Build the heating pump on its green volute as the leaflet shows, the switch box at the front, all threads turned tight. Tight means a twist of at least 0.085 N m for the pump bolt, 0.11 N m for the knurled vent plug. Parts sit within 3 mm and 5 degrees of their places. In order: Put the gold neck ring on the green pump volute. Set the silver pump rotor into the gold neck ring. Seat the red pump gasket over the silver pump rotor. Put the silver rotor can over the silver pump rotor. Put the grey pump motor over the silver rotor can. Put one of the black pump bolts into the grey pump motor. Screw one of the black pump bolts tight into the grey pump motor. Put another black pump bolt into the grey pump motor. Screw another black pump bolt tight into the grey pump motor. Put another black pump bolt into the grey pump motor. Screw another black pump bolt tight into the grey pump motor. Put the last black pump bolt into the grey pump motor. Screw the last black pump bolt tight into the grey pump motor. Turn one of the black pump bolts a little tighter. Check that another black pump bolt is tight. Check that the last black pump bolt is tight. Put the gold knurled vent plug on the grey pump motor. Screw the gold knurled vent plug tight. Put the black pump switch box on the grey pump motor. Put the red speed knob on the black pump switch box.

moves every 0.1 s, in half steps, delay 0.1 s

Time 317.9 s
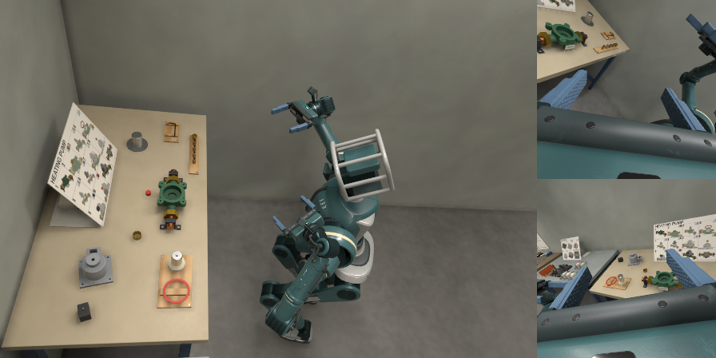C547 R566742538417506445445508583110e616791622 L576770460454528584574460554110e579818382

hold
R500498500 L500498500
R500490500e500490500 L500490500e500490500
R500478500e500478500 L500478500e500478500
R500468500e501468502 L500468500e498470501
R500460500e500460500 L500460500e498460501
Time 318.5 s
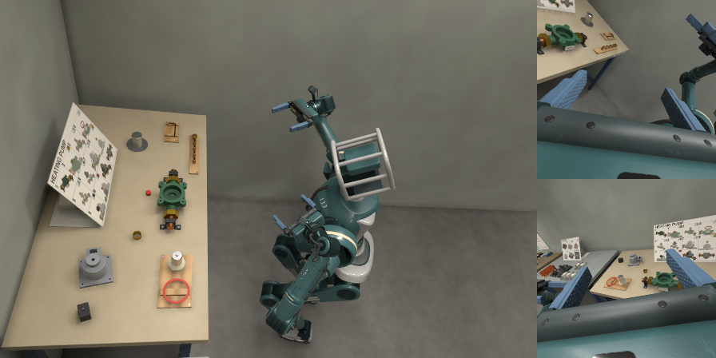C547 R565740538417506445445508583110e616789622 L576768460454528584574460554110e579816382

R500454500e499456498 L500454500e503452497
R500450500e497454497 L500450500e507448492
R500452500e497454497 L500452500e506450495
R500456500e500456500 L500456500e500456500
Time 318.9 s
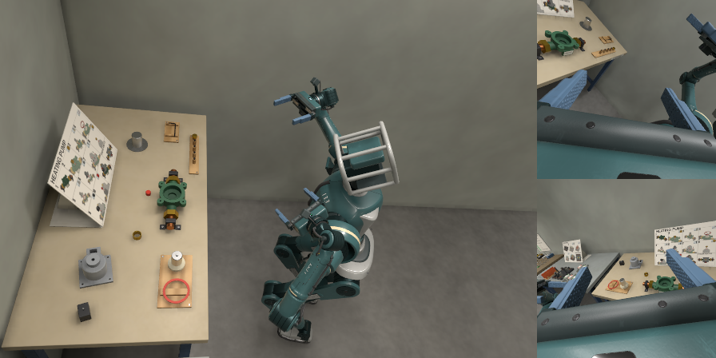C547 R565730538417506445445508583110e616780621 L576758460453528584574460554110e580806381

R500458500e500458500 L500458500e498458501
R500460500e500462500 L500460500e500462500
R500462500e500462500 L500462500e500462500
R500464500e500462500 L500464500e498464501
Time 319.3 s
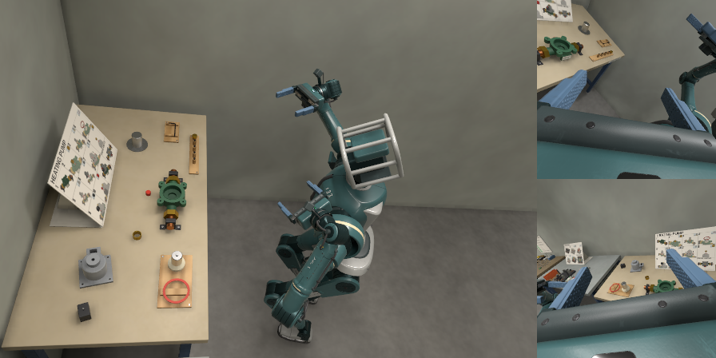C547 R565721538417506445445508583110e615771621 L576749460454528584574460554110e580797381

R500464500e500462500 L500464500e498464501
R500464500e500462500 L500462500e500462500
R500460500e500460500 L500458500e502458499
R500458500e500458500 L500460500e498460501
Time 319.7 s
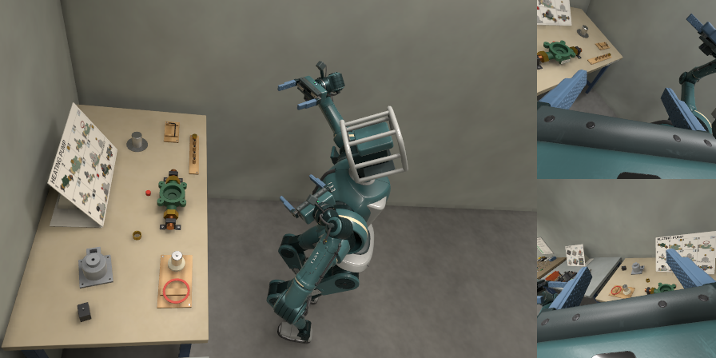C547 R565713538417506445445508583110e615763621 L576741460454528584574460554110e580789381

R500460500e500460500 L500462500e498462501
R500464500e501464502 L500464500e498464501
R500462500e500462500 L500462500e500462500
R502460499e500460500 L501460502e502460499
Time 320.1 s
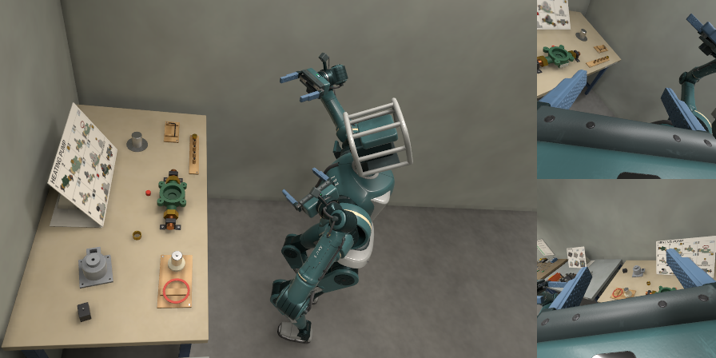C547 R565705538417506445445508583110e616754621 L576733460454528584574460554110e580781381

R500458500e500458500 L500458500e500458500
R500462500e500460500 L500460500e498460501
R500462500e500462500 L500460500e498462501
R500460500e500460500 L500460500e500462500
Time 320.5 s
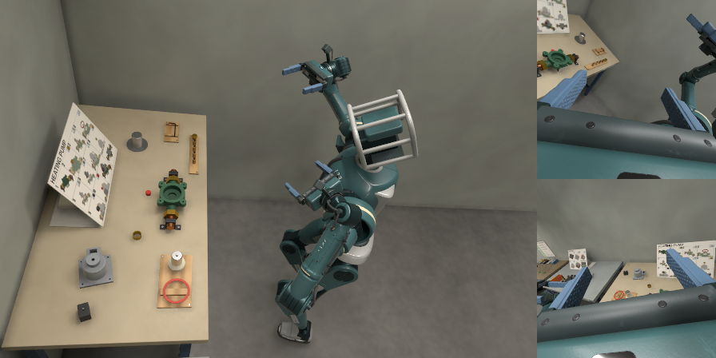C547 R566696538417506445445507583110e616746621 L576724460454528584574460554110e580772381

R500460500e501460502 L500462500e499462503
R500466500e503462503 L500466500e494468507
R500476500e504470505 L500476500e493476508
R500486500e503484503 L500486500e496484506
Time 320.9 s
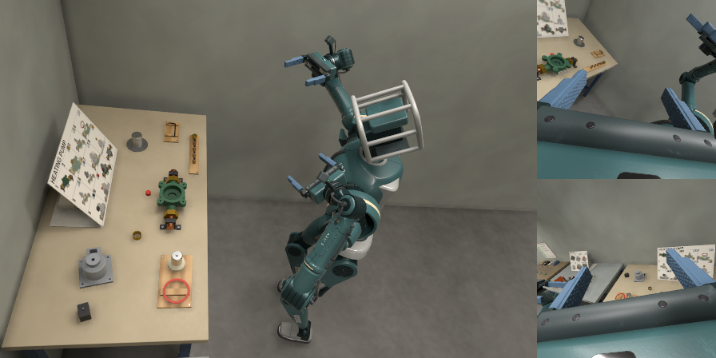C547 R566688538417506445445507583110e616737622 L576716460454528584574460554110e579764381

hold
hold
hold
B501502500
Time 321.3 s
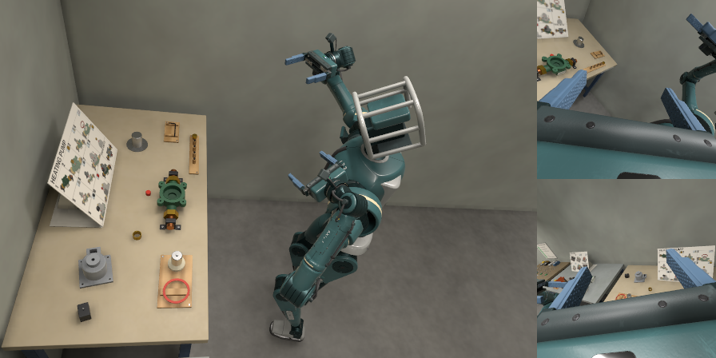C547 R565687538417506445445508583110e616735622 L576714460454528584574460554110e579763382

R500498500 B503505501
B507510502
B510515503
B512519504
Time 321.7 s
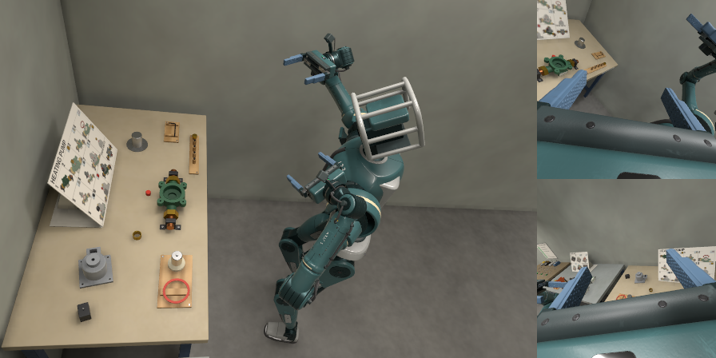C547 R563686536417506444445508583110e614735620 L574714458453528584574460555110e577763380

B514523505
B517526506
B520530507
B521533507
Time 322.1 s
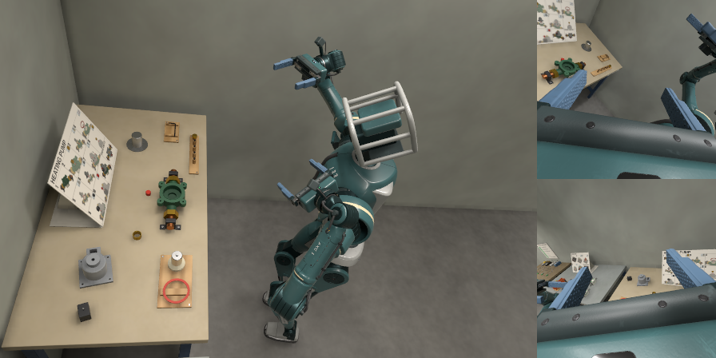C547 R554686526418506443444507582110e604735612 L566714448452528583573460556110e571763371

B522535507
B523536508
B524538508
B525539508
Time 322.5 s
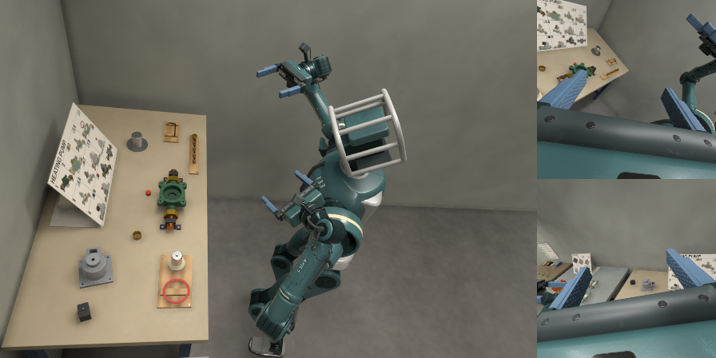C547 R540686511419506441442507581110e589735599 L554714434450528582571460557110e561763358

B525539508
B524538508
B524537508
B523536508
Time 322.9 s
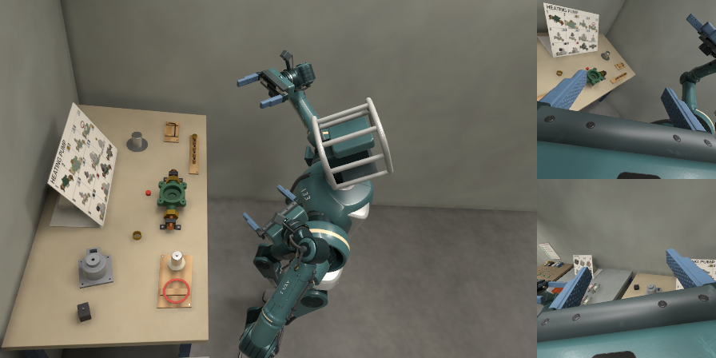C547 R526686495421506439440508579110e573735584 L541714418448528581570460559110e550763342

B522533508
B520531507
B518528506
B515525505
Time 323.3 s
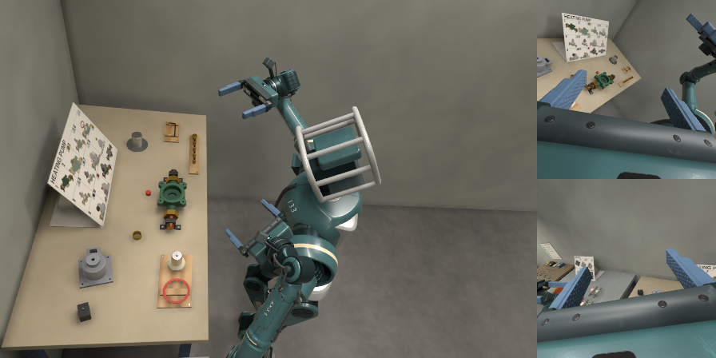C547 R513686481422506438438508578110e558735570 L530714404446528580569460561110e541763328

B513520504
B511516503
B508512503
B505508502
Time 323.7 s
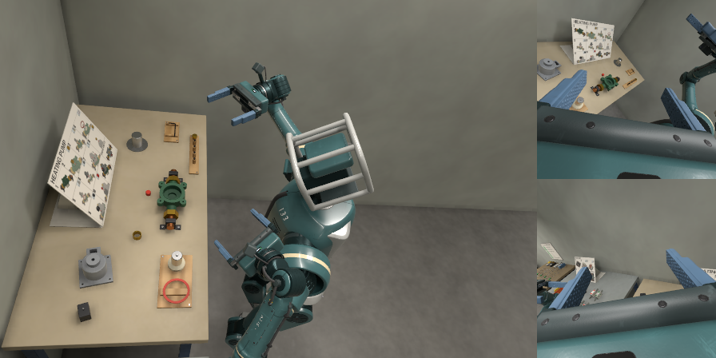C547 R507686472423506437437508577110e549735562 L525714396445528579568460561110e536763319

hold
hold
hold
hold
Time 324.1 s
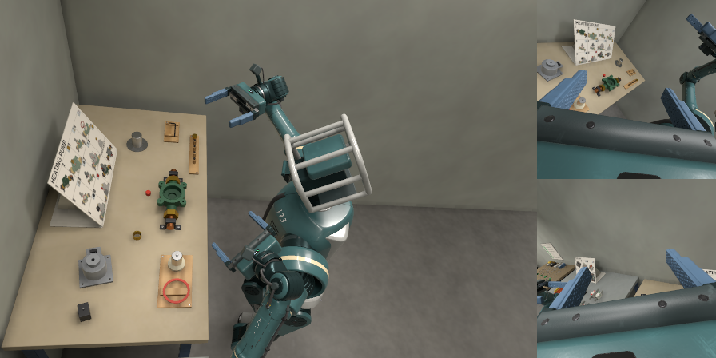C547 R506686471423506437437508577110e547735560 L524714395445528579568460561110e534763317

hold
R490522498502502495460
R480548500504504489460
R467582500510506482460
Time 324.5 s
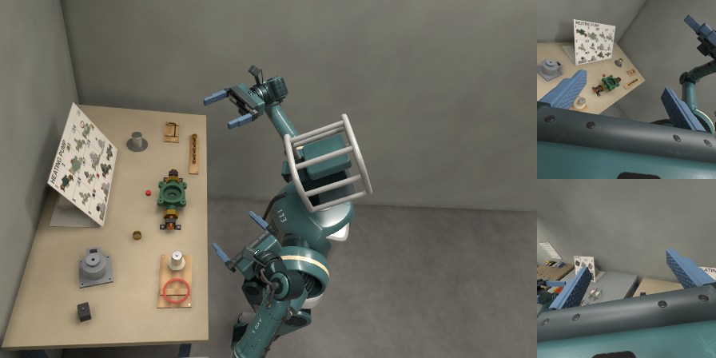C547 R504689471423509437438508578110e547735560 L524714395445528579568460561110e535763317

R455610498512506477500
R448628497514508474500
R446634498515510471460
R448636497515510471460
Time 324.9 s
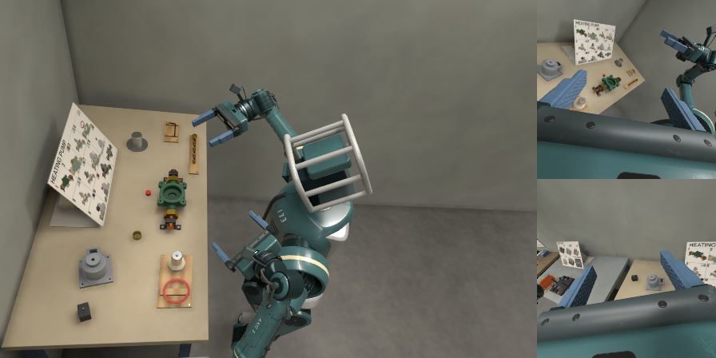C547 R495712470422527443444511582090e547742561 L524714395445528579568460562110e535763317

R448636497515508471467e486536493
R451634498515508471500e484532490
R451632498514510474500e479532483
R451630498514510474500e476534480
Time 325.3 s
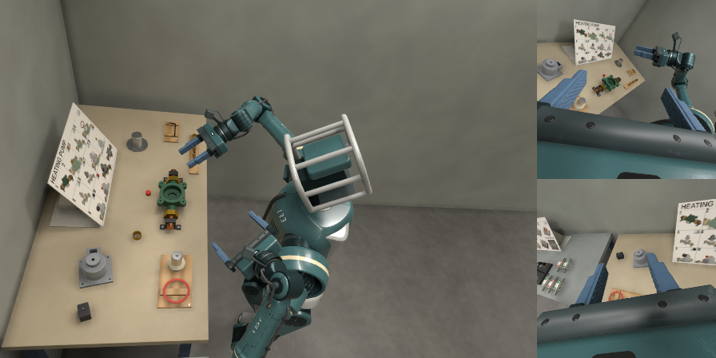C547 R484741470427549452452513587054e544750559 L524714395445528579568460562110e535763317

R451632498515508471500e471534476
R450634501515508471500e472534473
R452632500515510471500
R453632499516510473500
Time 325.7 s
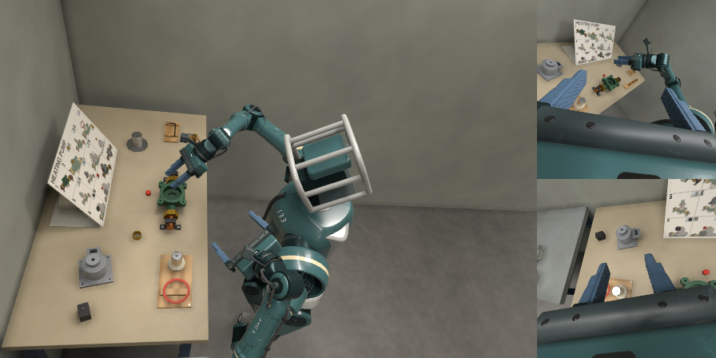C547 R473769469436568463460512591052e538757554 L524714395445528579568460562110e535762317

R453632499514510474500
R453630499513510472500
R453630499513508472500
R453628499516508473500
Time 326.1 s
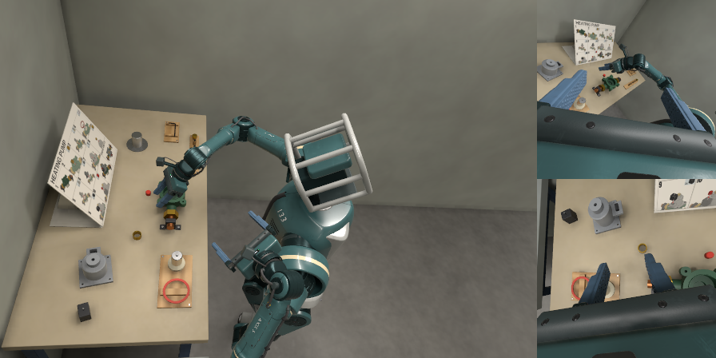C547 R463797469450583475469510594052e532765545 L524714395445528579568460562110e534763317

R454628501516510473500
R456624500514510474500
R456622500514508474500
R460606499512508477500
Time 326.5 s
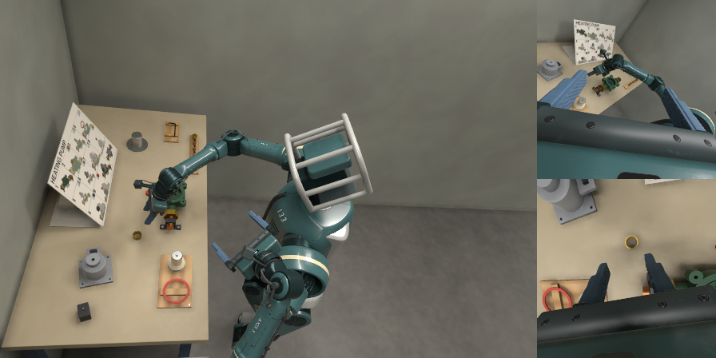C547 R453824469467593488476504597052e524772531 L524714395445528579568460562110e534763317

R466588498509508481500
R476564500507506486500
R485538500506502493500
R493518499
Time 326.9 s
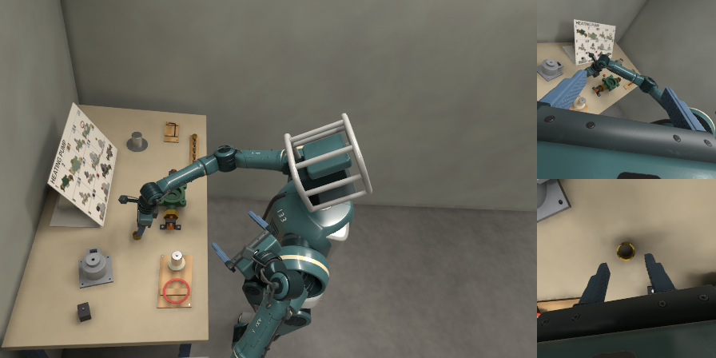C547 R446842469479598496481500598052e519777514 L524714395445528579568460562110e534763317

R497504499500500500500
hold
hold
hold
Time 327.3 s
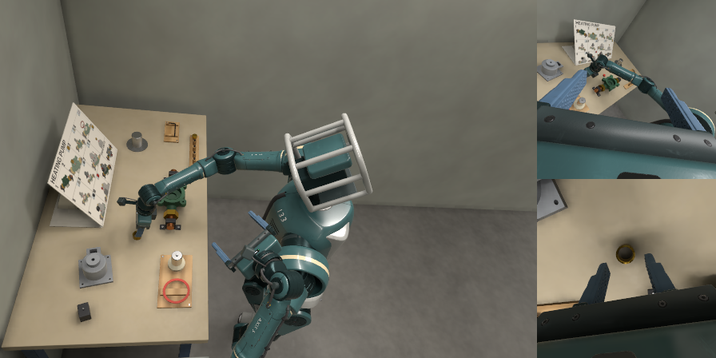C547 R446843469480598496481500598052e519777511 L524714395445528579568460562110e534763317

R495514498
R491528495
R491536495
R492534497
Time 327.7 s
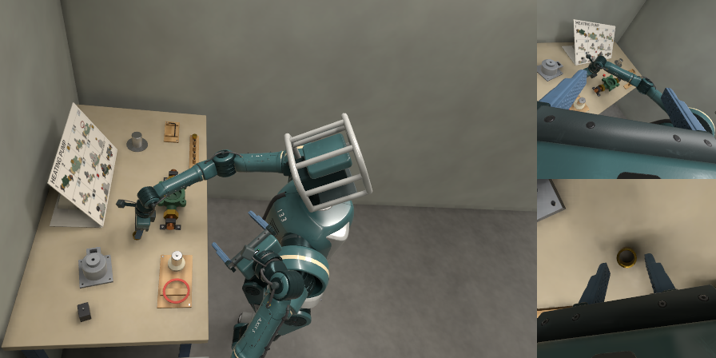C547 R445847468480598496481500598052e519778509 L524714395445528579568460561110e534763317

R497532497
R499526498
hold
R500504500
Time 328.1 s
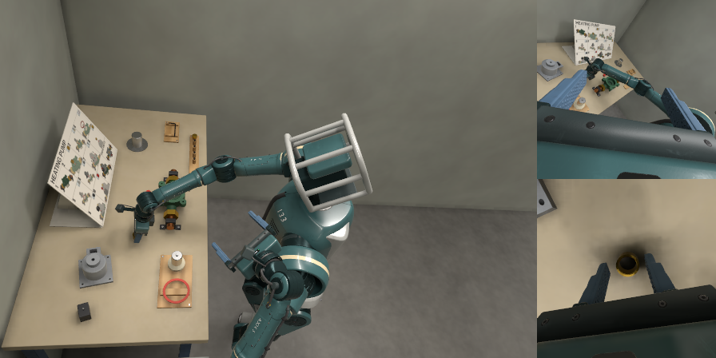C547 R444853468479598496481500598052e519780504 L524714395445528579568460562110e534763317

R500500500
R501500502500500500468
hold
R500500500
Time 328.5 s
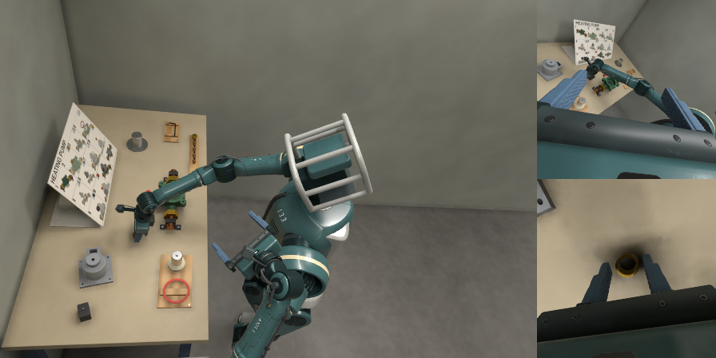C547 R444853468479598496481500598042e519780504 L524714395445528579568460562110e534763317

hold
hold
hold
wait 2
R501482502
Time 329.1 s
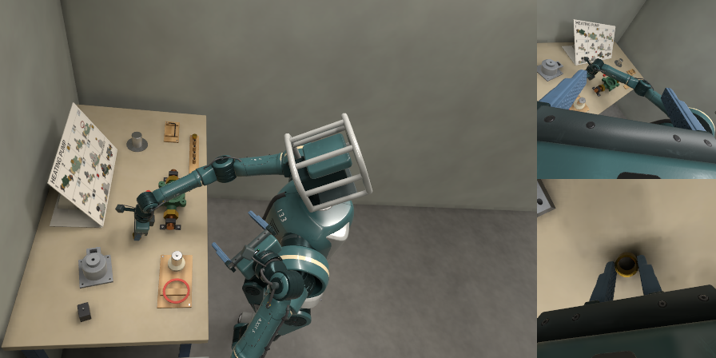C547 R444853468479598496481500598032e519780504 L524714395445528579568460561110e534763317

R504462509
R516442530500502500500
R530430552499504498500
R540428574501504497500
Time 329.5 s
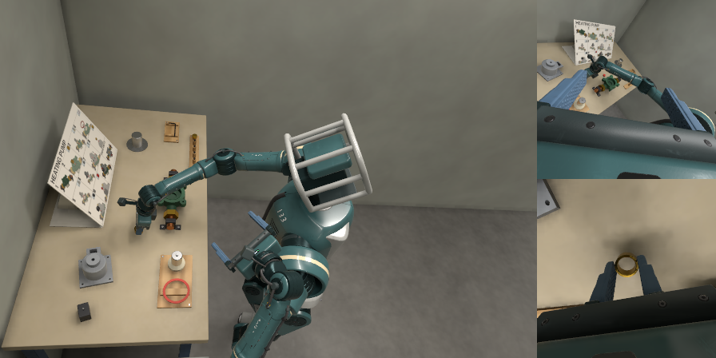C547 R446844472479598496482500598032e519778511 L524714394445528579568460561110e534763317

R548432586502504499500
R554444594502506499500
R557456599
R558472603501504497500
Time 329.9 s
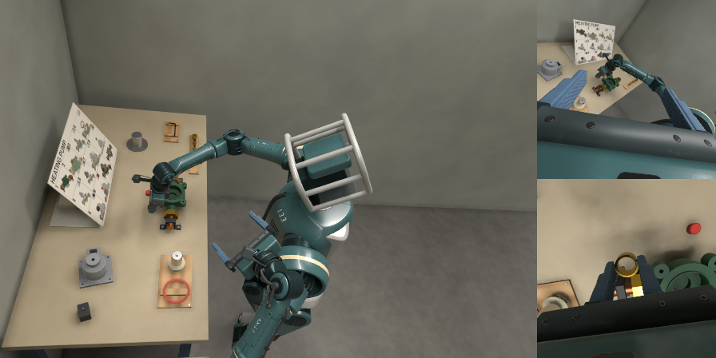C547 R456831490479598498485499599032e526773533 L524714395445528579568460561110e534763317

R559486600501504497500
R551500587501504497500
R541510569499504498500
R527518545
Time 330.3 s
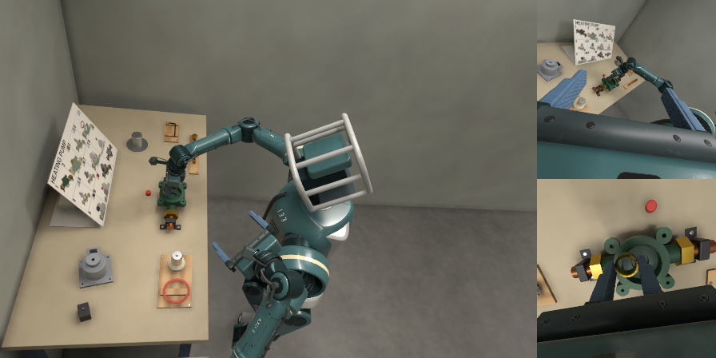C547 R467828510480598499488499599032e539770551 L524714395445528579568460561110e534763317

R513520523
R503512507
hold
hold
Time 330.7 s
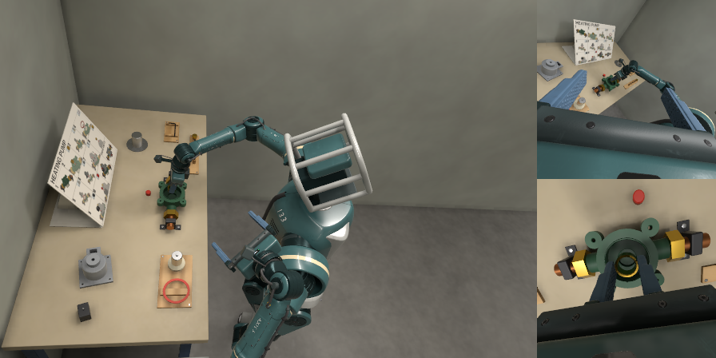C547 R470831514480598499488499599032e543771555 L524714395445528579568460561110e534763317

hold
R502514499501500502500
R504528498499500503500
R506538499499500503500
R503538501499500503500
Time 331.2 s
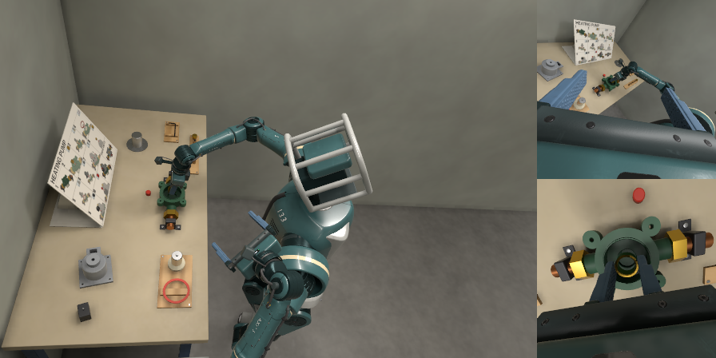C547 R470834514480598499488499599032e544772555 L524714395445528579568460561110e534763317

R500532500
R499524498
R500518500
R500516500
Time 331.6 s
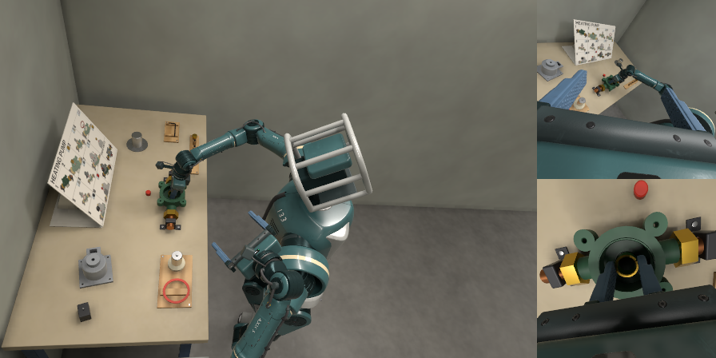C547 R471841514479598498488499599032e545775554 L524714395445528579568460562110e534763317

R500508500
hold
hold
R502504499500500500510
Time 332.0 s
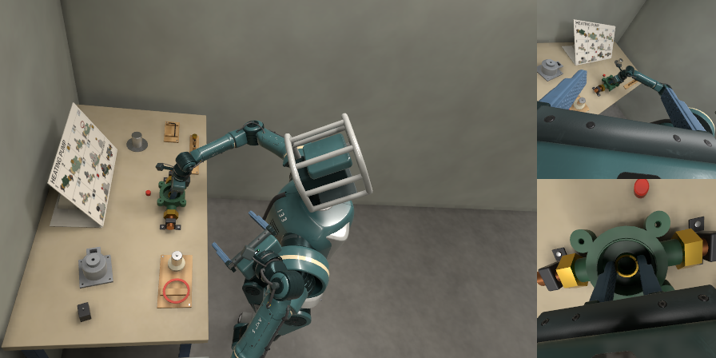C547 R471843514478598498488499599032e545776554 L524714395445528579568460562110e534763317

R502504499500500500509
hold
R500502500
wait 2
R500484500
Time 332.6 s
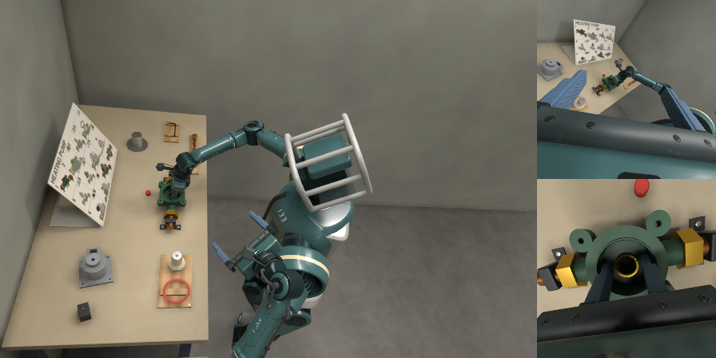C547 R471843514478598498488499599041e545776554 L524714395445528579568460561110e534763317

R499462498
R499428494
R502410481e492462510
R509414448499494503500
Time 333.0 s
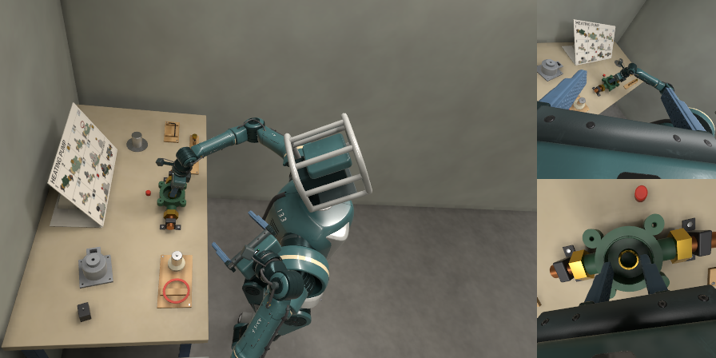C547 R471833513478598498488499599041e545773555 L524714395445528579568460561110e534763317

R516432416499486507500
R521452392498482510500
R524470384498482510519
R524488379498482510500
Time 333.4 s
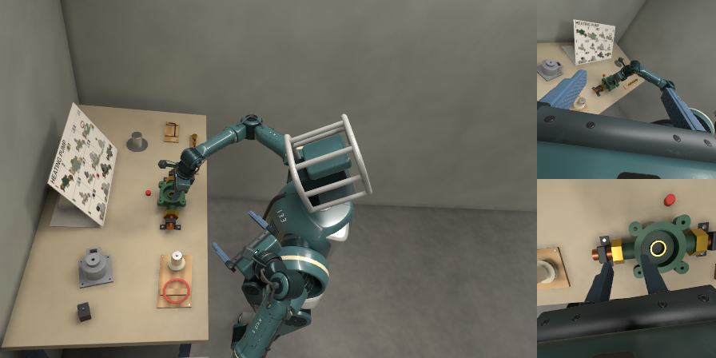C547 R475820494473596495479499598042e541769553 L524714395445528579568460561110e535762317

R524498379498482510500
R524508379495482509500
R525514381495482509500
R525520383495482509500
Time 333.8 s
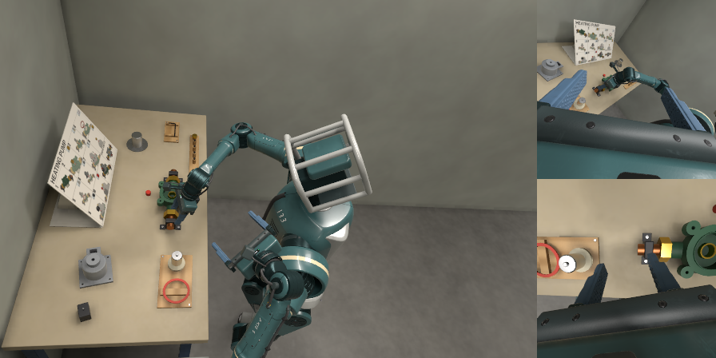C547 R481820469468594489466500594060e532772543 L524714395445528579568460562110e535762317

R524522385495484509500e466522434
R521522402495486509500
R515520423496488506500
R511514447497492503500
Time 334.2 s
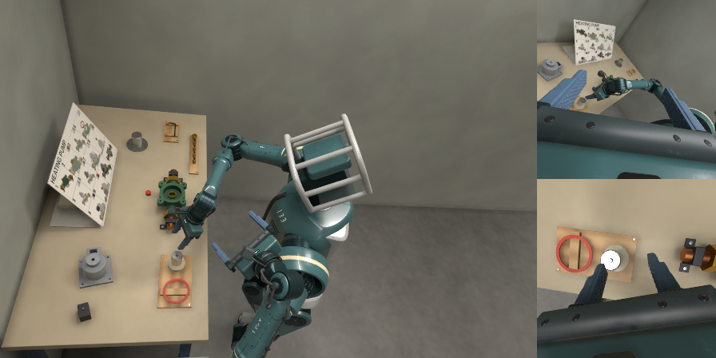C547 R486824447464592482456500590060e525777530 L524714395445528579568460562110e535762317

R508510465499494503500
R505504482
hold
hold
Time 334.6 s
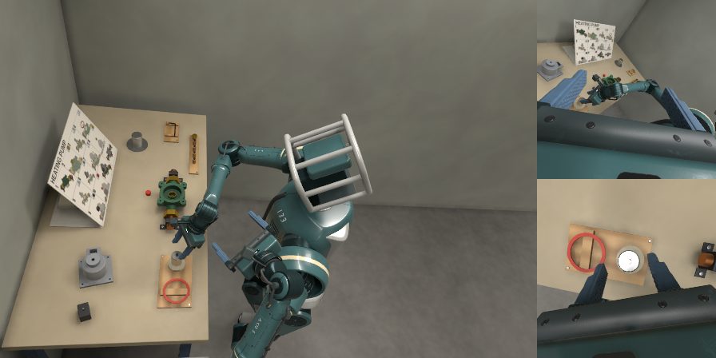C547 R487826440463591480452500588060e524779524 L524714395445528579568460562110e535763317

R499500503
hold
hold
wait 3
R495514498
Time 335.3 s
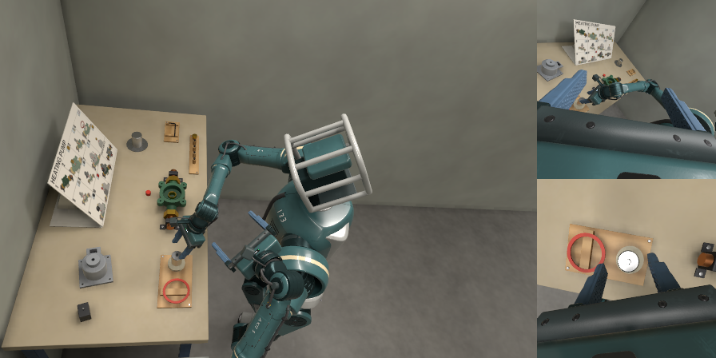C547 R487826441463591480453500588060e524779524 L524714395445528579568460561110e534763317

R491530495498500501500
R490546493
R493552494
R497556497
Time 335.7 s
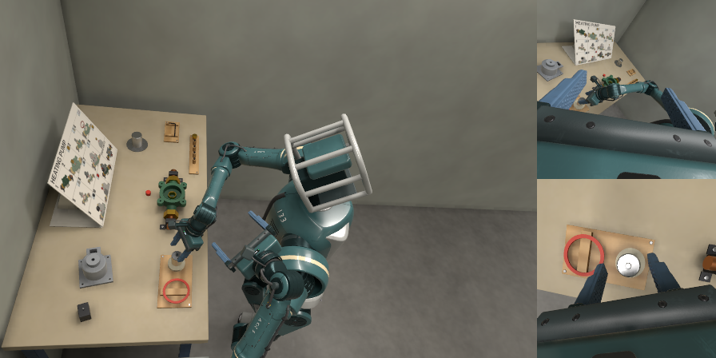C547 R486831440463591480453500588060e524782523 L524714395445528579568460561110e534763317

R498552501
R500542500
R500528500
R502514499
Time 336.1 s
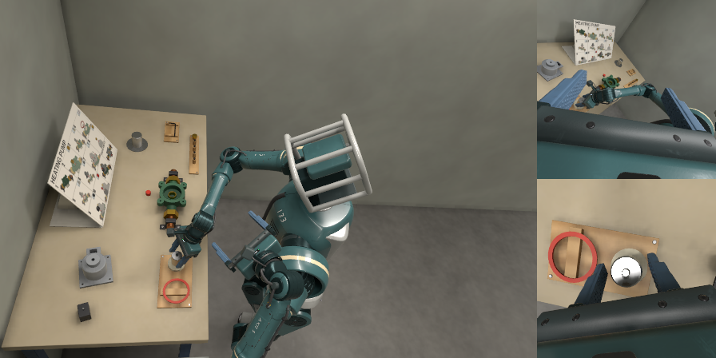C547 R485842439463591480453500588060e526787522 L524714395445528579568460562110e535763317

R500504500
hold
R500500500500498500467
hold
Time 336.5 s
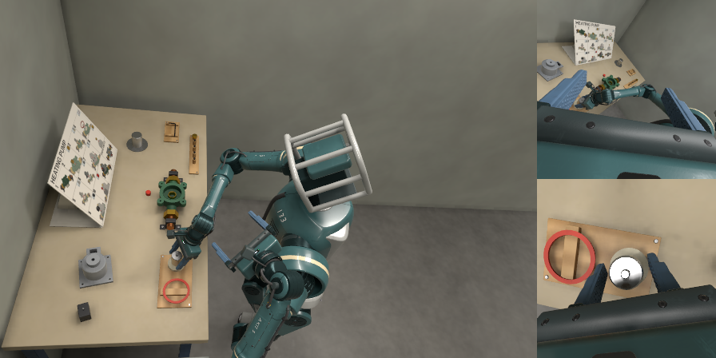C547 R485844439463591480453500588060e527787522 L524714395445528579568460562110e535763317

hold
hold
hold
hold
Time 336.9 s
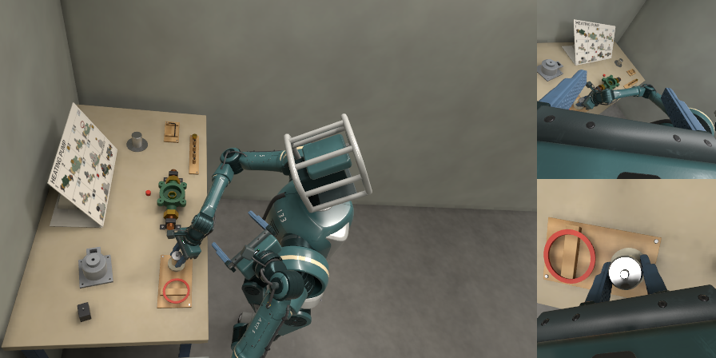C547 R485844439463591479452501588040e527787522 L524714395445528579568460561110e535763317

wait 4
R499498498
hold
hold
R500478500
R498454505501502502500
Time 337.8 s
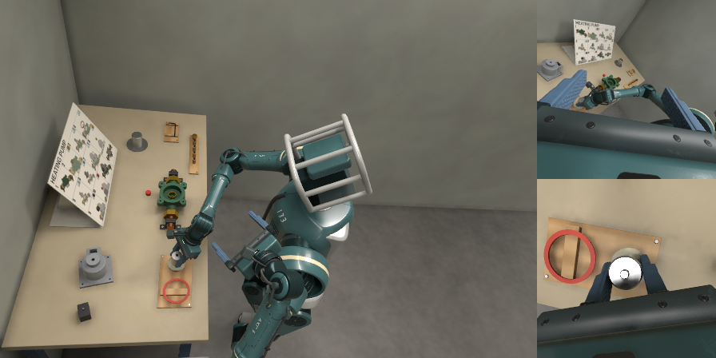C547 R485844439463591479452500588040e527787522 L524714395445528579568460561110e534763317

R493428532501506502500
R488418565500512500500
R481430597500514500500e517454576
R477452618500516500500e533458586
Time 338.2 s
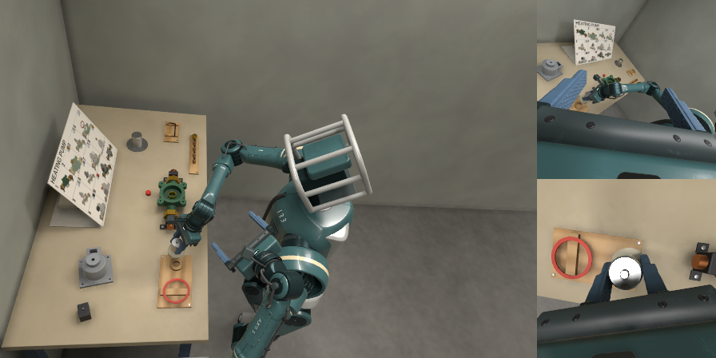C547 R483829448462591482457500590040e526782527 L524714395445528579568460561110e535763317

R474470631500520500500e546466587
R473478633500522500500e552470580
R475484632502520499500
R474488631502520499500
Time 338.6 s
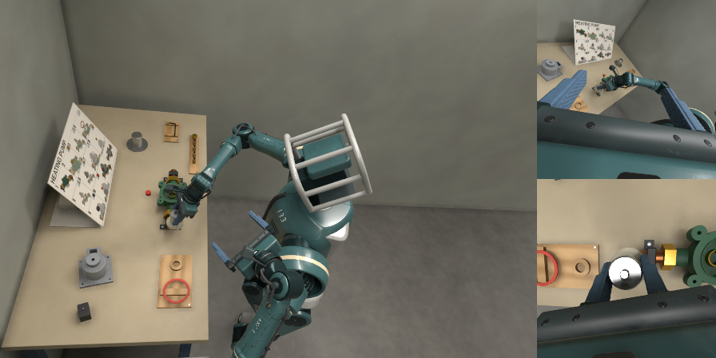C547 R478824475460591487470500595040e535774545 L524714395445528579568460561110e534763317

R474488631501522502500
R477492627501522502500
R480496610502516499500
R483502592502512499500
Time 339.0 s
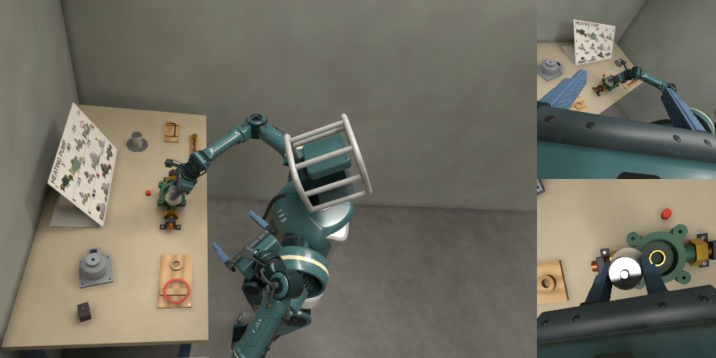C547 R472822502458591494484499599040e546770557 L524714395445528579568460561110e535763317

R489508562
R495514533
R499510512
hold
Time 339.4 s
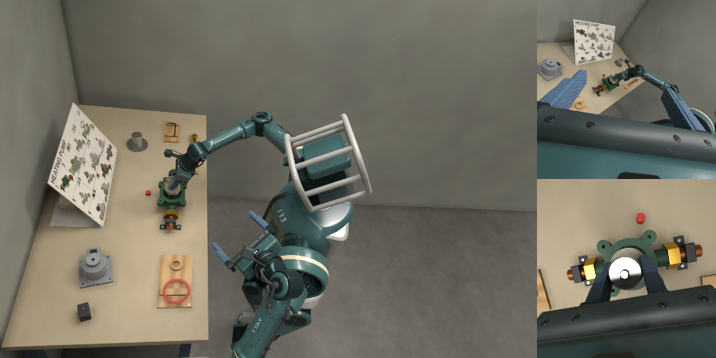C547 R470825514458591496488499599040e551769561 L524714395445528579568460561110e535763317

hold
hold
R500514496
R500530496499500503500
R501538497
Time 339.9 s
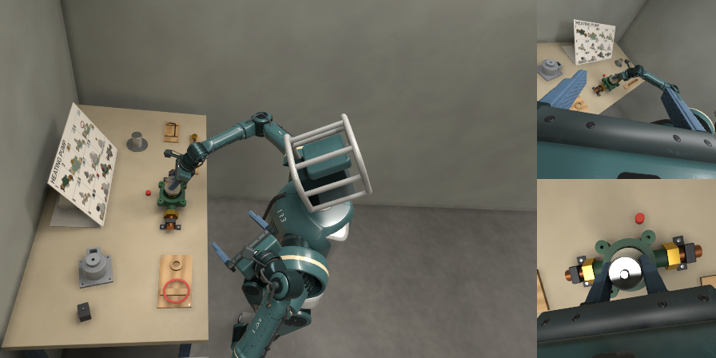C547 R469826514458591496488499599040e551770561 L524714395445528579568460562110e535762317

R502532499
R502524499
R501516497e497500497
R499508498
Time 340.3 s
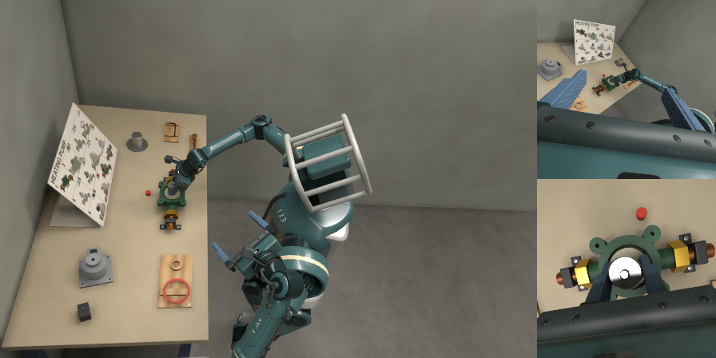C547 R469833513457590496488499599040e552773560 L524714395445528579568460562110e535763317

hold
hold
hold
R500496500
R502484499
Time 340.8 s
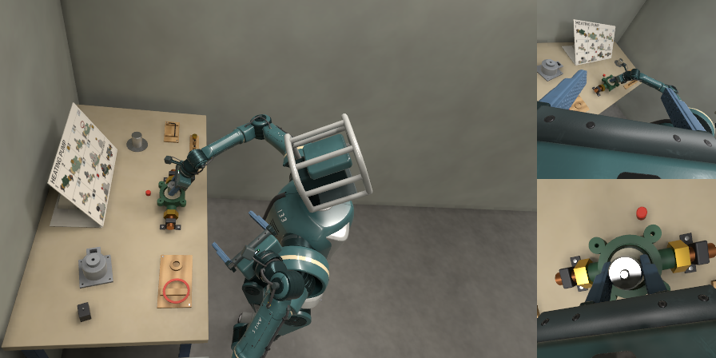C547 R469833513457590496488499599040e552772560 L524714395445528579568460562110e534763317

R500470500
R500460500
R500466500
R500476500
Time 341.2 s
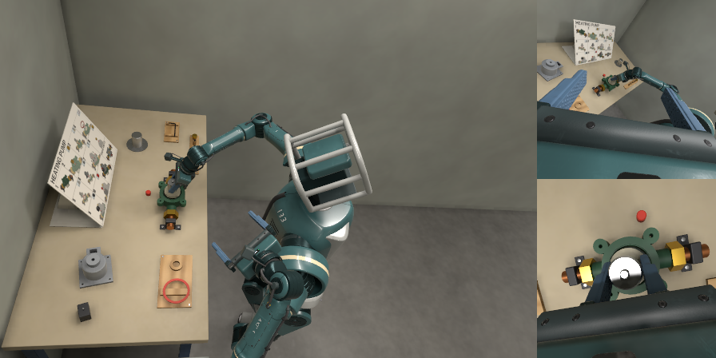C547 R469828513457590496488499599040e552770561 L524714395445528579568460561110e534763317

R502486499
hold
R500496500
hold
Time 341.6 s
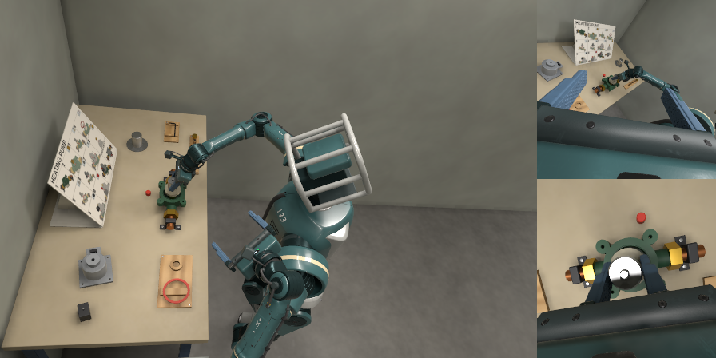C547 R470826513457590496488499599040e552769561 L524714395445528579568460562110e534763317

hold
hold
R501512502498500501500
R499526503496500500500
R502530504
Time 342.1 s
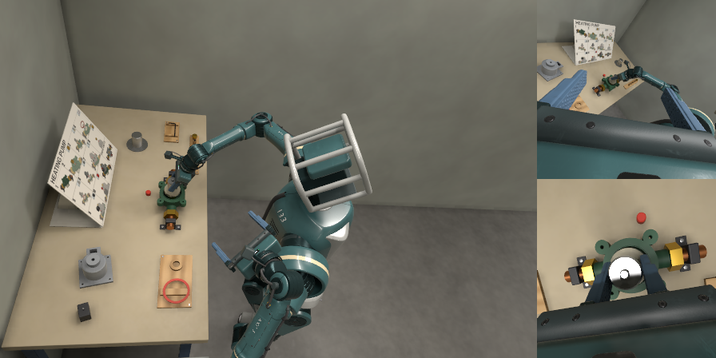C547 R469828513457590495488500599040e552770561 L524714395445528579568460561110e534763317

R500522500
R502516499
R502514499
hold
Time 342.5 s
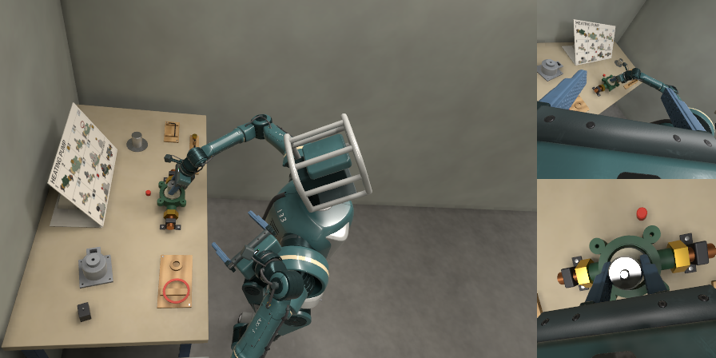C547 R469833514457590494488501599040e552772560 L524714395445528579568460561110e534763317

hold
hold
R500504500500500500512
hold
hold
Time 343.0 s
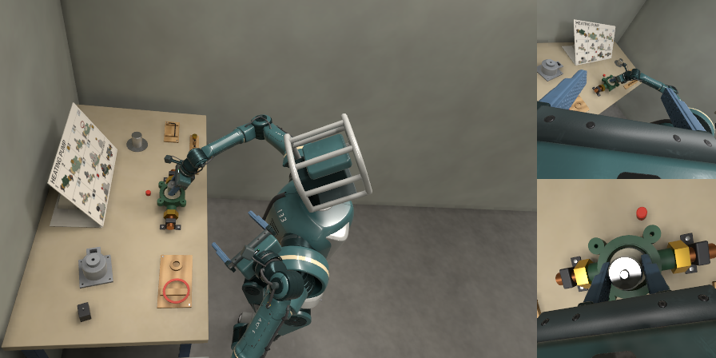C547 R469834514457590494488501599048e552772560 L524714395445528579568460562110e534763317

hold
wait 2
R500478500
R500452500
R498416496
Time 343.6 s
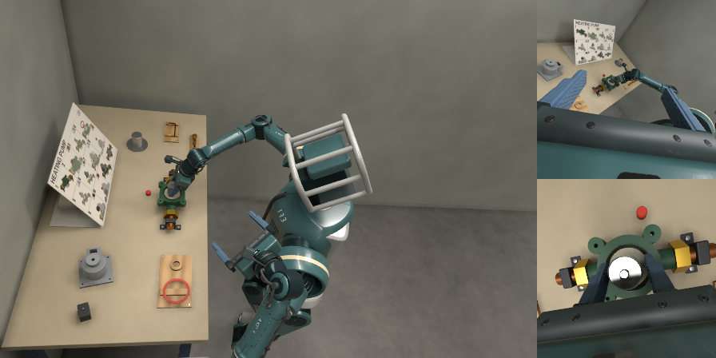C547 R469833514457590494488501599052e552772560 L524714395445528579568460561110e534763317

R501394488
R506396460499496498500e477460497
R514420425501490497500
R520468394501490497500
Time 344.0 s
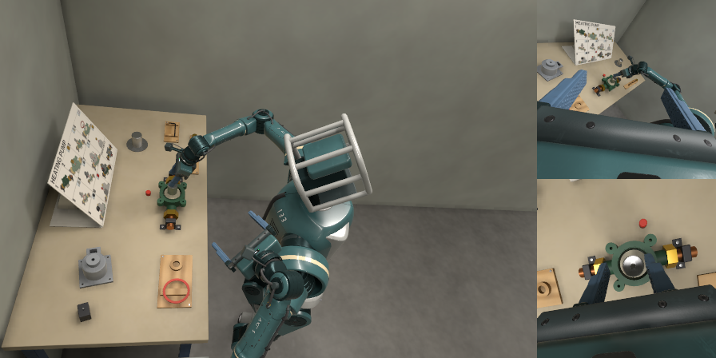C547 R470813510457590493487501599052e551765561 L524714395445528579568460561110e534763317

R522514380502492499540
R523540373502486499540
R524544375501480497540
R526548374499476498540
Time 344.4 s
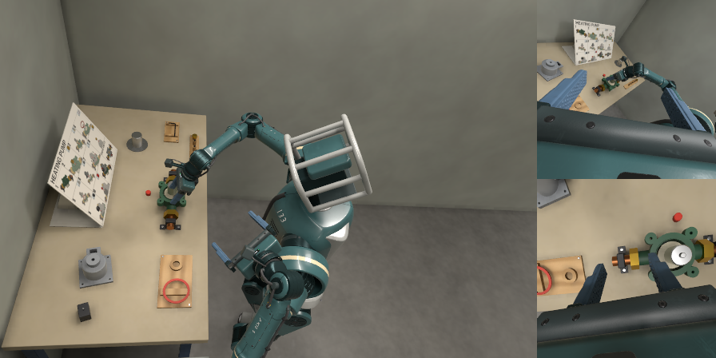C547 R475812486459591491479500598067e539767552 L524714395445528579568460561110e535762317

R526548374499476498534e450532428
R525550376501478497500e451528421
R524550379501478497500e456532414
R526552378501480497500e464536411
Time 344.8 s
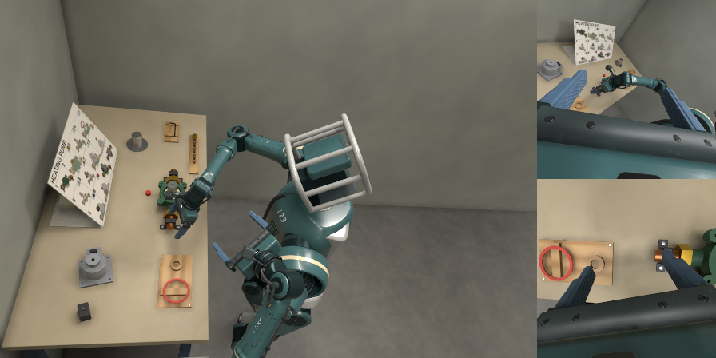C547 R481823460463592485463500593103e528774537 L524714395445528579568460562110e535762317

R527552377501480497500e467532405
R526550378500480500500
R524550384500482500500
R521546398499484498500
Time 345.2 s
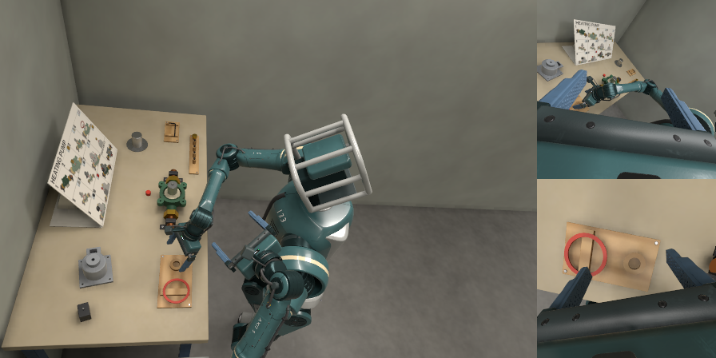C547 R486834434467592481450500586110e522781517 L524714395445528579568460562110e535762317

R518538415501486497500
R514526439500490500500
R508516461500494500500
R502508481
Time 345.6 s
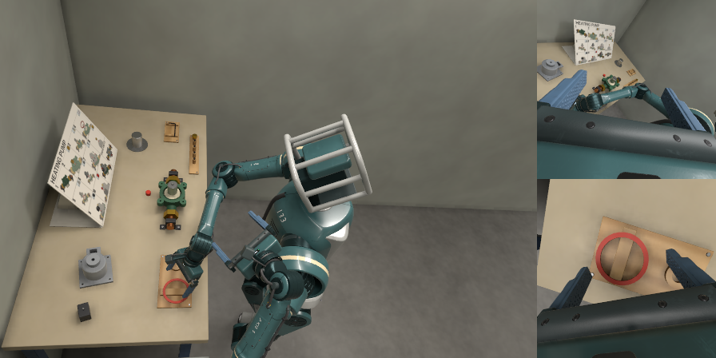C547 R490842415470593478441500581110e521785500 L524714395445528579568460562110e535762317

hold
hold
hold
hold
R498510501
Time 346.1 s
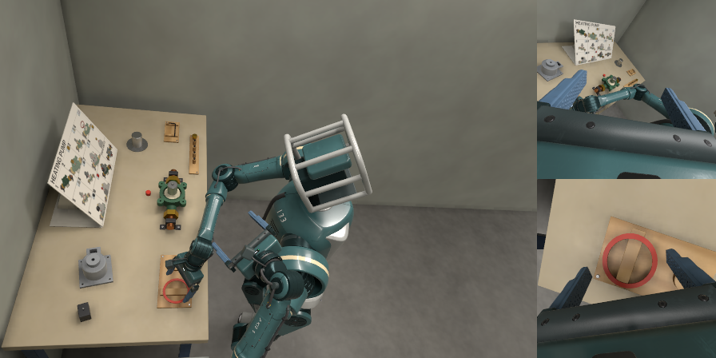C547 R491843413471593478440500580110e521786498 L524714395445528579568460561110e535763317

R496522500499500503500
R495530498
R496532500
R497528499
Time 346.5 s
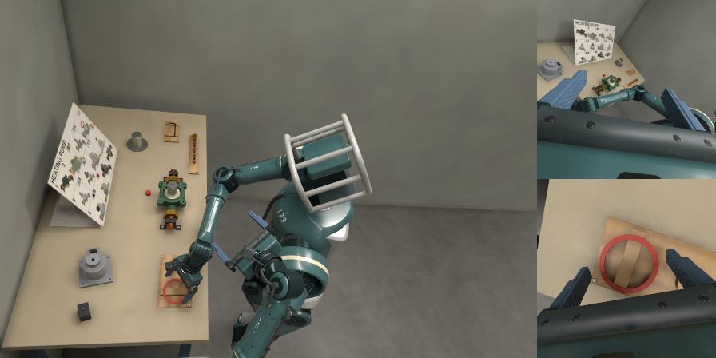C547 R490848413470593478440500580110e522788498 L524714395445528579568460561110e535763317

R498520501
R500510500
hold
hold
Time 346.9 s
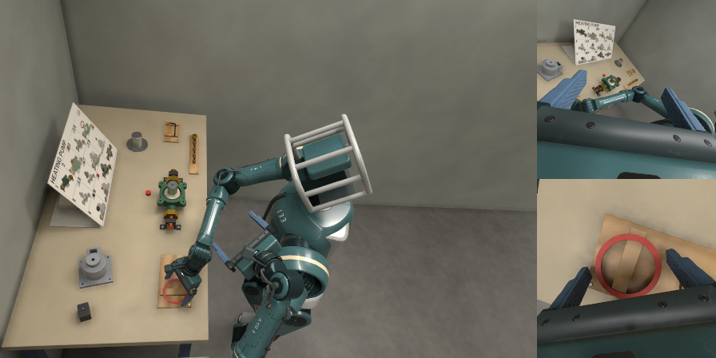C547 R490851413469593478440500580110e523789497 L524714395445528579568460561110e535763317

R500500500500500500480
hold
hold
hold
hold
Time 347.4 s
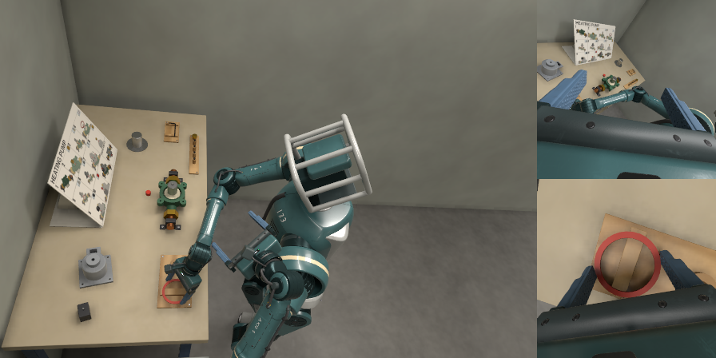C547 R490851413469593477440500580094e523789497 L524714395445528579568460561110e535763317

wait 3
R499482503
R497460512
R492442541500504500500
R486432570500510500500
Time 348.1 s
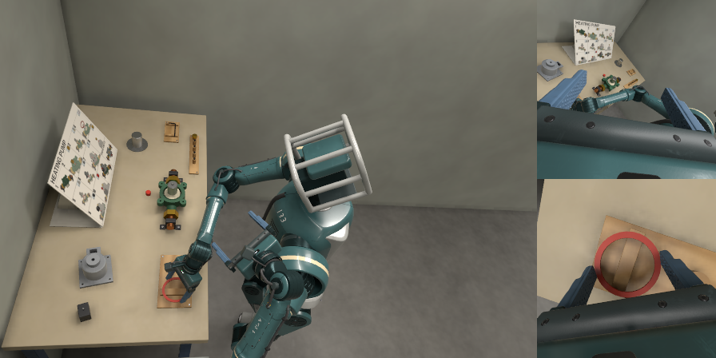C547 R489847414469592477440500580093e522788498 L524714395445528579568460561110e535763317

R481430592500518500500
R479432604500524500500
R480434610502526499500
R478436611502524499500
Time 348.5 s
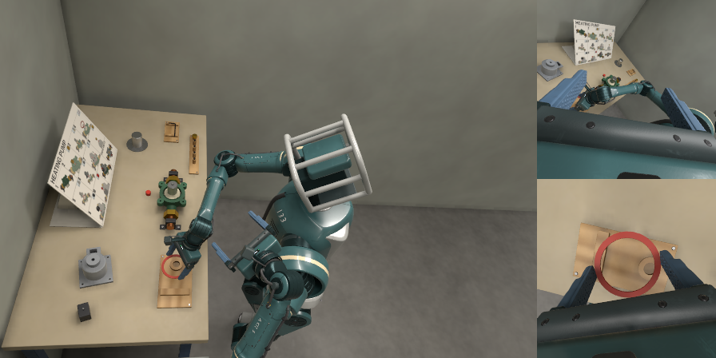C547 R486833432467592481450500587093e521781515 L524714395445528579568460561110e535763317

R479436613502522499500e519456584
R478438611500522500500
R478440611500522500500
R479442613502524499500
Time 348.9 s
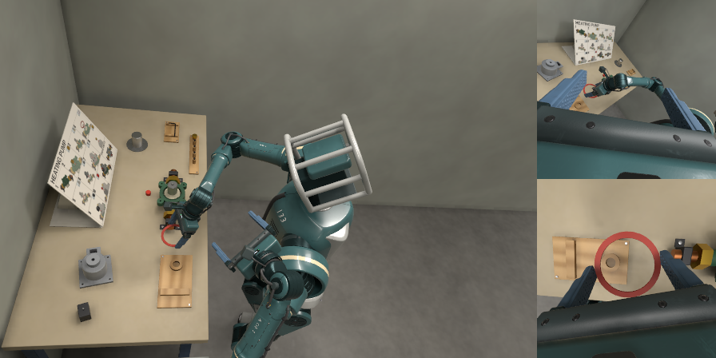C547 R481819455464592487465499594093e525773533 L524714395445528579568460561110e535763317

R480444615502526499500
R481450617502528499500
R478462620502530499500
R477478623500530500500
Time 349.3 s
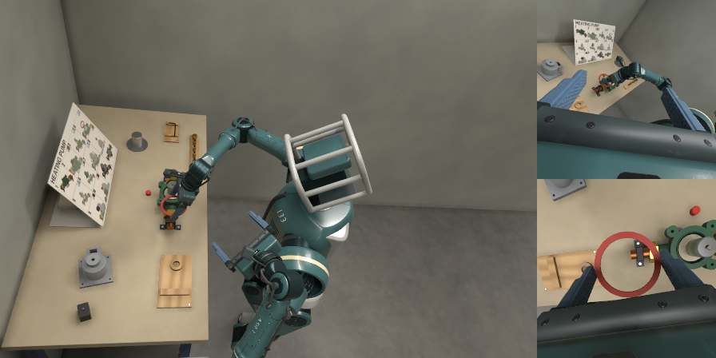C547 R477807479462592494483499599093e533766547 L524714395445528579568460561110e535763317

R479512617501526502500
R485548606503522501500
R488584585502524499500
R490602560500524500500e524528509
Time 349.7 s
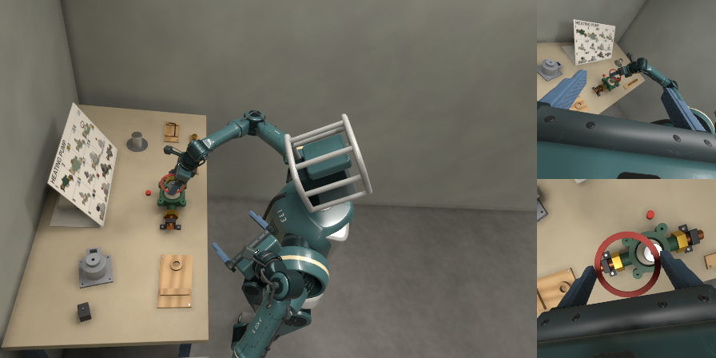C547 R472809504462592502503498600093e543765557 L524714395445528579568460561110e535763317

R493598538501516502500
R496584526
R499560512
R499538503500500500500
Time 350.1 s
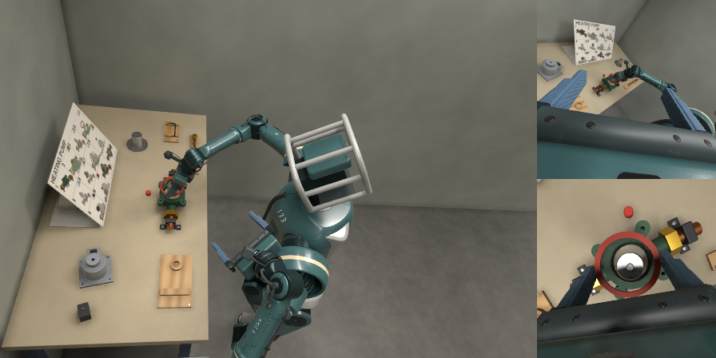C547 R470829513462592507515498599093e547771558 L524714395445528579568460562110e535763317

R500518500
R502506499
hold
hold
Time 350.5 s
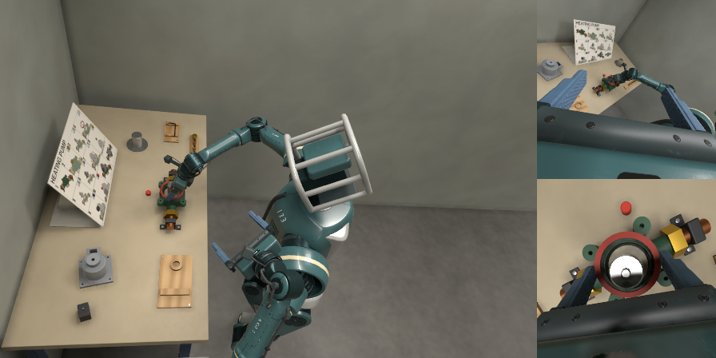C547 R470834514462592507515498599093e548773557 L524714395445528579568460562110e534763317

R503510501503500501500
R504518500503500503500
R504522498
R500516500
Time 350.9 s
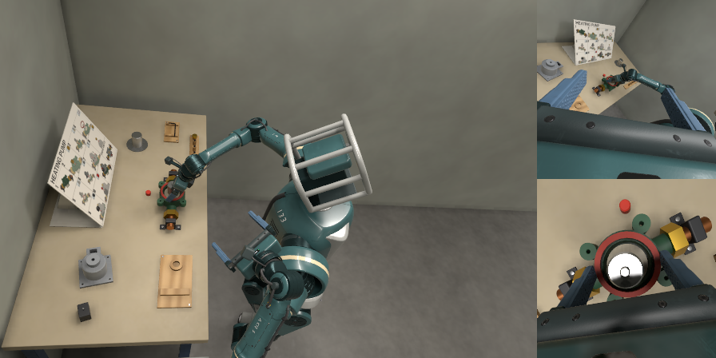C547 R471836514462592508515497599093e548774557 L524714395445528579568460561110e534763317

hold
hold
hold
R500502500
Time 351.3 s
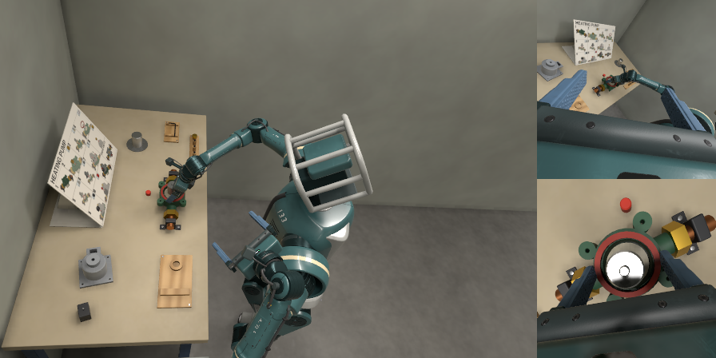C547 R471837514461592507514498599093e549775557 L524714395445528579568460561110e534763317

R500494500
R500488500
R500484500
hold
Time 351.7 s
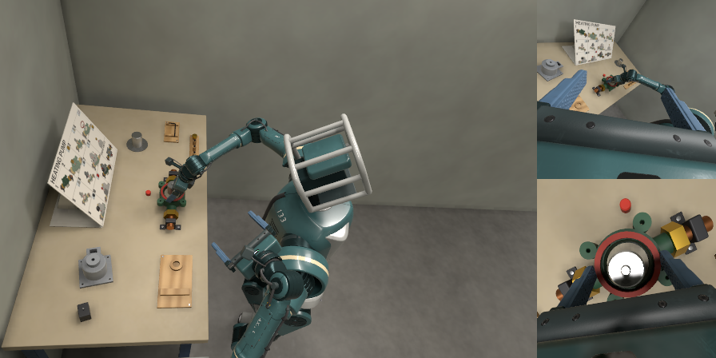C547 R471835514461592509515497599093e548775557 L524714395445528579568460561110e534763317

hold
hold
R498504501497500499500
R496508502495500498500
R496512502
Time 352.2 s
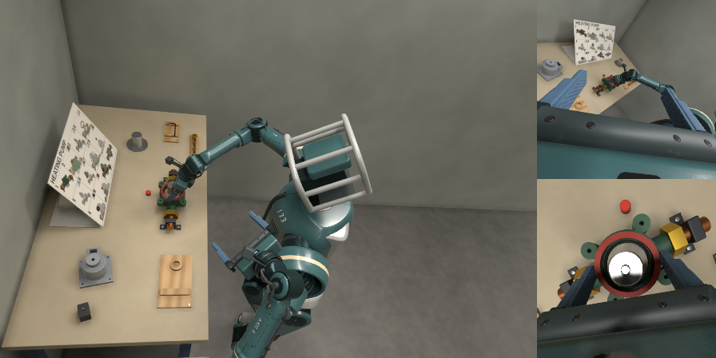C547 R471835514461592508515498599093e548774557 L524714395445528579568460561110e535763317

R498512501
R500508500
hold
hold
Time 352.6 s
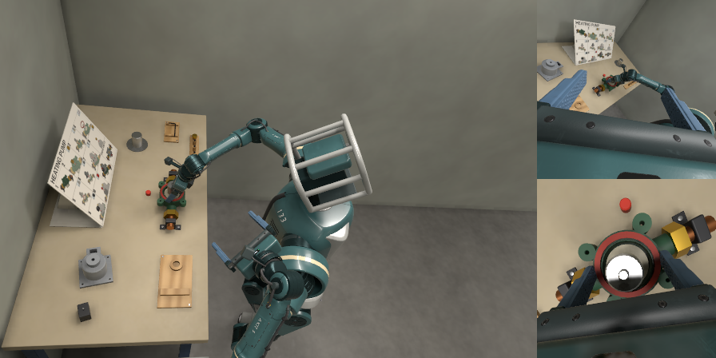C547 R470837514462592506515499599093e548775557 L524714395445528579568460561110e535763317

R500502500499500498513
hold
R500502500500500500500
R500500500
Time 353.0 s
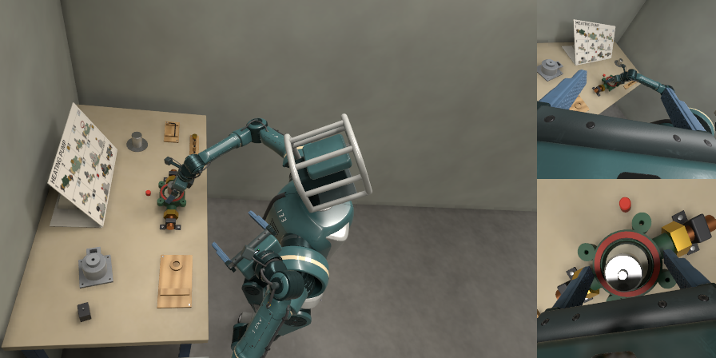C547 R470837514463593506515500599107e548775557 L524714395445528579568460561110e534763317

hold
hold
hold
R500484500
R501462502
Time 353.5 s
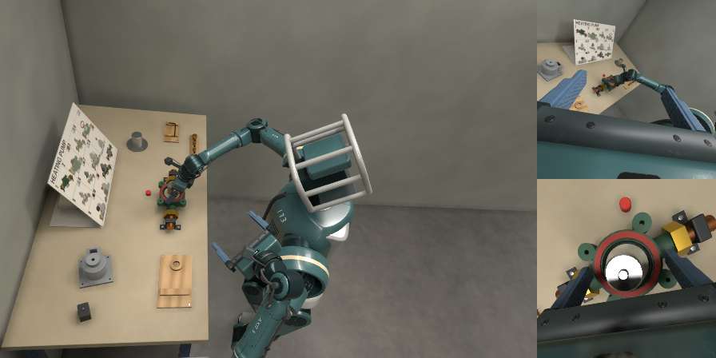C547 R470837514462592506515499599106e548775557 L524714395445528579568460561110e534763317

R504434509
R513418518500502500500
R529416544501512502500
R544434568500522504500
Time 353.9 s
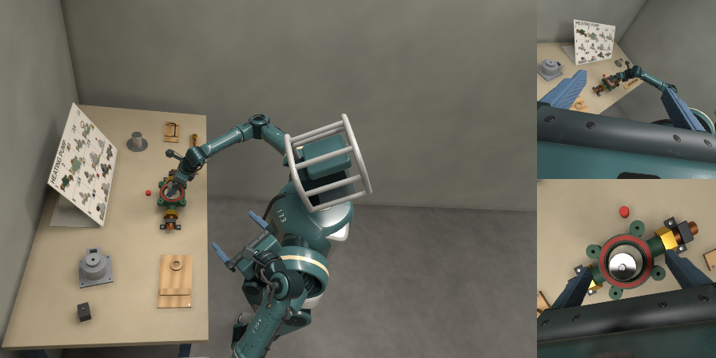C547 R472825516462592507515499599106e550770560 L524714395445528579568460561110e534763317

R554470583500526504500e572468542
R554506585502526504460e573476535
R546532571502520504500
R534540550501514502500
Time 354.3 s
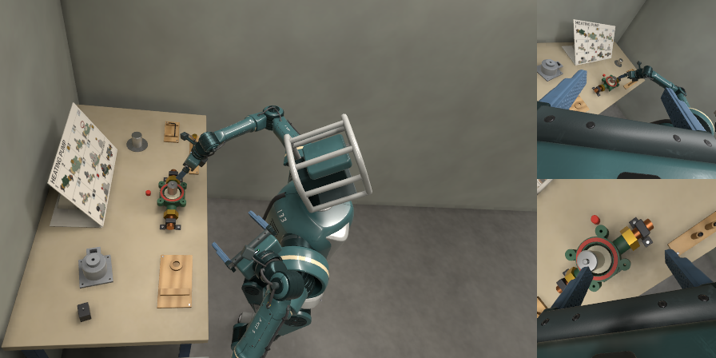C547 R482817532461591514532499595104e564764568 L524714395445528579568460561110e534763317

R520536528500508500500
R508528514
R502516505
R501506502
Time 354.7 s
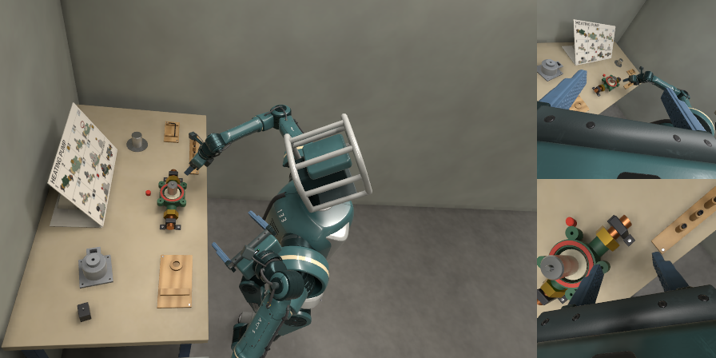C547 R487825539461591516538500592068e570764570 L524714395445528579568460561110e534763317

hold
hold
hold
B503496500
B508490500
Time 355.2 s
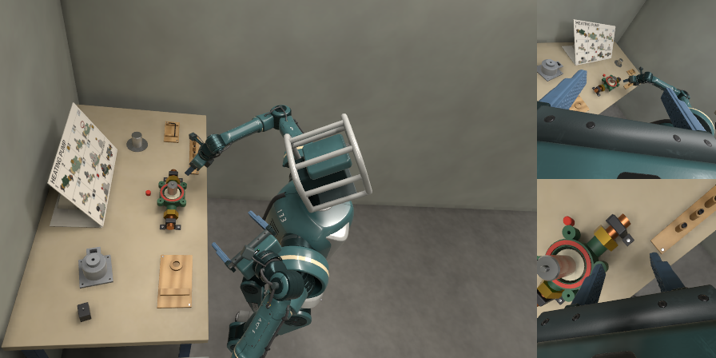C547 R487825540461591516538500592066e570764570 L524714395445528579568460561110e534763317

B514484500
B519478499
B524472499
B528468500
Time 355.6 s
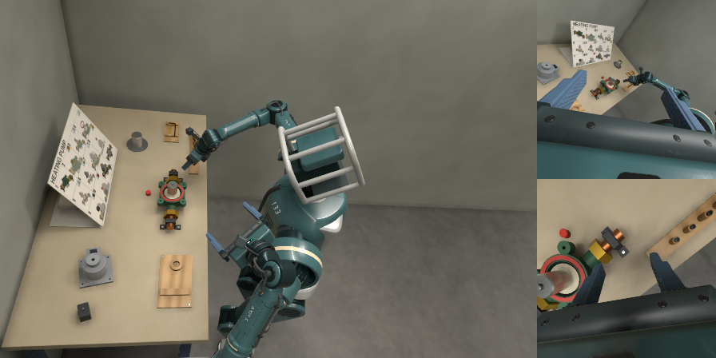C547 R482825548461591517538500592066e566764577 L518714403445528579568460561110e530763324

B530466500
B531465499
B531465499
B530466499
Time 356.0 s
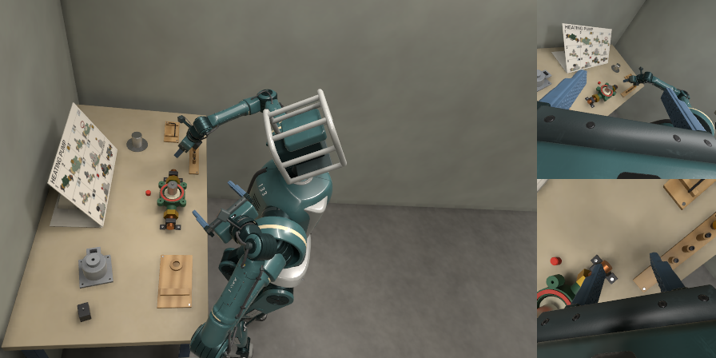C547 R471825565461591517539500592066e556764592 L508714419445528579568460561110e520763340

B526470500
B523474500
B519478500
B514484499
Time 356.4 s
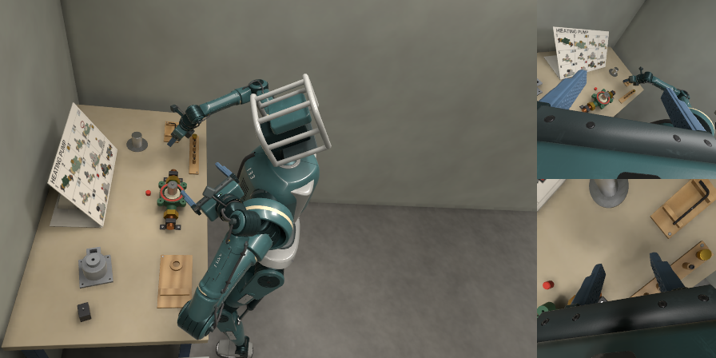C547 R462825579461591516539500592066e546764607 L499714434446528579568460561110e510763355

B508491500
hold
hold
hold
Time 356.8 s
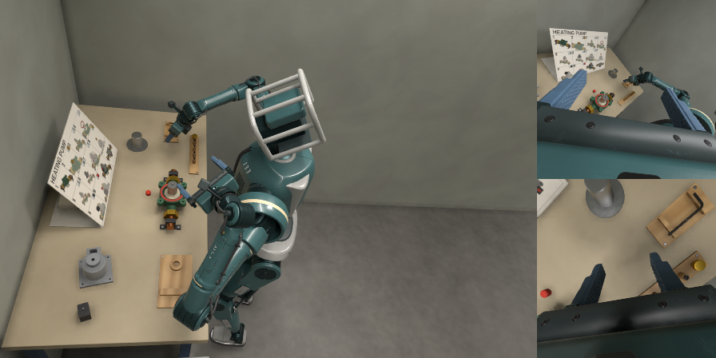C547 R459825582461591516539500592066e543764613 L496714437446528579568460561110e506763360

R500500500
hold
hold
hold
R480504505500492500500
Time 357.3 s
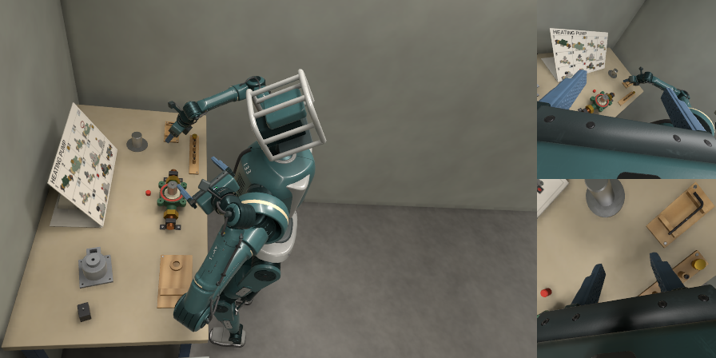C547 R460825582461591517539500592066e543764612 L496714437446528579568460561110e506763360

R458508510500484500500
R429512517500472500500
R404516522500460500500
R389518527500454500500
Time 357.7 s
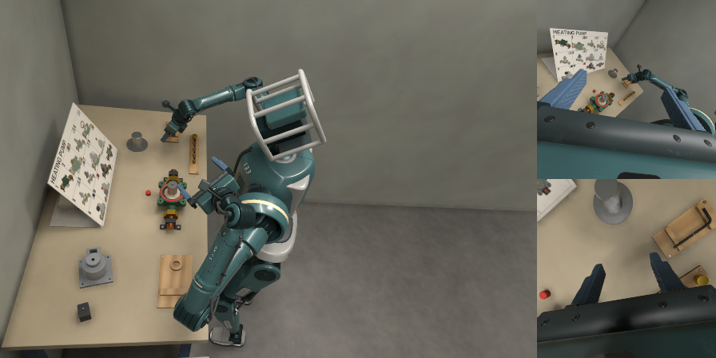C547 R451827584460591512528499596066e539766611 L496714437446528579568460561110e506763360

R386518526498454501500
R398516522498458501500
R416514519500464500500
R440510514500474500500
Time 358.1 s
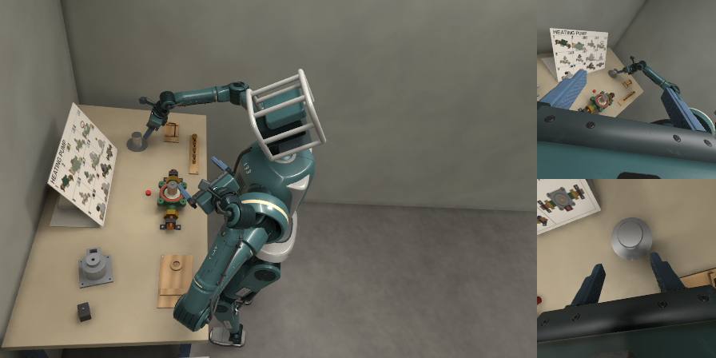C547 R428830589458591498496500600066e524769603 L496714437445528579568460561110e506763360

R462506509500484500500
R485502505
R495500502501498502500
R500500500
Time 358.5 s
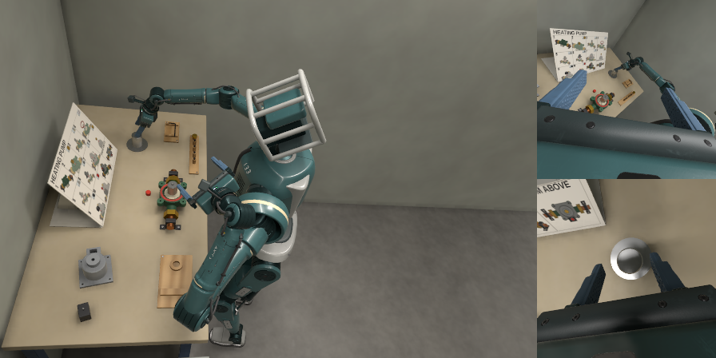C547 R419832591459591493483500599066e516771597 L496714437445528579568460561110e506763360

hold
hold
R496514500
R489528501
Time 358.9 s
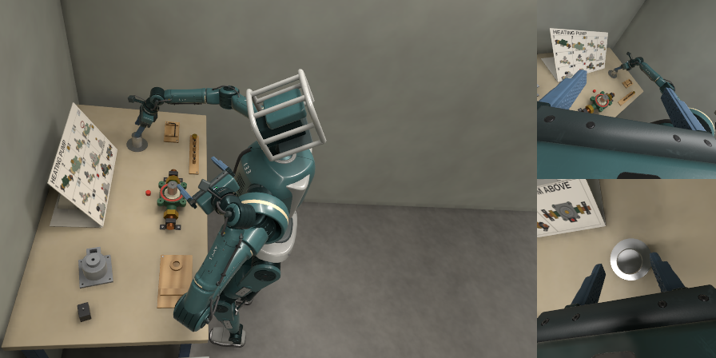C547 R419832591458591493483500599066e516771597 L496714437446528579568460561110e506763360

R488542499499500498500
R489550501
R494554501
R497550499
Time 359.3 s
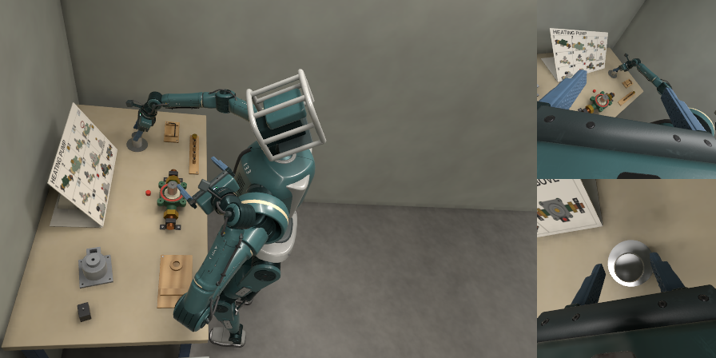C547 R417840591459591493483500599066e513774593 L496714437446528579568460561110e506763360

R501538497
R500524500
R500512500
hold
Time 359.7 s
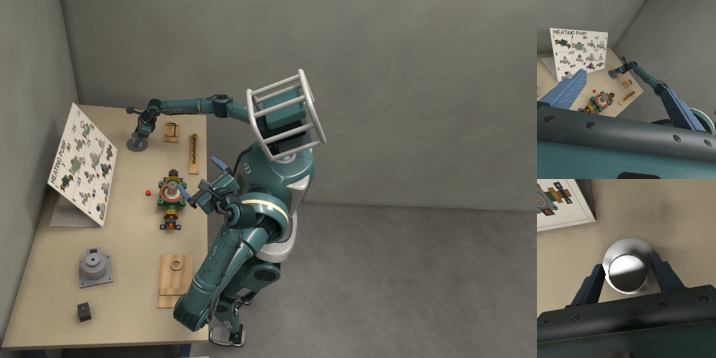C547 R417848591459591493483500599066e511778589 L496714437446528579568460561110e506763360

R500500500
R500500500500500500467
hold
hold
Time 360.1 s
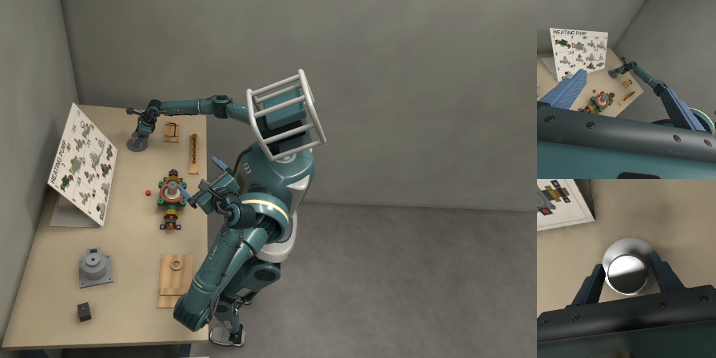C547 R417849591459591493483500599061e511778589 L496714437446528579568460561110e506763360

hold
hold
hold
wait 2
R503482497
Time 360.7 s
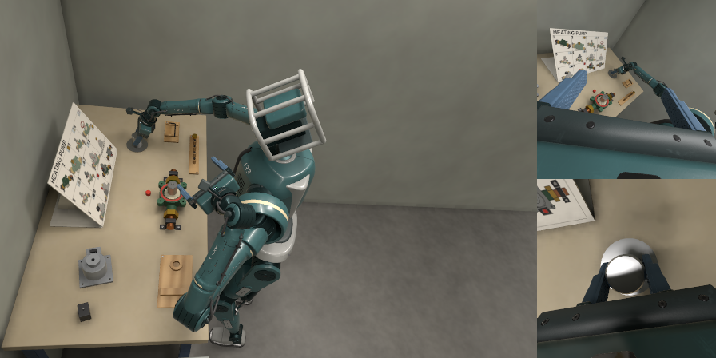C547 R417849591459591493483500599046e511778589 L496714437446528579568460561110e506763360

R508462490
R523440468
R540434442
R552432421500498500500
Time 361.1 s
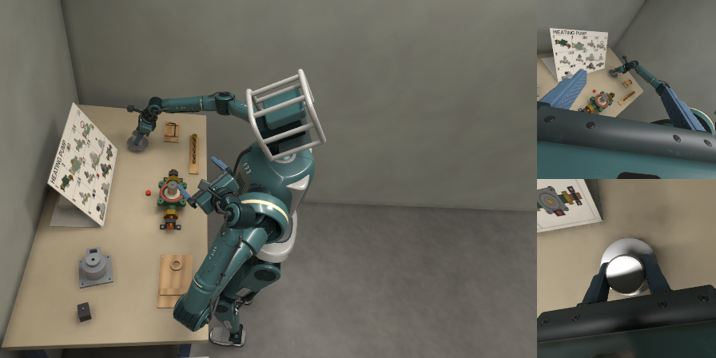C547 R419842588459591493483500599046e514775594 L496714437446528579568460561110e506763360

R558436412500496500500
R563442407
R565444406499496498500e520478519
R564444405499496498500e513478514
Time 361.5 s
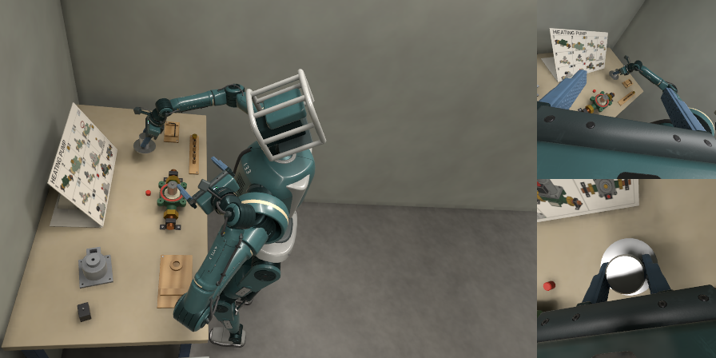C547 R433828568459591492481500598046e524769603 L496714437446528579568460561110e506763360

R563446403500496500500e503480507
R564452405500496500500
R565454402499496498500
R564458400499496498500
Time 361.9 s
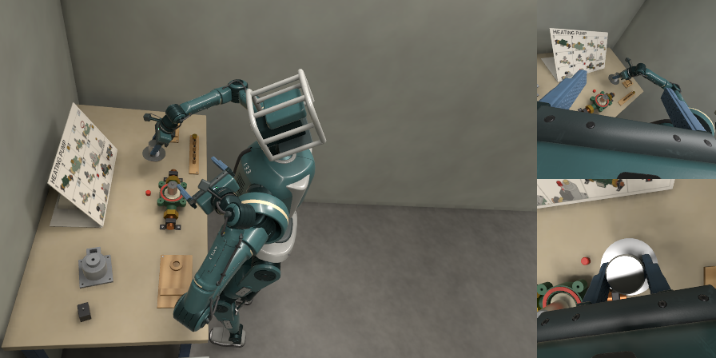C547 R446818551459591492478499598046e524766604 L496714437446528579568460561110e506763360

R566464399
R567474397500496500500
R566484399
R558494414
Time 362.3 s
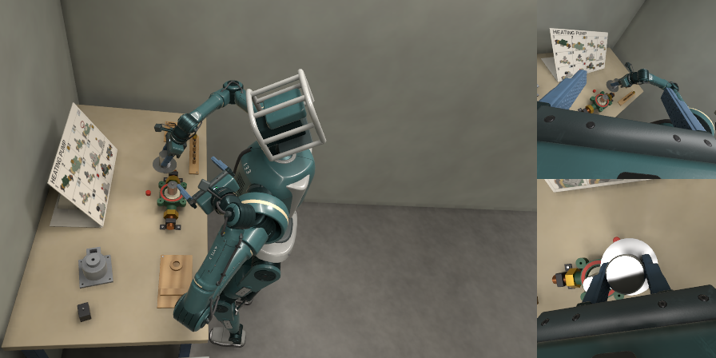C547 R460811530460591491476499597046e518767600 L496714437446528579568460561110e506763360

R547502430500498500500
R530512455
R518516476499498498500
R507512490
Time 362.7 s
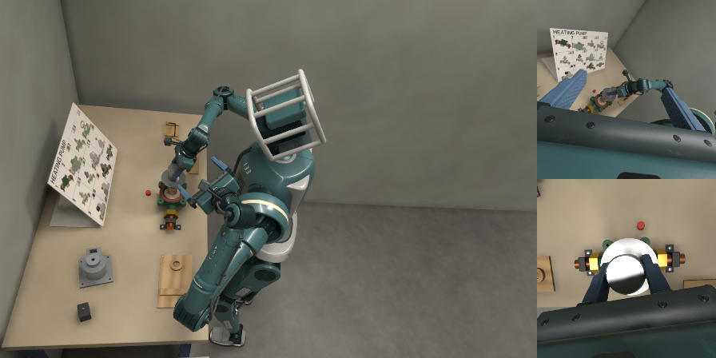C547 R470811515460591490475499597046e510770592 L496714437446528579568460561110e506763360

hold
hold
hold
R493514499501500502500
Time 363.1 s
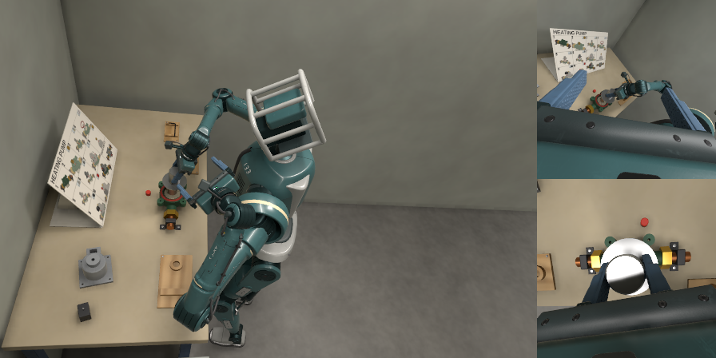C547 R471813514461591490474500597046e510771592 L496714437446528579568460561110e506763360

R489528496
R491534495e501512497
R497532499e504510500
R500534500e507514501
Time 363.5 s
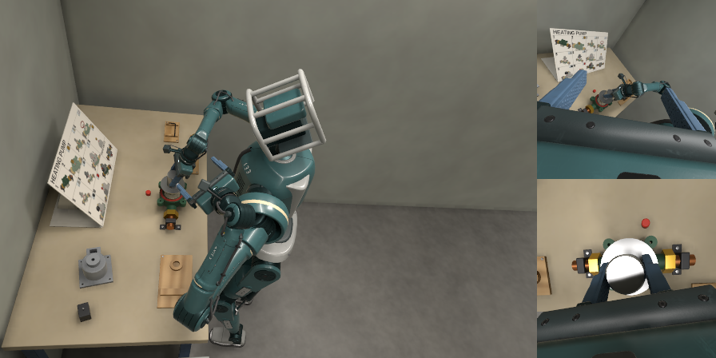C547 R469819513460591490474499597046e510773591 L496714437446528579568460561110e506763360

R502542499e509520500
R500548500e509520500
R500546500
R500534500
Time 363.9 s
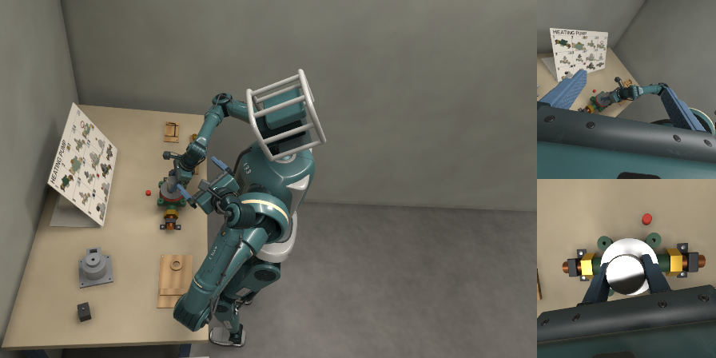C547 R469828513460591490474499597046e512777590 L496714437446528579568460561110e506763360

R502522499
R502512499
hold
hold
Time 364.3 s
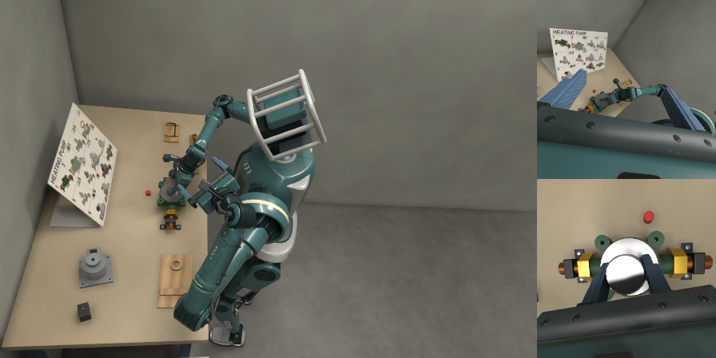C547 R469831513460591489474501597046e513779591 L496714437446528579568460561110e506763360

R503496501503500501500
R502478499
R497458499
R499446498
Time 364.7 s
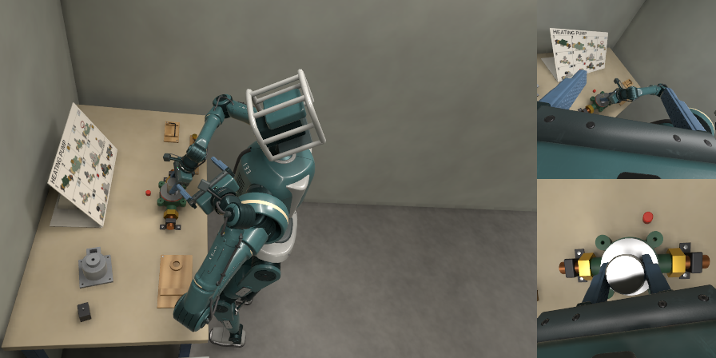C547 R469828513460591490474499597046e512778591 L496714437446528579568460561110e506763360

R500446500
R500450500
R500456500
R502466499
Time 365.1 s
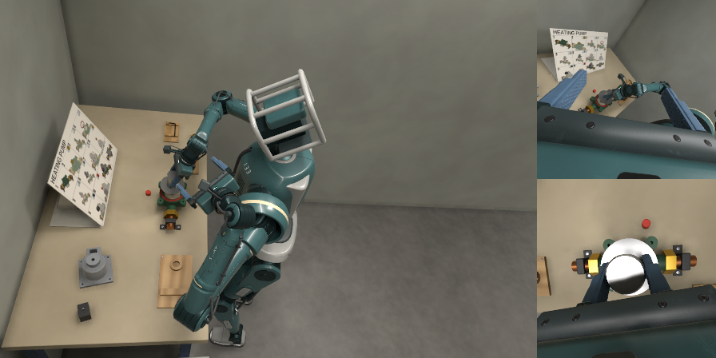C547 R469818513460591490474499597046e510774591 L496714437446528579568460561110e507763360

R500482500
R500494500
hold
hold
R499514503499500498500e503500501
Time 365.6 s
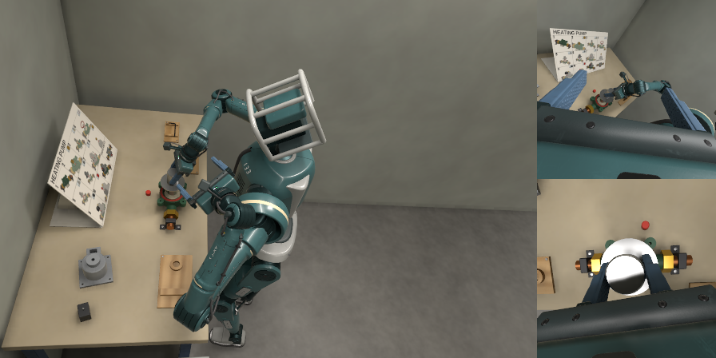C547 R470814513460591490474499597046e509772591 L496714437446528579568460561110e506763360

R499528503e505506502
R499532503e507512501
R500528500e506514499
R501534502e506514499
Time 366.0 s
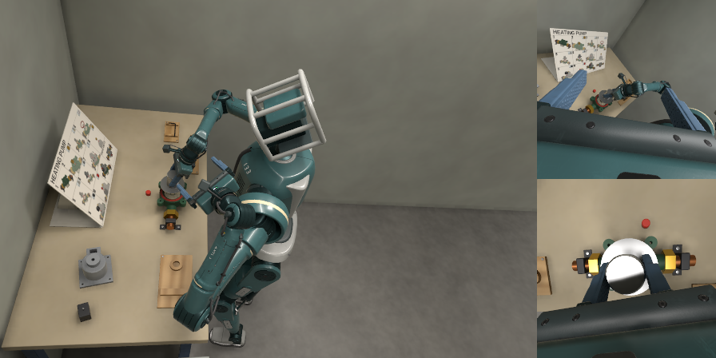C547 R469819513461591489474500597046e510773591 L496714437446528579568460561110e506763360

R500542500
R500544500
R500542500
R503532501
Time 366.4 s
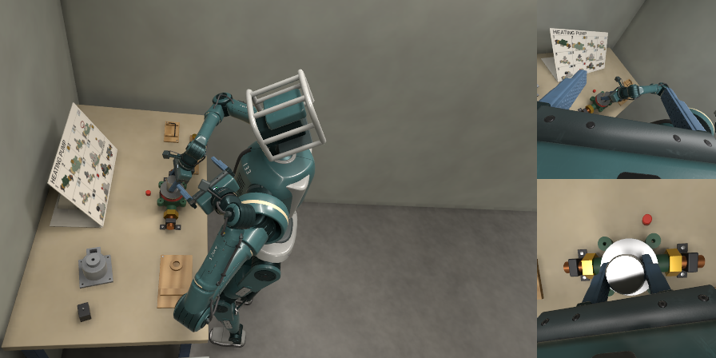C547 R469827513461591489474500597046e512777591 L496714437446528579568460561110e507763360

R502522499
R501512502
hold
hold
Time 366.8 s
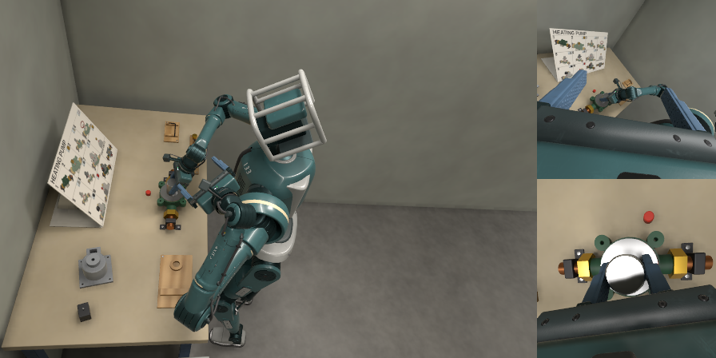C547 R469831513460591488474501597046e513779591 L496714437446528579568460561110e507763360

R501496502
R500480500
R499460498
R499448498
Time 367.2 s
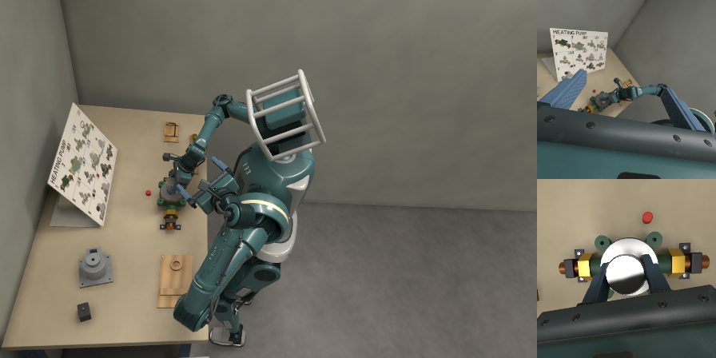C547 R469828513461591490474500597046e513778591 L496714437446528579568460561110e507763360

R500446500
R498450501
R499456498
R499468498e491478500
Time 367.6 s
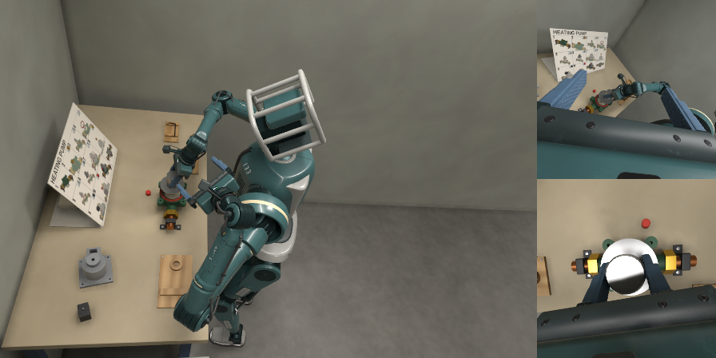C547 R469818513460591490474500597046e511774591 L496714437446528579568460561110e507762360

R499482498
hold
hold
hold
R501514502
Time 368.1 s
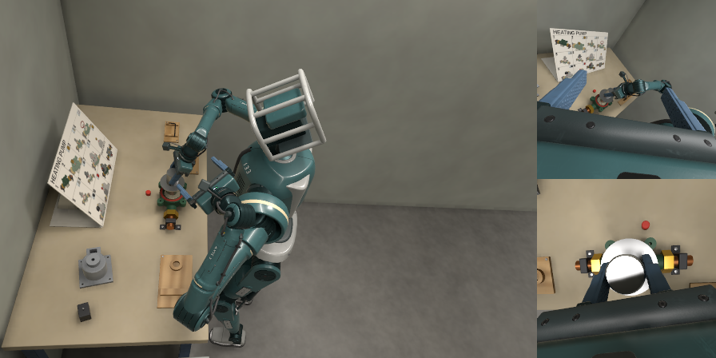C547 R469815513461591490474500597046e509771591 L496714437446528579568460561110e506763360

R503526503
R503530503
R501526502
R500534500
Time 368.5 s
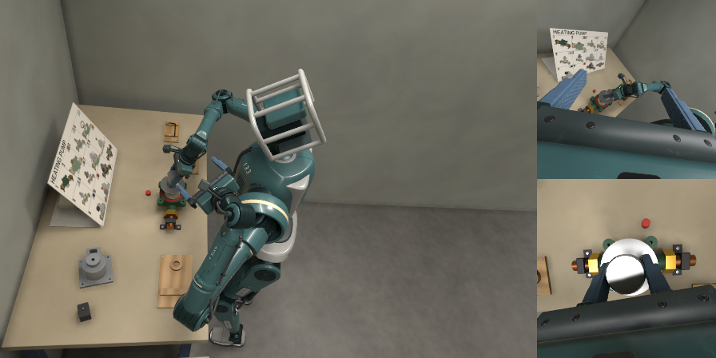C547 R470820514461591490474500597046e511774591 L496714437446528579568460561110e506763360

R502542499
R502544499
R502542499
R500532500
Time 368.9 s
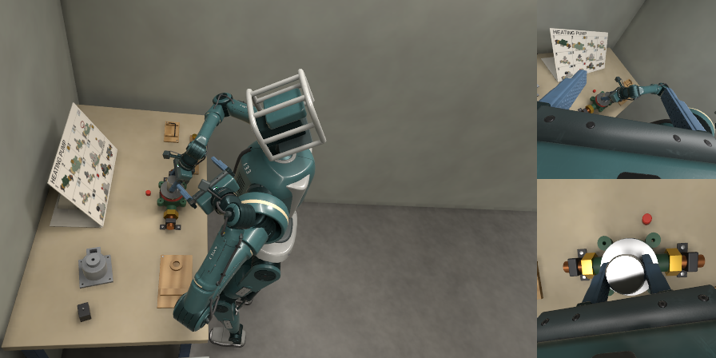C547 R470827513461591489474500597046e512777591 L496714437446528579568460561110e506763360

R502520499
R501512502
hold
hold
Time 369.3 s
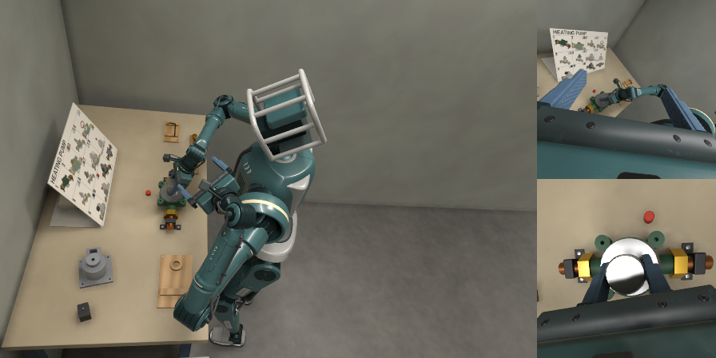C547 R469831513460591488474501597046e513779591 L496714437445528579568460561110e506763360

R503496501
R501480502
R498460501
R500448500
R500446500e488472503
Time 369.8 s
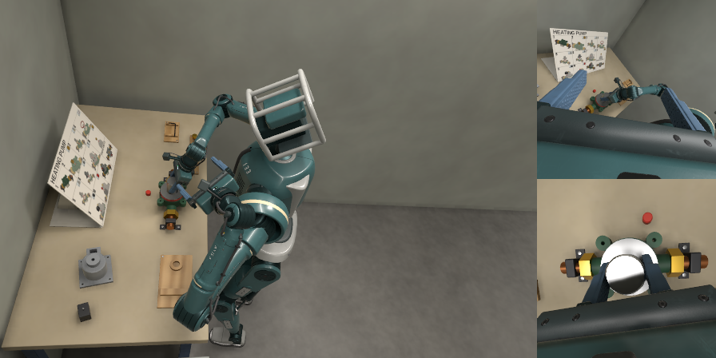C547 R469827513461591489474500597046e512778591 L496714437446528579568460561110e506763360

R498450501e487470501
R499458498
R499468498
R500482500
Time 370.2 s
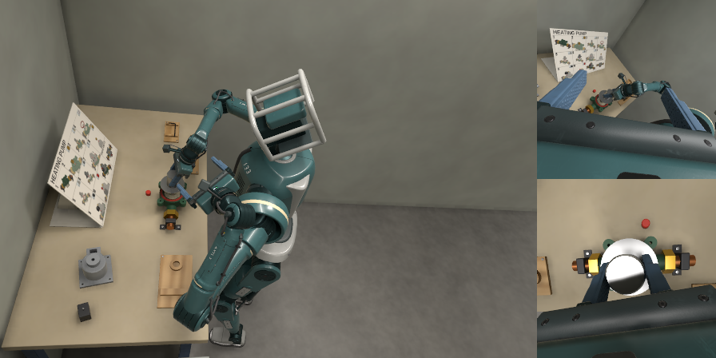C547 R469817513460591490474500597046e510772591 L496714437446528579568460561110e506763360

hold
R500498500
hold
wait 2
R503510501498500501500
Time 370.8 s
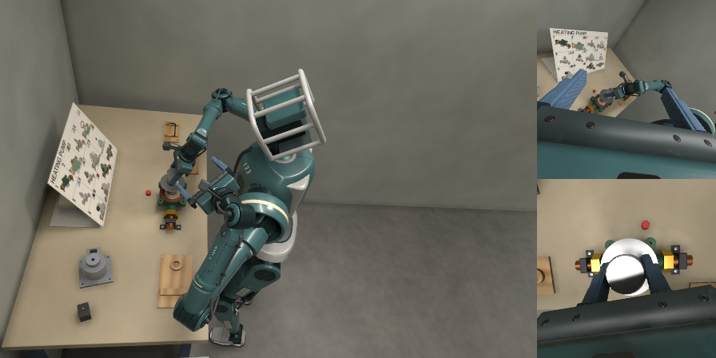C547 R469815513461591490474500597046e509771591 L496714437446528579568460561110e506763360

R503522501
R503526501498500501500
R500524500
R500534500
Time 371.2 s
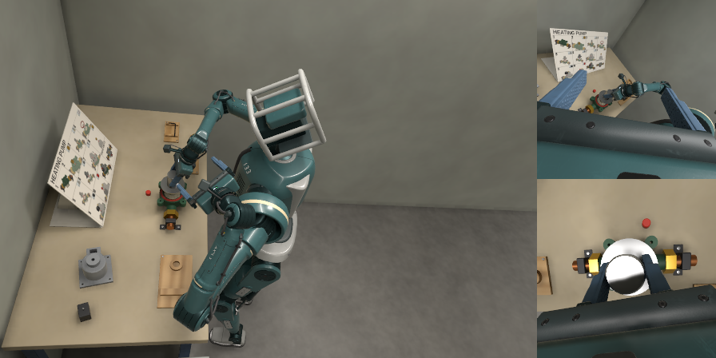C547 R470819513460591488474501597046e511773592 L496714437446528579568460561110e506763360

R502544499
R502542499
R502538499
R500528500
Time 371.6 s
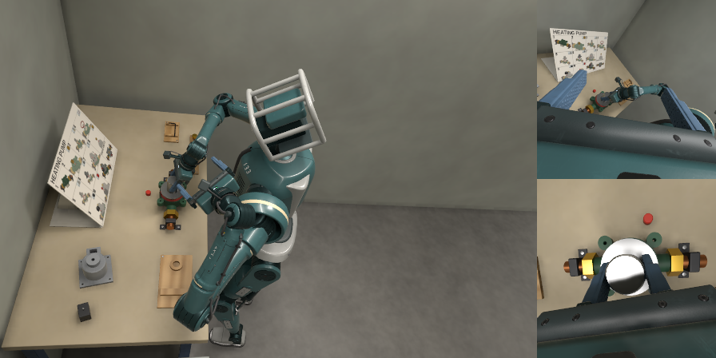C547 R470828513460591488474501597046e513777591 L496714437446528579568460561110e506763360

R500518500
R500508500
hold
hold
R500500500
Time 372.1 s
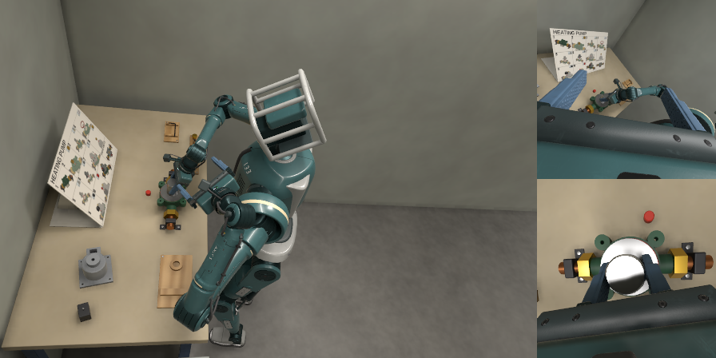C547 R469831513460591488474501597046e513779591 L496714437446528579568460561110e506763360

hold
hold
hold
R500500500500500500513
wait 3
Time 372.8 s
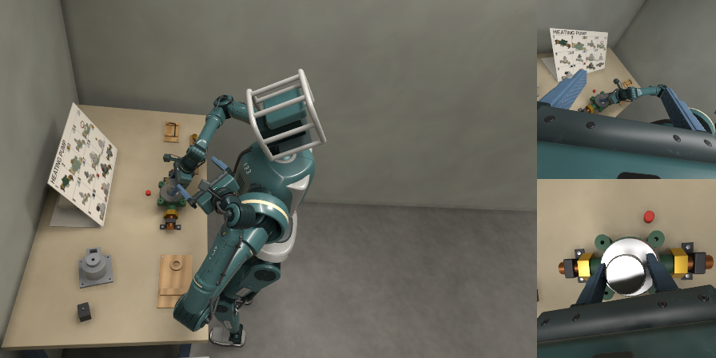C547 R469831513460591488474501597059e513779591 L496714437446528579568460561110e506763360

hold
hold
R500480500 L500500500500500500460
R500454500 L500500500500500500460
R499418503 L500500500500500500460
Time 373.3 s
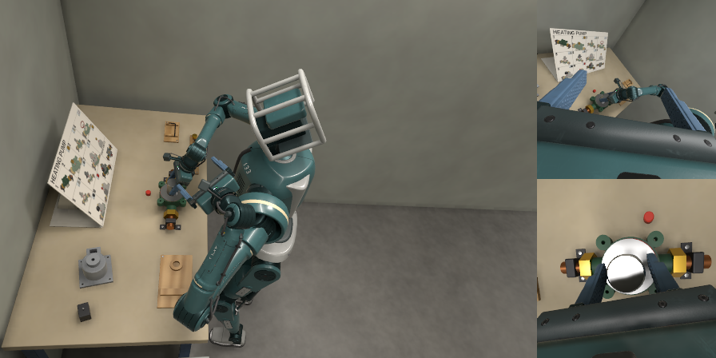C547 R470828513460591488474501597059e513779591 L496714437446528579568460561110e506763360

R495396513500502500500
R488414550500510500500 L500500500500500500460
R480452591500520500462 L500500500500500500467
R473500618500532500500e565476556
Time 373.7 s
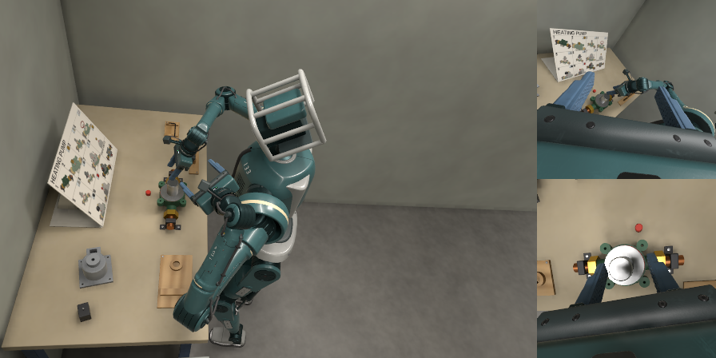C547 R468810520459591490479501598059e513770594 L496714437446528579568460561085e506763360

R471534628500540500500e568488548
R472554627502540499500
R474558622502538499500
R477550607503532501500
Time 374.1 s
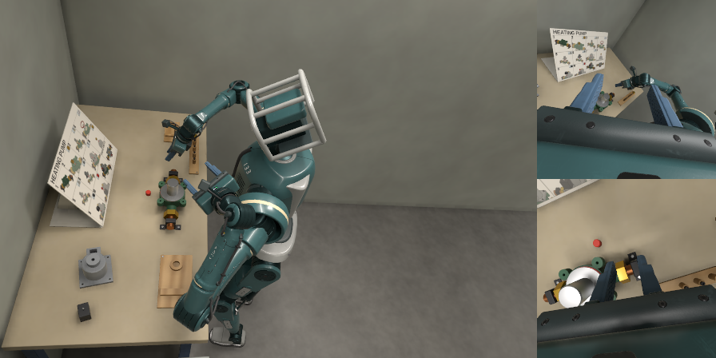C547 R461817546459591502506501600027e526768605 L496714437446528579568460561065e506763360

R480542591503526501500
R488532565501518502500
R492520539500510500500
R496508520
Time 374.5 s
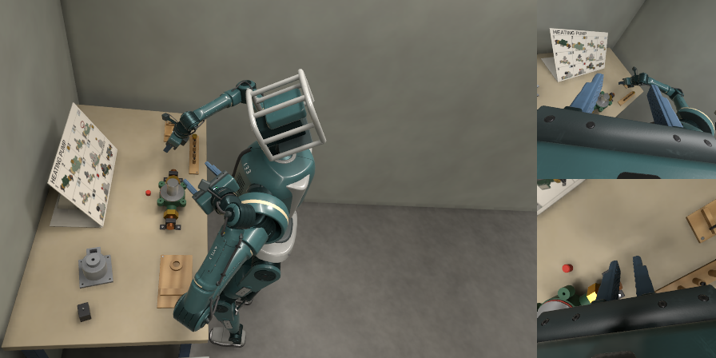C547 R458826563459591509523500597021e534768608 L496714437446528579568460561065e506763360

hold
hold
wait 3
R499500498
hold
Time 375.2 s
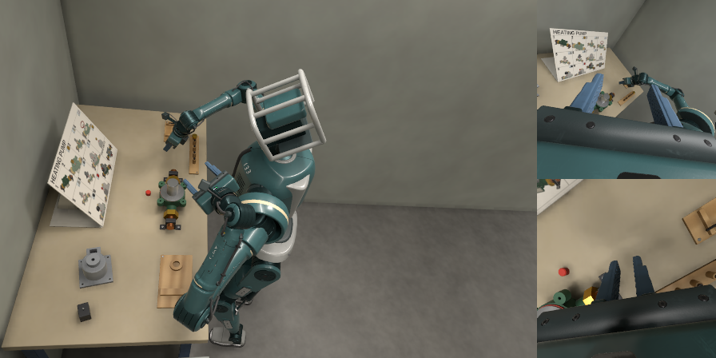C547 R457826565459591510523500597021e535768609 L496714437446528579568460561065e506763360

hold
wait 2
L496496500502498499500
L489488501508494498500
L482480499514488498500
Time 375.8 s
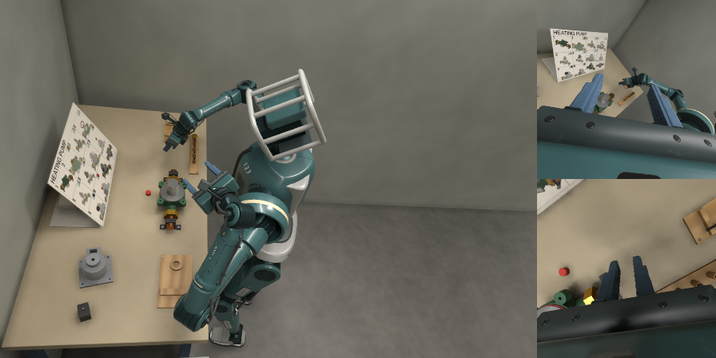C547 R457826564459591510523500597021e534768608 L495713437445527579567459561065e507762360

L475474498519484498500
L468466497523480498500
L462456493528478498500e524486485
L457448489533476500500e531486481
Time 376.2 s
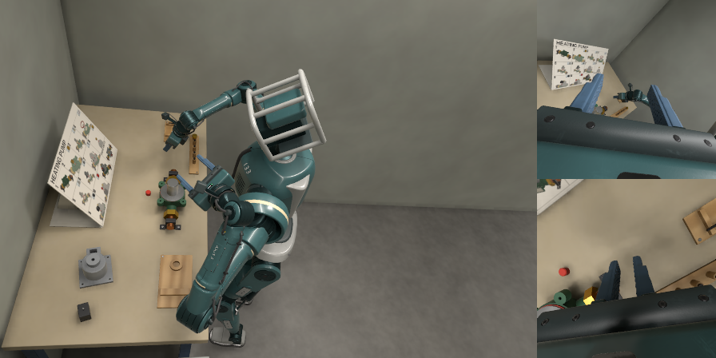C547 R457826564459591510523500597021e534768608 L490707437436517575559449562065e508761358

L456442485537474503500
L455436483540474506500
L456430481543476511500e532482483
L462426475542478516500e536478483
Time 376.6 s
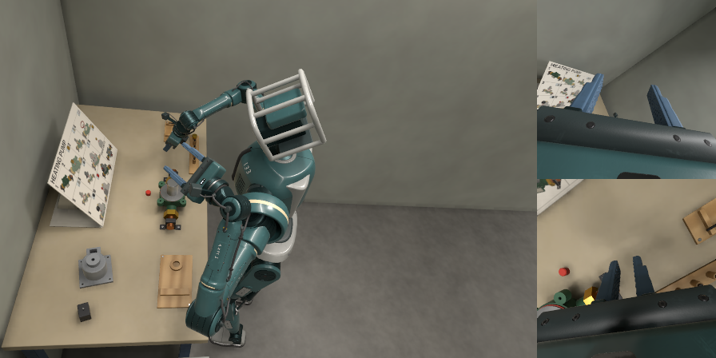C547 R457826564459591510523500597021e534768608 L480694433423496563549434556065e515757355

L470424474540480521500e537474485
L481422478536486525500e537472485
L489426485531492530500e542470485
L498432492526496532500e543470487
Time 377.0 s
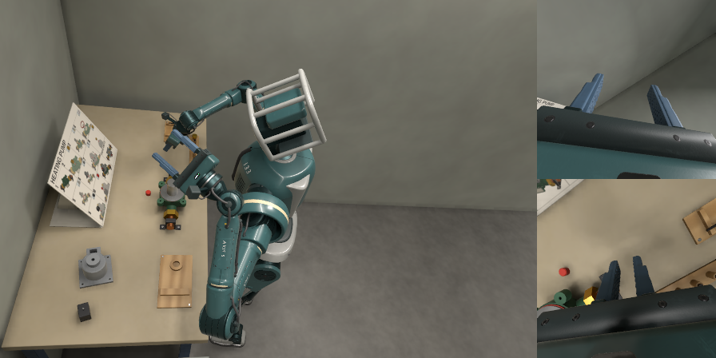C547 R457826564459591510523500597021e534768608 L475678428419467548555428543065e523752351

L508442503518502534500e543468489
L516454517508510532500e542466492
L520472530498514529500e543466493
R500500500 L522490543487518526500e545464497
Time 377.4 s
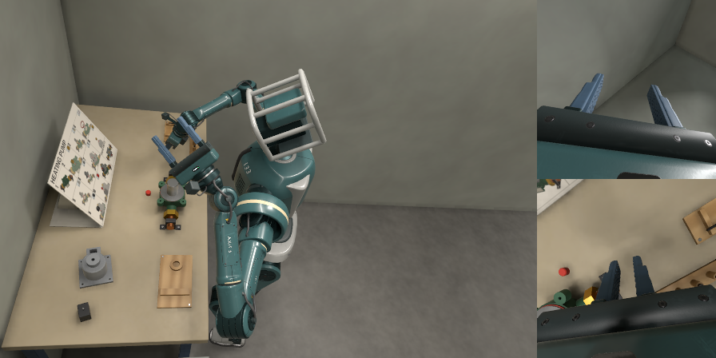C547 R457826564459591510523500597021e534768608 L477667430431445547572439534065e533745349

L520512553478520519500e545460502
L513534558470522512500e543462502
L507556558463520501500e544462504
L498576554457518493500e543460507
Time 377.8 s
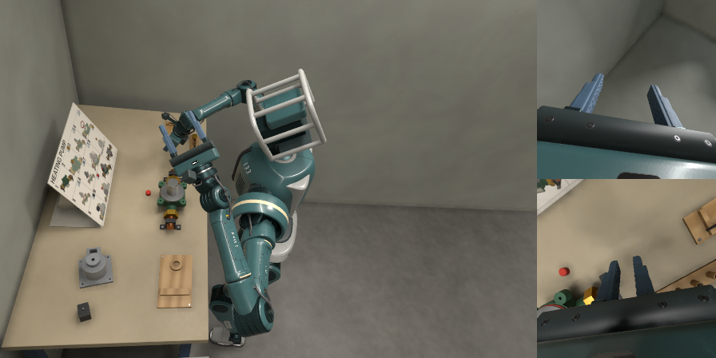C547 R457826564459591510523500597021e534768608 L480671442446448566583454532065e542737349

L490590544454514486500e541460508
L484604532453508480500e538462511
L479614516453502473500e537464514
L477614502454498471500e534466513
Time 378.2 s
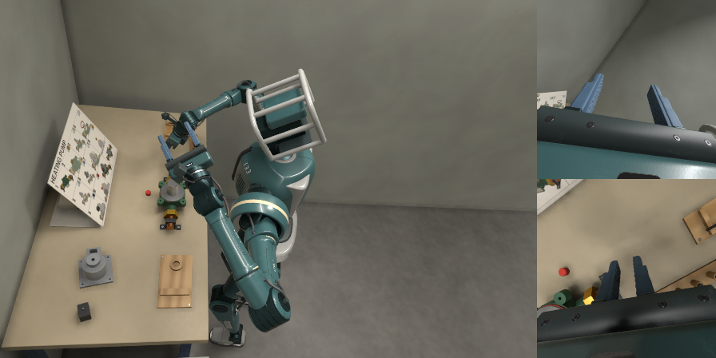C547 R457826564459591510523500597021e534768608 L477691450447479582580456540065e551729350

L474610486455492470500e531466514
L475606474460488470500e528470513
L477598464463484471500e526472514
L481588458466482474500e524476513
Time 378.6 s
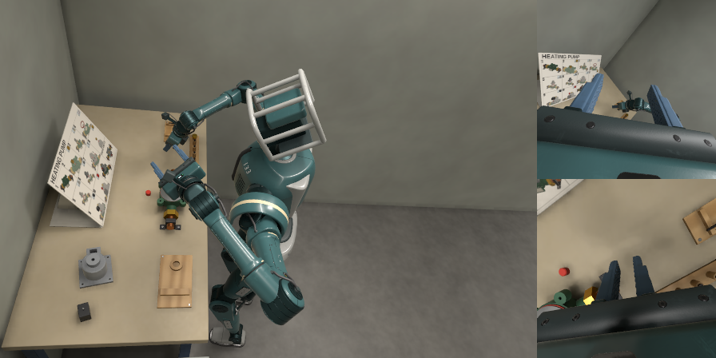C547 R457826564459591510523500597021e534768608 L472714447442517580567455559065e557723353

L484572457471482476500e519478513
L489558461477484480500e516480510
L490548465480486485500e511484510
L494534472486488489500e508490507
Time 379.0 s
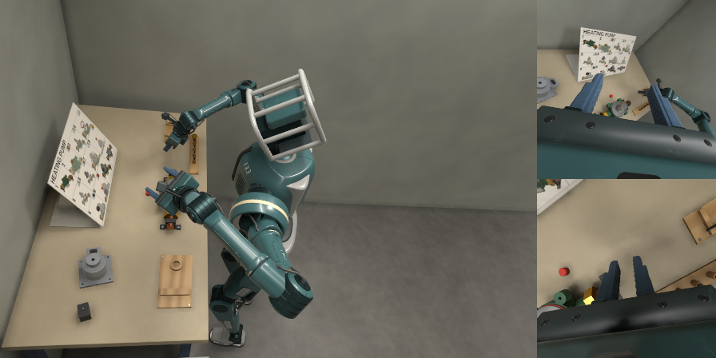C547 R457826564459591510523500597021e534768608 L469729438438541566551458575065e561718356

L495522480490492492500
L498510490496496495500
L500504496
hold
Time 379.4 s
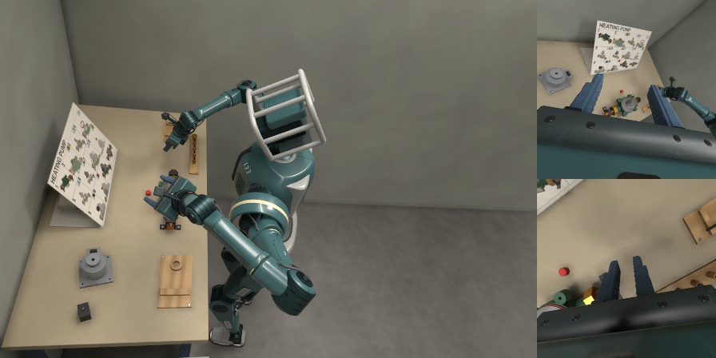C547 R457826564459591510523500597021e534768608 L468733435437548560545460580065e562717357

hold
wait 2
L495502498
L489506490499498498500e488510492
L477510480501496497500e478522486
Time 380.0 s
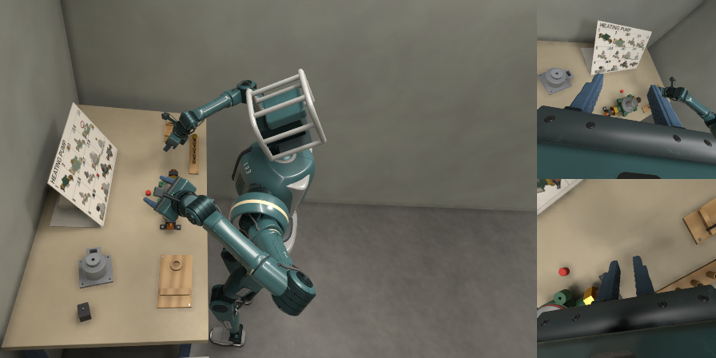C547 R457826564459591510523500597021e534768608 L467734434437548560545460580065e562717357

L468516473502496495500e469532481
L460528466501496493500e461540478
L451540461498494492500e452548478
L441552457498490490500e444552479
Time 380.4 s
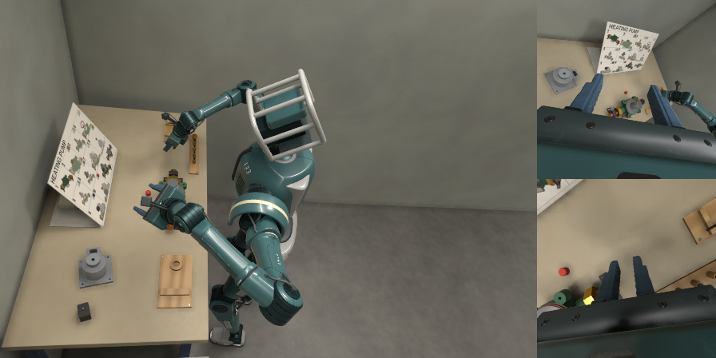C547 R457826564459591510523500597021e534768608 L460738428437551559541457581065e556723353

L433568456499488487500e437562483
L428584458495488485500e430568486
L426600463492488482500e422576492
L428614472488488479500e419576502
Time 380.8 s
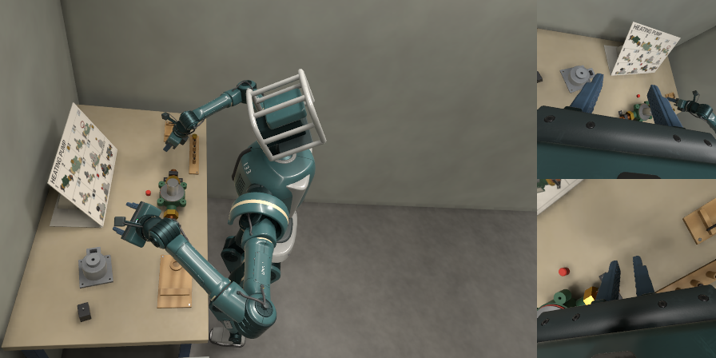C547 R457826564459591510523500597021e534768608 L446754418438558553530456584065e543736349

L430626482486486478500e416578510
L437636492483486477500e412576520
L442638502478488477500e413576531
L448636511475490479500e416570538
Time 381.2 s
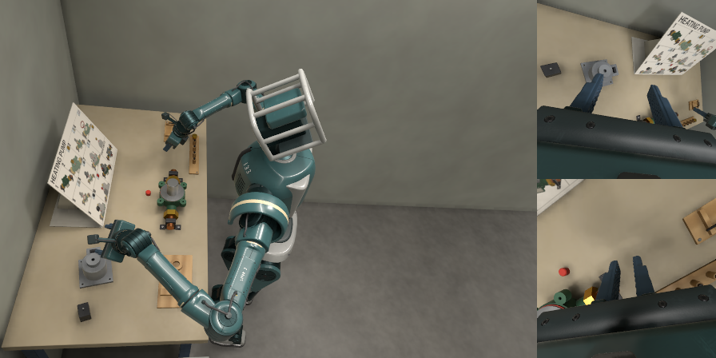C547 R457826564459591510523500597021e534768608 L432781415445573541515461591065e526752350

L457630517474490481500e423564544
L467616524472492487500e433556546
L473604528471494489500e437550551
L478590528472494491500
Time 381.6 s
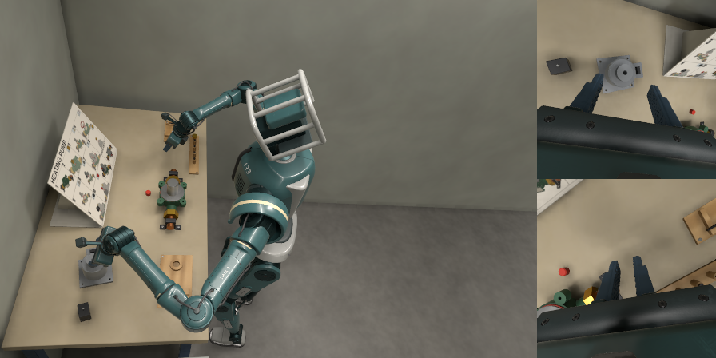C547 R457826564459591510523500597021e534768608 L423808419454586522505478597065e509766359

L484572527475496494500
L487558526479496497500
L489542520482498499500
L492530517487498500500
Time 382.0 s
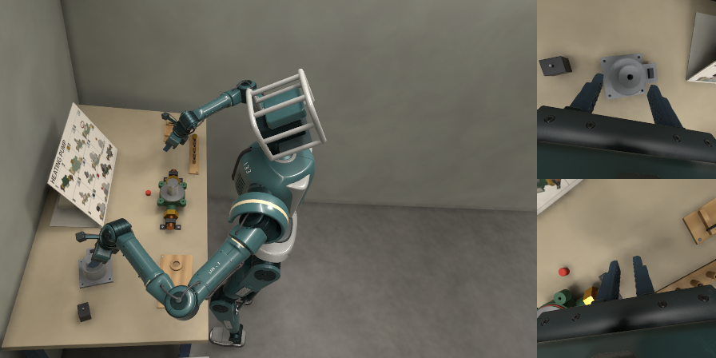C547 R457826564459591510523500597021e534768608 L419823425458590506501494600065e499775369

L496518511491500500500
hold
hold
L500504500
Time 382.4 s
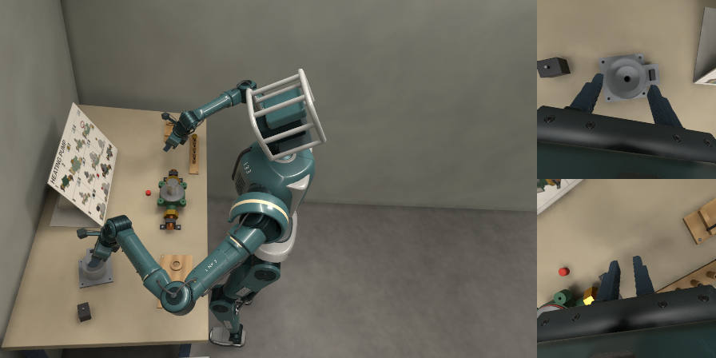C547 R457826564459591510523500597021e534768608 L418826426458591501501500600065e495777373

L495518502
L486532504
L485540505
L488540503
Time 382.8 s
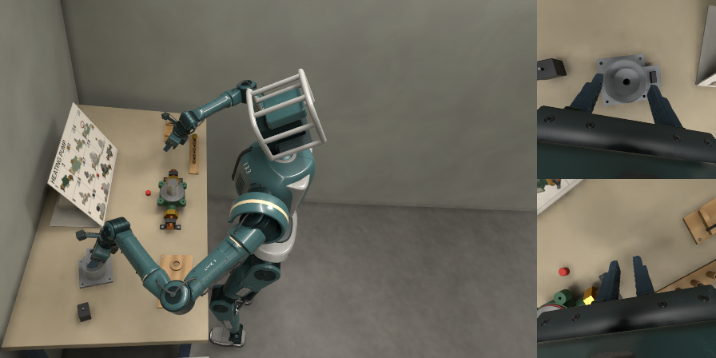C547 R457826564459591510523500597021e534768608 L417830427458591501501500600065e495778375

L495536502
L497528499
L500516500
hold
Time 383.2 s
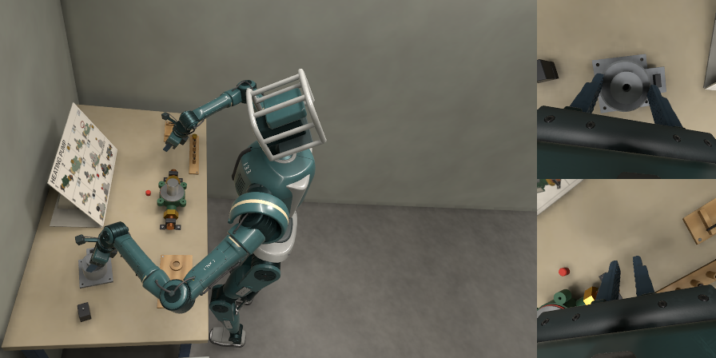C547 R457826564459591510523500597021e534768608 L415837427458591501501500600065e495781377

hold
L500500500500498500465
hold
L500500500500500500500
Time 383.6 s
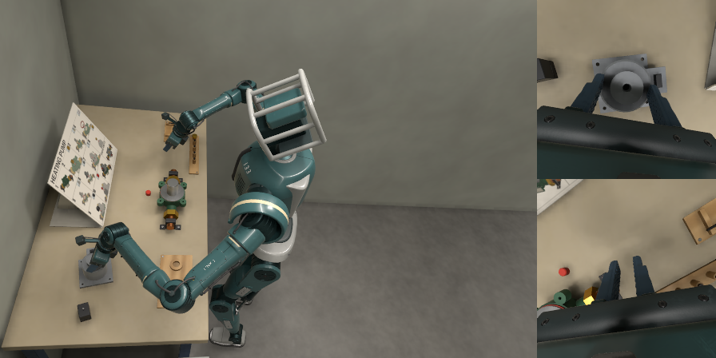C547 R457826564459591510523500597021e534768608 L416838427458591500500500600059e495782377

hold
hold
hold
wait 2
L502480504
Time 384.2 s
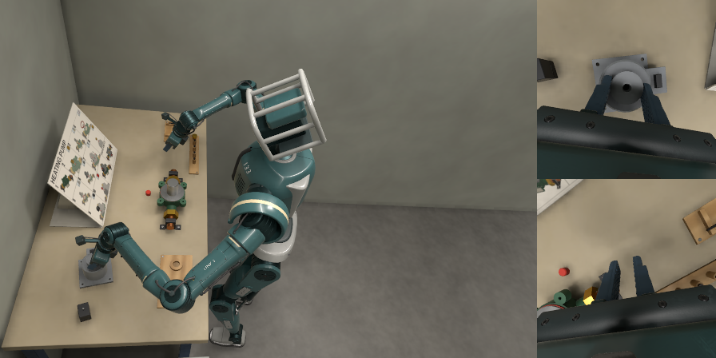C547 R457826564459591510523500597021e534768608 L416838427458591500501500600043e495782377

L507458510
L516432530501508502500
L530420550502516504500
L536432558502532504500
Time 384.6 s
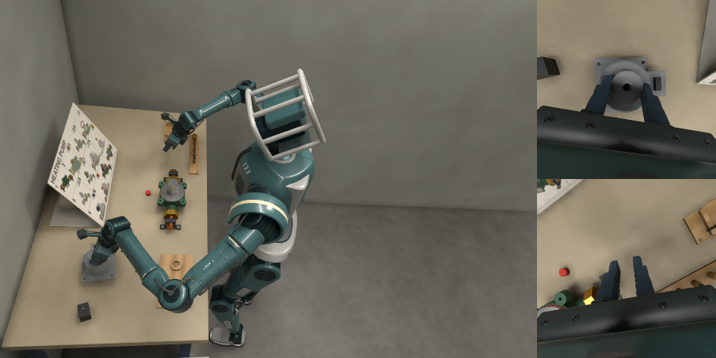C547 R457826564459591510523500597021e534768608 L418830431459591502504500600042e494780377

L537440556501546502500
L537444558501554502500e496478491
L544442568501556502500e490478498
L552444580501556502500e485484507
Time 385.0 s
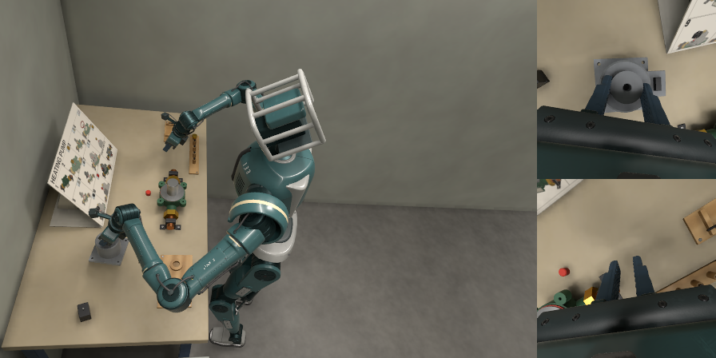C547 R457826564459591510523500597021e534768608 L426819443462591515537500593042e493776375

L555444581501554502500e482488515
L554446579503556501500e480488518
L552448575503556501500e476486524
L553452573501556502500e475490527
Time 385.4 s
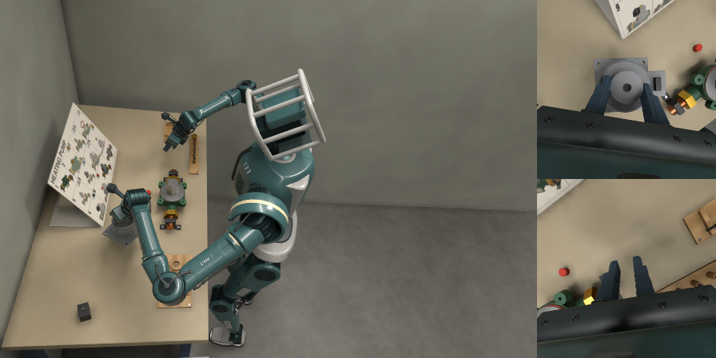C547 R457826564459591510523500597021e534768608 L437809460471591530571500570042e489774378

L551456569501554502500e474492534
L552458571502552499500e472492539
L555458576502550499500e469490547
L562462584501550502500e467492557
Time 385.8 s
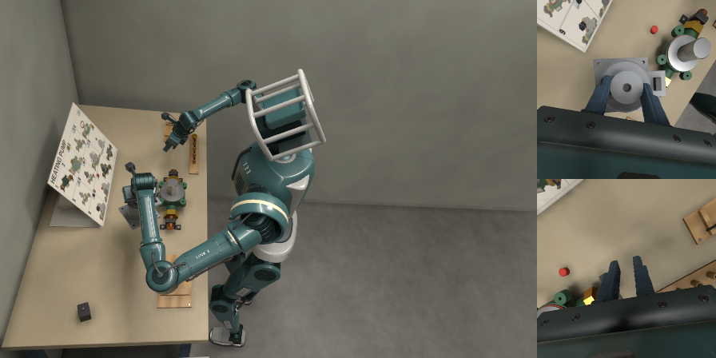C547 R457826564459591510523500597021e534768608 L448802476485591539593500537042e483772386

L567466588501550502500e466492566
L562472584502552499500e470494569
L556482573502552499500e475496566
L547490560502544499500e482498557
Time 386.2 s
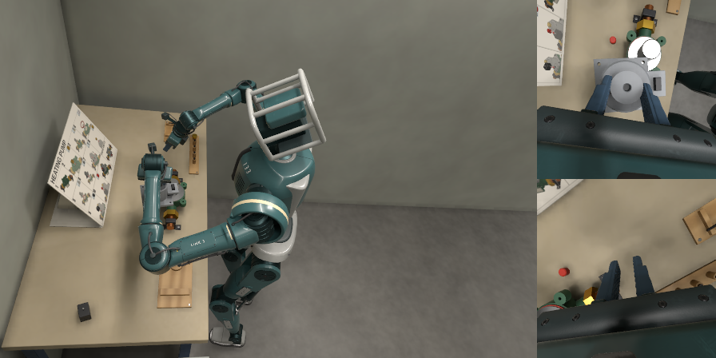C547 R457826564459591510523500597021e534768608 L460796494500591542600500499042e476771400

L540496548502534499500e489500547
L527502534500520500500e494502529
L516510521e498506519
L506506508e501506506
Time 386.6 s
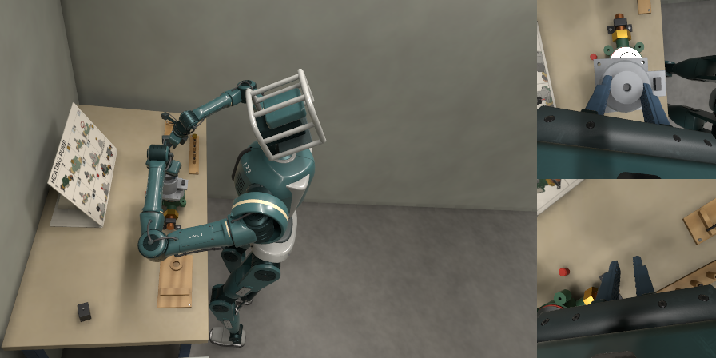C547 R457826564459591510523500597021e534768608 L468798504509591541598501478042e473771410

Le500500500
hold
R502500499
L503492501502500499500
L507492516504496498500
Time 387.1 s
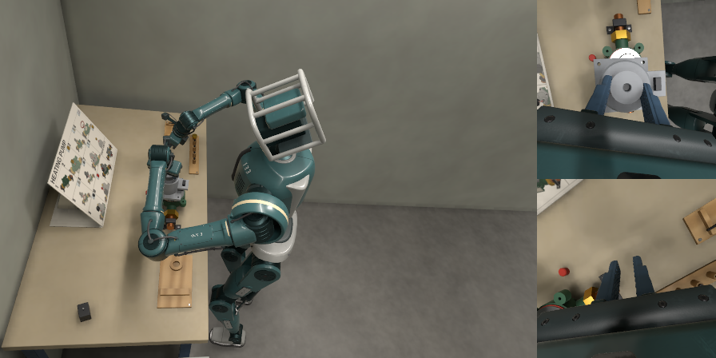C547 R457826564459591510523500597021e534768608 L468799505509591541598500478042e473772411

L511494534507494497500
L515494546509492496500
L514496544507490497500
L512502530
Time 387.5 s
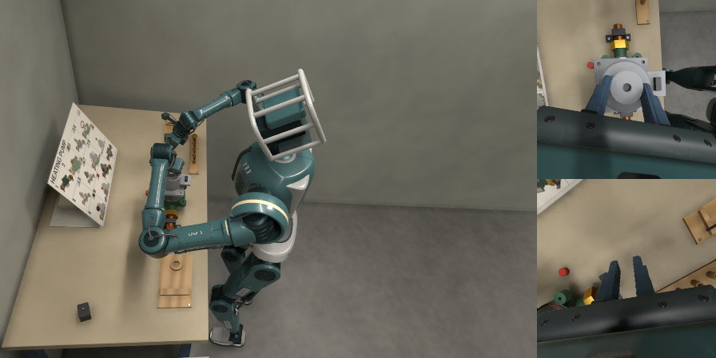C547 R457826564459591510523500597021e534768608 L470799511509589545598499482042e473773415

L506510513
L501516502502500499500
L502522499
L502538499
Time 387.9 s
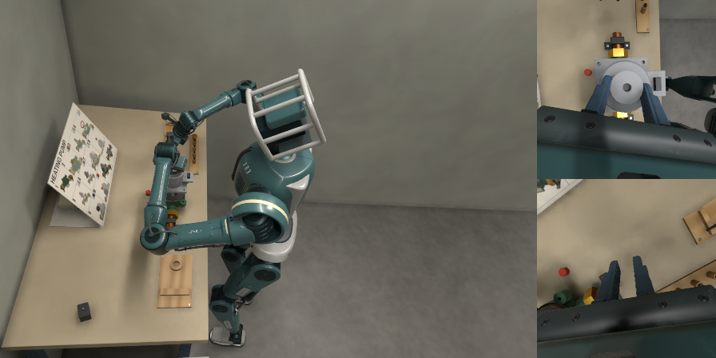C547 R457826564459591510523500597021e534768608 L471803515508588546599499485042e473775418

L501548497
L503546497
L501530497
L502510499
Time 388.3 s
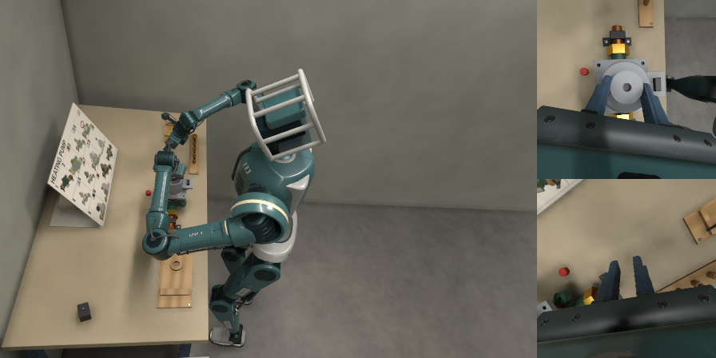C547 R457826564459591510523500597021e534768608 L471813515508588546599499485042e475780417

hold
L502492499
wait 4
L502490499
hold
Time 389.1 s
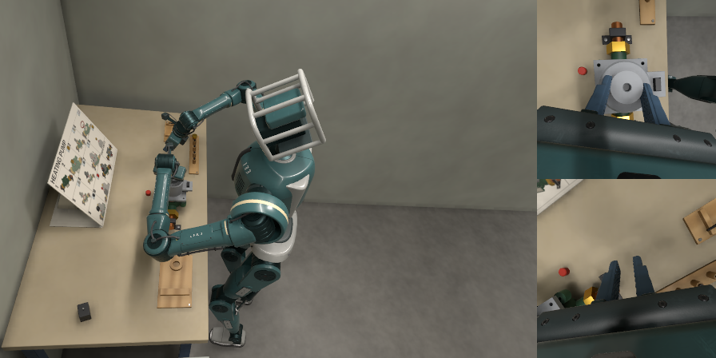C547 R457826564459591510523500597021e534768608 L471816515508588546599499485042e476781417

hold
hold
L501496497504500500500
L499498498506500499500
L499500498
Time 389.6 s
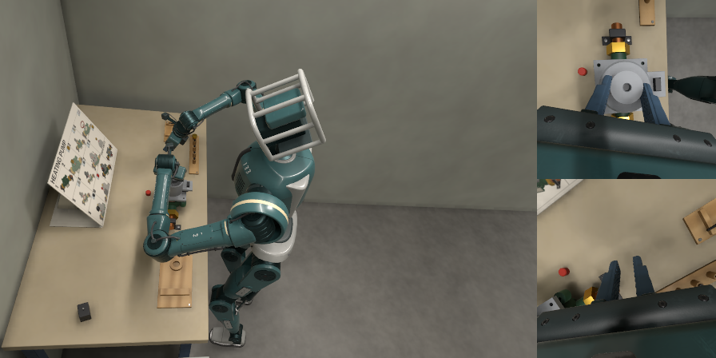C547 R457826564459591510523500597021e534768608 L471816515507588548599500485042e476782416

L500500500504500500500
L502504499
L501504497
L501502497
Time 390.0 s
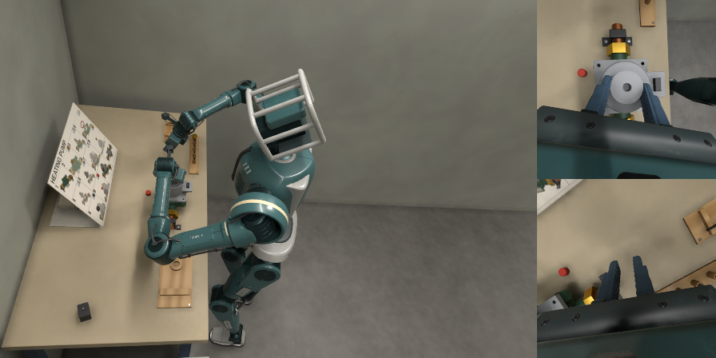C547 R457826564459591510523500597021e534768608 L471817515507587549599500485042e477783415

hold
hold
L499494498
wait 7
L502500499500500500516
hold
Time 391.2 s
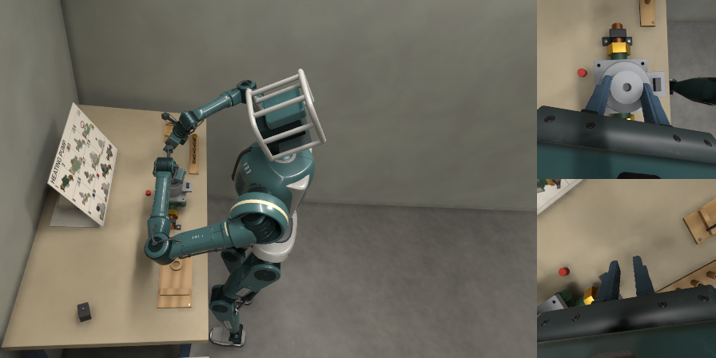C547 R457826564459591510523500597021e534768608 L471817515508587549599500485042e477783415

hold
hold
hold
L500502500
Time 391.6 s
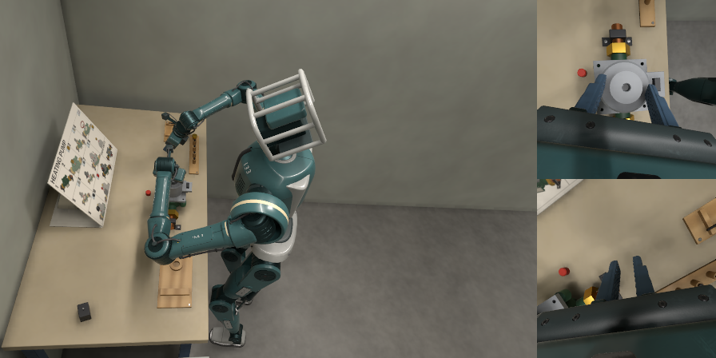C547 R457826564459591510523500597021e534768608 L471817515508587549599500485058e477783415

hold
hold
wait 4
R508504503501490497500 L500484500
R518510505501476493500 L498468492500498500500
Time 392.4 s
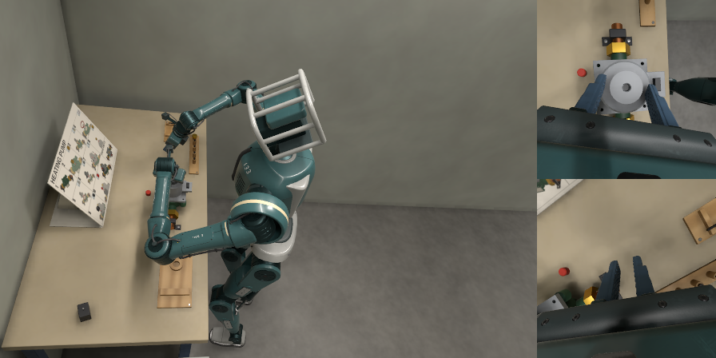C547 R457826564459591510523500597021e534768608 L471817515508587549599500485058e477783415

R532516507500458487500 L492468458500482500500
R544522510502442479500 L482480418498464501500
R552524512503432477500 L475492388497446499500
R555526514503426477500 L470496373497434499506
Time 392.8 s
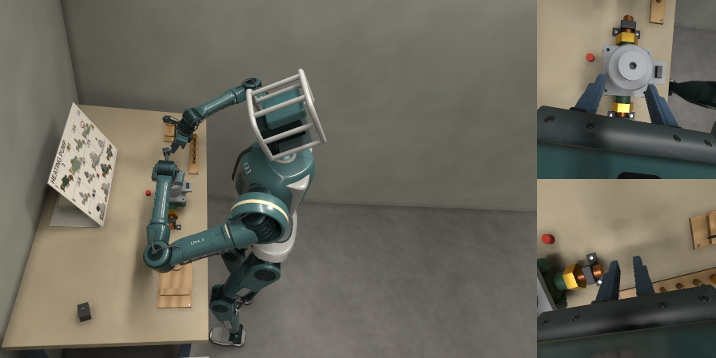C547 R464830566468595499489498599021e540766611 L468812504499587549600500503058e478781407

R556526516505424478500 L470502368497432499500
R557526518510424478500 L470504368497434499500
R554524522513426481500 L468508367497432497500
R552524522516430482500 L463510367497430497500
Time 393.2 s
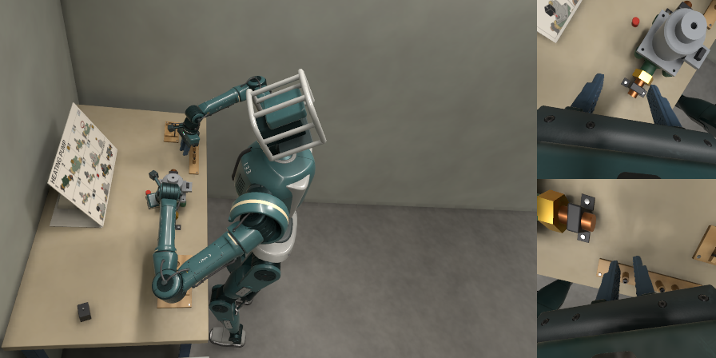C547 R476836570486599492439498579021e545764613 L462812476476588542587500550064e488779383

R546522519515438484500 L458514370497428497500
R535516515512448488500 L453518370497428499500
R526512513507464492500 L448524372497432499500
R517508508504476494500 L443528376497440497500
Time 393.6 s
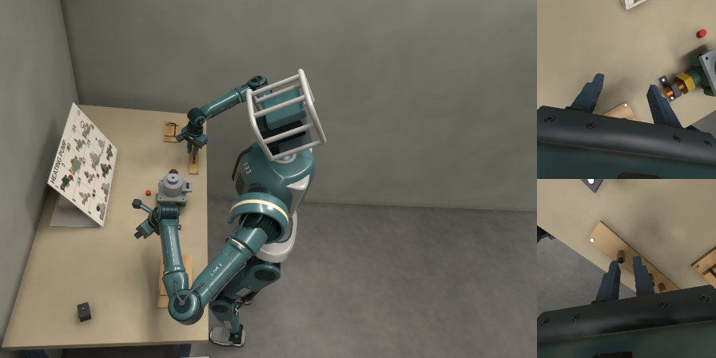C547 R485840574498600499412499547021e546764613 L454815448461589523550500586064e502775367

R509504505503488497500 L440532382498442496500
L439536391499444498500
L443536405499448498500
L452530423497456499500
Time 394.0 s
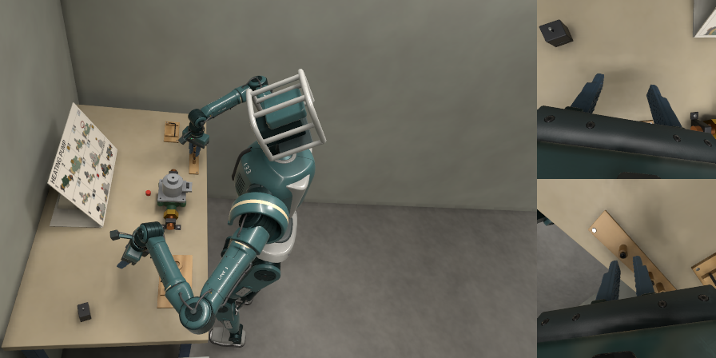C547 R487841575500600500408500540021e546764613 L442823423457590505510499599064e510771360

L464522446497468499500e495500502
L476514467500480500500
L488506483500490500500
hold
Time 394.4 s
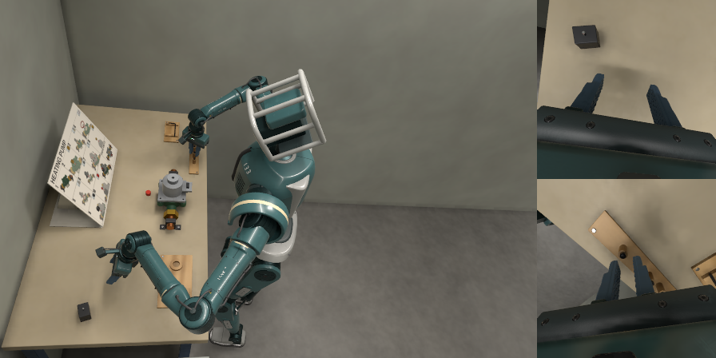C547 R486841575500600500408500540021e546764613 L435827412458591496489500599064e510771360

hold
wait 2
R503510497498500501497
R506520493
R506526493
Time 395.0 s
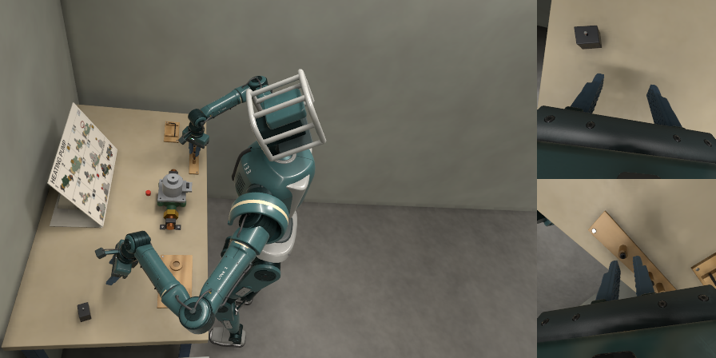C547 R487841574500600500408500540020e546764613 L435827412458591495489500599064e510771360

R502524495501500502500
R501522497e493498499
R500518500e496498500
hold
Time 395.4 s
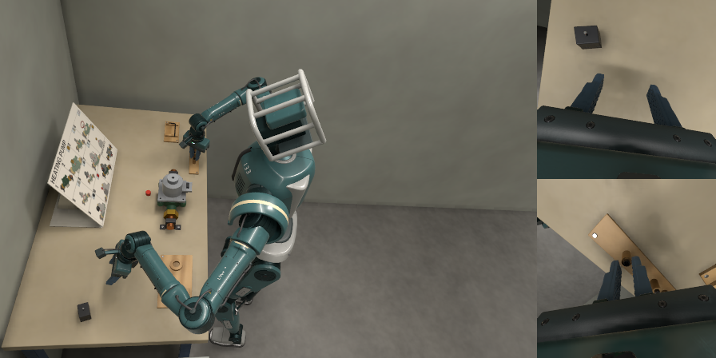C547 R487846573499600500409499540018e546765613 L435827412458591495489500599064e510771360

hold
hold
R502500499500500500483
hold
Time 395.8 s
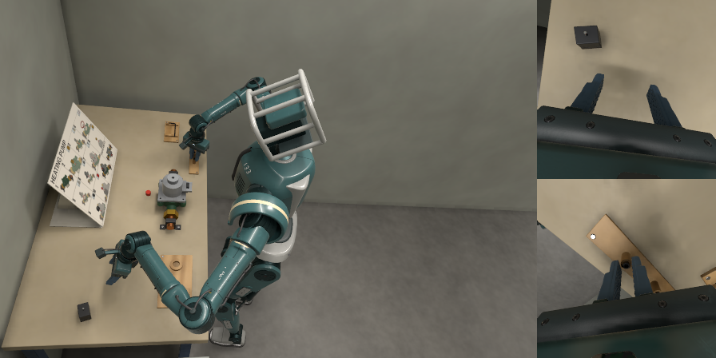C547 R487847573499600500409499540018e545765613 L435827412458591495489500599064e510771360

hold
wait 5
R498500501
hold
hold
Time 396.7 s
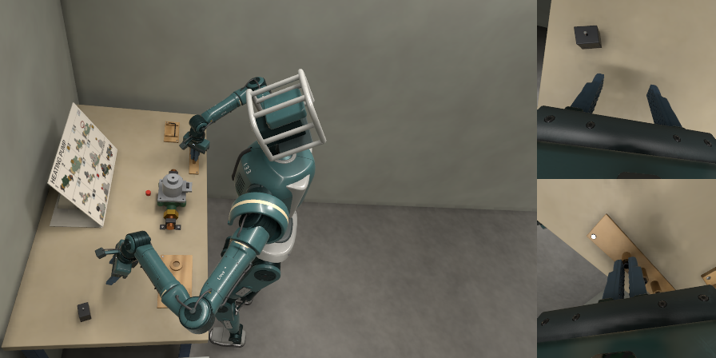C547 R487847573499600500409499540008e545765613 L435827412458591495489500599064e510771360

hold
R500480500
R500454500
R499420494
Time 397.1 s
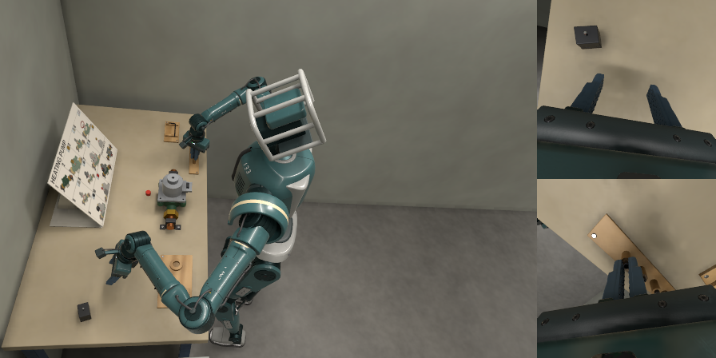C547 R487845573499600500409499540008e546765613 L435827412458591495489500599064e510771360

R497398484500492500500
R495410474499456498500
R493436461499414498500
R492458449499390498500
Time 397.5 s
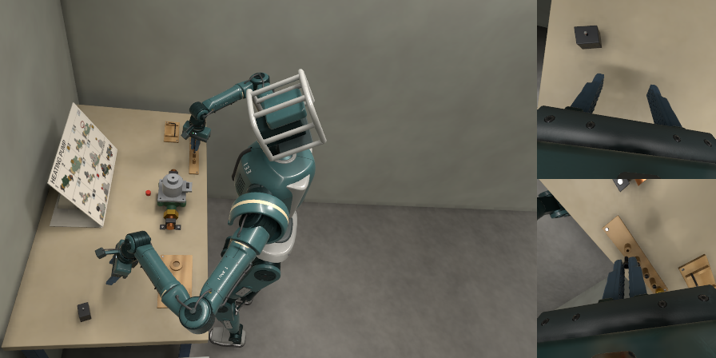C547 R487826569499600499402499520008e547760614 L435827412458591495489500599064e510771360

R492470440499386498500
R491482432499384498500e444502484
R491494432499386498500
R491500436500386500500
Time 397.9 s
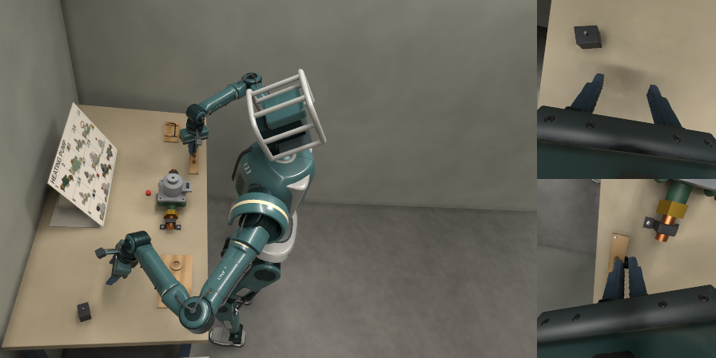C547 R485821555500600499426499433008e535761610 L435827412458591495489500599064e510772360

R492504440500384500500
R492508440500386500500
R492510440499386498500
R491512438499386498500
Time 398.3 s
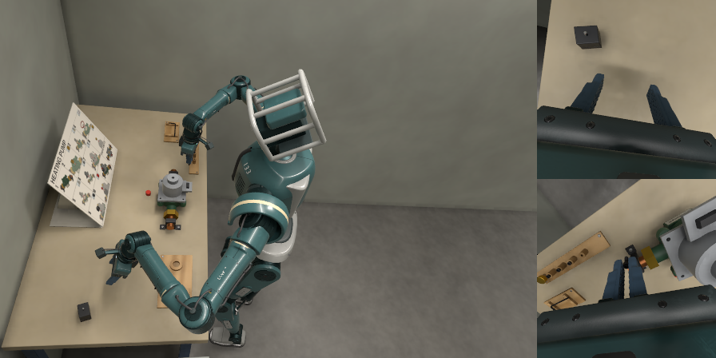C547 R484822543500600500490500400008e527763606 L435827412458591495489500599064e510771360

R491514438500390500500e447504465
R492514444500402500500
R494510452500416500500
R496508467500440500500
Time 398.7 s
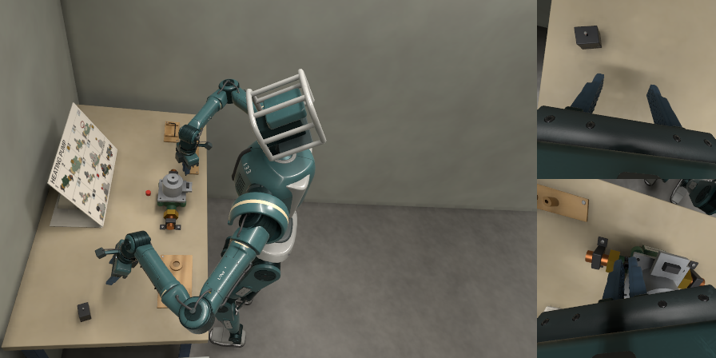C547 R482825531500600500561500421008e515764599 L435827412458591495489500599064e510771360

R497506479498462501500
R498502490498482501500
R501500497500494500500
hold
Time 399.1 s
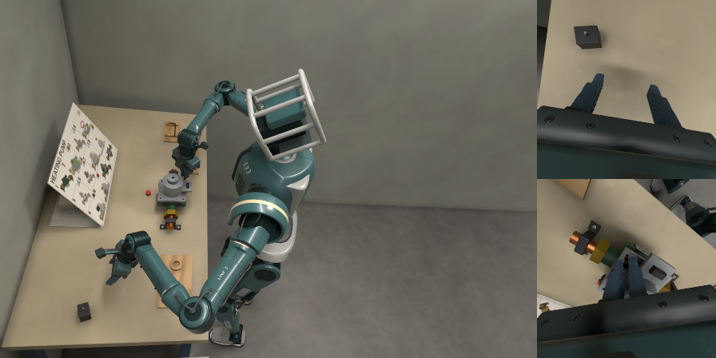C547 R482826527500600500579500438008e512765595 L435827412458591495489500599064e510771360

R500500500
hold
R499504498
R499508498
R499512498498500501500
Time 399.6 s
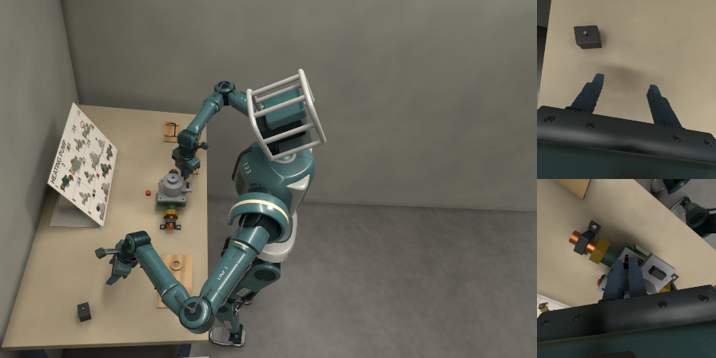C547 R482826527500600500579500439008e511765595 L435827412458591495489500599064e510771360

R497512499
R499512498
R499512498
R500512500
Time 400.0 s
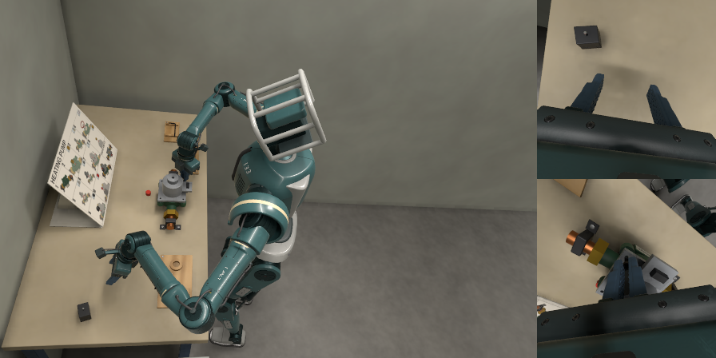C547 R482829526500600499579500439008e512766595 L435827412458591495489500599064e510771360

R500510500
R502510499
R500512500
R500512500
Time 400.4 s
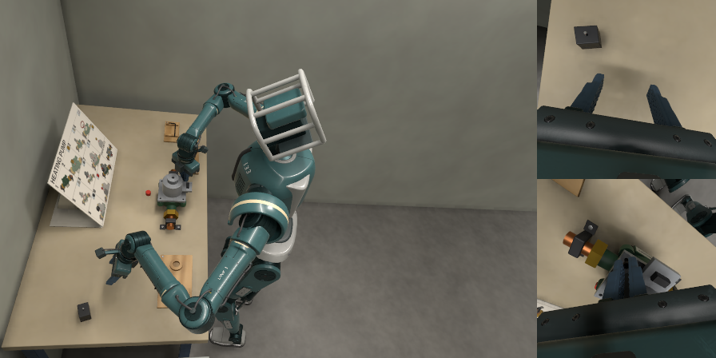C547 R482831526500600499579500439008e512767595 L435827412458591495489500599064e510771360

R500510500
R500510500
R500510500
R500506500499500498500
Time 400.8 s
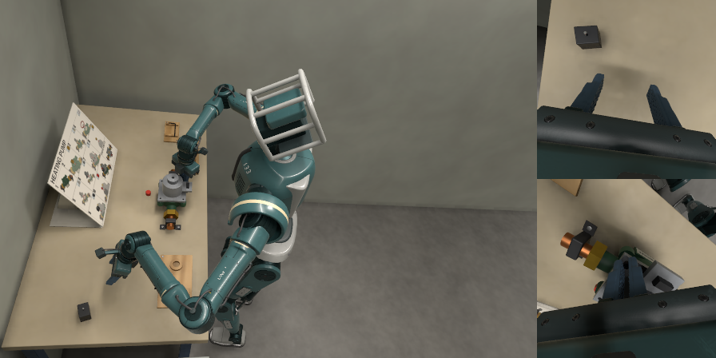C547 R482833527499600499579500438008e512768594 L435827412458591495489500599064e510771360

R500500500500500500500
hold
hold
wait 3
R502500499499548498500
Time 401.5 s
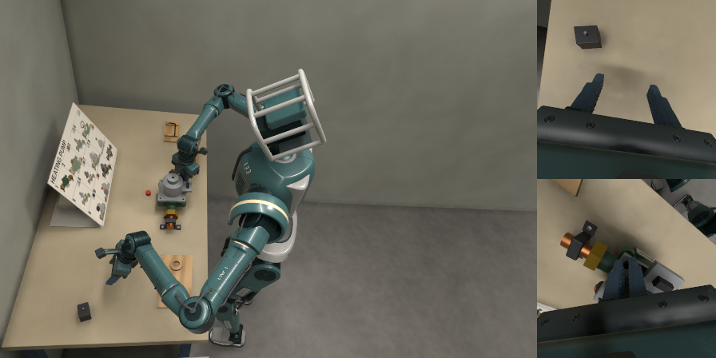C547 R482833527499600499579500438008e512768594 L435827412458591495489500599064e510771360

R502500499499598498500
R502500499500618500500
R502500499500620500500
R500500500500620500500
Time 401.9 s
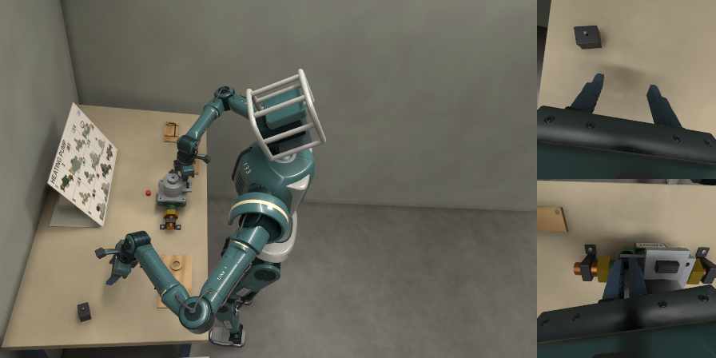C547 R482833526500600499524499403008e513771594 L435827412458591495489500599064e510771360

R500500500500622500500
R500500500500622500500
R500500500500620500500
R500500500500622500500
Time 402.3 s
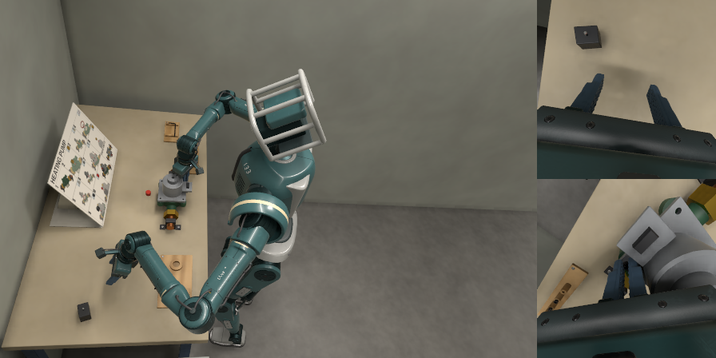C547 R482833526500600499441499419008e514775594 L435827412458591495489500599064e510771360

R503500501500622500500
R503500501500620500500
R503500501502620499500
R503502501502620499500
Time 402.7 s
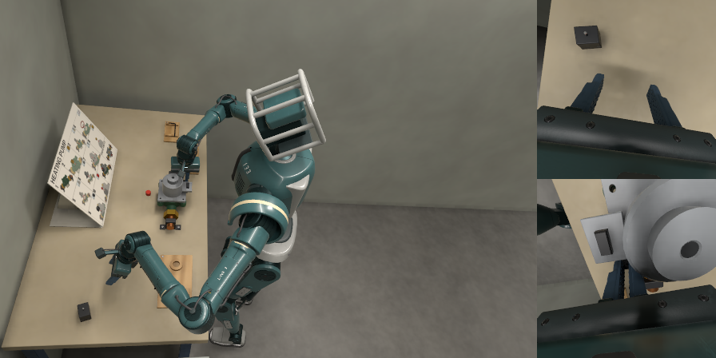C547 R481833526500600499400500495008e516779593 L435827412458591495489500599064e510771360

R503502501500620500500
R504502500500620500500
R504502500501622497500e506518495
R504502500501620497500
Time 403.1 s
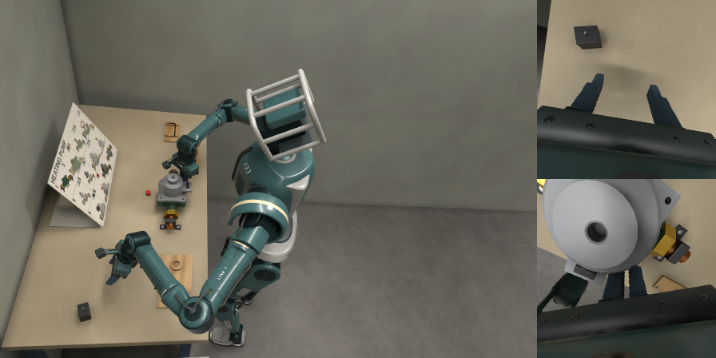C547 R481833526499600499433500574008e518784592 L435827412458591495489500599064e510771360

R504502500501618497500
R506502499502620499500
R506502499502620499500
R506502499499620498500
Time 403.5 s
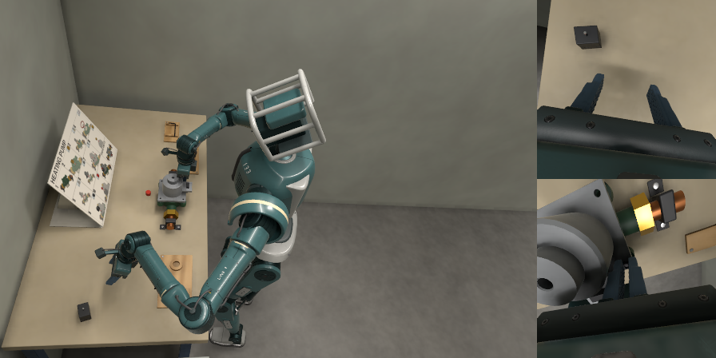C547 R481833527499600499513501599008e520789590 L435827412458591495489500599064e510771360

R505502498499622498500e506510495
R505502498501620497500
R505502498501618497500e498498501
R505502498499620498500
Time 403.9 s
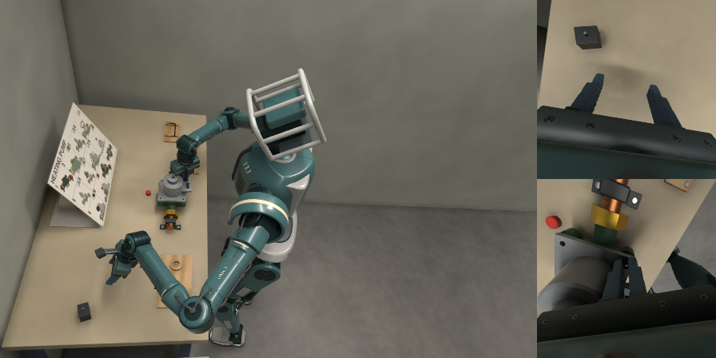C547 R481833527499600499585501552008e522792589 L435827412458591495489500599064e510771360

R505502498499612498500
R505502498499570498500
R505502496499528498500
hold
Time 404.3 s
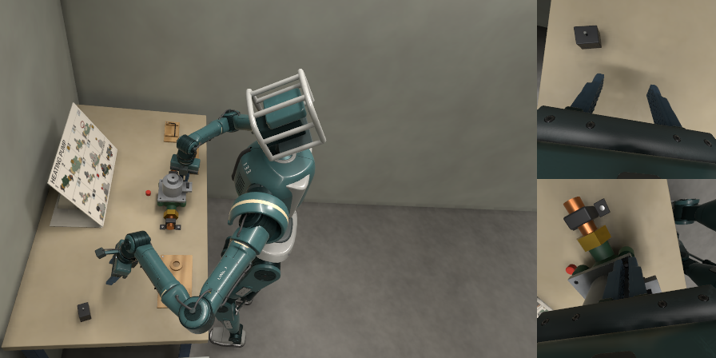C547 R481833527499600499600501491008e523795588 L435827412458591495489500599064e510771360

hold
R500500500500500500500
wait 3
R504500498499450498510
R505500498499402498505
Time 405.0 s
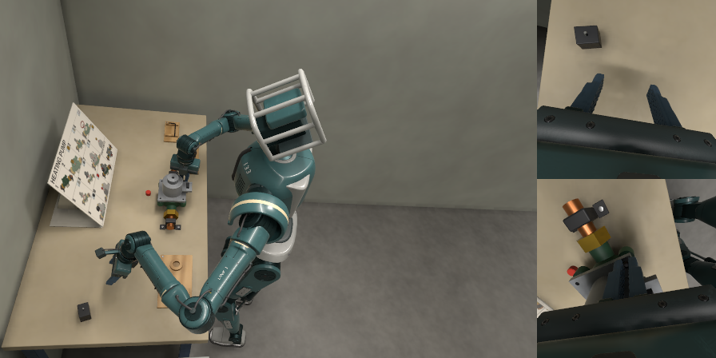C547 R481833527499600499599500489008e523795587 L435827412458591495489500599064e510771360

R502500499500382500500
R499500498498380501500
R502500499497382499500
R500498500500384500500
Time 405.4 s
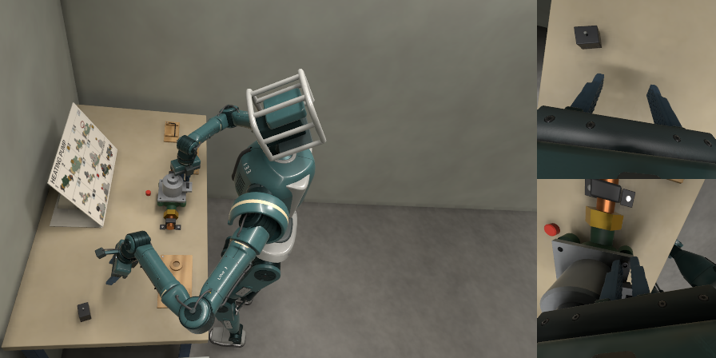C547 R482833526500600499578500562013e520789590 L435827412458591495489500599064e510771360

R498498501500382500500
R498500501498382501500
R500500500498382501500
R502500499500382500500
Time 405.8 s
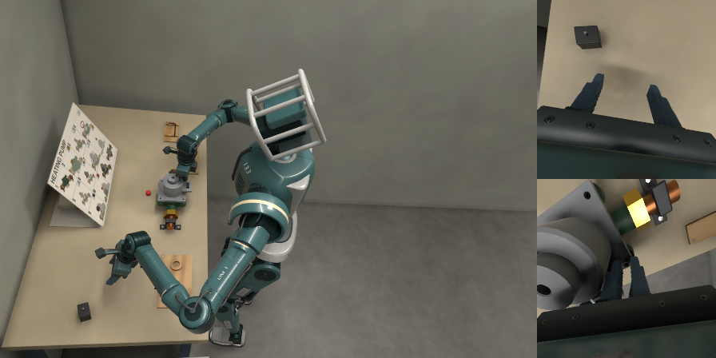C547 R482833527500600499504501600013e518784592 L435827412458591495489500599064e510771360

R500500500500382500500
R498500501499384498500
R500498500499384498500
R500498500498382501500
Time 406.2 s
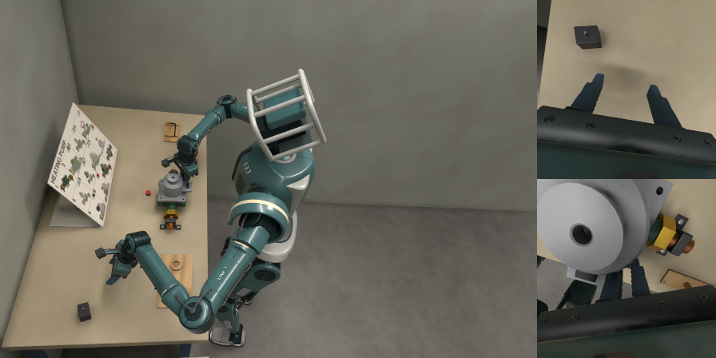C547 R482833526500600499428501569013e516780593 L435827412458591495489500599064e510771360

R500500500498380501500
R500500500500380500500
R500500500500384500500
R499500498500384500500
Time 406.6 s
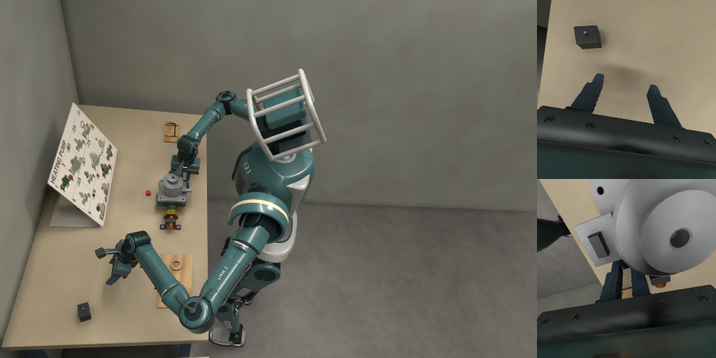C547 R482833527500600499401500489014e515775594 L435827412458591495489500599064e510771360

R500500500499382498500
R500500500499382498500
R500500500500382500500
R500500500500382500500
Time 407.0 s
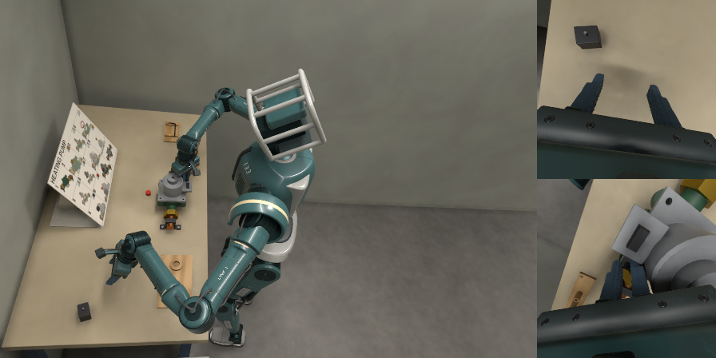C547 R482833526500600499452499412013e513771594 L435827412458591495489500599064e510771360

R500500500500382500500
R498500501500382500500
R500500500500380500500
R500500500499390498500
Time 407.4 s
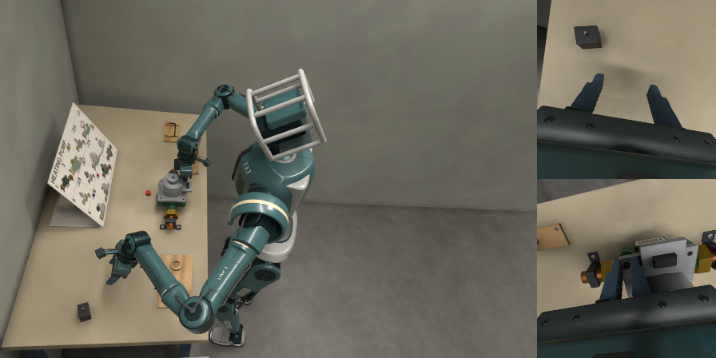C547 R482833526500600499525499403013e512768594 L435827412458591495489500599064e510771360

R500500500500430500500
R500500500500480500487
R500500500500544500500
R500500500500594500500
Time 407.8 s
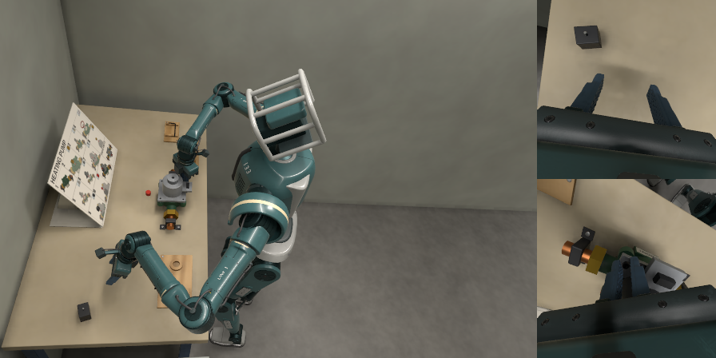C547 R482833526500600499569499428012e511766594 L435827412458591495489500599064e510771360

R501500497500618500500e504514500
R502500499500622500500
R500500500500622500500
R500500500500620500500
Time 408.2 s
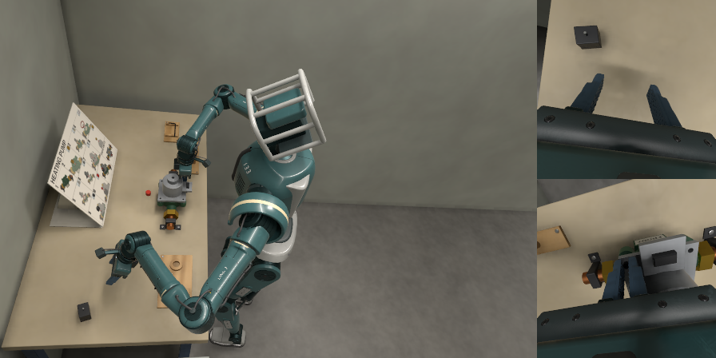C547 R482833526500600499499499400009e512769594 L435827412458591495489500599064e510771360

R500500500500620500500
R500500500500622500500
R500500500500622500500
R500500500500620500500e505514498
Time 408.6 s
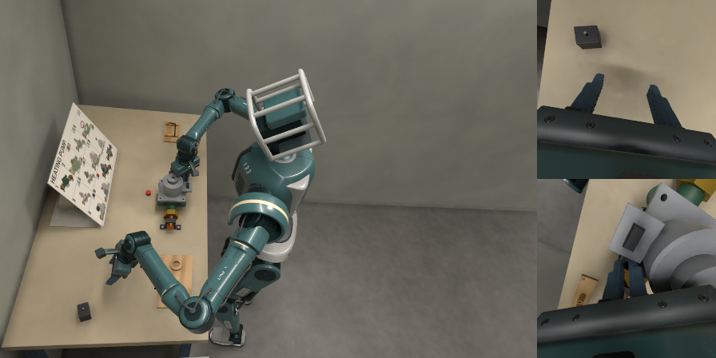C547 R482833526500600499416499446009e514774594 L435827412458591495489500599064e510771360

R501500502500622500500
R501500502502622499500
R501500502502622499500
R503500501502622499500
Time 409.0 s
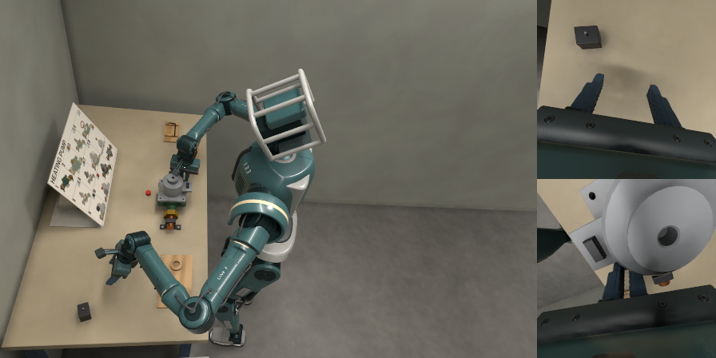C547 R481833526500600499402500520009e515777593 L435827412458591495489500599064e510771360

R503500501500622500500
R503500501500620500500
R503500501502620499500
R503500501502620499500e506518493
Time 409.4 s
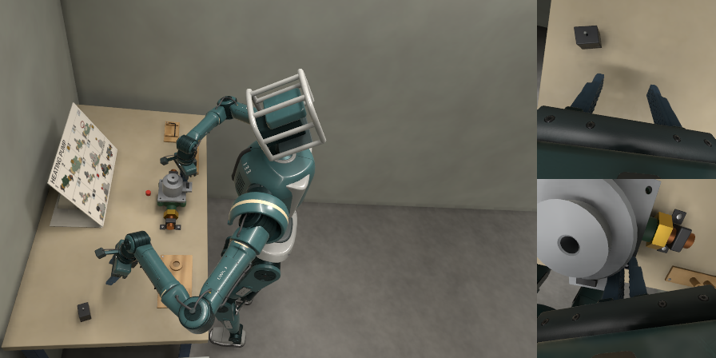C547 R481833526500600498454501589009e517782593 L435827412458591495489500599064e510771360

R502500499502622499500
R502500499502622499500
R502500499500622500500
R502500499500620500500
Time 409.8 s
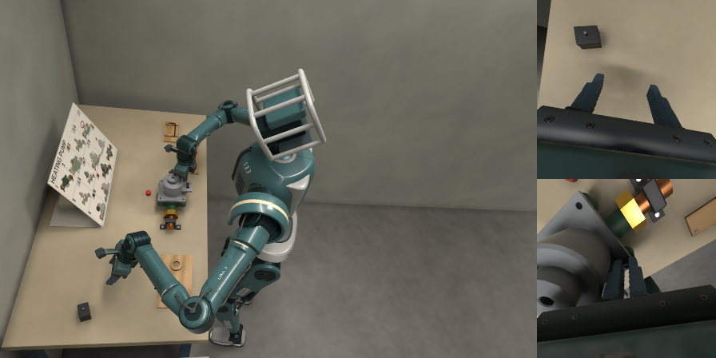C547 R481833527500600499540501592009e519786591 L435827412458591495489500599064e510771360

R502500499500620500500
R502498499499622498500
R501498497499622498500
R501498497500614500500
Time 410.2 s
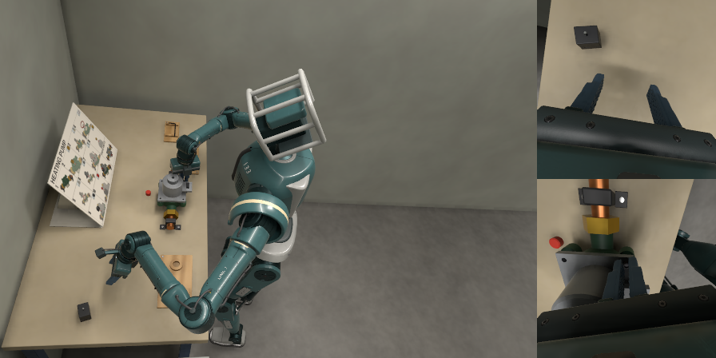C547 R481833527500600499596500528009e522792589 L435827412458591495489500599064e510771360

R501498497500572500500
R501498497500528500500
hold
hold
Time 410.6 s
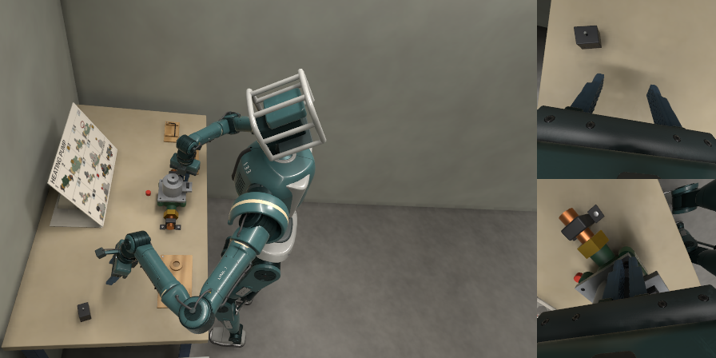C547 R481833527500600499596500473009e523796586 L435827412458591495489500599064e510771360

R501498497500450500510
R501498497500402500504
R500498500498380501500
R499500503497380499500
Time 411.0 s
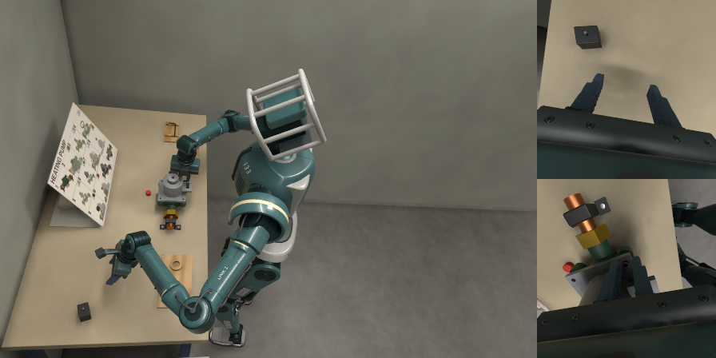C547 R481833526500600499600500508014e522794587 L435827412458591495489500599064e510771360

R501500502500378500500
R500500500500378500500
R500500500500378500500
R498500501498378501500
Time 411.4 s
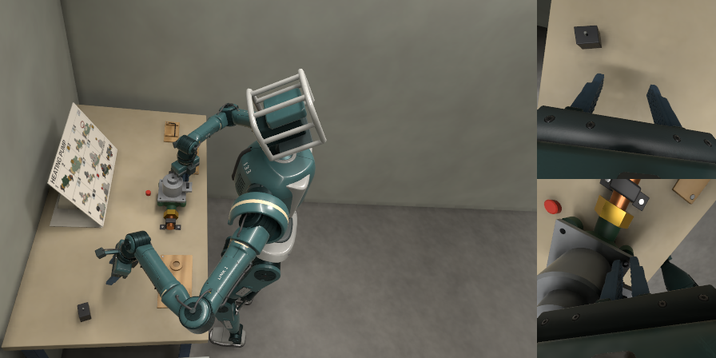C547 R482833527500600499558500581013e519788590 L435827412458591495489500599064e510771360

R500500500498378501500
R500500500500378500500
R500500500500380500500
R500500500500380500500
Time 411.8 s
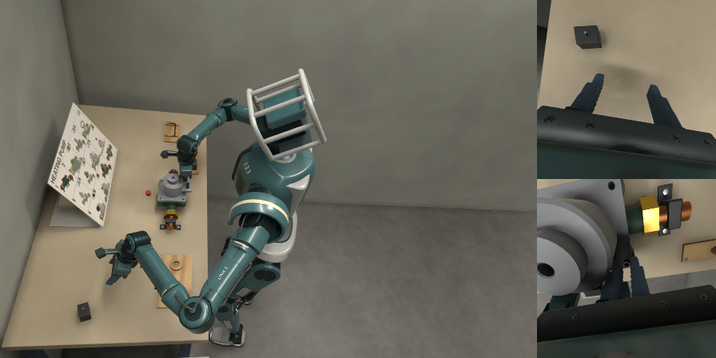C547 R482833526500600499474501596013e517783592 L435827412458591495489500599064e510771360

R500500500499380498500
R500500500499380498500
R500500500498380501500
R500498500498378501500
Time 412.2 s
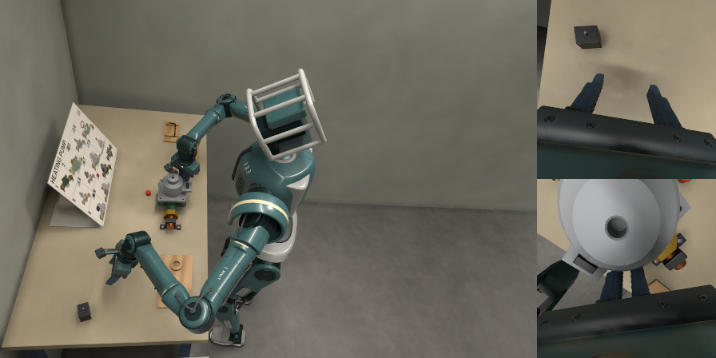C547 R482833527500600499409501542013e515778593 L435827412458591495489500599064e510771360

R500500500500378500500
R500500500500380500500
R500500500500380500500
R500500500500378500500
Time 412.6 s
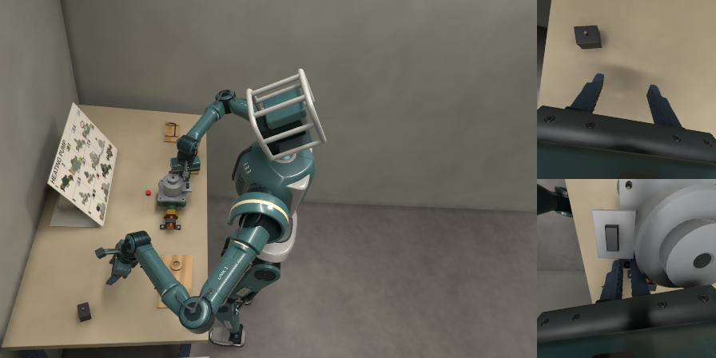C547 R482833526500600499410499456013e514774594 L435827412458591495489500599064e510771360

R500500500500378500500
R500500500500380500500
R500500500499380498500
R500500500499380498500
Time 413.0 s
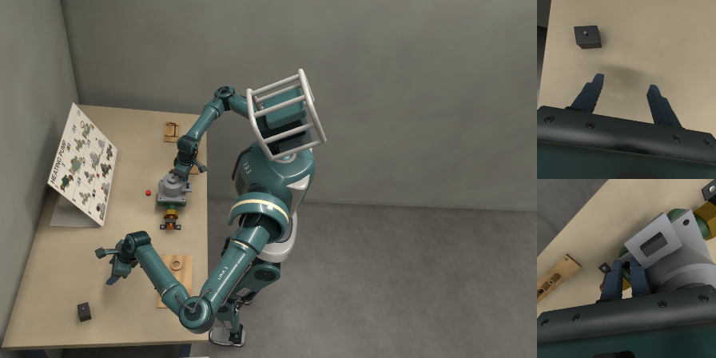C547 R482833526500600499477499403013e513770594 L435827412458591495489500599064e510771360

R500500500500380500500
R500500500500388500500e490478498
R500500500500426500500
R499500498500480500487
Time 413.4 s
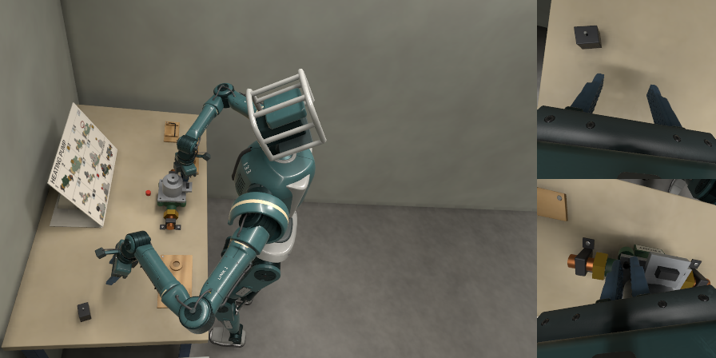C547 R482833526500600499559499419013e511766594 L435827412458591495489500599064e510771360

R500500500500544500500
R502500499500594500500
R502500499500618500500
R502500499500622500500
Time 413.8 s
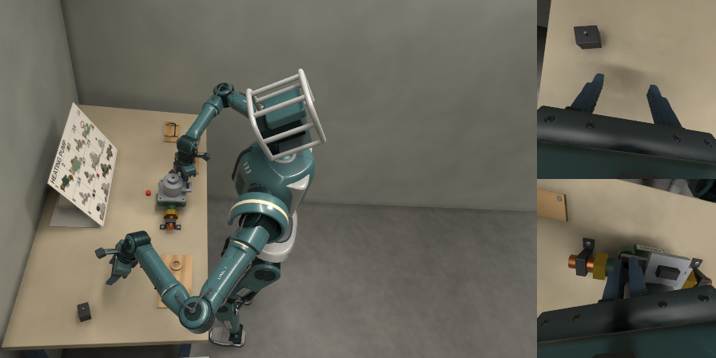C547 R482833526500600499540499408009e511767594 L435827412458591495489500599064e510771360

R502500499500624500500
R500500500500622500500
R500500500500620500500
R500500500500622500500
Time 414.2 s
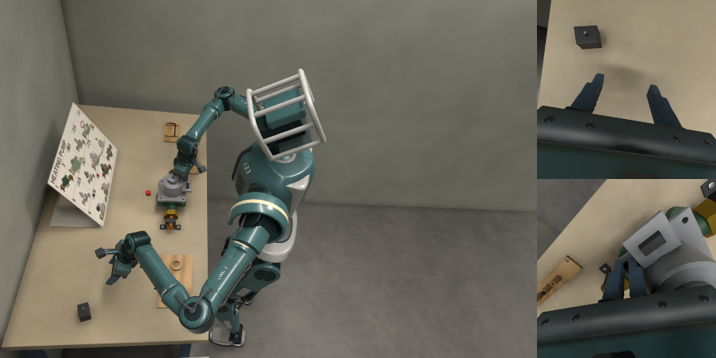C547 R482833526500600499454499411009e513771594 L435827412458591495489500599064e510771360

R500500500500622500500e505516498
R500500500500622500500
R500500500500620500500
R500500500500620500500
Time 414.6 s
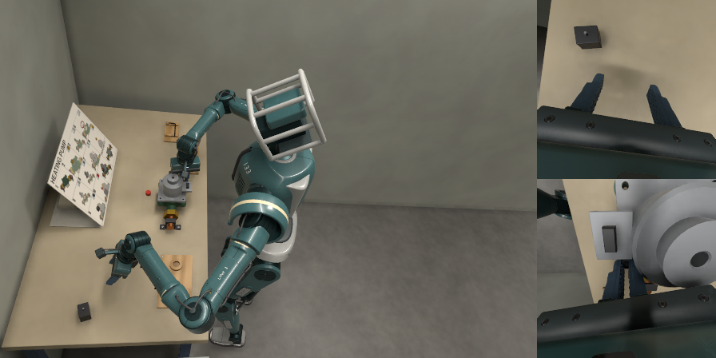C547 R481833526500600499402500480009e514775594 L435827412458591495489500599064e510771360

R500500500500622500500
R500500500502622499500
R502500499502622499500
R502500499500620500500e507516497
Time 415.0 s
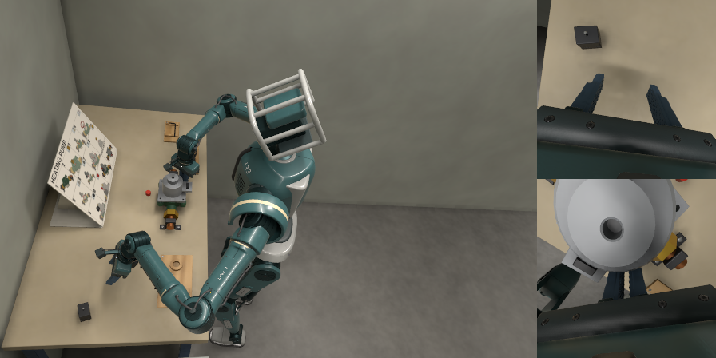C547 R481833526500600499422501563009e516780593 L435827412458591495489500599064e510771360

R502500499500620500500
R502500499500622500500
R502500499500620500500
R502500499500622500500
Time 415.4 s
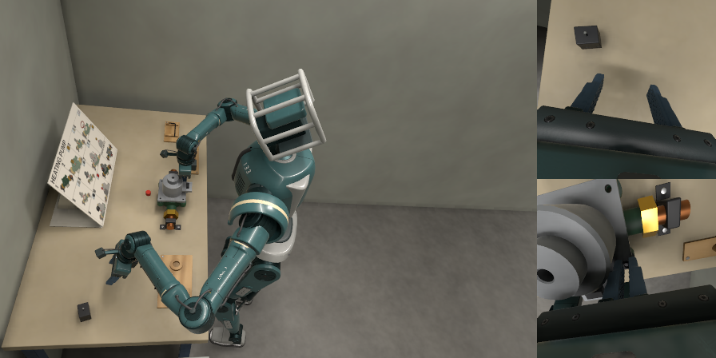C547 R481834527500600499499501600009e518784592 L435827412458591495489500599064e510771360

R502500499502622499500
R502500499502622499500
R502500499500620500500
R502500499500622500500
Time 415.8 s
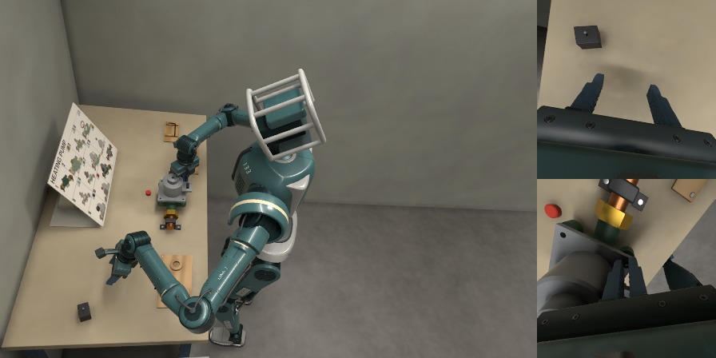C547 R481834527500600500577500564009e520789590 L435827412458591495489500599064e510771360

R502500499499624498500
R502500499499614498500e509522487
R502500499500570500500
R502500499500528500500
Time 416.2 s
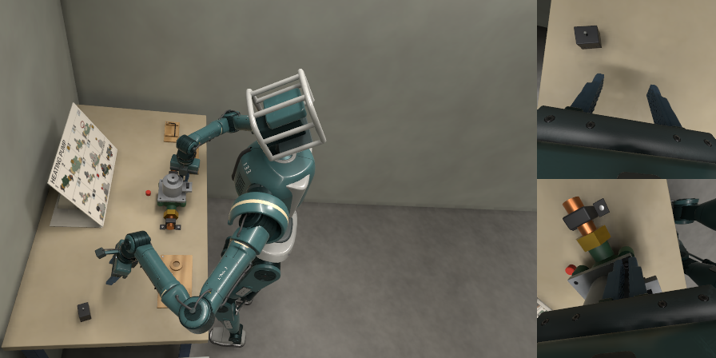C547 R481834527500600499598500483009e523795587 L435827412458591495489500599064e510771360

hold
hold
R502500499500450500510
R502500499500400500504
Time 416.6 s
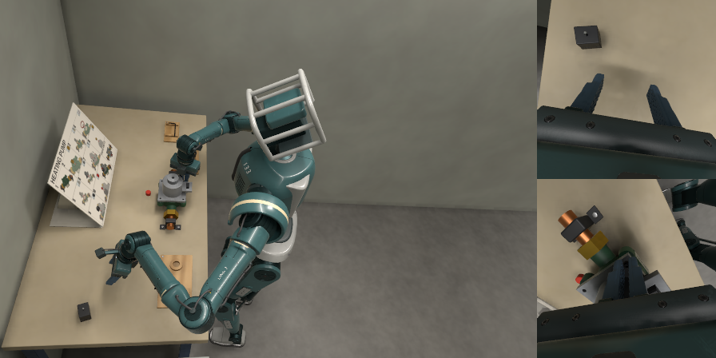C547 R481834527500600499595500470009e523796587 L435827412458591495489500599064e510771360

R500500500500378500500
R498498501499378498500
R498498501500380500500
R500500500498380501500
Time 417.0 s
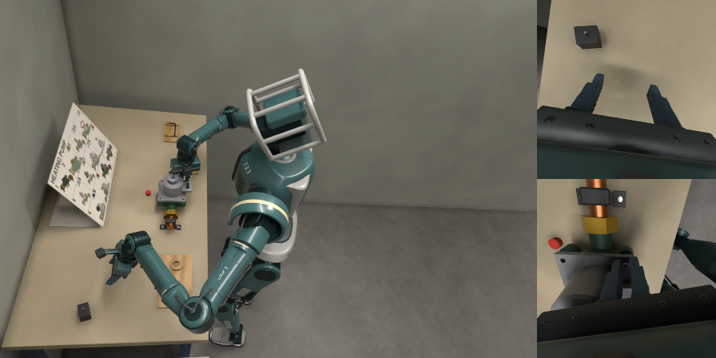C547 R481833527500600499588500547013e521790589 L435827412458591495489500599064e510771360

R500500500498378501500
R500500500500378500500
R500500500500380500500
R500500500500380500500
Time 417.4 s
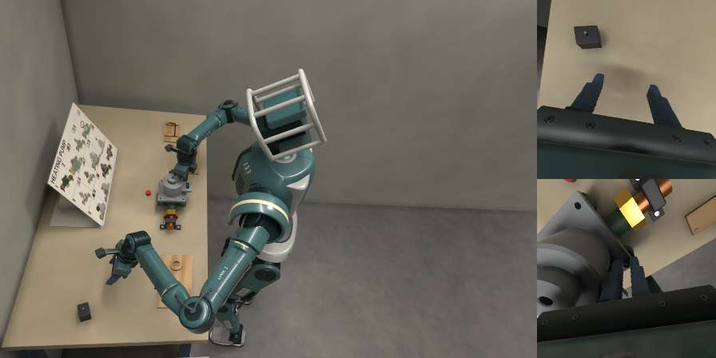C547 R481833527500600499520501598012e518785592 L435827412458591495489500599064e510771360

R500500500500380500500
R500500500500378500500
R500500500499380498500
R500500500497380499500
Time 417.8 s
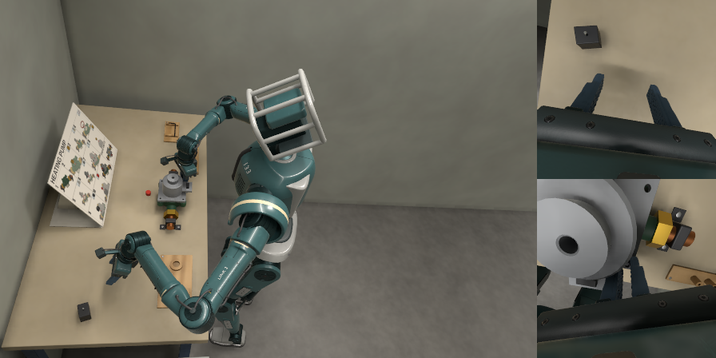C547 R481834526500600500437500578013e516780593 L435827412458591495489500599064e510771360

R500500500498380501500
R500500500500378500500
R500500500500378500500
R500500500500380500500
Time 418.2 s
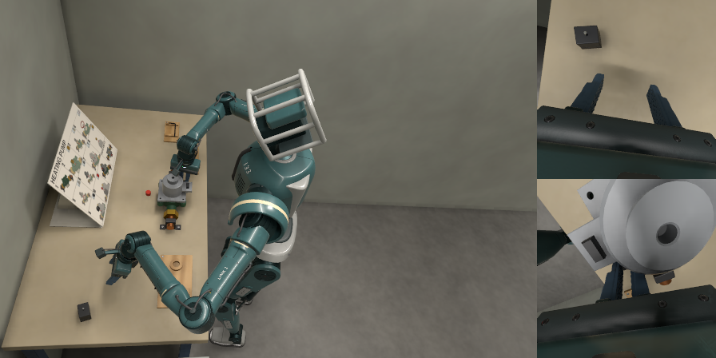C547 R482834527500600499400500501013e515776594 L435827412458591495489500599064e510771360

R500500500500378500500
R500500500499380498500
R500500500499378498500
R500500500500380500500
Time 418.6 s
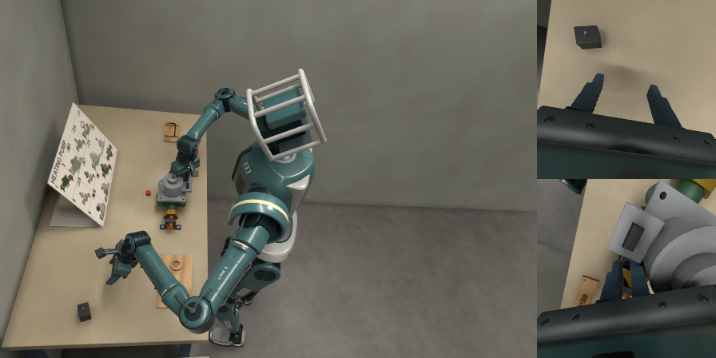C547 R482834526500600499436499424013e513772594 L435827412458591495489500599064e510771360

R500500500500380500500
R500500500500388500500
R500500500500426500500
R499500498500480500487
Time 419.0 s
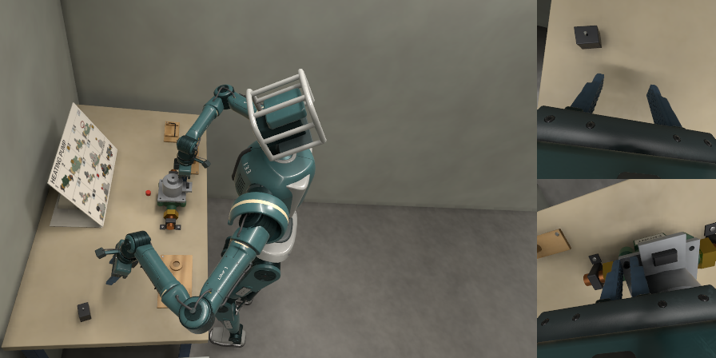C547 R482834526500600499515499401013e512768594 L435827412458591495489500599064e510771360

R500500500500544500500
R500500500500594500500
R500500500500616500500e504512500
R500500500500620500500
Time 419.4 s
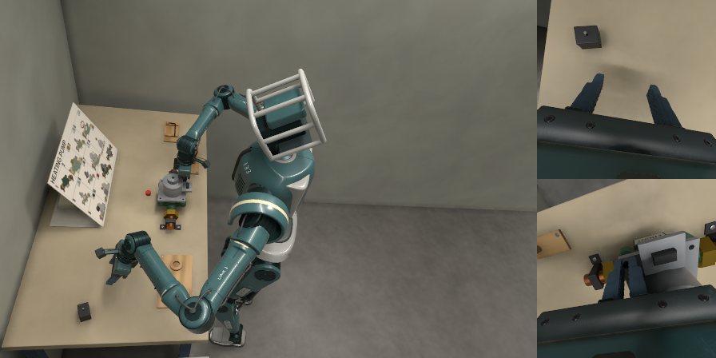C547 R482834526500600499494499400009e512769594 L435827412458591495489500599064e510771360

R500500500500620500500
R500500500500620500500
R500500500500620500500
R500500500500622500500
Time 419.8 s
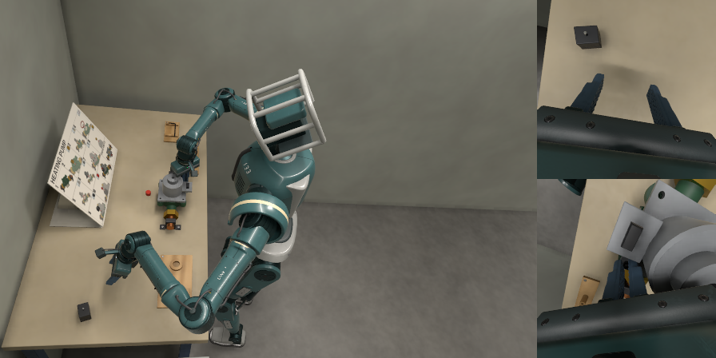C547 R481834526500600499420500440009e513773594 L435827412458591495489500599064e510771360

R500500500500620500500
R500500500500620500500
R500500500502622499500
R500500500502622499500
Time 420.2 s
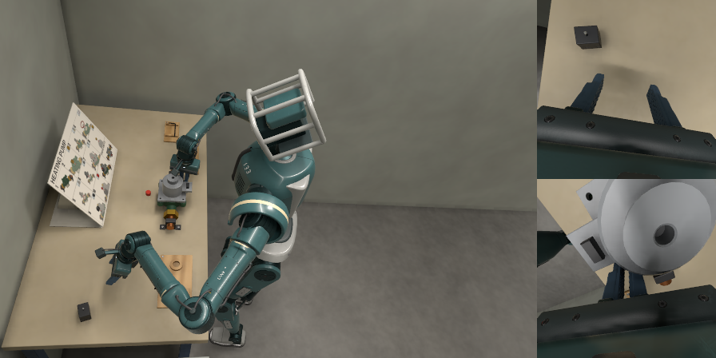C547 R481834526500600499403500524009e515777594 L435827412458591495489500599064e510771360

R500500500500622500500
R502500499501620502500e507516497
R502500499502620499500
R502500499502620499500
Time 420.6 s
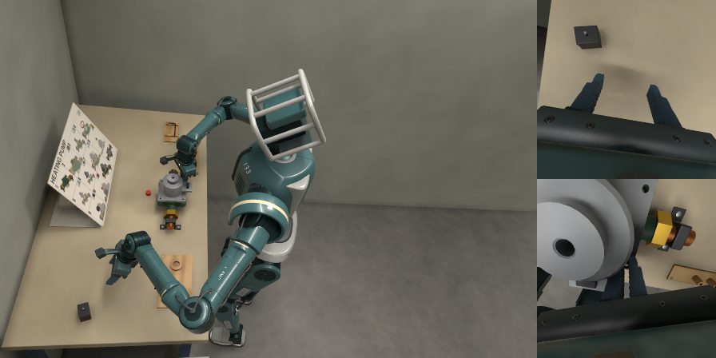C547 R481834526500600499458501591009e517782593 L435827412458591495489500599064e510771360

R502500499500620500500
R502500499500620500500
R502500499500620500500
R502500499500620500500
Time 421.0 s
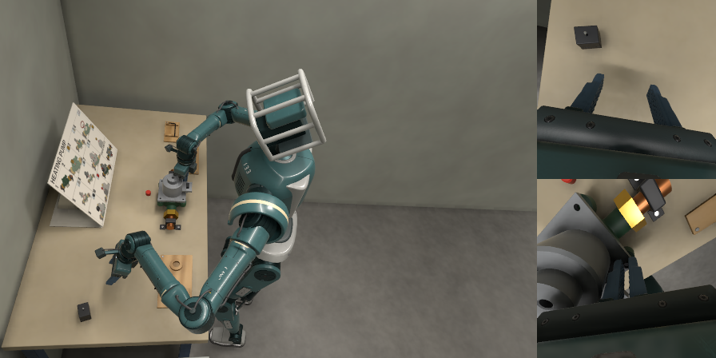C547 R481834527500600499542501591009e519787591 L435827412458591495489500599064e510771360

R502500499500620500500
R502500499499622498500
R502500499501620497500
R502500499501612497500e509522485
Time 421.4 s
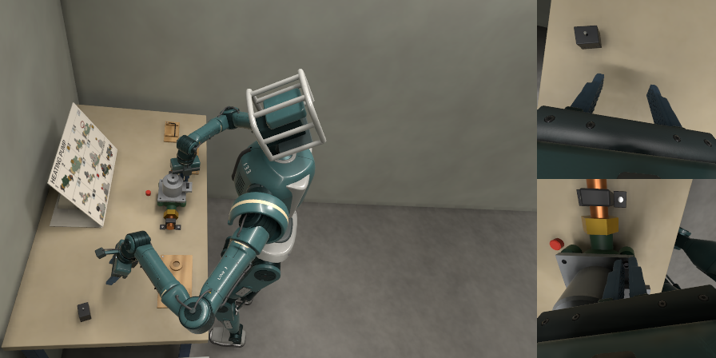C547 R481834527499600499597501525008e522793589 L435827412458591495489500599064e510771360

R502500499500572500500
R500500500500528500500
hold
hold
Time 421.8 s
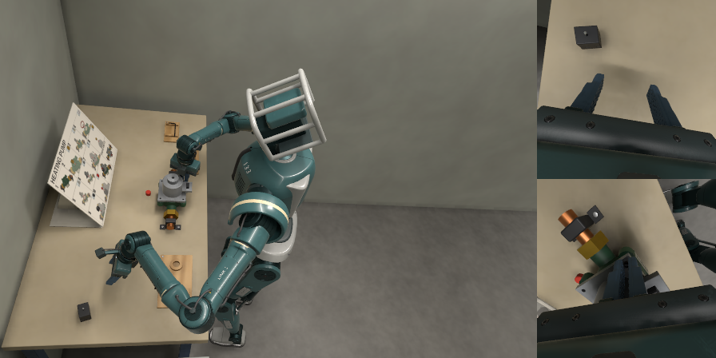C547 R481834527500600499596500471008e523796587 L435827412458591495489500599064e510771360

R499500498500500500510
R499500498500500500505
R500500500
hold
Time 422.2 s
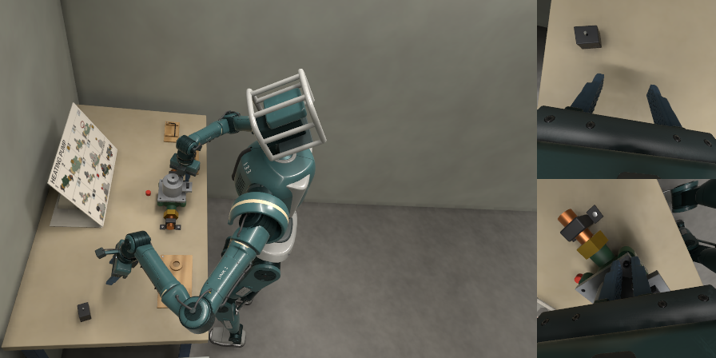C547 R481834527500600499596500472016e523796586 L435827412458591495489500599064e510771360

hold
hold
R502486508
R503474521500494500500
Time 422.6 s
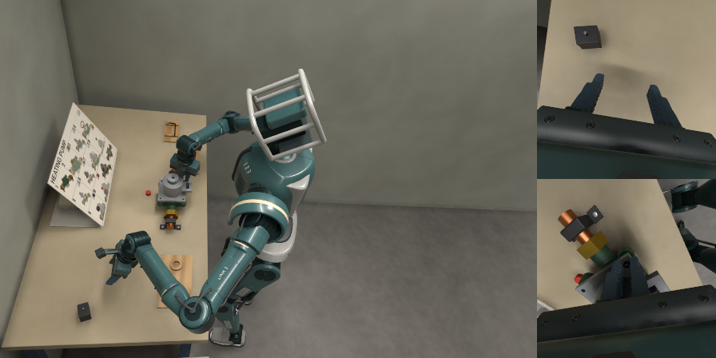C547 R481834527500600499596500472013e523796587 L435827412458591495489500599064e510771360

R505474548500468500500
R508482575500438500500
R511490601499420498500
R512498613499412498507
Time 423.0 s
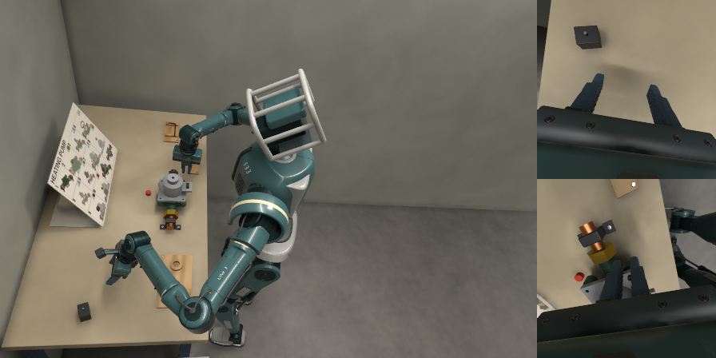C547 R482829539500600499600500502013e527790594 L435827412458591495489500599064e510771360

R512510618500408500500
R513524615498408501500
R514534612500410500500
R513538604500414500500
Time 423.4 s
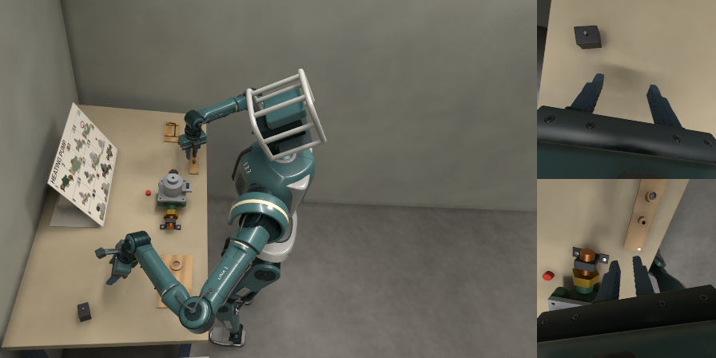C547 R485832563500600499578500562020e542777608 L435827412458591495489500599064e510771360

R510538590500424500500
R508534571500438500500
R505524548500458500500
R503516531500472500500
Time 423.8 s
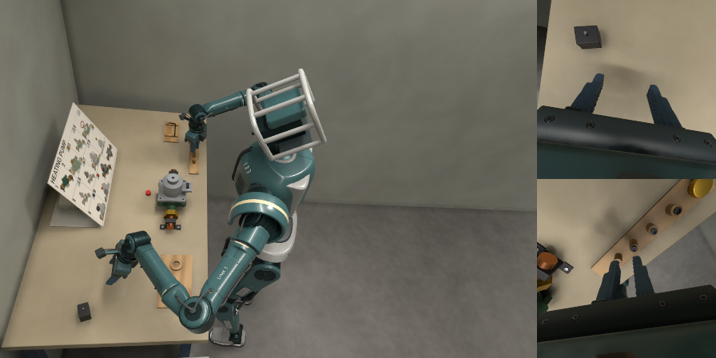C547 R486839581500600500538500592020e552770612 L435827412458591495489500599064e510771360

R502506514500486500500
R502502504
R500500500
hold
R498502501
R497516499501500502500
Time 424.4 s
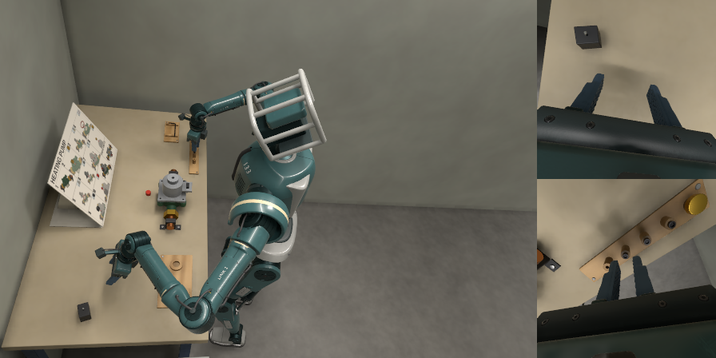C547 R487840584500600500530500595020e553769613 L435827412458591495489500599064e510771360

R497530499
R497534499
R498528501
hold
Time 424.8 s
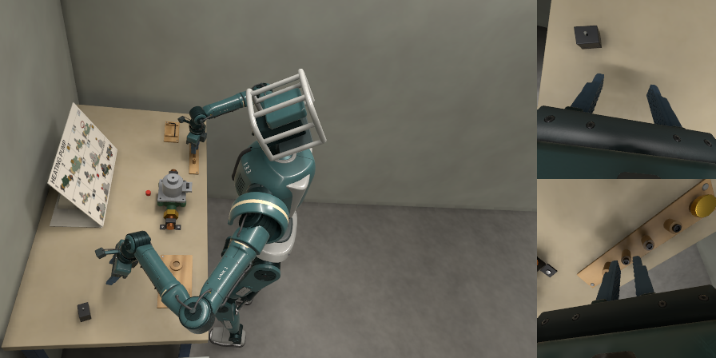C547 R486845584499600500530500595020e553771612 L435827412458591495489500599064e510771360

R502504499
hold
R500500500500500500480
hold
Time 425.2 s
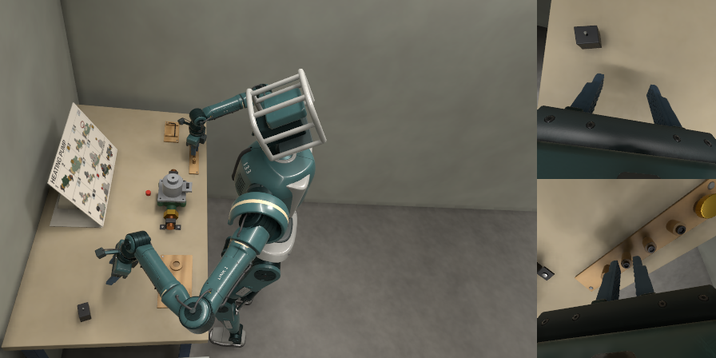C547 R486847583499600500530500595020e552772612 L435827412458591495489500599064e510771360

hold
hold
hold
hold
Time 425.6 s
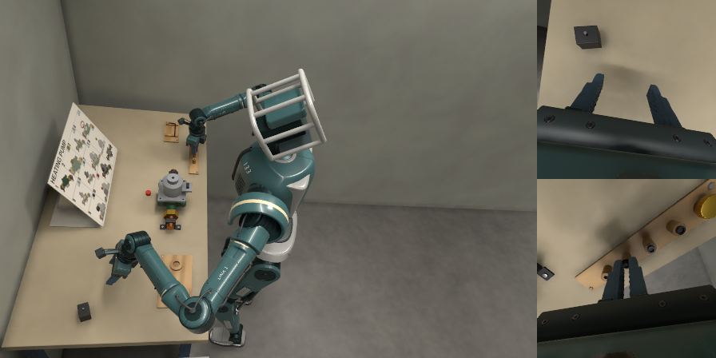C547 R486847584499600500530500595009e552772612 L435827412458591495489500599064e510771360

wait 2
R500480500
R499452498
R497418493
R494394483500498500500
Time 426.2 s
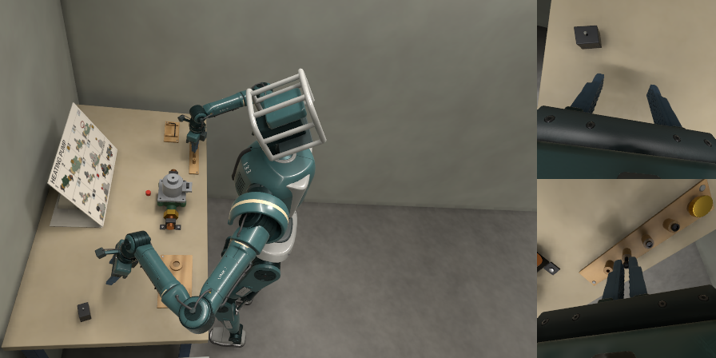C547 R486840583499600500530500595009e553770613 L435827412458591495489500599064e510771360

R484390455500484500500
R475400426500468500500
R468420402499450498500
R464434389499436498500
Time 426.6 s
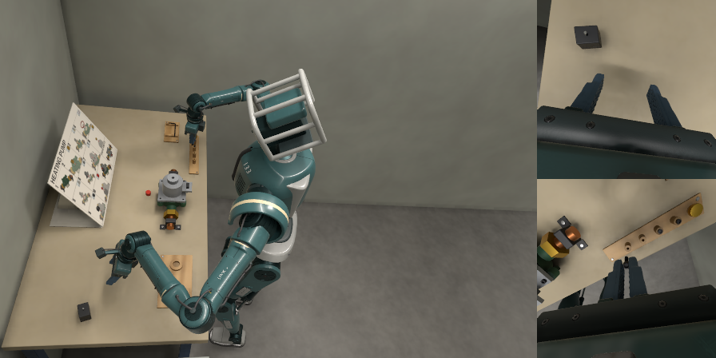C547 R482819572498600500514500599009e548768612 L435827412458591495489500599064e510771360

R463444381499434498500e390520456
R463450381500438500500e388494452
R462452379500436500500e387458451
R462454379500434500500e391434444
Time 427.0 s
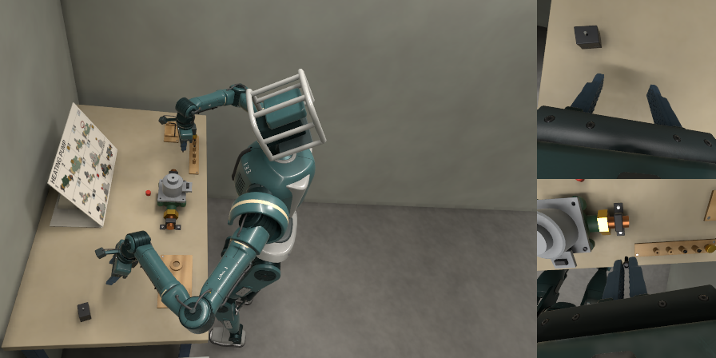C547 R475807547499600500468500595009e526771603 L435827412458591495489500599064e509771360

R461458377500426500500e395438429
R461468377500422500500e405450418
R461488377500430500500e417466410
R463514381498444501500e430484405
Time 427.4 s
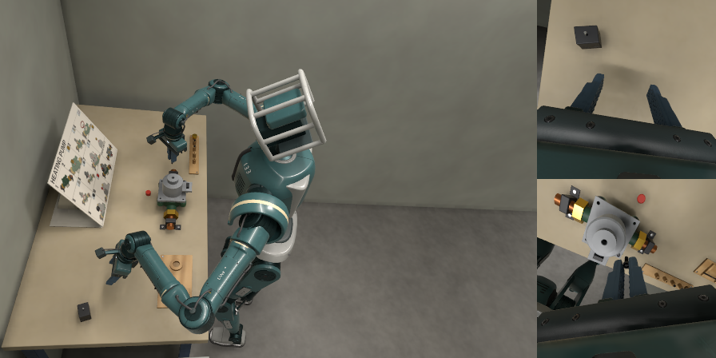C547 R468800521500600501423499564009e504759588 L435827412458591495489500599064e510771360

R470558401498450501500e453516421
R476596429498452501500e474546439
R487604462498470501500
R495596485
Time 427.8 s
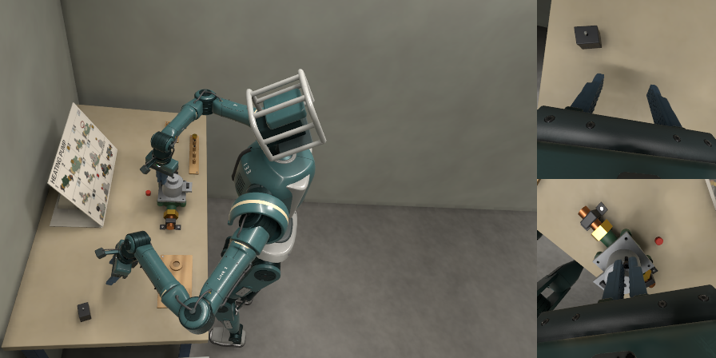C547 R462813502500600501406500533009e493761571 L435827412458591495489500599064e510771360

R499572498498500501500
R500546500
R500522500500500500500
hold
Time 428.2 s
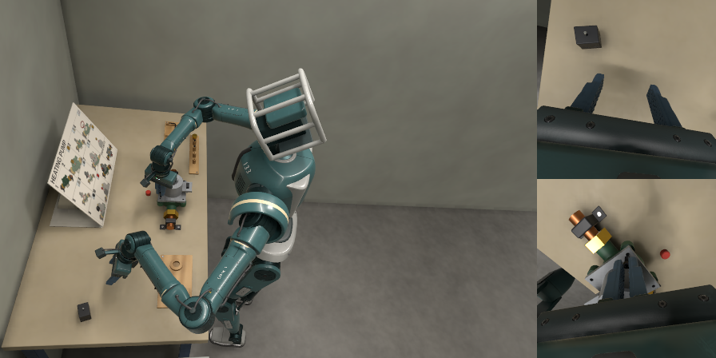C547 R462826501500600500405500532009e493768569 L435827412458591495489500599064e510771360

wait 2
R499502503
R497506503
R497508503497500499500
R499510503
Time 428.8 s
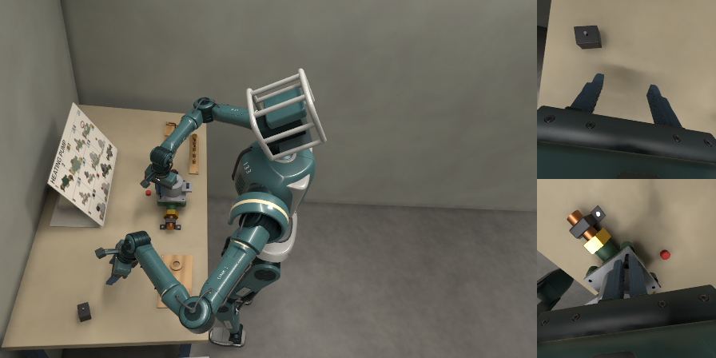C547 R461827501500600500405499531009e494769569 L435827412458591495489500599064e510771360

R499510503
R500512500
R500510500
R500510500
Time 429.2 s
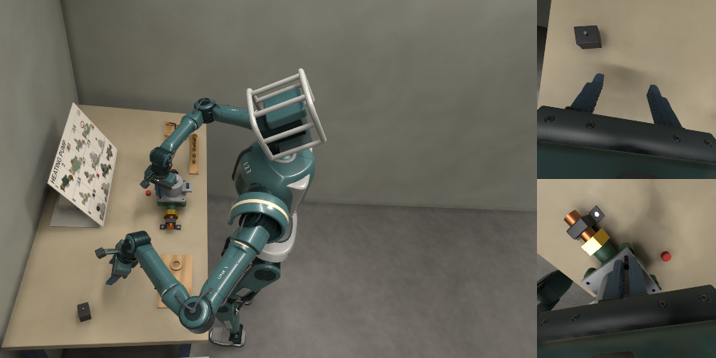C547 R461829502500600499405500531009e494770569 L435827412458591495489500599064e510771360

R500510500
R500512500
R500512500
R500510500
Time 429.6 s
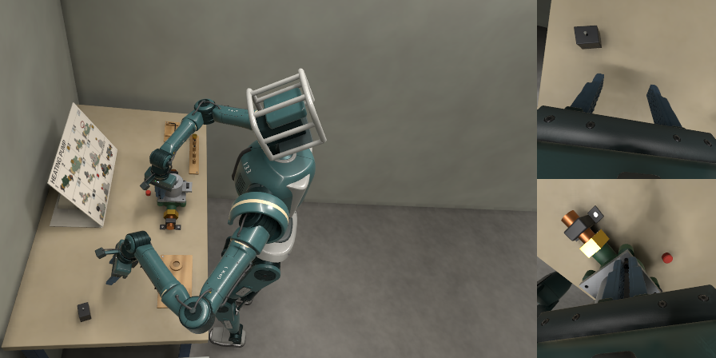C547 R461832502500600499405500531009e494771569 L435827412458591495489500599064e510771360

R500510500
R500510500
R500508500
hold
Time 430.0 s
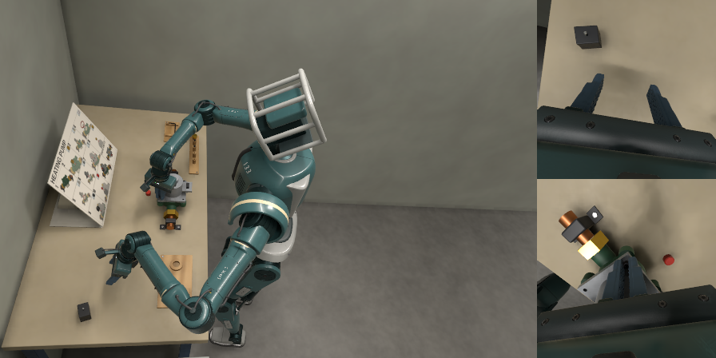C547 R461833502500600499405500531009e495772569 L435827412458591495489500599064e510771360

R500500500
hold
hold
hold
hold
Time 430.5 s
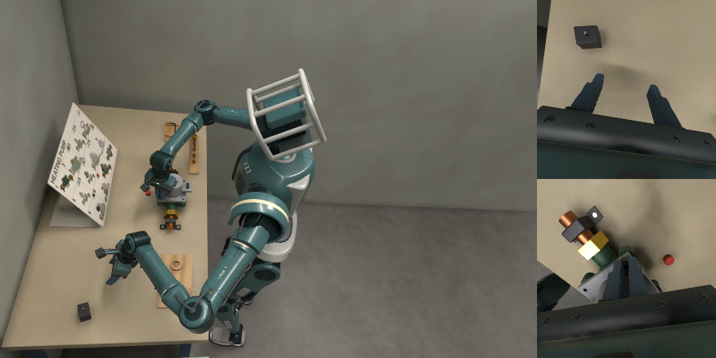C547 R461833502500600499405500531009e495772569 L435827412458591495489500599064e510771360

hold
R500500500500548500500
R500500500500594500500
R500500500500614500500
R500500500500616500500
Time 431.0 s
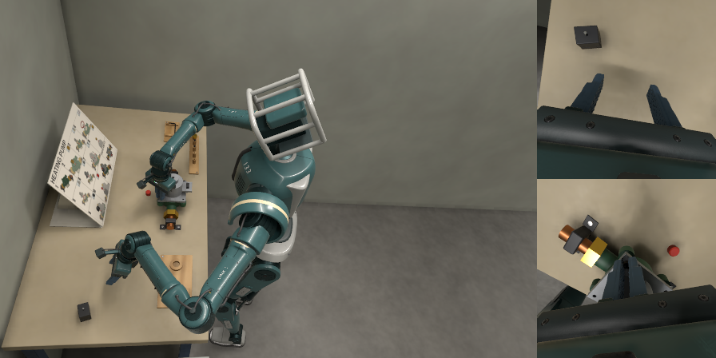C547 R461833502500600499420501560009e495774568 L435827412458591495489500599064e510771360

R500500500500616500500
R500500500500618500500
R500500500500616500500
R500500500500616500500
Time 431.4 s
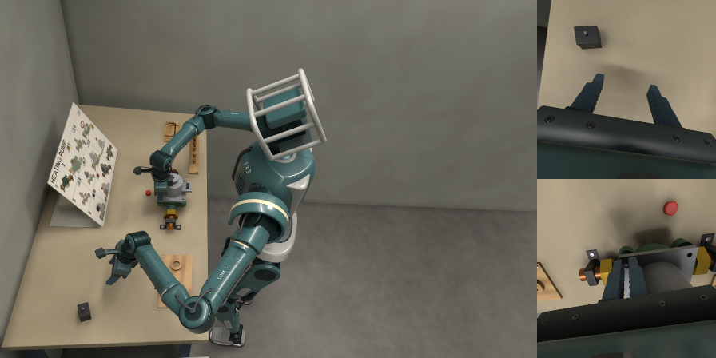C547 R461833502500600499492501600009e497778568 L435827412458591495489500599064e510771360

R500500500500616500500
R500500500500616500500
R500500500500616500500
R500500500500618500500
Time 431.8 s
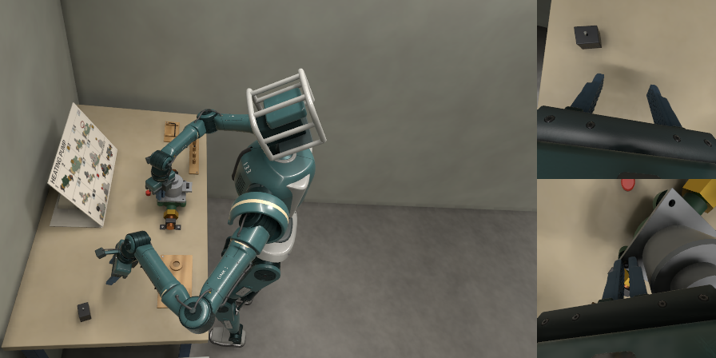C547 R461833502500600499569501572009e498783567 L435827412458591495489500599064e510771360

R500500500502616499500
R500500500502608499500
R500500500500568500500
R500500500500528500500
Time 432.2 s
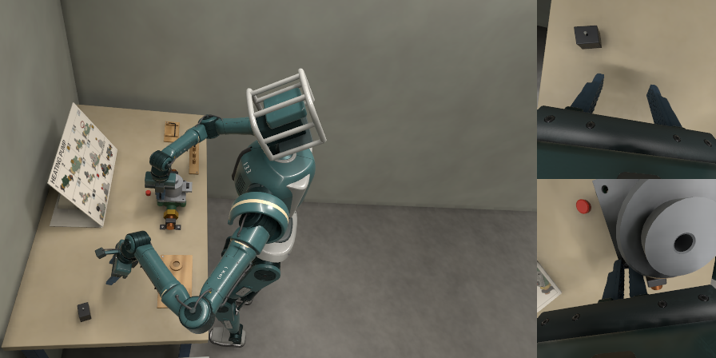C547 R461833502500600499600500498009e501788565 L435827412458591495489500599064e510771360

hold
hold
R499500498500452500510
R499500498500402500504
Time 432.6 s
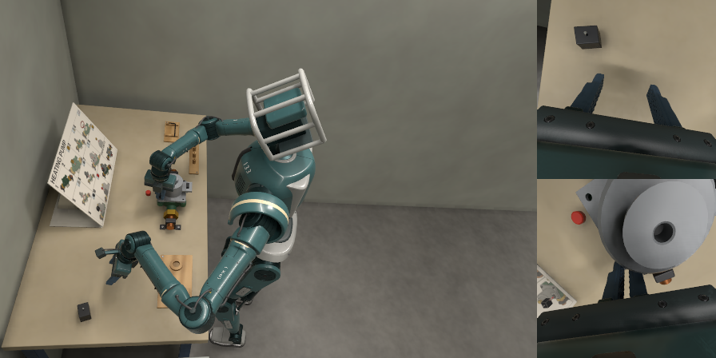C547 R461833502500600499599500486009e501789565 L435827412458591495489500599064e510771360

R500500500500382500500
R498500501500382500500
R498500501500382500500
R500500500499380498500
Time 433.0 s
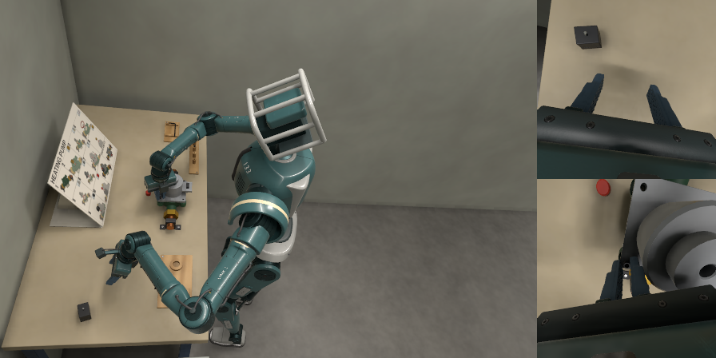C547 R461833502499600499581501559013e499783566 L435827412458591495489500599064e510771360

R500500500499380498500
R500500500500382500500
R502500499498382501500
R500498500498380501500
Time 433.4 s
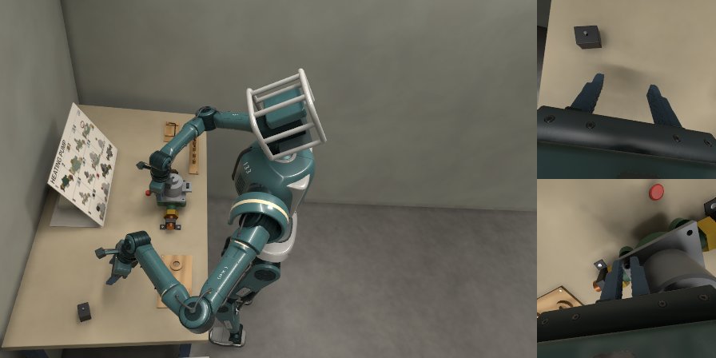C547 R461833502500600499507501600013e497778567 L435827412458591495489500599064e510771360

R500500500500380500500
R500500500500382500500
R500500500500382500500
R500500500500380500500
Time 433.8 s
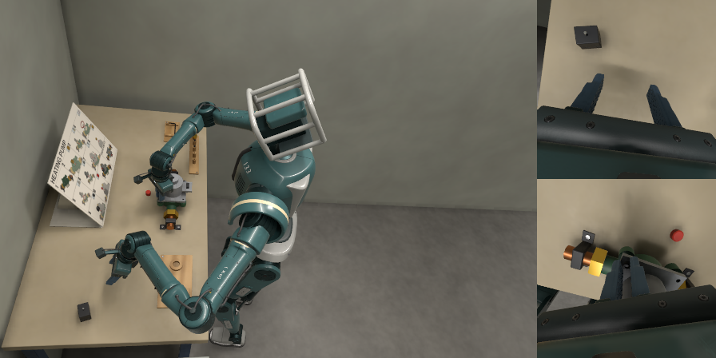C547 R461833502500600499428501570013e495774568 L435827412458591495489500599064e510771360

R500500500500380500500
R500500500500382500500
R500500500500380500500
R500500500500380500500
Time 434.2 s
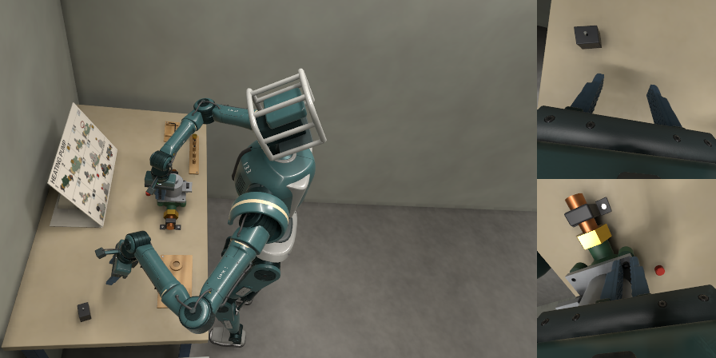C547 R461833502500600499400499491013e494770569 L435827412458591495489500599064e510771360

R500500500500380500500
R500500500502380499500
R502500499502380499500
R500500500500380500500
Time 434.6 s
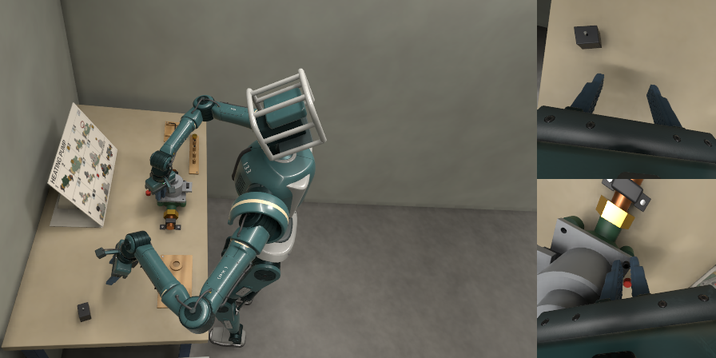C547 R461833502500600499443499418013e493766568 L435827412458591495489500599064e510771360

R500500500500380500500
R500500500500380500500
R502500499500382500500
R502502499502388499500
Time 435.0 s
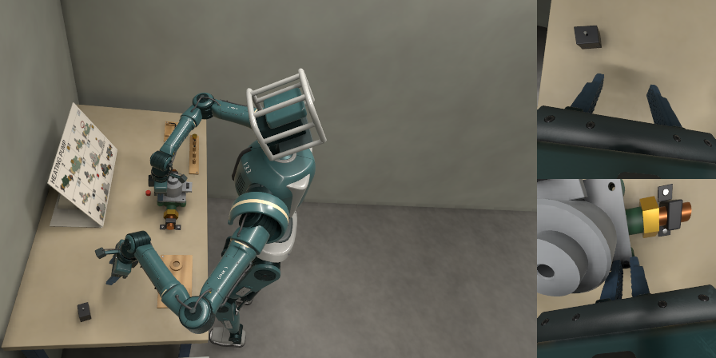C547 R461833502499600499526499404013e492763568 L435827412458591495489500599064e510771360

R500502500502428499500
R500500500500480500487
R500498500500544500500
R500500500500594500500
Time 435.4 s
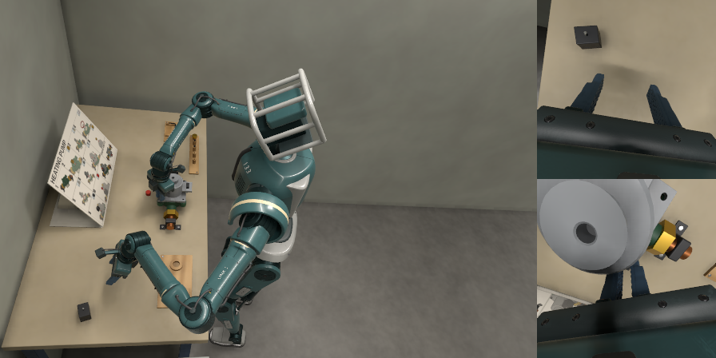C547 R461834501500600499570500429011e492762568 L435827412458591495489500599064e510771360

R500500500498618501500
R500500500498620501500
R500500500500622500500
R500500500500624500500
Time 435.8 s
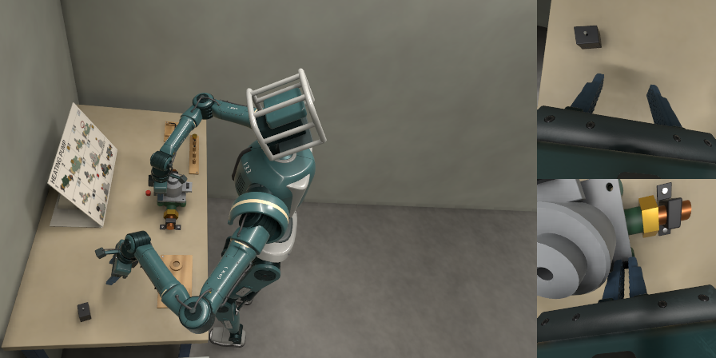C547 R461834502499600499502499400009e492764568 L435827412458591495489500599064e510771360

R500500500498622501500
R500500500498622501500
R500500500500620500500
R499498498500622500500
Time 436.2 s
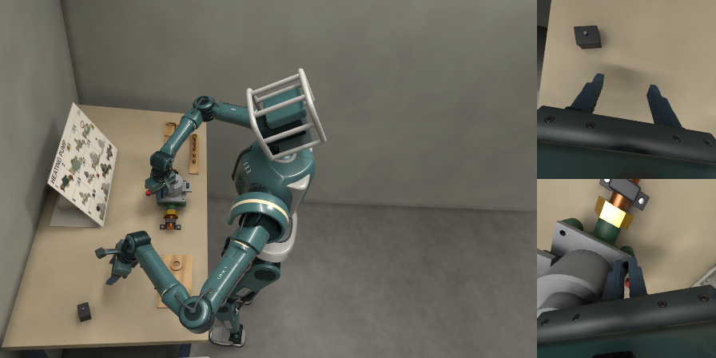C547 R461834502500600499424499435009e493768569 L435827412458591495489500599064e510771360

R499498498498622501500
R499498498498622501500
R499498498500622500500
R499498498500620500500
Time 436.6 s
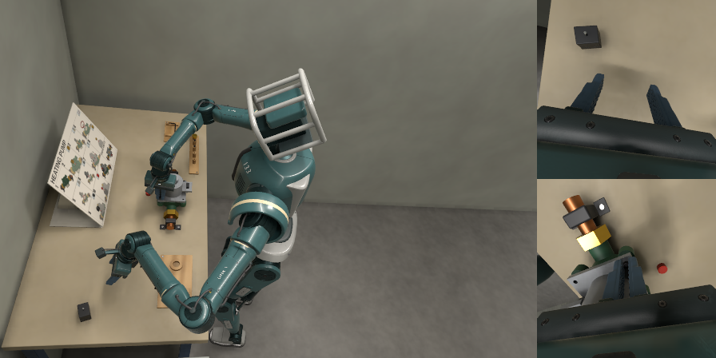C547 R461834502500600499404500530009e495772568 L435827412458591495489500599064e510771360

R499498498501620502500
R499498498501622502500
R499498498499624503500
R497498499498622501500
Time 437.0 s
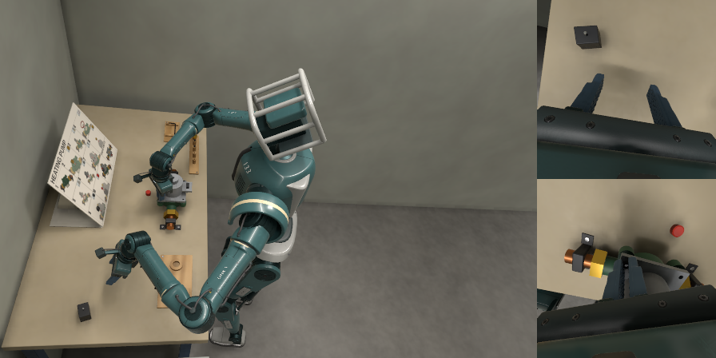C547 R461834502500600499451501587009e496775568 L435827412458591495489500599064e510771360

R497498499500622500500
R497498499500622500500
R498498501501622502500
R498498501501622502500
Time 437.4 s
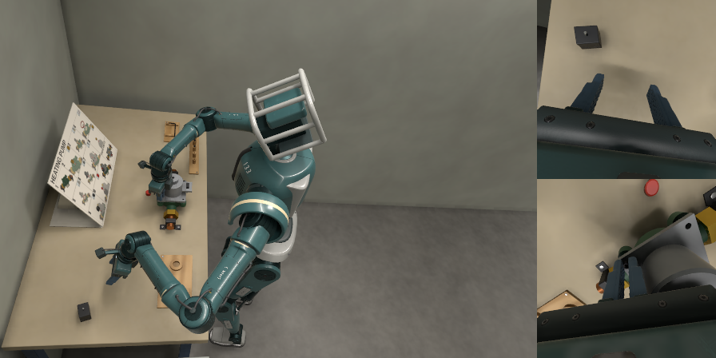C547 R461834502500600499537501593009e497780567 L435827412458591495489500599064e510771360

R498498501500620500500
R498498501500622500500
R498498501500622500500
R498498501502614499500
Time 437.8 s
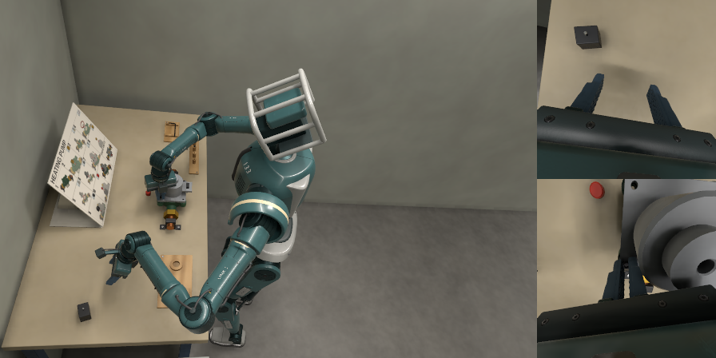C547 R461834502500600499595500530009e500785566 L435827412458591495489500599064e510771360

R498498501502572499500
R500498500500528500500
hold
hold
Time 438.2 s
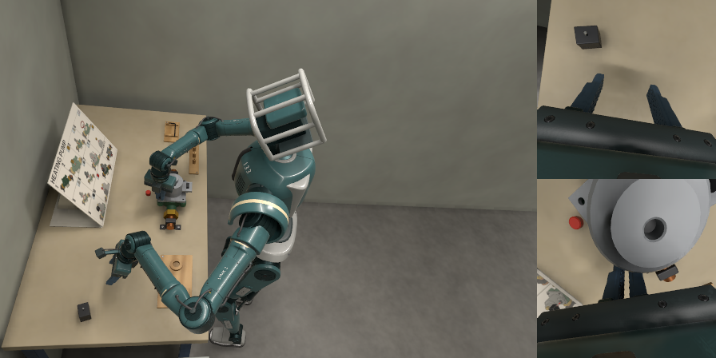C547 R461834502500600499597500475009e501789564 L435827412458591495489500599064e510771360

R500498500501450502510
R498498501501400502505
R498498501500378500500
R500500500500378500500
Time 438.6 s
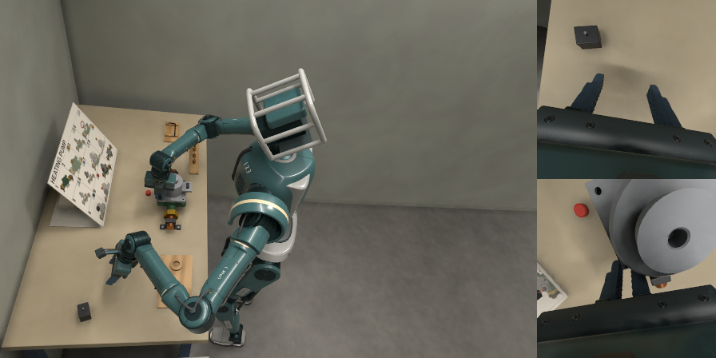C547 R461833502499600499598501521013e499785566 L435827412458591495489500599064e510771360

R502500499500378500500
R502500499500378500500
R500500500500380500500
R500500500500380500500
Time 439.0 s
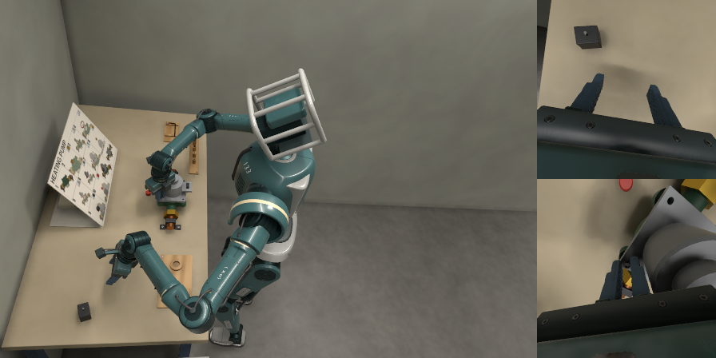C547 R461833502499600499555501583014e498781567 L435827412458591495489500599064e510771360

R500500500500378500500
R500500500500378500500
R500500500500380500500
R500500500500380500500
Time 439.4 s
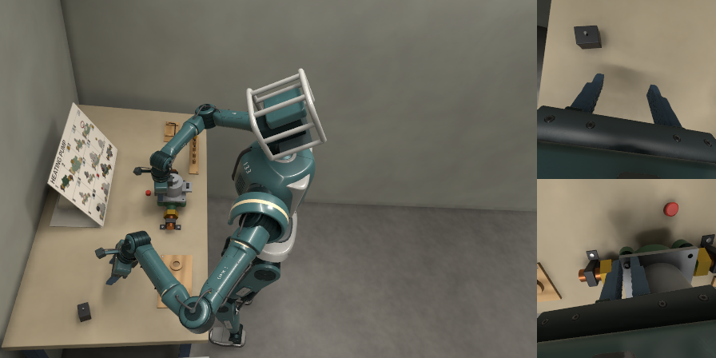C547 R461834502499600499470501595014e496776568 L435827412458591495489500599064e510771360

R500500500502378499500
R500500500500378500500
R500500500499378498500
R500500500500378500500
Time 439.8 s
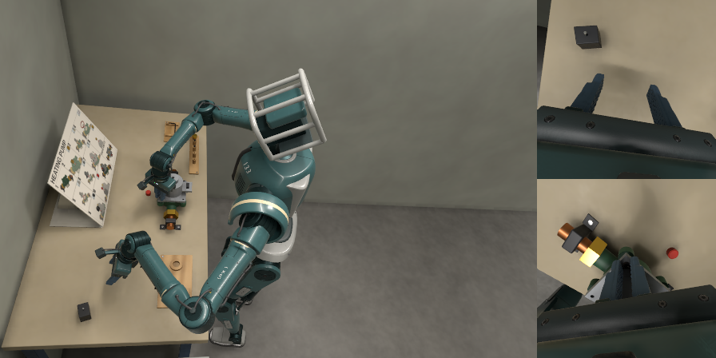C547 R461834502499600499408500538014e494771568 L435827412458591495489500599064e510771360

R500500500500378500500
R502500499500378500500
R500500500500378500500
R500500500500380500500
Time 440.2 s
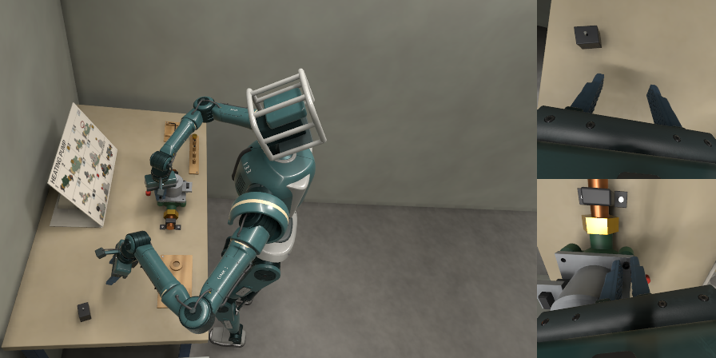C547 R461834502500600499412499452014e493768569 L435827412458591495489500599064e510771360

R500500500500380500500
R500500500502380499500
R500500500502378499500
R500500500500378500500
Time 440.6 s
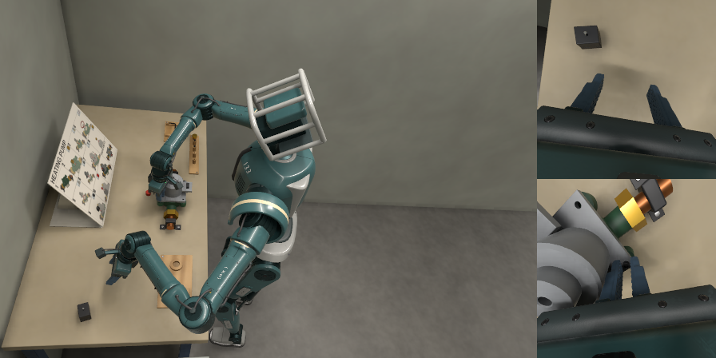C547 R461834501500600499481499402013e492765568 L435827412458591495489500599064e510771360

R500500500500378500500
R502500499500386500500
R502500499500428500500
R500500500500482500487
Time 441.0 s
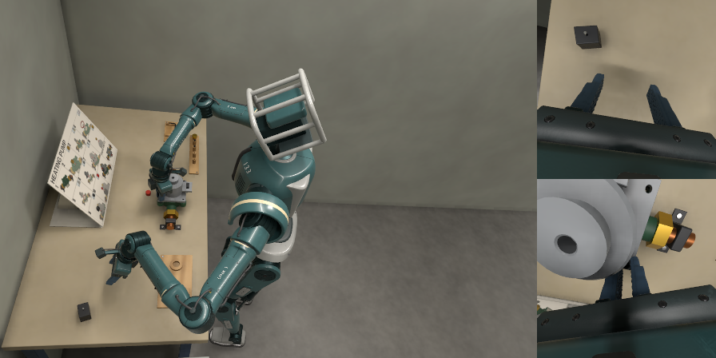C547 R462834501500600499563499422014e492762568 L435827412458591495489500599064e510771360

R498500501500544500500
R500500500500594500500
R500500500500618500500
R500500500500620500500
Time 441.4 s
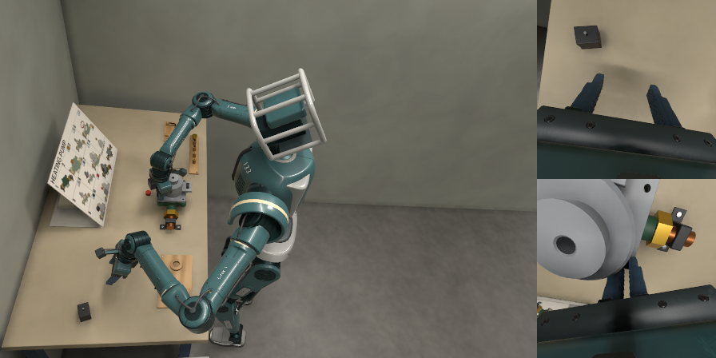C547 R461834502500600499544499410009e492763568 L435827412458591495489500599064e510771360

R500500500500622500500
R500500500498622501500
R500500500498622501500
R500500500500620500500
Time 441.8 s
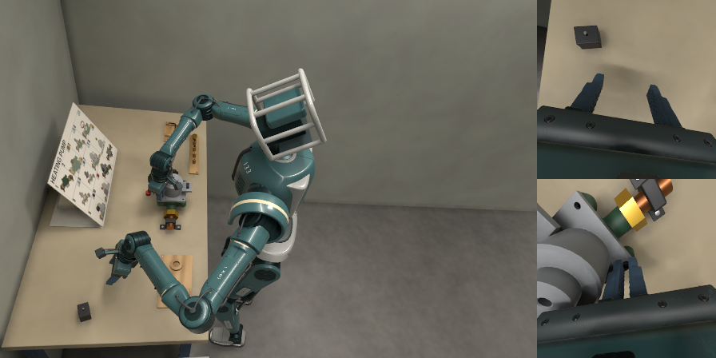C547 R461834502500600499458499409009e493766568 L435827412458591495489500599064e510771360

R499500498500622500500
R499500498500624500500
R499500498498624501500
R499500498498622501500
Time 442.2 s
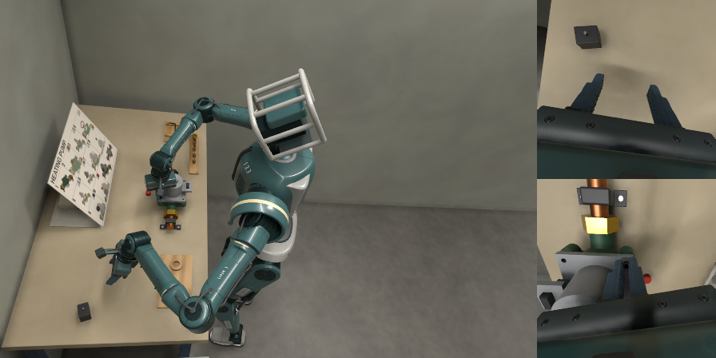C547 R461834502500600499403500474009e494769568 L435827412458591495489500599064e510771360

R499500498500620500500
R499500498500622500500
R499500498501622502500
R499500498501624502500
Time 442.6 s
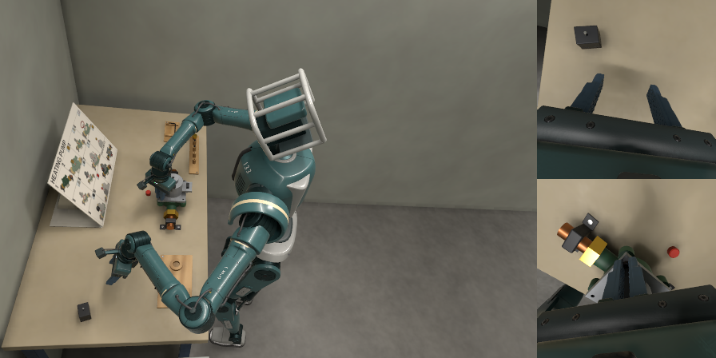C547 R461834502500600499419501558009e495773568 L435827412458591495489500599064e510771360

R497500499498622501500
R497500499498622501500
R497500499501622502500
R498500501501622502500
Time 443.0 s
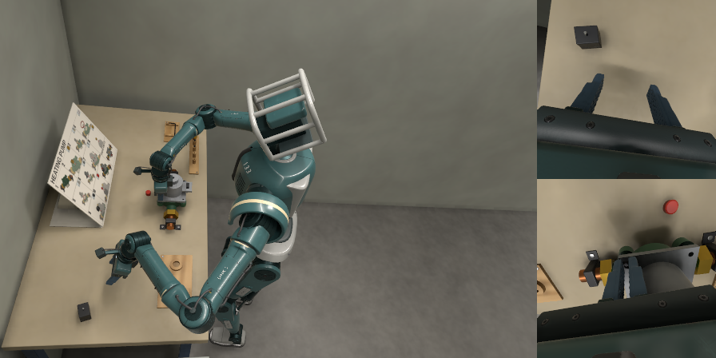C547 R461834502500600499494501600009e496777568 L435827412458591495489500599064e510771360

R498500501500624500500
R498500501500622500500
R498500501500620500500
R498500501500622500500
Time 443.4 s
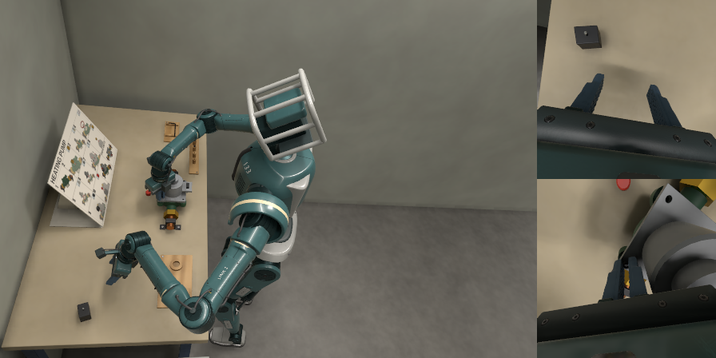C547 R461834502500600499574501568009e498782567 L435827412458591495489500599064e510771360

R498500501500622500500
R498500501502614499500
R498500501502574499500
hold
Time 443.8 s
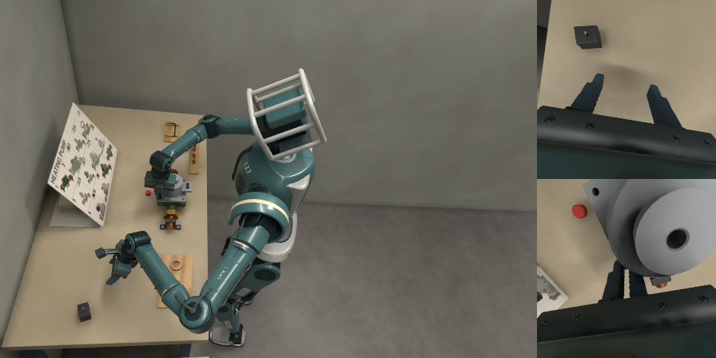C547 R461834502500600499599500487009e501788565 L435827412458591495489500599064e510771360

hold
hold
R498500501501450502510
R498498501500400500504
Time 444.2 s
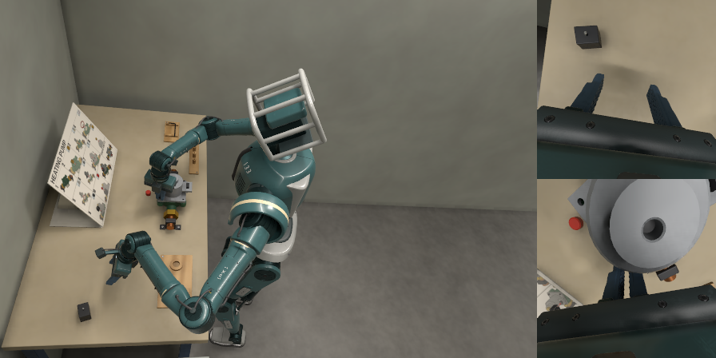C547 R461834502500600499597499475009e501789565 L435827412458591495489500599064e510771360

R500498500500378500500
R499500498500380500500
R500500500500380500500
R500500500500378500500
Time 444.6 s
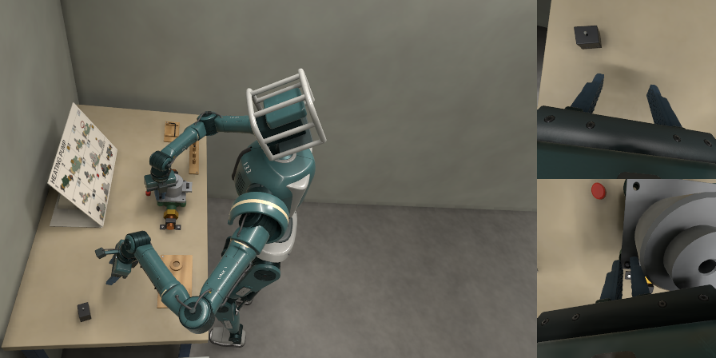C547 R461834502500600499586501551013e499783566 L435827412458591495489500599064e510771360

R500500500498378501500
R502500499500378500500
R502500499500378500500
R500500500500378500500
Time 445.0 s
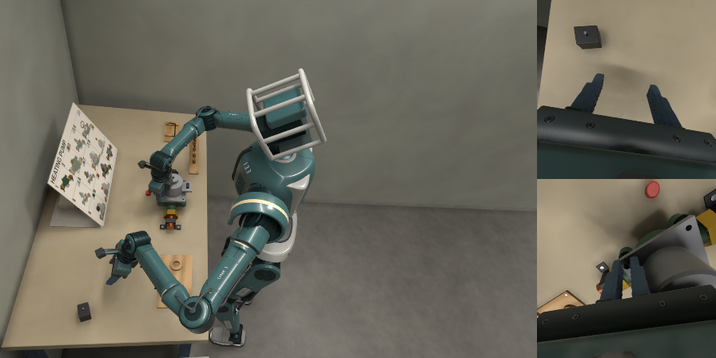C547 R461834502499600499515501599013e497778568 L435827412458591495489500599064e510771360

R500500500500378500500
R500500500500378500500
R500500500500380500500
R500500500500380500500
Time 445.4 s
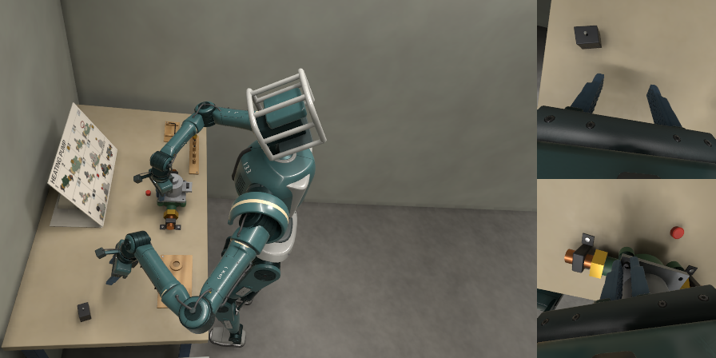C547 R461834502499600499432500574013e495773568 L435827412458591495489500599064e510771360

R500500500502378499500
R500500500502378499500
R500498500500380500500
R500500500499378498500
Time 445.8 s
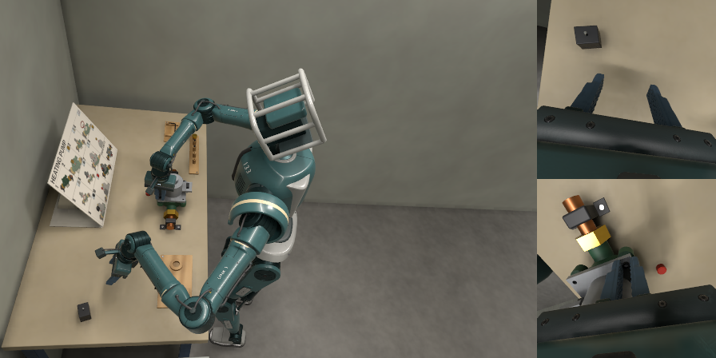C547 R461834502500600499400499495013e494769568 L435827412458591495489500599064e510771360

R500500500500376500500
R500500500500376500500
R500500500500378500500
R500500500502378499500
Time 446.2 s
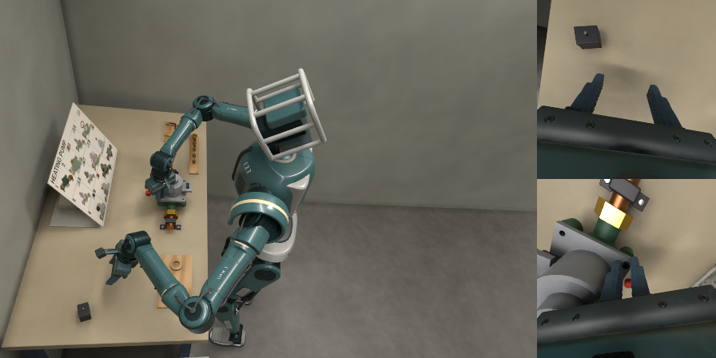C547 R461834501499600499441499419013e493766569 L435827412458591495489500599064e510771360

R502500499502378499500
R500500500500380500500
R500500500500378500500
R500502500500384500500
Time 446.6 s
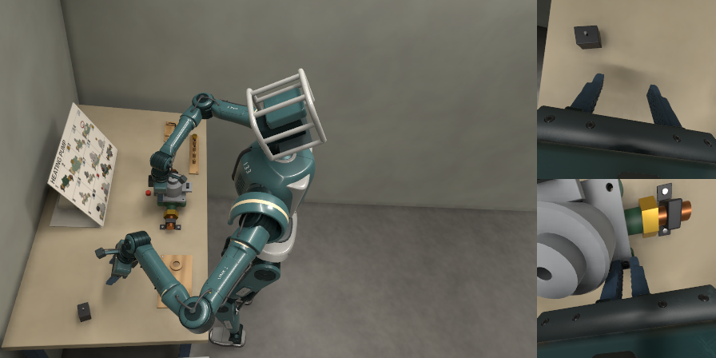C547 R461834501500600499524499403013e492763568 L435827412458591495489500599064e510771360

R502500499500428500500
R500500500500480500487
R500500500500544500500
R500500500500594500500
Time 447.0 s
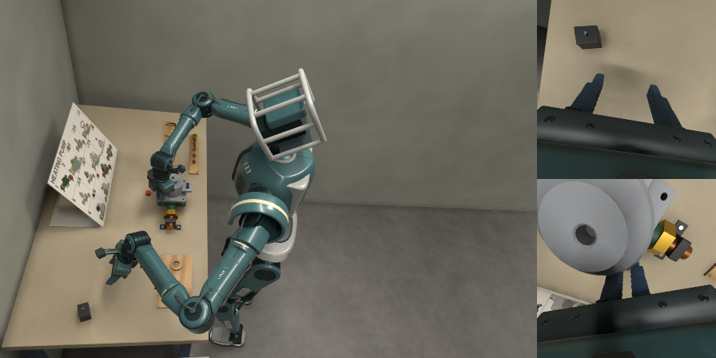C547 R462834501499600499570499429012e492762568 L435827412458591495489500599064e510771360

R500500500500618500500
R500500500500622500500
R500500500500622500500
R500500500498620501500
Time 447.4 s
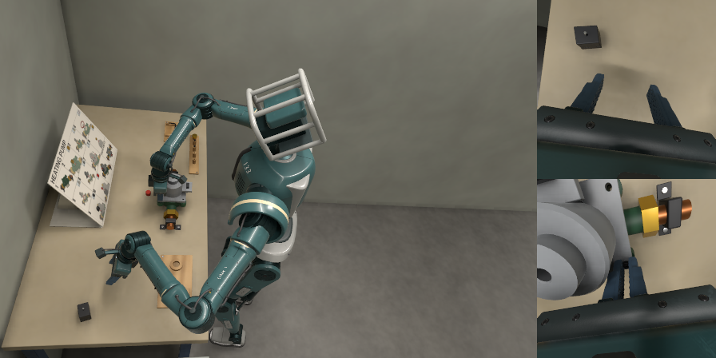C547 R461834502499600499501499400009e492764568 L435827412458591495489500599064e510771360

R500500500498620501500
R500500500498622501500
R499500498500622500500
R499500498500622500500
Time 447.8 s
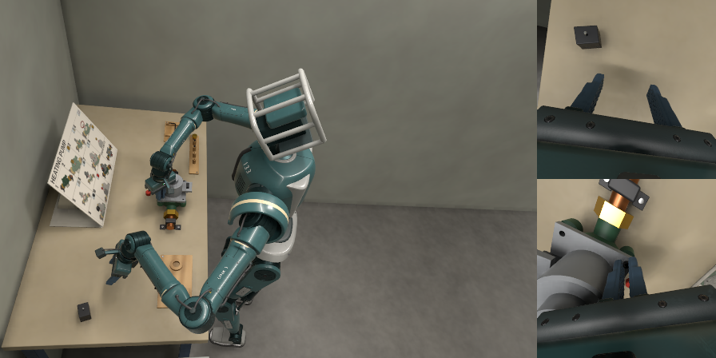C547 R461834502500600499423499436009e493767569 L435827412458591495489500599064e510771360

R499500498498622501500
R499500498498620501500
R499500498498620501500
R499500498500620500500
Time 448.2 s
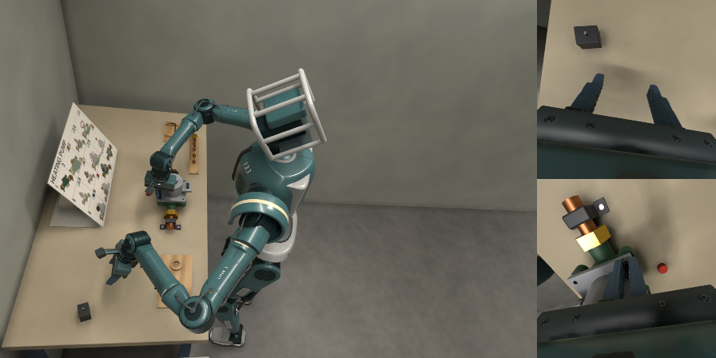C547 R461834502500600499402500519009e494771569 L435827412458591495489500599064e510771360

R499500498500620500500
R499500498501622502500
R497500499501622502500
R497500499500622500500
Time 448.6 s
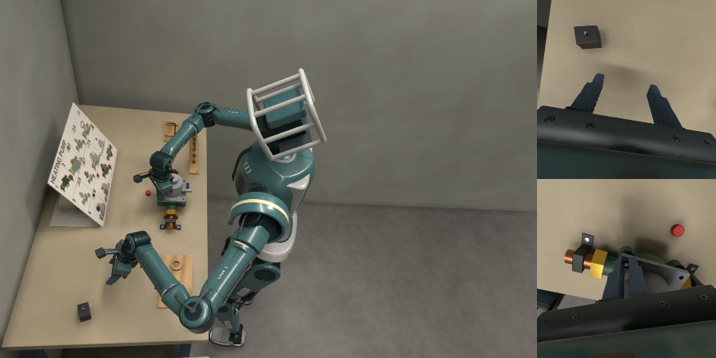C547 R461834502500600499452501588009e496775568 L435827412458591495489500599064e510771360

R497500499498620501500
R497500499501622502500
R497500499501622502500
R498500501500620500500
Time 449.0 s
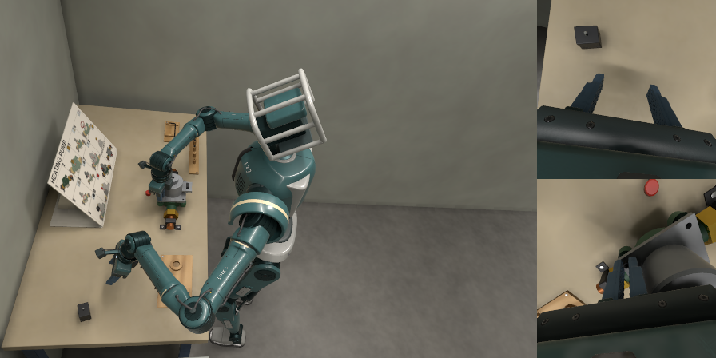C547 R461834502500600499538501592009e497780567 L435827412458591495489500599064e510771360

R498500501500622500500
R498500501500622500500
R498500501501622502500
R498500501500612500500
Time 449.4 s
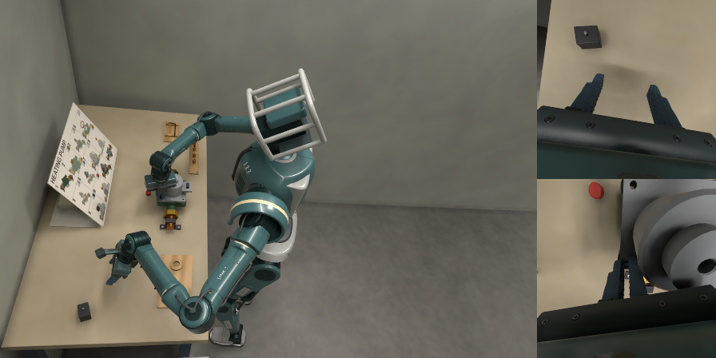C547 R461834502500600499596500529009e499785566 L435827412458591495489500599064e510771360

R498500501500572500500
R498500501500528500500
hold
hold
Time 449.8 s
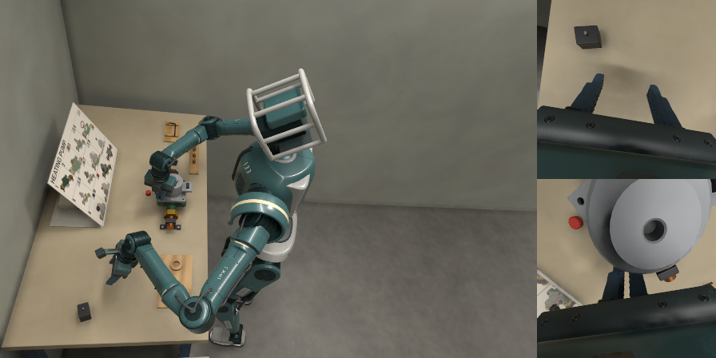C547 R461834502500600498597500475009e501789565 L435827412458591495489500599064e510771360

R498500501500450500510
R498498501500400500504
R500498500500376500500
R502500499500378500500
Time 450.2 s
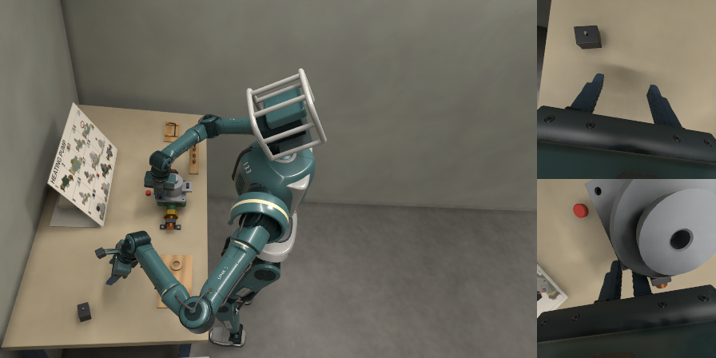C547 R461834502500600499598500520013e499785566 L435827412458591495489500599064e510771360

R500500500500378500500
R500500500500378500500
R500500500500380500500
R500500500500378500500
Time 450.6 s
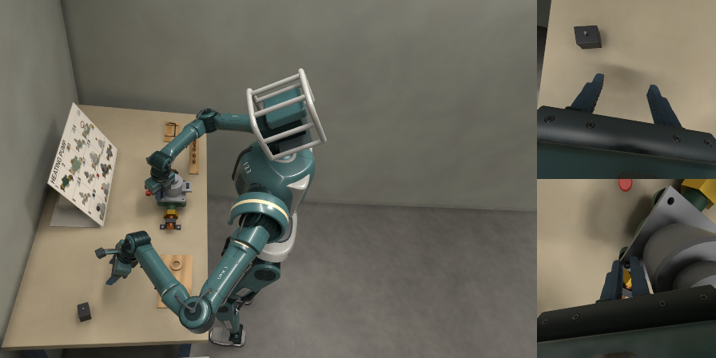C547 R461834502500600499556501583013e497780567 L435827412458591495489500599064e510771360

R502500499500378500500
R500500500498378501500
R500500500500378500500
R500500500500380500500
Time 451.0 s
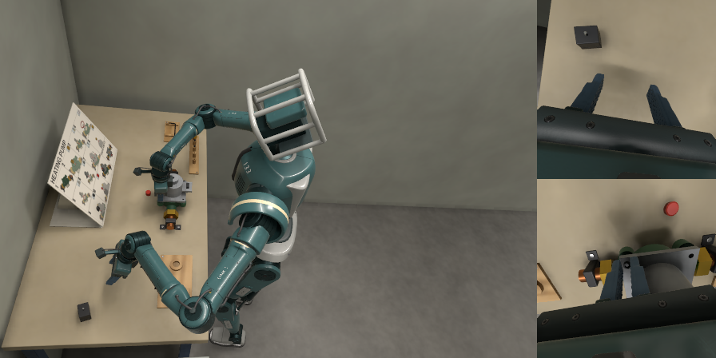C547 R461834502500600499470501596013e496776568 L435827412458591495489500599064e510771360

R500500500500376500500
R500500500500378500500
R500498500500378500500
R500500500500378500500
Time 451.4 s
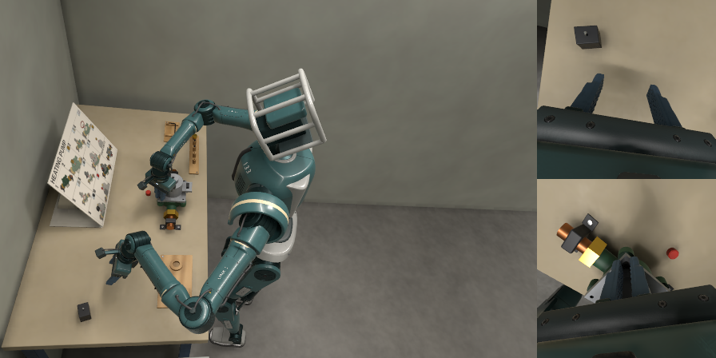C547 R461834502499600499408500538013e494771569 L435827412458591495489500599064e510771360

R500500500502378499500
R502500499502378499500
R500498500500378500500
R500500500499378498500
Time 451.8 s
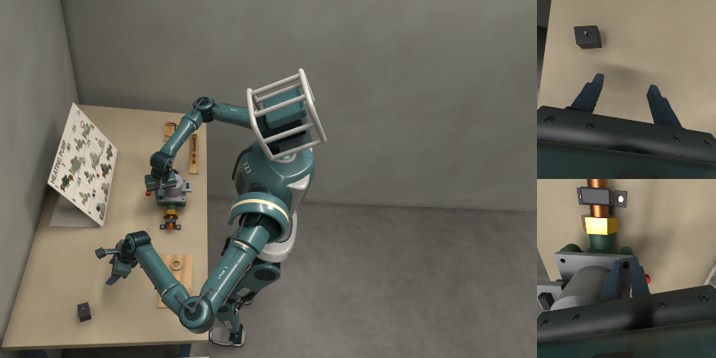C547 R461834502499600499412499453013e493768568 L435827412458591495489500599064e510771360

R500500500500378500500
R499500498500378500500
R502500499502378499500
R500500500502378499500
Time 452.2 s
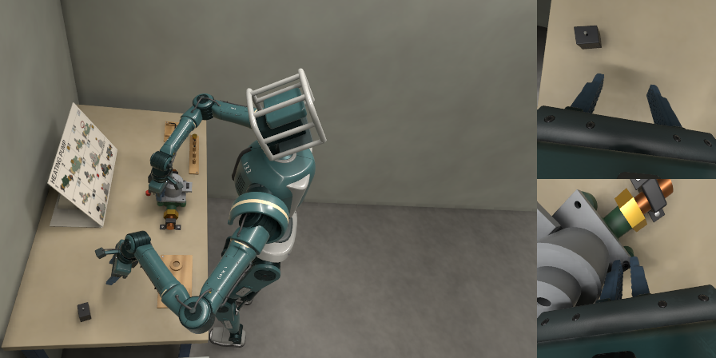C547 R461834501500600499481498402013e492765568 L435827412458591495489500599064e510771360

R500500500500376500500
R500502500500384500500
R500500500500428500500
R500500500500480500487
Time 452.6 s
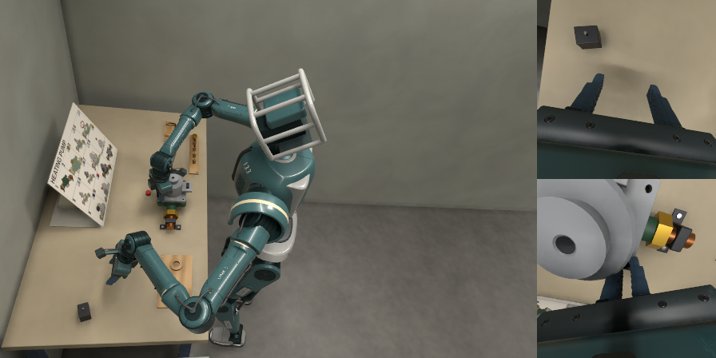C547 R461834501500600499563499422013e492762568 L435827412458591495489500599064e510771360

R500500500500542500500
R500500500500590500500
R502500499500612500500
R502500499500616500500
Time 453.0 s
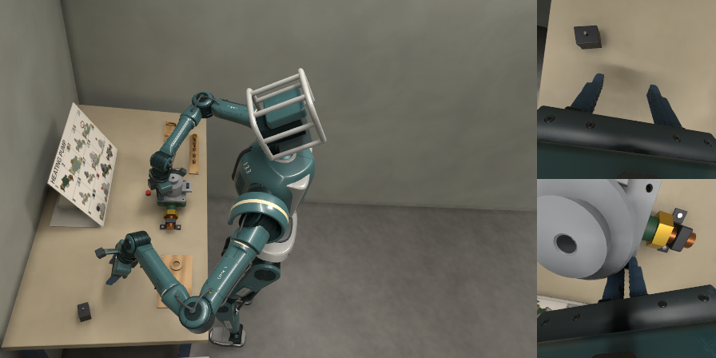C547 R461834502499600499546499411009e492763568 L435827412458591495489500599064e510771360

R502500499500616500500
R502500499498616501500
R502500499498616501500
R501500497498616501500
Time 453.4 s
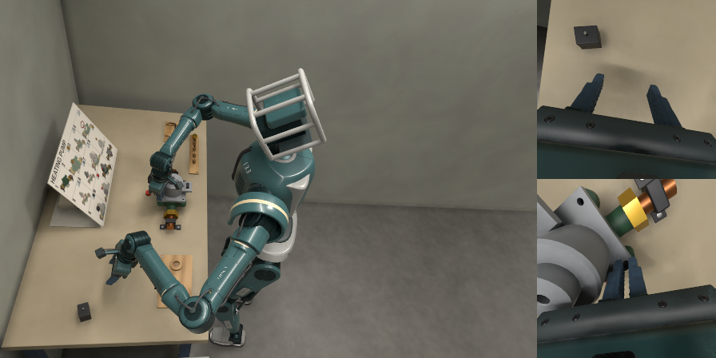C547 R461834502499600499465499407008e493765568 L435827412458591495489500599064e510771360

R501500497497616499500
R501500497497616499500
R499500498498616501500
R499500498500616500500
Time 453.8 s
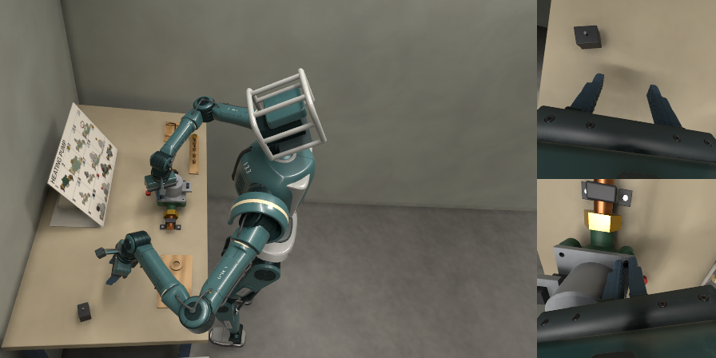C547 R461834502500600499407500464008e494768569 L435827412458591495489500599064e510771360

R499500498500614500500
R499500498498616501500
R499500498498616501500
R499500498501618502500
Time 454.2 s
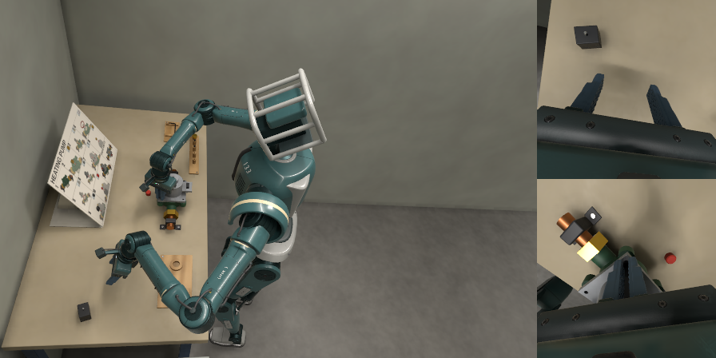C547 R461834502500600499411501545008e495772569 L435827412458591495489500599064e510771360

R497500499500616500500
R497500499498616501500
R497500499498616501500
R498500501500618500500
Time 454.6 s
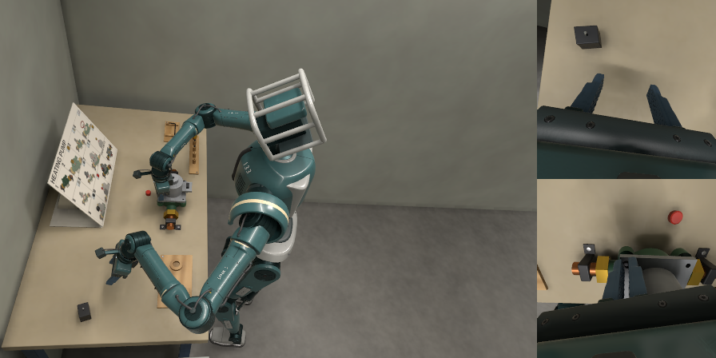C547 R461834502500600499474501597009e496776568 L435827412458591495489500599064e510771360

R500500500502616499500
R500500500502610499500
R500500500500570500500
hold
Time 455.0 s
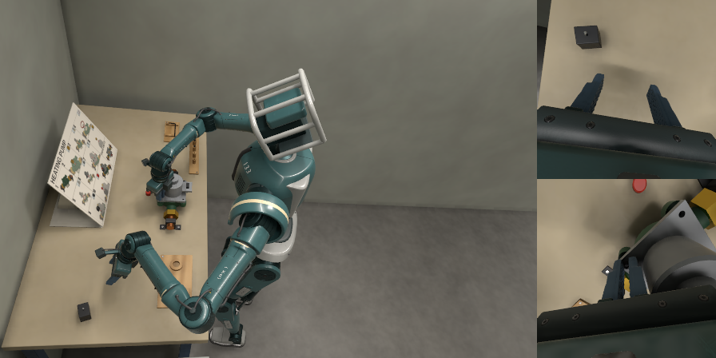C547 R461834502500600499554501584009e498780567 L435827412458591495489500599064e510771360

hold
hold
R500500500500524500500
R500500500500548500500
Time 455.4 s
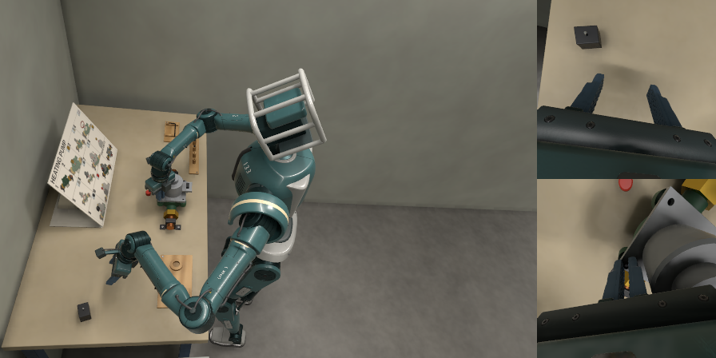C547 R461834502500600499563501577008e498781567 L435827412458591495489500599064e510771360

R501500497500558500500
R501500497500556500500
R500500500500480500500
hold
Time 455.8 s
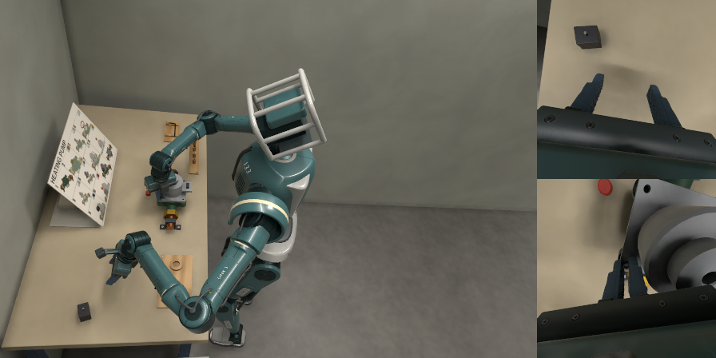C547 R461834502500600499587501549009e499783567 L435827412458591495489500599064e510771360

hold
hold
hold
R498500501500500500510
R498500501500500500505
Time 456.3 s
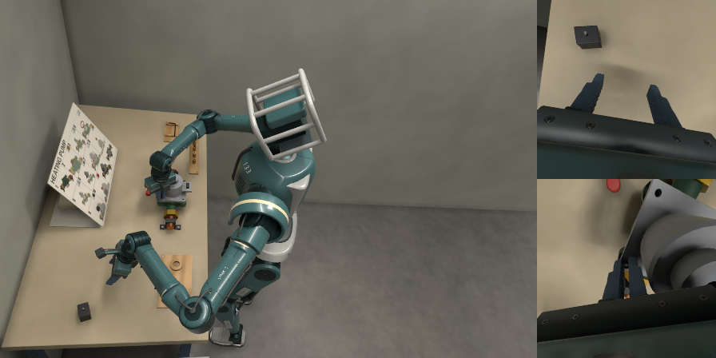C547 R461834502500600499576501564008e498782567 L435827412458591495489500599064e510771360

hold
hold
hold
hold
R502478499
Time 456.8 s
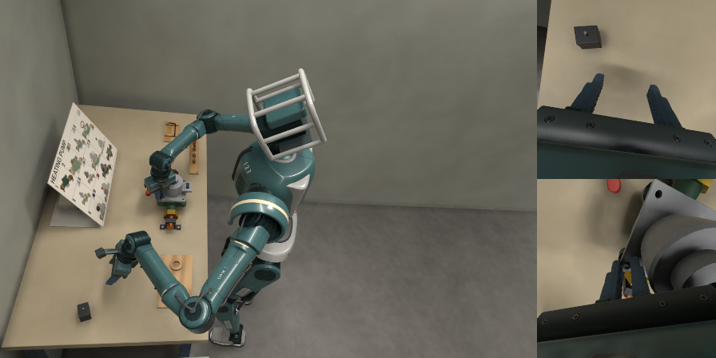C547 R461834502500600499577501564013e498782567 L435827412458591495489500599064e510771360

R500450500
R498414501
R500388504e478438510
R505376520500490500500e481412526
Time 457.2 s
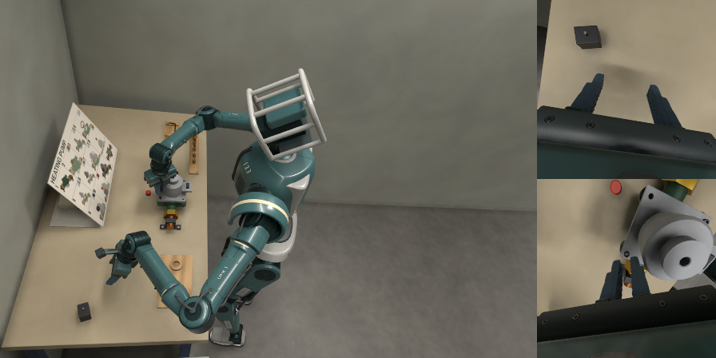C547 R461821502500600499576501564013e497778568 L435827412458591495489500599064e510771360

R510386542500480500500e494388549
R521434580500470500500e524414577
R531488611499460498507e558468597
R536528627499440498500e580506602
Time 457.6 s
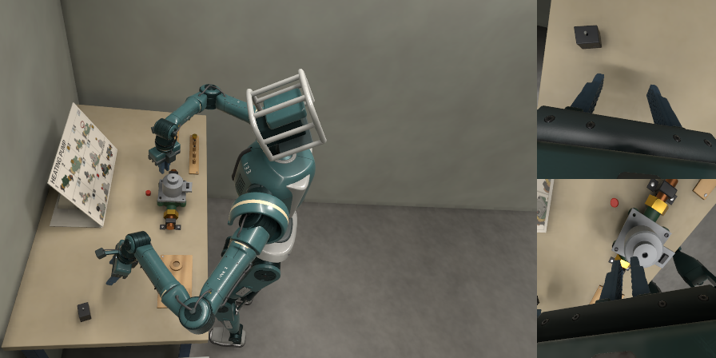C547 R464802514499600499564501576013e496759578 L435827412458591495489500599064e510771360

R535546625501424497500e586512592
R536554622501414497500e594508585
R536556622501412497500
R533556621500418500500
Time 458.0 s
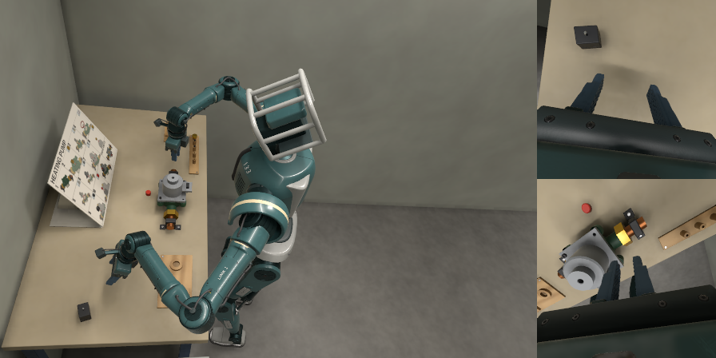C547 R471812540500600499515501599020e514760598 L435827412458591495489500599064e510771360

R533558621500422500500
R534558618500426500500
R535558620500426500500
R534558618500418500500
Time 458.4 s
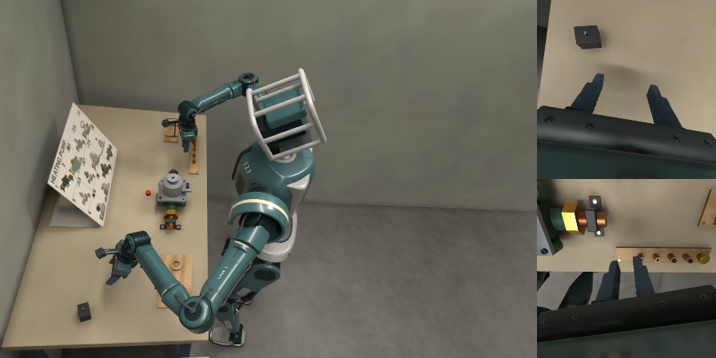C547 R478824566500600499460501592020e534760610 L435827412458591495489500599064e510771360

R530556609500414500500
R529554597502432499500
R523550580502460499500
R514540551500482500500
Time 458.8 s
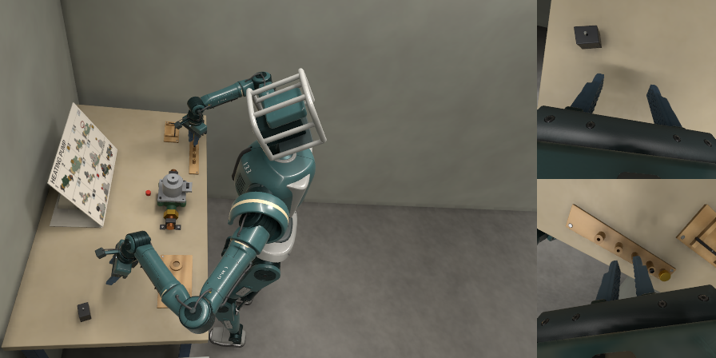C547 R484836588500600500420500560020e549759614 L435827412458591495489500599064e510771360

R508530527
R504516509
R501506502
hold
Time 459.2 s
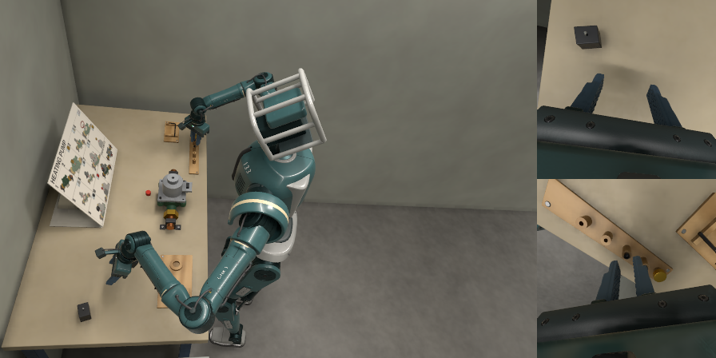C547 R485841593500600500417500556020e552759615 L435827412458591495489500599064e510771360

hold
R497514499500500500497
R497528497
R497532497498500501500
R497526499
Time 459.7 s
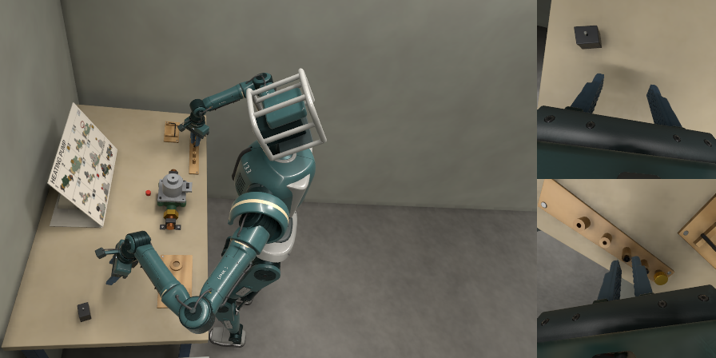C547 R485844593500600500417500557017e551760614 L435827412458591495489500599064e510771360

R500514500
hold
R500500500
R500500500500500500483
hold
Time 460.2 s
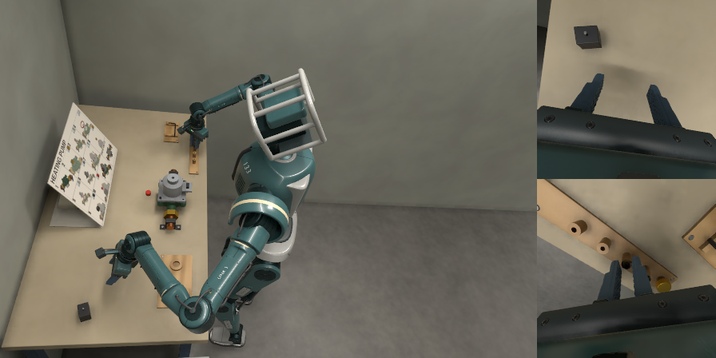C547 R485847593499600499418500557017e550762614 L435827412458591495489500599064e510771360

hold
hold
hold
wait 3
R500478500
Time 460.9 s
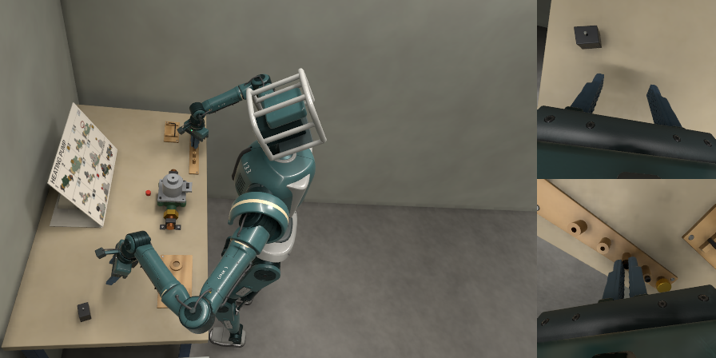C547 R485847593499600499418500557008e550762614 L435827412458591495489500599064e510771360

R499452498
R498420490
R500398476500496500500
R498392448500472500500
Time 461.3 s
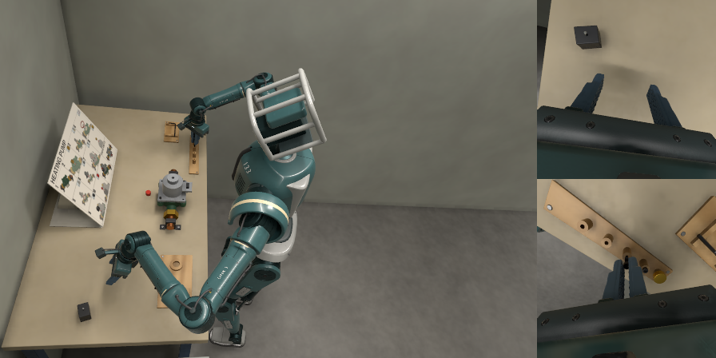C547 R485838592499600499418500557008e552759615 L435827412458591495489500599064e510771360

R496402420499444498500e478480499
R496412401501428497500
R496422394499426498500
R497430387499424498500
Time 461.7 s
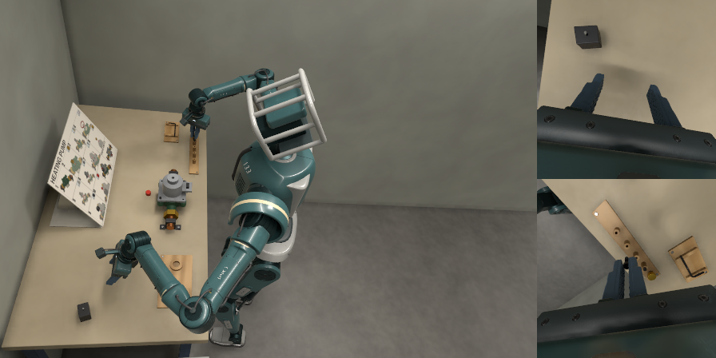C547 R485817577499600500403499526008e549755615 L435827412458591495489500599064e510771360

R496438381499424498500
R496452376499424498500
R495464370499422498500
R495482368500424500500e390500443
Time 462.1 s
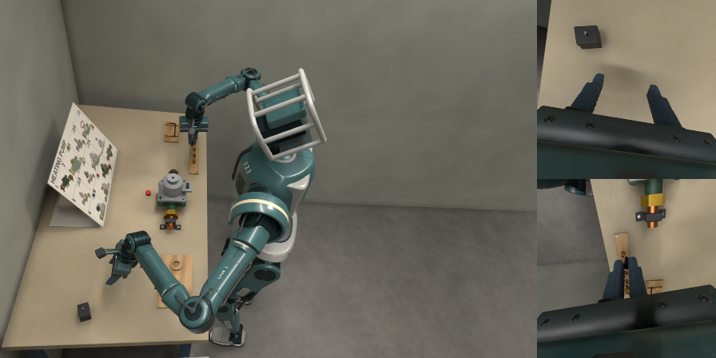C547 R485804553500600500404500470008e532754610 L435827412458591495489500599064e510771360

R496498366498426501500e392504428
R496516367498426501500e398512417
R498534371499424498500e406518409
R498556384500434500500
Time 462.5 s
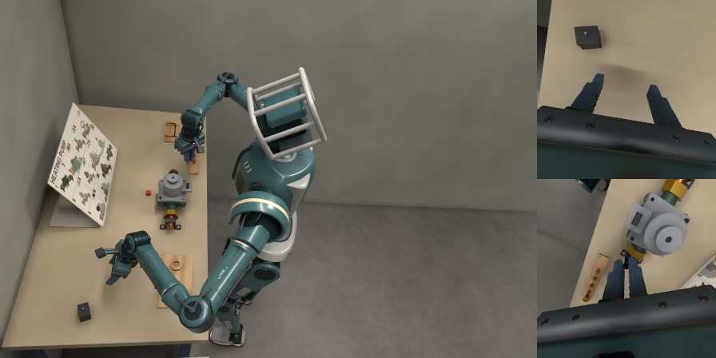C547 R484803525500600500435500424008e509756594 L435827412458590495489500599064e510770360

R496572401498448501500
R498582439498470501500
R501586473
R500568496
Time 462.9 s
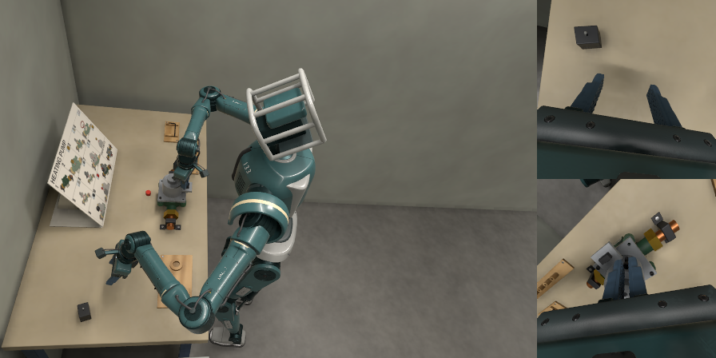C547 R484817504500600501469501405008e497763578 L435827412458591495489500599064e510771360

R500544500
R498522501
hold
hold
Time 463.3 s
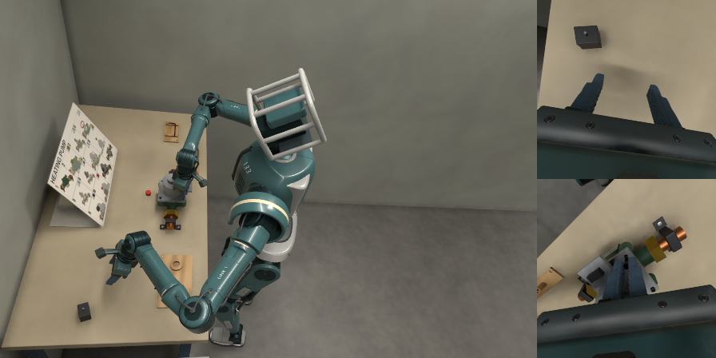C547 R484827504500600500469500405008e498768577 L435827412458591495489500599064e510771360

hold
R501502502
R502506504498500501500
R502510504
R499510503
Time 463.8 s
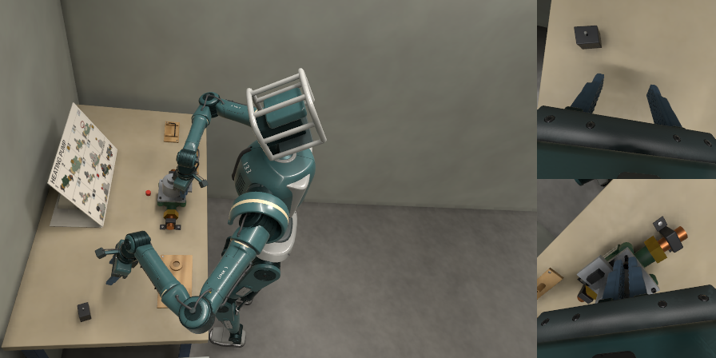C547 R484828504500600499469499405008e498768577 L435827412458591495489500599064e510771360

R498510501
R500512500
R502512499
R500512500
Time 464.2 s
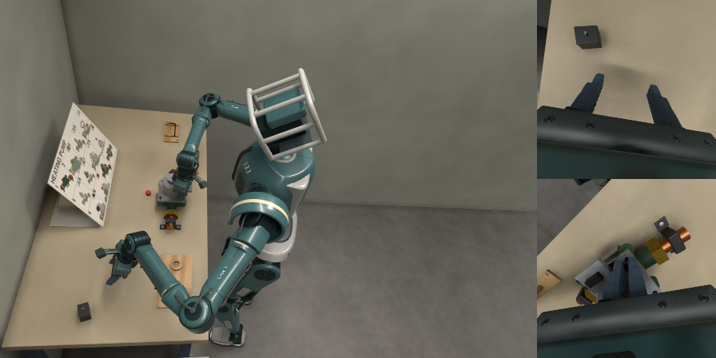C547 R484830504500600499468499405008e499770577 L435827412458591495489500599064e510771360

R500510500
R500510500
R500512500
R500512500
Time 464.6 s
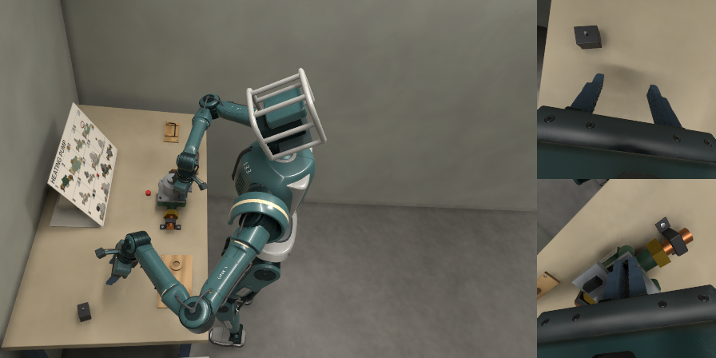C547 R484833504500600499468499405008e499771577 L435827412458591495489500599064e510771360

R500508500
R500500500
hold
hold
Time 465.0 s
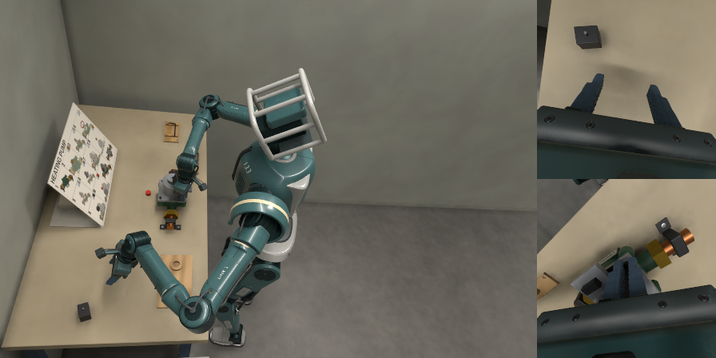C547 R484833504500600499469499405008e499771577 L435827412458591495489500599064e510771360

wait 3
R500500500500548500500
R500500500500594500500
R500500500498614501500
R500500500498616501500
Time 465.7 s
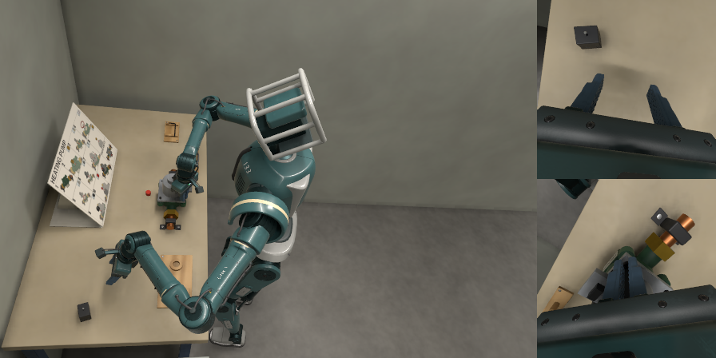C547 R484833504500600499439499421008e500773577 L435827412458591495489500599064e510771360

R501500502500616500500
R501500502500616500500
R501500502500618500500
R501500502500618500500
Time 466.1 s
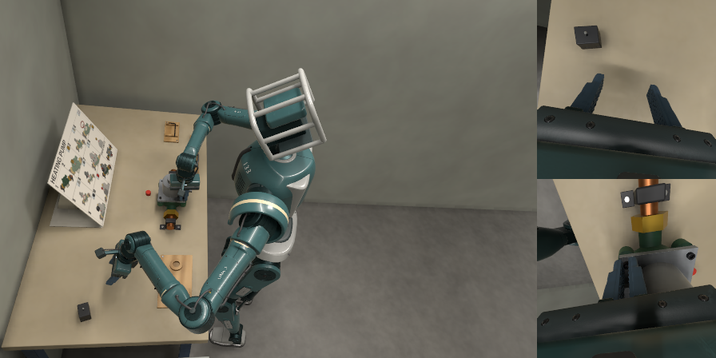C547 R484833504500600499400500492008e502779577 L435827412458591495489500599064e510771360

R503500501500618500500
R503500501500618500500
R503500501499616498500
R503500501499616498500
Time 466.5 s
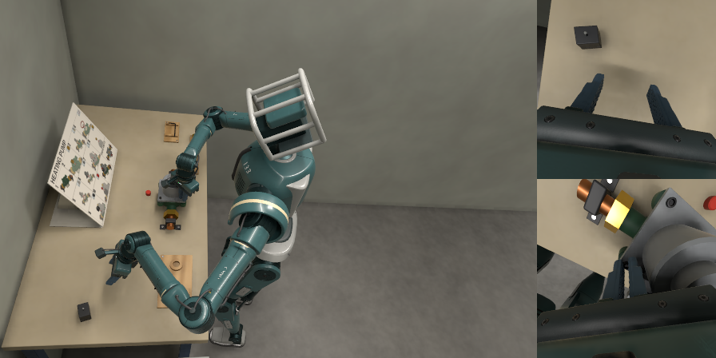C547 R484833504499600499429500571008e505785576 L435827412458591495489500599064e510771360

R503500501499618498500
R503500501502618499500e506514495
R503500501502616499500e501504497
R503500501500618500500e498498501
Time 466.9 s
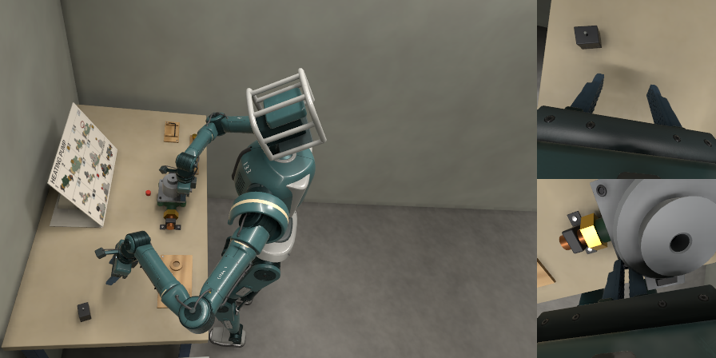C547 R483833504499600499507501600008e508790575 L435827412458591495489500599064e510771360

R502500499500618500500e502504499
R502500499499616498500e499500498
R502500499499616498500
R502500499499608498500
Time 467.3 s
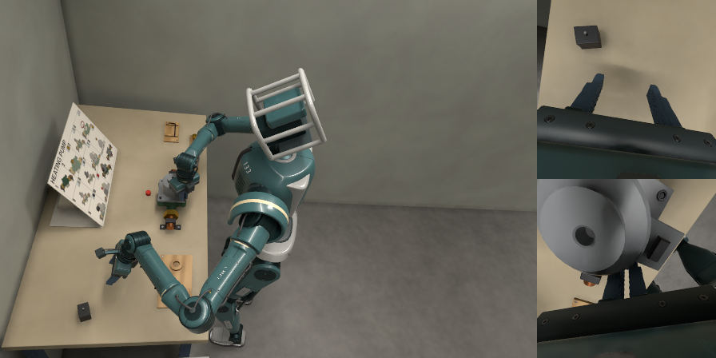C547 R483833504499600499580501560008e508791575 L435827412458591495489500599064e510771360

R502500499500570500500
hold
hold
hold
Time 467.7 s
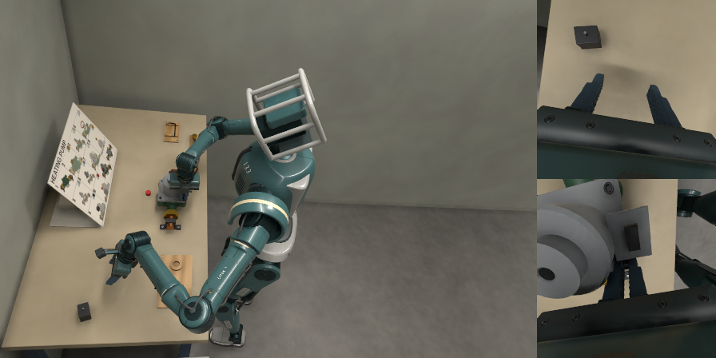C547 R484833505499600499599501512008e510794573 L435827412458591495489500599064e510771360

R502500499500452500510
R501500497500404500505
R501498497500382500500
R498498501500382500500
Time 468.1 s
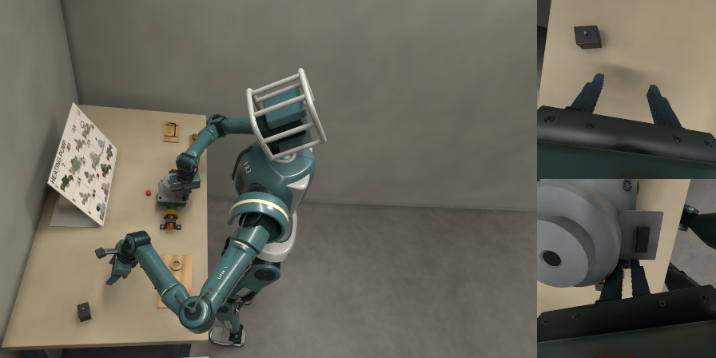C547 R484833504499600499590501544015e508792574 L435827412458591495489500599064e510771360

R501500502500384500500
R500500500500382500500
R500500500500382500500
R498500501500382500500
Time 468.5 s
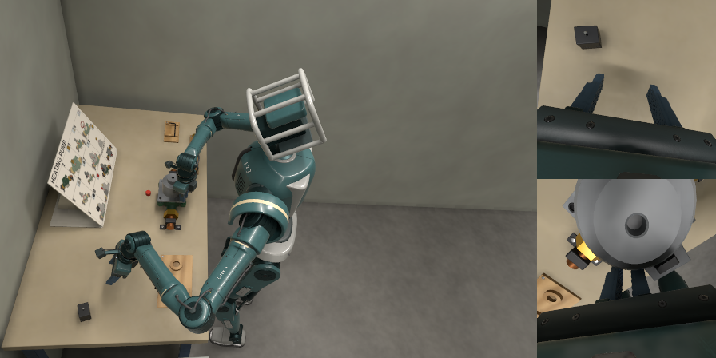C547 R484833504500600499525501597013e505785576 L435827412458591495489500599064e510771360

R500500500500382500500
R500500500500382500500
R500500500500382500500
R500500500500382500500
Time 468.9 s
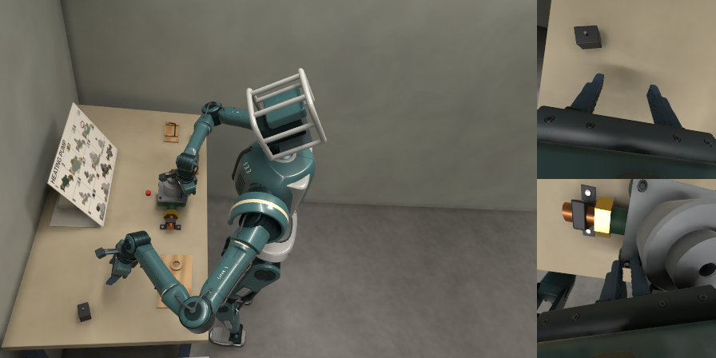C547 R484833504500600499443501582013e502778577 L435827412458591495489500599064e510771360

R500500500500382500500
R500500500500382500500
R500500500500382500500
R499500498500382500500
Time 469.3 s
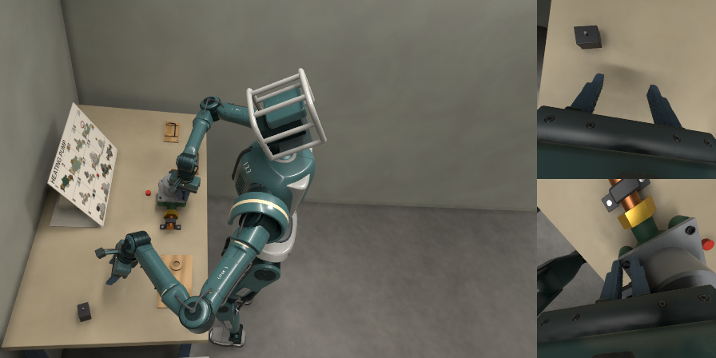C547 R484833504500600499401500511013e500773577 L435827412458591495489500599064e510771360

R500500500502382499500
R500500500502382499500
R500498500500380500500
R500500500500382500500
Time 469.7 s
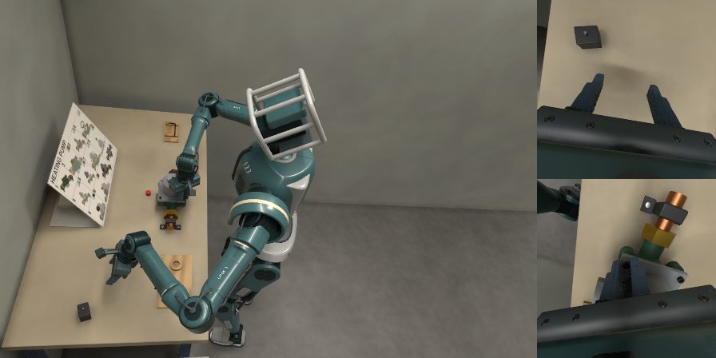C547 R484833504500600499427500431013e498768577 L435827412458591495489500599064e510771360

R500500500500382500500
R499500498500382500500
R500500500502382499500
R500500500502382499500
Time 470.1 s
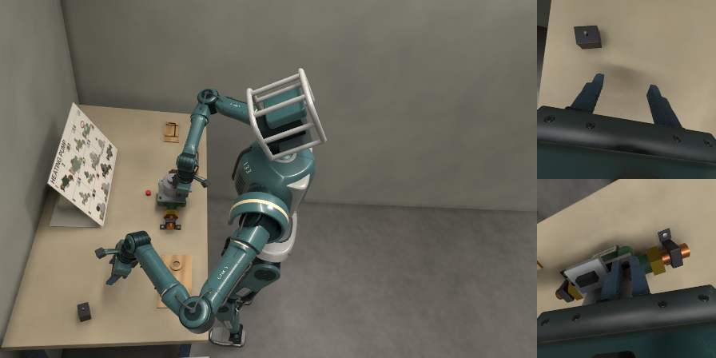C547 R484833504500600499504499400013e496763577 L435827412458591495489500599064e510771360

R500500500500382500500
R498500501500390500500
R498500501500430500500
R500500500500482500487
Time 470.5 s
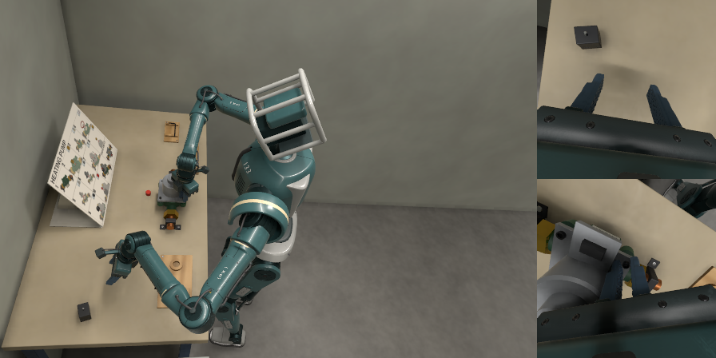C547 R484834504500600499578500437013e495759576 L435827412458591495489500599064e510771360

R500502500500544500500e500502500
R500500500500594500500
R500500500500618500500
R500500500500622500500
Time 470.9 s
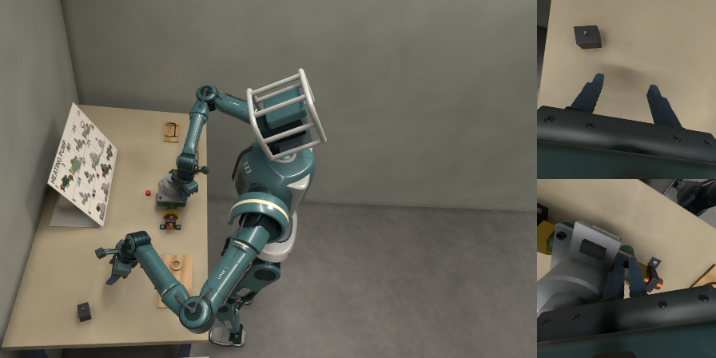C547 R484833504499600499562499421008e495759576 L435827412458591495489500599064e510771360

R500500500498622501500
R500500500498622501500
R502500499498622501500
R502500499497622499500
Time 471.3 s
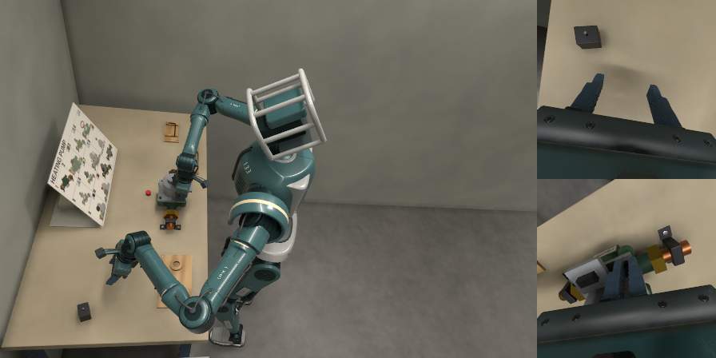C547 R484834504499600499478499402008e497764577 L435827412458591495489500599064e510771360

R501500497497620499500
R501500497500622500500
R499500498500622500500e506518499
R499500498498622501500
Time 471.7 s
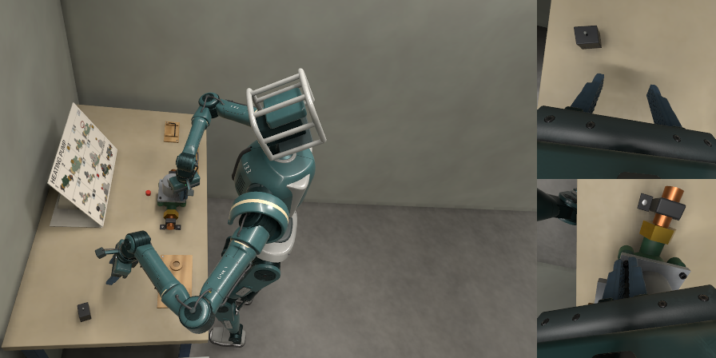C547 R484834504500600499411500455008e498770577 L435827412458591495489500599064e510771360

R499500498498622501500
R499500498498622501500
R499500498498620501500
R497500499500622500500
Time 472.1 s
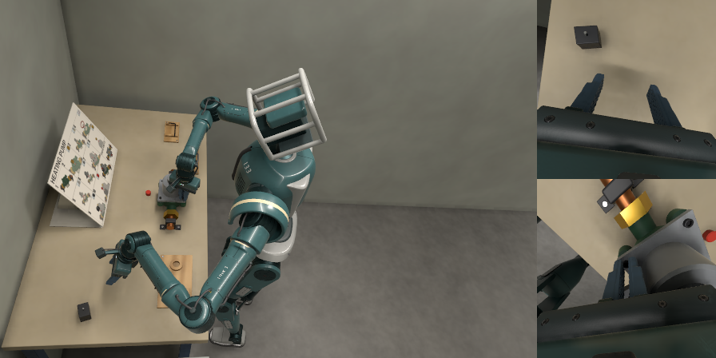C547 R484834504500600499409501541008e500775577 L435827412458591495489500599064e510771360

R497500499501622502500
R497500499501622502500
R497500499501622502500
R497500499500622500500
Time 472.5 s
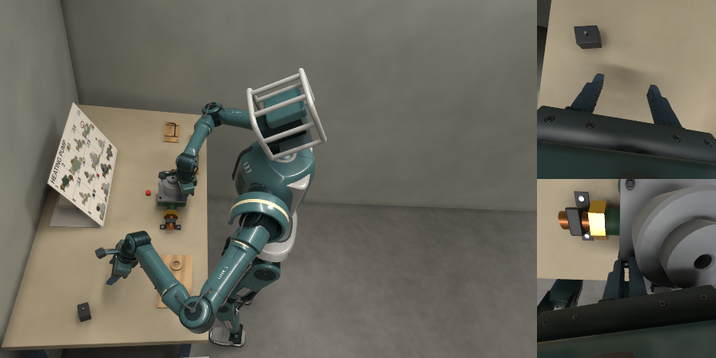C547 R484834504500600499474501597008e503781577 L435827412458591495489500599064e510771360

R497500499500622500500
R496500500501622502500e513526494
R496500502501620502500
R496500502501622502500
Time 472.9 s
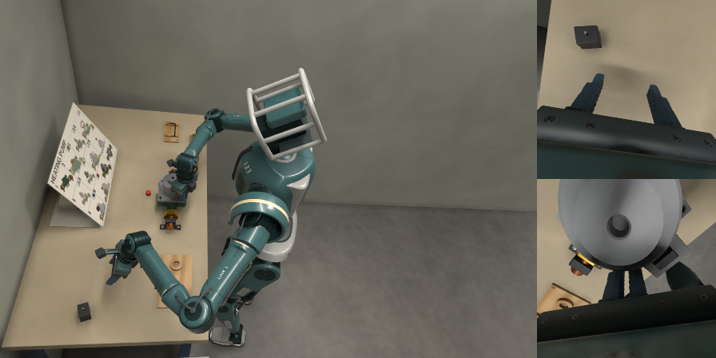C547 R484834504501600499559501581008e506787575 L435827412458591495489500599064e510771360

R496500502501622502500
R498500501500614500500
R498500501500574500500
hold
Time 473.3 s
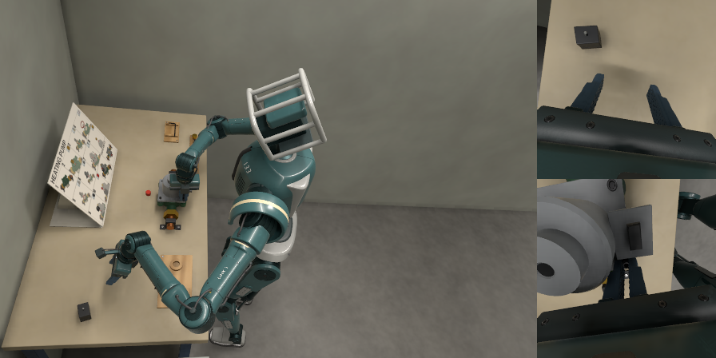C547 R484834504500600498600500508008e510794573 L435827412458591495489500599064e510771360

R499500503502504499500
hold
hold
R499500503501450502510
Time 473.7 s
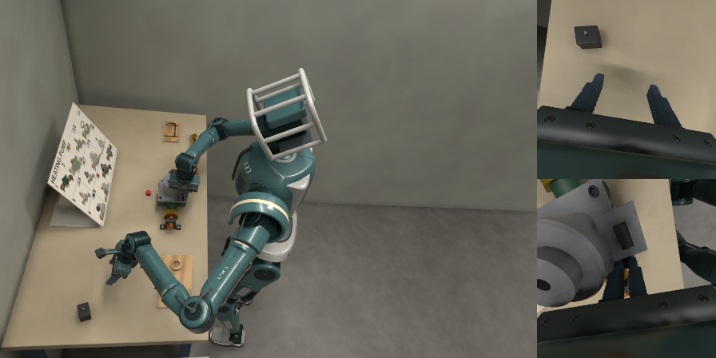C547 R484834504500600499600500495008e510795572 L435827412458591495489500599064e510771360

R499498503501402502505
R498498501500378500500
R498498501500374500500
R498498501501376502500
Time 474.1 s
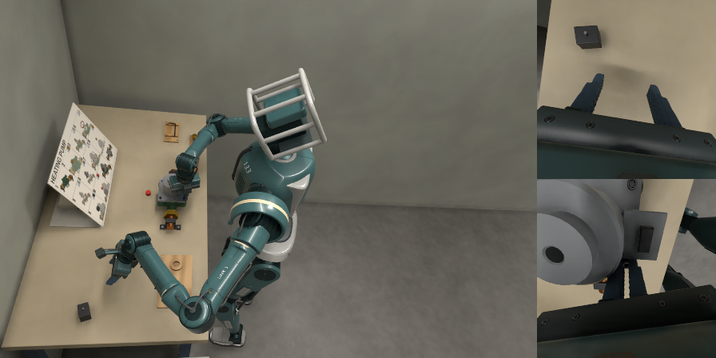C547 R484834504500600499587500549008e508791574 L435827412458591495489500599064e510771360

R500500500501376502500
R502500499500376500500
R500500500500380500500
R500500500500380500500
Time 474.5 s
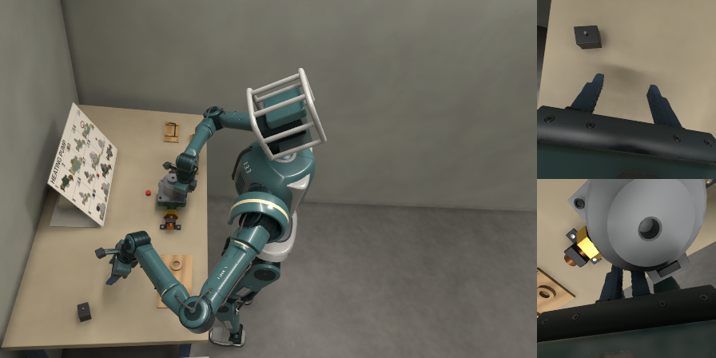C547 R484833504500600499516501599013e504784576 L435827412458591495489500599064e510771360

R500500500500380500500
R500500500500378500500
R500500500500378500500
R500500500502380499500
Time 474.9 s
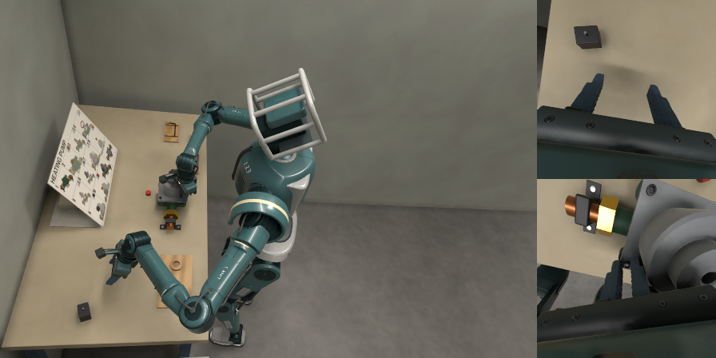C547 R484833504499600499434500575013e501777577 L435827412458591495489500599064e510771360

R501500502502378499500
R500500500500378500500
R500500500499380498500
R500500500500378500500
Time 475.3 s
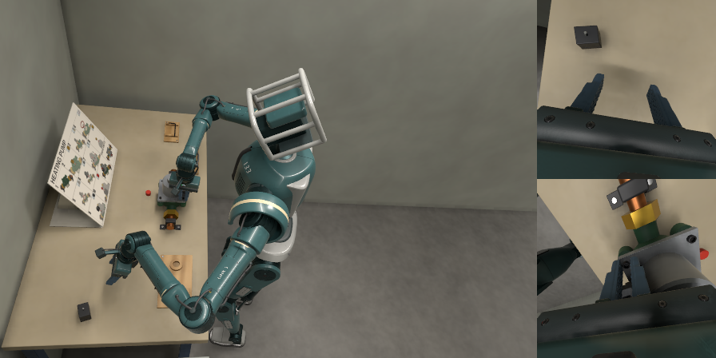C547 R484834504499600499400499498013e499772577 L435827412458591495489500599064e510771360

R500500500500378500500
R500500500500380500500
R500500500502378499500
R500500500502378499500
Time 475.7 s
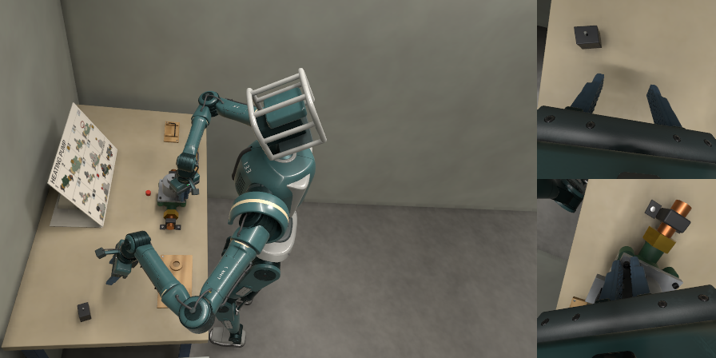C547 R484834504500600499438499421013e497767577 L435827412458591495489500599064e510771360

R500500500500378500500
R500500500500378500500
R500500500502380499500
R500500500502378499500
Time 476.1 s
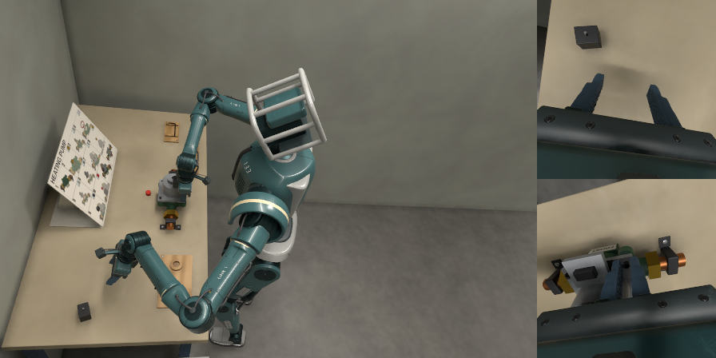C547 R484834504500600499522499402013e496762576 L435827412458591495489500599064e510771360

R500500500500388500500
R500500500500428500500
R500502500500480500487
R500500500500544500500
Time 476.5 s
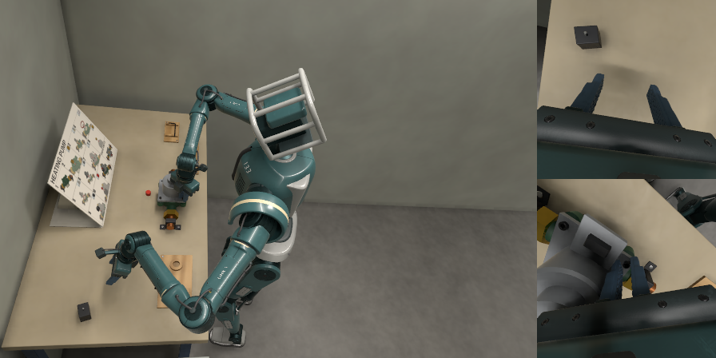C547 R484834504500600499582500443013e495758576 L435827412458591495489500599064e510771360

R500500500500594500500
R500500500500616500500e503514503
R500500500500620500500
R500500500498624501500
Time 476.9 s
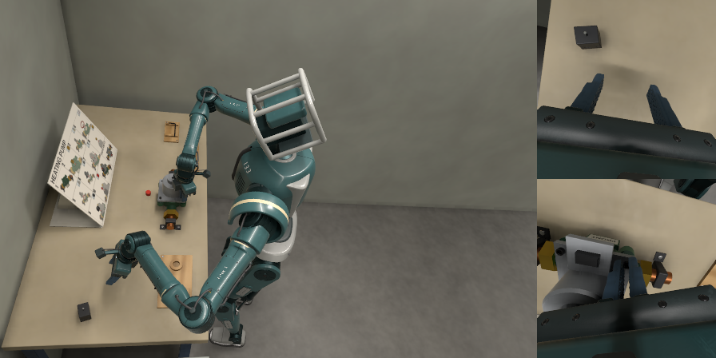C547 R484834504500600499542499409009e495761576 L435827412458591495489500599064e510771360

R500500500498622501500
R500500500498620501500
R500500500500622500500
R500500500500622500500
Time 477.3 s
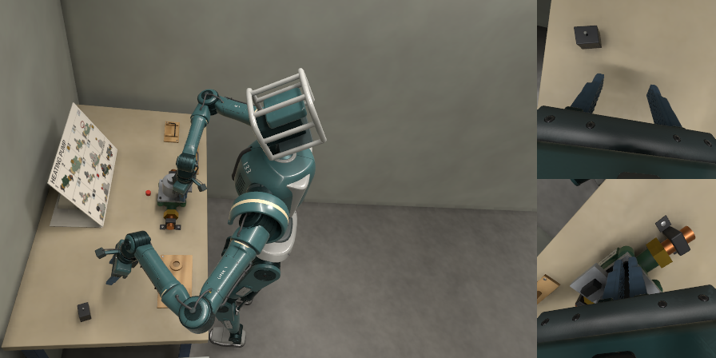C547 R484834504500600499456499410009e497766577 L435827412458591495489500599064e510771360

R500500500498624501500
R500498500498622501500
R499498498498622501500
R499498498500622500500e506520499
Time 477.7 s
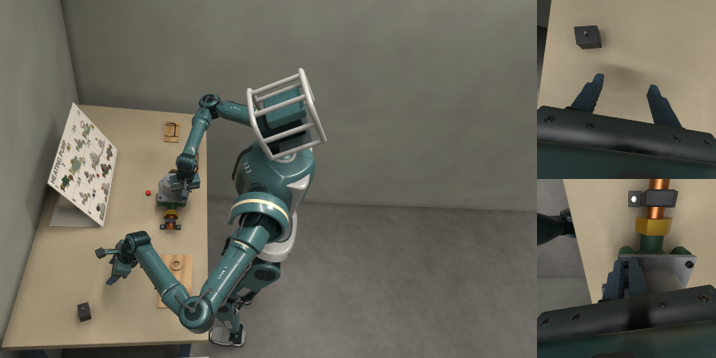C547 R484834504500600499402500478009e499771577 L435827412458591495489500599064e510771360

R499498498500622500500
R499498498500620500500
R499498498498620501500
R499498498499622503500
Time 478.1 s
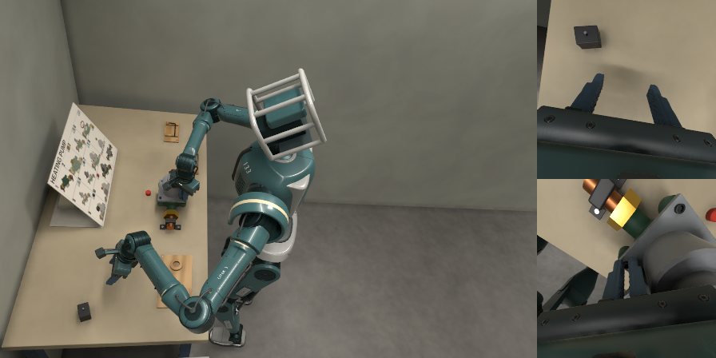C547 R484834504500600499421501561009e501776577 L435827412458591495489500599064e510771360

R497498499500622500500
R497498499500622500500
R497498499500622500500
R498498501501622502500
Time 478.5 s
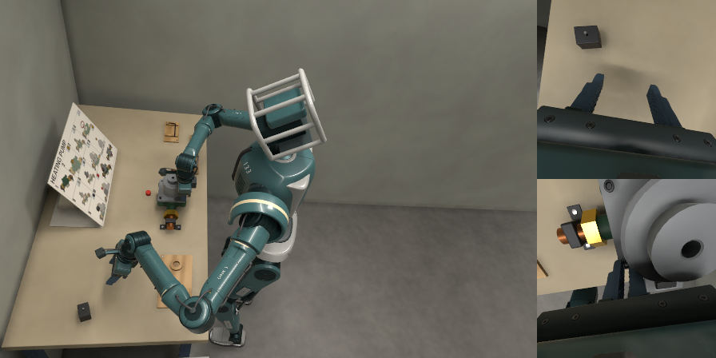C547 R484834504501600499497501600009e504782576 L435827412458591495489500599064e510771360

R498498501501620502500
R498498501501622502500
R498498501500622500500e513526490
R498498501500624500500
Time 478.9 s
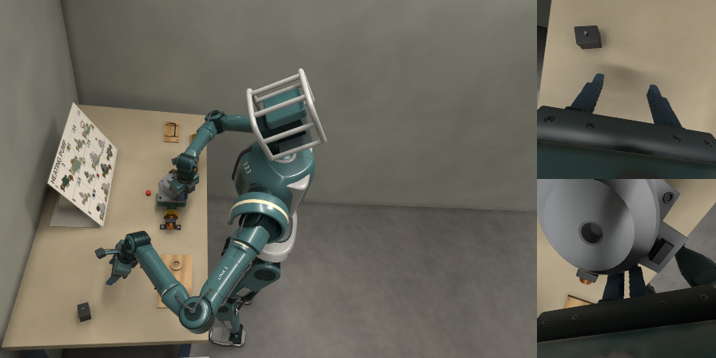C547 R484834504500600499575501566009e507789575 L435827412458591495489500599064e510771360

R498498501500614500500
R500498500500574500500
hold
hold
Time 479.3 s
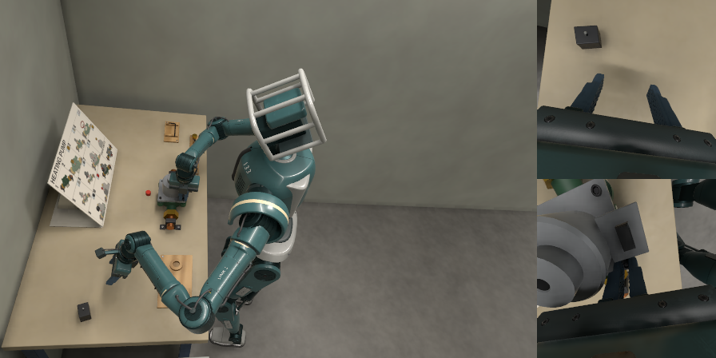C547 R484834504500600498600500496009e510795573 L435827412458591495489500599064e510771360

hold
R500498500500450500510
R500498500500402500504
R500498500501380502500
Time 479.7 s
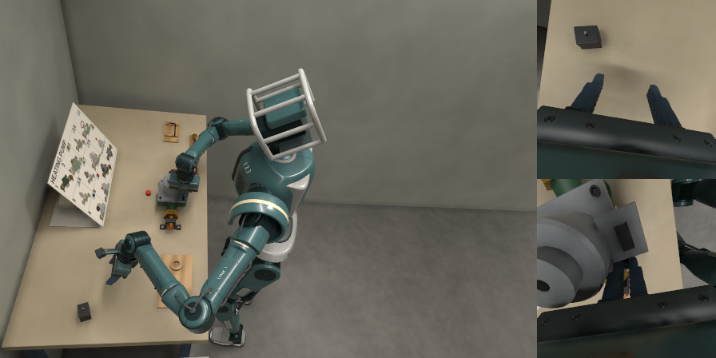C547 R484834504500600498600500507014e510794573 L435827412458591495489500599064e510771360

R500500500500378500500
R500500500500378500500
R500500500500380500500
R502500499500378500500
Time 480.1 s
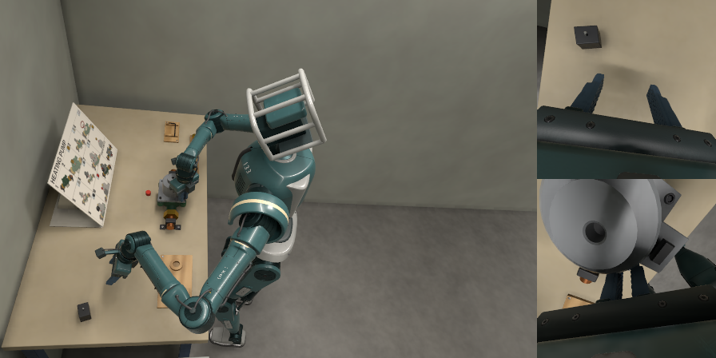C547 R484834504500600499558501581013e506787576 L435827412458591495489500599064e510771360

R500500500500380500500
R500500500500378500500
R500500500500378500500
R500500500500378500500
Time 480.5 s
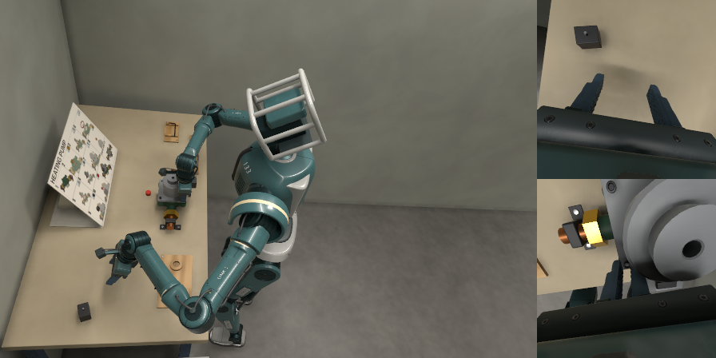C547 R484834504500600499474501597013e502780577 L435827412458591495489500599064e510771360

R500500500500378500500
R500500500500378500500
R500500500500378500500
R500500500500378500500
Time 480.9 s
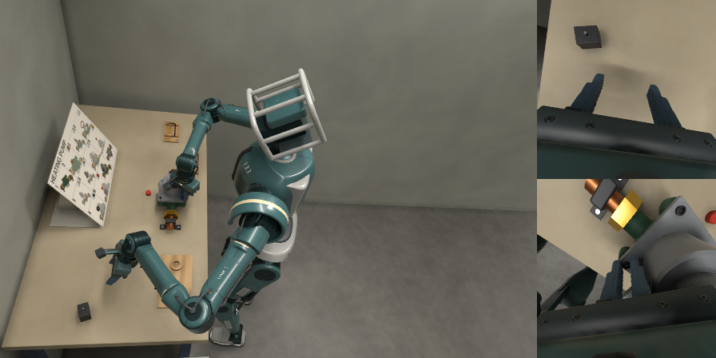C547 R484834504500600499409500541013e500774577 L435827412458591495489500599064e510771360

R500500500500378500500
R500500500500380500500
R502500499502378499500
R500498500502378499500
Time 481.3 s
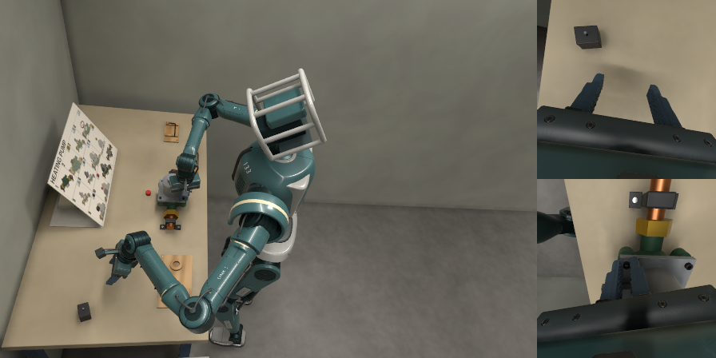C547 R484834504500600499411499455013e498769577 L435827412458591495489500599064e510771360

R500500500500378500500
R500500500499380498500
R500500500500380500500
R500500500500378500500
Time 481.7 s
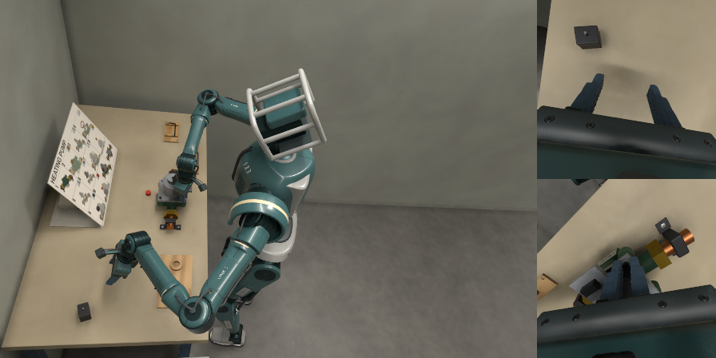C547 R484834504500600499479499402013e497764577 L435827412458591495489500599064e510771360

R500500500502376499500
R500500500502378499500
R500502500500386500500
R500500500500428500500e496484495
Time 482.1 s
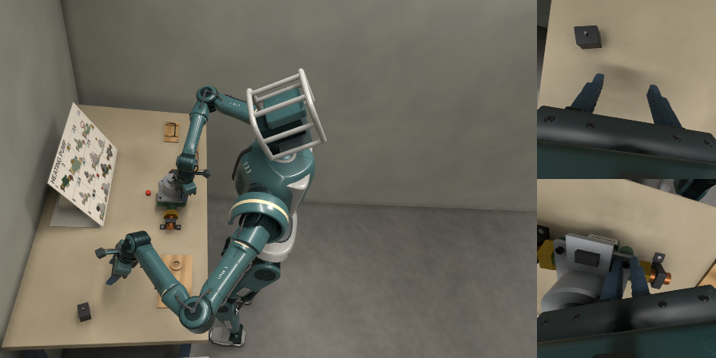C547 R484834504500600499562499422013e495760576 L435827412458591495489500599064e510771360

R501500502500480500487
R500500500500544500500
R500500500500594500500
R500500500500618500500
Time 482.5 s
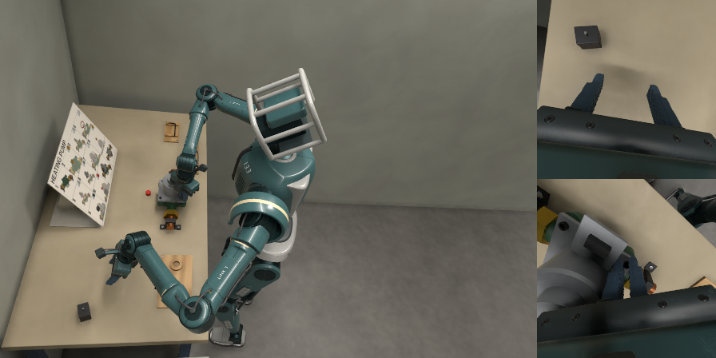C547 R484834504500600499576499435009e495759575 L435827412458591495489500599064e510771360

R500500500498622501500
R500500500498622501500
R500500500500622500500
R500500500500622500500e504518500
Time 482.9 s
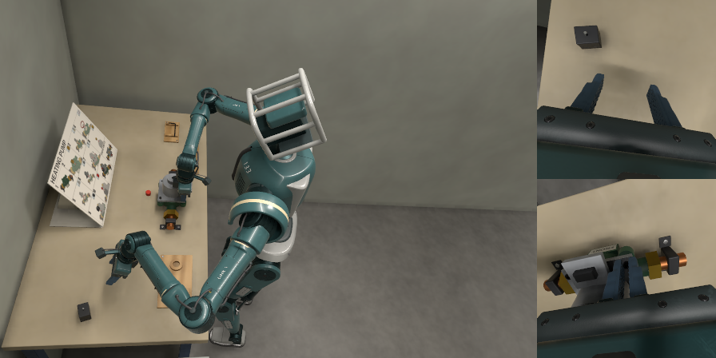C547 R484834504500600499499499400009e496763577 L435827412458591495489500599064e510771360

R500500500498622501500
R500500500498622501500
R500500500500622500500
R500500500500620500500
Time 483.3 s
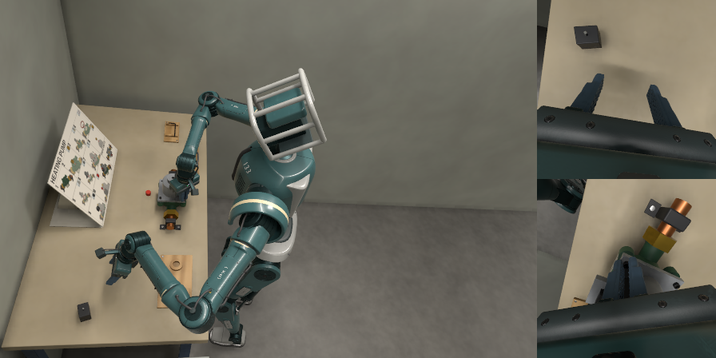C547 R484834504500600499422499438009e498768577 L435827412458591495489500599064e510771360

R500500500500620500500
R500500500498622501500
R500500500498622501500
R500500500500622500500e508522498
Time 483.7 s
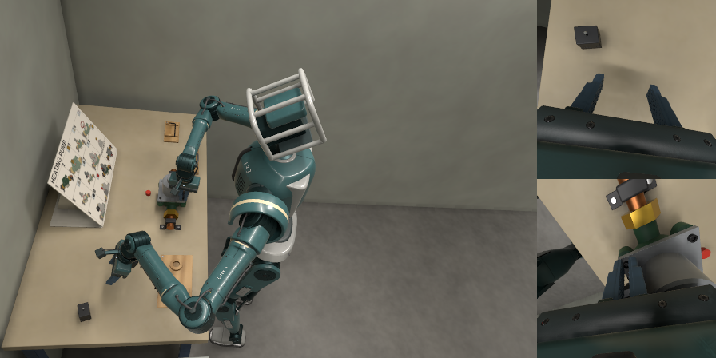C547 R484834504500600499402500521009e500774577 L435827412458591495489500599064e510771360

R500500500500622500500
R500500500500622500500
R500500500500622500500
R500500500500622500500
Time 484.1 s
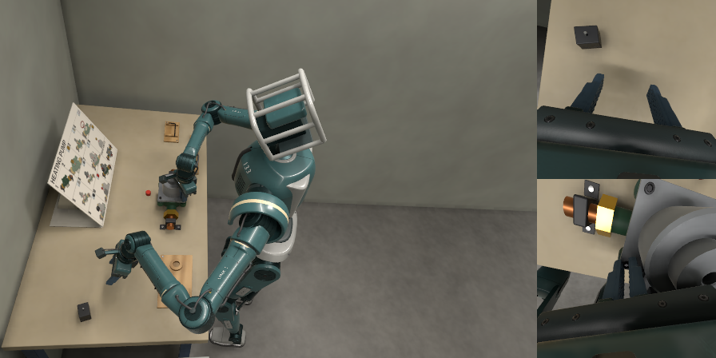C547 R484834504500600499454501589009e502779577 L435827412458591495489500599064e510771360

R500500500500620500500
R500500500500622500500
R500500500500622500500
R500500500500622500500
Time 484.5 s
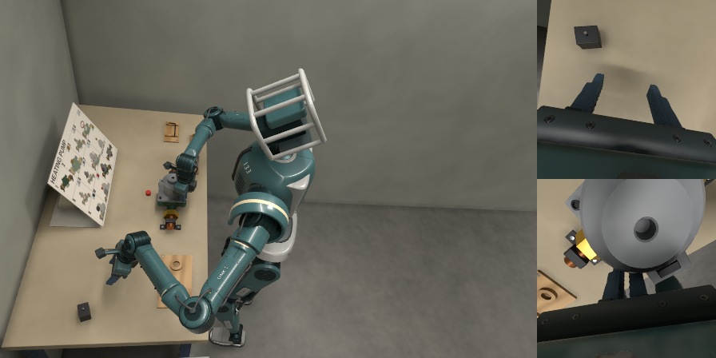C547 R484834504500600499540501592009e505786576 L435827412458591495489500599064e510771360

R500500500500620500500
R500500500500622500500e515528489
R500500500500614500500
R500500500500572500500
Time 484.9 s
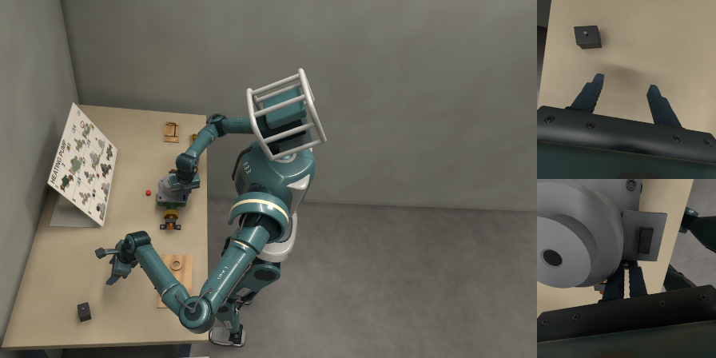C547 R484834504500600499596501526009e509792574 L435827412458591495489500599064e510771360

R500500500500528500500
hold
hold
R500498500500454500510
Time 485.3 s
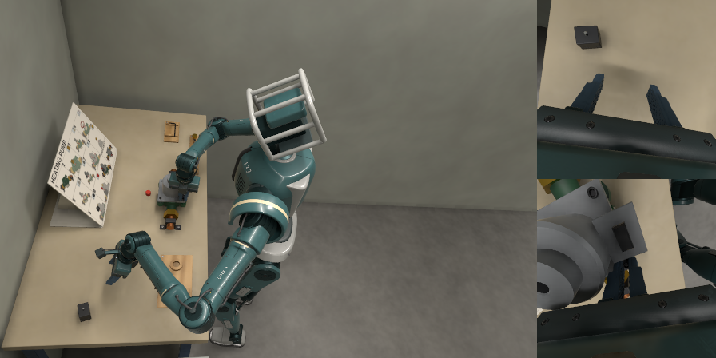C547 R484834504500600499600500494009e510795573 L435827412458591495489500599064e510771360

R500498500500408500504
R500498500500386500500
R502500499500386500500
R500500500500388500500
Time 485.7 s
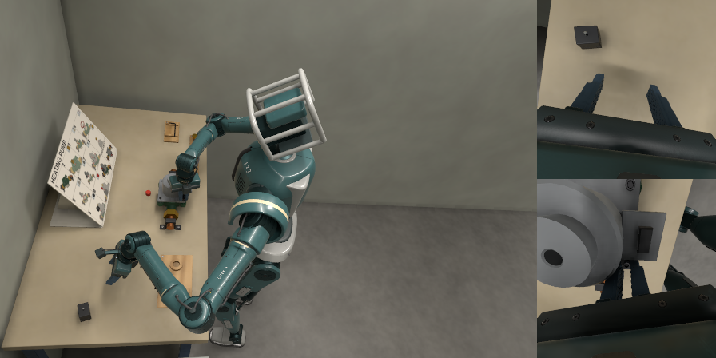C547 R484834504500600499589501546013e507790575 L435827412458591495489500599064e510771360

R500500500500386500500
R500500500500386500500
R500500500500386500500
R500500500500388500500
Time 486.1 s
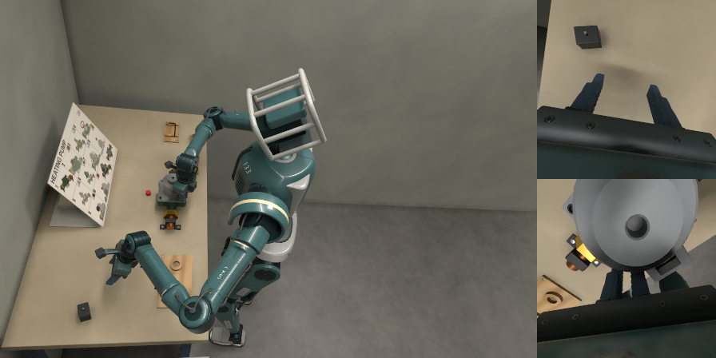C547 R484834504500600499526501596013e504784576 L435827412458591495489500599064e510771360

R500500500500386500500
R500498500500388500500
R500498500500388500500
R500500500500388500500
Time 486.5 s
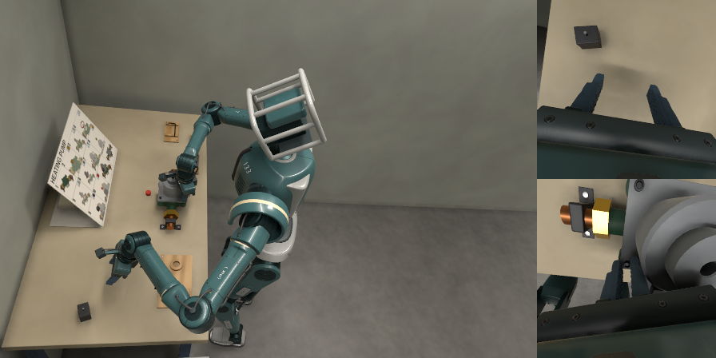C547 R484834504500600499447501585013e502778577 L435827412458591495489500599064e510771360

R500500500500386500500
R500500500500386500500
R500500500502386499500
R500500500502386499500
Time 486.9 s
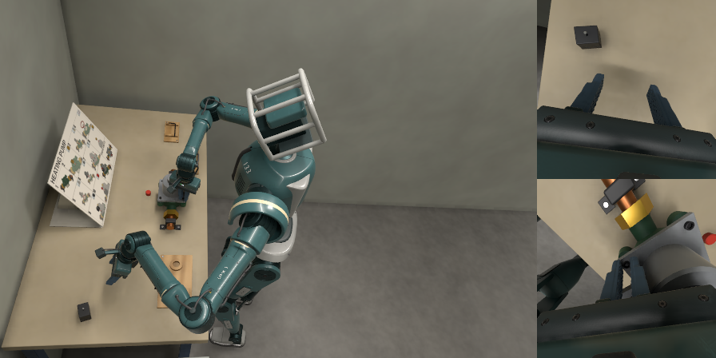C547 R484834504500600499402500518013e500773577 L435827412458591495489500599064e510771360

R500500500500388500500
R500500500500386500500
R500500500500386500500
R500500500500386500500
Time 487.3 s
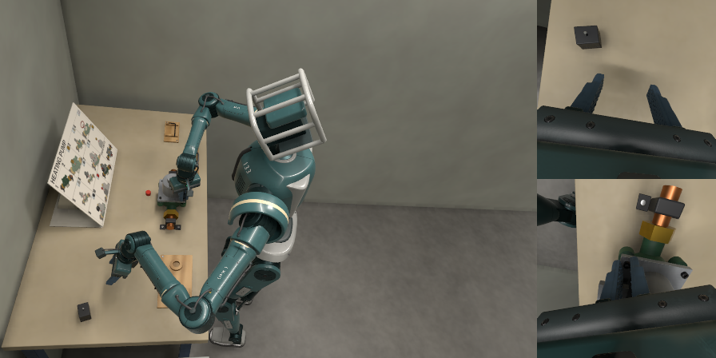C547 R484834504500600499420499440013e498768577 L435827412458591495489500599064e510771360

R500500500502394499500
R500500500502432499500
R500500500500482500487
R500500500500542500500
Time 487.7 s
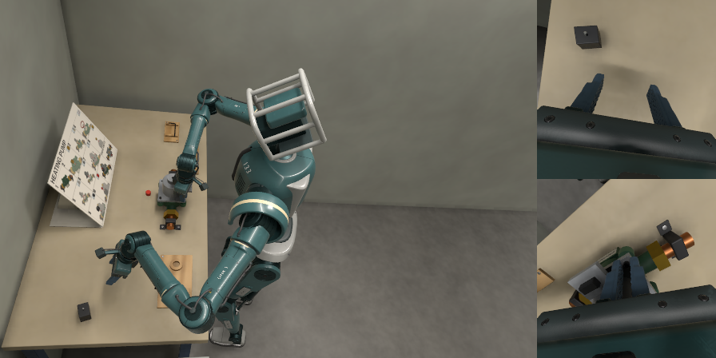C547 R484834504500600499477499403013e496764576 L435827412458591495489500599064e510771360

R500500500500588500500
R500500500500610500500e505516502
R498500501498616501500
R498500501498614501500
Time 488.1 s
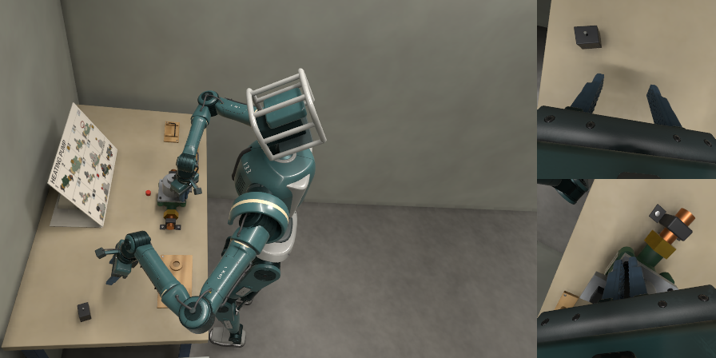C547 R484834504500600499432500427009e497767577 L435827412458591495489500599064e510771360

R500500500498612501500
R500500500500614500500
R500500500500614500500
R501500502500616500500
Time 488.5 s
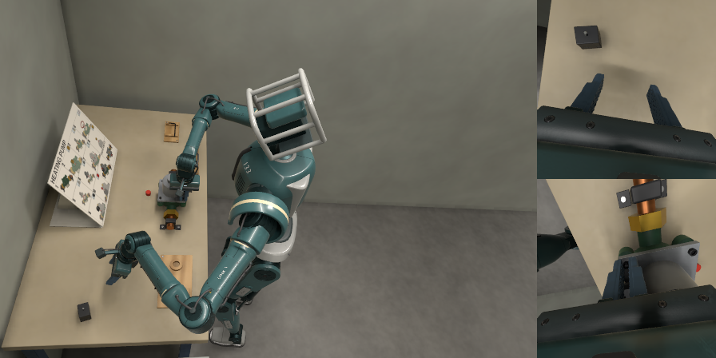C547 R484834504500600499400500500009e499772577 L435827412458591495489500599064e510771360

R501500502500614500500
R501500502500614500500
R501500502500614500500e508520498
R500500500500614500500
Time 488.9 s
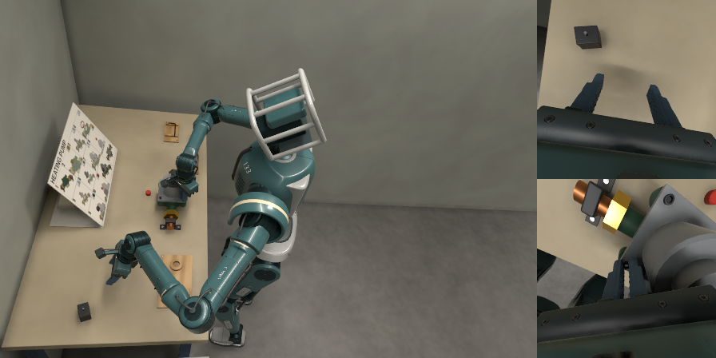C547 R484834504500600499433501574009e501777577 L435827412458591495489500599064e510771360

R500498500500614500500
R500498500500614500500
R500500500500606500500
R500500500500568500500
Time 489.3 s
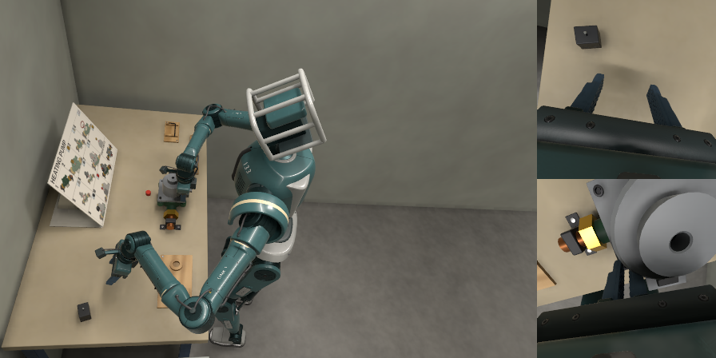C547 R484834504500600499509501600009e504783577 L435827412458591495489500599064e510771360

R500500500500526500500
hold
hold
R500500500500526500500
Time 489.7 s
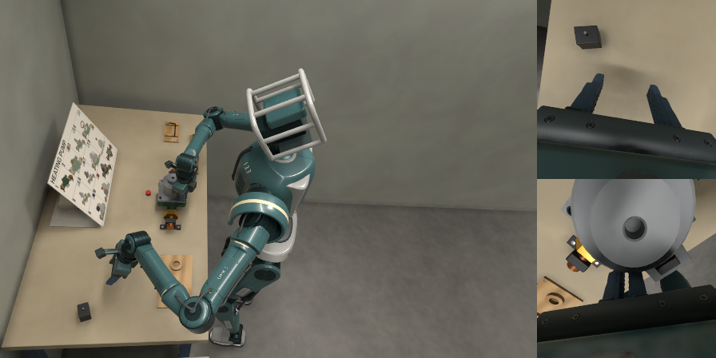C547 R484834504500600499538501592008e505785576 L435827412458591495489500599064e510771360

R500500500500552500500
R500500500500562500500
R500500500500486500500
R500500500500462500500
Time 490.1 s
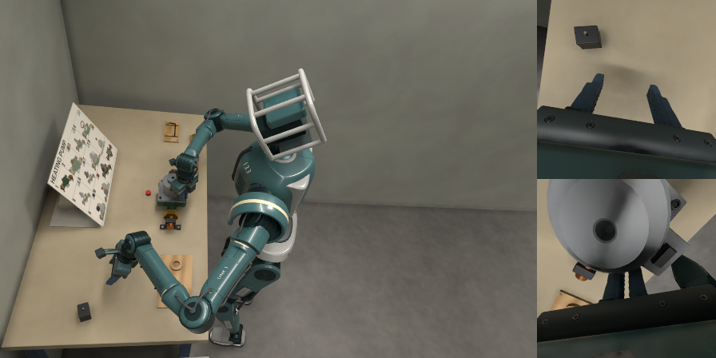C547 R484834504500600499563501578008e506787576 L435827412458591495489500599064e510771360

hold
hold
hold
R500500500500500500510
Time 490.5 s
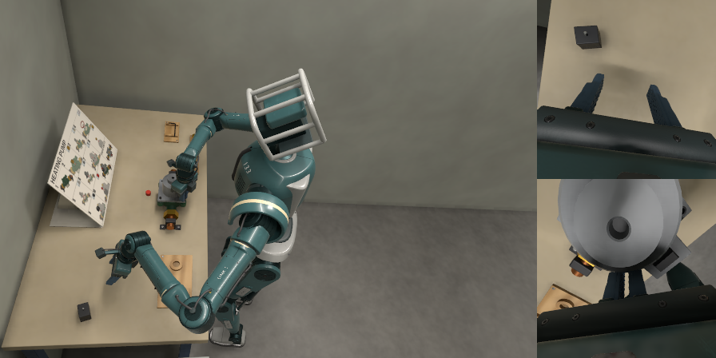C547 R484834504500600499550501587008e505786576 L435827412458591495489500599064e510771360

R500500500500500500505
hold
hold
hold
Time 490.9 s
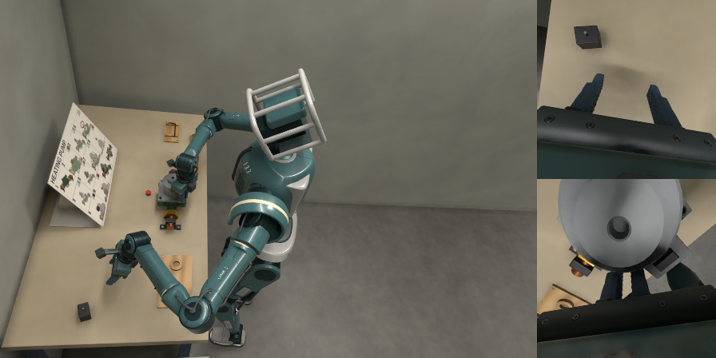C547 R484834504500600499550501587013e505786576 L435827412458591495489500599064e510771360

hold
R500480500
R500456500
R500422500e476454505
R505402506e467416515
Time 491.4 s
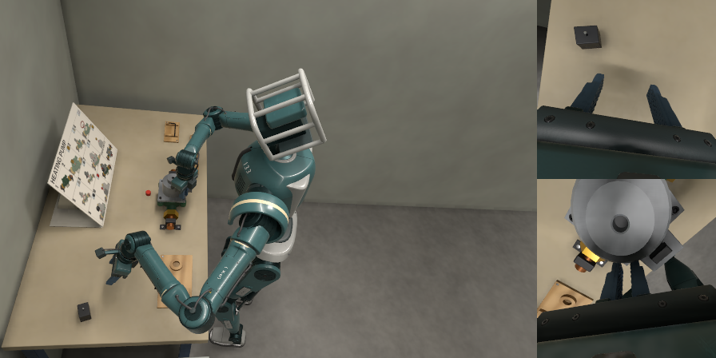C547 R484828504500600499550501587013e504784576 L435827412458591495489500599064e510771360

R525412541500498500500e496414548
R547442578e538446577
R543484608499498498500e575474597
R523514622499498498507
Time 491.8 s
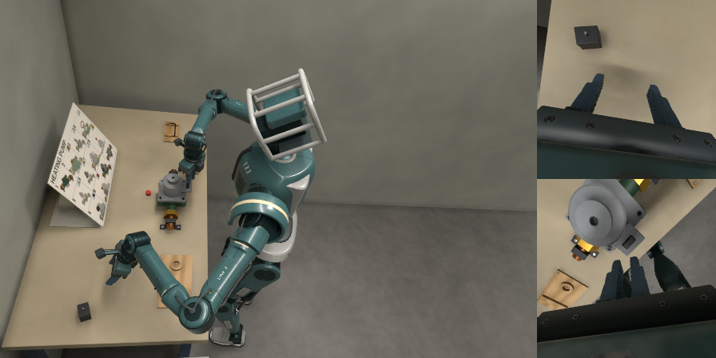C547 R491812518499600499548501588013e508768591 L435827412458591495489500599064e510771360

R506532627501496497500
R500538625502496499500
R498540624502496499500
R495542623502496499500
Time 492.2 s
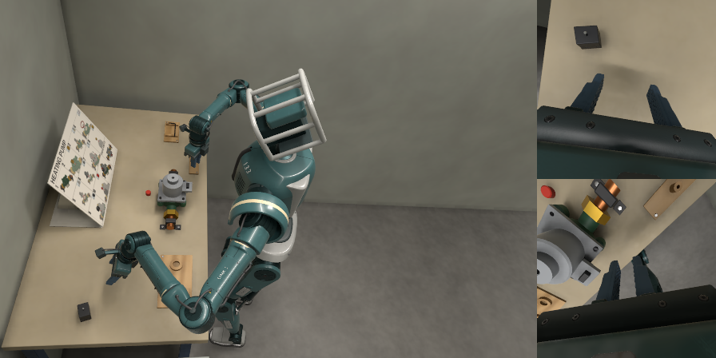C547 R491819542500600499546501589020e526766605 L435827412458591495489500599064e510771360

R492542622502494499500
R490544621
R490544621500496500500
R490544621500496500500
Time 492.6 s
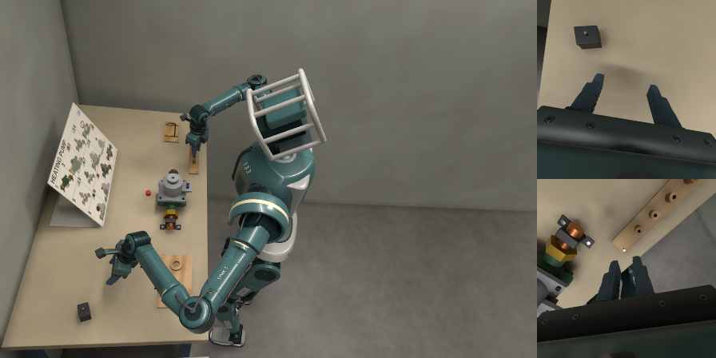C547 R488828567500600500544500590020e544762613 L435827412458591495489500599064e510771360

R489544620500496500500
R487542616500496500500
R489536600503496501500
R491530581503496501500
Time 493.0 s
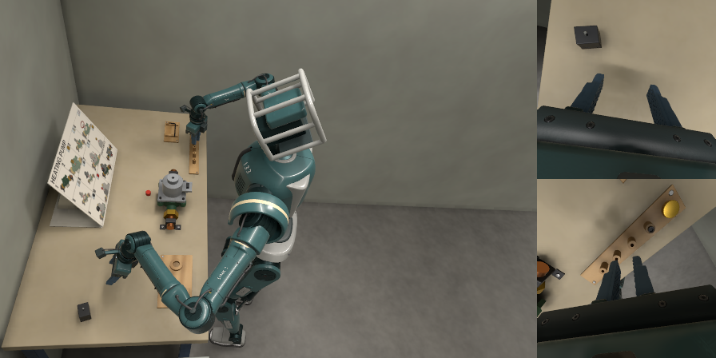C547 R485837592500600499541501591020e553760615 L435827412458591495489500599064e510771360

R494522558
R495514537
R497506517
R500502504
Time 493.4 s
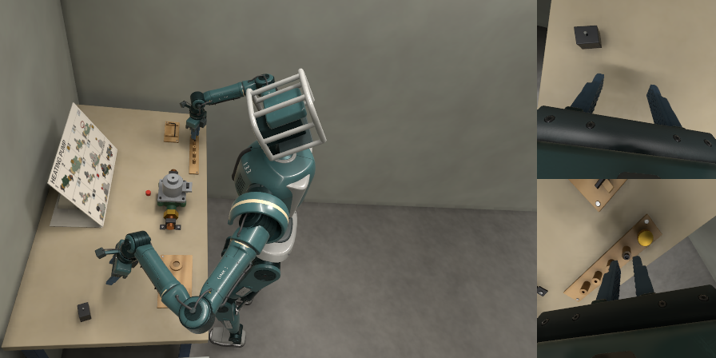C547 R484841604500600500540500592020e553761615 L435827412458591495489500599064e510771360

hold
hold
R501516497498500501500e496498500
R500530496
R498532496498500501500
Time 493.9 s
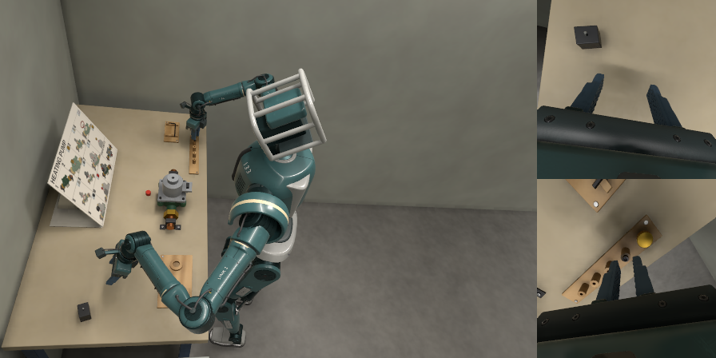C547 R484844603499600500540501592020e552761615 L435827412458591495489500599064e510771360

R501528497
hold
R500504500
hold
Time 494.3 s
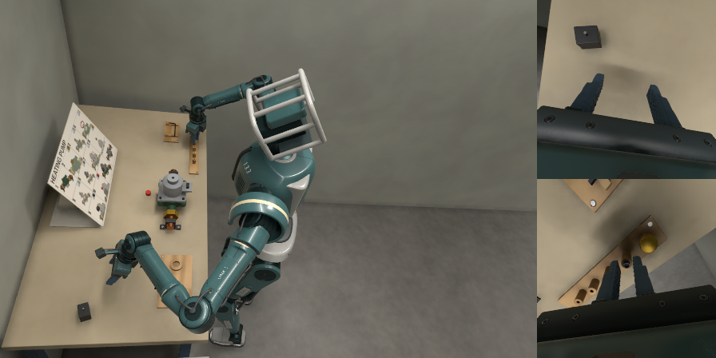C547 R484847603499600499540501592020e551762614 L435827412458591495489500599064e510771360

R500500500500500500480
hold
hold
hold
hold
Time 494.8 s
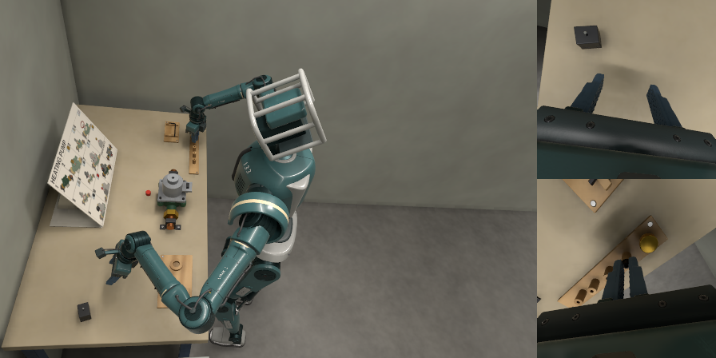C547 R484848603499600499540501592009e551762614 L435827412458591495489500599064e510771360

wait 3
R500478500
R499452498
R495418489
R490398474
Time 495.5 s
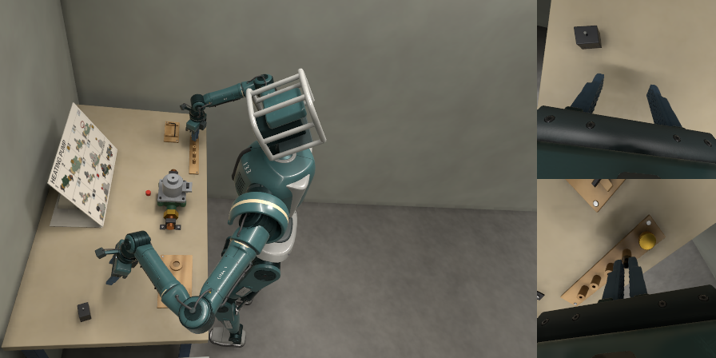C547 R484843603499600499540501592009e553761615 L435827412458591495489500599064e510771360

R480402441500498500500
R468424407500496500500
R460448384500496500500
R457468377500496500500e418518480
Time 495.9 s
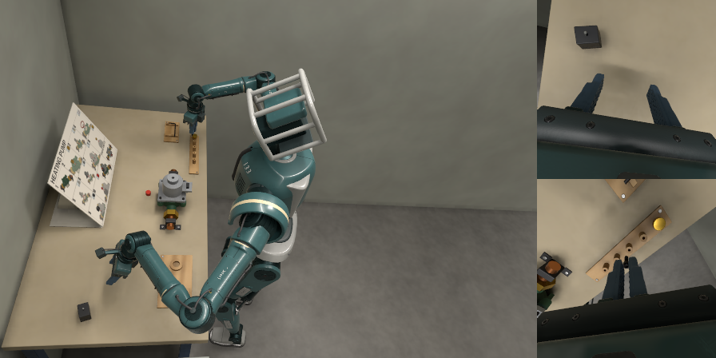C547 R480824591499600499539501592009e551758615 L435827412458591495489500599064e510771360

R456484371500496500500e405520471
R457494372500496500500e401522462
R459504372500496500500e401526453
R458508370500494500500
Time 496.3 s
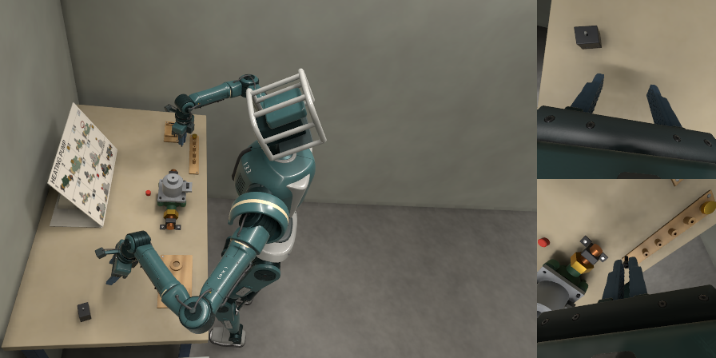C547 R472819565499600500536500593009e532762609 L435827412458591495489500599064e510771360

R458512374500494500500
R459516376500496500500
R465518391500496500500
R473518411
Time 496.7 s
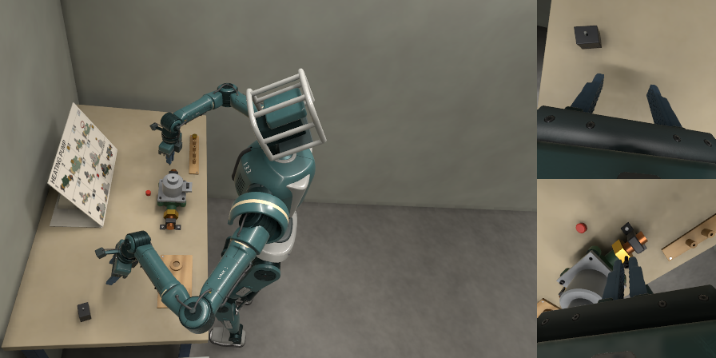C547 R463822538500600500533500595009e512768594 L435827412458591495489500599064e509771360

R481522445
R491524471
R498516490
hold
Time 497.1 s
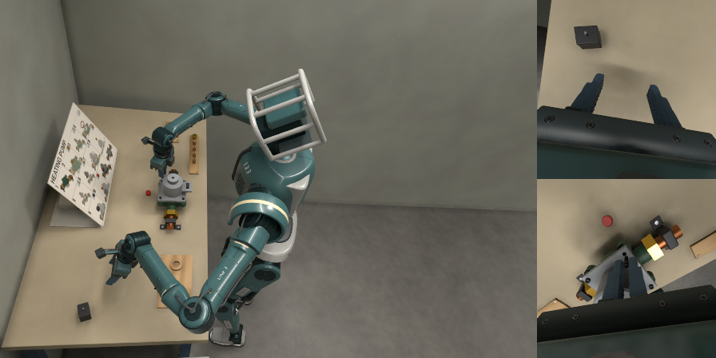C547 R459826524500600500531500595009e504772584 L435827412458591495489500599064e509771360

hold
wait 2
R498502501
R497506503499500503500
R497510503
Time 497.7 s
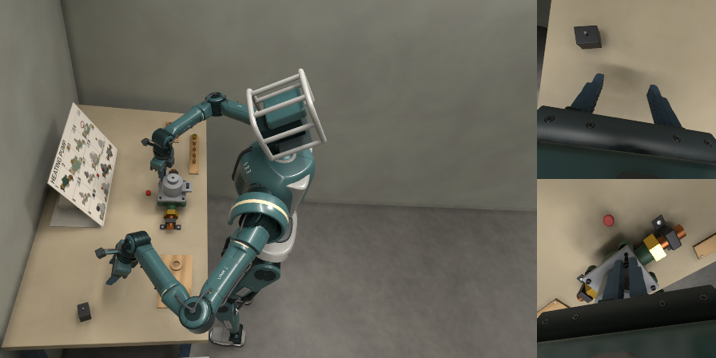C547 R459827524500600500531500595009e504772584 L435827412458591495489500599064e510771360

R499510503
R499512498
R501512497
R500500500
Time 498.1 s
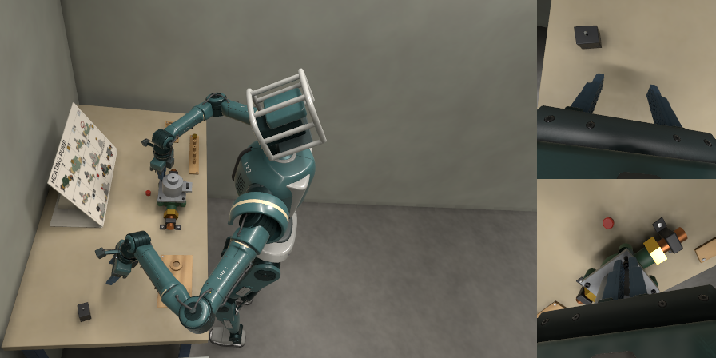C547 R459829524499600499532501595009e504773584 L435827412458591495489500599064e510771360

hold
R500500500
hold
hold
hold
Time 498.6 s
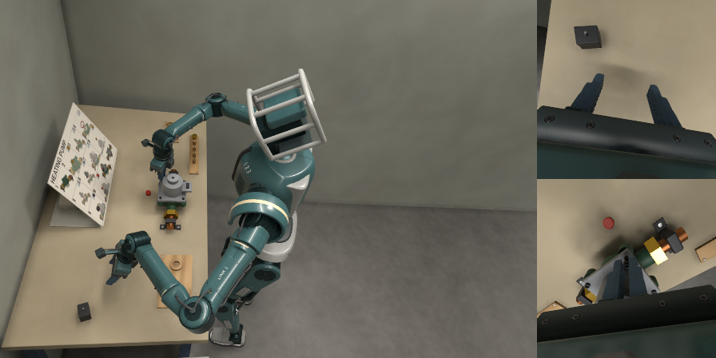C547 R459829524499600499531501595009e504773584 L435827412458591495489500599064e510771360

R502490499
R501484497
R499486498
hold
hold
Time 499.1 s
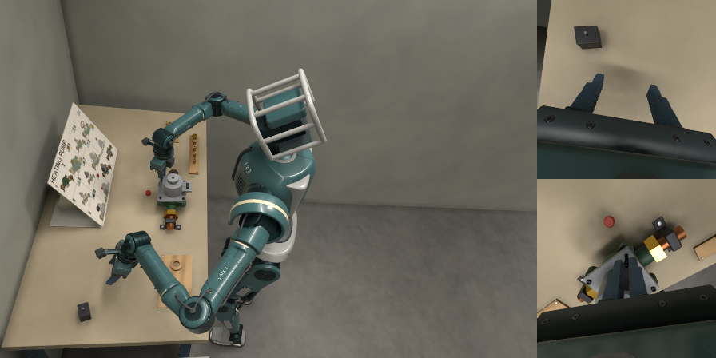C547 R459827524499600499531501595009e504772584 L435827412458591495489500599064e510771360

hold
R500502500499500498500
R500508500
R500510500
R501512502
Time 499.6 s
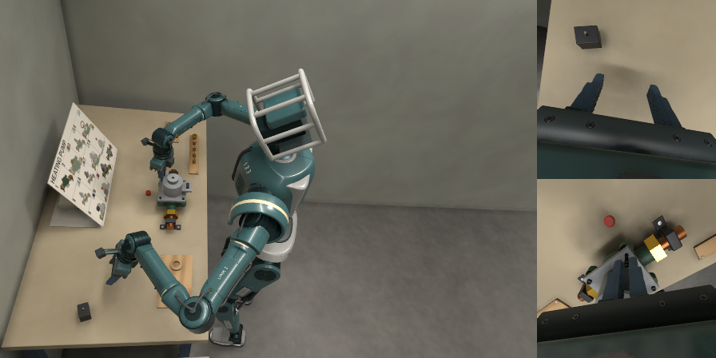C547 R459827524500600499531501595009e504772584 L435827412458591495489500599064e510771360

R500512500
R500512500
R500512500
R500512500
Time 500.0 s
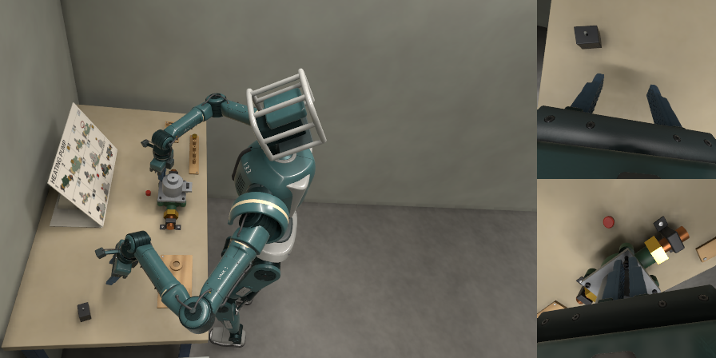C547 R459829524500600499531501595009e504773584 L435827412458591495489500599064e510771360

R500512500
R500510500
R500510500
R500512500
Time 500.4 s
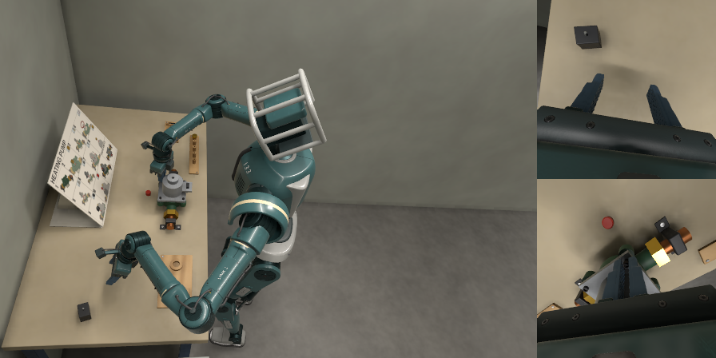C547 R459832524500600499531501595009e504774584 L435827412458591495489500599064e510771360

R500510500
hold
hold
R500502500500544500500
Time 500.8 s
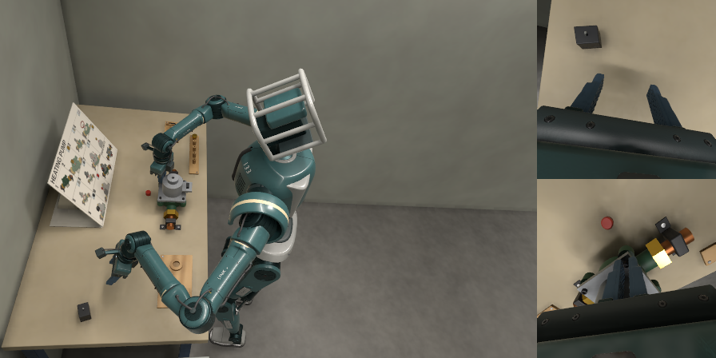C547 R459833524500600499531501595009e505775583 L435827412458591495489500599064e510771360

R500502500500588500500
R500502500500608500500
R500502500500608500500
R500502500500608500500
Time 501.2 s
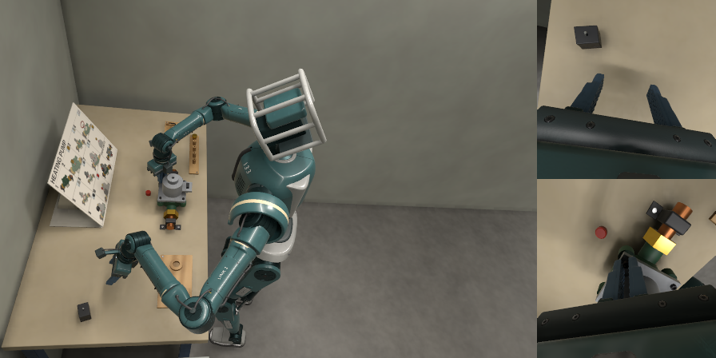C547 R459833524500600499573501568009e505777583 L435827412458591495489500599064e510771360

R500502500499610498500
R500500500499612498500
R500500500500604500500
R500500500502564499500
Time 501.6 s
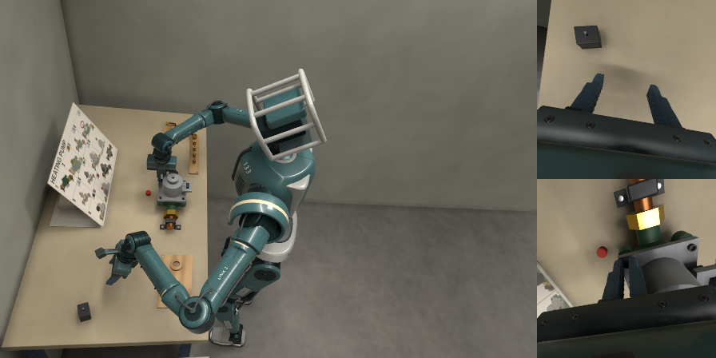C547 R459833524500600498600500496009e507782582 L435827412458591495489500599064e510771360

R501500502502524499500
R501500502500504500500
hold
R500500500500492500510
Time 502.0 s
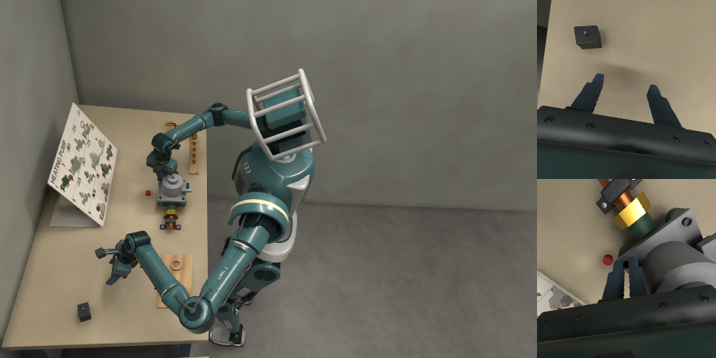C547 R459833524500600499594500467009e507783581 L435827412458591495489500599064e510771360

R500500500500452500504
R500500500500406500500
R501500502500382500500
R499498503500378500500
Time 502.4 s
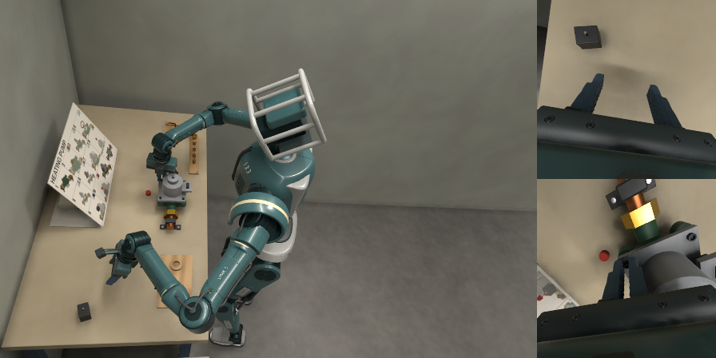C547 R459833524500600498600500500009e507781582 L435827412458591495489500599064e510771360

R499498503500380500500
R500498500498380501500
R502500499498378501500
R500500500498380501500
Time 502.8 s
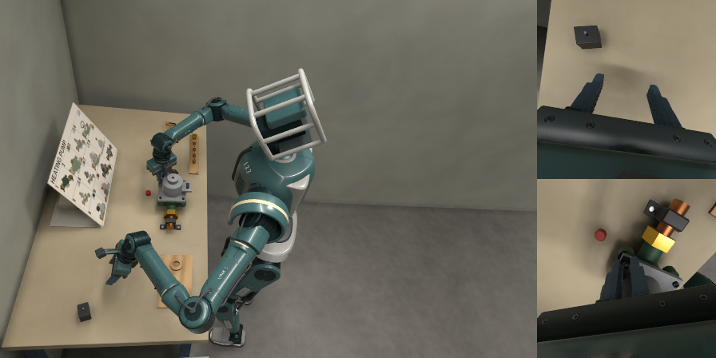C547 R459833524500600498563501577013e505777583 L435827412458591495489500599064e510771360

R500500500500380500500
R499498498501380502500e493476503
R500500500501378502500
R500500500498382501500
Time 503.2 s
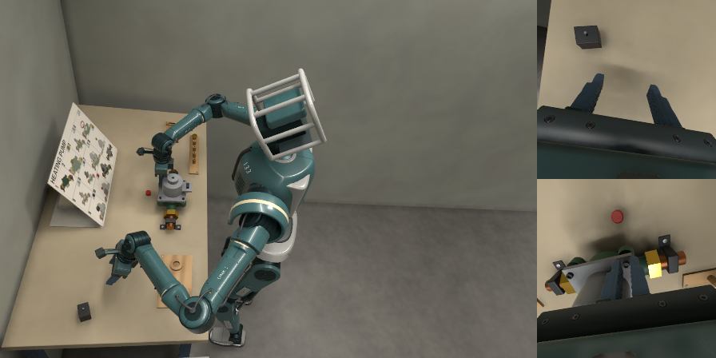C547 R459833524500600499480501598013e504773584 L435827412458591495489500599064e510771360

R500500500499380498500
R500498500500380500500
R500500500500378500500
R500500500500380500500
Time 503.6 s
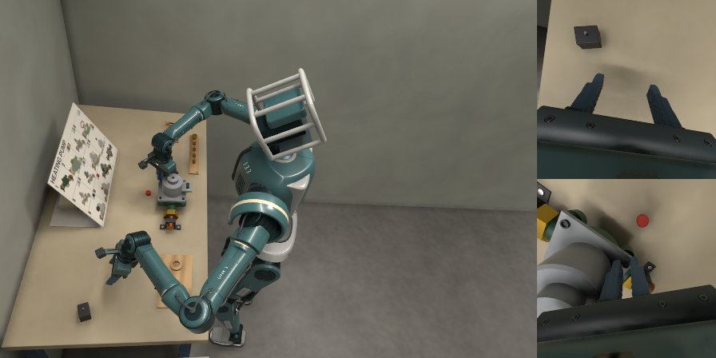C547 R459833524500600499408500538013e503769584 L435827412458591495489500599064e510771360

R500500500498378501500
R500498500498380501500
R501500502500380500500
R500498500500378500500
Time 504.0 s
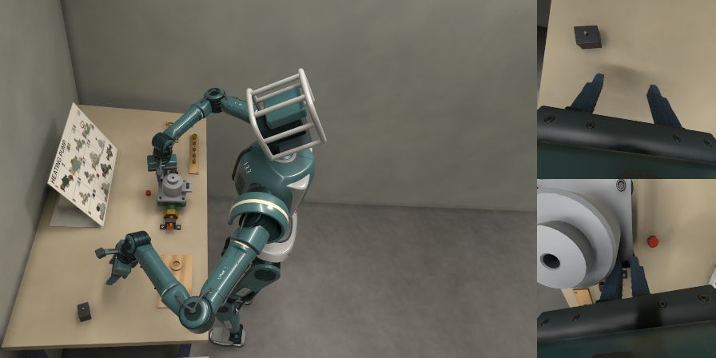C547 R459833524500600498407499463013e503767585 L435827412458591495489500599064e510771360

R499500498500380500500
R501500497500380500500
R502500499500378500500
R500500500500380500500
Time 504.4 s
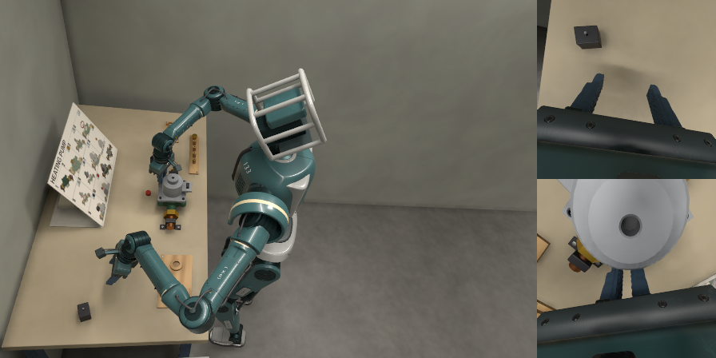C547 R459833524500600499469499405013e502765584 L435827412458591495489500599064e510771360

R500500500500380500500
R500500500500388500500
R503500501500428500500
R502500499500480500487
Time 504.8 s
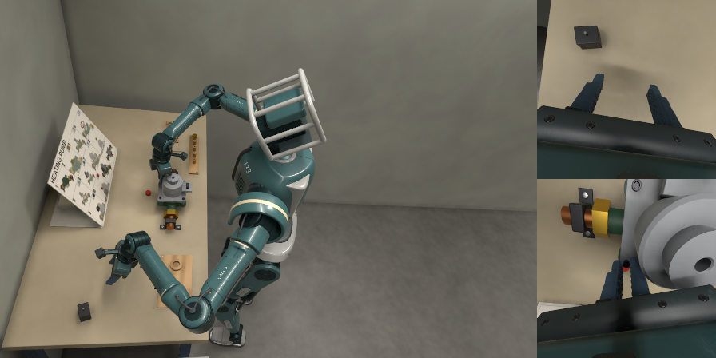C547 R459833524500600499552499414013e501763584 L435827412458591495489500599064e510771360

R500500500500544500500
R500500500500594500500
R502500499500618500500
R500500500500622500500e503508501
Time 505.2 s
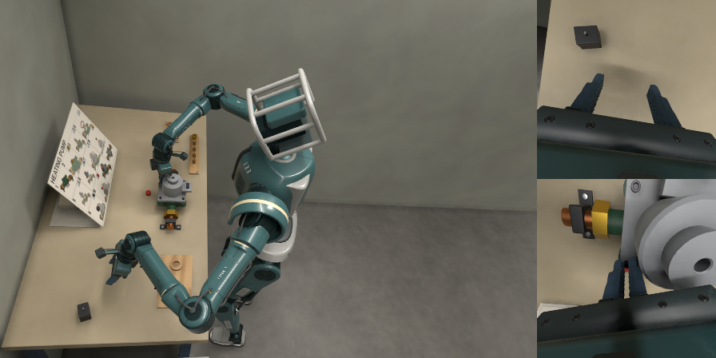C547 R459833524500600499532499405008e501763584 L435827412458591495489500599064e510771360

R500500500500622500500
R500500500500620500500
R500500500500622500500
R500500500500622500500
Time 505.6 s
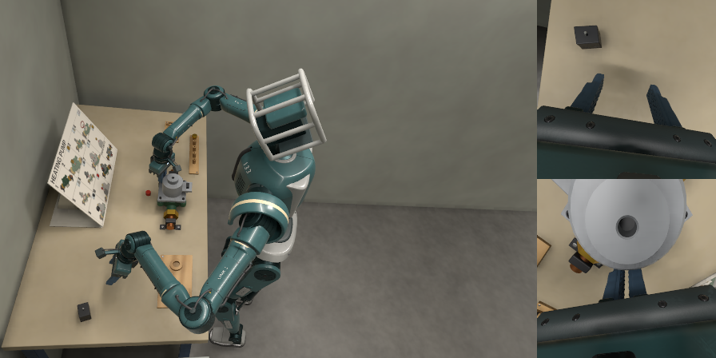C547 R459833524500600499447499415008e502765584 L435827412458591495489500599064e510771360

R500500500500620500500
R500500500500620500500e503506501
R500500500500622500500
R501500502500622500500
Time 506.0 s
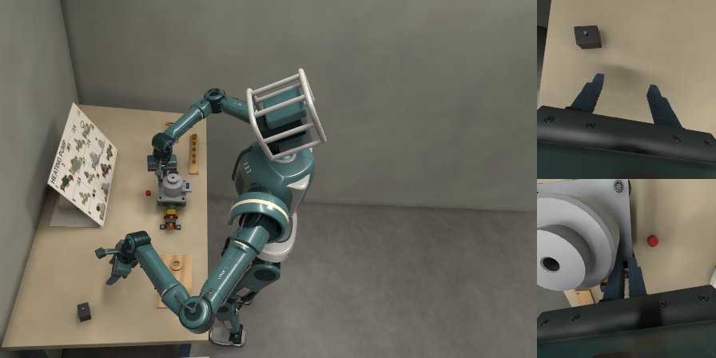C547 R459833524500600499401499487008e503768584 L435827412458591495489500599064e510771360

R501500502500620500500
R501500502499622498500
R500500500499622498500
R500500500502622499500
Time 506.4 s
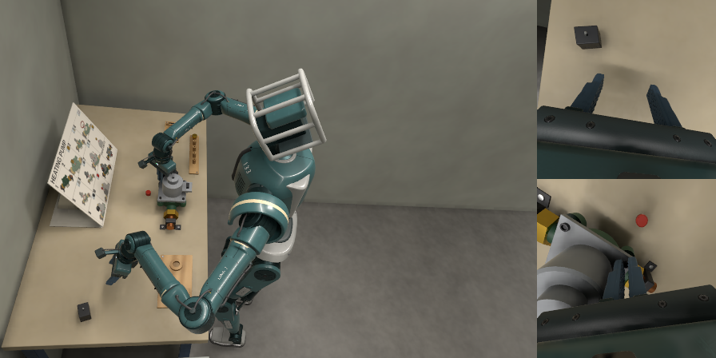C547 R459833524500600498428501569008e504771584 L435827412458591495489500599064e510771360

R500500500502622499500
R500500500500622500500
R500500500500624500500
R500500500500622500500e504512498
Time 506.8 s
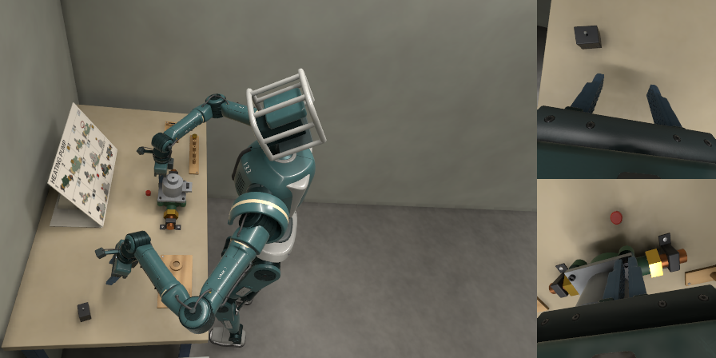C547 R459833524500600499507501600008e505774584 L435827412458591495489500599064e510771360

R500500500499622498500
R500500500499622498500
R500500500500622500500
R500500500502622499500
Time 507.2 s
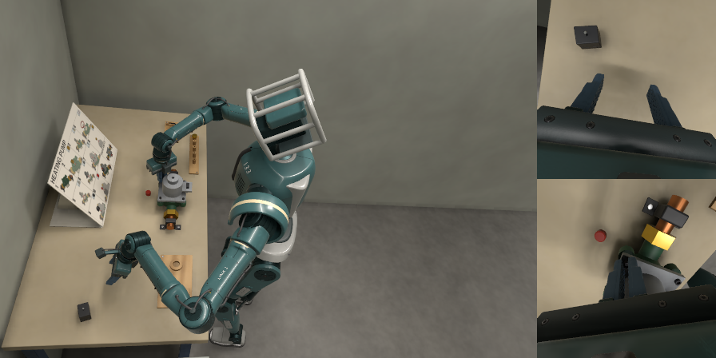C547 R459833524500600498582501557008e506778583 L435827412458591495489500599064e510771360

R500500500502620499500
R500500500500614500500
R500500500500574500500
hold
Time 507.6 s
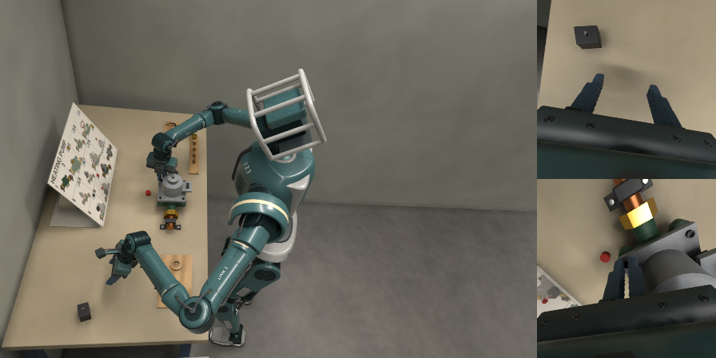C547 R459833524500600499597500475008e507782582 L435827412458591495489500599064e510771360

hold
hold
R500500500500450500510
R500500500500402500505
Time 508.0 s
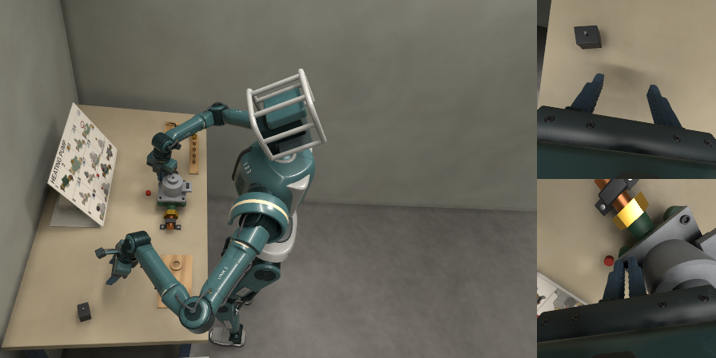C547 R459833524500600499593500463008e507783582 L435827412458591495489500599064e510771360

R500498500500382500500
R498498501500380500500
R500500500498378501500
R500500500498378501500
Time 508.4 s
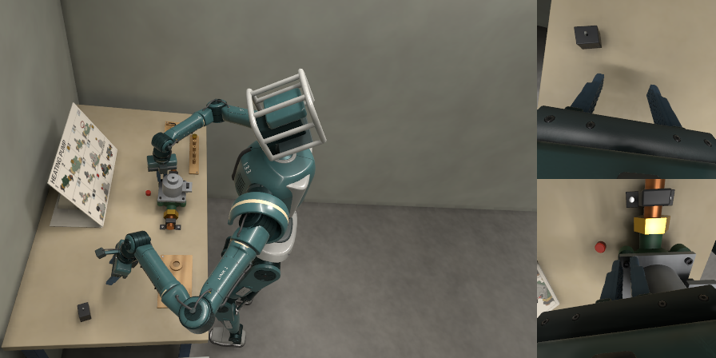C547 R459833524500600499592501539013e506779583 L435827412458591495489500599064e510771360

R500500500500376500500
R500500500500376500500
R500500500500378500500
R500500500498378501500
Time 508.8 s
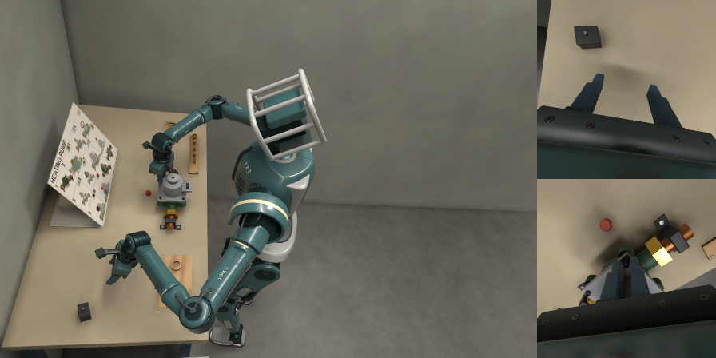C547 R459833524500600499528501596013e505775583 L435827412458591495489500599064e510771360

R500500500498378501500
R502500499500380500500
R500500500500378500500
R500500500500376500500
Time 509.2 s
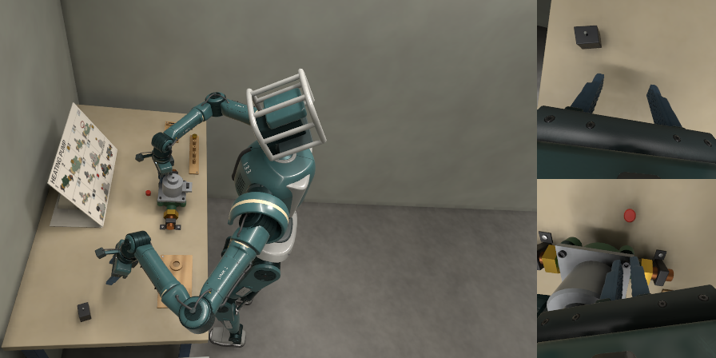C547 R459833524500600498444501583013e504772584 L435827412458591495489500599064e510771360

R500500500498380501500
R500500500498378501500
R500500500500378500500
R500500500500380500500e493480499
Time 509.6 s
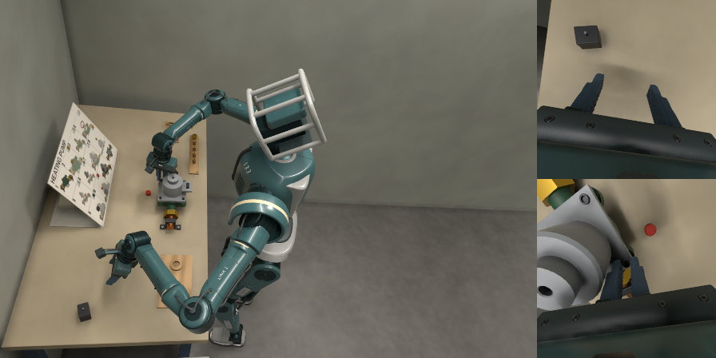C547 R459833524500600498400500496013e503768584 L435827412458591495489500599064e510771360

R500500500500380500500
R500500500500380500500
R500500500498378501500
R500500500498378501500
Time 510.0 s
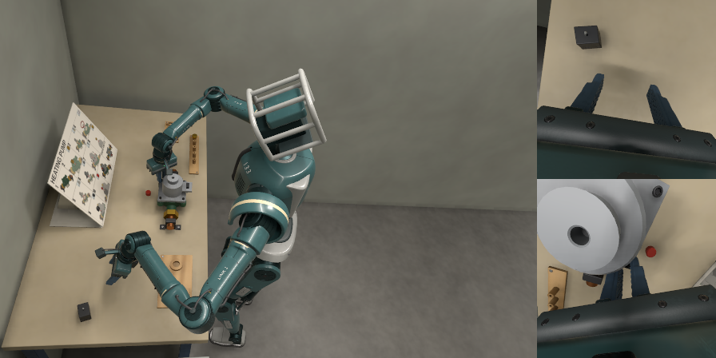C547 R459833524500600499430499428013e502765584 L435827412458591495489500599064e510771360

R500500500500378500500
R501500497500378500500
R502500499500376500500
R500500500500386500500
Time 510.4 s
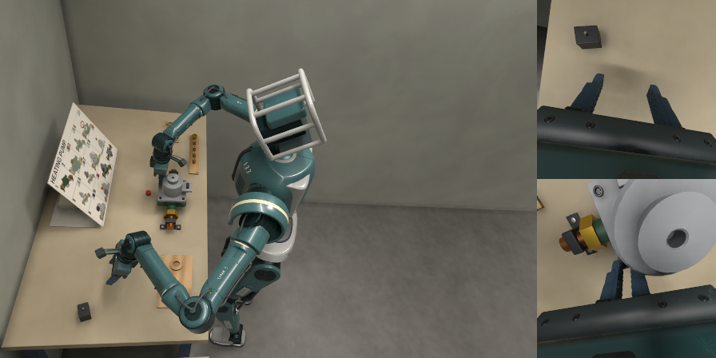C547 R459833524500600498511498401013e501763584 L435827412458591495489500599064e510771360

R502502499500430500500
R502500499500480500487
R500500500500544500500
R498500501500594500500
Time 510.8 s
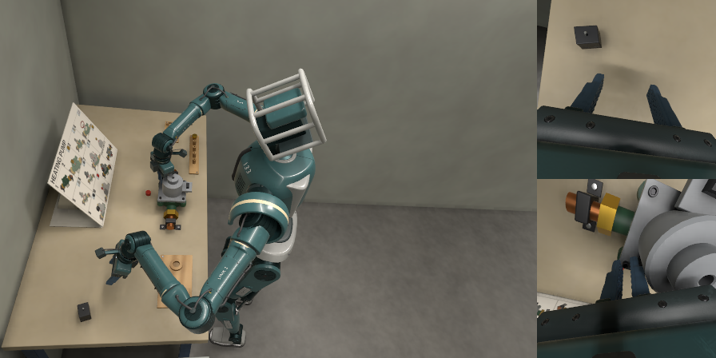C547 R459833524500600498560499420013e501762584 L435827412458591495489500599064e510771360

R500500500500616500500
R500500500500622500500
R500500500500622500500
R500500500500620500500e503506501
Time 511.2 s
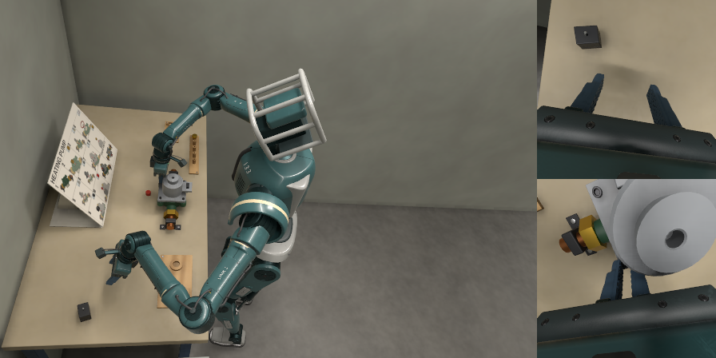C547 R459833524500600498488498401012e502764584 L435827412458591495489500599064e510771360

R500500500500622500500
R500500500500624500500
R500500500500622500500
R500500500499622498500
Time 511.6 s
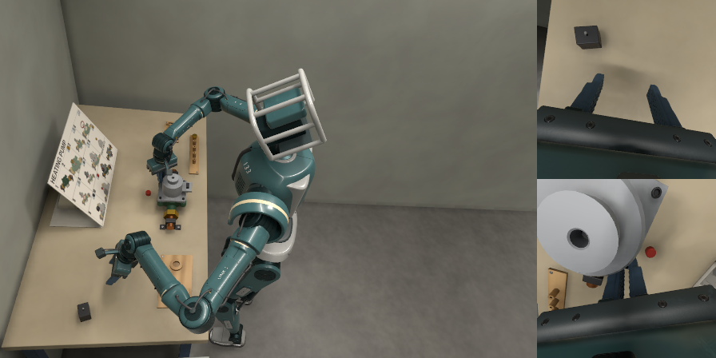C547 R459833524499600498416499446009e502766584 L435827412458591495489500599064e510771360

R501500502499622498500
R501500502502620499500
R501500502502622499500
R501500502500622500500e502508499
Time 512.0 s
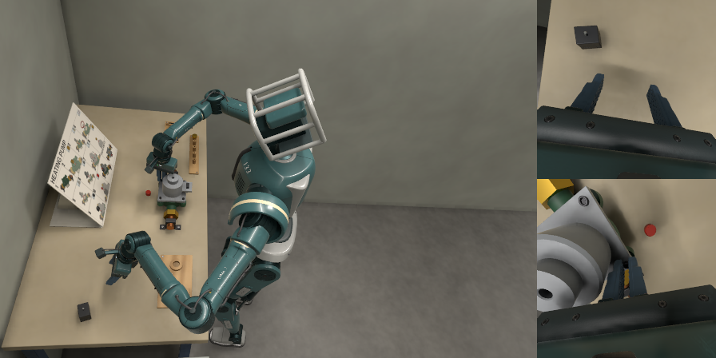C547 R459833524500600498405500531009e503770584 L435827412458591495489500599064e510771360

R501500502499622498500
R501500502501622497500
R501500502501622497500
R501500502500622500500
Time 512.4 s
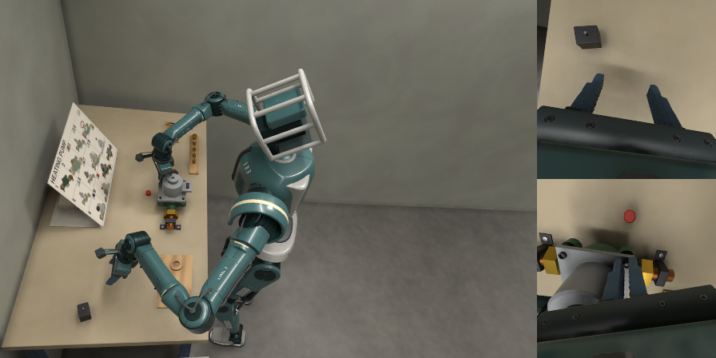C547 R459833524500600498465502593009e504772584 L435827412458591495489500599064e510771360

R503500501500622500500
R502500499502622499500
R502500499501622497500
R502500499499622498500
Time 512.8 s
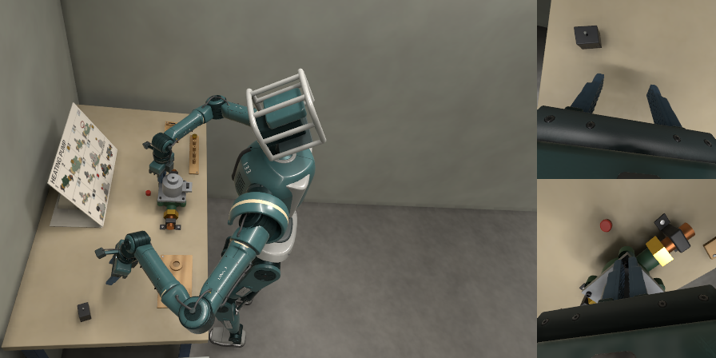C547 R459833524500600499550501587009e505776583 L435827412458591495489500599064e510771360

R502500499500620500500
R500500500502620499500
R500500500499622498500
R500500500499616498500e505514496
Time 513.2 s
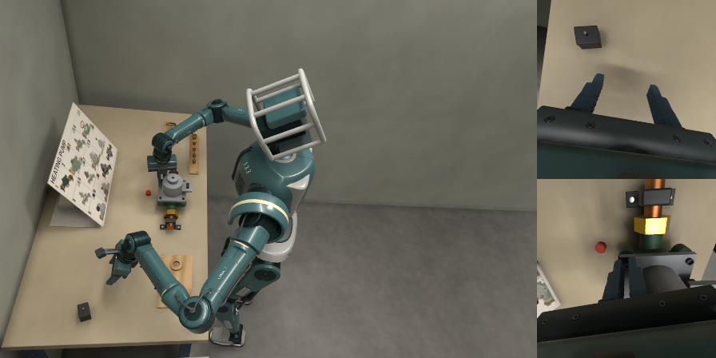C547 R459833524500600499599501517009e506780582 L435827412458591495489500599064e510771360

R500500500500572500500
R499500498502528499500
hold
hold
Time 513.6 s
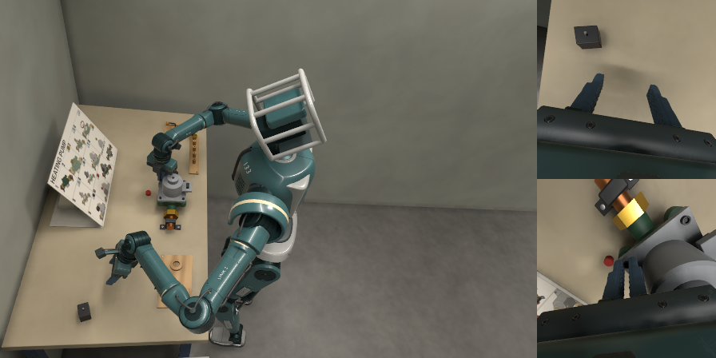C547 R459833524500600499593500463009e507782582 L435827412458591495489500599064e510771360

R500500500498450501510
R500500500498400501504
R500498500498378501500
R500498500500378500500
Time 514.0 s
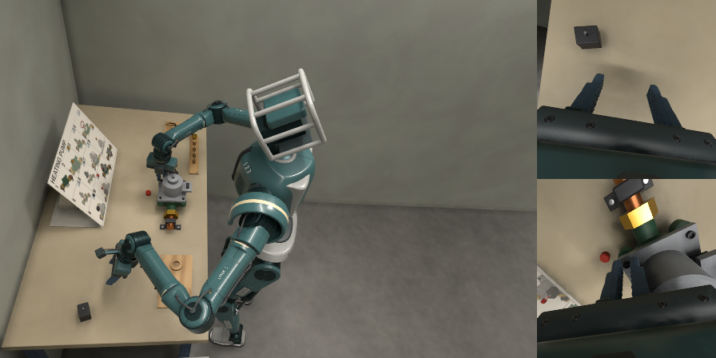C547 R459833524500600499600500496016e507781582 L435827412458591495489500599064e510771360

R498498501500378500500
R500500500500378500500
R500500500498378501500
R500502500498378501500
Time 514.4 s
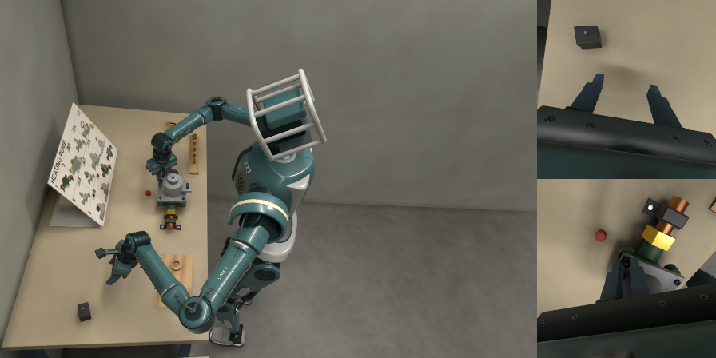C547 R459833524500600499567501575013e505776583 L435827412458591495489500599064e510771360

R500500500500378500500
R500500500500376500500
R500498500500378500500
R500500500498378501500
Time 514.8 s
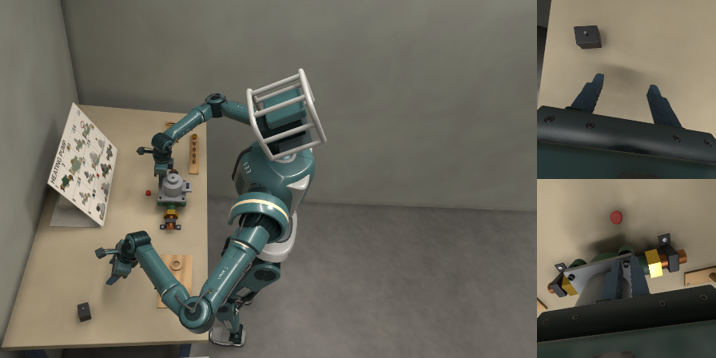C547 R459833524500600499484501599013e504773584 L435827412458591495489500599064e510771360

R500500500498378501500
R500500500500378500500
R500500500500376500500
R500500500500378500500
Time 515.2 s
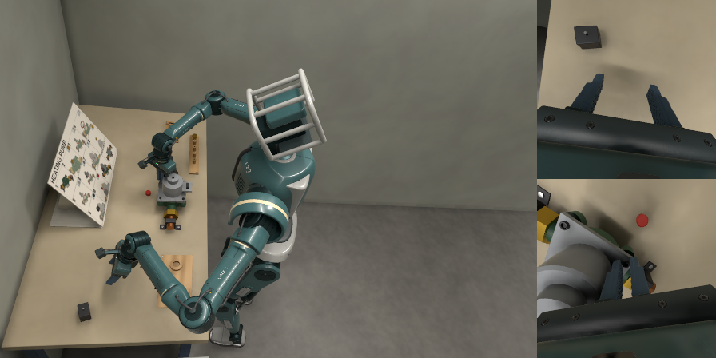C547 R459833524500600499413501550013e503770584 L435827412458591495489500599064e510771360

R500502500498380501500
R500500500498380501500
R502500499500380500500
R500500500500376500500
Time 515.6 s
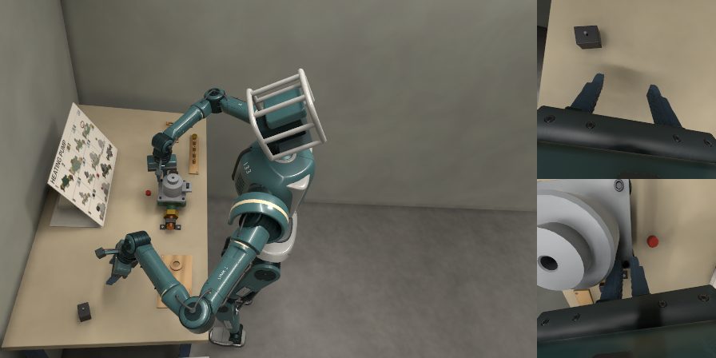C547 R459833524500600498406499465013e502767584 L435827412458591495489500599064e510771360

R499500498500376500500
R500500500500378500500
R502500499500378500500
R500500500500378500500
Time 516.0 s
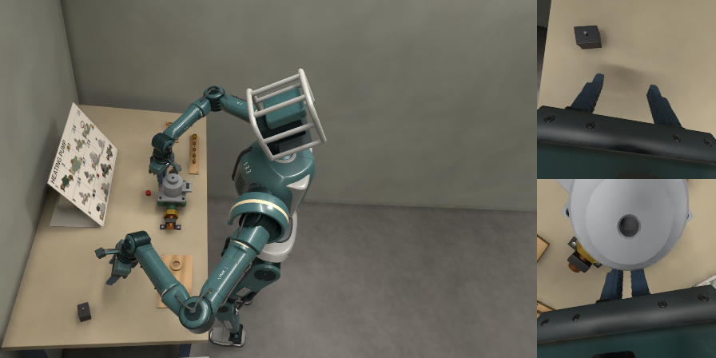C547 R459833524500600499469499405013e502765584 L435827412458591495489500599064e510771360

R500500500500378500500
R500502500500386500500
R502500499500428500500
R502500499500482500487
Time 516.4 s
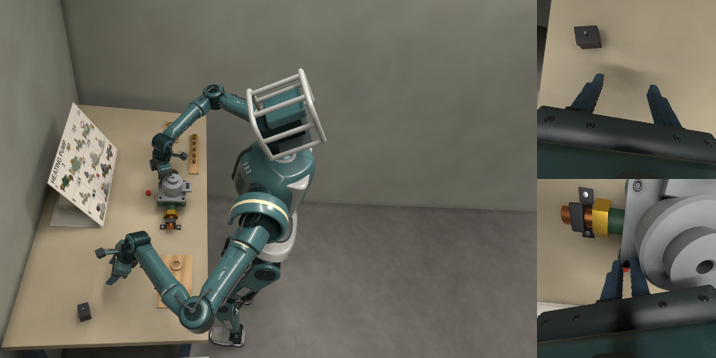C547 R459834524500600499553499415013e501763584 L435827412458591495489500599064e510771360

R500500500500546500500e501498502
R500500500500594500500
R502500499500618500500
R502500499500622500500
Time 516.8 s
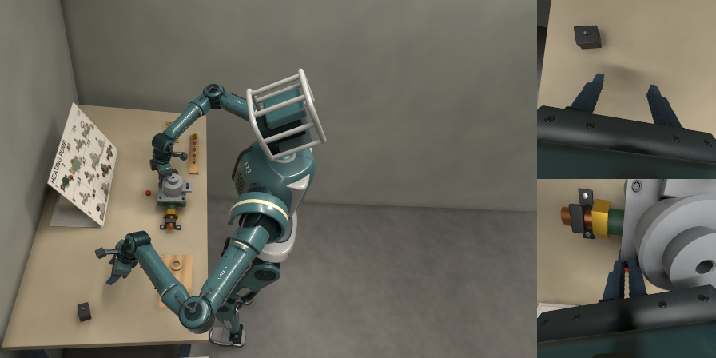C547 R459833524500600499533499406008e501763584 L435827412458591495489500599064e510771360

R500500500500622500500
R500500500500622500500
R500500500500622500500
R500500500500622500500
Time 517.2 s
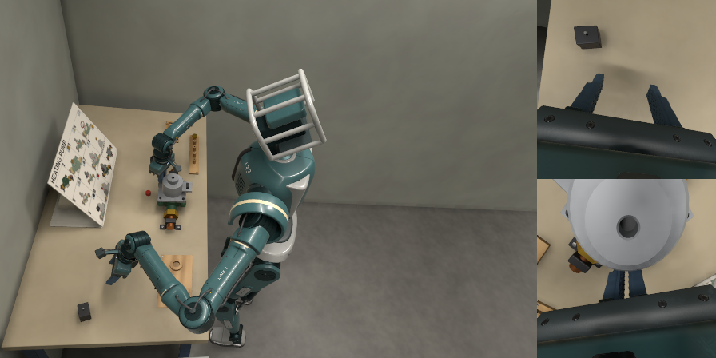C547 R459833524500600499448499415008e502765584 L435827412458591495489500599064e510771360

R500500500500624500500e502508499
R500500500500622500500
R500500500500622500500
R500500500500620500500
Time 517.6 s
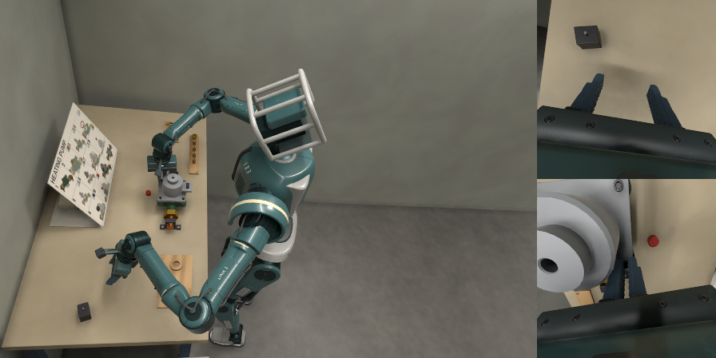C547 R459833524500600499401500487008e502768584 L435827412458591495489500599064e510771360

R500500500500622500500
R500500500500622500500
R500500500500622500500
R500500500500622500500
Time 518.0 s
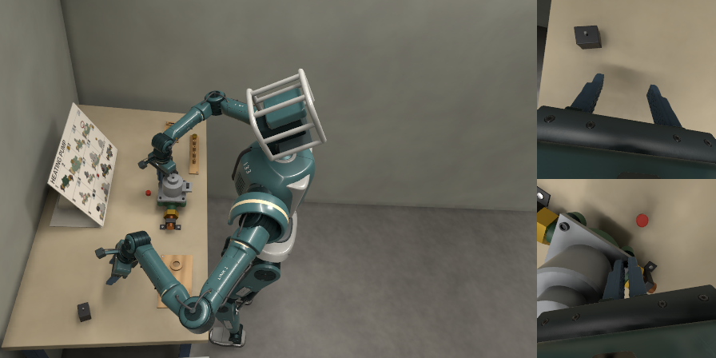C547 R459833524500600499427501568008e503771584 L435827412458591495489500599064e510771360

R500500500500622500500
R500500500500622500500e504510498
R500500500500622500500
R500500500499620498500
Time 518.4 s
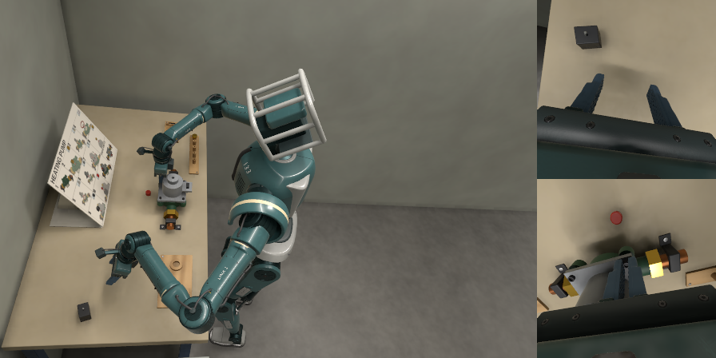C547 R459833524500600498507502600008e505774584 L435827412458591495489500599064e510771360

R500500500499620498500
R500500500502620499500
R500500500502622499500
R500500500500622500500
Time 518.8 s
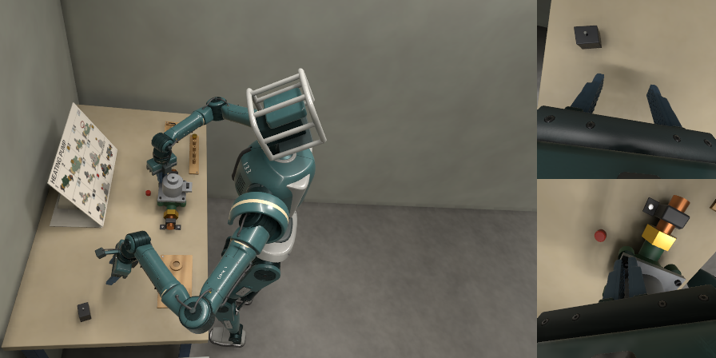C547 R459833524500600498581501558008e506778583 L435827412458591495489500599064e510771360

R500500500500624500500
R500500500499614498500
R500500500499572498500
R500500500500528500500
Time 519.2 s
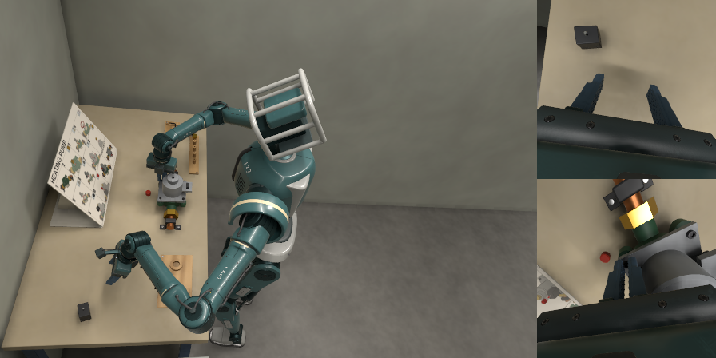C547 R459833524500600498597500475008e507782582 L435827412458591495489500599064e510771360

hold
hold
R500500500500450500510
R500500500500400500505
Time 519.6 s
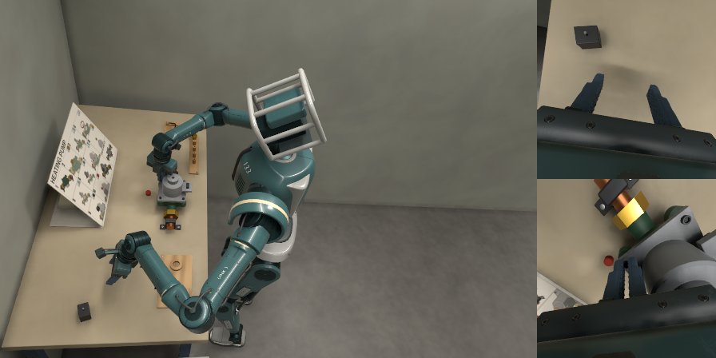C547 R459833524500600498593500463008e508783582 L435827412458591495489500599064e510771360

R500498500500380500500
R500498500500378500500
R500500500500378500500
R500500500500380500500
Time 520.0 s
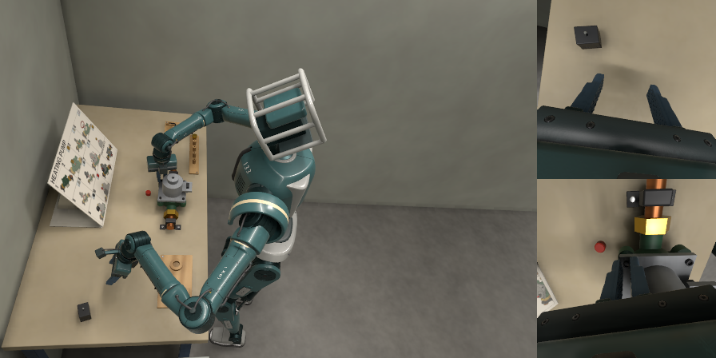C547 R459833524500600498591501540013e506779583 L435827412458591495489500599064e510771360

R500500500498378501500
R500500500498380501500
R500500500498378501500
R500500500500378500500e493478503
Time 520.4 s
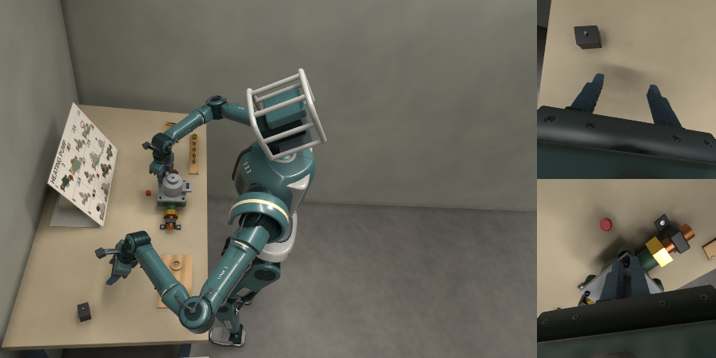C547 R459833524500600498527501596013e505775583 L435827412458591495489500599064e510771360

R500500500501378502500
R500498500498380501500
R500498500500378500500
R500500500500378500500
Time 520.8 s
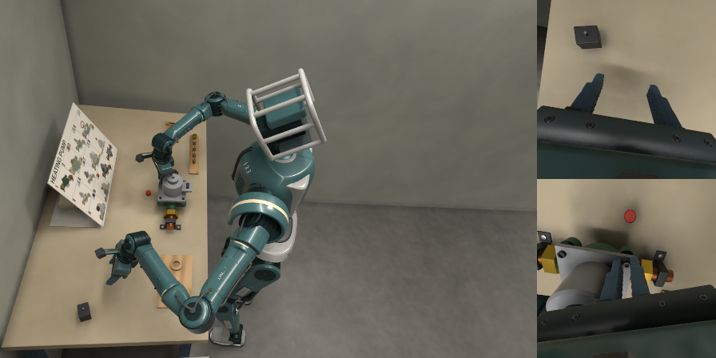C547 R459833524500600498443501582013e504771584 L435827412458591495489500599064e510771360

R500500500500380500500
R500500500500378500500
R500500500498378501500
R500500500498378501500
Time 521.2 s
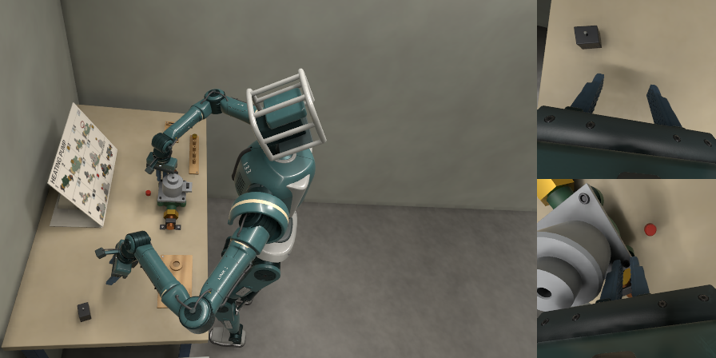C547 R459833524500600499400500507013e503768584 L435827412458591495489500599064e510771360

R500500500500380500500
R500500500500378500500
R500500500500378500500
R500500500500378500500
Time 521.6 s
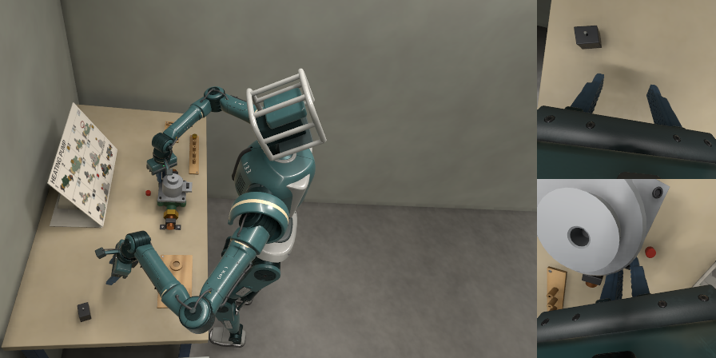C547 R459833524500600498431499428013e502766584 L435827412458591495489500599064e510771360

R502500499500380500500
R501500497500380500500
R500500500500380500500
R500500500500386500500
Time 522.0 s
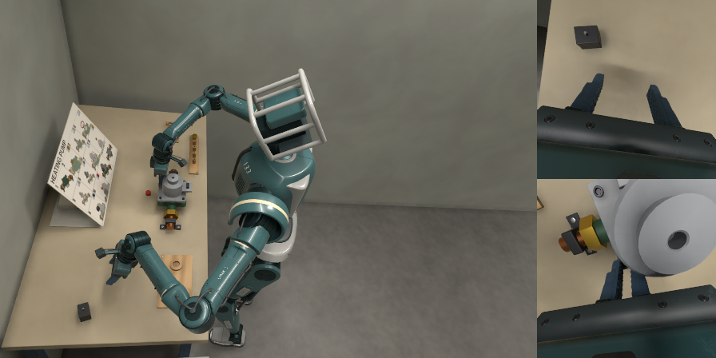C547 R459833524500600498512498401013e501764584 L435827412458591495489500599064e510771360

R502500499500426500500
R502500499500478500487
R500500500500544500500
R500502500500594500500
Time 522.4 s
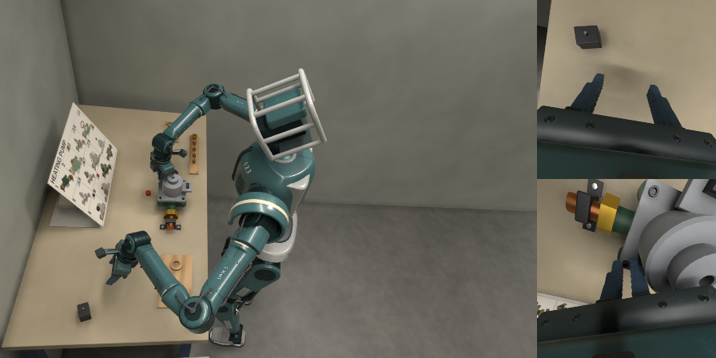C547 R459833524500600499560499420012e501762584 L435827412458591495489500599064e510771360

R502502499500616500500e503506503
R502502499500622500500
R502502499499624498500
R502500499499622498500
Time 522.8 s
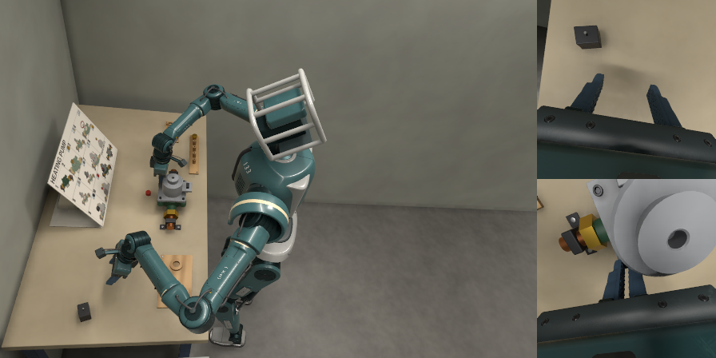C547 R459833524499600499489499401008e501764584 L435827412458591495489500599064e510771360

R502500499500622500500
R502500499500622500500
R502500499500622500500
R502500499499622498500
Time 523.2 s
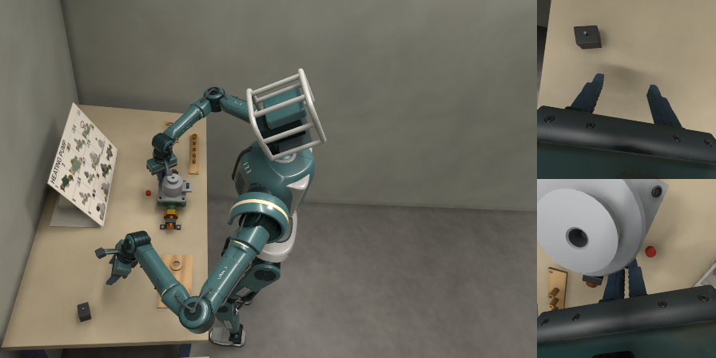C547 R459833524500600499416499446008e502767584 L435827412458591495489500599064e510771360

R502500499499622498500e502508499
R500500500500622500500
R500500500500622500500
R500500500500622500500
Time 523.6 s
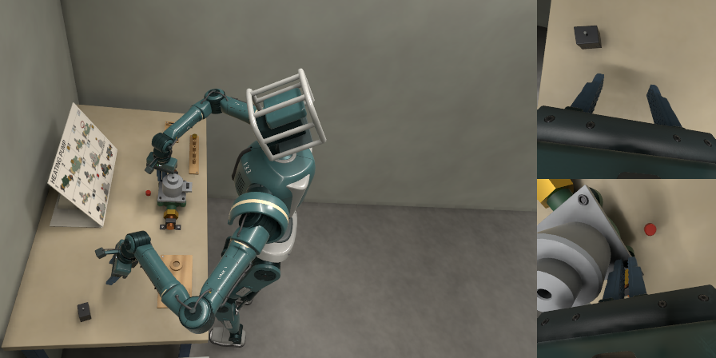C547 R459833524500600498405500531008e503769584 L435827412458591495489500599064e510771360

R500500500500622500500
R500500500500622500500
R500500500500622500500
R500500500499622498500
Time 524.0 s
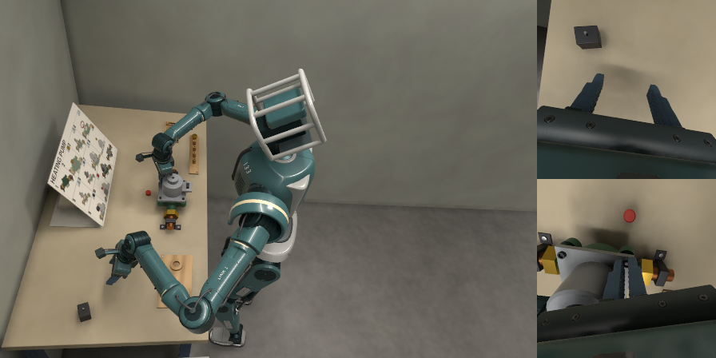C547 R459833524500600498464501593008e504772584 L435827412458591495489500599064e510771360

R500500500499622498500
R500500500502620499500
R500500500502622499500e503512497
R500500500500622500500
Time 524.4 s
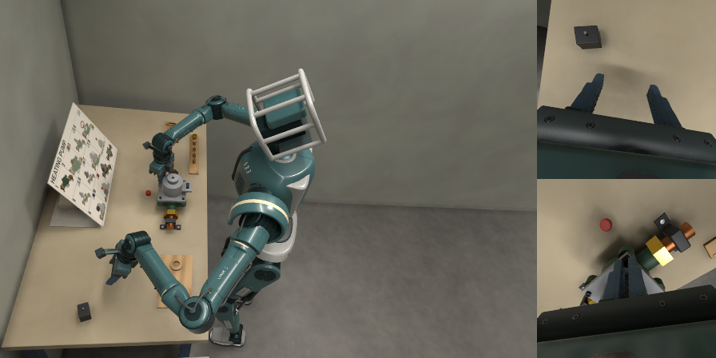C547 R459833524500600498550502587008e505776583 L435827412458591495489500599064e510771360

R500500500500622500500
R500500500499622498500
R500500500499624498500
R500500500502616499500
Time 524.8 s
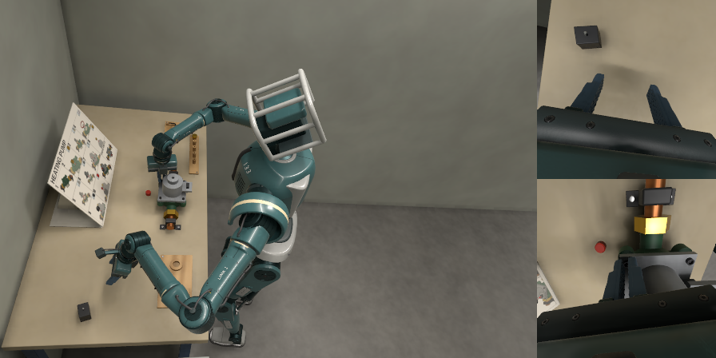C547 R459833524500600498599501517008e506780583 L435827412458591495489500599064e510771360

R500500500502572499500
hold
hold
hold
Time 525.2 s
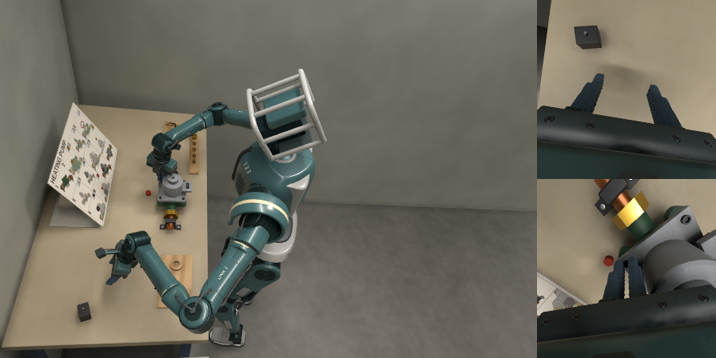C547 R459833524500600499593500463008e507783581 L435827412458591495489500599064e510771360

R500500500500500500510
R500500500500500500505
hold
hold
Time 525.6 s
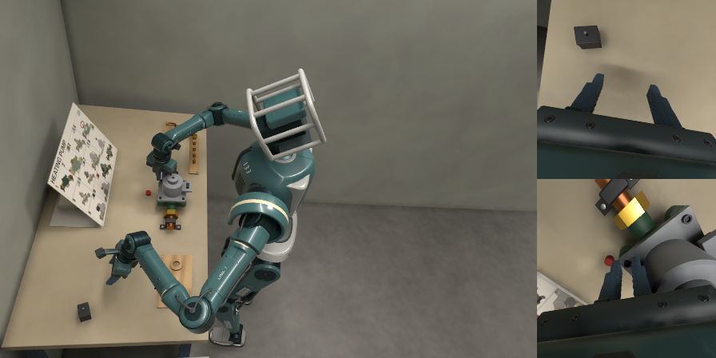C547 R458833524500600499593500463013e507783582 L435827412458591495489500599064e510771360

R500500500500474500500
R500500500500428500500
R501500502498394501500
R501498502498382501500
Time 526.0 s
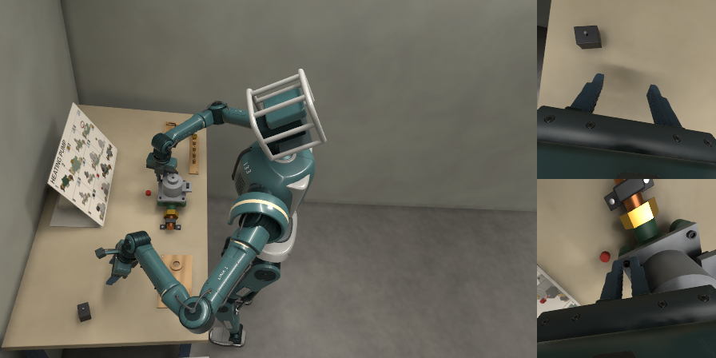C547 R459833524500600499600500496013e507781582 L435827412458591495489500599064e510771360

R500498500500382500500
R498498501500380500500
R500500500500380500500
R500500500500380500500
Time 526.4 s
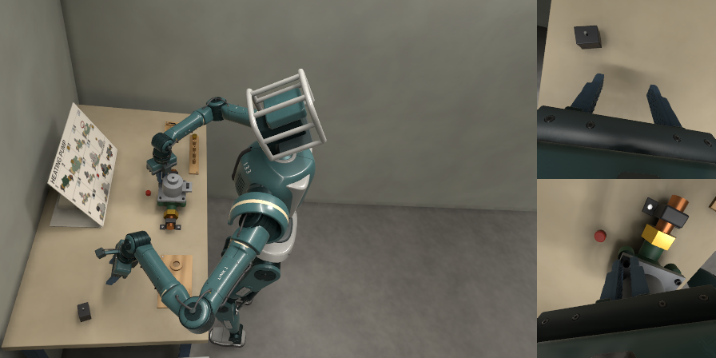C547 R459833524500600498568501574013e505777583 L435827412458591495489500599064e510771360

R500500500500380500500
R499500498498382501500
R500502500498382501500
R500502500500380500500
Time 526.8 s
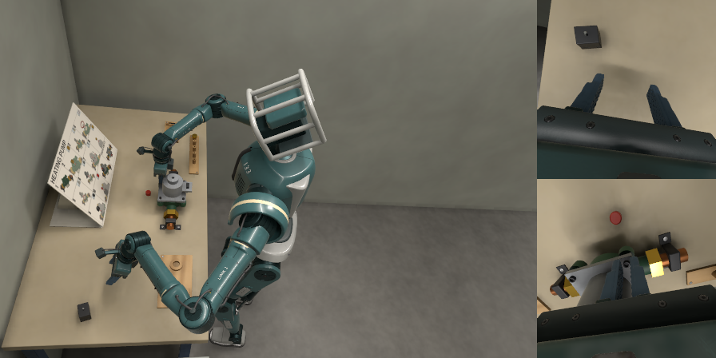C547 R459833524500600498487502599013e504774584 L435827412458591495489500599064e510771360

R500500500500406500500
R500500500500452500500
R500500500500508500487
R500500500500556500500e501498502
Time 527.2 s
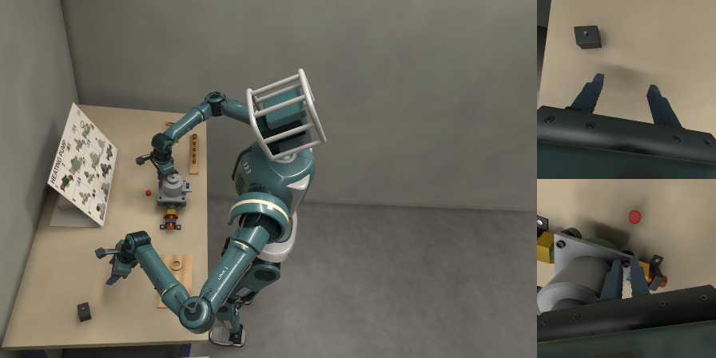C547 R459833524500600499439501579013e503772584 L435827412458591495489500599064e510771360

R500500500500586500500
R500500500500596500500
R500500500500596500500
R500500500500594500500
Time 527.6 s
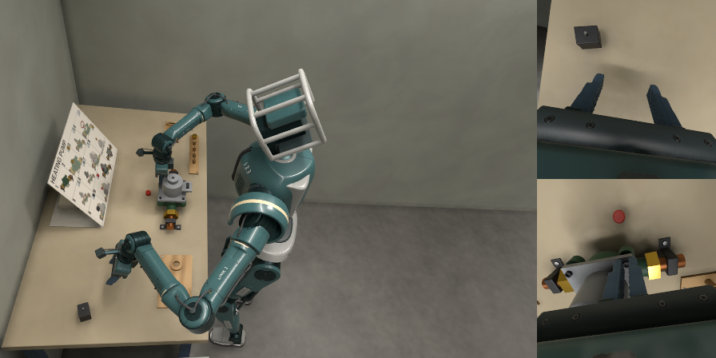C547 R459833524500600498495502600009e504772584 L435827412458591495489500599064e510771360

R500500500500596500500
R500500500500598500500
R500500500500576500500
R500500500500538500500
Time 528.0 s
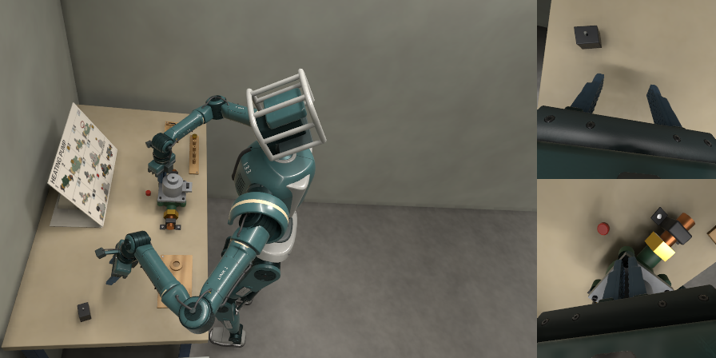C547 R459833524500600498559502580008e505776583 L435827412458591495489500599064e510771360

hold
hold
R500500500500528500500
R500500500500554500500
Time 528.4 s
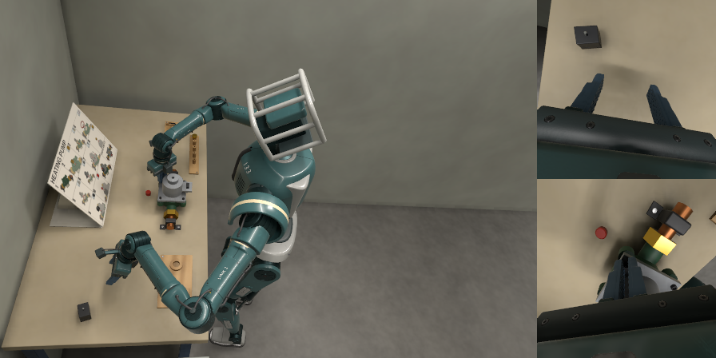C547 R459833524500600498568501573008e505776583 L435827412458591495489500599064e510771360

R500500500500564500500
R500500500499562498500
R500500500500482500500
hold
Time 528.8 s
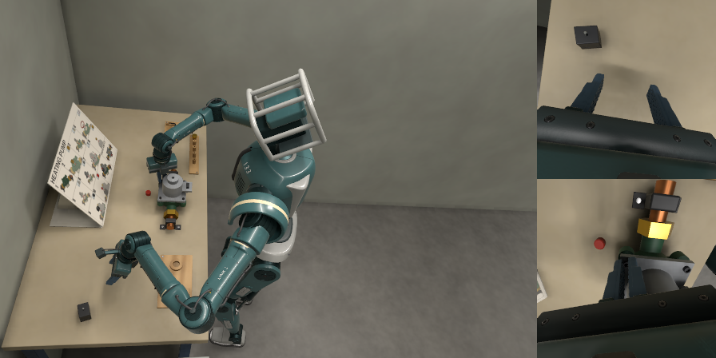C547 R459833524500600498591501541008e506778583 L435827412458591495489500599064e510771360

hold
hold
hold
R500500500500500500510
R500500500500500500505
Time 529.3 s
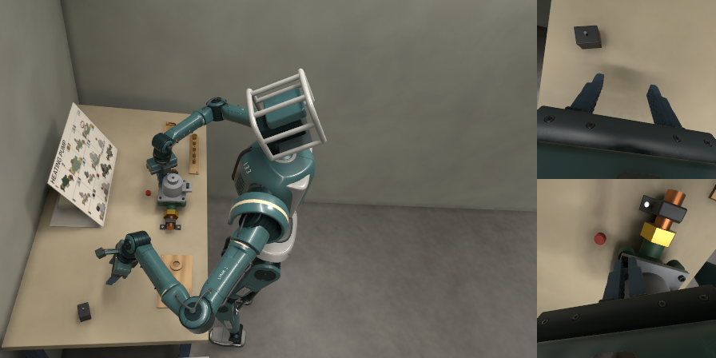C547 R459833524499600499581501558008e506778583 L435827412458591495489500599064e510771360

hold
hold
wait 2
R500480500
R500456500
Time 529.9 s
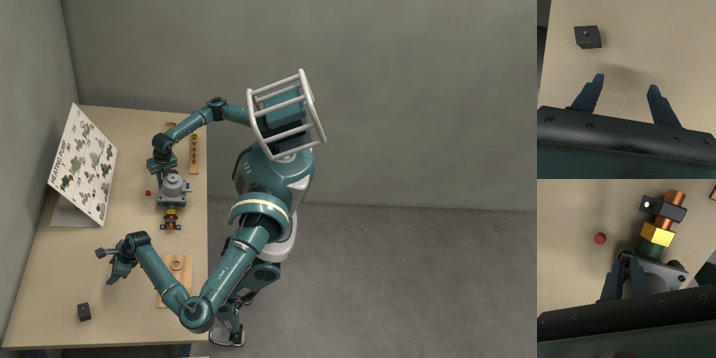C547 R459833524500600499581501558013e506778583 L435827412458591495489500599064e510771360

R500420500
R502400499500494500500
R507408501500470500500
R514432502499440498500
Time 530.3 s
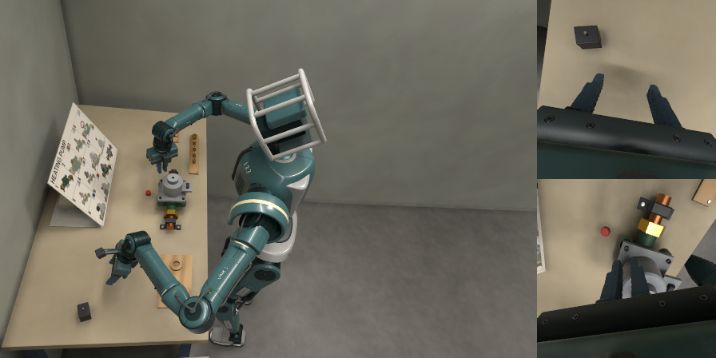C547 R459816524499600498579502561013e504772584 L435827412458591495489500599064e510771360

R519460502499412498500
R521480502500396500503
R523494503500390500500
R525498502501388497500
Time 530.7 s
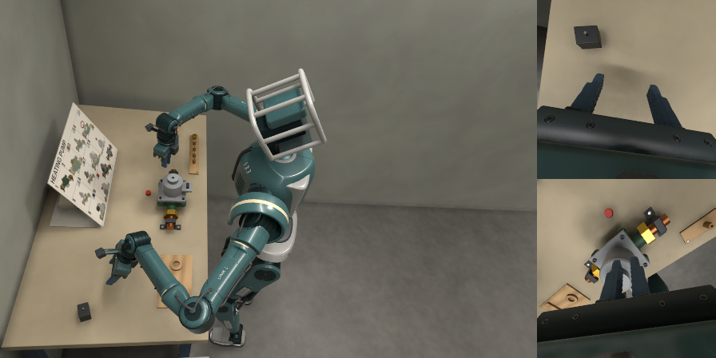C547 R463808525500600498526502597016e504766587 L435827412458591495489500599064e510771360

R523500503501388497500
R523500503500388500500
R523500503500388500500
R525500502499386498500
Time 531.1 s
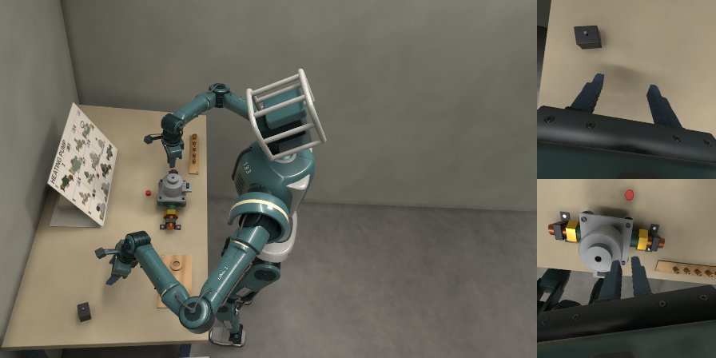C547 R468808525500600500447500585016e505764589 L435827412458591495489500599064e510771360

R525500502499386498500
R524500504499388498500
R523502503500386500500
R521504502500388500500
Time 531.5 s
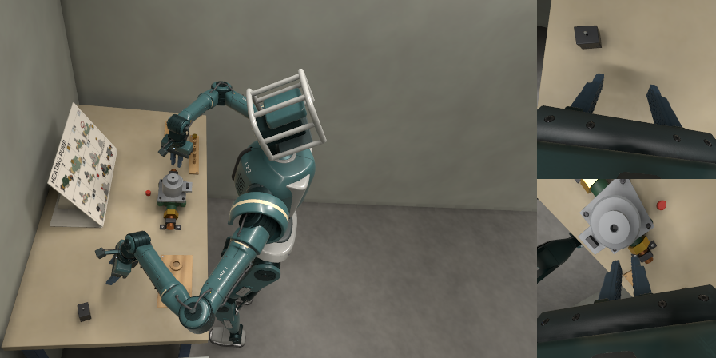C547 R474808526501600500402501519016e507763591 L435827412458591495489500599064e510771360

R521506502499388498500
R519508502499388498500
R516512501499386498500
R512514503499386498500
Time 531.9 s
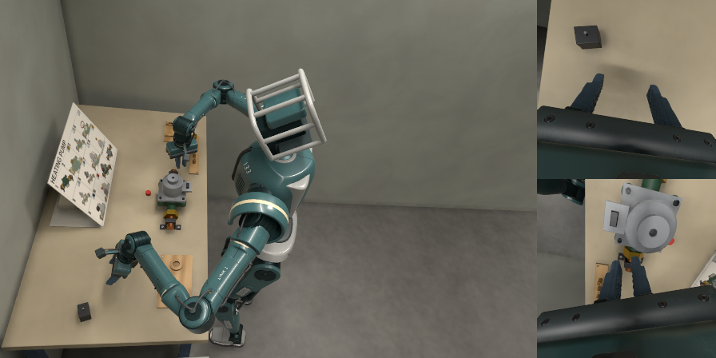C547 R478810526500600500420500441016e509762593 L435827412458591495489500599064e510771360

R512516501499386498500
R511520499499386498500
R509522500500386500500e504496505
R507524501500388500500e505496506
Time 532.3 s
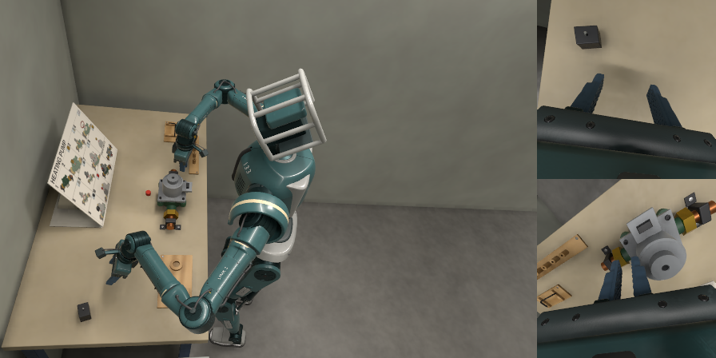C547 R480814526500600500489500401016e510762594 L435827412458591495489500599064e510771360

R505522502499388498500e503500503
R504528500499394498500e503504501
R504546500500428500500
R504562500500468500500
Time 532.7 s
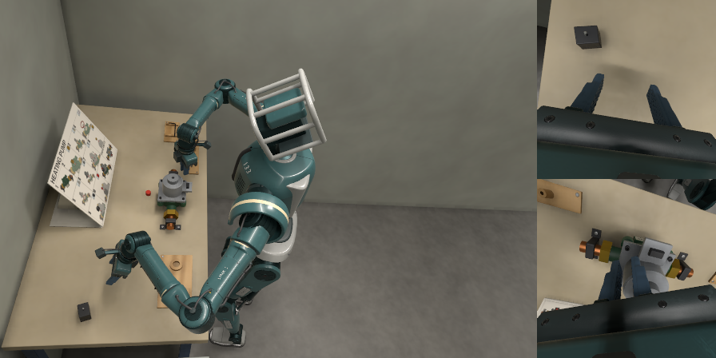C547 R481819527500600500562500421016e511762595 L435827412458591495489500599064e510771360

R504556500500492500500
R503538501
R500518500
hold
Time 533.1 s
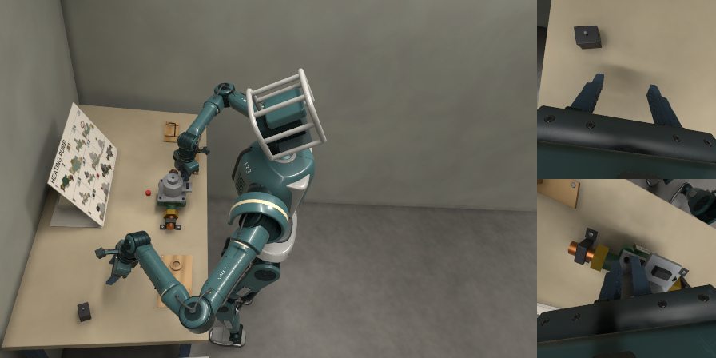C547 R482830527500600500567500426016e512767595 L435827412458591495489500599064e510771360

hold
R500500500
R500502500
R499508498
R499516498499500498500
R499520498
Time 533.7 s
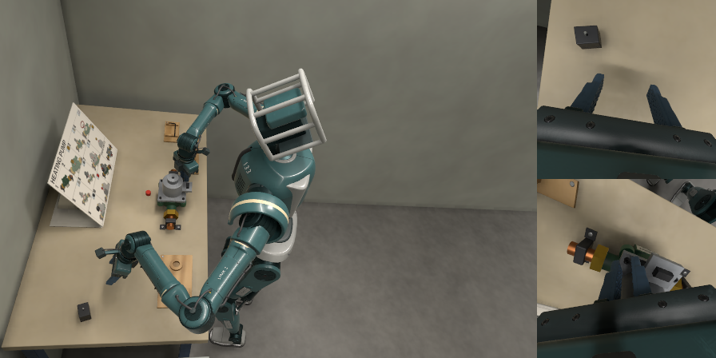C547 R482830527500600500567500426016e512767594 L435827412458591495489500599064e510771360

R500518500
R500510500
hold
hold
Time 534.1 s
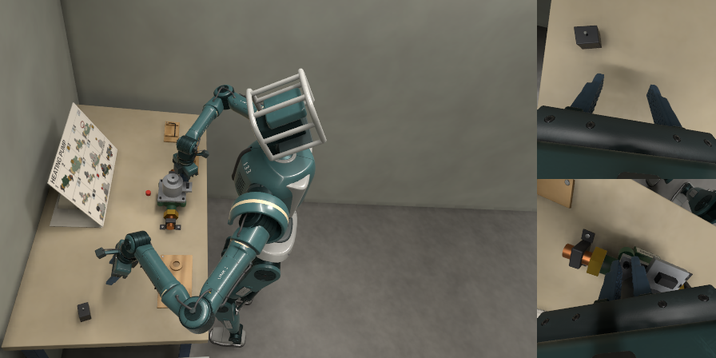C547 R482834526500600499567499426016e512769594 L435827412458591495489500599064e510771360

R500500500498500501484
hold
hold
hold
hold
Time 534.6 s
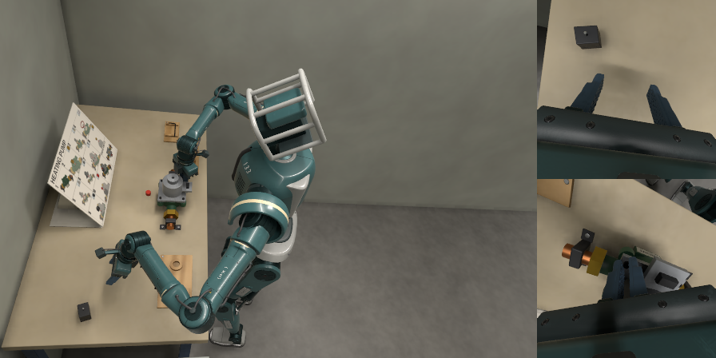C547 R482834526500600499567499426009e512769594 L435827412458591495489500599064e510771360

hold
R500500500500544500500
R500500500500586500500
R500500500500604500500
R500500500500608500500
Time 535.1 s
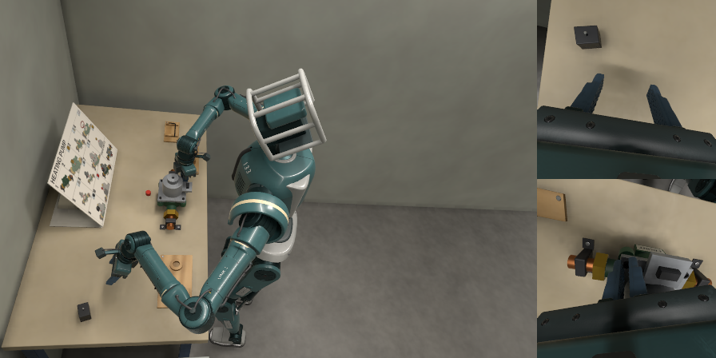C547 R482834526500600499542499409009e513770594 L435827412458591495489500599064e510771360

R500500500500610500500
R498500501500610500500
R498500501502608499500
R498500501502608499500
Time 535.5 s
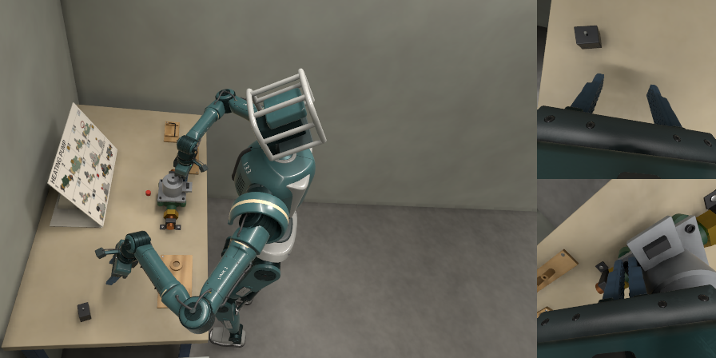C547 R482834526500600499457499410008e514775594 L435827412458591495489500599064e510771360

R499500503500608500500
R501502502500610500500
R500502500500608500500
R502502499502602499500
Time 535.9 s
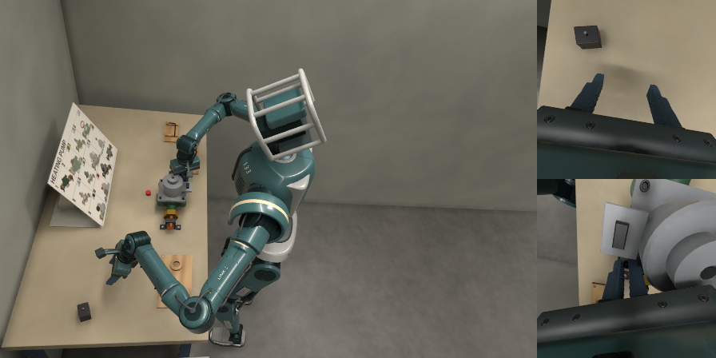C547 R481834527500600499409499458009e516778594 L435827412458591495489500599064e510771360

R500502500502564499500
R500502500500524500500
hold
hold
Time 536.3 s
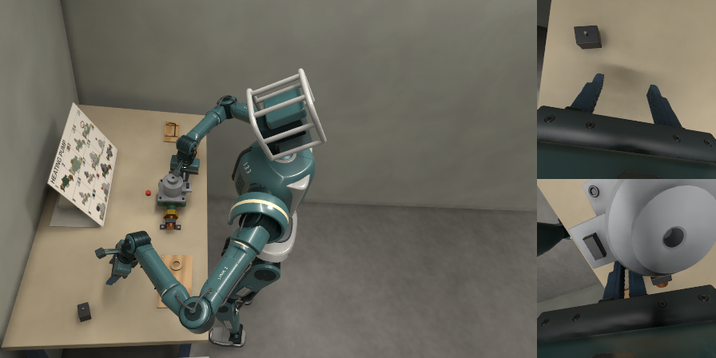C547 R481834527500600499400500505008e517781593 L435827412458591495489500599064e510771360

R500502500500500500510
R500502500500500500505
hold
hold
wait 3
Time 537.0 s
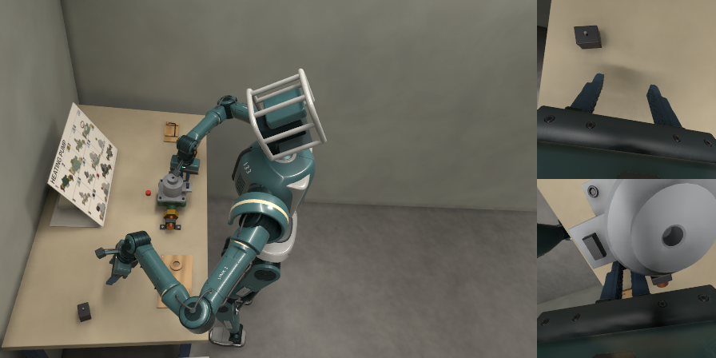C547 R481834527500600499400500505013e517781593 L435827412458591495489500599064e510771360

hold
R500480500
R499456498
R499424498
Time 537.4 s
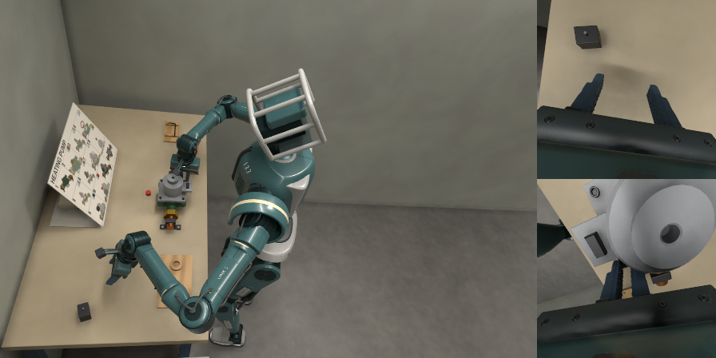C547 R481831527500600499400500505013e517780593 L435827412458591495489500599064e510771360

R499400498500496500500
R498384492500478500500e467436500
R502392481500454500500e458420491
R504432461502424499500e456446476
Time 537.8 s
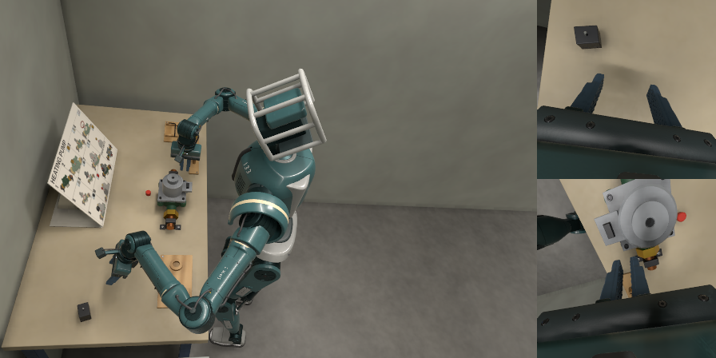C547 R481810525499600499400499494013e512771593 L435827412458591495489500599064e510771360

R506482442501402497503e454464462
R508522430501392497500e453480455
R508542430500394500500
R509556432500402500500
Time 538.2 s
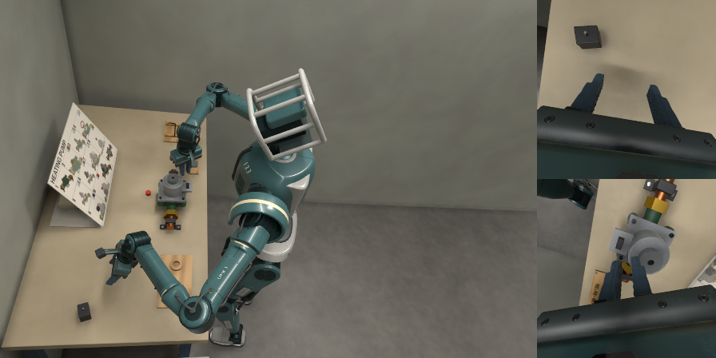C547 R483808513501600500427500431016e503762586 L435827412458591495489500599064e510771360

R506564442500416500500
R504574465500450500500
R501576488500482500500
R502560499
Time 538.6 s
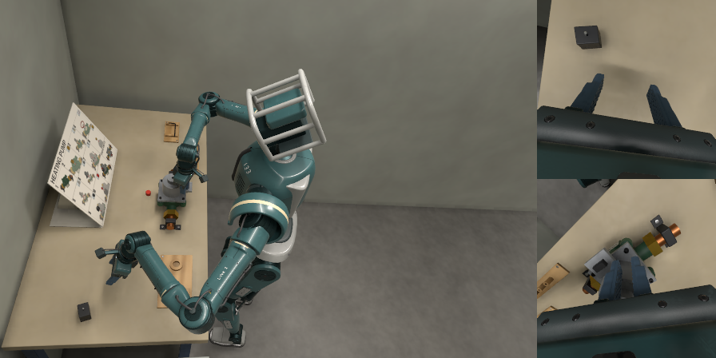C547 R484822504500600501468501405016e497767577 L435827412458591495489500599064e510771360

R500540500
R500518500
hold
R500500500
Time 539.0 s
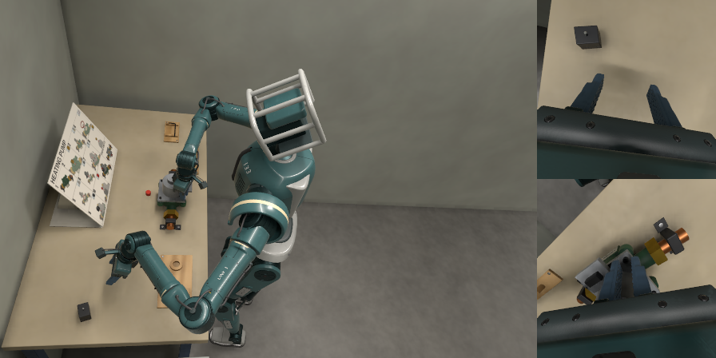C547 R484829504500600500468501405016e499772576 L435827412458591495489500599064e510771360

hold
R500502500
R499510503498500501500
R498518505496500502500
R497522503
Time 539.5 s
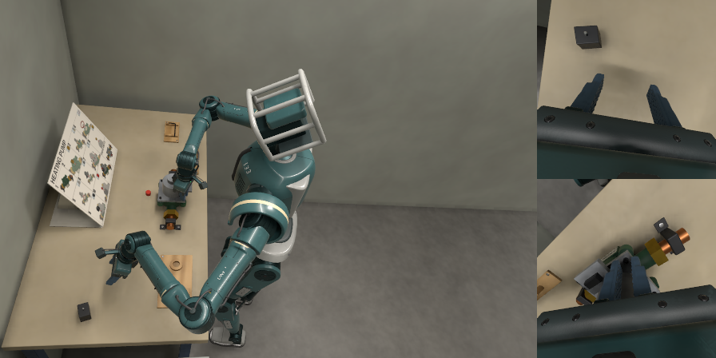C547 R484831504500600500468500405016e499772577 L435827412458591495489500599064e510771360

R498520501
R498512501
hold
hold
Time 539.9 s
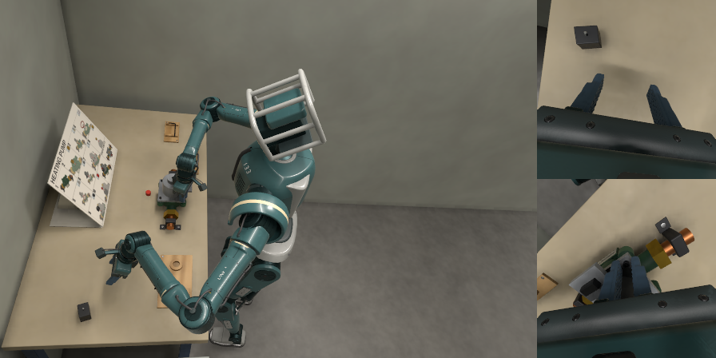C547 R484834504500600499468499405016e500774577 L435827412458591495489500599064e510771360

R500500500500500500484
hold
hold
hold
hold
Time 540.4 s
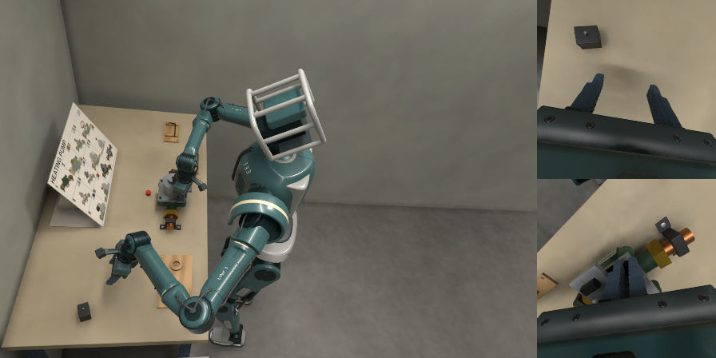C547 R484834504500600499468499405008e500774577 L435827412458591495489500599064e510771360

hold
R500500500500538500500
R500500500500570500500
R500500500500556500500
hold
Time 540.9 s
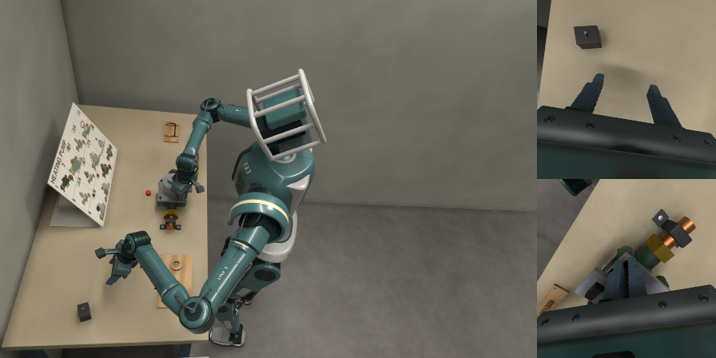C547 R484834504500600499442499419008e501776577 L435827412458591495489500599064e510771360

hold
hold
R499500498498502501510
R500500500498500501505
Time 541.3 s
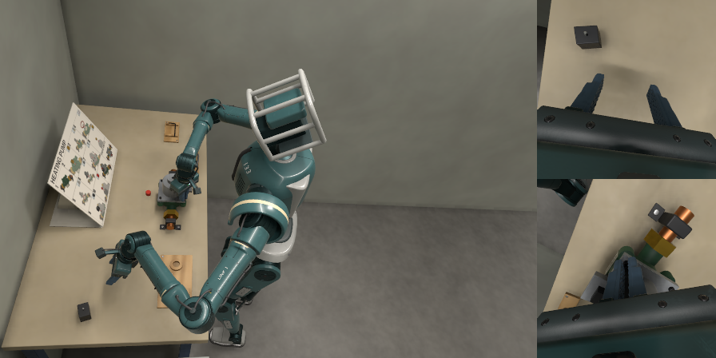C547 R484834504500600499438499421008e501776577 L435827412458591495489500599064e510771360

R500500500500500500500
hold
hold
hold
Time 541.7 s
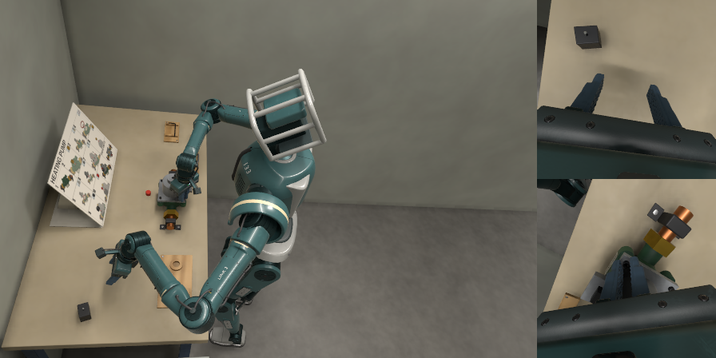C547 R484834504499600499438499422013e501776577 L435827412458591495489500599064e510771360

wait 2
R499482498
R496464491500504500500
R486452465500524500500
R475452437500548500500
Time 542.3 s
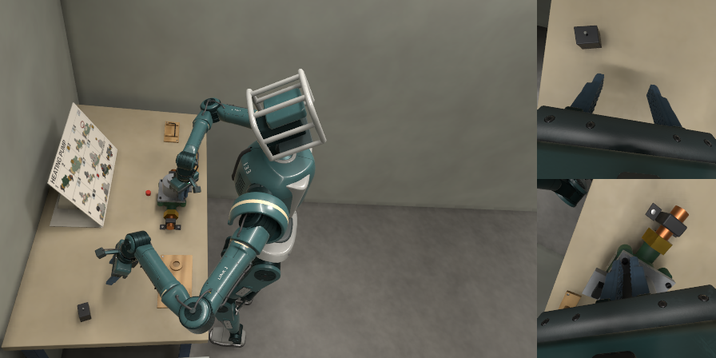C547 R483830503499600499437498422013e500775577 L435827412458591495489500599064e510771360

R461462425502574499500
R450478435502590499503
R442502478500598500500
R437522525500598500500
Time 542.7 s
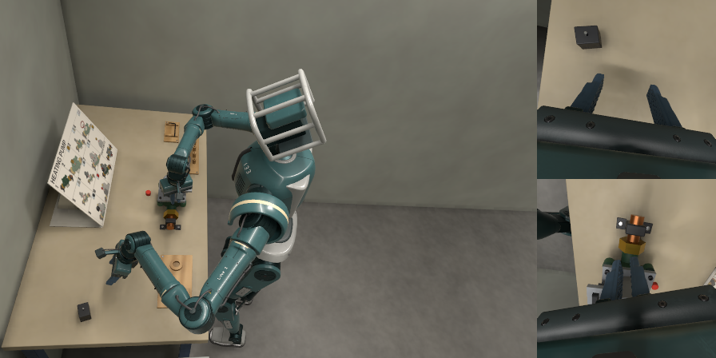C547 R476822490500600500408500461014e493774562 L435827412458591495489500599064e510771360

R444532554500584500500
R456530558501562502500
R471524546501542502500
R480514529500524500500
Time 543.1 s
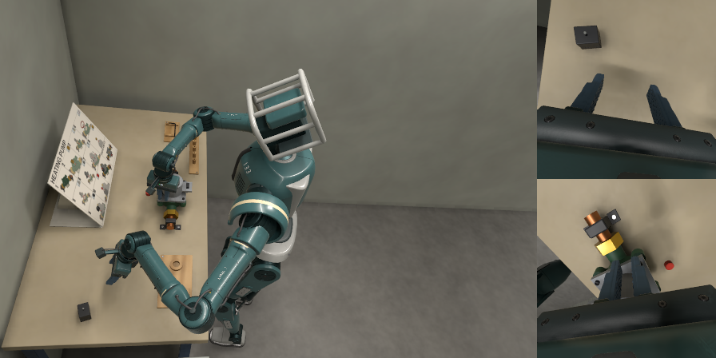C547 R464828498501600500402501520016e495777565 L435827412458591495489500599064e509771360

R491506513500512500500
hold
R500500500
hold
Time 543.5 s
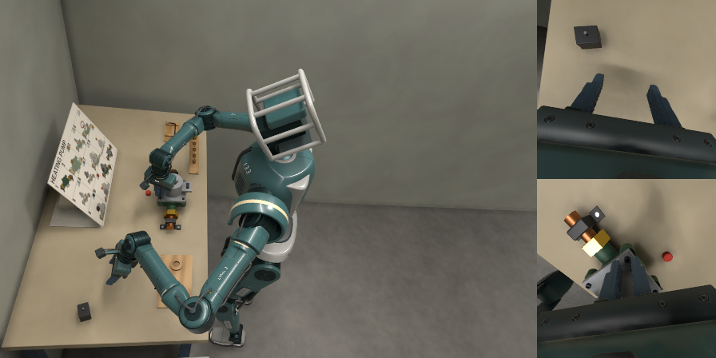C547 R461829501500600500405500532016e496778567 L435827412458591495489500599064e510771360

R500502500
R501510502499500503500
R501518502
R501520502
R498518501
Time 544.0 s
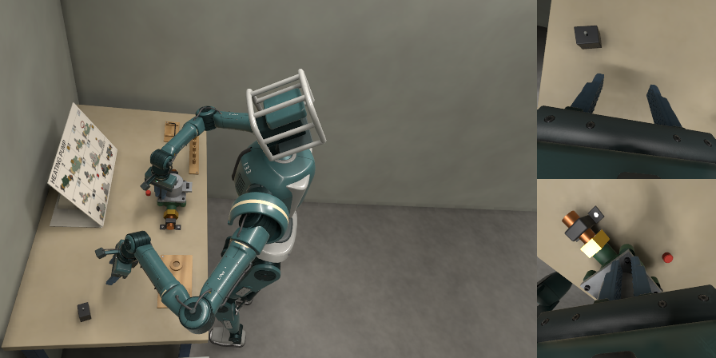C547 R461831502499600499405500532016e497779568 L435827412458591495489500599064e510771360

hold
R500504500
hold
R500500500500500500484
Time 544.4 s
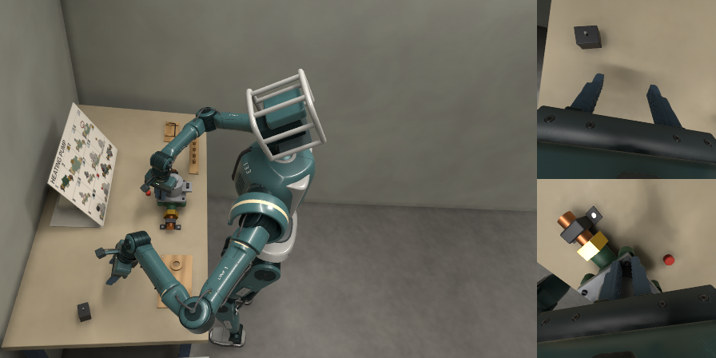C547 R461834502499600500405499532016e497780568 L435827412458591495489500599064e510771360

R500500500
hold
hold
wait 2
R500500500498538501500
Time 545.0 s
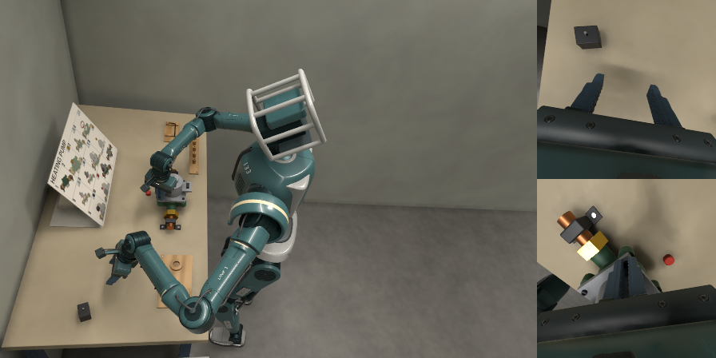C547 R461834502499600500405499532008e497780568 L435827412458591495489500599064e510771360

R500500500498570501500
R500500500500558500500
hold
hold
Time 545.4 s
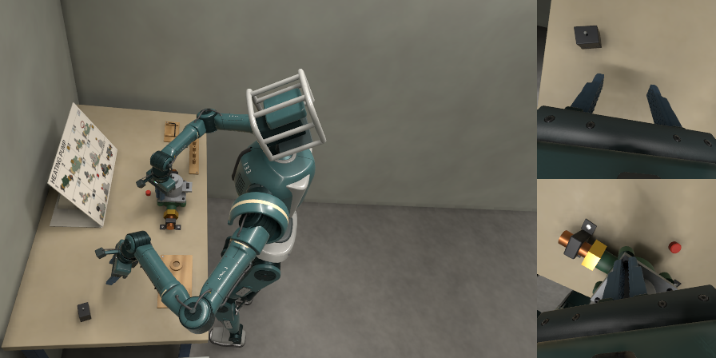C547 R461834502499600499420500561009e498782567 L435827412458591495489500599064e510771360

hold
R500500500500540500500e507516497
R500500500500572500500
R500500500500558500500
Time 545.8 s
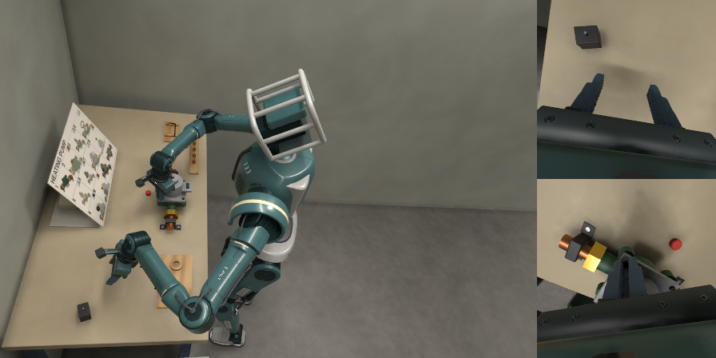C547 R461834502499600499428500569009e498783567 L435827412458591495489500599064e510771360

hold
hold
hold
R500500500501538502500
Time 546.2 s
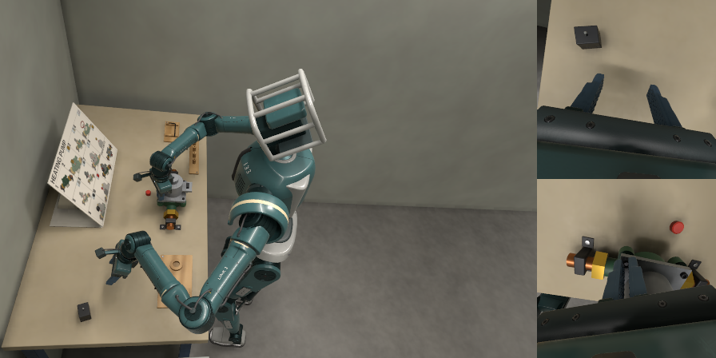C547 R461834502500600499448501585008e499785566 L435827412458591495489500599064e510771360

R500500500501570502500
R500500500500556500500
hold
R500500500500504500500
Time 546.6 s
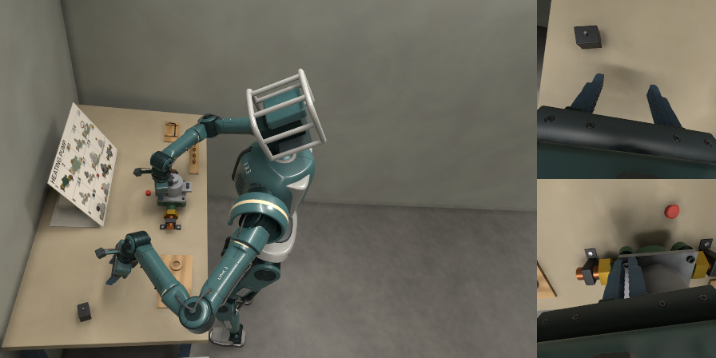C547 R461834502499600499478500598008e500787566 L435827412458591495489500599064e510771360

hold
R500500500500506500500
R500500500500540500500
R500500500500568500500
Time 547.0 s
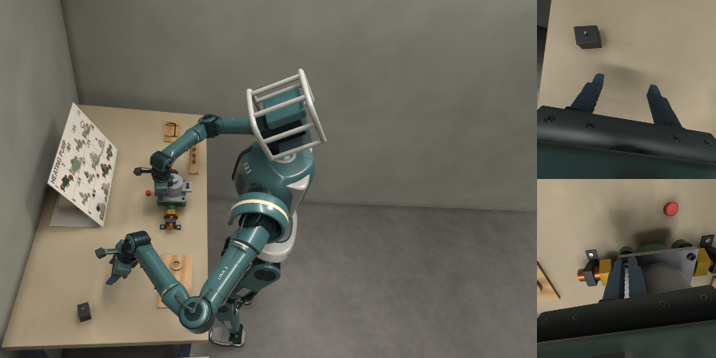C547 R461834502499600499481501598008e500787565 L435827412458591495489500599064e510771360

R500500500500554500500
hold
R500500500501504502500
hold
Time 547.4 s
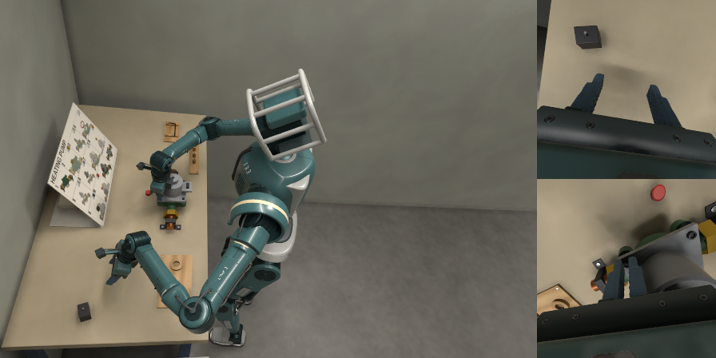C547 R461834502500600499514501599009e501789565 L435827412458591495489500599064e510771360

hold
R500500500500538500500
R500500500500572500500
R500500500500556500500
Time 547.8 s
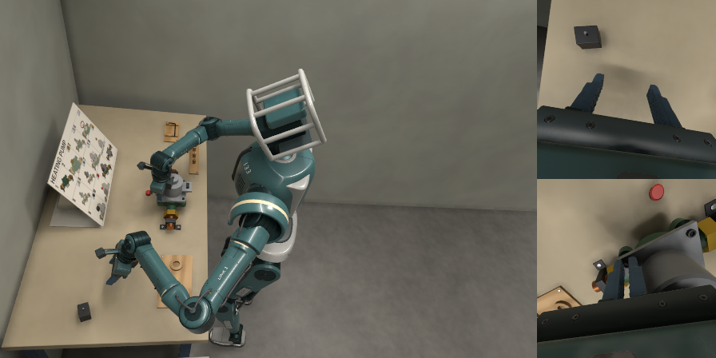C547 R461834502499600499524501597009e501790564 L435827412458591495489500599064e510771360

R500500500500522500500
hold
hold
R500500500500538500500
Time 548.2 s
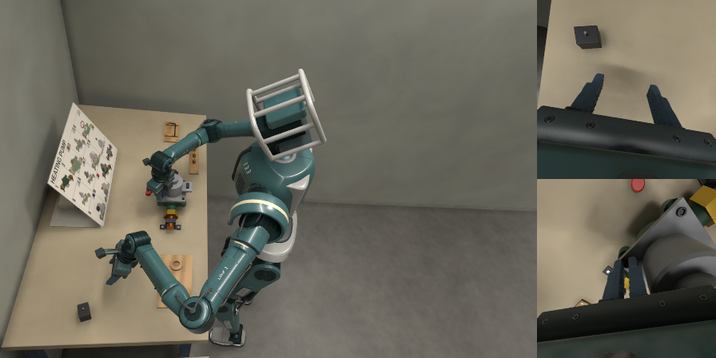C547 R461834502499600499548501588008e502791564 L435827412458591495489500599064e510771360

R500500500500570500500e501502497
R500500500500554500500
R498500501500522500500
hold
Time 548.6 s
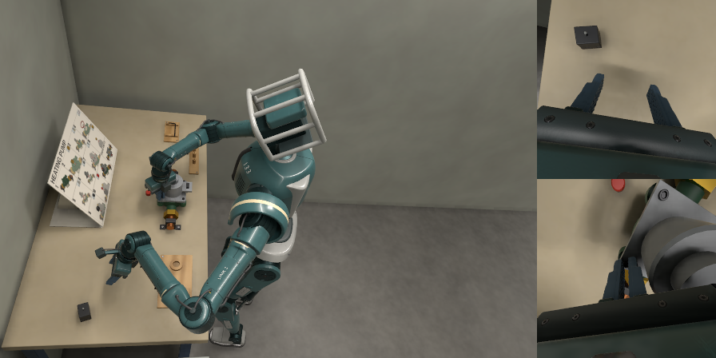C547 R461834502499600499573501568008e503792563 L435827412458591495489500599064e510771360

hold
R500500500500538500500e500500500
R500500500500570500500e499496503
R500500500500556500500
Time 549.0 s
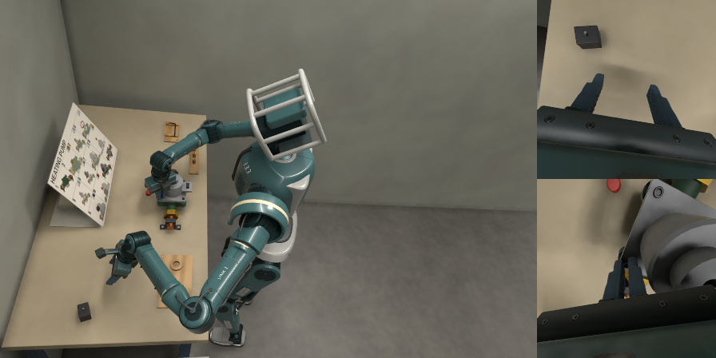C547 R461834502499600499581501559008e503792563 L435827412458591495489500599064e510771360

R500500500500524500500
hold
hold
R500500500500500500510
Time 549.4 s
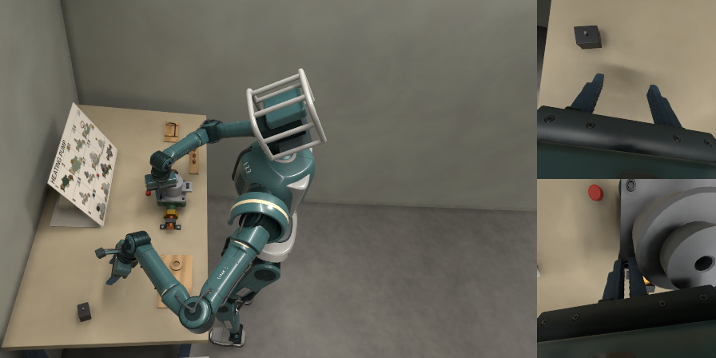C547 R461834502499600499593501537008e502792563 L435827412458591495489500599064e510771360

R500500500500500500505
hold
hold
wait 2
R500482500
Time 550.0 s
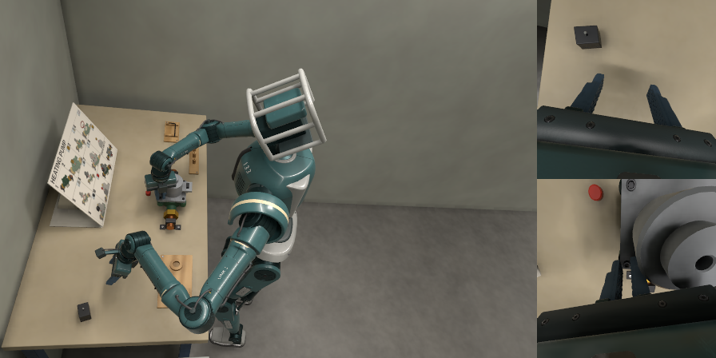C547 R461834502499600499593501537013e502792563 L435827412458591495489500599064e510771360

R500460500e484470509
R498428501e469438519
R495404504500498500500e461410525
R479394512500484500500e461392525
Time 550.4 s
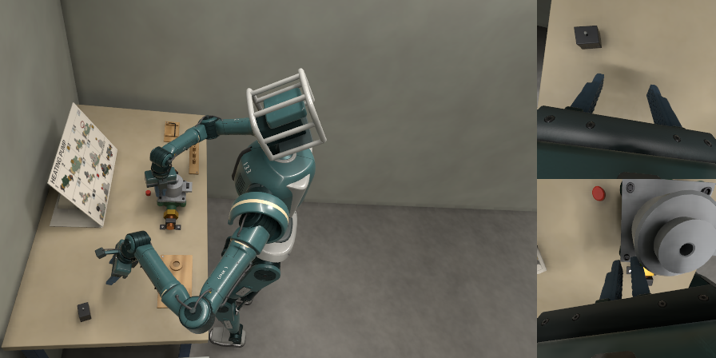C547 R461826502499600499593501537013e499785565 L435827412458591495489500599064e510771360

R463408526500466500500e469384523
R458456552501440497500e492414536
R470510573501418497500
R499552580499410498500
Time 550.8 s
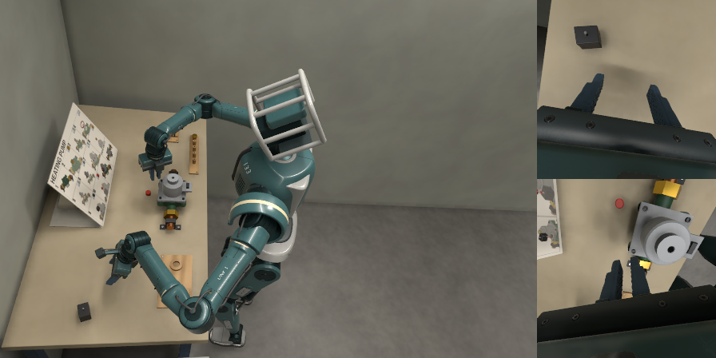C547 R455808507499600500581501558013e493764571 L435827412458591495489500599064e510771360

R526572572499416498500
R532576556500440500500
R520568535500466500500
R509552516
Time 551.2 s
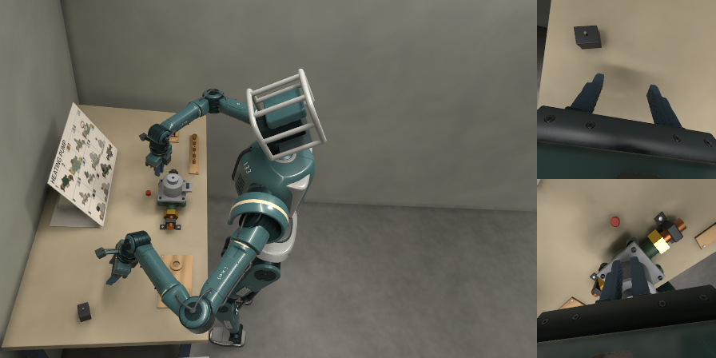C547 R457821522500600499537501593013e501767583 L435827412458591495489500599064e510771360

R504536505
R500516500501500502500
hold
hold
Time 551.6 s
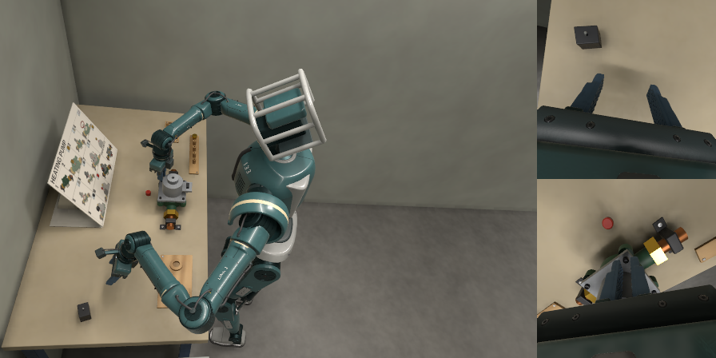C547 R458829524500600500532500595013e503771584 L435827412458591495489500599064e510771360

R500500500
R500502500
R502510499
R503518497497500499500
R503520497
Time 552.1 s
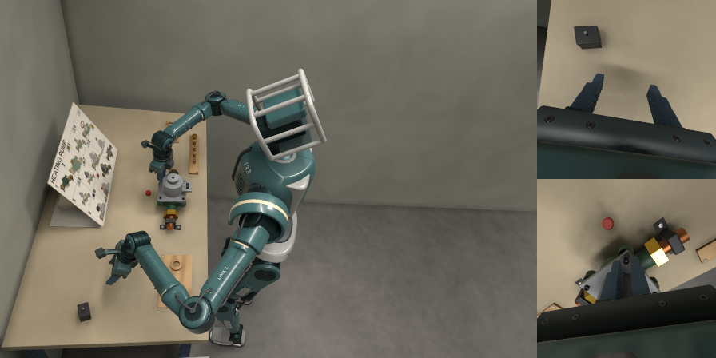C547 R459831524500600500532501595013e503771584 L435827412458591495489500599064e510771360

R502518499500500500500
hold
R500504500
hold
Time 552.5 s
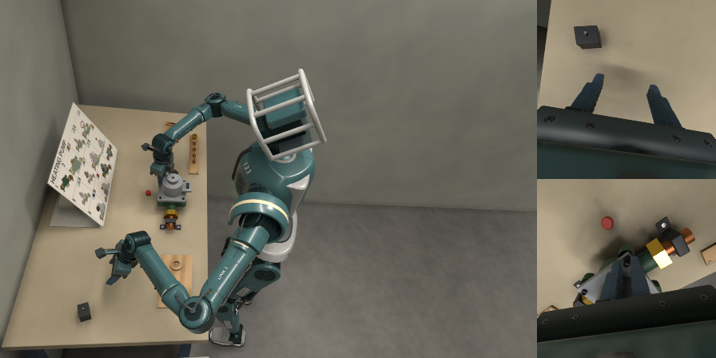C547 R459834524500600499532501595013e504773584 L435827412458591495489500599064e510771360

R500500500500500500487
hold
hold
R500500500
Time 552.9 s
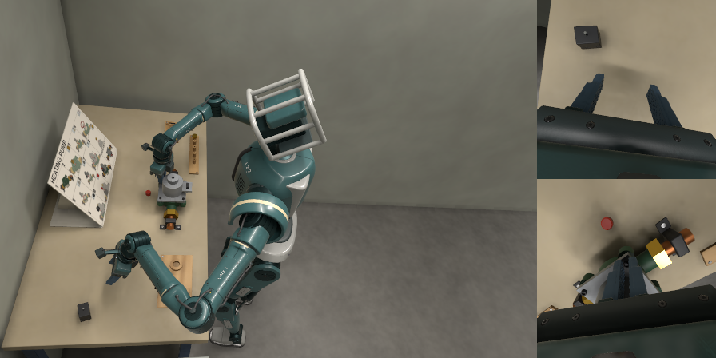C547 R459834524500600499532501595009e504773584 L435827412458591495489500599064e510771360

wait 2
R500500500500538500500
R500500500500572500500
R500500500500558500500
hold
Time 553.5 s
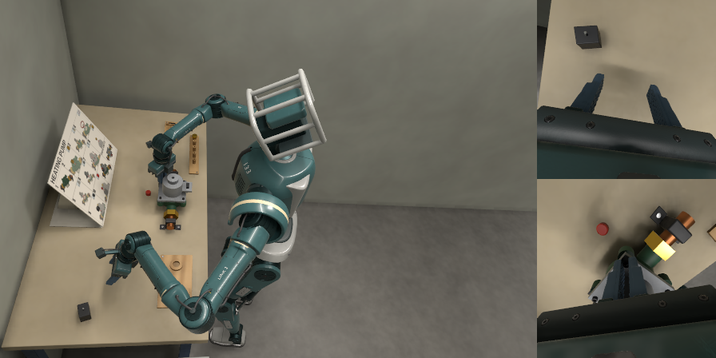C547 R459834524500600499559501581009e504774584 L435827412458591495489500599064e510771360

hold
R500500500500500500500
R500500500500506500500
R500500500500538500500
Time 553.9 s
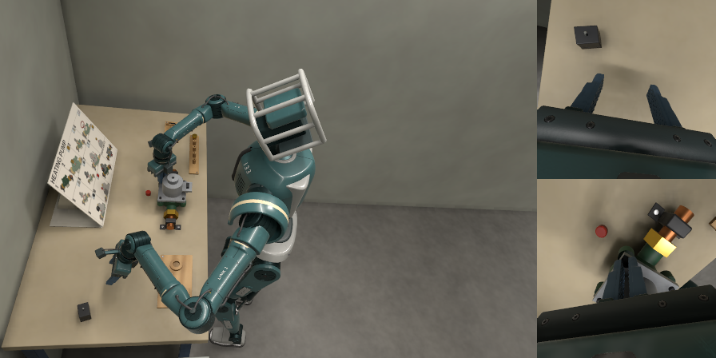C547 R459834524500600499563501578008e504774584 L435827412458591495489500599064e510771360

R500500500500568500500
R500500500500554500500
hold
R500500500500504500500
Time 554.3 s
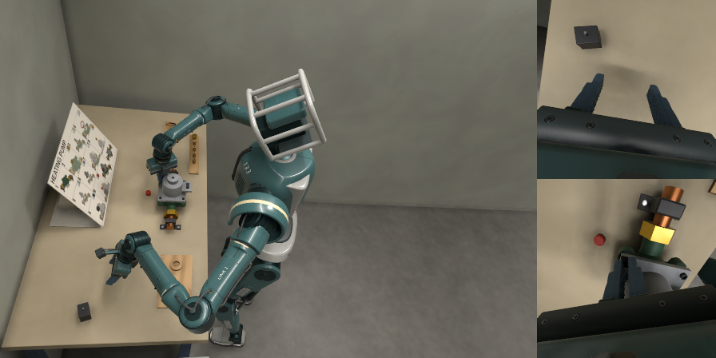C547 R459834524500600499585501553008e505776583 L435827412458591495489500599064e510771360

hold
hold
R500500500500538500500
R500500500500570500500
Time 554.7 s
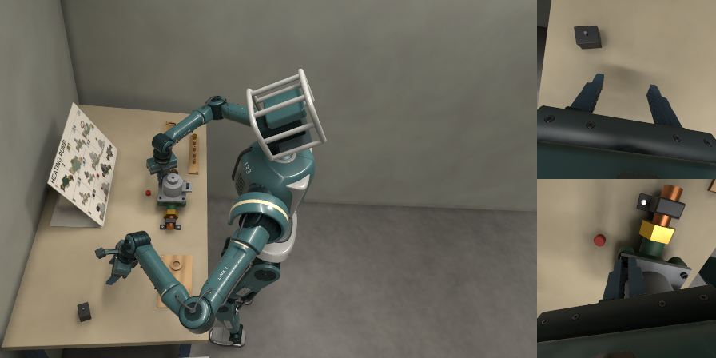C547 R459834524500600499587501550008e505776583 L435827412458591495489500599064e510771360

R500500500500556500500
hold
hold
R500500500500502500500
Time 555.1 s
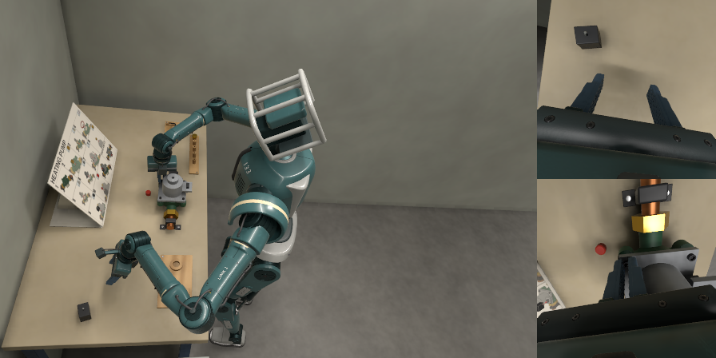C547 R459834524499600499598501521008e506778583 L435827412458591495489500599064e510771360

hold
hold
R500500500500500500510
R500500500500500500505
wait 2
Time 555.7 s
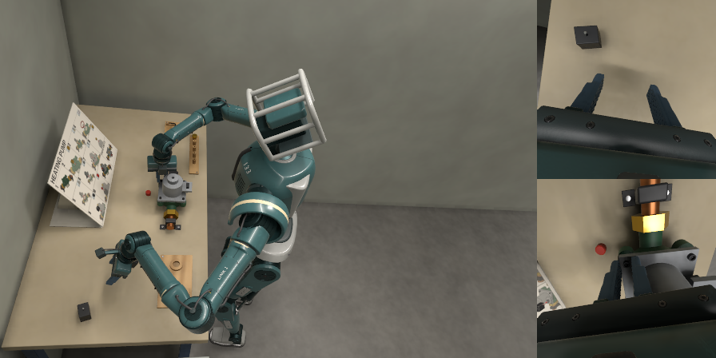C547 R459834524499600499598501520016e506778583 L435827412458591495489500599064e510771360

hold
hold
R500478500
R502458508500496500500
R510460542500468500500
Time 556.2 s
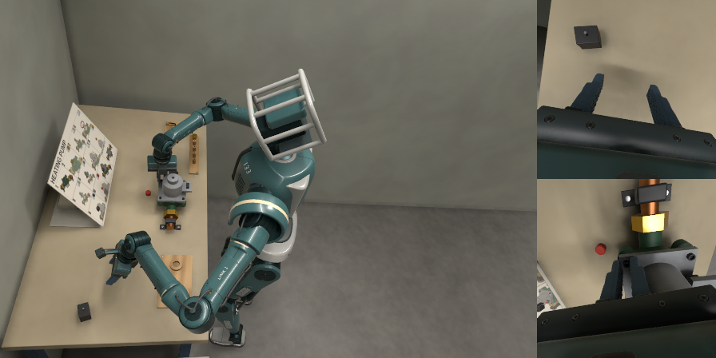C547 R459832524500600499598501520013e505777583 L435827412458591495489500599064e510771360

R523476580499436498500
R530488605499408498500
R531496611499394498525
R534502617499390498500
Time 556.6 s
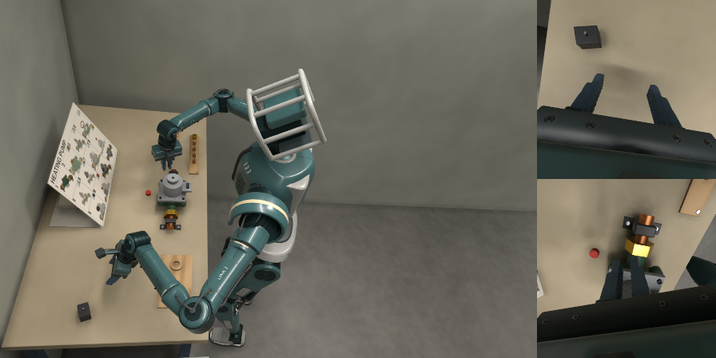C547 R463826538500600499582501557013e513772594 L435827412458591495489500599064e510771360

R534508618499390498500
R534514617499392498500
R532518613499394498500e571472540
R531522611500394500500e568474533
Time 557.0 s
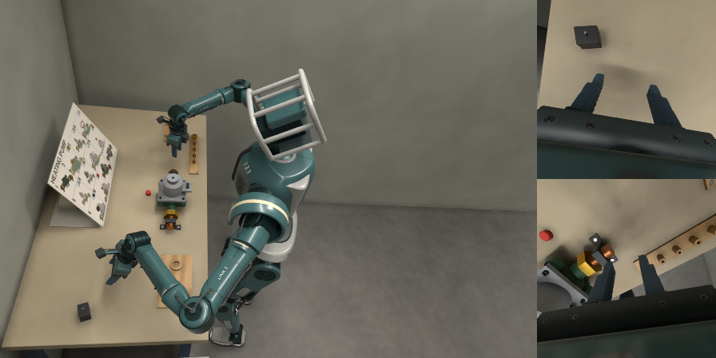C547 R469828563501600499517501599038e529766607 L435827412458591495489500599064e510771360

R530526609500394500500e564480525
R531532607499396498500e555484519
R531534607499398498500
R530534605497398499500
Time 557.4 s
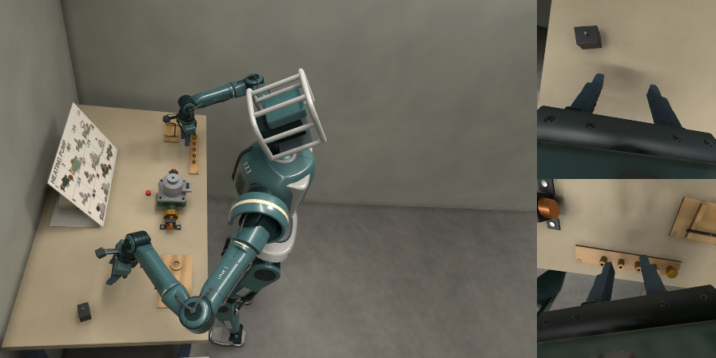C547 R475833586501600500444501583038e542761613 L435827412458590495489500599064e510771360

R529534597498402501500
R526532589498410501500
R520526568500432500500
R515516546500454500500
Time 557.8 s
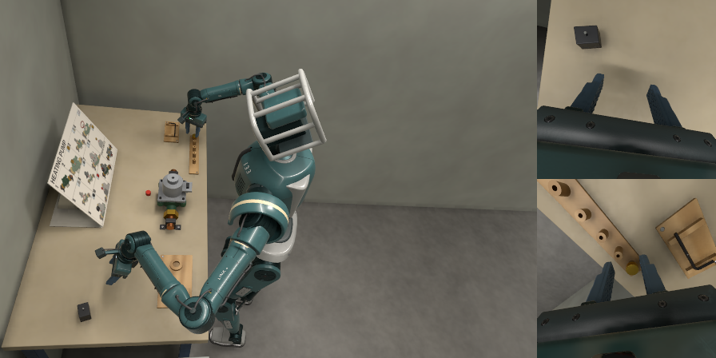C547 R481840607500600500404501528038e550760614 L435827412458591495489500599064e510771360

R507508521500476500500
R502502508
R498500501502498499500
hold
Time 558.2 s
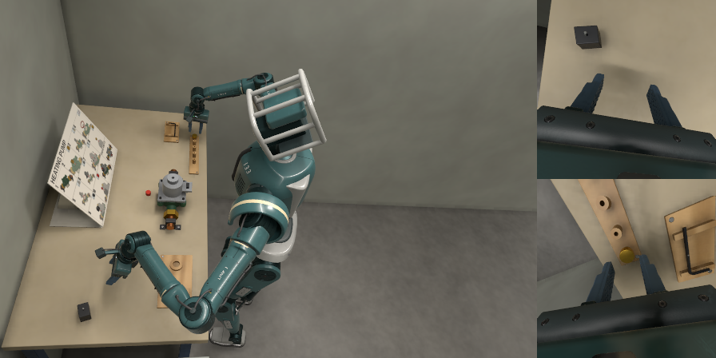C547 R483842613500600500400500507038e552760615 L435827412458591495489500599064e510771360

R499502498500500500497
R499512498498500501497
R499524498
R500530500501500502500
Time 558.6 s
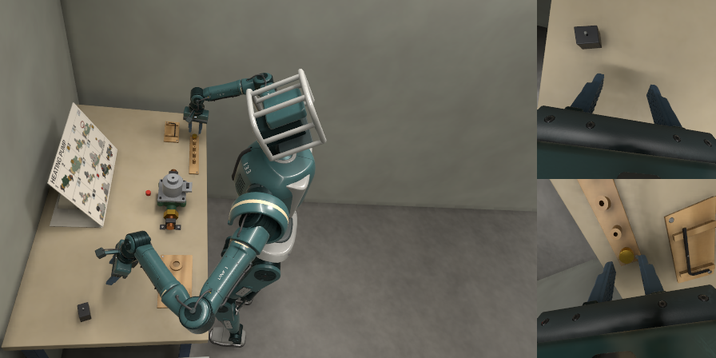C547 R483843613500600500400500506035e551760615 L435827412458591495489500599064e510771360

R500528500501500502500
R500524500
R500520500
R500514500
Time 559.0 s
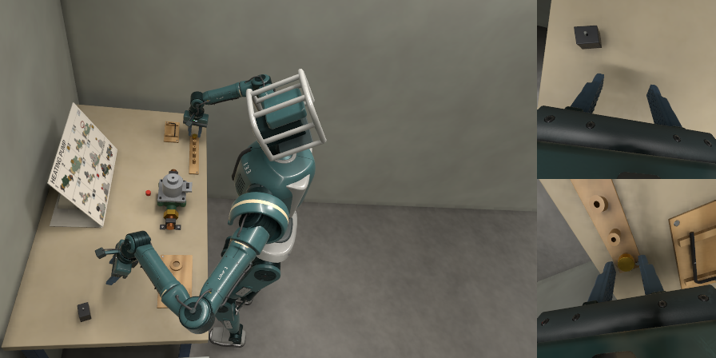C547 R482849613499600500400499506035e550762614 L435827412458591495489500599064e510771360

hold
hold
R500498500500500500465
hold
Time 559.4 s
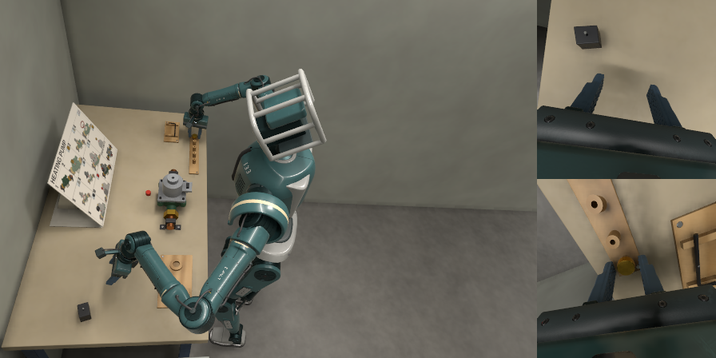C547 R482851613499600500400499506035e549763614 L435827412458591495489500599064e510771360

hold
hold
hold
hold
R500480500
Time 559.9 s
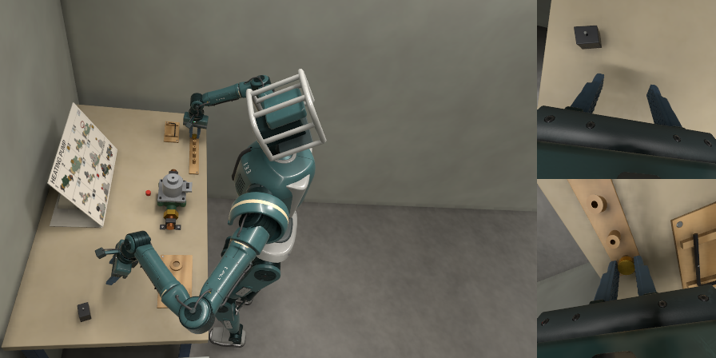C547 R482851613499600500400499506023e550763614 L435827412458591495489500599064e510771360

R499454498
R497420493
R496396482500496500500
R493394457500476500500
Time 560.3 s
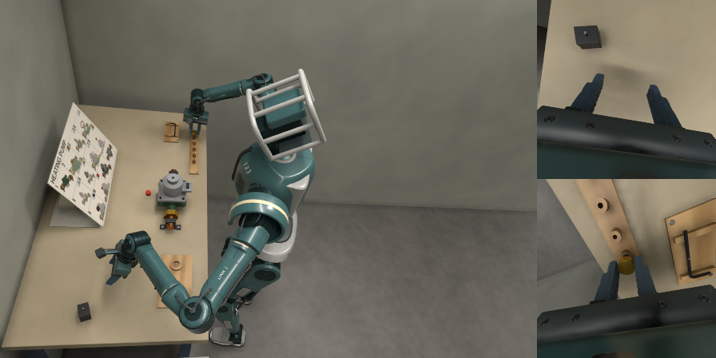C547 R482839612499600500400499506023e553758615 L435827412458591495489500599064e510771360

R492406429499452498500
R488424407499424498500
R483438391499404498500
R482450383499400498500e453500493
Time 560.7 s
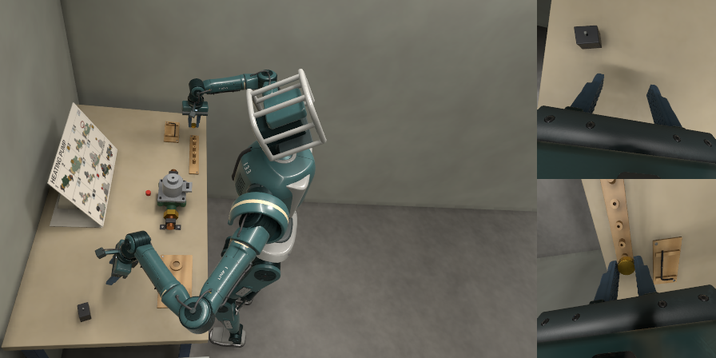C547 R481821599499600500404499473023e553756615 L435827412458591495489500599064e510771360

R481456377499402498500e440498490
R483464376499404498500
R482466370499402498500
R481472368497402499500
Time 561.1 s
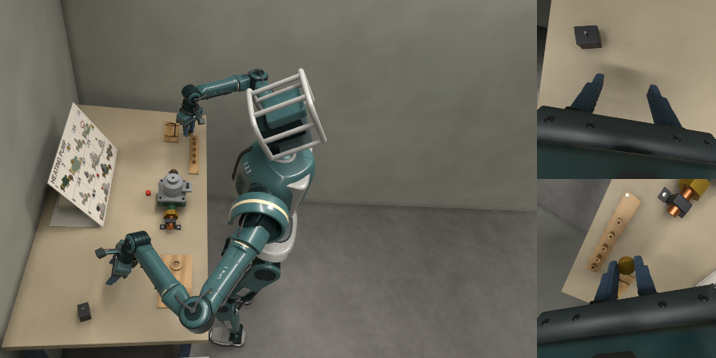C547 R478812573500600501446500416023e541756613 L435827412458591495489500599064e510771360

R482480370497406499500
R482486370499406498500
R482490370500404500500e401502438
R482496374500398500500e407498431
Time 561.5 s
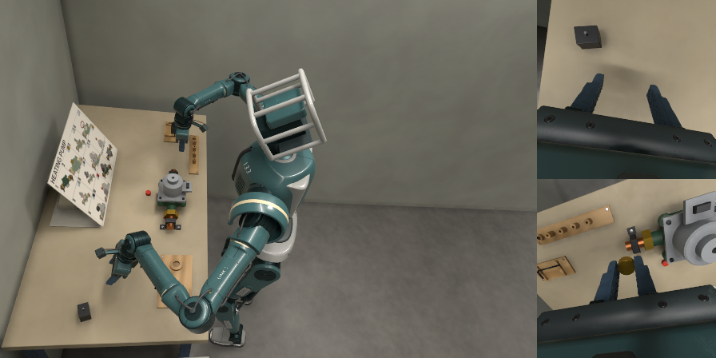C547 R475807546500600500514500401023e521758604 L435827412458591495489500599064e509771360

R484500384500398500500
R488504402499418498500
R490508421497448499500
R494514448498476501500
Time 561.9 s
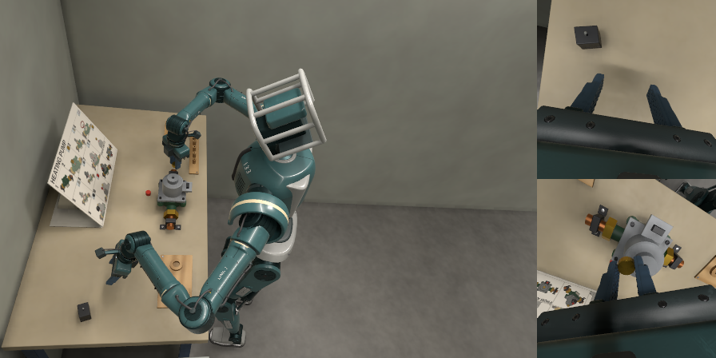C547 R472807522500600501574500433023e503758588 L435827412458591495489500599064e509771360

R497518470
R499512487500498500500
hold
hold
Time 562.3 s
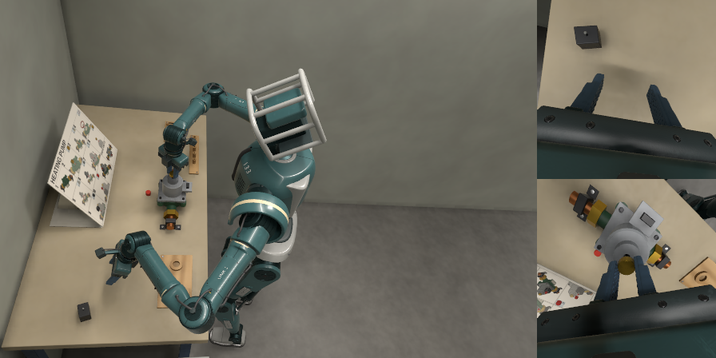C547 R471810514500600500581500441023e499760582 L435827412458591495489500599064e510771360

hold
R501500502498502501500
R502504504
R503508503498500501500
R503510501
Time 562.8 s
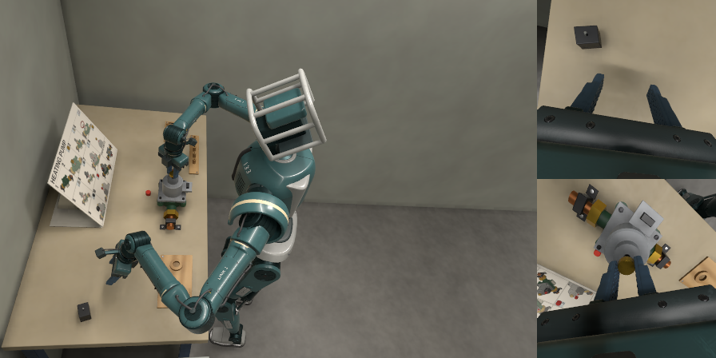C547 R471810514500600500581500441023e500760583 L435827412458591495489500599064e510771360

R501510502498500501500
R500510500
R500512500
R500512500
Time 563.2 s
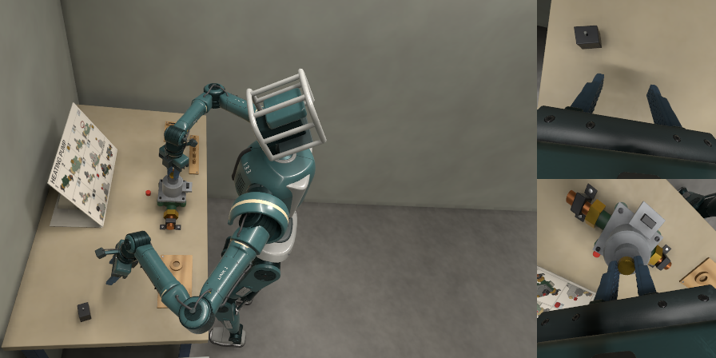C547 R471812514499600498581500441023e500761584 L435827412458591495489500599064e510771360

hold
R498506501
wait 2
R500500500
hold
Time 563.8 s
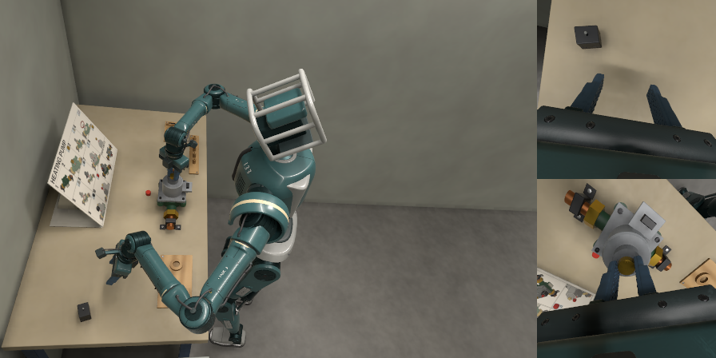C547 R472813514499600498581500441023e501762584 L435827412458591495489500599064e510771360

hold
hold
R498502501500548500504
R498504501500598500500
R498504501500620500500
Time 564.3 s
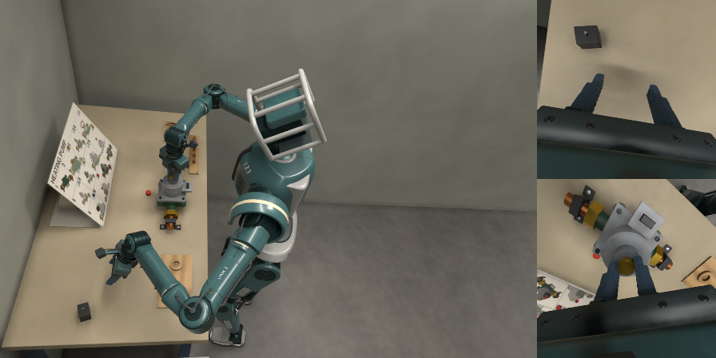C547 R472813514499600498573499432023e501762584 L435827412458591495489500599064e510771360

R498504501500622500500
R498504501500622500500
R498504501500624500500
R498504501500624500500
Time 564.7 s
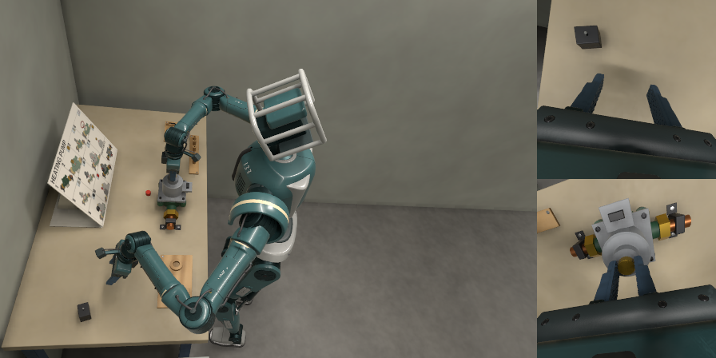C547 R472813514499600499495499400024e501765583 L435827412458591495489500599064e510771360

R498504501498622501500
R498504501498622501500
R499504503500620500500
R501504502500622500500
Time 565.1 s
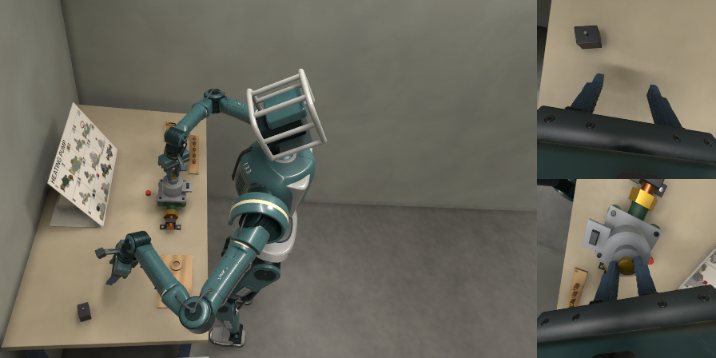C547 R471813514499600499420499440024e501768583 L435827412458591495489500599064e510771360

R501504502500622500500
R501502502500622500500
R501502502500622500500
R501502502500622500500e501500502
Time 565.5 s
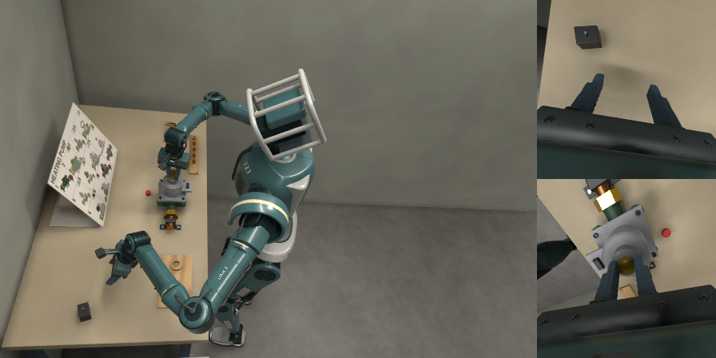C547 R471814514499600499403499524024e502771582 L435827412458591495489500599064e510771360

R501502502500622500500e500492504
R501502502500622500500
R501502502499620498500
R501502502499622498500e501498502
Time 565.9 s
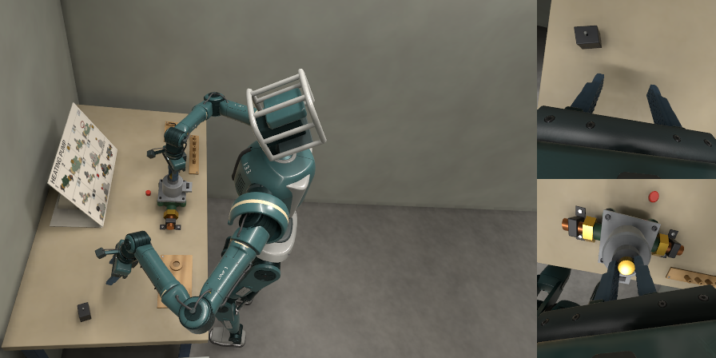C547 R471814514499600499457501590024e502771582 L435827412458591495489500599064e510771360

R501502502500622500500
R501500502500622500500e501500502
R501500502500622500500
R501500502500622500500e499492503
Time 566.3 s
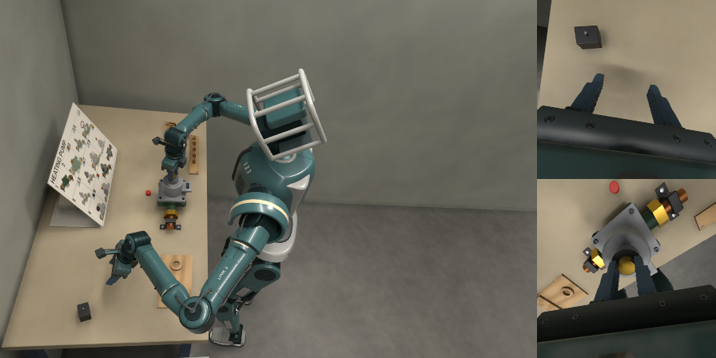C547 R471814514499600499542501591024e502772582 L435827412458591495489500599064e510771360

R501500502500622500500
R501500502500622500500
R501500502500614500500
R501500502498572501500
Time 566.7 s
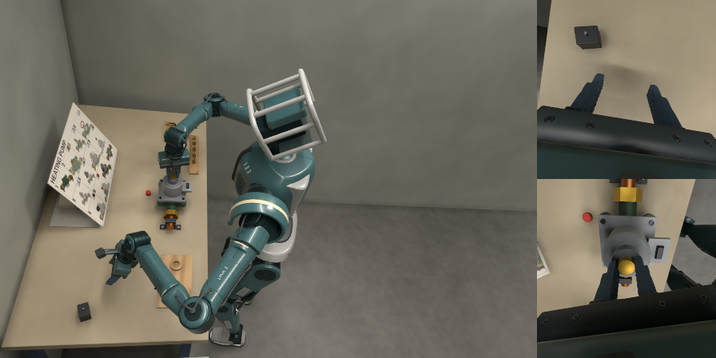C547 R471814514499600499597501525024e502772582 L435827412458591495489500599064e510771360

hold
R501500502500504500500
hold
R501500502500492500510
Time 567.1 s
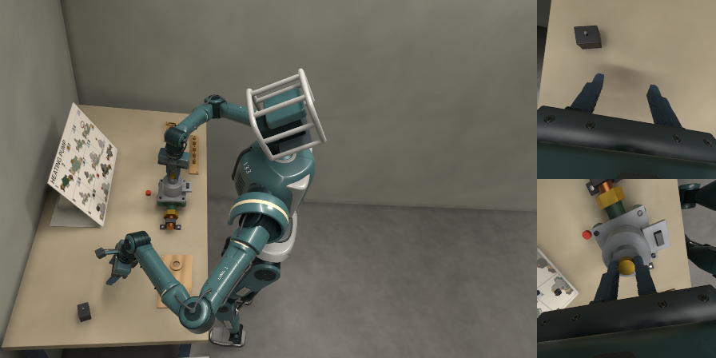C547 R471814514499600498600501493024e503774582 L435827412458591495489500599064e510771360

R501500502500450500506
R500500500502406499500
R499500498501384502500
R499500498501378502500
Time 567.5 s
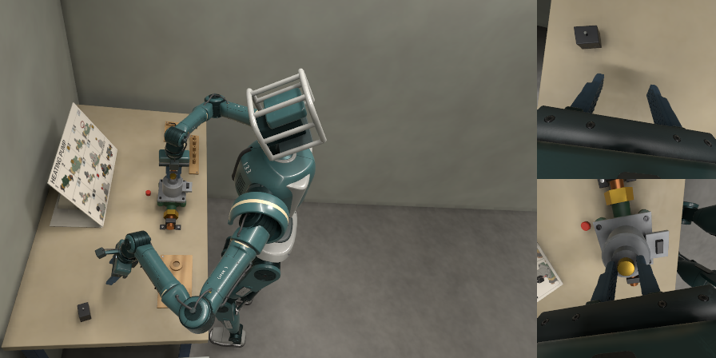C547 R471814514500600499593501536030e502772582 L435827412458591495489500599064e510771360

R500500500500378500500
R500500500500378500500
R498500501500380500500
R500500500501380502500
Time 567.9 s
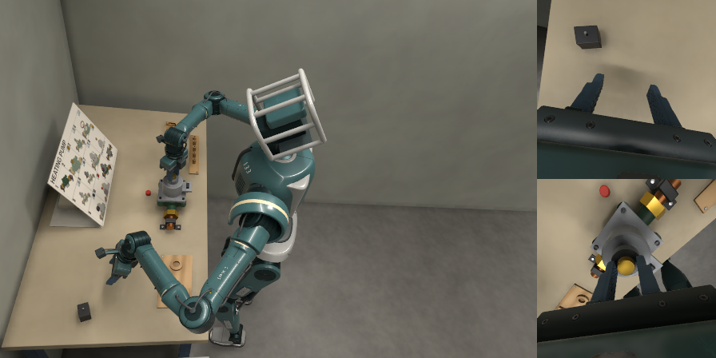C547 R471814514499600498541502591030e502769583 L435827412458591495489500599064e510771360

R500500500501380502500
R500500500500378500500
R500500500502378499500
R500500500500380500500
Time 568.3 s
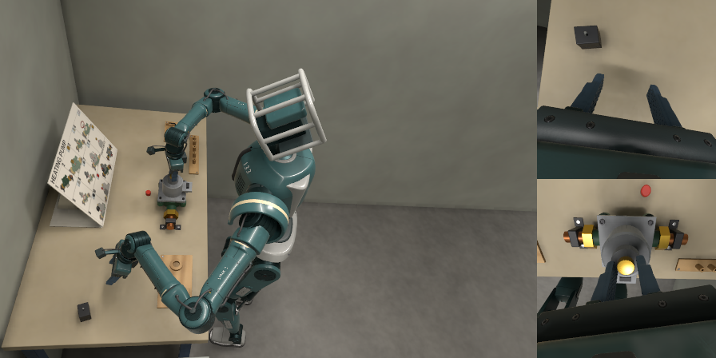C547 R472814514499600499455501590030e501766583 L435827412458591495489500599064e510771360

R500500500500380500500
R500500500500378500500
R500500500500378500500
R500500500500380500500
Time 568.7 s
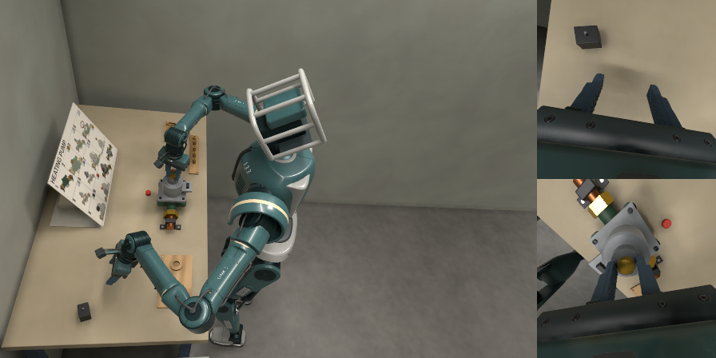C547 R471814514499600499403500523030e501764583 L435827412458591495489500599064e510771360

R500500500500380500500
R498500501501380502500
R498500501501380502500
R500500500500380500500
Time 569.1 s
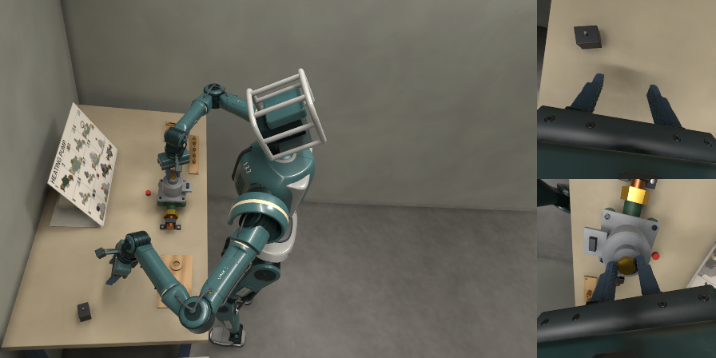C547 R471814514499600499420498439030e501761584 L435827412458591495489500599064e510771360

R502500499502380499500
R500500500502380499500
R499500498500380500500
R499500498500380500500
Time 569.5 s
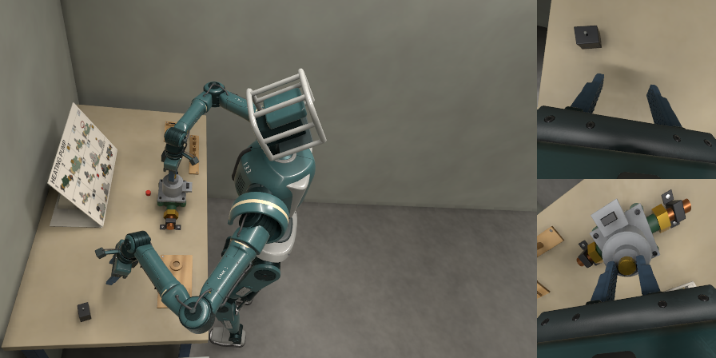C547 R472814514499600499496499400030e500759584 L435827412458591495489500599064e510771360

R500500500500378500500e498484501
R500500500500386500500
R498500501501428502500
R501502502501482502487
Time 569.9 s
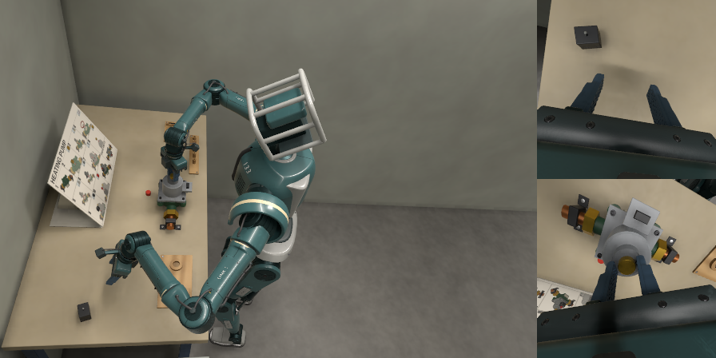C547 R471814514500600498573499432030e500757584 L435827412458591495489500599064e510771360

R501500502500546500500
R500500500499594498500
R498500501500618500500
R498500501500622500500
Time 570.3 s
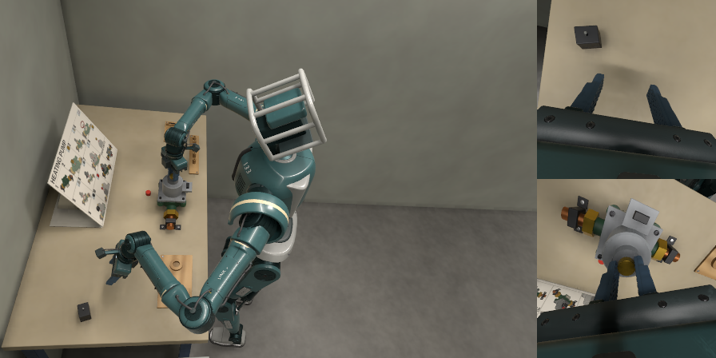C547 R472814514499600499557499418024e500758584 L435827412458591495489500599064e510771360

R498500501500624500500
R498500501500622500504
R498500501498622501500
R498500501498622501500
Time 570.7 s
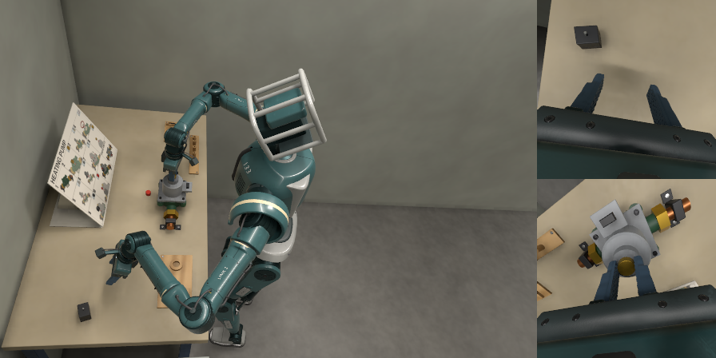C547 R472814514500600499471499404024e500760584 L435827412458591495489500599064e510771360

R498500501498622501500e503506501
R498500501500622500500
R499500503500622500500
R499500503500622500500
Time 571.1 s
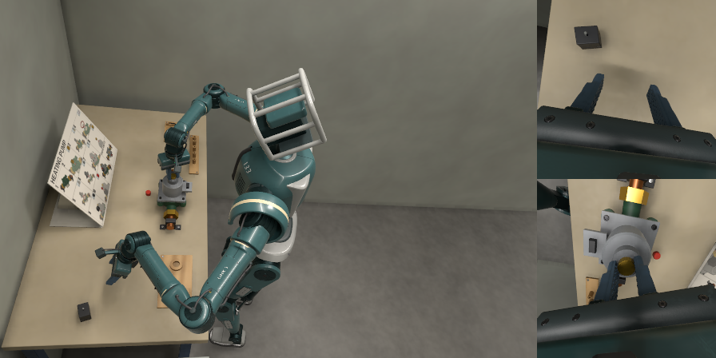C547 R472814514500600499408499462024e500761583 L435827412458591495489500599064e510771360

R499500503500622500500
R499500503500620500500
R499500503500620500500
R499500503500622500500e500504500
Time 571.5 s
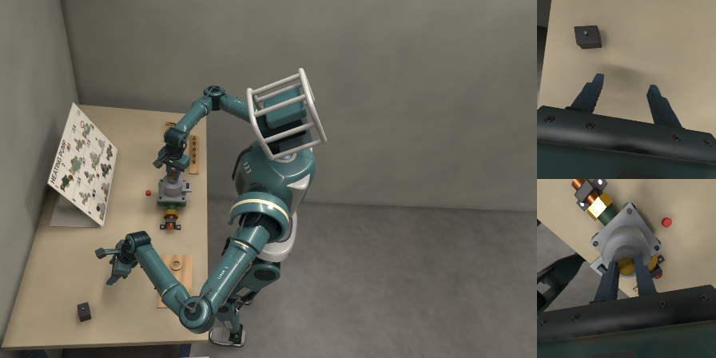C547 R471814514500600499412500547024e501764583 L435827412458591495489500599064e510771360

R499500503500622500500
R499500503500622500500
R501500502500622500500
R501500502500620500500
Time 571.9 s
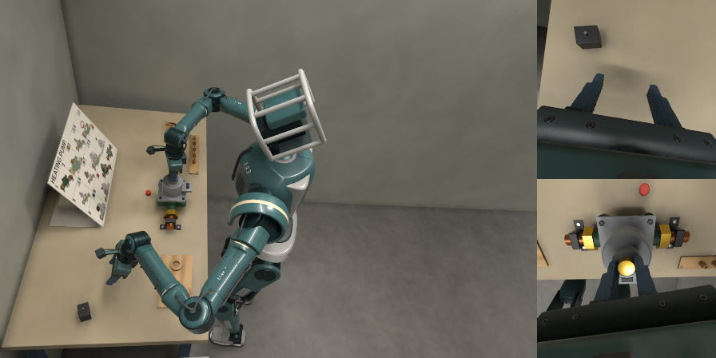C547 R471814514499600499481501598024e501766583 L435827412458591495489500599064e510771360

R501500502500620500500
R501500502500622500500
R501500502498624501500
R501500502498622501500
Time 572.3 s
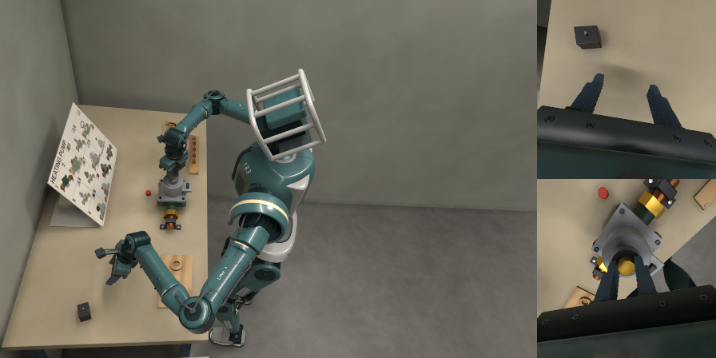C547 R471814514499600499563501577024e502769582 L435827412458591495489500599064e510771360

R501500502499622498500
R501500502499614498500
R501500502500572500500
R501500502500528500500
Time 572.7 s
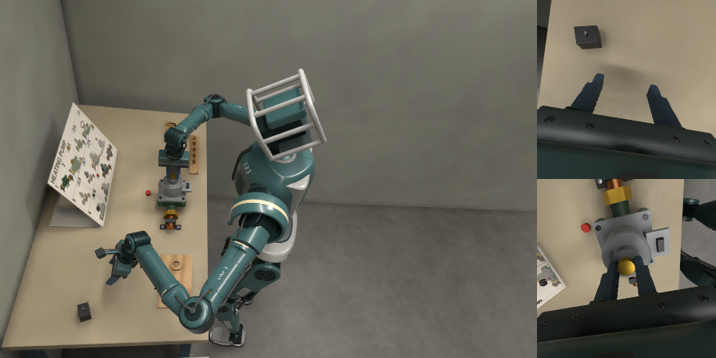C547 R471814514499600498600501502024e503773582 L435827412458591495489500599064e510771360

hold
hold
R500500500500452500510
R500500500502402499506
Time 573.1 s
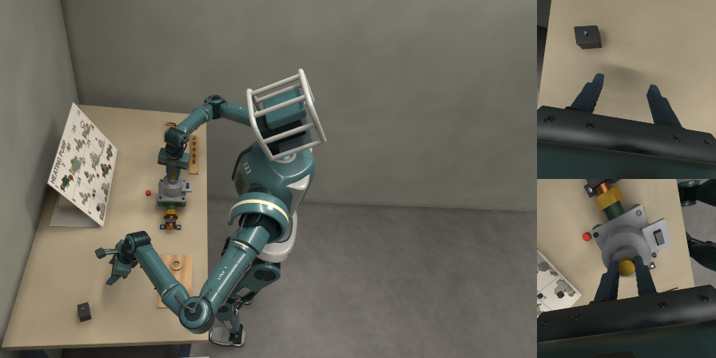C547 R471814514499600498599501489024e503774582 L435827412458591495489500599064e510771360

R500498500500378500500
R500500500500376500500
R500500500501376502500
R500500500501378502500
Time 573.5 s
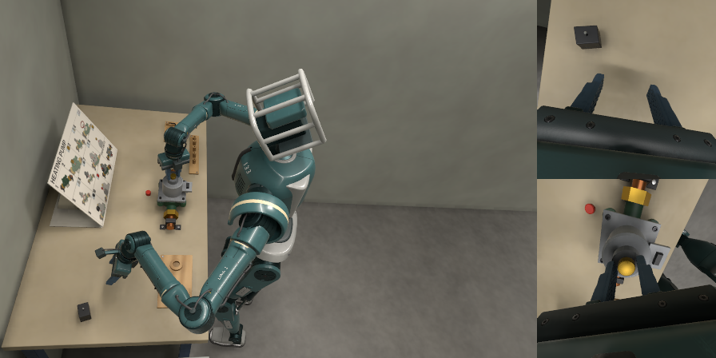C547 R471814514500600499578501562030e502771582 L435827412458591495489500599064e510771360

R500498500500380500500
R500500500500378500500
R500500500500378500500
R500500500500380500500
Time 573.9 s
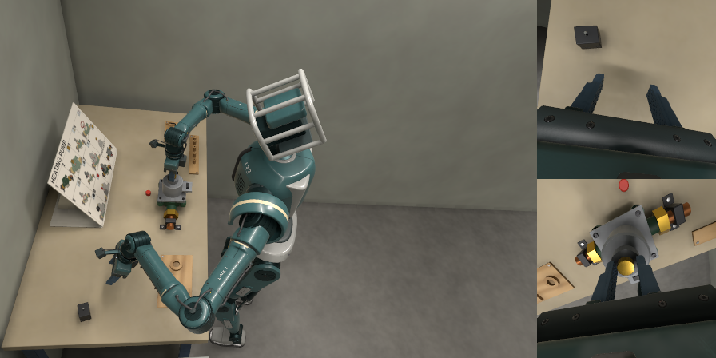C547 R471814514499600499501501600030e501768583 L435827412458591495489500599064e510771360

R500500500500378500500
R500500500501378502500
R500500500501378502500
R499500498500378500500
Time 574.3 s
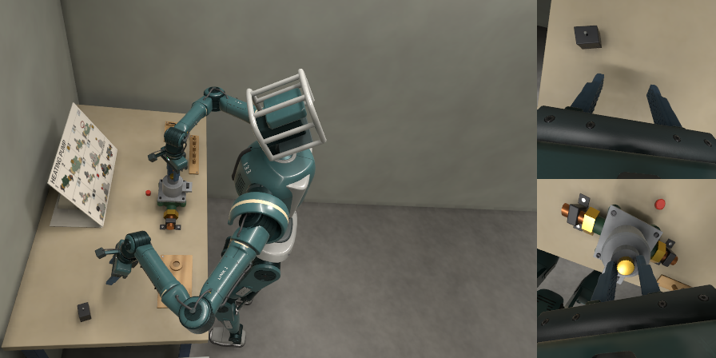C547 R471814514499600499423500564030e501765583 L435827412458591495489500599064e510771360

R499500498500380500500
R500500500502378499500
R501500502502378499500
R500500500500380500500
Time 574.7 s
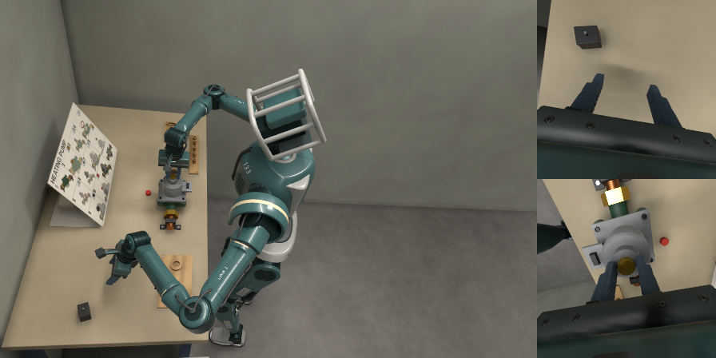C547 R471814514499600499402499481030e501763584 L435827412458591495489500599064e510771360

R500500500500380500500
R500498500500378500500
R500498500500376500500e498484501
R500500500500378500500
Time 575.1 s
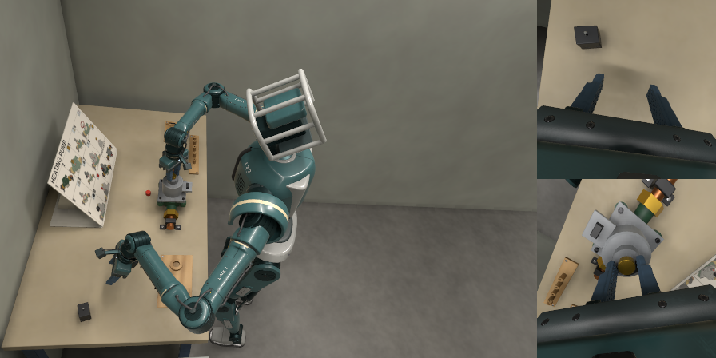C547 R471814514499600499452499412030e500760584 L435827412458591495489500599064e510771360

R498500501500378500500
R500500500500378500500
R500500500501378502500
R500500500501388502500
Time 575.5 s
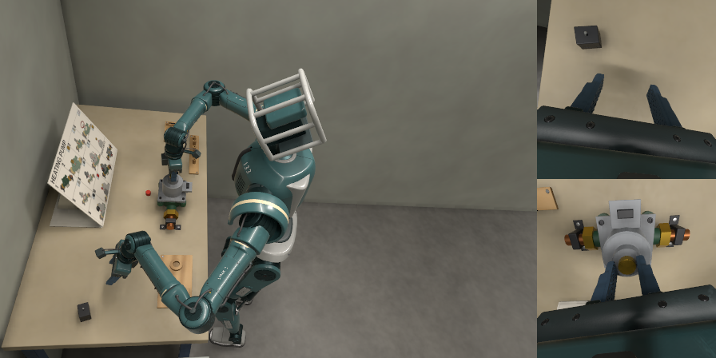C547 R471814514500600498538499408030e500758584 L435827412458591495489500599064e510771360

R500500500500428500500
R500500500502480499487
R500500500500544500500
R498500501500594500500
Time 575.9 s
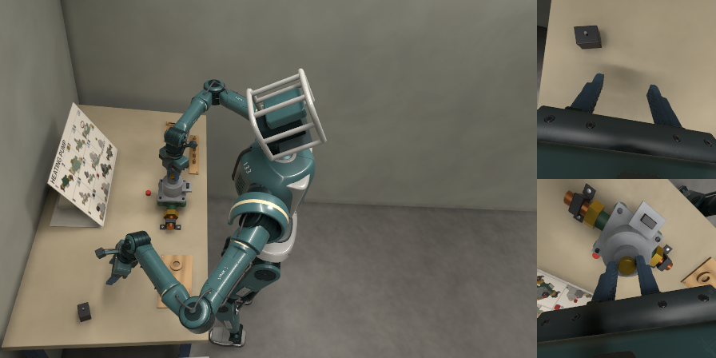C547 R472814514500600498580499439025e500757584 L435827412458591495489500599064e510771360

R498500501500618500500
R498500501500622500500
R498500501500624500504e501502502
R498500501500622500500
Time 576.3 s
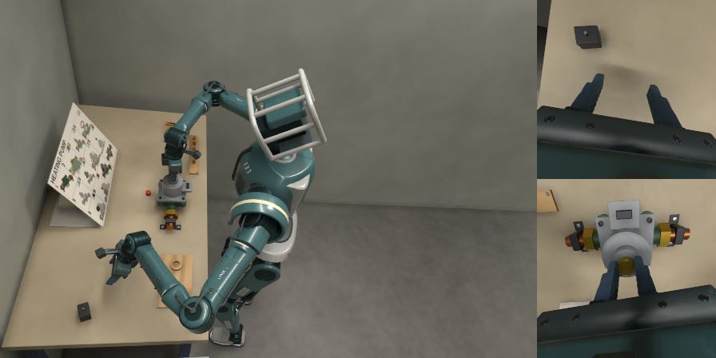C547 R472814514500600499515499401024e500759584 L435827412458591495489500599064e510771360

R498500501498622501500
R498500501498622501500
R498500501500622500500
R498500501500622500500
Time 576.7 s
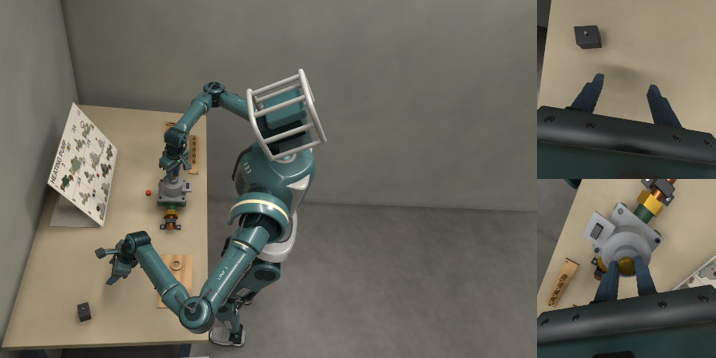C547 R472814514500600499433499426024e500760584 L435827412458591495489500599064e510771360

R498500501500622500500
R499500503500622500500
R499500503500622500500
R499500503500622500500
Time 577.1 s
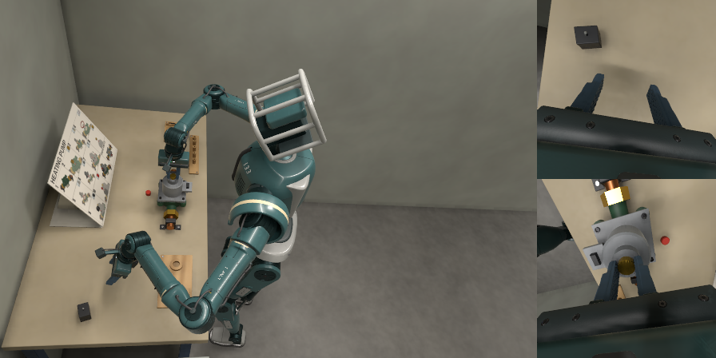C547 R471814514500600499400500505024e501763583 L435827412458591495489500599064e510771360

R499500503500622500500
R499500503500622500500
R499500503500622500500
R499500503500622500500e502506499
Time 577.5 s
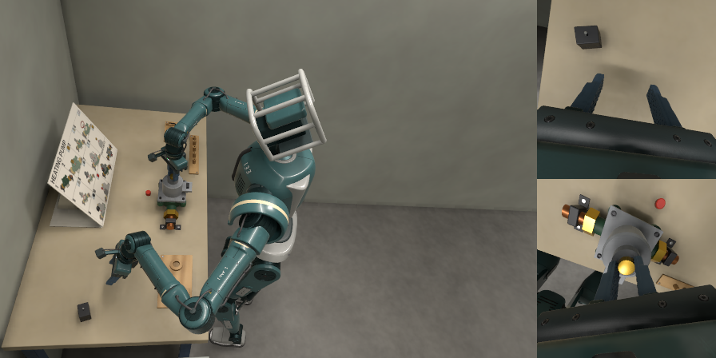C547 R471814514499600499441501580024e501766583 L435827412458591495489500599064e510771360

R499500503500624500500
R499500503500622500500
R499500503500624500500
R499500503500624500500
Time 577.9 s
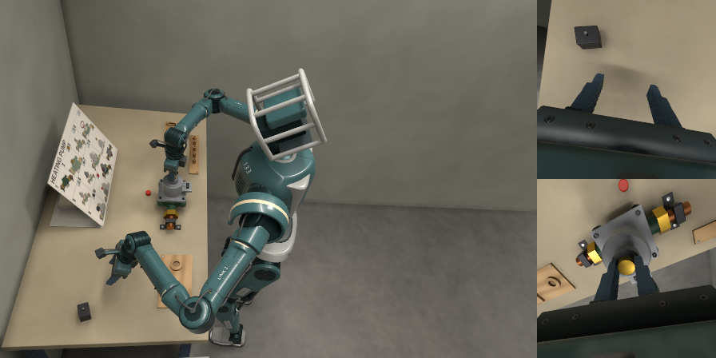C547 R471814514499600499524501597024e501768583 L435827412458591495489500599064e510771360

R499500503500620500500
R499500503500622500500
R499500503500622500500
R501500502500614500500
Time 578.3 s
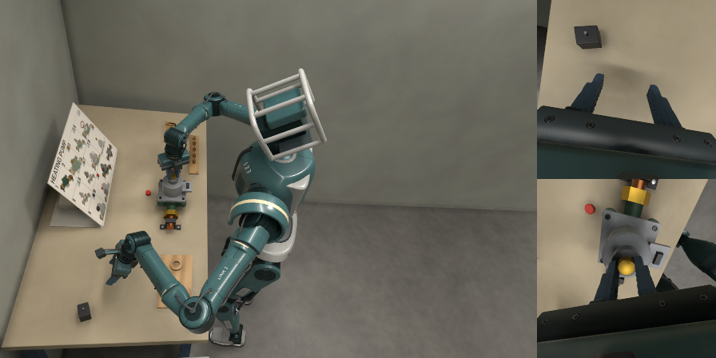C547 R471814514499600499591501542024e502771582 L435827412458591495489500599064e510771360

R501500502500574500500
R499500503500528500500
hold
R499500503500500500500
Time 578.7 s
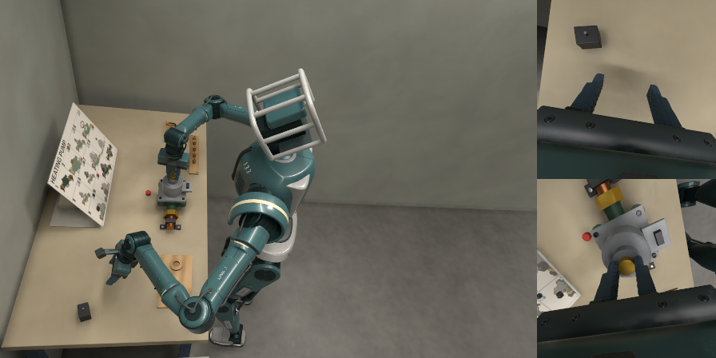C547 R471814514499600499599500489024e503774581 L435827412458591495489500599064e510771360

R499500503500492500510
R499500503500454500506
R501500502500414500500
R502500499500394500500
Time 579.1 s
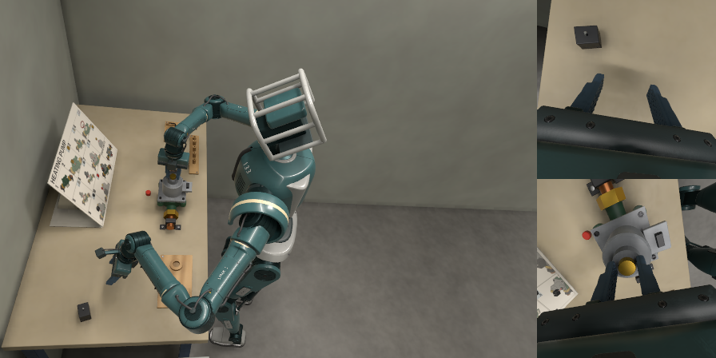C547 R471814515499600499600501502034e503773582 L435827412458591495489500599064e510771360

R502500499501388502500
R499498498501388502500
R499500498500388500500
R500500500500388500500
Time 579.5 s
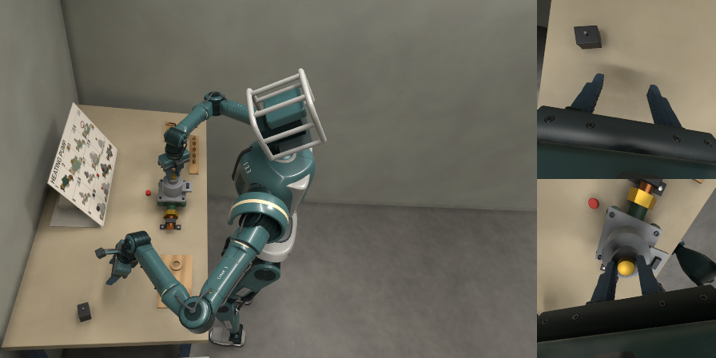C547 R471814514499600499569502572030e502770582 L435827412458591495489500599064e510771360

R498500501500388500500
R500500500500388500500
R500498500500388500500
R500500500500390500500
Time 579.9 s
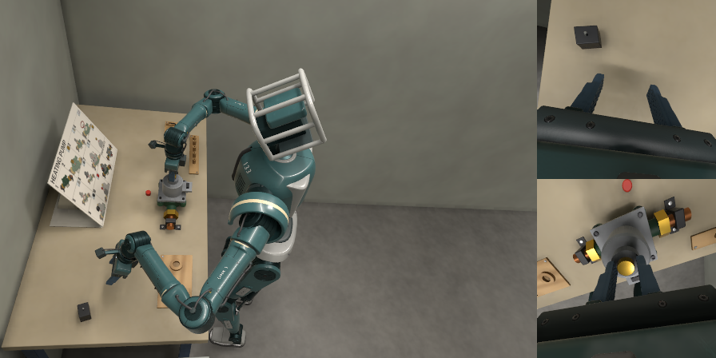C547 R471814514499600499495501600030e501767583 L435827412458591495489500599064e510771360

R500500500501388502500
R500500500501388502500
R500500500500388500500
R500500500500388500500
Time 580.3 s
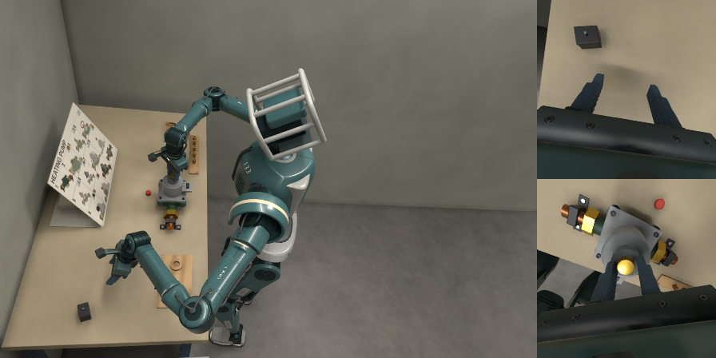C547 R471814514499600499424500566030e501765583 L435827412458591495489500599064e510771360

R500500500500390500500
R500500500500388500500
R500500500500390500500
R500498500501390502500
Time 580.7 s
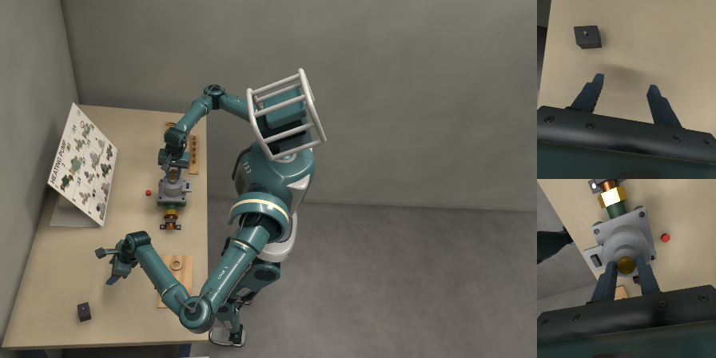C547 R471814514499600498400499490030e501763584 L435827412458591495489500599064e510771360

R500498500501398502500
R500500500502434499500
R500502500502482499487
R500500500500540500500e501498502
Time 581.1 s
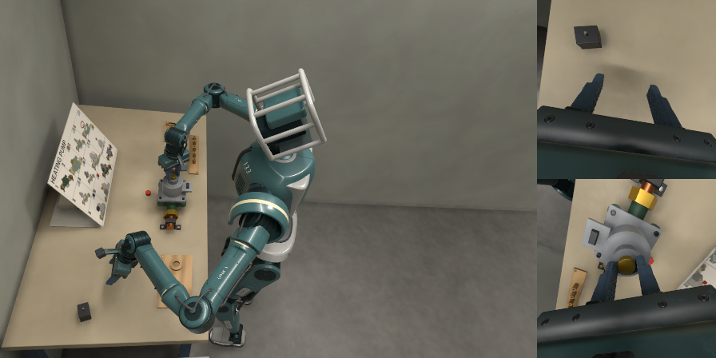C547 R471814514499600499429498430030e500761584 L435827412458591495489500599064e510771360

R500500500498586501500
R500500500497608499500
R500500500500610500500
R500500500500612500500
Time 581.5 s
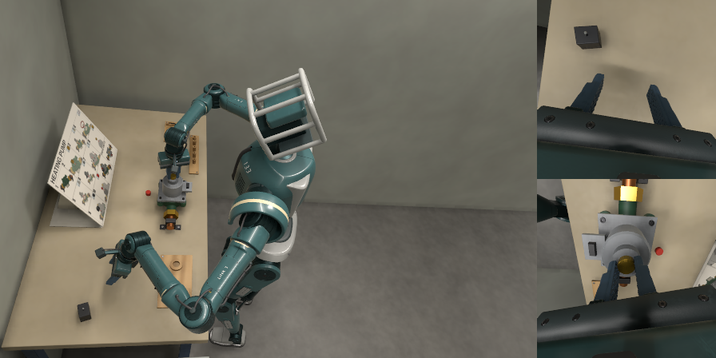C547 R471814514499600499404499472023e501762584 L435827412458591495489500599064e510771360

R500500500500612500504
R498500501498610501500
R497500499498612501500e500504500
R497500499500612500500
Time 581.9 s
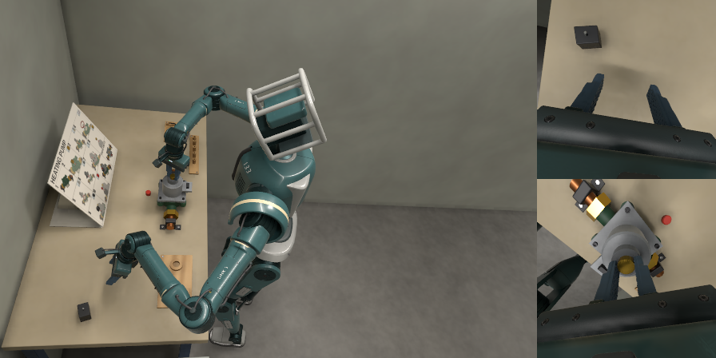C547 R472814514499600499413500550024e501764583 L435827412458591495489500599064e510771360

R498500501500612500500
R498500501498612501500
R498500501500612500500
R499500503500612500500
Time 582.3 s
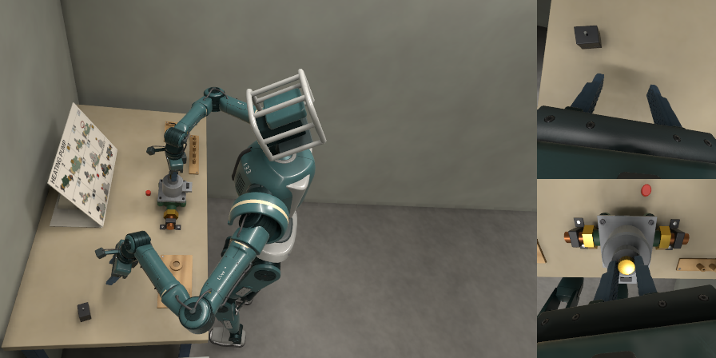C547 R471814514499600498476502597024e501766583 L435827412458591495489500599064e510771360

R498500501500606500500
R501500502500568500500
hold
hold
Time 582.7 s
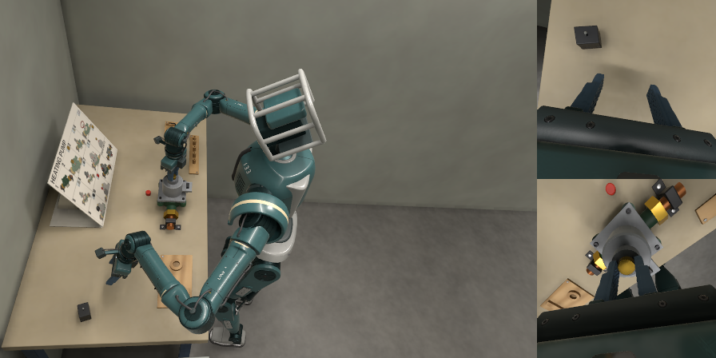C547 R471814514499600498542502591024e502768583 L435827412458591495489500599064e510771360

hold
R501500502500502500510
hold
R500500500
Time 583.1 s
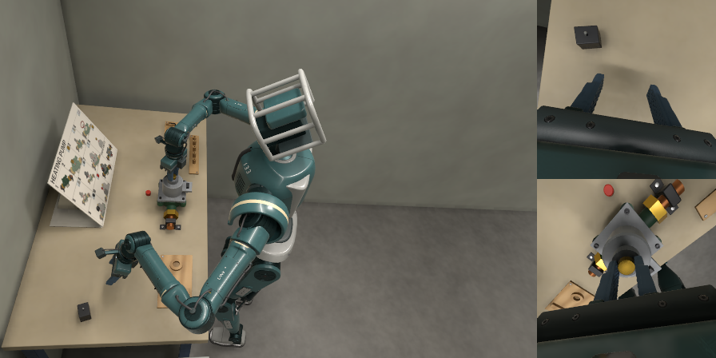C547 R471814514499600499544502590029e502768583 L435827412458591495489500599064e510771360

hold
hold
hold
R500478500
R498454505
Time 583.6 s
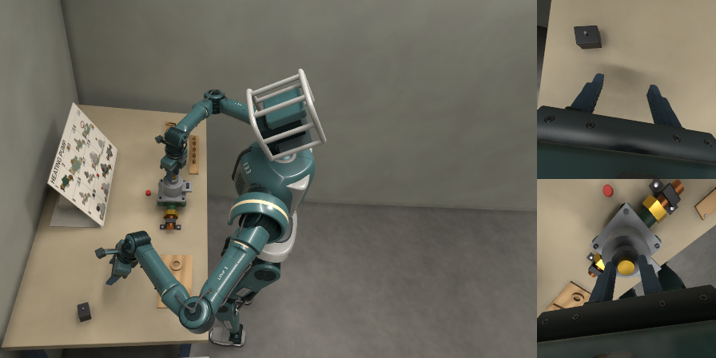C547 R471814515499600499545502589033e502768583 L435827412458591495489500599064e510771360

R490432531505494506500
R482424566509490516500e522438543
R472440601511488524500e550434570
R465466626512486527500e571454578
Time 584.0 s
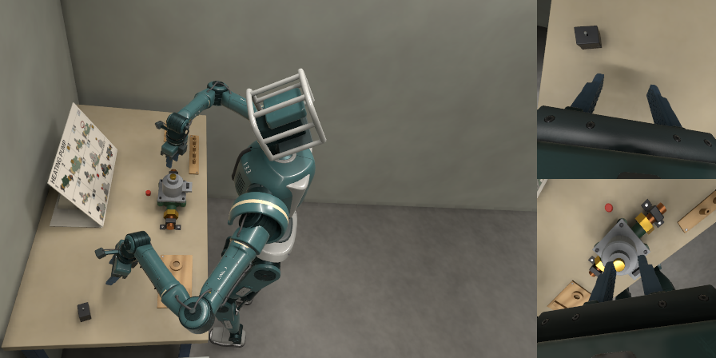C547 R468799524491600502540502592033e503760587 L435827412458591495489500599064e510771360

R463486636513482529500
R463492631512482530500
R469496615510486526500
R475498595509488520500
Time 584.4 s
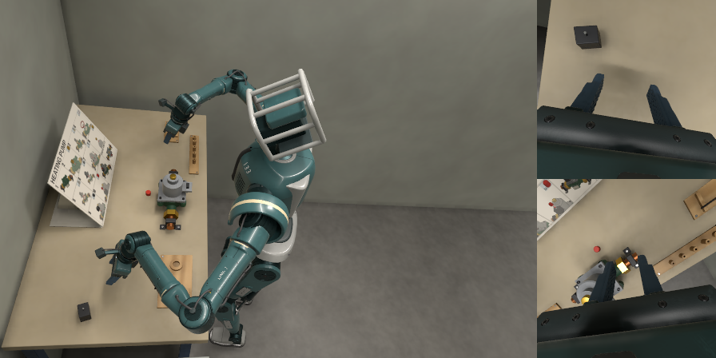C547 R460796551469595508529501596033e520754604 L435827412458591495489500599064e510771360

R482500570507492515500
R488500545504496509500
R494500520502498505500
R496500506
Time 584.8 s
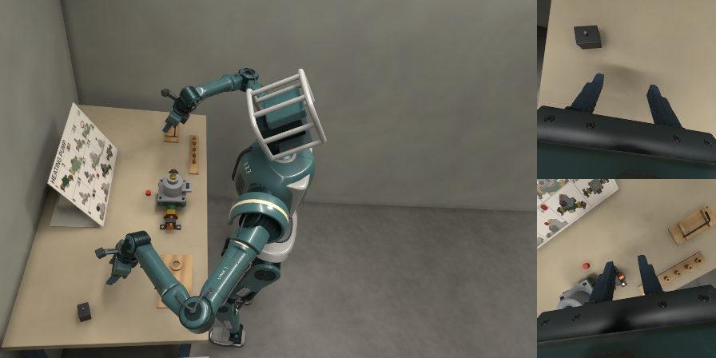C547 R457796564460591510524500597033e532754610 L435827412458591495489500599064e510771360

hold
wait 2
L497504497499498498500
L491514489502496495500e493494503
L482526475502492490500e486488504
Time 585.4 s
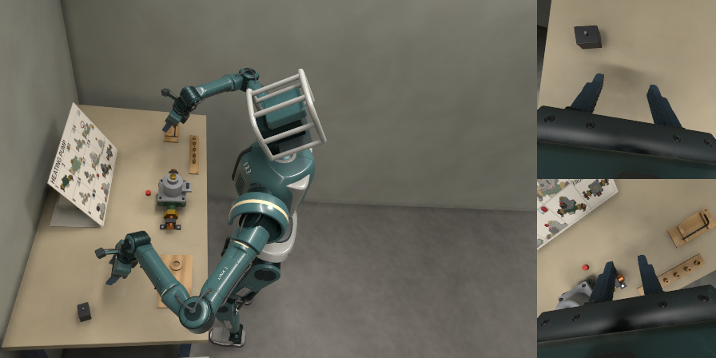C547 R457796564459591510523500597033e533754610 L435827412458591495488500599064e509771361

L474532462502486486500e479482507
L468534449503482483500e474478510
L463530438503478483500e472472511
L459522431501476488500e471476513
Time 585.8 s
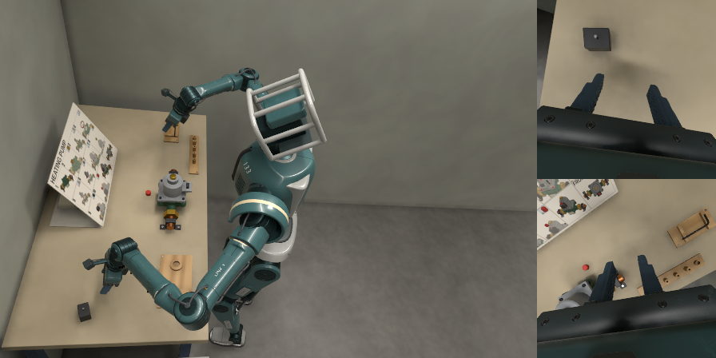C547 R457796564459591510524500597033e532754610 L430833405468594494479499598064e505768362

L459510431501476493500e476474511
L466504436500478496500e482476508
L475498450501484497500e487484506
L486498474500492500500e495490502
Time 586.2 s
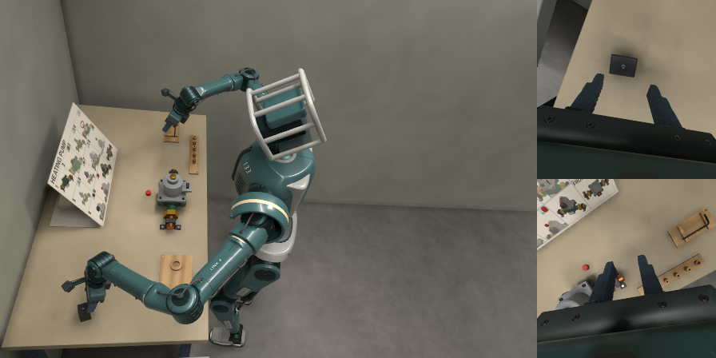C547 R457796564459591510524500597033e532754610 L422837390476597490463500593064e500762364

hold
hold
L500498500500500500500
hold
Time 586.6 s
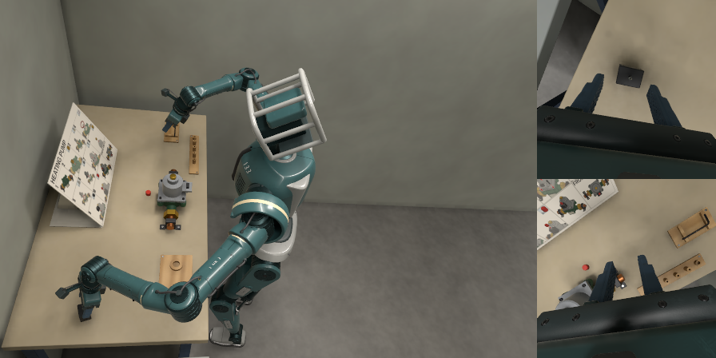C547 R457796564459591510524500597033e532754610 L420836387476597489459500591064e499761364

L498504501
L493516503
L488530503
L486544504
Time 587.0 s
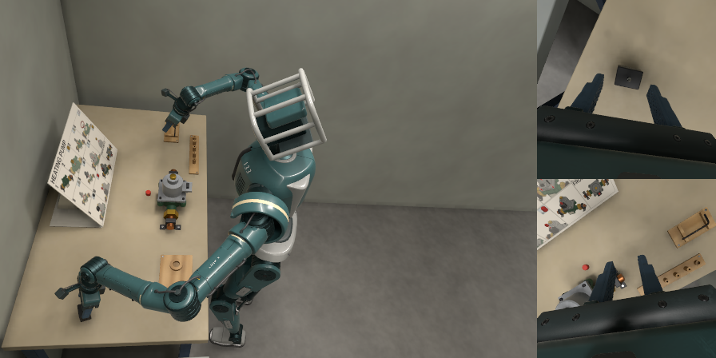C547 R457796564459591510524500597033e532754610 L419838387476597489459500591064e499762365

L488554503
L494556501
L500550500
L501538502
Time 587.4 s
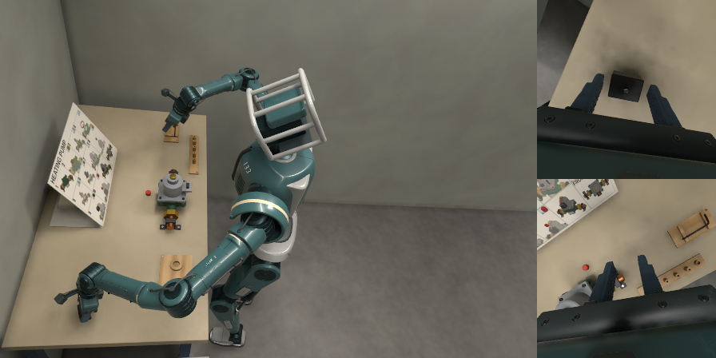C547 R457796564459591510524500597033e533754610 L417849387477597489459500591064e495767369

L500524500
L500512500
hold
hold
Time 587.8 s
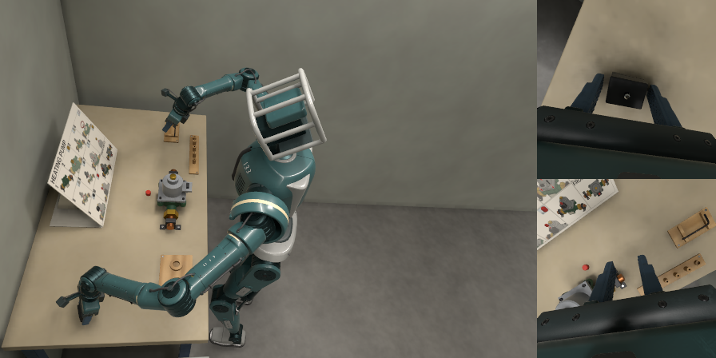C547 R457796564459591510524500597033e533754610 L417854388477597489459500591064e495769371

L500498500500500500469
hold
hold
hold
hold
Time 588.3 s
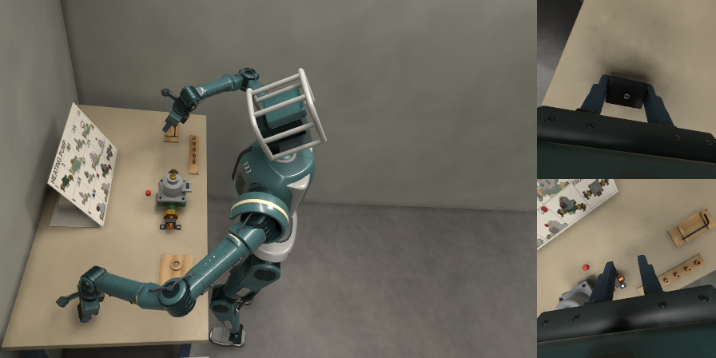C547 R457796564459591510524500597033e532754610 L417854388477597489459500591046e495769371

hold
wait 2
L502482504
L508462514
L524446542500502500500
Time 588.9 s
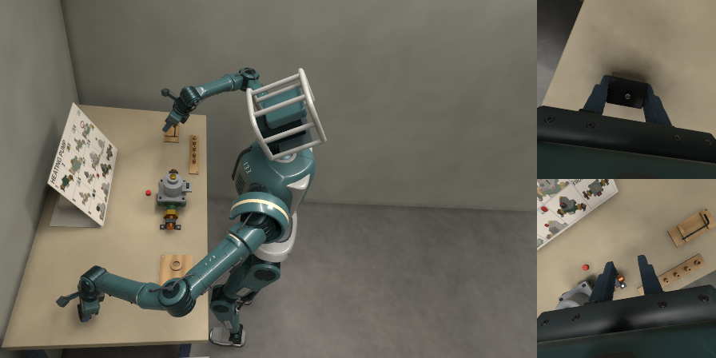C547 R457796564459591510524500597033e533754610 L417853388477597489459500591045e495769370

L541440569500504500500
L551442593500506500500
L556446602500508500500e497480497
L557452606501508497500e489484505
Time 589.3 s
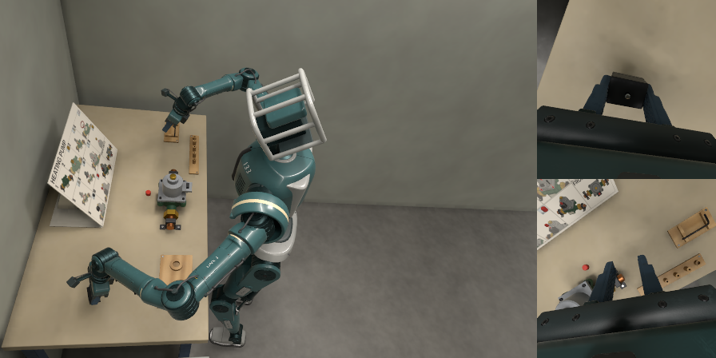C547 R457796564459591510524500597033e532754610 L424841401476596490462500592045e497764367

L559454605501508497500e483490512
L560454607500508500500e475494522
L557454606500508500500
L557454606500508500500
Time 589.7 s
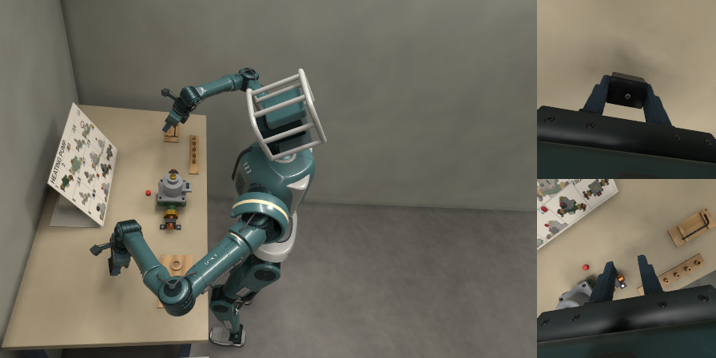C547 R457796564459591510524500597033e532754610 L436831424475597491467500594045e494762369

L557456606499508498500
L557458606499508498500
L560458607502508499500e451492566
L559460605500508500500
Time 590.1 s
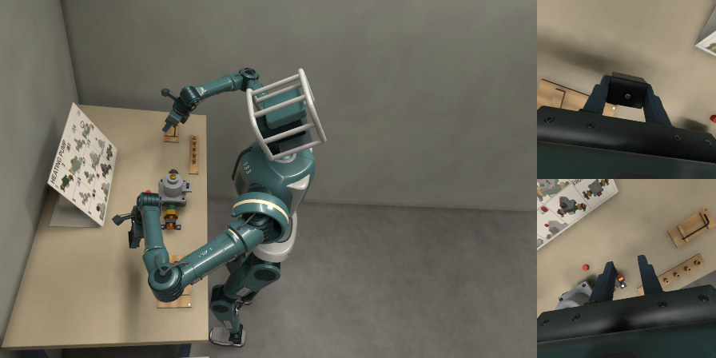C547 R457796564459591510524500597033e532754610 L448821446475597492473501596045e485762379

L557462606500510500500
L558464608500508500500
L560466607500506500500
L561470609500506500500
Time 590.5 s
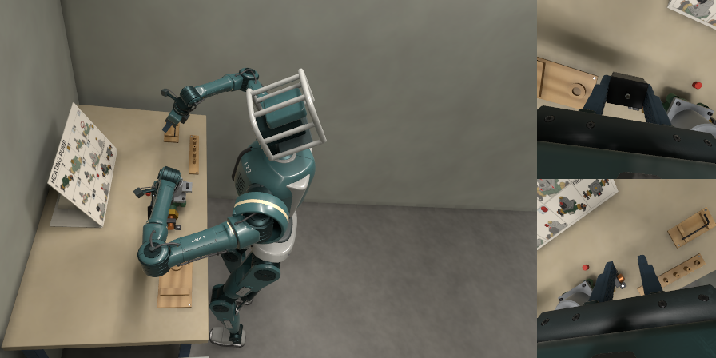C547 R457796564459591510524500597033e532754610 L461813469475597494479500598045e475761397

L560474611500506500500e474474622
L560478611500508500500e483462622
L560484611500508500500e496476621
L559500609502508499500e509498617
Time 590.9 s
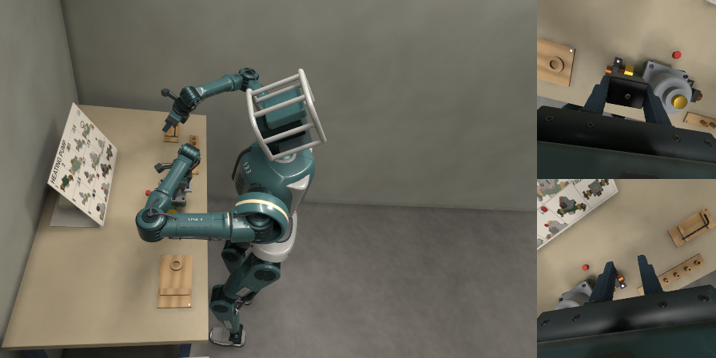C547 R457796564459591510524500597033e532754610 L473807493474597495483501599045e469756423

Re500504500 L556516602502508499500e518510606
L545540578e520520583
L527558549
L510552522
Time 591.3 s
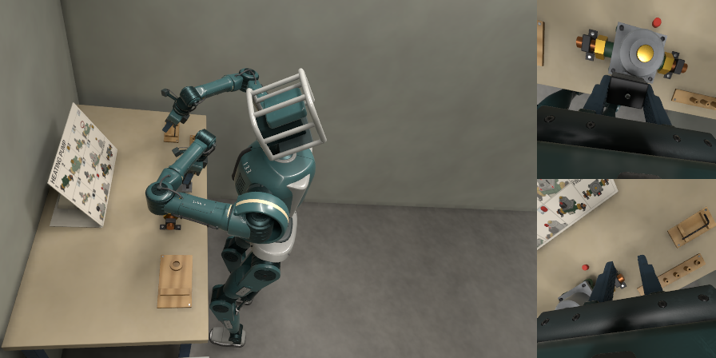C547 R457796564459591510524500597033e532755610 L485810514475597496488501599045e472758445

L502538505
L502518499
L500506500
hold
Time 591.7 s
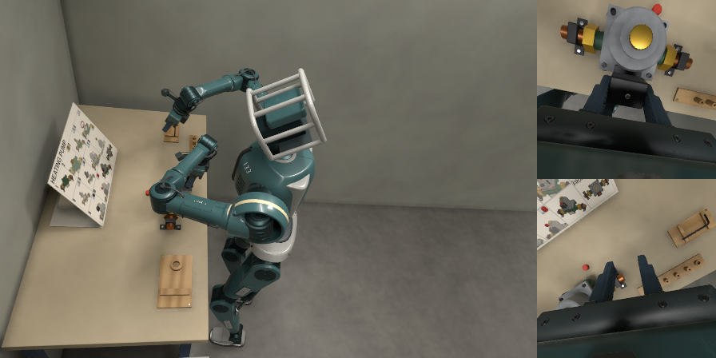C547 R457796564459591510524500597033e532755610 L486819516475597497488500599045e473762448

hold
L499500498500502500500
L497504499
L497506499
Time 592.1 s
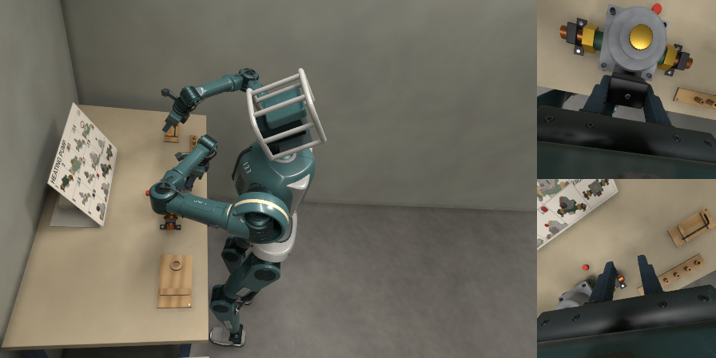C547 R457796564459591510524500597033e532755610 L486819516475597497489500599045e473762448

L497508499502502499500
L496510500
L498510501
L500510500
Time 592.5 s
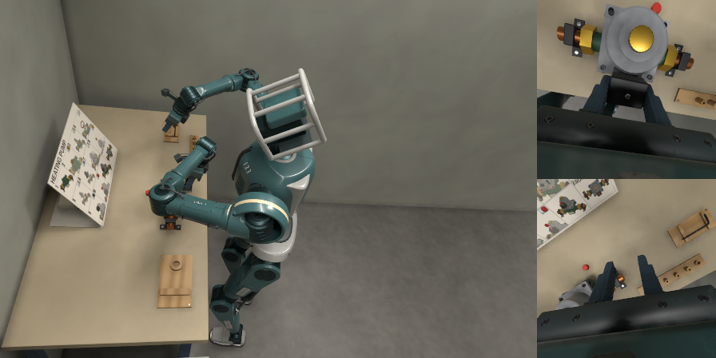C547 R457796564459591510524500597033e532755610 L485821516475597498490500599045e473763447

L500510500
L500510500
L500510500
L500510500
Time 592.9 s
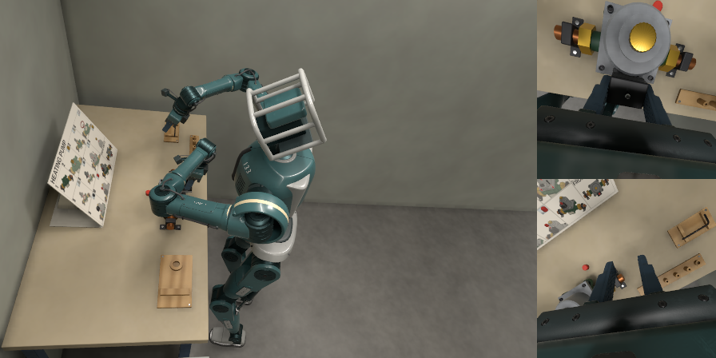C547 R457796564459591510524500597033e532755610 L485823516475597498490500599045e473764447

L500510500
L500512500
L500516500
L500520500
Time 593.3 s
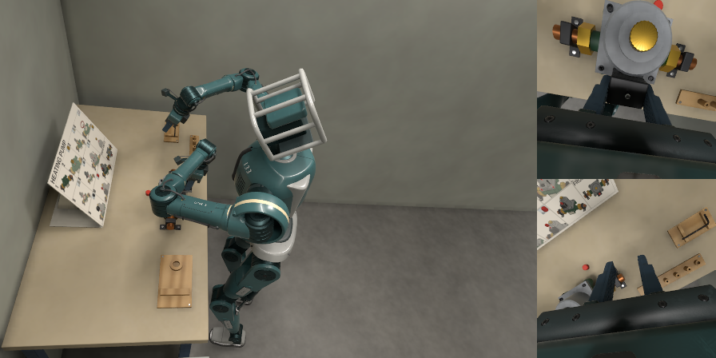C547 R457796564459591510524500597033e532755610 L485824516475597498490499599045e473764447

L500524500
L500528500
L498500501
hold
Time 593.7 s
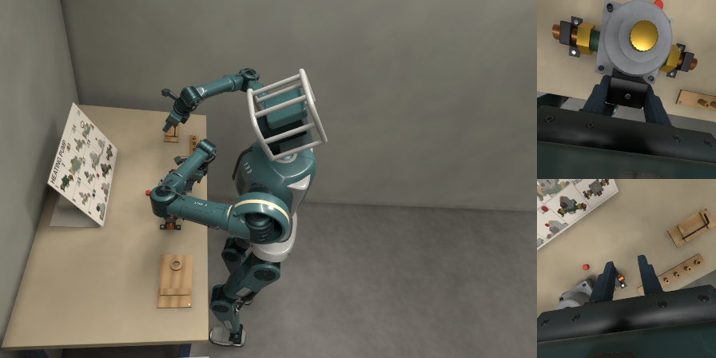C547 R457796564459591510524500597033e532755610 L485824516475597498490499599045e473765447

hold
hold
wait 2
L500500500
hold
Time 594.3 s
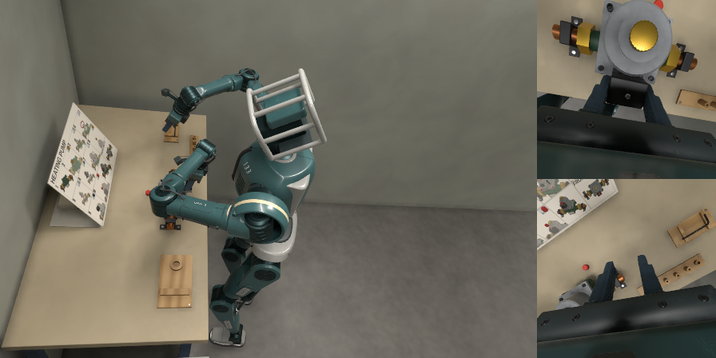C547 R457796564459591510524500597033e532755610 L485824516475597498490499599045e473764447

L500498500
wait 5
L500498500500500500513
hold
hold
hold
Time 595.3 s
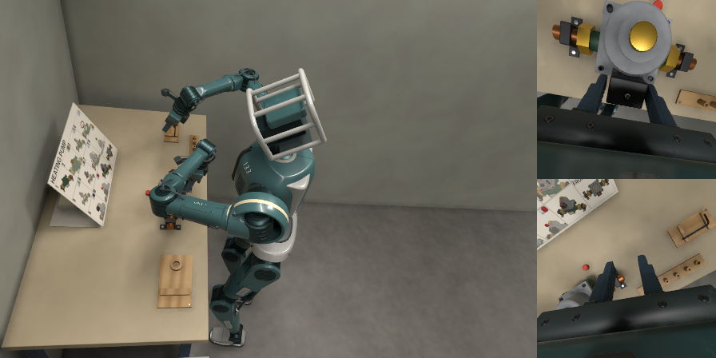C547 R457796564459591510524500597033e532755610 L485824517475597498490499599058e473764447

hold
hold
L500480500
L497454499
L487424500
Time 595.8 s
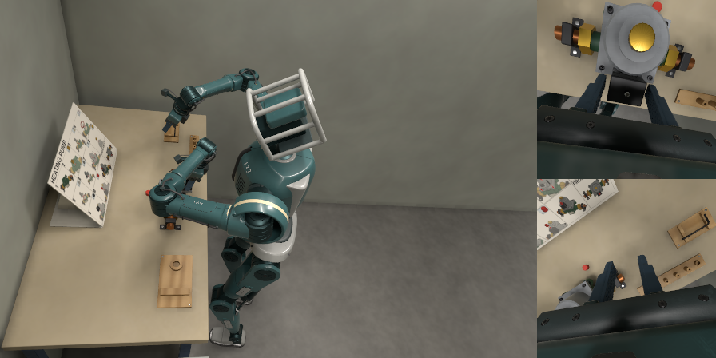C547 R457796564459591510524500597033e532755610 L485821516475597498490499599058e473764447

L472408502500506500500
L459430506502536505500
L451464509504566509500
L443490511506582513500
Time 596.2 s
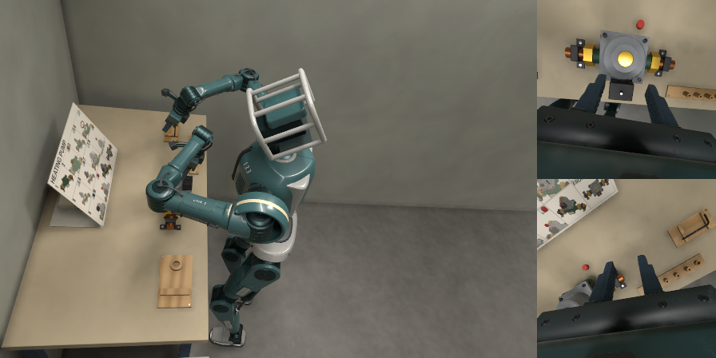C547 R457796564459591510524500597033e532755610 L479806517472596504507498600058e471755444

L436500509506584513482
L434506510506584513500
L437510511508582512500
L441518510509584509500
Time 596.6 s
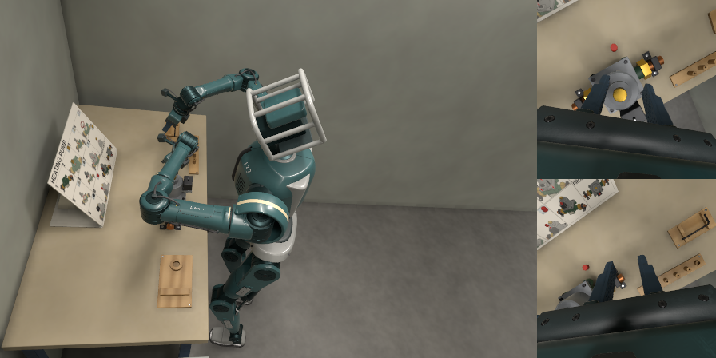C547 R457796564459591510524500597033e532755610 L465805519472593526563497578044e469753432

L444524508509582509500
L447530509511580506500
L454536510512578503500
L461544507512576503500
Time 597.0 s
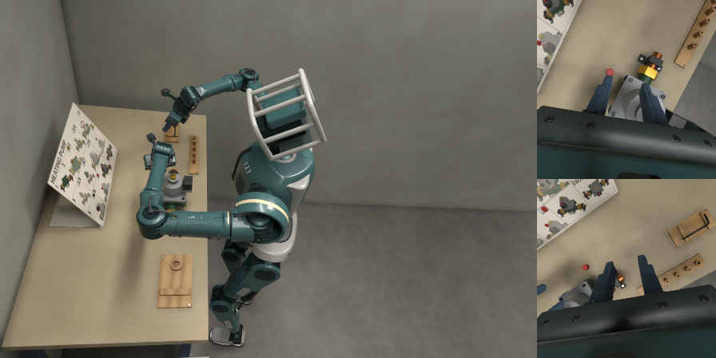C547 R457796564459591510524500597033e532755610 L454811521489589545595497530040e469758422

L469548505512576503500
L476568505512564503500
L478594504510544502500
L484606503503524503500
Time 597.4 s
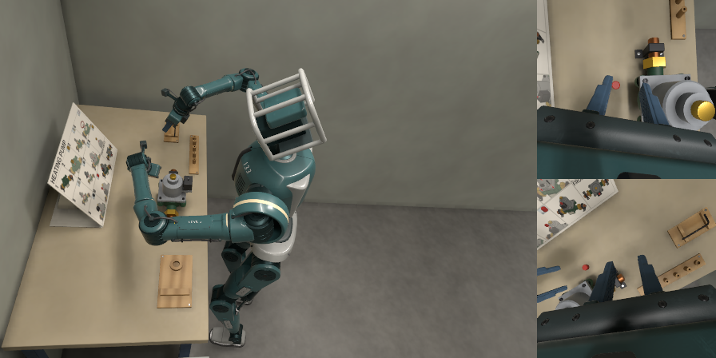C547 R457796564459591510524500597033e532755610 L446827522512584553598499479040e472771425

L492598502501510502500
L497576499
L499552498
L500530500
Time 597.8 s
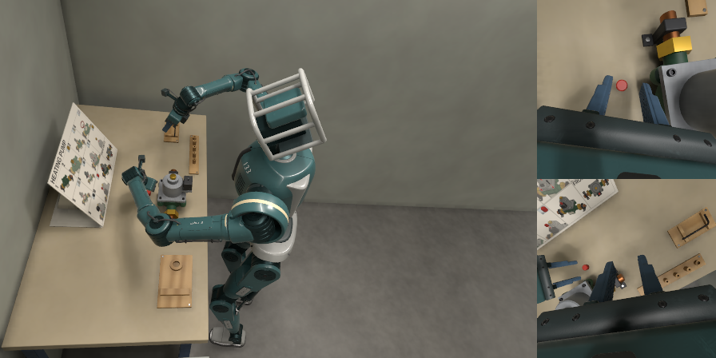C547 R457796564459591510524500597033e532755610 L445843522514584553597499475040e475779429

hold
hold
hold
L498502501
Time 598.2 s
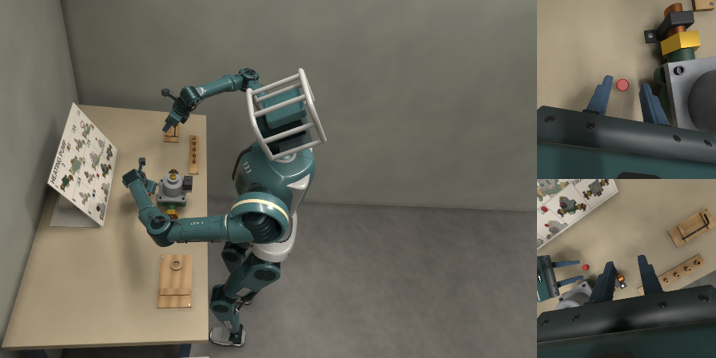C547 R457796564459591510524500597033e532755610 L445845522514584553597499475040e475781430

L497512503
L498524505501500502500
L498532505
L499534503
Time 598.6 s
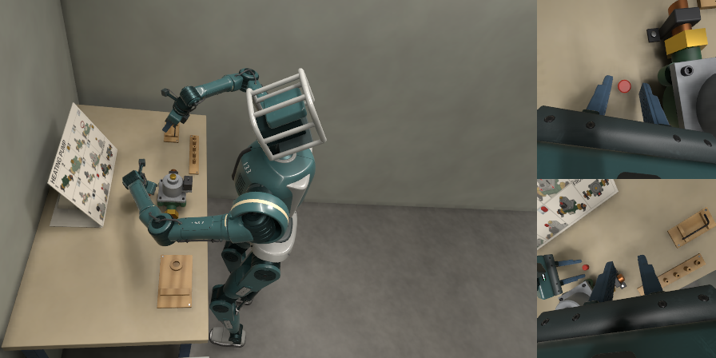C547 R457796564459591510524500597033e532755610 L445848523513584553597500475040e476782432

L499530503
L499522503
L498512501
L500504500
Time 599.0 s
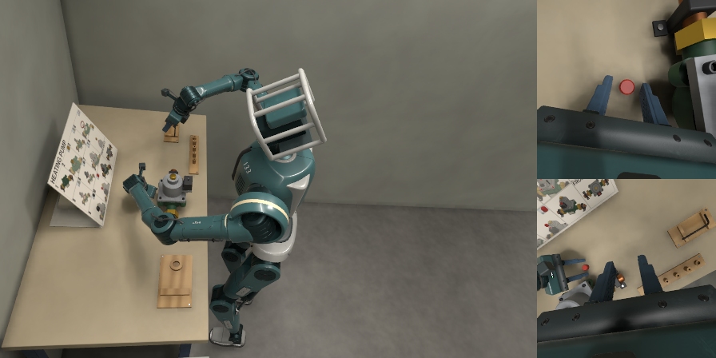C547 R457796564459591510524500597033e532755610 L445854523513584553597500475040e478785435

hold
L500500500498500501469
hold
L500500500500500500500
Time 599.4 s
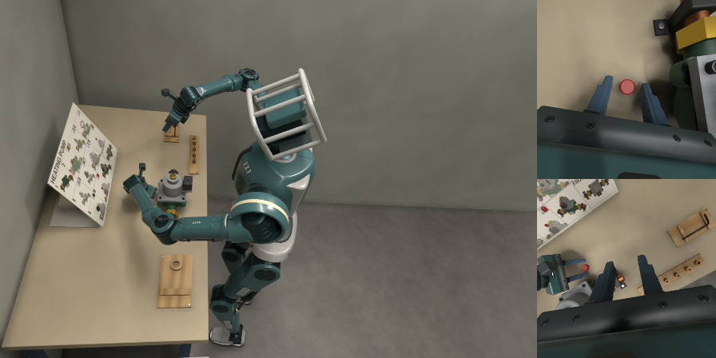C547 R457796564459591510524500597033e532755610 L445854523513584553597500475035e478785435

hold
hold
hold
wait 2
L502480499
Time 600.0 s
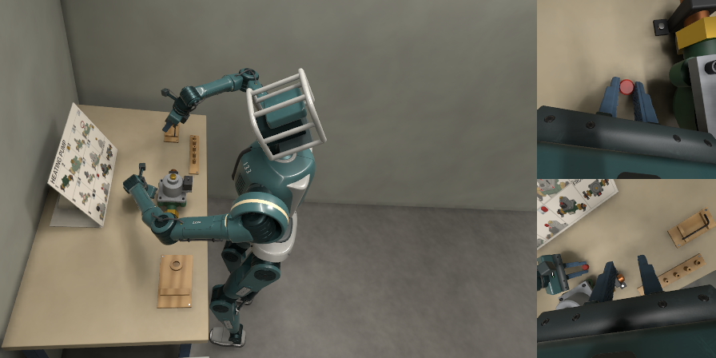C547 R457796564459591510524500597033e532755610 L445854523513584553597500475021e478785435

L502454499500498500500
L504420500500490500500
L510396498500480500500
L514380498500468500500
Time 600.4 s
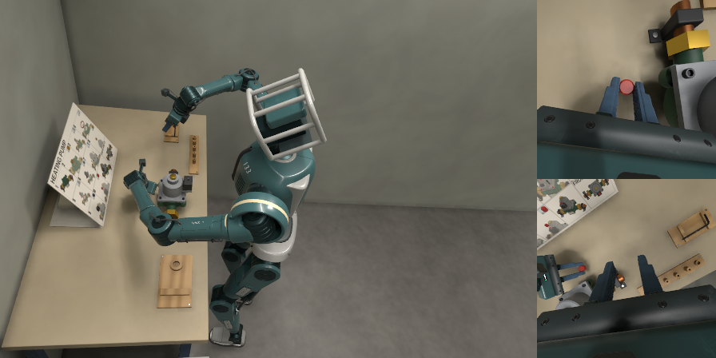C547 R457796564459591510524500597033e532755610 L445845523511584553598501478021e475781431

L517374499500460500500
L531378497499456498500
L548388494499454498500
L573410491500454500500
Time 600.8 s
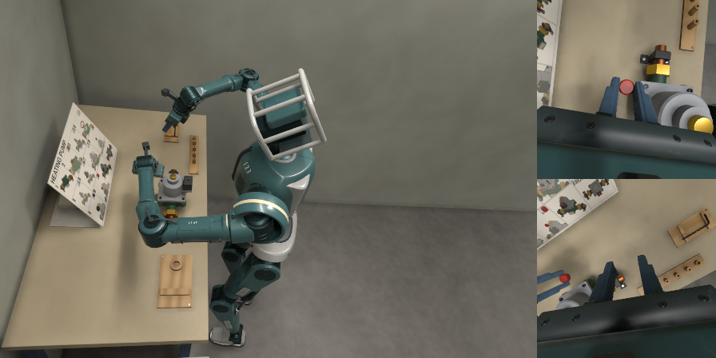C547 R457796564459591510524500597033e532755610 L449819523496584554600501505021e470766420

L595432487500454500500
L613460483501452497500
L617484482501454497500
L605506485499464498500
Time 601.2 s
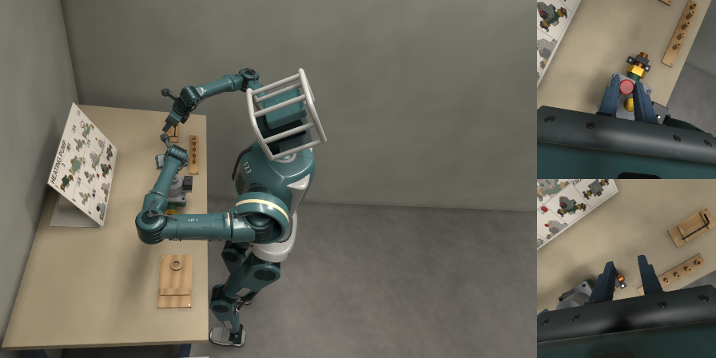C547 R457796564459591510524500597033e532755610 L468804520479584550593501538021e469757418

L584520490499476498500
L549530493
L522530496
L506520499500500500500
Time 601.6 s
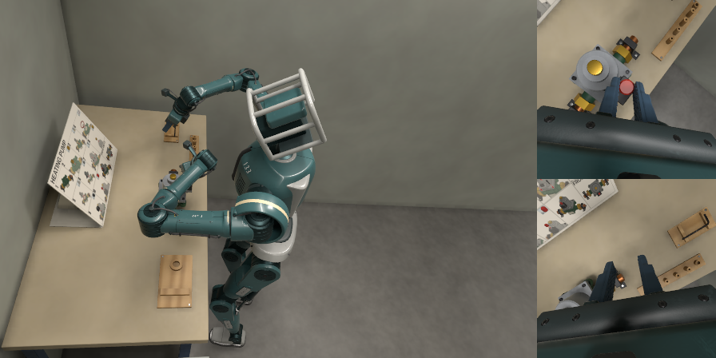C547 R457796564459591510524500597033e532755610 L485807518470584545584501554021e469760425

hold
hold
hold
L497502499
L497506497
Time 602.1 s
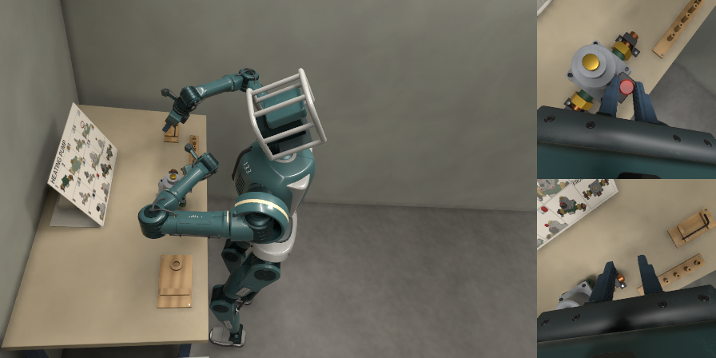C547 R457796564459591510524500597033e532755610 L486809518470584545584501554021e469762425

L497510497501500497500e500502491
L497512497e500502491
L497512499e500502496
L500512500
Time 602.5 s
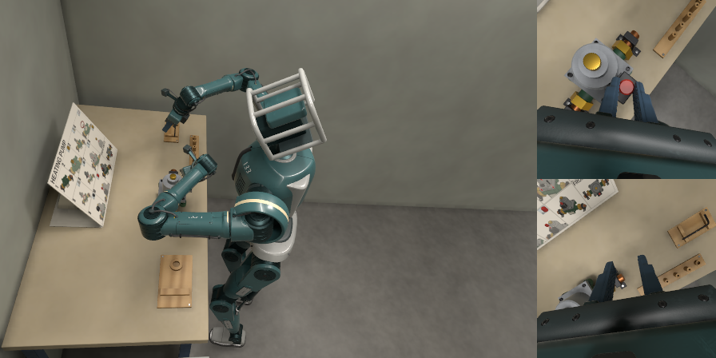C547 R457796564459591510524500597033e532755610 L485811517471584545584500554021e470762424

L500510500
L500512500
L500516500
L500520500
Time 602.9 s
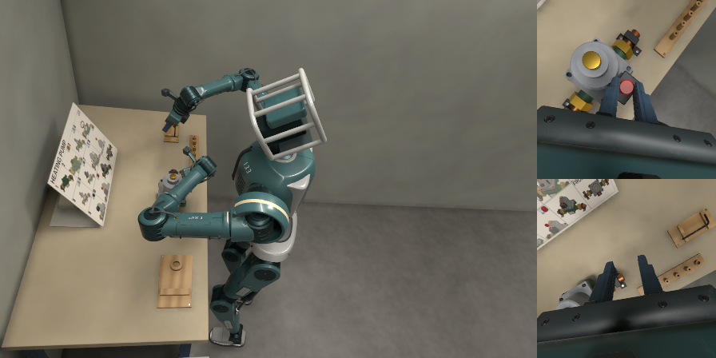C547 R457796564459591510524500597033e532755610 L485813517471584546584500554021e470763424

L501516502
L500516500
L500522500499500498500
L500526500
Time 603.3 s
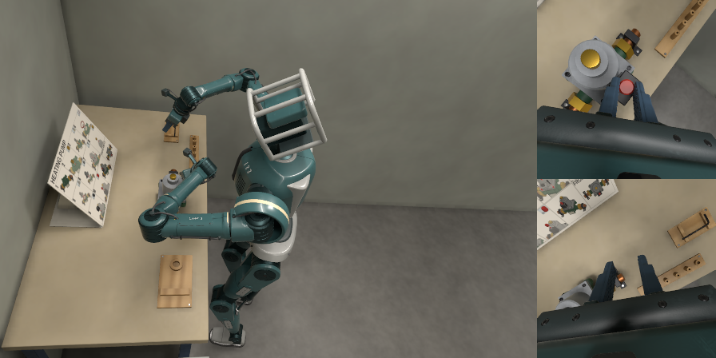C547 R457796564459591510524500597033e532755610 L485814517470584546584500554021e470764424

L500530500
L500532500
L502530499
L498502501500500500500
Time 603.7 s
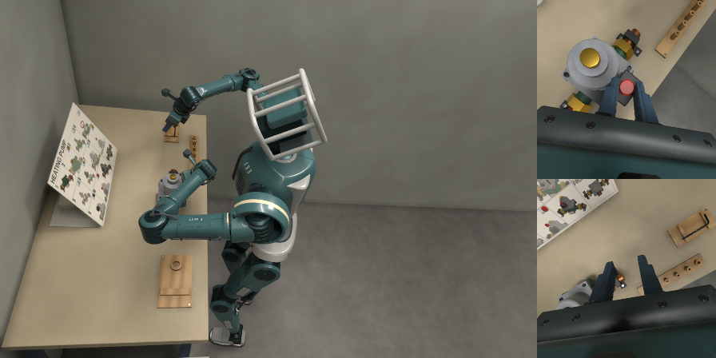C547 R457796564459591510524500597033e533755610 L485815517470583547584500554021e470765423

L500502500497500497500
hold
hold
hold
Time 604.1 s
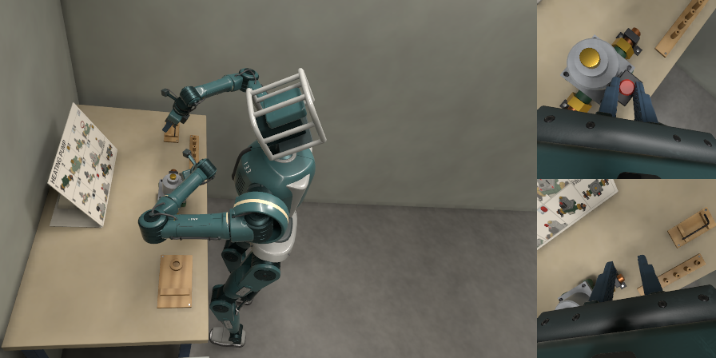C547 R457796564459591510524500597033e532755610 L485815517471584546584499554021e470765423

hold
R500502500 L500502500497500499500
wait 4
L500498500
L500496500
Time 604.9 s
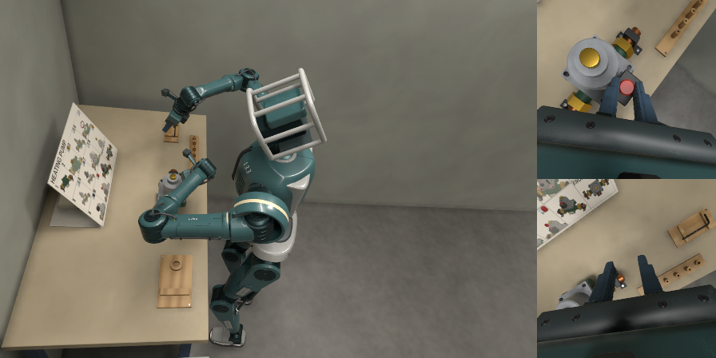C547 R457796564459591510524500597033e532755610 L485815517471584546584499554021e470765423

hold
hold
hold
L500500500
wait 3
L500500500500500500513
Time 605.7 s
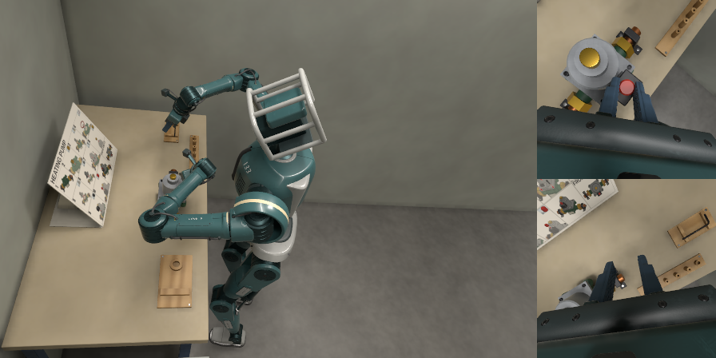C547 R457796564459591510524500597033e533755610 L485815517471584546584499554021e470765424

hold
hold
hold
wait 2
L500478500
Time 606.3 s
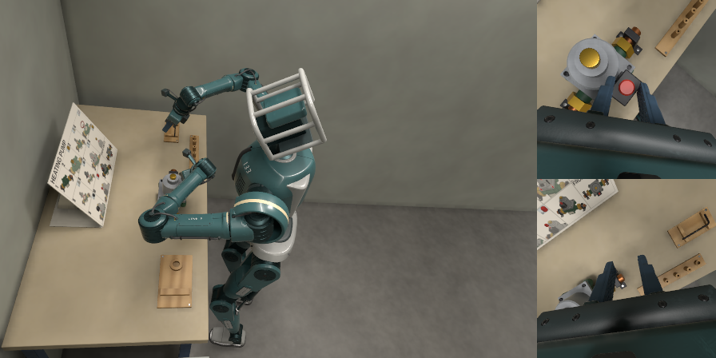C547 R457796564459591510524500597033e533755610 L485815517471584546584499554034e470765424

L499452498
L492424488500496500500
L481410473497492499500
L460426446497484499500
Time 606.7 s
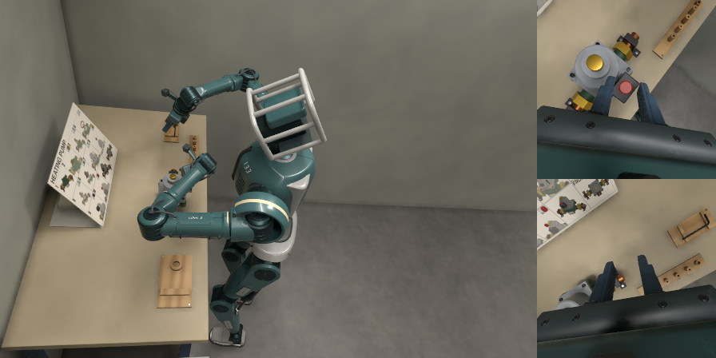C547 R457796564459591510524500597033e533755610 L485806516471584545583499555034e469760423

L443456418497478497536
L430484400497472497500e514480397
L428502395496468495500
L429514392496462495500
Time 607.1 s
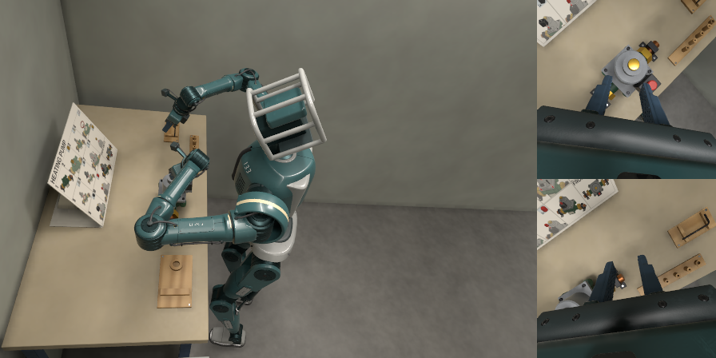C547 R457796564459591510524500597033e533755610 L474795500466586539574499567046e471753407

L429520392495458494500
L429522394495458494500
L429522394496460495500
L430522396496464495500e541496431
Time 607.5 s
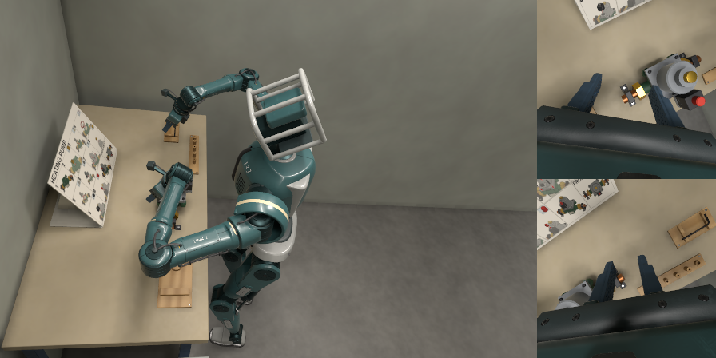C547 R457796564459591510524500597033e533755610 L459799477461588525552499585070e478754388

L432522399496466495500
L443518414497472497500
L454516429497476497500
L465512448499482498500
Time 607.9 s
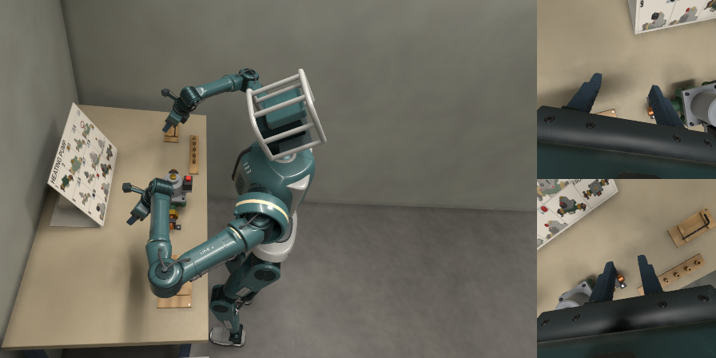C547 R457796564459591510524500597033e533755610 L446803456459590513530499595070e486754376

L479508468499490498500
L491504484
L496500495498498501500
hold
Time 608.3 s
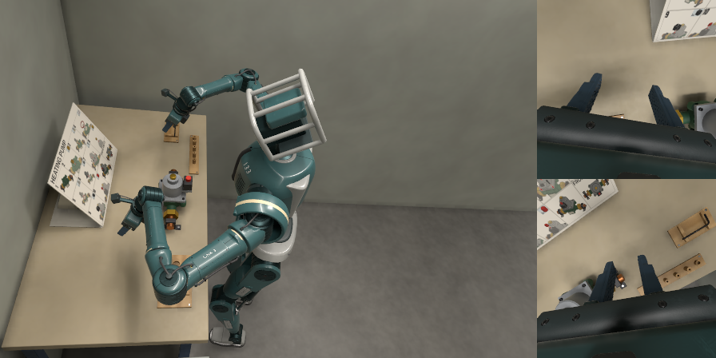C547 R457796564459591510524500597033e532755610 L440805448459591509521500598070e489755372

hold
hold
hold
hold
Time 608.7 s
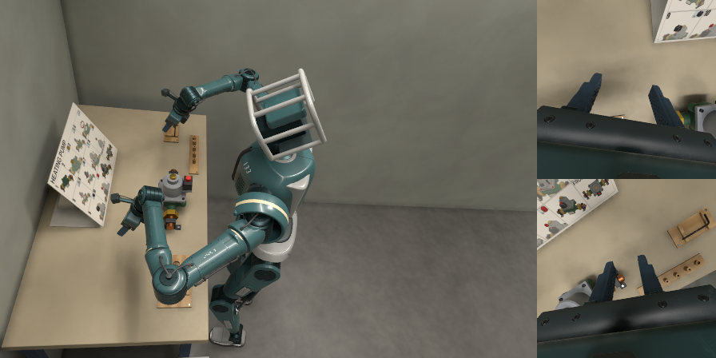C547 R457796564459591510524500597033e532755610 L440805448459591508521500598070e489755373

hold
hold
hold
hold
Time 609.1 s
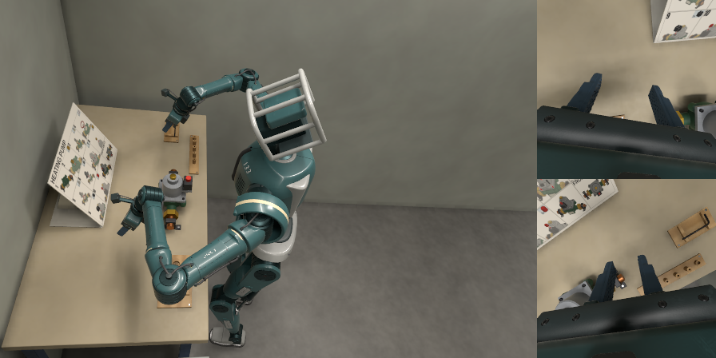C547 R457796564459591510524500597033e532755610 L440805448459591508521500598070e489755373

hold
hold
hold
hold
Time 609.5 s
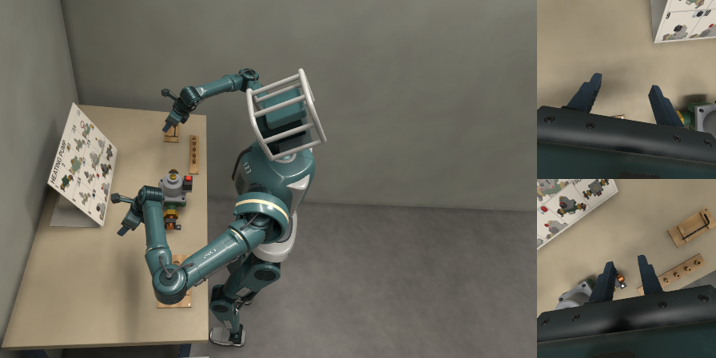C547 R457796564459591510524500597033e532755610 L440805448459591508521500598070e489755373

done
